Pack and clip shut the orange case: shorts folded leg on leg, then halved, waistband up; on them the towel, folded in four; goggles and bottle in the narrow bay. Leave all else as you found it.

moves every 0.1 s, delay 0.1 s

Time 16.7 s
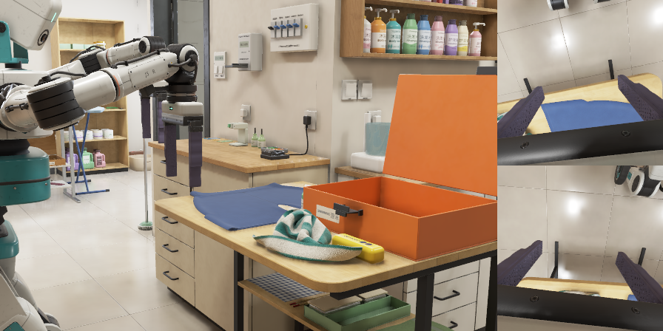C510 R465561554500600500451500587128e415515502 L432550656500600500451500587128e376494705

hold
B501500497
B504500489
B508500478
B512500467
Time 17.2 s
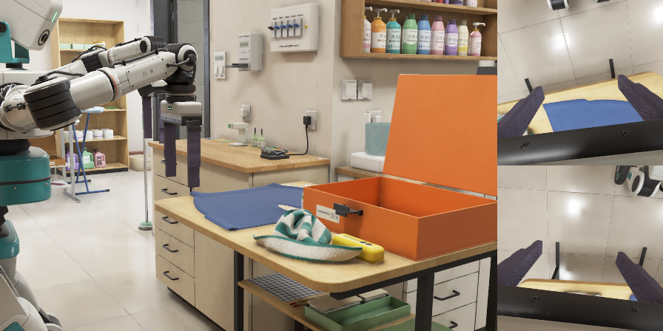C510 R464561551500600500453500588128e414515501 L434550654500600500453500588128e378494705

R500501499 L501500499 B516499457
B519499448
R500500499 B522499440
B524499433
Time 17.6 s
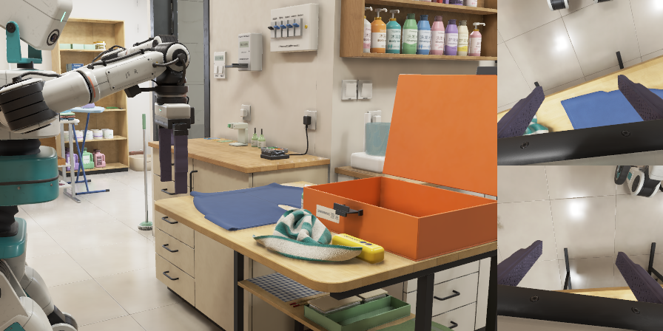C510 R461561536500600500466500594128e405516494 L445550642500600500466500594128e395494700

B526498428
R500500499 L500500499 B527498425
B528498424
B528498423
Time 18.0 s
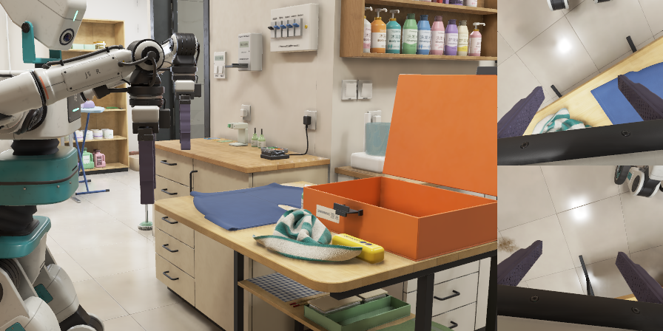C510 R451561513500600500488500599128e388516485 L460550620500600500488500599128e424494689

B527498424
B526498427
B525498432
B522499438
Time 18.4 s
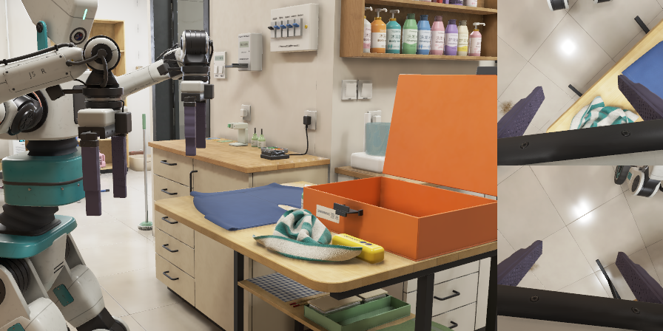C510 R436561492500600500511500599128e368516480 L469550594500600500511500599128e450494669

B519499445
B517499454
R500500501 B514499464
B509500474
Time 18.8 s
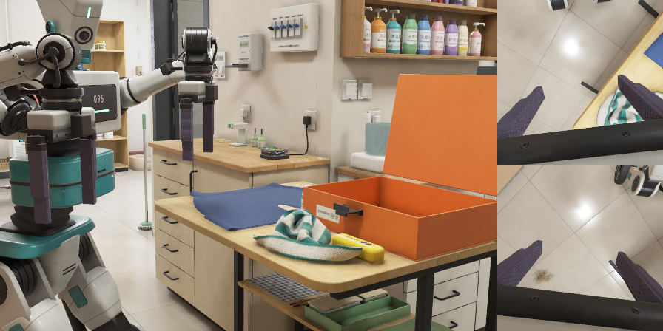C510 R424561480500600500527500596128e353516479 L472550576500600500527500596128e466494652

R501500501 L500500501 B505500484
L500500502 B502500495
B503500507
B506500518
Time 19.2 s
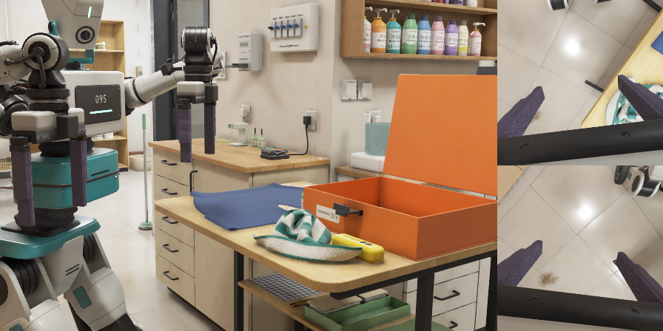C510 R421561478500600500530500595128e348515479 L473550572500600500530500595128e471494646

R501500500 B509501528
R502500500 L501500501 B512501537
B516501546
B519500554
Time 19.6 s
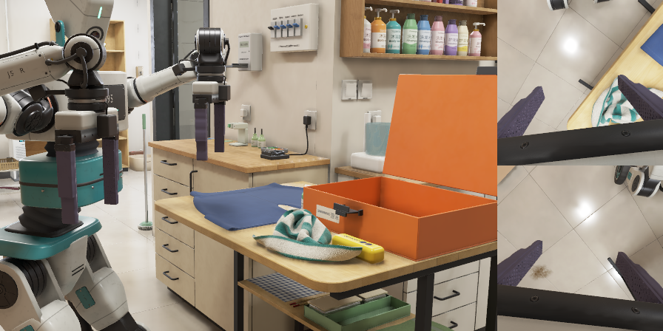C510 R438561482500600500521500598128e363515477 L481550581500600500521500598128e472494653

B521501562
R501500501 B523501568
B524502572
L501500501 B525502575
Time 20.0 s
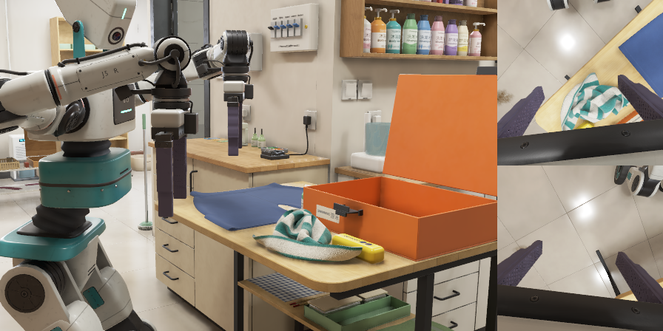C510 R473561496500600500502500600128e399515476 L495550601500600500502500600128e472494669

R500500500 B526502578
B526502578
B526502577
B525502574
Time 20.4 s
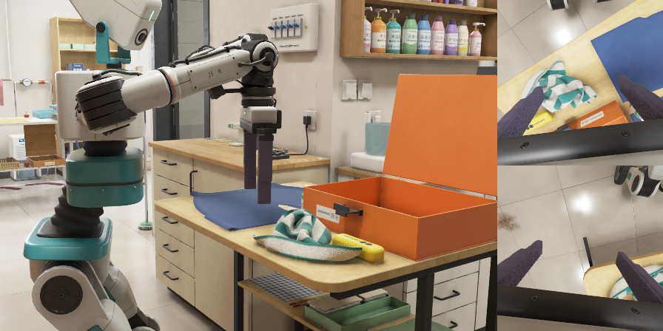C510 R514561525500600500475500597128e453514488 L508550632500600500475500597128e466494694

B524501570
B522501565
B519501559
B517501551
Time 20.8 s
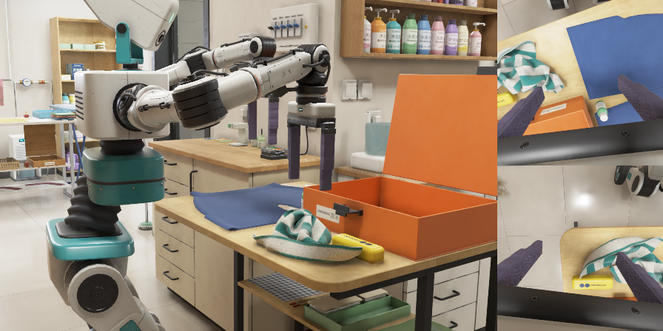C510 R537561551499600500458500591128e480514501 L511550655500600500458500591128e460494706

L499500499 B514501542
R500500499 B511500533
B508500523
R499500498 B504500513
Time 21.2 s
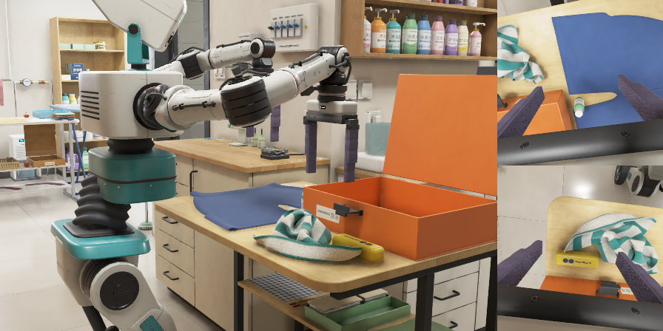C510 R550561571500600500447500584128e503515516 L511550671500600500446500584128e453494717

R499500498 L500500499 B505500504
B515500500
B530500499
B543500500
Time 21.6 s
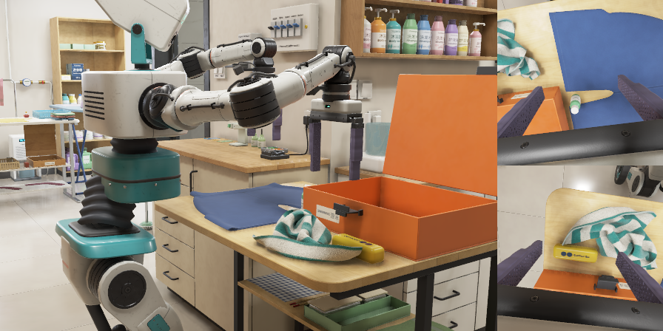C510 R554561573500600500446500584128e506515518 L514550673500600500446500584128e455494719

B547500501
L501500500 B542500501
B530500500
B514500500
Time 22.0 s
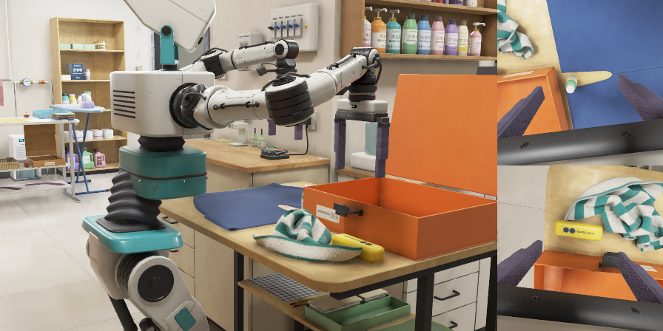C510 R571561584500600500446500584128e522515529 L531551684500600500446500584128e470494729

hold
hold
hold
hold
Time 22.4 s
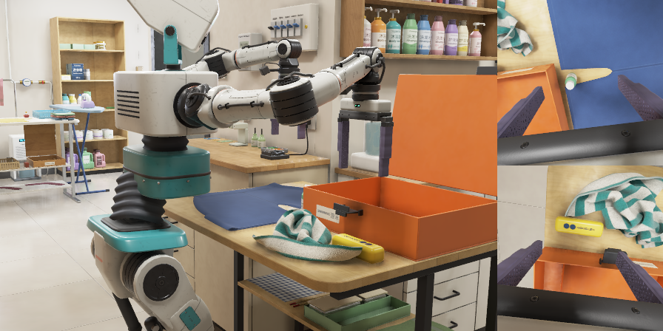C510 R571561585500600500446500584128e525515531 L532550685500600500446500584128e474494731

hold
hold
R498500506500497500500 L497500505500503500500
R496501513500494500500 L494501512500506500500
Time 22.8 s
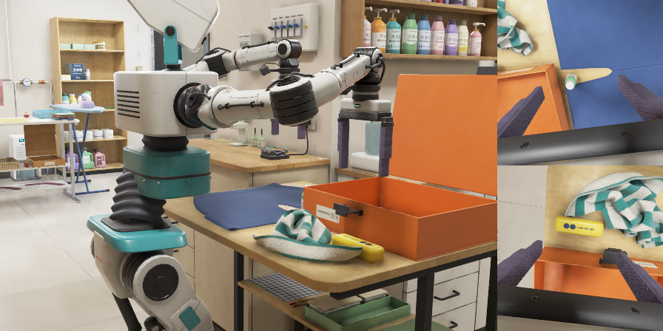C510 R571561585500600500445500584128e525515531 L532550685500600500446500584128e473494730

R493502522500490500500e508491508 L491502520500510500500
R491502530500487500500e511489511 L488503526500513500500
R489503536500484500500 L484503532500516500500
R488503540500482500500 L482502535500518500500
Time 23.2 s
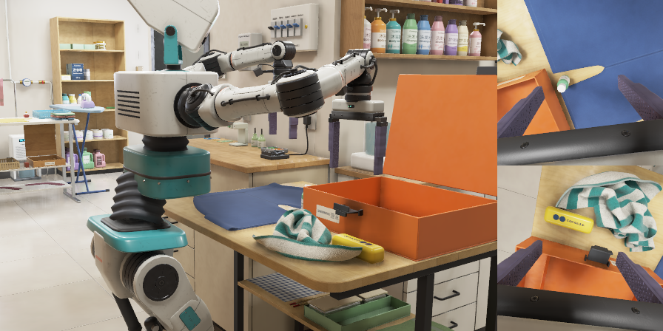C510 R568562598500600499429500571128e530509536 L526552697500600500465500594128e467496741

R487503541501481500500 L482502536500518501500
R488503540501481500500 L482503537500518501500
R488504540501482500500e514479526 L483504536500518500500e475505523
R488504541501482500493 L483503535501518500500
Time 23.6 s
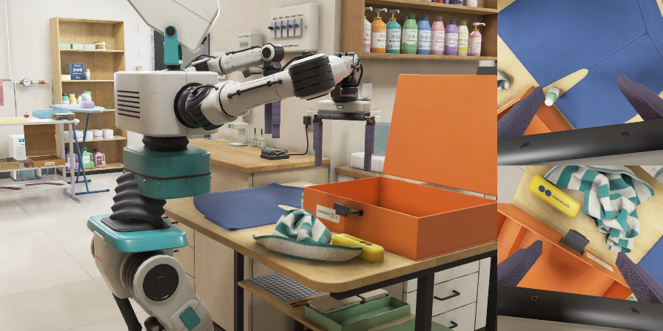C510 R562564617500600499412500548128e536500546 L518553713501600499492501600128e456500753

R489504540501481500500 L483503534501518501500
R491505540501481500485 L484504533500519501500
R492506541501482500500 L485506533500519500500
R492506541501482500484e512489536 L486507532500518500500
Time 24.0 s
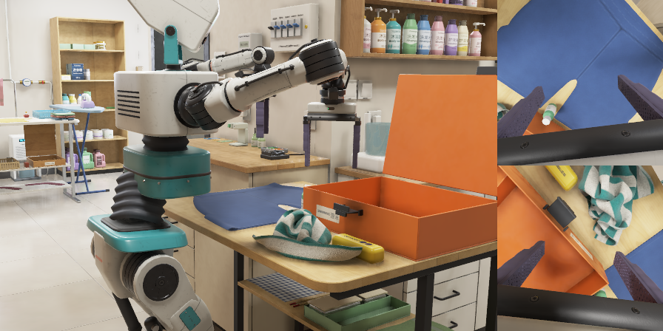C510 R558566632500600500403500524113e541495557 L512554726500600500518500598128e448502759

R492507540500482500500e510490537 L486509530501518501500
R493509539500482500491e509494538 L487511529501518501500
R493510540501481500500 L487513529500518500500
R494509541501481500491 L487515529500518500500
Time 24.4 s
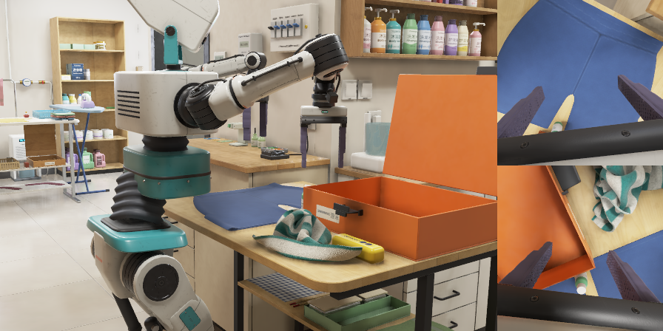C510 R554570652500600499400500492095e547491579 L505559741500600500547500588128e436508765

R494509540501482500500 L487516528500519500500
R494509540501482500492 L488516527500519500500e482507506
R494509539501482500500 L489516527501518500500e482505505
R494509538501482499494 L489515526501517500500
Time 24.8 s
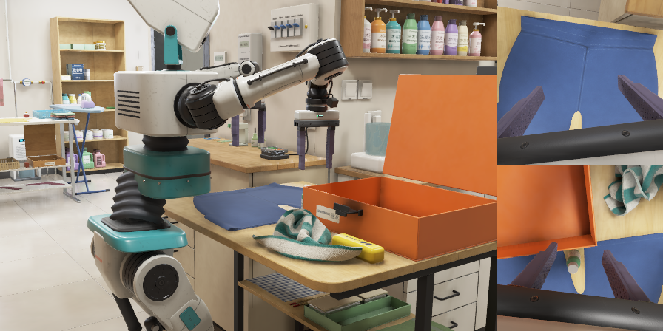C510 R551574670499600499407499464078e549493596 L500567753500600500570500571128e427512768

R495508533501485499500e498504532 L490513522500515500500
R496506526501488500500e497503525 L492510518500512500500
R497504518501492500500 L494507513501508500500
R498502512501495500500 L497504508500505500500
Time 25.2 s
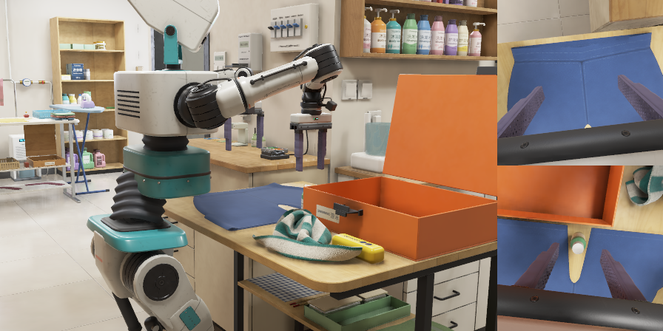C510 R549577681500600500415499448072e548495607 L496571761500600500582500557128e423514769

R499501506 L499502504
R500501501500499500497
R500500500500500500497
hold
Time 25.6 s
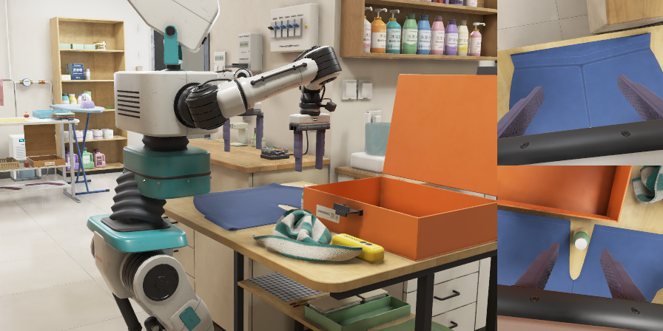C510 R549577684500600500417500445072e548496610 L496572762500600500584500555128e422515769

hold
hold
hold
R500517499
R500533499
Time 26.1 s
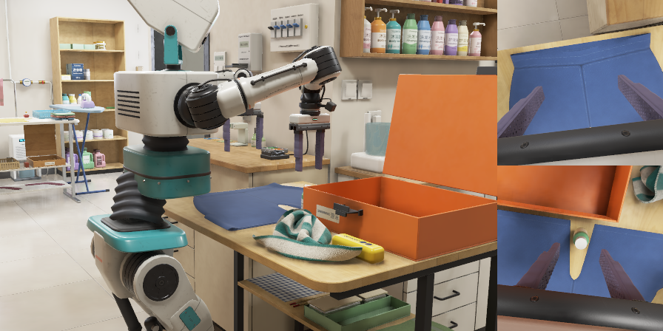C510 R549577684500600500416500445069e548496610 L496572762500600500584500555128e422515769

R500540500 L500500500
R499539501e502514507
R499539500e502516507
R500536500e502517506
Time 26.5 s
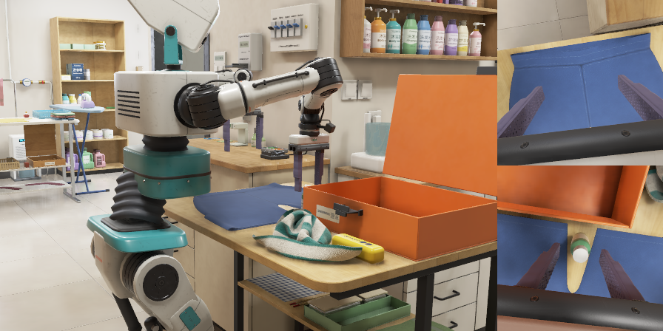C510 R548595684500600500416500445069e550503612 L496572762500600500584500555128e422515769

R500522500e501510504
Re501504500
R499500500
hold
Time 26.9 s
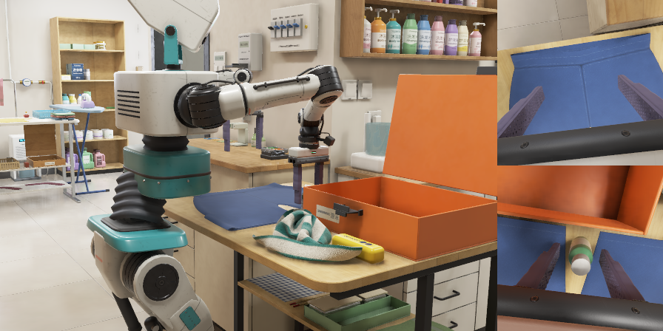C510 R548603684500600500416500445069e550508613 L496572762500600500584500555128e422515769

hold
hold
R500499500500500499461
hold
R500500500500500500500
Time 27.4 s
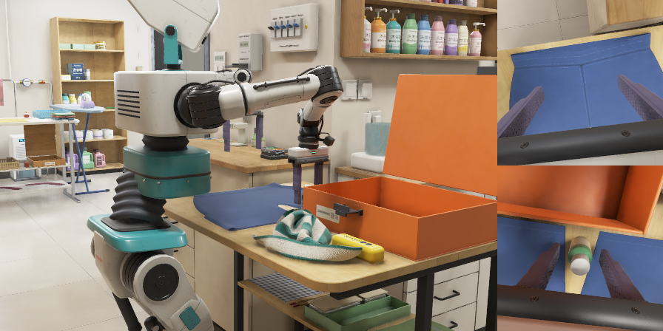C510 R548603684500600500416500445069e550508613 L496572762500600500584500555128e422515769

hold
hold
hold
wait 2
R501493500500500500490
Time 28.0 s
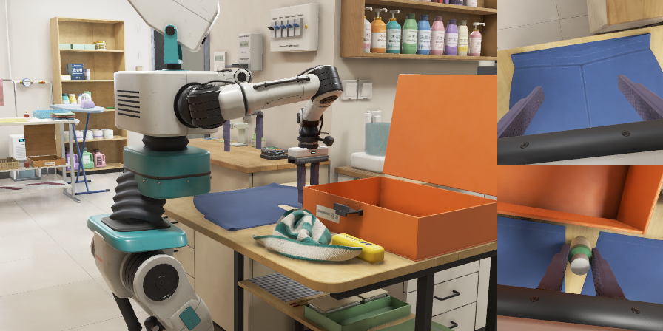C510 R548603684500600500416500445036e550508613 L496572762500600500584500555128e422515769

R501484500
R500474500
R499466500e497482495
R499459500e496479494
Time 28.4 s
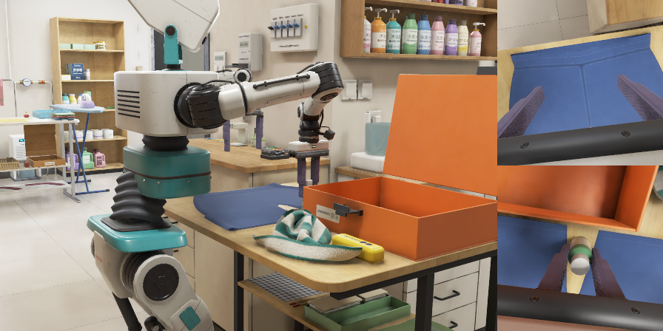C510 R549596683500600500416500445036e550505612 L496572762500600500584500555128e422515769

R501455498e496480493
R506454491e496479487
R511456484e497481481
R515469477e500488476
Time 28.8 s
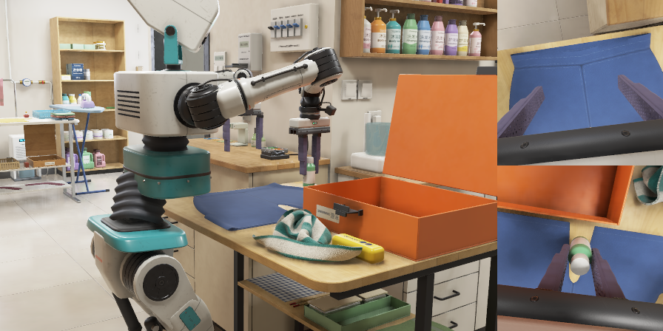C510 R550577682500600500416500445036e548496608 L496572762500600500584500555128e422515769

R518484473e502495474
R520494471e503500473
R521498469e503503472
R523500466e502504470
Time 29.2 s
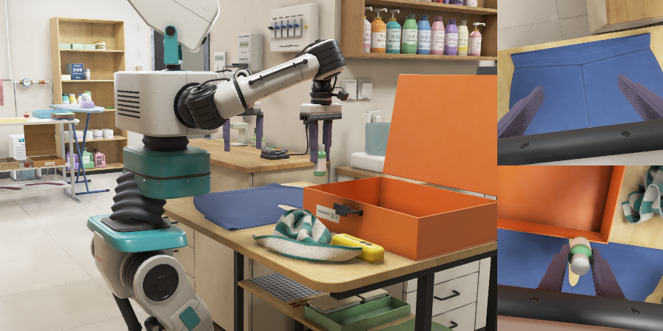C510 R557568671500600501416500445036e549493596 L496572762500600500584500555128e422515769

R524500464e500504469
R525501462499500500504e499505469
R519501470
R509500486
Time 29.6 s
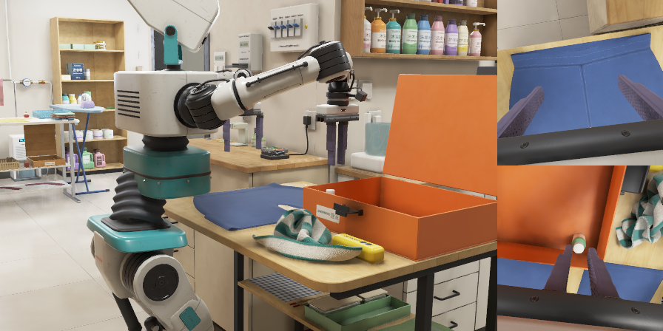C510 R568568655500600500416500445026e549495582 L496572762500600500584500555128e422515769

hold
hold
R497504504500500500506
R494510509500500500520
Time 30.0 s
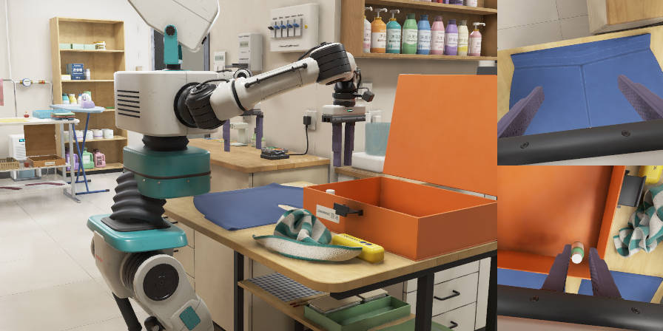C510 R570568651500600500416500445030e549496579 L495572762500600500584500555128e422515769

R490516516
R488521521500500500511
R489527519
R492532514e504509515
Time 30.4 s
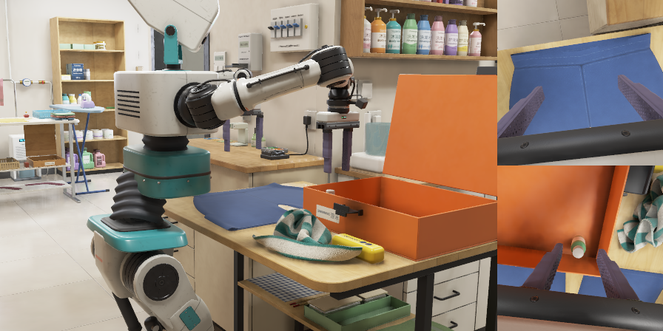C510 R566575658500600500416500445061e551498585 L496572762500600500584500555128e422515769

R495538508e504512511
R498541504e504516506
R499542501e504518505
R500540500e504518505
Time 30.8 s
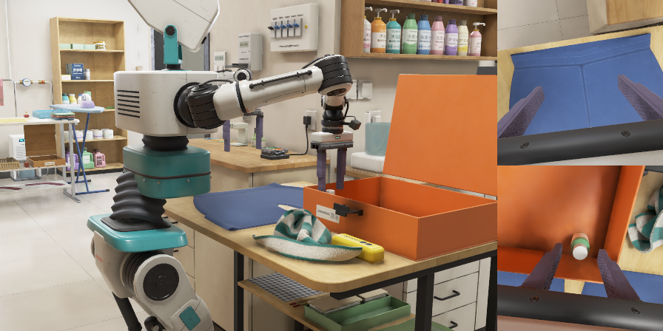C510 R564593662500600500416500445061e553505591 L496572762500600500584500555128e422515769

R500534500e503516505
R500527500e502512504
R500519500
R500512500
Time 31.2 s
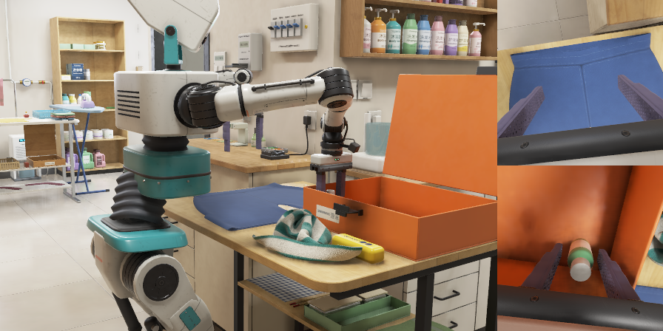C510 R563606662500600500416500445061e554510593 L496572762500600500584500555128e422515769

R500506500
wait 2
R500499500500500500460
R500499500500500500460
R500500500500500500460
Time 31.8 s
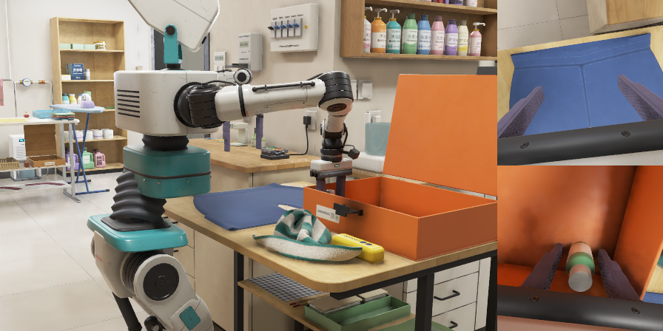C510 R564610662500600500416500445061e554512594 L496572762500600500584500555128e422515769

hold
R500500500500500500460
R500500500500500500490
R500500500500500500490
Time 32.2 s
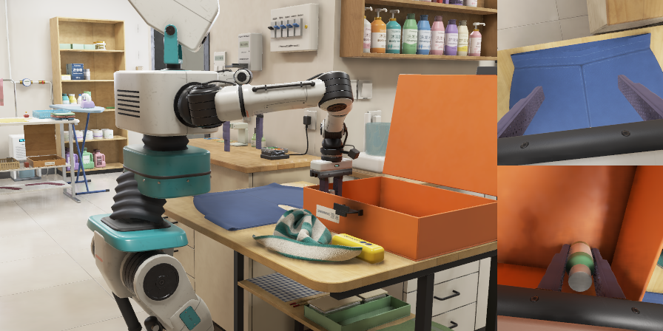C510 R564610662500600500416500445037e554512594 L496572762500600500584500555128e422515769

R500500500500500500490
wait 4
R500490500
R500480500
R500476501
R500479500
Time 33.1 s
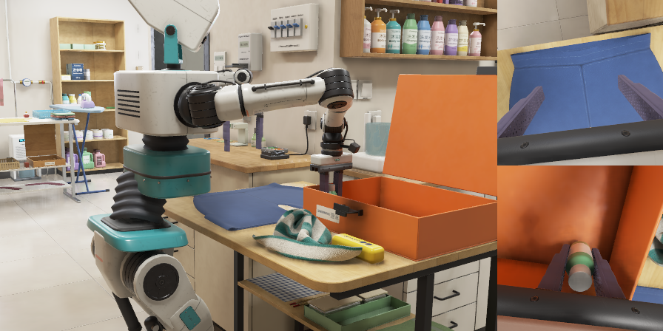C510 R563604662500600500416500445037e554510592 L496572762500600500584500555128e422515769

R500487500
hold
hold
hold
R502494497
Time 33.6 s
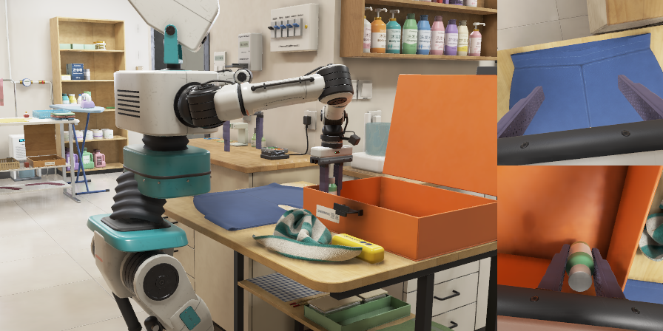C510 R563599662500600500416500445037e553508591 L496572762500600500584500555128e422515769

R504486494
R507477490e497488489
R509472486e496486485
R512474481e496490481
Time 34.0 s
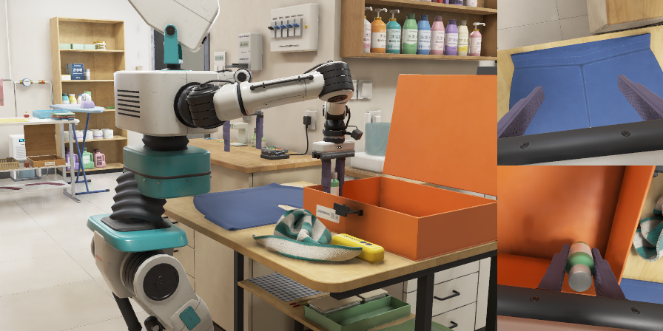C510 R565594659500600500416500445037e553505588 L496572762500600500584500555128e422515769

R515481476e496494478
R519486470e496498475
R522489466e495500472
R524492463e494502472
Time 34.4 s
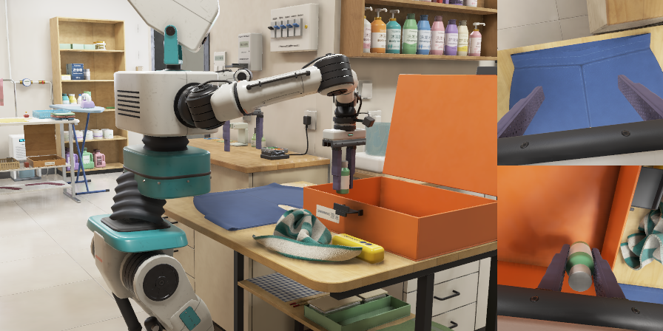C510 R572584649500600500416500445037e551502578 L496572762500600500584500555128e422515769

R525495461e494504474
R524497462e494505477
R523499463e494506479
R524500464e494505482
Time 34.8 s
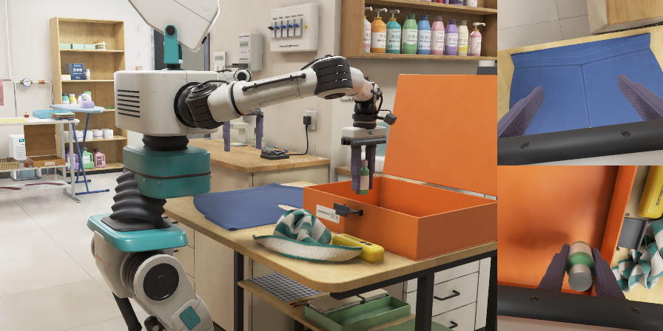C510 R583582632499600500416500445037e548504566 L496572762500600500584500555128e422515769

R524500464e494504484
R524499464
R524499464
R524500464
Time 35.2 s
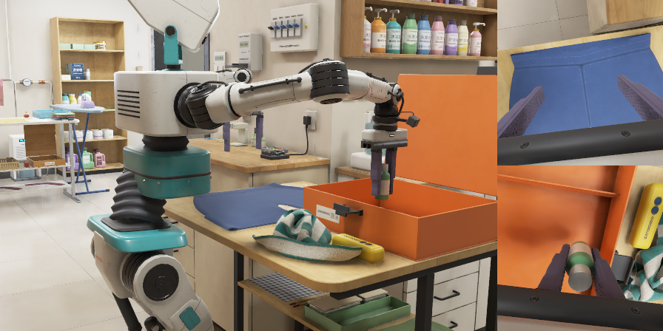C510 R593582616499600500416500445037e546506559 L496572762500600500584500555128e422515769

R523501464
R523502465
R522503467e498500497
R519504472
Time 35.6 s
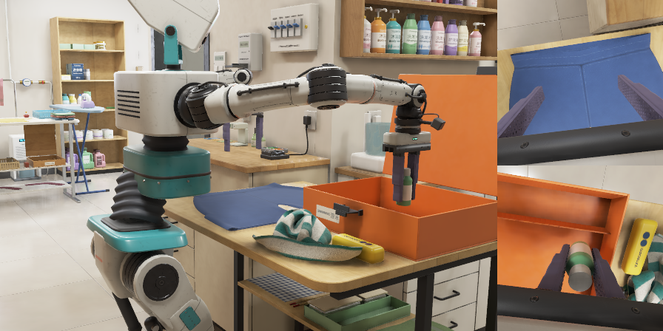C510 R604582600499600500416500445037e544509555 L496572762500600500584500555128e422515769

R515504478
R511503484
R507502489
R503501495
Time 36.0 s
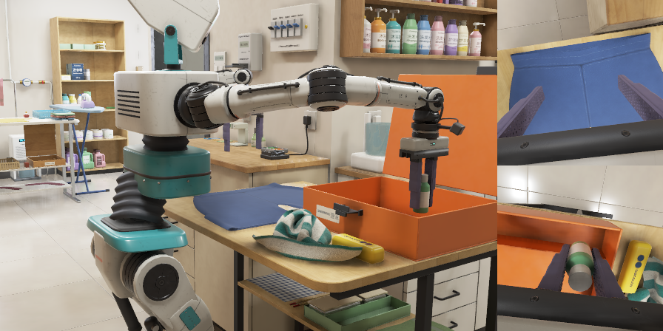C510 R611584590500600500416500445037e545510555 L496572762500600500584500555128e422515769

hold
hold
hold
R500515500
R500532500
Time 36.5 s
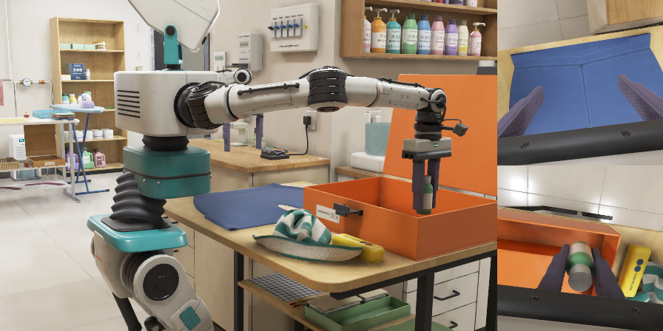C510 R611585589500600500416500445037e545510555 L496572762500600500584500555128e422515769

R500539500
R500537500
R500536500e503509505
R500534500
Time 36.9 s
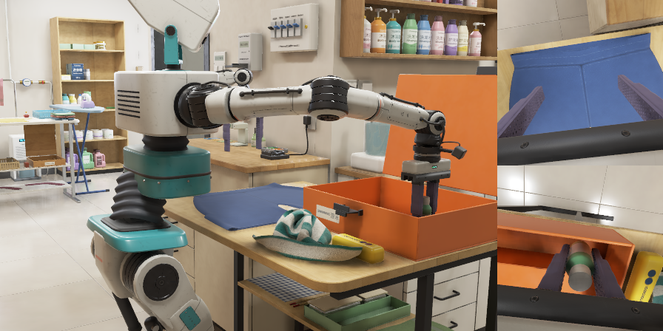C510 R611602588499600500416499445037e546516557 L496572762500600500584500555128e422515769

R500521500
hold
hold
hold
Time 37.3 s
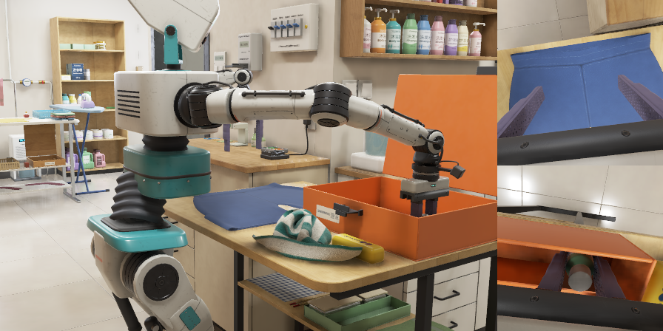C510 R611610588500600500416500445037e547518558 L496572762500600500584500555128e422515769

R501500500500500500527
hold
hold
hold
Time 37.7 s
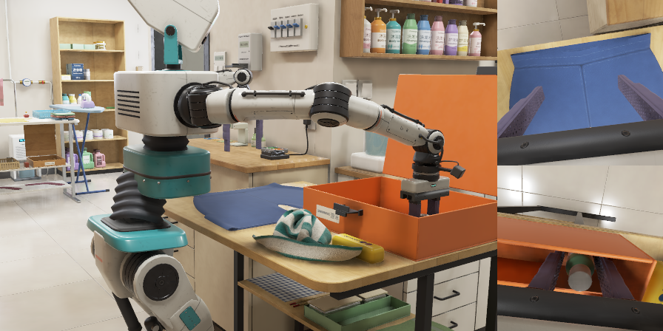C510 R612610588500600500416500445064e547518558 L496572762500600500584500555128e422515769

hold
hold
R500492500 L500501500
R500483500 L500503500500500500496
R500473500 L499505501
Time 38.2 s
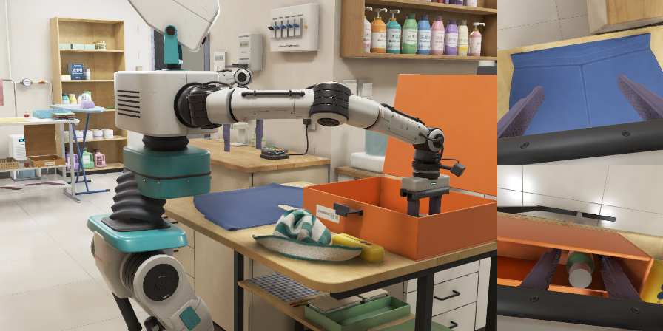C510 R612607589500600500416500445064e547518558 L496572762500600500584500555128e422515769

R500465500 L499507501500500500492
R499459500 L500508501
R498457502500500500509e497484497 L500509501500500500496
R493459510 L499509502
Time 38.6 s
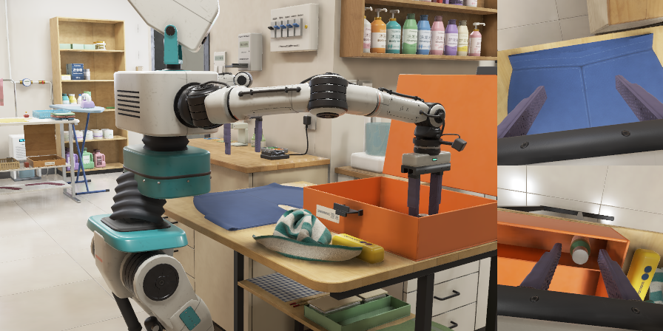C510 R611589589500600500416500445064e545511555 L495576763500600500584500555116e421517770

R486463521500500501518 L499509502500500500496
R480473530 L500509501
R476483536500500500523 L500509501500500500496
R475493537e501492505 L499509501
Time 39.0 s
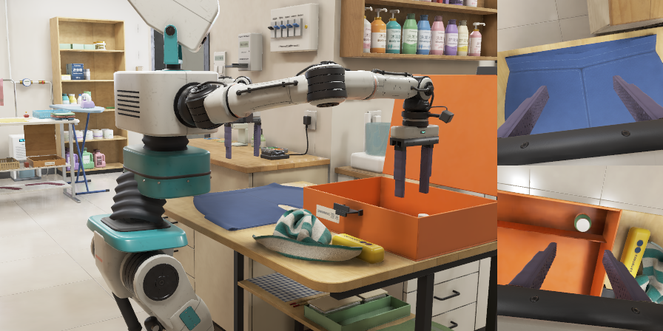C510 R605577599500600500416500445087e544508554 L495579763500600500583501555108e421518770

R475498537500500501506e503492509 L499509502500500500496
R475500539e505494512 L500509502
R475501540500500501506e505495513 L500509501500500500496
R474501540e506495516 L500509501
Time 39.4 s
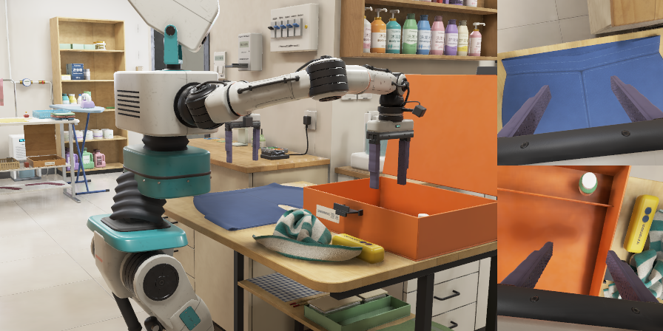C510 R593576616500600500416500445099e545504558 L495583764499600500584501555100e420519770

R474500541501500500506e506493518 L500509501500500500497
R473500541e506492520 L500509501
R473500542500500500505 L499508501500500499496
R473500542 L499509502
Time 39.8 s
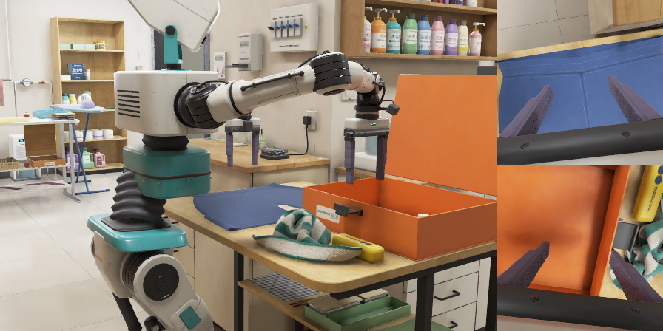C510 R581576634500600500416500446110e547501566 L495587764499600500584501555093e420521770

R473500542501500501506 L499509502500500500496
R473500541e504493529 L500509501
R474500540501499500506e503492533 L500509501500500500496
R475499539e502493533 L499509501
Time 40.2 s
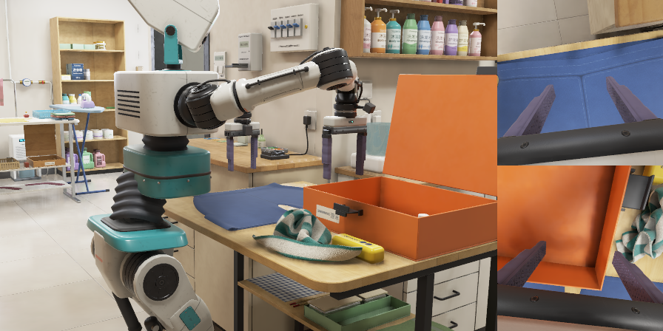C510 R570576652500600500416500446122e550499579 L495591765500600499584501555085e420522770

R474501539e501496534 L499509502500500500496
R473504540e500499536 L500509501
R472510541e498500539 L500509501500500500496
R473518539 L500508501
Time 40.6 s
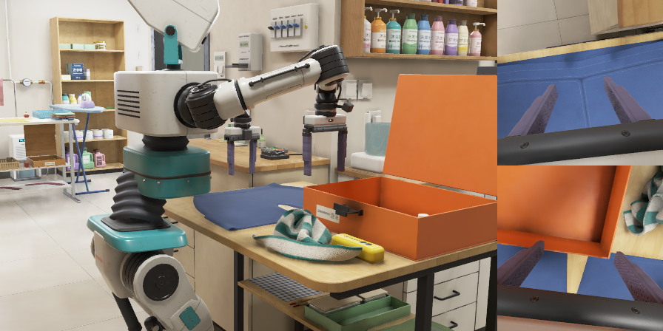C510 R558577670500600500416500445122e550497594 L494595766500600499584501555077e420524770

R476525535 L499509501500500500496
R485531523 L499509501
R494534510 L500508501
R498534502e502514507 L500507501
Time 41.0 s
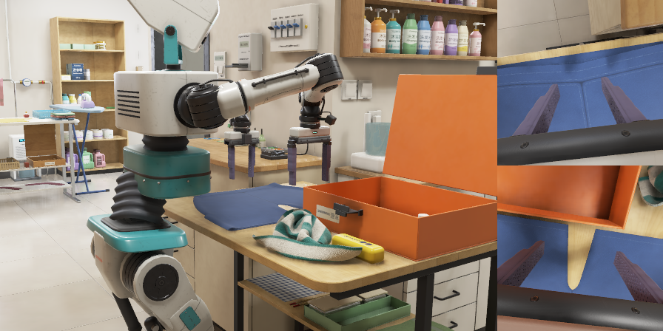C510 R549591683500600500416500445122e550503611 L494600766499600499583501555073e420525770

R500531500 L500506501500500500497
R501523500500500500500 L499504501
R500515499 L500503500
R500507500
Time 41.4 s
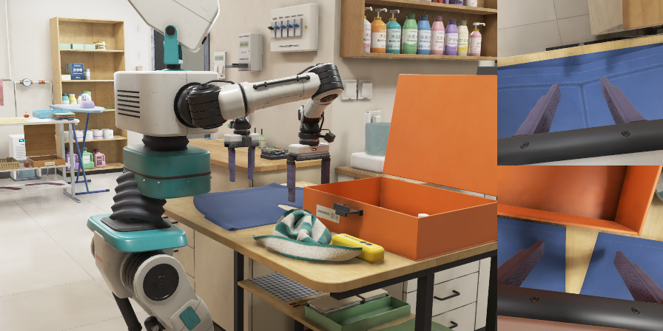C510 R549601683500600500416500445122e550507612 L494602766499600499584501555070e420526770

R500502500 L500500500
hold
hold
R500507500 L500508500500500500505
R500515500 L500516500500500500510
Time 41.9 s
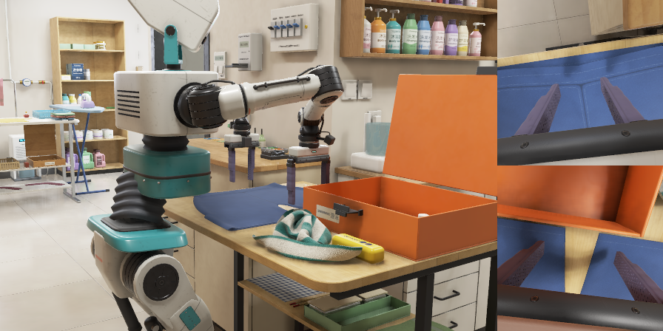C510 R549602683500600500416500445122e550508613 L494602766499600499584501555070e420526770

R500519500 L500519500
R500519500 L501518500500500499515
R500518500e500508503 L500518500
R500517500e499505504 L500517500
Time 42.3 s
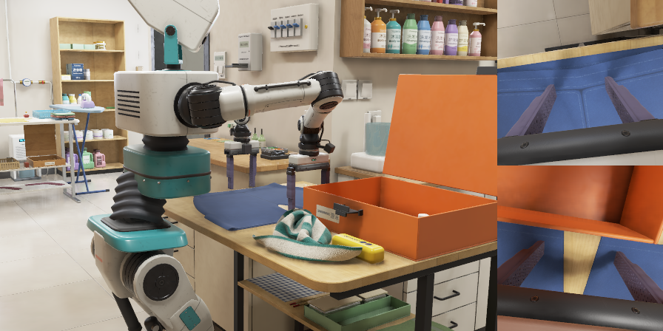C510 R549609683500600500416500445122e551512614 L494609767500600499583501555085e420529769

R500510500e500504502 L501510500e503501500
Re500502501 L500505500
L500505500500500501500
hold
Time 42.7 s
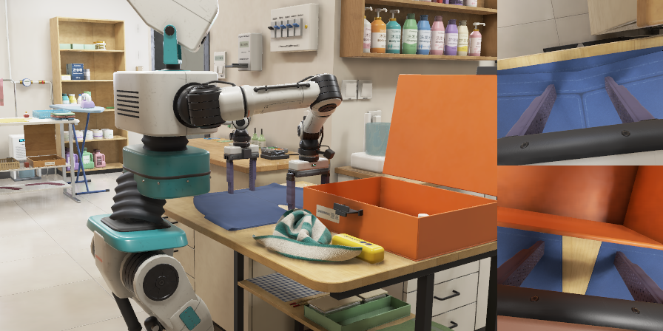C510 R549613683500600500416500445122e550514615 L494613767500600500583500555085e421530769

hold
R500505500500500500490 L500505500499500500490
R500505500500500500490 L500504500499500500490
R500504500500500500490 L500504500500500500490
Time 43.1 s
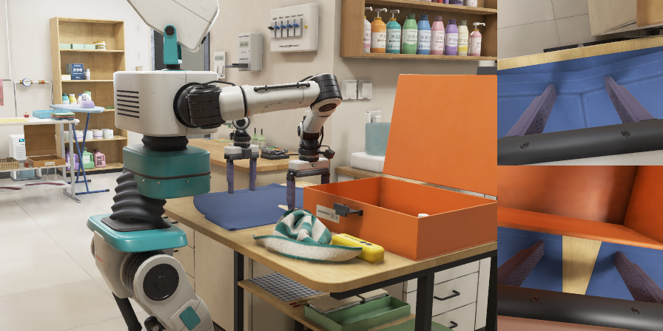C510 R549613683500600500416500445122e550514615 L494613767500600500583500555085e421530769

hold
R500504499500500500495
hold
hold
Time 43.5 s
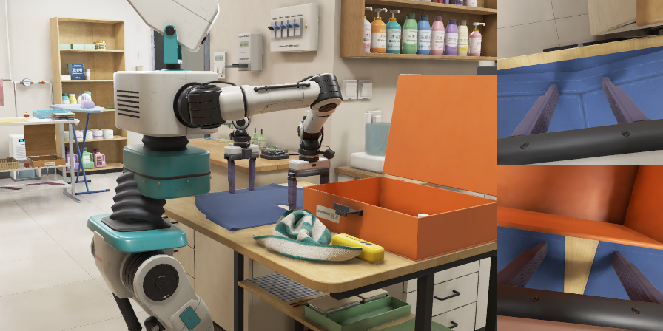C510 R549613683500600500416500445112e550514615 L494613766500600500583500555075e421530769

hold
hold
hold
R500504499500500500490 L499504500499500500490
R500504499500500500490 L499503500499500500490
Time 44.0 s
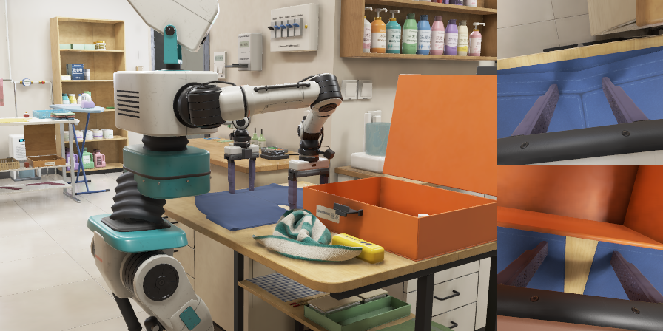C510 R549613683500600500416500445109e550514615 L494613766500600500584500555075e421530769

R500503499500500500497 L499503501500500500490
hold
hold
L500503500
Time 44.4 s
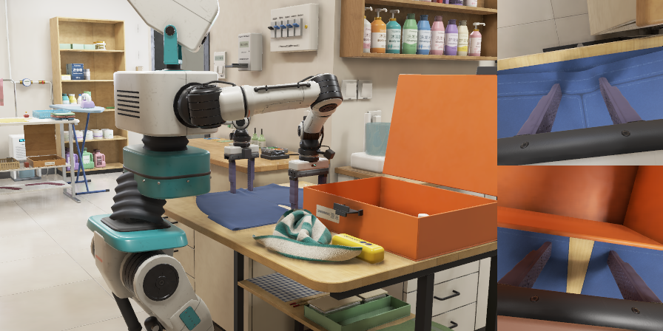C510 R549613683500600501416500445097e551514615 L494613767500600500584500555066e421530769

R501503499499500500490 L500503500500500501492
R501503499499500500490
R500503500500500500497
hold
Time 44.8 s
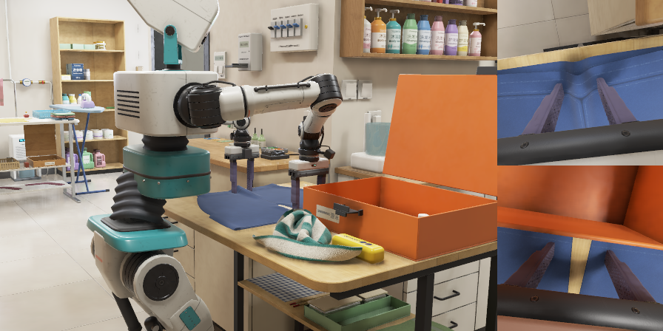C510 R549613683500600500416500445085e551514615 L494613766500600500584500555058e421530769

R500503499
R500503499499500500490 L499503500499500500490
R500503499499500500490 L499503500499500500490
R500503499500500500497
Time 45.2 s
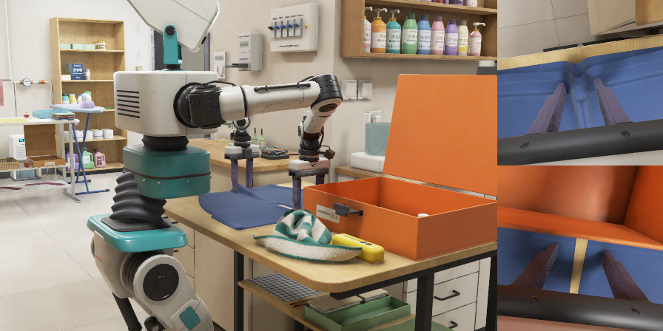C510 R549613683500600500416500445075e550514615 L494613766500600500584500555048e421530769

hold
hold
hold
L499503501500500500503
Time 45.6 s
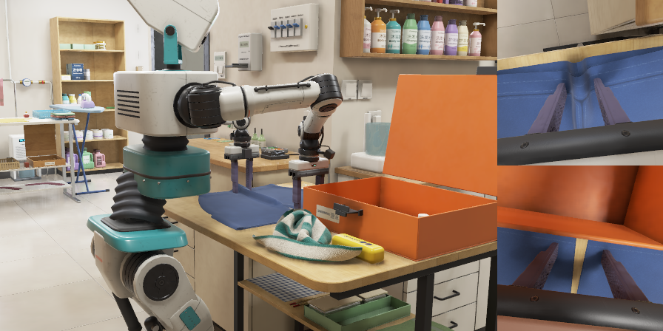C510 R549613683500600500416500445075e551514615 L494613766500600500584500555048e421530769

hold
hold
R500503499499500500490 L499503500500500501490
R500503499499500500490
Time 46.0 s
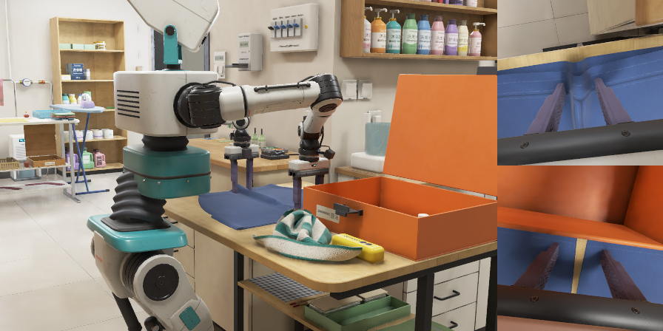C510 R549613683500600500416500445073e551514615 L494613766501600500584500555051e421530769

R500503499500500500497
hold
hold
hold
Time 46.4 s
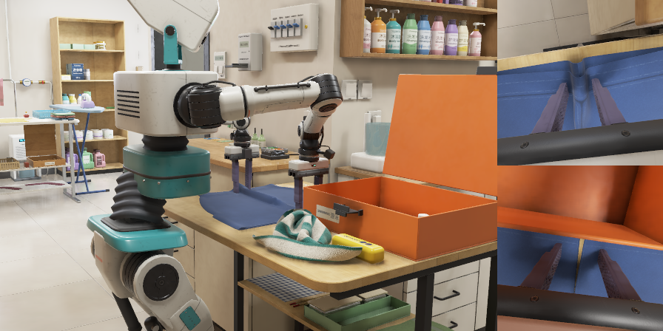C510 R549613683500600500416500445063e551514615 L494613766500600500584500555042e421530769

R500503499499500500490 L499503501500500500490
R500503499499500500490 L499503501500500500490
R500503499500500500497
hold
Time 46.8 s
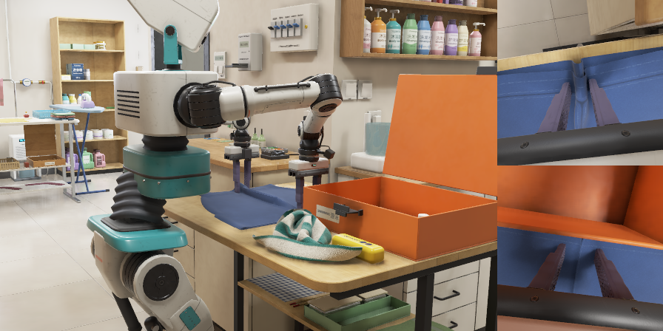C510 R549613683500600500416500445050e550514615 L495613766500600500584500555032e421530769

hold
hold
R500503499499500500490 L498503500499499501492
hold
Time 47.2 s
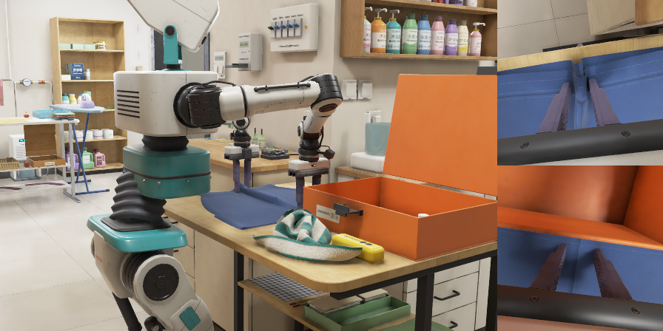C510 R549613683500600500416500445048e551514615 L495613766500600500584500555032e421530769

R500503500500500500497 L499503501500500500500
hold
R500503499
R500503499500500500490 L499503500500500501490
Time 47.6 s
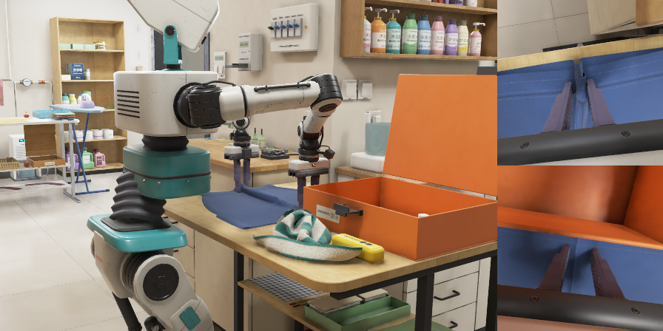C510 R549613683500600500416500445036e551514615 L494613766500600500584500555024e421530769

L499503500500500501490
R500503499499500500497
hold
hold
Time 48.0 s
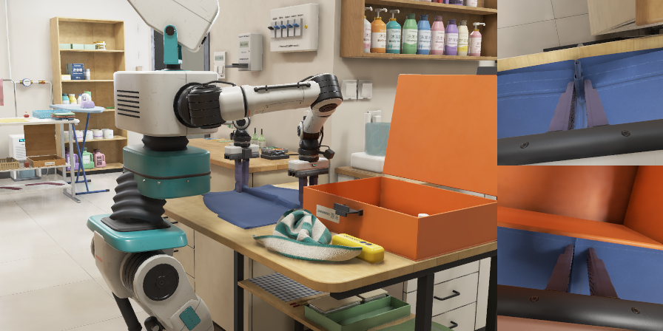C510 R549613683500600500416500445024e551514615 L494613766500600500584500555015e421530769

R501503499500500500490 L499503501500500500493
R501503499500500500490
R501504499500500500496
hold
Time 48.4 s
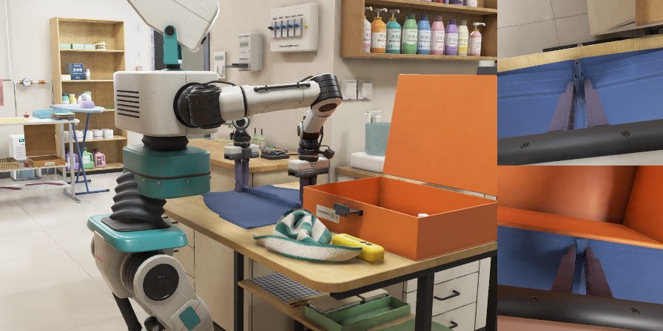C510 R549613683500600500416500445015e551514615 L494613766500600500584500555015e421530769

R501504500500500500493
R501504499499500500493
R501504499499500500494
R501504499500500500494
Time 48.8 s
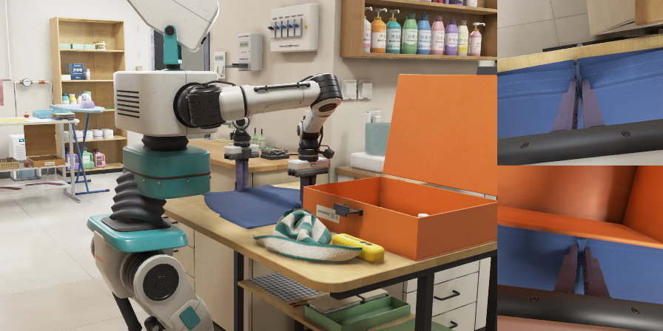C510 R548613683500600500416500445011e550514615 L494612766500600500584500555008e421530769

R501504499500500500494
hold
hold
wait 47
R502501500 L499500500
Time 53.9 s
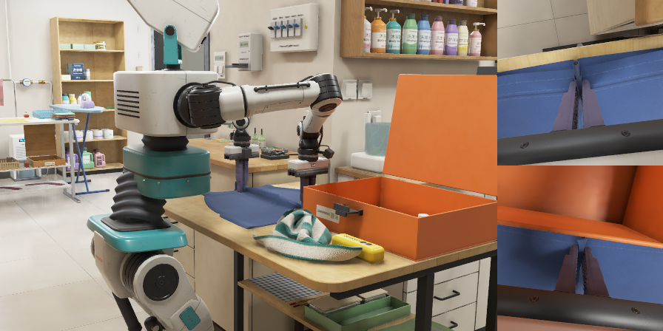C510 R548613683500600500416500445010e550514615 L494612766501600500584500555008e421530769

R501496500 L499496500
R501489500 L499489501
R500482500 L499482501
R500477500 L499477500
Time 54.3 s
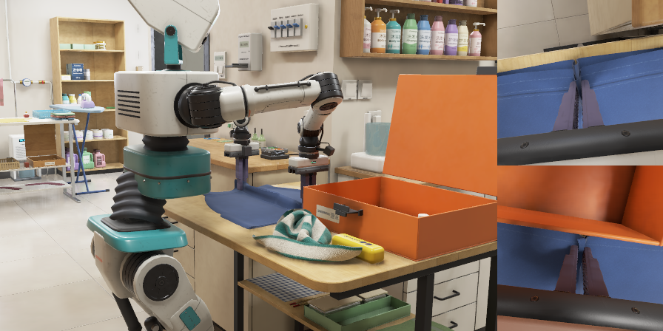C510 R549609683500600500416500445010e551513614 L494609767500600500584500555007e420529769

R500476500 L500475500
R500475501e498485497 L500475501
R499475501e498486498 L500475500
R499475501e498487498 L500476500
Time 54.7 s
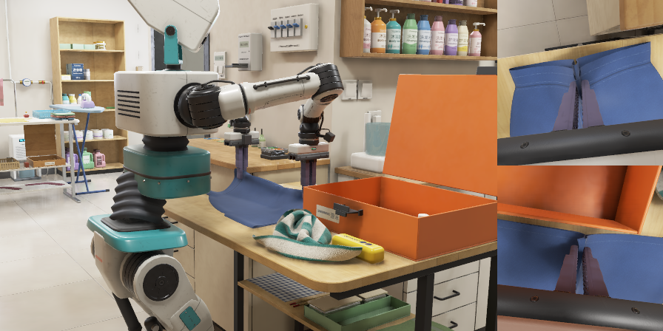C510 R549598683500600500416500445010e550507612 L494598767500600500584500555007e419525770

R500477501e498488497 L500476500
R500480501e498490498 L500480500
R500484501e498492498 L500484500
R500489500 L500489501
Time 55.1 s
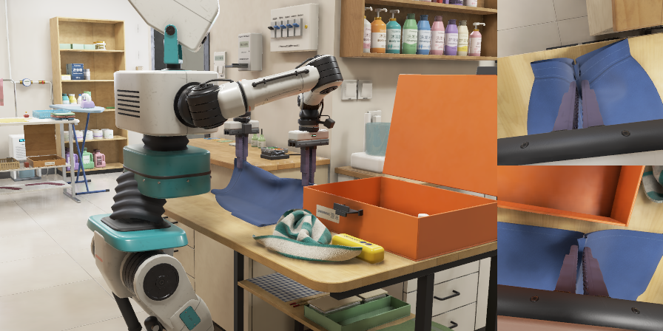C510 R548589684500600500416500445010e549502611 L494589767500600500584500555007e419522770

R500493500 L500492500
R500497500
R500499500
hold
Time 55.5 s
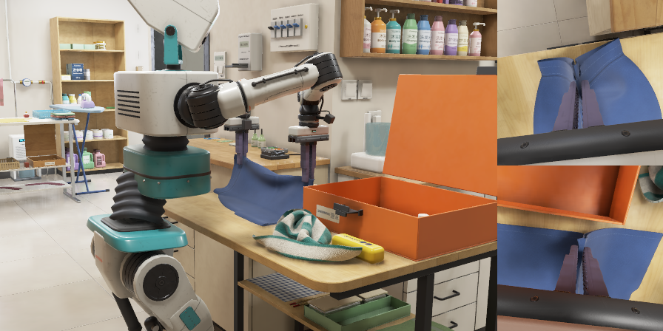C510 R548586684500600500416500445010e549500611 L494586767500600500584500555007e419521770

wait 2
R502497500 L501496501
R503492501 L503491502
R506486502 L506485504
R508481504 L507481505
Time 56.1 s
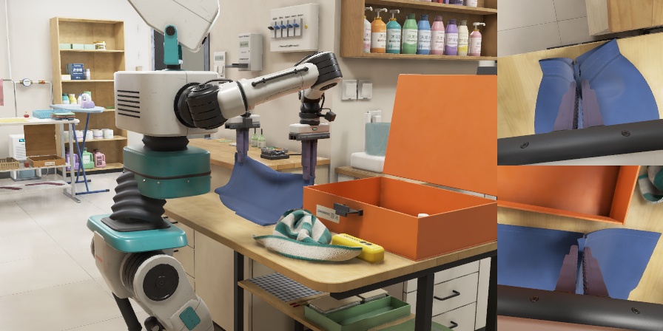C510 R549584684500600500416500445010e549500611 L495583767500600500584500555007e420520770

R509477504 L508478506
R510475504 L508476507e509489498
R510475504 L509474507e512486497
R510476504e495490504 L509475506
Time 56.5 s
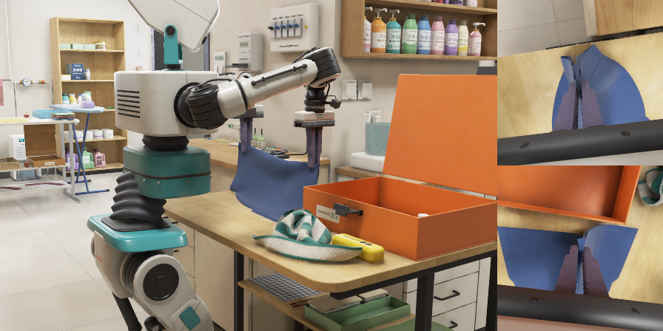C510 R553573686500600500416500445010e548497611 L499573770500600500584500555007e424517769

R509479503e496491504 L508479505
R507483503e497494503 L506484505
R505489502e497495503 L504489504
R504493501e498497502 L502492503
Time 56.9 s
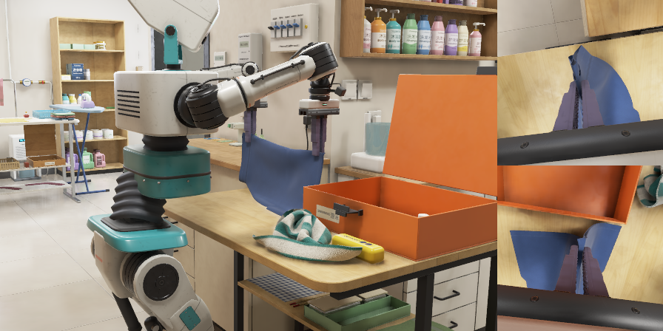C510 R557565688500600500417500445010e546494613 L502565772500600500584500555007e428512768

R502496500
hold
hold
hold
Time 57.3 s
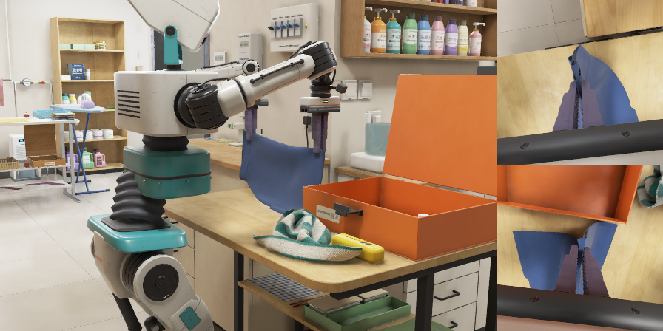C510 R557563688500600500417500445010e545493614 L503564772500600500584500555007e429511768

hold
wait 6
R503497500500501499500 L502496501
R505493502501501498500 L504492503501500498500
R508488504502500497500 L507487505502500497500
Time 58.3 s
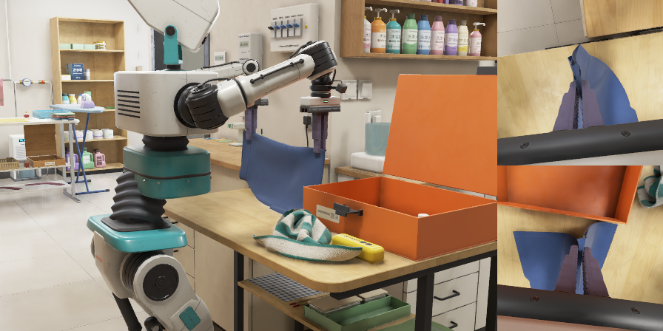C510 R558563688500600500416500445010e545493614 L503563773500600500584500555007e429511767

R510483506503500496500 L509483507503500496500
R513479507503500495500 L512479508504500495500
R514477508503500494500 L513477510504500495500
R514478509504500494500 L513478510504500495500
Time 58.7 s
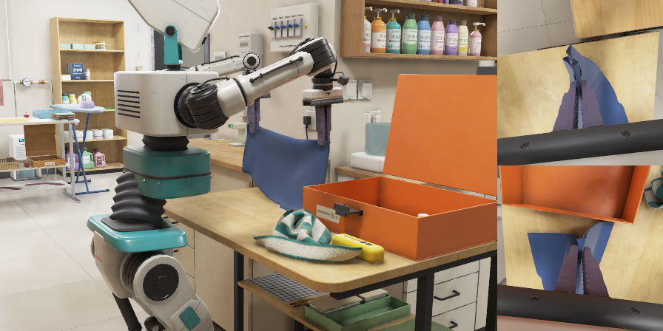C510 R563555691507600505417508446010e544489614 L508554776507600504583492555007e431507766

R514480509504500494500 L513480510504500494500
R514482509504500493500e495490501 L514483510505499493500
R515485509504500492500e495491500 L514486510505499493500
R516487509504500492500e497494499 L514487510505500493500
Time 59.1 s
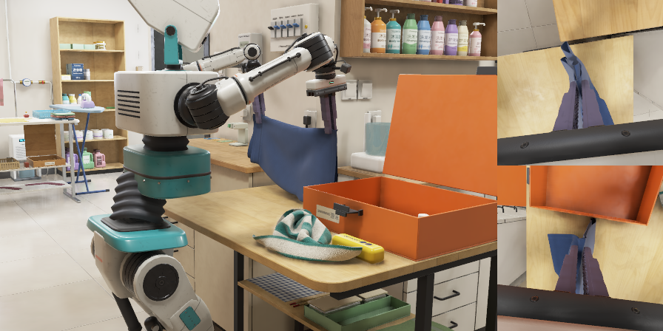C510 R568547695515598510418518446010e542487615 L513547779515598509582482554007e432505766

R515490509505500493500e498496498 L515489510505500493500
R513491507504500494500 L512491509505500494500
R510493506503500495500 L509493507504500495500
R507495504503500496500 L507494505503500496500
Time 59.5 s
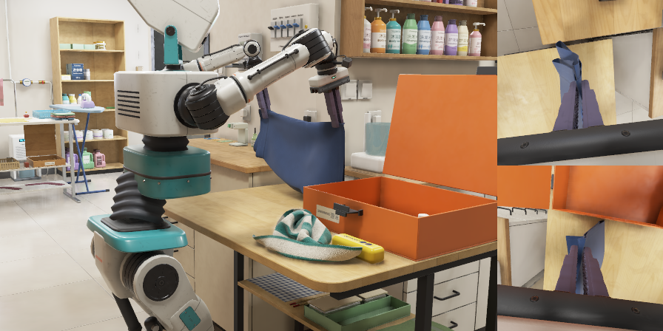C510 R575542699525595517420530448010e541485615 L520542784525595517580470552007e433504765

R505497502502501497500 L504497504502500497500
R503498500 L502499502
R501499500500500499500 L500500501
hold
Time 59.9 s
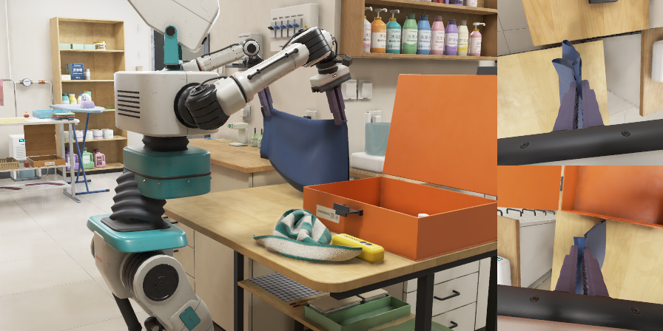C510 R576541700528594519421534449010e541484614 L521541785528594518579466552007e432504765

hold
hold
hold
hold
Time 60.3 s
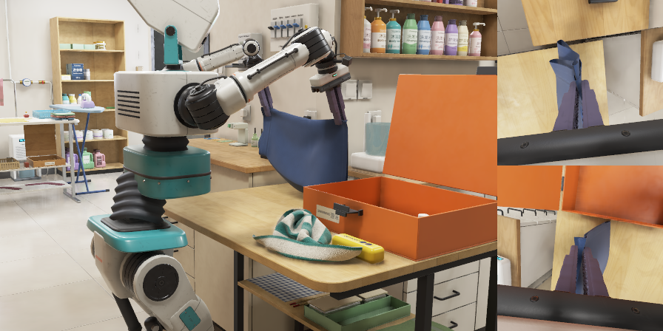C510 R576541700529594519421534448010e541484614 L521541785528594519579466552007e432504765

hold
hold
R501501499
hold
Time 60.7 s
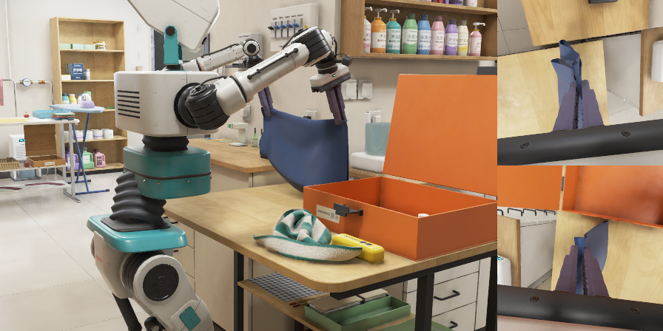C510 R576541700529594519421534448010e541484614 L521541785528594519579466552007e432504765

hold
hold
hold
hold
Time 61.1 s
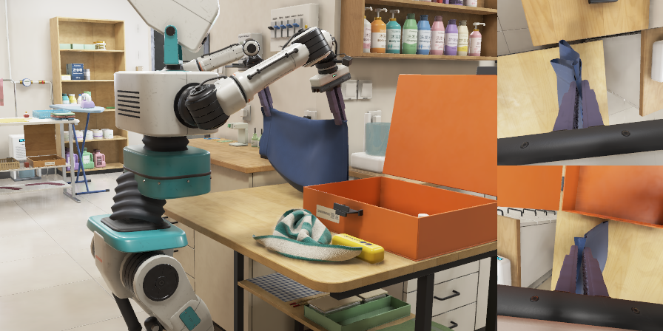C510 R576541700529594519422534448010e541484614 L521541785528594519579466552007e432504765

hold
hold
hold
hold
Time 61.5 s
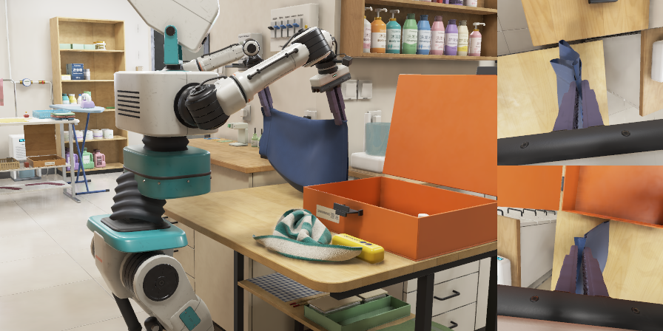C510 R576541700529594519421534448010e541484614 L521541785528594519579466552007e432504765

hold
hold
hold
hold
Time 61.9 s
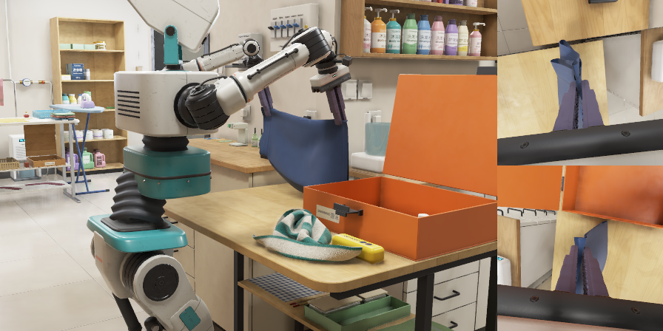C510 R576541700529594519421534448010e541484614 L521541785528594519579466552007e432504765

hold
hold
hold
hold
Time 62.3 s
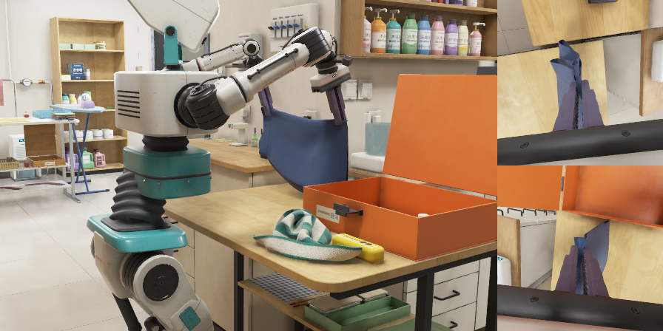C510 R576541700529594519421534448010e541484614 L521541785528594519579466552007e432504765

hold
hold
hold
hold
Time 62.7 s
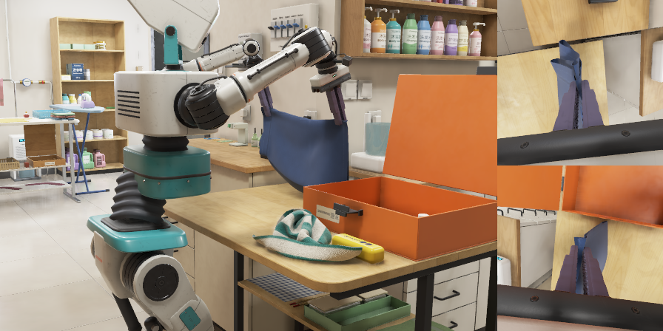C510 R576541700529594519421534448010e541484614 L521541785528594519579466552007e432504765

hold
hold
R497502497 L496502499
R492505495500500499500 L492505496501500499500
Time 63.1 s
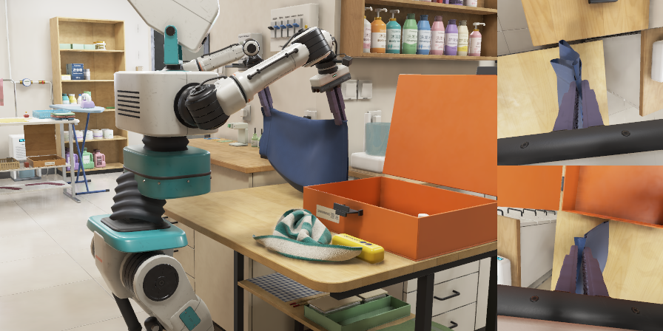C510 R576541700529594519421534448010e541484614 L521541785528594519579466552007e432504765

R487508492501500498500 L486508493501500498500
R483511490502500498500 L482511491501500498500
R480513488502500498500 L479513490502500498500
R478515487501501498500e501494484 L477515489502500497500
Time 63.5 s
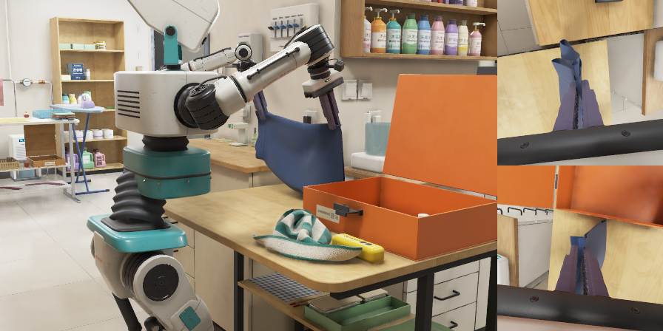C510 R570545697531593521423538449010e542484609 L515545781531593520578463551007e425507768

R478516487501501498500e500494486 L476517488
R478518487e500497488 L477518488500500499500
R479520487500500500500 L479520488
R480521487 L479521488
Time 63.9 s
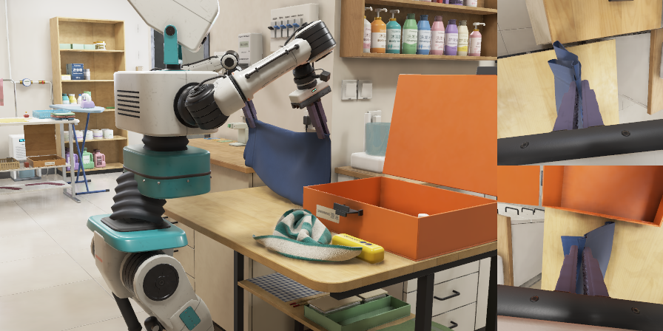C510 R561552692534591523424541450010e543482602 L506552776534591522576459550007e412511770

R480523487 L479522489e477507500
R480524487 L480523489e478506499
R481524487 L480524488e480506498
R481525488 L480524488
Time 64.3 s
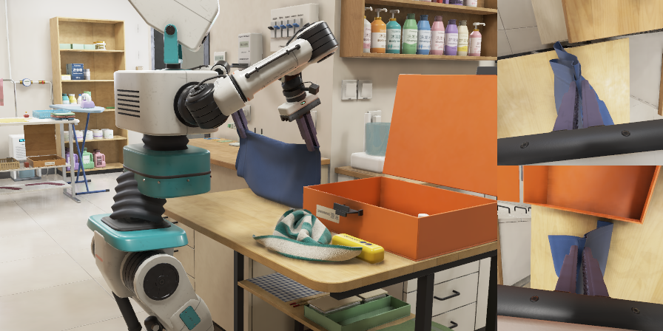C510 R552562686534591523424541450010e544482600 L497562771534591522576459550007e403515770

R481524488 L481524488
R481524487499500501500 L481524489
R482524487 L481524488499500502500
R482525488498500502500 L481524488
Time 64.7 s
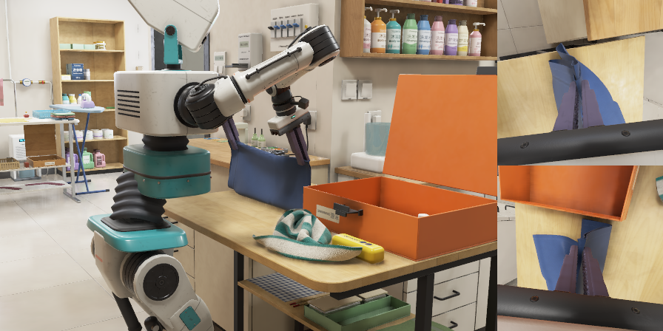C510 R544572681534592522423540450010e545484600 L489572766534592522577460550007e395518768

R482524488498500503500e502505505 L481525488499500503500
R482524488498500503500e502505505 L481525489498500503500
R483524488e502507506 L482524488498500502500
R483524488499500502500e503509507 L482524488499500502500
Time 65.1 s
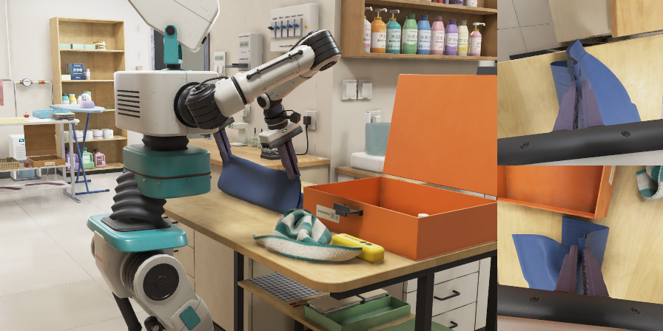C510 R536583676530593520422536449010e546487602 L481582761531593520578464551007e389521767

R482524488498500502500e504510508 L482524488498500503500
R482524488498500503500e503511509 L482524488498500503500
R482523488498500503500 L481524489498500503500
R483523488498500503500 L481523488498500503500
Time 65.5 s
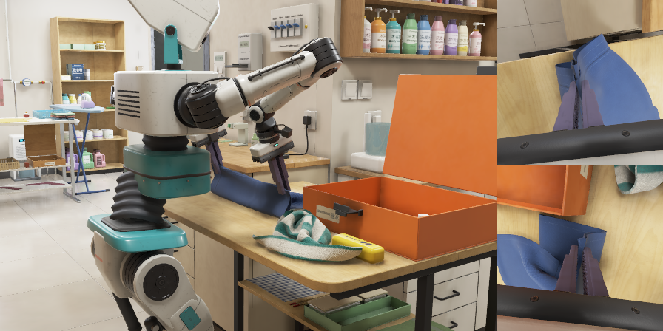C510 R529594671527595518421532448010e547492605 L474593756527595517579468552007e384522765

R482523488498500503500 L482523488498500503500
R483522489498500503500 L483522489499500503500
R486519491 L485519491499500502500
R489515492499500502500 L488515493499500502500
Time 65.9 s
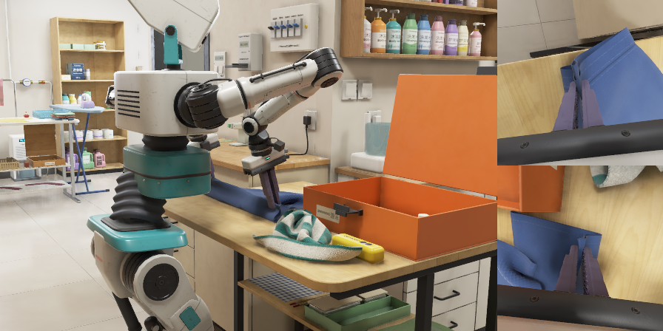C510 R521603666523596515420528447010e549498609 L466603751523596515580472552007e381524764

R492510494 L491510495
R495507496 L495506496499500501500
R497504498 L497503498
hold
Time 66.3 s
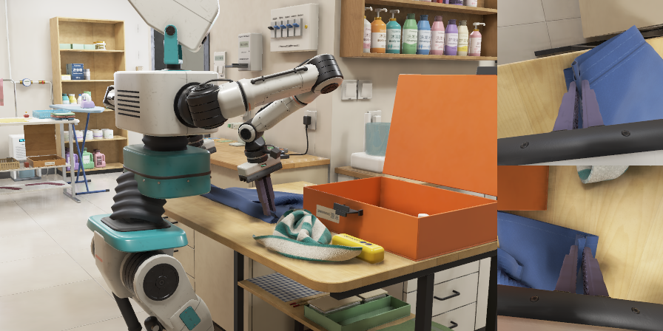C510 R518608664522596515419526447010e549502611 L463607749522597514581474553007e379524763

hold
hold
R491501493497500505500 L491501494497500505500
R483502487494500509500e501498495 L483502487494500509500
R480502484493500510500e501499496 L480503485494500510500
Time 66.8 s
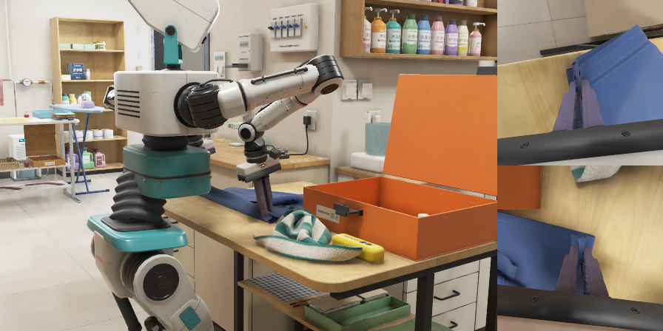C510 R515608662517598512418520446010e549502611 L460608747517598511582480554007e379524763

R481502485493500510500e502502495 L481503486494500510500
R488502491e501502498 L488501491496500507500
R497501497498501502500
L499500500
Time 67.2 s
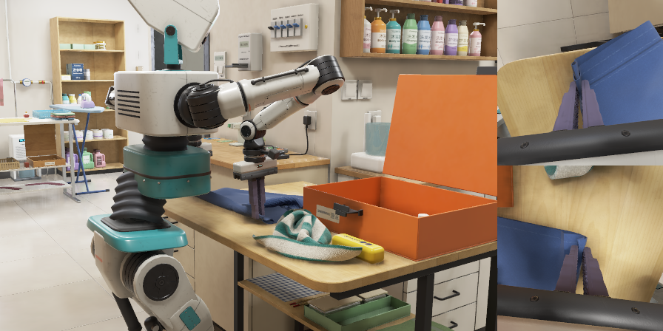C510 R509609657506600504416507446009e550502610 L454608742506600504583493555007e381525764

R500500500500500500500
hold
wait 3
R500500499500500500510
R499499498500500500503
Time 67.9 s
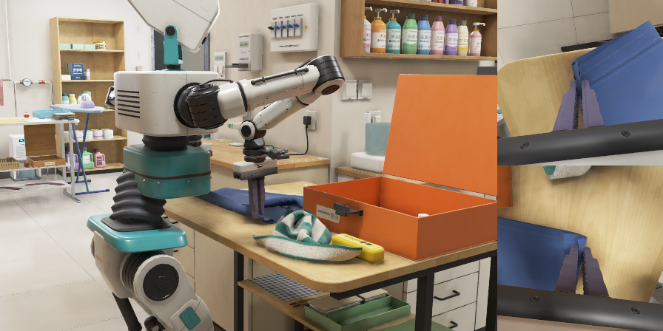C510 R509609657506600504416507445009e550502610 L454609742506600504583493555007e381525764

R498499498500500500514
R497499499
R497499499500500500515
R497497499
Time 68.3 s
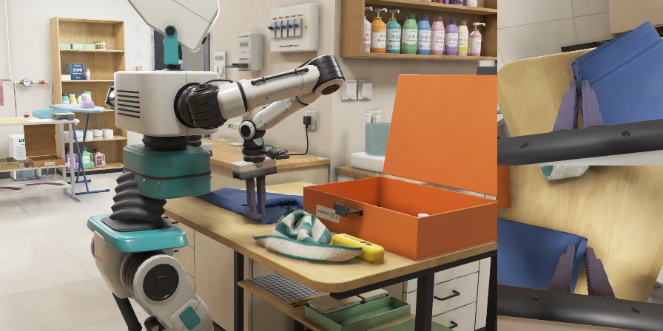C510 R508609657506600504416507445019e550502609 L454608742506600504583493555007e381525764

R497493499500500500532
R496482498
R495472498500500500506
R497467499
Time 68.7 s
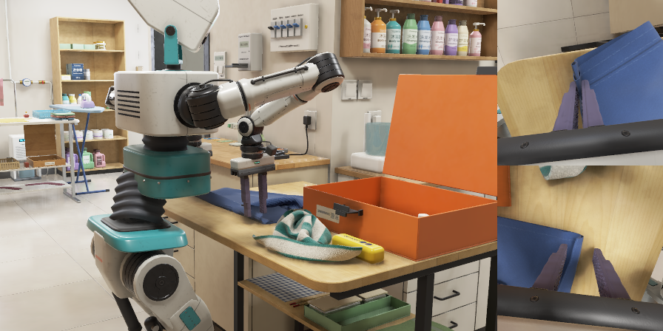C510 R506605656506600504416507446045e549499608 L454609742506600504583493555007e381525764

R500467502499500501500
R503468508
R506467513499500501503e494483494
R509466519499500501500e494485497
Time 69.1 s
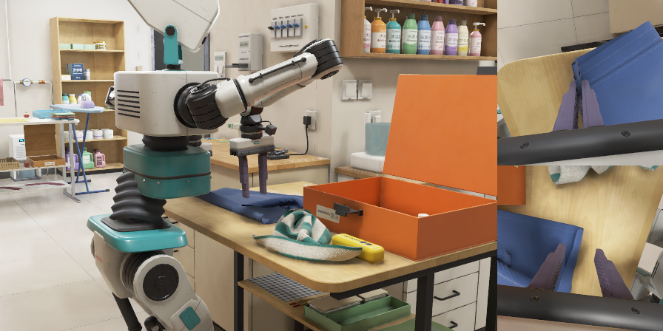C510 R506590657505600504416506445051e548492603 L454608742506600504583493555007e381525764

R511466525499500502500e494489502
R512466529
R514465531499500501503
R515465533499500501500
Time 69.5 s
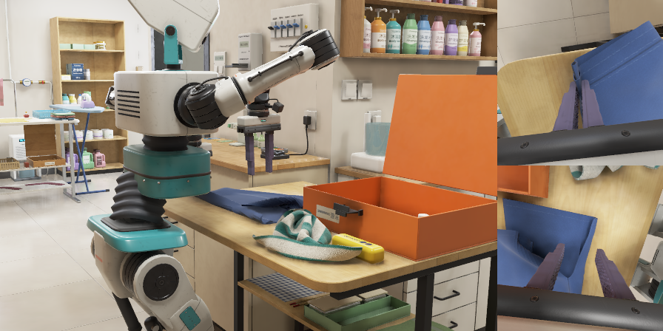C510 R511574668503600502416504445054e545486604 L454609742506600504583493555007e381525764

R516465534
R516465534499500500500
R514467532499500501503e488491521 L500500500
R511472526
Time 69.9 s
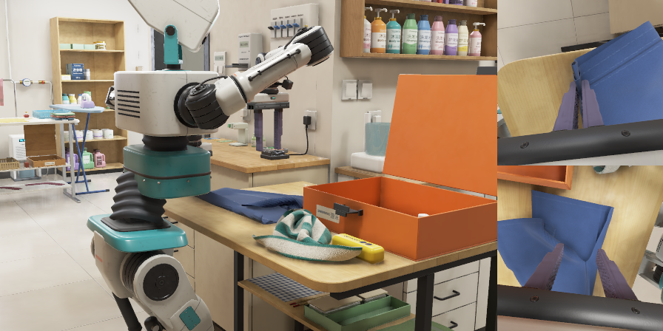C510 R518557684501600500416501445060e540483614 L454608742506600504583493555007e381525764

R510477520
R507484514
R504490508500500500500
R502495504
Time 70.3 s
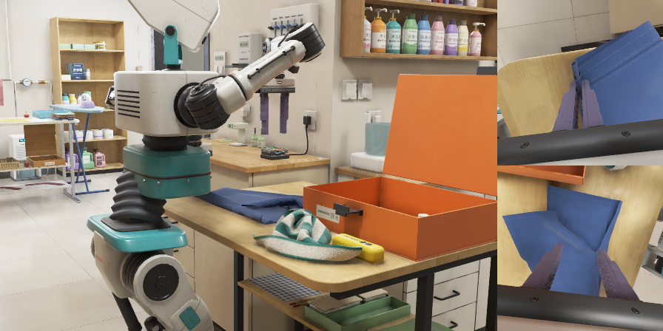C510 R522548692500600500416500445060e538481618 L454608742506600504583493555007e381525764

hold
hold
hold
R504503503501503500500
R508507505502506499500
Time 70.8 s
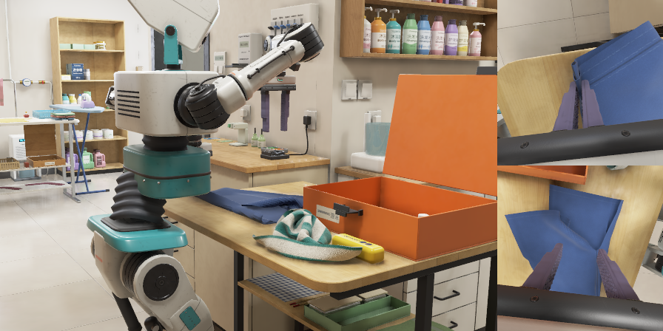C510 R522547693500600500416500445060e537481619 L454608742506600504583493555007e381525764

R513511508502510499500
R516514511503514499500
R520517514504516499500
R523518516504517499500e501506505
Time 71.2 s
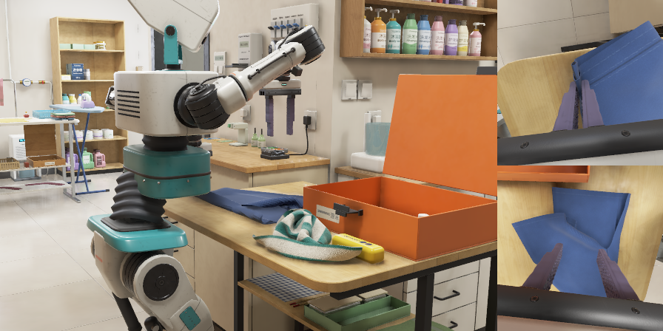C510 R528552697502600504408503461060e539485620 L454608742506600504583493555007e381525764

R524518515504518498500
R523518515505519498500
R523520516505519498500
R524521516504518498500
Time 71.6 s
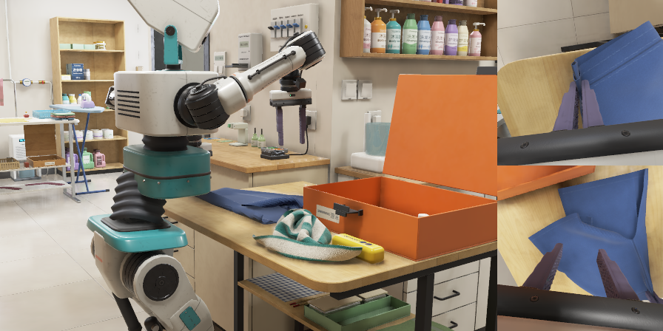C510 R537560703505600508401506485060e539487623 L454609742506600504583493555007e381525764

R524522516504518499500
R524524517505518499500e499511511
R523528518506518499500
R523530520506518499500
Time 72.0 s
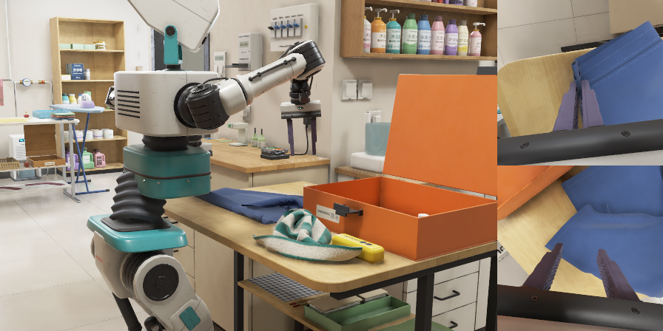C510 R549571711510599513402507517060e539494629 L454609742506600504583493555007e381525764

R523535522506518499500
R521539524507518499500
R520542526507517499500
R520541526507516500500e490532523
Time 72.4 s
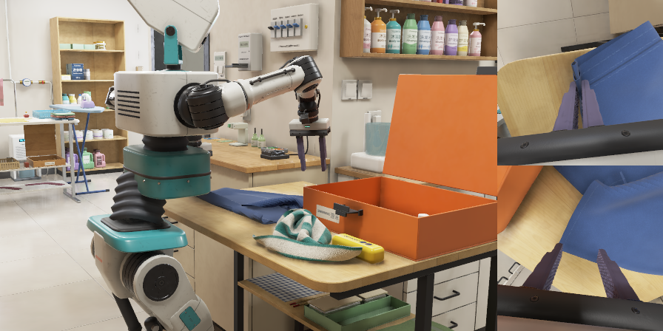C510 R559587721515597518410505544060e538507638 L454608742506600504583493555007e381525764

R517536522506514500500
R513528518505512499500
R509519512504508499500
R506512508503505499500
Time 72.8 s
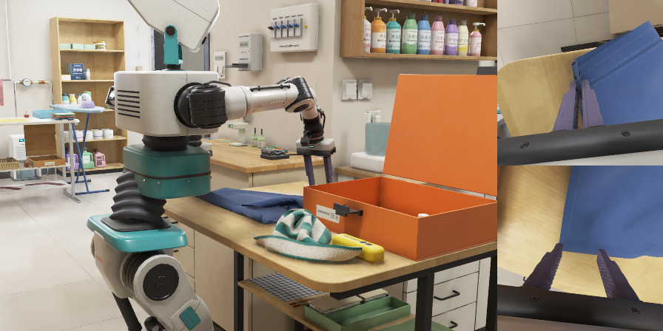C510 R566602730518596522421501562060e532519646 L454609742506600504583493555007e381525764

R504506504
hold
hold
hold
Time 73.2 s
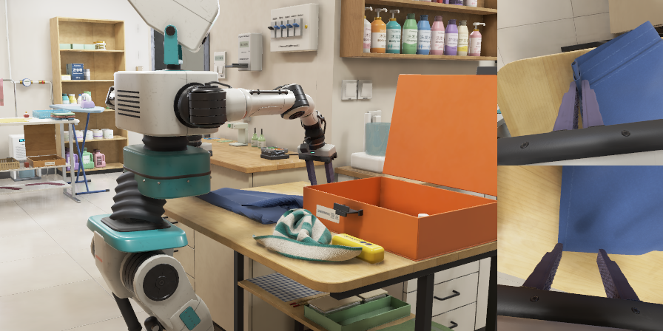C510 R567604731520595523423500564060e532521646 L454609742506600504583493555007e381525764

R500505501
R500511503
R499514503
R500512503
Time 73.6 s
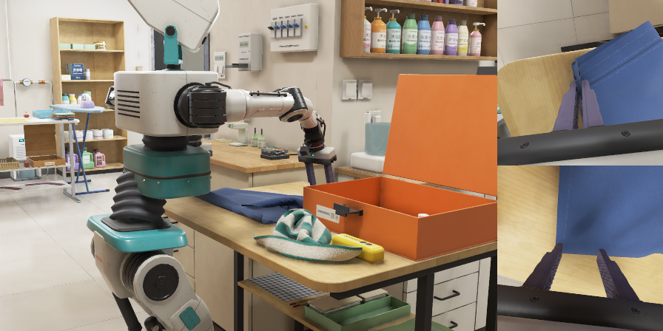C510 R567608732520595523423500564060e531523647 L454609742506600504583493555007e381525764

R499512503
R499512503
R500508501
hold
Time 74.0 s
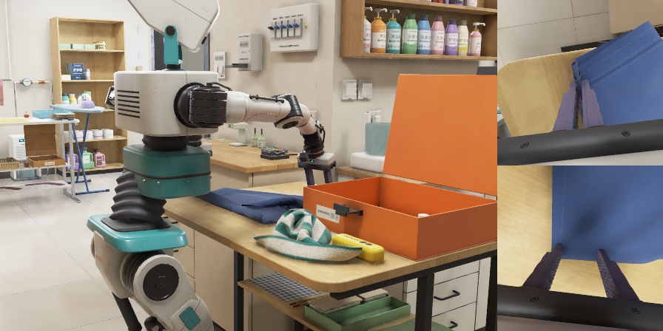C510 R567612733520595524423500564060e528528650 L454608742506600504583493555007e381525764

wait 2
R499503501500500500492
R498503502500500500490
R497503502500500500490
R497503502
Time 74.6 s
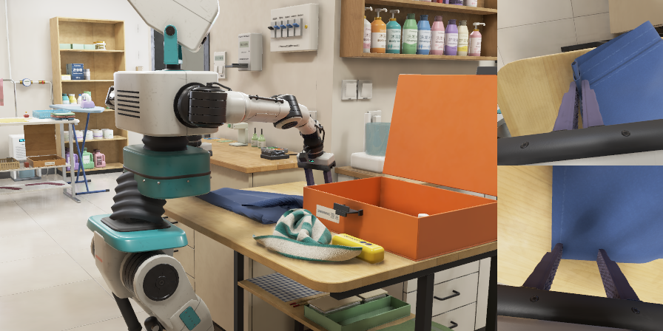C510 R567612734520595524423500564060e527528650 L454608742506600504583493555007e381525764

R497503501500500501490
R497503501500500501490
R498503501499500500492
R497503502499500500490
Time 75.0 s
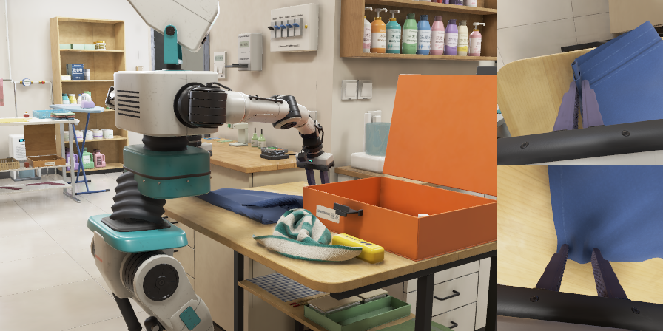C510 R566612735520595524423500564035e527529650 L454608742506600504583493555007e381525764

R497503502
R497503501500500500492
R497503502
R498503501500500500494
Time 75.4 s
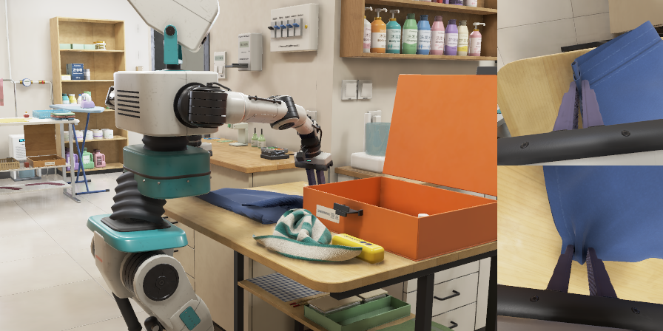C510 R565612736520595524423500564023e525529652 L454608742506600504583493555007e381525764

R497503502
R498503501500500500493
R497503502
R497503502500500501495
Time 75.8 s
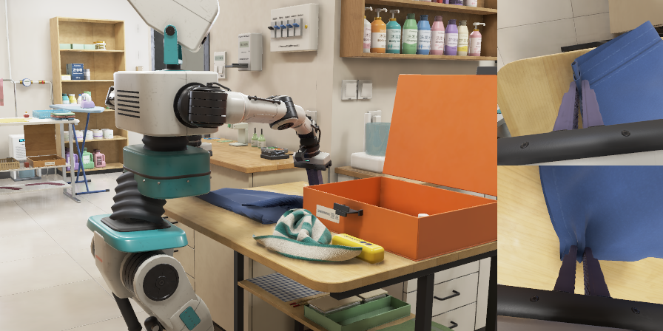C510 R564612736520595524423500564012e525529652 L454608742506600504583493555007e381525764

R496503502
R496503502
R496503502
R496503502
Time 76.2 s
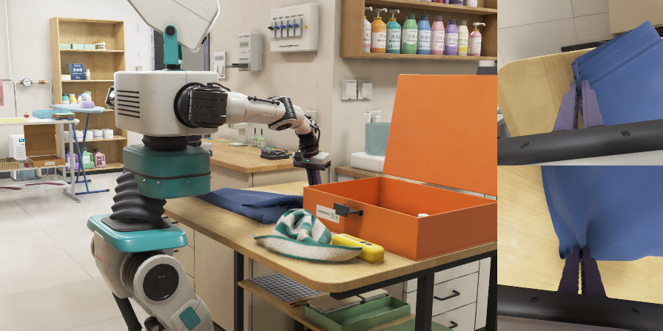C510 R563612737520595524423500564005e524530653 L454608742506600504583493555007e381525764

hold
hold
hold
R497498499
R495492497499501501500
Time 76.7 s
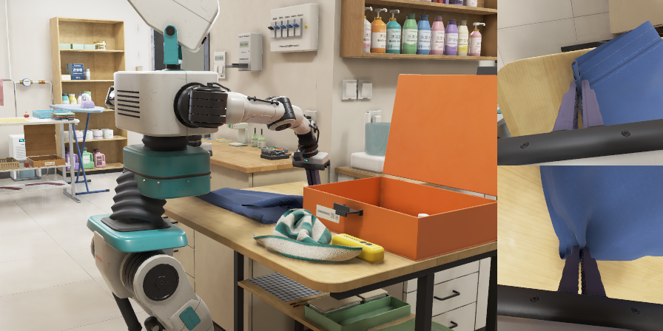C510 R562612737520595524423500564005e523530653 L454608742506600504583493555007e381525764

R495483494
R493475492498502501500
R492469490498502502500
R491467490498502502500
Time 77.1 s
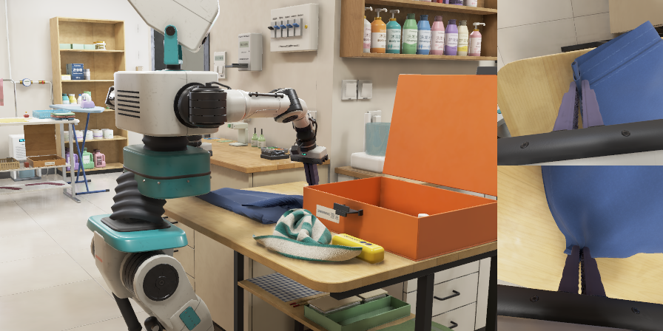C510 R560605735519596522425500566005e528523650 L454608742506600504583493555007e381525764

R491467489498502502500e507472492
R489469488497502503500e504473490
R488471486497502503500e505476490
R486472484497503503500e505477489
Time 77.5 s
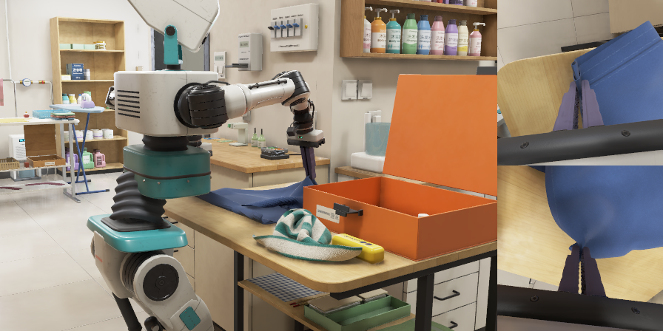C510 R556591731517597519427500568005e532510645 L454608742506600504583493555007e381525764

R486473482496503504500e503478489
R485473480496503504500
R484474479496503504500
R483475477496503504500
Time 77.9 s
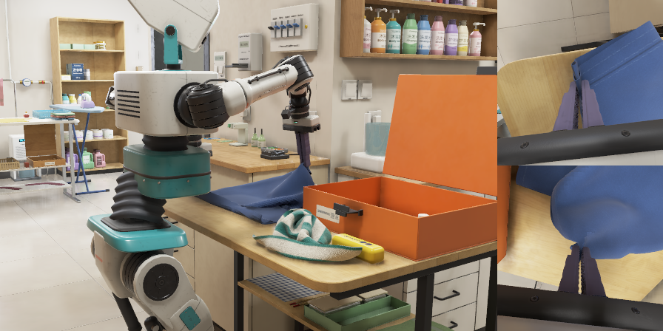C510 R549579723513598513430500571005e534500640 L454609742506600504583493555007e381525764

R482476476497503504500
R481476476497503504500
R481478476496503504500e500481485
R480479476496503504500
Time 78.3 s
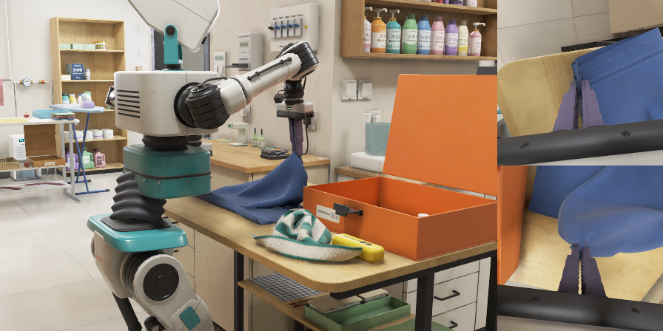C510 R540566711508599508433499575005e536489630 L454608742506600504583493555007e381525764

R479481476496504504500
R479483476496503504500
R478484476496503504500
R477485477496503505500e500488487
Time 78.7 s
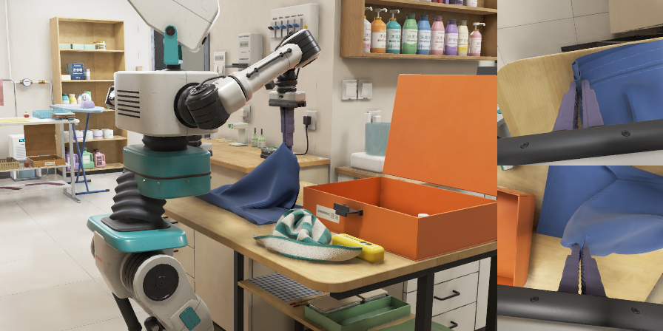C510 R532559702503600503437500577005e536484625 L454608742506600504583493555007e381525764

R476487477496503505500e499489487
R475488476496503505500e499490487
R473489476496502505500
R473488476496502505500
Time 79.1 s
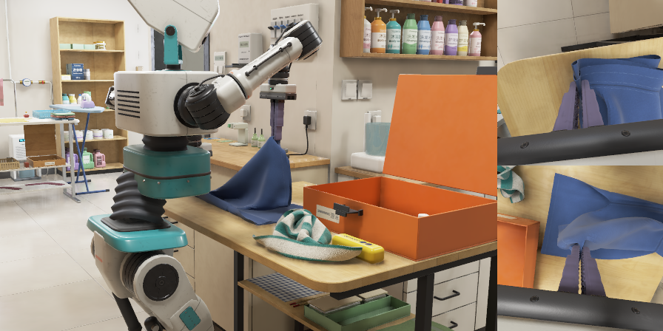C510 R522553691497600498440500580005e536479619 L454609742506600504583493555007e381525764

R473489475496503505500
R473489476497503505500e499492486
R473490476497503505500e498491487
R474490477496502505500e499493488
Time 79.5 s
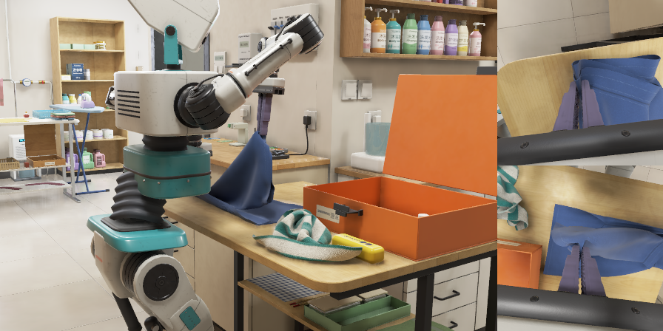C510 R510548680490599494444500583005e536476612 L454609742506600504583493555007e381525764

R477491481497502504500
R482493485497502503500
R488495489498501503500
R492496492
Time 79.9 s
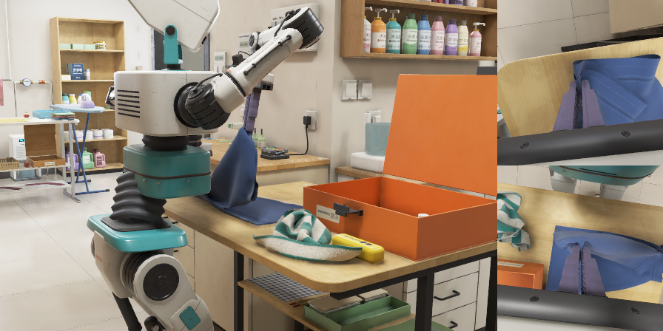C510 R500544672484598490447500585005e535473608 L454608742506600504583493555007e381525764

R496498496499500501500
hold
hold
hold
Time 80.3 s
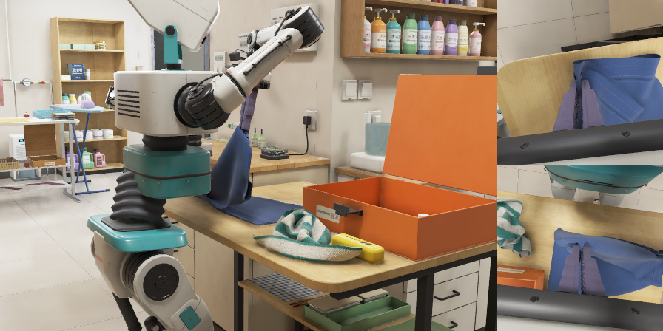C510 R497543670483598489447500585005e535473607 L454609742506600504583493555007e381525764

hold
hold
hold
hold
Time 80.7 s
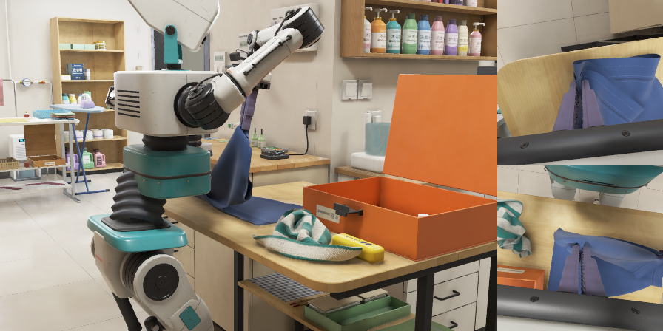C510 R498544670483598489447500585005e535473607 L454608742506600504583493555007e381525764

hold
hold
hold
hold
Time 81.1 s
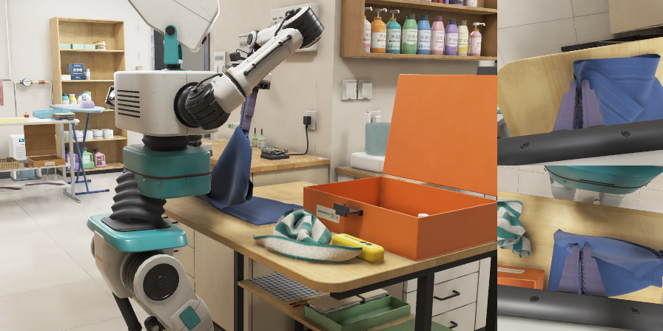C510 R498544670483598489447500585005e535473607 L454608742506600504583493555007e381525764

hold
hold
hold
hold
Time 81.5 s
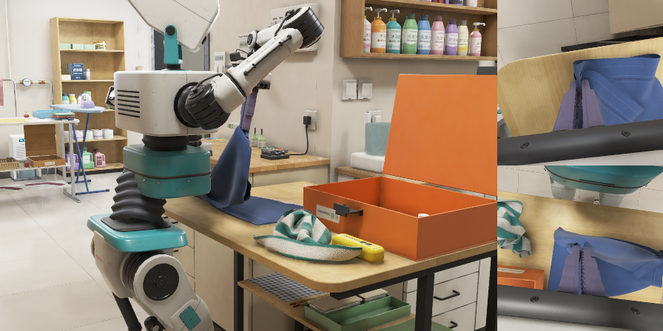C510 R498544670483598489447500585005e535473607 L454608742506600504583493555007e381525764

hold
hold
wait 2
R499500498499502501500
R497501496498504501500
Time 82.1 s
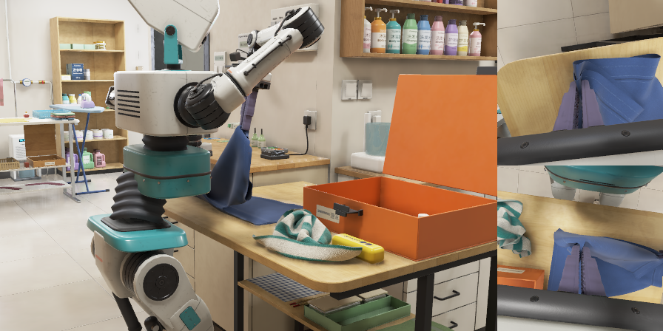C510 R498544670483598489447500585005e535473607 L454608742506600504583493555007e381525764

R494503495497507501500
R491503493495509502500
R489503491494510502500
R489504490494511502500e497497499
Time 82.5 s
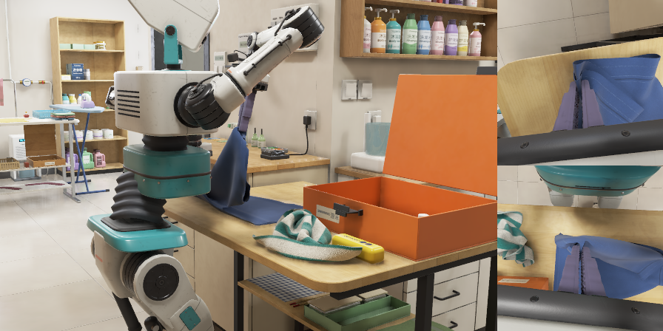C510 R495545668479597486456503589005e535473607 L454608742506600504583493555007e381525764

R489504491494512503500e497497498
R488504491494512503500e500499498
R488504490494512503500e505504499
R489504491494512503500e508509499
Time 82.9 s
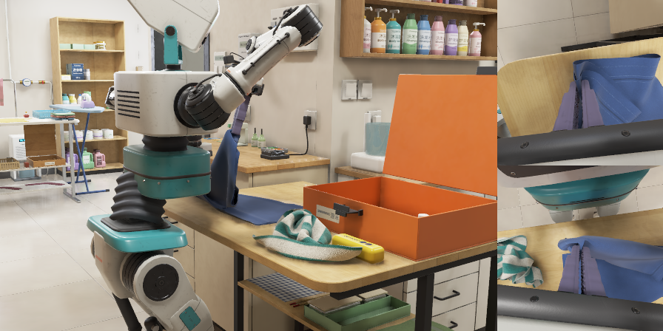C510 R490546663473595482472511595005e534472606 L454608742506600504583493555007e381525764

R491504492495510502500e506508499
R492502494496508502500
R494501496497505502500
R497501497498503501500e504505501
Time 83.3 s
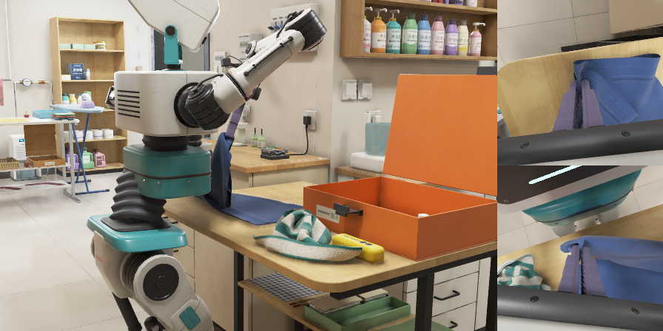C510 R486548660467592479487517598005e537474606 L454609742506600504583493555007e381525764

hold
hold
hold
R500500500
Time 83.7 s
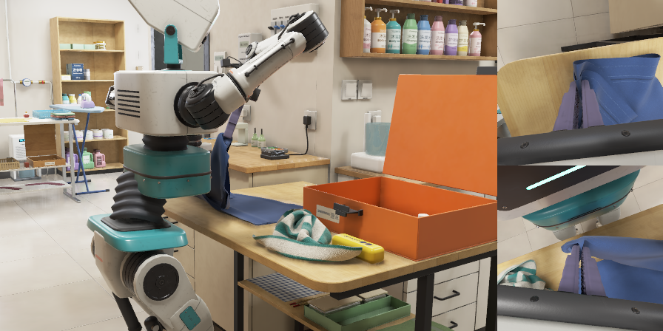C510 R485548659466591479489519598005e538476606 L454608742506600504583493555007e381525764

hold
hold
hold
hold
hold
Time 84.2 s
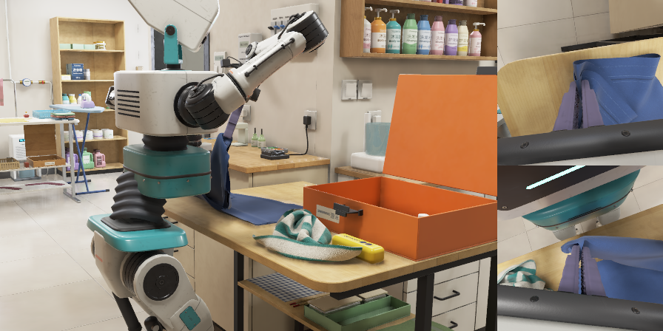C510 R485549659466591479489519598005e538476606 L454608742506600504583493555007e381525764

hold
hold
R501504498
R502509497500499500500
R504515495501498500500
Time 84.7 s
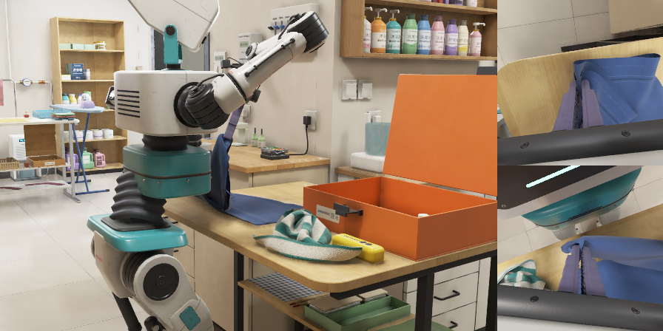C510 R485550659466592479489519598005e539476606 L454608742506600504583493555007e381525764

R505521493502497500500
R506525491502497499500
R507526492502497499500
R506521495502496499500
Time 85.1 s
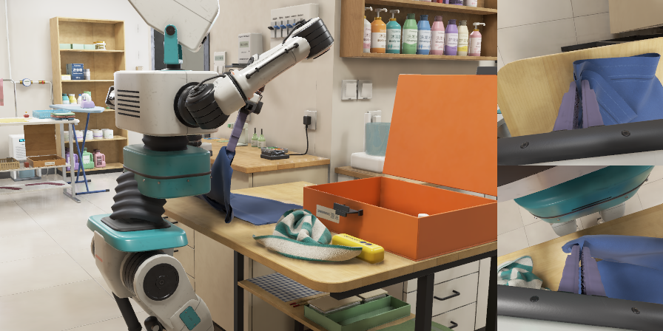C510 R488561655467592480484516597005e542481604 L454608742506600504583493555007e381525764

R506516497503496498500
R510511502504496496500
R515508506505495494500e497496499
R520506510505495493500
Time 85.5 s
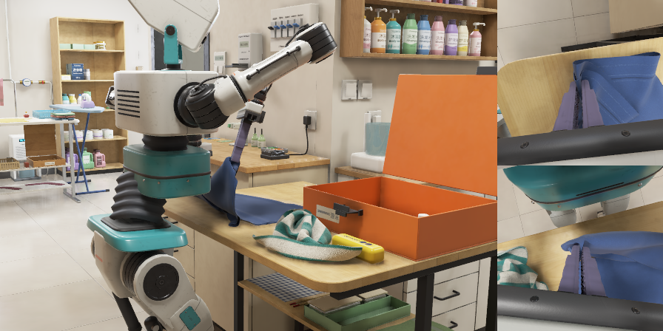C510 R491566655472594482479512597005e543483603 L454609742506600504583493555007e381525764

R523505512505496493500
R526505514505496494500
R528504515505495494500
R529504516506495493500
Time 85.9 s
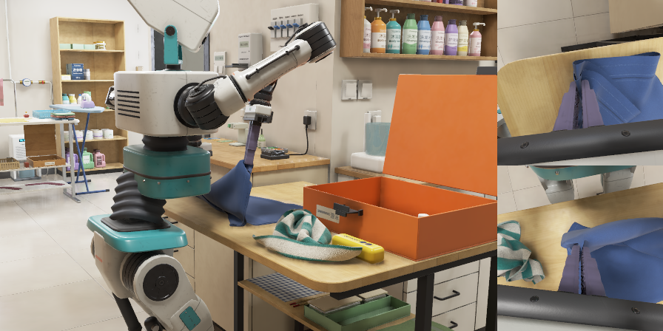C510 R502569661483598488473507596005e543482603 L454608742506600504583493555007e381525764

R528505515506495493500e500499500
R526507514505496494500e499499502
R523508514504496494500
R521510514503495495500
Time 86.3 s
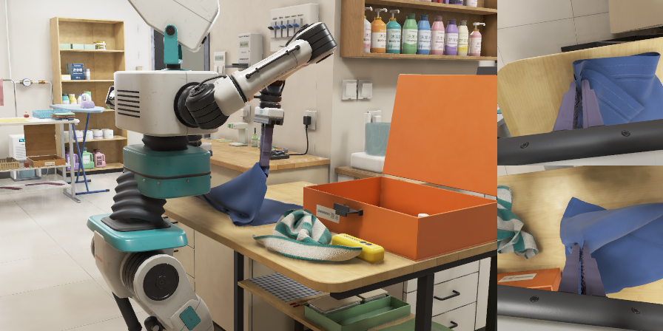C510 R515572668494600496466502594005e543483603 L454609742506600504583493555007e381525764

R521512514503495496500
R521514514503495496500
R520514515503495495500
R519515515503495495500
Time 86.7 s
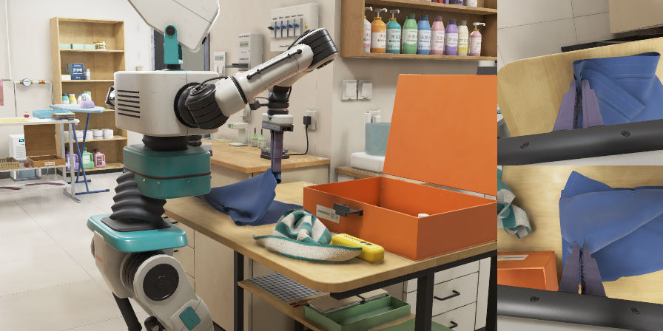C510 R523577674499600499460500592005e544486606 L454608742506600504583493555007e381525764

R519516516503495495500
R518517515503495496500e501507510
R518517515503496496500
R518516515502497496500
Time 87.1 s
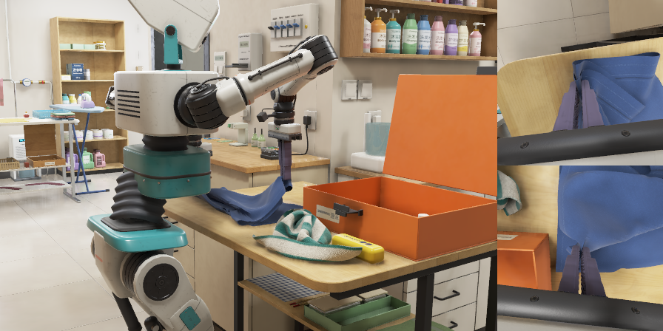C510 R532584681505600503453500588005e545490610 L454608742506600504583493555007e381525764

R517516514502497496500
R516517514502498497500
R516517514502498497500
R516518514502498497500
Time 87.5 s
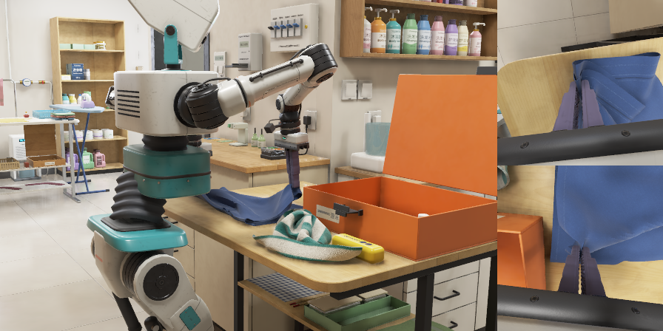C510 R539592687510599506450500586005e546495615 L454608742506600504583493555007e381525764

R515517513502498497500
R513514511e499509510
R510511509501499498500e498505509
R507508507
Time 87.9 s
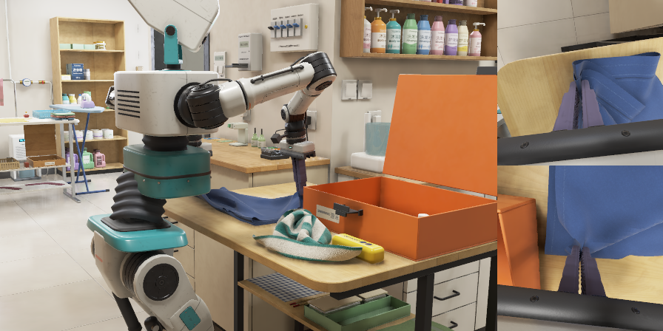C510 R545599693513599508448500585005e546500619 L454609742506600504583493555007e381525764

R505505504501500499500
R503502502501500499500
hold
hold
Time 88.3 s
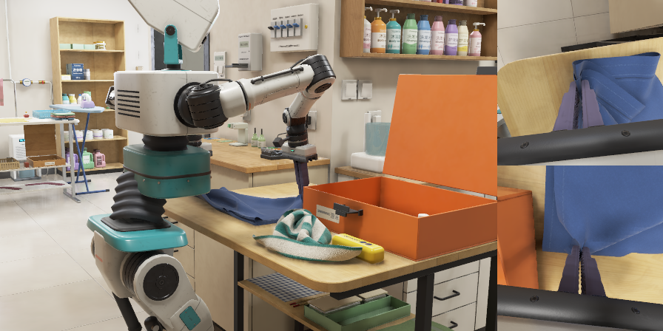C510 R547601694515599509447500585005e546501621 L454608742506600504583493555007e381525764

hold
L500500500500500500497
hold
L499500500
hold
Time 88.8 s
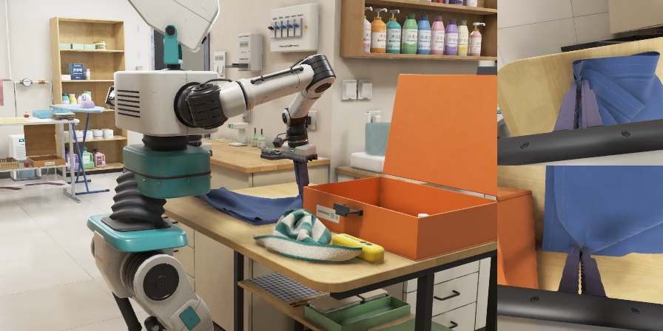C510 R547601694515598509447500585005e546501621 L454608742506600504583493555005e381525764

L500500500500500500511
L499500500
L498499499500500500525
hold
L498498499500500500530
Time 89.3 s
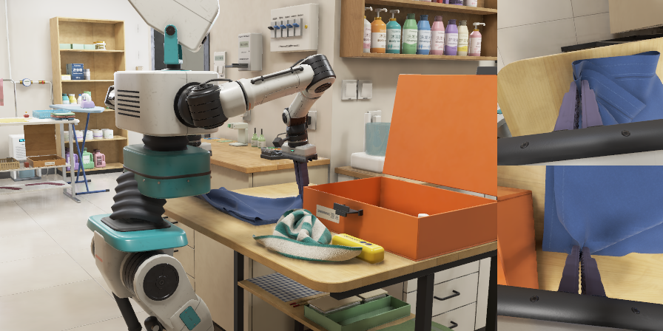C510 R547601694515598509447500585005e546501621 L453608742506600504583493555010e380524764

L498494499
L498489499500500500506
L498481499
L498473498499500500504
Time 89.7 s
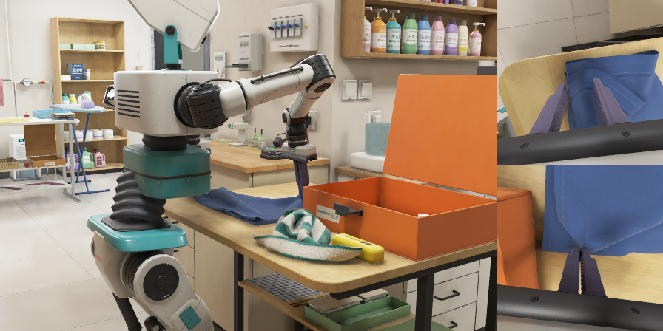C510 R547601694515598509447500585005e546501621 L452606741506600504583493555046e379524763

L499470499
L501472500500500501500
L508475500500501502500
L517477501499501502500
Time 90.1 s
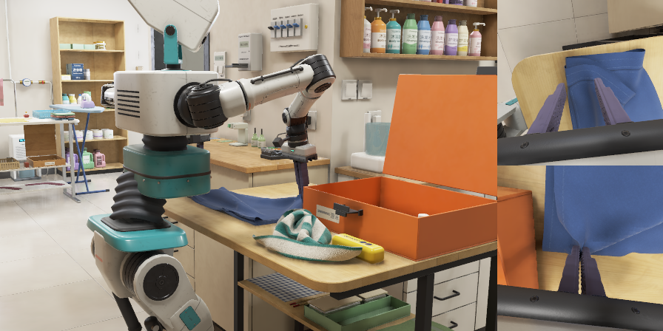C510 R547601694515598509447500585005e546501621 L452593741506600503583493555050e377522762

L526479503498501502500
Re500500499 L533479504499501502500e541492514
L538480504499501502500e545490512
R500500500 L538480503499501502500e543491509
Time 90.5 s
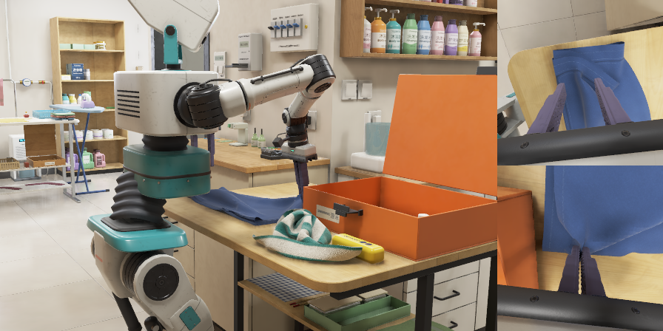C510 R547601694515598509447500585005e546501621 L463583742503600502584497553050e391520767

L532483502499501502500e538493505
L525487502e528493502
L517491502500501500500
L510494502
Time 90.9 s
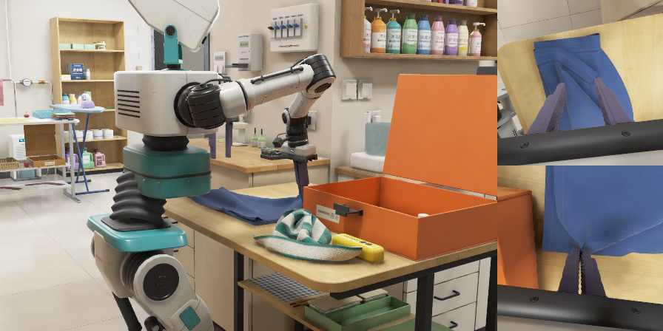C510 R547601694515598509447500585005e546502621 L478575743500600500585500552050e409516770

L505497501
hold
hold
L500503500500502500500
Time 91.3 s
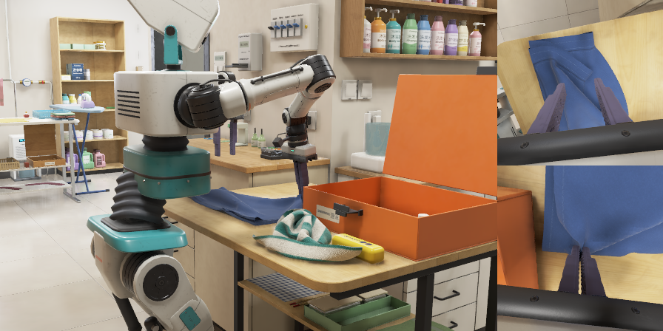C510 R547601694515598509447500585005e546501621 L480574743500600500586500552050e410516770

L501506500500505500503
L502510500500509500500
L502512499500512500504
L503514499500515500500
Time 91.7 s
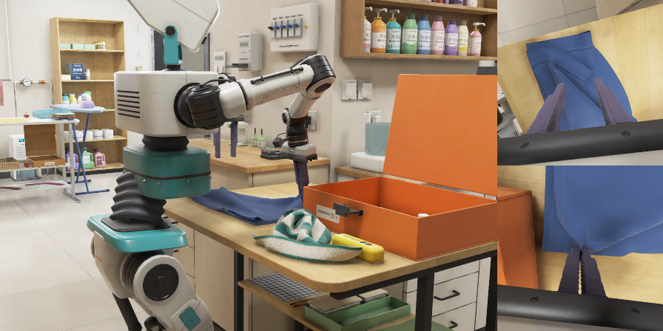C510 R547601694515598509447500585005e546501621 L480577743500600500589500545053e410517770

L503517499500516500500
L503517499500516500500
L503517499500517500503
L503517499500517499500
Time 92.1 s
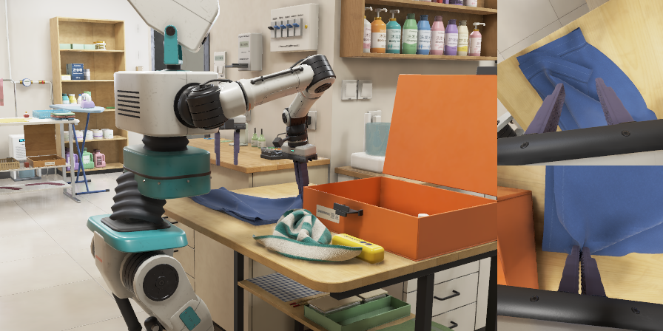C510 R547601694515598509447500585005e546501621 L482584743499600500598501519057e412520770

L503517499499516499500
L503516499500516500500
L503516499500516500503
L502514499500514500500
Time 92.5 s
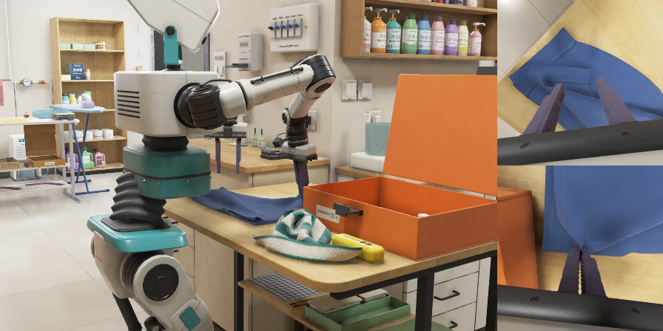C510 R547601694515598509447500585005e546501621 L483592742500600500600500494060e413523770

L502511499500510500500
L502507500500507499500
L501505500500505499500
hold
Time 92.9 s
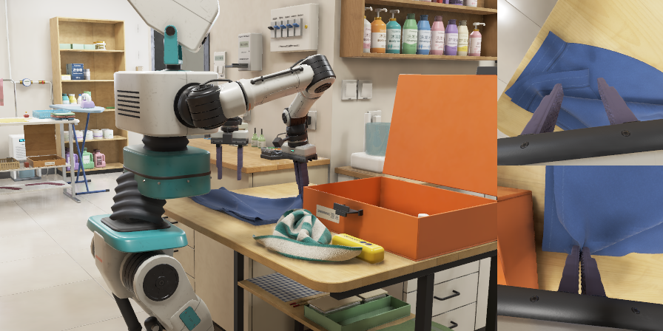C510 R547601694515598509447500585005e546501621 L484596742500600500598500480060e414524770

hold
hold
L500502500
L500505500500500501500e503498500
L500510500
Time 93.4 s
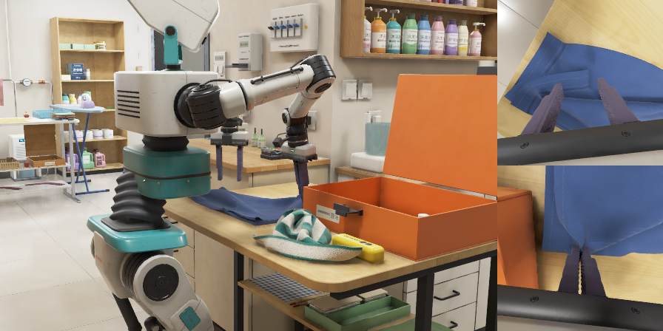C510 R547601694515598509447500585005e546501621 L484597742500600500598500478060e414525770

L500513500
L499516500500501500500
L500516500
L500517500501501501500
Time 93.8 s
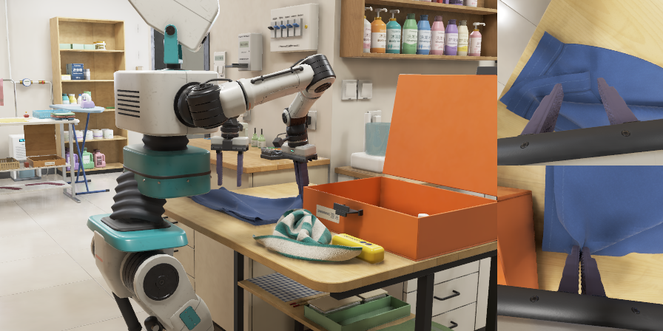C510 R547601694515598509447500585005e546501621 L484604742499600499597501477060e415527770

L500516500
L500514499
L500511500
L500508500
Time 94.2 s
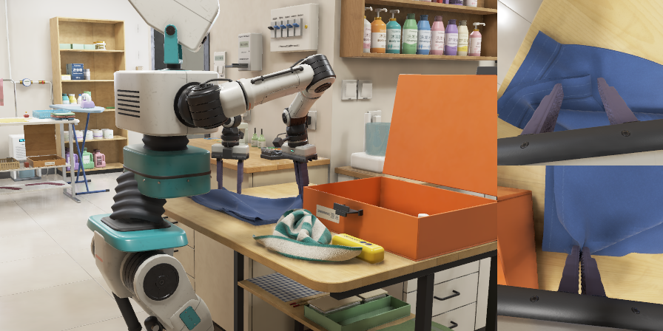C510 R547601694515598509447500585005e546501621 L484609742498600500597502476060e416529770

L500505500
L500503500
L500501500
hold
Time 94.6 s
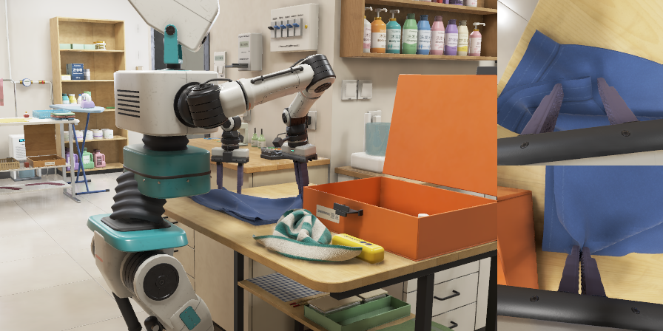C510 R547601694515598509447500585005e546501621 L484612742498600500597502476060e417530770

hold
L499501500500500500494
L498501501500500500488
L497501501
L496501501500500500490
L497501501500500500490
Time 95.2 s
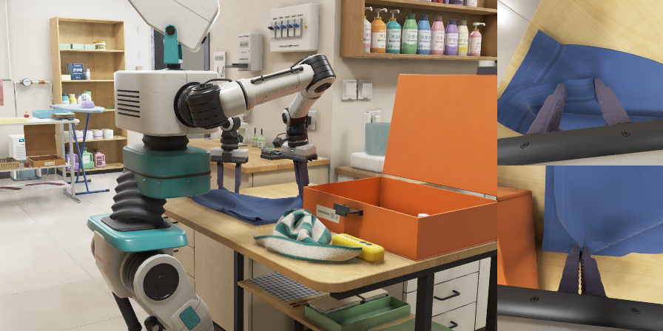C510 R547601694515598509447500585005e546501621 L483612742498600500597502476048e416530770

L497501501500500500490
L497501500500500500490
L497501500500500500490
L497501501500500500490
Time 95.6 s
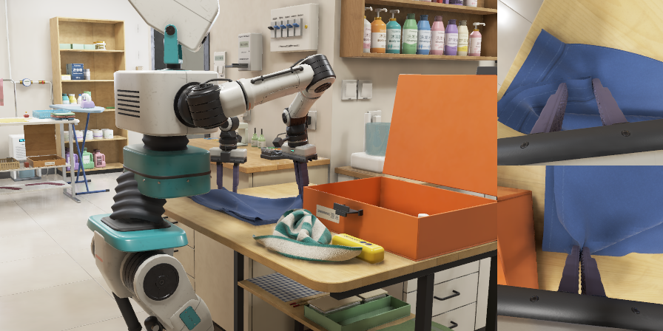C510 R547601694515598509447500585005e546501621 L481612742498600501597502476038e415530770

L497501501499500500490
L497501501499500500490
L496501501500500500490
L497501500500500500490
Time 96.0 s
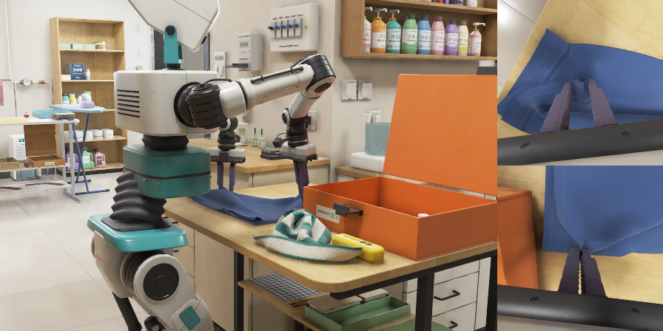C510 R547601694515598509447500585005e546501621 L480612743498600500597502477027e413529770

L497502501500500500490
L497502501500500500490
L496501501500500500490
L496501501500500500490
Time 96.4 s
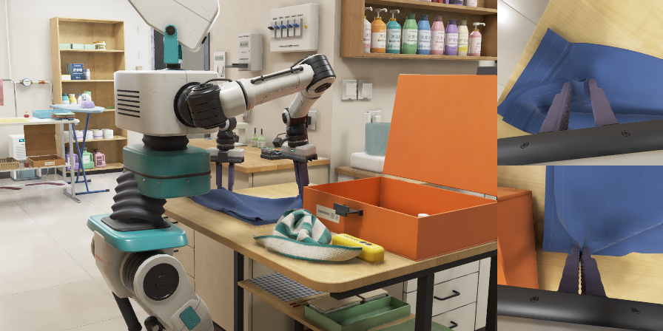C510 R547601694515598509447500585005e546501621 L479612743498600500597502477018e411529770

L498501501500501500491
L497502501500501500491
L496502501500500500490
L498502500500500500495
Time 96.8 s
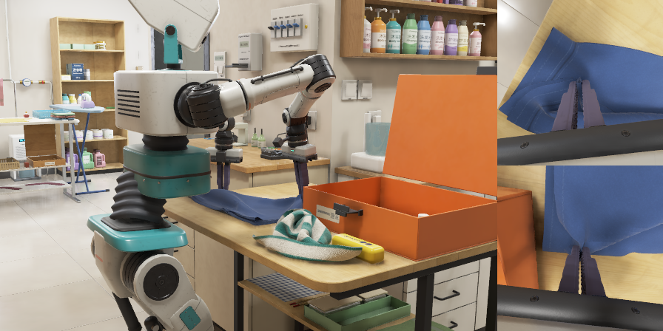C510 R547601694515598509447500585005e546501621 L477612744498600500597502476009e410529770

L499502500500500500495
L500502500500500500495
hold
hold
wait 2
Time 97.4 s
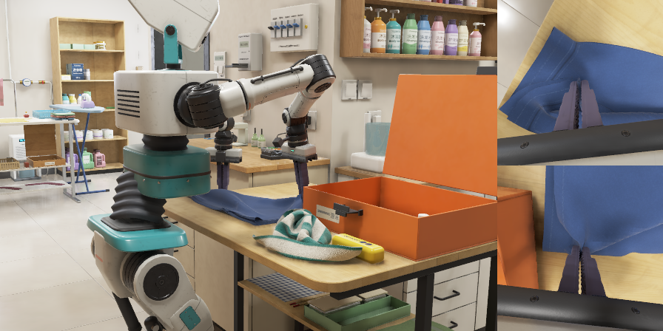C510 R547601694515598509447500585005e546501621 L477612743498600500597502476006e410529770

L499497503
L498492505
L499489506
R500500500 L499488506
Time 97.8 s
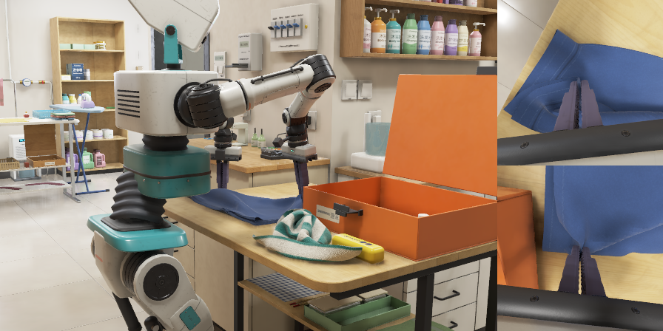C510 R547601694515598509447500585005e546501621 L477610745498600500597502476005e409529770

L500488506
L499489506
hold
L500498501
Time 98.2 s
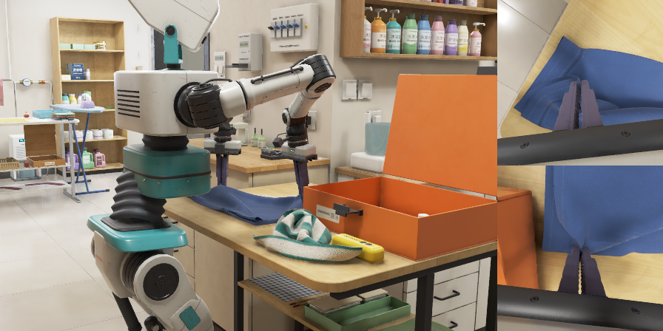C510 R547601694515598509447500585005e546501621 L476605747498600500597502476005e407527770

hold
hold
R499499500 L499498501500497500500
R499497499500500499500 L497496503500494499500
R498494499501500498500 L495492504501491498500
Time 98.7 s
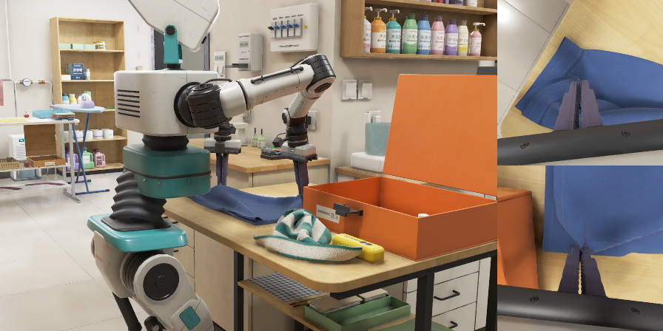C510 R547601694515598509447500585005e546501621 L476604748498600500598502479005e407526770

R497492499501500498500 L494489505501487497500
R496491498501500498500 L492487506501484497500
R496490498502500498500 L491486507501483496500
R496489498502500497500 L491488507501483496500
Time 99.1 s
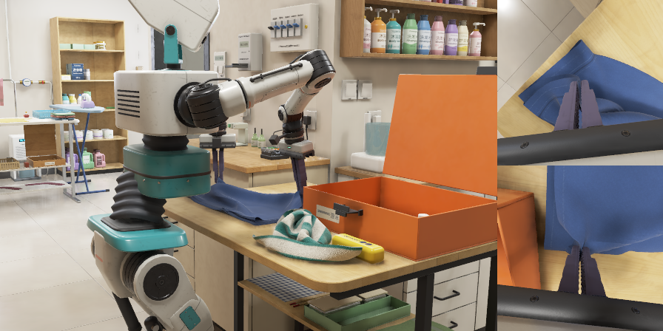C510 R545596693518598512447500585005e545497619 L473599751504600502600496503005e398525769

R496489497501500497500 L492490508501483496500
R496490497501500498500 L493492508501483495500
R496490498502500498500 L494494508501483493500
R496490498502500497500 L495496509502484492500
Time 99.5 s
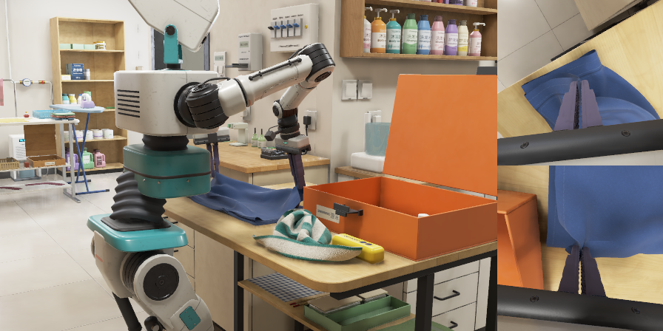C510 R543592692522597513447500585005e545494618 L470595754510599505596489526005e391524768

R496490498 L495496509502485492500
R497492498501500498500 L496497507501487493500
R498493498e496491498 L497498506501490495500
R498495499500500499500 L497499504501493496500
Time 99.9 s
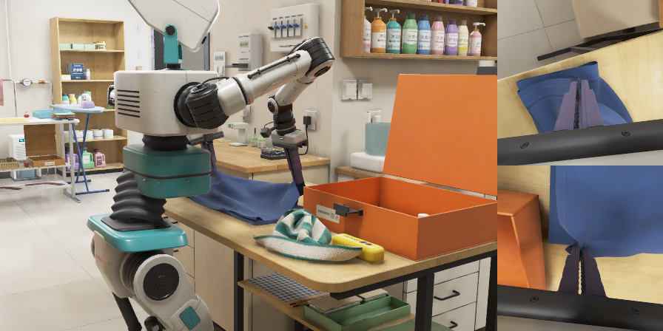C510 R542588691525595516447500585005e544491616 L468594757520597511586478545005e382523764

R498497500500500499500 L498499503501495497500
hold
L500500501500499500500
hold
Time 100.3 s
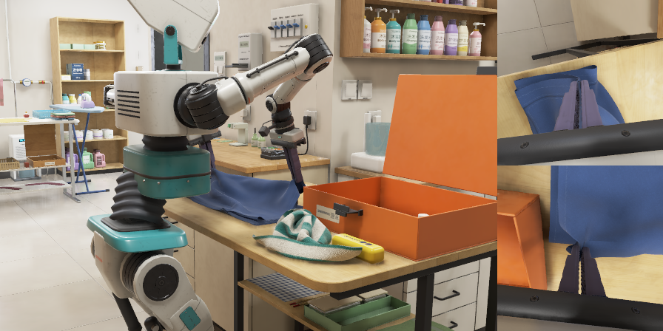C510 R541587691526595516447500585005e543489616 L467593758522597513583474550005e378523763

hold
hold
R501502500499500500500 L500502500
R503505500498500500500 L501504500500500501500
R505509501496500499500 L502507501499500501500
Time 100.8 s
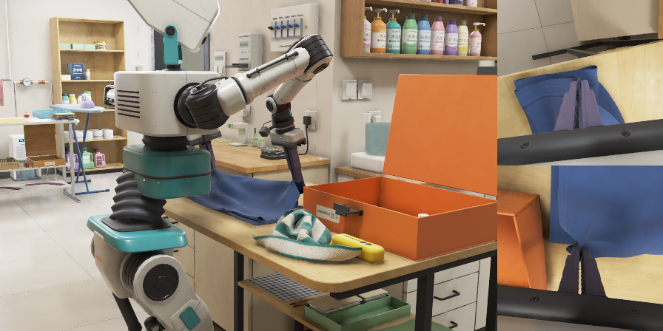C510 R542588691526595515447501585005e543489617 L467594758522597513583475550005e379523763

R507511502495501499500 L503510501499500501500
R508513502494501499500 L503512501499500502500
R508515501494501499500 L503513502499500502500
R508516501493501499500 L503514502499500502500
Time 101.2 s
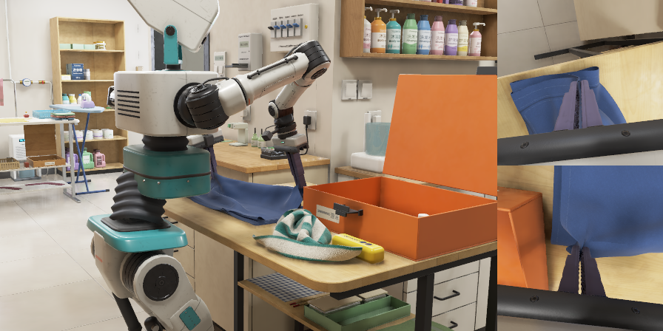C510 R545593692527596507448509585005e542493622 L468599759519597512583478551005e382524764

R508516502493501499500 L503514501499500502500e510499505
R507517503495500499500 L503514501499500502500e509500503
R505517504497500499500 L504512502499500501500e508501503
R503515504 L503511501499500501500e507503502
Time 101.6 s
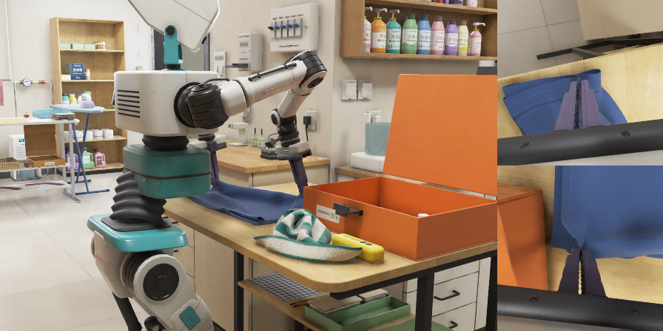C510 R548601693528596498449517584005e541499629 L470605759516598510584481551005e386524766

R501512504 L503508501499500501500
R500508504 L501506500
R500505503 L500504500
L500502500
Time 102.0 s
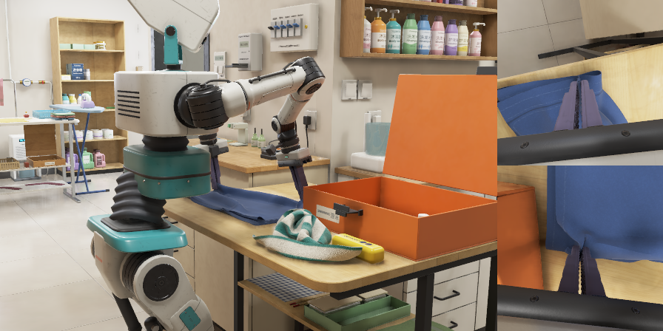C510 R548605695529596497449518584004e540503632 L471608760515598509584482551005e388525767

R500501500
L500500500
R500500500
R500500500500500500508 L500500500500500501510
R501500498 L502500501500500501507
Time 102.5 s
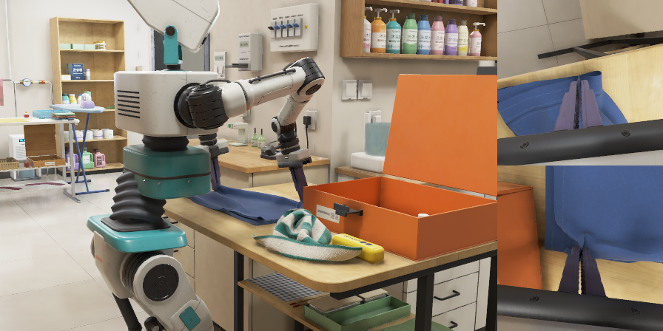C510 R548606695529596498449517584004e540503633 L471609760515598509584483551005e388526767

R503501496500500500521 L504500502500500500519
R504501495 L505500503
R503501494500500500516 L505499503500499500521
R503502494 L504499503
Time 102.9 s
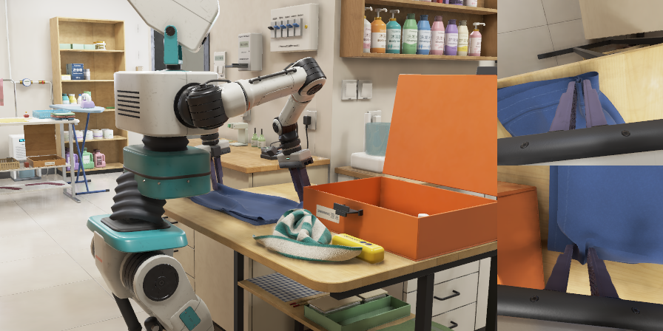C510 R550606693529596498449517584036e541503631 L473609761515599509584483551012e390526767

R503502494500500500512 L504500503500500500527
R503501495e501497497 L505500503
R503501495500500500514 L505500503500500500512
R502502495 L505499503
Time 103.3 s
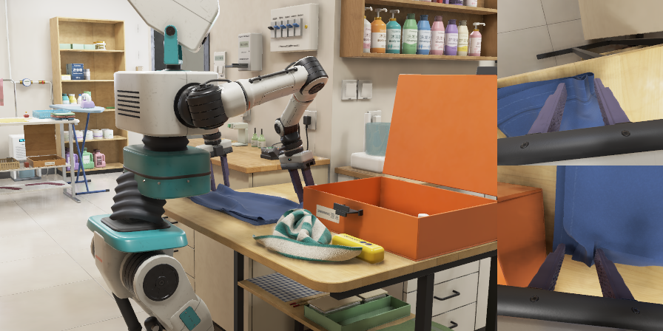C510 R551607691529596498449517584062e542503630 L475608762514599509584483551057e392526768

R502502495e505504493 L504499502
L503500501
R501500499
hold
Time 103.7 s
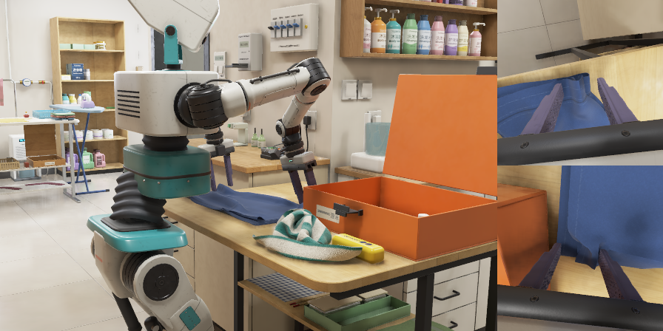C510 R552608689529596498449517584065e543504628 L476608763514599509584483551060e394526768

hold
hold
R500494500501500502500 L500492500
R499486501502500504500 L500482500499499501500
R499477501503500506500 L501471499498498503500
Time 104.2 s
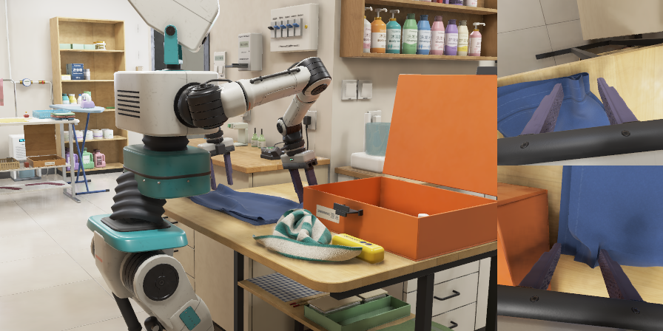C510 R552606689527596499449515585065e544503627 L476606763514599508584483552060e394526768

R499470502504501508500 L502463498497497504503
R499463502505501509500 L502457496497495505500
R498459502505501510507e504486477 L502454494497493504510
R496458500502500508500e500484485 L503454487497490503500
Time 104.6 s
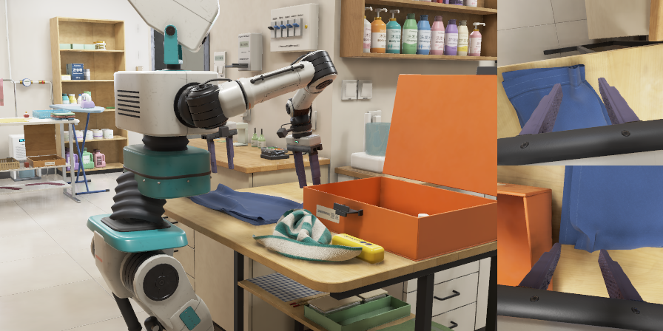C510 R551591690515599505448503586065e546499618 L477589761508600505581490557069e396522769

R494458500499500505513e497486493 L504456480498487503507
R491459499497500504500e494485498 L506458473498487503500
R489459498497500504506e493483500 L507459467498487503507e525482501
R487459499498500504500e492484500 L506460465498487502500e527479500
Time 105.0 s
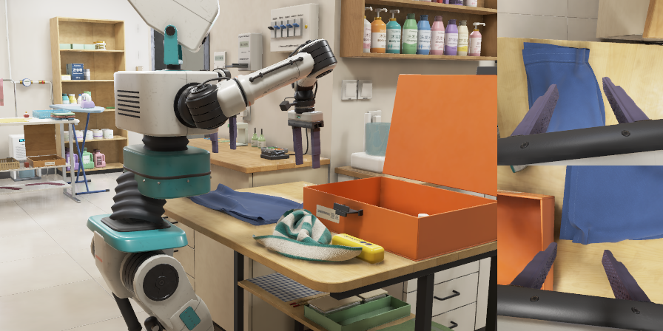C510 R548572690507600504448500586084e545492613 L479569752504600503569495572083e404517770

R486462499498500504504e492485501 L506463464498487502505
R489467498497500503500 L506468469498489502500
R491473499498500503500 L505474477498492502500
R494482500 L503482484498494501500
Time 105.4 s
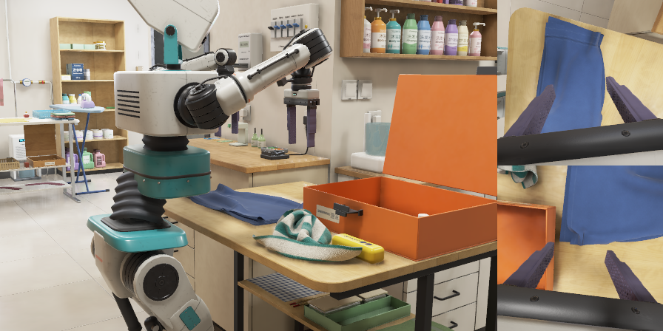C510 R543556689502600501448500586088e542485613 L482554737501600501556499583089e416508769

R496488500499500501500 L502489490499496501500
L501494496
R500499500
L500501500
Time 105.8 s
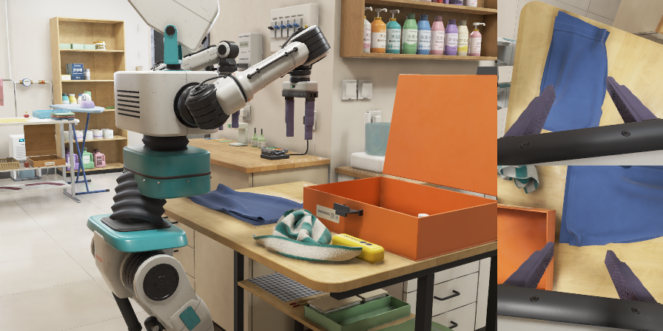C510 R541552689500600500448500586088e541483614 L482549734500600500551500586089e420505768

R500500500
hold
L500500500
R498502503 L500501498500498500500
R496504507 L500504495500496500500
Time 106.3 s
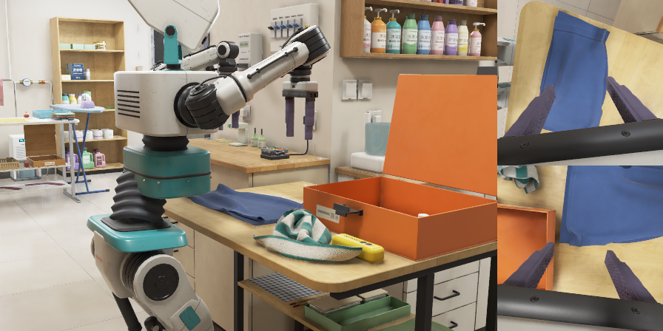C510 R541552689500600500448500586088e541484614 L482549733500600500551500586089e420505768

R491508515 L499508491500493500500
R485511523 L499511487500489500500
R481514530500501500497e489505530 L498513483500485500497
R478516535e485507535 L498515479500483500500
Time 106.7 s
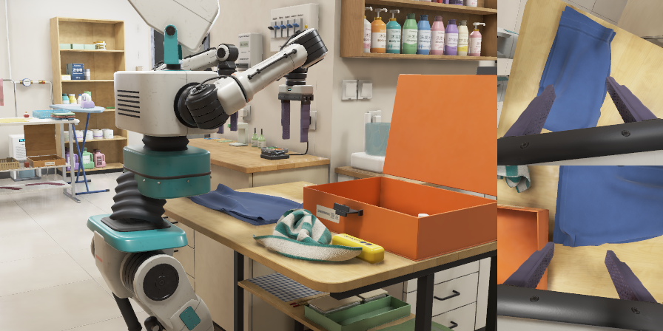C510 R536556697500600500448500586088e538486624 L482553729499600500539500592089e422505768

R477517537e483511537 L498516477499483500500
R477517537e482514535 L498516477499483500500
R479519534501500500496e482514531 L499516478499482500497
R482520529 L498518479500482500500
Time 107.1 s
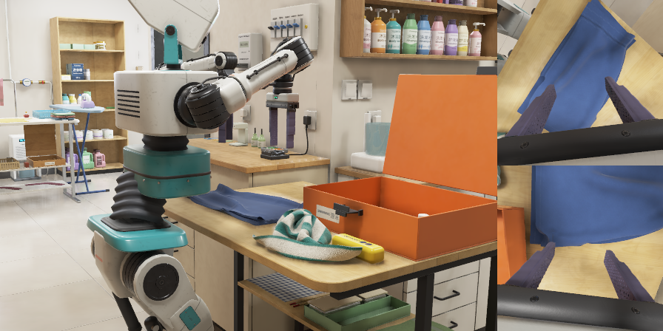C510 R527562711500600499449501586085e531490637 L481559720499600500516500599086e425505767

R486522523 L498521480500482500500
R489525516 L498523482499482499500
R492530512 L498527484499483499500
R495535509 L498533486500483500500e511510499
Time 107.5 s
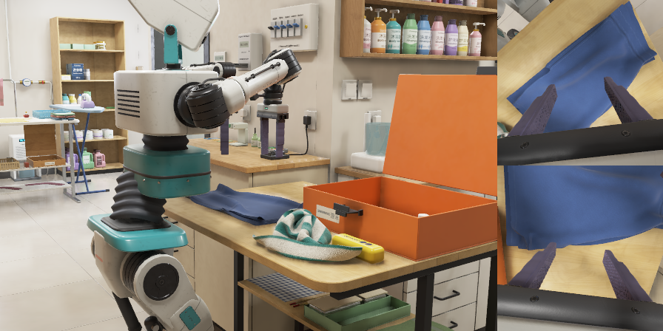C510 R520572721500600499449501586081e525497647 L480568711500600500488500599083e430506767

R496540506 L498540488500483500497e511513499
R497542505 L498548490499484500500e509519500
R496539505 L498547491499486500500
R497533504e496516506 L498540493500488500500
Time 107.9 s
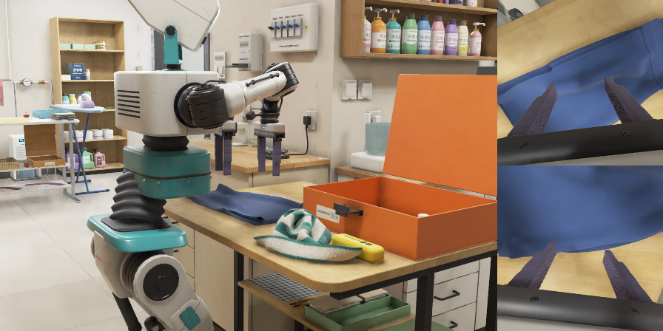C510 R518590724499600499449500586081e524507651 L479586706499600500463500593083e435513766

R498524502 L499530495500491499500
R499516502 L499520496500494499500
R499509501 L499511498500496499500
R500503500 L500505499
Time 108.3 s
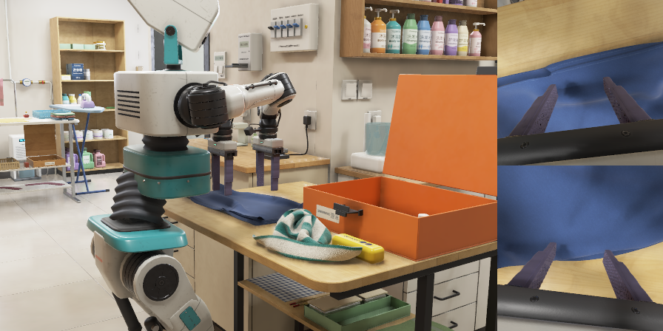C510 R517601726500600500449500586081e522514654 L479600703500600500450500587080e439520765

hold
R500500500
hold
hold
R499507500 L500506500
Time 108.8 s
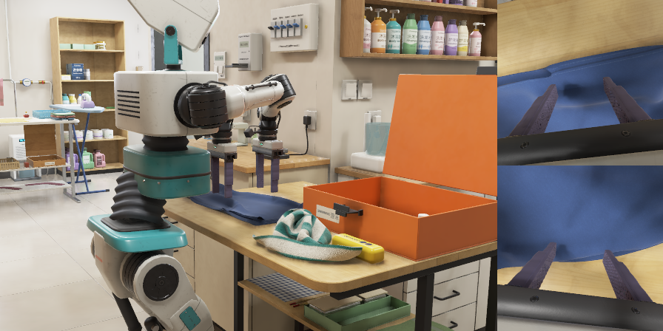C510 R517602726500600500449500586081e522514654 L479602703500600500449500586080e439521765

R498514499 L500514500
R498517499e502515500 L499517500
R498516499 L499517500
R498517499 L500516499
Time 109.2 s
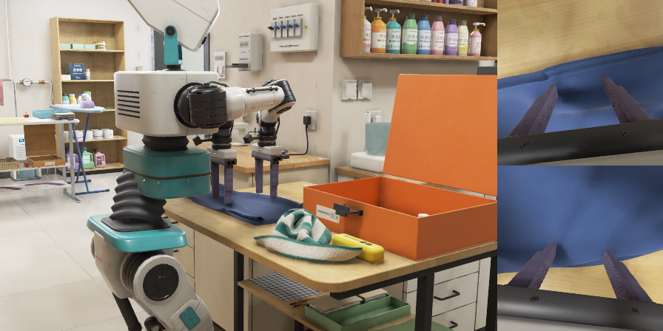C510 R516608725500600500449500586081e523518654 L478608703500600500449500586080e439524765

R498516499500500500497 L499515499
R499509499 L499510500
R500503499
hold
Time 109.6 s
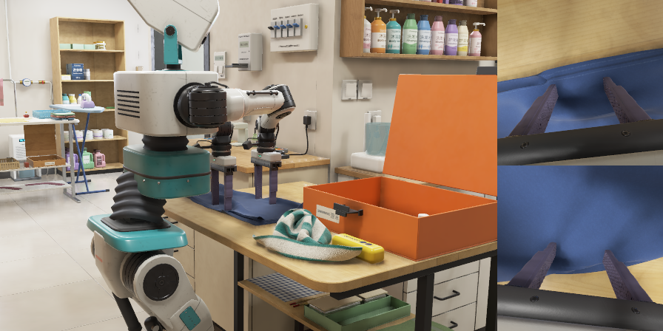C510 R516612725500600500449500586079e523521654 L478612703500600500449500586080e440527765

hold
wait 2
R500503499500500500493 L500502500500500501492
hold
hold
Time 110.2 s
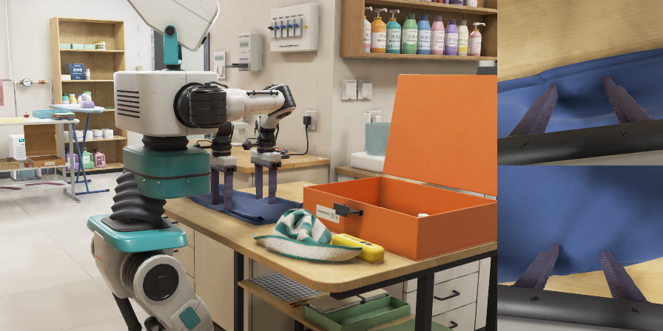C510 R516612725500600501449499586072e523521654 L479612703500600500449500586080e440527765

hold
hold
R500503500499500500500
R500503500499500500493 L499502500500500500493
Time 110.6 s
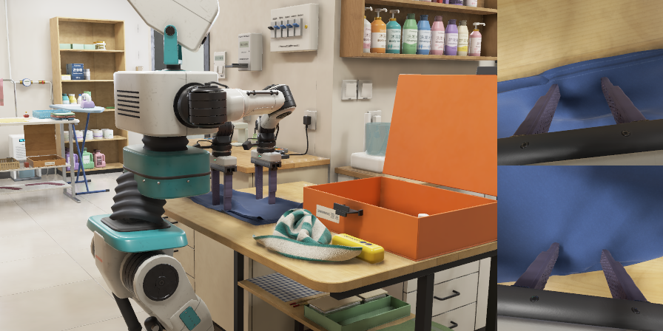C510 R516612725500600501449499586072e523521654 L479612703500600500449500586072e440527765

hold
R500503499500500500493
hold
R500503499499500500500
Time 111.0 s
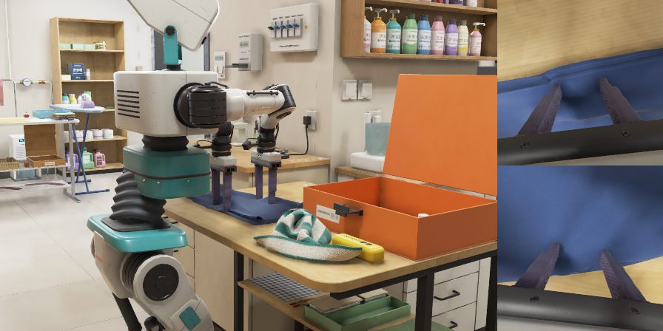C510 R516612725500600501449499586066e523521654 L479612703500600500449500586066e440527765

hold
R500503499499500500492 L500502501499500500493
hold
hold
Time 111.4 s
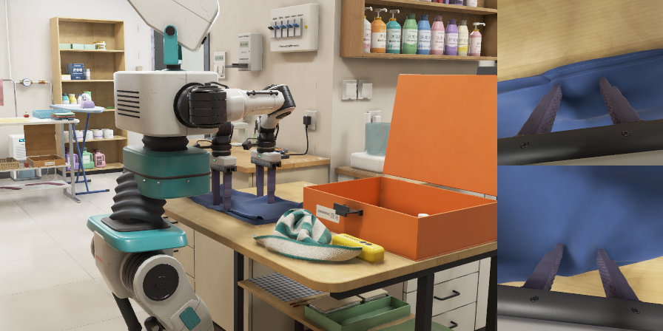C510 R516612725500600500449500586058e523521654 L479612703500600500449501586064e439527765

hold
R500503499500500500494 L500501500500500501492
hold
L500502500
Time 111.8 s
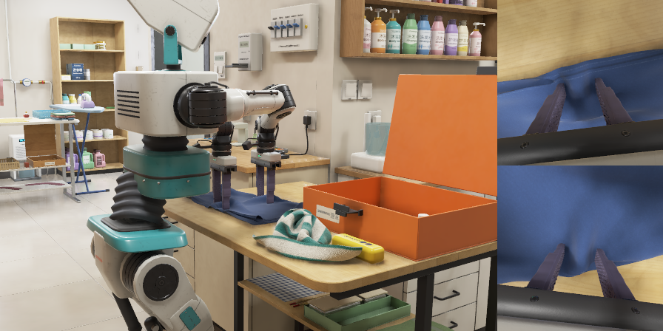C510 R516612725500600501449499586053e523521654 L478612703500600500449500586052e439527765

R500503499499500500500
R501503499499500500492 L500501500500500500494
hold
hold
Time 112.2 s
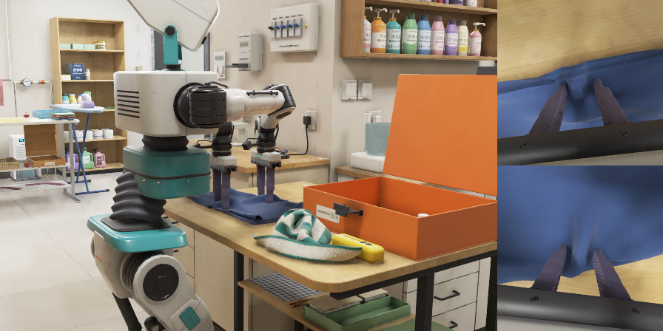C510 R516612725500600501449499586045e523521654 L478612703500600500449500586046e440527765

hold
R500503499499500500493 L500502500500500500492
hold
hold
hold
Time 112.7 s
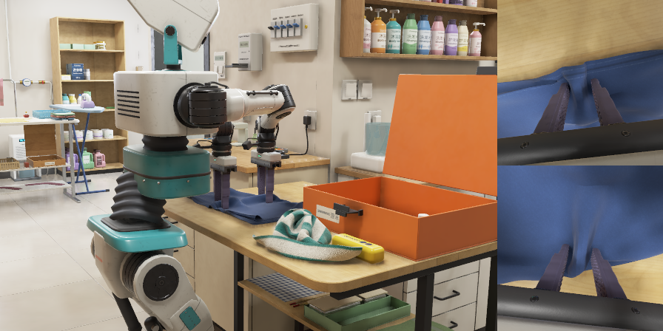C510 R516612725500600500449500586039e523521654 L478612703500600500449500586039e440527765

R500502500500500500492 L500501500500500500493
hold
hold
hold
R500503499499500500494 L499501500499500500493
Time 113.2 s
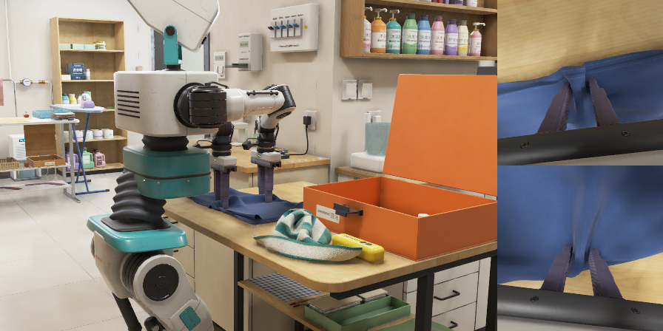C510 R516612725500600501449499586031e523521654 L479612703500600500449500586032e440527765

hold
R500502499
hold
R500502499500500500492 L500501500500500501492
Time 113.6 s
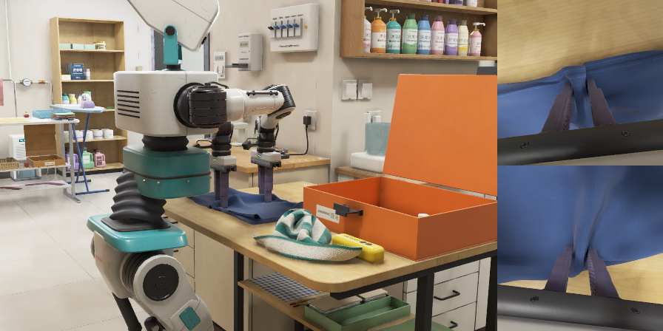C510 R516612725500600500449500586026e523521654 L478612703500600499449501586026e439527765

hold
L500501500500500500500
hold
R500502500499500500492 L500501500500500500493
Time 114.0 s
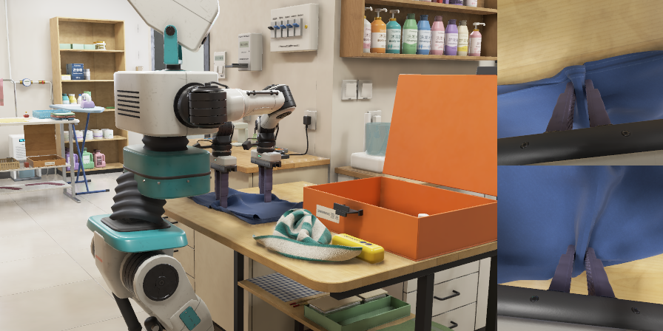C510 R516612725500600501449499586019e523521654 L478612703500600500449500586019e439527765

hold
hold
hold
R500502500500500500493 L500501500500500500492
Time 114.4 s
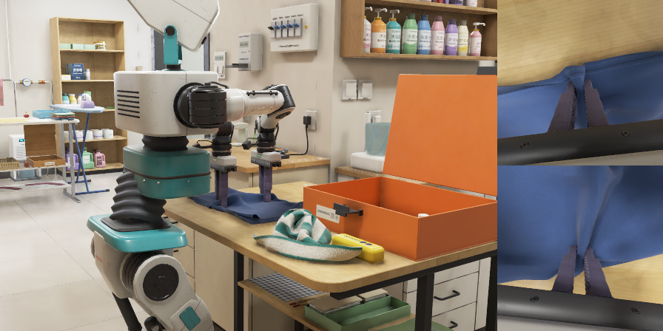C510 R516612725500600500449500586014e522521654 L478612703500600500449500586015e440527765

hold
hold
hold
R500503500500500500494 L500501500500500500493
hold
R500502500
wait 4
R501499501 L501498500
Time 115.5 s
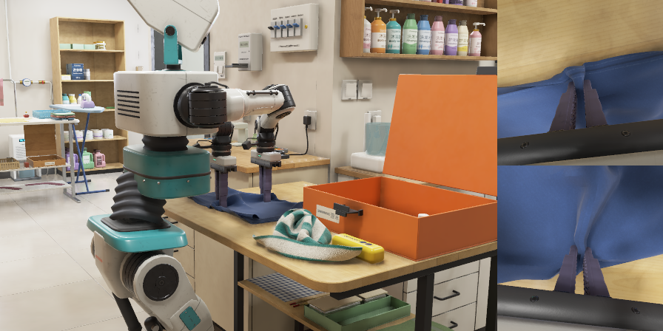C510 R516612725500600500449500586011e523521654 L478612703500600500449500586013e440527765

R502495501 L502494501
R503489502 L503488502
R504484502 L503483502
R505480503 L504480502e499485502
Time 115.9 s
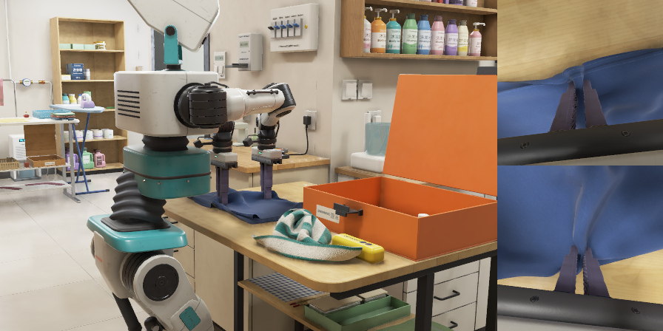C510 R517609726500600500449500586010e523520654 L479608704500600500449500586012e439526765

R506478503 L505478502
R506477503 L505478503
R505478503e498488501 L505479503
R504482503e497489501 L504482502
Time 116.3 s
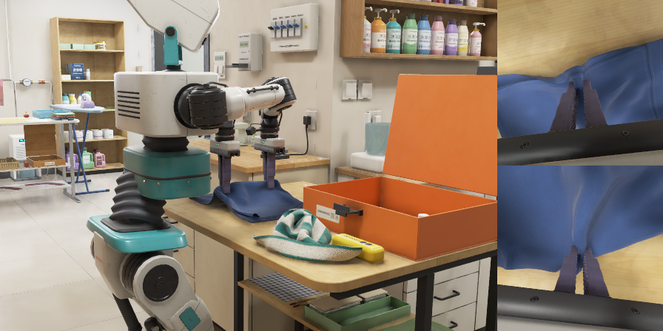C510 R519598727500600500449500586010e523515654 L482598705500600500449500586012e439518765

R504485502 L504485502
R503490501 L503490502
R502493501 L502493501
hold
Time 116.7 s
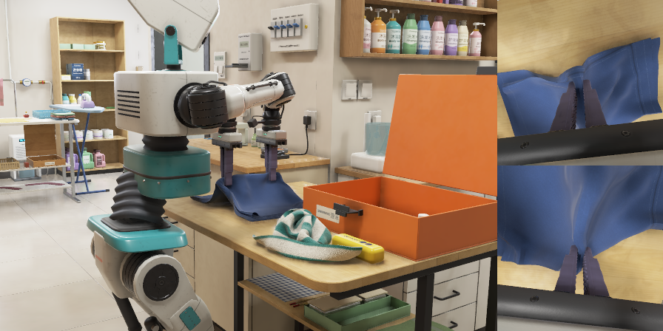C510 R520593728500600500449500586010e522512654 L483593705500600500449500586012e439516765

R500499501
hold
R500500500
hold
R500499500 L500499500
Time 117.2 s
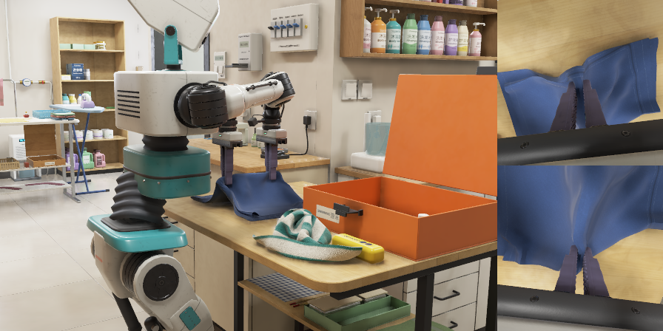C510 R520593728500600500449500586010e522512654 L483592705500600500449500586012e439516765

R501495500 L500495500
R503489500500501500500 L501490501499501500500
R505482500500502500500 L503483501
R506476500500502500500 L504476502500502500500
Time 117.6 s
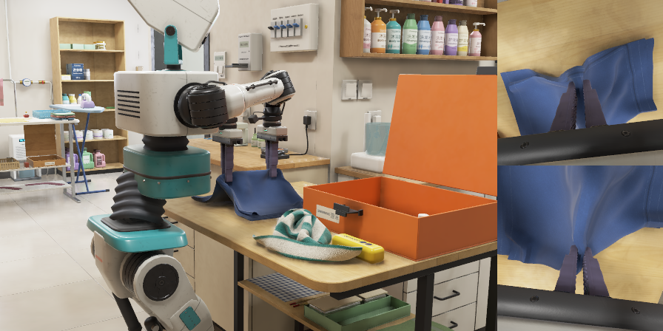C510 R521589728500600500450500587010e522511654 L483589706500600499450500586012e438515765

R507471499500502500500 L505472502500503500500
R507468499500503500500 L505469502500503500500
R508467500500503500500e495483499 L505468503500502500500
R508467499500503500500e496486499 L505468503500503500500
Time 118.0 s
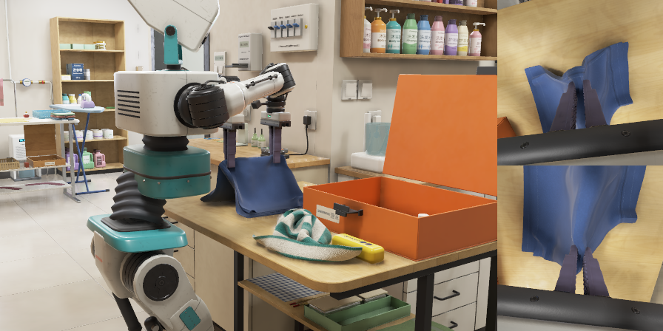C510 R524576728500600500454500589010e522506653 L485577707500600499453501588012e437509765

R508468497500504500500e499491498 L506468503500504501500
R508468495500506500500 L506468502500505501500
R509468493500508500500 L506467502500508500500
R510467491500509500500 L506465502500510500500e501483495
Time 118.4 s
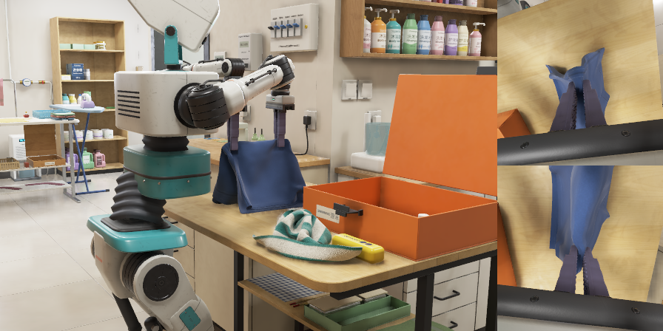C510 R528562726500600500460500592010e521501652 L488562708499600499460500591012e437503763

R511468488500509500500 L506465502500510500500
R512470486500510500500 L507467503501510500500
R511473486499510500500e501484490 L507471503501511500495
R510476485499510500500e502484489 L507475502500511500495
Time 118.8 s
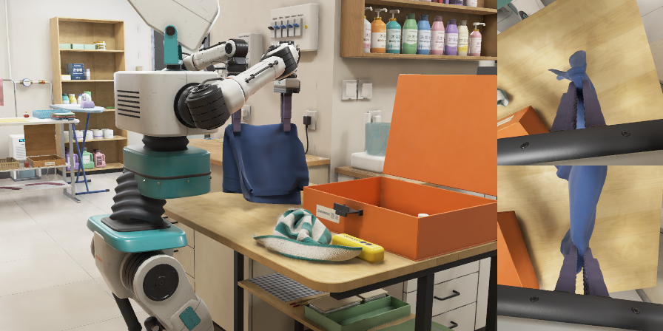C510 R533548721500600501475499597010e523494648 L491547709500600500475500597010e439497761

R509479483500511500500e507485485 L507479501500511500495e502487494
R509482481500511500500e510487483 L508483500500511500500e501484493
R510484480500511500500 L509485498500511500500e504488493
R509486480500512500500 L509486497500511500500e507492493
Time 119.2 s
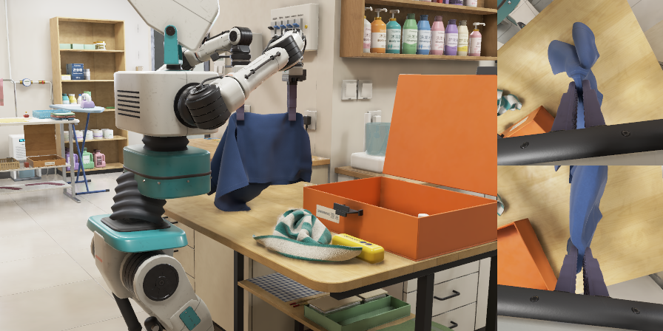C510 R537539713500600500491500600010e525487641 L494539709499600500492500600010e440491758

R509487480499512500500 L509487497500511500500e506490492
R509487480499511501500 L509488497500510499500e504487491
R508489483500509501500 L508490497500509499500e503490493
R506492486500507500500 L506492497500507500500
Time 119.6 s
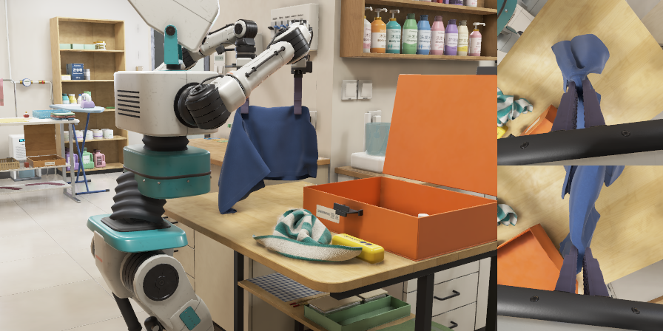C510 R541533705500600500508500600010e530483633 L498533708500600500508500600010e442487755

R505494490500505500500 L504494499500505500500
R503495494500504500500 L503495500500503500500e500494497
Le499494497
R500499499
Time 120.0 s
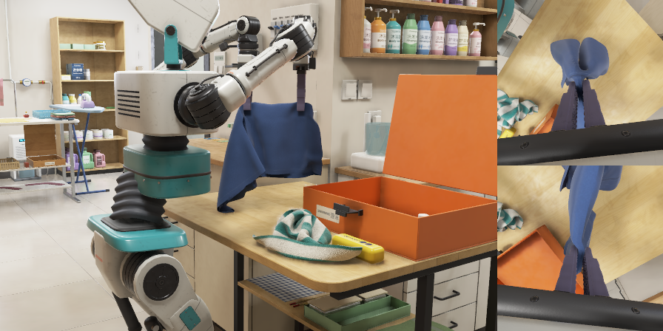C510 R543531701500600500516500599010e532481628 L500531708500600500515500599010e444484753

hold
R500500500
hold
hold
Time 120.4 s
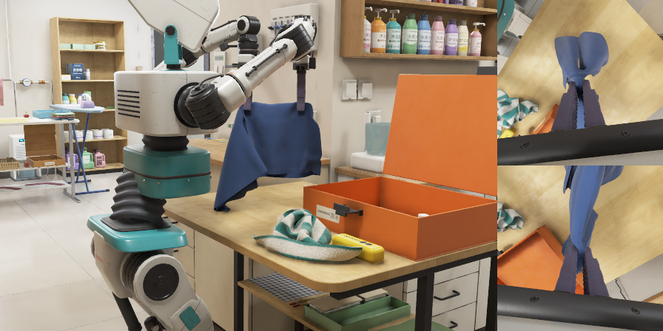C510 R543531701500600500516500599010e532480628 L500531708500600500515500599010e444484753

hold
hold
hold
hold
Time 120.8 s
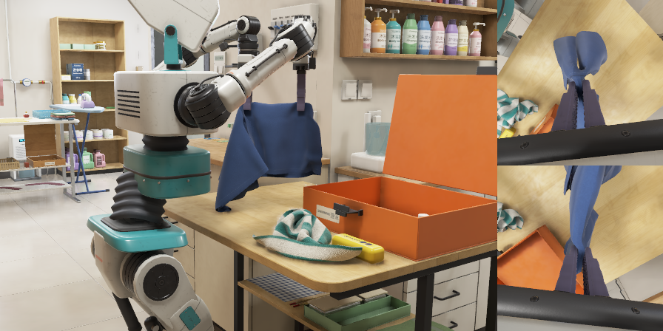C510 R543531701500600500516500599010e532481628 L500531708500600500515500599010e444484753

hold
hold
hold
hold
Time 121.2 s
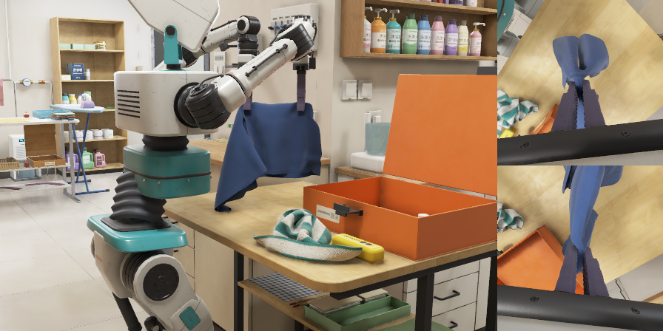C510 R543531701500600500516500599010e532481628 L500531708500600500515500599010e444484753

hold
hold
hold
hold
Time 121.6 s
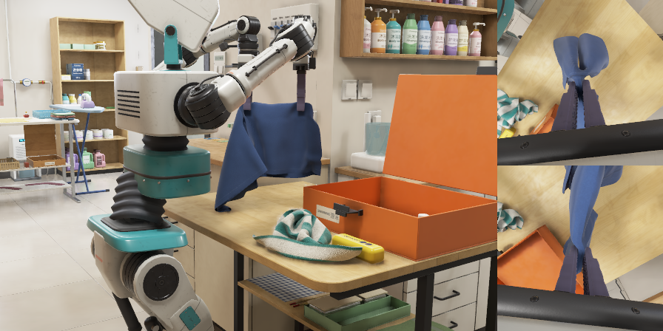C510 R543531701500600500516500599010e532481628 L500531708500600500515500599010e444484753

hold
hold
hold
hold
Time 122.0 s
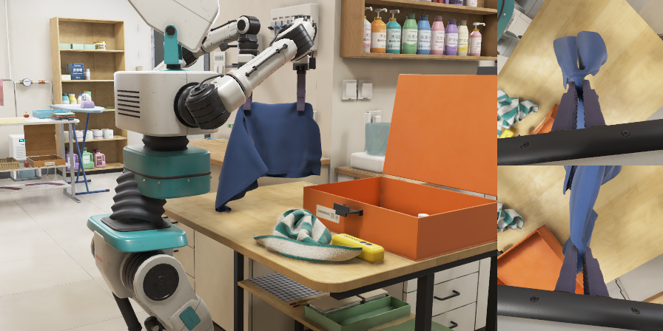C510 R543531701500600500516500599010e532481628 L500531708500600500515500599010e444484753

hold
hold
hold
hold
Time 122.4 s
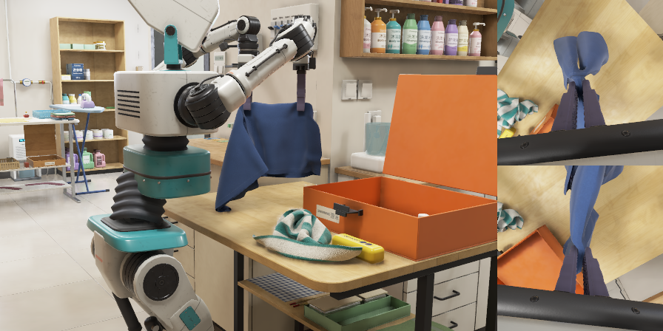C510 R543531701500600500516500599010e532481628 L500531708500600500515500599010e444484753

B500500499
B500500497
B500500494
B501500492
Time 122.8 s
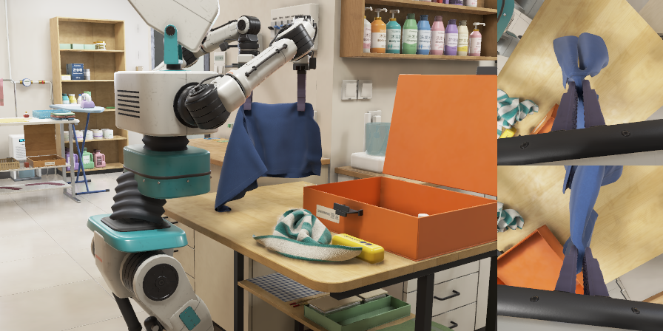C510 R544531700500600500516500599010e532481628 L501531707500600500515500599010e444484753

B501500489
B501500487
B501500486
B501500485
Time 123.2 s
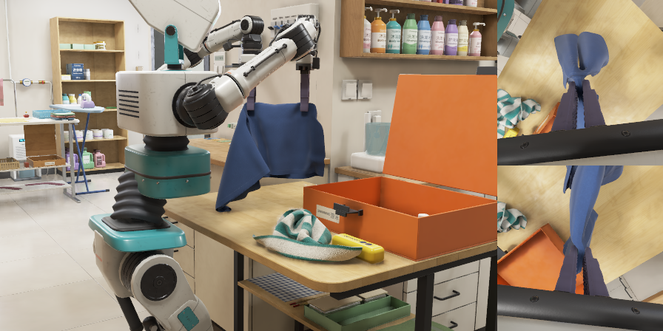C510 R546531696500600500520500598010e532481625 L503531705500600500519500598010e448484752

B501500484
B502500484
B502500484
B501500484
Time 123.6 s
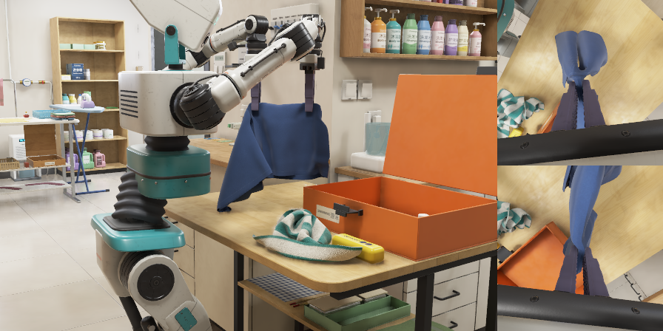C510 R550531691500600500525500597010e531481621 L507531702500600500524500597010e454484752

B501500485
B501500487
B501500489
B501500490
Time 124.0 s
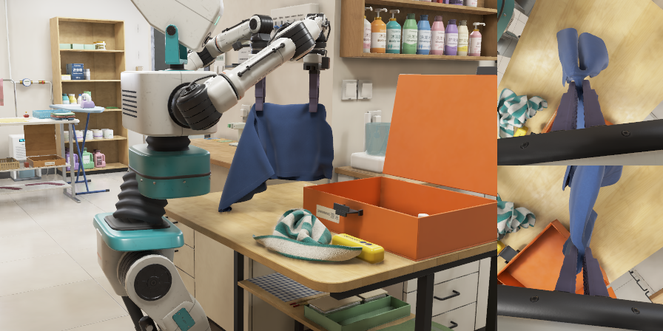C510 R552531686500600500529500596010e531481616 L511531699500600500528500596010e460484751

B500500492
B500500495
hold
hold
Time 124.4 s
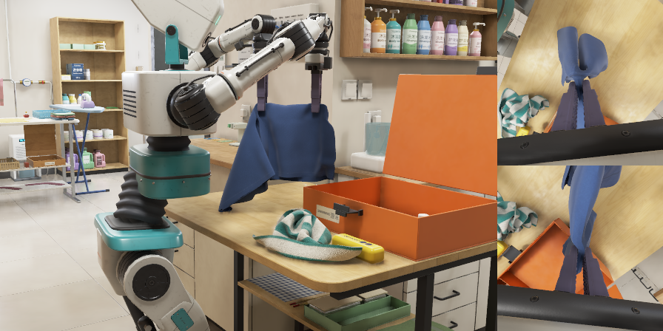C510 R553531684500600500531500595010e531481614 L512531697500600500530500595010e463484750

L500500500
hold
hold
hold
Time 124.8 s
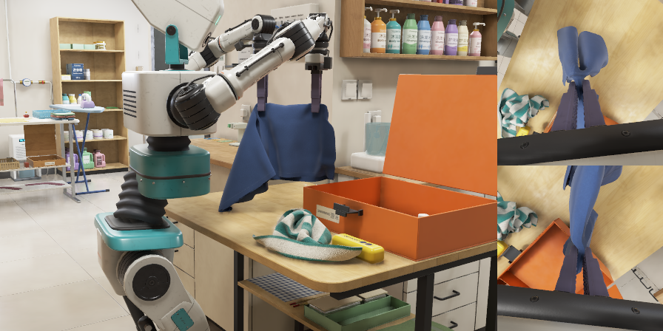C510 R553531684500600500531500595010e531481614 L512531697500600500530500595010e463484751

hold
hold
hold
hold
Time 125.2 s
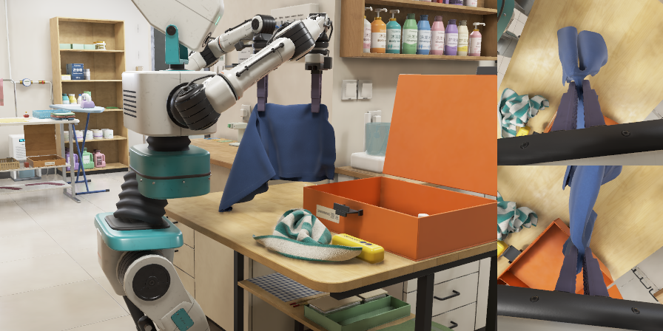C510 R553531684500600500531500595010e531481614 L512531697500600500530500595010e463484751

hold
hold
L500500500
hold
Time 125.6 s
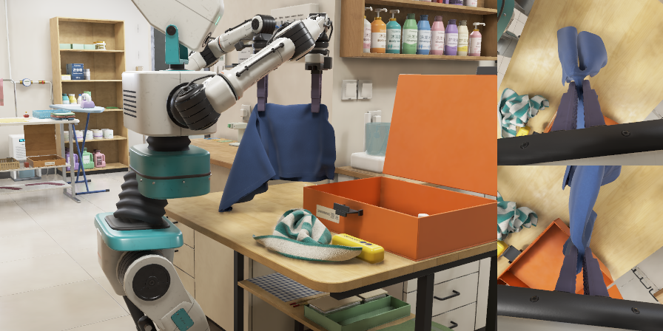C510 R553531684500600500531500595010e531481614 L512531697500600500530500595010e463484751

hold
hold
hold
hold
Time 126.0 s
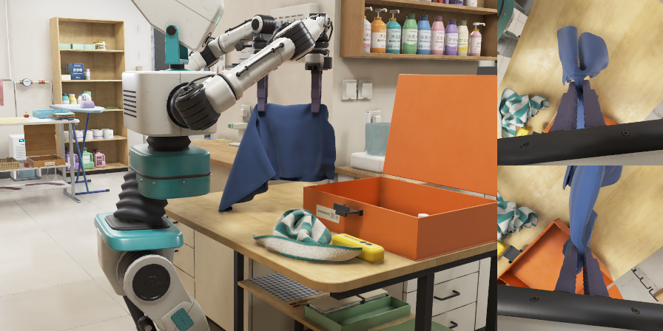C510 R553531684500600500531500595010e531481614 L512531697500600500530500595010e463484751

hold
hold
hold
hold
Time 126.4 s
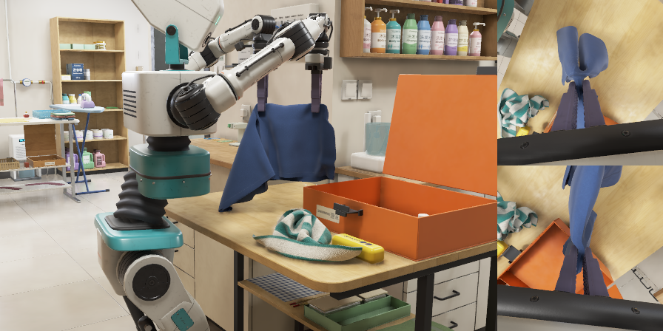C510 R553531684500600500531500595010e531481614 L512531697500600500530500595010e463484751

hold
hold
hold
hold
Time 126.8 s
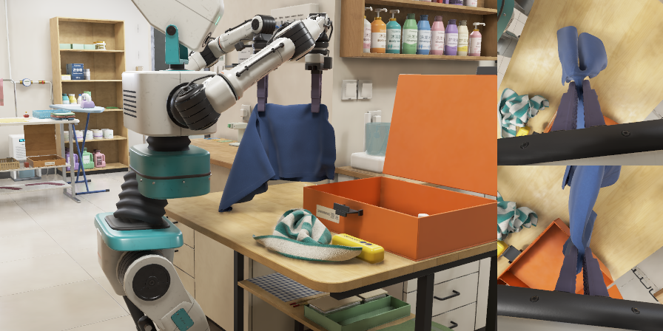C510 R553531684500600500531500595010e531481614 L512531697500600500530500595010e463484751

hold
hold
hold
hold
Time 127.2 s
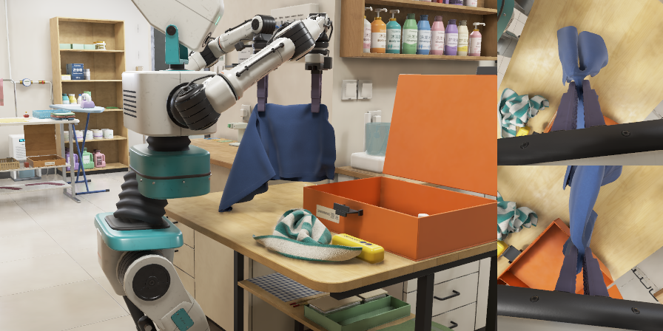C510 R553531684500600500531500595010e531481614 L512531697500600500530500595010e463484751

hold
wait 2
B500500503
B499500516
B499500533
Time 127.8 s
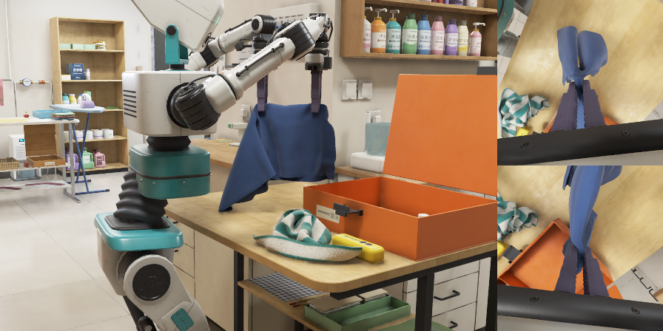C510 R553531684500600500530500595010e531481614 L512531698500600500530500596010e463484751

B499500545
R499500502 L499499501 B498500545
B498500533
B499500515
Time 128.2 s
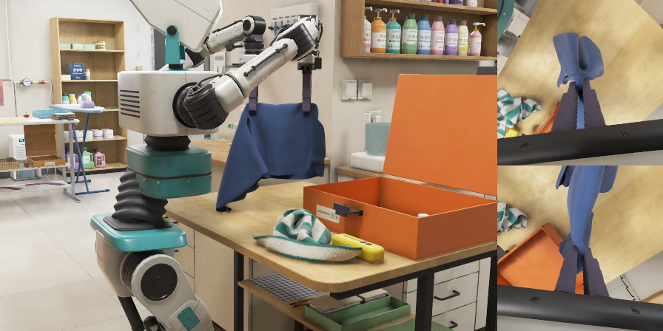C510 R546531698500600500519500598010e532481626 L503531706500600499518501598010e448484753

R501499498
hold
hold
hold
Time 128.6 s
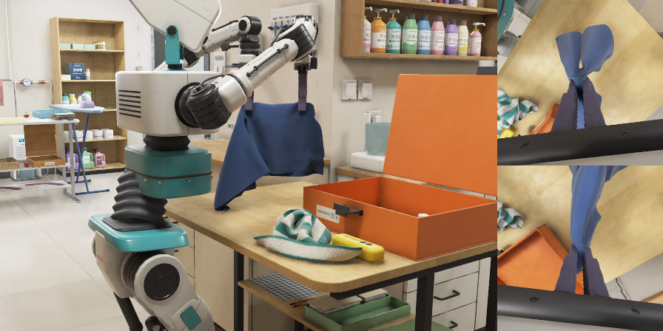C510 R544531700500600500516500599010e532481628 L501531708500600500515500599010e445484753

hold
L500500500
hold
hold
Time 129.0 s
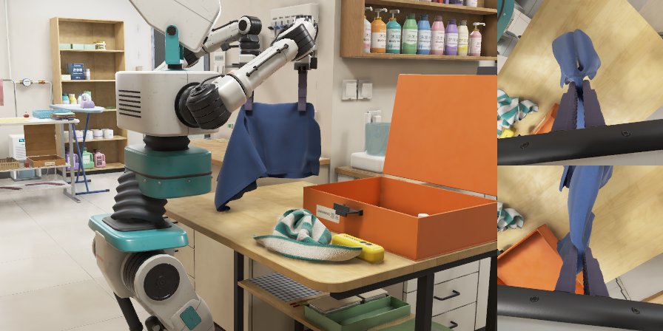C510 R544531700500600500516500599010e532481628 L501531708500600500515500599010e445484753

hold
hold
hold
hold
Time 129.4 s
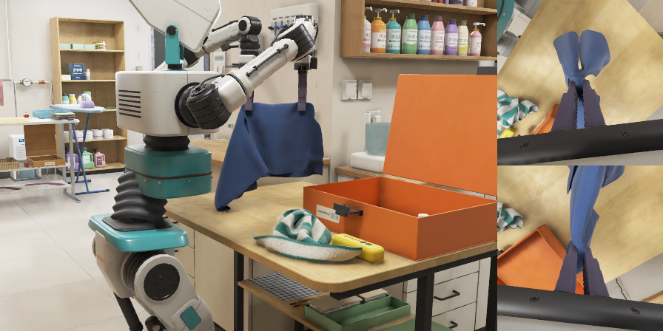C510 R544531700500600500516500599010e532481628 L501531708500600500515500599010e445484753

hold
hold
hold
hold
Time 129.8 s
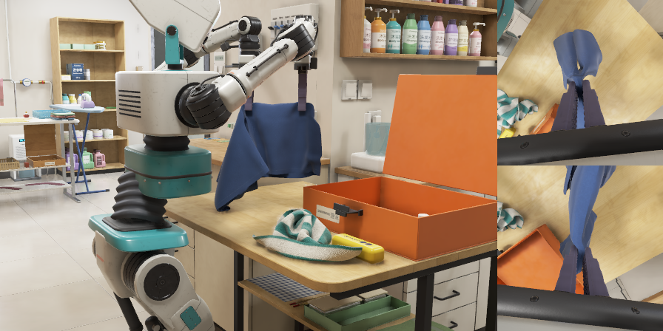C510 R544531700500600500516500599010e532481628 L501531708500600500515500599010e445484753

hold
hold
hold
hold
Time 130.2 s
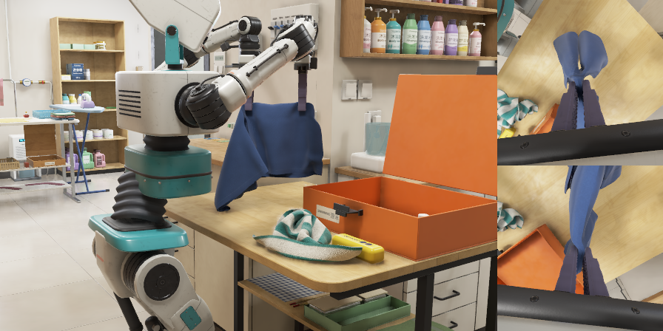C510 R544531700500600500516500599010e532481628 L501531708500600500515500599010e445484753

hold
hold
hold
hold
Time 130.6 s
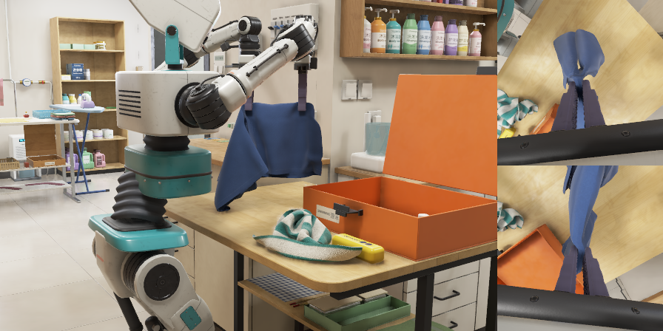C510 R544531700500600500516500599010e532481628 L501531708500600500515500599010e445484753

hold
hold
hold
hold
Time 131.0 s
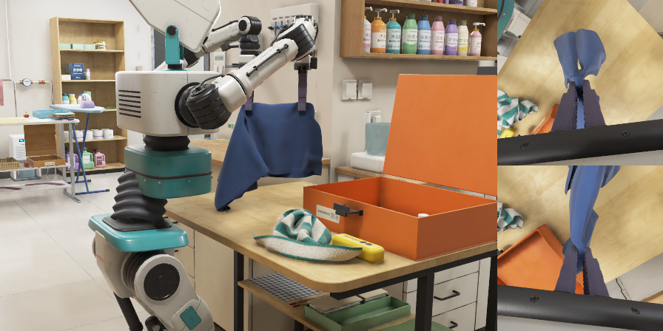C510 R544531700500600500516500599010e532481628 L501531708500600500515500599010e445484753

hold
hold
hold
hold
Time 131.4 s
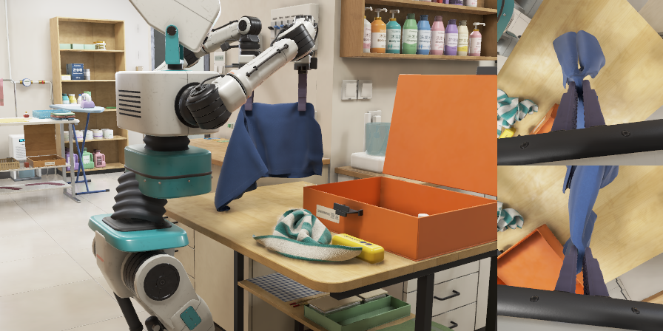C510 R544531700500600500516500599010e532481628 L501531708500600500515500599010e445484753

hold
hold
hold
hold
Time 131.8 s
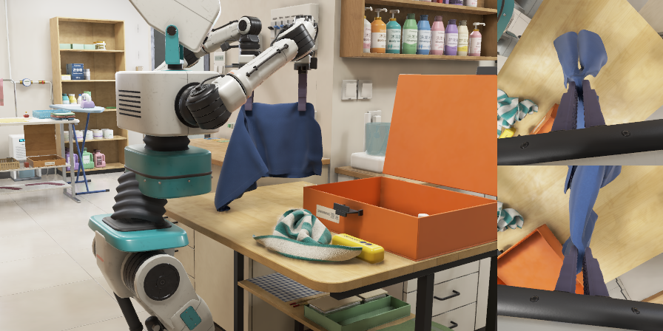C510 R544531700500600500516500599010e532481628 L501531708500600500515500599010e445484753

hold
hold
hold
hold
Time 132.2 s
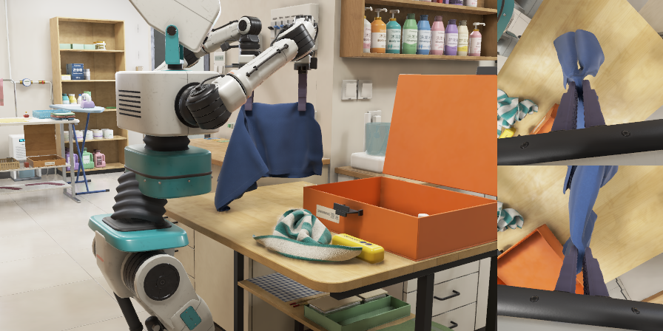C510 R544531700500600500516500599010e532481628 L501531708500600500515500599010e445484753

hold
hold
hold
hold
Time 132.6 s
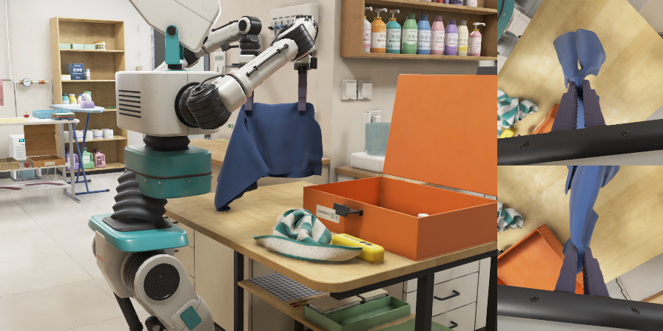C510 R544531700500600500516500599010e532481628 L501531708500600500515500599010e445484753

hold
hold
hold
hold
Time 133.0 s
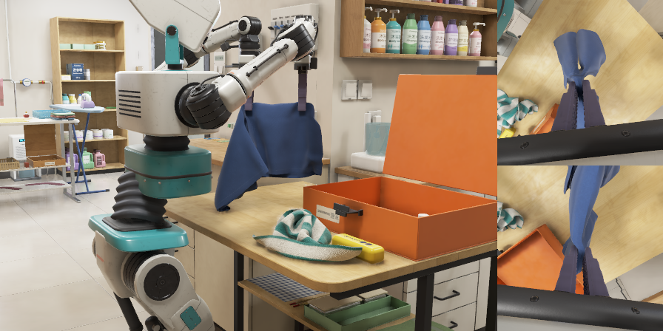C510 R544531700500600500516500599010e532481628 L501531708500600500515500599010e445484753

hold
hold
hold
hold
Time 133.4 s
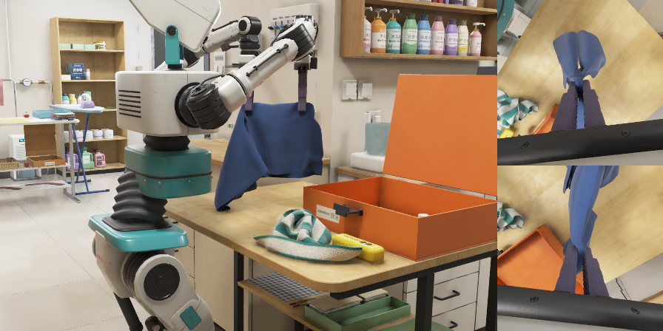C510 R544531700500600500516500599010e532481628 L501531708500600500515500599010e445484753

hold
hold
hold
hold
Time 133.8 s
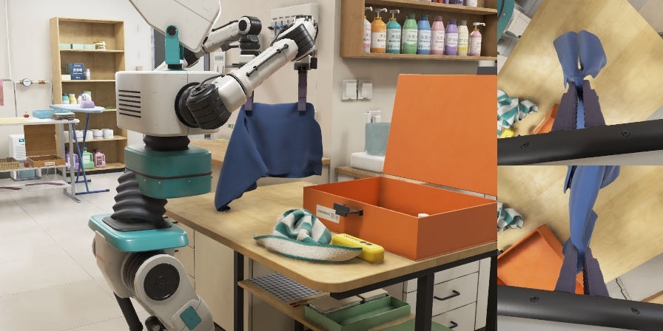C510 R544531700500600500516500599010e532481628 L501531708500600500515500599010e445484753

hold
hold
R498500502500499500500 L498500500500499500500
R496501504500497499500 L496500499500497501500
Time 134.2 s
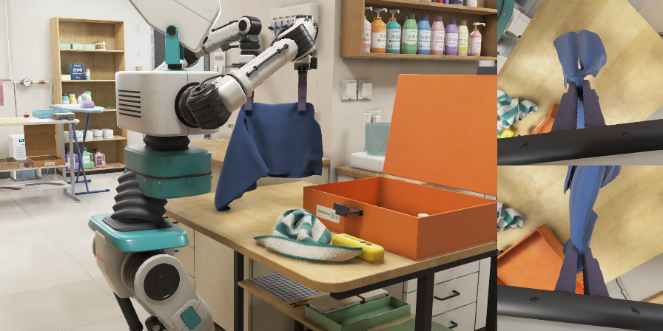C510 R544531700500600500516500599010e532481628 L501531708500600500515500599010e445484753

R494501507500495499500 L494500499500495501500
R492501509501493499500 L492501499500493501500
R490502511501492498500 L490502499500492502500
R490502513500491498500 L489501499500491502500
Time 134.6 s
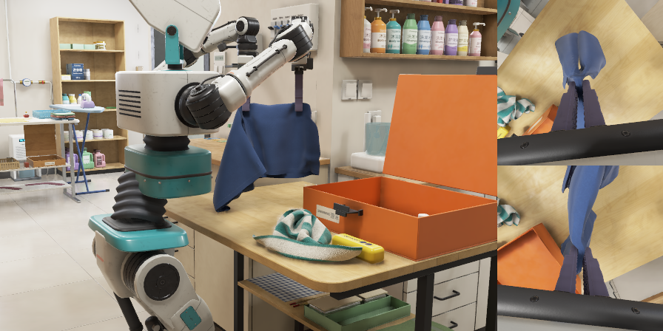C510 R541531704501600501508499600010e531481630 L498532707498600500507500600010e444484754

R489502513500491498500 L489501499500491502500
R489502513501491498500 L489502499500491502500
R489501513501490498500 L488502498500491502500
R489502513501491499500 L488501498500491502500
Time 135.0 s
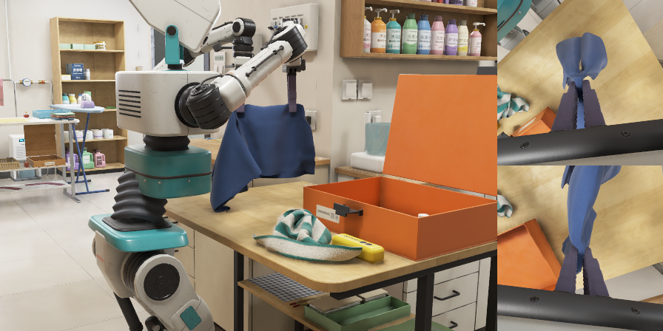C510 R536532710504600502493498600010e528482635 L493533707496600500493500600010e441483755

R488502513501491499500 L489501499499491502500
R489502513501491498500 L490502498499491502500
R489503512500491498500 L490503498500491502500
R488504512500491498500e490499509 L490503498500491502500
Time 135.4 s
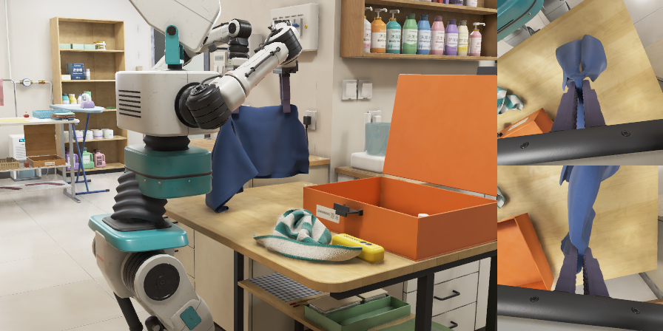C510 R531533715506600503479498598010e525483639 L489534706493600498479500598010e438483756

R488505512501491498500 L491504498499491502500
R486505512502491497500 L491504498499491503500
R485506512502491497500 L490506497499492503500
R483508512501491497500 L490508497499492503500
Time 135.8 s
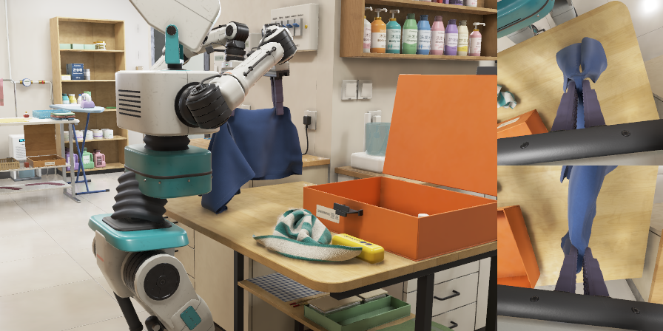C510 R525536721509599506466498594010e521483643 L484536705490599496465500594010e436483757

R483510511501491497500 L491509497499491503500e495501502
R485511510502492496500 L492510498498491505500e497501501
R490511508503493495500 L495510498498492505500
R495512507504493493500 L498511500498493505500
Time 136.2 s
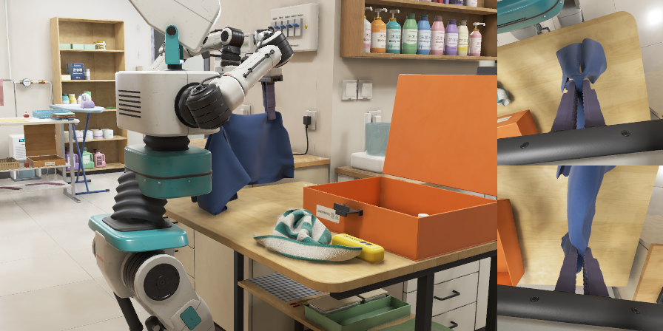C510 R519540725509599508453497588010e519485646 L480540704490599495454500589010e433484758

R504513507506496493500 L506512503499495502500
R512514510508498494500 L514513508500498499500
R520515513508499494500e510501492 L521515511500499498500
R524516514507499494500 L525516514501499496500
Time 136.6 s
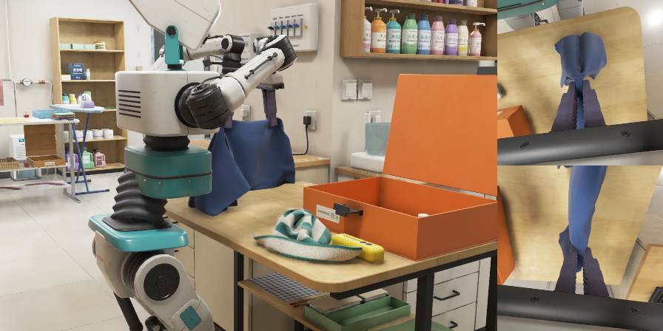C510 R522546728511598514448494585010e522487645 L484546706493600497449499586010e433485759

R525517514507500495500 L526517514502499495500
R524517513506500497500 L525517513504500495500
R522517513505500498500 L523517512504500495500
R521518512506500498500 L520516512503500495500
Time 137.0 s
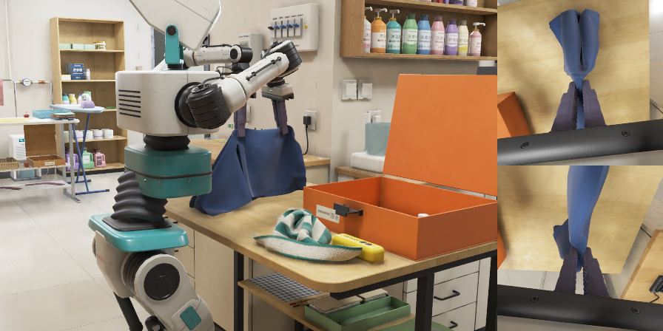C510 R532554734516596522447489584010e526491644 L495554712499600500448499586010e437489759

R519518512506499498500 L519517511502500495500e503505501
R519517511506499498500 L518518510502500495500
R518518510506500499500 L517518510503499495500
R515520509506500499500e507509498 L515519509503499496500
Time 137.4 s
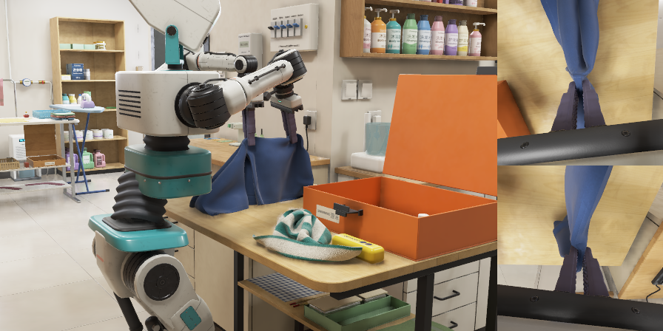C510 R541563740518593532446482582010e530498644 L504563717507600505448500585010e440492760

R513521508505499499500 L513521507502500497500
R511521507504499499500 L511521507501500497500
R509519505503500499500 L509519506
R506516504503500499500 L506516504501500498500
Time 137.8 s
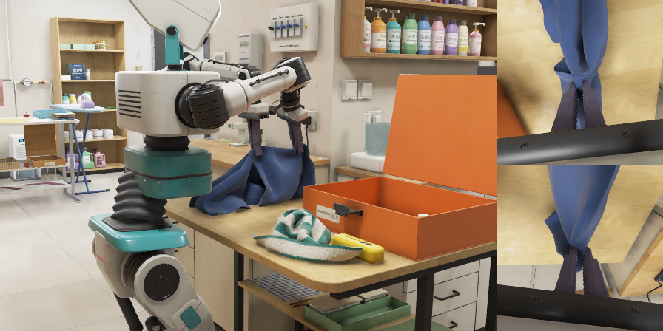C510 R546572743519591537445478581010e532503643 L509572720510599506447500585010e442497761

R504511503 L504511502
R503507501501500500500 L503506501
L502503501
R501501500
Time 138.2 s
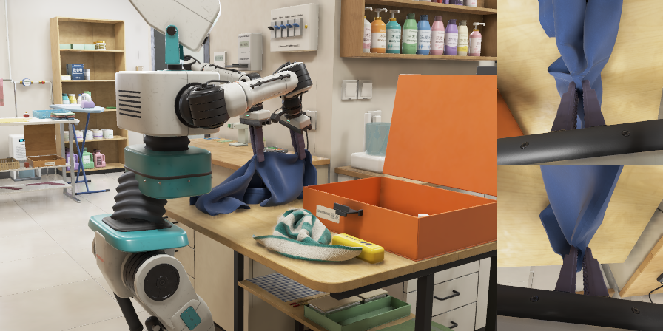C510 R548576744519590539445477580010e533506643 L510576721512599507447500585010e443498761

R500500500
hold
hold
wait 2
R499496501500500501500 L498496501
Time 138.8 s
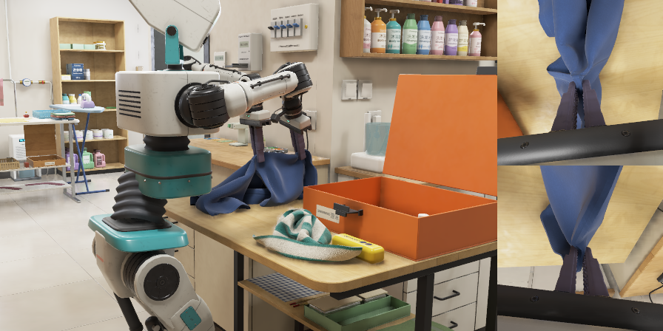C510 R548576744519590539445477580010e533506643 L510576721512599507447500585010e443499761

R497492503501500501500 L496492503
R495487504501500501500 L494487505500501500500
R493482505502500502500 L493482506499501501500e489491501
R492478506502500503500 L491477507499501502500
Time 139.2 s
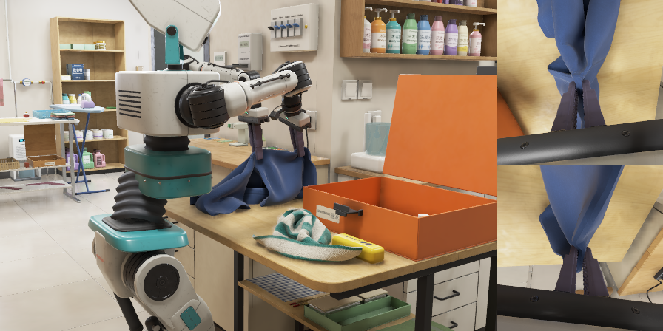C510 R546573745518590540446475580010e533505643 L509573722512599507448500585010e441498762

R491477506502500503500 L490476508
R490480508502500503500 L489480509500501501500
R489484509502501503500e493493505 L488485511499502502500
R486490511502501504500e492496506 L484490514
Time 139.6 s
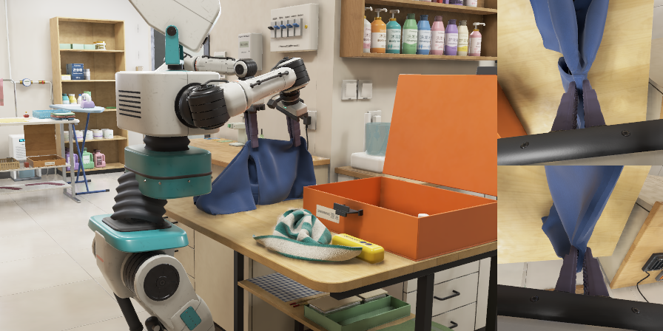C510 R543563748514589543447470579010e531502644 L504563726510599506449500586010e434494762

R483494514503501504500e492500508 L481495517499502501500
R479497517504501504500e491502510 L478497519500502502500
R478498518504501504500 L478497520500502502500
R483499514503501504500 L482498516499502502500
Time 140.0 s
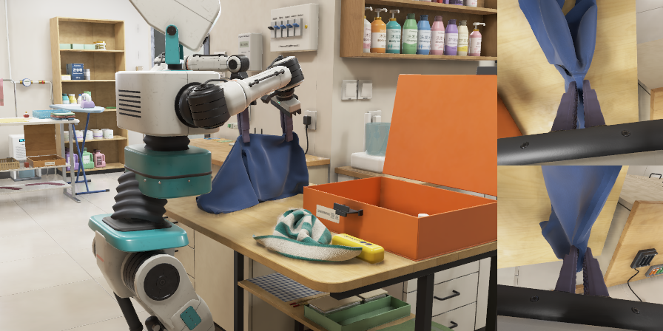C510 R535560754510588546450464579010e527501648 L496560733508600504452500588010e425496765

R491500507502501503500 L489500510499502502500
R500503498500500501500 L498503501
R506508489498499499500 L505506492501499501500
R511512483496499497500 L509510484
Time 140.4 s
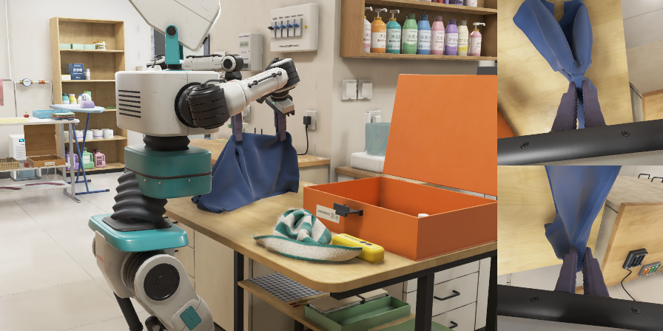C510 R531561756507588548452461579010e527503649 L492561737506600503454500589010e421497767

R513515479496500497500 L512513479500499500500
R514516478496500497500 L514515477499499499500e522497495
R513516478496500497500 L515516476499498499500
R512515480495500498500 L514515478
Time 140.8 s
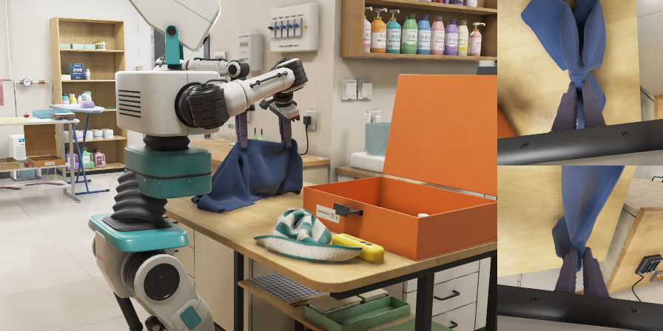C510 R536567749510589543450467580010e531503644 L496566729505600504452499588010e428497765

R511515482495499499500 L512514480500499500500
R511514483495499499500e505500494 L511513481
R510514483496500499500 L512513481500499499500
R510514484496500499500 L511514482
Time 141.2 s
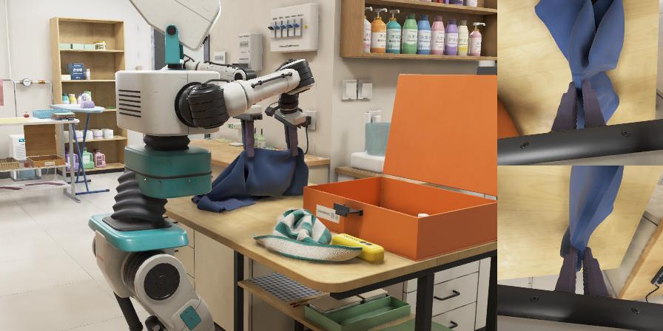C510 R541573740512592537449474582010e535503641 L502572720505600504451499587010e439497762

R510515484496499499500 L511514483499499500500
R510515484496499499500 L511515483499499500500
R510514483496500498500 L511515482500499499500e519501490
R510514483495500498500 L511514482500499499500
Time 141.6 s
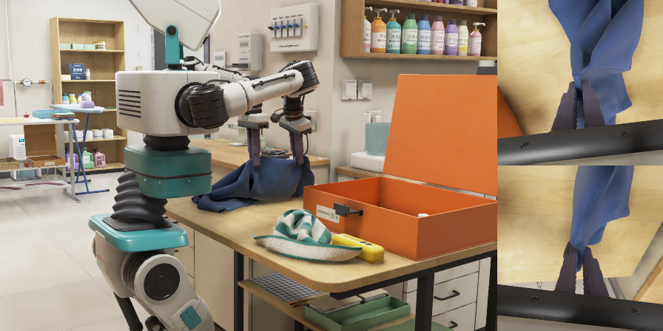C510 R546581732513594531448480583010e538505637 L508580711505600503449500586010e450499757

R510514484495499499500 L511513483500499500500
R510515484496499500500 L510515483500499500500
R511515484496500499500 L511515483
R511514483497500499500e505501493 L511514482
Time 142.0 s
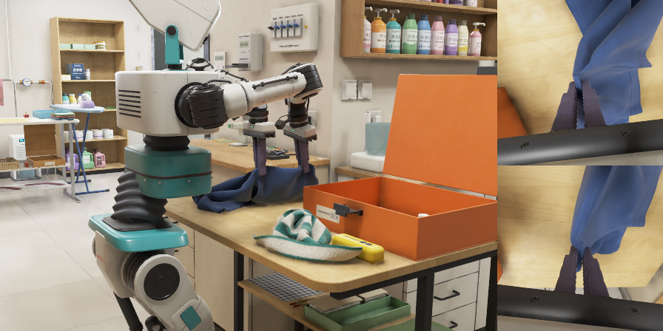C510 R550586726514596526447486583010e540507635 L512585704505600504448499585010e457501754

R509514483497500500500 L511514482
R510513484497500500500 L511514482
R510514484497500500500 L511514482
R510514483497501500500 L511515483
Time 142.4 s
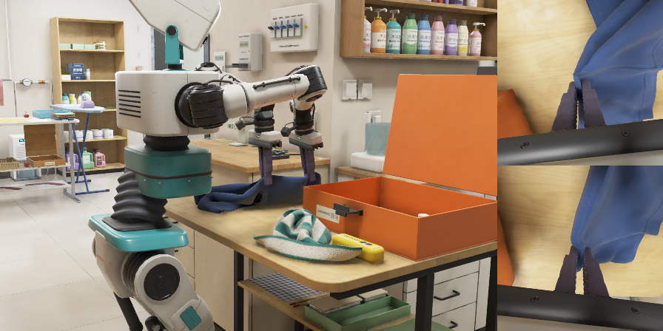C510 R555593719515597521447490584010e542508632 L517592696505600504448499585010e465504748

R510513483497501499500 L510515483
R510513484497500499500 L510514483e514506485
R510513484497500500500 L510513483
R508511486497500500500 L509511485
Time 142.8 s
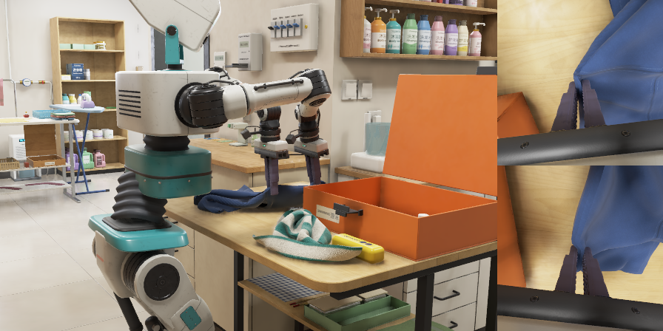C510 R559599711516597517447494585010e545511628 L521599689505600504448499585010e472508741

R506509489e502500497 L507510489
R504506493498501500500 L505507492
R503503496 L503504495
R501502498 L502502497
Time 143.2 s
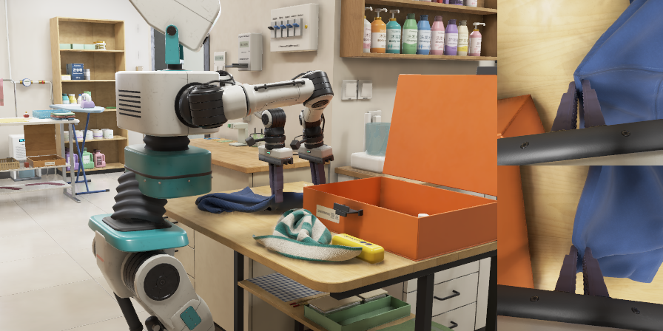C510 R562603706516598513447497585010e546512627 L525603684506600504448499585010e476511736

R501501499
hold
hold
hold
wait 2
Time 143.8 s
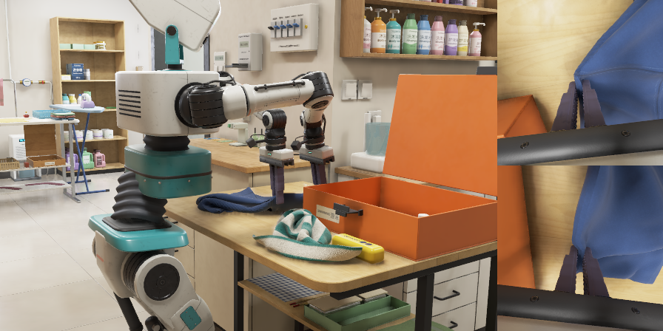C510 R563603706516598513448497585010e546512627 L525604683506600504448500585010e477512736

R500500499500500500510 L500500499500499500510
R501500498500500500523 L501500498500499500523
R502500497 L502500497
R502500497500500500540 L502500497500501500540
R502499497 L501500497
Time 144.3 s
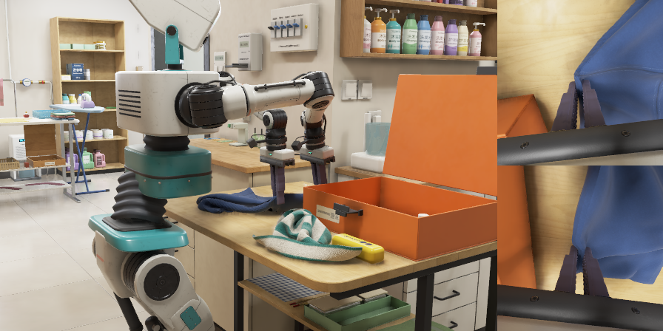C510 R563603705516598513448497585029e546512626 L526603682506600504448500585029e478512735

R502499497 L501500497
hold
hold
hold
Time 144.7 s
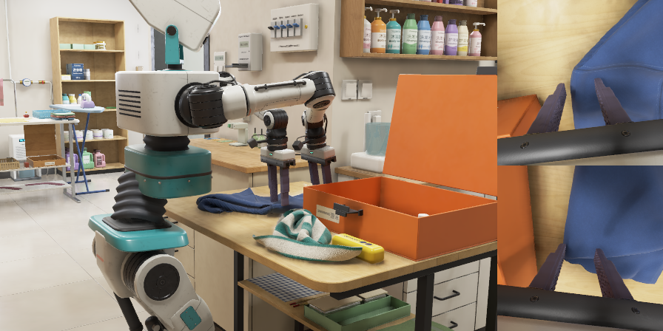C510 R564603704516598513448497585050e547512625 L526603681506600504448500585050e478512734

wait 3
R499495500 L500491500
R498488499 L500480500
R498479499 L500468500
R498473499 L500461500499499500503e493478503
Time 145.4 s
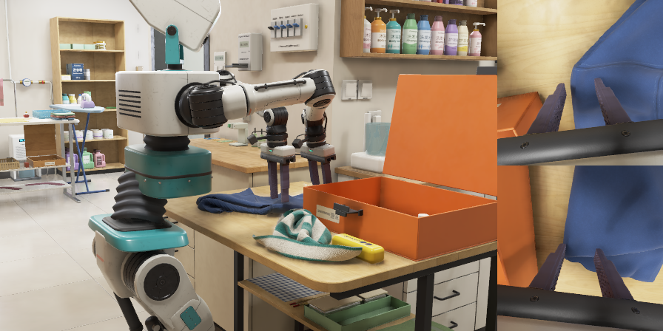C510 R563601704516598513448497585050e547510624 L526599681506600504448500585050e477510735

R497468498 L499461501498494500500
R495467497500499500504e498479494 L497464504497489501508
R494468496500496500500 L494469510496485501500
R493471493499493500512 L491474518495482501512
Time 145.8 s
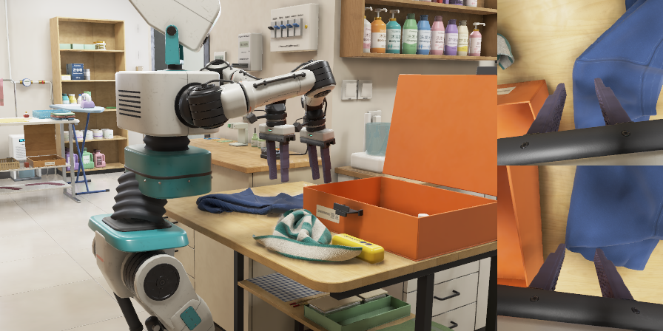C510 R562587703515598512448498585050e546503622 L525583681506600503442502581050e474501736

R494474489498490501500 L486478521493481502500
R493476484497489502519 L483480524494481501505
R490478476498487503500 L482482534493479501500
R491477473500487503526 L478483532491481502505e461497531
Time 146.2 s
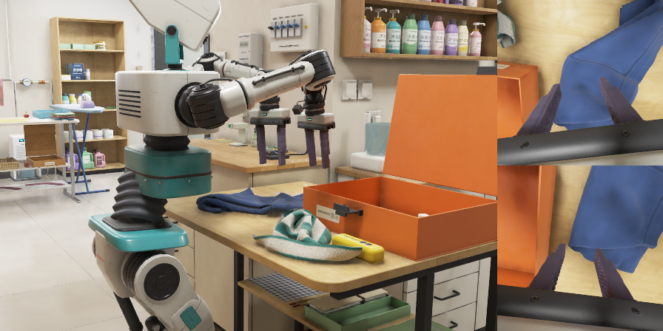C510 R559576698511599507438501579050e546498619 L520572690507600500422506562067e464496745

R491479470497487503500 L477483532493482502500
R491480469496488503507e501487475 L477484533495482501504
R491481469496489503500e501489476 L477484534495482501500
R492481469496489503505e501493477 L478485532495483502503
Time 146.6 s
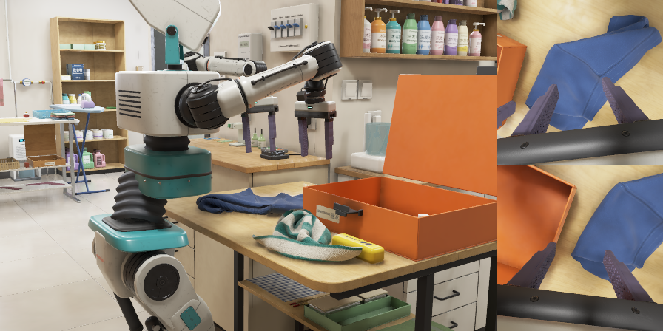C510 R555566685506600506424500565083e548492606 L510564705508599491408511537076e446495758

R493484474496491503500e500495482 L482487526496485502500
R494487480496493503500 L487488520498488501500
R496490487497495502500 L491491514499492501500
R498494492498497501500 L495494509499495500500
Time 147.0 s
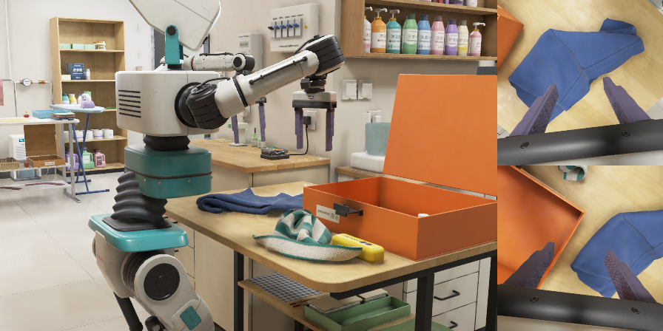C510 R551559674501600501416500554088e548490598 L502558717509599486402511514079e431496764

R499497496499498501500 L498498504
L499500501
R500500500 L500500500500500501500
hold
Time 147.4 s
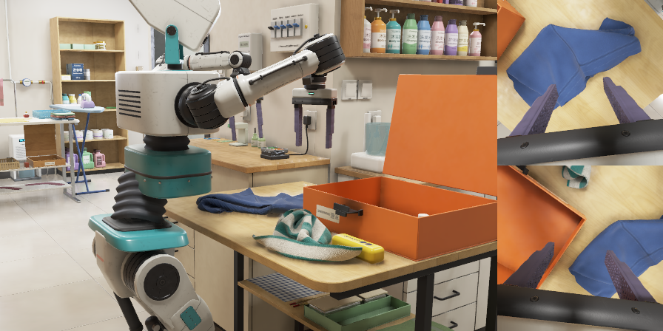C510 R551557671500600500414500551088e548490596 L500557719510598486401512510079e428496765

hold
L500506500498498500500
L500512501495496500503
L500518502492494500500
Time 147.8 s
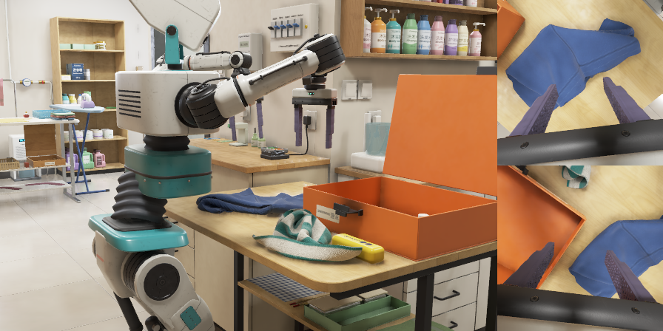C510 R551557671500600500414500551088e548490596 L500558719510598484401511508079e428496765

L500524502489491500500
L500529502487489500500
L500532502485489500500
L500533502485489501500
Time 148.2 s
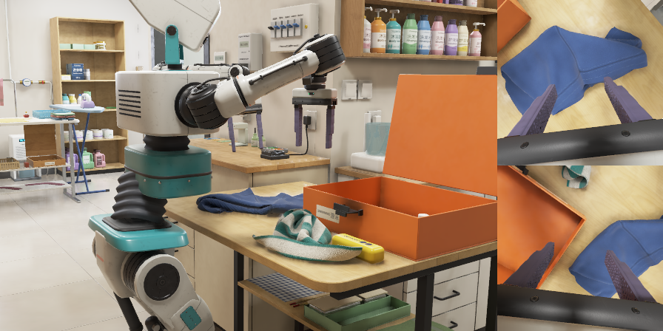C510 R551557671500600500414500551088e548490596 L500568720512595470401511494082e423505768

L501532503485488501500e485520504
L501531503485488500503
L501530503486489500500
L501526503488490500500
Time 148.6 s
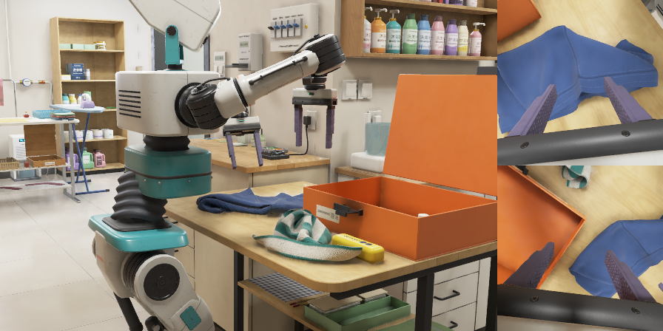C510 R551557671500600500414500551088e548490596 L500584721519584450404505472082e414518771

L501521502491492500500
L500515502494494500500
L500509501496496500500
L500504501
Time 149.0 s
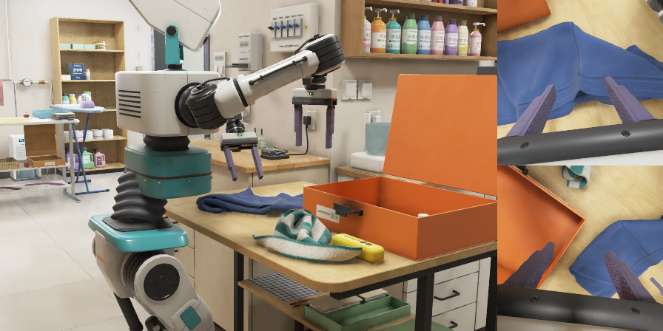C510 R551557671500600500414500551088e548490596 L501592722524578442407501462085e412522771

hold
L500500500500500500500
hold
L500501500
L501503499
L502506497
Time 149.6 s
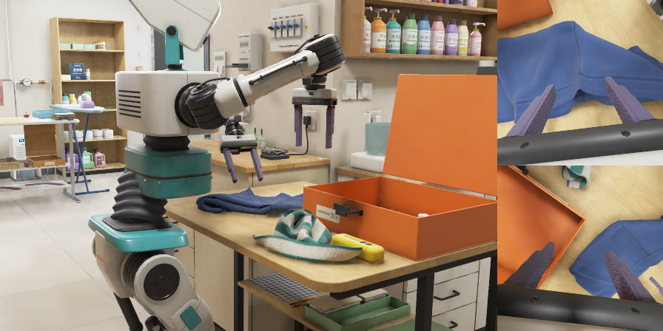C510 R551557671500600500414500551088e548490596 L501593722525577441408500460085e411523771

L502509495
L502513493
L503516491
L504517491
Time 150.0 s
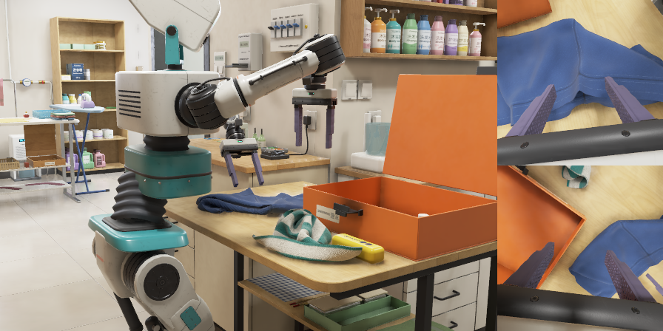C510 R551557671500600500414500551088e548490596 L502597720525577441408500461085e413524771

L504517492
L504517492
L503515493e509504499
L502512494e508503499
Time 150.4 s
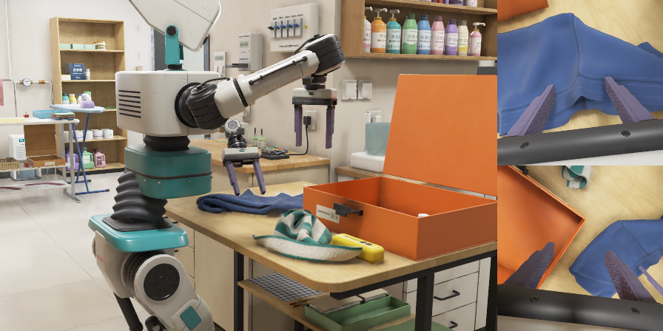C510 R551557671500600500414500551088e548490596 L503605716525577441408500461085e417527771

L502508496e506503499
L501506497e502501500
hold
L500501499
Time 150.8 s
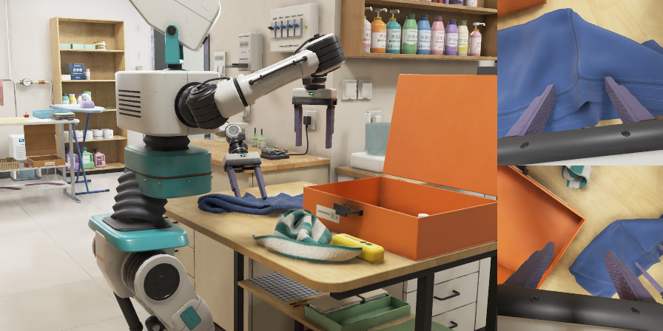C510 R551557671500600500414500551088e548490596 L504609714525577441408500461085e420528770

hold
hold
L500501500500500500490
hold
hold
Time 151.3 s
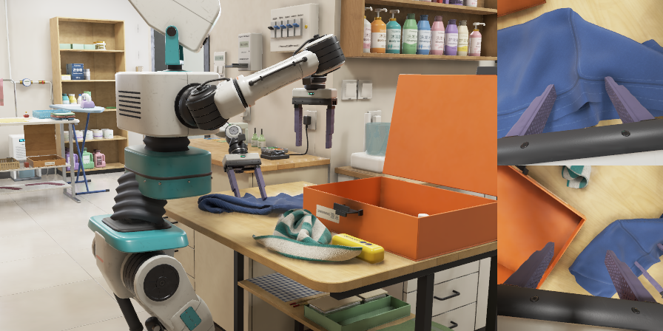C510 R551557671500600500414500551088e548490596 L504609714525577441408500461085e420528770

hold
L501500500500500499497
hold
hold
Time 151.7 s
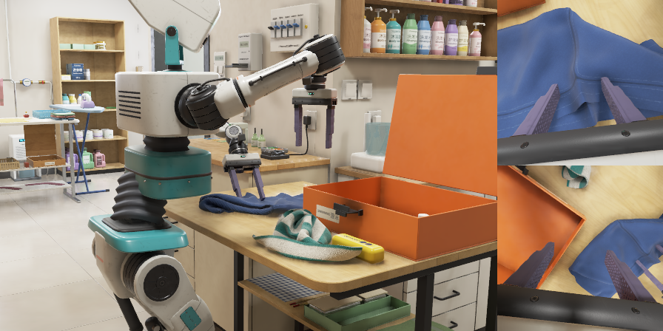C510 R551557671500600500414500551088e548490596 L504609714525577441408500461072e420528770

L501501500500500500491
hold
L500500500
L500500500500499499490
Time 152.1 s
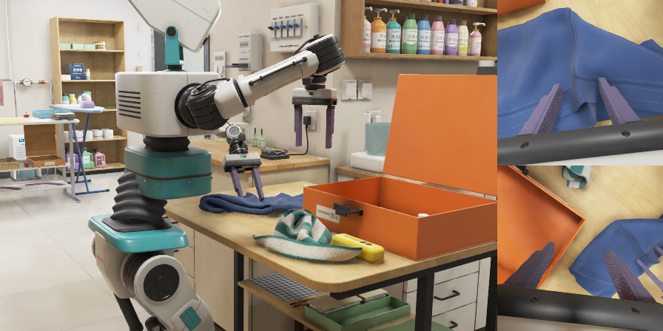C510 R551557671500600500414500551088e548490596 L504609714525577441408499461063e420528770

hold
L500501500500500500497
L500501500500500500490
L500500500
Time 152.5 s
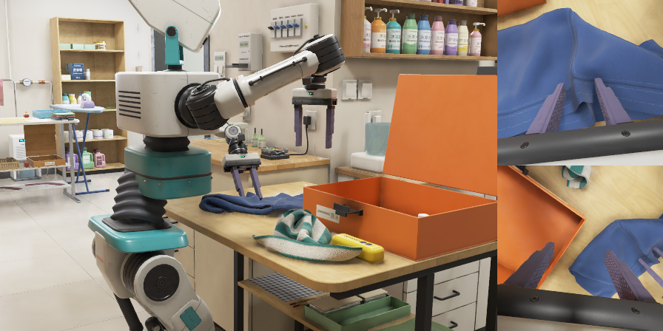C510 R551557671500600500414500551088e548490596 L504609714525576441408500461051e420528770

L500500500500500500509
hold
hold
L500500500500500500497
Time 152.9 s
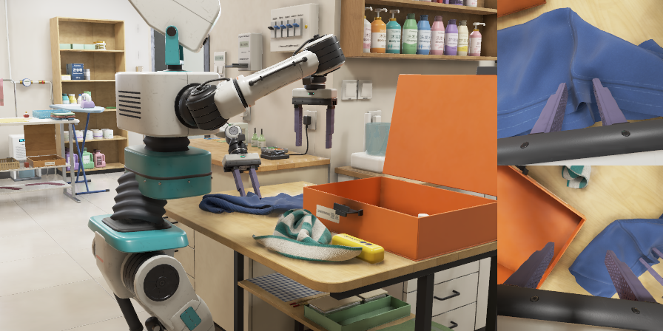C510 R551557671500600500414500551088e548490596 L504609714525576441408500461044e419528770

hold
L500500500500500500490
hold
L501500500501500500490
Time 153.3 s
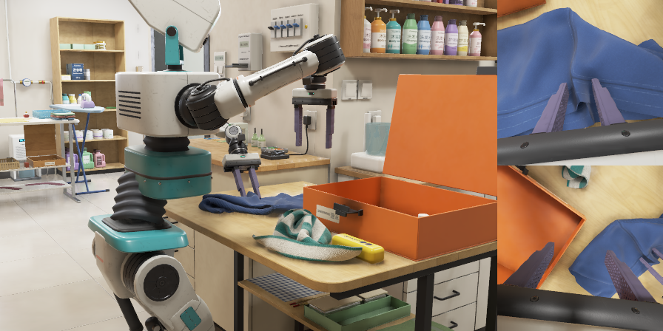C510 R551557671500600500414500551088e548490596 L504609714525576441408500461041e420528770

hold
L500500500
hold
L500500500500500499490
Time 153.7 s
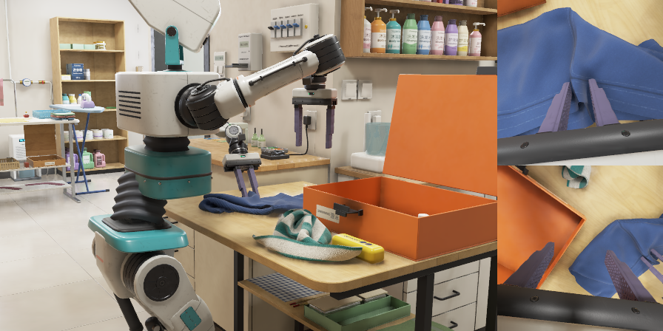C510 R551557671500600500414500551088e548490596 L504609714525577441408500461031e420528770

hold
hold
hold
L500501501500500501490
hold
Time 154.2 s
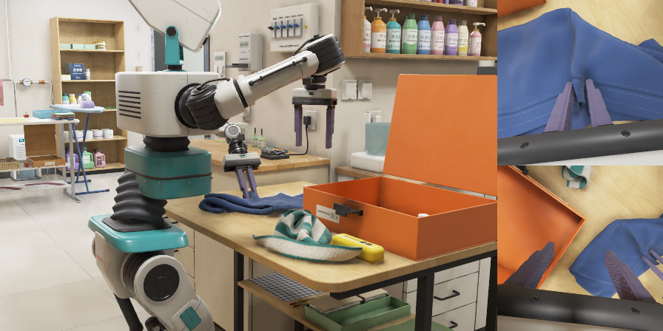C510 R551557671500600500414500551088e548490596 L504609714526577441408501461021e419528770

L500500500500500500497
hold
hold
L500500500500500500495
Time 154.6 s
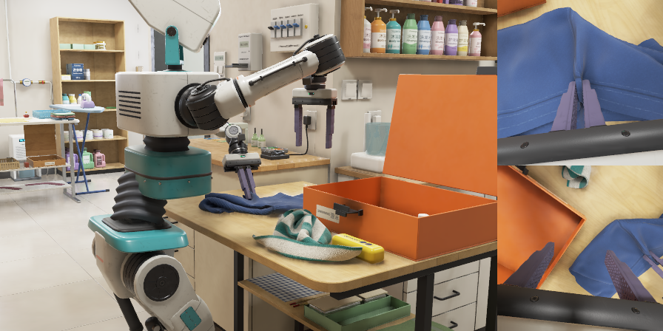C510 R551557671500600500414500551088e548490596 L504609714525577441408500461010e420528770

L500500500500500500495
hold
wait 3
L499497502
L498493503
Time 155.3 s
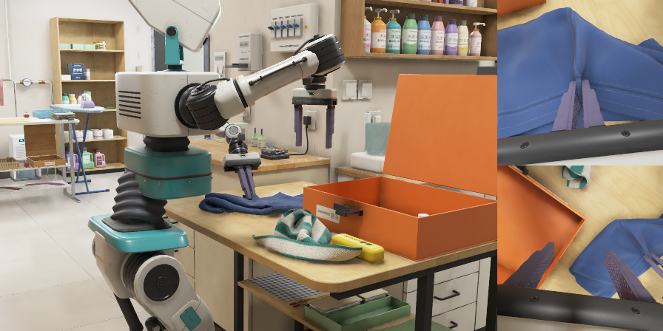C510 R551557671500600500414500551088e548490596 L504608715525577441408500461008e419528770

L497488505
L496484507
L495480509
L494477510
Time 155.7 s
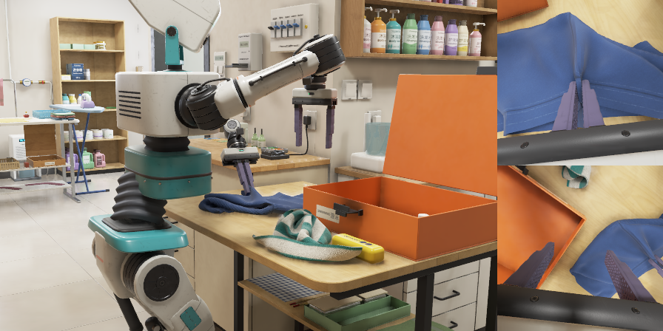C510 R551557671500600500414500551088e548490596 L503603717525577441408500461008e416526771

L494477510
L495479509
L496482508
L497485506
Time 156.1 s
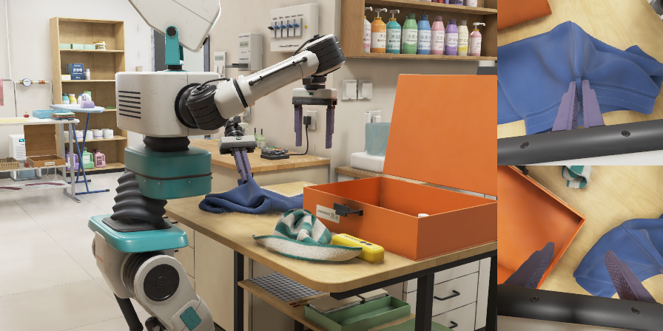C510 R551557671500600500414500551088e548490596 L500592722525577441408500461008e410523771

L497489504
L498493503
hold
L500499501
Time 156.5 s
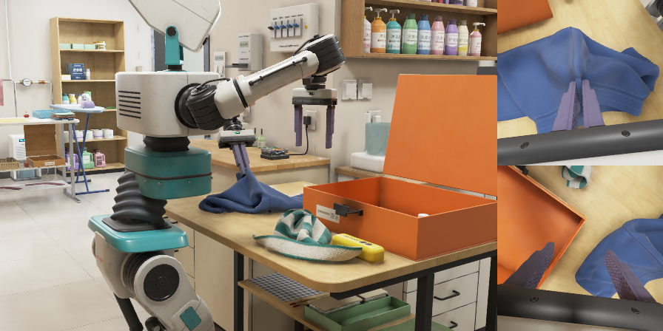C510 R551557671500600500414500551088e548490596 L499589723525577441408500461008e409522771

hold
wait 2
L500495500501500501500
L500488499503500502500e502490500
L501479498506500502500e504485500
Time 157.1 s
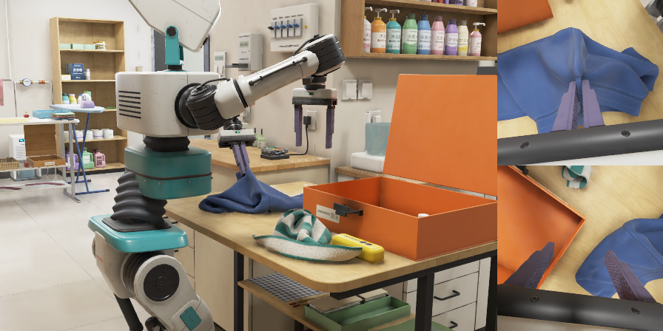C510 R551557672500600500414500551088e548490596 L499588723525577442408500461008e409521771

L502473497509500503500e509481499
L502468497510500505500
L501464497511500505500
L501462497511501505500
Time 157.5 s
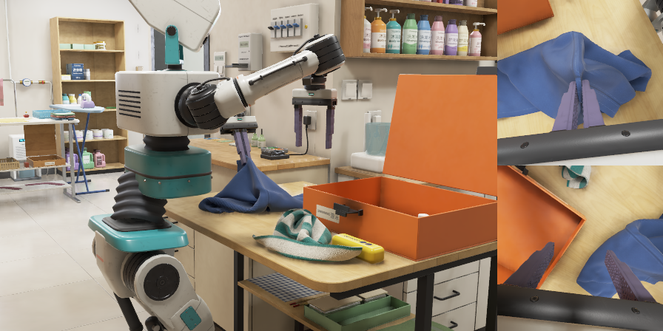C510 R551557671500600500414500551088e548490596 L500577722521585452408500460008e412514770

L502461496511501505500
L502461496511502504500
L502461495510504503500e520471490
L503460494509506503500e520470488
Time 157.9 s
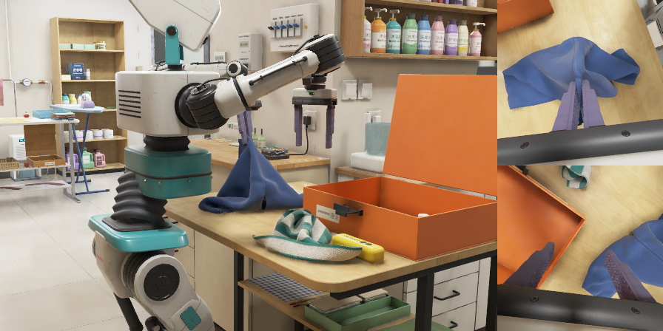C510 R551557672500600500414500551088e548490597 L500559721514593467408501462008e420502768

L504458494509508502500
L504458493509509502500
L503460494509509502500
L503463495509509502500
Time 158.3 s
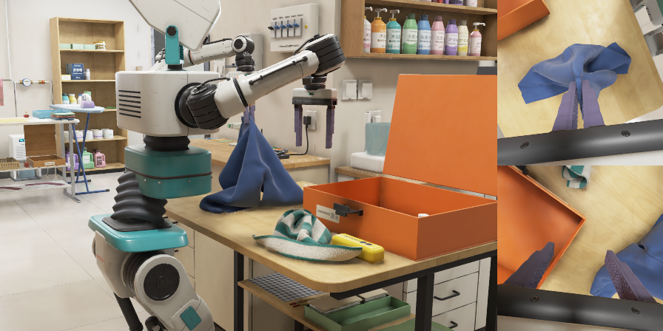C510 R551557671500600500414500551088e548490597 L502541718508598479404502473008e429490762

L503467496509509501500
L502472496506511500500
L501476497503513500500e508487489
L501479498502513501500
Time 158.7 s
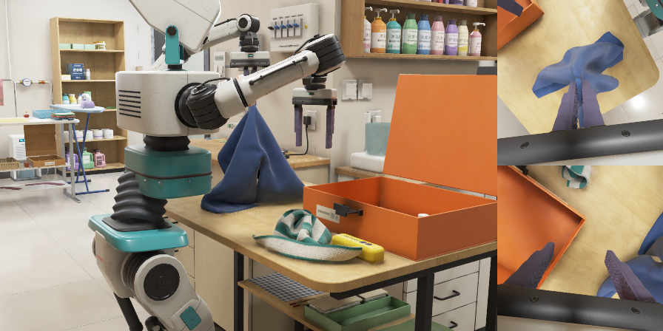C510 R551557671500600500414500551088e548490597 L503527716504599491401503488005e436481755

L501481498503513500500
L501483498503514500500
L501483498502514500490
L501484499502513500500e503489490
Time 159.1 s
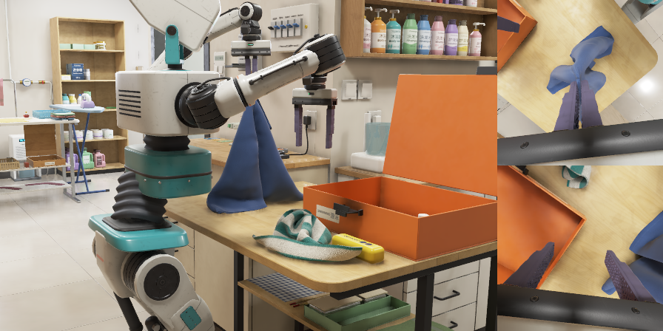C510 R551557671500600500414500551088e548490597 L503518715502600494400502509005e440477751

L501484499502513500500e500485487
L501484498502513500500e500485486
L501485498503513500500e500486487
L500487499503511500500e501490490
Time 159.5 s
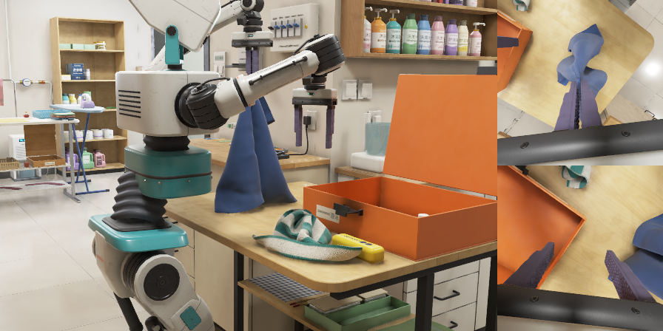C510 R551557671500600500414500551088e548490596 L504510714501600497405501531005e441471745

L500489499501509500500e502494493
L500493500501506500500e501496495
L500495500501504500500e500495495
Le500496496
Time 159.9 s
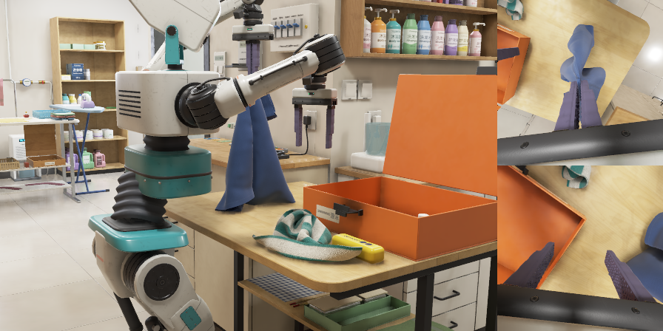C510 R551557672500600500414500551088e548490596 L504507714500600500409500542005e441469743

L500498500
hold
L500499500
hold
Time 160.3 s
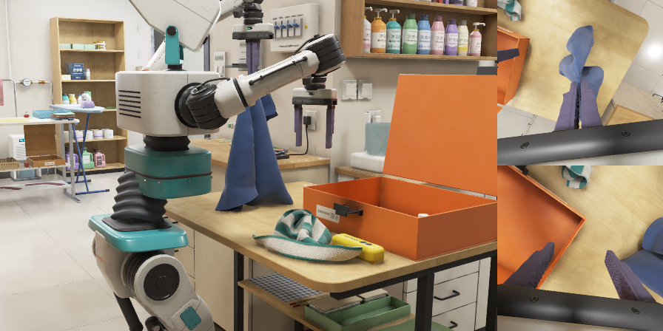C510 R551557672500600500414500551088e548490596 L504506714500600500410500544005e441468742

hold
hold
hold
hold
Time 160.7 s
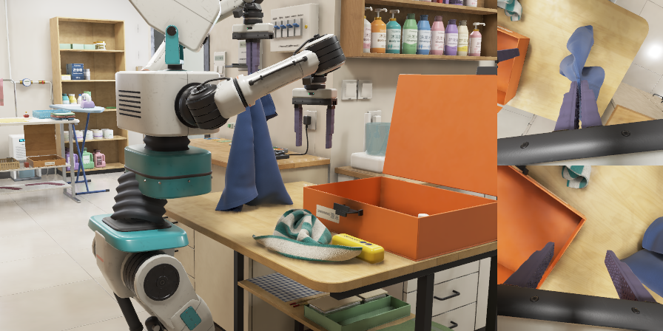C510 R551557672500600500414500551088e548490596 L504506714500600500410500543005e441468742

hold
R500495500e500494500 L500495500e501495500
R500488500e500486500 L500487500e501487500
R500480500e500480500 L500479499e501480499
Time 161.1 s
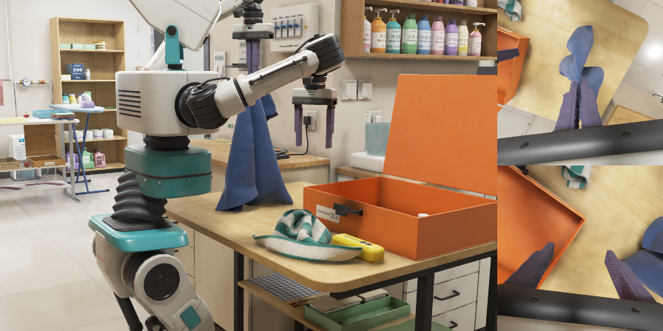C510 R551556671500600500414500551088e548489596 L504505714500600500410500543005e441467742

R499475500e499478500 L500475499e501478498
R500475500e499478500 L500475500e501478498
R500478500e500479500 L500476500e501479498
R500480500e500480500 L500478500e500479499
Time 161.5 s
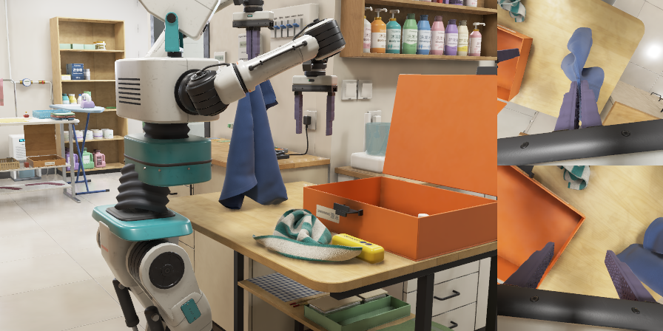C510 R551546672500600500414500551088e548479596 L504495714500600500410500543005e441458741

R500480499e500480500 L500480500e500480500
R500484499e501481500 L499484500e500481502
R500492500e501487500 L499491500e499486503
hold
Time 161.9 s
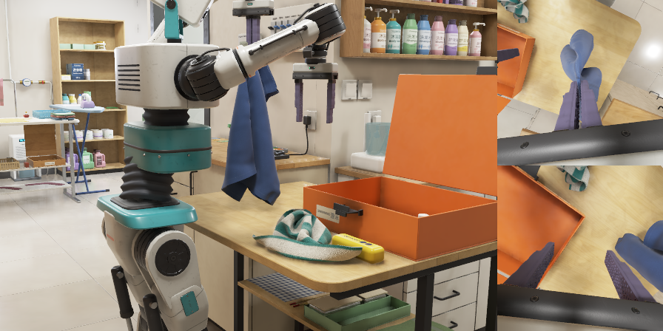C510 R551537671500600500414500551088e548469596 L504486714500600500410500544005e441448742

hold
hold
hold
hold
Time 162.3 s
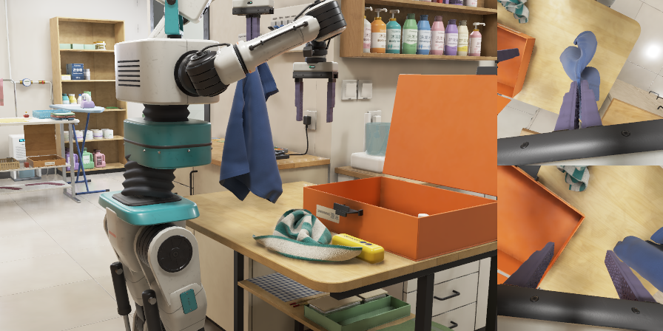C510 R551537671500600500414500551088e548469596 L504486714500600500410500543005e441448742

hold
hold
hold
L500499500
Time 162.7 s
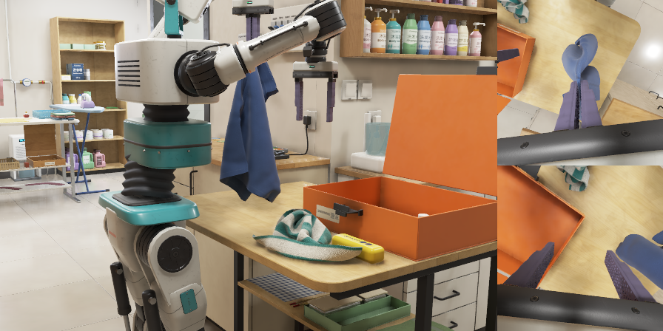C510 R551537672500600500414500551088e548469596 L504486714500600500410500543005e441448742

hold
hold
hold
hold
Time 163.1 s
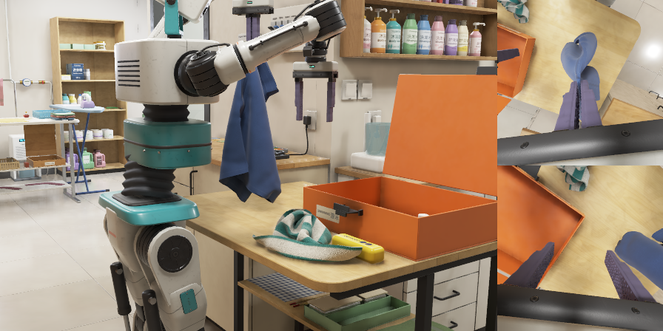C510 R551537671500600500414500551088e548469596 L504486714500600500410500543005e441448742

hold
hold
hold
hold
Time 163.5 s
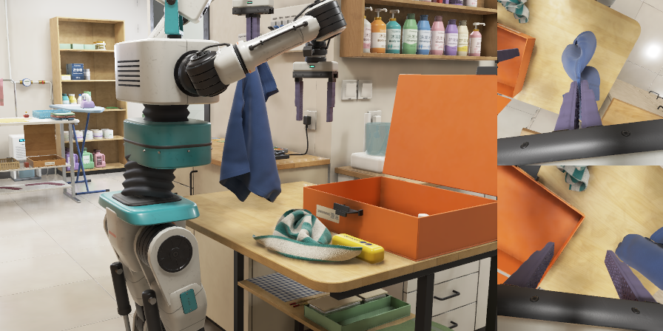C510 R551537671500600500414500551088e548469596 L504486714500600500410500543005e441448742

hold
hold
hold
hold
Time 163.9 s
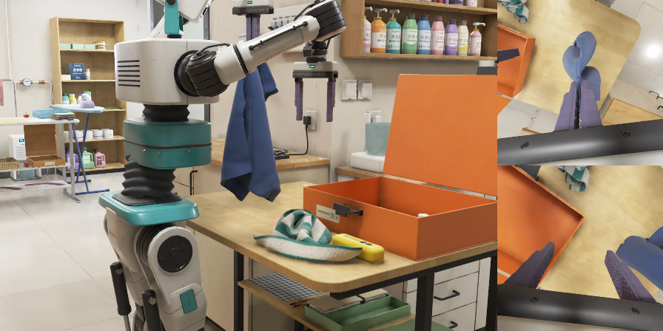C510 R551537671500600500414500551088e548469596 L504486714500600500410500543005e441448742

hold
hold
hold
hold
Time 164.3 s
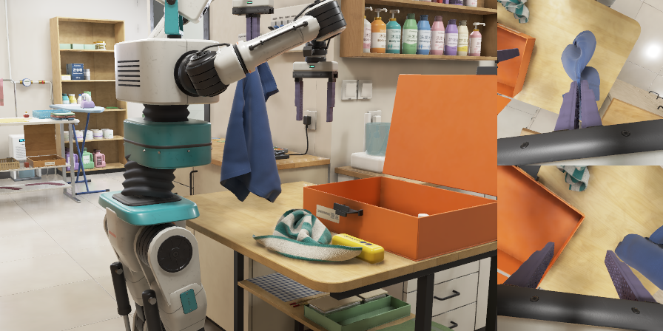C510 R551537671500600500414500551088e548469596 L504486714500600500410500543005e441448742

hold
hold
hold
hold
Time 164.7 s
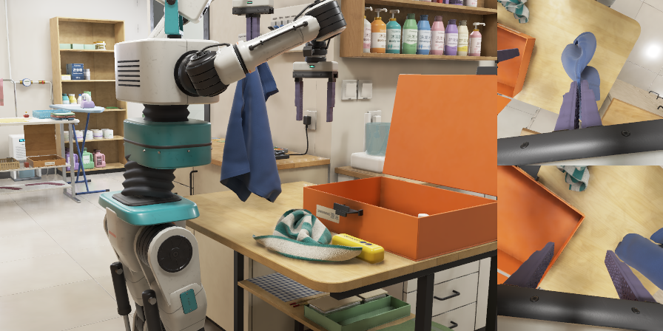C510 R551537671500600500414500551088e548469597 L504486714500600500410500543005e441448742

hold
hold
hold
hold
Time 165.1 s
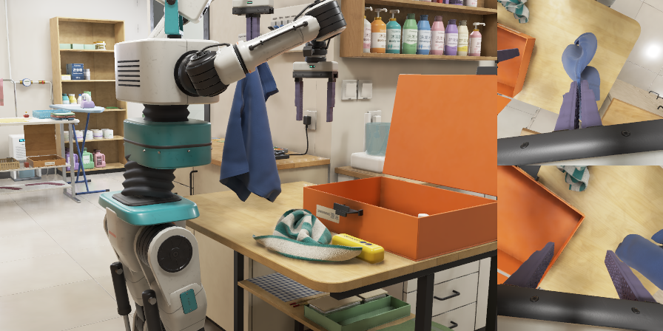C510 R551537671500600500414500551088e548469596 L504486714500600500410500543005e441448742

hold
hold
hold
hold
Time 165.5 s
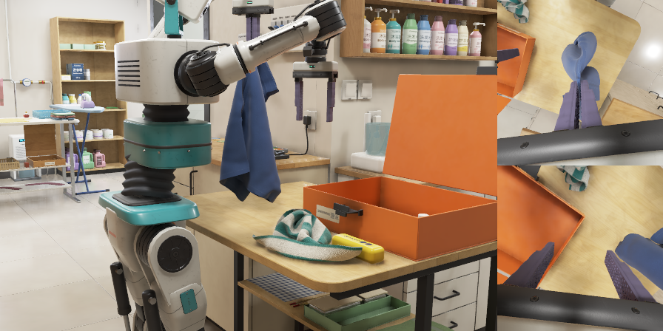C510 R551537671500600500414500551088e548469596 L504486714500600500410500543005e441448742

hold
hold
hold
hold
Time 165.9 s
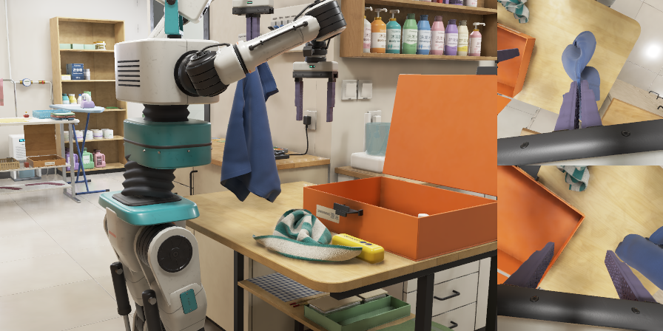C510 R551537671500600500414500551088e548469596 L504486714500600500410500543005e441448742

hold
hold
hold
hold
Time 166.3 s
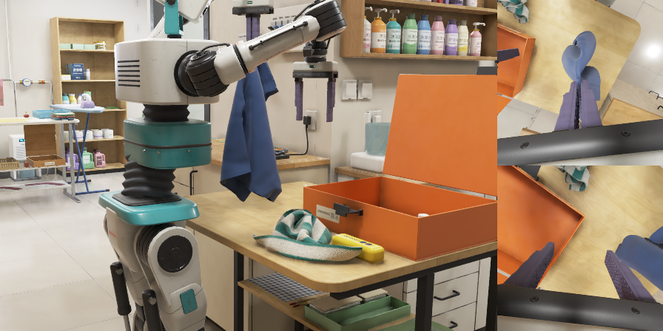C510 R551537671500600500414500551088e548469596 L504486714500600500410500543005e441448742

hold
R500499499501499500503 L500499499500503501500
R500497498501498500504 L501499499500505501500
R500495496502496500500 L501499499500508500500
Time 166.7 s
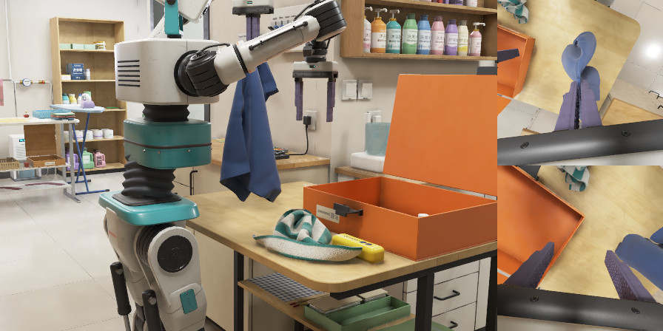C510 R551537671500600500414500551088e548469596 L504486714500600500411500545005e441448742

R499494495503495500506 L501499499500511500500e499499499
R499494495504494500500 L501499498500513500500
R499493494504493500500 L502499497500515500500
R500493493503492500500 L502500498500516500500
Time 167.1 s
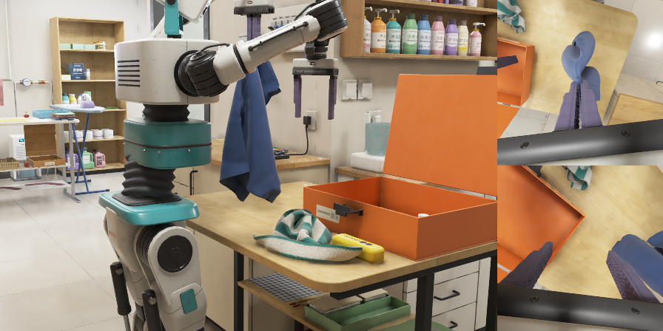C510 R551534670500600505410498544094e548470591 L505486714500600500419500558005e442448741

R500492493503492500504 L501500498500515500500e500498498
R499492494504493501500 L501499498500515500500
R498492494504493501503 L501498498500515500500
R499493494504493500500 L502499498500515500500e500498497
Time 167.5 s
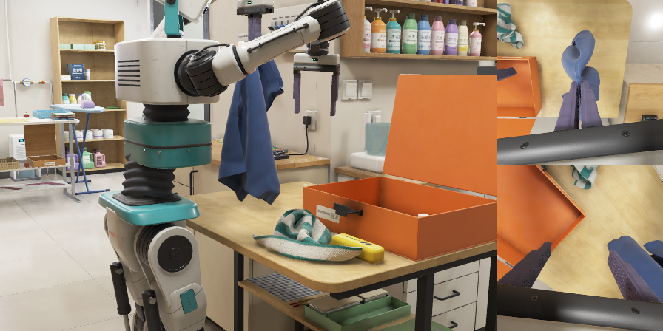C510 R550531667499599511406495533098e548470585 L505486713500600500435500576005e443448741

R500493494504493500500 L502499498500516500500e498494495
R499492493504493500500 L501499497500516500500
R499492493504493500504 L502499497500515500500
R499492494503493501500 L502500499500515500500
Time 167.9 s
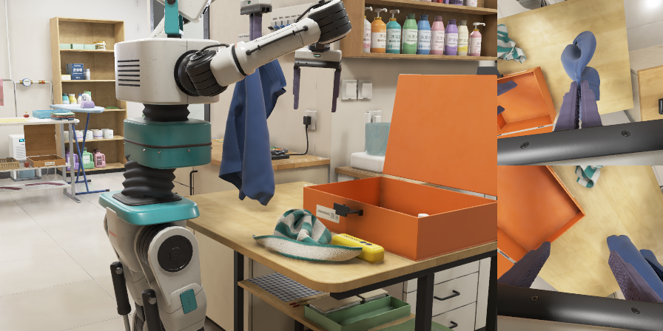C510 R550527663497598517402493521105e548472577 L506486711500600500457500590005e444448740

R500492494503492501500 L502499499500515500500e502501499
R500492494504492500500 L501499498500515500500e499497496
R499493493504493500504 L501499497500515500500e498495495
R498492493504493500500 L502499498500515500500
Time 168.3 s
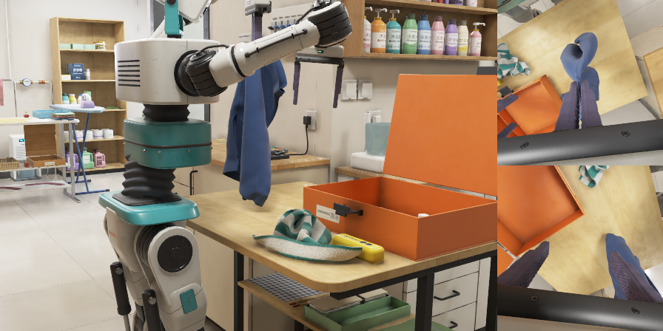C510 R550524661494597523401492508109e547474572 L507486711500600500479500598005e444447739

R498492494504493500500 L502499498500515500500
R499493494503493501500 L502499498500515500500
R500492493503493501504 L501499498500515500500
R499492494504493500500 L501499498500516500500e502500498
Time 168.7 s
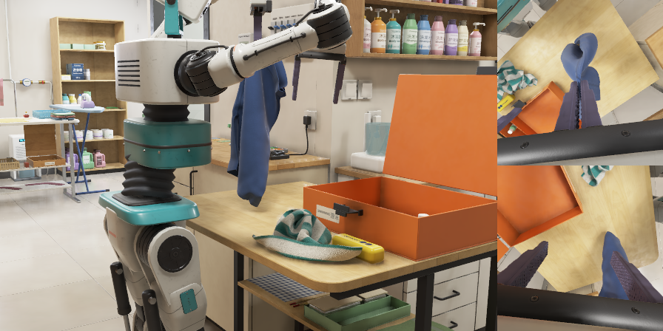C510 R549521658491596527400491499109e547476568 L508486710500600500499500600005e445448739

R499492494504493500500 L502500498500516501500e501497496
R499492493504492500500 L502499498500515500500
R499492493504492500505 L502499498500515500500
R498493494504493501500 L501499498500515500500e500499497
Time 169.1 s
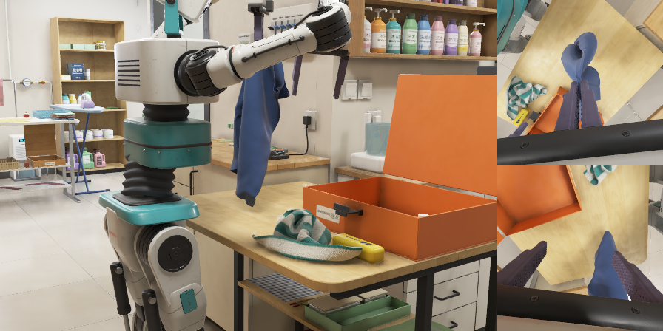C510 R549517655488594532401492487113e546477564 L509486709500600500523500597005e446448739

R499492494504493501500 L501499498500515500500e498495495
R499492493504493500500 L501499497500515500500
R499492493504493500504 L502499498500515500500
R498493493503492500500 L502499499500515500500
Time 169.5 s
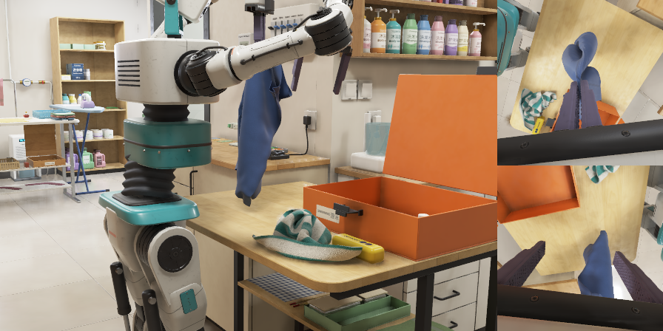C510 R549513652484592536403493475118e545479560 L509486708500600500545500589005e447447738

R499492493503493500500 L502499498500515500500e502500498
R499492493504493500500 L501500498500516500500e499496496
R498492493504493500504 L501499497500516500500e498495495
R499492494504493501500 L502499498500515500500
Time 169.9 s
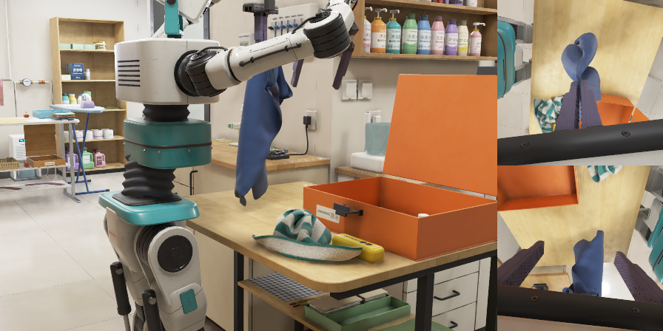C510 R548510649479590539407494464122e544481557 L510486708499600500565501576005e448448737

R499492494504493501500 L502499499500514500500
R499494495503494500500 L501499499500512500500
R499495496502495500500 L501499498501510500500
R499496496501497500500 L501499498501507500500
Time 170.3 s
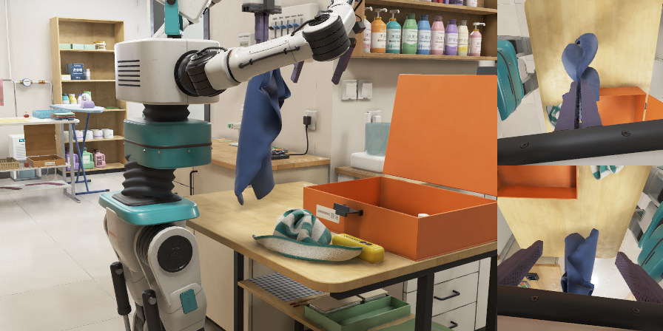C510 R548507647475587542411496454126e543482555 L511486707499600500579501561005e449448736

R500498497501498500500 L501500499500504500500
hold
L499499501500501500500
hold
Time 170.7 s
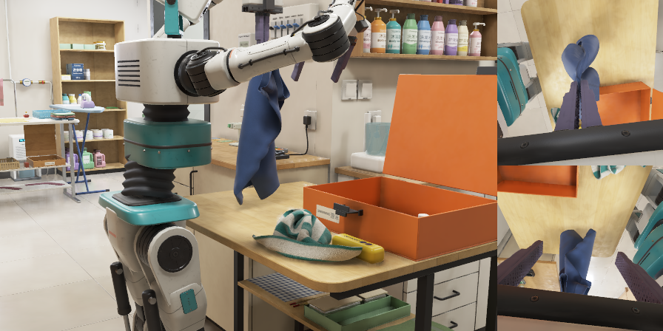C510 R547506646473587542413497451126e543483555 L511486706499600500584500555005e450448736

hold
L500499499
hold
hold
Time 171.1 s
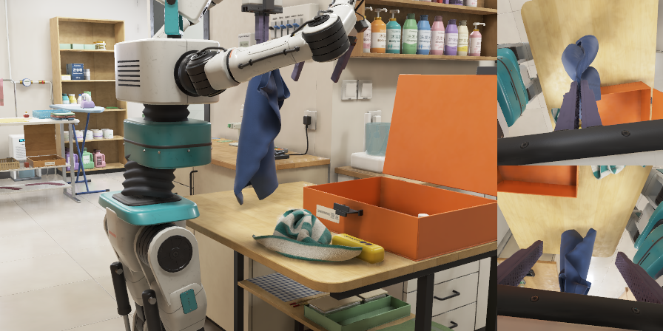C510 R547506646473587542413497451126e543482555 L511486707499600500584501554005e450448736

hold
hold
hold
hold
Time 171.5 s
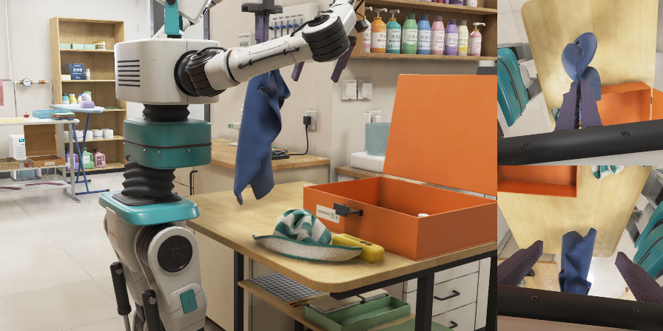C510 R547506646473587542413497451126e543482555 L511486706499600500584500554005e450448736

hold
hold
hold
hold
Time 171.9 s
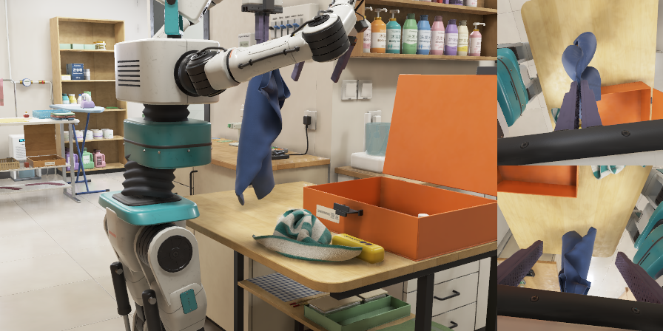C510 R547506646473587542413497451126e543482555 L511486706499600500584500554005e450448736

hold
hold
hold
hold
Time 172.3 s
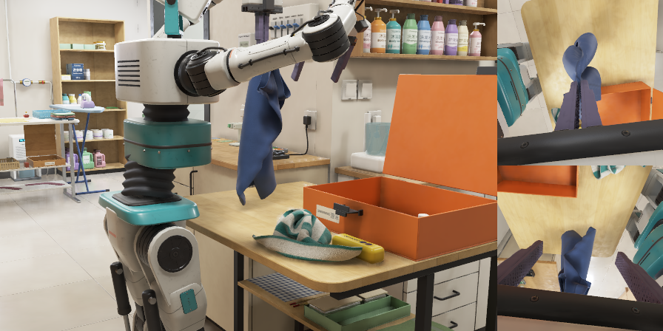C510 R547506646473587542413497451126e543482555 L511486706499600500584500554005e450448736

hold
hold
hold
hold
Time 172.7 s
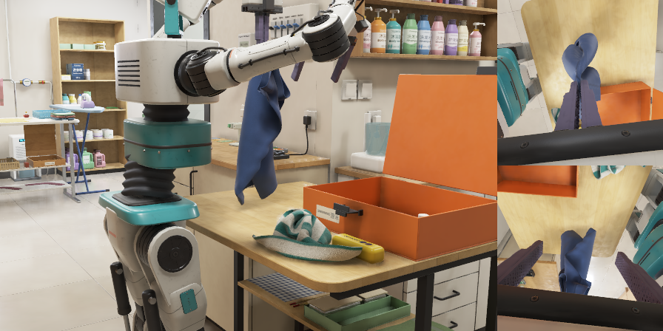C510 R547506646473587542413497451126e543482555 L511486706499600500584500554005e450448736

hold
hold
hold
hold
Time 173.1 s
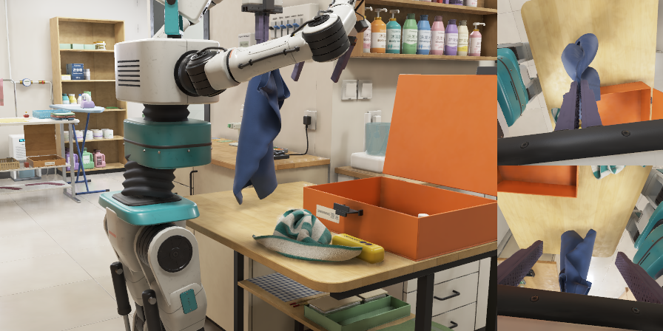C510 R547506646473587542413497451126e543482555 L511486706499600500584500554005e450448736

hold
hold
hold
hold
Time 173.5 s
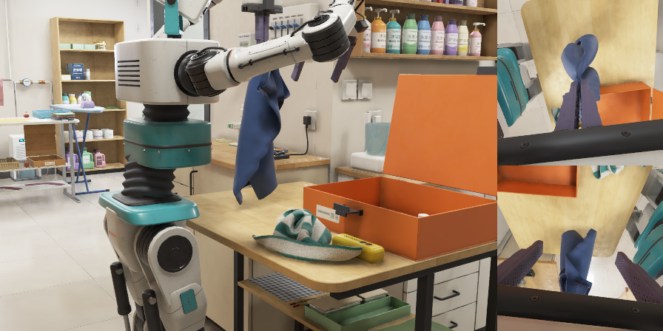C510 R547506646473587542413497451126e543482555 L511486706499600500584500554005e450448736

hold
hold
hold
hold
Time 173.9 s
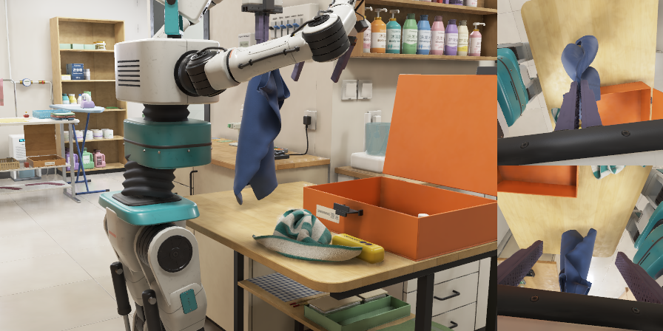C510 R547506646473587542413497451126e543482555 L511486706499600500584500554005e450448736

hold
hold
hold
hold
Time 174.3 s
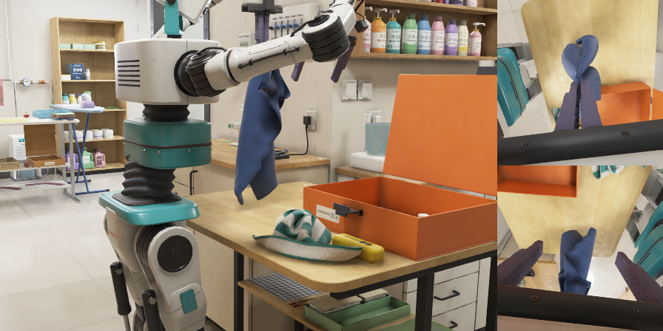C510 R547506646473587542413497451126e543482555 L511486706499600500584500554005e450448736

hold
hold
hold
hold
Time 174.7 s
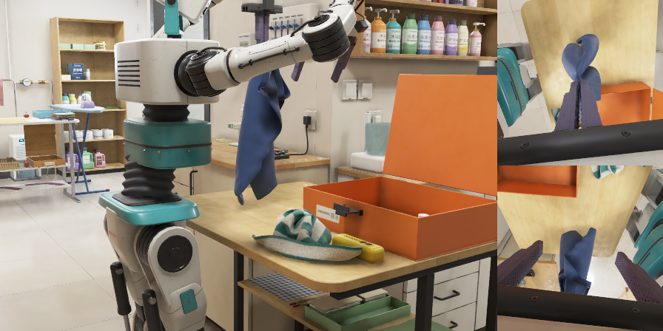C510 R547506646473587542413497451126e543482555 L511486706499600500584500554005e450448736

hold
hold
hold
hold
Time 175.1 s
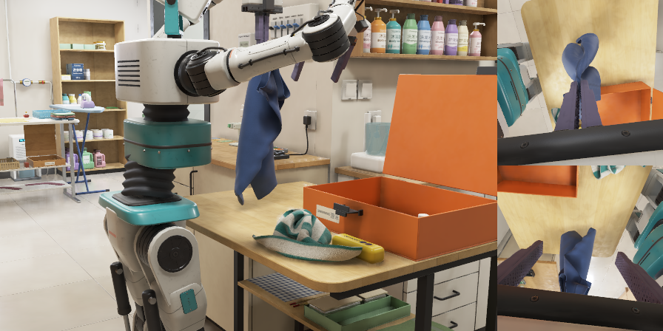C510 R547506646473587542413497451126e543482555 L511486706499600500584500554005e450448736

hold
hold
hold
hold
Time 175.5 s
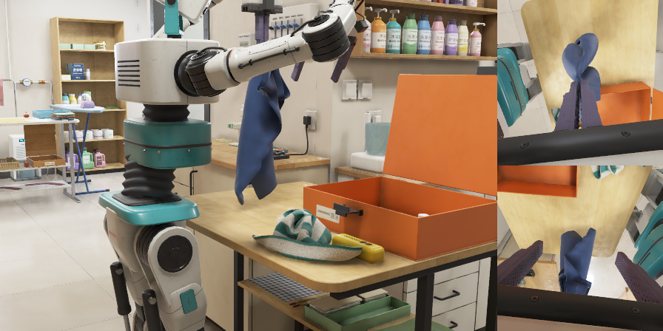C510 R547506646473587542413497451126e543482555 L511486706499600500584500554005e450448736

hold
hold
hold
hold
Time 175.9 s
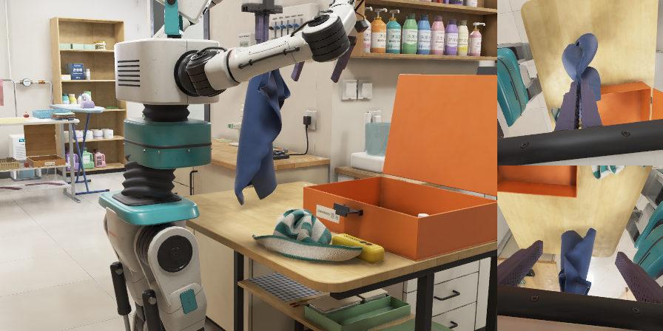C510 R547506646473587542413497451126e543482555 L511486706499600500584500554005e450448736

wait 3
R496500505502500501500e499497500
R492499511504501502500
R487499519506502503500
R484499525509502503500
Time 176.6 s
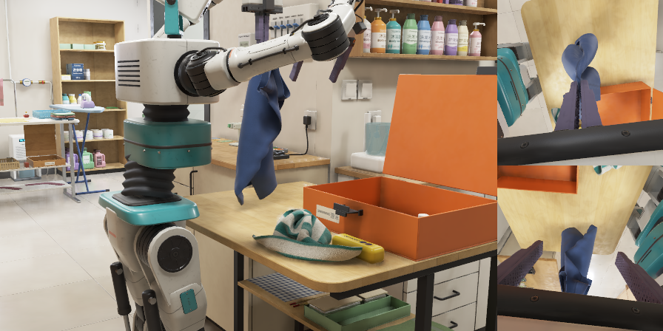C510 R546505648472585545413497451126e543482554 L511486706499600500584501554005e450448736

R481499530511502504500
R478499533512502505500
R477498535512502505500e502504501
R478498535512503505500e502503502
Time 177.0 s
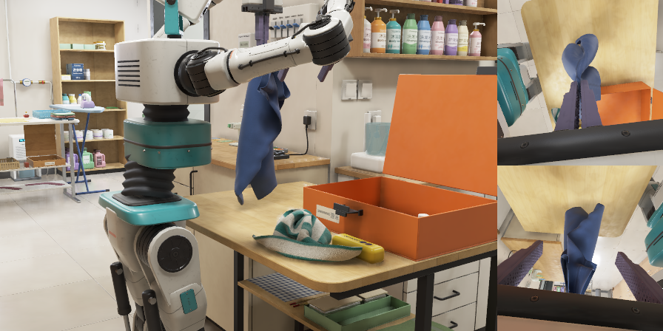C510 R538505661469576558411499454126e544485555 L511486706499600500584501554005e450448736

R478498534512503505500e503505504
R479498532512502505500e503505503
R482498527511502505500
R486499522508502504500 L500499500
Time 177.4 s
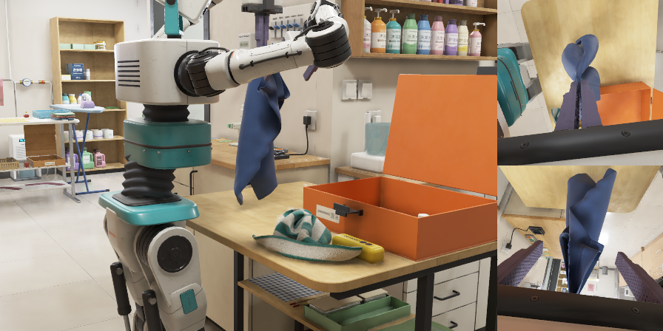C510 R527504677466560572409500458126e545486557 L511486706499600500584501554005e450448736

R490499516506501502500
R493499510504501501500
R497499504
R499500501501500501500
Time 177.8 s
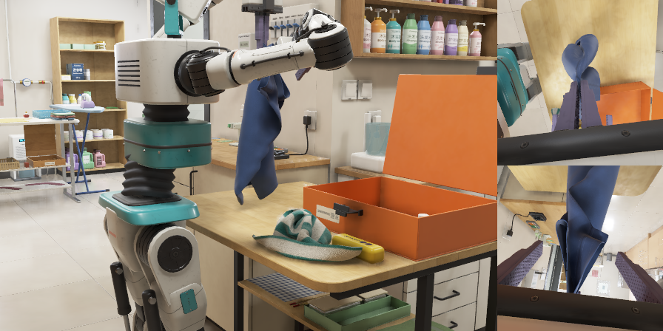C510 R523504683466554577409500459126e546487559 L511486707499600500584501554005e450448736

hold
hold
hold
hold
hold
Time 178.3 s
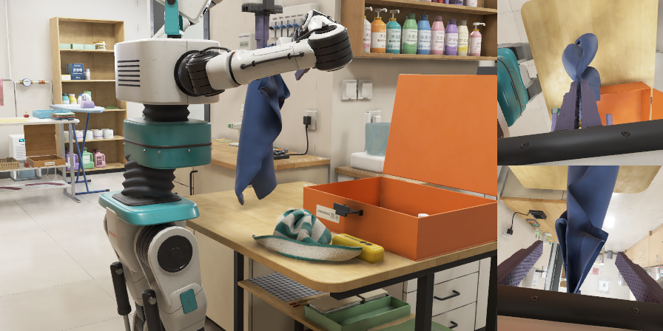C510 R523504684465553578409500459126e546488559 L511486706499600500584501554005e450448736

hold
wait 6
R500500500500501500500
R500500500500502500500
R499500500500503500500
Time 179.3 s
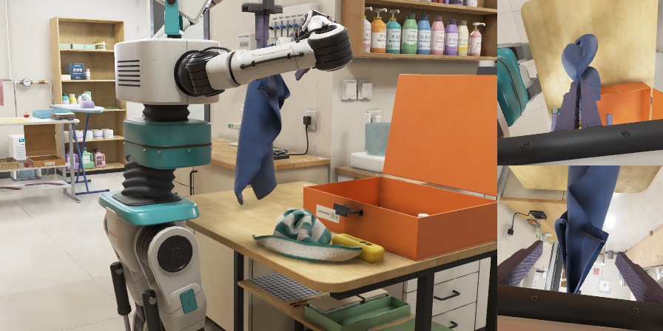C510 R523504684466553578408500460126e546487558 L511486706499600500584501554005e450448736

R499500500501505499500
R499501499501506500500
R498501499501506500500
R498501499500506500500
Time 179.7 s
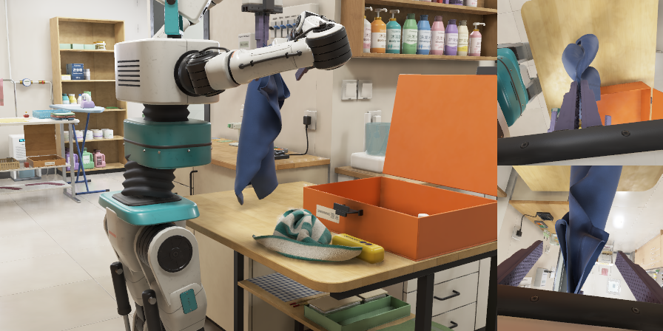C510 R522504683473552581405501468126e545487556 L511486706499600500584501554005e450448736

R498501499500507500500
R498501499501507500500
R498501499501506500500
R499501499500506500500
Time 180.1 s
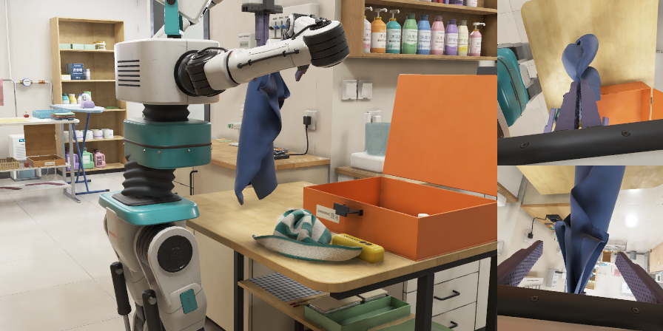C510 R522505683481551584403501477126e543486554 L511486706499600500584501554005e450448736

R499501500500506500500
R499501500501506500500
R499501499501506500500e496494497
R499502499500506501500
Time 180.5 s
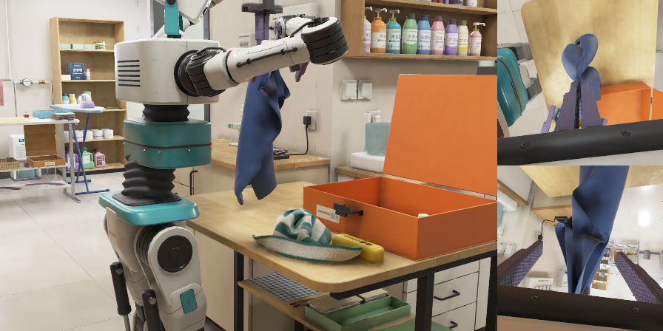C510 R521505683489551586401501487126e542484553 L511486707499600500584501554005e450448736

R499502500500507500500
R499502501501506500500
R500502502501505500500
R501503504
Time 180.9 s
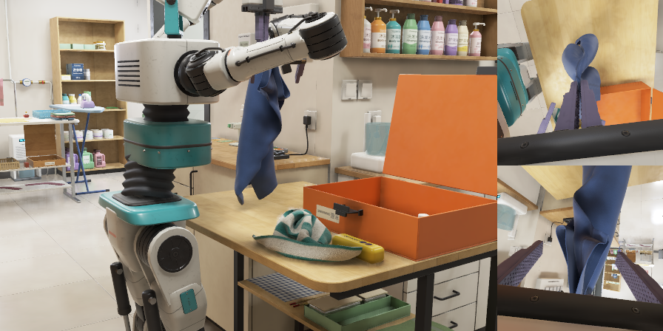C510 R521506683497550587400500496126e541482552 L511486706499600500584501554005e450448736

R500506508500501500500
R499509513
R499510516
R500510518e507493521
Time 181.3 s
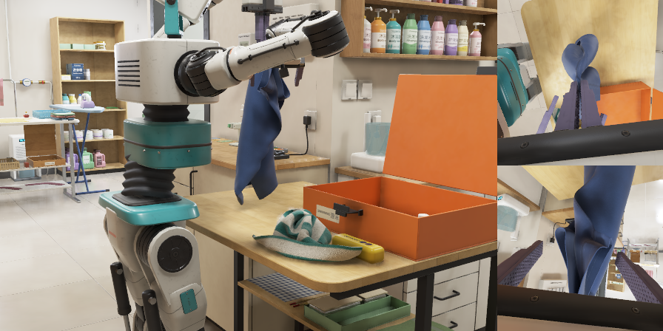C510 R521510689498550587400500498126e544480558 L511486706499600500584500554005e450448736

R500510519
R500508516
R500507513
R500505508
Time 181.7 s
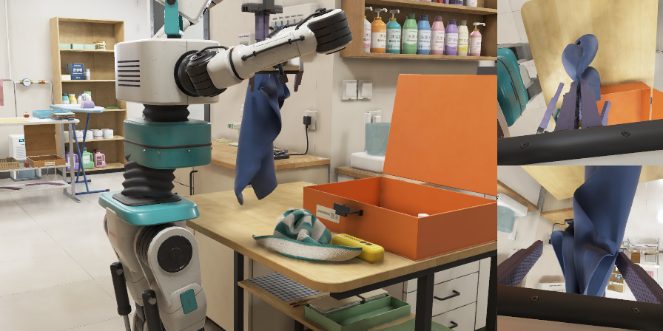C510 R521514696498550587400500498126e547478567 L511486706499600500584500554005e450448736

R500503505
hold
hold
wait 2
R500500500500500500483
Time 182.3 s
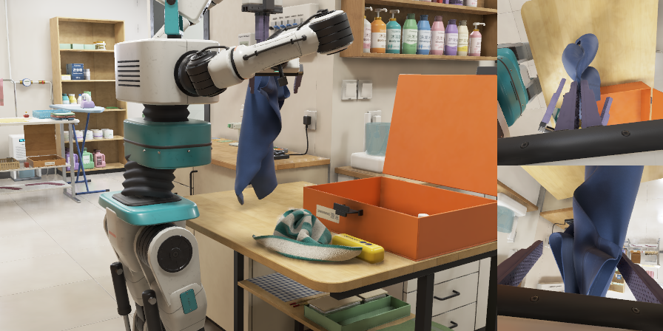C510 R521514697498550587400500498126e548478568 L511486706499600500584500554005e450448736

hold
hold
hold
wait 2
R500500499500500500482
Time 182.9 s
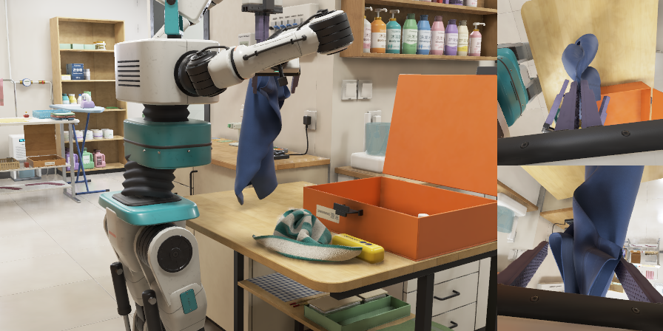C510 R521514697498550587400500498109e548478568 L511486706499600500584501554005e450448736

hold
hold
hold
R500499500500500500482
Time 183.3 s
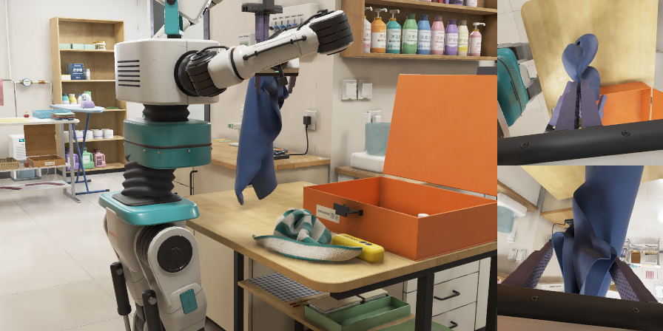C510 R521514697498550587400500498091e548479568 L511486706499600500584500554005e450448736

hold
hold
hold
R500500500500500500490
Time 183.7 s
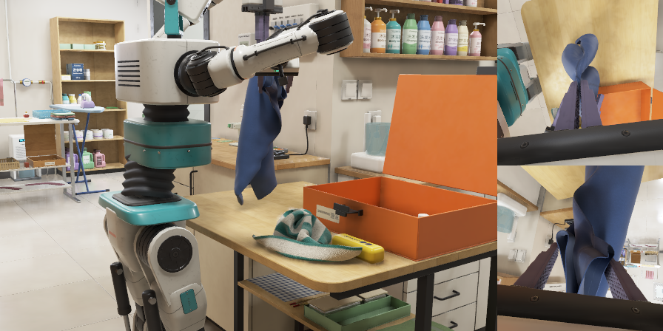C510 R521514697498550587400500498073e548478568 L511486706499600500584500554005e450448736

R500500499500500500490
R499500499500500500490
R499500500500500500490
hold
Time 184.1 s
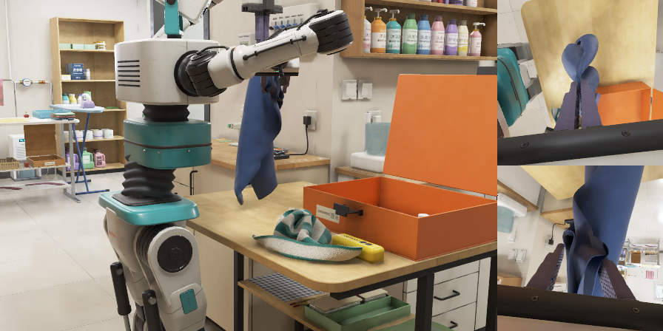C510 R521514697498550587400500498053e548479568 L511486706499600500584500554005e450448736

R500500500
R500500500500500500490
R500500499500500500490
R500500499500500500491
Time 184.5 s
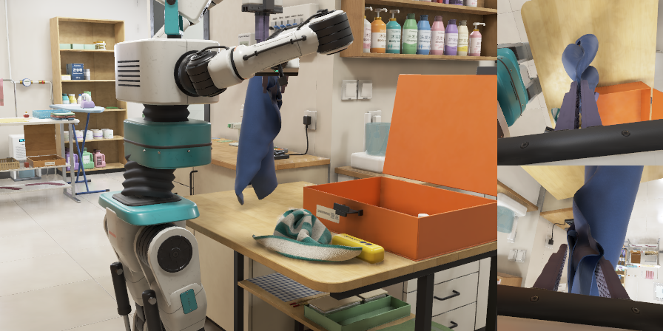C510 R521514697498550587400500498043e548478568 L511486706499600500584500554005e450448736

hold
hold
hold
R500499500500500500490
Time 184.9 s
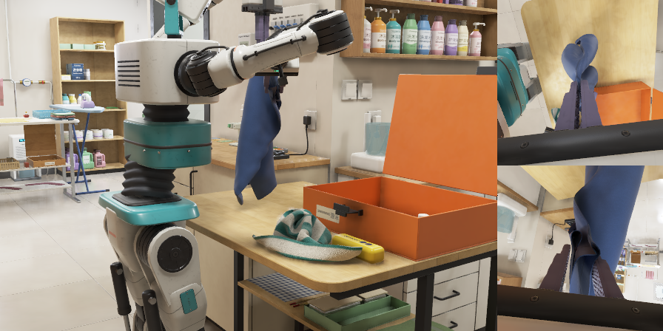C510 R521514697498550587400500498034e548479568 L511486706499600500584501554005e450448736

R500499500500500500490
R500500500500500500492
hold
hold
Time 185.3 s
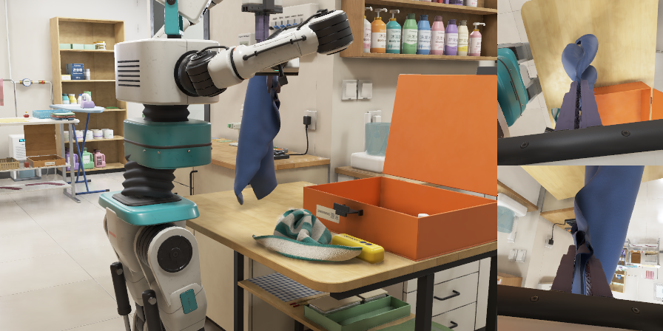C510 R521514697498550587400500498016e548478568 L511486706499600500584501554005e450448736

hold
R500500500500500500492
R500500500500500500492
R500500499500500500495
hold
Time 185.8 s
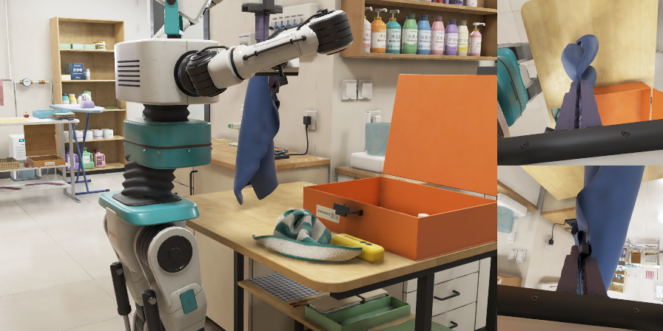C510 R521514697498550587400500498007e548478568 L511486706499600500584501554005e450448736

hold
hold
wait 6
R502496499498499498500 L500497501499500498500
R504492498496498497500 L501495502497501495500
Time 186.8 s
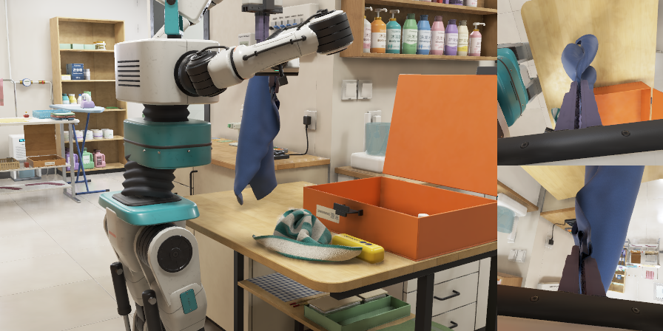C510 R521514697499550587400500498005e547479567 L511486706499600500584501554005e450448736

R506488498494496495500 L501492503495501493500e485499511
R508484496492495493500 L501490505494501491500
R510480495490494491500 L501488506493501489500
R511477494489493490500 L501487506492501488500
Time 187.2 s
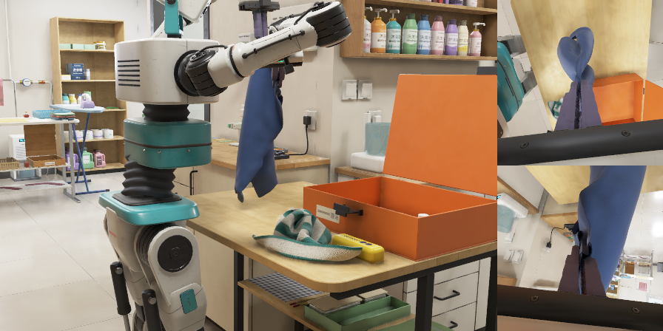C510 R524509695498557582401507492005e546473568 L512483708510599494584495554005e444448741

R511475494488492490500 L502488506491501488500
R511475494488492490500e494481515 L503489506491501488500
R511474494489492490500e493479516 L503489506492501487500
R510473494489493490500 L502489506492501487500
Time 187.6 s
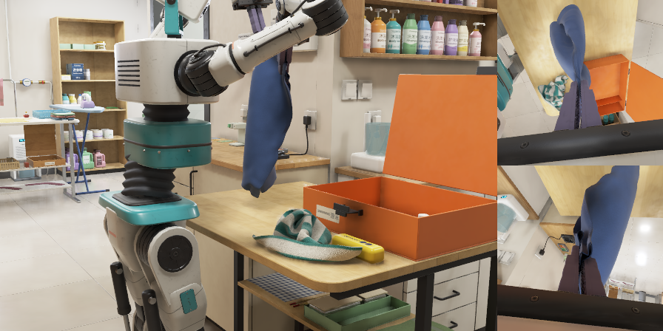C510 R529498693499571570404519479005e544466573 L513478710527594481583487554004e435453749

R510473495489493489500 L502490505492501488500
R510473496488493489500 L503492506492501488500
R510472496488493490500 L505491505491501487500
R509472497489493490500 L505491504491501487500e480516513
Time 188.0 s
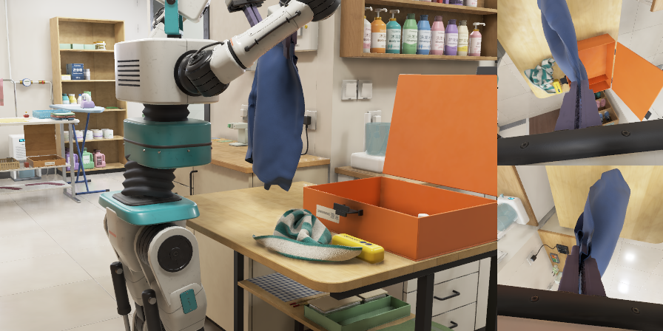C510 R533486691503582557411529463005e541457583 L514474712544584469581477555004e427459757

R508473497489493490500 L505492503492501488500
R508474497489493490500 L505492502492500489500
R507478498491494491500e483483521 L505493503493500490500
R506482499493496493500 L503494503495501492500
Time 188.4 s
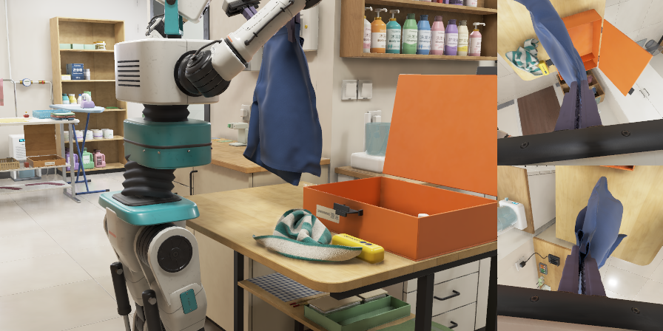C510 R536474690510590542421533448005e535449595 L517470713559570459576470557004e420466762

R504487499496497495500 L502496502497500494500
R504491498497498497500 L502498501498500496500
R503495498499499498500
R502498499
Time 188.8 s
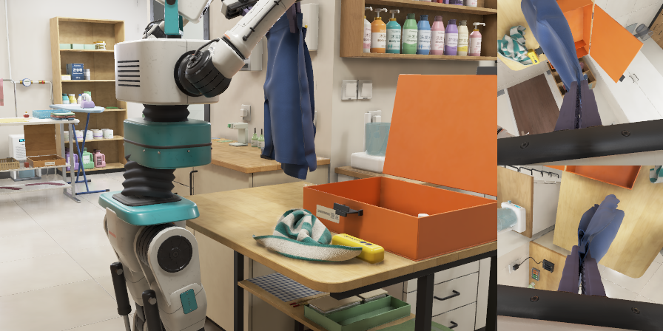C510 R537469689515593535427534441005e529445602 L518468714565561454573466559004e417470764

L499501502
hold
hold
hold
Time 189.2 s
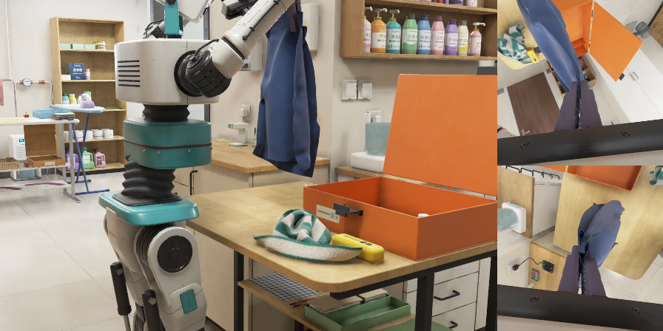C510 R538468689515593535427534440005e529445602 L518468714565560454573466559004e416471764

hold
hold
hold
hold
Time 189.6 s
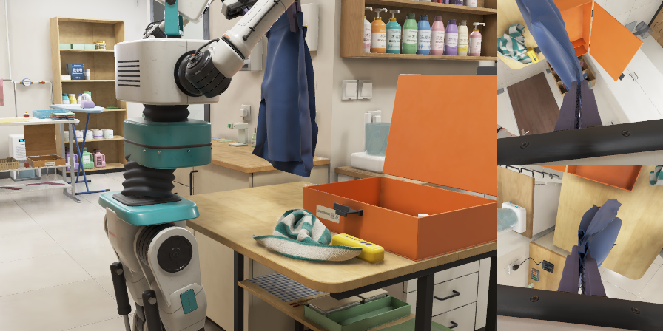C510 R538468689515593535427534440005e529445602 L518468714565560454573466559004e416471764

hold
hold
hold
hold
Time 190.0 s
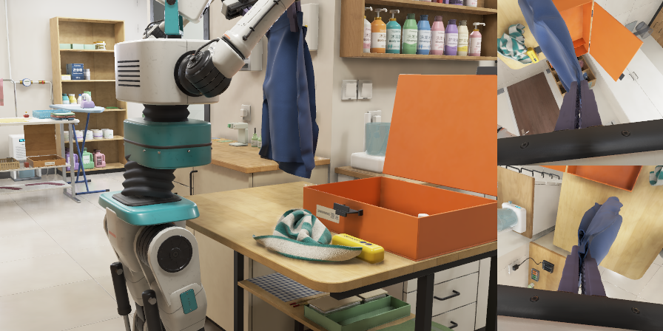C510 R538468689515593535427534440005e529445602 L518468714565560454573466559004e416471764

hold
hold
hold
hold
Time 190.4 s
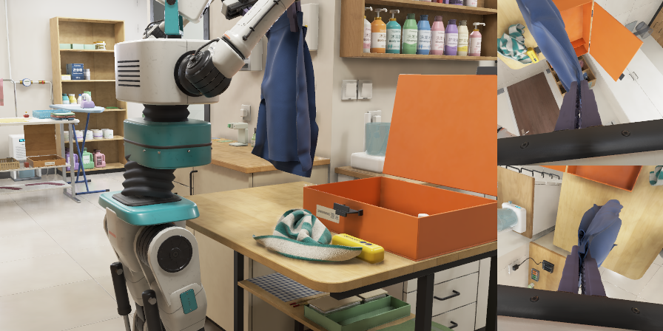C510 R538468689515593535427534440005e529445602 L518468714565560454573466559004e416471764

hold
hold
hold
hold
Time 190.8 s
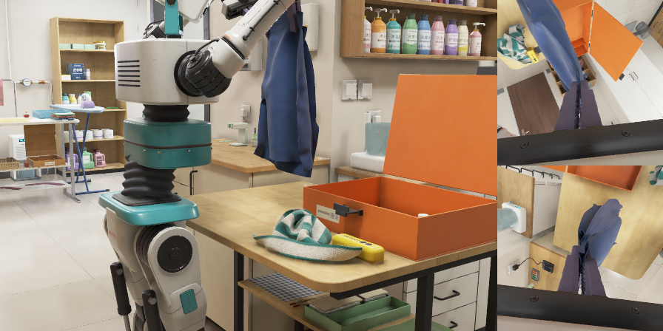C510 R538468689515593535427534440005e529445602 L518468714565560454573466559004e416471764

hold
hold
hold
hold
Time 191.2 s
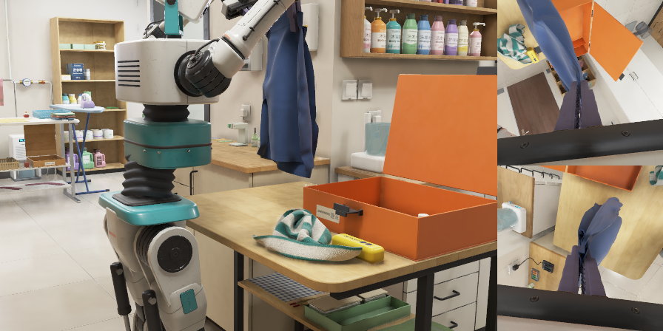C510 R538468689515593535427534440005e529445602 L518468714565560454573466559004e416471764

hold
hold
hold
hold
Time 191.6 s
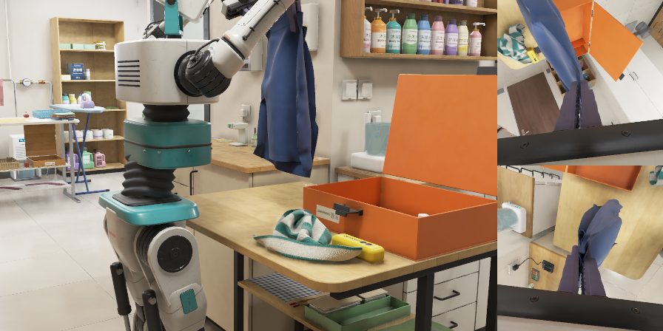C510 R538468689515593535427534440005e529445602 L518468714565560454573466559004e416471764

hold
hold
hold
hold
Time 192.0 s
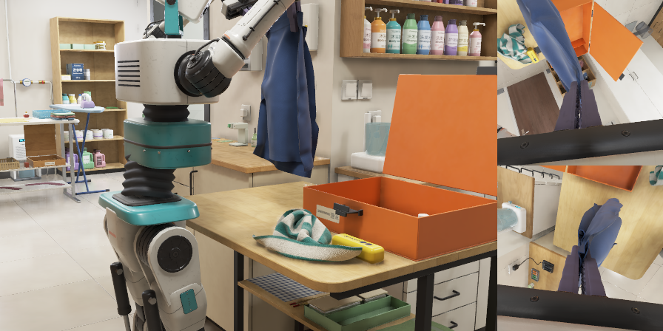C510 R538468689515593535427534440005e529445602 L518468714565560454573466559004e416471764

hold
hold
hold
hold
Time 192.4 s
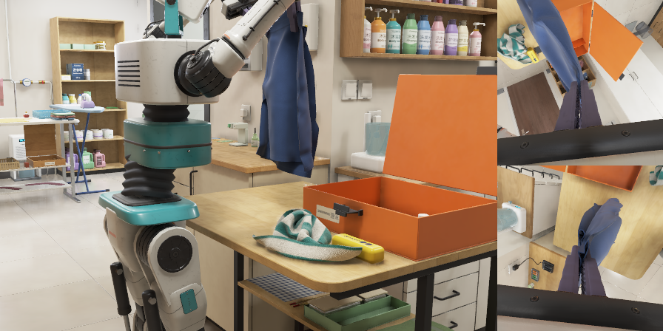C510 R538468689515593535427534440005e529445602 L518468714565560454573466559004e416471764

hold
hold
hold
hold
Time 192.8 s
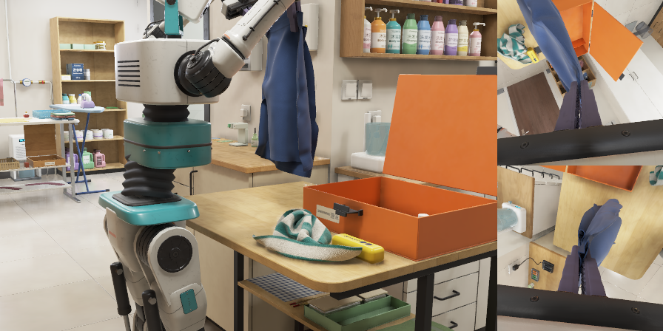C510 R538468689515593535427534440005e529445602 L518468714565560454573466559004e416471764

hold
hold
hold
hold
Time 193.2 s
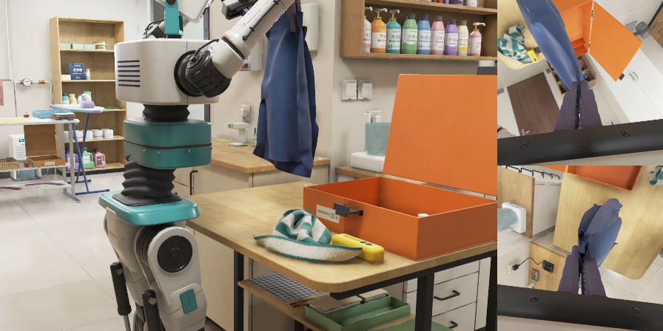C510 R538468689515593535427534440005e529445602 L518468714565560454573466559004e416471764

hold
B499500494
B498500480
R502499498 B496500463
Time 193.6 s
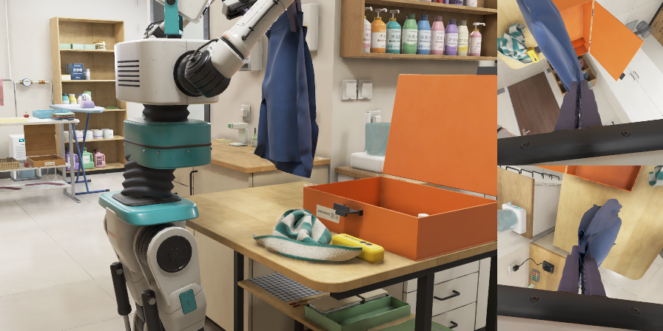C510 R538468688516593534427534441005e529445601 L519468713564560453574466558004e417471764

R503499497501501500500 B495500449
L500501499 B494500439
R502499497 L500501500 B493500436
B493501439
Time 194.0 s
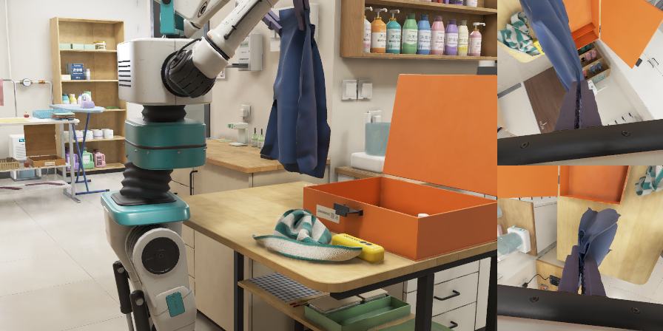C510 R544468666522592531417534457005e518445582 L530468693554560442584466543004e440471764

B495501446
B496500458
R501500500 B497500475
L499502503 B499500491
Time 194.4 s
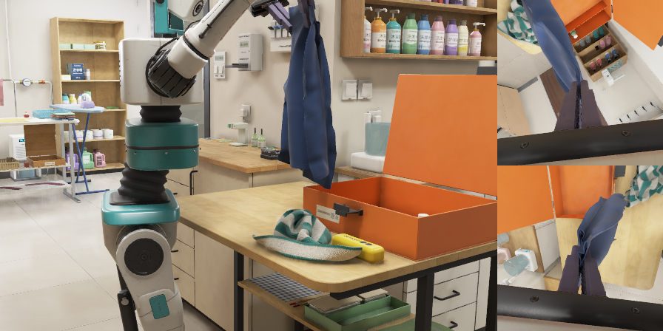C510 R545468651526592528412534467005e510445571 L535468680547560435588466532004e454471762

R500499501
L500501504
hold
hold
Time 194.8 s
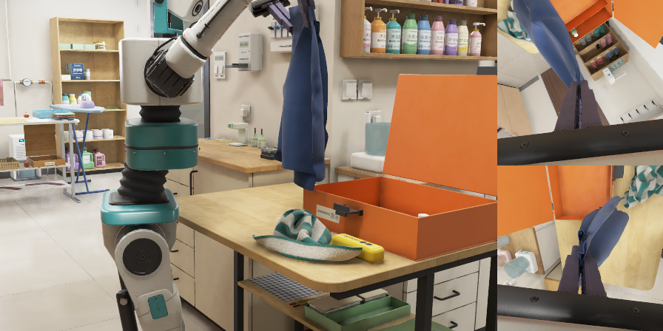C510 R545468651526593528412534468005e508445571 L535468680547560435588466532004e455471761

hold
hold
R500500500500500500500 L500499500500500500500
hold
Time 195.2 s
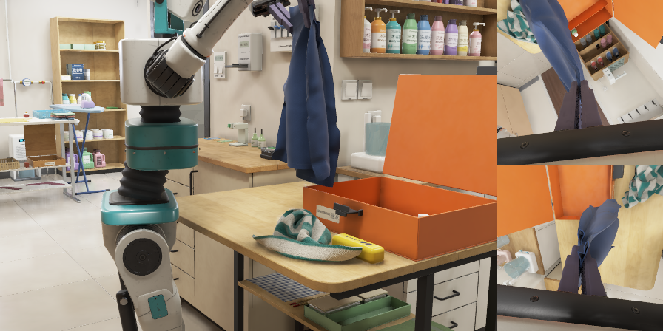C510 R545468651526593528412534468005e508445571 L535468680547560435588466532004e455471761

hold
hold
hold
hold
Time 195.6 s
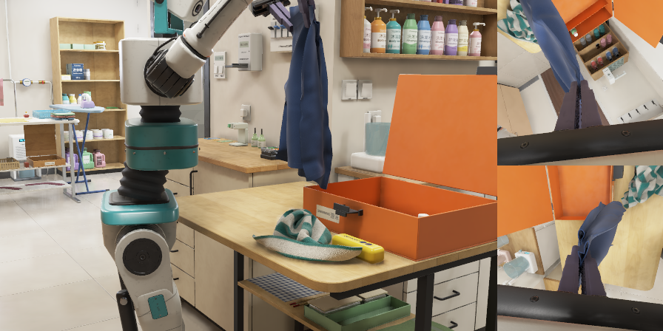C510 R545468651526593527412534468005e508445571 L535467680547560435588466532004e455471761

hold
hold
hold
hold
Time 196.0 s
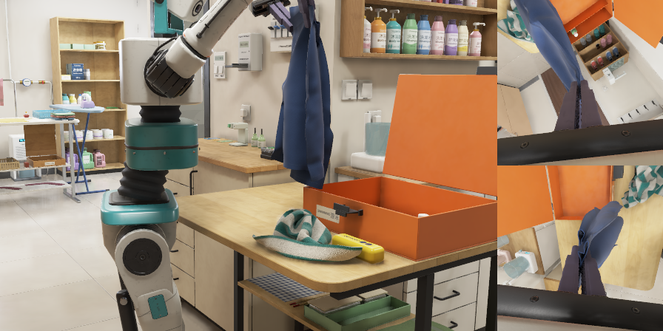C510 R545468651526593528412534468005e508445571 L535467680546560435588466532004e455471761

hold
hold
hold
hold
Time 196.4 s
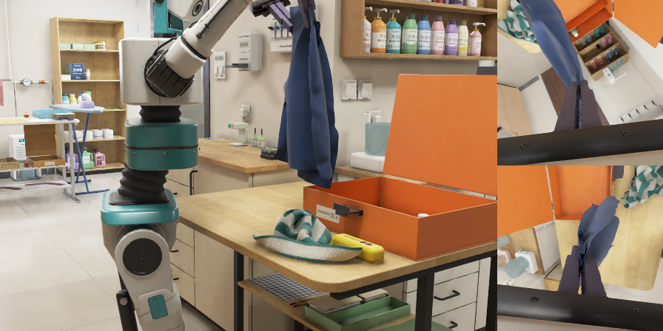C510 R545468651526593528412534468005e508445571 L535467680546560435588466532004e455471761

hold
hold
hold
hold
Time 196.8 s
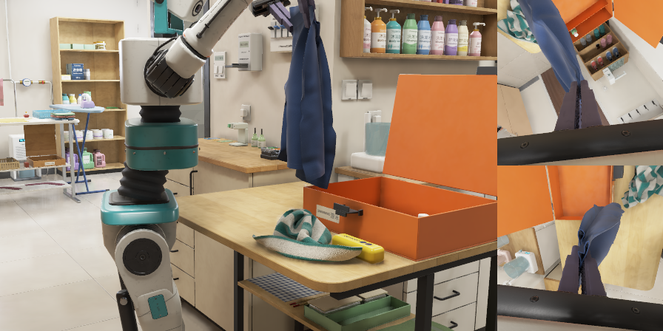C510 R545468651526593528412534468005e508445571 L535467680546560435588466532004e455471761

hold
hold
hold
hold
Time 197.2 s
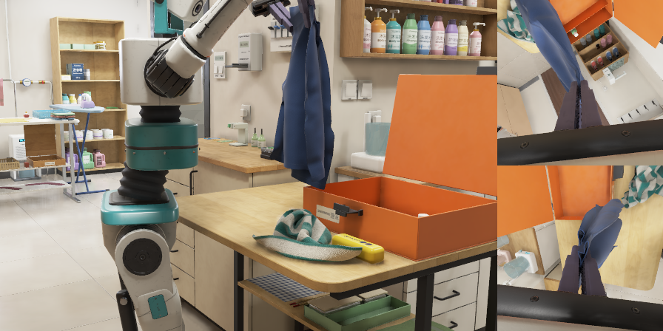C510 R545468651526593528412534468005e508445571 L535467680546560435588466532004e455471761

hold
hold
hold
hold
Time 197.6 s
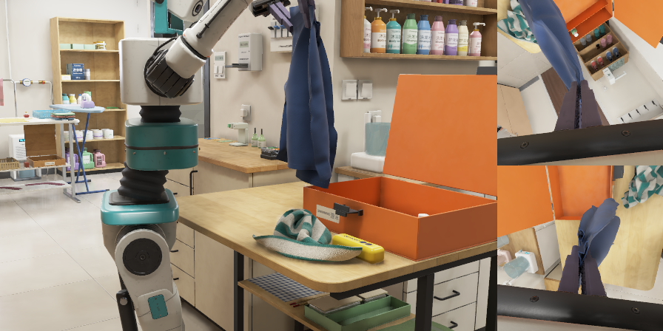C510 R545468651526593528412534468005e508445571 L535467680546560435588466532004e455471761

hold
hold
hold
hold
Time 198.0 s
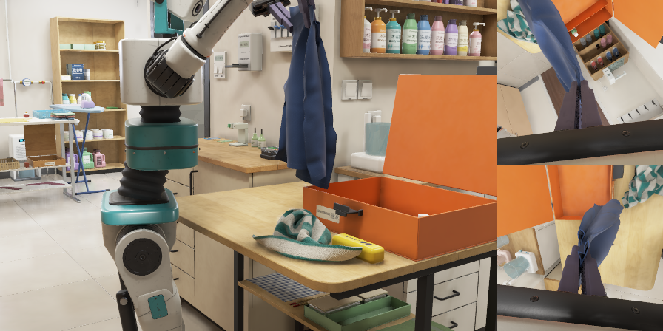C510 R545468651526593528412534468005e508445571 L535467680546560435588466532004e455471761

hold
hold
hold
hold
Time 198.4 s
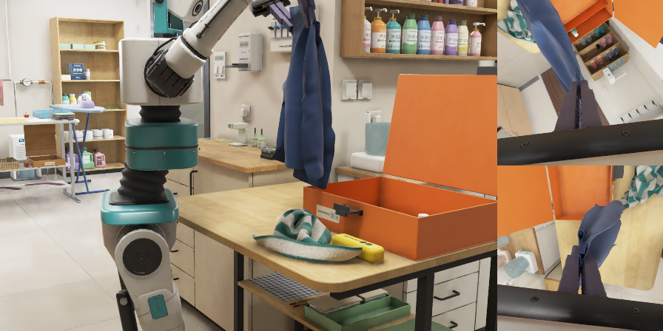C510 R545468651526593528412534468005e508445571 L535467680546560435588466532004e455471761

hold
hold
hold
hold
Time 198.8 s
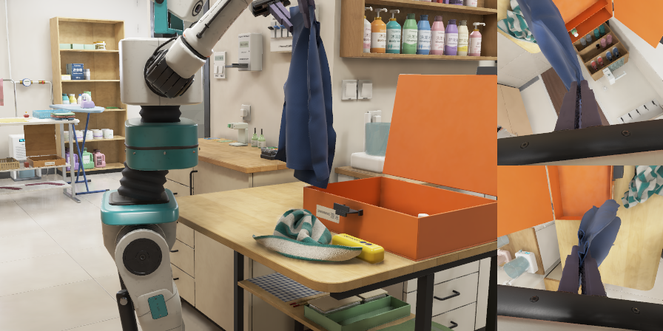C510 R545468651526593528412534468005e508445571 L535467680546560435588466532004e455471761

hold
hold
hold
hold
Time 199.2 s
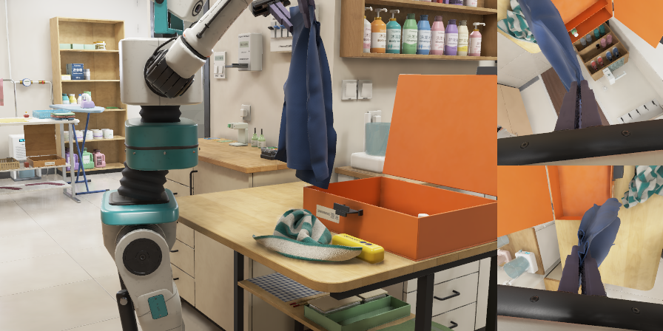C510 R545468651526593528412534468005e508445571 L535467680546560435588466532004e455471761

hold
hold
hold
hold
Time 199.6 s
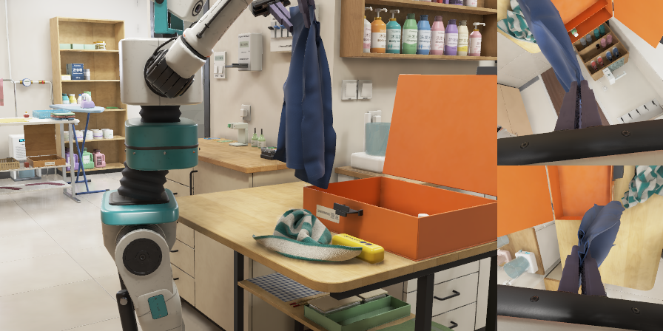C510 R545468651526593528412534468005e508445571 L535467680546560435588466532004e455471761

hold
hold
hold
hold
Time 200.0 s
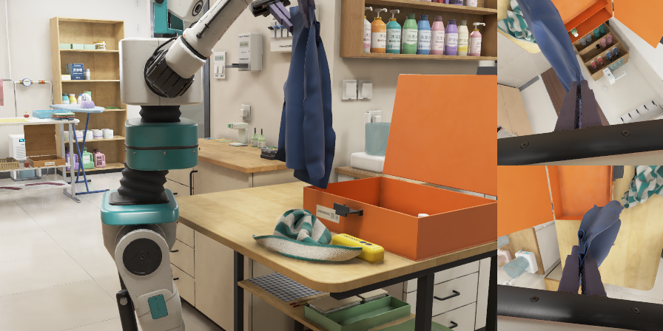C510 R545468651526593528412534468005e508445571 L535467680546560435588466532004e455471761

hold
hold
hold
hold
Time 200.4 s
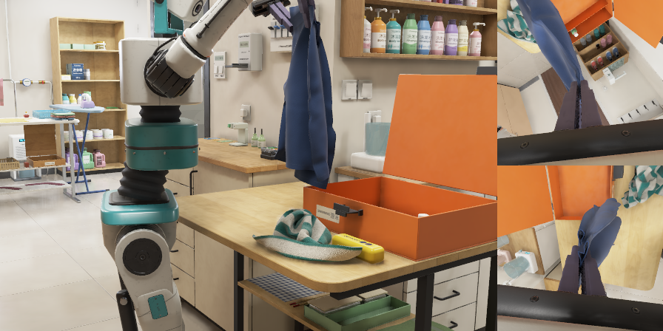C510 R545468651526593528412534468005e508445571 L535467680546560435588466532004e455471761

hold
hold
hold
hold
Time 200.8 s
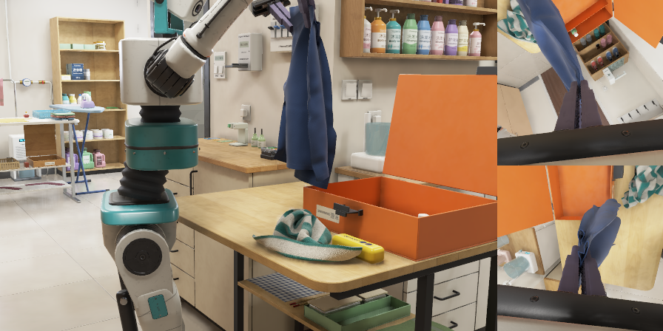C510 R545468651526593528412534468005e508445571 L535467680546560435588466532004e455471761

hold
hold
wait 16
R501499496 L500500497
R502499492500499500500 L500500493500499500500
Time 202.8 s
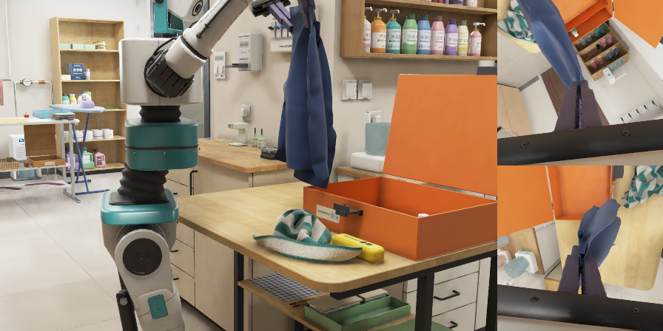C510 R545468651526593528412534468005e508445571 L535467680547560435588466532004e455471761

R503499486 L501500487500498501500
R504499482499498501500 L501500482500498501500
R505498478498498501500 L502500479500498501500
R506498476498498501500 L503500477500497501500
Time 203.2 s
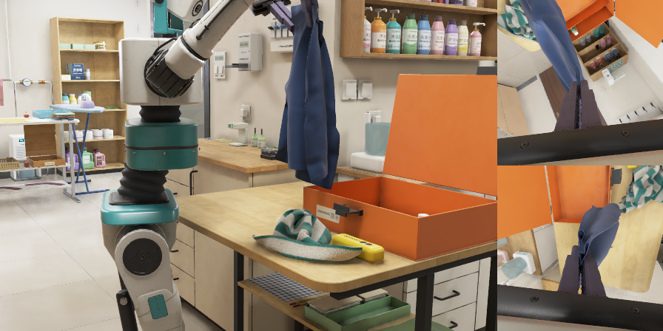C510 R547468643524593527412533465005e509446566 L536467672548561436588467535004e458468758

R506499476499497501500 L502500476499497501500e506488490
R506499475499497501500 L502500476499497501500
R506498476498498501500e498502488 L502500476500497502500
R506498476498498501500e497501489 L502500476500497502500
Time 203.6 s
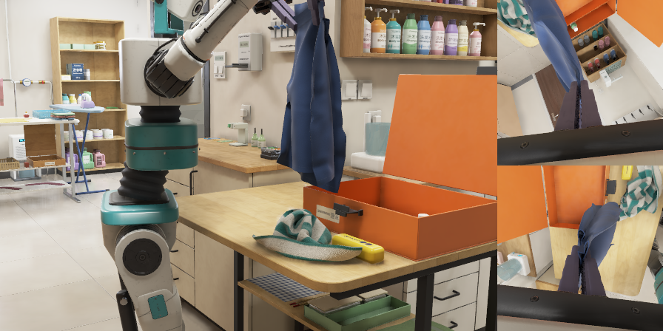C510 R549468634522594526413531461005e510448561 L537468662549561438587469538004e461464755

R506499475499497501500e499503487 L502500476499496501500
R507499474499496501500 L502500475499496501500
R509500471499496501500 L503500473500496501500
R509500470499496501500 L503501471500496501500
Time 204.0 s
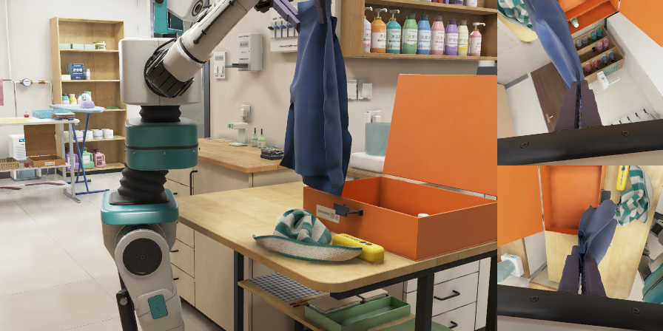C510 R552468623519595526415529456005e509450556 L538467651551561440585471543004e464458749

R509501470499496501500 L503503470500496501500e506484479
R509502472499496501500e496503488 L502503472499495501500
R507503477499496501500e494499490 L502502477499495501500
R505503484499496501500e496499493 L501503483499496501500
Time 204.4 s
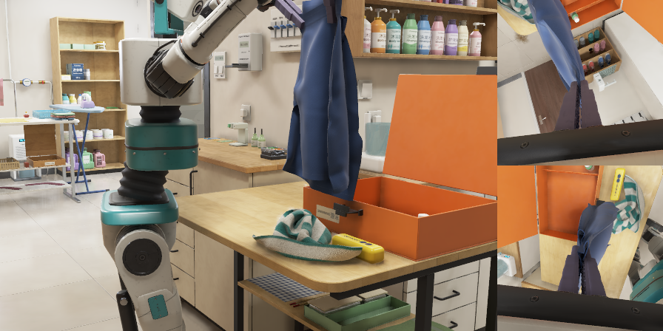C510 R556469611516595526418527450005e509453550 L540469638554562443583473549004e468452740

R505507493499498500500 L501506491500497501500
R506513500498499499500 L502510498500498501500
R508520505498500499500 L506517504
R510524508 L510523507
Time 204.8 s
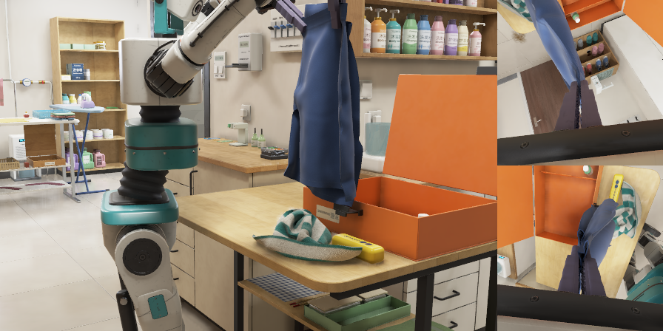C510 R558474609515596524419526447005e509454547 L541472634556562445581474552004e469449735

R512523509499500499500 L511524508
R512520508499500498500 L512522508
R512517508 L512520508501499499500
R514517509500500499500e505504503 L513518509
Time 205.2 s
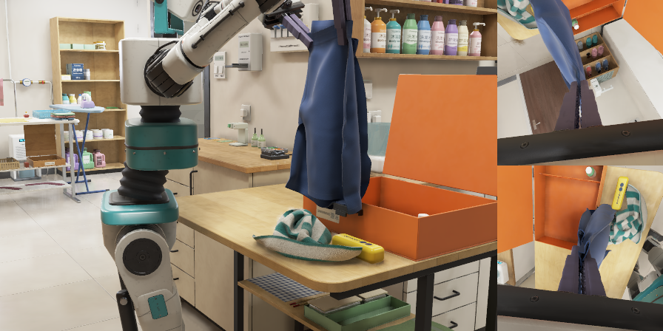C510 R563484612517596523419527447005e512458547 L546482638556562445581474552004e472454739

R515516510500500498500e505503505 L514517509500500499500
R515516510e506505505 L515517510500500499500
R515516510501500498500e507506505 L515517511501500499500
R516515510e506505506 L516515511
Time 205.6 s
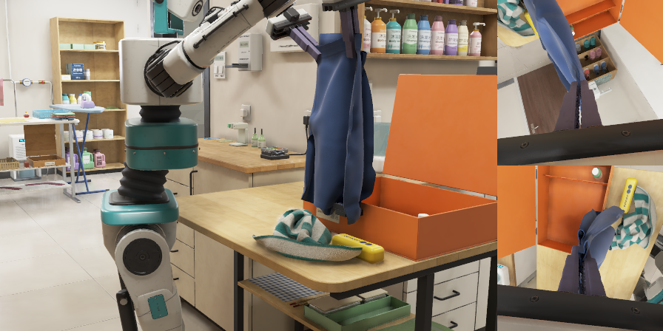C510 R570491617519596522420528447005e515460549 L552490642557562445581472552004e474458741

R516515510500500498500 L517516511501499499500e503507503
R516515511 L516516511e503506503
R515516510500501498500e510510508 L515516510500500498500e504509504
R515516510 L516516511501500498500
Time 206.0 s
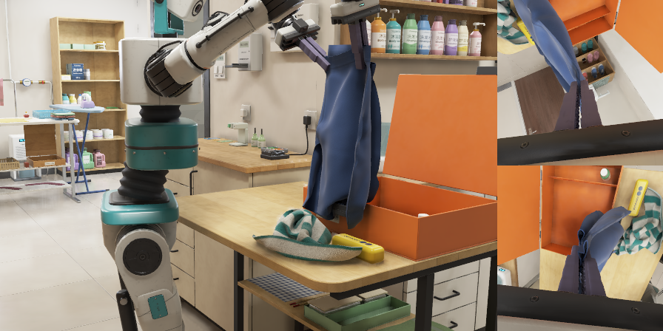C510 R577498621521595522420530448005e518462553 L559497647558562446580471552004e476462743

R515516510501500498500 L516516511
R515515510501500497500 L515516510501500498500
R515516510501500497500 L515517510502500497500
R514516510501500497500 L515517511502499498500
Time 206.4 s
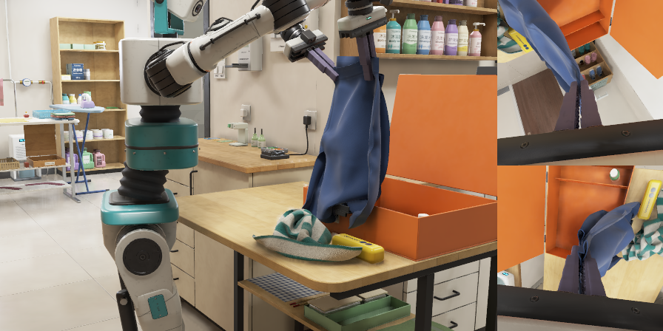C510 R584506626524594523421533448005e521466556 L566505651559561447580467551004e478467744

R514517510501500497500 L515517511502499498500
R514516510501500497500 L514517510502499498500
R515516510501500497500 L514516511502499498500e503506500
R515516510502500497500 L515517511502500498500e503506500
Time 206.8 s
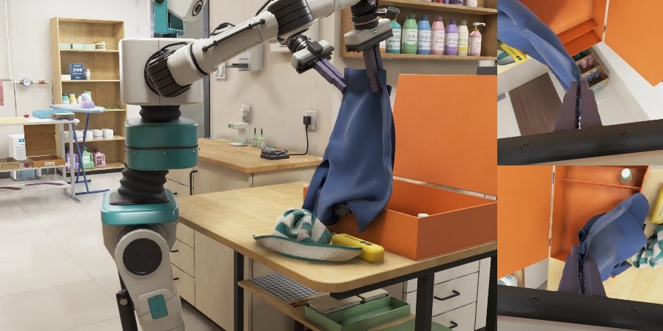C510 R591514631528593524422537449005e525471560 L574514657561561450578463551004e480472745

R514517510502500497500 L515517510502500498500
R514516510501500497500e504505507 L515517510502499498500
R514516511501500497500 L514517511502499497500
R514515511501500497500 L514517511502500497500
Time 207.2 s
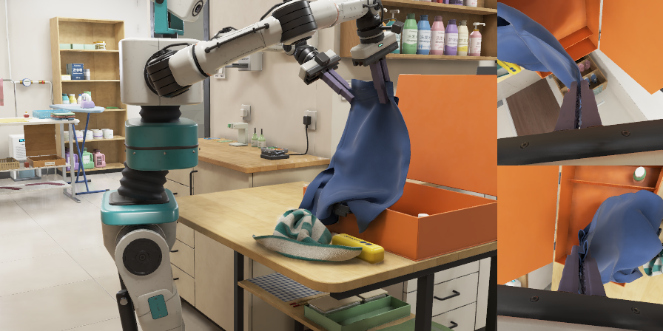C510 R597522635531591526424540450005e527474563 L580521661564560452577459550004e482476745

R514516510501500497500 L514517511502500498500
R514516510501500497500 L514516510502499498500
R512514508501501497500 L512513508
R509510506 L510511507501500498500
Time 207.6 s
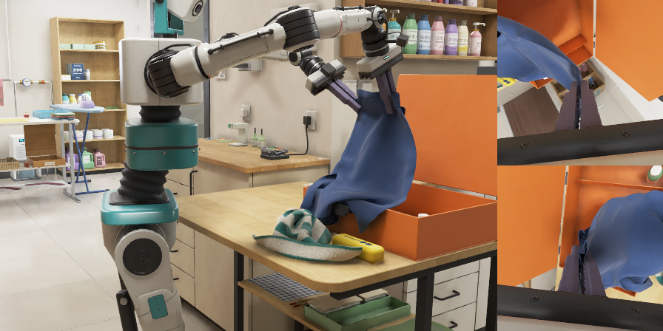C510 R603528639534590527425543450005e529477566 L586528665565560454575456549004e484480745

R506506504501500498500 L506507505
R504503503 L504504504
R502502502 L502502502
hold
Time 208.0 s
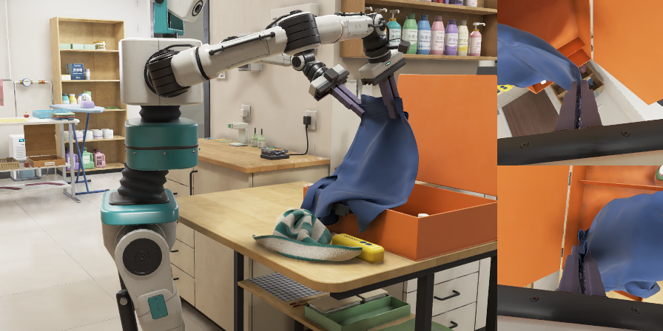C510 R605531641536589527425545451005e530480568 L588531667566559454575455549004e485483745

hold
L500500500501500500500
hold
hold
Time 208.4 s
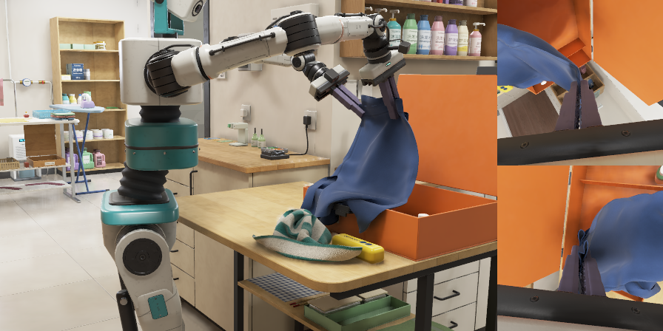C510 R605531641536589527425545451005e530480568 L588531667566560454575455548004e485483744

R503500502501500499500 L503501503500499499500
R507502506502500498500 L507502506501499498500
R512505511502500496500 L511505510503500497500
R516506514503500495500 L515507514504500496500e503504498
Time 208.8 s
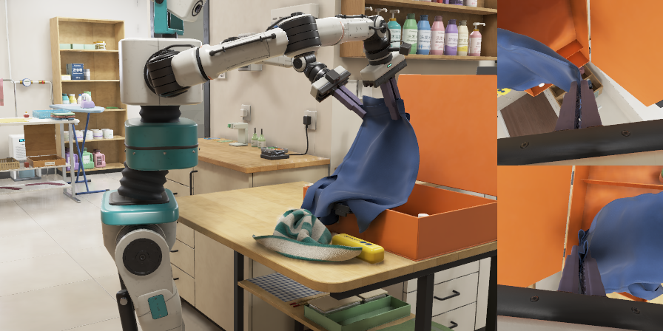C510 R607532643538588529426547452005e530480569 L591532669567559455574453548004e486483744

R519508516504500494500 L519508517504499494500e503504498
R520509518504500494500 L521508518504499494500e503506498
R521510518504500493500 L520510518504500494500
R521511517504500493500 L520511517504500494500
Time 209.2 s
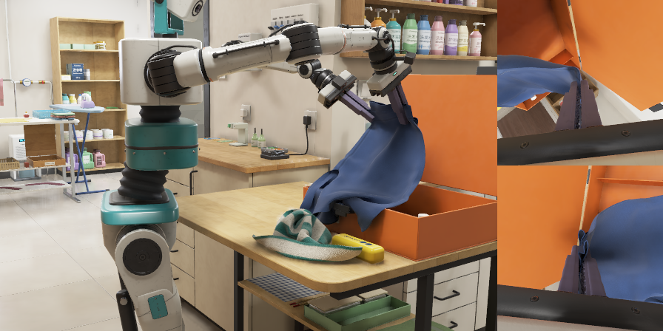C510 R616536650544583533430555454005e532484575 L599536676572557459570444545004e487486743

R520512516504500494500e502510515 L520512516504499494500
R519513515504500494500 L520514516504499495500
R518515514503500494500 L519516515504499495500
R518516513503500494500 L518516514504499495500
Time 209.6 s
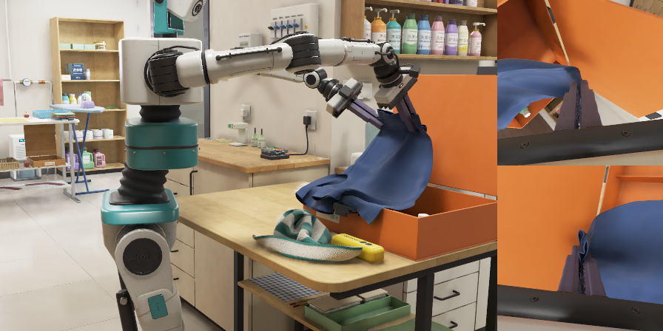C510 R624542657551577538435563458005e533490582 L607542683576553463565437542004e490492742

R516513511503500495500 L516514512503499496500
R513510509503500496500 L513510510502499497500
R509507507 L509507506502499497500
R505503504501500498500 L505504504
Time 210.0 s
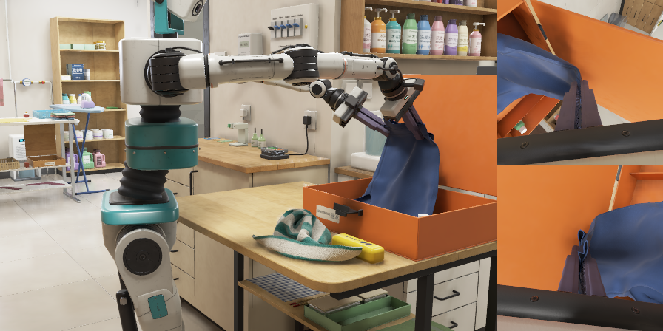C510 R631548662555573541439568460005e533497589 L614547688579551466561432540004e492498739

R503501502 L502502503
L501500501
hold
hold
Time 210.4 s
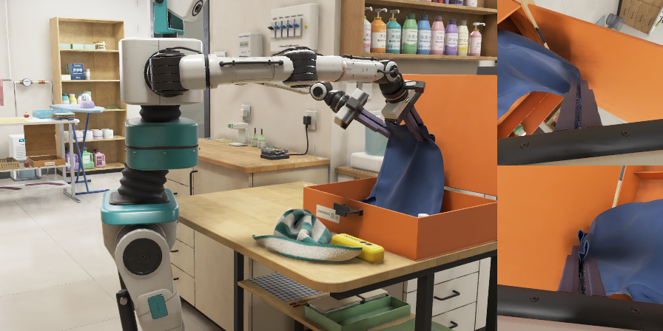C510 R632548663556572541440569460005e532498592 L615548689580550466560431540004e493499739

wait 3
R500499500
hold
hold
R500499500
hold
hold
R499503499 L498503499
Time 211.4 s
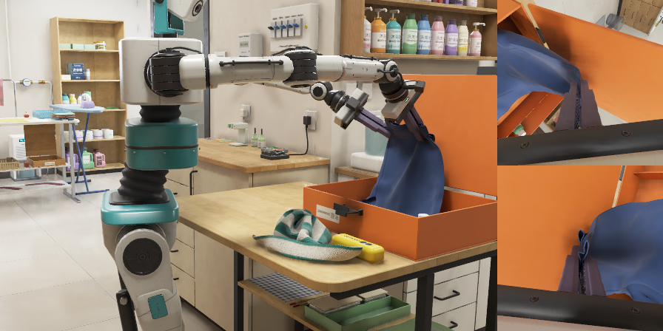C510 R632548663556572541440569460005e532498592 L615548689580550466560431540004e493499739

R497507499 L496508498
R494512497500500501500 L494513497500500501500e500499500
R492516496 L492518496e500499500
R491520495499500501500 L491520495500500501500e500500500
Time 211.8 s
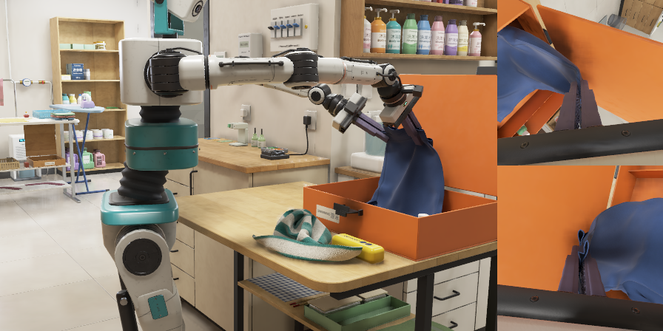C510 R630552662556573541439569460005e533499589 L613553688579551466561431540004e492499739

R490522495499500501500 L489522494500499502500
R488522494499500502500 L487523494499499503500
R487520492499500502500 L486522493499499504500
R485517492498500503500 L484519491500498504500
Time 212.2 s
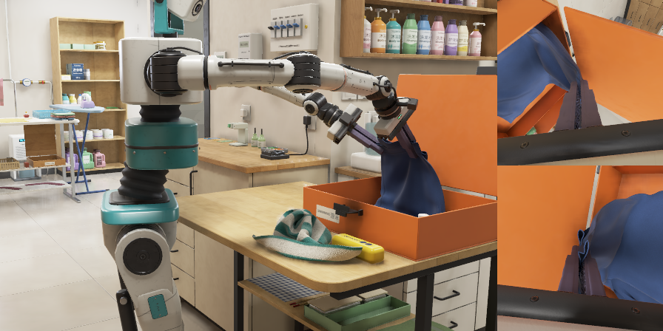C510 R625562659554574539438567459005e533501583 L608563685578553467563434541004e492501739

R483517490497500504500e500496489 L482517490501498505500e498509503
R482516489497500504500 L481516489500498505500
R482515488497500504500 L480516488500498506500
R481515488497500504500 L480516488500497506500
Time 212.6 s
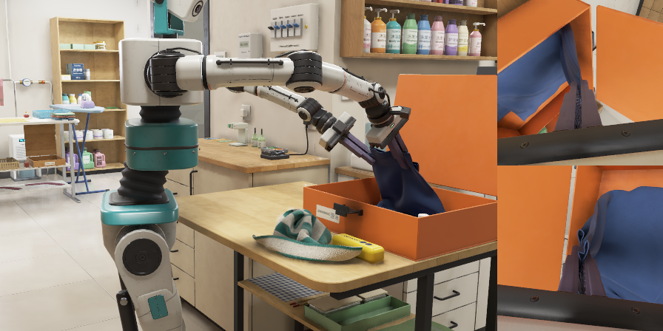C510 R618569655550578536434562457005e534500577 L600570680575559469566439543004e491506741

R480515488497500504500 L480515488500498505500
R481515488497501503500 L481516488500498505500
R482515489498501504500 L482517488500498506500
R483517489497500505500 L483518488501497508500
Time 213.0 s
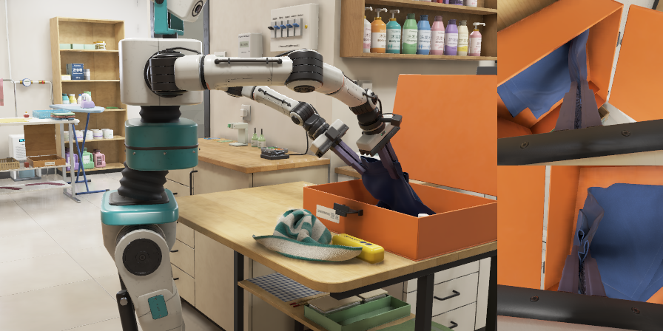C510 R609576650547582532431557455005e533500571 L591577675571565472569444545004e490509742

R483519489496500505500 L484518490502497509500
R483519490496500505500e499501497 L485519491502497509500
R484519490496500505500e500501499 L485519491502497508500
R485519490496500505500e501503500 L485519492502497508500
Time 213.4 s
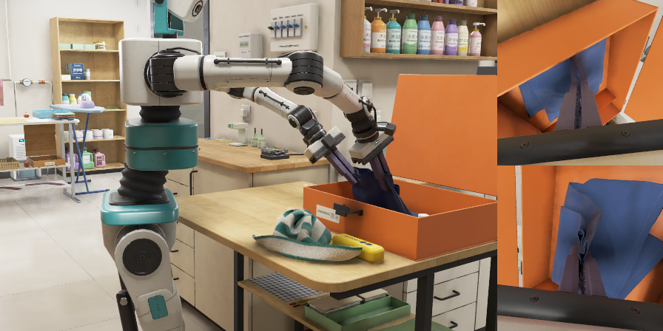C510 R602584645541587528427549452005e533501569 L584585670563574476574452547004e492511738

R484520491496500506500 L485519491502497509500
R485520491496500506500 L486519492502497509500
R486519491496500505500 L487518492502497509500
R487516492497500504500 L489515493502497507500
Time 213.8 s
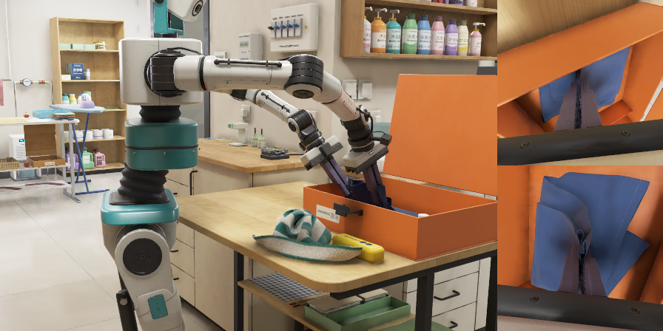C510 R595593641533592522423540450005e533503568 L578594667554582481577460550004e495512734

R490513493498500503500 L490512495502498505500
R493509495498500503500 L493509496501499504500
R495505497 L496506498500499503500
R498502499 L497503499500499502500
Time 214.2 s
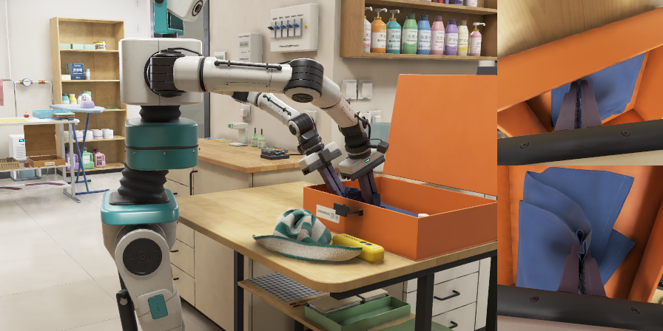C510 R591598638529594519422535448005e533505568 L574598664549586484579465551004e497514730

hold
hold
hold
hold
R502493501 L502493501500501499500
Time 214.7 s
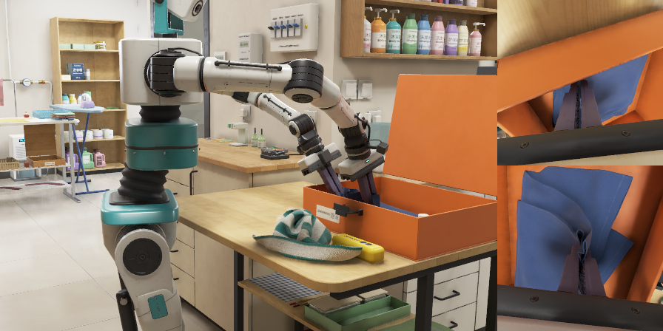C510 R591599638529594519422535448005e533505568 L574599664548586484579466551004e497514729

R504485502501500499500 L505485503499501497500e498490507
R508475505502500498500 L509475506497502495500
R511467506503500498500e500484499 L512467507496503494500
R514460508503500497500 L514460508496503492500
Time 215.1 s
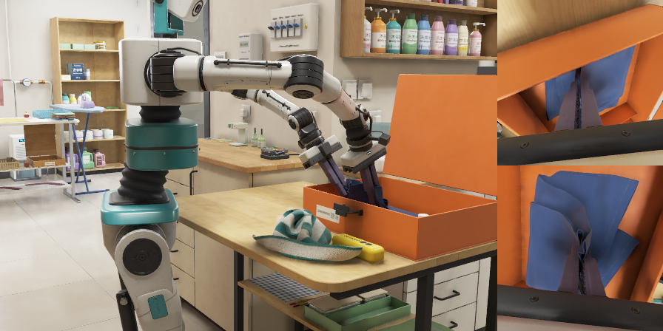C510 R594591640531593521422538449005e533503567 L577591666552583481578463551004e496511732

R514456508504499497500 L514456508496504491500
R511455506504499497500 L511454506496504491500
R507454505504499497500 L507454504495504492500
R503453503503499497500e496479492 L503454502496503493500e491482515
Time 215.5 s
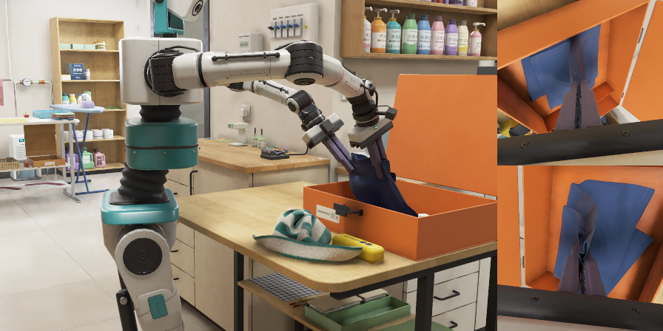C510 R599571643535590527425544451005e532496566 L582571669561574473575456549004e491505740

R501453501502499498500e495477493 L500453501497503495500e492479511
R499453500502499499500e495480494 L499453500497503496500e492480511
R499453500502500500500e495481495 L499453500497503496500e491482509
R499453501502500499500e495482496 L499453500498502496500e491483507
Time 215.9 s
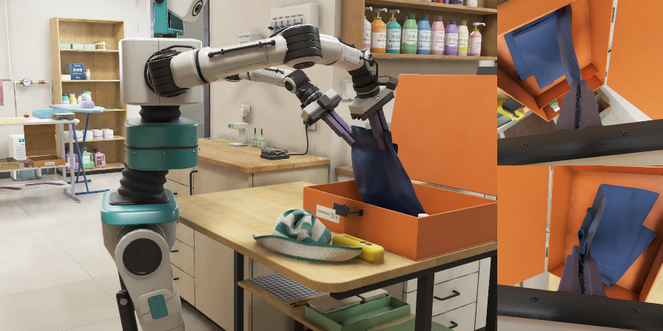C510 R599548643537588531427548452005e530484562 L582548669566567465574452548004e486495747

R499453501502499499500e495482497 L499452501498502496500e490483506
R498453500502499499500e494483498 L499452500497503495500e492483506
R498452501503499499500e494482499 L498452500497503495500
R498453501502500499500 L497453500497503496500
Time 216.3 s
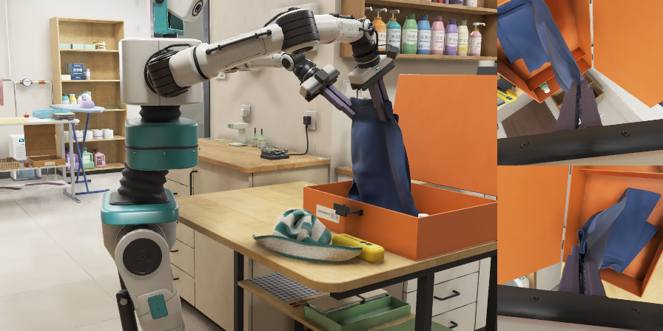C510 R599530643538586534428551453005e528478561 L582529670569561461572449547004e483489749

R497453500502500498500 L497453500498502496500
R496454500502499498500 L497454501499501497500
R495454499502499499500 L495454500500501498500
R492454499502499500500e492482503 L491455500500500498500
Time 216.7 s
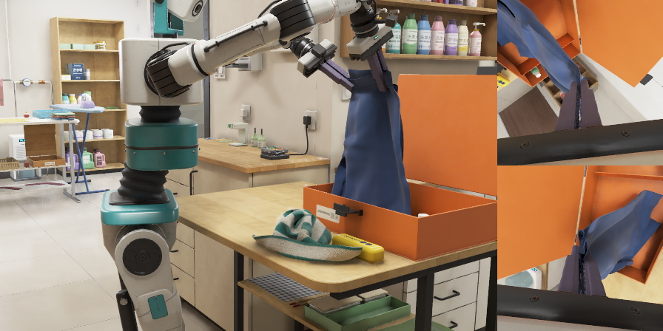C510 R597509643539584537429553453005e526471561 L580509670570557458571447546004e480483750

R489454499502499499500e491480502 L488456499501500498500
R486454499502499499500e490482501 L486456499
R485455498502500499500e490483502 L485456498501500499500
R484456497502500499500e490483502 L484457498
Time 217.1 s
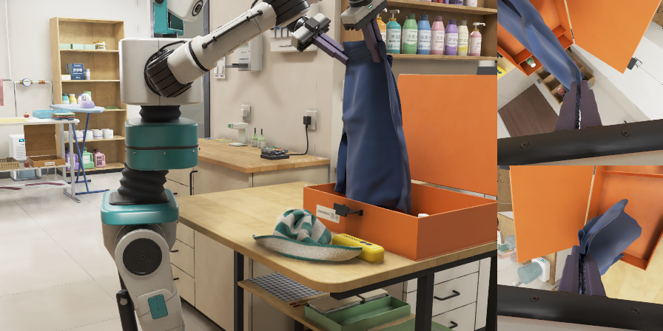C510 R592489643540583540430555454005e522463563 L575489669571556458570445545004e477475749

R484457497502499500500e490483504 L484458498501500498500
R487463498 L487464498
R490471499501499499500 L490471499
R494480499501500499500 L494480500e495489496
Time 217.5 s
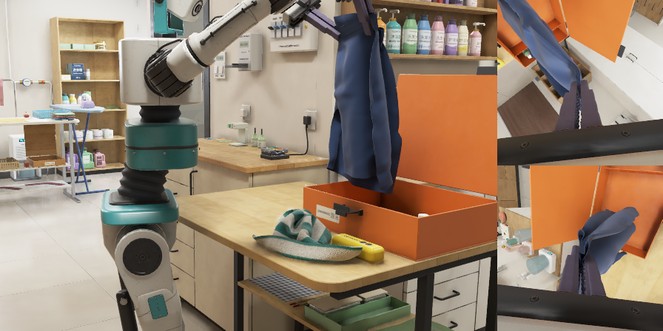C510 R585472642539582542431556455005e518456565 L568472668572555458569443545004e475467747

R496486499 L496487500
R498493500501500500500 L498493500
hold
L500500500500500499500
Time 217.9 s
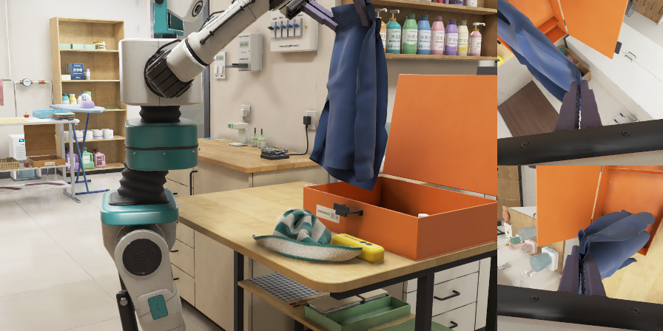C510 R584467642540581542431557455005e516454566 L567467668572555458569443545004e473464746

hold
hold
hold
hold
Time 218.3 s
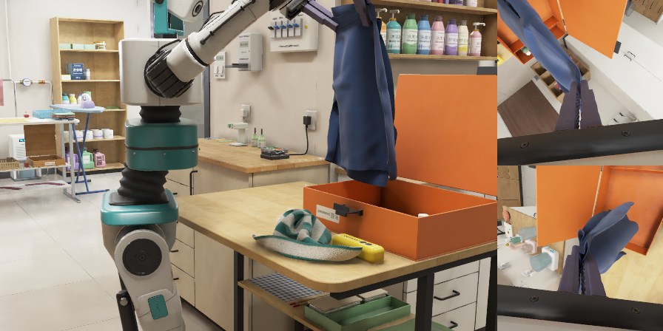C510 R584467642540581543431557455005e516454566 L567467668573555458569443545004e473464746

hold
hold
hold
hold
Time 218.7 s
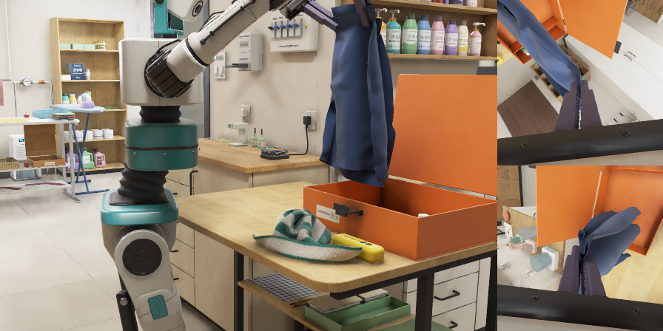C510 R584467642540581543431557455005e516454566 L567467668573555458569443545004e473464746

hold
hold
hold
hold
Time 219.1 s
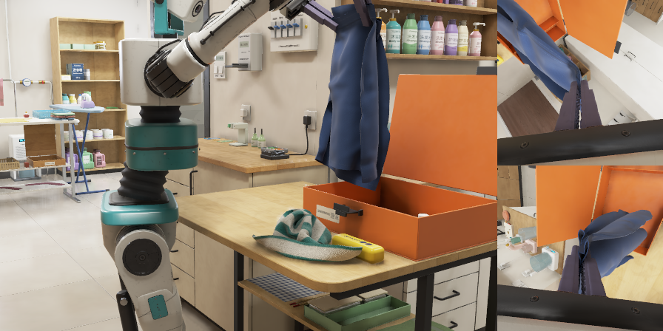C510 R584467642540581543431557455005e516454566 L567467668573555458569443545004e473464746

hold
hold
hold
hold
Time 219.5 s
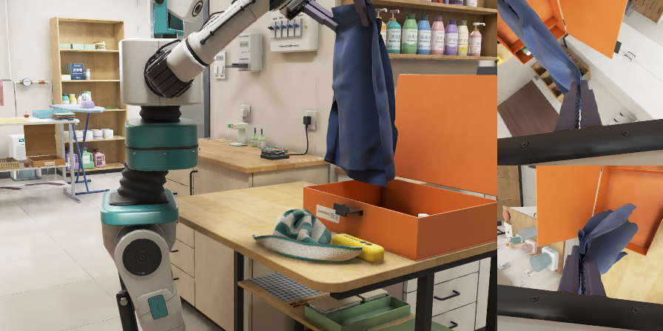C510 R584467642540581543431557455005e516454566 L567467668573555458569443545004e473464746

hold
hold
hold
hold
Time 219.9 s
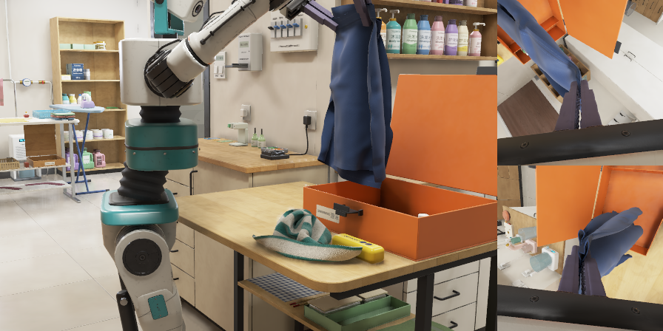C510 R584467642540581543431557455005e516454566 L567467668573555458569443545004e473464746

hold
hold
hold
hold
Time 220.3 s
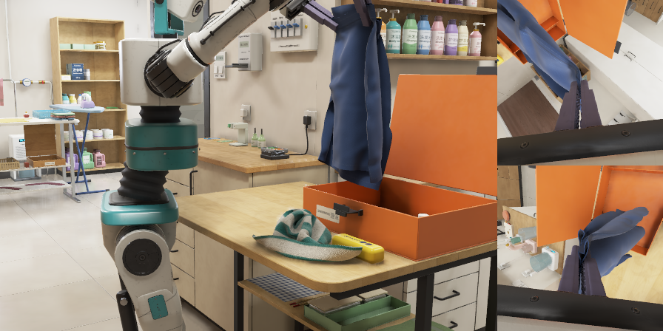C510 R584467642540581543431557455005e516454566 L567467668573555458569443545004e473464746

hold
hold
hold
hold
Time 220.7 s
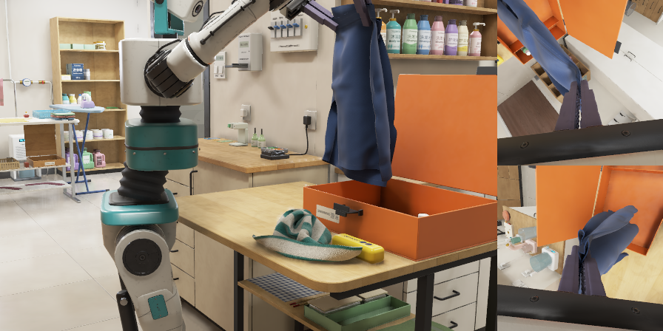C510 R584467642540581543431557455005e516454566 L567467668573555458569443545004e473464746

hold
hold
hold
hold
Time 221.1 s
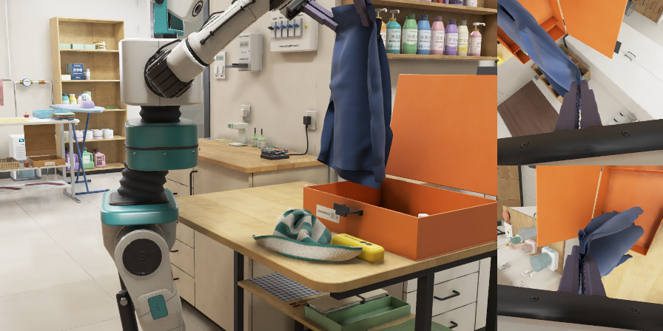C510 R584467642540581543431557455005e516454566 L567467668573555458569443545004e473464746

hold
hold
hold
hold
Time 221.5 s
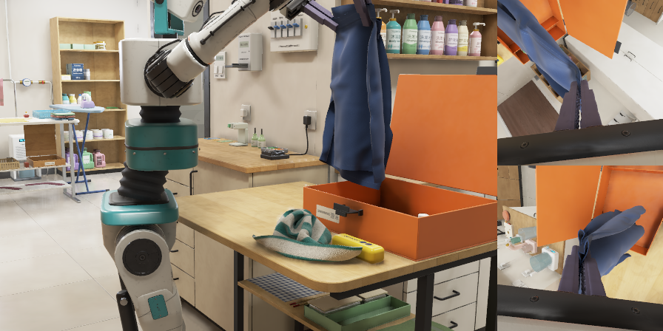C510 R584467642540581543431557455005e516454566 L567467668573555458569443545004e473464746

hold
hold
hold
hold
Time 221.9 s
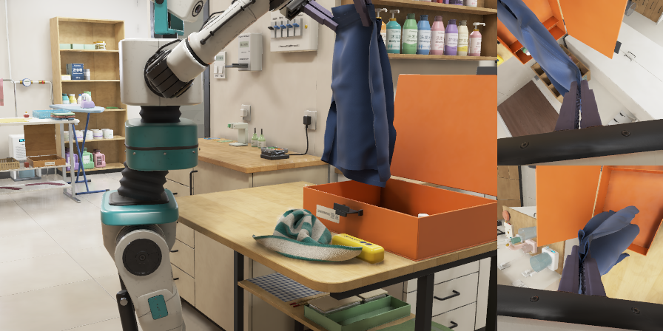C510 R584467642540581543431557455005e516454566 L567467668573555458569443545004e473464746

hold
hold
hold
hold
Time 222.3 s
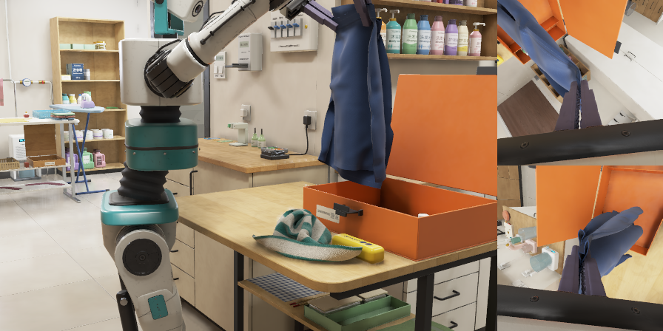C510 R584467642540581543431557455005e516454566 L567467668573555458569443545004e473464746

hold
hold
B499500507
B496500522
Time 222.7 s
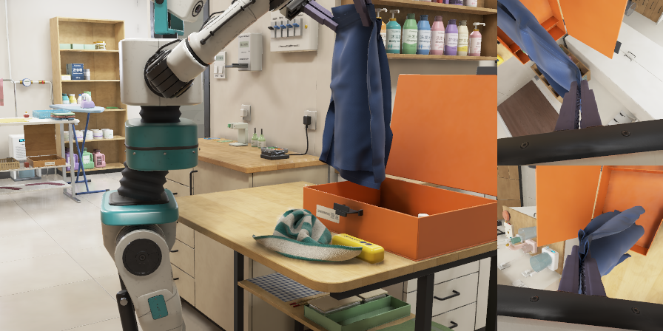C510 R584467642540581543431557455005e516454566 L567467668573555458569443545004e473464746

L499499502 B492500539
R498498502 B489500552
R498498502 L497499503 B487499561
R499499501 B487499565
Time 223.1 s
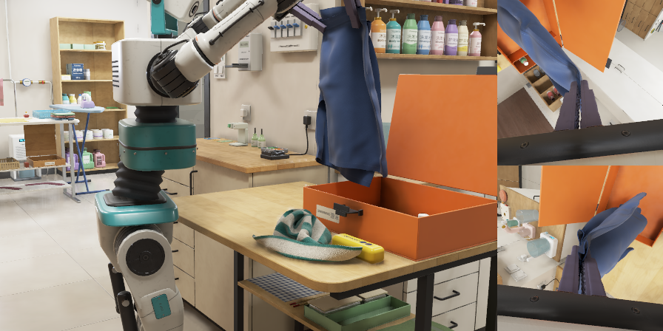C510 R578467661534581547438557447005e520454575 L558467685577555468562443553004e458464749

B488499563
B489499555
B491500544
B494500529
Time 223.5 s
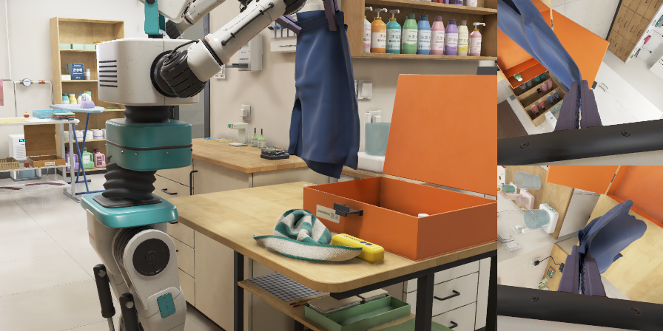C510 R565467686525581553448557436005e524454592 L541467706582554483551443564004e430464751

R501499498 L501500499
R502499497 L502500498
hold
hold
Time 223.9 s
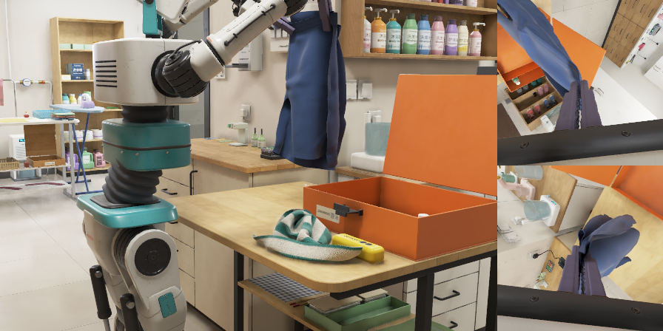C510 R563467690523581554450557435005e525454596 L538467708582555486550443565004e423464750

hold
L499499500
hold
hold
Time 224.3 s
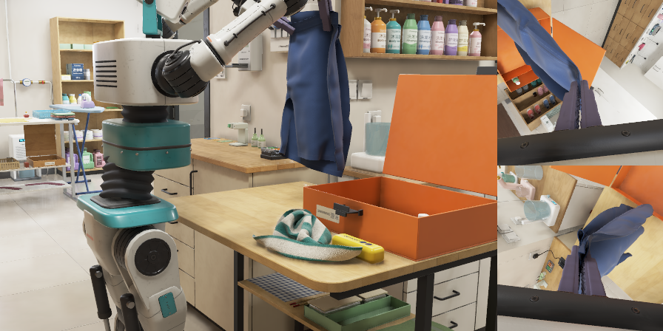C510 R563467690523581554451557435005e525454596 L538467708583555486549443565004e423464750

hold
hold
hold
hold
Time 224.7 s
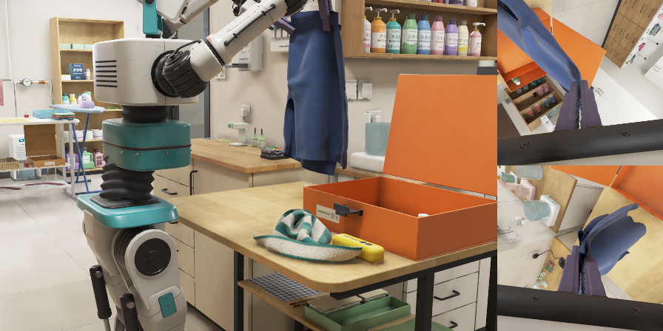C510 R563467690523581554451557435005e525454596 L538467708582555486549443565004e423464750

hold
hold
hold
hold
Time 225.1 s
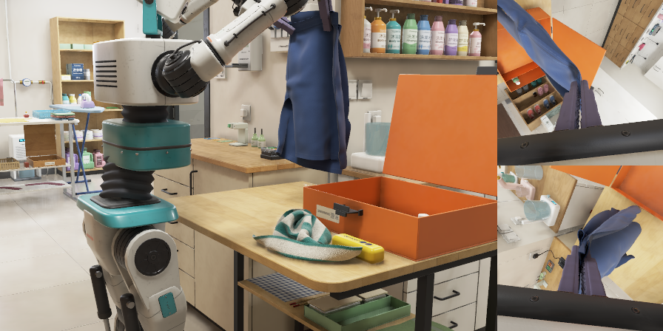C510 R563467690523581554451557435005e525454596 L538467708582555486549443565004e423464750

hold
hold
hold
hold
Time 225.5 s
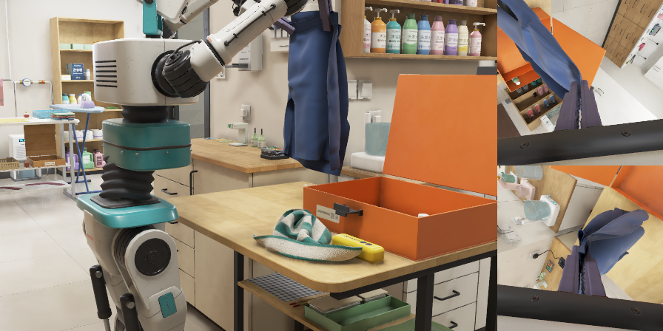C510 R563467690523581554451557435005e525454596 L538467708582555486549443565004e423464750

hold
hold
hold
hold
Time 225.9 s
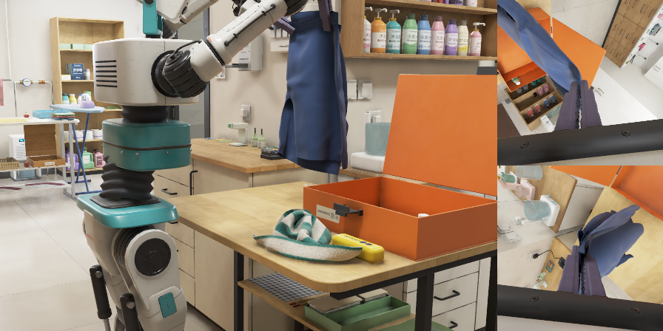C510 R563467690523581554451557435005e525454596 L538467708582555486549443565004e423464750

hold
hold
hold
hold
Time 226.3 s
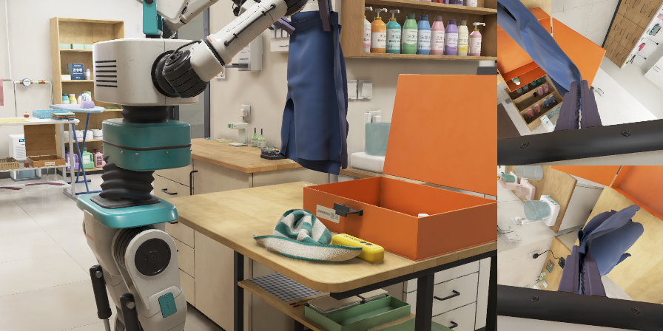C510 R563467690523581554451557435005e525454596 L538467708582555486549443565004e423464750

hold
hold
hold
R501501506501501500500 L501501506501501499500
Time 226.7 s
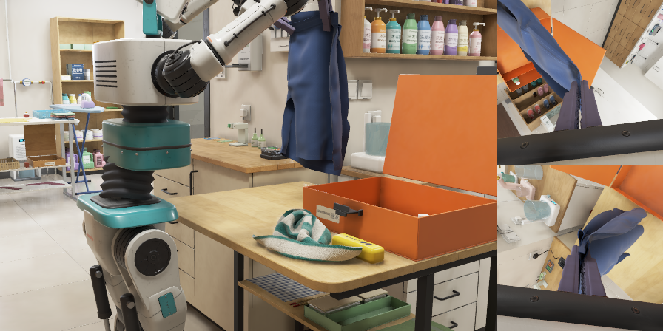C510 R563467690523581554451557435005e525454596 L538467708582555486549443565004e423464750

R502503513503501499500 L503503513502502499500
R504506522505502498500 L506505522503502498500
R505507529506503497500 L508506529505502497500
R505508535507503496500 L509507535506503496500
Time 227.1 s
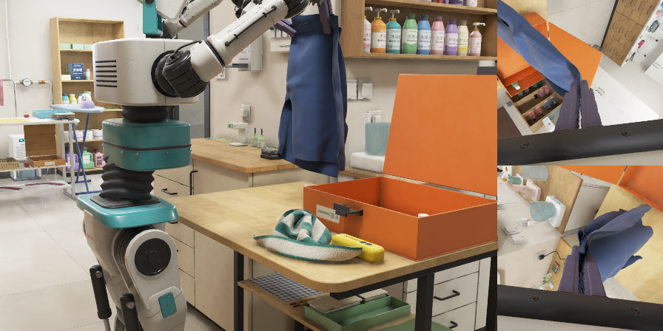C510 R564469697526578557450561439005e525455598 L540469715583554485550439562004e423467752

R506509539508503496500 L509507539506504496500
R507511539509503496500 L510508540507504496500
R508512536509503496500e502507510 L511509538507503496500e498512506
R508515532508503496500 L511511534507503496500e498511505
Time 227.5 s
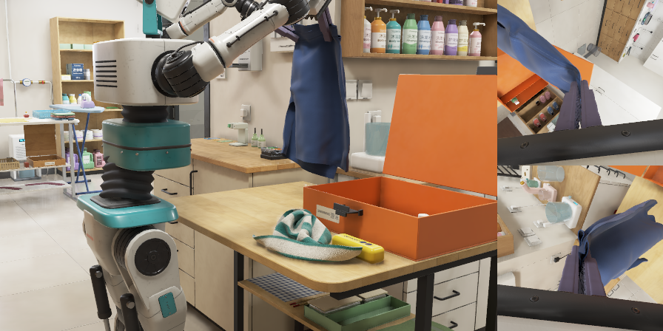C510 R567474714533570564450570449005e526459605 L544472732585551485550431552004e422474755

R509519529507502496500 L510513531507503496500
R510526527506501496500 L511519531506502496500
R512531525506500496500 L513525530504500496500
R510533522505500496500 L513531527504500496500
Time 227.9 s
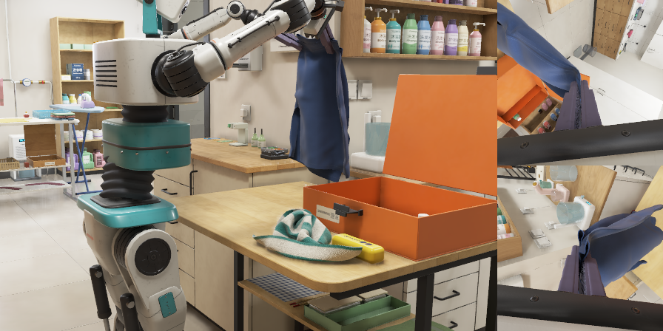C510 R571484727538562569453577457005e528464610 L549480747587547487548424544004e422480757

R506532518504500497500 L511534524505500496500
R499526511502501498500e502507502 L506532519504500497500
R491522502500502500500 L500528512503500498500
R479517493498502502500 L489523502500500500500e485508506
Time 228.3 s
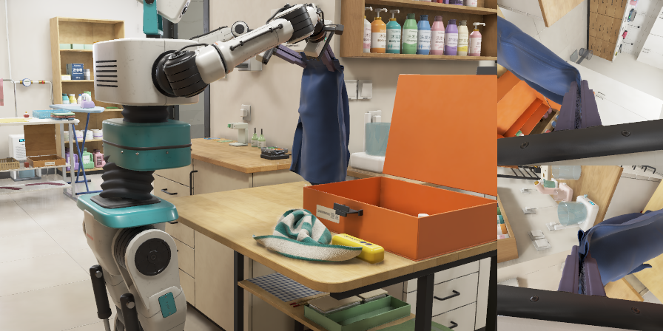C510 R573498733541557571456580461005e530470613 L553494756589544489545420539004e422489760

R469516486496501504500 L478519494497500503500
R462515482495501504500 L467517488497501505500
R460515479495502504500e498488485 L460517483496501505500
R462517480496502504500e497488487 L457518482496501505500
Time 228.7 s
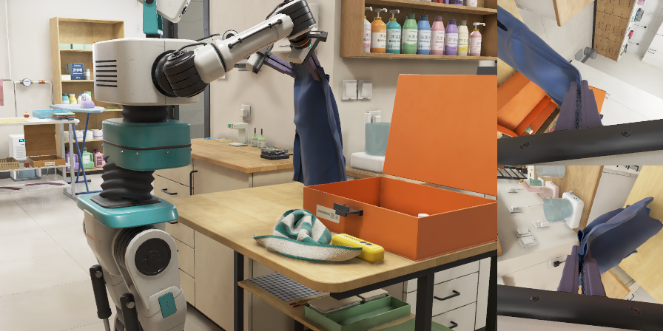C510 R558505728539563567451576457005e530467608 L542503753587547487548423541004e413492763

R466519481496501504500e498492491 L459519481496501506500
R471522483495501504500 L465522483497500506500
R475525485496502504500 L471525485497500505500
R476527486496502503500 L474527486497500504500
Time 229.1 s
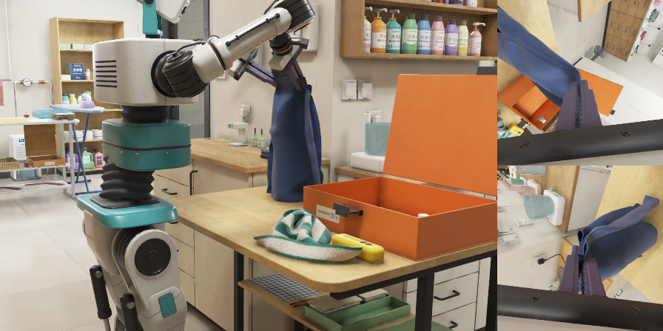C510 R544514720538569562446571454005e529463604 L526512744584552484553428545004e398495764

R477529487496501502500 L475529487497500504500
R477530487496501502500e500501503 L476531488498500505500
R478532487496501503500e499501505 L477533488498501505500
R479533488496501503500 L478534488498500504500
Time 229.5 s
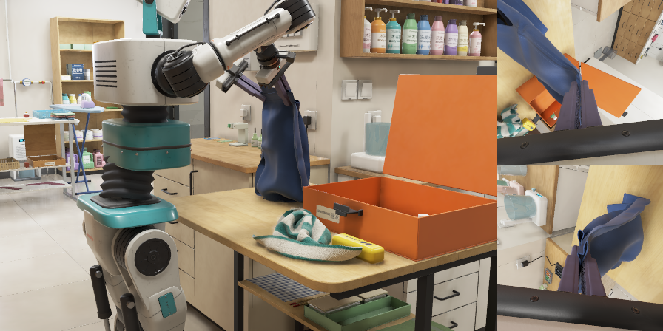C510 R534527714537573557443566452005e530464604 L515525739581556482557433548004e389498764

R479534488496502503500 L478535488498500504500
R479534488496502502500 L479535488498500504500e484505497
R479534488496501502500 L479535489498500504500e485503497
R479534488496501503500 L479535489497500504500
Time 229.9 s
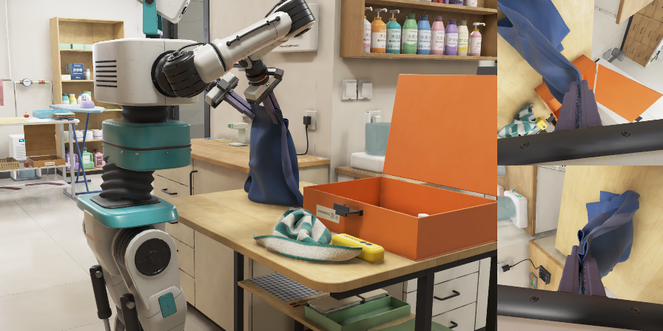C510 R525542709536578552439562450005e530466608 L506540733578560480560438550004e381502763

R479533489496501503500 L479534488497500504500
R480533489496501502500e499509514 L479534488498500504500
R480533488496501502500e498509515 L479533488499499505500
R479532488496501502500e498512516 L479533489500498506500
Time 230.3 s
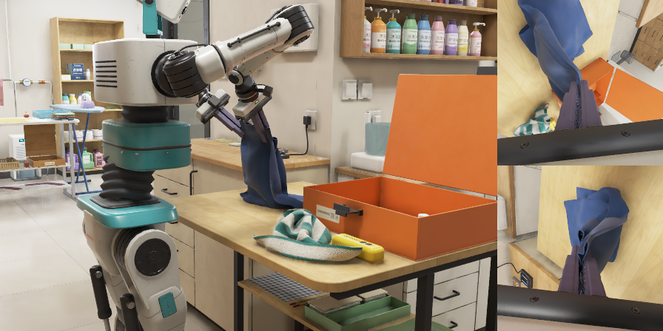C510 R516557704534582547436556447005e530471614 L497556728574563478564443552004e375504761

R480533489496501503500e498514517 L479534489500498506500
R481533489496501503500 L480534489500499506500
R481533489496501502500 L480534489500498506500
R480533489496501502500 L479535488500498506500
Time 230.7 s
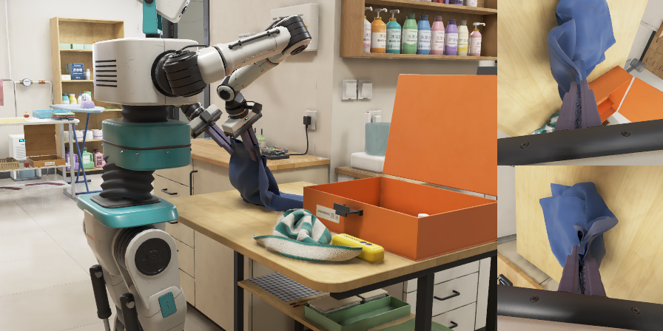C510 R506574698532586540433550445005e529479623 L487572723569570481567449554004e372506760

R480532489496501502500 L479534488500498505500
R480532489496501503500 L479534489500498506500
R479532488496501503500e494520516 L479533488500498506500
R479531488495501503500e493519516 L479533488500498507500
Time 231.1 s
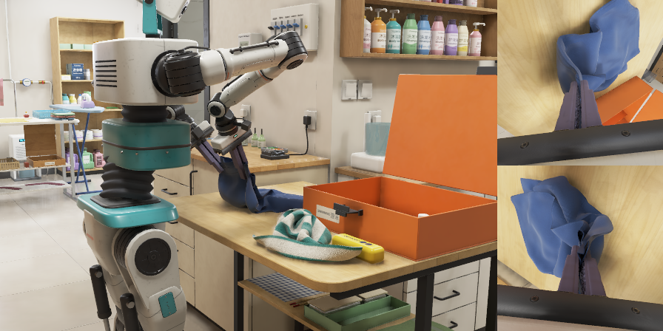C510 R498586694529589535431545444005e528486628 L479586718564575482569454556004e371509759

R480530489495501503500e492520515 L479531488500498507500
R483526490496501502500 L482526490500498506500
R485520492497500502500 L485521492500499505500
R490514494498500502500 L490515494500500504500
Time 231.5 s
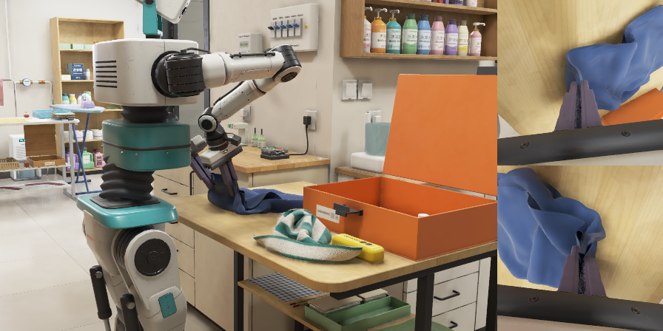C510 R490599689527592529429540442005e524495635 L470598713558580484571460558004e372513759

R494509496 L494510497
R497505498 L497505499500499501500
L498502500
hold
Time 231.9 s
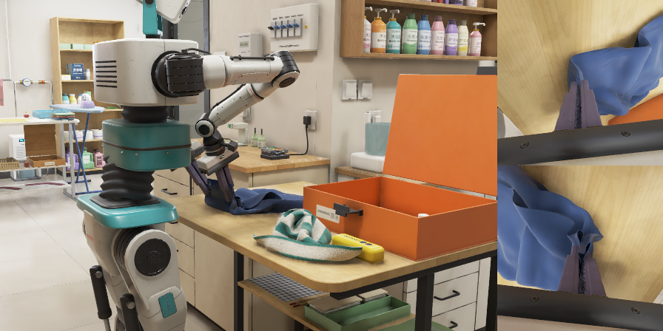C510 R487602688526592528428538441005e523498636 L468602712556581484571462559004e373515759

L500500500
hold
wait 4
B496500500
B485500500
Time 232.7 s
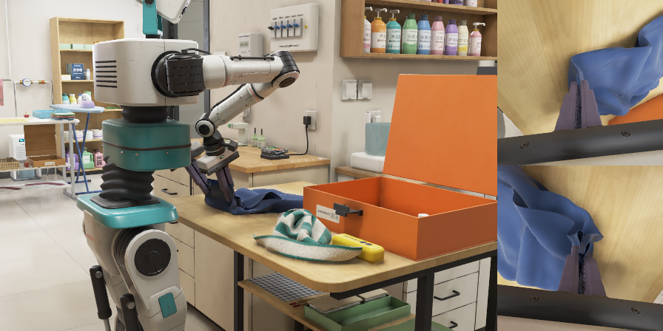C510 R487602688526592528428538441005e523498636 L468602712556581484572462559004e373515759

B469500500
B456500500
B448500500
R499500500499500500500 B447500500
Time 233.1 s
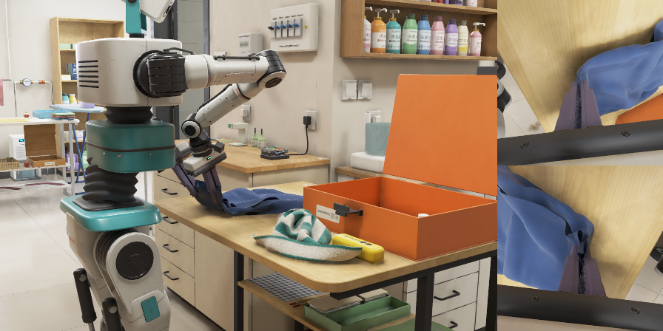C510 R475602680526592528428538442005e514498630 L455602704556581484572462559004e363515753

B452500500
R500500500 B463500500
B477500500
R502501500500500501500
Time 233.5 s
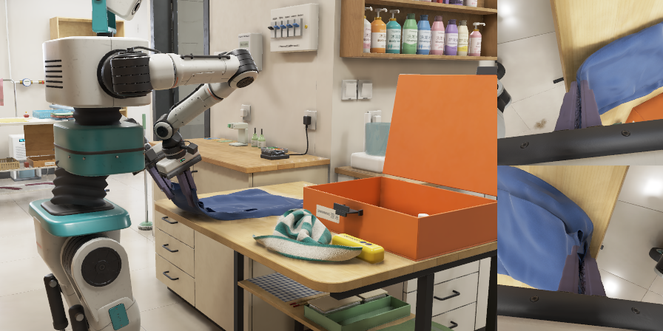C510 R458602668526592528428538441005e494498617 L438602692556581485571462559004e344515740

hold
hold
hold
hold
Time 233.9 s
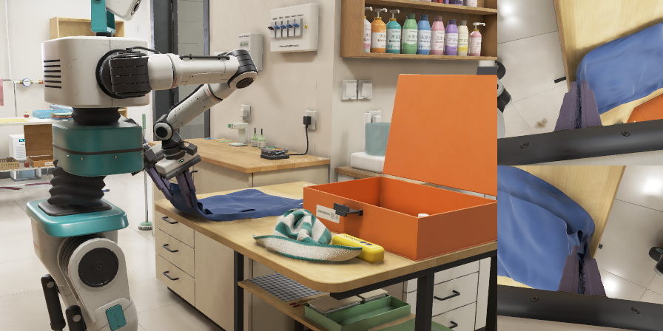C510 R459602669525593528428537441005e494498617 L439602693556582484572462559004e344515740

hold
hold
R500500500500500500535 L500500500500500500535
hold
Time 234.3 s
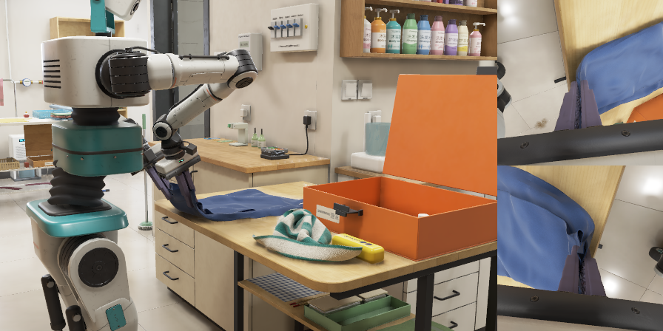C510 R458602669526593528428537441005e494498617 L439602693556581484572462559004e344515740

hold
hold
hold
hold
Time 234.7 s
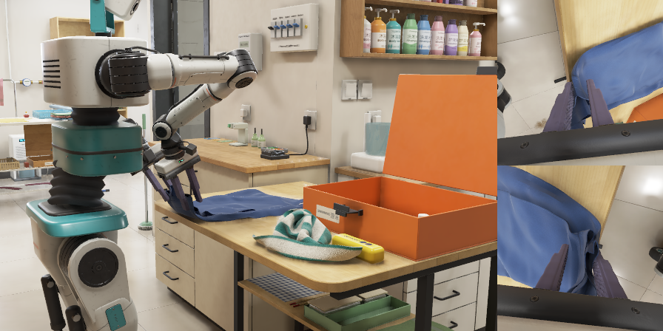C510 R458602669526593528428537441040e494498617 L438602693556581485571462559034e344515740

hold
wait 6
R496492497 L498495502500499503500
R492483493500500500504 L495490505499499506503
R488473489 L492483508498499510500
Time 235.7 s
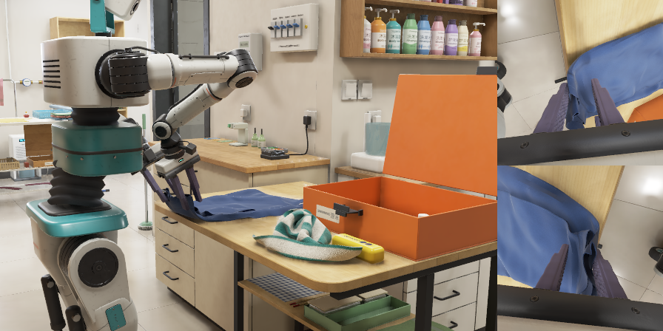C510 R458601668525593528428537441040e494498617 L438601693554583485572464559039e344514740

R485466487500501500506 L490478509498498513506
R491467488499506502500 L490474508498497515500
R499472491499512505507 L491471506498496516500
R504475494499516507500e507486486 L497470504500491514500
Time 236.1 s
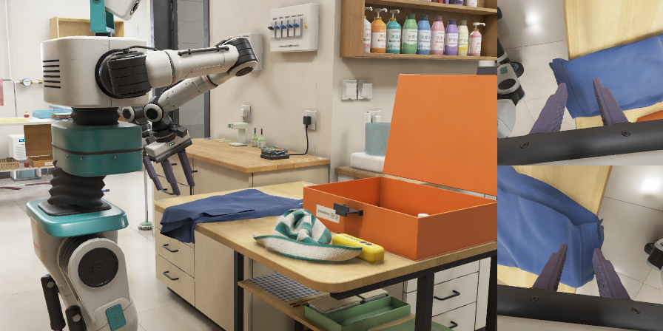C510 R453586663525593526424536446047e496489613 L434590697537592484575481563045e345508742

R506478495498518507500 L503470504503486511503
R506481495498518507500 L507471505505485510500
R506485496499518507503 L511473506506484509500
R507488497499518507500 L514477506505484509500e546488505
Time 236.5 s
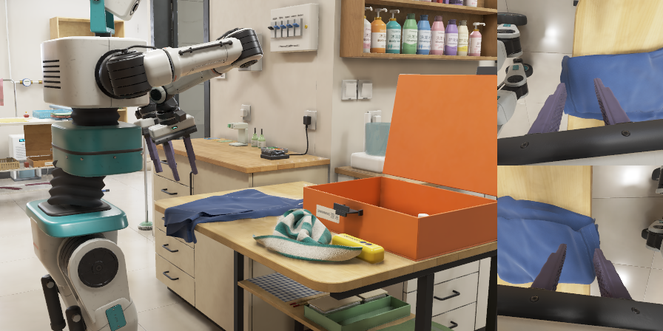C510 R454577660521596519410527465047e498485609 L434579699524597492566490575048e355507744

R507491497499518507500 L515482506504484508503e541489503
R507493498499518506500 L518487506502483503500e529493501
R506495499499518504500 L521491505500483497500
R506496499499519503500 L525492506499483494500
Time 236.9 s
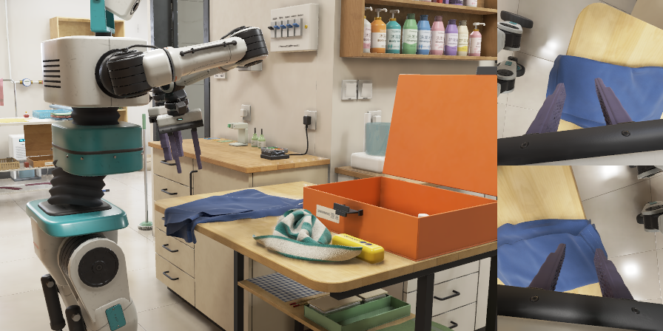C510 R458573659515598512402517491050e501485604 L441570701515599502545491589051e371503746

R507496500500519503504 L530492507499482494500
R508497500500518504500 L533494507498482494500
R508498501500518504505 L536494508498482494504
R508498501500519503500e502499496 L538495509499482494500
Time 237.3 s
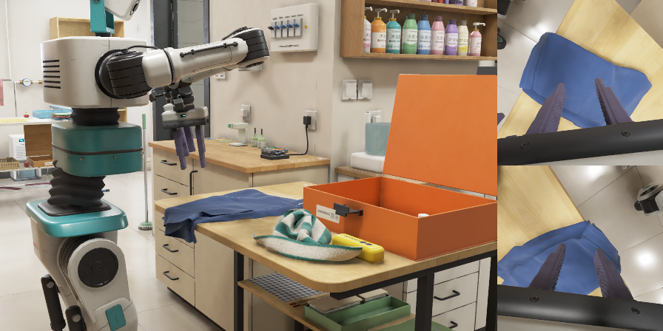C510 R461571659513599507403511519050e503486602 L454567704522597506519490598051e378503745

R508498501499519503500e501497497 L539495509499483494505
R508498502499519504500 L540495509499483493500
R508498502500518504500 L542495510499482493500
R508498502500518503500 L542496510499482494500
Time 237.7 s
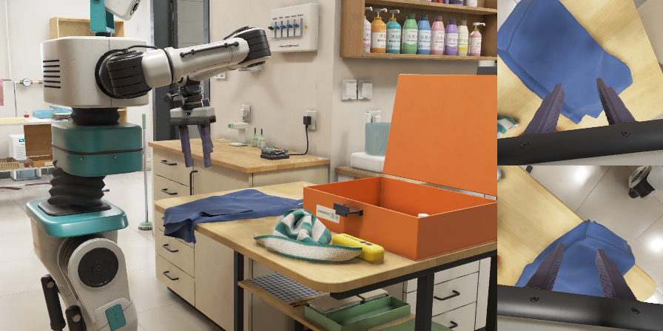C510 R464570660509600503412506547055e503486600 L471565708529595511491491599056e389503743

R508498501500519503504 L542496510499483494500e529498489
R508498502500519504500 L541496510499483493500
R507498502500518504500 L538495510499483493503
R506498502500515503500 L532496508499486495500
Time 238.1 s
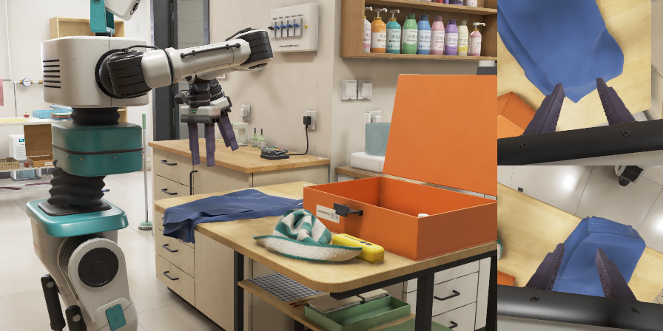C510 R468569660504600501429502570059e505487598 L490563713533593517463495593056e402503738

R505498501500512502500 L525496506500489496500
R504499500499508501500 L516497504500492497500
R502499500500505501500 L510498503500495497500
R501499501 L505500502500497498500
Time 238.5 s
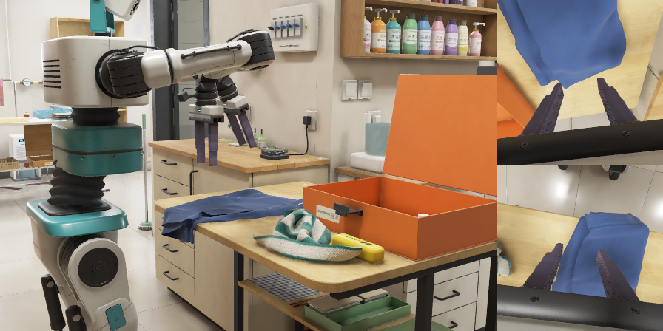C510 R470569661501600500443500583059e505487596 L501561716534591523447499585059e410503734

hold
L500500500
hold
R500501500 L500500500500501500497
R499504501501500498500 L503503497500503500500
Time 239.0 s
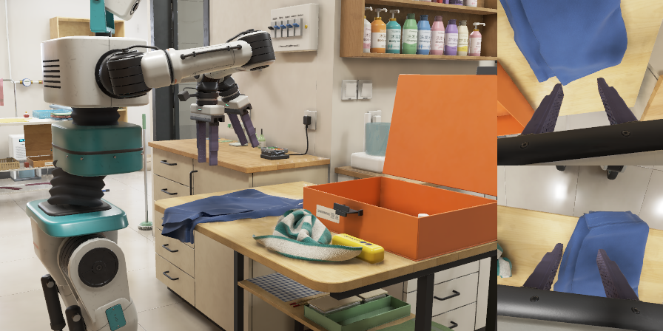C510 R470568661500600500445500584059e506487596 L502561716535591524445500583059e411504733

R499508503502500497500 L506508494500506499500
R499513505503500495500 L510513489501510498500
R498517506505500493500 L513517485501513497481
R498521507506500491500e494500513 L515520481500515496500e501510499
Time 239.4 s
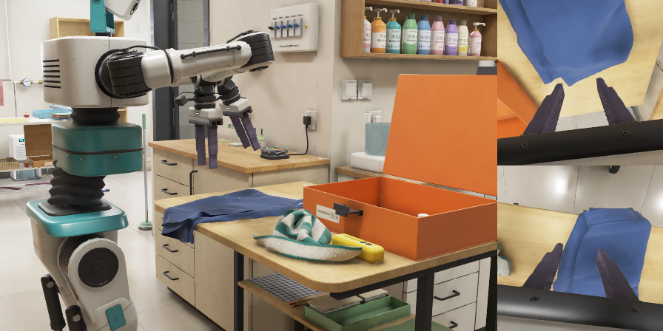C510 R470572662505600503445500584059e505488598 L505564714539590521453500588056e411506733

R497523508506500490503 L516521479500517495489e502509498
R497523509507500490500 L517522478501518495500e504512496
R498523508507500490500 L517522478501518496489e504516495
R499524507507500490500 L517523479501518496500e505515494
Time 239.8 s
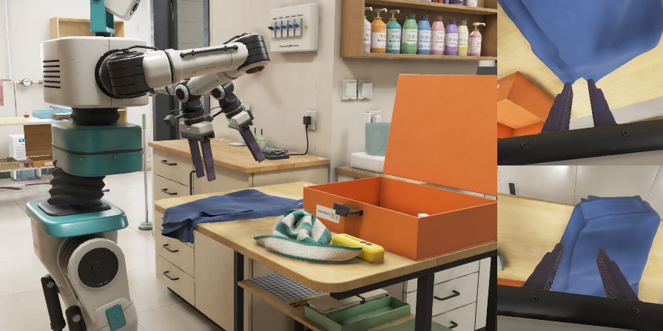C510 R469582666519597512445500584059e502489604 L512574705548587511476501597026e413510731

R498525507507500490500 L517524480500518495492
R499526507505500492500 L517526481500517495500
R500528506504500494500 L517529482501517496495
R503530505 L517533485501514497500
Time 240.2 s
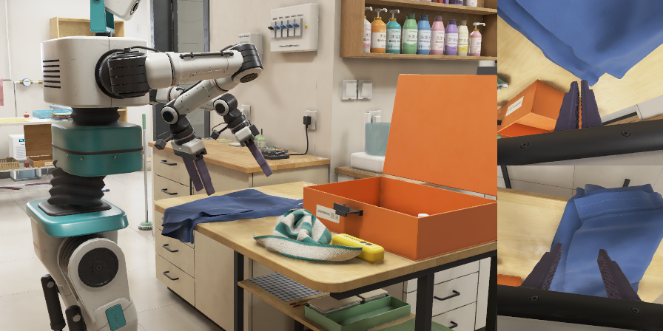C510 R468593669533592521445500584062e498496613 L520585696554584497503501600005e415518728

R505531505 L517535488500509497500
R506528505 L516534492500504498500
R504523504e496513504 L514531496
R503516502e496507504 L511522498
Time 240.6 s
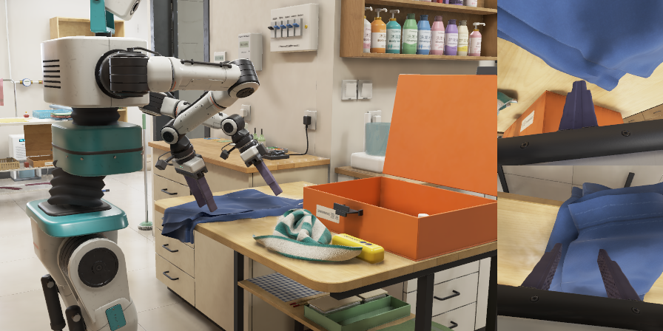C510 R470606671535591523446500584062e496506615 L527600690556582489519500598000e420526721

R502510501 L506514499
R501505501 L503507500
hold
hold
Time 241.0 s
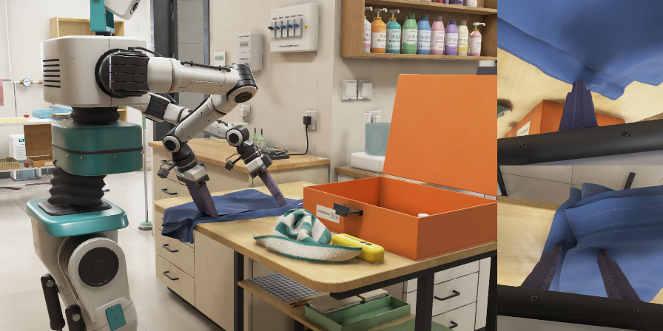C510 R471611672535591523445500584062e495508616 L530607689556582490519500598000e423530716

hold
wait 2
L501500501
hold
hold
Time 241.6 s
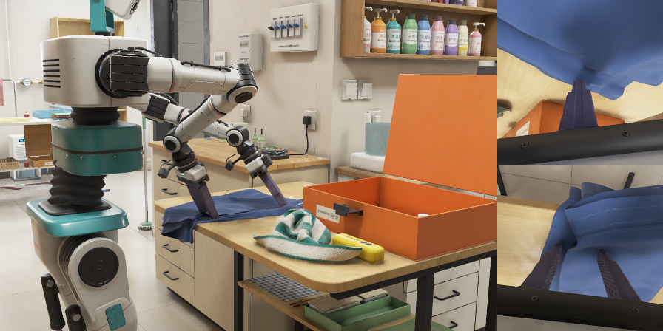C510 R471611672535591523445500584062e495508616 L531607690557582490518500598000e423530716

hold
R500501501500500499492
R499501502500500499490
R498501503500500500490
R498501503
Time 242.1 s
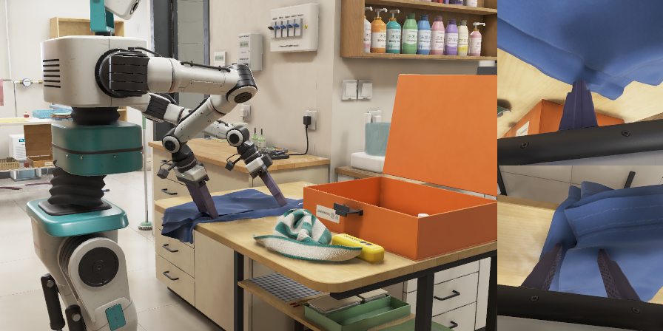C510 R471611672536590524445500584062e494508617 L531607690557582490518500598000e423530716

R498501503
R498501502499500500490
R498501503499500500490
R499501502499500500490
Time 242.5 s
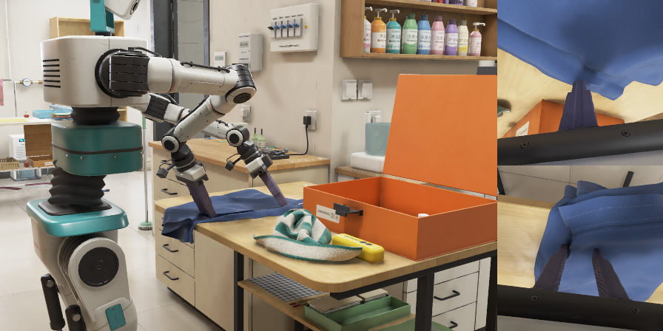C510 R470611674535591524445499584042e494508617 L531607690557582490518500598000e423530716

R498501502500500500500
R498501502500500500490
R498501502500500500490
R499501502499500500495
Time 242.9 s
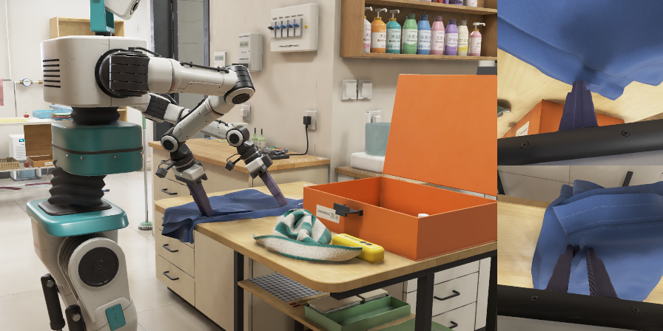C510 R469611675535591524445499584022e493509618 L531607690557582490518500598000e423530716

R498501503
R498502502500500500493
R498502502
R498501502500501500495
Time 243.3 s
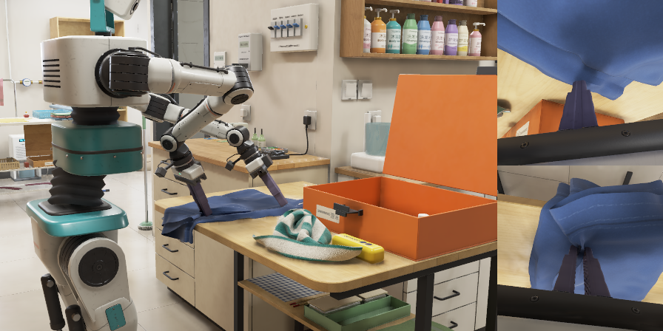C510 R468611676535591524445500583012e492509619 L531607690557582490518500598000e423530716

R498502503
R498502502
R497502502
R497502502
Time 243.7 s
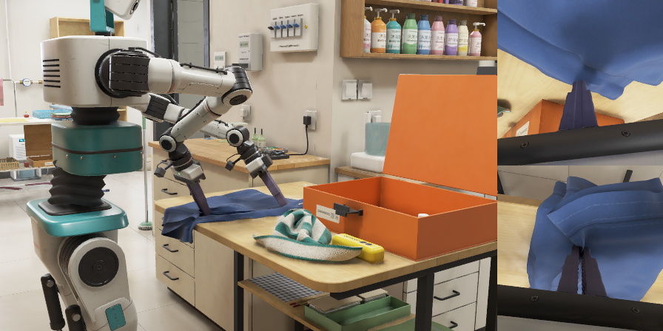C510 R468611677536590523446500584006e491510620 L531607690557582490518500598000e423530716

hold
R499502501
hold
hold
R499500500 L500502500
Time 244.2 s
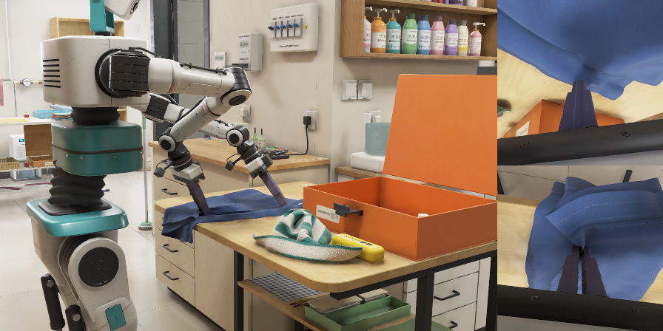C510 R468611678536590523446500584006e491510620 L531607690557582490518500598000e423530716

R499497498 L500504500
R499493497 L500507500
R500490496e503490498 L501508500
R500489495e503490498 L500508500
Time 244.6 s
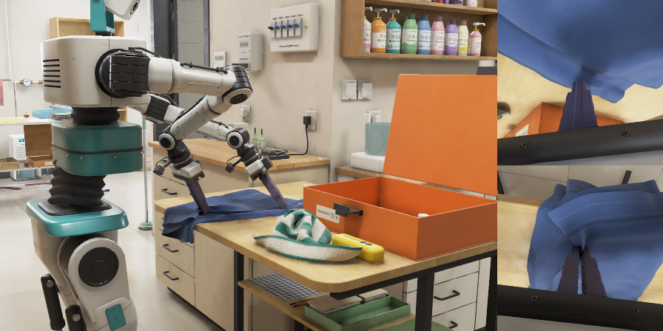C510 R467609677536590523445500584006e492509620 L531609690556582490518500598000e423531715

R501491495e503490498 L500508500
R501493497e502494498 L500507501e501501498
R500495498 L500504500
hold
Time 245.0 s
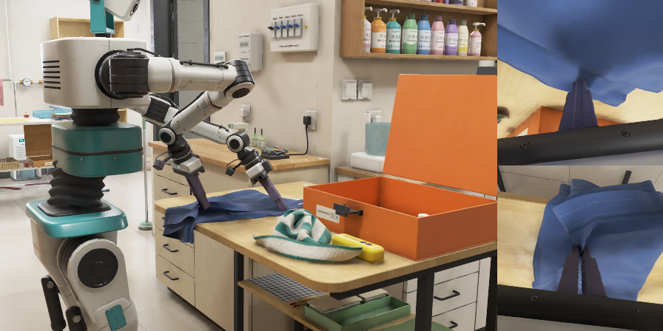C510 R467605675536590523446500584006e493505619 L531611690557582490518500598000e424532714

hold
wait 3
L500504501
R500500499 L501504502
R500501498 L503504504
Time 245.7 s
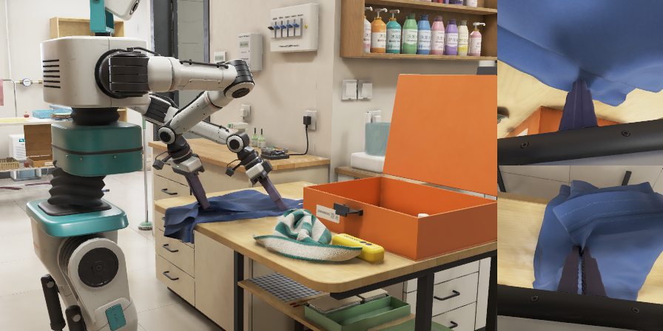C510 R467605675536590523446500584006e493505619 L531611690557582490518500598000e424532714

R500501497 L504504505
R499501496 L505504506
R499501496 L506504506
R500502496 L507504506
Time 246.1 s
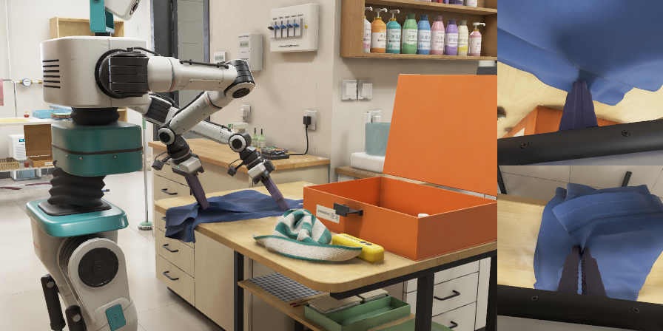C510 R467605674536590524445500584006e493505618 L533611691557582489519500598000e425532712

R500502496499500500490 L507504507
R499501496 L506504507
R499501496 L506504507
R500501497 L505504506
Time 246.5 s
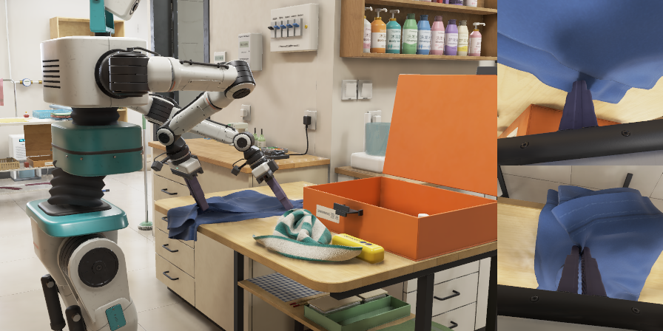C510 R466606672536591523445500584006e493505618 L536611693557582489519500598000e427532709

R500501498 L504504505
R500501498 L503504504
L502504504
hold
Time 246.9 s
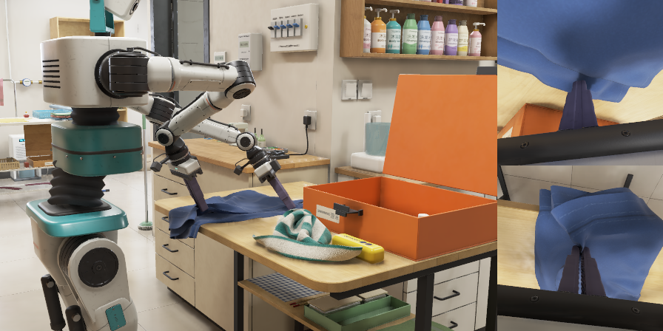C510 R466606671536591523445500584005e494506618 L538611695557582489519500598000e428533707

L501504502
hold
hold
hold
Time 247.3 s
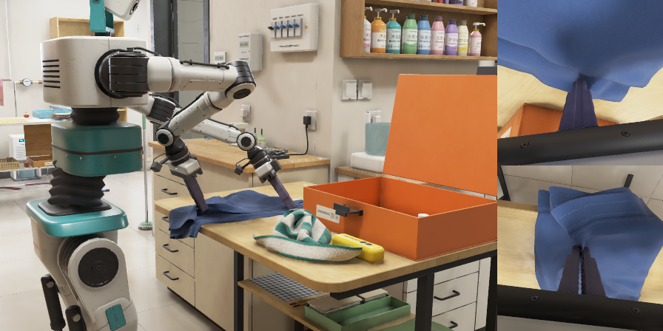C510 R466606671536591523445500584005e494506618 L538611695557582489518500598000e429533707

hold
hold
R500501500
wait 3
R502501500
R503502500 L501504502
R504504500 L503504503
R505505499 L504504504
R506506499 L504504505
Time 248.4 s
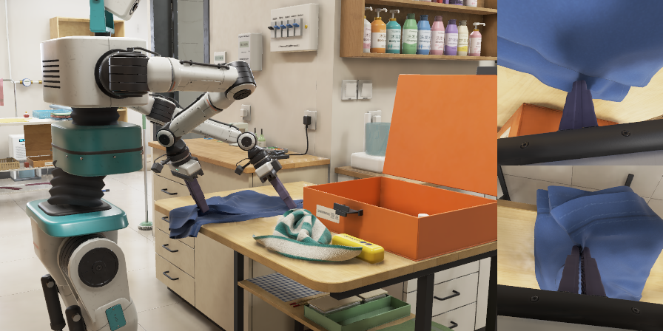C510 R467607671536591523445500584005e494506617 L539611696557582489518500598000e429533706

R506506499 L504504505
R505505499 L504504504
R504504500 L503504504
R503503500 L502504503
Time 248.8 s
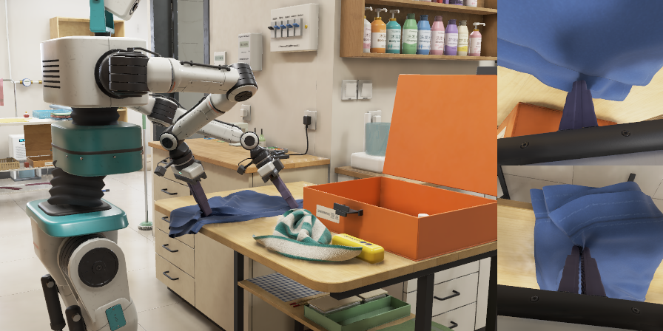C510 R469609670536591523445500584005e495507616 L540611697557582489519500598000e431533703

R503503500 L502504502
hold
hold
hold
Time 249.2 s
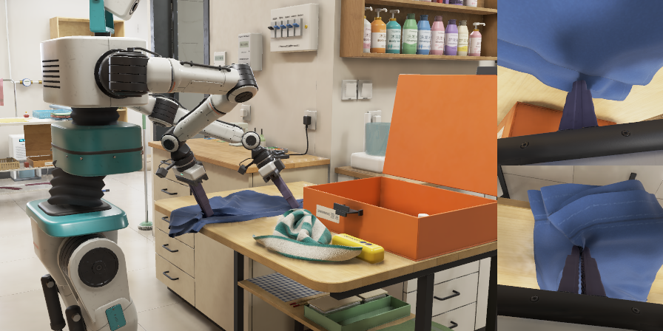C510 R470610670536591523445500584005e495508616 L541611697557582489519500598000e432533702

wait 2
R501501499500500500510 L500502502
R502501498500500500512 L499501502
R503500496 L498498502
R503500495500500501526 L497495502
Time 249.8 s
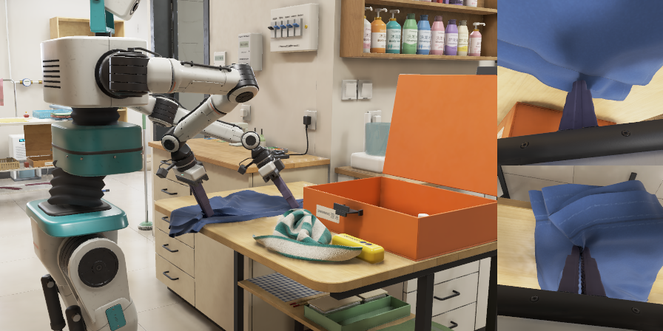C510 R471610669536591523445500584011e496508615 L540611698556582490518500598000e431532703

R503500495 L497493502
R504499495500500500515e503494497 L496492501
R504499494 L496491501
R503499494500500500508 L496492502
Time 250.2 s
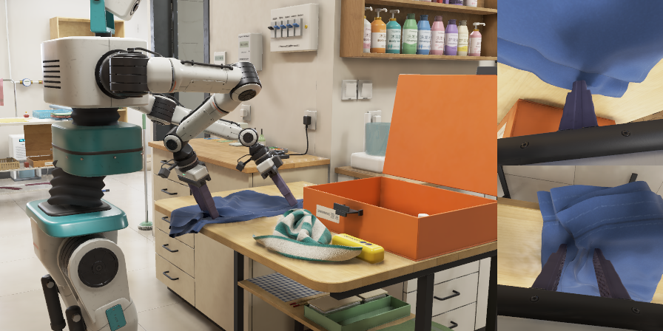C510 R473610667535591523445500584046e497506613 L539608698556582490518500598000e429531707

R504499495 L497493500
R503500496500500500504 L498494500
R502500497 L499496500
L499498501
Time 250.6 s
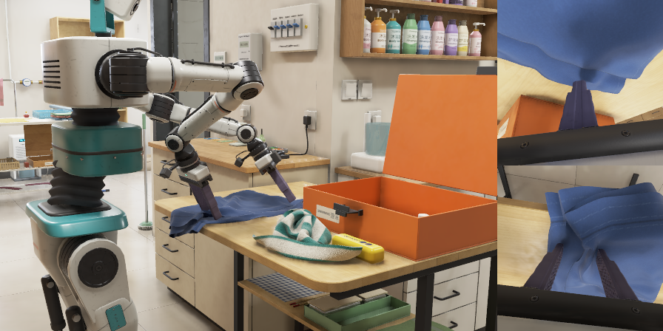C510 R474610665535591523445500584058e499506612 L538605699557582490518500598000e428530711

L499499501
R500500500
hold
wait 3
L500501499e501496500
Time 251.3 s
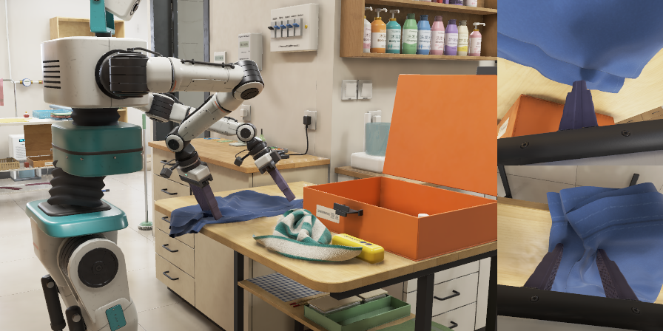C510 R474610665535591523445500584058e499505611 L538605699557582490518500598000e427530711

hold
hold
hold
R498495498 L493494502
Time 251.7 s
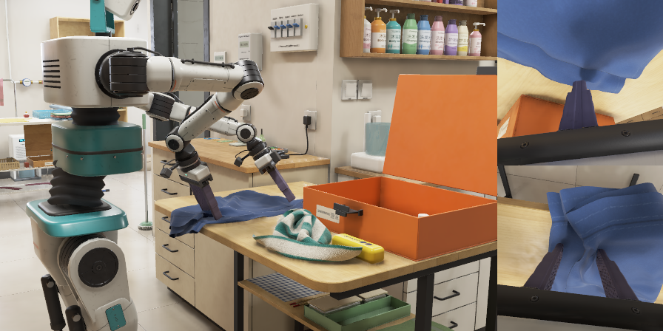C510 R474610665535591523445500584058e499505611 L538605699557582490518500598000e428529711

R496489495 L485488504
R494481493 L475482508
R492477491 L467477509
R492476491e501482498 L467476509
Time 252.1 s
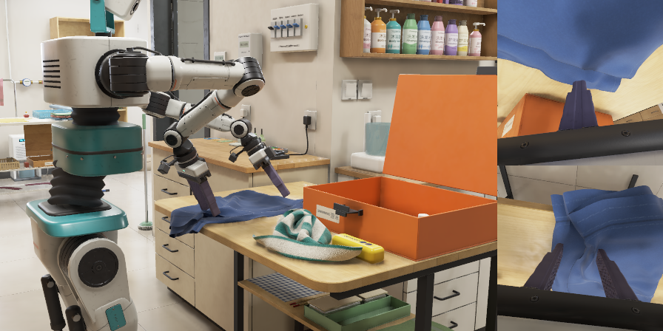C510 R472605663535591523445500584058e500503610 L531600700557582490518499598000e421526720

R493479491 L471480507
R494485494 L479485506
R496491496 L486491504
L494495502
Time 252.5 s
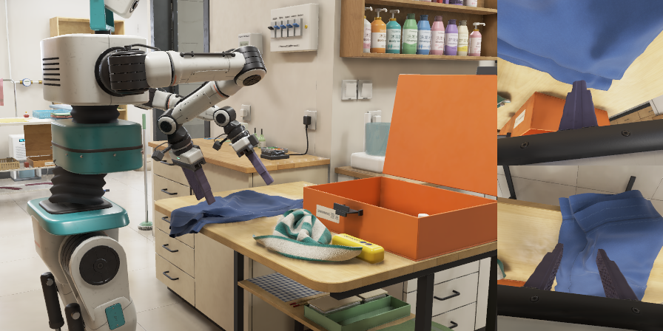C510 R469596659535591523445499584058e500496609 L519591704557582490518499598000e410520731

hold
R500500500 L500500500
hold
hold
hold
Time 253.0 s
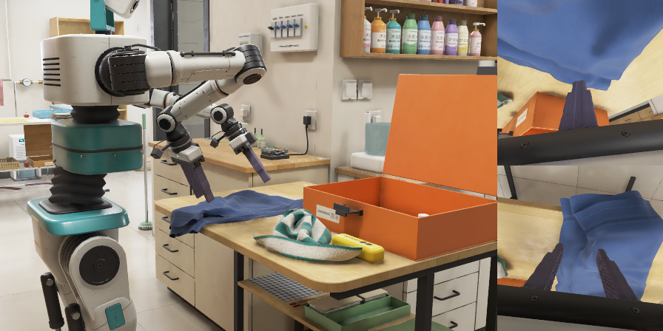C510 R469595659535591523445500584058e500496609 L517590704557582490518500598000e408520732

R501502504 L500499500
R503506509
R505511515
R506515519
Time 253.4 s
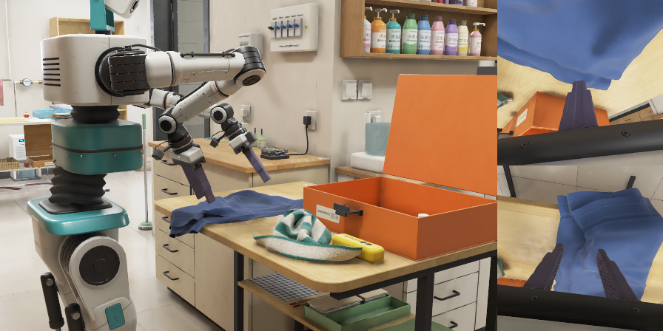C510 R470597662535591523445500584058e500497610 L517589704557582490518500598000e408520732

R507519519
R507522517
R506521512e494513507
R503519507
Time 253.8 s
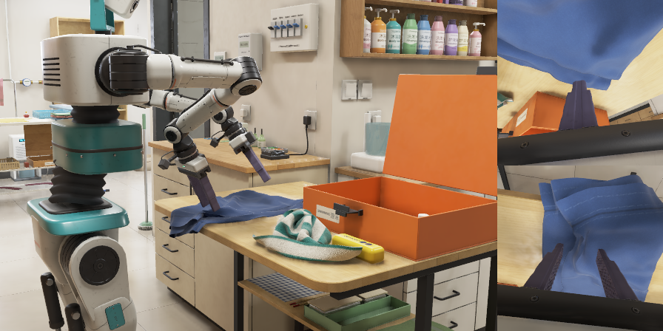C510 R473607670535591523446500584058e497504614 L517589704557582490518500598000e408519732

R502514503
R502510501
R501505501
hold
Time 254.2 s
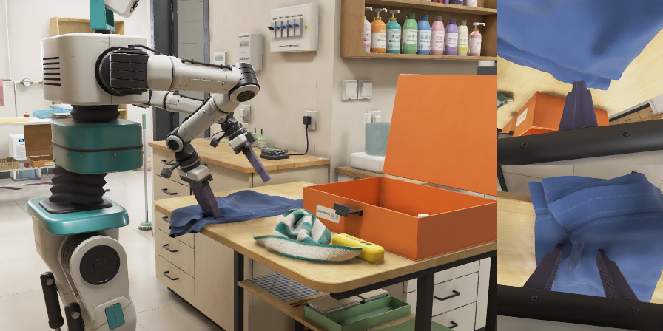C510 R473611671535591523445500584058e496507614 L517589704557582490518500598000e408519732

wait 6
R500500501500500500492
R500500502500500500490
R499501502500500500490
R498501502500500500490
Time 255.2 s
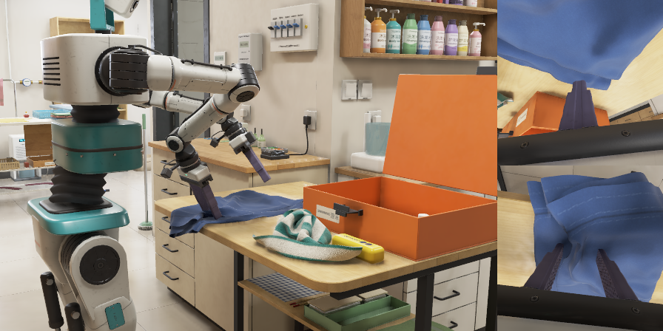C510 R473611671535591523445500584050e496507614 L517589704557582490518500598000e408519732

hold
R499501501500500500490
R499501502500500500490
R499500502499500499494
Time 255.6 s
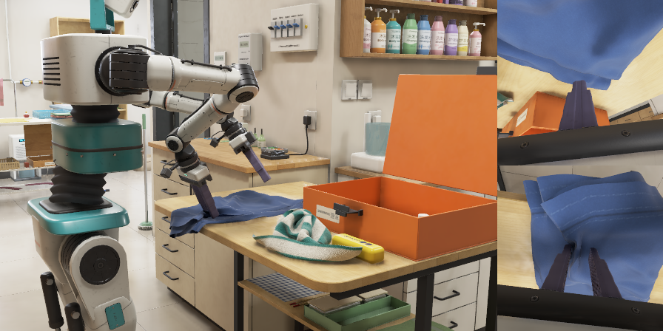C510 R473611672535591524445499584030e496508615 L517589704557582490518500598000e408519732

R499500502
R499501501500500500494
R499501501
R499501501500500500493
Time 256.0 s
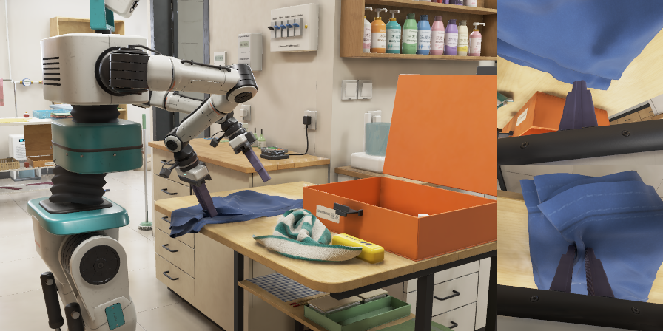C510 R472611673536591523445500584018e495508616 L517589704557582490518500598000e408519732

R499501502
R499501502500500500496
R499501502
R499501502
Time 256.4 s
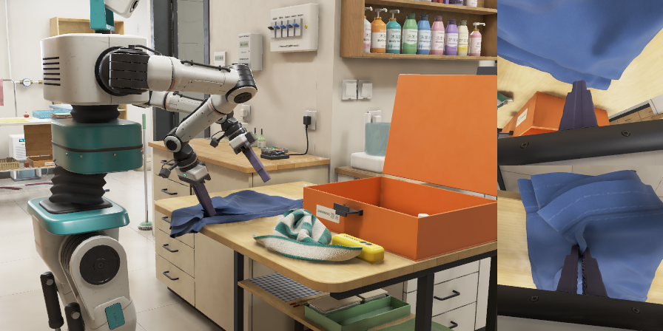C510 R472611674536590523445500584007e494508616 L517589704557582490518500598000e408519732

R498501502
R498501502
hold
hold
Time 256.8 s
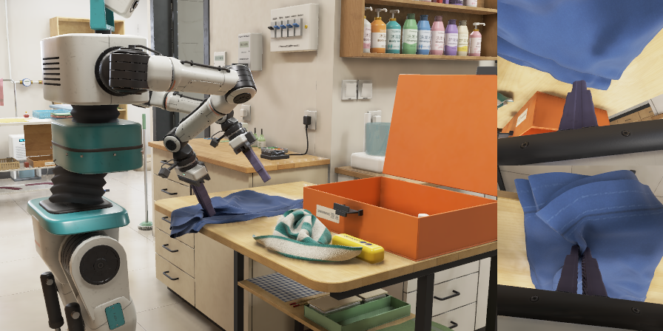C510 R472611674536590523445500584007e494508617 L517589704557582490518500598000e408519732

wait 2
R499498501
R499494502
R499490502
R499486502e501487501
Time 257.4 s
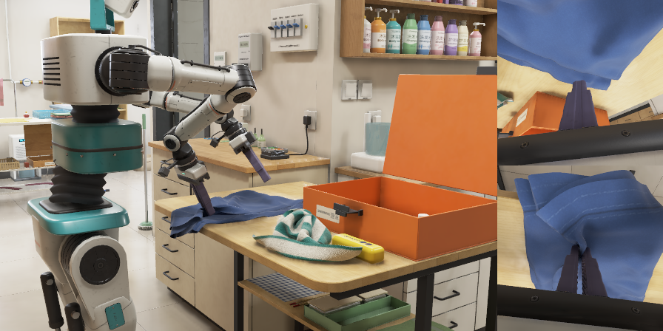C510 R471610675536591523445500584007e494508617 L517589704557582490518500598000e408519732

R499482502
R499480502
R500478501
R500477499
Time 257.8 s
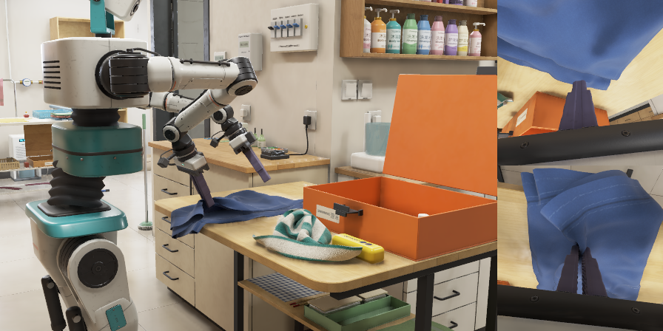C510 R471601676535590524445500584007e495501616 L517589704557582490518500598000e408520732

R500479497
R500483495
R501491494500503500500e501492499
R502500493500506500500
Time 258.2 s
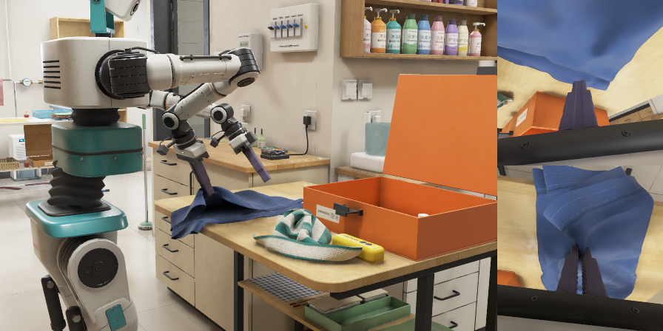C510 R471593674535590524445500584007e496497614 L517589704557582490518500598000e408520732

R504506491500507500500
R504509489499507500500
R505509488500507500500
R504511488500506500500
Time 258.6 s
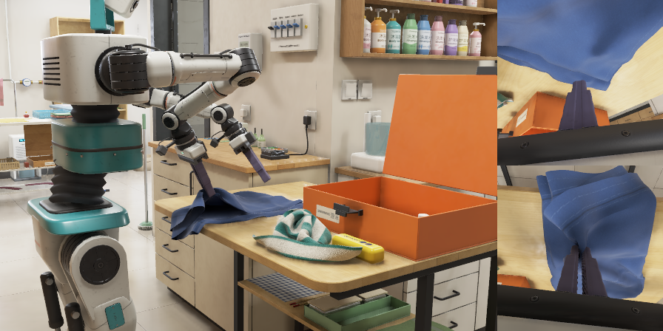C510 R472595670537591520453500589007e497498614 L517590704556582490518500598000e408519732

R504513489500505500500
R504514491500503500500
R503516492
R503517493e499507501
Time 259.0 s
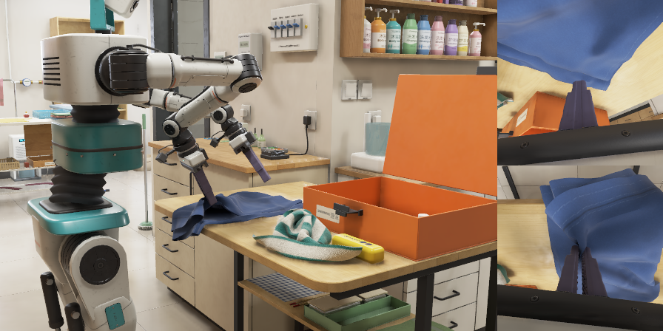C510 R474601666538591517460500592007e498502613 L517589704557582490518500598000e408519732

R502516495e498507502
R501513496500501500500
R501509497
R501506497
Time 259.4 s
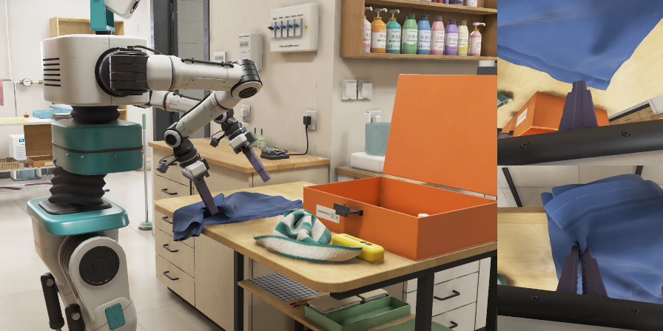C510 R475607663539591517461500592007e498505613 L517589704557582490518500598000e408519732

hold
R500501500
hold
hold
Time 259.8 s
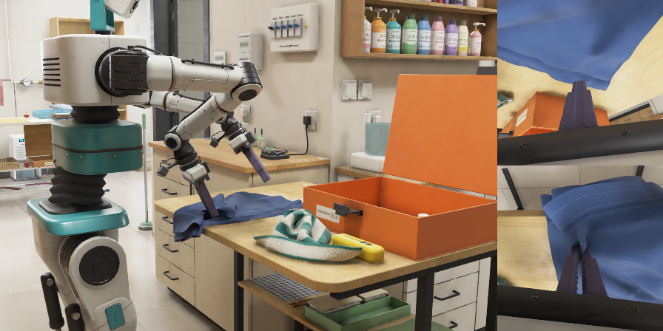C510 R475609663539591517461500592007e498506612 L517589704557582490518500598000e408520732

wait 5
R499501500 L494500500500502501500
L486500500501504502500
L477499500502505502500
L469499499503507503500
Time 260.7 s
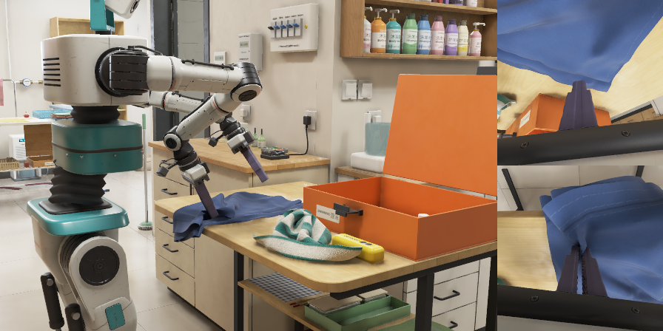C510 R475609663539591517461500592007e498507613 L514589704555583489521499598000e407519733

R500501499 L462499500503509504500
L458499501503510505500
R500501500 L456499501504511506500
R500501500 L456499500504511506500e474488511
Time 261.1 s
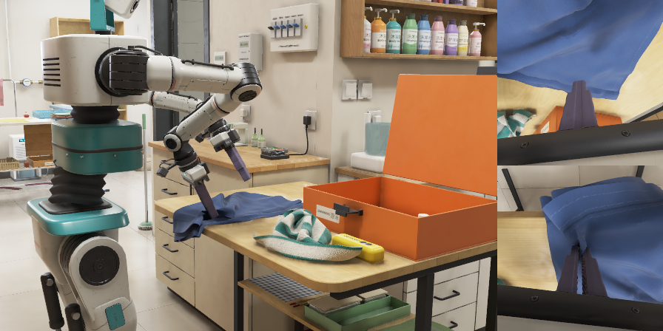C510 R475610663539591517461500592007e498507612 L496589705548587486535496593000e393516740

R500501500 L458499498503510505500e476489509
R500501500 L460499497503510505500e478490507
R500501500 L464500494504511506500e483493505
L468501492504511506500e488496503
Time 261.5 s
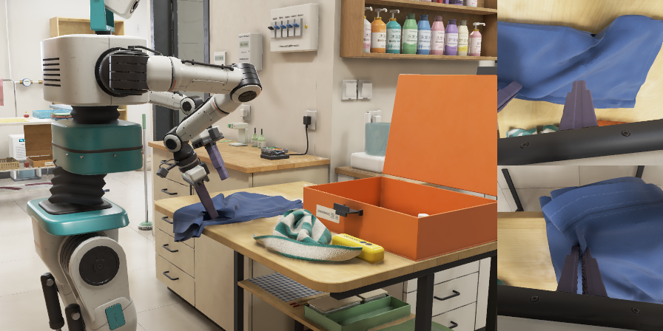C510 R475610663539591517461500592007e498507613 L480588704541590484548494588000e385512743

R500501500 L470503488503512504500e489498502
R500502500 L472506485502513502500e488499502
L474511483501513501500e489503501
L475515482501513501500e492505500
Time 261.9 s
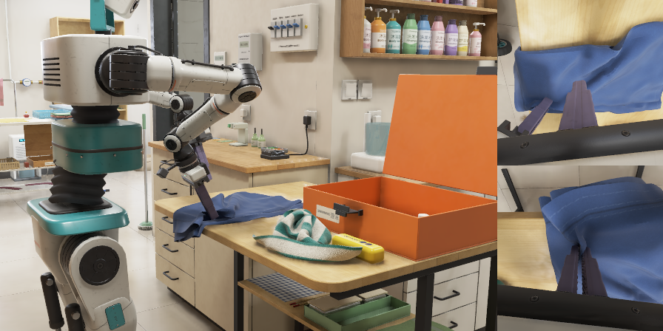C510 R475611663539591517461500592007e497507613 L466589699533593483563492577000e379511744

R500501499 L478520483501513501500e494506500
R500502499 L482523484501513500500e497509499
L488524487501512500500e503509498
L493525491500510500500
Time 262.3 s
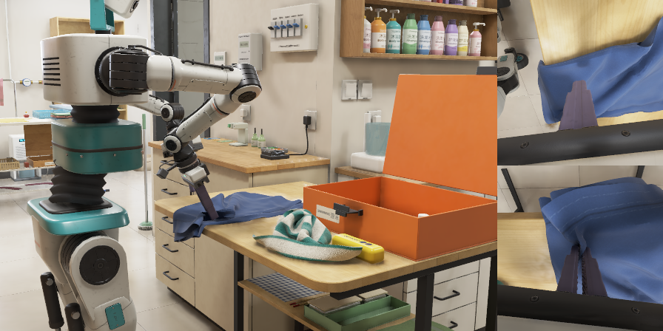C510 R475611663539591517461500592007e497508613 L457598691528593478577491563000e376514744

R500501500 L498525495500506500500
R500502500 L501523497
L501518497
L501512499
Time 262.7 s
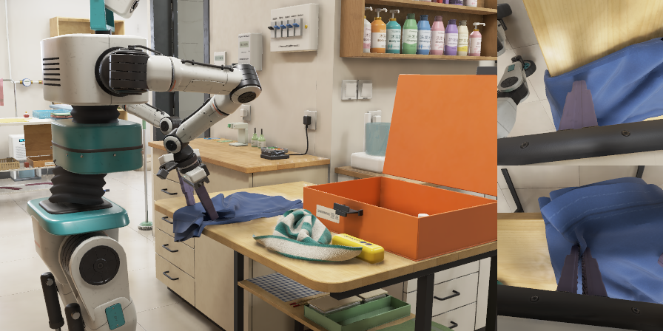C510 R475611663539591517461500592007e497508613 L455609688526594476583491554000e379519743

hold
L500502500
hold
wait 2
L501501502
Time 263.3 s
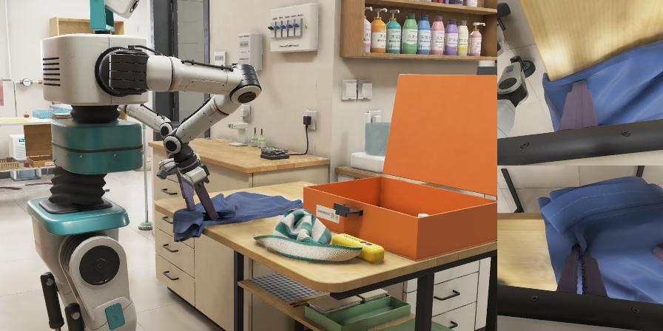C510 R475611663539591517461500592007e497508613 L455611688526593476583491555000e379520742

R501501500 L503501503
L506502504
R502501501 L508501505
L509501507
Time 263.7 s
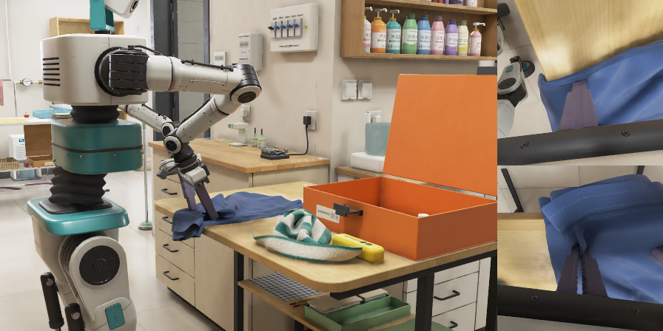C510 R475611663539591517461500592007e497508613 L457611689526594476583491555000e381520742

R503501501 L510501508
R503501501 L510501508
R503501502 L510501507
R503501502 L509501507
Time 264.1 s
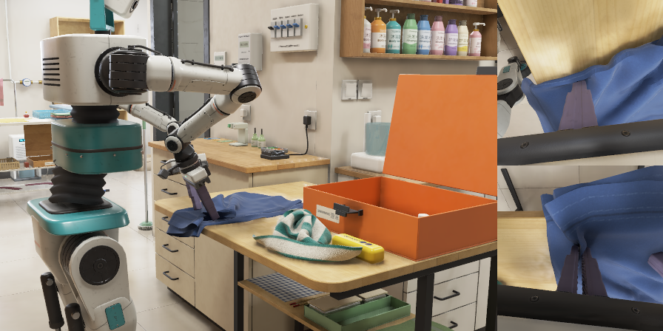C510 R476611663539591517461500592007e498508612 L461611691526594475583491555000e382520742

R503501501 L508501506
L506501505
hold
L502501503
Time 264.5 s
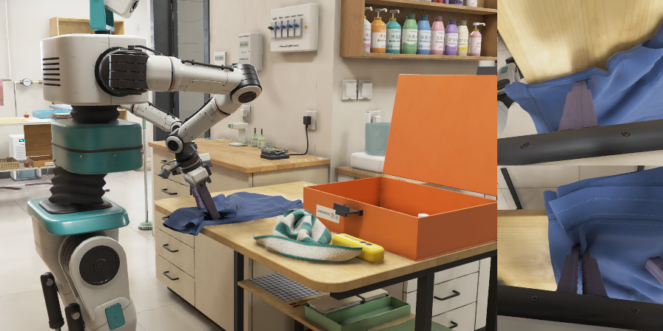C510 R476611664539591517461500592007e498508612 L463611693526593475583492555000e384520741

R502501500
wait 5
R502501500500500500497 L501500501
R503501498500500500509 L501499502
R503501497 L500496502
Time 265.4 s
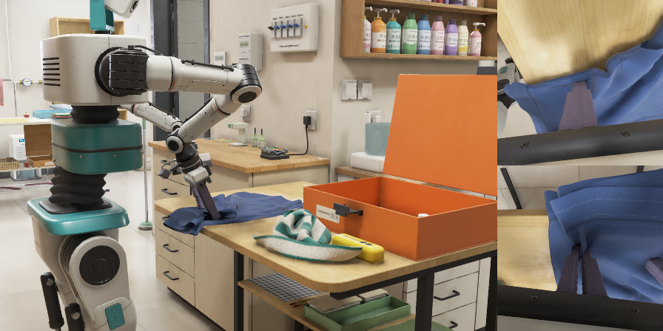C510 R476611664538591517461499592007e498508612 L463611693526593476583491555000e384520741

R503501495499500499522 L500494502
R504500493 L500493501
R504500493500500500532 L499492501
R504500495 L499491501
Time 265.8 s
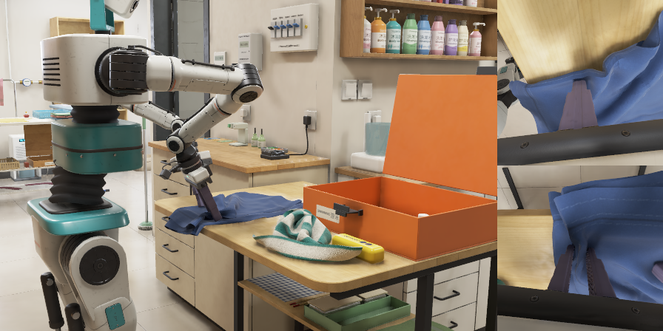C510 R477611662539591517461500592029e499507611 L463609694526594476583491555000e383519742

R503499495500500500509 L500491502
R503499495 L500493501
R503500496500500499503 L499495500
R502500497 L500496500e501495501
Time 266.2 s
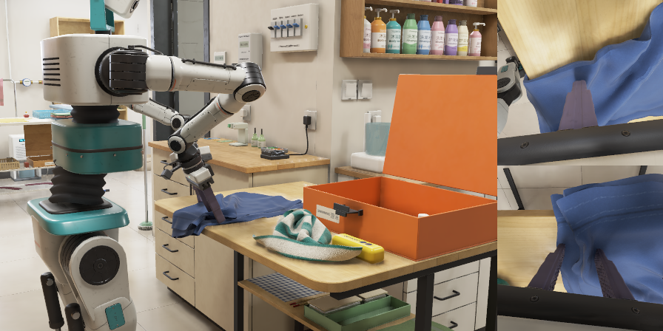C510 R478611659538591517461499592052e500507609 L463605695526594476583491555000e382518743

hold
R500500499 L500499500
hold
hold
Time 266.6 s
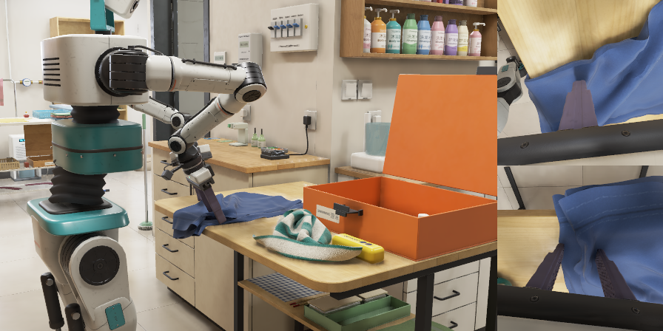C510 R479611659539590517460500592055e501507608 L463604695526594476583491555000e382516743

hold
hold
hold
L500501500
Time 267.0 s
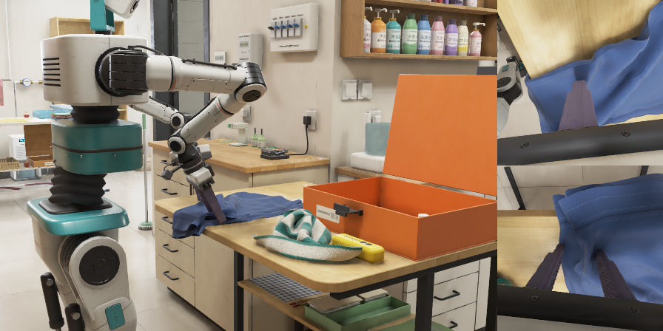C510 R479611658539590517460500592055e501507608 L463604695526594476583491555000e382516743

hold
L500501500
hold
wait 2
R499491498e501490500 L498494501500500500513
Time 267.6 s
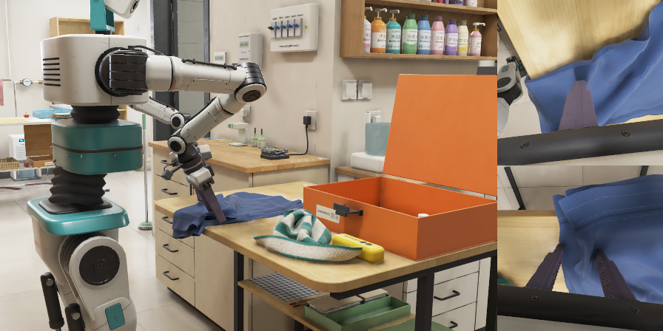C510 R479611659539590517460500592055e501507608 L463604695526594476583491555000e382516743

R498481497 L496487501500500500527
R498477497 L495484502
R498478496 L494485502500500500540
R498478497 L495485501
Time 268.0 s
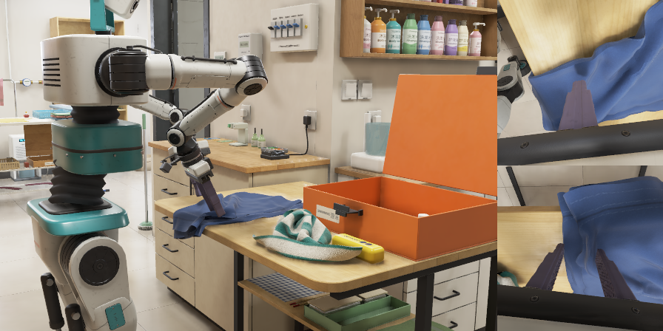C510 R478604657539590517460500592055e501502607 L462600695526593476583491555000e380514744

R498479497 L496486501
R499487498 L497492501
hold
L500500500
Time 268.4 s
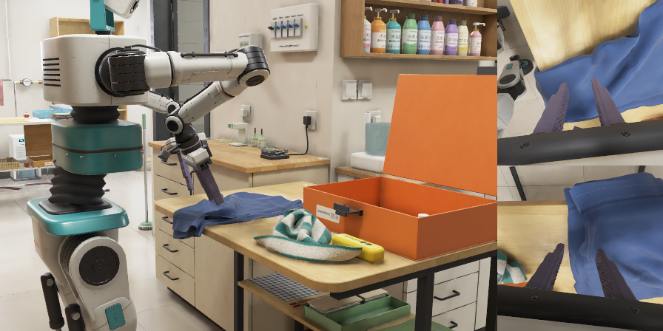C510 R477596656539590517461500592055e502497605 L460594696526594476583491555040e377512744

hold
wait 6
B497500500
B486500500
B471500500
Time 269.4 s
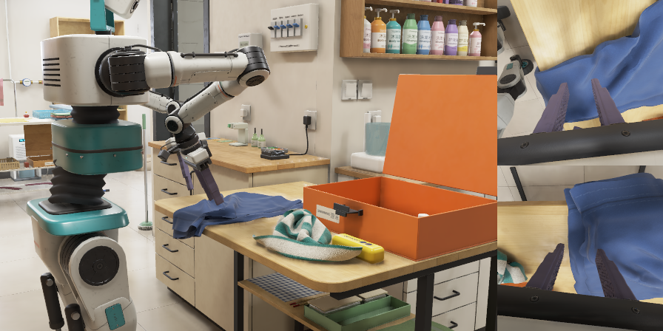C510 R477596656539590517461500592055e502497605 L459595695526594476583491555040e377512744

R498498499500500500500 B457500500
B448500500
B444500500
B444500500
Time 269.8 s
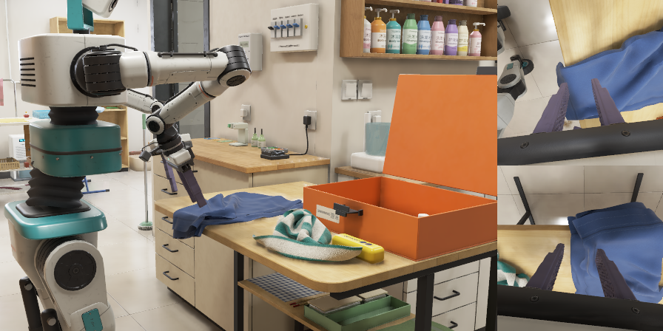C510 R463596647539591517460500592055e488497596 L445594686526594476583491555040e363512735

B448500500
B457500500
B470500500
B485500500
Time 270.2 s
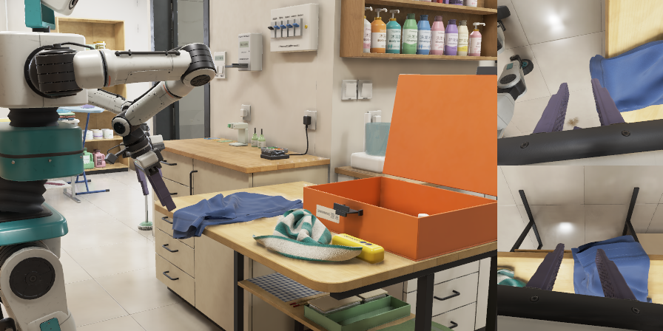C510 R442596633539590517460500592055e466497582 L424594672526593476583491555040e341512721

hold
hold
hold
hold
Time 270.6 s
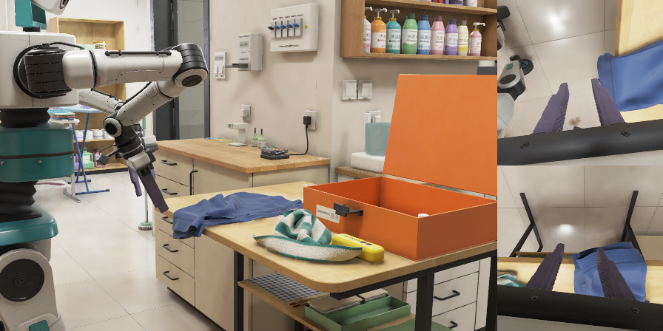C510 R440596632539591517460500592055e465497581 L423595672526594476583491555040e340512720

hold
hold
hold
R501500501499498499500 L500500500501500499500
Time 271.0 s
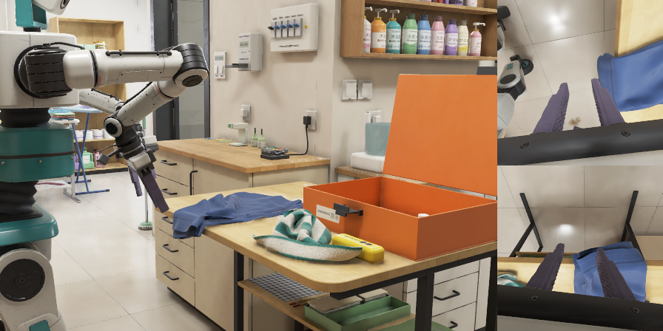C510 R440596632539591517460500592055e466497581 L423594671526594476583491555040e340512720

R501501502499495497500 L500501500502500497500
R502501503498491495500 L501503500504500496500
R503502504497488493500 L501503500505499495500
R504502505497486492500 L501503500506499493500
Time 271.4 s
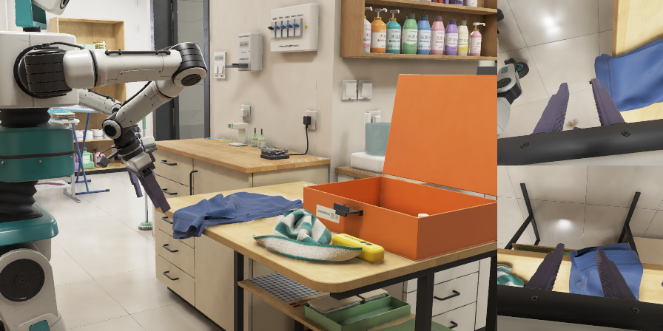C510 R441596633543588519449506586055e464496584 L423595671531593481582483555040e339513720

R505502506496484492500 L501503500507500492500
R505502506496483491500e492494511 L501503500507499492500
R505502506496484491500e491493512 L501503500507499493500
R504502506496484491500 L501503500507499493500
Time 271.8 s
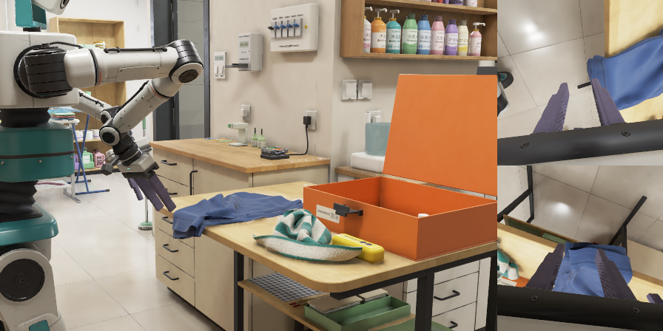C510 R443597636548584525433517572055e462495587 L423597671541591490579470553040e337514720

R504502506496484491500 L501503499507500492500
R503502505496484491500 L501502499507500492500
R503503505496484492500e501509500 L501502500507499492500
R503503505496484492500e508516492 L502503500507499492500
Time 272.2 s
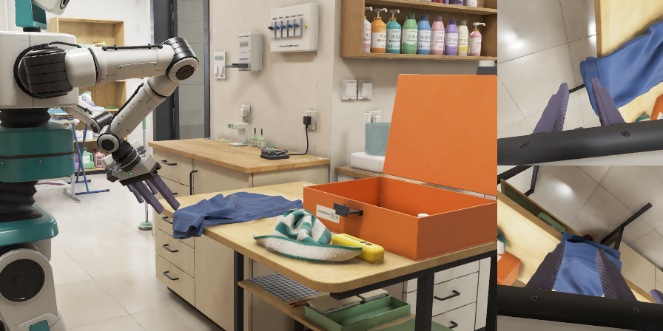C510 R445598638552579532421531552055e458493591 L424598671551586500574455550040e335518719

R503503504496484491500e509520490 L502503499507499493500
R502503503496484490500e506521493 L502503500507499493500
R503503503496486488504e503521495 L502503501507500492503e499509498
R503504502496487487500e501523497 L502504500507500492500
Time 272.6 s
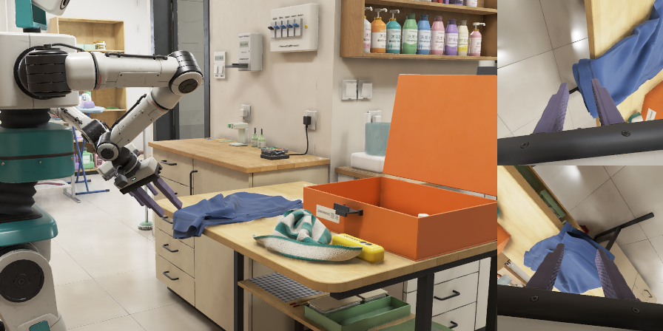C510 R446600640555572541417548527055e462503588 L425599671562578511567440544040e335525718

R503504502496488486506e500525497 L503504499507499492508
R502504502496488486500e499524497 L503505499507498492500
R502504502495489486500e498523497 L504504501507498492506
R502505502495489486500e499523495 L504505500506499492500
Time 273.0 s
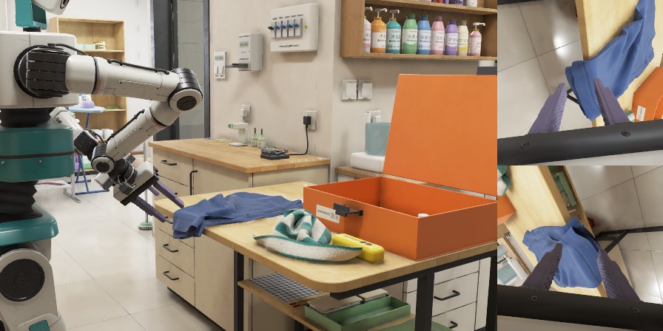C510 R447601641561564547424564511061e461511587 L426601671570569519559430539054e336530716

R502505502496488486505e499523493 L503506500506499492506
R502504502496488486500e499520493 L504506500507499492500
R501504502495488486500e498521492 L504505500507498492505
R501505502495488486500e499519491 L504506500506498492500
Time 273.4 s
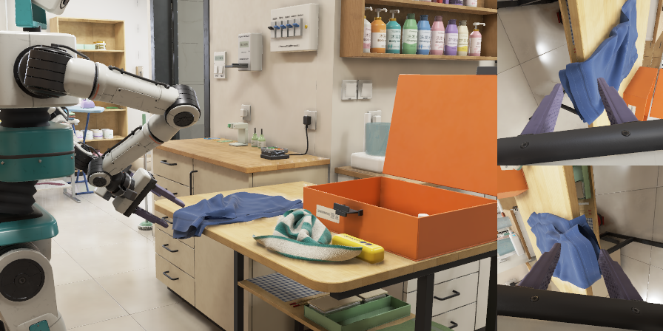C510 R448603642565554554439579493066e461521584 L428603671577558527549419532065e336537712

R501505502496489487503e499518490 L504506500506499492504
R500504502497490489500e500515490 L503504499505499493500
R500503501497492491500e500512491 L502503500504499495500
R500502501498495494500e500508493 L502503500503500497500
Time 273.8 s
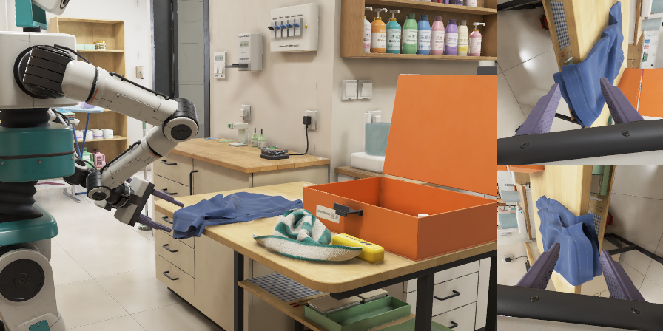C510 R448605643565546561457588479069e460529580 L429605671582547532539412526069e338544708

R500501501499497496500 L501502500502500498500
R500501500499498498500e500503497
hold
hold
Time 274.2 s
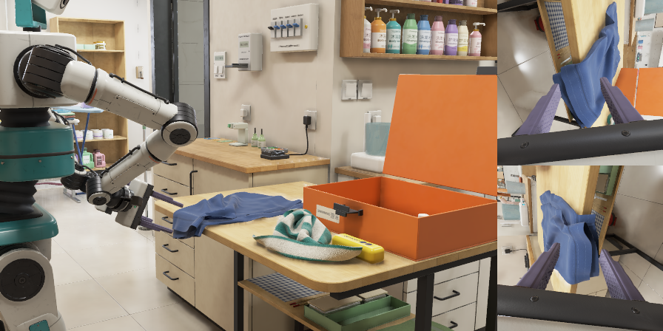C510 R448606643565544563463590476069e460532577 L430606671583544534537410524069e338545707

hold
hold
hold
L500499500
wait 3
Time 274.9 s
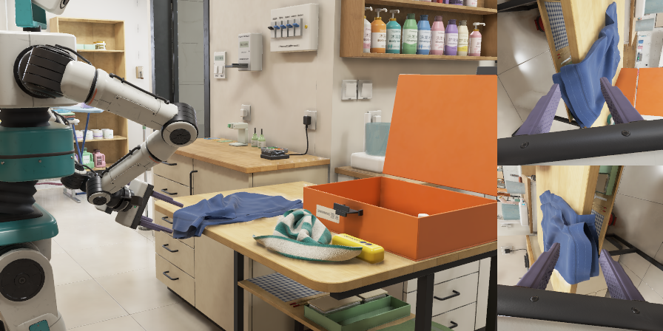C510 R448606643564544563463590476069e460531577 L430606671583544534537410524069e338545707

R501501500501500498503e499505498 L501502500501499498505
R502502500502500497508e498510495 L502504500502499497515
R503505500503500496500e496514494 L504508501504499496500
R504506499504501494514e493517494 L505510501505498494527
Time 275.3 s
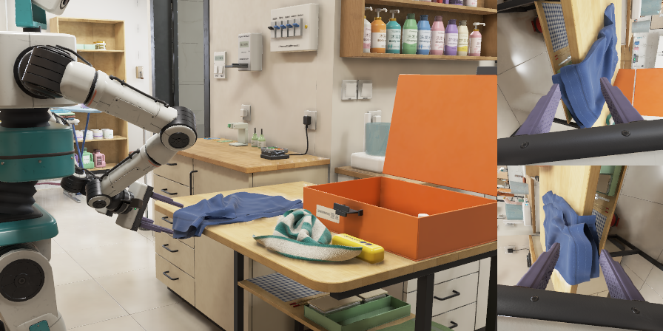C510 R449607643566540564466591477069e460534576 L430607671584540536534409523069e339547706

R504507498504501493500e491521492 L504513500505497493500
R504507499505500492506e490523489 L505514500505497492512
R504508499505500492500e489524488 L505514501506497492500
R505508498505501492506e488523488 L505513501506497492512
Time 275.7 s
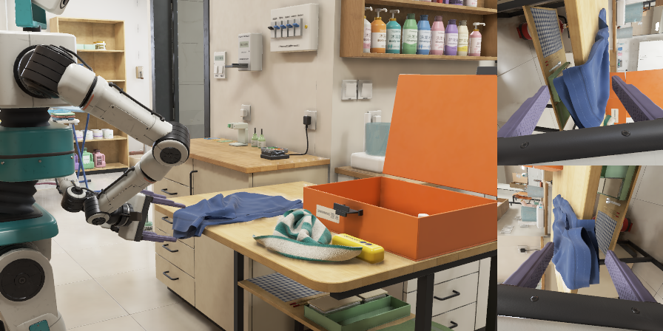C510 R451610642571527565478596485089e455545571 L433614672587525543521403515108e342556697

R505506499505501492500e488521489 L506511501506497492500
R505505500505501492505e488519490 L507509502506497493507
R506504501504501492500e489516492 L510507505504498494500
R509503503504500493500e491512494 L514505508503499495500
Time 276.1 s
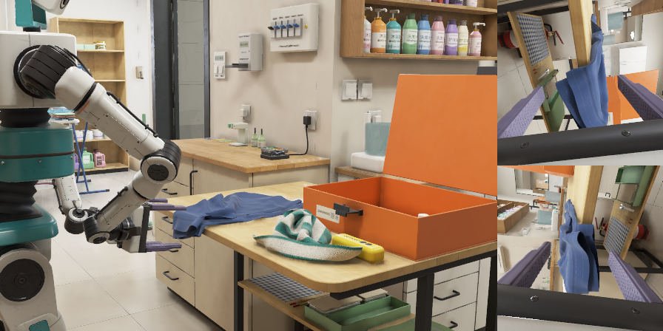C510 R453612642574514565488599492100e451552568 L436617672587513548510401507127e345561691

R514503510e496507492 L520503511
R521502515e500504490 L526502514
R523501516e501502491 L527501516
R522501515e501501494 L526501514
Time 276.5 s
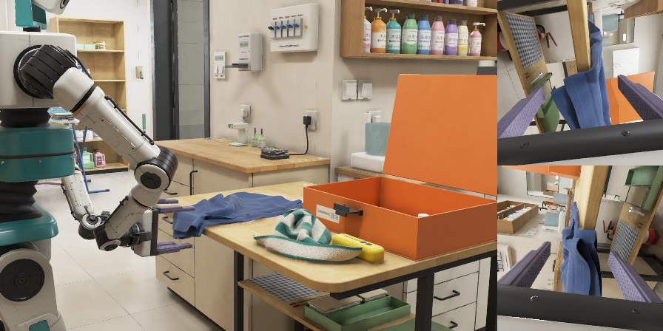C510 R461613647575508566493600495100e449556565 L445619678587508548506400505127e350562688

R518500513e502500498 L521501512
R514499510500500500500e502498502 L517500510
R510500507 L512500506
R507500505 L508500504
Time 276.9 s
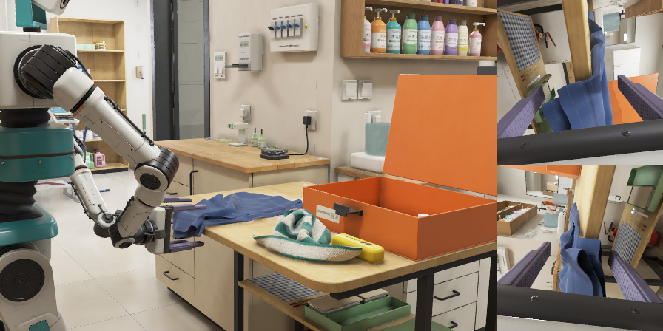C510 R468613652575508566493600495100e449556564 L454619683587509548507400506127e355561687

hold
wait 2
R500500500
hold
R500498500 L500499500
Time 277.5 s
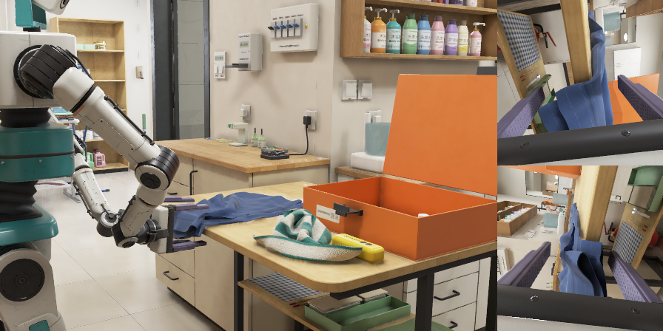C510 R469614653575509566493600495100e449555564 L455619684587509548507400506127e356561687

R500496500 L501497499
R500494500 L502494498
R499492500 L502493497
R499492500 L501492497
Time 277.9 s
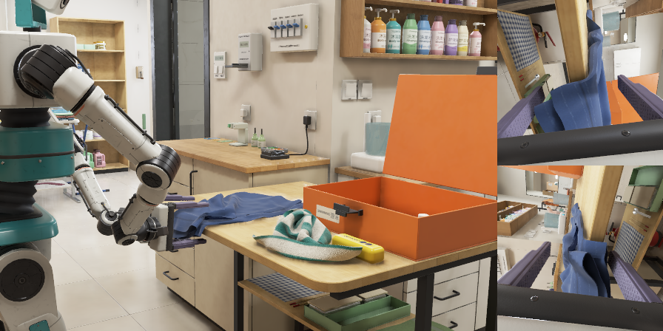C510 R469611653575509566493600495100e451554564 L456617683587509548507400506127e356560688

R499494499 L499492497
R497496497 L495493496
R494498496 L490494495
R493499496 L487494495
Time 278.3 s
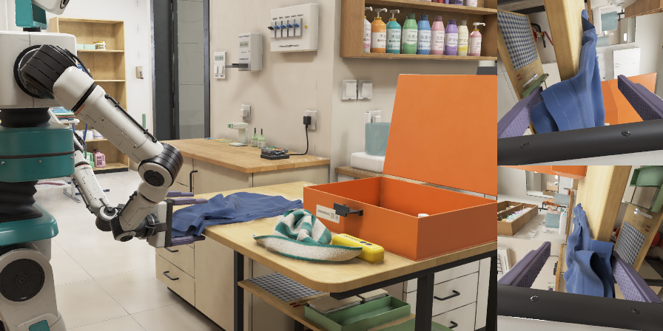C510 R468609652575509566493600495100e452554563 L455614681587509548507400506127e356559689

R493498497 L488494495
R493498497 L489492495
R494498497 L489490496
R495497497 L491490496
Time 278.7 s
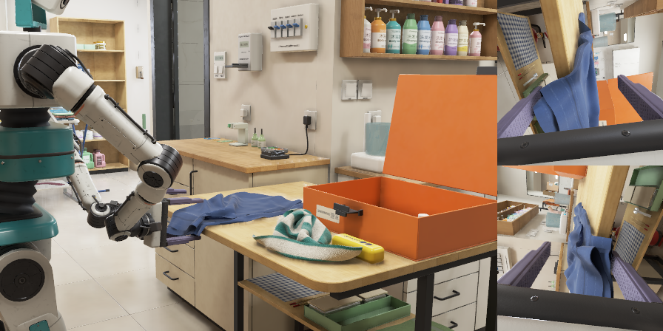C510 R465608651575509566493600495100e451554562 L449611679587509548507400506127e352559691

R496496498 L493490498
R498494499 L494488499
R499492499e505495501 L495487499
R500491499 L496487500
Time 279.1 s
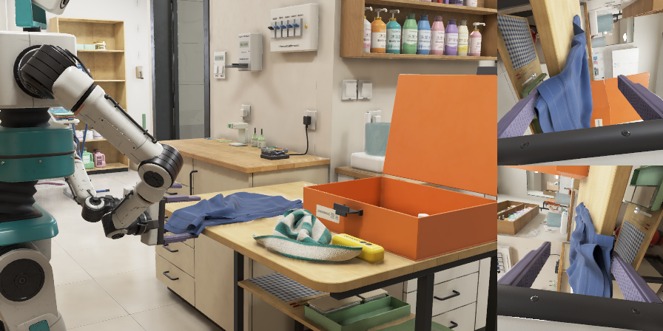C510 R464606650575509566493600495100e452554561 L446606678587509548507400506127e349557694

R500491500 L498487501
R501491500 L499487501
R501491501 L500487500
R501492501 L501488501
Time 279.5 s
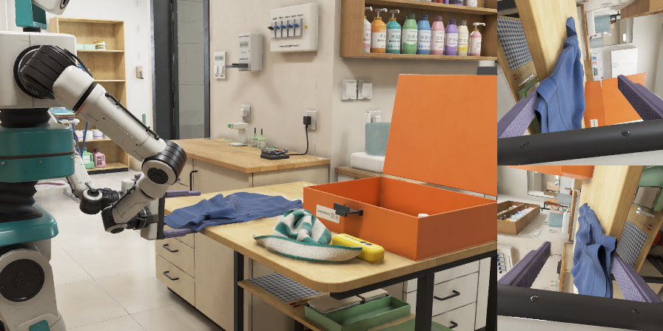C510 R464602650575509566493600495100e454552561 L445600678587509548507400506127e347556697

R500494500 L501490501
R501496500 L500493500
R501497500 L500496500
hold
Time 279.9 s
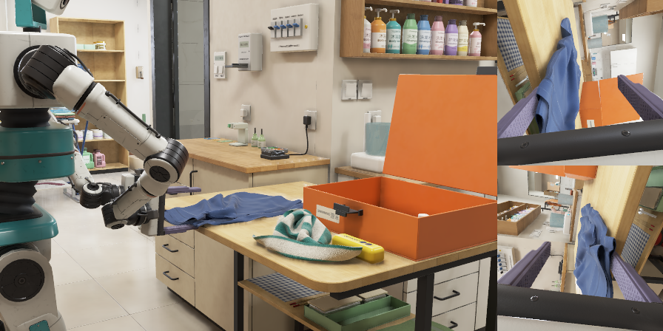C510 R464600650575509566493600495100e455551561 L445596678587509548507400506127e347554698

hold
L500500500
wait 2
R500498501 L500498500
R500495501 L501495500
R502494501 L503495500e505497501
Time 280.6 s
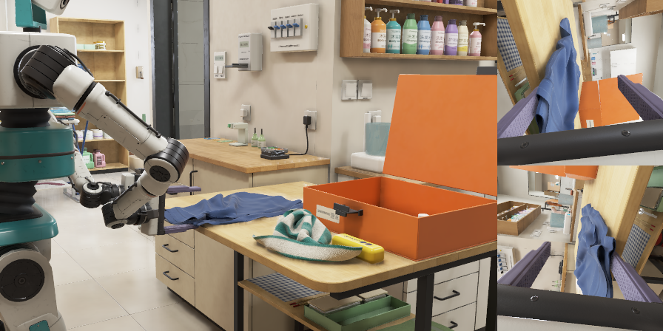C510 R464599650575509566493600495100e455550561 L445596678587509548507400506127e347554699

R504496502 L505496500
R506498504 L507497501
R507499505 L508499501
R505500504 L507500501
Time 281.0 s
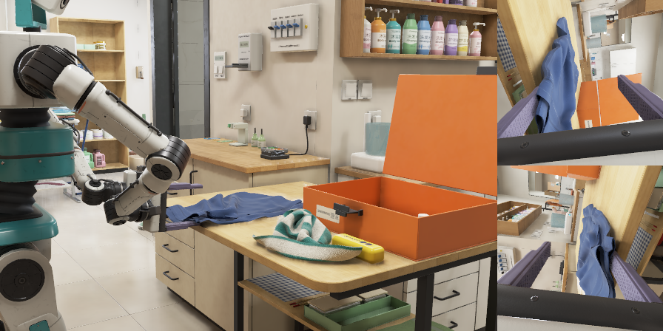C510 R465597651575509566493600495100e456549561 L447594679587509548507400506127e348553699

R503501503 L505500500
L502500500
hold
R500500500
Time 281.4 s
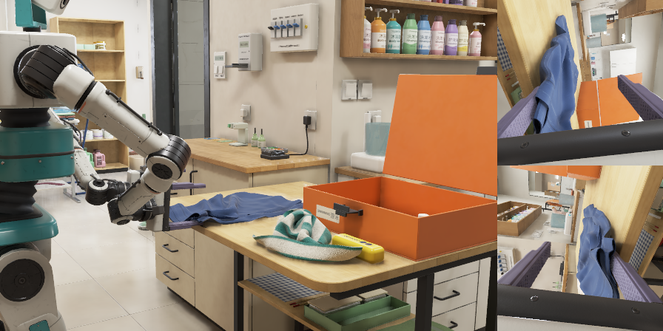C510 R467597652575509566493600495100e456549561 L449594679587509548507400506127e350553699

hold
R500500500500500500490 L500500500500500500487
R500502500 L500503500
R500504500500500500480 L499506500500500500474
R499505500 L499507499
R499506499500500500490 L500507499500500500472
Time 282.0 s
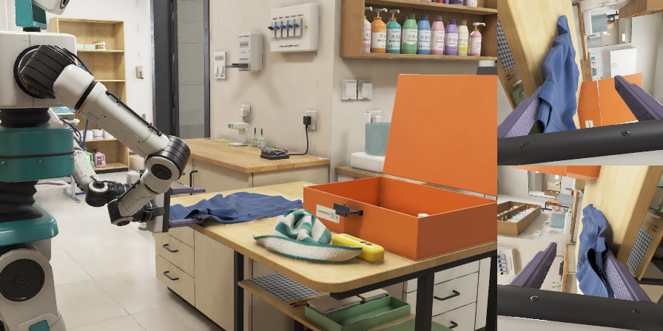C510 R467599652575509566493600495080e456549561 L449595679587509548507400506106e349553698

R500506499 L500507500
R500505500500500500490e499500503 L500507500500500500487
R500505500 L499507499
R500505500500500500490 L499507499500500500488
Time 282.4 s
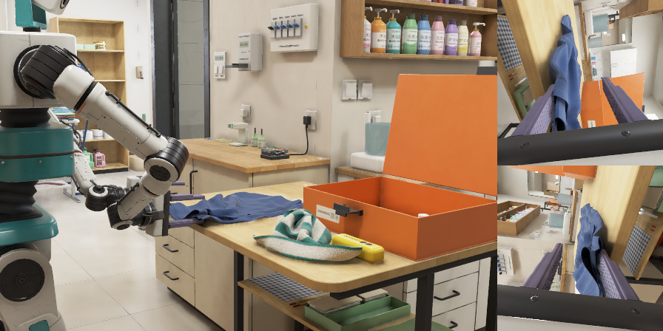C510 R467601652575509566493600495060e455550562 L449598678587509548507400506076e350555697

R499505500 L500507500
R499505500500500500490 L500506500500500500487
R500506500 L499506500
R499506500500500500490 L499507499500500500487
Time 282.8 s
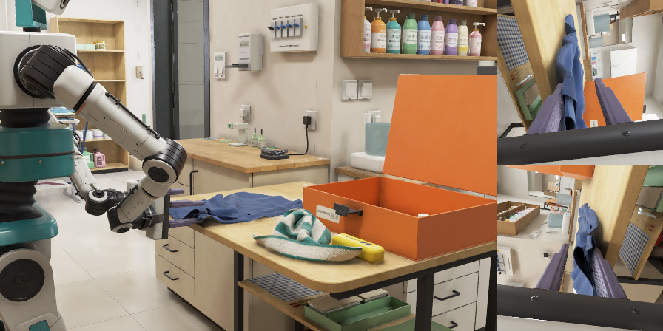C510 R467603652575509566493600495040e454551562 L449601678587509548507400506051e350556696

R499505500 L500507499
R500505499500500500490 L500507500500500500487
R500506499 L499507500
R500506500500500500490 L499507499500500500488
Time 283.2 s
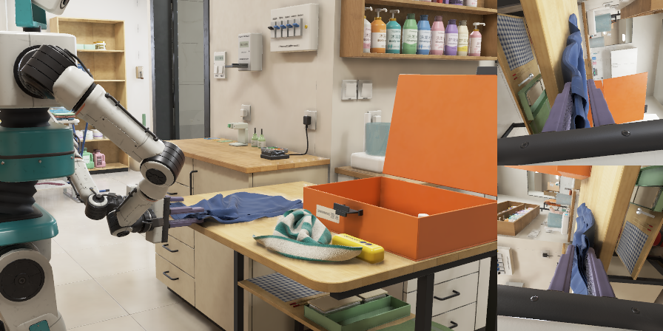C510 R467606652575508566493600495020e453553562 L449605678587508548507400505025e350557694

R500505500 L500507500
R499505500500500500495 L500507500500500500493e504501498
R499505500499500500495 L499506500500500500493
R500505500 L500506499
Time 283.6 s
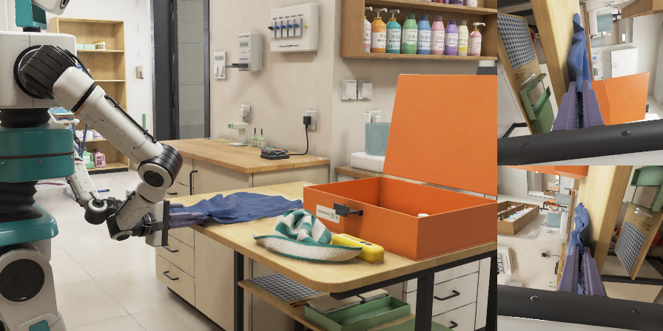C510 R466608652575508566493600495006e451554563 L448608678587508548506400505008e351558693

R500503500
L500501500
R500500500
hold
R500499500 L500499501
R499493500500500501500 L499493500499500501500
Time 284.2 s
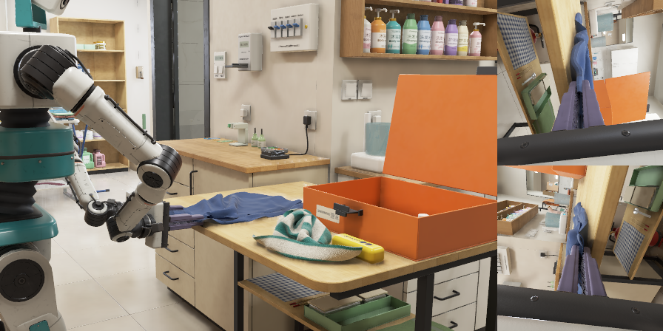C510 R466609652575509566493600494006e451554563 L448609678587508548507400505008e351559692

R499485499499501502500 L499486499499501502500
R499475498498502504500e514485498 L499476499498503504500
R498467498497502505500e517481497 L498467499497503505500
R499461500496501506500e519477495 L499460500496503506500
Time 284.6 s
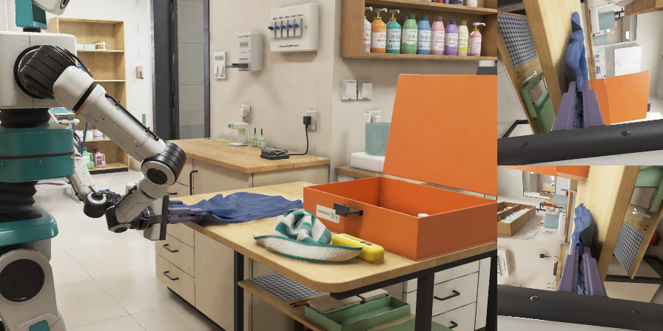C510 R466603651576513564490599493006e455551562 L448603678588513546510401507008e349555697

R501458500495501507500e521474493 L501457500495502507500
R505455502495500508500e521471493 L505455502494501508500
R508456503495500508500e520469492 L508456503494501508500
R511456504494499509500e518467492 L511456504494501508500
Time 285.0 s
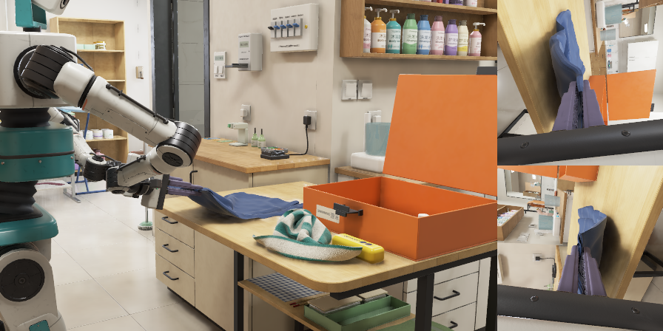C510 R466585651574526562478597485006e464539559 L448584678587526542522403515008e347544707

R513456505494499509500e516466492 L513456504494500508500
R514457505495499509500e514464493 L514457505494500508500
R513457505495499509500 L514457504494500508500
R513456504495499508500 L513457504494500508500
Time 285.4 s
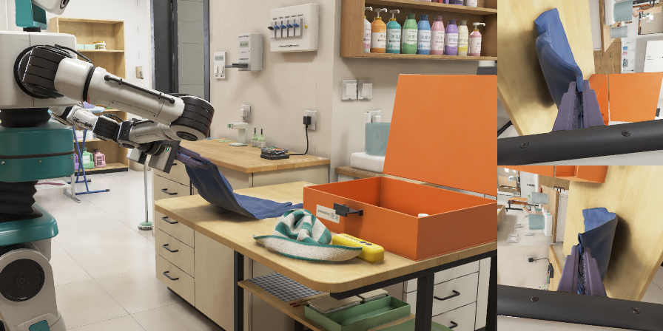C510 R472565653568541560466591477006e471524555 L454565680583540538534409523008e351531713

R512456504495500508500 L512456504494501508500e515466506
R512456504496500507500 L512456504495501507500e514465505
R513456505496499506500 L512456504495501506500
R514456505496500506500 L513456505495500506500
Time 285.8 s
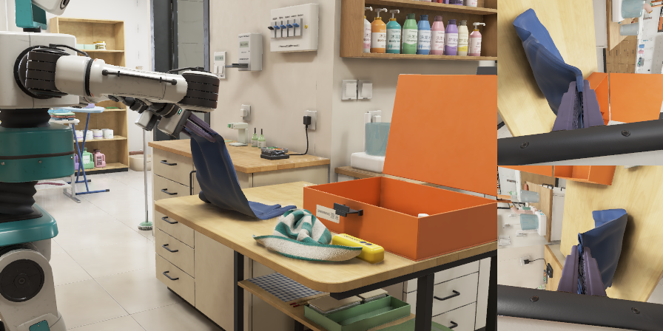C510 R477546655562553557455584470006e475509553 L459545682578553534544416530008e358517715

R514456505496500507500 L514456505496500506500
R513456505496500507500 L514456504496500506500
R512456504497500506500e498471503 L512456504495500506500
R511455503497499506500 L510455503495501505500
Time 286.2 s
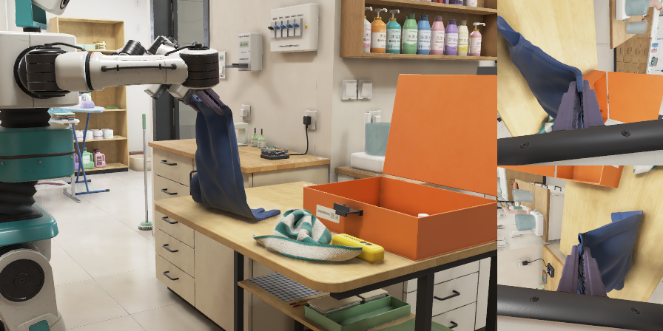C510 R484524658555564553446576464006e475494554 L466523684572564529553424536008e366501713

R509454502497499506500 L509455502496501505500
R507455500497500505500 L507455501497500505500
R506454500497500505500 L506454499497500504500
R505453499497500505500 L504453499497500504500
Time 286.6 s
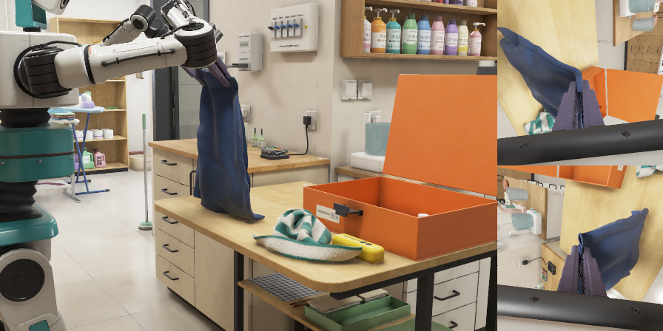C510 R487506659549571551441570460006e473485557 L470506685567570524559430540008e372492710

R504453499498500504500 L504453499497499504500
R503454499498500504500 L504453499498499504500
R503455498498500504500 L504455498498500504500
R503461498498500503500 L503462499498500503500e507469479
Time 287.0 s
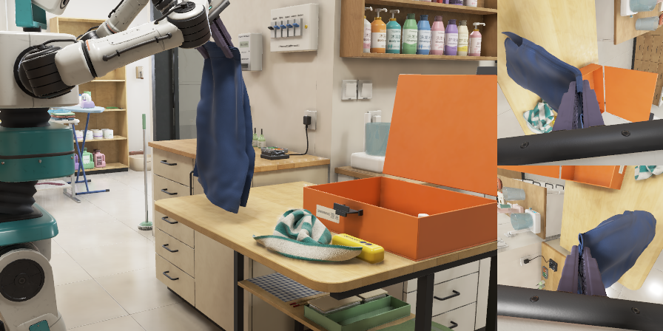C510 R489486658543576548436563457006e468474563 L471485684561576521564436543008e378478702

R503469499499500502500 L502469499498500502500
R502478500499500502500 L501478500
R501486500 L501486500500500500500
R500493500 L501493500
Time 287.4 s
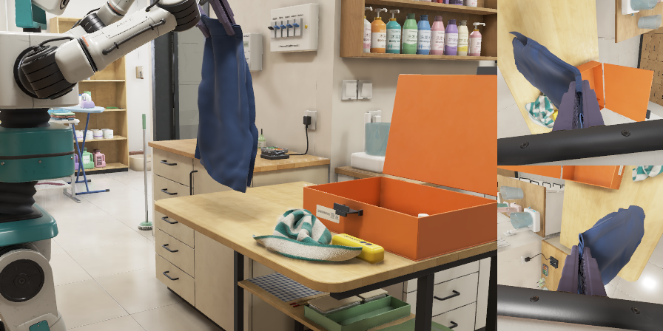C510 R490472658539580546433559454006e462465568 L472471684558579518567441545008e381467694

hold
hold
hold
hold
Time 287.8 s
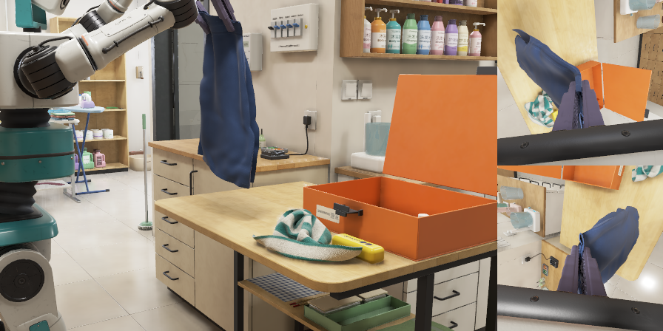C510 R490470658539580546433559454006e461464569 L473470684558579518567441545008e381466692

L500500500499500500500
R501499500
hold
hold
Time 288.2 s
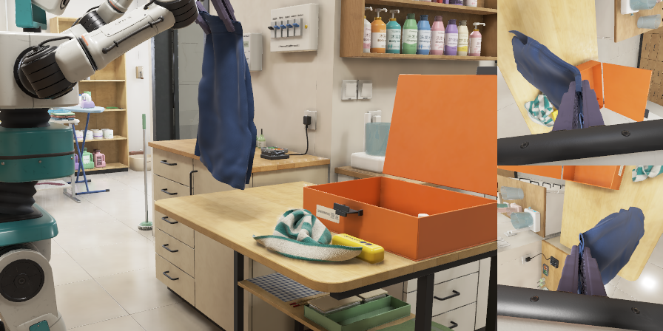C510 R491470658539580546433559455006e461464569 L473470684558579518567441545008e381466692

L499499500
hold
hold
hold
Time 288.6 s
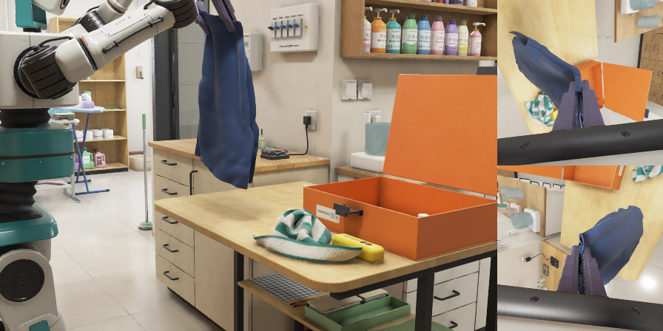C510 R491470658540580546433559455006e461464569 L473470684558579518567441545008e381466692

hold
hold
hold
R500499499500500501500
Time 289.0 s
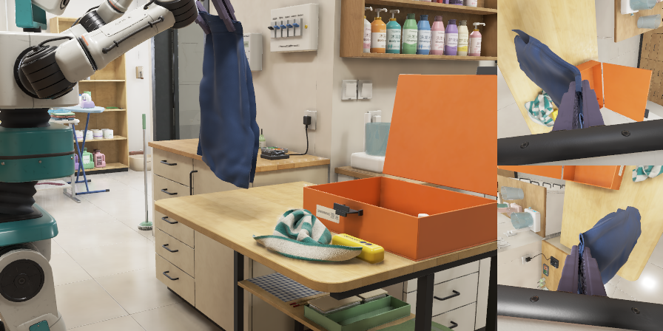C510 R491470658540580546433559455006e461464569 L473470684558579518567441545008e381466692

hold
R500500500500500500500
hold
hold
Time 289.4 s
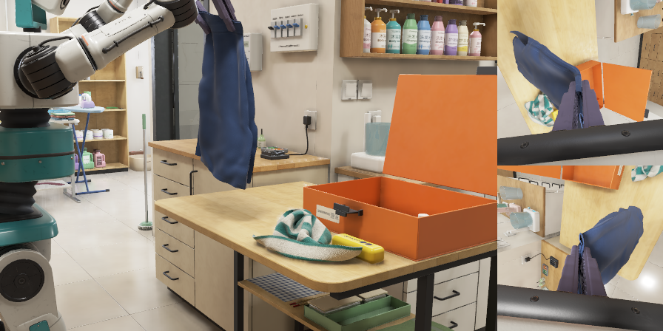C510 R491470658539580546433559454006e461464569 L473470684558579518567441545008e381466693

R499499500
hold
hold
hold
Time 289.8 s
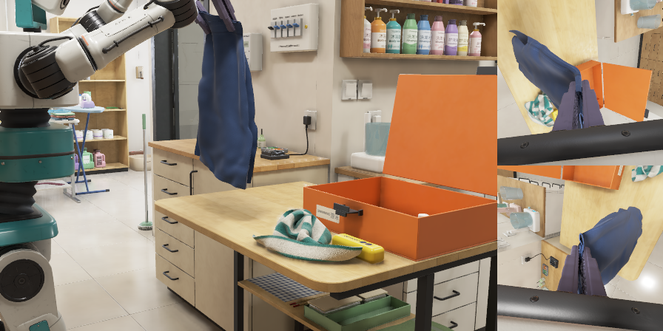C510 R491470658539580546433559454006e461464569 L473470684558579518567441545008e381466693

hold
hold
hold
hold
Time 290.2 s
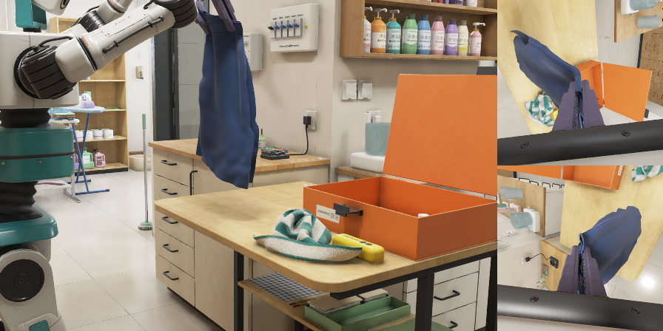C510 R491470658539580546433559454006e461464569 L473470684558579518567441545008e381466693

hold
hold
hold
hold
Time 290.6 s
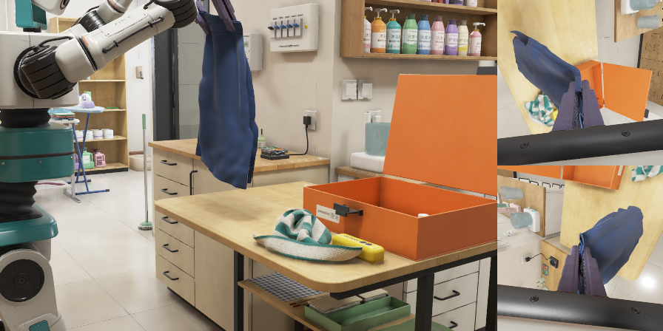C510 R491470658539580546433559454006e461464569 L473470684558579518567441545008e381466693

hold
hold
hold
hold
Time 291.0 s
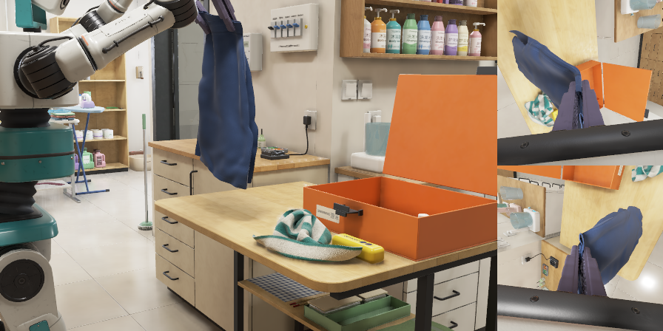C510 R491470658539580546433559454006e461464569 L473470684558579518567441545008e381466693

hold
hold
hold
hold
R497499495500499501500 L497499495500498501500
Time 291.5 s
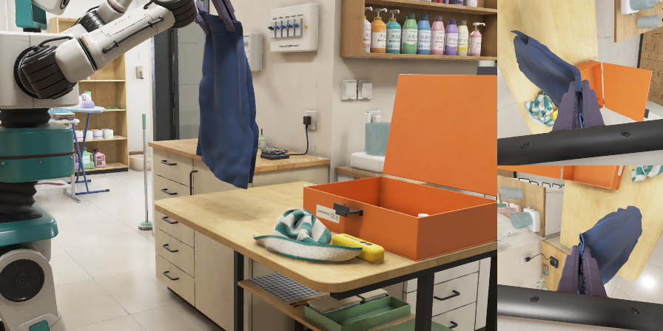C510 R491470658539580546433559454006e461464569 L473470684558579518567441545008e381466693

R494498490499498501500 L492499489500497502500
R491496484499496502500e504497486 L487498481500496503500
R487494479499494503500 L482498475499494503500e496485493
R484494474498493504500 L479498470499493504500e491478491
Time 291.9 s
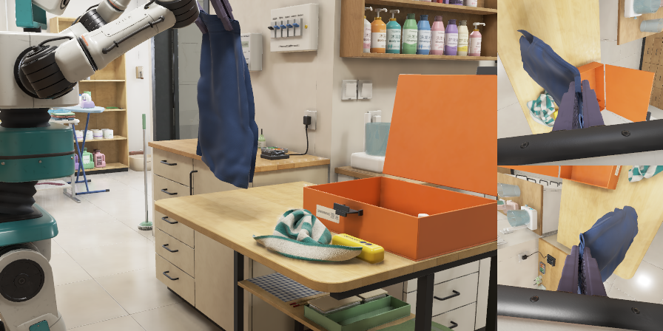C510 R488469654536581546434557452006e462463566 L469469679555581520566443548008e382465691

R481494472498492504500 L476498468499492505500e491475487
R481493472498492504500e503495477 L475498466498491505500e492474483
R482494471498492505500e499491473 L475499465498492505500e491475481
R481493471498492505500e497489472 L476499466499492505500e491475478
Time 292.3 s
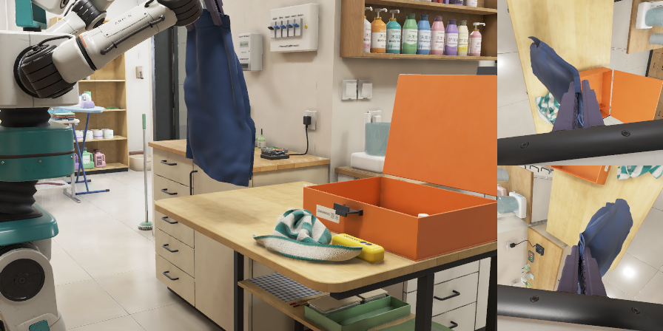C510 R481466642527584548437552443006e464462556 L459469665547584525563448557008e378454686

R480493471498492504500e496489473 L476498466499492505500e491475475
R481493472498492504500e496492476 L476498466498492505500e491476473
R482494473498493505500e496493479 L477498467498492505500e491478473
R484495477498494504500e496494483 L481499472499493504500e492482475
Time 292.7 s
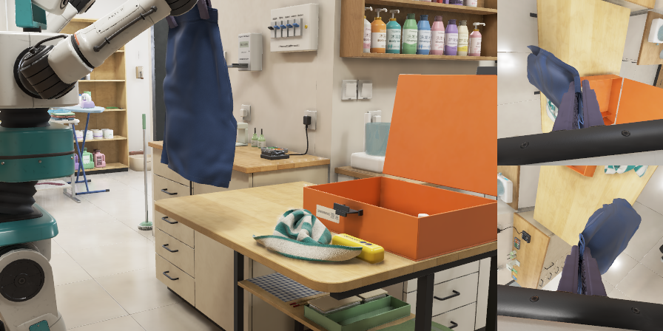C510 R472464629516586548441547434006e463458544 L449468650538588529559453566008e374444675

R487496481498494503500e496495486 L485499478499495503500e493486479
R491497487499496502500e496496490 L489499485499497503500e494491484
R495497492499498502500e497496493 L493499491499498502500e496494489
R497498497 L497500495
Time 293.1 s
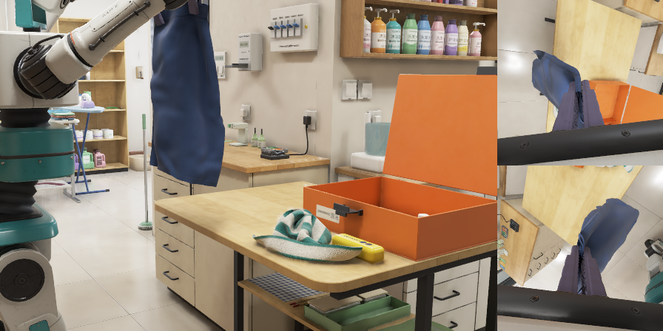C510 R467462620508588547445543428006e461456537 L442468639530590531555457572008e370437665

hold
hold
R500500500
hold
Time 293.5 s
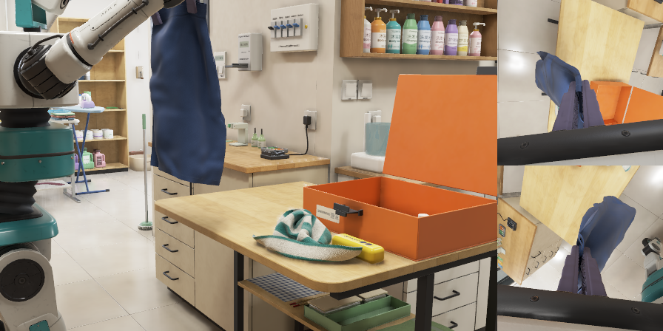C510 R466462620507588546445542428006e461456537 L441468639530590530555458572008e370436664

hold
hold
hold
hold
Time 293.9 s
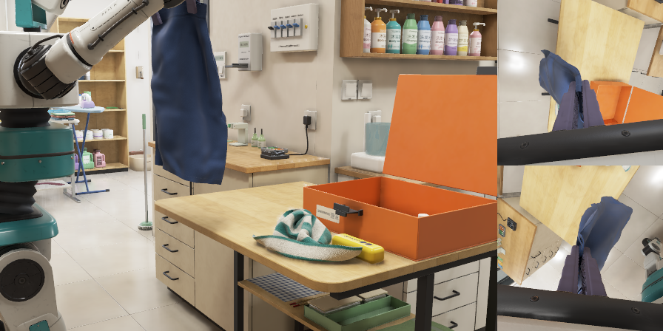C510 R466462620507589546445542428006e461456536 L441468639530590530555458572008e370436665

L499500500500499500500 B501500500
B505500498
L500500500 B513500493
B523500487
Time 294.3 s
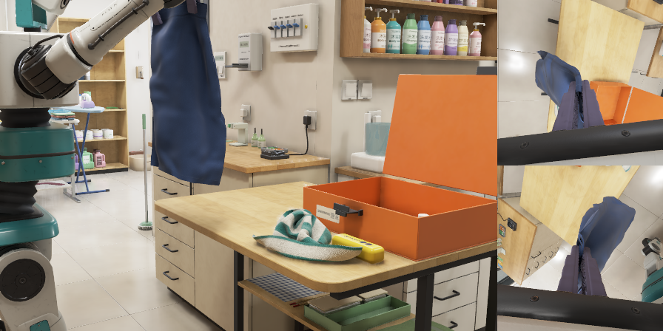C510 R467462620507588546445542428006e462456537 L441467639530590530555458572008e371436665

B534499481
B544499476
R502500500 B551499471
L502500500 B557498468
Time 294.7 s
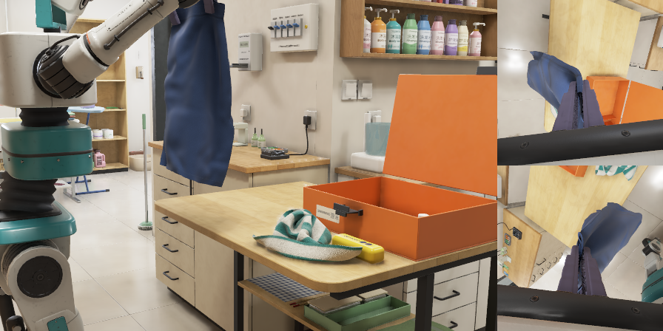C510 R480462621510588546441542431006e471456538 L456467641532590529558457569008e387436671

B562498465
B565498464
B565498463
B564498463
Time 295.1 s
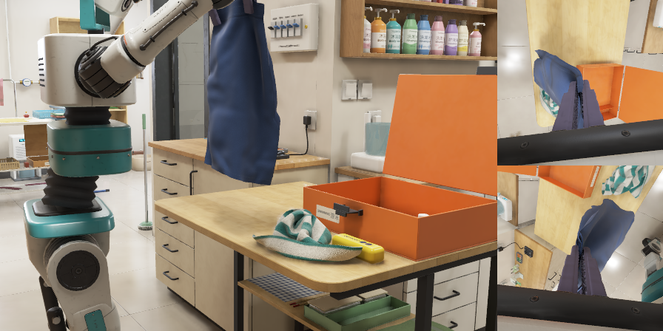C510 R510462621515588544433542439006e493456540 L489467644535590525566458562008e428436683

B562498465
B559498467
B553498470
R499499499 L499500500 B545499474
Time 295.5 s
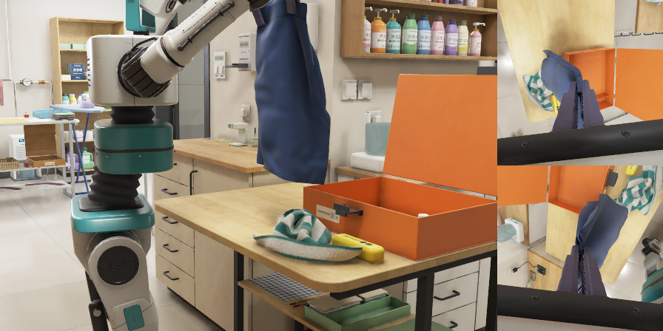C510 R534462619519588542428542445006e506456540 L515467643537591521572458555008e453436687

B536499480
B527499485
R498499501 B517500490
hold
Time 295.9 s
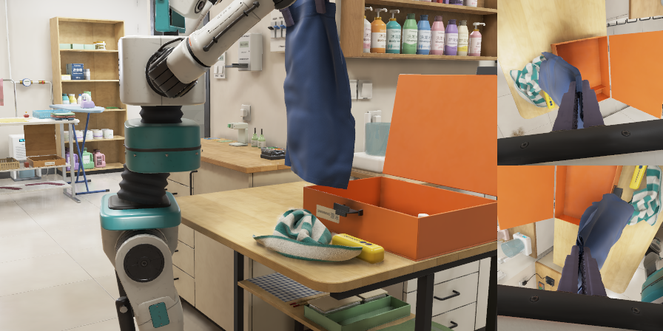C510 R550462615522589541424542450006e517456538 L533468641538591519576458550008e474436689

hold
hold
hold
hold
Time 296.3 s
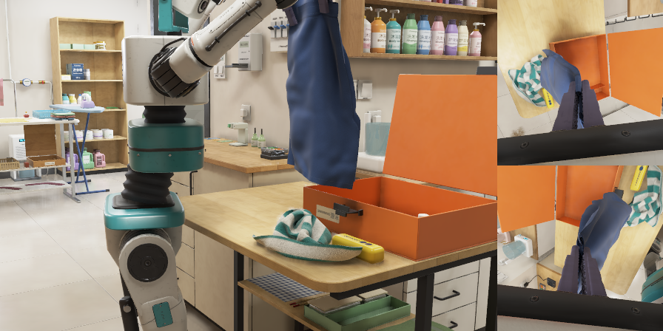C510 R551462615522589541424542451006e518456538 L534467641538590519576458550008e476436689

hold
hold
hold
R500500500
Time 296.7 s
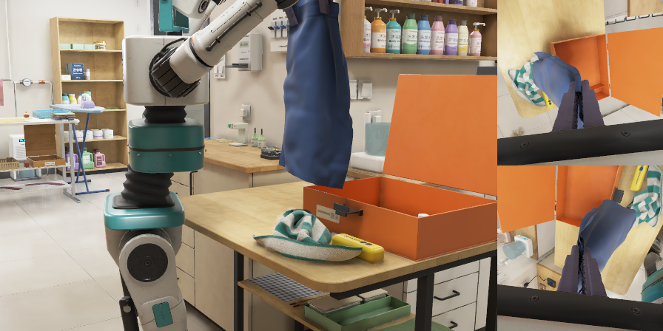C510 R551462615522589541424542451006e518456538 L534467641538590519576458550008e476436689

hold
hold
hold
hold
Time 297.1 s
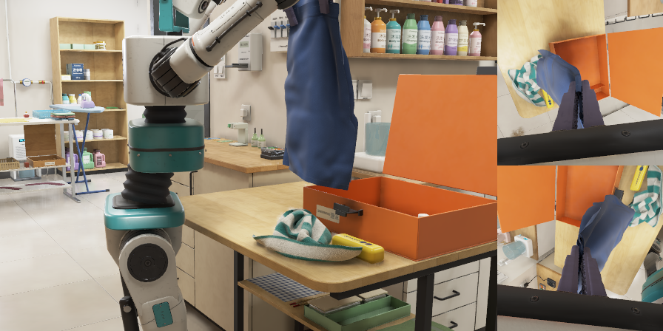C510 R552462615522589541424542451006e518456538 L534467641538590519576458550008e476436689

hold
hold
hold
hold
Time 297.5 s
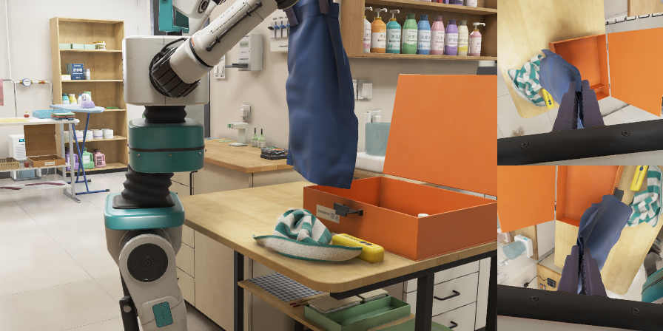C510 R552462615522589541424542451006e518456538 L534467641538590519576458550008e476436689

hold
hold
hold
hold
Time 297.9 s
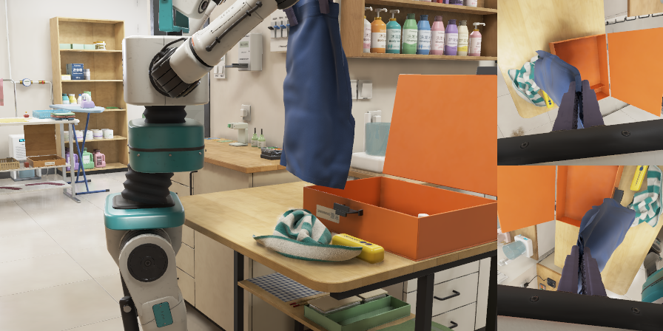C510 R552462615522589541424542451006e518456538 L534467641538590519576458550008e476436689

hold
hold
hold
hold
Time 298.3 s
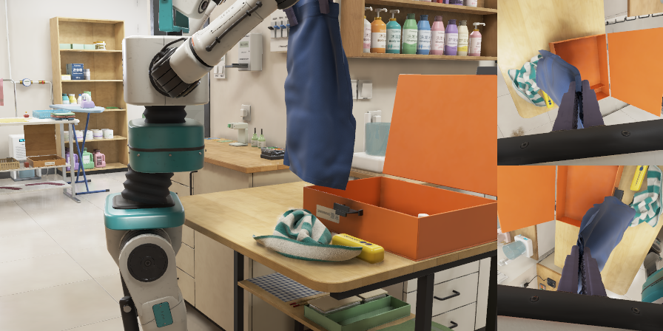C510 R552462615522589541424542451006e518456538 L534467641538590519576458550008e476436689

hold
hold
hold
hold
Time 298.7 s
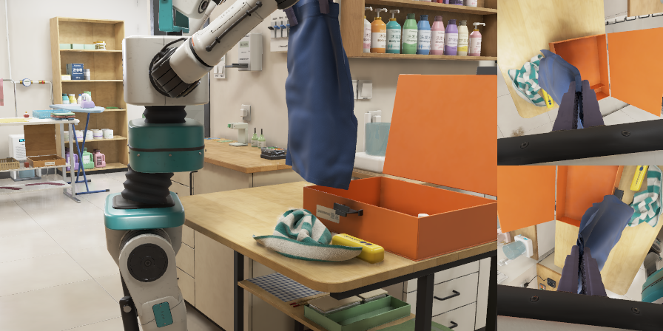C510 R552462615522589541424542451006e518456538 L534467641538590519576458550008e476436689

hold
hold
hold
hold
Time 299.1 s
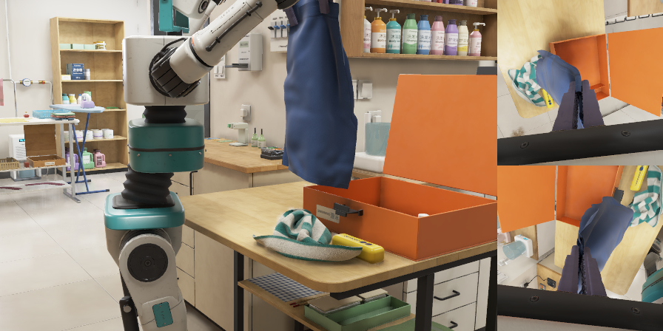C510 R551462615522589541424542451006e518456538 L534467641538590519576458550008e476436689

hold
hold
hold
hold
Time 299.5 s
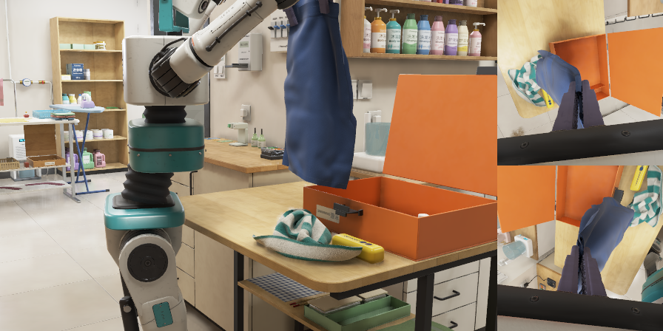C510 R551462615522589541424542451006e518456538 L534467641538590519576458550008e476436689

hold
hold
hold
hold
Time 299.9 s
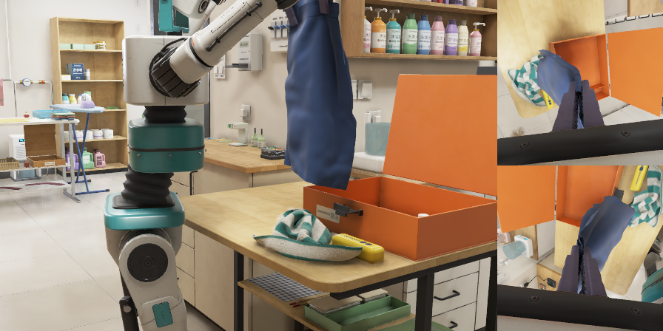C510 R551462615522589541424542451006e518456538 L534467641538590519576458550008e476436689

hold
hold
hold
hold
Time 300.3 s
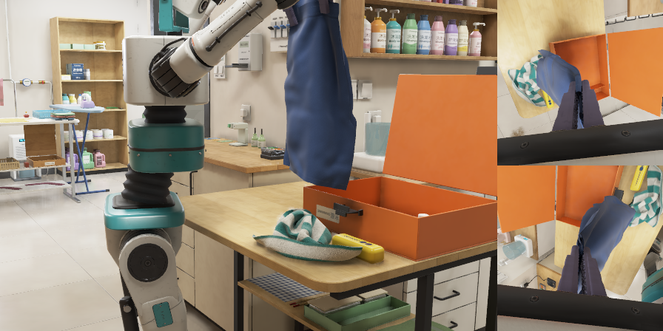C510 R551462615522589541424542451006e518456538 L534467641538590519576458550008e476436689

hold
hold
hold
hold
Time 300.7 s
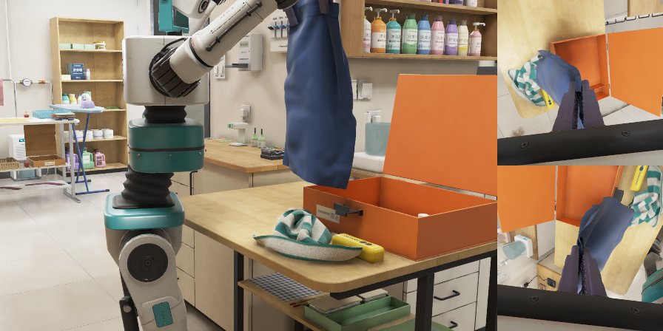C510 R551462615522589541424542451006e518456538 L534467641538590519576458550008e476436689

hold
hold
hold
hold
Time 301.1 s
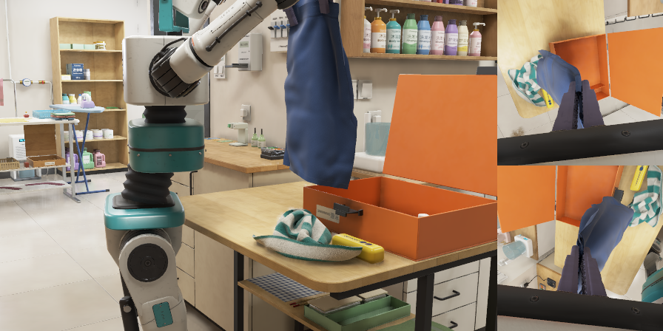C510 R552462615522589541424542451006e518456538 L534467641538590519576458550008e476436689

hold
hold
hold
hold
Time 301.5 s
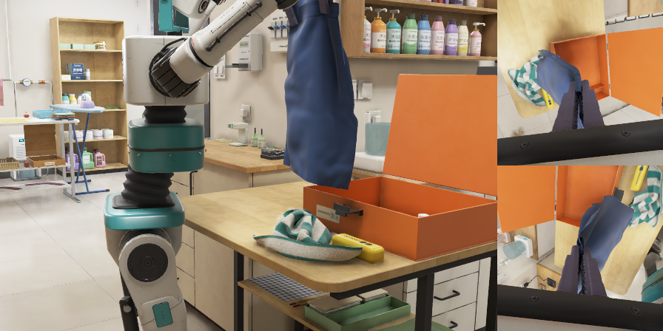C510 R551462615522589541424542451006e518456538 L534467641538590519576458550008e476436689

hold
hold
hold
hold
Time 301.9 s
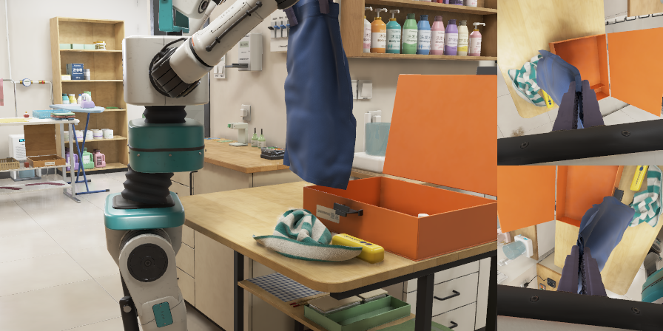C510 R551462615522589541424542451006e518456538 L534467641538590519576458550008e476436689

hold
R500500498500501500500 L501500499500501500500
R500501496500503501500 L503501498500503501500
R499501493500506501500 L505502496500505501500
R499502491500507501500 L507503494499507501500
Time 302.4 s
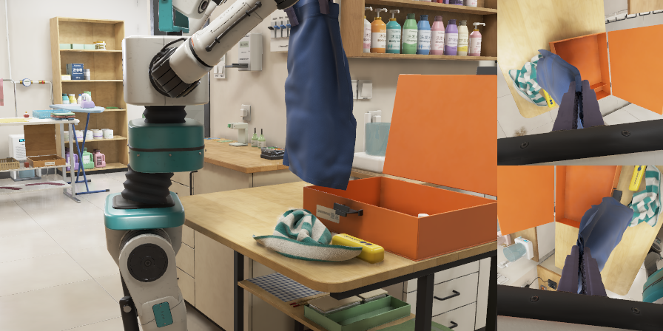C510 R551462614523589540422541453006e518456538 L535468640538591517578458547008e477437689

R499502488499508502500 L508503493499508502500
R499503487499510503500e492496492 L508503492499509502500
R500503487499510502500e489494489 L509504492499509502500
R499503487499510502500e491496491 L509504492500509501500
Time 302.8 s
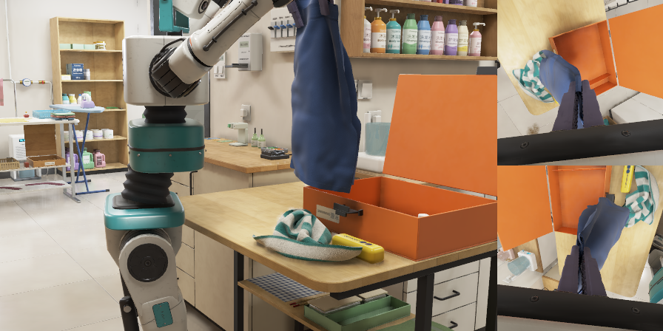C510 R551464609526590535415538464006e516456535 L539469637537592511584461538008e479439689

R499504489500510502500 L509504492500509501500
R500505490500510502500 L508504494499509502500
R500506493499509502500 L509505496499509502500
R501508496499508503500 L509507498499509502500
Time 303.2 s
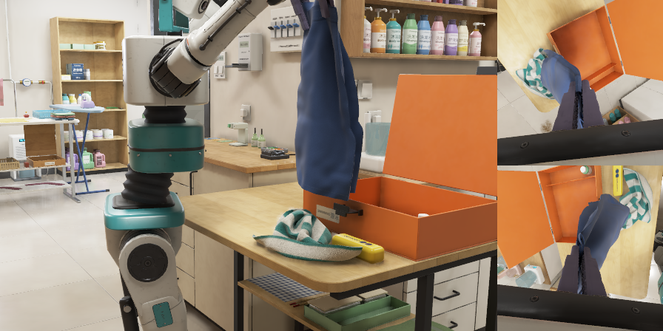C510 R551466604528591530409535478006e513455531 L543472634536593504590464524008e484442688

R504516500499506503500 L509510500499507502500
R509523503500504502500 L511513502499505501500
R513526506500503502500 L513519504500504501500
R515526508500502502500 L514524505500503502500e508509508
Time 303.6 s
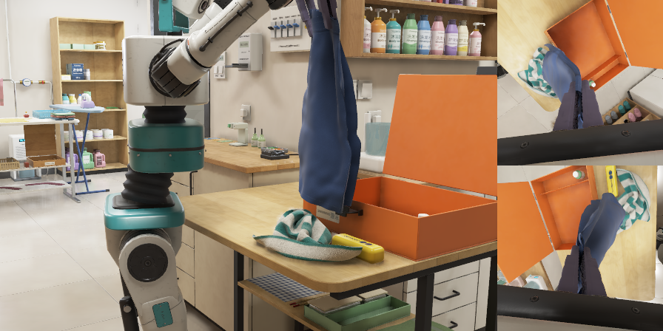C510 R554474604527592527407532484006e515457530 L547476634534594501593467517007e486445690

R515523511500499501500 L514525507
R515518514500495500500e507505505 L513522509500499501500
R516515517501494499500 L512519512500496500500
R517513520501494499500 L512517516500494499500
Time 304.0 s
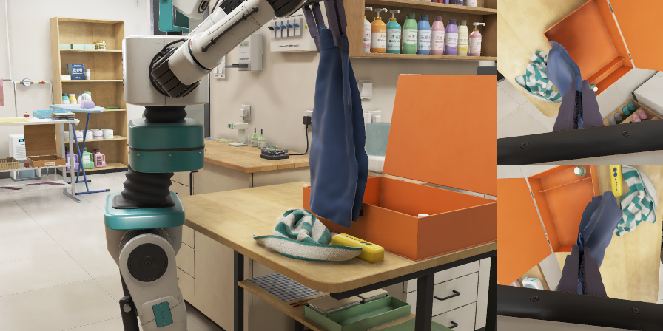C510 R561484610525593528407531481006e519461532 L554487638532595501594469517007e490449694

R517513521500494499500 L511516520500494499500
R517514521500494499500 L510516522500493499500
R516515521501494499500 L510516521500493500500
R516514519501494498500 L510516519500493499500
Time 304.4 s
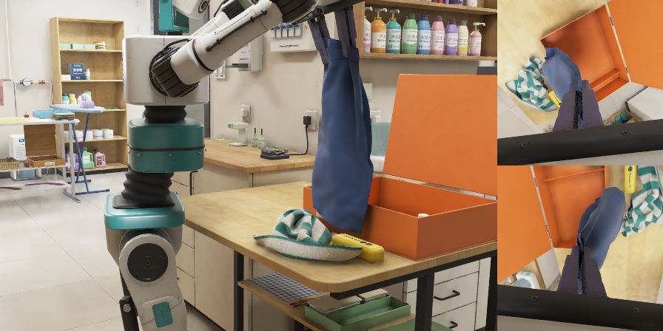C510 R568490619523593530409532472006e523463538 L558495647533594504591468526007e492452700

R516515518501494498500 L511517519501493498500
R516516518502494498500 L511518518501494498500
R516516518502494497500 L511518517501494498500e500505508
R516516517501495497500 L511519517501494498500e500504507
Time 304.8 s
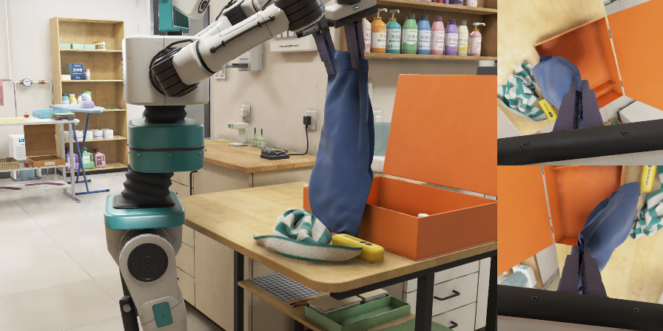C510 R577498628523591534414535463006e529468545 L564504656534594509587465536007e493456706

R516517516501495498500 L511518516501494497500
R517517517501494498500 L512518516501494497500
R517517516501495497500 L513519514501494498500
R517517515502496497500 L514519513501495498500
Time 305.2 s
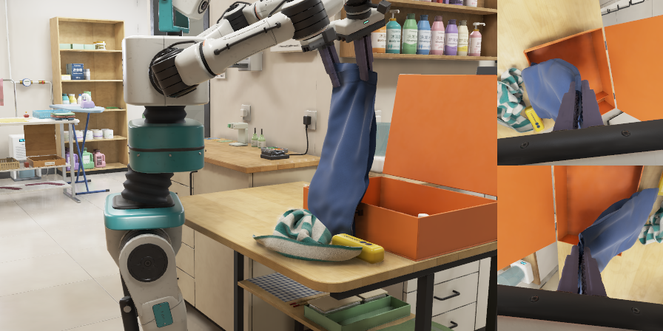C510 R583505635522590537418538457006e531472550 L568511662537592512582462542007e493459708

R517518514502497497500 L514519513502496498500
R518518513502497497500 L515519512502497497500
R518518513502497498500 L515519512502497497500
R518519513502497498500 L515519511501498498500
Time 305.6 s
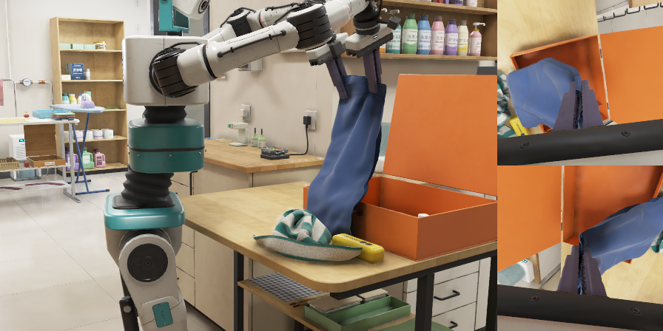C510 R591514641524589540422542454006e534477554 L575520668539591517578458546007e496463709

R517519512502498497500 L515519511501498498500
R516518512501498497500 L515518511501497497500e504507500
R514515510501498498500 L513515509e504505498
R511511509501498498500 L510512507501499498500
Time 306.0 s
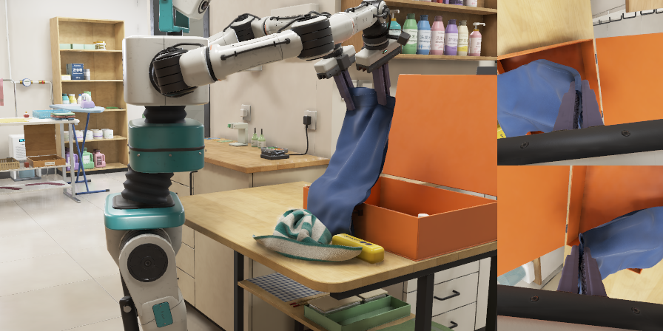C510 R598522646525587542425545452006e536482560 L582528672541589520575455548007e498467710

R508508506501499498500 L507509505501499499500
R505505504 L504505503501499499500
R503502501 L502502502
hold
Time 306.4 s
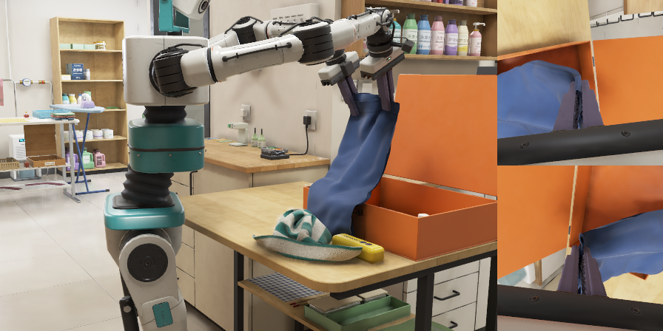C510 R602525649526586543426546451006e537485563 L584531674542588521574453548007e499469709

hold
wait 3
R499499500 L499499500
L499499499
hold
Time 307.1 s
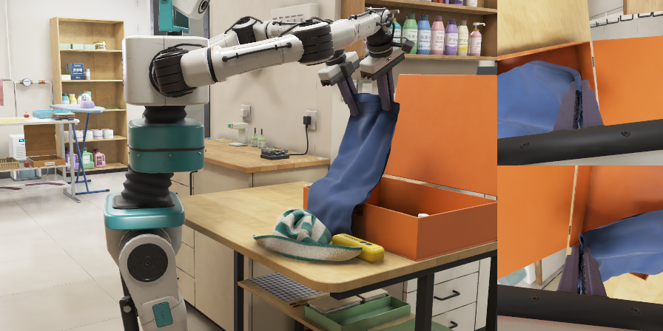C510 R601525649526586543426547452006e537485563 L584531674542588521574453549007e499469709

hold
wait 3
R503501502501499499500 L503501502501500499500
R507502505502499498500 L507502505501500498500
R512503508502500497500 L512504509502500497500
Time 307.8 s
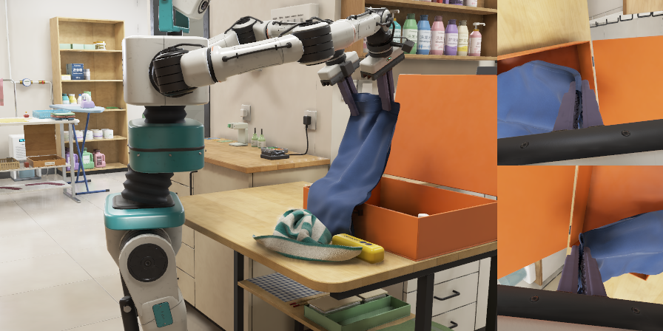C510 R602525649526586544426547451006e537485563 L585531675543588522573452548007e499469709

R516505511503500495500 L517505512503500496500
R519506513504500494500e502503510 L520506513503500495500
R522507514504500494500 L522507514504500494500
R522506515504500494500 L522508514504500494500
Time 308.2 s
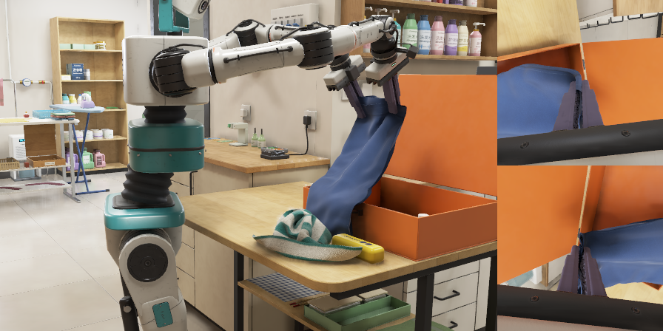C510 R610528654532582548430555454006e538488569 L593534680548584526570445546007e501473708

R522508514504500494500 L521508514504500494500
R521510514504500494500 L521510514504500494500e504507496
R520511514504501493500 L520511513504500493500
R520512513505501493500 L519512512504500493500
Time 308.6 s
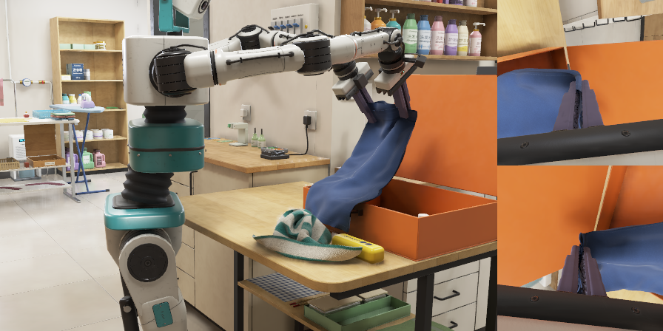C510 R619532660538576552435563457006e538493576 L602538686555578531565437543007e503477707

R519512512504500494500 L518513512503500494500
R516511510503500495500 L516511511503500495500
R513508509503500496500 L512509509503500496500
R509505506502500497500 L509505505502500497500
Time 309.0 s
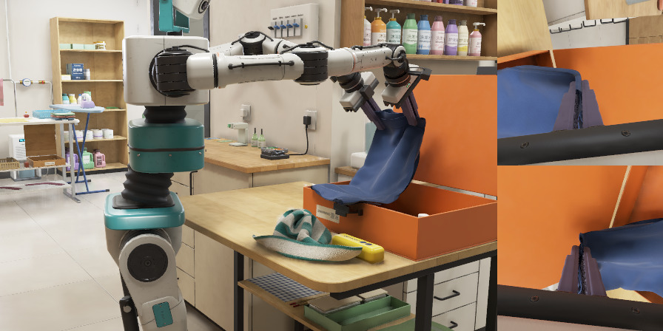C510 R626537665544571556440569460006e537497581 L609543691561572534560431540007e505481706

R506503504502500498500 L506503503501500498500
R503501502
hold
R500499500500500499500
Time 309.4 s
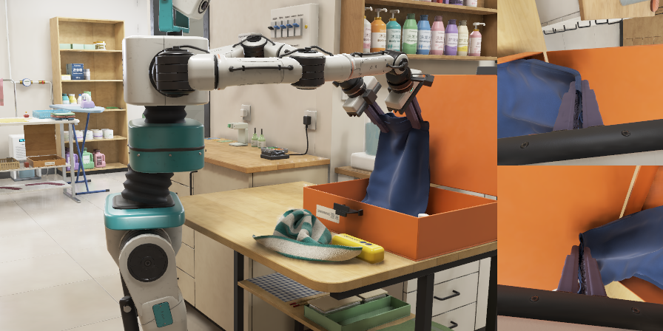C510 R629539667546568558442572462006e536499586 L612545693563569535558428538007e505483705

hold
L500500501
hold
hold
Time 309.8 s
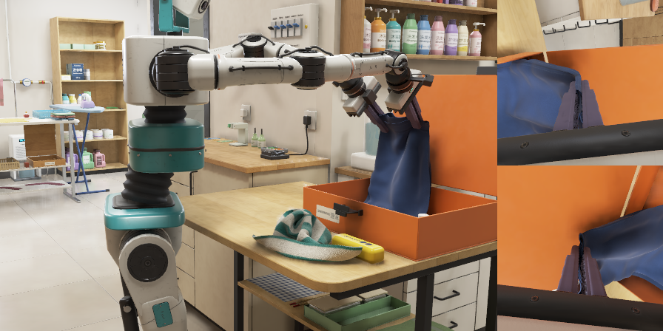C510 R629539667546568557442572462006e536499585 L612545693563569535558428538007e505483705

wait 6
R499503499500501500500 L499503499
R498507498 L498507498500501500500
R496513496500501500500 L497512497
R495518495499501500500 L496516496499501501500
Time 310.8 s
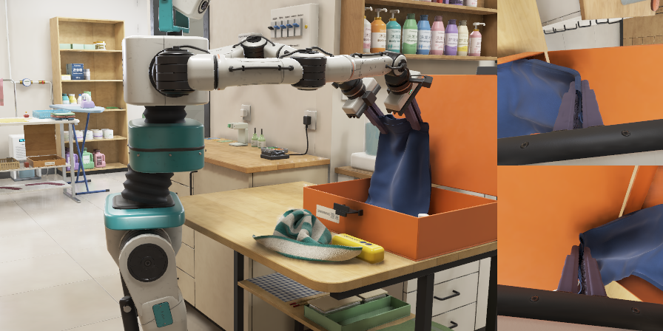C510 R628541666547568557442572462006e537500581 L611547692563569535558428538007e505484706

R495522494499501501500 L495520494e501505500
R494524494499502501500 L495521495499501501500e501505500
R493525494499502501500 L495522494499502501500e501507501
R492524493499502501500 L494522495499502501500
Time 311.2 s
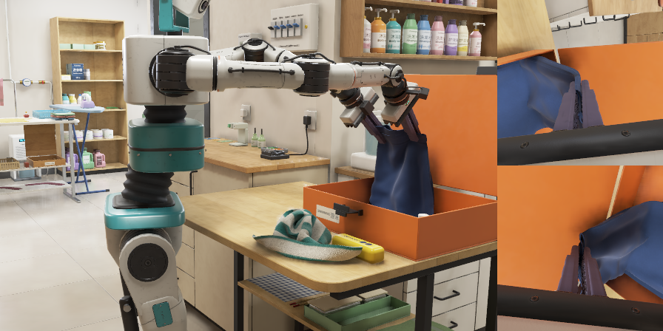C510 R626550664548569554440571462006e538503577 L610555690563571533560429538007e506486706

R491522493498502501500e501503488 L493521494499502501500
R489522493498503501500e501501488 L491520494499502501500
R487520493498503502500e501501489 L489519494498502502500
R485521491497503503500 L488518494498503503500
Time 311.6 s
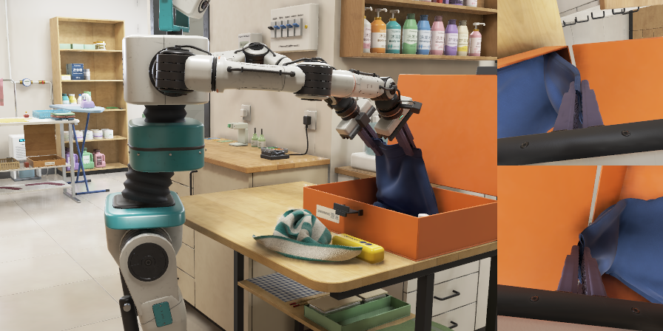C510 R622560661549571551438569463006e539505572 L606564688562572530562431537007e506489707

R484519491497503502500 L486517493498503503500
R483519490497503502500 L485517491498503503500
R483518490497504503500 L484517491498502503500
R482519490497504503500 L484517492498502503500
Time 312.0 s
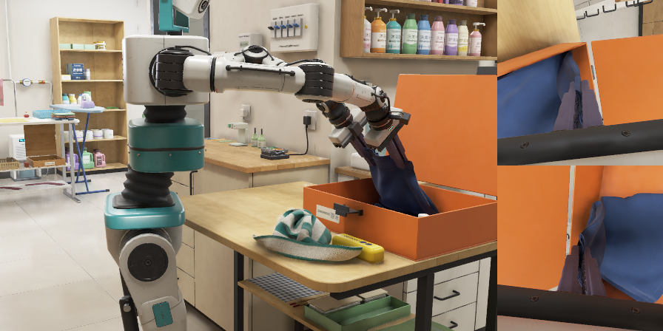C510 R615569657549575545434565463006e539506567 L601572684561576525567435536007e505491710

R482519490497503502500 L484517492498503503500
R483519490497503502500 L485517491498503503500
R484519491497503503500 L485518491498502503500e499503502
R484520491497503504500e500501498 L486518492497502503500e499502502
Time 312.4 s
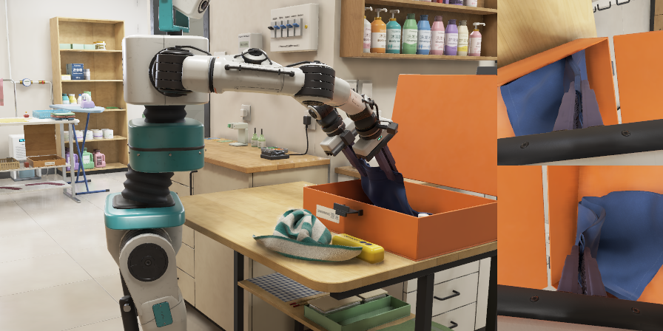C510 R608577652549578539430562464006e539507563 L594580681558579520571439536007e505494712

R484521492497503504500 L487518492497502504500e499505503
R485520492497502504500 L486519493498502505500
R485522492497502504500 L486519492498502504500
R486522491497502504500 L487519492497502504500
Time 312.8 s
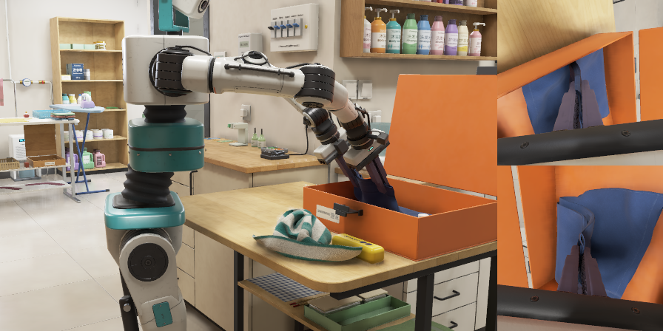C510 R601586649546582534425556464006e538509562 L588588677554583516575444536007e505496713

R485521492496502504500 L487518493497502504500
R486520493496503503500 L487518493498502504500
R488517494497502503500 L489515494498502503500
R490514494498501503500 L492512495498501502500
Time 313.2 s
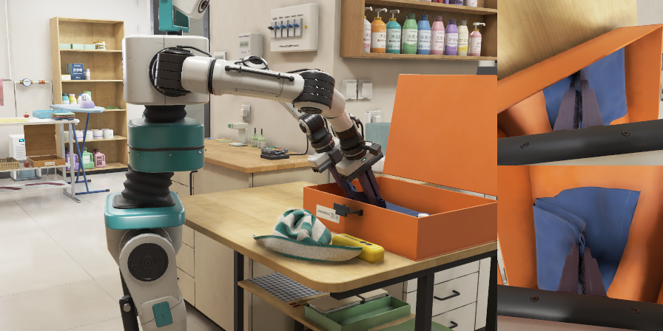C510 R594597645542587527421549465006e538513562 L581597674549587511580451535007e504501714

R493509496499501502500 L494509496499501502500
R495506498 L496505497
R498503499 L498502499
hold
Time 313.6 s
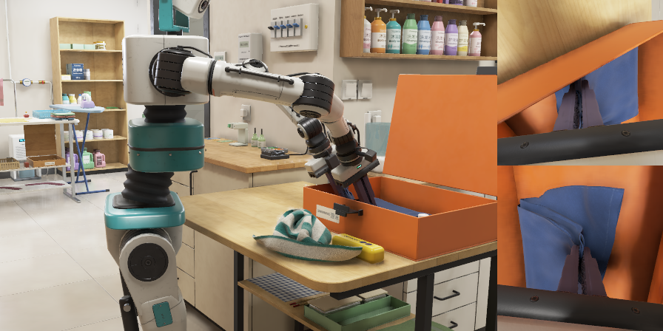C510 R591601643540588525419547465006e538514561 L579600672547588509581453535007e504502714

hold
R500500500
hold
R498500499
R495500497 L499500499
R494500496
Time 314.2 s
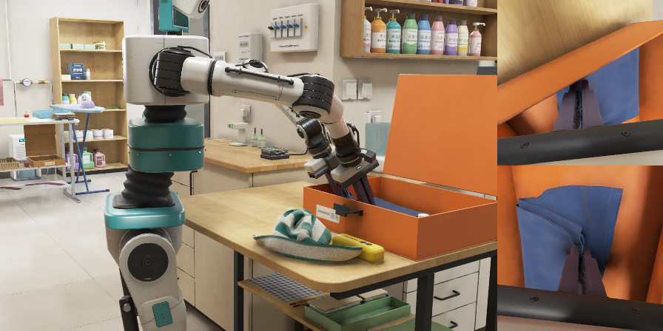C510 R591601643540588525419547465006e538514561 L579601672547588509581453535007e504502714

R495500496 L499500499
hold
hold
hold
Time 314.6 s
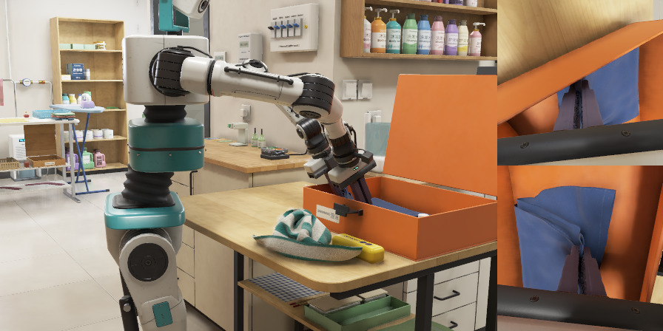C510 R589601642540588525419547465006e538514559 L578601672547588509581453535007e504502714

hold
R499500500500500500530 L500500500500500500529
hold
R500500500
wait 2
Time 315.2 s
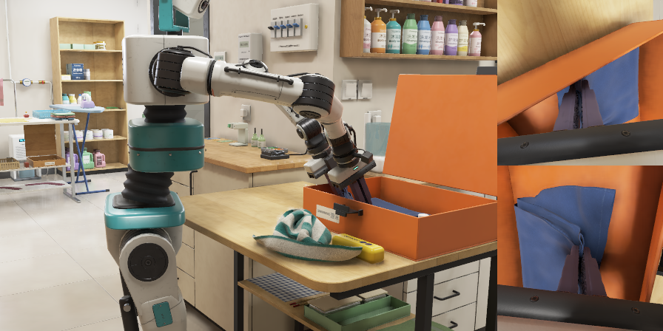C510 R589601642541588525419547465006e538514559 L578601672547588509581453535007e504502714

hold
hold
hold
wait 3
R496494498 L496495500
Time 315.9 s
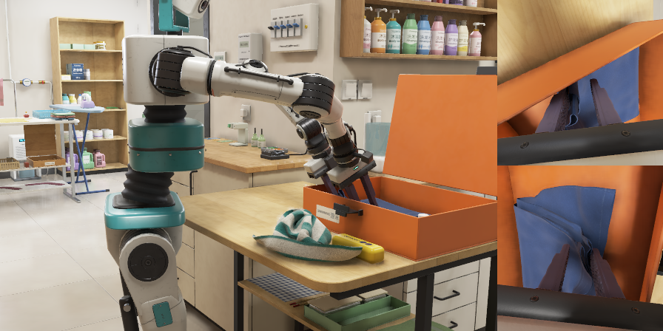C510 R589601642540588525419547465036e538514559 L578601672547588509581453535036e504502714

R492488495500500500503 L492488498500500500503e498488504
R489480492e501485488 L487480497e497482506
R486474490499500501506 L483475496500499501506e495479508
R488468490498500503500 L485469495499497504500
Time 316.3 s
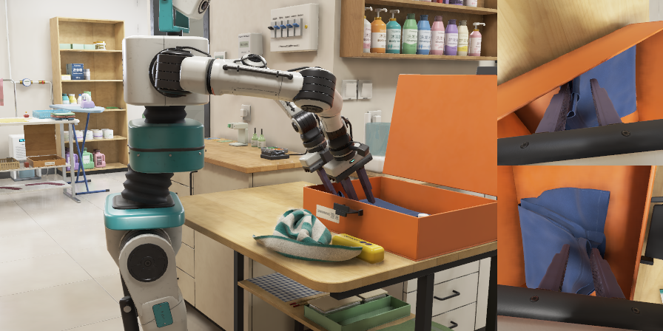C510 R585594639540588525419547465036e538510555 L574594671547588509581453535036e504498716

R492465490496499506509 L489465494499495507503
R497463488494498508500 L493462493499494509500
R499461486494497509500 L494461491499493511503
R502461484494497509500 L496460490498492511500
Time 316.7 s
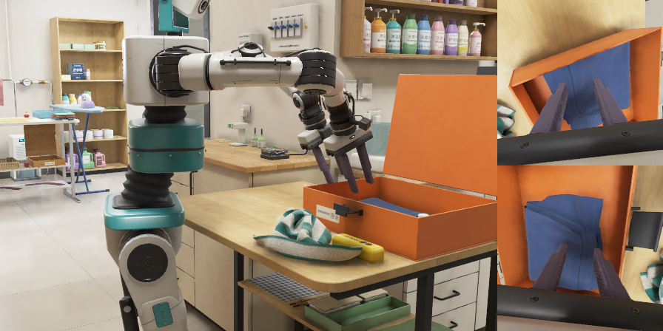C510 R582576633530593519416536459045e537498550 L569576668535593511583464543048e502486715

R503462483494498508504 L497461490498493511500e503483484
R503467486495498507500 L498468491499494509500
R502474489496499506500e499484504 L498474493499495507500
R501482492497499504500 L499482496499497505500
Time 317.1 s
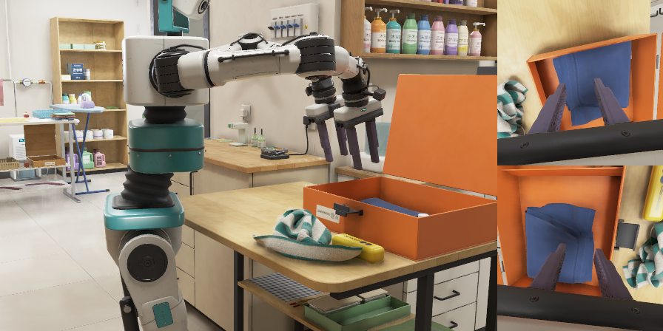C510 R583562627521597514414525455049e537493550 L568563664522597511582475551048e503481710

R500488495498499502500 L499488497500498503503
L499495498
hold
R500500500 L501500500500500500500
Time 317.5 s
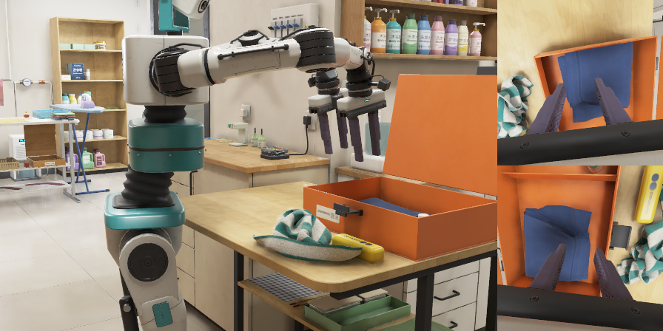C510 R583558626518598512414521454049e537489551 L568558663518598512582479554051e504480708

hold
L500500500
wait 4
R501501500
hold
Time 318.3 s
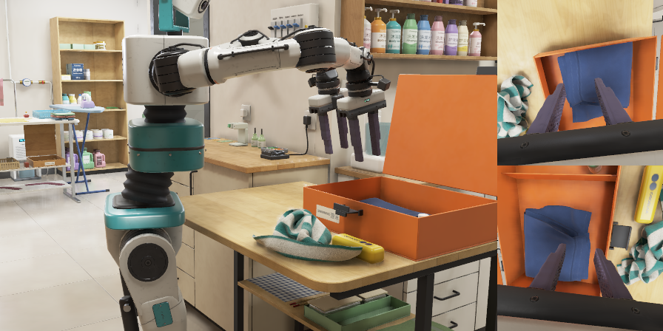C510 R583558626518598512414521454049e537489551 L568558663518598512582479554051e504480708

hold
hold
B495500500
B483500500
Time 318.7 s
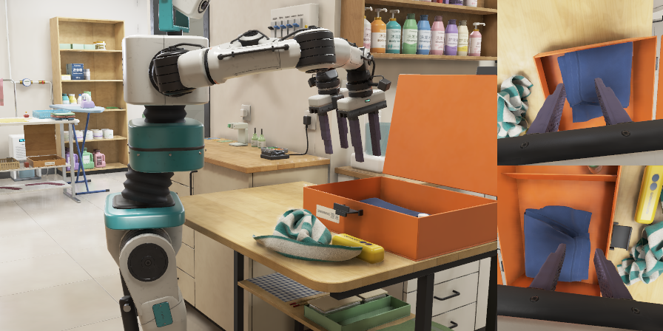C510 R583559625517598512414521454049e536489551 L567558663517598512582479554051e503480707

B468500500
B458500500
B456500500
B463500500
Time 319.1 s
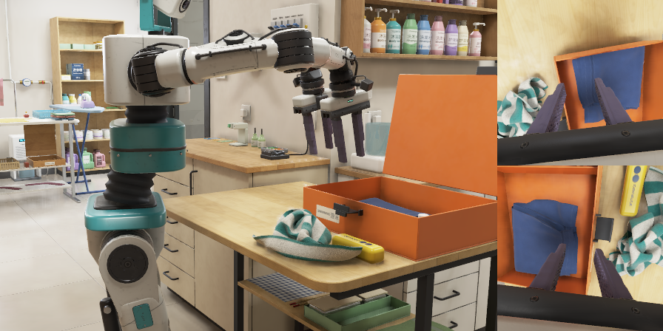C510 R569558622518598512414521454049e525489548 L553558659517598512582479554051e492480705

B478500500
hold
hold
hold
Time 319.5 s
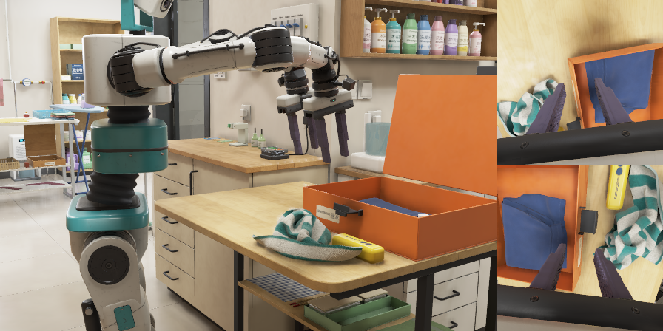C510 R561558620518598512414521454049e514489546 L545558657518598512582479554051e481479702

hold
hold
hold
hold
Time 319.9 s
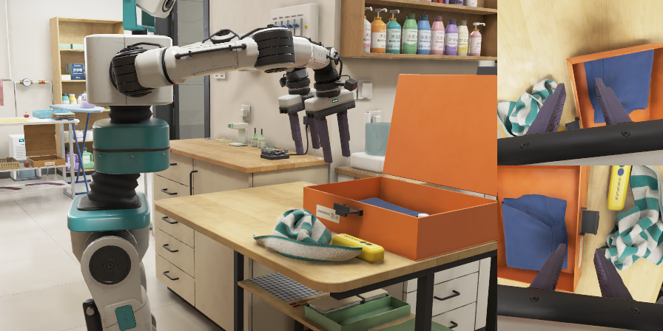C510 R562558620518598512414521454049e515489546 L546558658518598512582479554051e482480702

R499501494500497500500 L495500495
R498501488500494500500 L489501489499501499500
R498503479500491501500 L483503482498501498500
R497505473500488501500 L478505477497501498500
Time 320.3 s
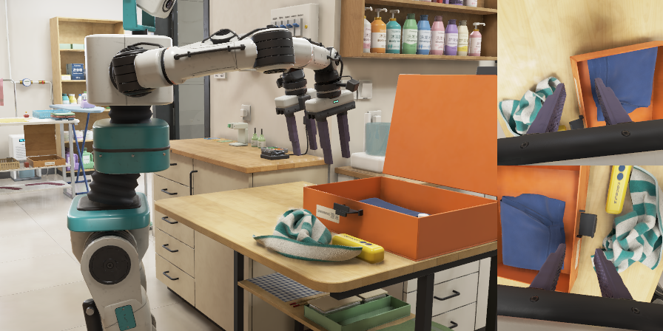C510 R561559617517598513417521448049e514490543 L543559654519598510582479553051e482479703

R496507467500485501500 L473507472497502498500
R495507463500483501500 L469507468497502498500e499494497
R495508462500483501500 L468508467497502498500e500494494
R496509463500483501500 L469509468496502498500e502497492
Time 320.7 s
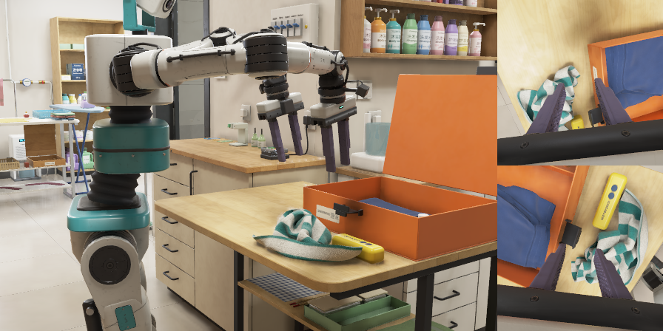C510 R559562599512598517433520428049e509493526 L528562640523597505583477552051e481477702

R497510465500482501500 L471510468496502498500
R498512467500482501500 L473511469497502498500
R499516470500483501500 L475515469497502498500
R500519472501483500500 L477520470498502498500
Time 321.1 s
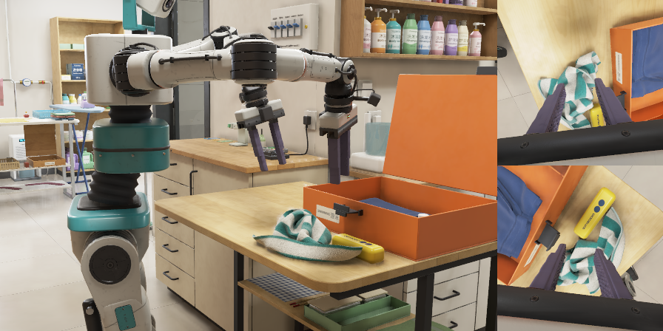C510 R558567586506598519452520414049e504496518 L518566627527596500583477551051e483477697

R501523474502483500500e492509488 L479525472498502498500
R502527475501483500500e495508492 L481528472498502498500
R502530476501483500500 L481530471498502499500e507516470
R501529477502483500500 L482530473499502499500e506516469
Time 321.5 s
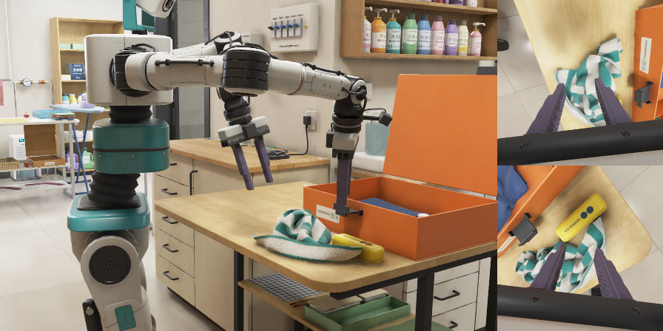C510 R559578575501597522476522405049e501500513 L508578614530595497584476549051e486482687

R501525480502486500500 L485526477499502498500e504515474
R501520484501489500500 L488520481
R501513490500492500500 L492514487499501499500
R501508493500494499500 L494509492
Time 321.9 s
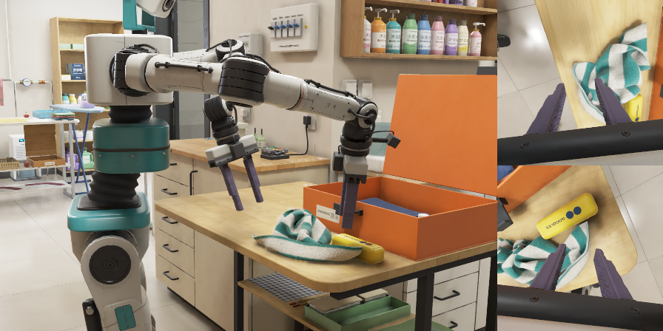C510 R559588567495597524495524403049e500505512 L502588605531595495584474547051e488489675

L497504496
hold
hold
R500500500
hold
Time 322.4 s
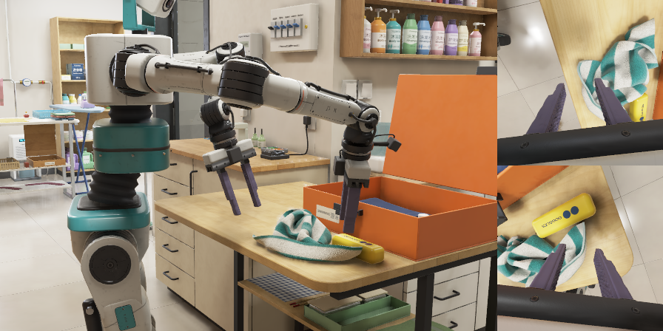C510 R559589565495597524499524403049e500506512 L501590603532595495584474547051e488490672

hold
L501500500
R501501500 L501501500
hold
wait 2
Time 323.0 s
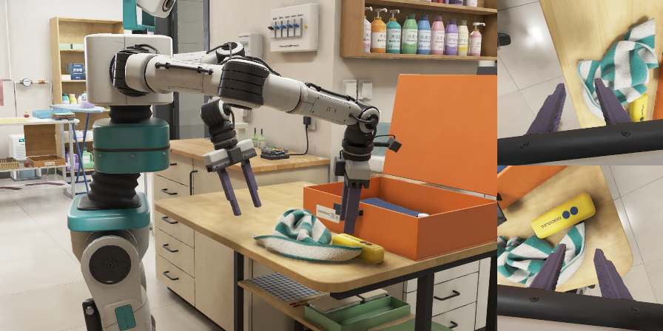C510 R559590565495597524499524403049e500506512 L502590603532595495584474547051e488491672

R501513502499500500496 L503513501502499501497
R503527504498500500493 L506526501504499502495e502531495
R503533504497500501500 L508531500503499502500
R501532505 L509530500502499501500e499544502
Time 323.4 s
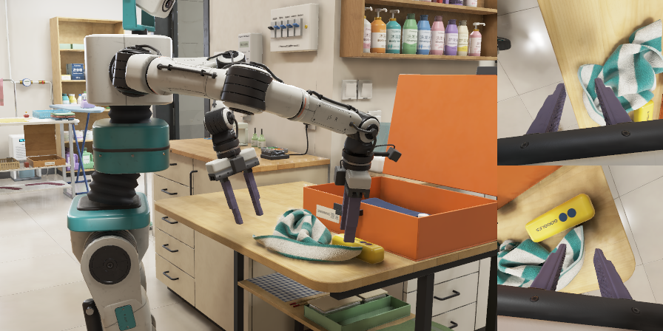C510 R560597566495597522499522403042e501509514 L503598603530596499584475547049e489497671

R499531506 L508530500e497545505
R498530505 L508529501e497530501
R499518503 L506517501500500500500e498514499
R500505501 Le499504499
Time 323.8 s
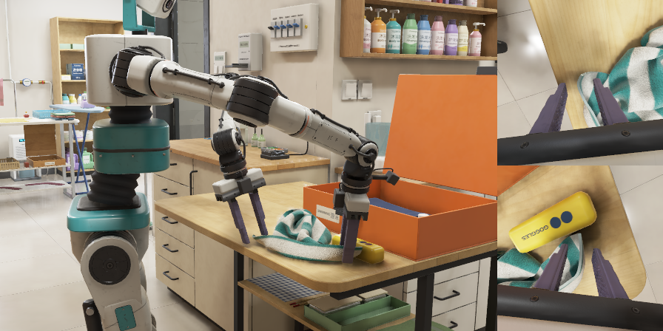C510 R560611569494598521499521402042e504515519 L507610604529596500584474547046e488513671

hold
hold
R500500500500500499494 L500501500500500500494
R500500500500500499488 L501500500500500500487
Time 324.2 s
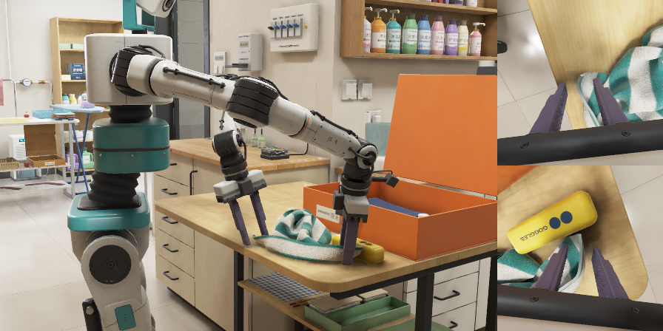C510 R560611569495598521499521402042e504515519 L507611604529596500584474547046e488514671

hold
R500500501500500501482 L501500501500500500480
L501500501
R500500500500500500494 L501500501500500500494
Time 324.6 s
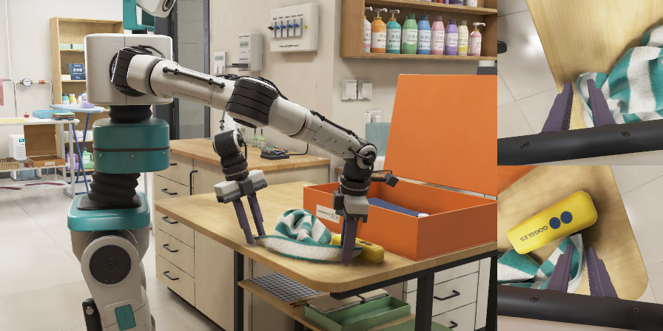C510 R560611569495598521499521402024e504515520 L508611604529596500584474547026e488514672

hold
R500500500500500500494 L501500500500500500493
hold
R500500500500500500495 L501500500500500500495
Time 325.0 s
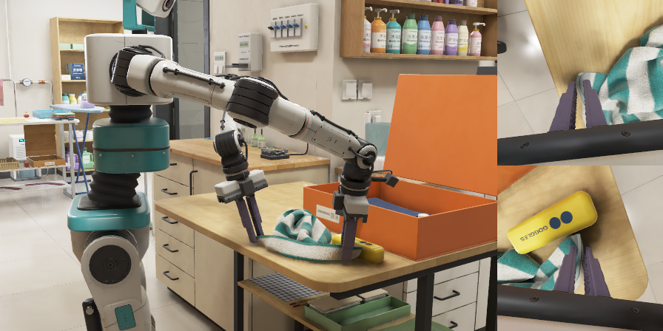C510 R560611569495598521499521402012e504515520 L508610604529596500584474547013e488514672

L501500501
R500500500500500500495 L501500501500500500495
hold
L501499500
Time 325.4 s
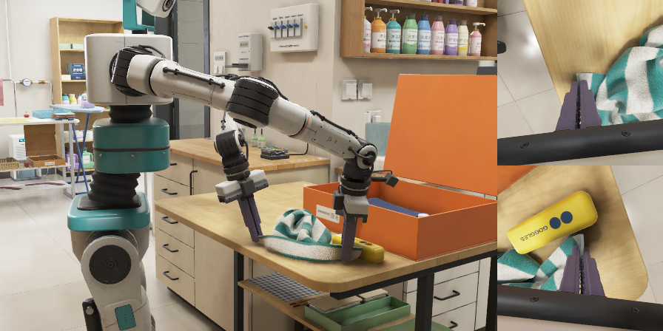C510 R560611569495598521499521402003e504515520 L508610604529596500584474547003e488514672

hold
L501500501
hold
hold
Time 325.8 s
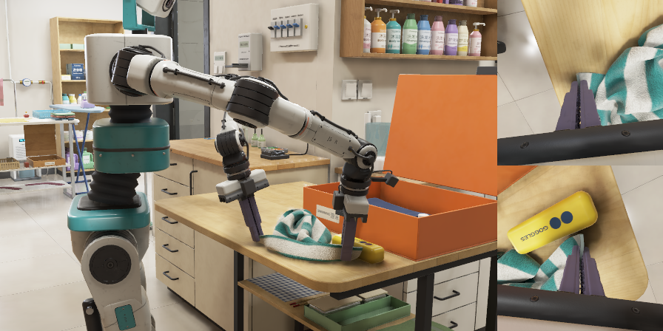C510 R560611569495598521499521402003e504515520 L509610604529596500584474547003e488514672

hold
R497494500500502500500 L497494501500499500500
R494487500500504500500 L494487504501498501500
R489479501501507501500 L491478506501497502500
R486473501502510502500 L489471509502496502500
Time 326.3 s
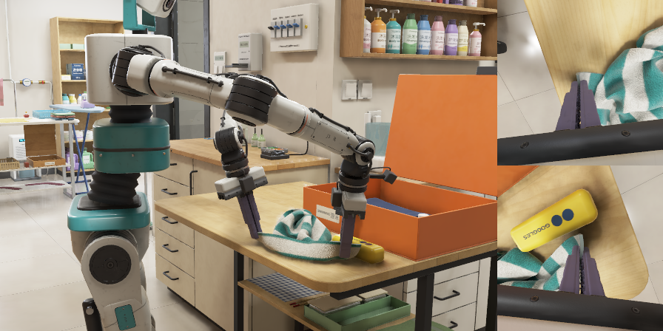C510 R559608569496598521496521402003e503514518 L507608605528596501584475548003e488512673

R484467502503511502500 L488465512502495502500
R482464504503512502500e486482480 L488462515503495502500e502475511
R483462507502513501500 L489462519503496502500e501473514
R484463510501513500500 L489463521502497501500
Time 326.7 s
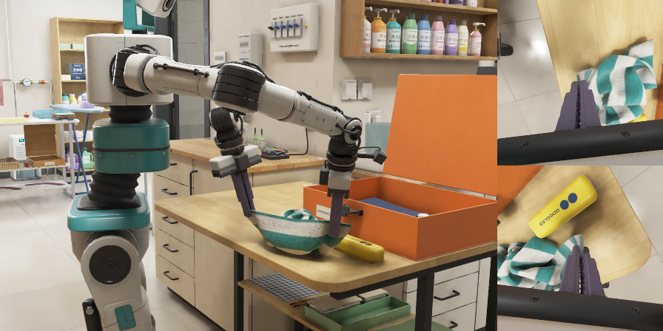C510 R552594570498597525479524405003e497507508 L502593610526596505581475553003e489503678

R485464514501513500500 L489464523502497500500
R484465516500513500500 L489465525502497500500
R484464517500512499500 L490465526502497500500
R484464518501512499500 L490465526502498500500
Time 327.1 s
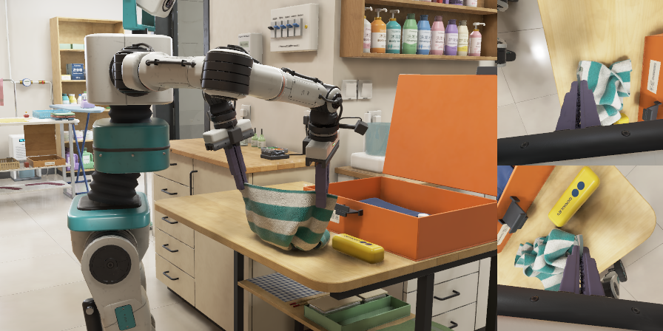C510 R544576577505597526459525412003e491500503 L497574622525596509579474556003e487491690

R485464519501513499500 L490464525502498500500
R487465518501513500500 L491464524502497500500e490475520
R488464517501511500500 L493463523502498500500
R489463517501510499500 L495462522502500499500
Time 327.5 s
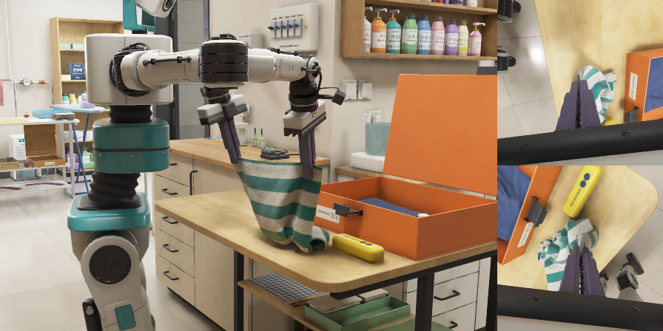C510 R538562584511596525446528421003e491497503 L493560631526596511577473558003e484483697

R489462517501509498500e504482506 L496462522502501499500
R489462516502509498500 L496462522503501499500
R490462516502509499500 L497462522503501498500
R491462516502509499500 L498461521502501498500
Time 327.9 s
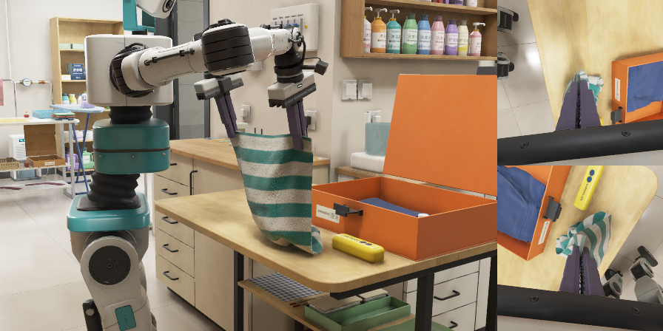C510 R533543592519595525435531431003e493488506 L491541642528595514577469555003e476472709

R491462516501508498500 L500461521502501499500e480479518
R491462515501508498500 L500461521503501498500e474470516
R492461514502509498500 L500460521503501498500e472472515
R492461514502509498500 L500460520502501498500e470474515
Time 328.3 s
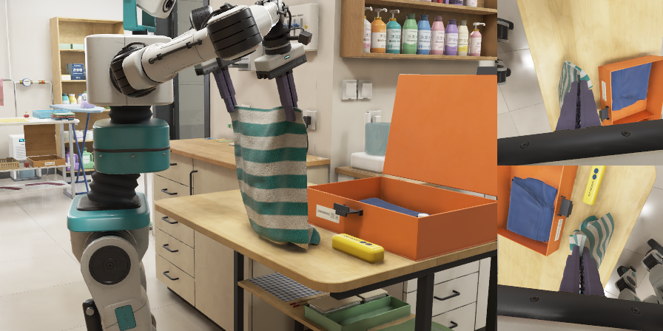C510 R529528598524594524428534439003e496482510 L490526651530594516577466553003e468464715

R493461515502508498500 L501460519502502498500e471477513
R494461515502507498500 L502460519502502498500e469478511
R494461513501505498500 L502459518502503497500e470482509
R494460513501504497500 L502459517502503497500e470483508
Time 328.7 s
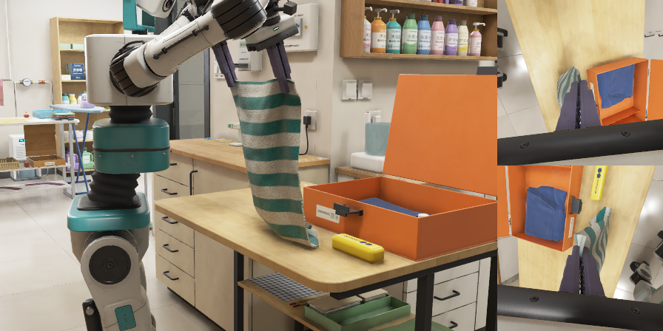C510 R526510604530592524422538450003e497472517 L491508659533593517578463550003e455454721

R495459513502504496500 L503459517502503497500e469482505
R496459512502504496500 L504459517502504496500e472485504
R497459512502504497500 L504458516502504496500e480490503
R496459512502504497500 L504458516502504496500e487494501
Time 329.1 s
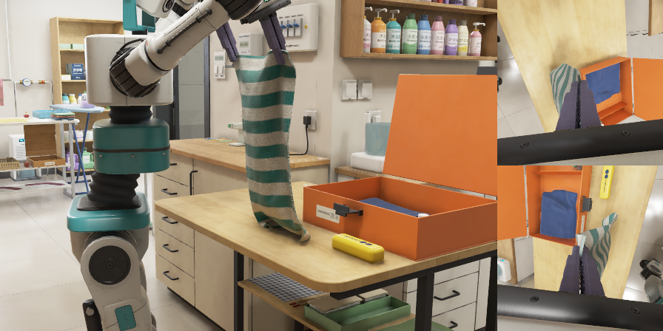C510 R523490610536590524421543456003e496459527 L492487668539590517579457544003e440446725

R496460512502504497500 L504459516502504496500e484492499
R497462512502504497500 L504461516503503497500e482490497
R497467510502503497500 L503467514502503497500e487492497
R497474507502503497500 L503474510502502497500
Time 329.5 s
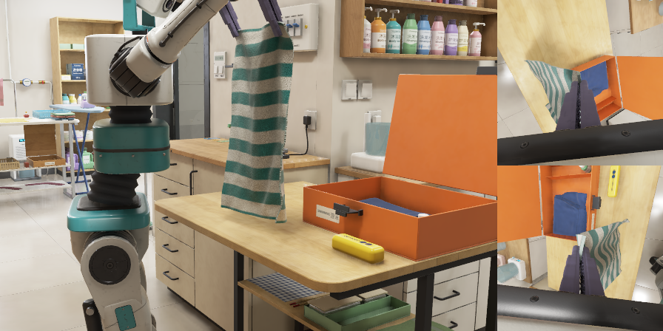C510 R521473616541588524421547461003e493450535 L493469675544588517579453538003e434443724

R498481505 L502481507502502498500
R499488504501501499500 L502487504
R500494502500501499500 L501494503
L501498501500500499500
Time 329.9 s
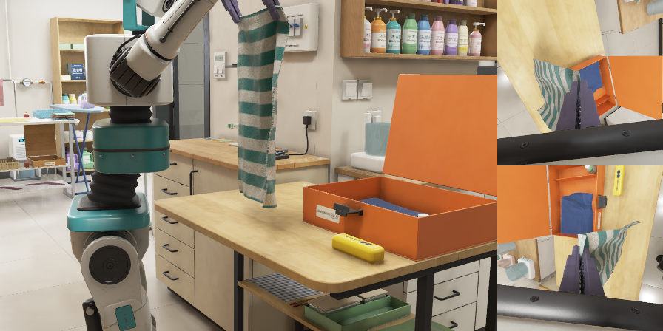C510 R521465618544587524421550464003e491447539 L494462678546587517579451536003e433442723

L500500500
hold
hold
hold
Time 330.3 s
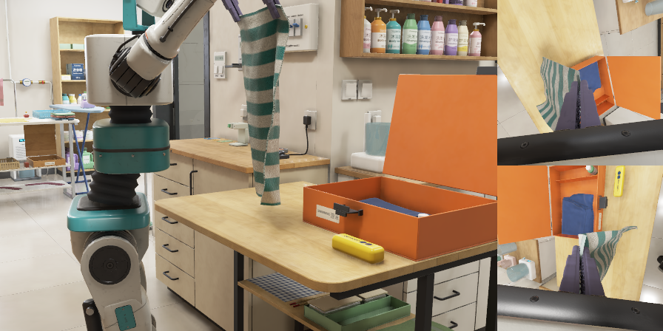C510 R521465618544587523421550464003e491447539 L494462678547587517579450536003e433442723

hold
hold
hold
hold
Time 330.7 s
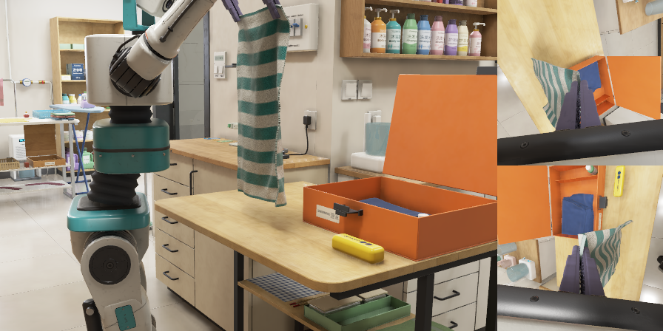C510 R521465618544587523421550464003e491447539 L494462678547587517579450536003e433442723

hold
hold
hold
hold
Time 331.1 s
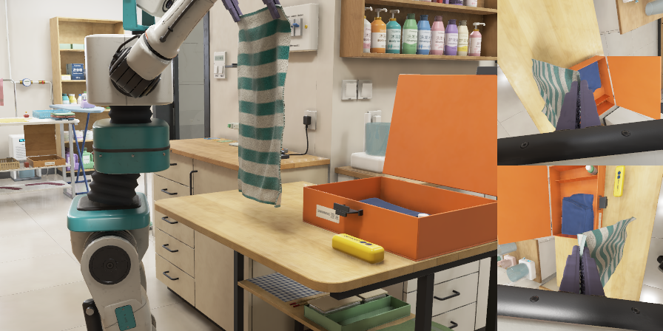C510 R521465618544587523421550464003e491447539 L494462678547587517579450536003e433442723

hold
hold
hold
hold
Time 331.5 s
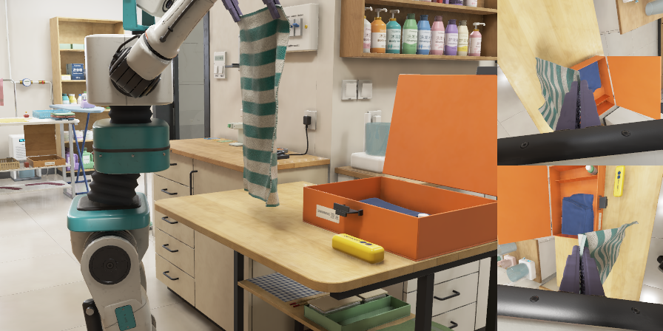C510 R521465618544587523421550464003e491447539 L494462678547587517579450536003e433442723

hold
hold
hold
hold
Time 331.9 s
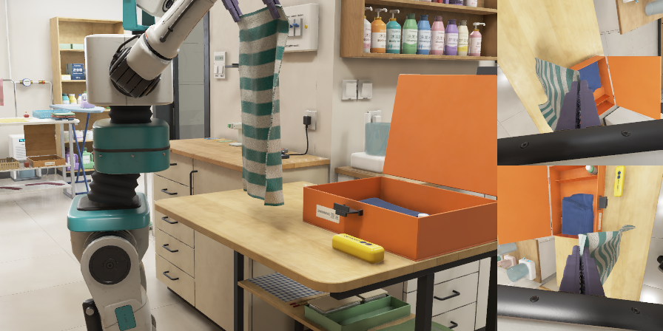C510 R521465618544587523421550464003e491447539 L494462678547587517579450536003e433442723

hold
hold
hold
hold
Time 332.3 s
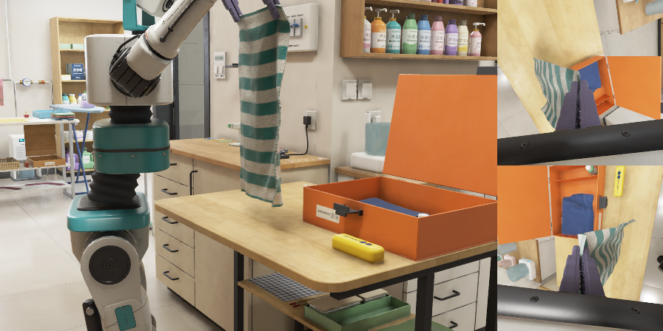C510 R521465618544587523421550464003e491447539 L494462678547587517579450536003e433442723

hold
hold
hold
hold
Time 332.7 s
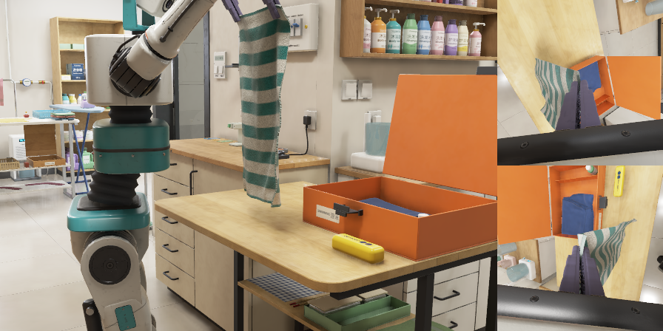C510 R521465618544587523421550464003e491447539 L494462678547587517579450536003e433442723

hold
hold
hold
hold
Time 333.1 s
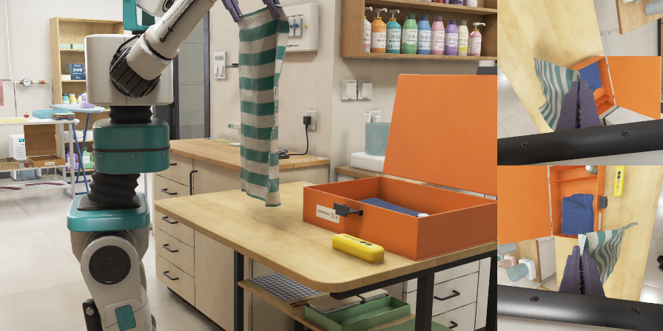C510 R521465618544587523421550464003e491447539 L494462678547587517579450536003e433442723

hold
hold
hold
hold
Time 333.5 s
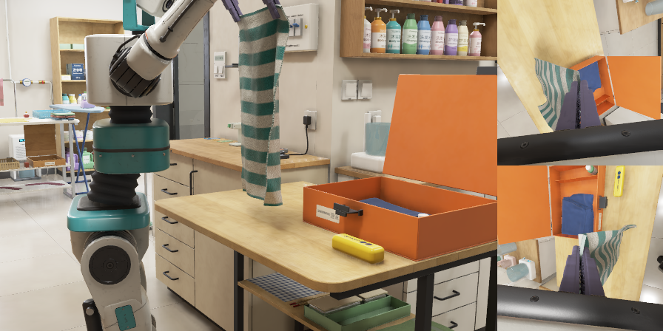C510 R521465618544587523421550464003e491447539 L494462678547587517579450536003e433442723

hold
hold
hold
hold
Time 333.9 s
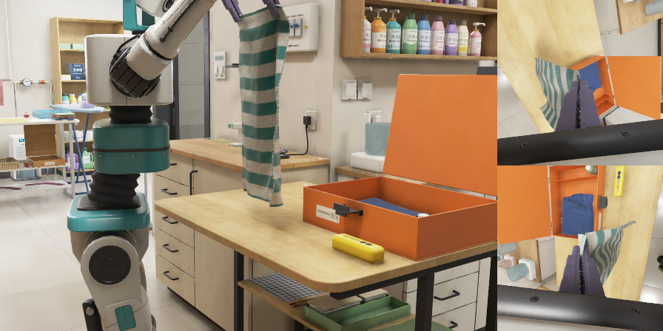C510 R521465618544587523421550464003e491447539 L494462678547587517579450536003e433442723

hold
hold
hold
hold
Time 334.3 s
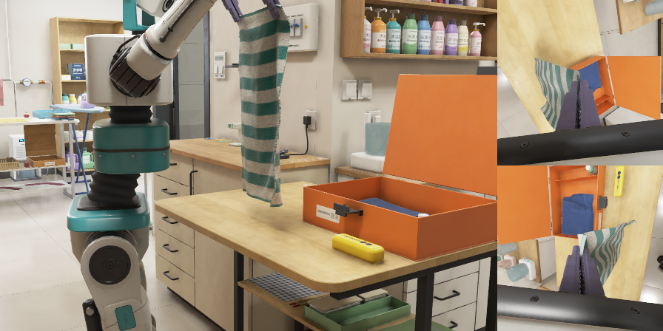C510 R521465618544587523421550464003e491447539 L494462678547587517579450536003e433442723

hold
hold
hold
hold
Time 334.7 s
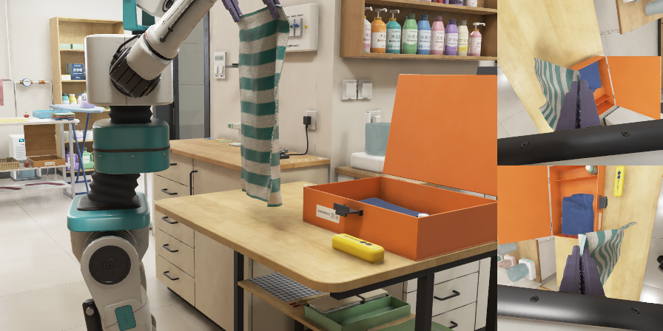C510 R521465618544587523421550464003e491447539 L494462678547587517579450536003e433442723

hold
hold
hold
hold
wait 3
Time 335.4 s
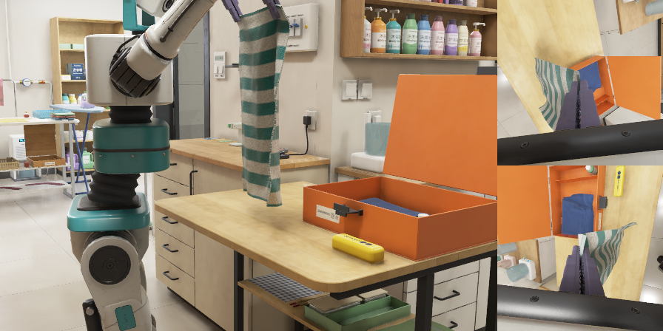C510 R521465618544587523421550464003e491447539 L494462678547587517579450536003e433442723

hold
hold
hold
hold
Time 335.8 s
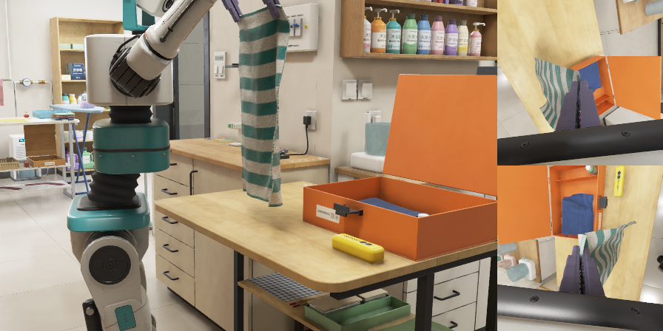C510 R521465618544587523421550464003e491447539 L494462678547587517579450536003e433442723

hold
B499500503
B492500515
B483500532
R497497501 L497498501 B474499547
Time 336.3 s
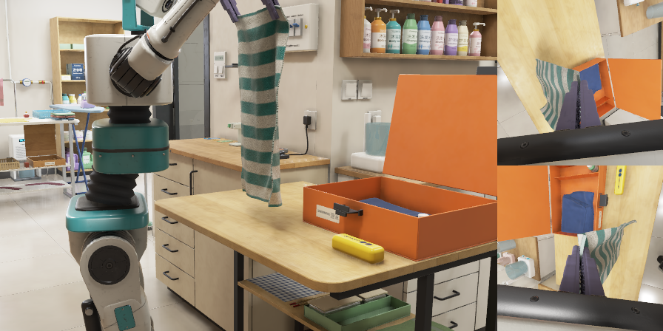C510 R518466622542587526423549460003e491447542 L489462681545587520578451539003e425442723

L496497501 B467498558
R498499501 B464498564
B465498564
L500500500 B468498558
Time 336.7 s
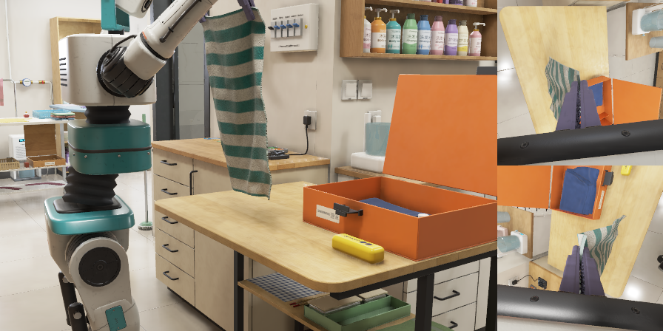C510 R502465635538587532430550449003e490447550 L463461688542587527570450551003e399442721

L501501500500499500500 B473498549
R502500499501499500500 B481499535
R502500499 L502500499 B490500518
hold
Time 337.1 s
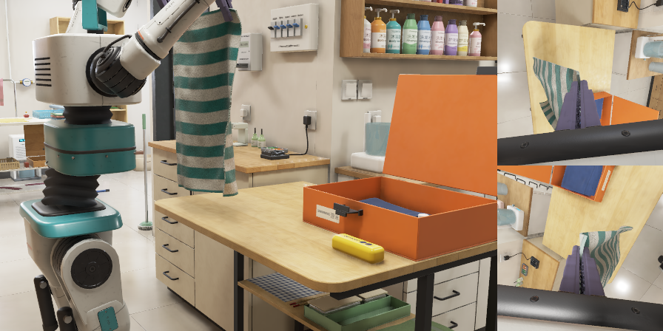C510 R488464643534586538438551440003e488447559 L443461691539586533562450560003e371442713

R503502500 L503502501
hold
hold
hold
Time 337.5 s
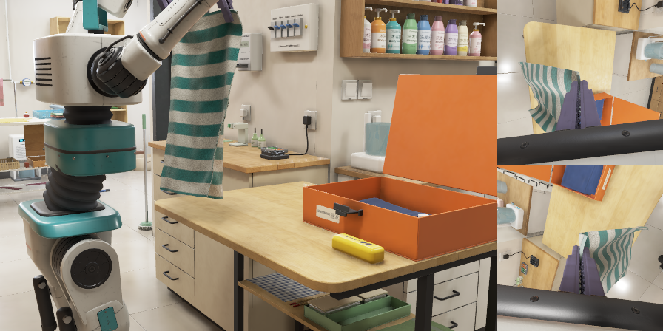C510 R489465644533586538438550440003e488447559 L444462691538587533562450561003e371442713

R499500500
R500501500499500500500
hold
hold
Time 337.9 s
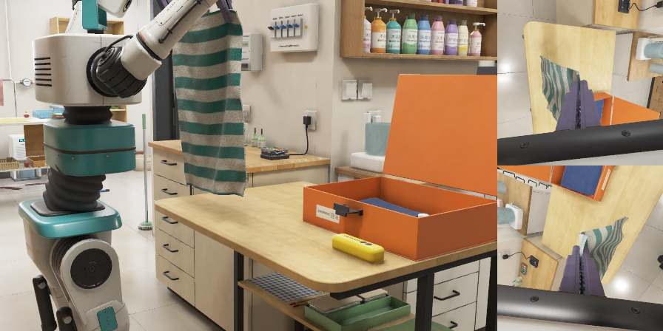C510 R489465644533587537438550439003e488447559 L443462691538587533562450561003e370442713

hold
hold
hold
hold
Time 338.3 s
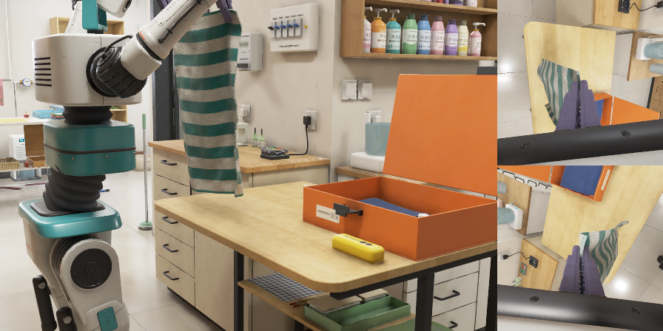C510 R489465643533587537438550439003e488447559 L443462691538587533562450561003e370442713

hold
hold
hold
hold
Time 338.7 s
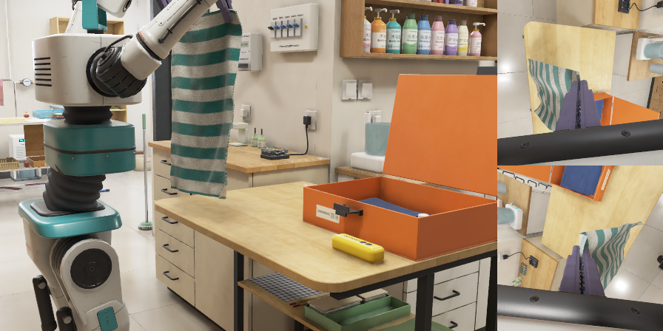C510 R489465643533587537438550439003e488447559 L443462691538587533562450561003e370442713

hold
hold
hold
hold
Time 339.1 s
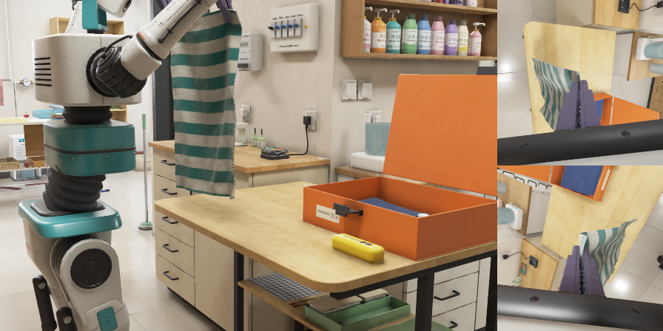C510 R489465644533587537438550439003e488447559 L443462691538587533562450561003e370442713

hold
hold
hold
hold
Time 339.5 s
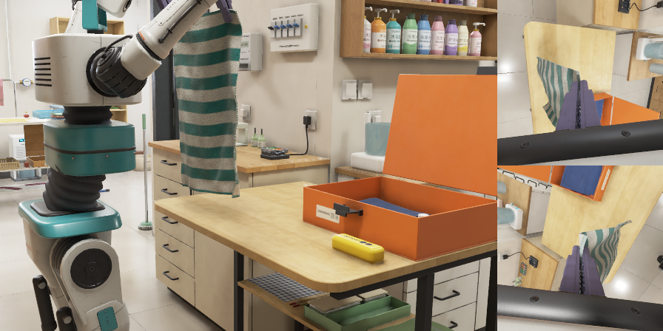C510 R489465644533587537438550439003e488447559 L443462691538587533562450561003e370442713

hold
hold
hold
hold
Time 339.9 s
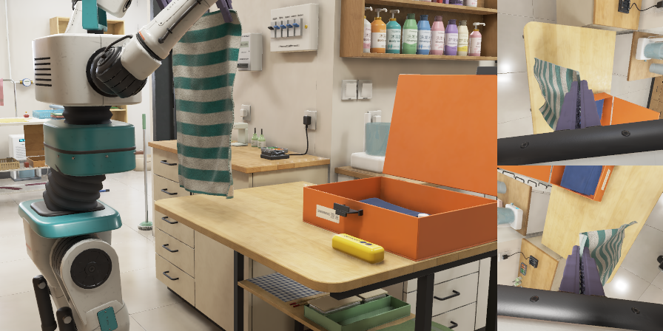C510 R489465644533587537438550439003e488447559 L443462691538587533562450561003e370442713

hold
hold
hold
hold
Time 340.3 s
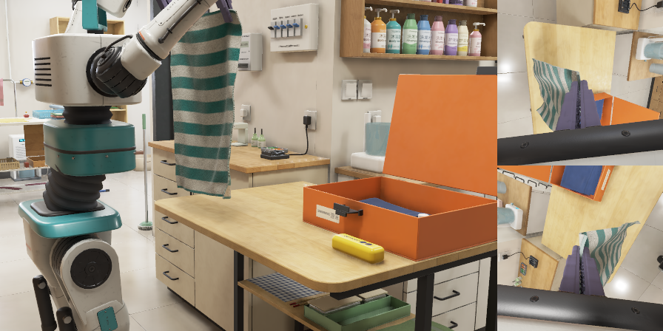C510 R489465644533587537438550439003e488447559 L443462691538587533562450561003e370442713

hold
hold
hold
hold
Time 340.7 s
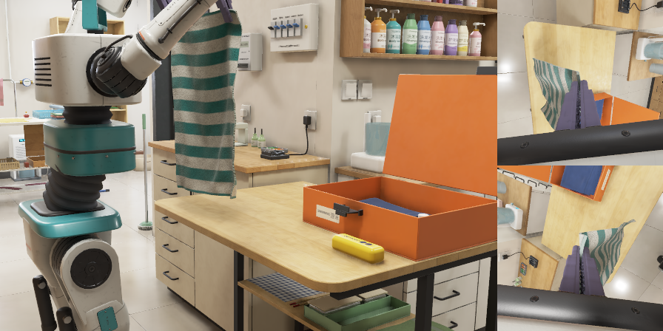C510 R489465644533587537438550439003e488447559 L443462691538587533562450561003e370442713

hold
hold
hold
hold
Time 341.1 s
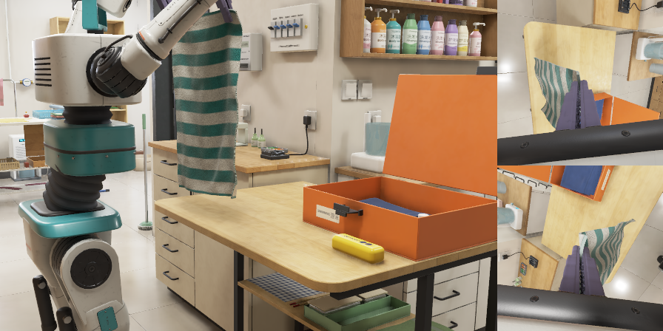C510 R489465644533587537438550439003e488447559 L443462691538587533562450561003e370442713

hold
hold
hold
hold
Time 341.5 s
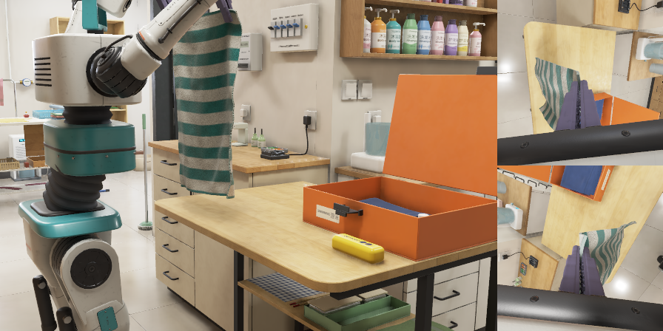C510 R489465644533587537438550439003e488447559 L443462691538587533562450561003e370442713

hold
hold
hold
hold
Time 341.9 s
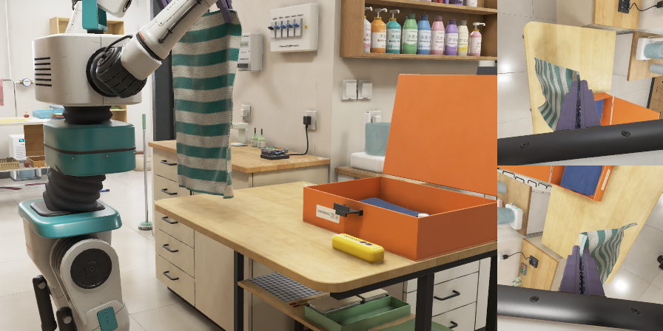C510 R489465644533587537438550439003e488447559 L443462691538587533562450561003e370442713

hold
hold
hold
hold
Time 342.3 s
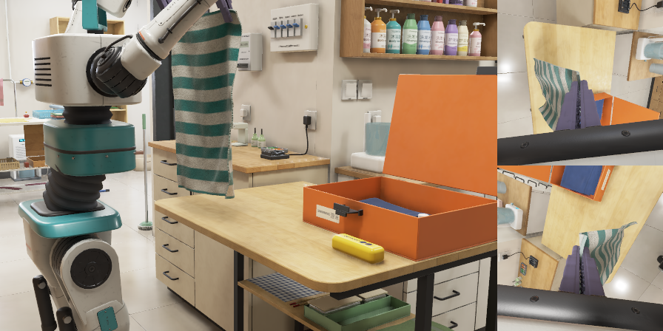C510 R489465644533587537438550439003e488447559 L443462691538587533562450561003e370442713

hold
hold
hold
hold
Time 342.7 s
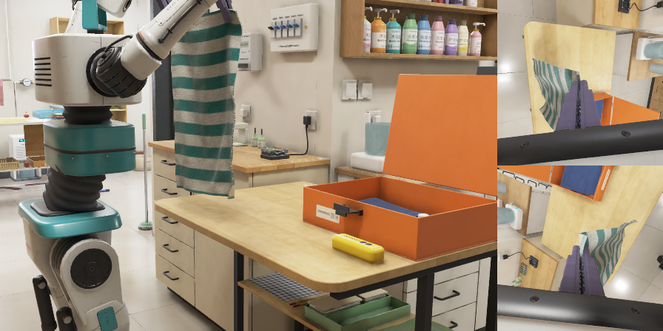C510 R489465644533587537438550439003e488447559 L443462691538587533562450561003e370442713

hold
hold
hold
hold
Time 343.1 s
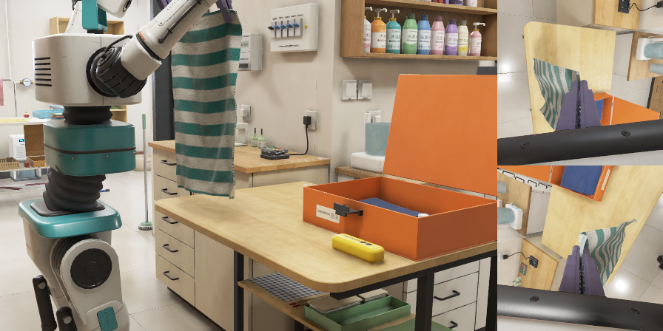C510 R489465644533587537438550439003e488447559 L443462691538587533562450561003e370442713

hold
hold
R496502499500500501500 L496502500499501501500
R490505498499501502500 L492506500498502501500
R483508496498502502500e494494498 L485510501497503502500
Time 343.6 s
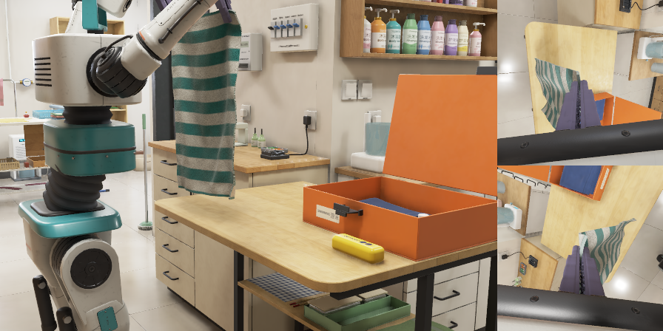C510 R488466643532587537437549440003e488447559 L442463691537587531563451560003e370442713

R476511495498503503500e490490495 L479513502496505503500
R470513494498504505500e491491497 L474516501494506504500
R467515493497504506500e493494501 L472518501494506505500
R467516493497504506500e495495503 L474519501494507506500
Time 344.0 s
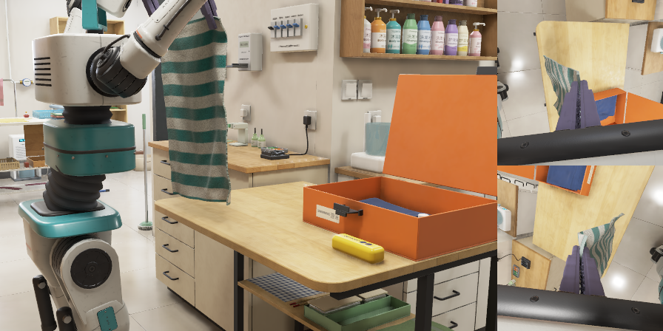C510 R476471641530590533431544442003e485444558 L432469691536591522570458558003e364448719

R469516493497504506500e496496503 L476520500494507506500
R472516493497504506500 L481521499494506506500
R475518494497504506500 L487523498494506506500
R481519495497504506500 L493526498495504506500
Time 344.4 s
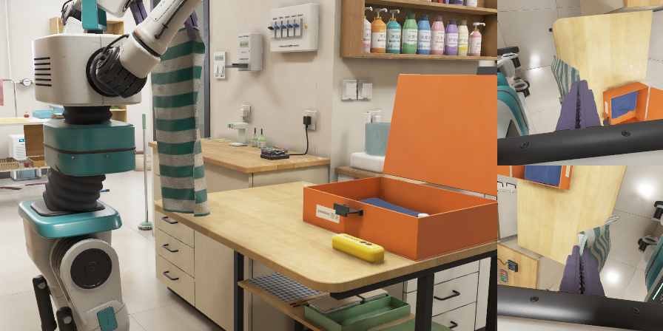C510 R463478638524593527425536445003e483442559 L423478691530595511578469554003e357456725

R488521496497504506500 L496529498496501505500
R493526496497502506500 L496531497497500505500
R495530497497501506500e509509499 L497532497497500505500e496511506
R497533497497500506500e510510500 L498530498496500505500e496510505
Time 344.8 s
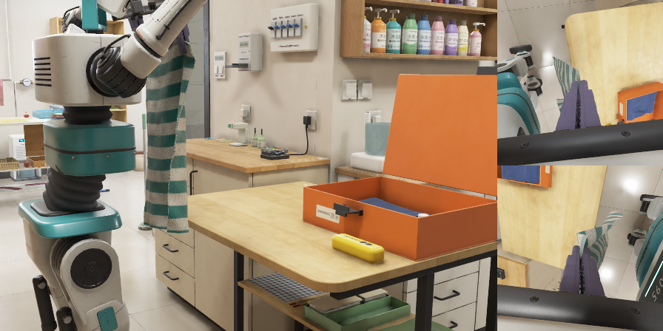C510 R458489636518596522420527447003e484444560 L421491690523597505581478554003e356462729

R497534498496500505500 L498527499497500504500
R497532498496500505500 L502523502
R499528499497500505500e514515505 L507519505500500500500
R505523502500500502500 L513516508501500499500
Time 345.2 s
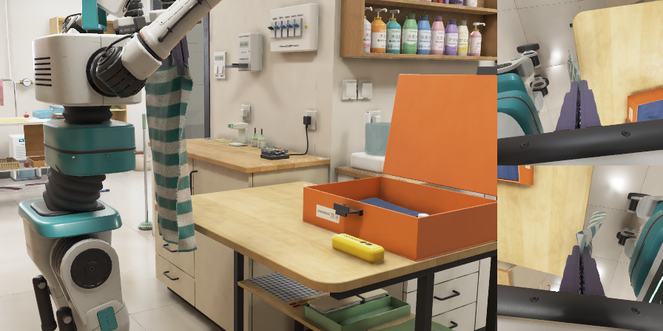C510 R457505635509598516418517446003e491450562 L422504691519598502582483554003e355468732

R510519507501500499500 L519515512501500498500
R517516512501500498500 L524514516501500498500
R523515515501500498500 L527512519501500497500
R528514518502500498500 L529512519502500497500
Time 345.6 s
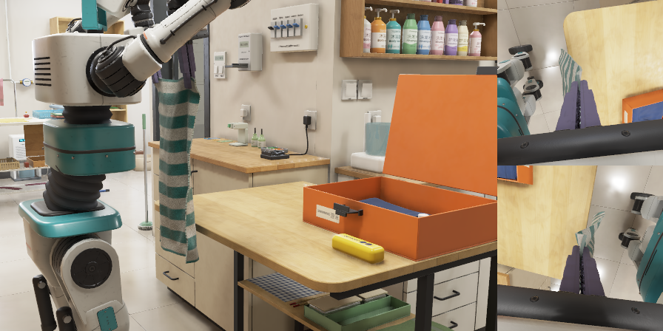C510 R462512639511598517418519446003e493453563 L430510696521598503582481554003e357470733

R530512519502500498500 L529511518502500497500e510502501
R530511520502500497500e505508505 L528510518502500497500e510500500
R530511520502500497500e504507505 L526509517502500497500
R528510519502500496500e504507505 L525509516502500496500
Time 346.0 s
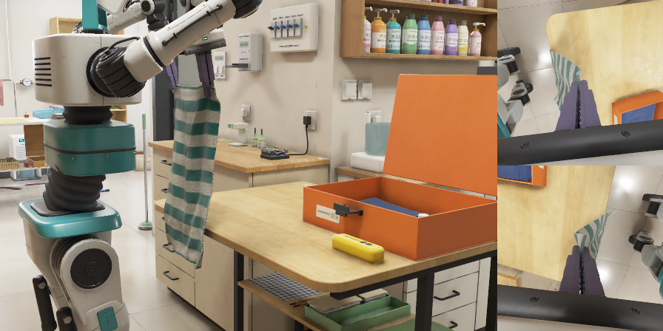C510 R475518647514597519419523446003e497458566 L443514704525597506581476554003e362471734

R527510517503500496500e504507505 L525508516503500495500
R526508517504500495500 L524507516503500495500
R526508517504500495500 L525507516503500495500
R526508517503500495500 L525507516503500495500
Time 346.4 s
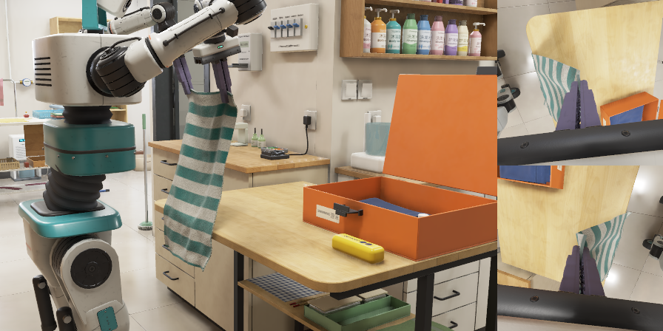C510 R489523656521595524421530447003e499463569 L455519713531594510579468552003e367473735

R527507518503500495500 L525506517503500495500
R527506518504500495500 L525506517504500495500
R526506517504500495500e501504505 L525506516504500495500
R527507517504500495500e501503506 L526507516503500495500e509502499
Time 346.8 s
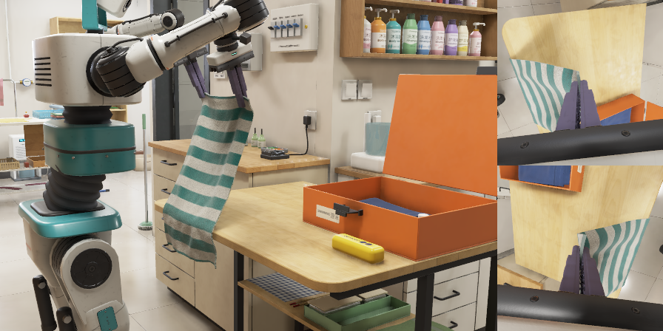C510 R501526664527592528423538449003e500466572 L466522720537592514577461550003e372475735

R527507518504500495500 L525506517503500495500e508502500
R526507518504500494500 L525507517504500494500e508503500
R526507517504500494500 L525507516504499494500
R527506517504500494500 L525506516504500494500
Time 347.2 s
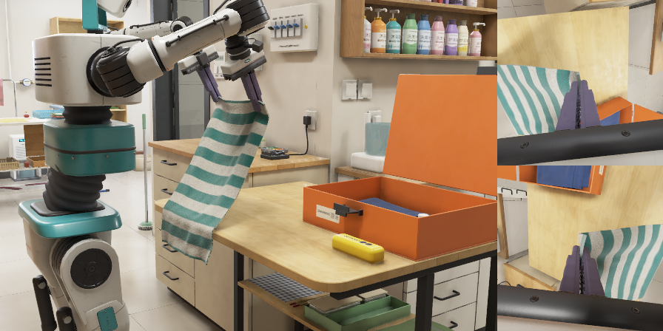C510 R511529671533589532426545451003e501468575 L476525727543588518574454549003e375476735

R527507517504500494500 L525507516504500494500
R527507518504500493500 L525507517504500494500
R526507518505500493500 L525506517503500494500
R526506517505500494500e501507508 L525506516503500493500
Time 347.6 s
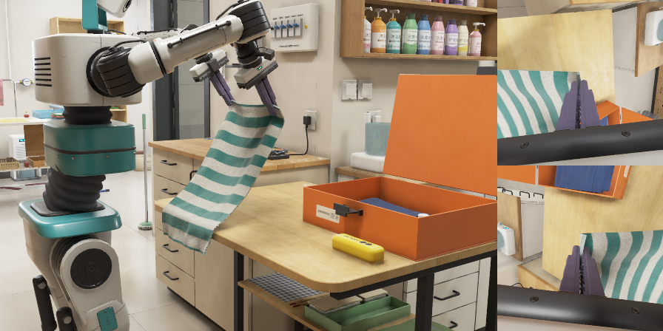C510 R523532679541584537430554453003e502472579 L487528734550584523570446546003e380479735

R525506516504500494500e500506508 L524506515504500493500
R522505514504500495500e500506507 L520505513504500495500
R517505511503500496500 L516503511503500496500
R512502508502500497500 L511502508502500497500
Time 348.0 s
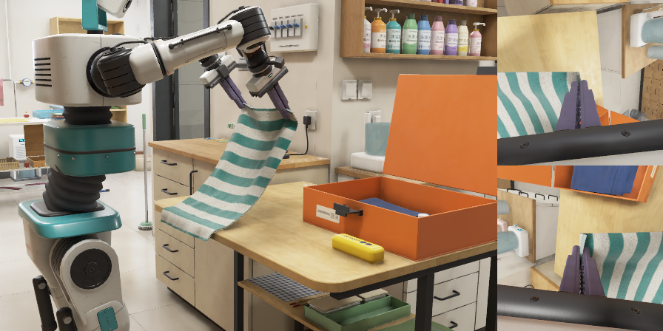C510 R534535686547578541435562457003e502476583 L498530741557578527565438543003e386482735

R508501505502500498500 L507502505501500498500
R504501502501500498500 L503501502
R501501500
hold
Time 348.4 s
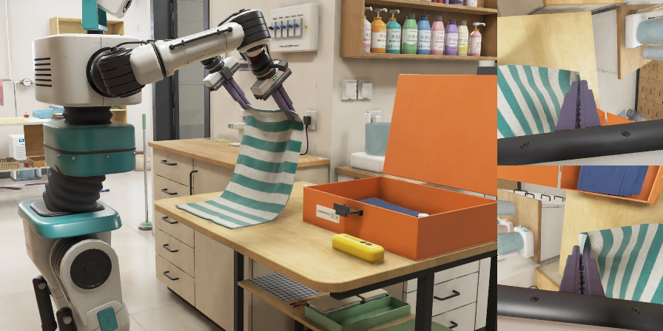C510 R536536687549576542436564458003e502477584 L500531742558577528564436542003e386483735

hold
hold
hold
hold
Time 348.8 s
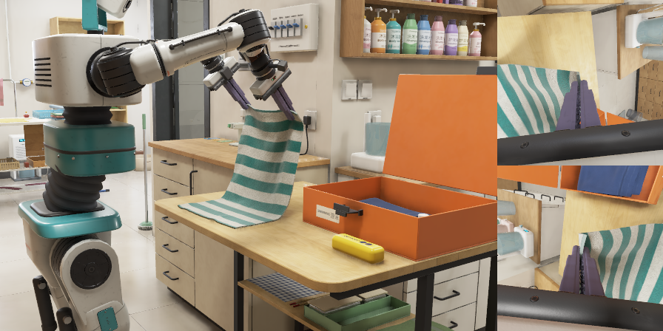C510 R536536687549576542436564457003e502477584 L500531742558577528564436542003e386483735

hold
hold
hold
hold
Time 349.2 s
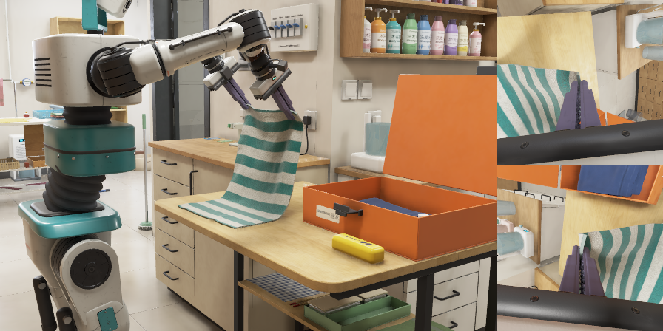C510 R536536687549576542436564457003e502477584 L500531742558577528564436542003e386483735

hold
hold
hold
hold
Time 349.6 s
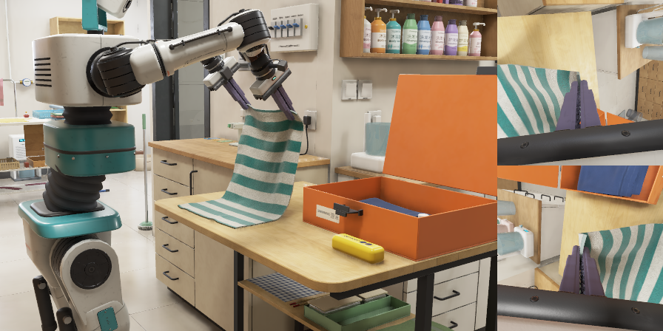C510 R536536687549576542436564457003e502477584 L500531742558577528564436542003e386483735

hold
hold
hold
hold
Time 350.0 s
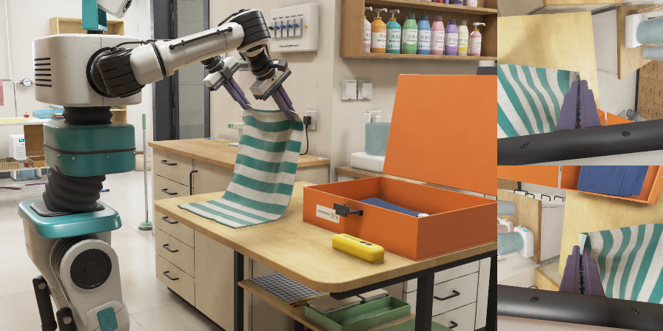C510 R536536687549576542436564457003e502477584 L500531742558577528564436542003e386483735

hold
hold
hold
hold
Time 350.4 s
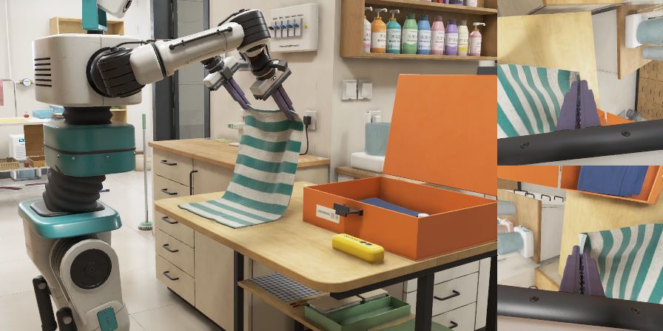C510 R536536687549576542436564457003e502477584 L500531742558577528564436542003e386483735

hold
hold
hold
R499503499501500500500 L499504499501500499500
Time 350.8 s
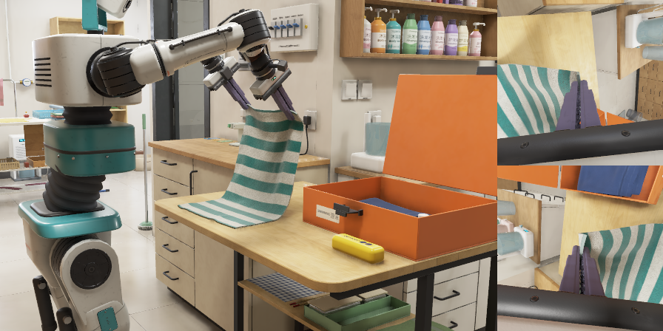C510 R536536687549576542436564457003e502477584 L500531742558577528564436542003e386483735

R497508498501500499500 L497509498e496499501
R496515497501500498500 L495516496501500498500
R494520497501500498500 L494521496501500498500
R493524496502500498500 L492527495501500498500
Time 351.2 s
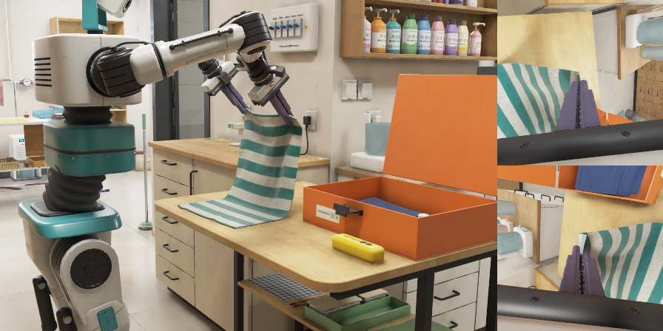C510 R535540686550575543437566458003e503478583 L498536741559575529563434541003e385483736

R492526495502499498500 L491527494502500497500
R491526494502499498500 L490527493502499497500
R490525493501500498500 L489525492
R488523492e502507499 L486524491
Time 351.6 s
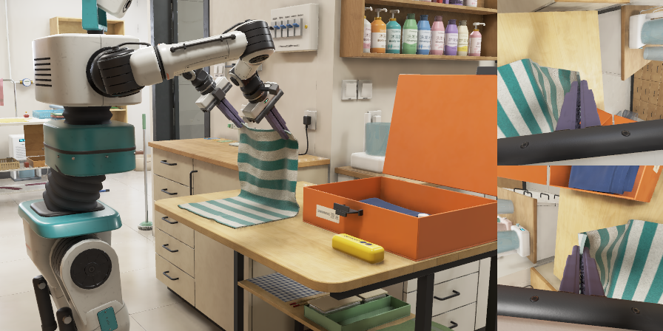C510 R531552684552572546440569460003e504483581 L494548738562572531560431540003e381489738

R485521491500499500500e502505497 L483523490
R483519489 L481521488500499501500
R481519487499499501500 L479520487
R480519486499499501500 L479519486499499501500
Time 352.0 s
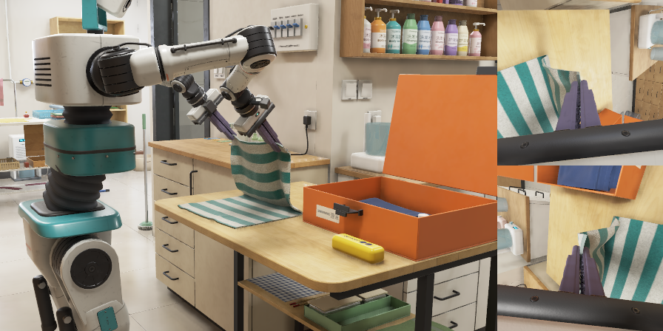C510 R524561680552572546440569459003e506486580 L486558733561572532560431541003e377493739

R479518486499499501500 L478519486
R479517487499499501500 L478519485499499501500e492506501
R480518487499499501500 L478520486e492505501
R481519488 L480520487500499501500
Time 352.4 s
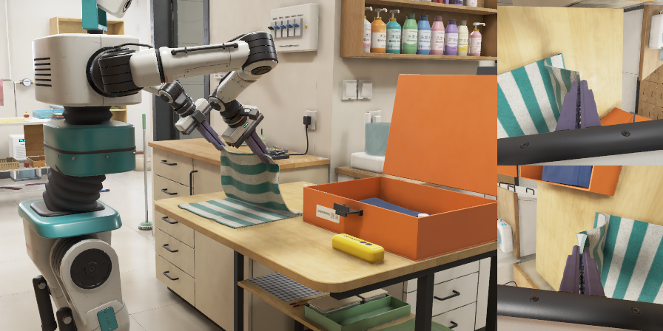C510 R515569674550574546440567457003e507490578 L477566727560574531560433543003e373497740

R482520488499499501500 L481522487499499501500
R483522488 L481523487499499501500
R484521489e501511501 L481523488
R483521489500499501500e500511502 L482523489499499501500
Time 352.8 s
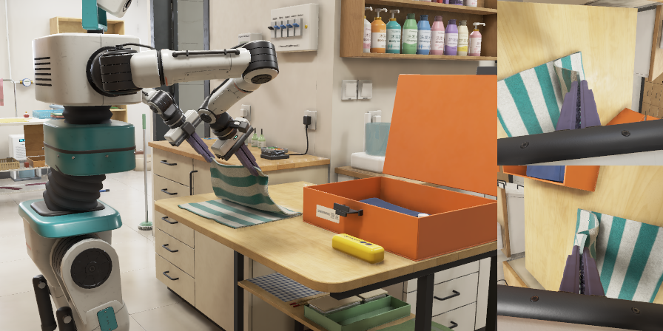C510 R507578668548575546439566456003e507495578 L468576721558575532561434544003e370501740

R483522489499499501500e500513503 L482523489
R484522489e500514504 L482523488
R484521490499499501500 L483522488500499501500
R485518491 L486518490
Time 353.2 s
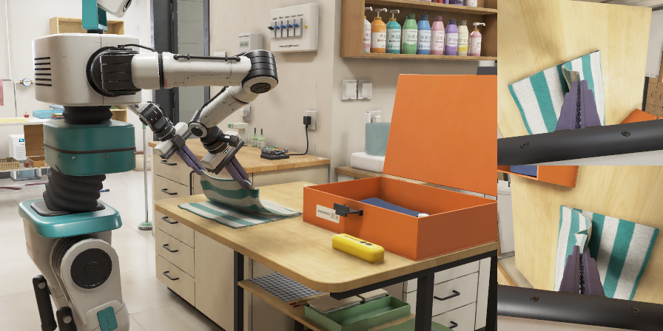C510 R500588663547576546439565455003e507500579 L460586716557575532561435545003e368507740

R489514493 L489514493
R492510495 L492511495499500500500
R495506497 L495507497
L498503498
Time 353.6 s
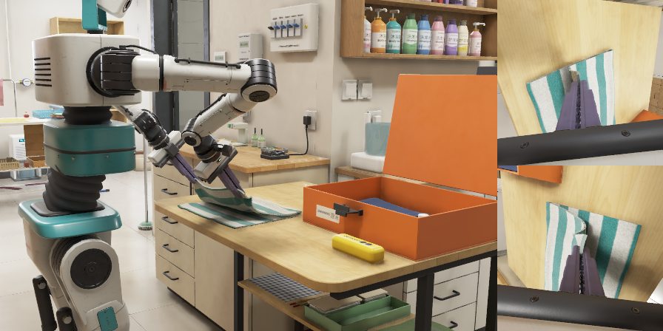C510 R495593661546576546439565454003e507506580 L456592713557576531561435546003e367511739

R499501499 L499501499
hold
R500500500
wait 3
R500502499 L499502498
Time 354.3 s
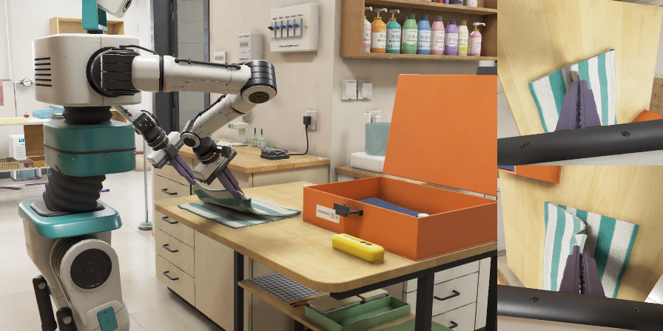C510 R495594660546576545439564454003e507506580 L455593713557576531561436546003e367511739

R499505497500500499500 L497506496501499499500
R498509495501500498500 L495510494502499499500
R497512494501500497500 L494512493502499498500
R497514492501500497500 L493515491502499498500
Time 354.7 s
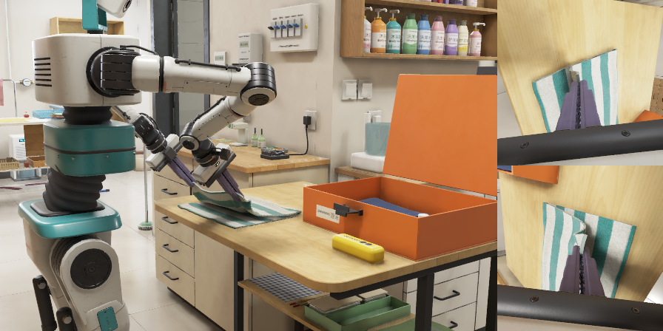C510 R494596659547575546440566455003e507508580 L454595711557575533560435546003e369514739

R497514491502500497500 L492517490503499498500e510515496
R497515490502501497500 L492517490503499498500
R497515491501501497500 L493516490503499498500
R497513493501500497500 L493514492502499498500
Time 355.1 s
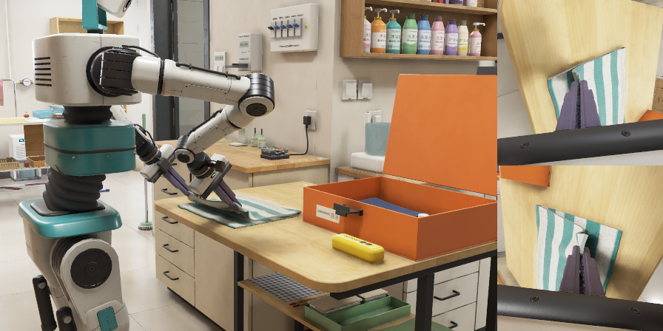C510 R493602655551572547442569457003e506515579 L451602707559572536558431544003e372520737

R497510495501500497500 L494511493502500498500
R498508496e497514496 L496508495
R499505497e498513492 L498505497
R500502498501500499500 L499502499
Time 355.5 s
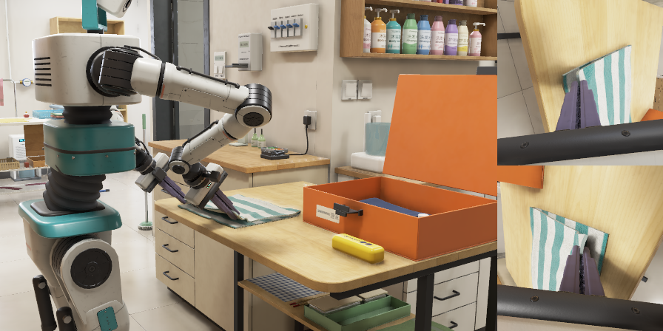C510 R492607653554570548445572457003e505521579 L448607704560570539556428542003e374526735

hold
L500501500500499499500
hold
hold
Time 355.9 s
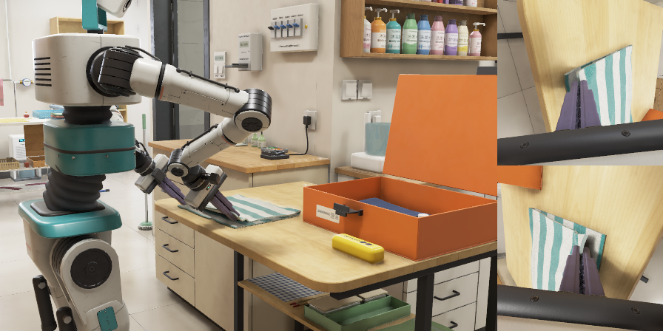C510 R492608652554569548445572458003e504523577 L448608703560569539555428542003e374527735

R501499501500500500510 L501498501500500500510
R502497502500500500513 L502497501500500500514
R503497502 L502497502
R502497501500500500510 L502497502500500500516
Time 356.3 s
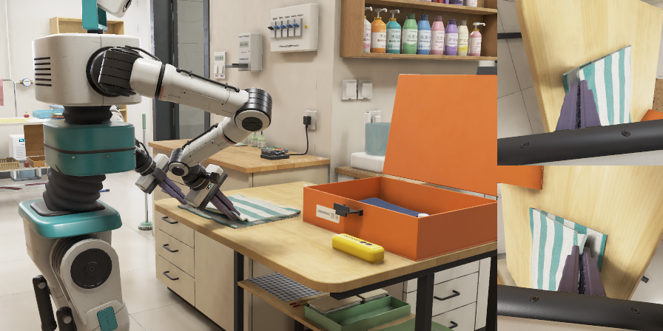C510 R492607653554569548445572458016e505522577 L449607704560569539555428542017e374527735

R502497501 L502497502
R502498502 L502498501
R501499501 L501499501
hold
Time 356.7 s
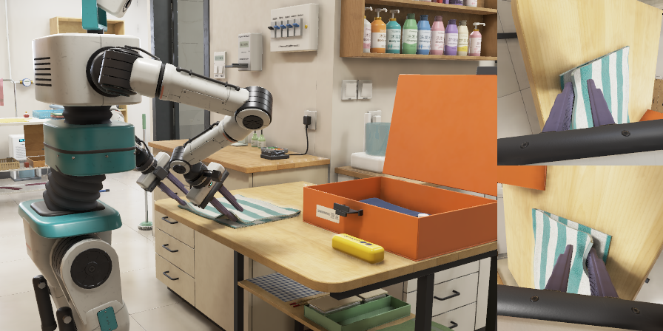C510 R493606653554569548445572458025e505521577 L449606704560569539555428543025e374526735

hold
hold
R497497498499500501500 L497497498500500502500
R494493495499500501503 L494493496499500503503
R490487492499500502500 L491488495498499505500
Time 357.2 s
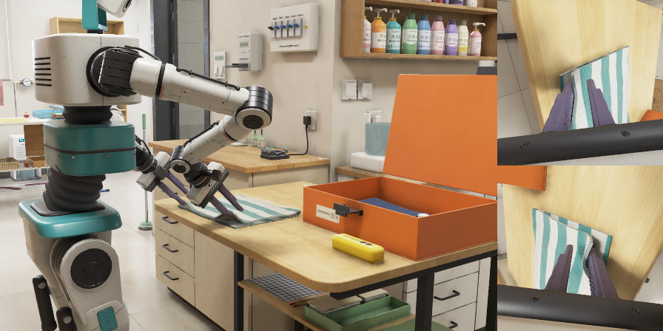C510 R493605653554570548445572458025e505521577 L449606704560570539556429542025e374526735

R486484490498500502504 L488485493498498506505
R486484490498500502500 L489485493498498506500e504489503
R488486491498500502500 L490488494498498506500
R492490493498501502500 L493490495498499504500
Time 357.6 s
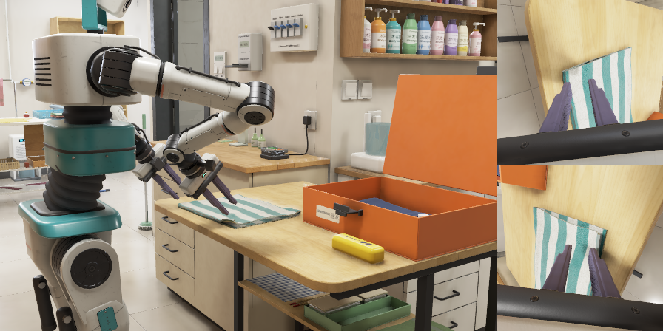C510 R487599649551572546443569456029e506518576 L444600701553576538560435546030e374522737

R495493496 L495493497499500502500
R497496498 L497497499500500501500
hold
hold
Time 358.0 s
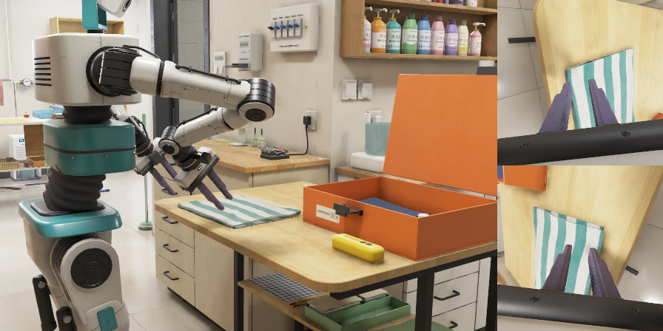C510 R485595647551574544441567455029e506517575 L442597700550579537563438547030e374520737

hold
B504500497
B514500488
B529499476
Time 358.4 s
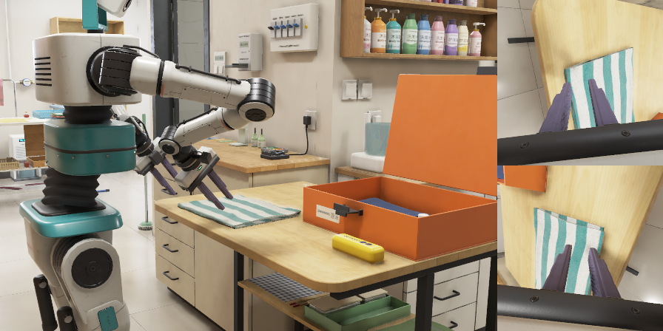C510 R487595646551574544441568456029e508517575 L445596700550578537563438546030e378520739

R502501501 L502500501 B543499466
B552498459
R501500500 L502500500 B556498455
B555498455
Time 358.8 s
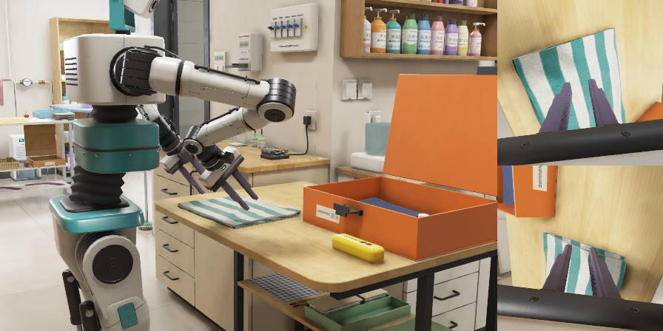C510 R507595646555574538436567462029e518517573 L471596703553579531568438540030e402520747

B549498459
B540498467
L498499500500500500500 B527499478
B512500490
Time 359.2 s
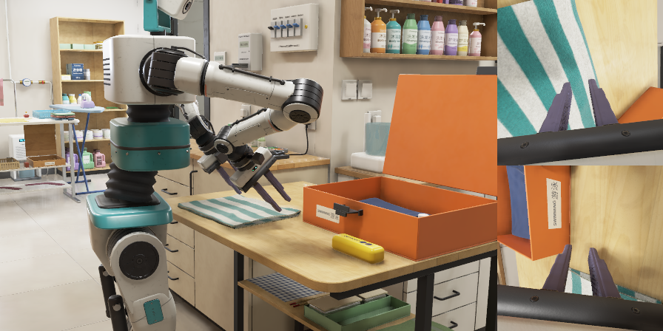C510 R530596641559574531432567470029e534516567 L501597703556579524573439531030e444519755

R499500500 L498500500
hold
hold
hold
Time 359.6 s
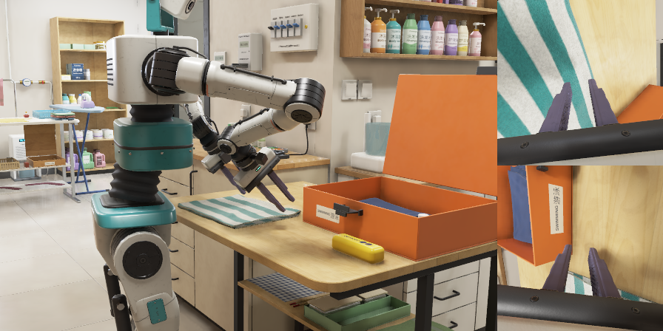C510 R530596641560574531432567471029e534517567 L501596703557579524572438531030e444520755

hold
hold
R498498500500502501503 L501497499500502501500
R495496501499505503505 L503495498500505503505
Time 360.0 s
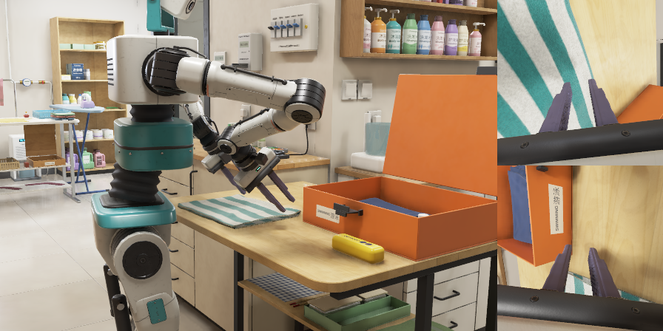C510 R530595641560574530431567471029e534517567 L501596703556579523573439530030e444519756

R492494502499508505500 L505493498500508505500
R491493502499511507507 L506492498500510507509
R489492501499514508500 L507489497500513508500
R486491502499515509504 L508488496500514509513
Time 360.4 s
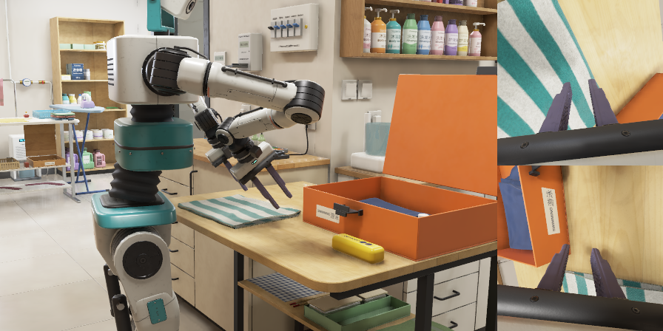C510 R526592642556581520421559483037e534518572 L504592702551584515583447518039e443512758

R485491502498515509500 L508488495499514509500
R486492502498516509504 L508488496499515509504
R485492503498516509500e498502518 L508489496500515509500
R484493503499515509504e499495518 L508491495500514509503
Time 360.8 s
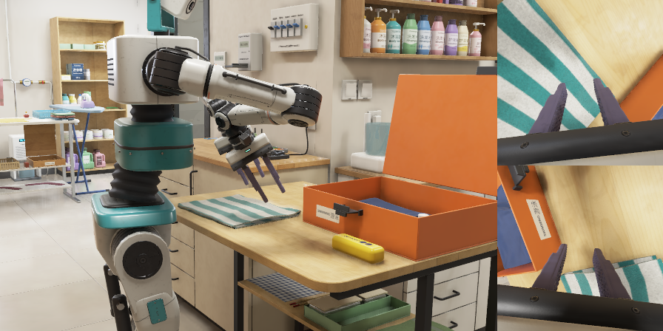C510 R519588643547588505412547501045e533520580 L507587700541591504591459498047e443503758

R485495503499515509500e500491517 L509495495500514509500
R484497504499515510500e499491517 L510497495500515509500
R484498505500515509500e499491514 L511499494502515507500
R484501506502516508504e499493511 L512501493504516506504
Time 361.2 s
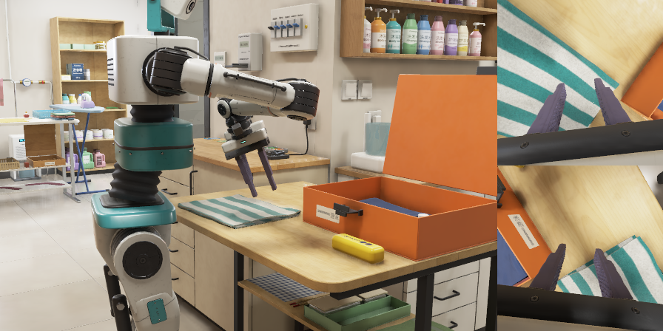C510 R512587645534594495409534522049e532516587 L512586698529596498593471477050e449498756

R483503506503516508500e498500507 L514504492505516505500
R483505507504516508500 L515506492504516505500
R483506508505516507500 L516508491504515505500
R483507508504516507503 L517508490505515505503e528497481
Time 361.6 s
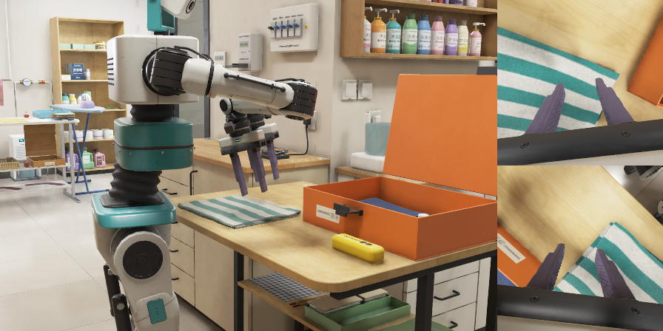C510 R504589648521597493414522546053e531519590 L519588694521598498587481454054e460497750

R482508508504515507500 L517508490505516505500
R482509509505515507500 L518508490505516505500
R483508509505516507500 L518509489505515505500
R484507509504515507503 L517508490504514505503
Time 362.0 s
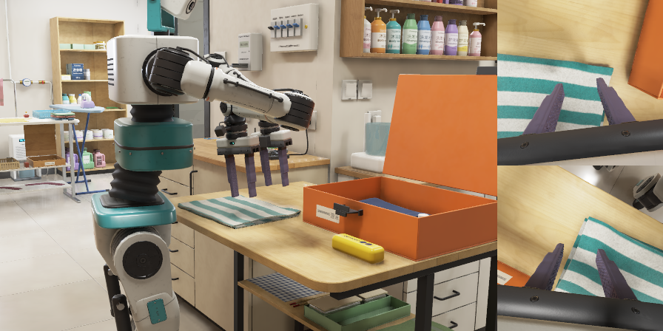C510 R496592652509600496426509567056e529526590 L526592689512599502574492433057e472497740

R486506507503512506500 L514506492503513504500
R488505506503510505500 L511505494503510503500
R492504504503507503500 L508503495502507501500
R495502502502505502500 L506502497502505501500
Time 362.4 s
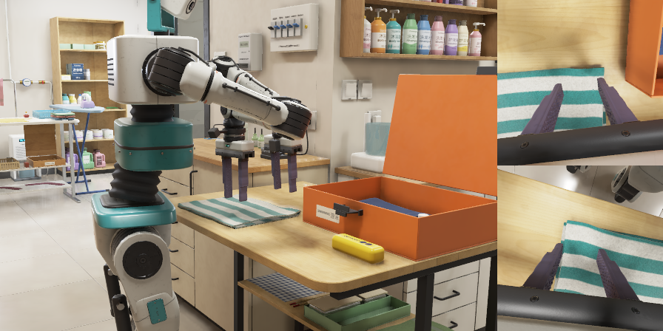C510 R491594654502600499437502577059e528530590 L531594686507600504563499423060e478499735

hold
hold
hold
hold
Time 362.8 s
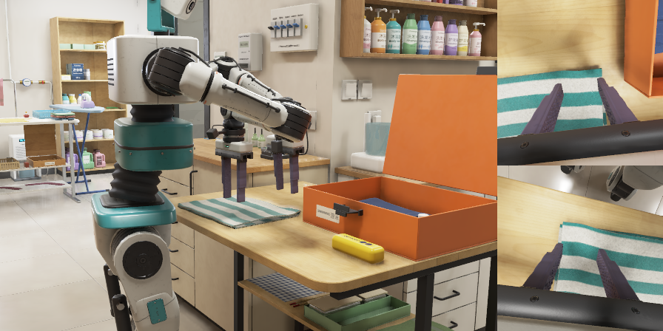C510 R490595654500600500439500579059e527531589 L532594686506600506561500421060e479499732

R500501500
L499501500
R499501500
hold
hold
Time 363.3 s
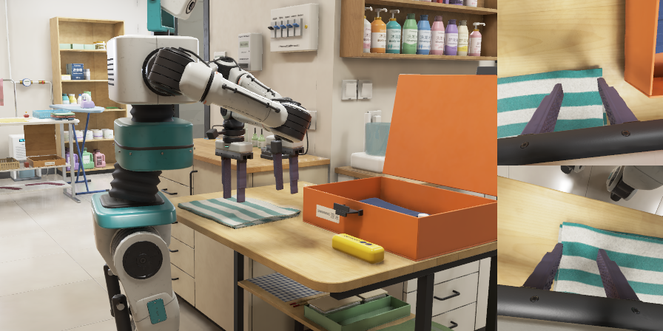C510 R490595654500600500439500579059e527531589 L532595686507600505561500421060e479499733

hold
R499511501 L497511498499500500500
R498522501500500500503 L493522497499500501503
R498527501 L493527498499500502500e501513497
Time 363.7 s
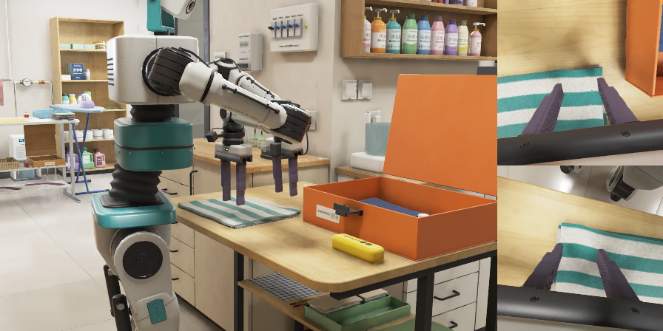C510 R490598655500600500439500579059e527532589 L531598685506600505561500421060e479500733

R499526501 L495526497498500502500e502512497
R500526501e496508499 L498526499e502514496
R500524500 L500524501
R500514500 L501514500
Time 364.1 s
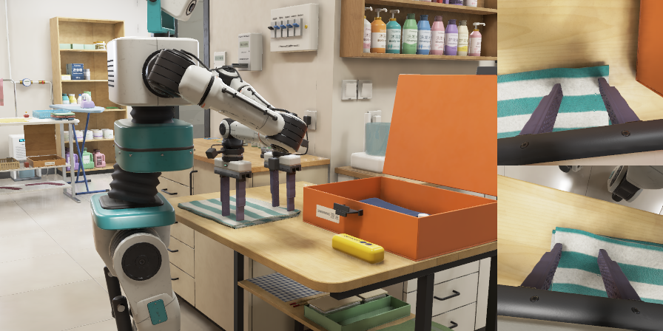C510 R490611655500600500439500579062e524537589 L529611685504600503561500421063e480508731

L499506500
L500502500500500500497
hold
hold
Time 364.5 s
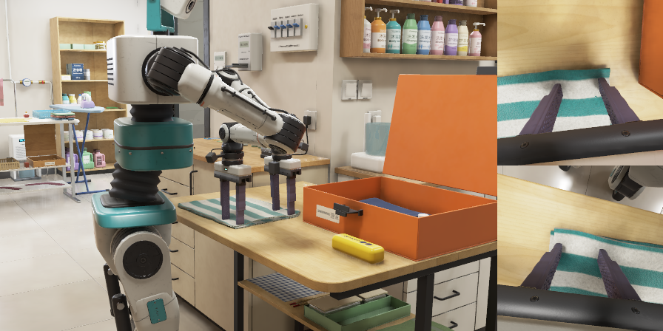C510 R490612655501600500439500579062e524538589 L529612685504600503561500421063e480509730

L499502500500500500509
hold
hold
hold
hold
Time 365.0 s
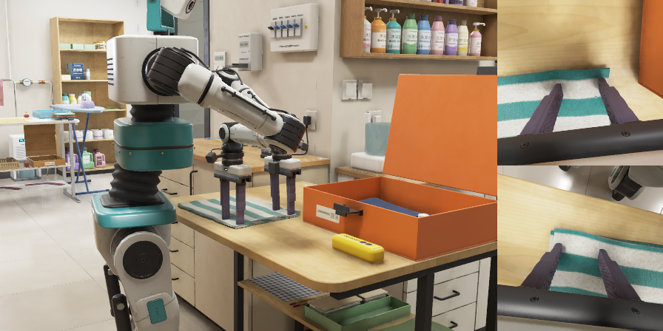C510 R490612655501600500439500579062e524538589 L529612685505600503561500421061e480509730

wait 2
R499503500500500500493 L499502501500500500494
R499503501500500501490 L498502502500500500490
R498502502
R498502501499500500490 L498503503500500501490
R498502501 L498502503
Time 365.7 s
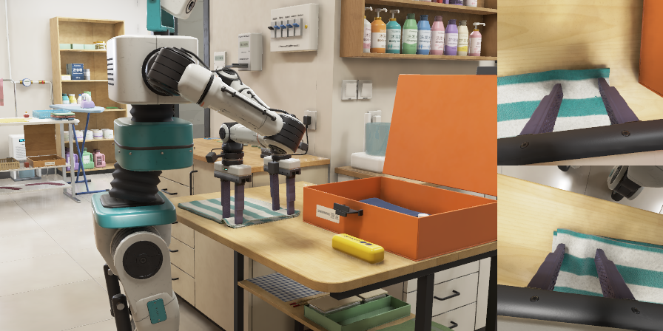C510 R489612656500600500439500579045e524538589 L529612685505600503561499421062e480509731

R499502501500500500495 L497502503
R498502502 L497502503501500500490
R498502502500500500495 L498502503501500500490
L498502503500500501490
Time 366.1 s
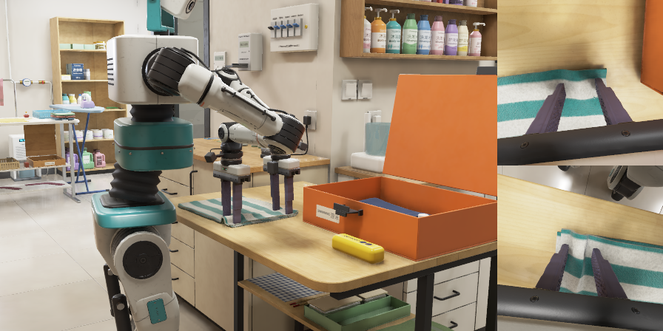C510 R489612656500600500439500579036e523538590 L529611686505600503561499421052e480509731

R499502501499500501494 L497502504500500501490
R498502502 L497502503500500500490
R498502502500500500495 L498502503500500500490
R498502502 L498502503501500501490
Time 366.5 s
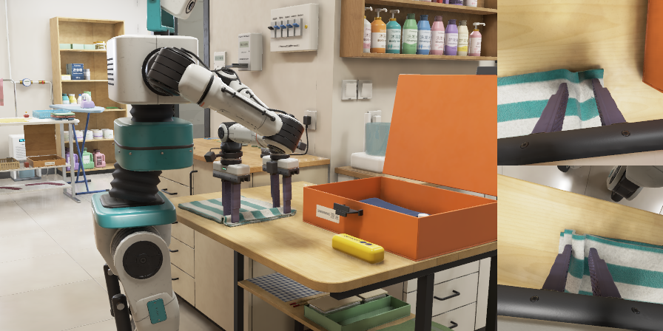C510 R488612657500600500439500579025e523538591 L528611686505600503561499420042e479509732

R498502501500500500494 L498502503501500501490
R498502502 L498502503500500500490
R498502502500500500493 L497502503500500500490
L498502503500500500490
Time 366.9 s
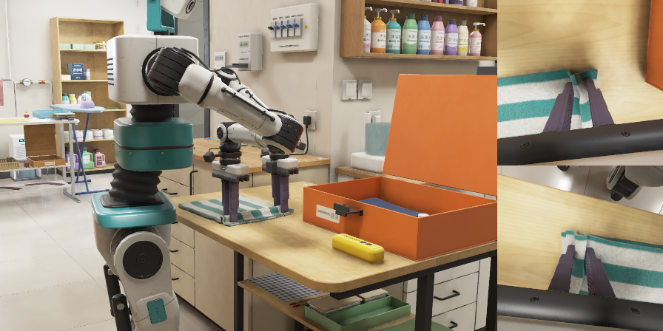C510 R488612658501600500439501579017e523538592 L527611687505600503561499420023e479508733

R498502502500500501493 L498502503500500501490
L498502503500500501494
R497502502500500500492 L498503504501499500492
R497502502 L498503504
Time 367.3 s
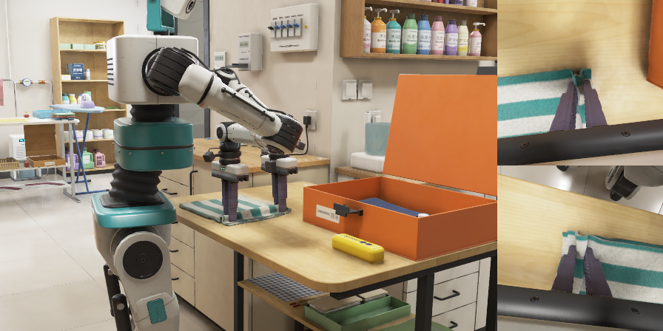C510 R487612658500600500439500579014e522538592 L527611688504600503561499421011e478508734

R497502502500500501493 L498503504500500500495
R498502502500500501493 L498503504500500501495
R498502502500500501493 L498503504501500501495
hold
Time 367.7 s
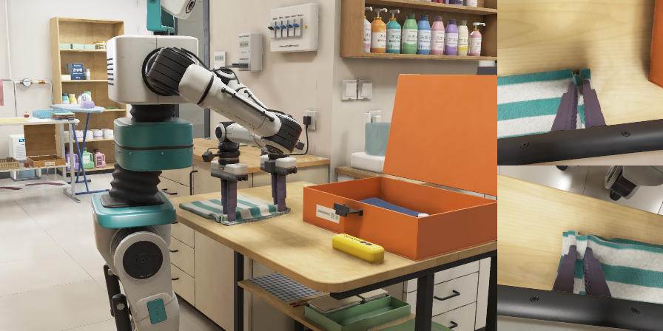C510 R487612659501600500439500579014e522539593 L526611688504600503561499421010e478508734

hold
hold
R498498501 L498499504
R497494501 L498495505
R497489502 L498489504500500500500
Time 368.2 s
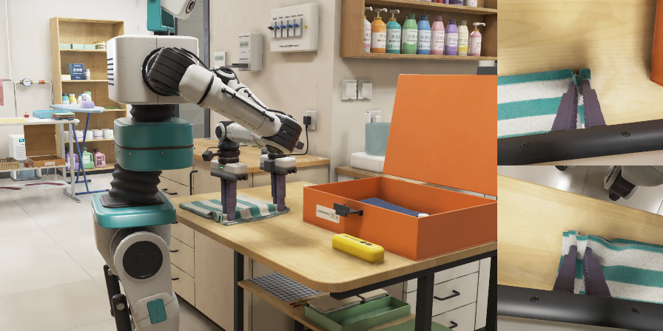C510 R486611659500600500439500579013e522538593 L526611689504600503561500421010e477508734

R497484504 L498483504
R497480504 L497480504
R497478504 L497478504e494484507
R497478504 L496478505
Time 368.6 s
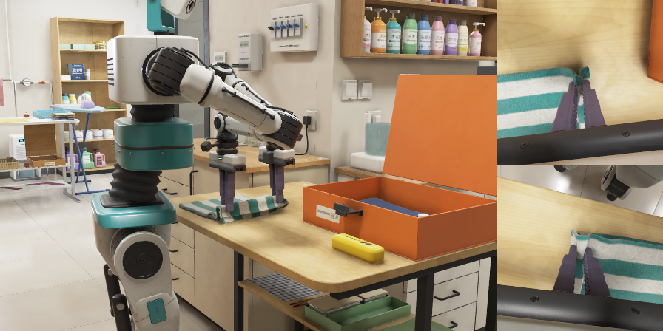C510 R485602661500600500439500579013e523535596 L525602691504600503561500421010e475502738

R496478505 L497478505
R497481504 L498481503
R498486503 L498486503
R499491502 L499490502
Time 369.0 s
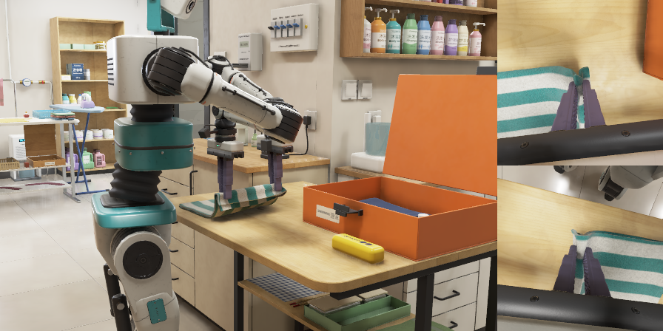C510 R484594663500600500439500579013e523533599 L523594693504600503561500421010e473498740

R499493501 L499493501
hold
hold
hold
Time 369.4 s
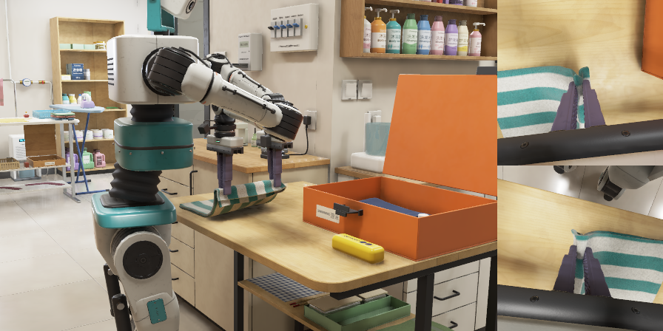C510 R483592663500600500439500579013e523532600 L523592693504600503561500421010e472497741

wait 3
R499494502 L499495502
R499487504e501490507 L498489505500499500500
R499479507500498500500 L497482508499498500500
R498472509 L496477511499498501500
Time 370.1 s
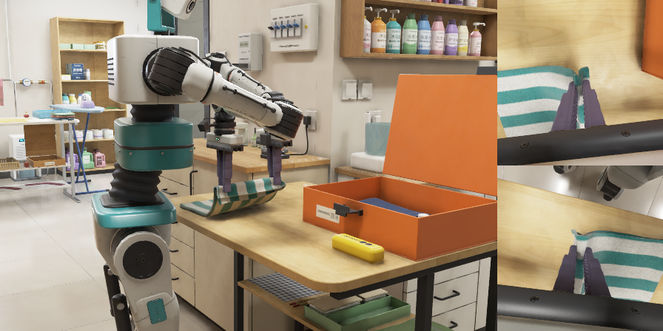C510 R483589664500600500439500579013e523530601 L523589694504600503561500421010e470495742

R498466511499497500500e502472516 L495472514499498501500e487484509
R498463512499497499500e503463517 L494468516499497501500
R498462511500497500500e502461515 L494467516499497502500
R499462510500497500500e501463511 L495468515499497502500
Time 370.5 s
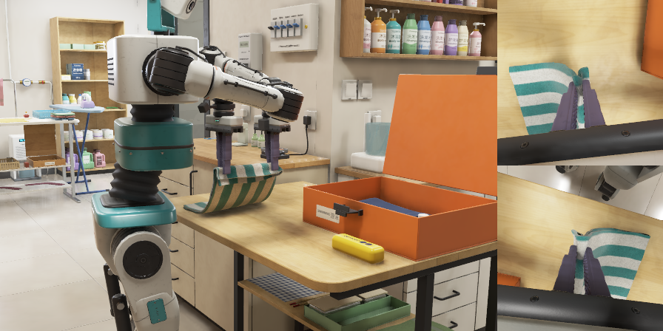C510 R482575669500600500435501576013e524518608 L520577700503600502564499423010e464489747

R501464509500496500500e500461509 L497468513499497502500
R503465507500496500500e500463504 L498468510499497501500
R507465503499493499500e500462500 L500469507499496501500
R512465499499489499500e501466496 L503469505499494500500
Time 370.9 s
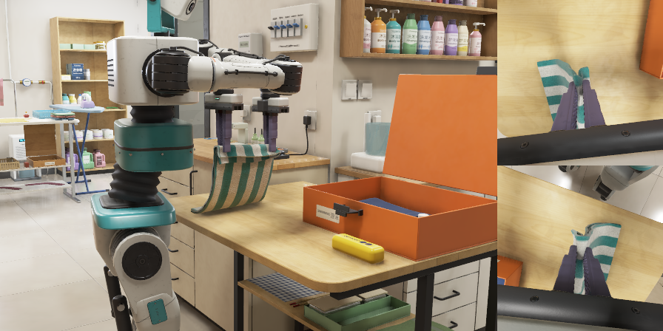C510 R483559673501600500431501573013e524502611 L519563706501600500567499426010e458484749

R518466496499488498500e501468492 L504469503499491499500
R522465493498488498500e501466488 L506467502499488498500
R525465490498488497500e501465484 L506466502499488498500
R528467489498488497500e501469481 L507466502499488498500
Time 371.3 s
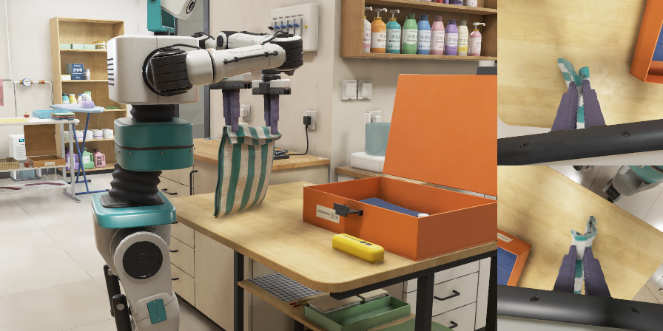C510 R491541671504600498418504558013e525482606 L521547708503600498577496437010e455477749

R530470488498488498500e500470479 L508468502499488498500
R531473488498488498500e500475479 L509469503499488498500
R532477488498488497500e501481480 L509471503498487498500
R532481487498488497500e500482480 L508475503498487498500
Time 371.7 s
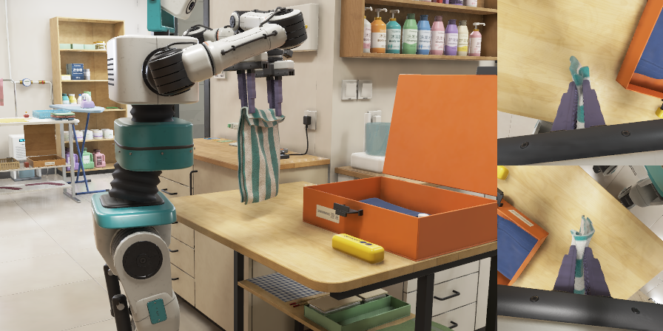C510 R503529666507600497410508543013e525473599 L524534709506600497586493450010e455473748

R532485488499489497500e500487481 L509479503499488498500
R532488489500489496500e502494483 L509483502499488498500
R533491489499489495500e502495483 L511487500500488497500
R535491488499489495500e500489481 L512490499500488495500
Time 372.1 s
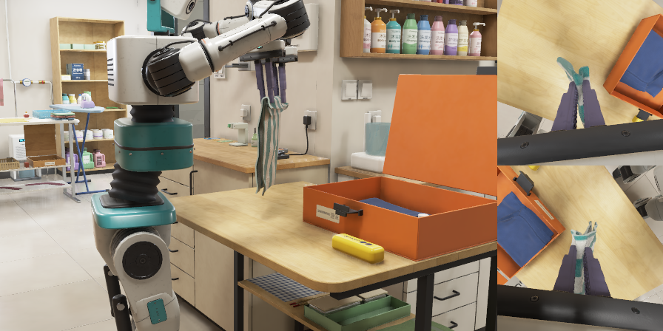C510 R517523661512599497404512526012e526468590 L528524710510599496594490467010e455469746

R536491487500489495500e500491479 L514491497500488495500
R537491485500490495500 L516490494500488495500
R539492484499490495500 L518491492501489495500
R540493484498490495500 L519492491501489495500
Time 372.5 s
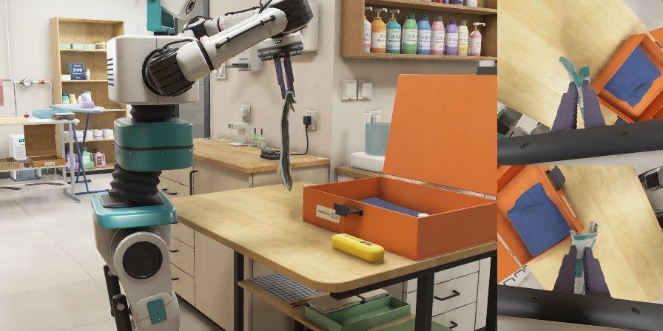C510 R535518655520598501402520508012e527466580 L535519707518598498597482486010e458465742

R540494484498490494500 L520493490501488495500
R541495484499490494500 L521493489501488495500
R541496484499490495500 L521494487501488495500
R541497485499490495500e502503485 L523496487500488495500e512492483
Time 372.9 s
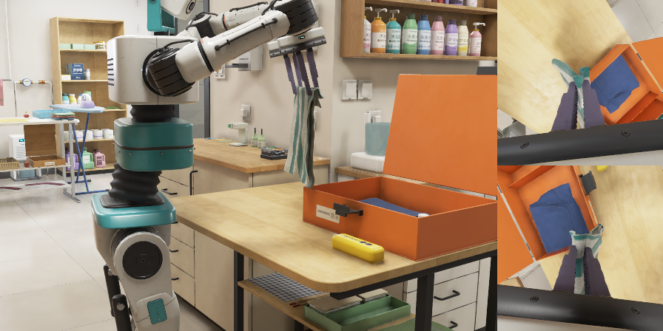C510 R550515650526596504404526494012e528468574 L542516701524597501597476500010e462463737

R541497487499490494500 L524497487501488495500
R541497488499490494500 L524497487501488495500
R542500488500491494500 L524498488501488494500
R543500490501492494500 L525499489501489494500
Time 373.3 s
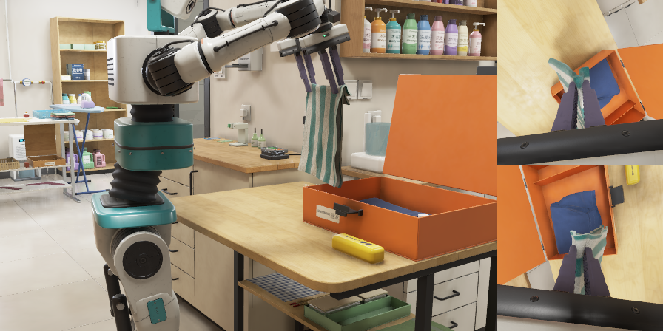C510 R570514644532594509409534476012e530471568 L554514693531595507593469519010e470460726

R544500490502493493500 L528500488502489493500
R546501489503493493500 L532501487503490493500
R547502489503493493500 L536502485504490492500
R547503490503493493500 L538502484504490492500e520503461
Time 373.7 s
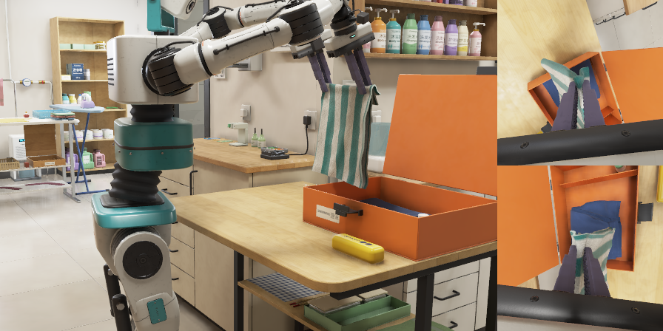C510 R586514641538591516415541468012e531474565 L565514688537592513587461530010e476461718

R545502493503493492500 L538502486504491492500
R543502496503493492500 L538503488504491491500
R539503499503493493500 L535504493504491491500
R535504504503493493500 L531505497504491492500
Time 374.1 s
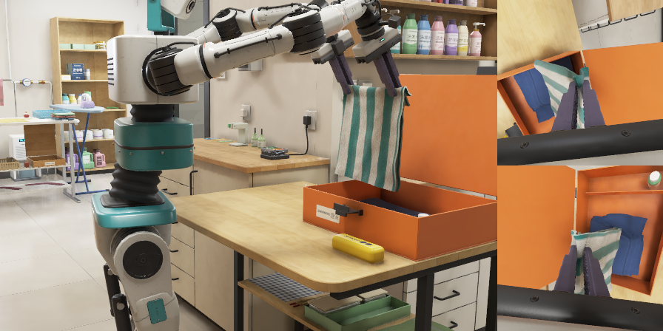C510 R606515638545586524424551460011e532479564 L582515682544586524577450540009e485465700

R530506509503494494500 L526509503503494493500
R525510512502496495500 L522514508503496494500
R521520513502498496500 L519521511
R519528513502500497500 L517528511501500498500
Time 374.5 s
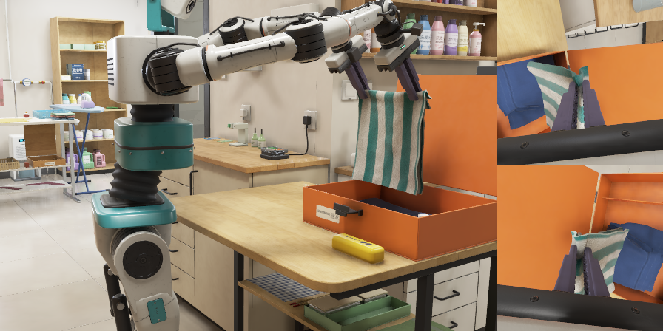C510 R620518640548582532432558455011e534484570 L593519683549581532568441544009e490473688

R516529510501500498500 L514527509501500498500
R511525508501500498500 L511522507501500498500
R507517506 L507515505
R505510504 L505509502
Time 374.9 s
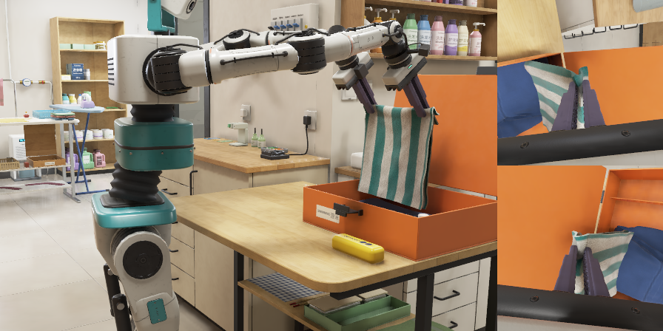C510 R627530645551579533434561456011e535490576 L599530687551579533566439544009e493482687

R503504502 L503503501
hold
hold
hold
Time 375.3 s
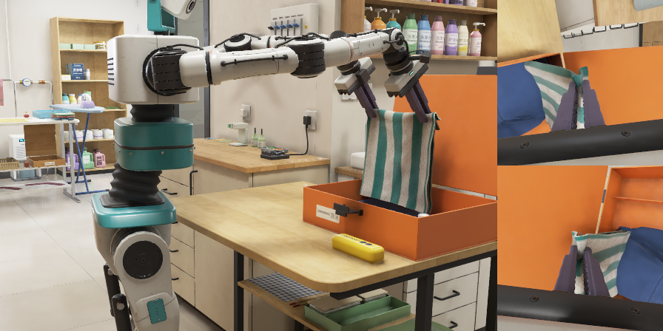C510 R628533646551579533434561456011e535492578 L601533688551579533566439543009e494484685

hold
hold
L500500500
hold
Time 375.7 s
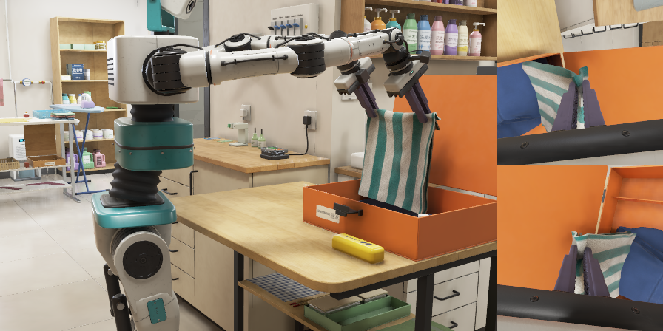C510 R628533646551579533434561456011e535492578 L601533688551579533566439543009e494484685

L500500500501500499500
hold
hold
hold
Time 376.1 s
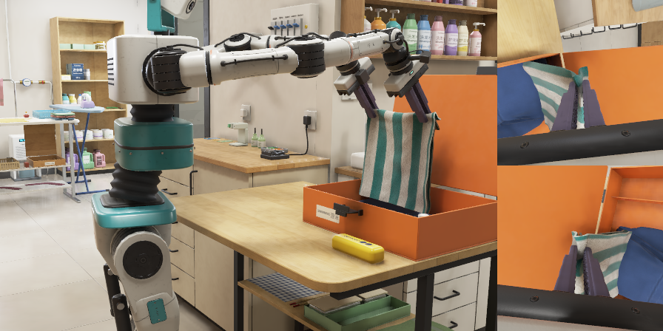C510 R628533646551579533434561456011e535492578 L600533688552579534566438543009e494484686

hold
hold
hold
hold
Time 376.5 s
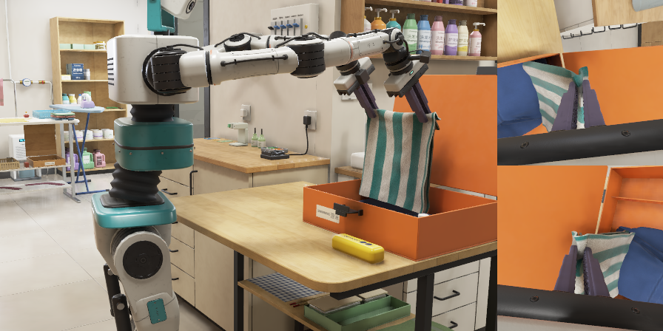C510 R628533646551579533434561456011e535492578 L600533688551579534566438543009e494484686

hold
hold
hold
hold
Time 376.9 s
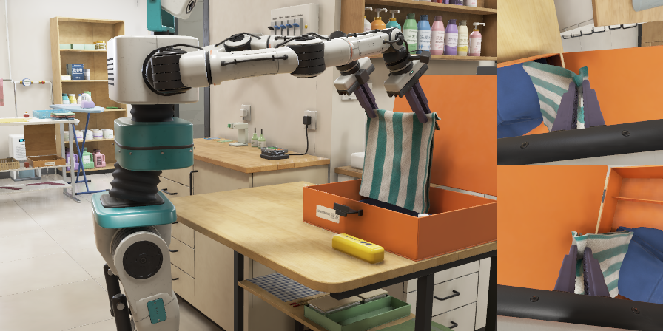C510 R628533646551579533434561456011e535492578 L600533688551579534566438543009e494484686

hold
hold
hold
hold
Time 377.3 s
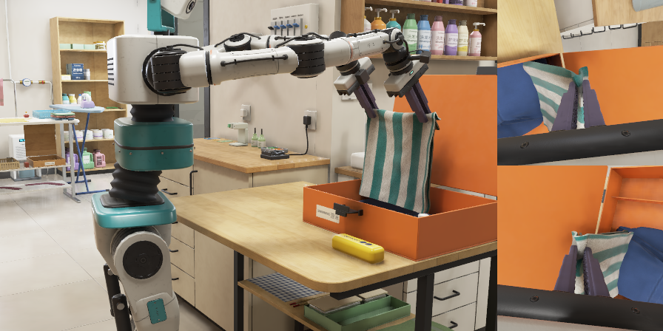C510 R628533646551579533434561456011e535492578 L600533688551579534566438543009e494484686

hold
hold
R502501501501500499500 L503500502500499499500
R504502503502500498500 L505501503501499498500
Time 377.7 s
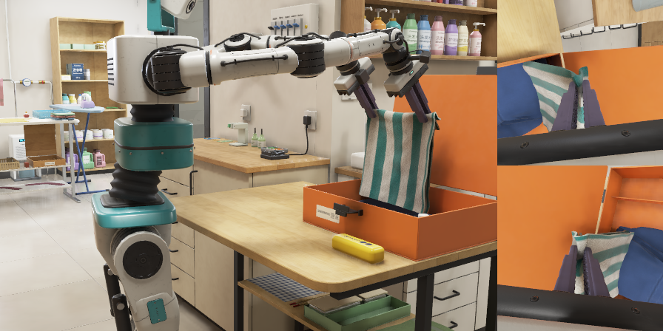C510 R628533646551579534434561457011e535492578 L601533688551579534566438543009e494484686

R507503505502500497500 L508503505502500497500
R510504506502500496500 L511504507502500496500
R512505508503500496500 L512505507503500495500
R511506507503500496500 L511506506503500495500
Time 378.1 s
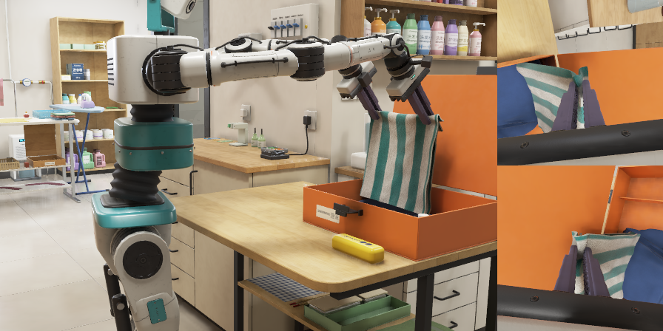C510 R632535649555575537437566459011e535495580 L605535691555575536563434541009e495488683

R505508503502500497500e500503496 L506508503502500496500
R499510499 L500510500e500497509
R494510495500501500495 L494510497500500500500e499492510
R490511493499500501495 L489509494499500502500
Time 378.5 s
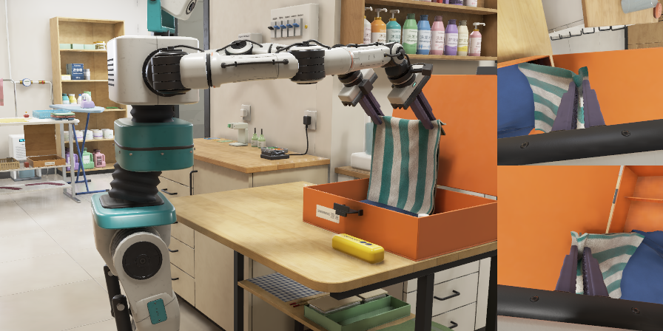C510 R632539649557573537439568460009e535496577 L605539691557573537561431540009e494487686

R488509492499500502495 L487508492499500502500
R487507492499500503500 L487508491499500502500
R487506492499500503500 L487506492499500502500
R487507491498500503500 L487507492498500502500
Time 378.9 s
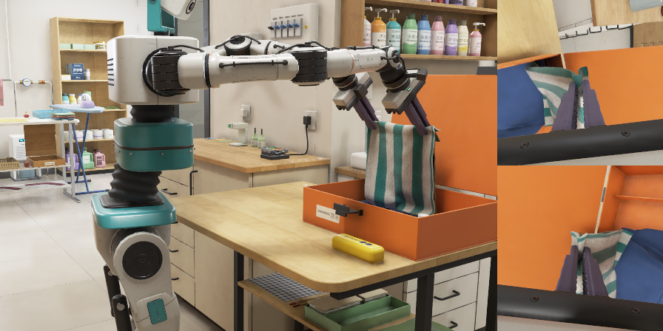C510 R628542646555575536437566459009e536497571 L600542687556575536563434541009e494484690

R487508491498500503500 L488508492498499503500
R488509493498500503500 L489509492498500503500
R489511492498500504500 L489510492498500503500
R489511493498500504500 L489510493497500504500
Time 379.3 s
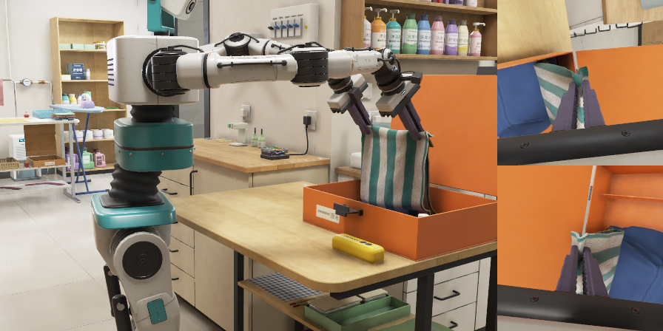C510 R622546642552578534435562457008e535497565 L595546684553578534565437543009e493482693

R489511493498500504500 L488512493497500504500
R489512493497500504500 L489512493498500504500
R489512493498500503500 L489512493498500504500
R490512493498500503500 L489512493497500504500e500499501
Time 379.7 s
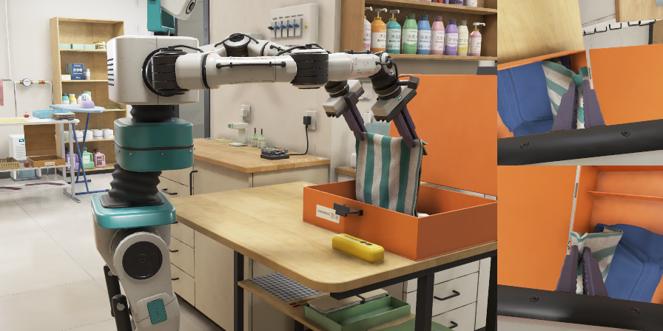C510 R617551639548582532432558455008e535498562 L590551681548582532568442545009e493482695

R490512493498500504500 L489512494497500504500
R490511494498500504500 L490511494498500503500
R490512494498500503500 L490512494498500503500
R490512493498500503500 L490512494498500503500
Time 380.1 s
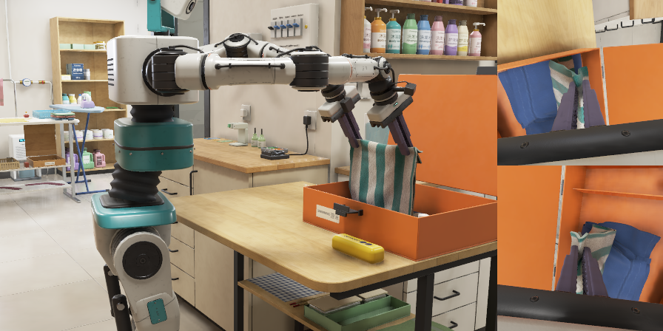C510 R613556636544585529429553454008e535500559 L586556678545585529571447546009e493482696

R490512493498500503500 L490512493498500504500
R490512493498500503500 L490511493498500503500
R492510495498500503500 L492510494498500503500
R493507496498500503500e500498499 L493508496
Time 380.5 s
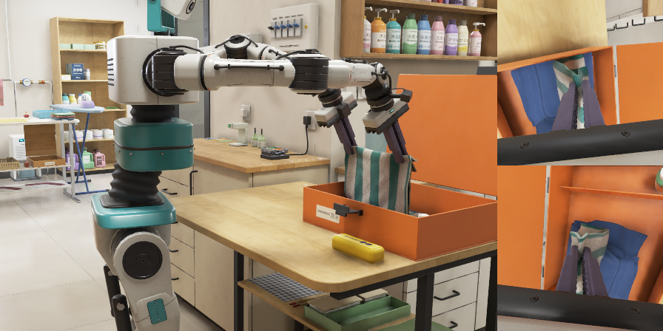C510 R609562633541587527427549452008e534501557 L582561675541587526573451548009e493484697

R495505497e500497499 L495506498499500502500
R497503498 L497503499
hold
hold
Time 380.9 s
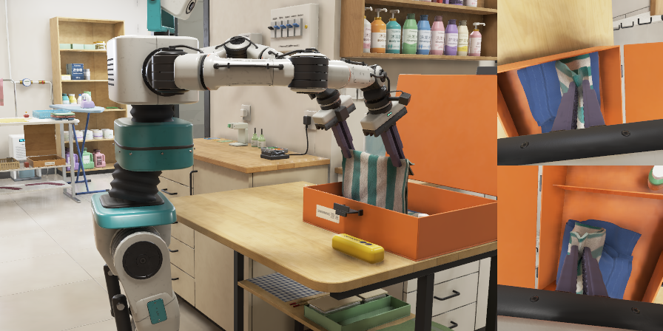C510 R607564632539588526426547452008e534501556 L580564674539588526574453548009e493485697

hold
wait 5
R499502499 L498502499
R497504498499500501500 L497505498
R496507497 L496507497
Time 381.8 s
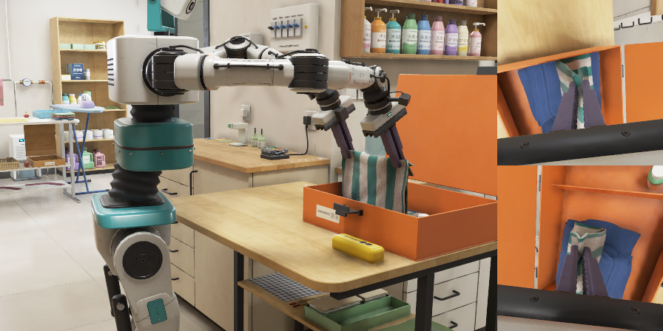C510 R607564632539588526426547451008e534501556 L579564674539588526574453548009e493485697

R494509496 L494509496499500501500
R493511495499500501500 L493511496499500502500
R492512495499500502500 L492512495499500502500
R492513496 L492513495
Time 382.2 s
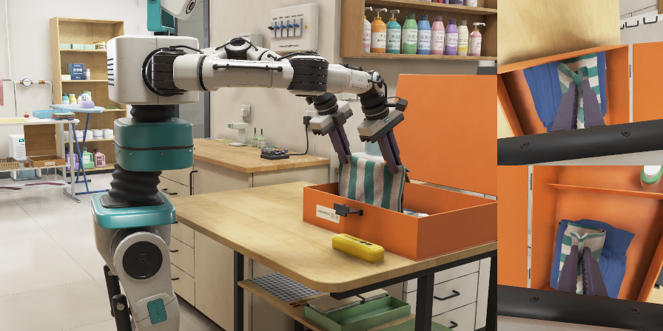C510 R604568630538589525426546451008e534502554 L577568672538589525575455549009e493486698

R493513496 L493513496499500501500e501502499
R495513496499500501500 L495513496
R496514497 L496513497499500501500
R497515498 L497515498
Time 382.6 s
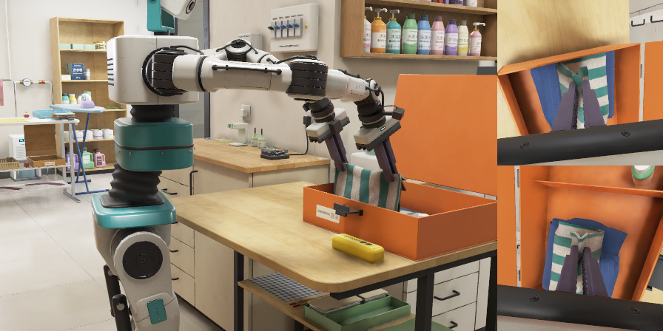C510 R601574628537590524425544451008e533505552 L574574670537590524575456549009e493487697

R497515498500500501500 L497515498
R498514499 L498515499
R500514499500500500500 L500514500
R503514502501500498500 L503514502501500499500
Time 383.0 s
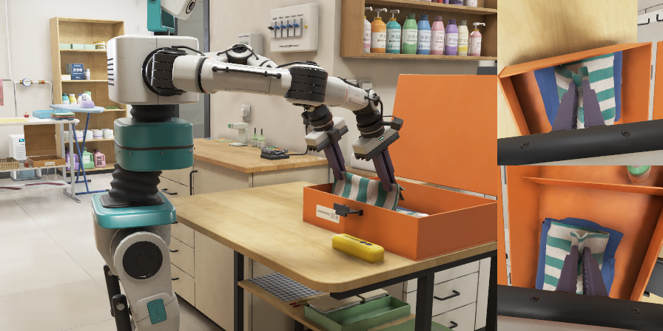C510 R600581628536590524425544451008e533508551 L573581670537590524575456549009e494491697

R505514504502500498500 L505513504502500498500e501514500
R507512505502500498500 L507512505502500497500
R509510506501500497500 L509511506501500497500
R510510506501500497500 L510510506501500498500
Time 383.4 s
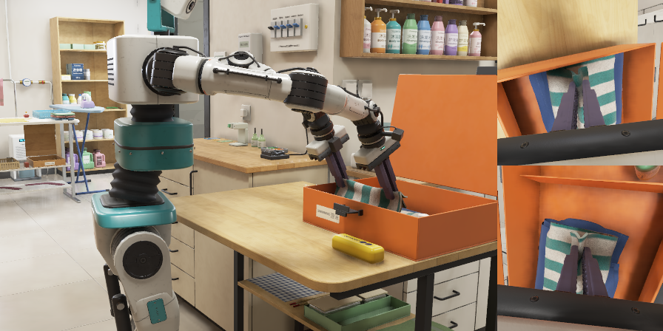C510 R603586630539588526426547452008e533511552 L576587671540588526574452548009e495496696

R511508507 L511508507501500498500e501513498
R511507507501500499500e501503511 L511507507501500498500e499516498
R512507508501501498500e502502512 L511507508501500498500e499515497
R512506508501501498500 L512506508
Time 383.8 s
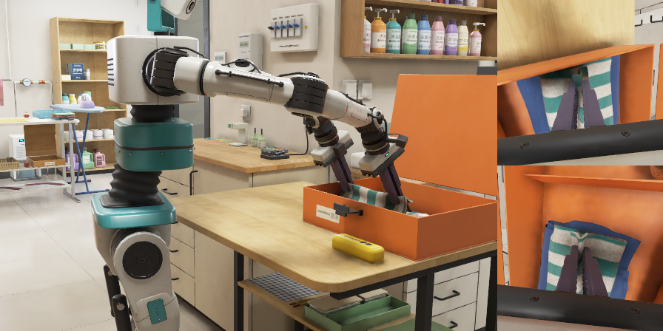C510 R609591633542586527428550453008e534514559 L581591675542586528572450548009e495504695

R512505507501500498500 L512506507501500498500
R512504507 L512505507
R511504508 L511504507501500499500
R510503507501500499500 L510503506
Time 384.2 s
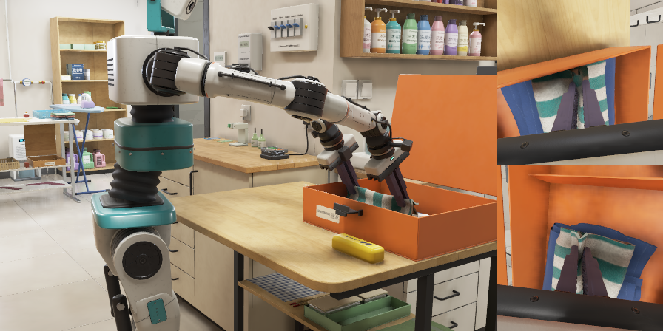C510 R613593636543586528428552453008e534516563 L586593678543586528571448547009e495507693

R508503505 L508503505501500499500
R506502503 L506502504
R504501502 L504501502
L502500501500500499500
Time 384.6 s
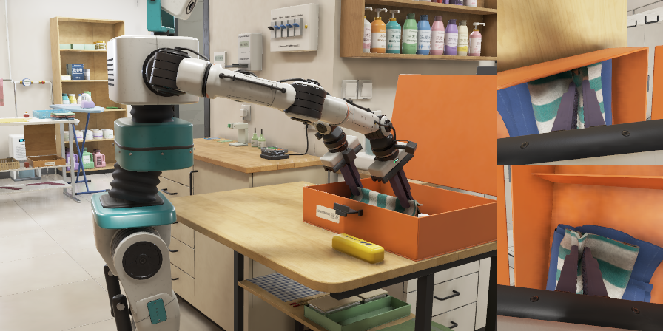C510 R616594638543585529429552453008e534517569 L589594680543585529571448547009e495511689

R501500500500500499500
L501499501501500499500
R500500500501500499500
hold
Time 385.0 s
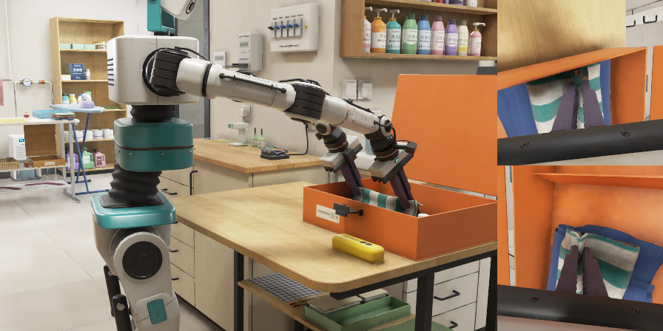C510 R616594638544585529429553453008e534517569 L589594680544585529571447546009e495511689

hold
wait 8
R499502499499500501500 L497502498499500501500
R496505498498500503500 L493504496498500503500
R495507497498500504500 L492505495498500504500
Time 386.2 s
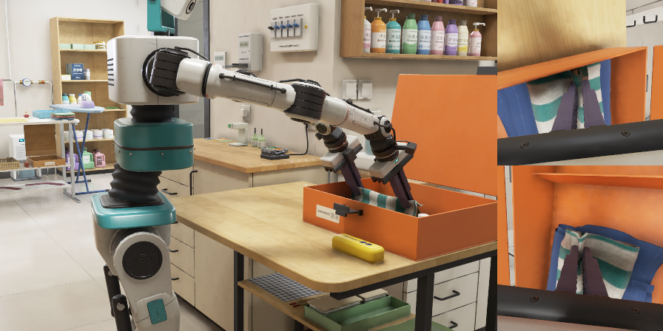C510 R616594638544585529429552453008e534518569 L589594680544585529571448547009e495511689

R496507497498500503500 L493505495498500503500
R498504498498501502500 L496503496498500502500
L498501499
hold
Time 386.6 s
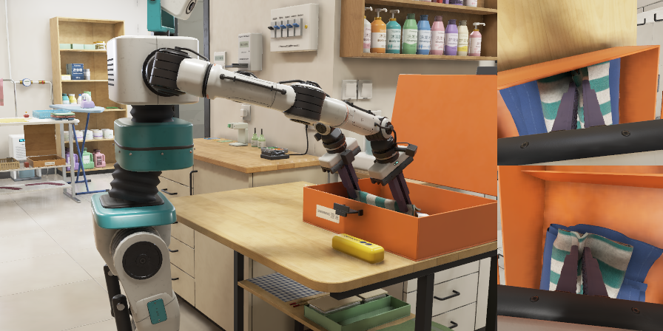C510 R614597637540588526426547452008e534518571 L586596678540588526574453548009e495512690

hold
hold
hold
R499500500500500501514 L500501500500500501513
hold
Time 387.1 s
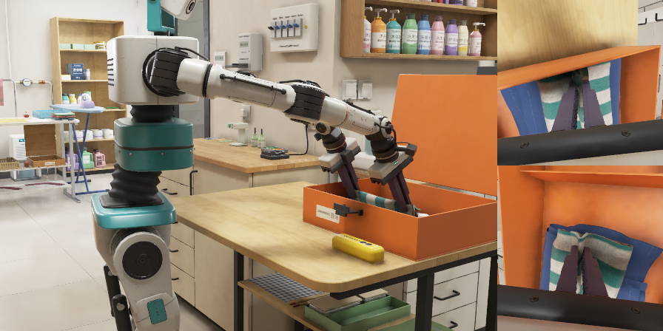C510 R614597637540588526426547452008e534518571 L586596678540588526574453548009e495511690

hold
hold
hold
hold
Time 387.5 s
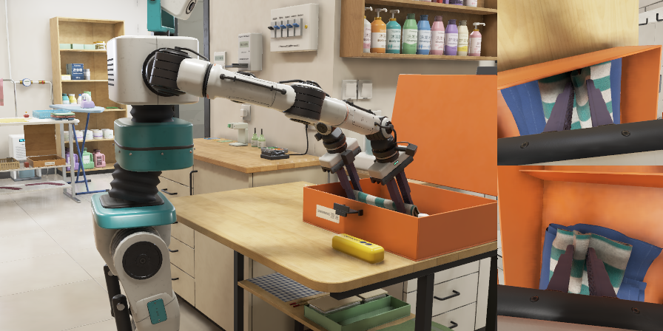C510 R614597637539588526426547452022e534518571 L586596678539588526574453548022e495512689

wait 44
R501500500500500500512 L500499500500500500512
R502499500 L501499501
R502499501500500500525 L503498502500500500525
R504498503 L504498502
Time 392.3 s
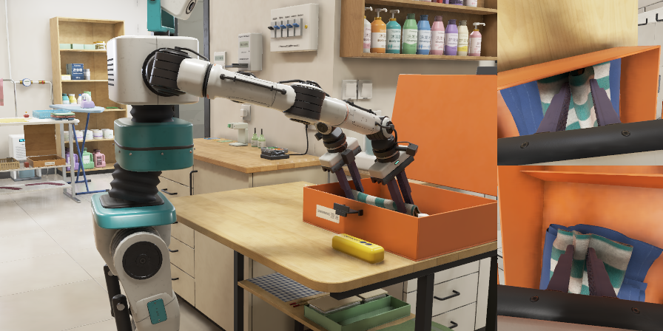C510 R615597637539588526426547452022e534518572 L586596678539588526574453548044e495512689

R505497504500500500532 L504497503500500500513
R505496504 L505497504
R506496504 L506496504
R506496504 L507496503
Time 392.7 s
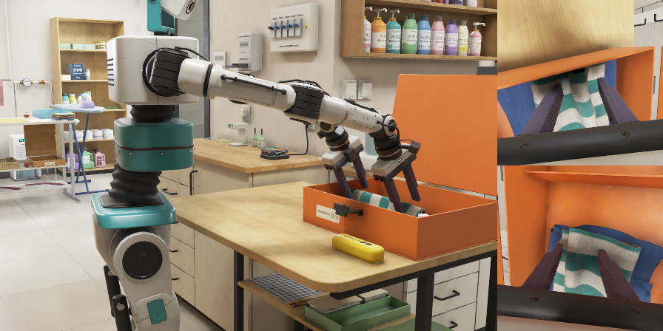C510 R617595639539588526426547452060e534518575 L588595680539588526574453548060e495513688

R505496503 L506496503
R502494501 L502494502
R499491500 L499491499
R498486498 L497486499
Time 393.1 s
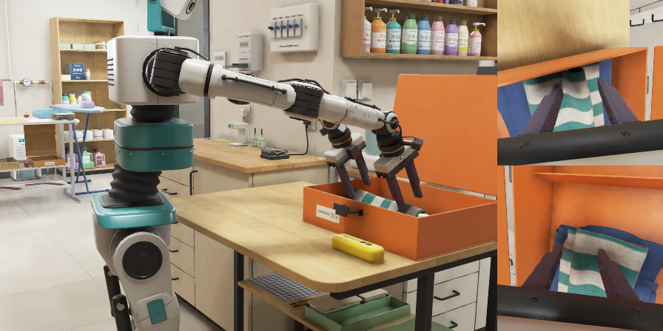C510 R618593640539588526426547452060e534517578 L590592681539588526574453548060e495513685

R496482497 L496482498
R495477496 L495477497e500477513
R494474496 L494473496
R493474496 L493473496
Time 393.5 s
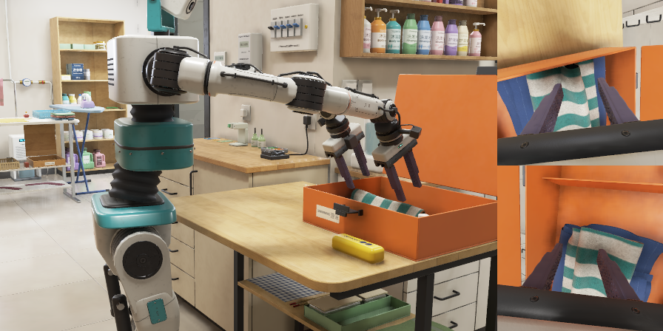C510 R617584638539588525426547452060e535513573 L588583679539588526574453548060e495506691

R494476496e501485486 L494477496
R496481497e500486490 L496481497
R496486498 L497485498
R498492499 L498492499
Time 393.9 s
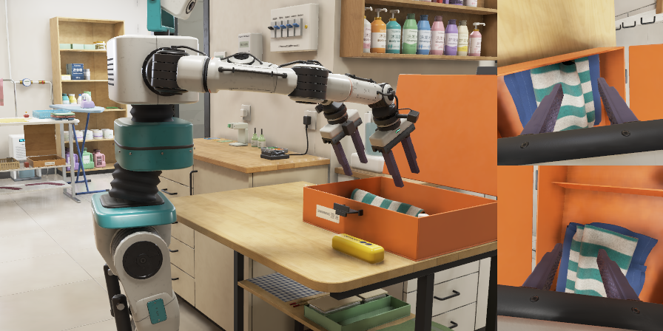C510 R614574637539588526426547452060e535506566 L586573678539588526574453548060e495496695

hold
hold
L500500500
R499501500 L499501499
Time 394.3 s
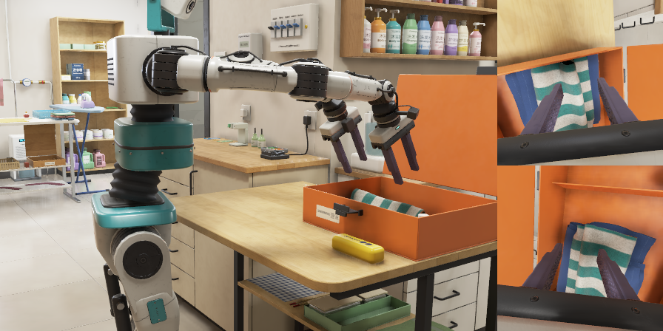C510 R614573637539588526426547452060e535506566 L585572678539588526574453548060e495496696

R497504499499500501500 L498503498498500501500
R496507498498500503500 L498507498496501502500
R493512497497500505500 L496512496494501503500
R489516496495500507497 L493517494492501504497
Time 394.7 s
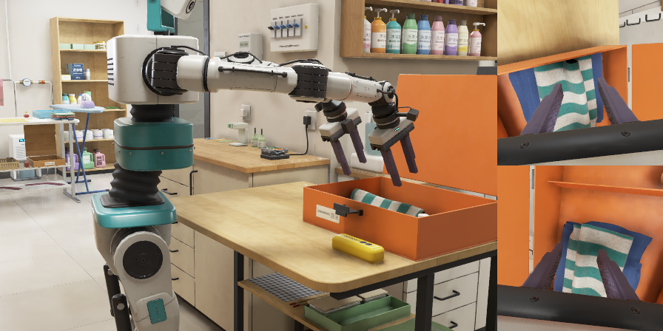C510 R613575636536590524425544451060e535506567 L585574677537590522575457550060e495497696

R486519495494500508500 L492519493491502506500
R485521495494500509500 L492521492490502507500
R485522495494500510500 L491522492489501506500
R486520495494500509500 L491521492489501506500
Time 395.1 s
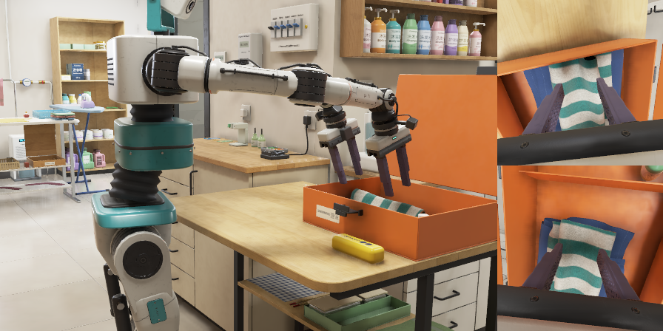C510 R606585634522596515419527447057e535510574 L580584673528596506580473554057e494504699

R488517496495500508500 L493517494491502505500
R490514496496500506500 L494513494493502504500
R493510497497500504500 L496509496495501503497
R496507498498500503500 L497506498497500502500
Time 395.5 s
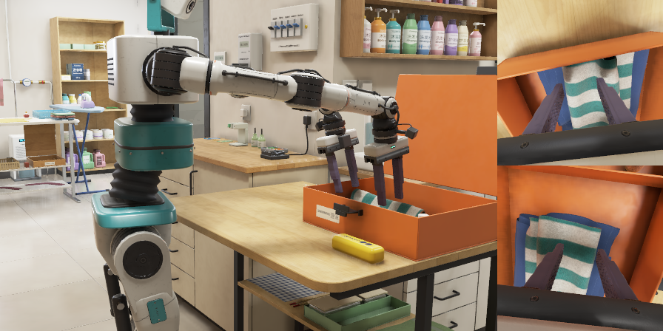C510 R601591632514599509417517446057e534512579 L578590671522597495583484554057e494509700

R498503499499500502497 L499503498
R499500500499500500497
R500500500500500500497 L500500500
R500500500500500500500
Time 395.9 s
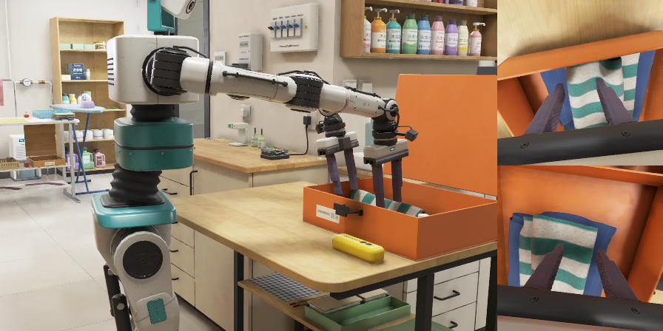C510 R601592632512599507417514446054e534513582 L577591670521597493583486555054e494510699

R500500500
L500500500
hold
hold
R500502500 L500502500
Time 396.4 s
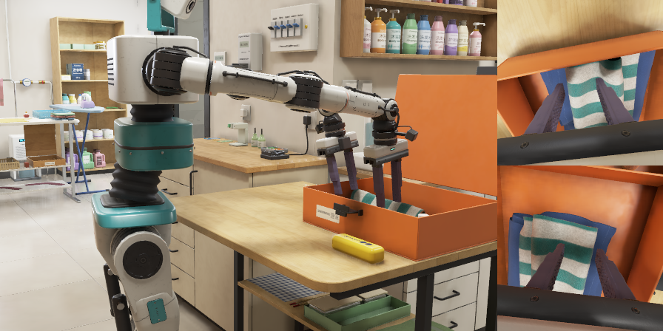C510 R601592632512599508417514446054e534513582 L577591670521597493583486555054e494510699

R500504500 L500504500
R500507500 L500506500
R500508500 L500508500
R500510501 L500510500
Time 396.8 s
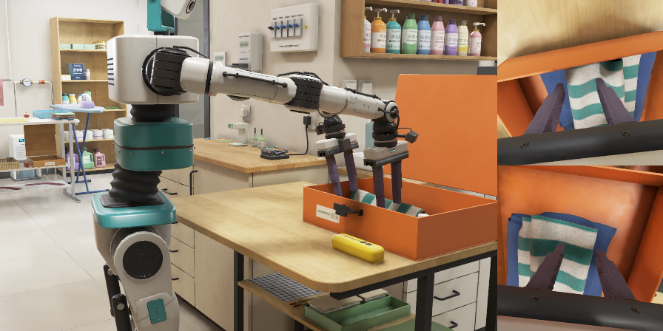C510 R601594632511599507417514446054e534513582 L577593671521597493583486555054e494511699

R501511501 L501511500
R500512500 L501511500
R500511500 L500511500
R500511500 L500510500
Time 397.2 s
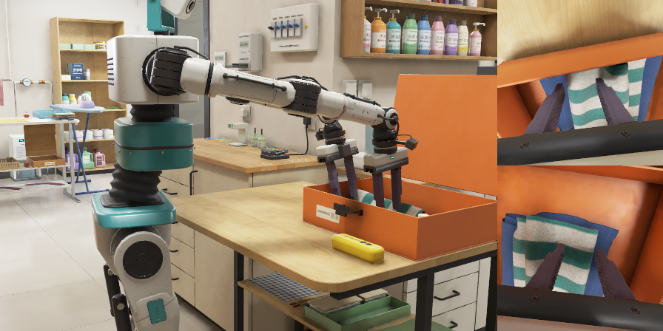C510 R601599632511599507417514446054e533516585 L578598671521598493583486555054e493514696

R500511500 L500510500
R500510500 L501509500
R501507500 L501507501
R501505501 L500505500
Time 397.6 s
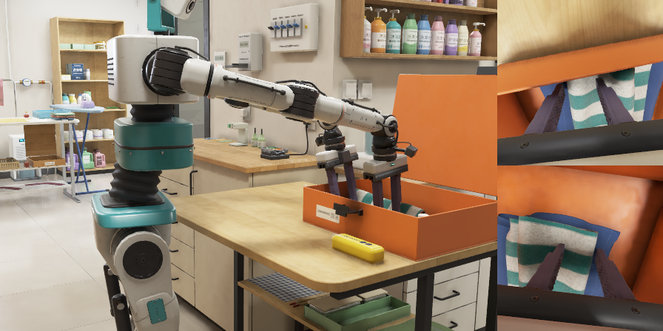C510 R601603632511599508417514446054e532519587 L578602671521597493583486555054e493517694

R500503501 L500504500
R500502500
hold
hold
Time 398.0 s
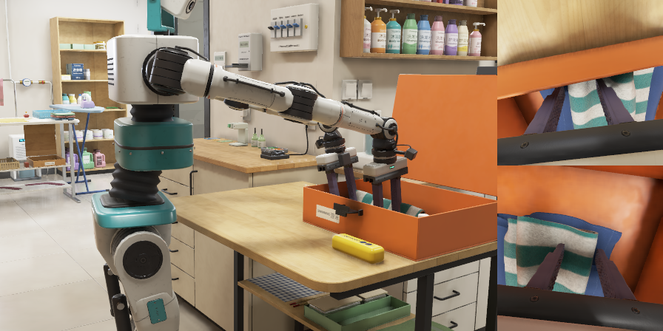C510 R601605632512599508417514446054e531519588 L578604671521597493583486555054e493518693

hold
R500500500500500500495 L500500500500500500494
hold
R500500499
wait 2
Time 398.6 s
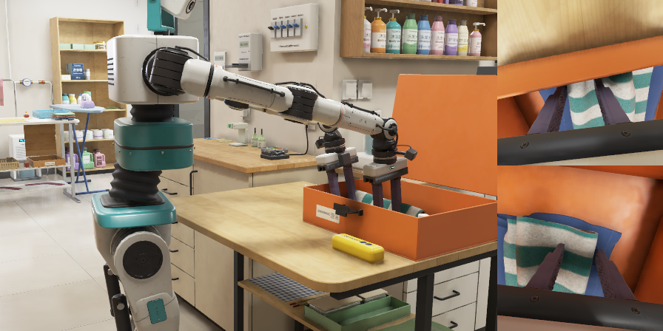C510 R601605632512599508417514446049e531520588 L578604671521597493583486555048e493518693

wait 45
R500500500500500500492 L499500500500500500493
R499500500
R499500500500500500492 L500500500500500500493
hold
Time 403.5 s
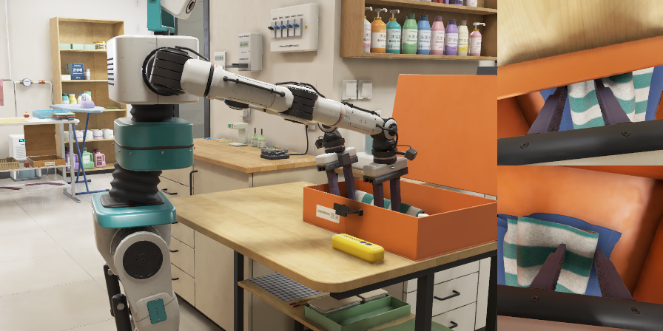C510 R601605632512599508417514446049e532519588 L577604671521597493583486554048e493518694

hold
hold
R500500500500500500494 L499500499500500500494
hold
L500499500500500500494
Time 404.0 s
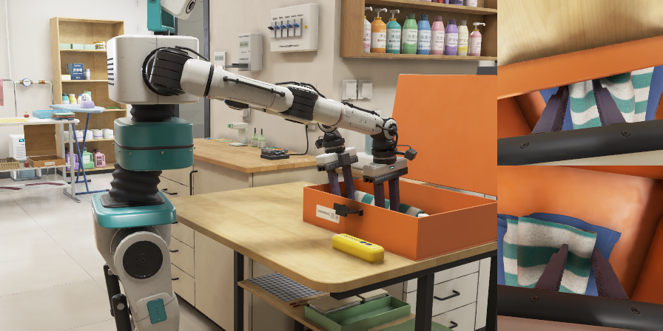C510 R601605632512599508417514446041e532519587 L577604670521597493583486554041e493518694

R499500500
hold
hold
hold
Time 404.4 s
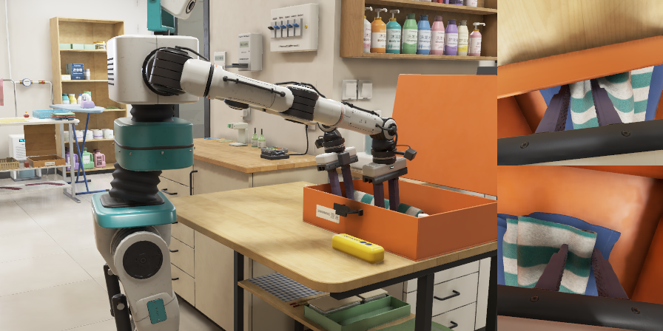C510 R600605632512599508417514446041e532519587 L577603670521597493583486554036e493518694

hold
hold
hold
R500500500500500500494 L500501500500500500493
L499500500
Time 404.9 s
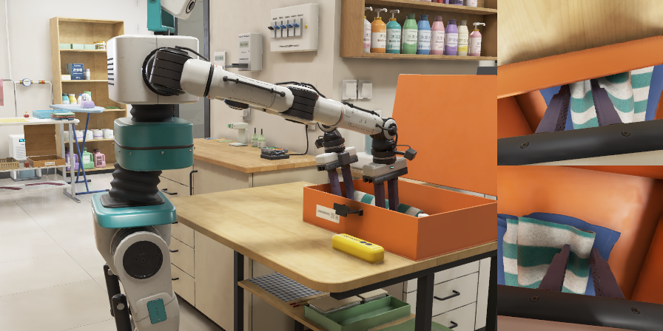C510 R600605632512599508417514446029e532519587 L577603670521597493583486554036e493518694

hold
L500500500
R500500499
hold
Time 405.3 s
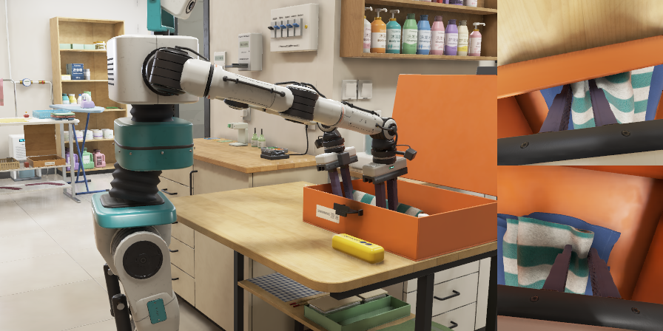C510 R600605632512599508417514446029e532519587 L577603670521597493583486554029e493518694

hold
R500500500500500500494 L500500500500500500494
hold
R499500500
L499500500
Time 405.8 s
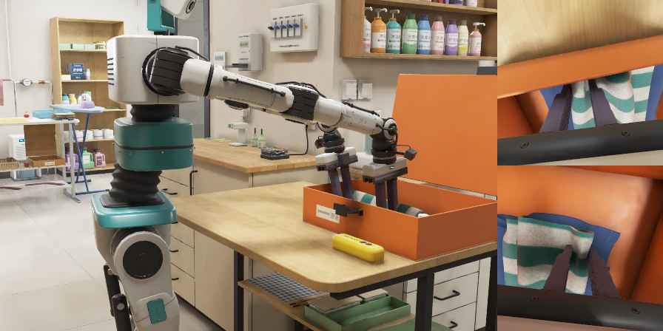C510 R600605632512599508417514446023e532519586 L577603670521597493583486554024e493518694

hold
hold
hold
R500500500500500500493 L500500500500500501494
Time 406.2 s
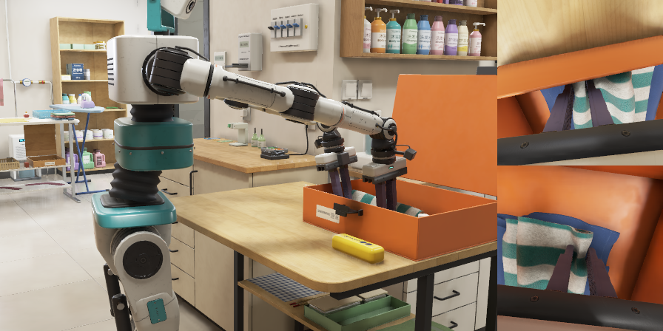C510 R600605632512599508417514446023e532519586 L577603670522597493583485554023e493518695

hold
hold
R500500499500500500504
hold
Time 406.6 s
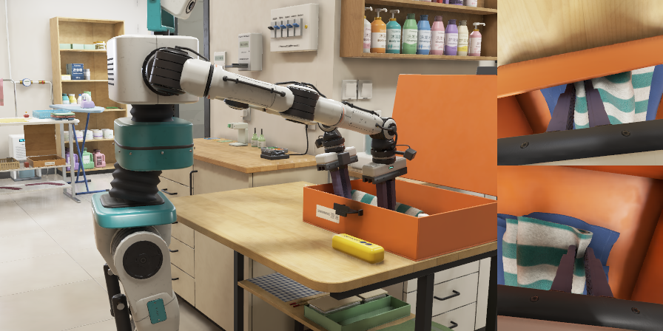C510 R600605632512599508417514446017e532519586 L577603670521598493583486554018e493518694

R500500500
R500500501500500500493 L500500499500500500493
hold
R499500500 L499500500
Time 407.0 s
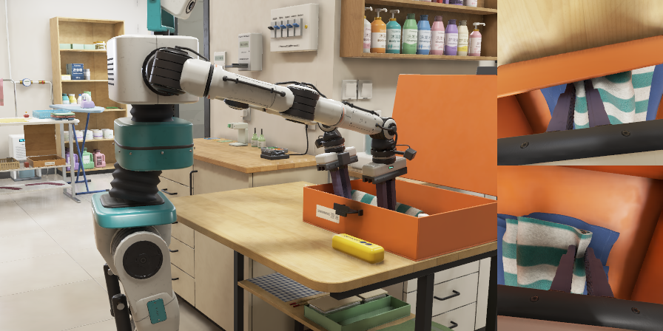C510 R600605632512599508417514446018e532519585 L577603670521598493583486554017e493518694

hold
hold
R500500500
R500500500500500500493 L500500500500500500490
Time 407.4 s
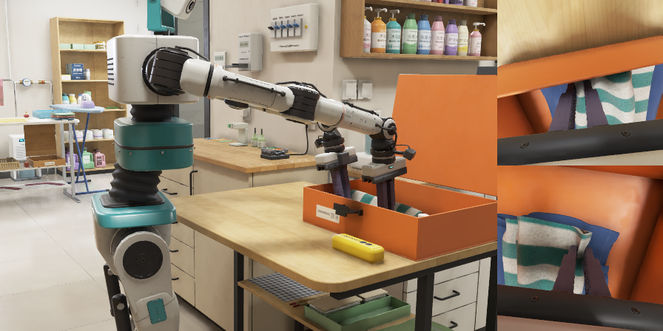C510 R600605631512599508417514446013e532519585 L577603670521598493583486554014e493517694

R500500500500500500493
R500500499 L499500500500500500497
L499501500500500500495
R499500499 L500501500500500500495e500496500
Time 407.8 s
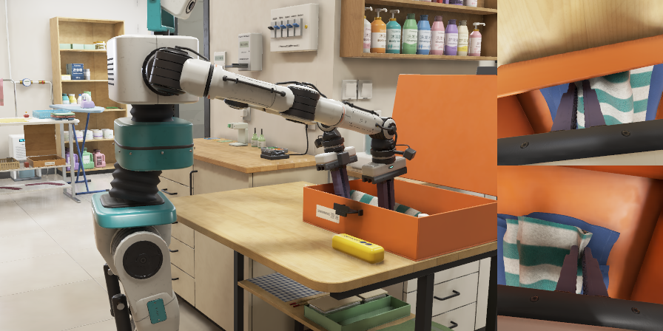C510 R600605631512599508417514446009e532519585 L577603670521598493583486554010e493517695

L500500499500500500494
L500499499500500500495
L499500500500500500495
hold
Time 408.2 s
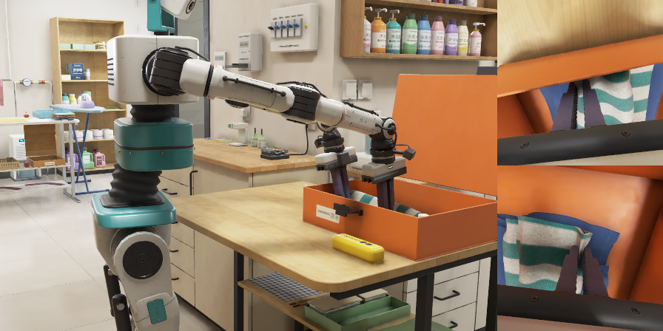C510 R600604631512599508417514446009e532519584 L577603670521598493583486554010e493516695

hold
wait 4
R501497500 L500498500
R501494501500500499500 L501495501
R502491502501500498500e503492493 L502491502501500499500
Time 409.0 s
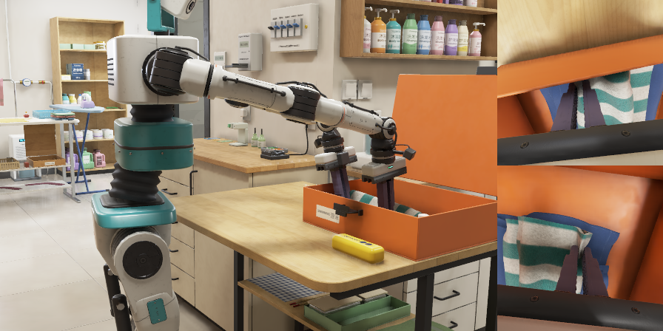C510 R600604631512599508417514446009e532519584 L577603670521597493583486554010e493516695

R503488502502500498500 L503488502502500498500
R505485503502500498500 L504486502503500497500
R505484503502500497500 L504485503503500497500
R506484504502500497500 L505485503503499497500
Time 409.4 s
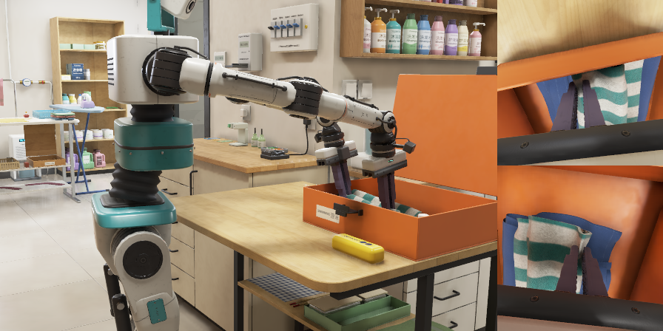C510 R601599632515598510418518446008e534516580 L578598670524597496582482554010e494513698

R507484504502500497500 L506484504503499497500
R508485505502500496500 L507485505503500497500
R509485506503500496500 L509486505503500496500
R509486506503500496500 L509486506503500496500
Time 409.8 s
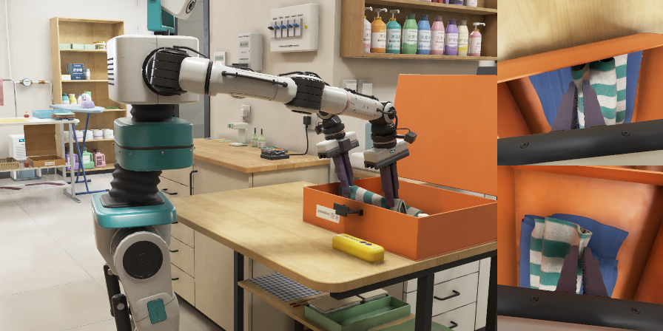C510 R604592634520597513419524447008e534513578 L580591672528596500581476553010e494508700

R510486506503500495500 L510486506504500496500
R510486507503500495500 L510487507504500495500
R511487507503500496500 L510488506503500495500
R511487508503500496500 L510487507503500496500
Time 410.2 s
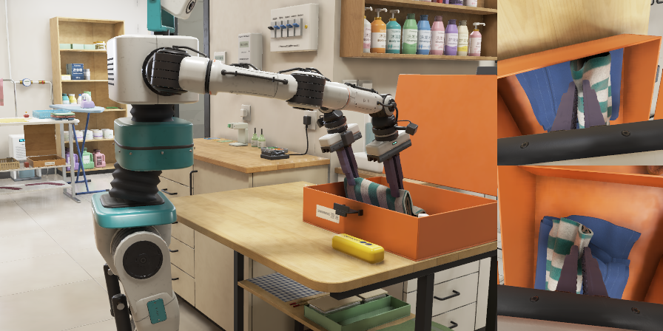C510 R609585637527595518421533448008e535510576 L585585675535593506579467552010e494505700

R511487508503500496500 L511487508503499496500
R511488507503500496500 L511488507503500496500
R512489507503500495500 L511489507503500496500
R512489508502500495500 L511488507503500495500
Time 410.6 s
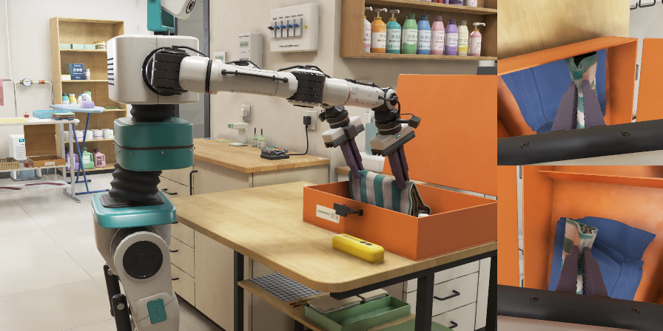C510 R614580641533592522423540450008e535509578 L590579678540591510577461550010e494503699

R511489507502500496500 L511489507502500495500
R510490507502500497500 L510491507502500497500
R508492505502500497500 L508492505502500498500
R506494503 L505495502502500498500
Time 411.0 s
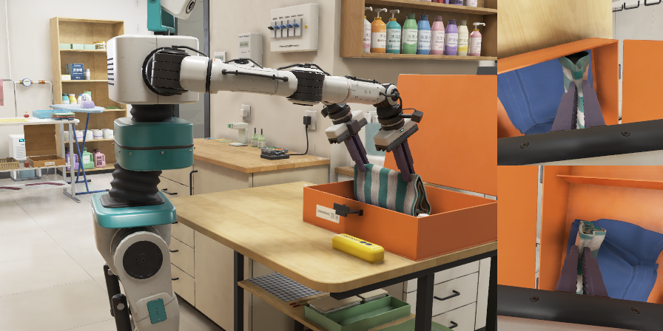C510 R618576644537590524425545451008e535508580 L594575681545589512575455549010e494502699

R504496502501500498500 L503496502501500498500
hold
hold
hold
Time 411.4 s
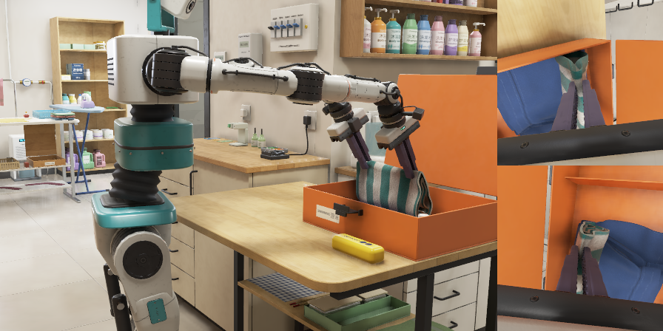C510 R620574645540588526426547452008e535508580 L595573682547587514574453548010e494501698

hold
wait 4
R501498500 L501498501
R501496501 L502496501
R502493502 L502494501501499499500
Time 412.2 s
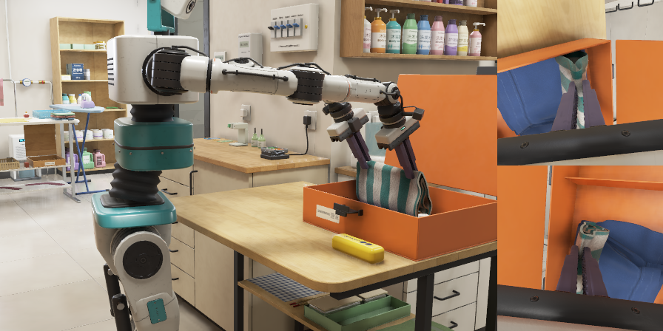C510 R620574645540588526426547452008e535508581 L595573682547587514574453548010e494501698

R503491502501500499500 L502492502501499498500e500492501
R503489502501500498500e501492498 L503490502501500498500
R503489501501500498500 L504488503
R504488502 L504489502501500499500
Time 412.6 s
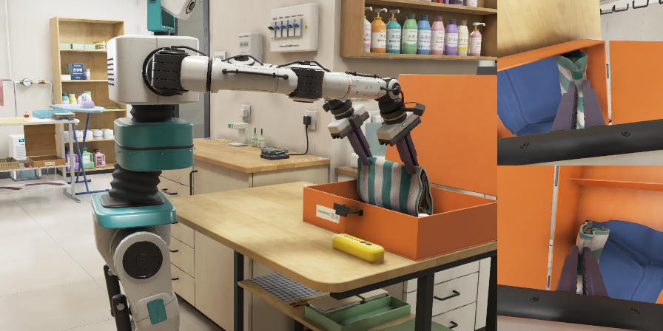C510 R621570645541587526427549452008e535506581 L597570683548586515573451548010e494499698

R504490502501500499500 L504489502501500498500
R503491502 L503490502501500498500
R502492501501500499500 L502492502
R502494502501500499500 L502495501501500499500
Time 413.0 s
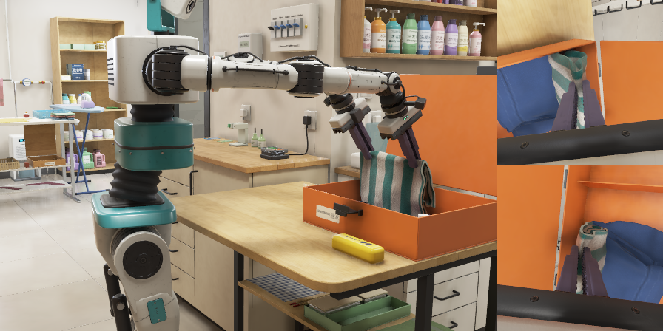C510 R623566646542586528428550453008e535504582 L598565684550585516572449547010e494497698

R502496501 L501497501
R501498501500500499500
R500499500
hold
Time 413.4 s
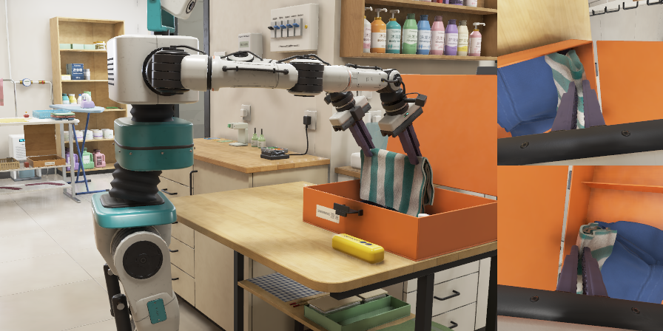C510 R623564647543586528428552453008e535503581 L598564684550585516572448547010e494496698

hold
hold
hold
hold
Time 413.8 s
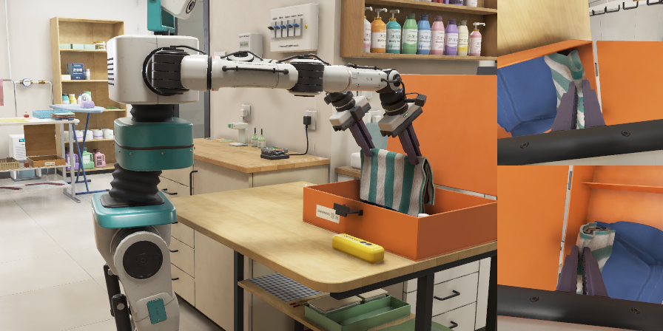C510 R623564647543586528429552453008e535503581 L598564684550585516572449547010e494496698

hold
hold
hold
hold
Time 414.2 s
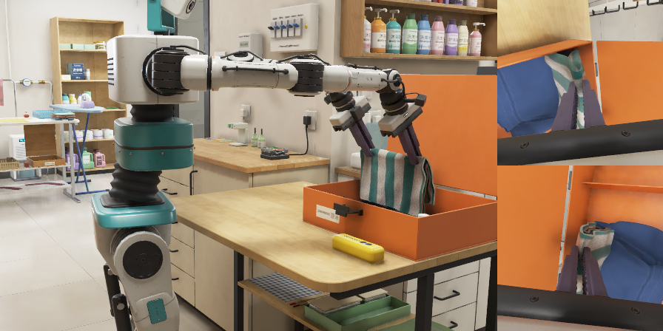C510 R623564647543586528428552453008e535503581 L598564684550585516572449547010e494496698

hold
hold
hold
hold
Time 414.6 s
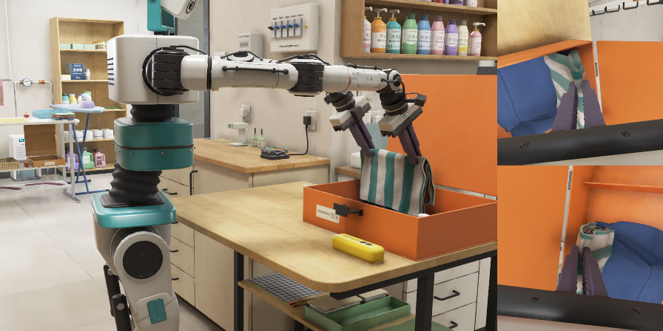C510 R623564647543586528428552453008e535503581 L598564684550585516572449547010e494496698

hold
hold
hold
hold
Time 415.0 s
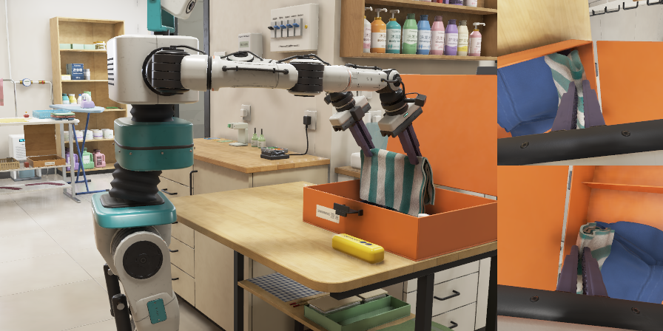C510 R623564647543586528428552453008e535503581 L598564684550585516572449547010e494496698

hold
hold
hold
hold
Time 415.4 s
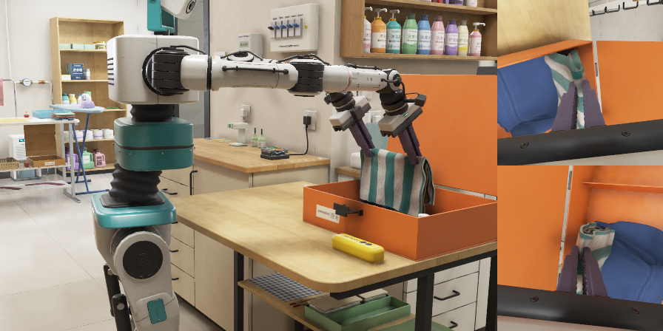C510 R623564647543586528428552453008e535503581 L598564684550585516572449547010e494496698

hold
R501500500 L502500501
R503500501501500499500 L503500501501500498500
R505501503502500498500 L504500502502500497500
R506500504502500497500 L506500504502500497500
R507500505502500496500 L508501505502500497500
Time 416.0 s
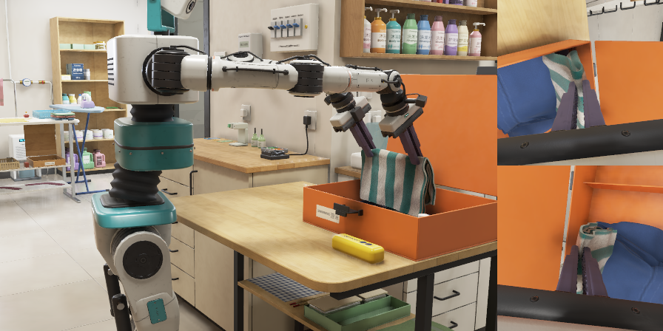C510 R624564647544585529429553454008e535504582 L600564685552583517571446546010e494497698

R509501505502500496500 L509501506503500496500
R509501505503500496500 L509500505503500495500
R507501505503500496500 L507501504502500496500
R505501504502500496500 L505502503502500496500
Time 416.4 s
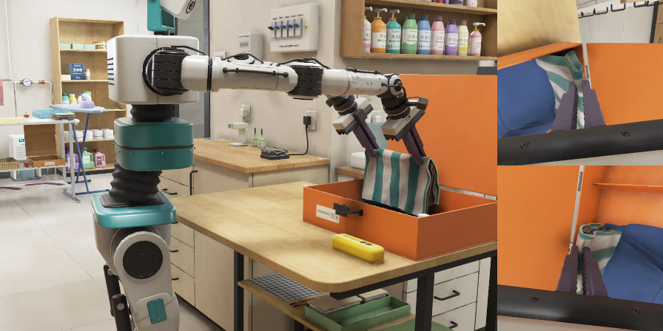C510 R628564650549581532432559455008e535506583 L603564687556580520568441544010e495498697

R503503502502500496500 L503503502502500497500
R499507499501500498500 L499507500
R495511496500500501500 L495510496500500501500
R492510495499500503500 L492510495499500502500
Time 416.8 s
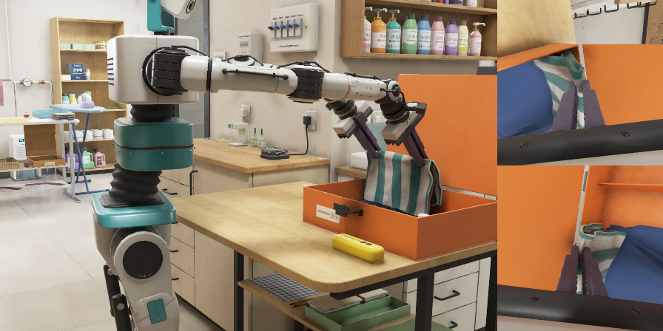C510 R629566650553578534435563457008e535507581 L604566688559577522565438543010e495499698

R491508494498500503500 L491508494498500503500
R490506493497500503500 L490507494497500504500
R489506493497500504500 L489506493497500504500
R489506493498500504500 L489506493498500504500e499495502
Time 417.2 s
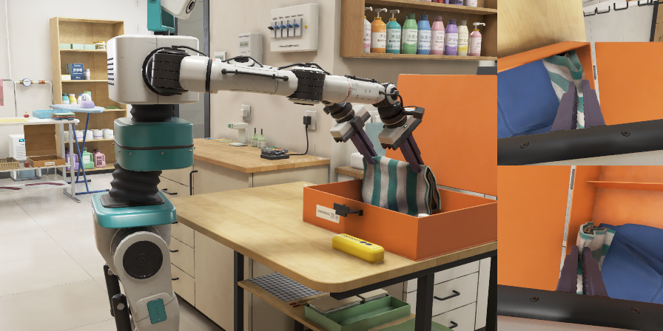C510 R625570648549581532432559455008e535508578 L600570685556581520568442544010e494500699

R489506493498500504500 L489506493498500504500
R490507492497500504500 L489507493497500504500
R490508494497500504500 L490508494497499504500
R490509494497500505500 L490509494497499504500
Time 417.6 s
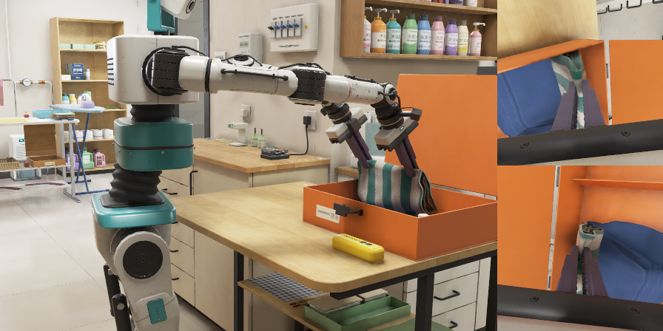C510 R620573645544585529429553453008e535508575 L596573682551584517571447546010e494499700

R491510494497500505500e499498500 L490510493497500505500
R491510494498500504500 L491510494498500504500
R491510495498500504500 L492510495498500504500
R492510494497500504500 L492510495497500504500
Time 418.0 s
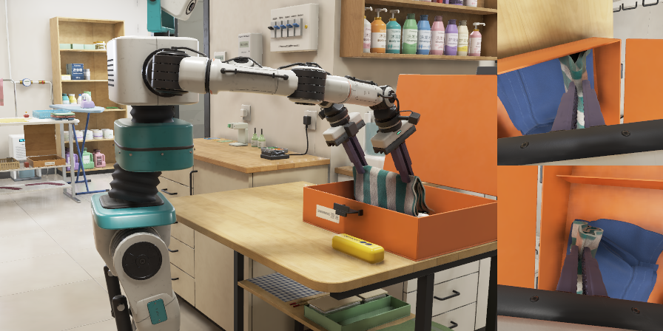C510 R616577642539588526426547451008e535508574 L592577679546588513574454549010e494501701

R492511495497500504500 L492510495497500504500
R492511495497500504500 L492511495497500504500
R492511495497500504500 L492511495497500504500
R492511495497500505500 L493511496498500504500
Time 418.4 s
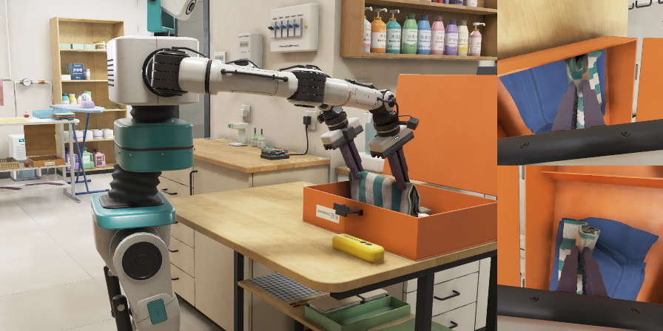C510 R613582640534592522424540450008e535509575 L588582677540591510577461551009e494503701

R493511496498500504500 L493511496498500504500
R493511496498500504500 L492512495497500504500
R493512495497500504500 L493511495497500504500
R493511496497500504500 L494511496498500504500
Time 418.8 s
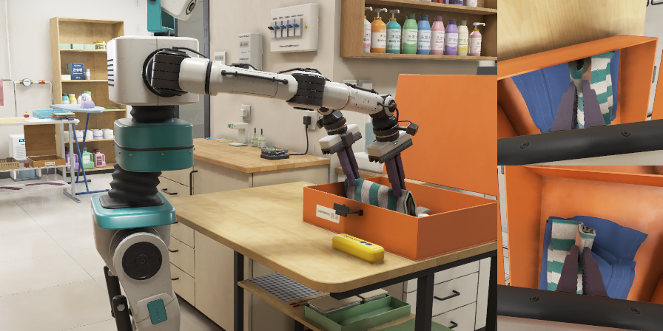C510 R609587638528594518421533448007e535511576 L585587675535594506579467552009e494506700

R493511495497500504500 L493512495498500504500
R494512495498500503500 L493512495498500503500
R494512496498500503500 L494511496498500503500
R495509496498500503500 L495509497498500503500
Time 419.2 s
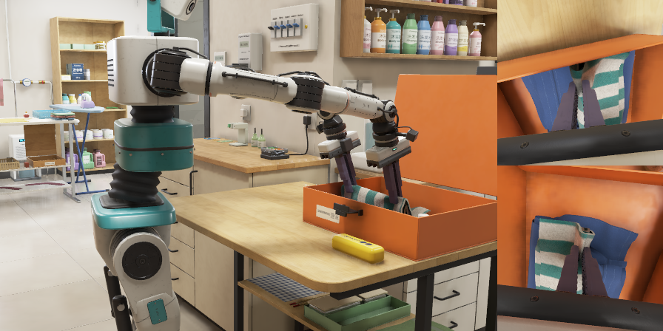C510 R607592636523596515420527447007e534513579 L582592673530595503581473553009e494510698

R496507497498500502500 L496507498
R497505498 L497506498499500501500
R498504499499500501500 L498504499499500501500
R499502499
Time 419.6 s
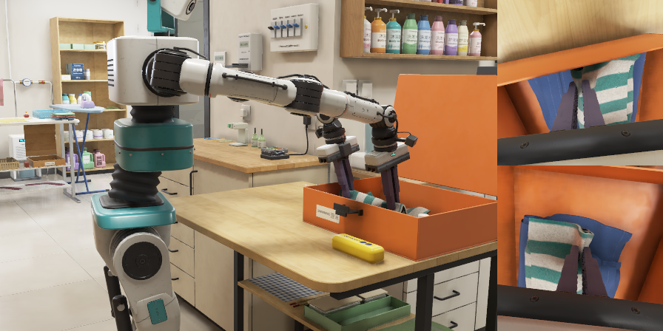C510 R605595635520597513419523446007e534515580 L580596672527596501581477553009e494512697

hold
hold
hold
R500503500500500501500 L499503500499500501500
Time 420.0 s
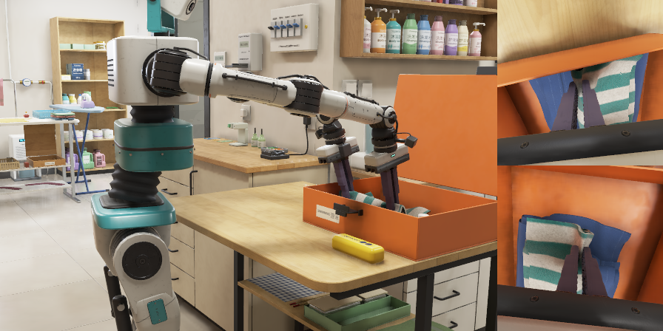C510 R604596634519597512419523446007e534515580 L580596672526596500581477553009e494512697

R499506499499500502500 L499505499499500502500
R498508499498500502500 L499506499499500502500
R499508499499500502500 L499506499499500502500
R499507500499500502500 L498507500499500502500
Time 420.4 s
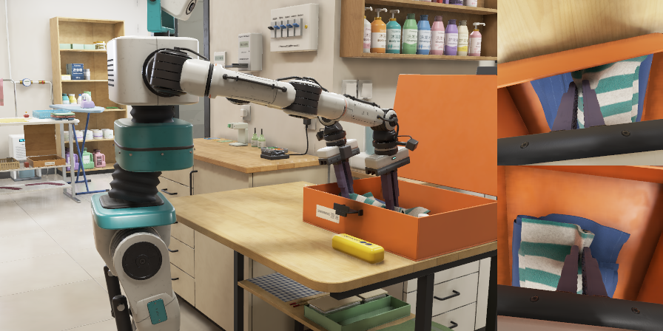C510 R604599634517598511418520446007e533516583 L579598672524597499582480554009e494514695

R500507500498500502500 L498506500499500502500
R500505500 L499503500
hold
R500500499
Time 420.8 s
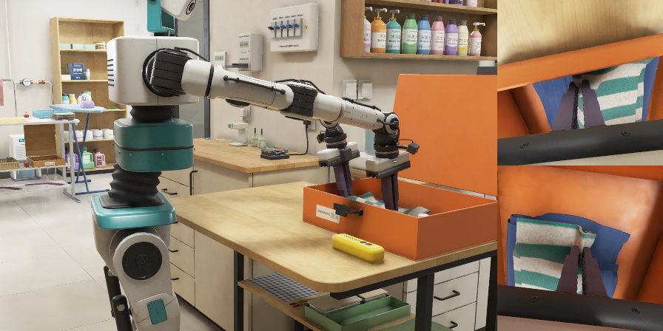C510 R604601634514599509418517446007e532518589 L579600671522598498583483554009e494516692

hold
hold
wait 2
R500500499500500500515 L500500500500500500513
hold
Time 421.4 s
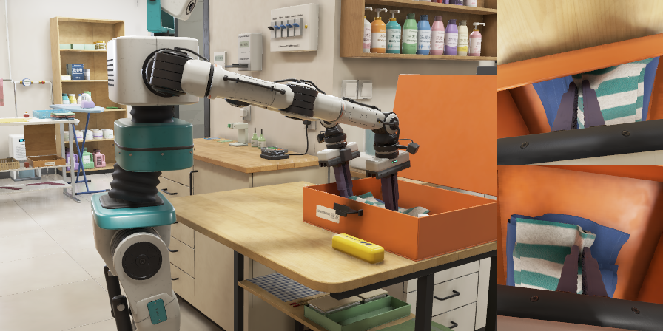C510 R604601634514599509418517446007e532518589 L579600671522597498582482554009e494516692

hold
R500500500
hold
hold
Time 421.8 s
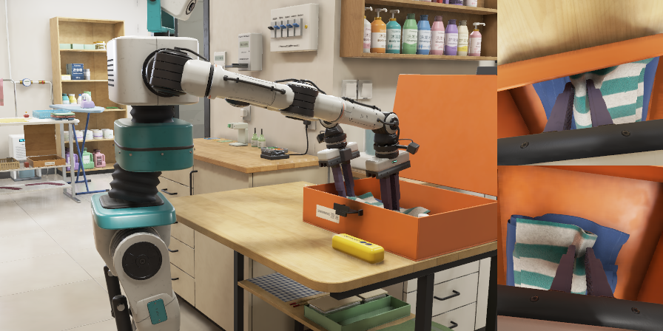C510 R604601634515598509418517446022e532518588 L579600671522597498582482554022e494516693

hold
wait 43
R500500500500500500514 L500500500500500500514
R499499499 L500499500
R499498499500500500528 L499498500500500500528
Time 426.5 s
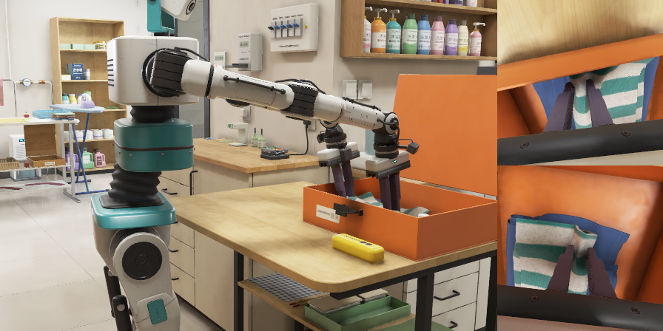C510 R604601634514599509418517446022e532518588 L579600671522597498583483554022e494516693

R499498499 L499498499
R498498500500500500511 L498498499500500500521
R498497499 L498497498e500494503
R498497498 L498497499e501494502
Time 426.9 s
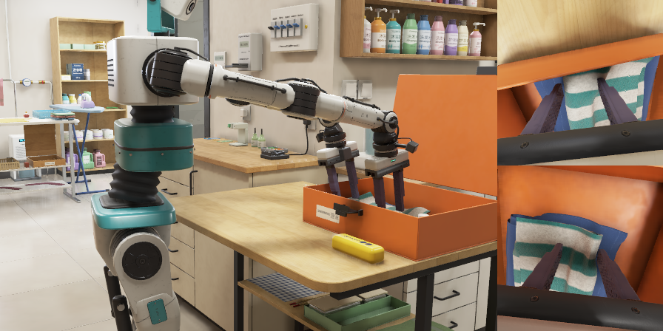C510 R603600633515598509418517446060e533517586 L578599671522597498582482554060e494515694

R498497499 L498497499
R498496499 L498497499
R499492499 L499493499
R499488499 L499488499500499501500
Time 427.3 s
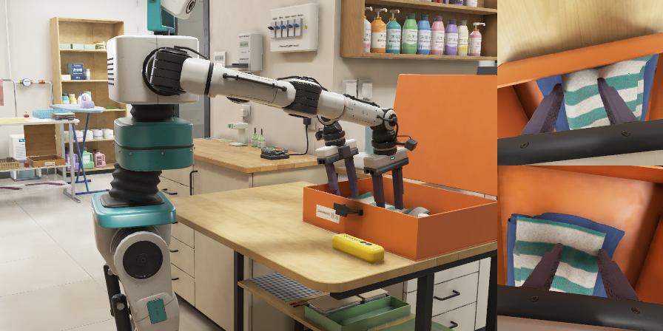C510 R602598633515599509418517446060e533516583 L578597670522597498582482554060e494513696

R499482500 L499483499501499501500
R498477499 L498477499
R498472498e503482488 L497472499501500501500
R498469499 L498470499501500501500
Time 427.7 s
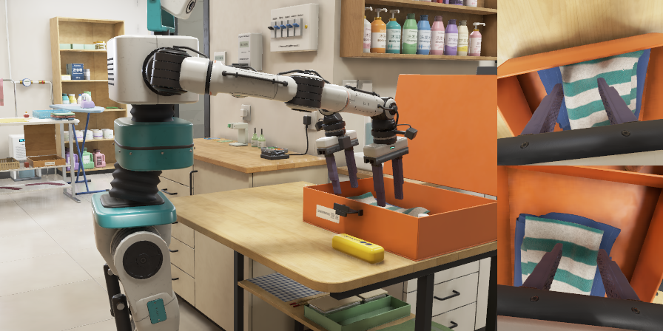C510 R602589632515598509418518446060e534512579 L577589670521598499582482554060e494508698

R497468499 L498469498501500501500
R497471498 L498472499502500501500
R498475499 L498476498e500483499
R498480499 L498481498501500501500
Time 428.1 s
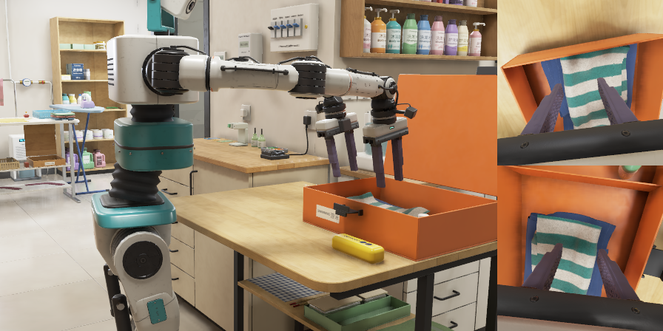C510 R601576632515598509418517446060e535505575 L576576669520598501582482554060e494501699

R499485499 L499486500
R499492500 L499492500
hold
hold
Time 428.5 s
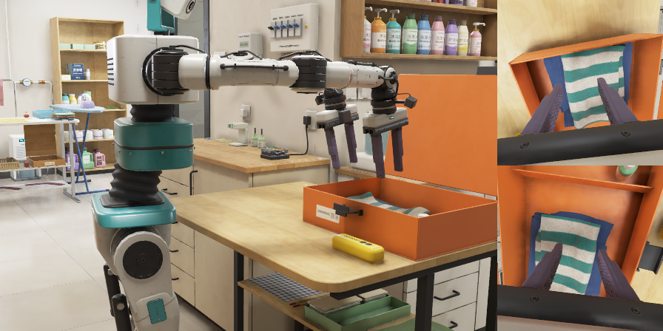C510 R600570631515598509418517446060e536501574 L575570669520598502582482554060e494496699

hold
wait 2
R497500497 L495499502
R494499493500500501500 L488498504
R490497488 L480496508501499500500
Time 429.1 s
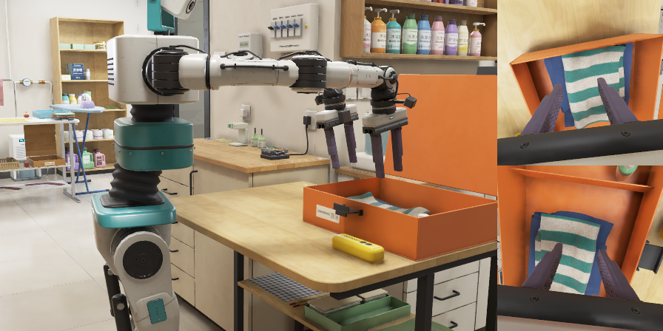C510 R599570631514599509418517446060e536501571 L574570670520598502582482554060e493495703

R485496485499500501503 L474495510502499500500
R482496482498500502500 L468494512
R481496481499500503500e497494475 L464494514501500500500e485483533
R480496480499500503500 L463494515502500501500
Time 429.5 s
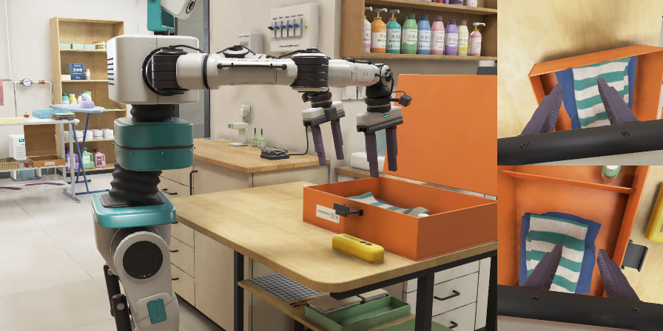C510 R593569624512599508418515445060e535500560 L562568674521598504582480554060e487489718

R479496479498499503505 L463494514502500501500
R480496480 L463494514
R480497480499500502500 L463494514501500501500
R480499480498500503500 L464494514502499501500e481487522
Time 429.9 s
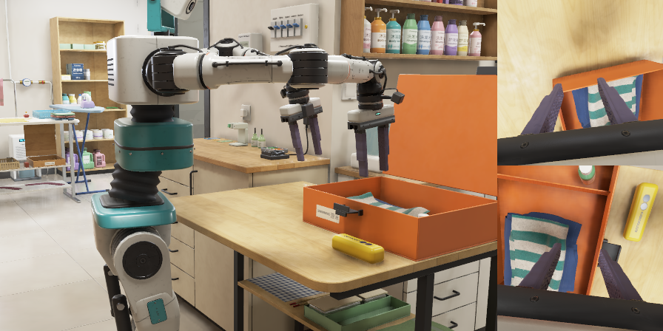C510 R585567616510599506418512445065e533498552 L547566680521598506582479554060e481484727

R481501480498499503500 L464493514502499500500
R481503480499499503500 L463494515502500501500
R480506481499500503504 L463494515502500501500
R481509481498500503500 L464494514502500501500
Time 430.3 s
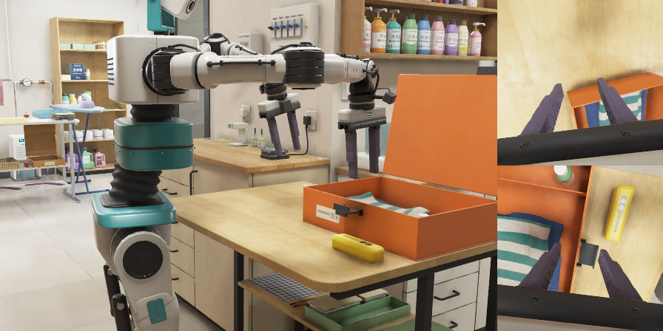C510 R576567607507600504418508444065e530498542 L531563686522597509581477554060e471480737

R482511481498499503505 L464494514502500501500
R482511481498499503500e491500483 L464494514502499500500e476492515
R482511481 L466494513502499500500
R485509484499500502500 L470495511
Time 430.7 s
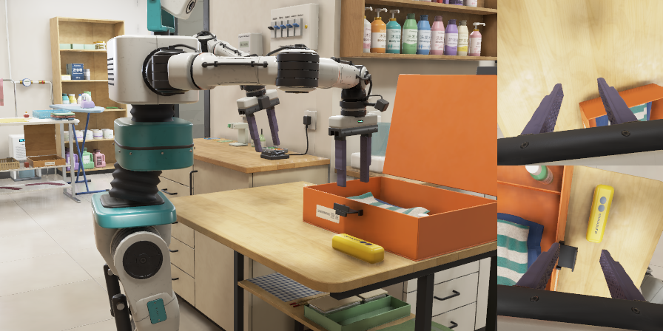C510 R568572598503600502418503443070e526500534 L515560692522597512581475553060e461477745

R488508487 L476496509501500501500
R491505491499499502500 L484497507
R494503494 L490498504501500501500
L495500502
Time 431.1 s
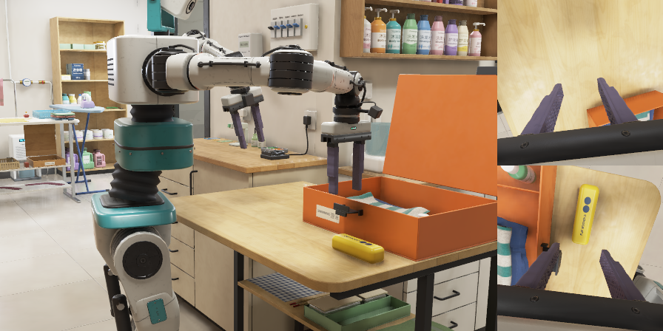C510 R562575593501600500418501442070e523501528 L504558696522597513581474553060e452476750

hold
L500500501
hold
R500500500
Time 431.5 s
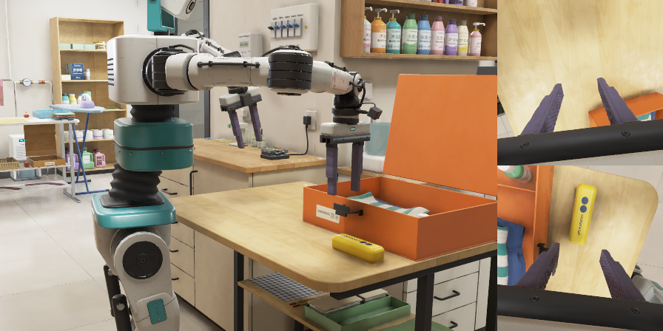C510 R562575592500600500418500442070e522501528 L503558697522597514581474553060e452476751

R499500498500501500500 B500500501
R499498498 L499498501 B500500503
R499498497 L498498501500499500500 B501500506
R498499497 L498499502 B501500508
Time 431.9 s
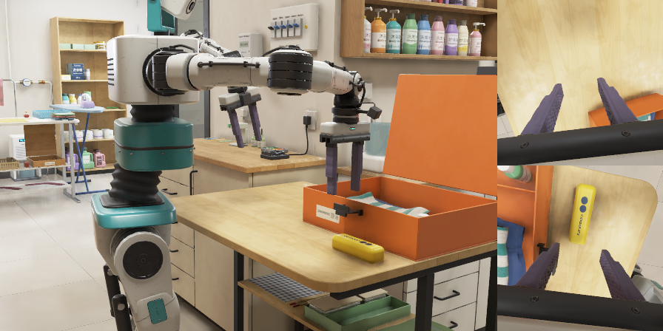C510 R562575592500600500418500442070e523501528 L502557698521597514580474554060e450476751

R497501495500501500500 L498500503500499500500 B502500510
R496501492500502500500 L498500503500499500500 B503500512
R495500490500502500500 L498500502500499500500 B503500514
R494500488500502500500 L498501502500499500500 B503500515
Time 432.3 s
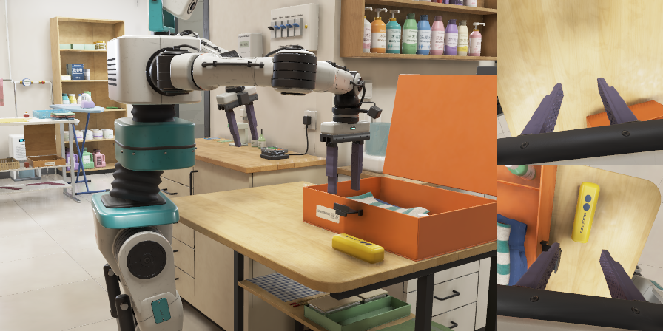C510 R562575594500600500419500441070e525501529 L499557701521597515578474558060e446476753

R493500486500503500500 L497500502 B503500517
R493500485500503500500 B504500519
R493500484500503501500 L498500502500499500500 B504500520
R493500482499503501500 B504500521
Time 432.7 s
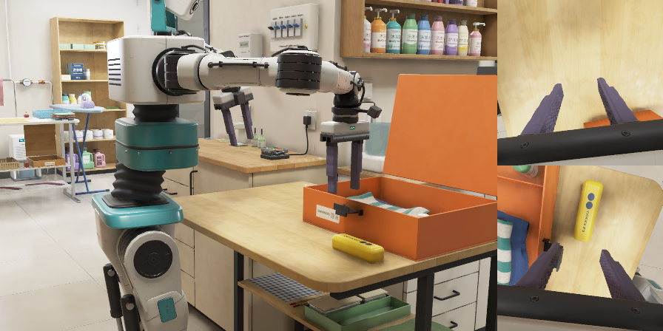C510 R562575596500600501420500440070e528501529 L495557707520597517573474563060e438477755

R491500480499504500500 L498500501 B504500521
R491500479500504500500 B505500522
R491500478500504500500 L499500501 B505500523
R491500478500504500500 L499500501500499500500 B505500524
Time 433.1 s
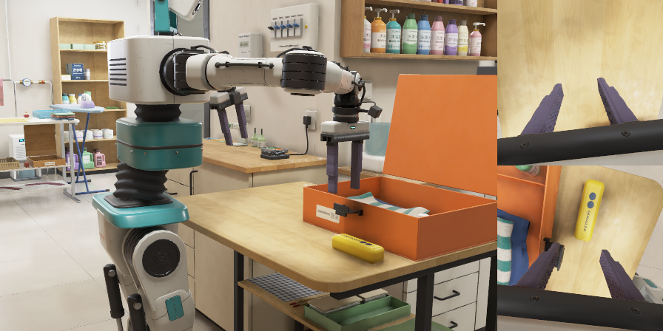C510 R563575596500600500420500439070e530501529 L491557712519597518569474568060e432477756

R491500478500505500500 L499500501 B505500523
R491500478500505501500 B504500523
R491500477500504501500 B504500522
R491500477500504500500 B505500522
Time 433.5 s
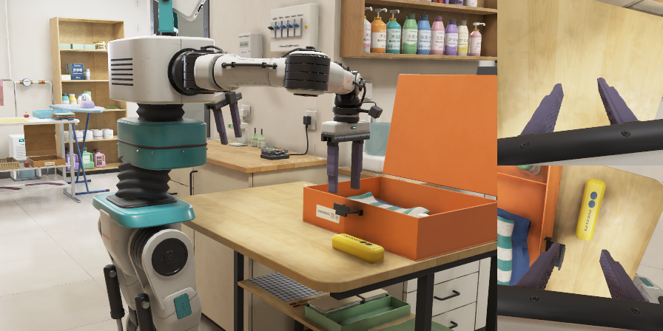C510 R563575597500600500421500439070e531501529 L486557717517597519563474573060e424477757

R492500478500505500500 L501500500 B505501521
R492500479499504500500 B504501520
R492500480499504500500 L501500499500501500500 B503500519
R493500480500504500500 L501500498 B503500518
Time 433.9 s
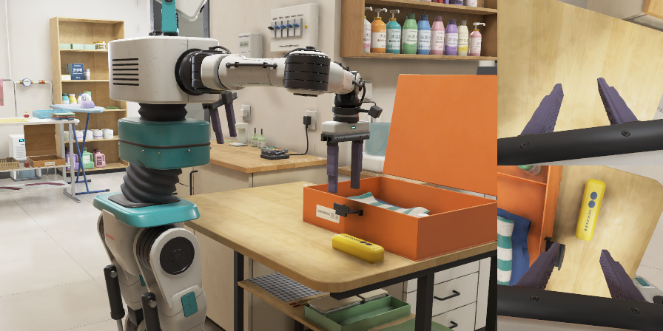C510 R563575597501600500420500439070e531501529 L481558722516597520558474577060e416477757

R494500480500504501500 L503500498 B503500516
R494500483500503501500 L503500499500501500500 B503500514
R494501485500503500500 L503500498 B503500512
R494500486500503500500 L503500498 B502500510
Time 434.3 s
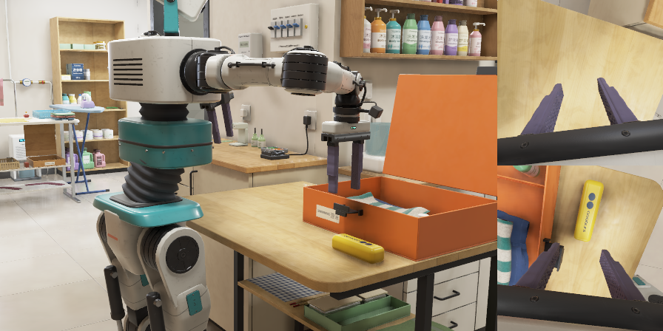C510 R563575596500600500420500440070e530501528 L480558724515597521556474579060e413477757

R495500488500503500500 L503500499500501500500 B502500508
R497500490 L503500499 B501500506
R498500493499501500500 L503500498500501500500
R498500494500501500500 L503500498
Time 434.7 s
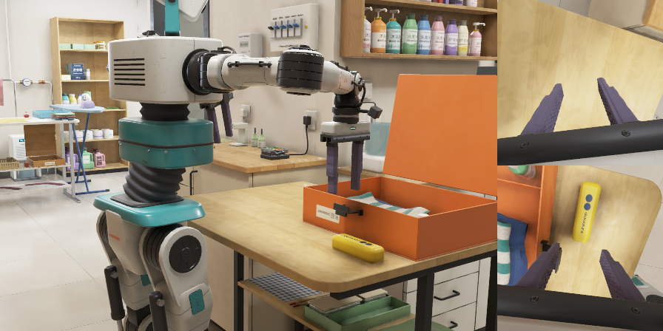C510 R562575594500600500419500441070e527500527 L479558725515597521555474579060e412476757

R499500495500501500500e495504497 L503500498500501500500e503500500
R499500497 L502500499e503496498
hold
hold
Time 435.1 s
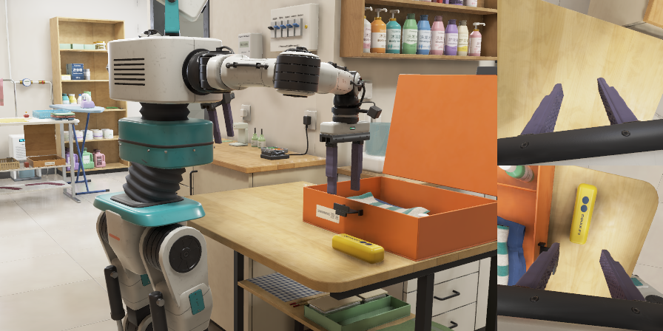C510 R561575592500600500419500442070e526501526 L480558724515597521556474579060e413475756

hold
R500503500 L500500500
R500507500
R501513500
R501519500500501500500
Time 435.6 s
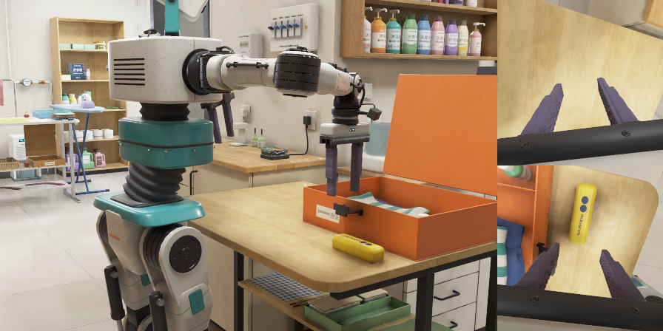C510 R561577592500600500419500442070e526501527 L480558724515597521556474579060e413475756

R501524500
R501526501
R501526501500501500500
R501526500
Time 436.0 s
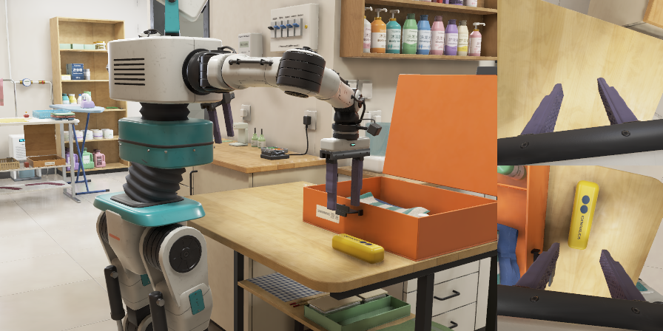C510 R562586592500600500418500443070e528501528 L480558724515597521556474579060e413475756

R501527500
R501527500
R501526500501501499500
R501525500
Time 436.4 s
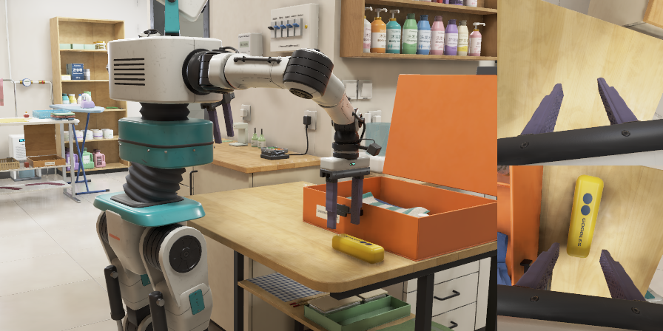C510 R562598592500600499418499443070e532501531 L480558724515597521556474579060e413475756

R501521500500501500500
R501517501
R501512500
R500508500
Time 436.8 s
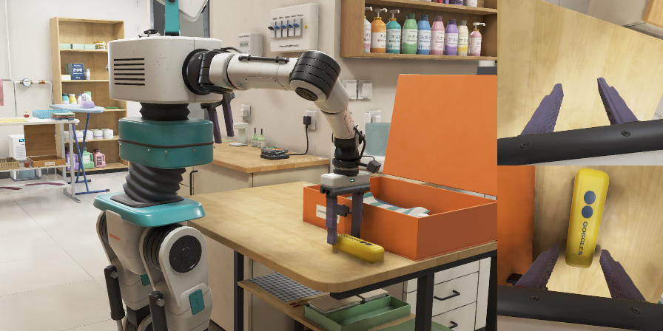C510 R563608593500600500417500445070e536503534 L480558724515597521556474579060e413475756

hold
hold
hold
R500500500500500500460
R500500500500500500460
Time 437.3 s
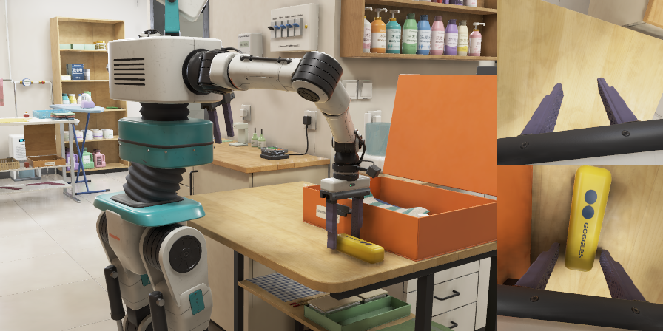C510 R563610593500600500417500445070e536503535 L480558724515597521556474579060e413475756

R500500500500500500460
hold
R500500500500500500460
R500500500500500500460
R500500500500500500490
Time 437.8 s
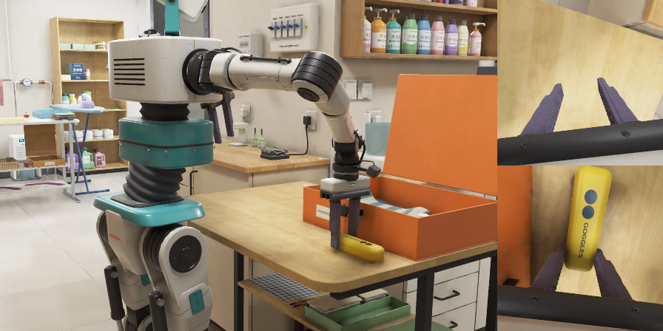C510 R563610593500600500417500445047e536503535 L480558724515597521556474579060e413475756

R500500500500500500490
R500500500500500500490
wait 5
R500495499
R500489498
R499481497
R499474496
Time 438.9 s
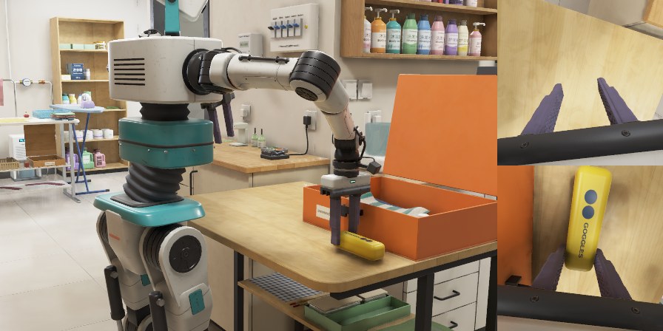C510 R563607592500600500417500445047e535502533 L480558724515597521556474579060e413475756

R499469495
R499467495e484499489
R501466495500501500500e486500490
R503466496500503500500e488500492
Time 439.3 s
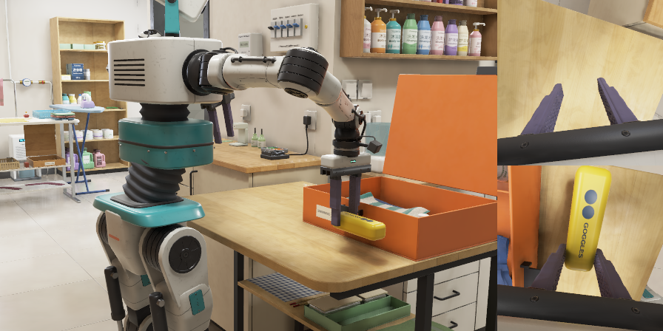C510 R563591590500600500416500445047e527501527 L480558724515597521556474579060e413476756

R507464498500505500500e492500496
R511464499501508499500e496501498
R516467501501509499500e500501500
R519471502501509499500e506502504
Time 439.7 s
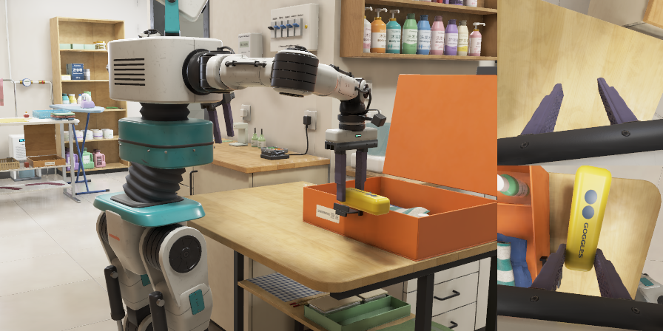C510 R566577589502600502412502453047e524501525 L480557724515597521556474579060e413475756

R520479503501510499500
R519486503501511498500
R519490504502511498500
R521491505502512498500
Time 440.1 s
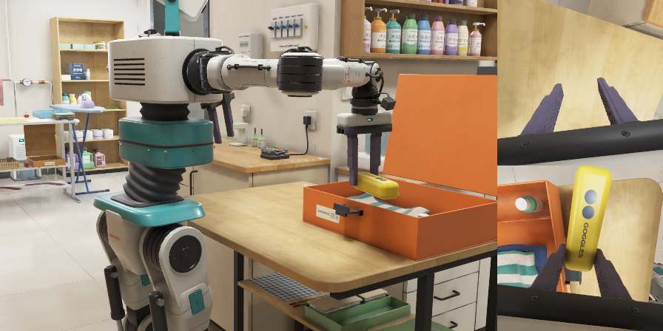C510 R575569590504600503406505468047e527501527 L480558724515597521556474579060e413475756

R522492505502512498500
R523493505502512498500
R524493506502512498500
R524493506502512498500
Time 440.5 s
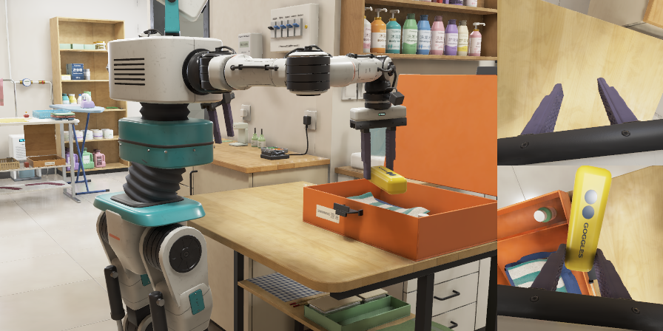C510 R585565593507600506401507486047e532501530 L480558724515597521556474579060e413475756

R525494507502511498500
R525495507502511498500
R525496507502512498500
R525497507503512498500
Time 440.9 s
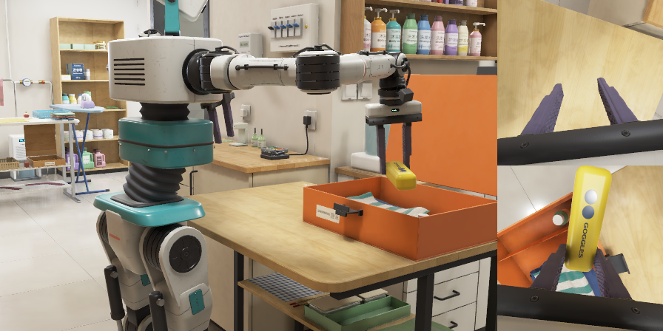C510 R595563596510599508401509504047e537500535 L480558724515597521556474579060e413475756

R524497507503512499500
R524498507502512499500
R524499507502511498500
R523499507503511498500
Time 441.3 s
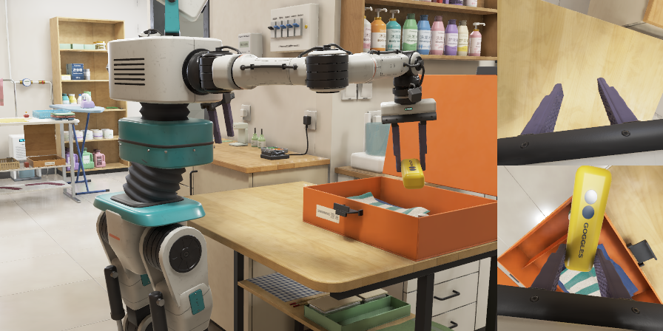C510 R606562599513599509403510522047e542500541 L480558724515597521556474579060e413475756

R522499507504511498500
R522500508504511498500
R521500508505511498500
R521501508505511498500
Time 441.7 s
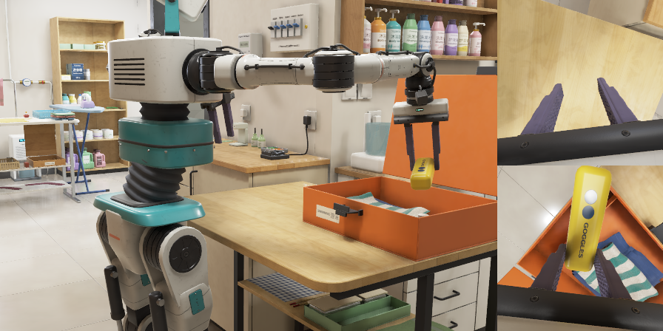C510 R616562602517598513409510539047e546500546 L480558724515597521556474579060e413475756

R521502507505511498500
R522502508505511498500e507497510
R522502508505511498500
R521501508505511498500
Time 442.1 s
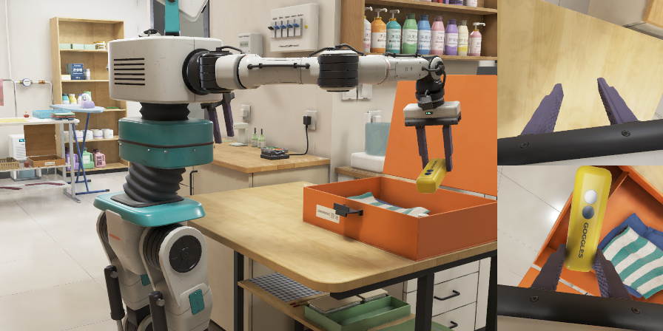C510 R627563606522596518418508557047e550499551 L480557724515597521556474579060e413475756

R521502507504511498500
R521502507505511498500
R521503508505510498500
R521503508505510498500
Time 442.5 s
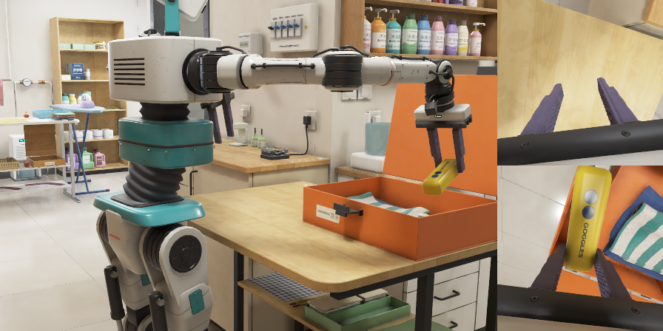C510 R635564609527594521428506569047e553500555 L480558724515597521556474579060e413475756

R521502508505511498500
R520502507504511498500
R517501506504509498500
R514501504503507498500
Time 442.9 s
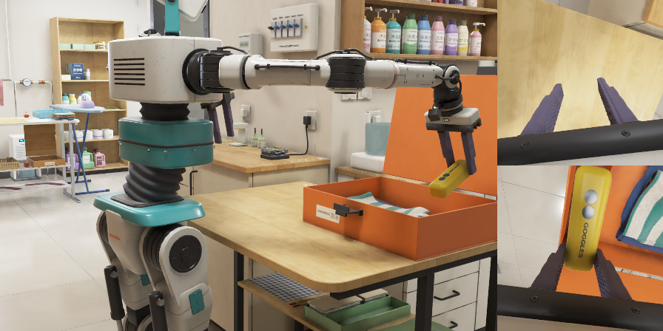C510 R644565613532592522440502580047e555501562 L480558724515597521556474579060e413475756

R510501503502505499500
R506500502501503500500
hold
hold
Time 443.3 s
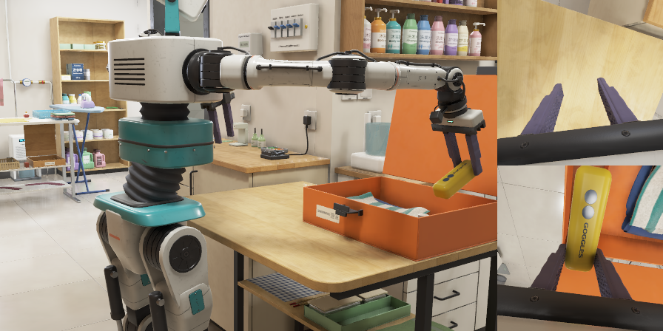C510 R648565614535591523445500583047e557502565 L480558724515597521556474579060e413475756

hold
R501502500501500499500
R502506501
R503510502501500498500
R504512503502500497500
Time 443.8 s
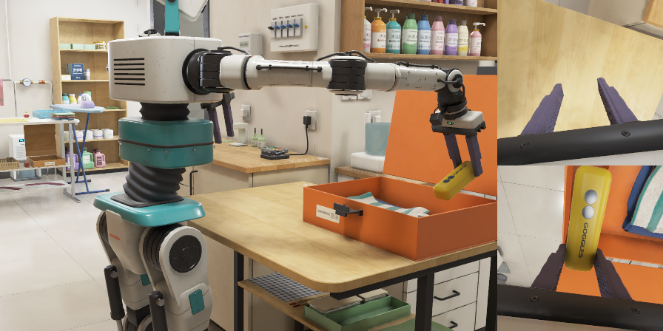C510 R648567614536590524445500584047e557502565 L480558724515597521556474579060e413475756

R504514502502500497500
R505516503502500496500
R505517504503500496500
R504517503503500496500
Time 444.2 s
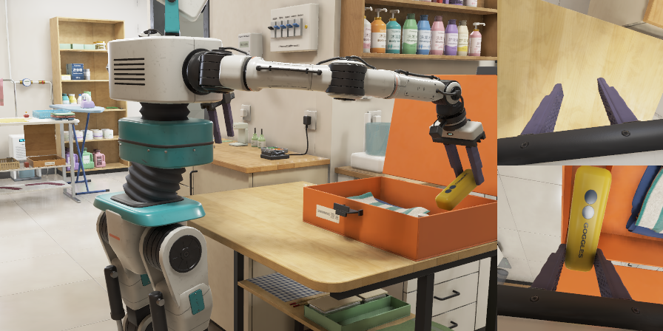C510 R651574615541587527445500584047e556506564 L480558724515597521556474579060e413475756

R503517502502500497500e500504500
R502518501501500498500
R502517501501500498500
R501518501501500498500
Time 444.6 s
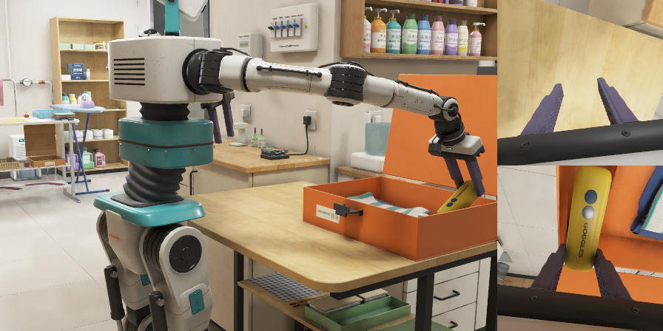C510 R652582616545585529445500584047e556509564 L480558724515597521556474579060e413475756

R501517501
R501517501501500499500
R501515500501500499500
R501512500501500499500
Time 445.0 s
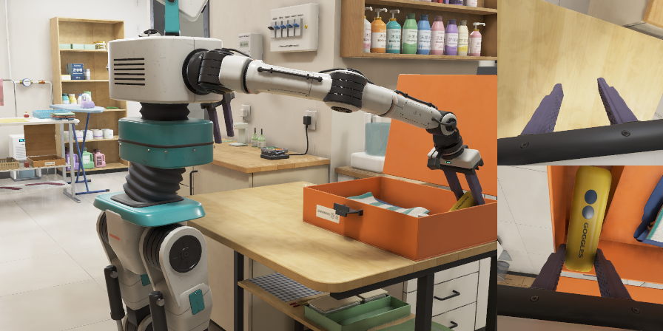C510 R653589617546583530445500584047e556511566 L480558724515597521556474579060e413475756

R501507500
R500505500
hold
hold
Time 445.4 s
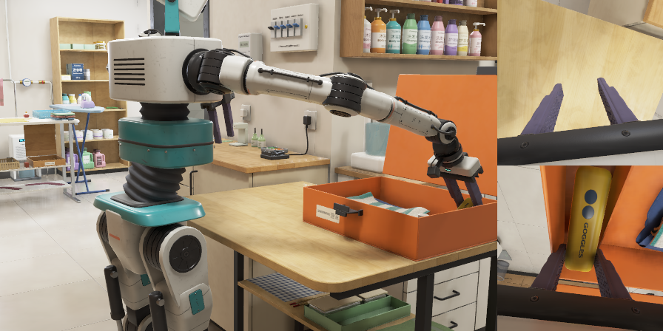C510 R653592617547583531445500584047e556513567 L480558724515597521556474579060e413475756

R500502500
hold
R500502500501500499510
R500502501501500499504
hold
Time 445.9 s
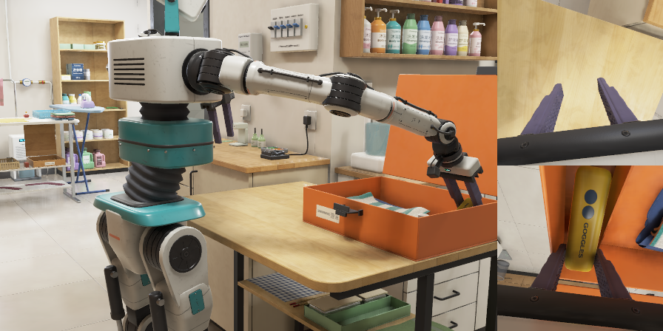C510 R653592617547583531445500584047e556513567 L480558724515597521556474579060e413475756

R500502501
hold
hold
R499500500500500500503
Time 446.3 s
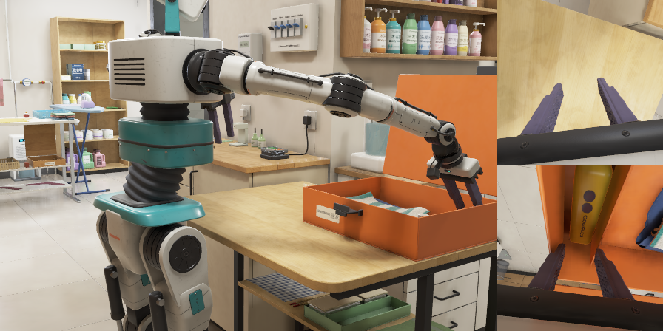C510 R653593617547582531445500584051e556514567 L480558724515597521556474579060e413475756

R499500500
hold
hold
hold
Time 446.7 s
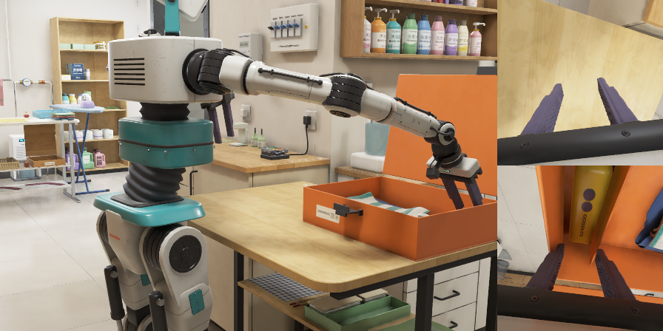C510 R653593617547582531445500584054e556514566 L480558724515597521556474579060e413475756

hold
R498495499
R496490498
R493483496499500501500
R491477495499500502503
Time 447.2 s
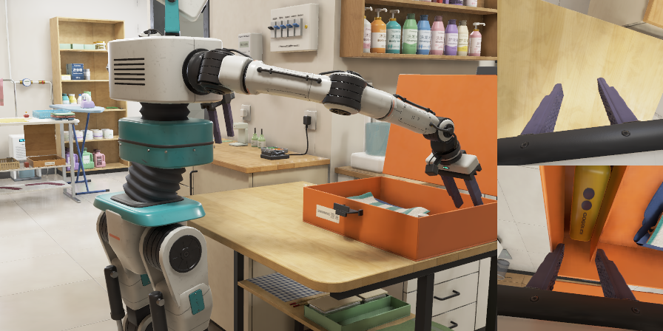C510 R651590617547583531445500584054e556512564 L480558724515597521556474579060e413475756

R492472497499500503500
R495470499498500503509
R498469503497500504500e504486505
R499468505497500505515
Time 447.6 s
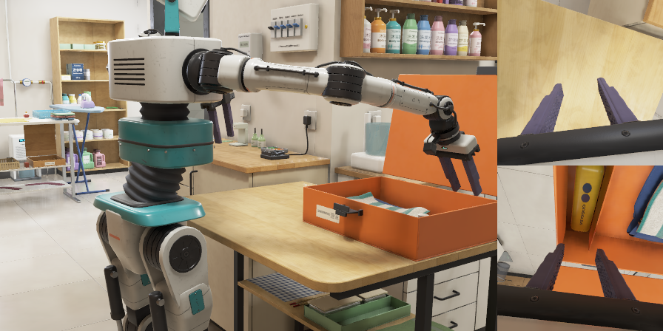C510 R649577615544585528445500584060e554507560 L480558724515597521556474579060e413475756

R500467508497500505500
R500468509497500505506
R500468510497500505500
R500470509497500505503
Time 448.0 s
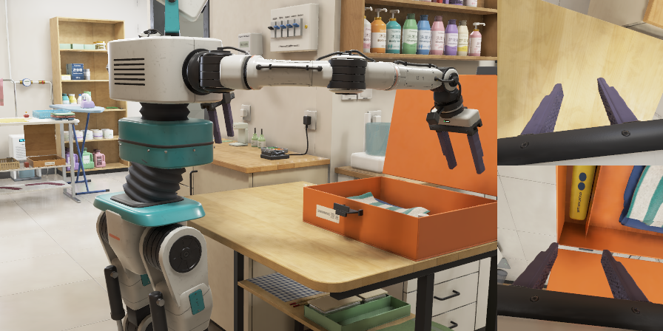C510 R648563619537589525445500584075e557502565 L480558724515597521556474579060e413475756

R500474508497500504500
R500479507497500503500
R500485505498500502500
R500491502
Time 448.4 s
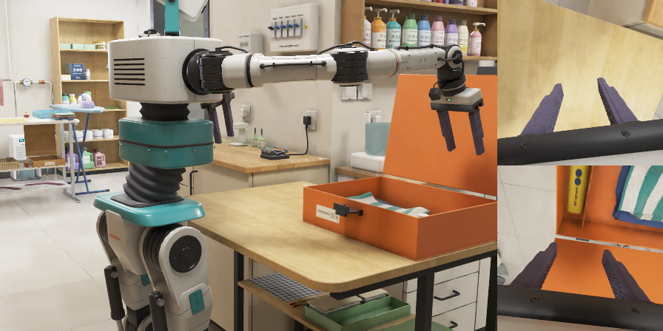C510 R648552622532592521445500583078e559497574 L480558724515597521556474579060e413475756

R501496500
R501499501500500500503
R500500501
hold
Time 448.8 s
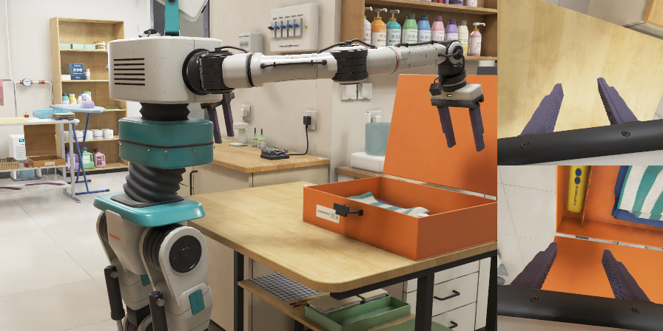C510 R648550623531593521445500583078e560496576 L480558724515597521556474579060e413475756

hold
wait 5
R501501500
hold
hold
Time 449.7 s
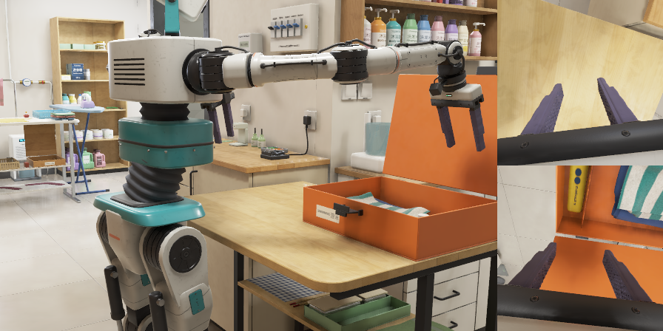C510 R649550622532593521445500584081e560496576 L480558724515597521556474579060e413475756

hold
R500497501499498499500
R499493501498495497500
R498488502497492495500
R498484502497489494503
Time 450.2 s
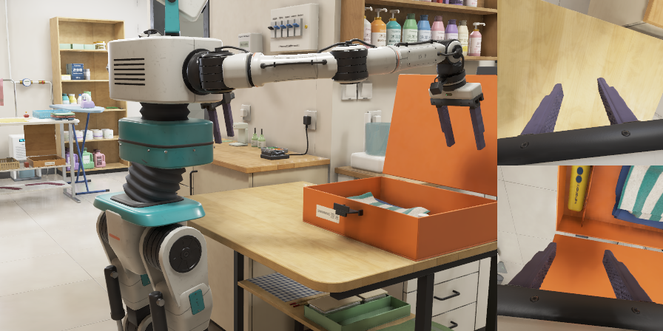C510 R648549623533592520442502582081e560495576 L480558724515597521556474579060e413475756

R498481503497487493500e496492487
R497479504496485491500
R497478504495485491500
R497478504495485491500
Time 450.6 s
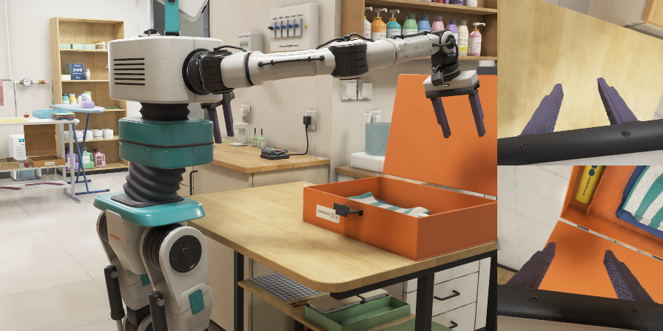C510 R647541624539589522428514568084e558493570 L480558724515597521556474579060e413475756

R497478505496485491500
R497478505496485491504
R497479505496485491500
R498480505496485491500
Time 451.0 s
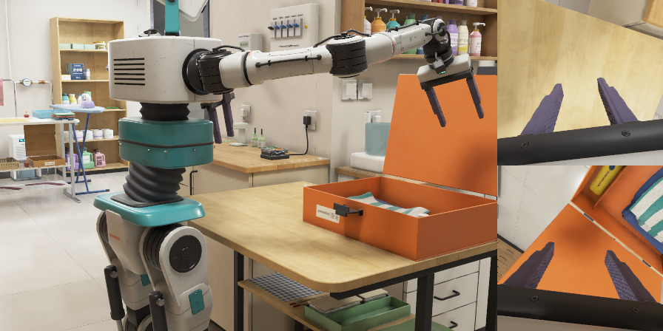C510 R646531626546585526418529549088e556491565 L480558724515597521556474579060e413475756

R498480504495485492500
R498480505495485491500
R499481506495486490500
R500482505495487489503
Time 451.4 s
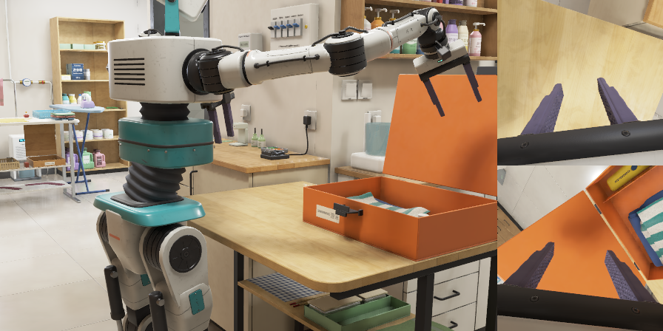C510 R645522628551580531414544526088e555491562 L480558724515597521556474579060e413475756

R504482507495488488500
R508483509494489488504
R511484511494489488500
R513484512494489487500
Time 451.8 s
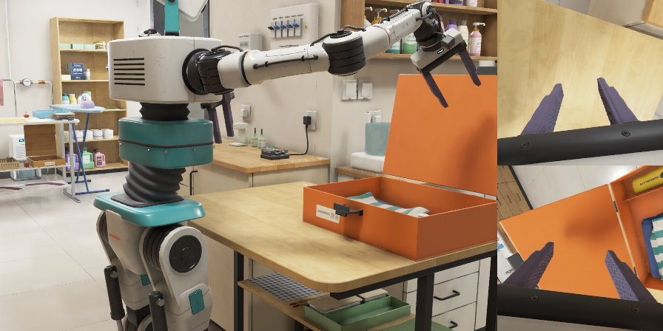C510 R647514631558573535420560506092e554490561 L480557724515597521556474579060e413475756

R515484513494489487500e501495505
R516484514494489487500
R516483514495489487500
R515485514495489487503
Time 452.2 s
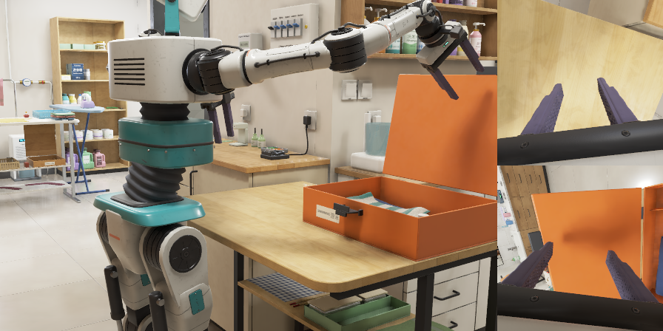C510 R654506638566564540437576484092e556488565 L480558724515597521556474579060e413475756

R513487511495491489500
R510489509496493491500
R506492506498495493500
R503495504499497496500
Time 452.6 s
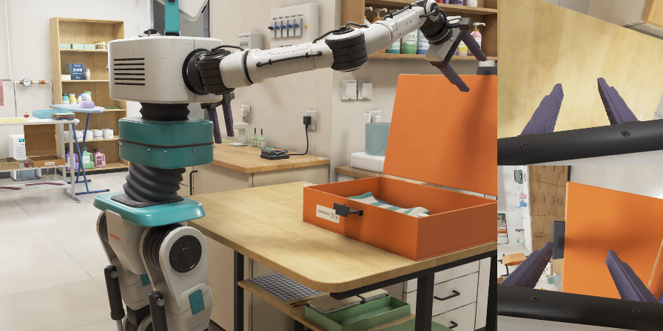C510 R659501642569557545450582472092e557488568 L480558724515597521556474579060e413475756

hold
hold
hold
hold
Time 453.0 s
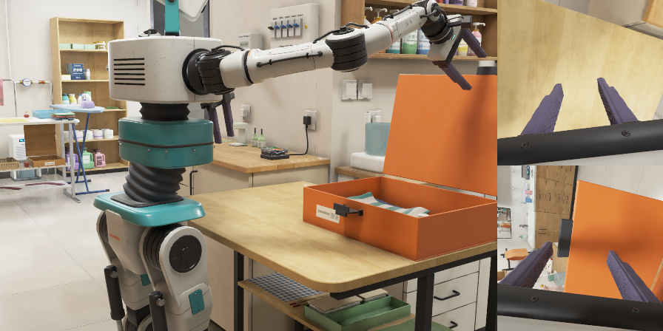C510 R659500643570555546454584470095e557488568 L480558724515597521556474579060e413475756

hold
R508506505
R516512510
R519515513
R519515512
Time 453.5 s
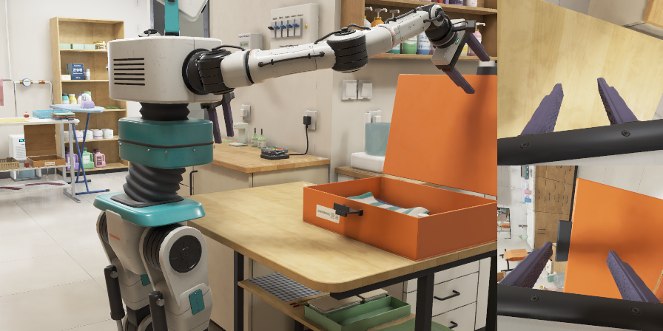C510 R664503646570555546454584470095e558488572 L480558724515597521556474579060e413475756

R519514512500500499500
R517512511500500499491
R510507506
R502502501499500500482
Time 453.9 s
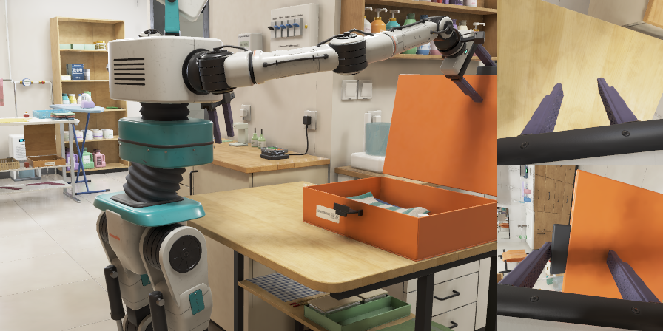C510 R672509651570554546454584470090e561490585 L480558724515597521556474579060e413475756

R496497497499500502500
R496501497498500502486
R494499495498500503500
R493500494497500503485
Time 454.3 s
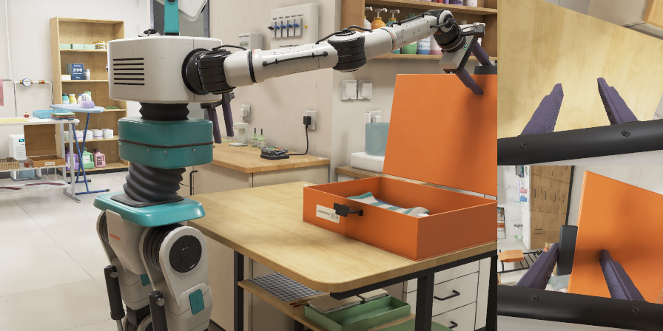C510 R669506650568559545451581468066e560487585 L480558724515597521556474579060e413475756

R490499493497500504500
R489500492497500504486
R487500491496500505500
R486501490496500505487e497492491
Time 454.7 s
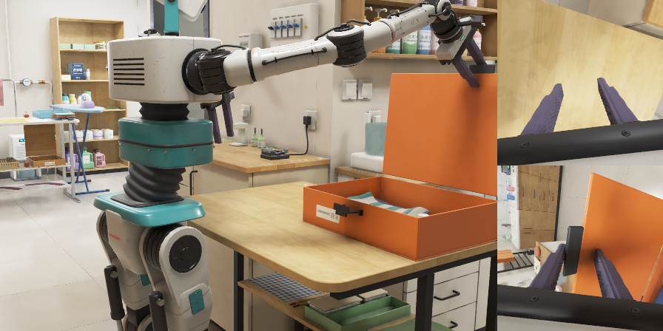C510 R663503646563566541445575464046e559484584 L480558724515597521556474579060e413475756

R484501488496500506500
R482502487496500506490
R480503486496500506500
R478504485496500506490
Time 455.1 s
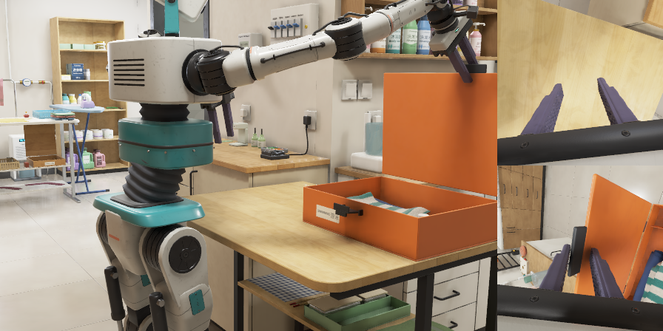C510 R656502641557573537439568460033e558481581 L480557724515597521556474579060e413476756

R476504483496500506500
R475505483496500505492
R474507482497500504500
R472509481
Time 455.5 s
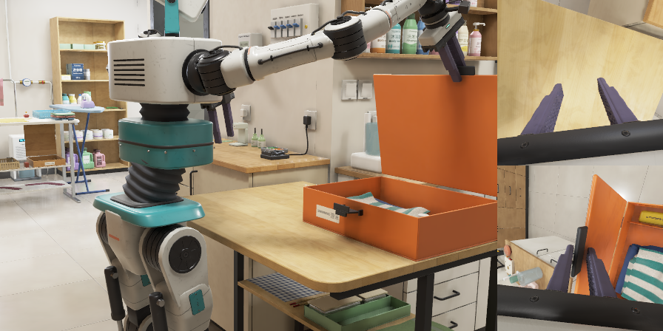C510 R644504633550580533433560456021e556482570 L480558724515597521556474579060e413476756

R472510481500500501497
R472510481501500500500
R472511481501500498500e484513462
R472513482502500497500
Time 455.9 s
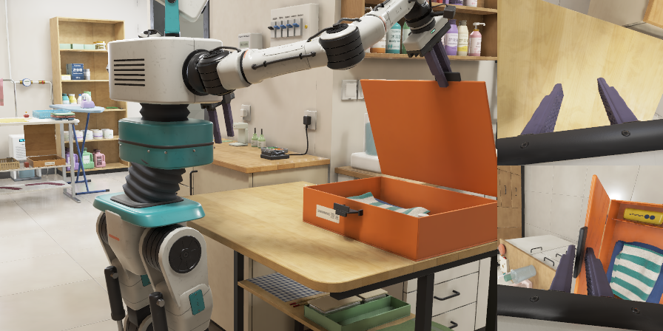C510 R632508625552579533434561457018e551488554 L480557724515597521556474579060e413475756

R473515482502500498500
R474516483502499498497
R475517484502499497500
R475518484503500497500
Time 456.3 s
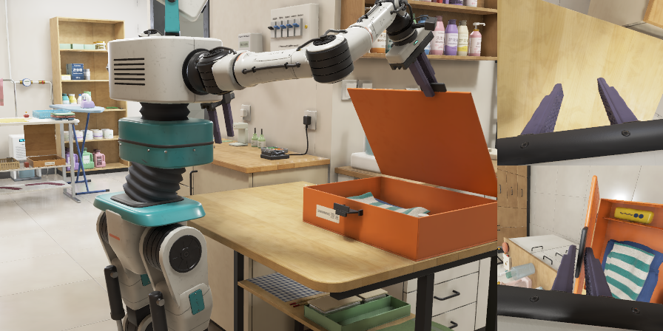C510 R622514619555576536437565458015e544494543 L480558724515597521556474579060e413475756

R476519485503500497500
R479519486502500497500
R482517488502500497500
R486514491502500497500
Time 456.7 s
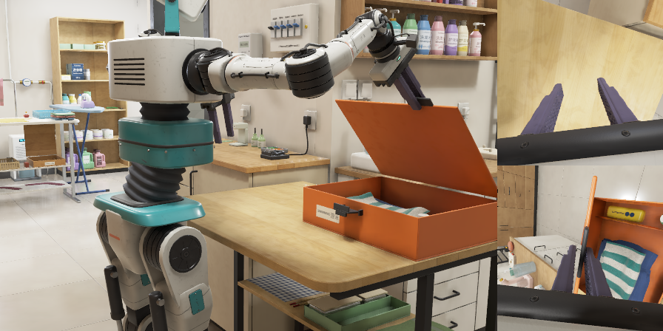C510 R612522612559571538441570461015e532501531 L480558724515597521556474579060e413475756

R490511494502499498500
R493508496501499499500e489509494
R496504498
R499501499
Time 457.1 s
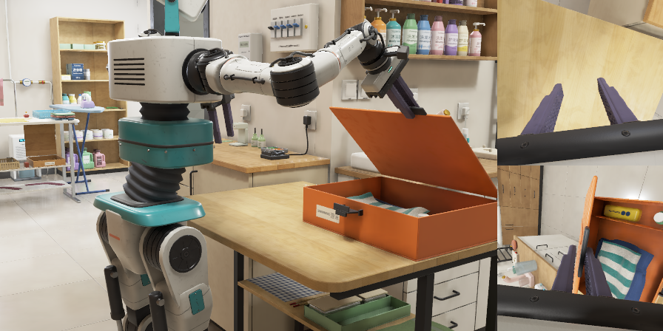C510 R608526609561568540443573462015e525505526 L480557724515597521556474579060e413475756

hold
R500500500
R500500500
R498501499
R496503497
R494507496501500499500
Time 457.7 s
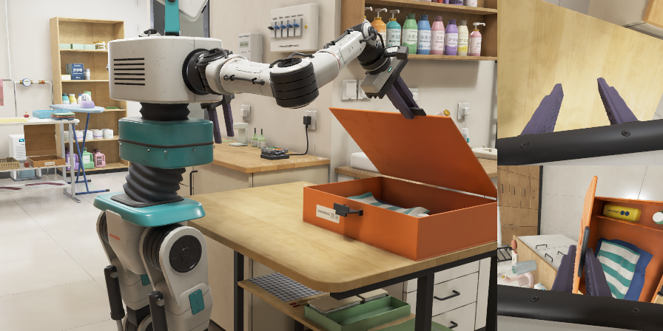C510 R607527609561568540443573462015e523506525 L480558724515597521556474579060e413475756

R491511494502499499503
R488515493
R487518491501499500500
R486522491502499499500
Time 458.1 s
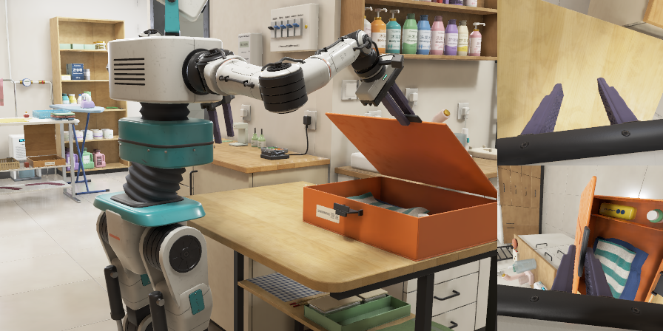C510 R604531607561567542444574463018e518509522 L480558724515597521556474579060e413475756

R485525490502498499500
R485525490502498499500e471511492
R487526491502499500503e473511494
R488526492502499500500e475508495
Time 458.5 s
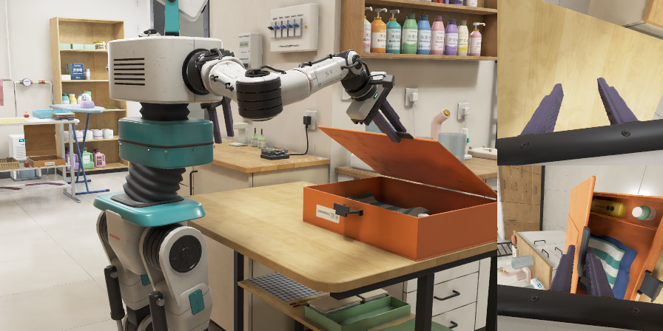C510 R597542602561565545446576464018e506513518 L480558724515597521556474579060e413475756

R488527493502498499500e476505496
R489528493502498499500e477506497
R490528493502498499503e479506498
R491529494502499499500e483504499
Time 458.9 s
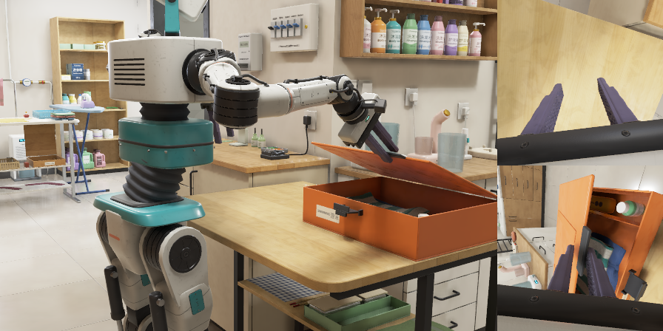C510 R592554599561563548448578465021e495516516 L480558724515597521556474579060e413475756

R492529495502499500500e487503500
R494528496502498500500e490503500
R495526496
R496525497501499499500
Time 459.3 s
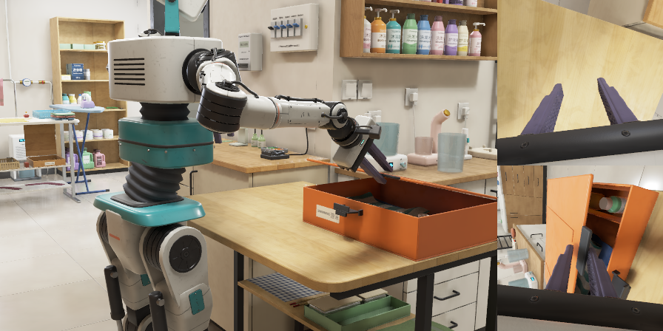C510 R589567597561560552449580467025e489518516 L480557724515597521556474579060e413475756

R496524498501499499503
R497522498502499500500e499503501
R498519499501499500504e501503501
R498517498501499499500e502502501
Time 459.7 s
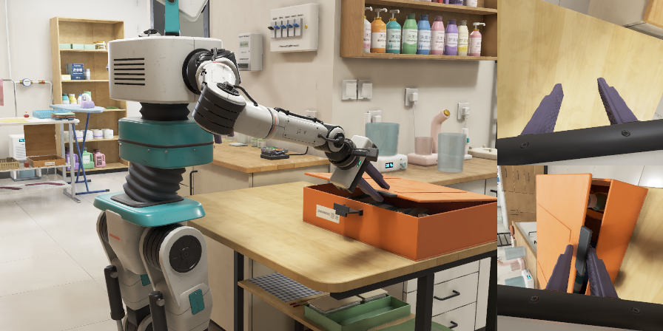C510 R587578596560558554451581468028e488519516 L480558724515597521556474579060e413475756

R498515499e503499500
R498513499e504499500
R498510499e503499500
R499507499e503499500
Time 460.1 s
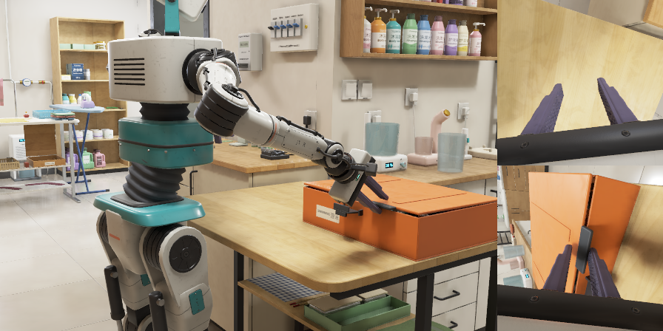C510 R586584595561557555452582468029e489519516 L480558724515597521556474579060e413475756

R500505500501499500500e503499500
Re501500500
R500500500500500500500e500500500
R499500500
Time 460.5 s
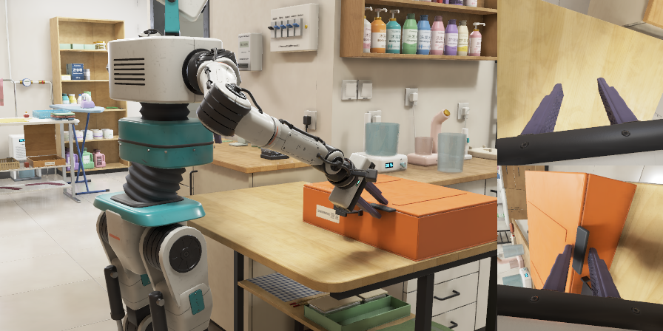C510 R586587595560557556452582469028e490518516 L480557724515597521556474579060e413475756

hold
R499500499500500500504
R496496496
R491492492500500500508
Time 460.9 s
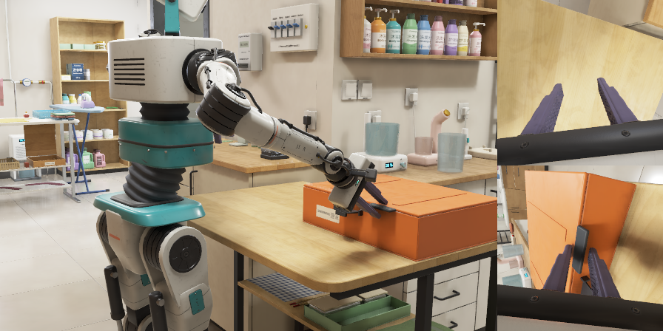C510 R586587595560557556452582469028e490518516 L480558724515597521556474579060e413475756

R489491490
R489491490500500500504
R489491490
R490492492
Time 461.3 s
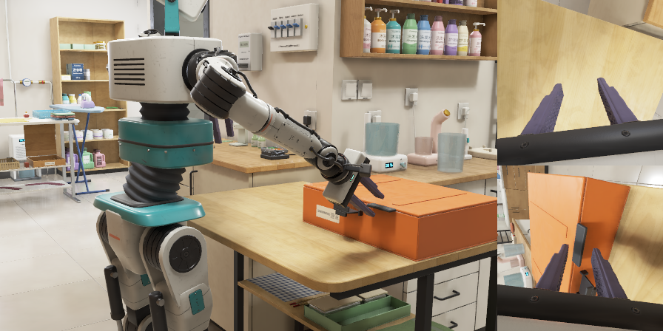C510 R581583591560557556452582468040e487509514 L480558724515597521556474579060e413475756

R494495495e488499500
Re497498500
hold
hold
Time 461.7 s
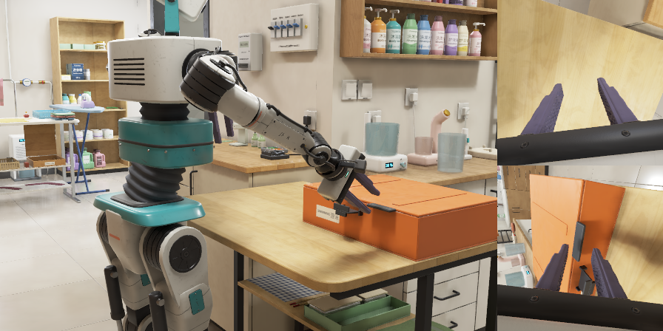C510 R579581588560557556452582468040e483507514 L480557724515597521556474579060e413475756

R498500501500500501505
R496500502500499501517
R494500504500498502500
R492500505501497503532
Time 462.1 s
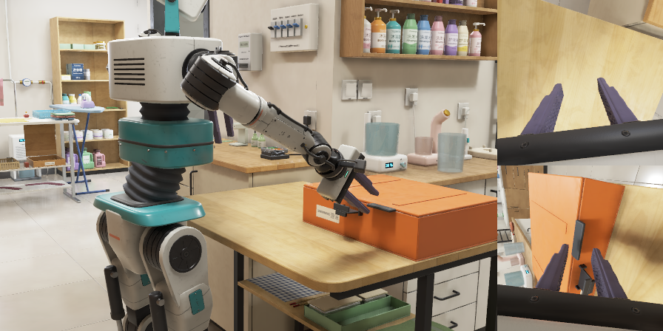C510 R578581589559557556452581468040e483506514 L480558724515597521556474579060e413475756

R490500506501497504500
R489499506501496505514
R489500507500496505500
R490500509500496504506
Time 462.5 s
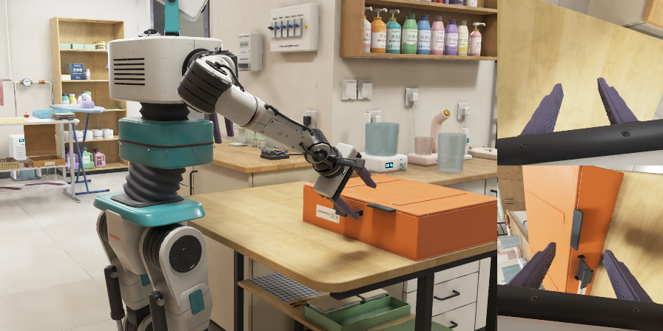C510 R574580591553560560448579467086e481508514 L480558724515597521556474579060e413475756

R492501512501496504500
R493502514501497504500
R494503516501497504500
R496504519501497504505
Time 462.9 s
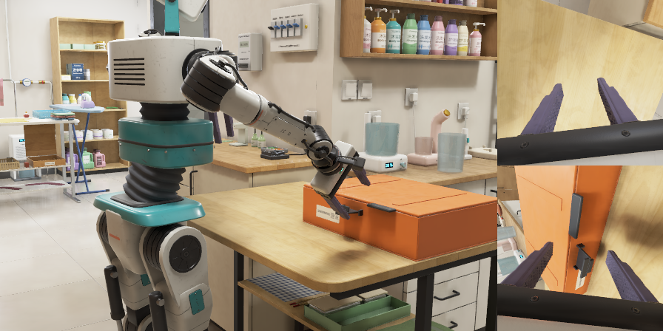C510 R569581597545563563445575464092e485506514 L480558724515597521556474579060e413475756

R497507521501497504500
R498508522500497504500
R499508520500497504500
R501508520501498503503
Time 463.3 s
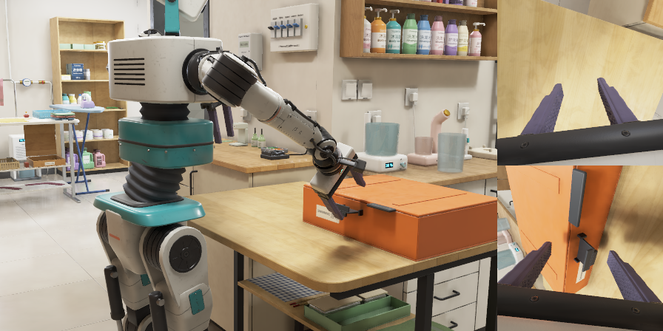C510 R568584605539565566442573462097e495504515 L480558724515597521556474579060e413475756

R503508517501498502500e524502506
R504508515e522502506
R506507512500500501500
R506507509
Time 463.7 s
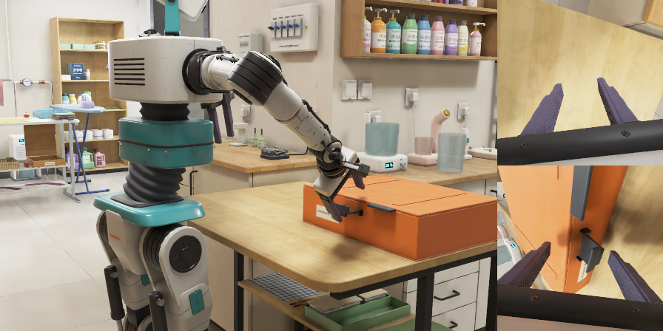C510 R570587613535565567441571461100e506504517 L480558724515597521556474579060e413475756

R505505506
R503503504
hold
hold
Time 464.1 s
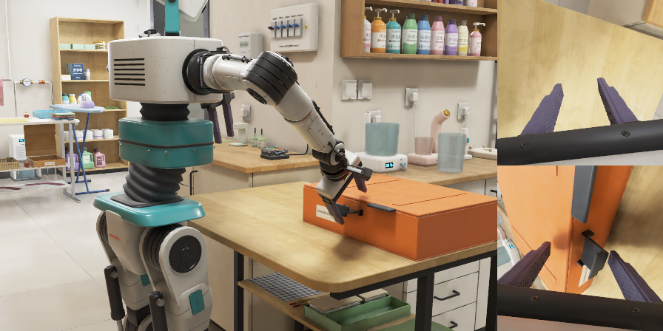C510 R571590616534566567440571462100e512504519 L480558724515597521556474579060e413475756

hold
R502498501
R503496502
R502495501499500501500
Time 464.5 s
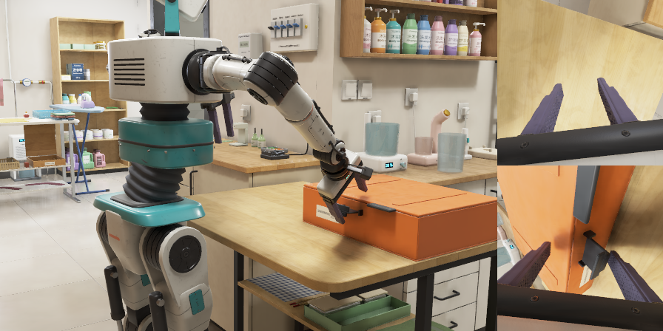C510 R572589617534566567440571462100e513504520 L480558724515597521556474579060e413475756

R501495501498500502500
R501495500498500503500
R501495501498500503500
R502494501498500503500
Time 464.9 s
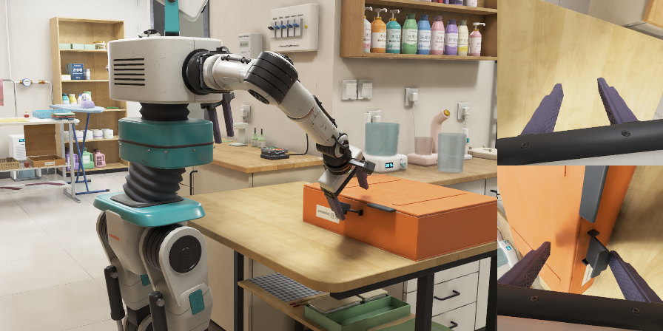C510 R572587617532569565438567459100e513504520 L480558724515597521556474579060e413475756

R502493502498500504500
R503494502497500504500
R504494502497500504500
R504494503498500504500
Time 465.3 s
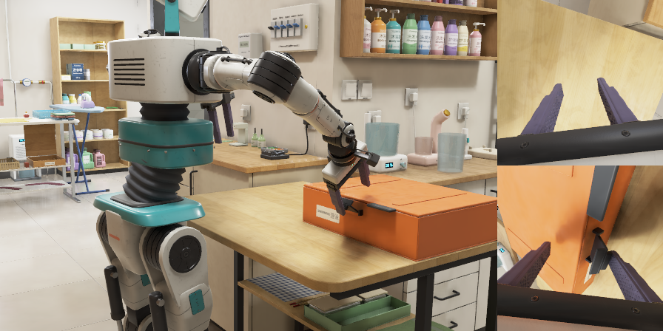C510 R573584617526574562433560456100e515503520 L480558724515597521556474579060e413475756

R505494503498500504500
R505495503497500504500
R505495503497500504500
R505496503498500504500
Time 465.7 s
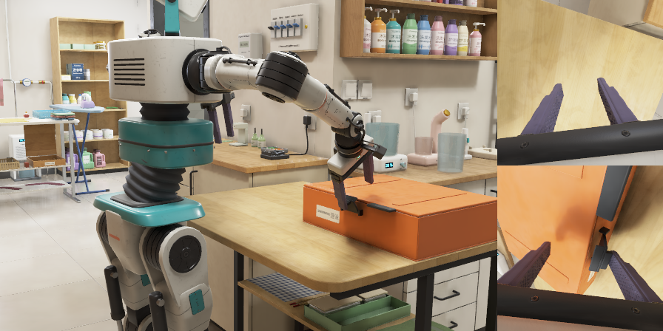C510 R575582618522578559430554454100e518503522 L480558724515597521556474579060e413475756

R505497503498500504500
R504498503497500503500
R504497503498500503500
R504498503498500503500
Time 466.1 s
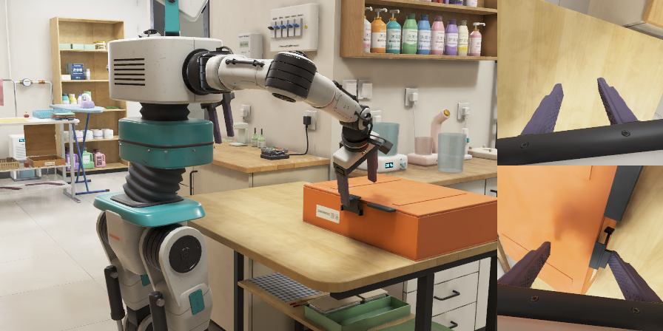C510 R577580620516581556427548452100e523503525 L480558724515597521556474579060e413475756

R504499503498500503500
R504499502
R503499502499500502500
R504499502
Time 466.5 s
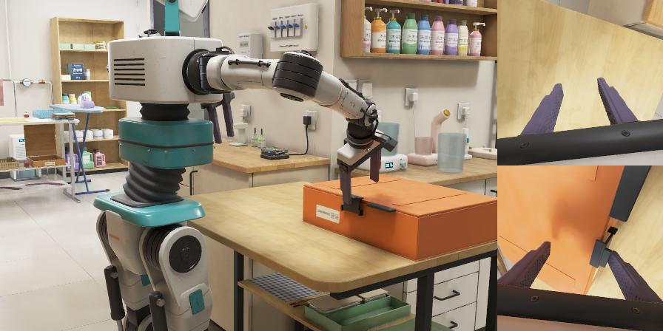C510 R578580621513584553425543450101e527503527 L480558724515597521556474579060e413475756

R504498502499500501500
R503498502
hold
hold
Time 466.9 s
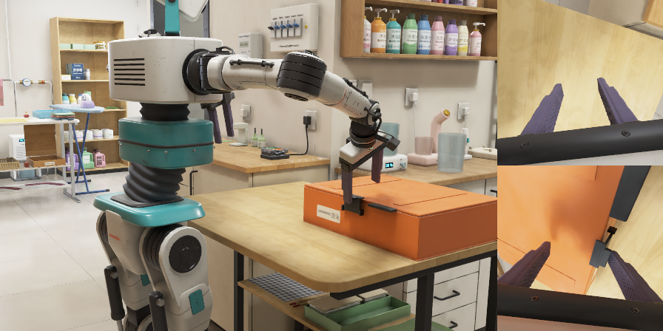C510 R579580621511584552424541450101e528503528 L480558724515597521556474579060e413475756

R499496499 L500500500500500500503
R495494497501500499505 L500500500500500500511
R490492494
R487491491499500500509 L500500500500500500513
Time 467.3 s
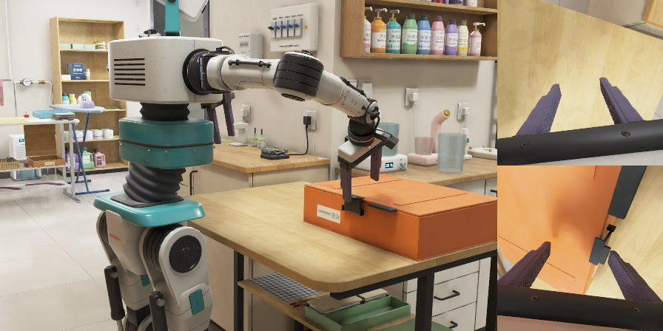C510 R578578620512584553424543450100e526503527 L480557724515597521556474579071e413475756

R489490488
R492489485499501500505e481504490 L500500500500500500510
R494487482499501499500
R496486480499500499504 L500500500500500500509
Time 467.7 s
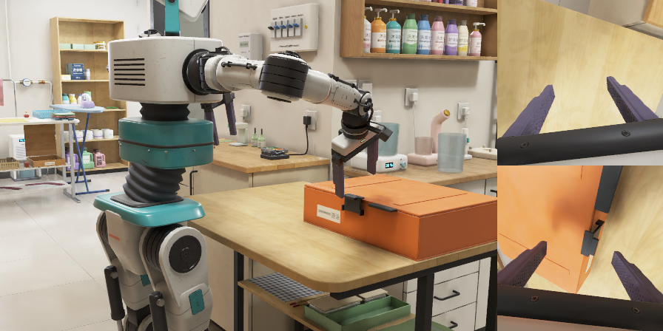C510 R573573613514585552424543451113e516504521 L480558724515597521556474579091e413475756

R500486478499500500500
R501486477499501500504 L500500500500500500510
R502485476
R503485475498500499504 L500500500500500500510
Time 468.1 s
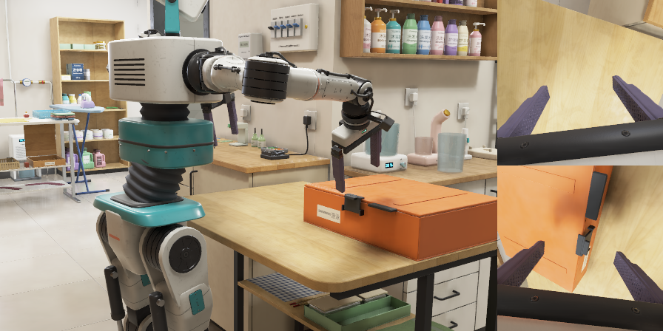C510 R573567604515585550424542451121e510504519 L481558724515597521556474579110e413476756

R504486475e486505496 L500500500
R503487476499501500500 L500500500500500500506
R502488480499501500500
R502491484499501500503
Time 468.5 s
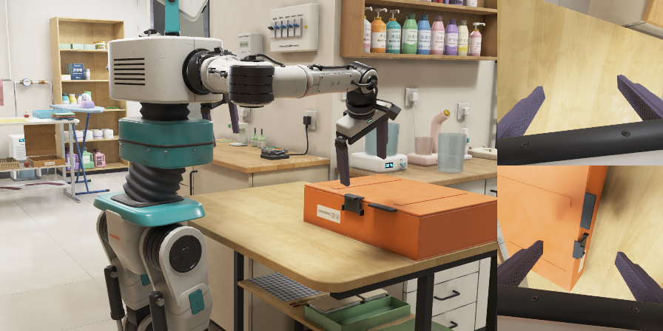C510 R574561593516586549424542450125e503506517 L480557724515597521556474579126e413475756

R501494490
R500496493
R500498496499500499500
R500499499
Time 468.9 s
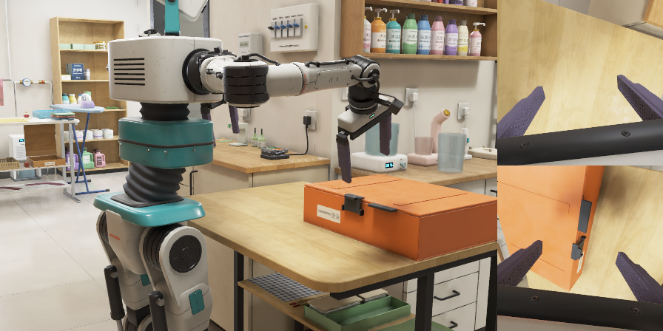C510 R575558589517586548424542451128e501506516 L480558724515597521556474579126e413475756

R500500501500500500500
hold
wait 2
L500498500
L501496500
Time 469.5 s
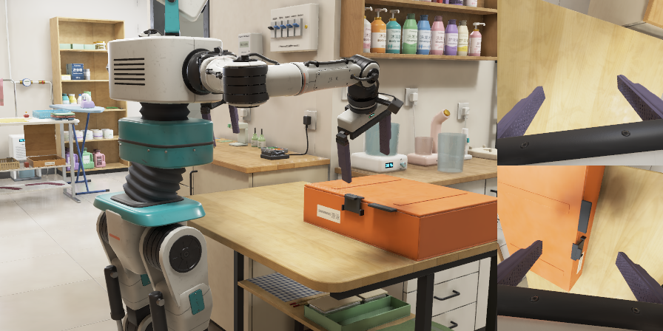C510 R575558589517586548424542450128e501506516 L480557724515597521556474579126e413475756

hold
hold
hold
hold
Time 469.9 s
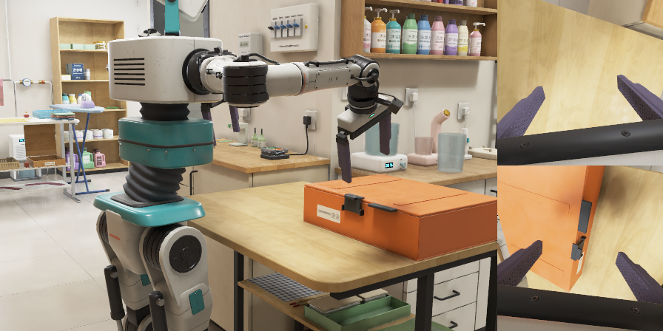C510 R575558589517586548424542450128e501506516 L481556724515597521556474579126e413475756

hold
hold
hold
hold
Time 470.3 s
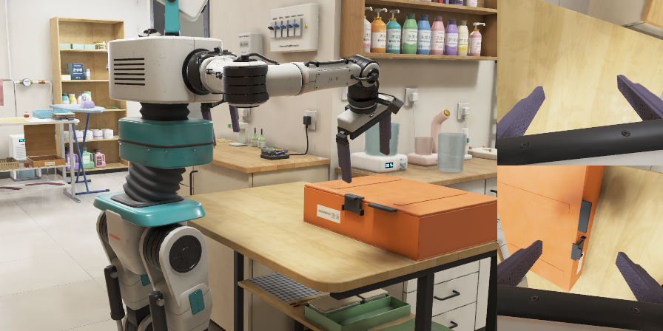C510 R575558589517586548424542450128e501506516 L481556724515597521556474579126e413475756

hold
hold
hold
hold
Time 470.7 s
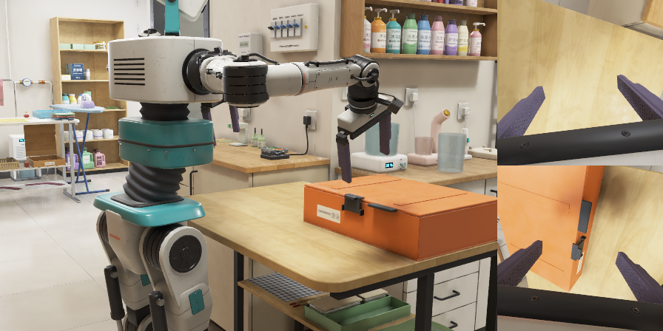C510 R575558589517586548424542450128e501506516 L481556724515597521556474579126e413475756

done
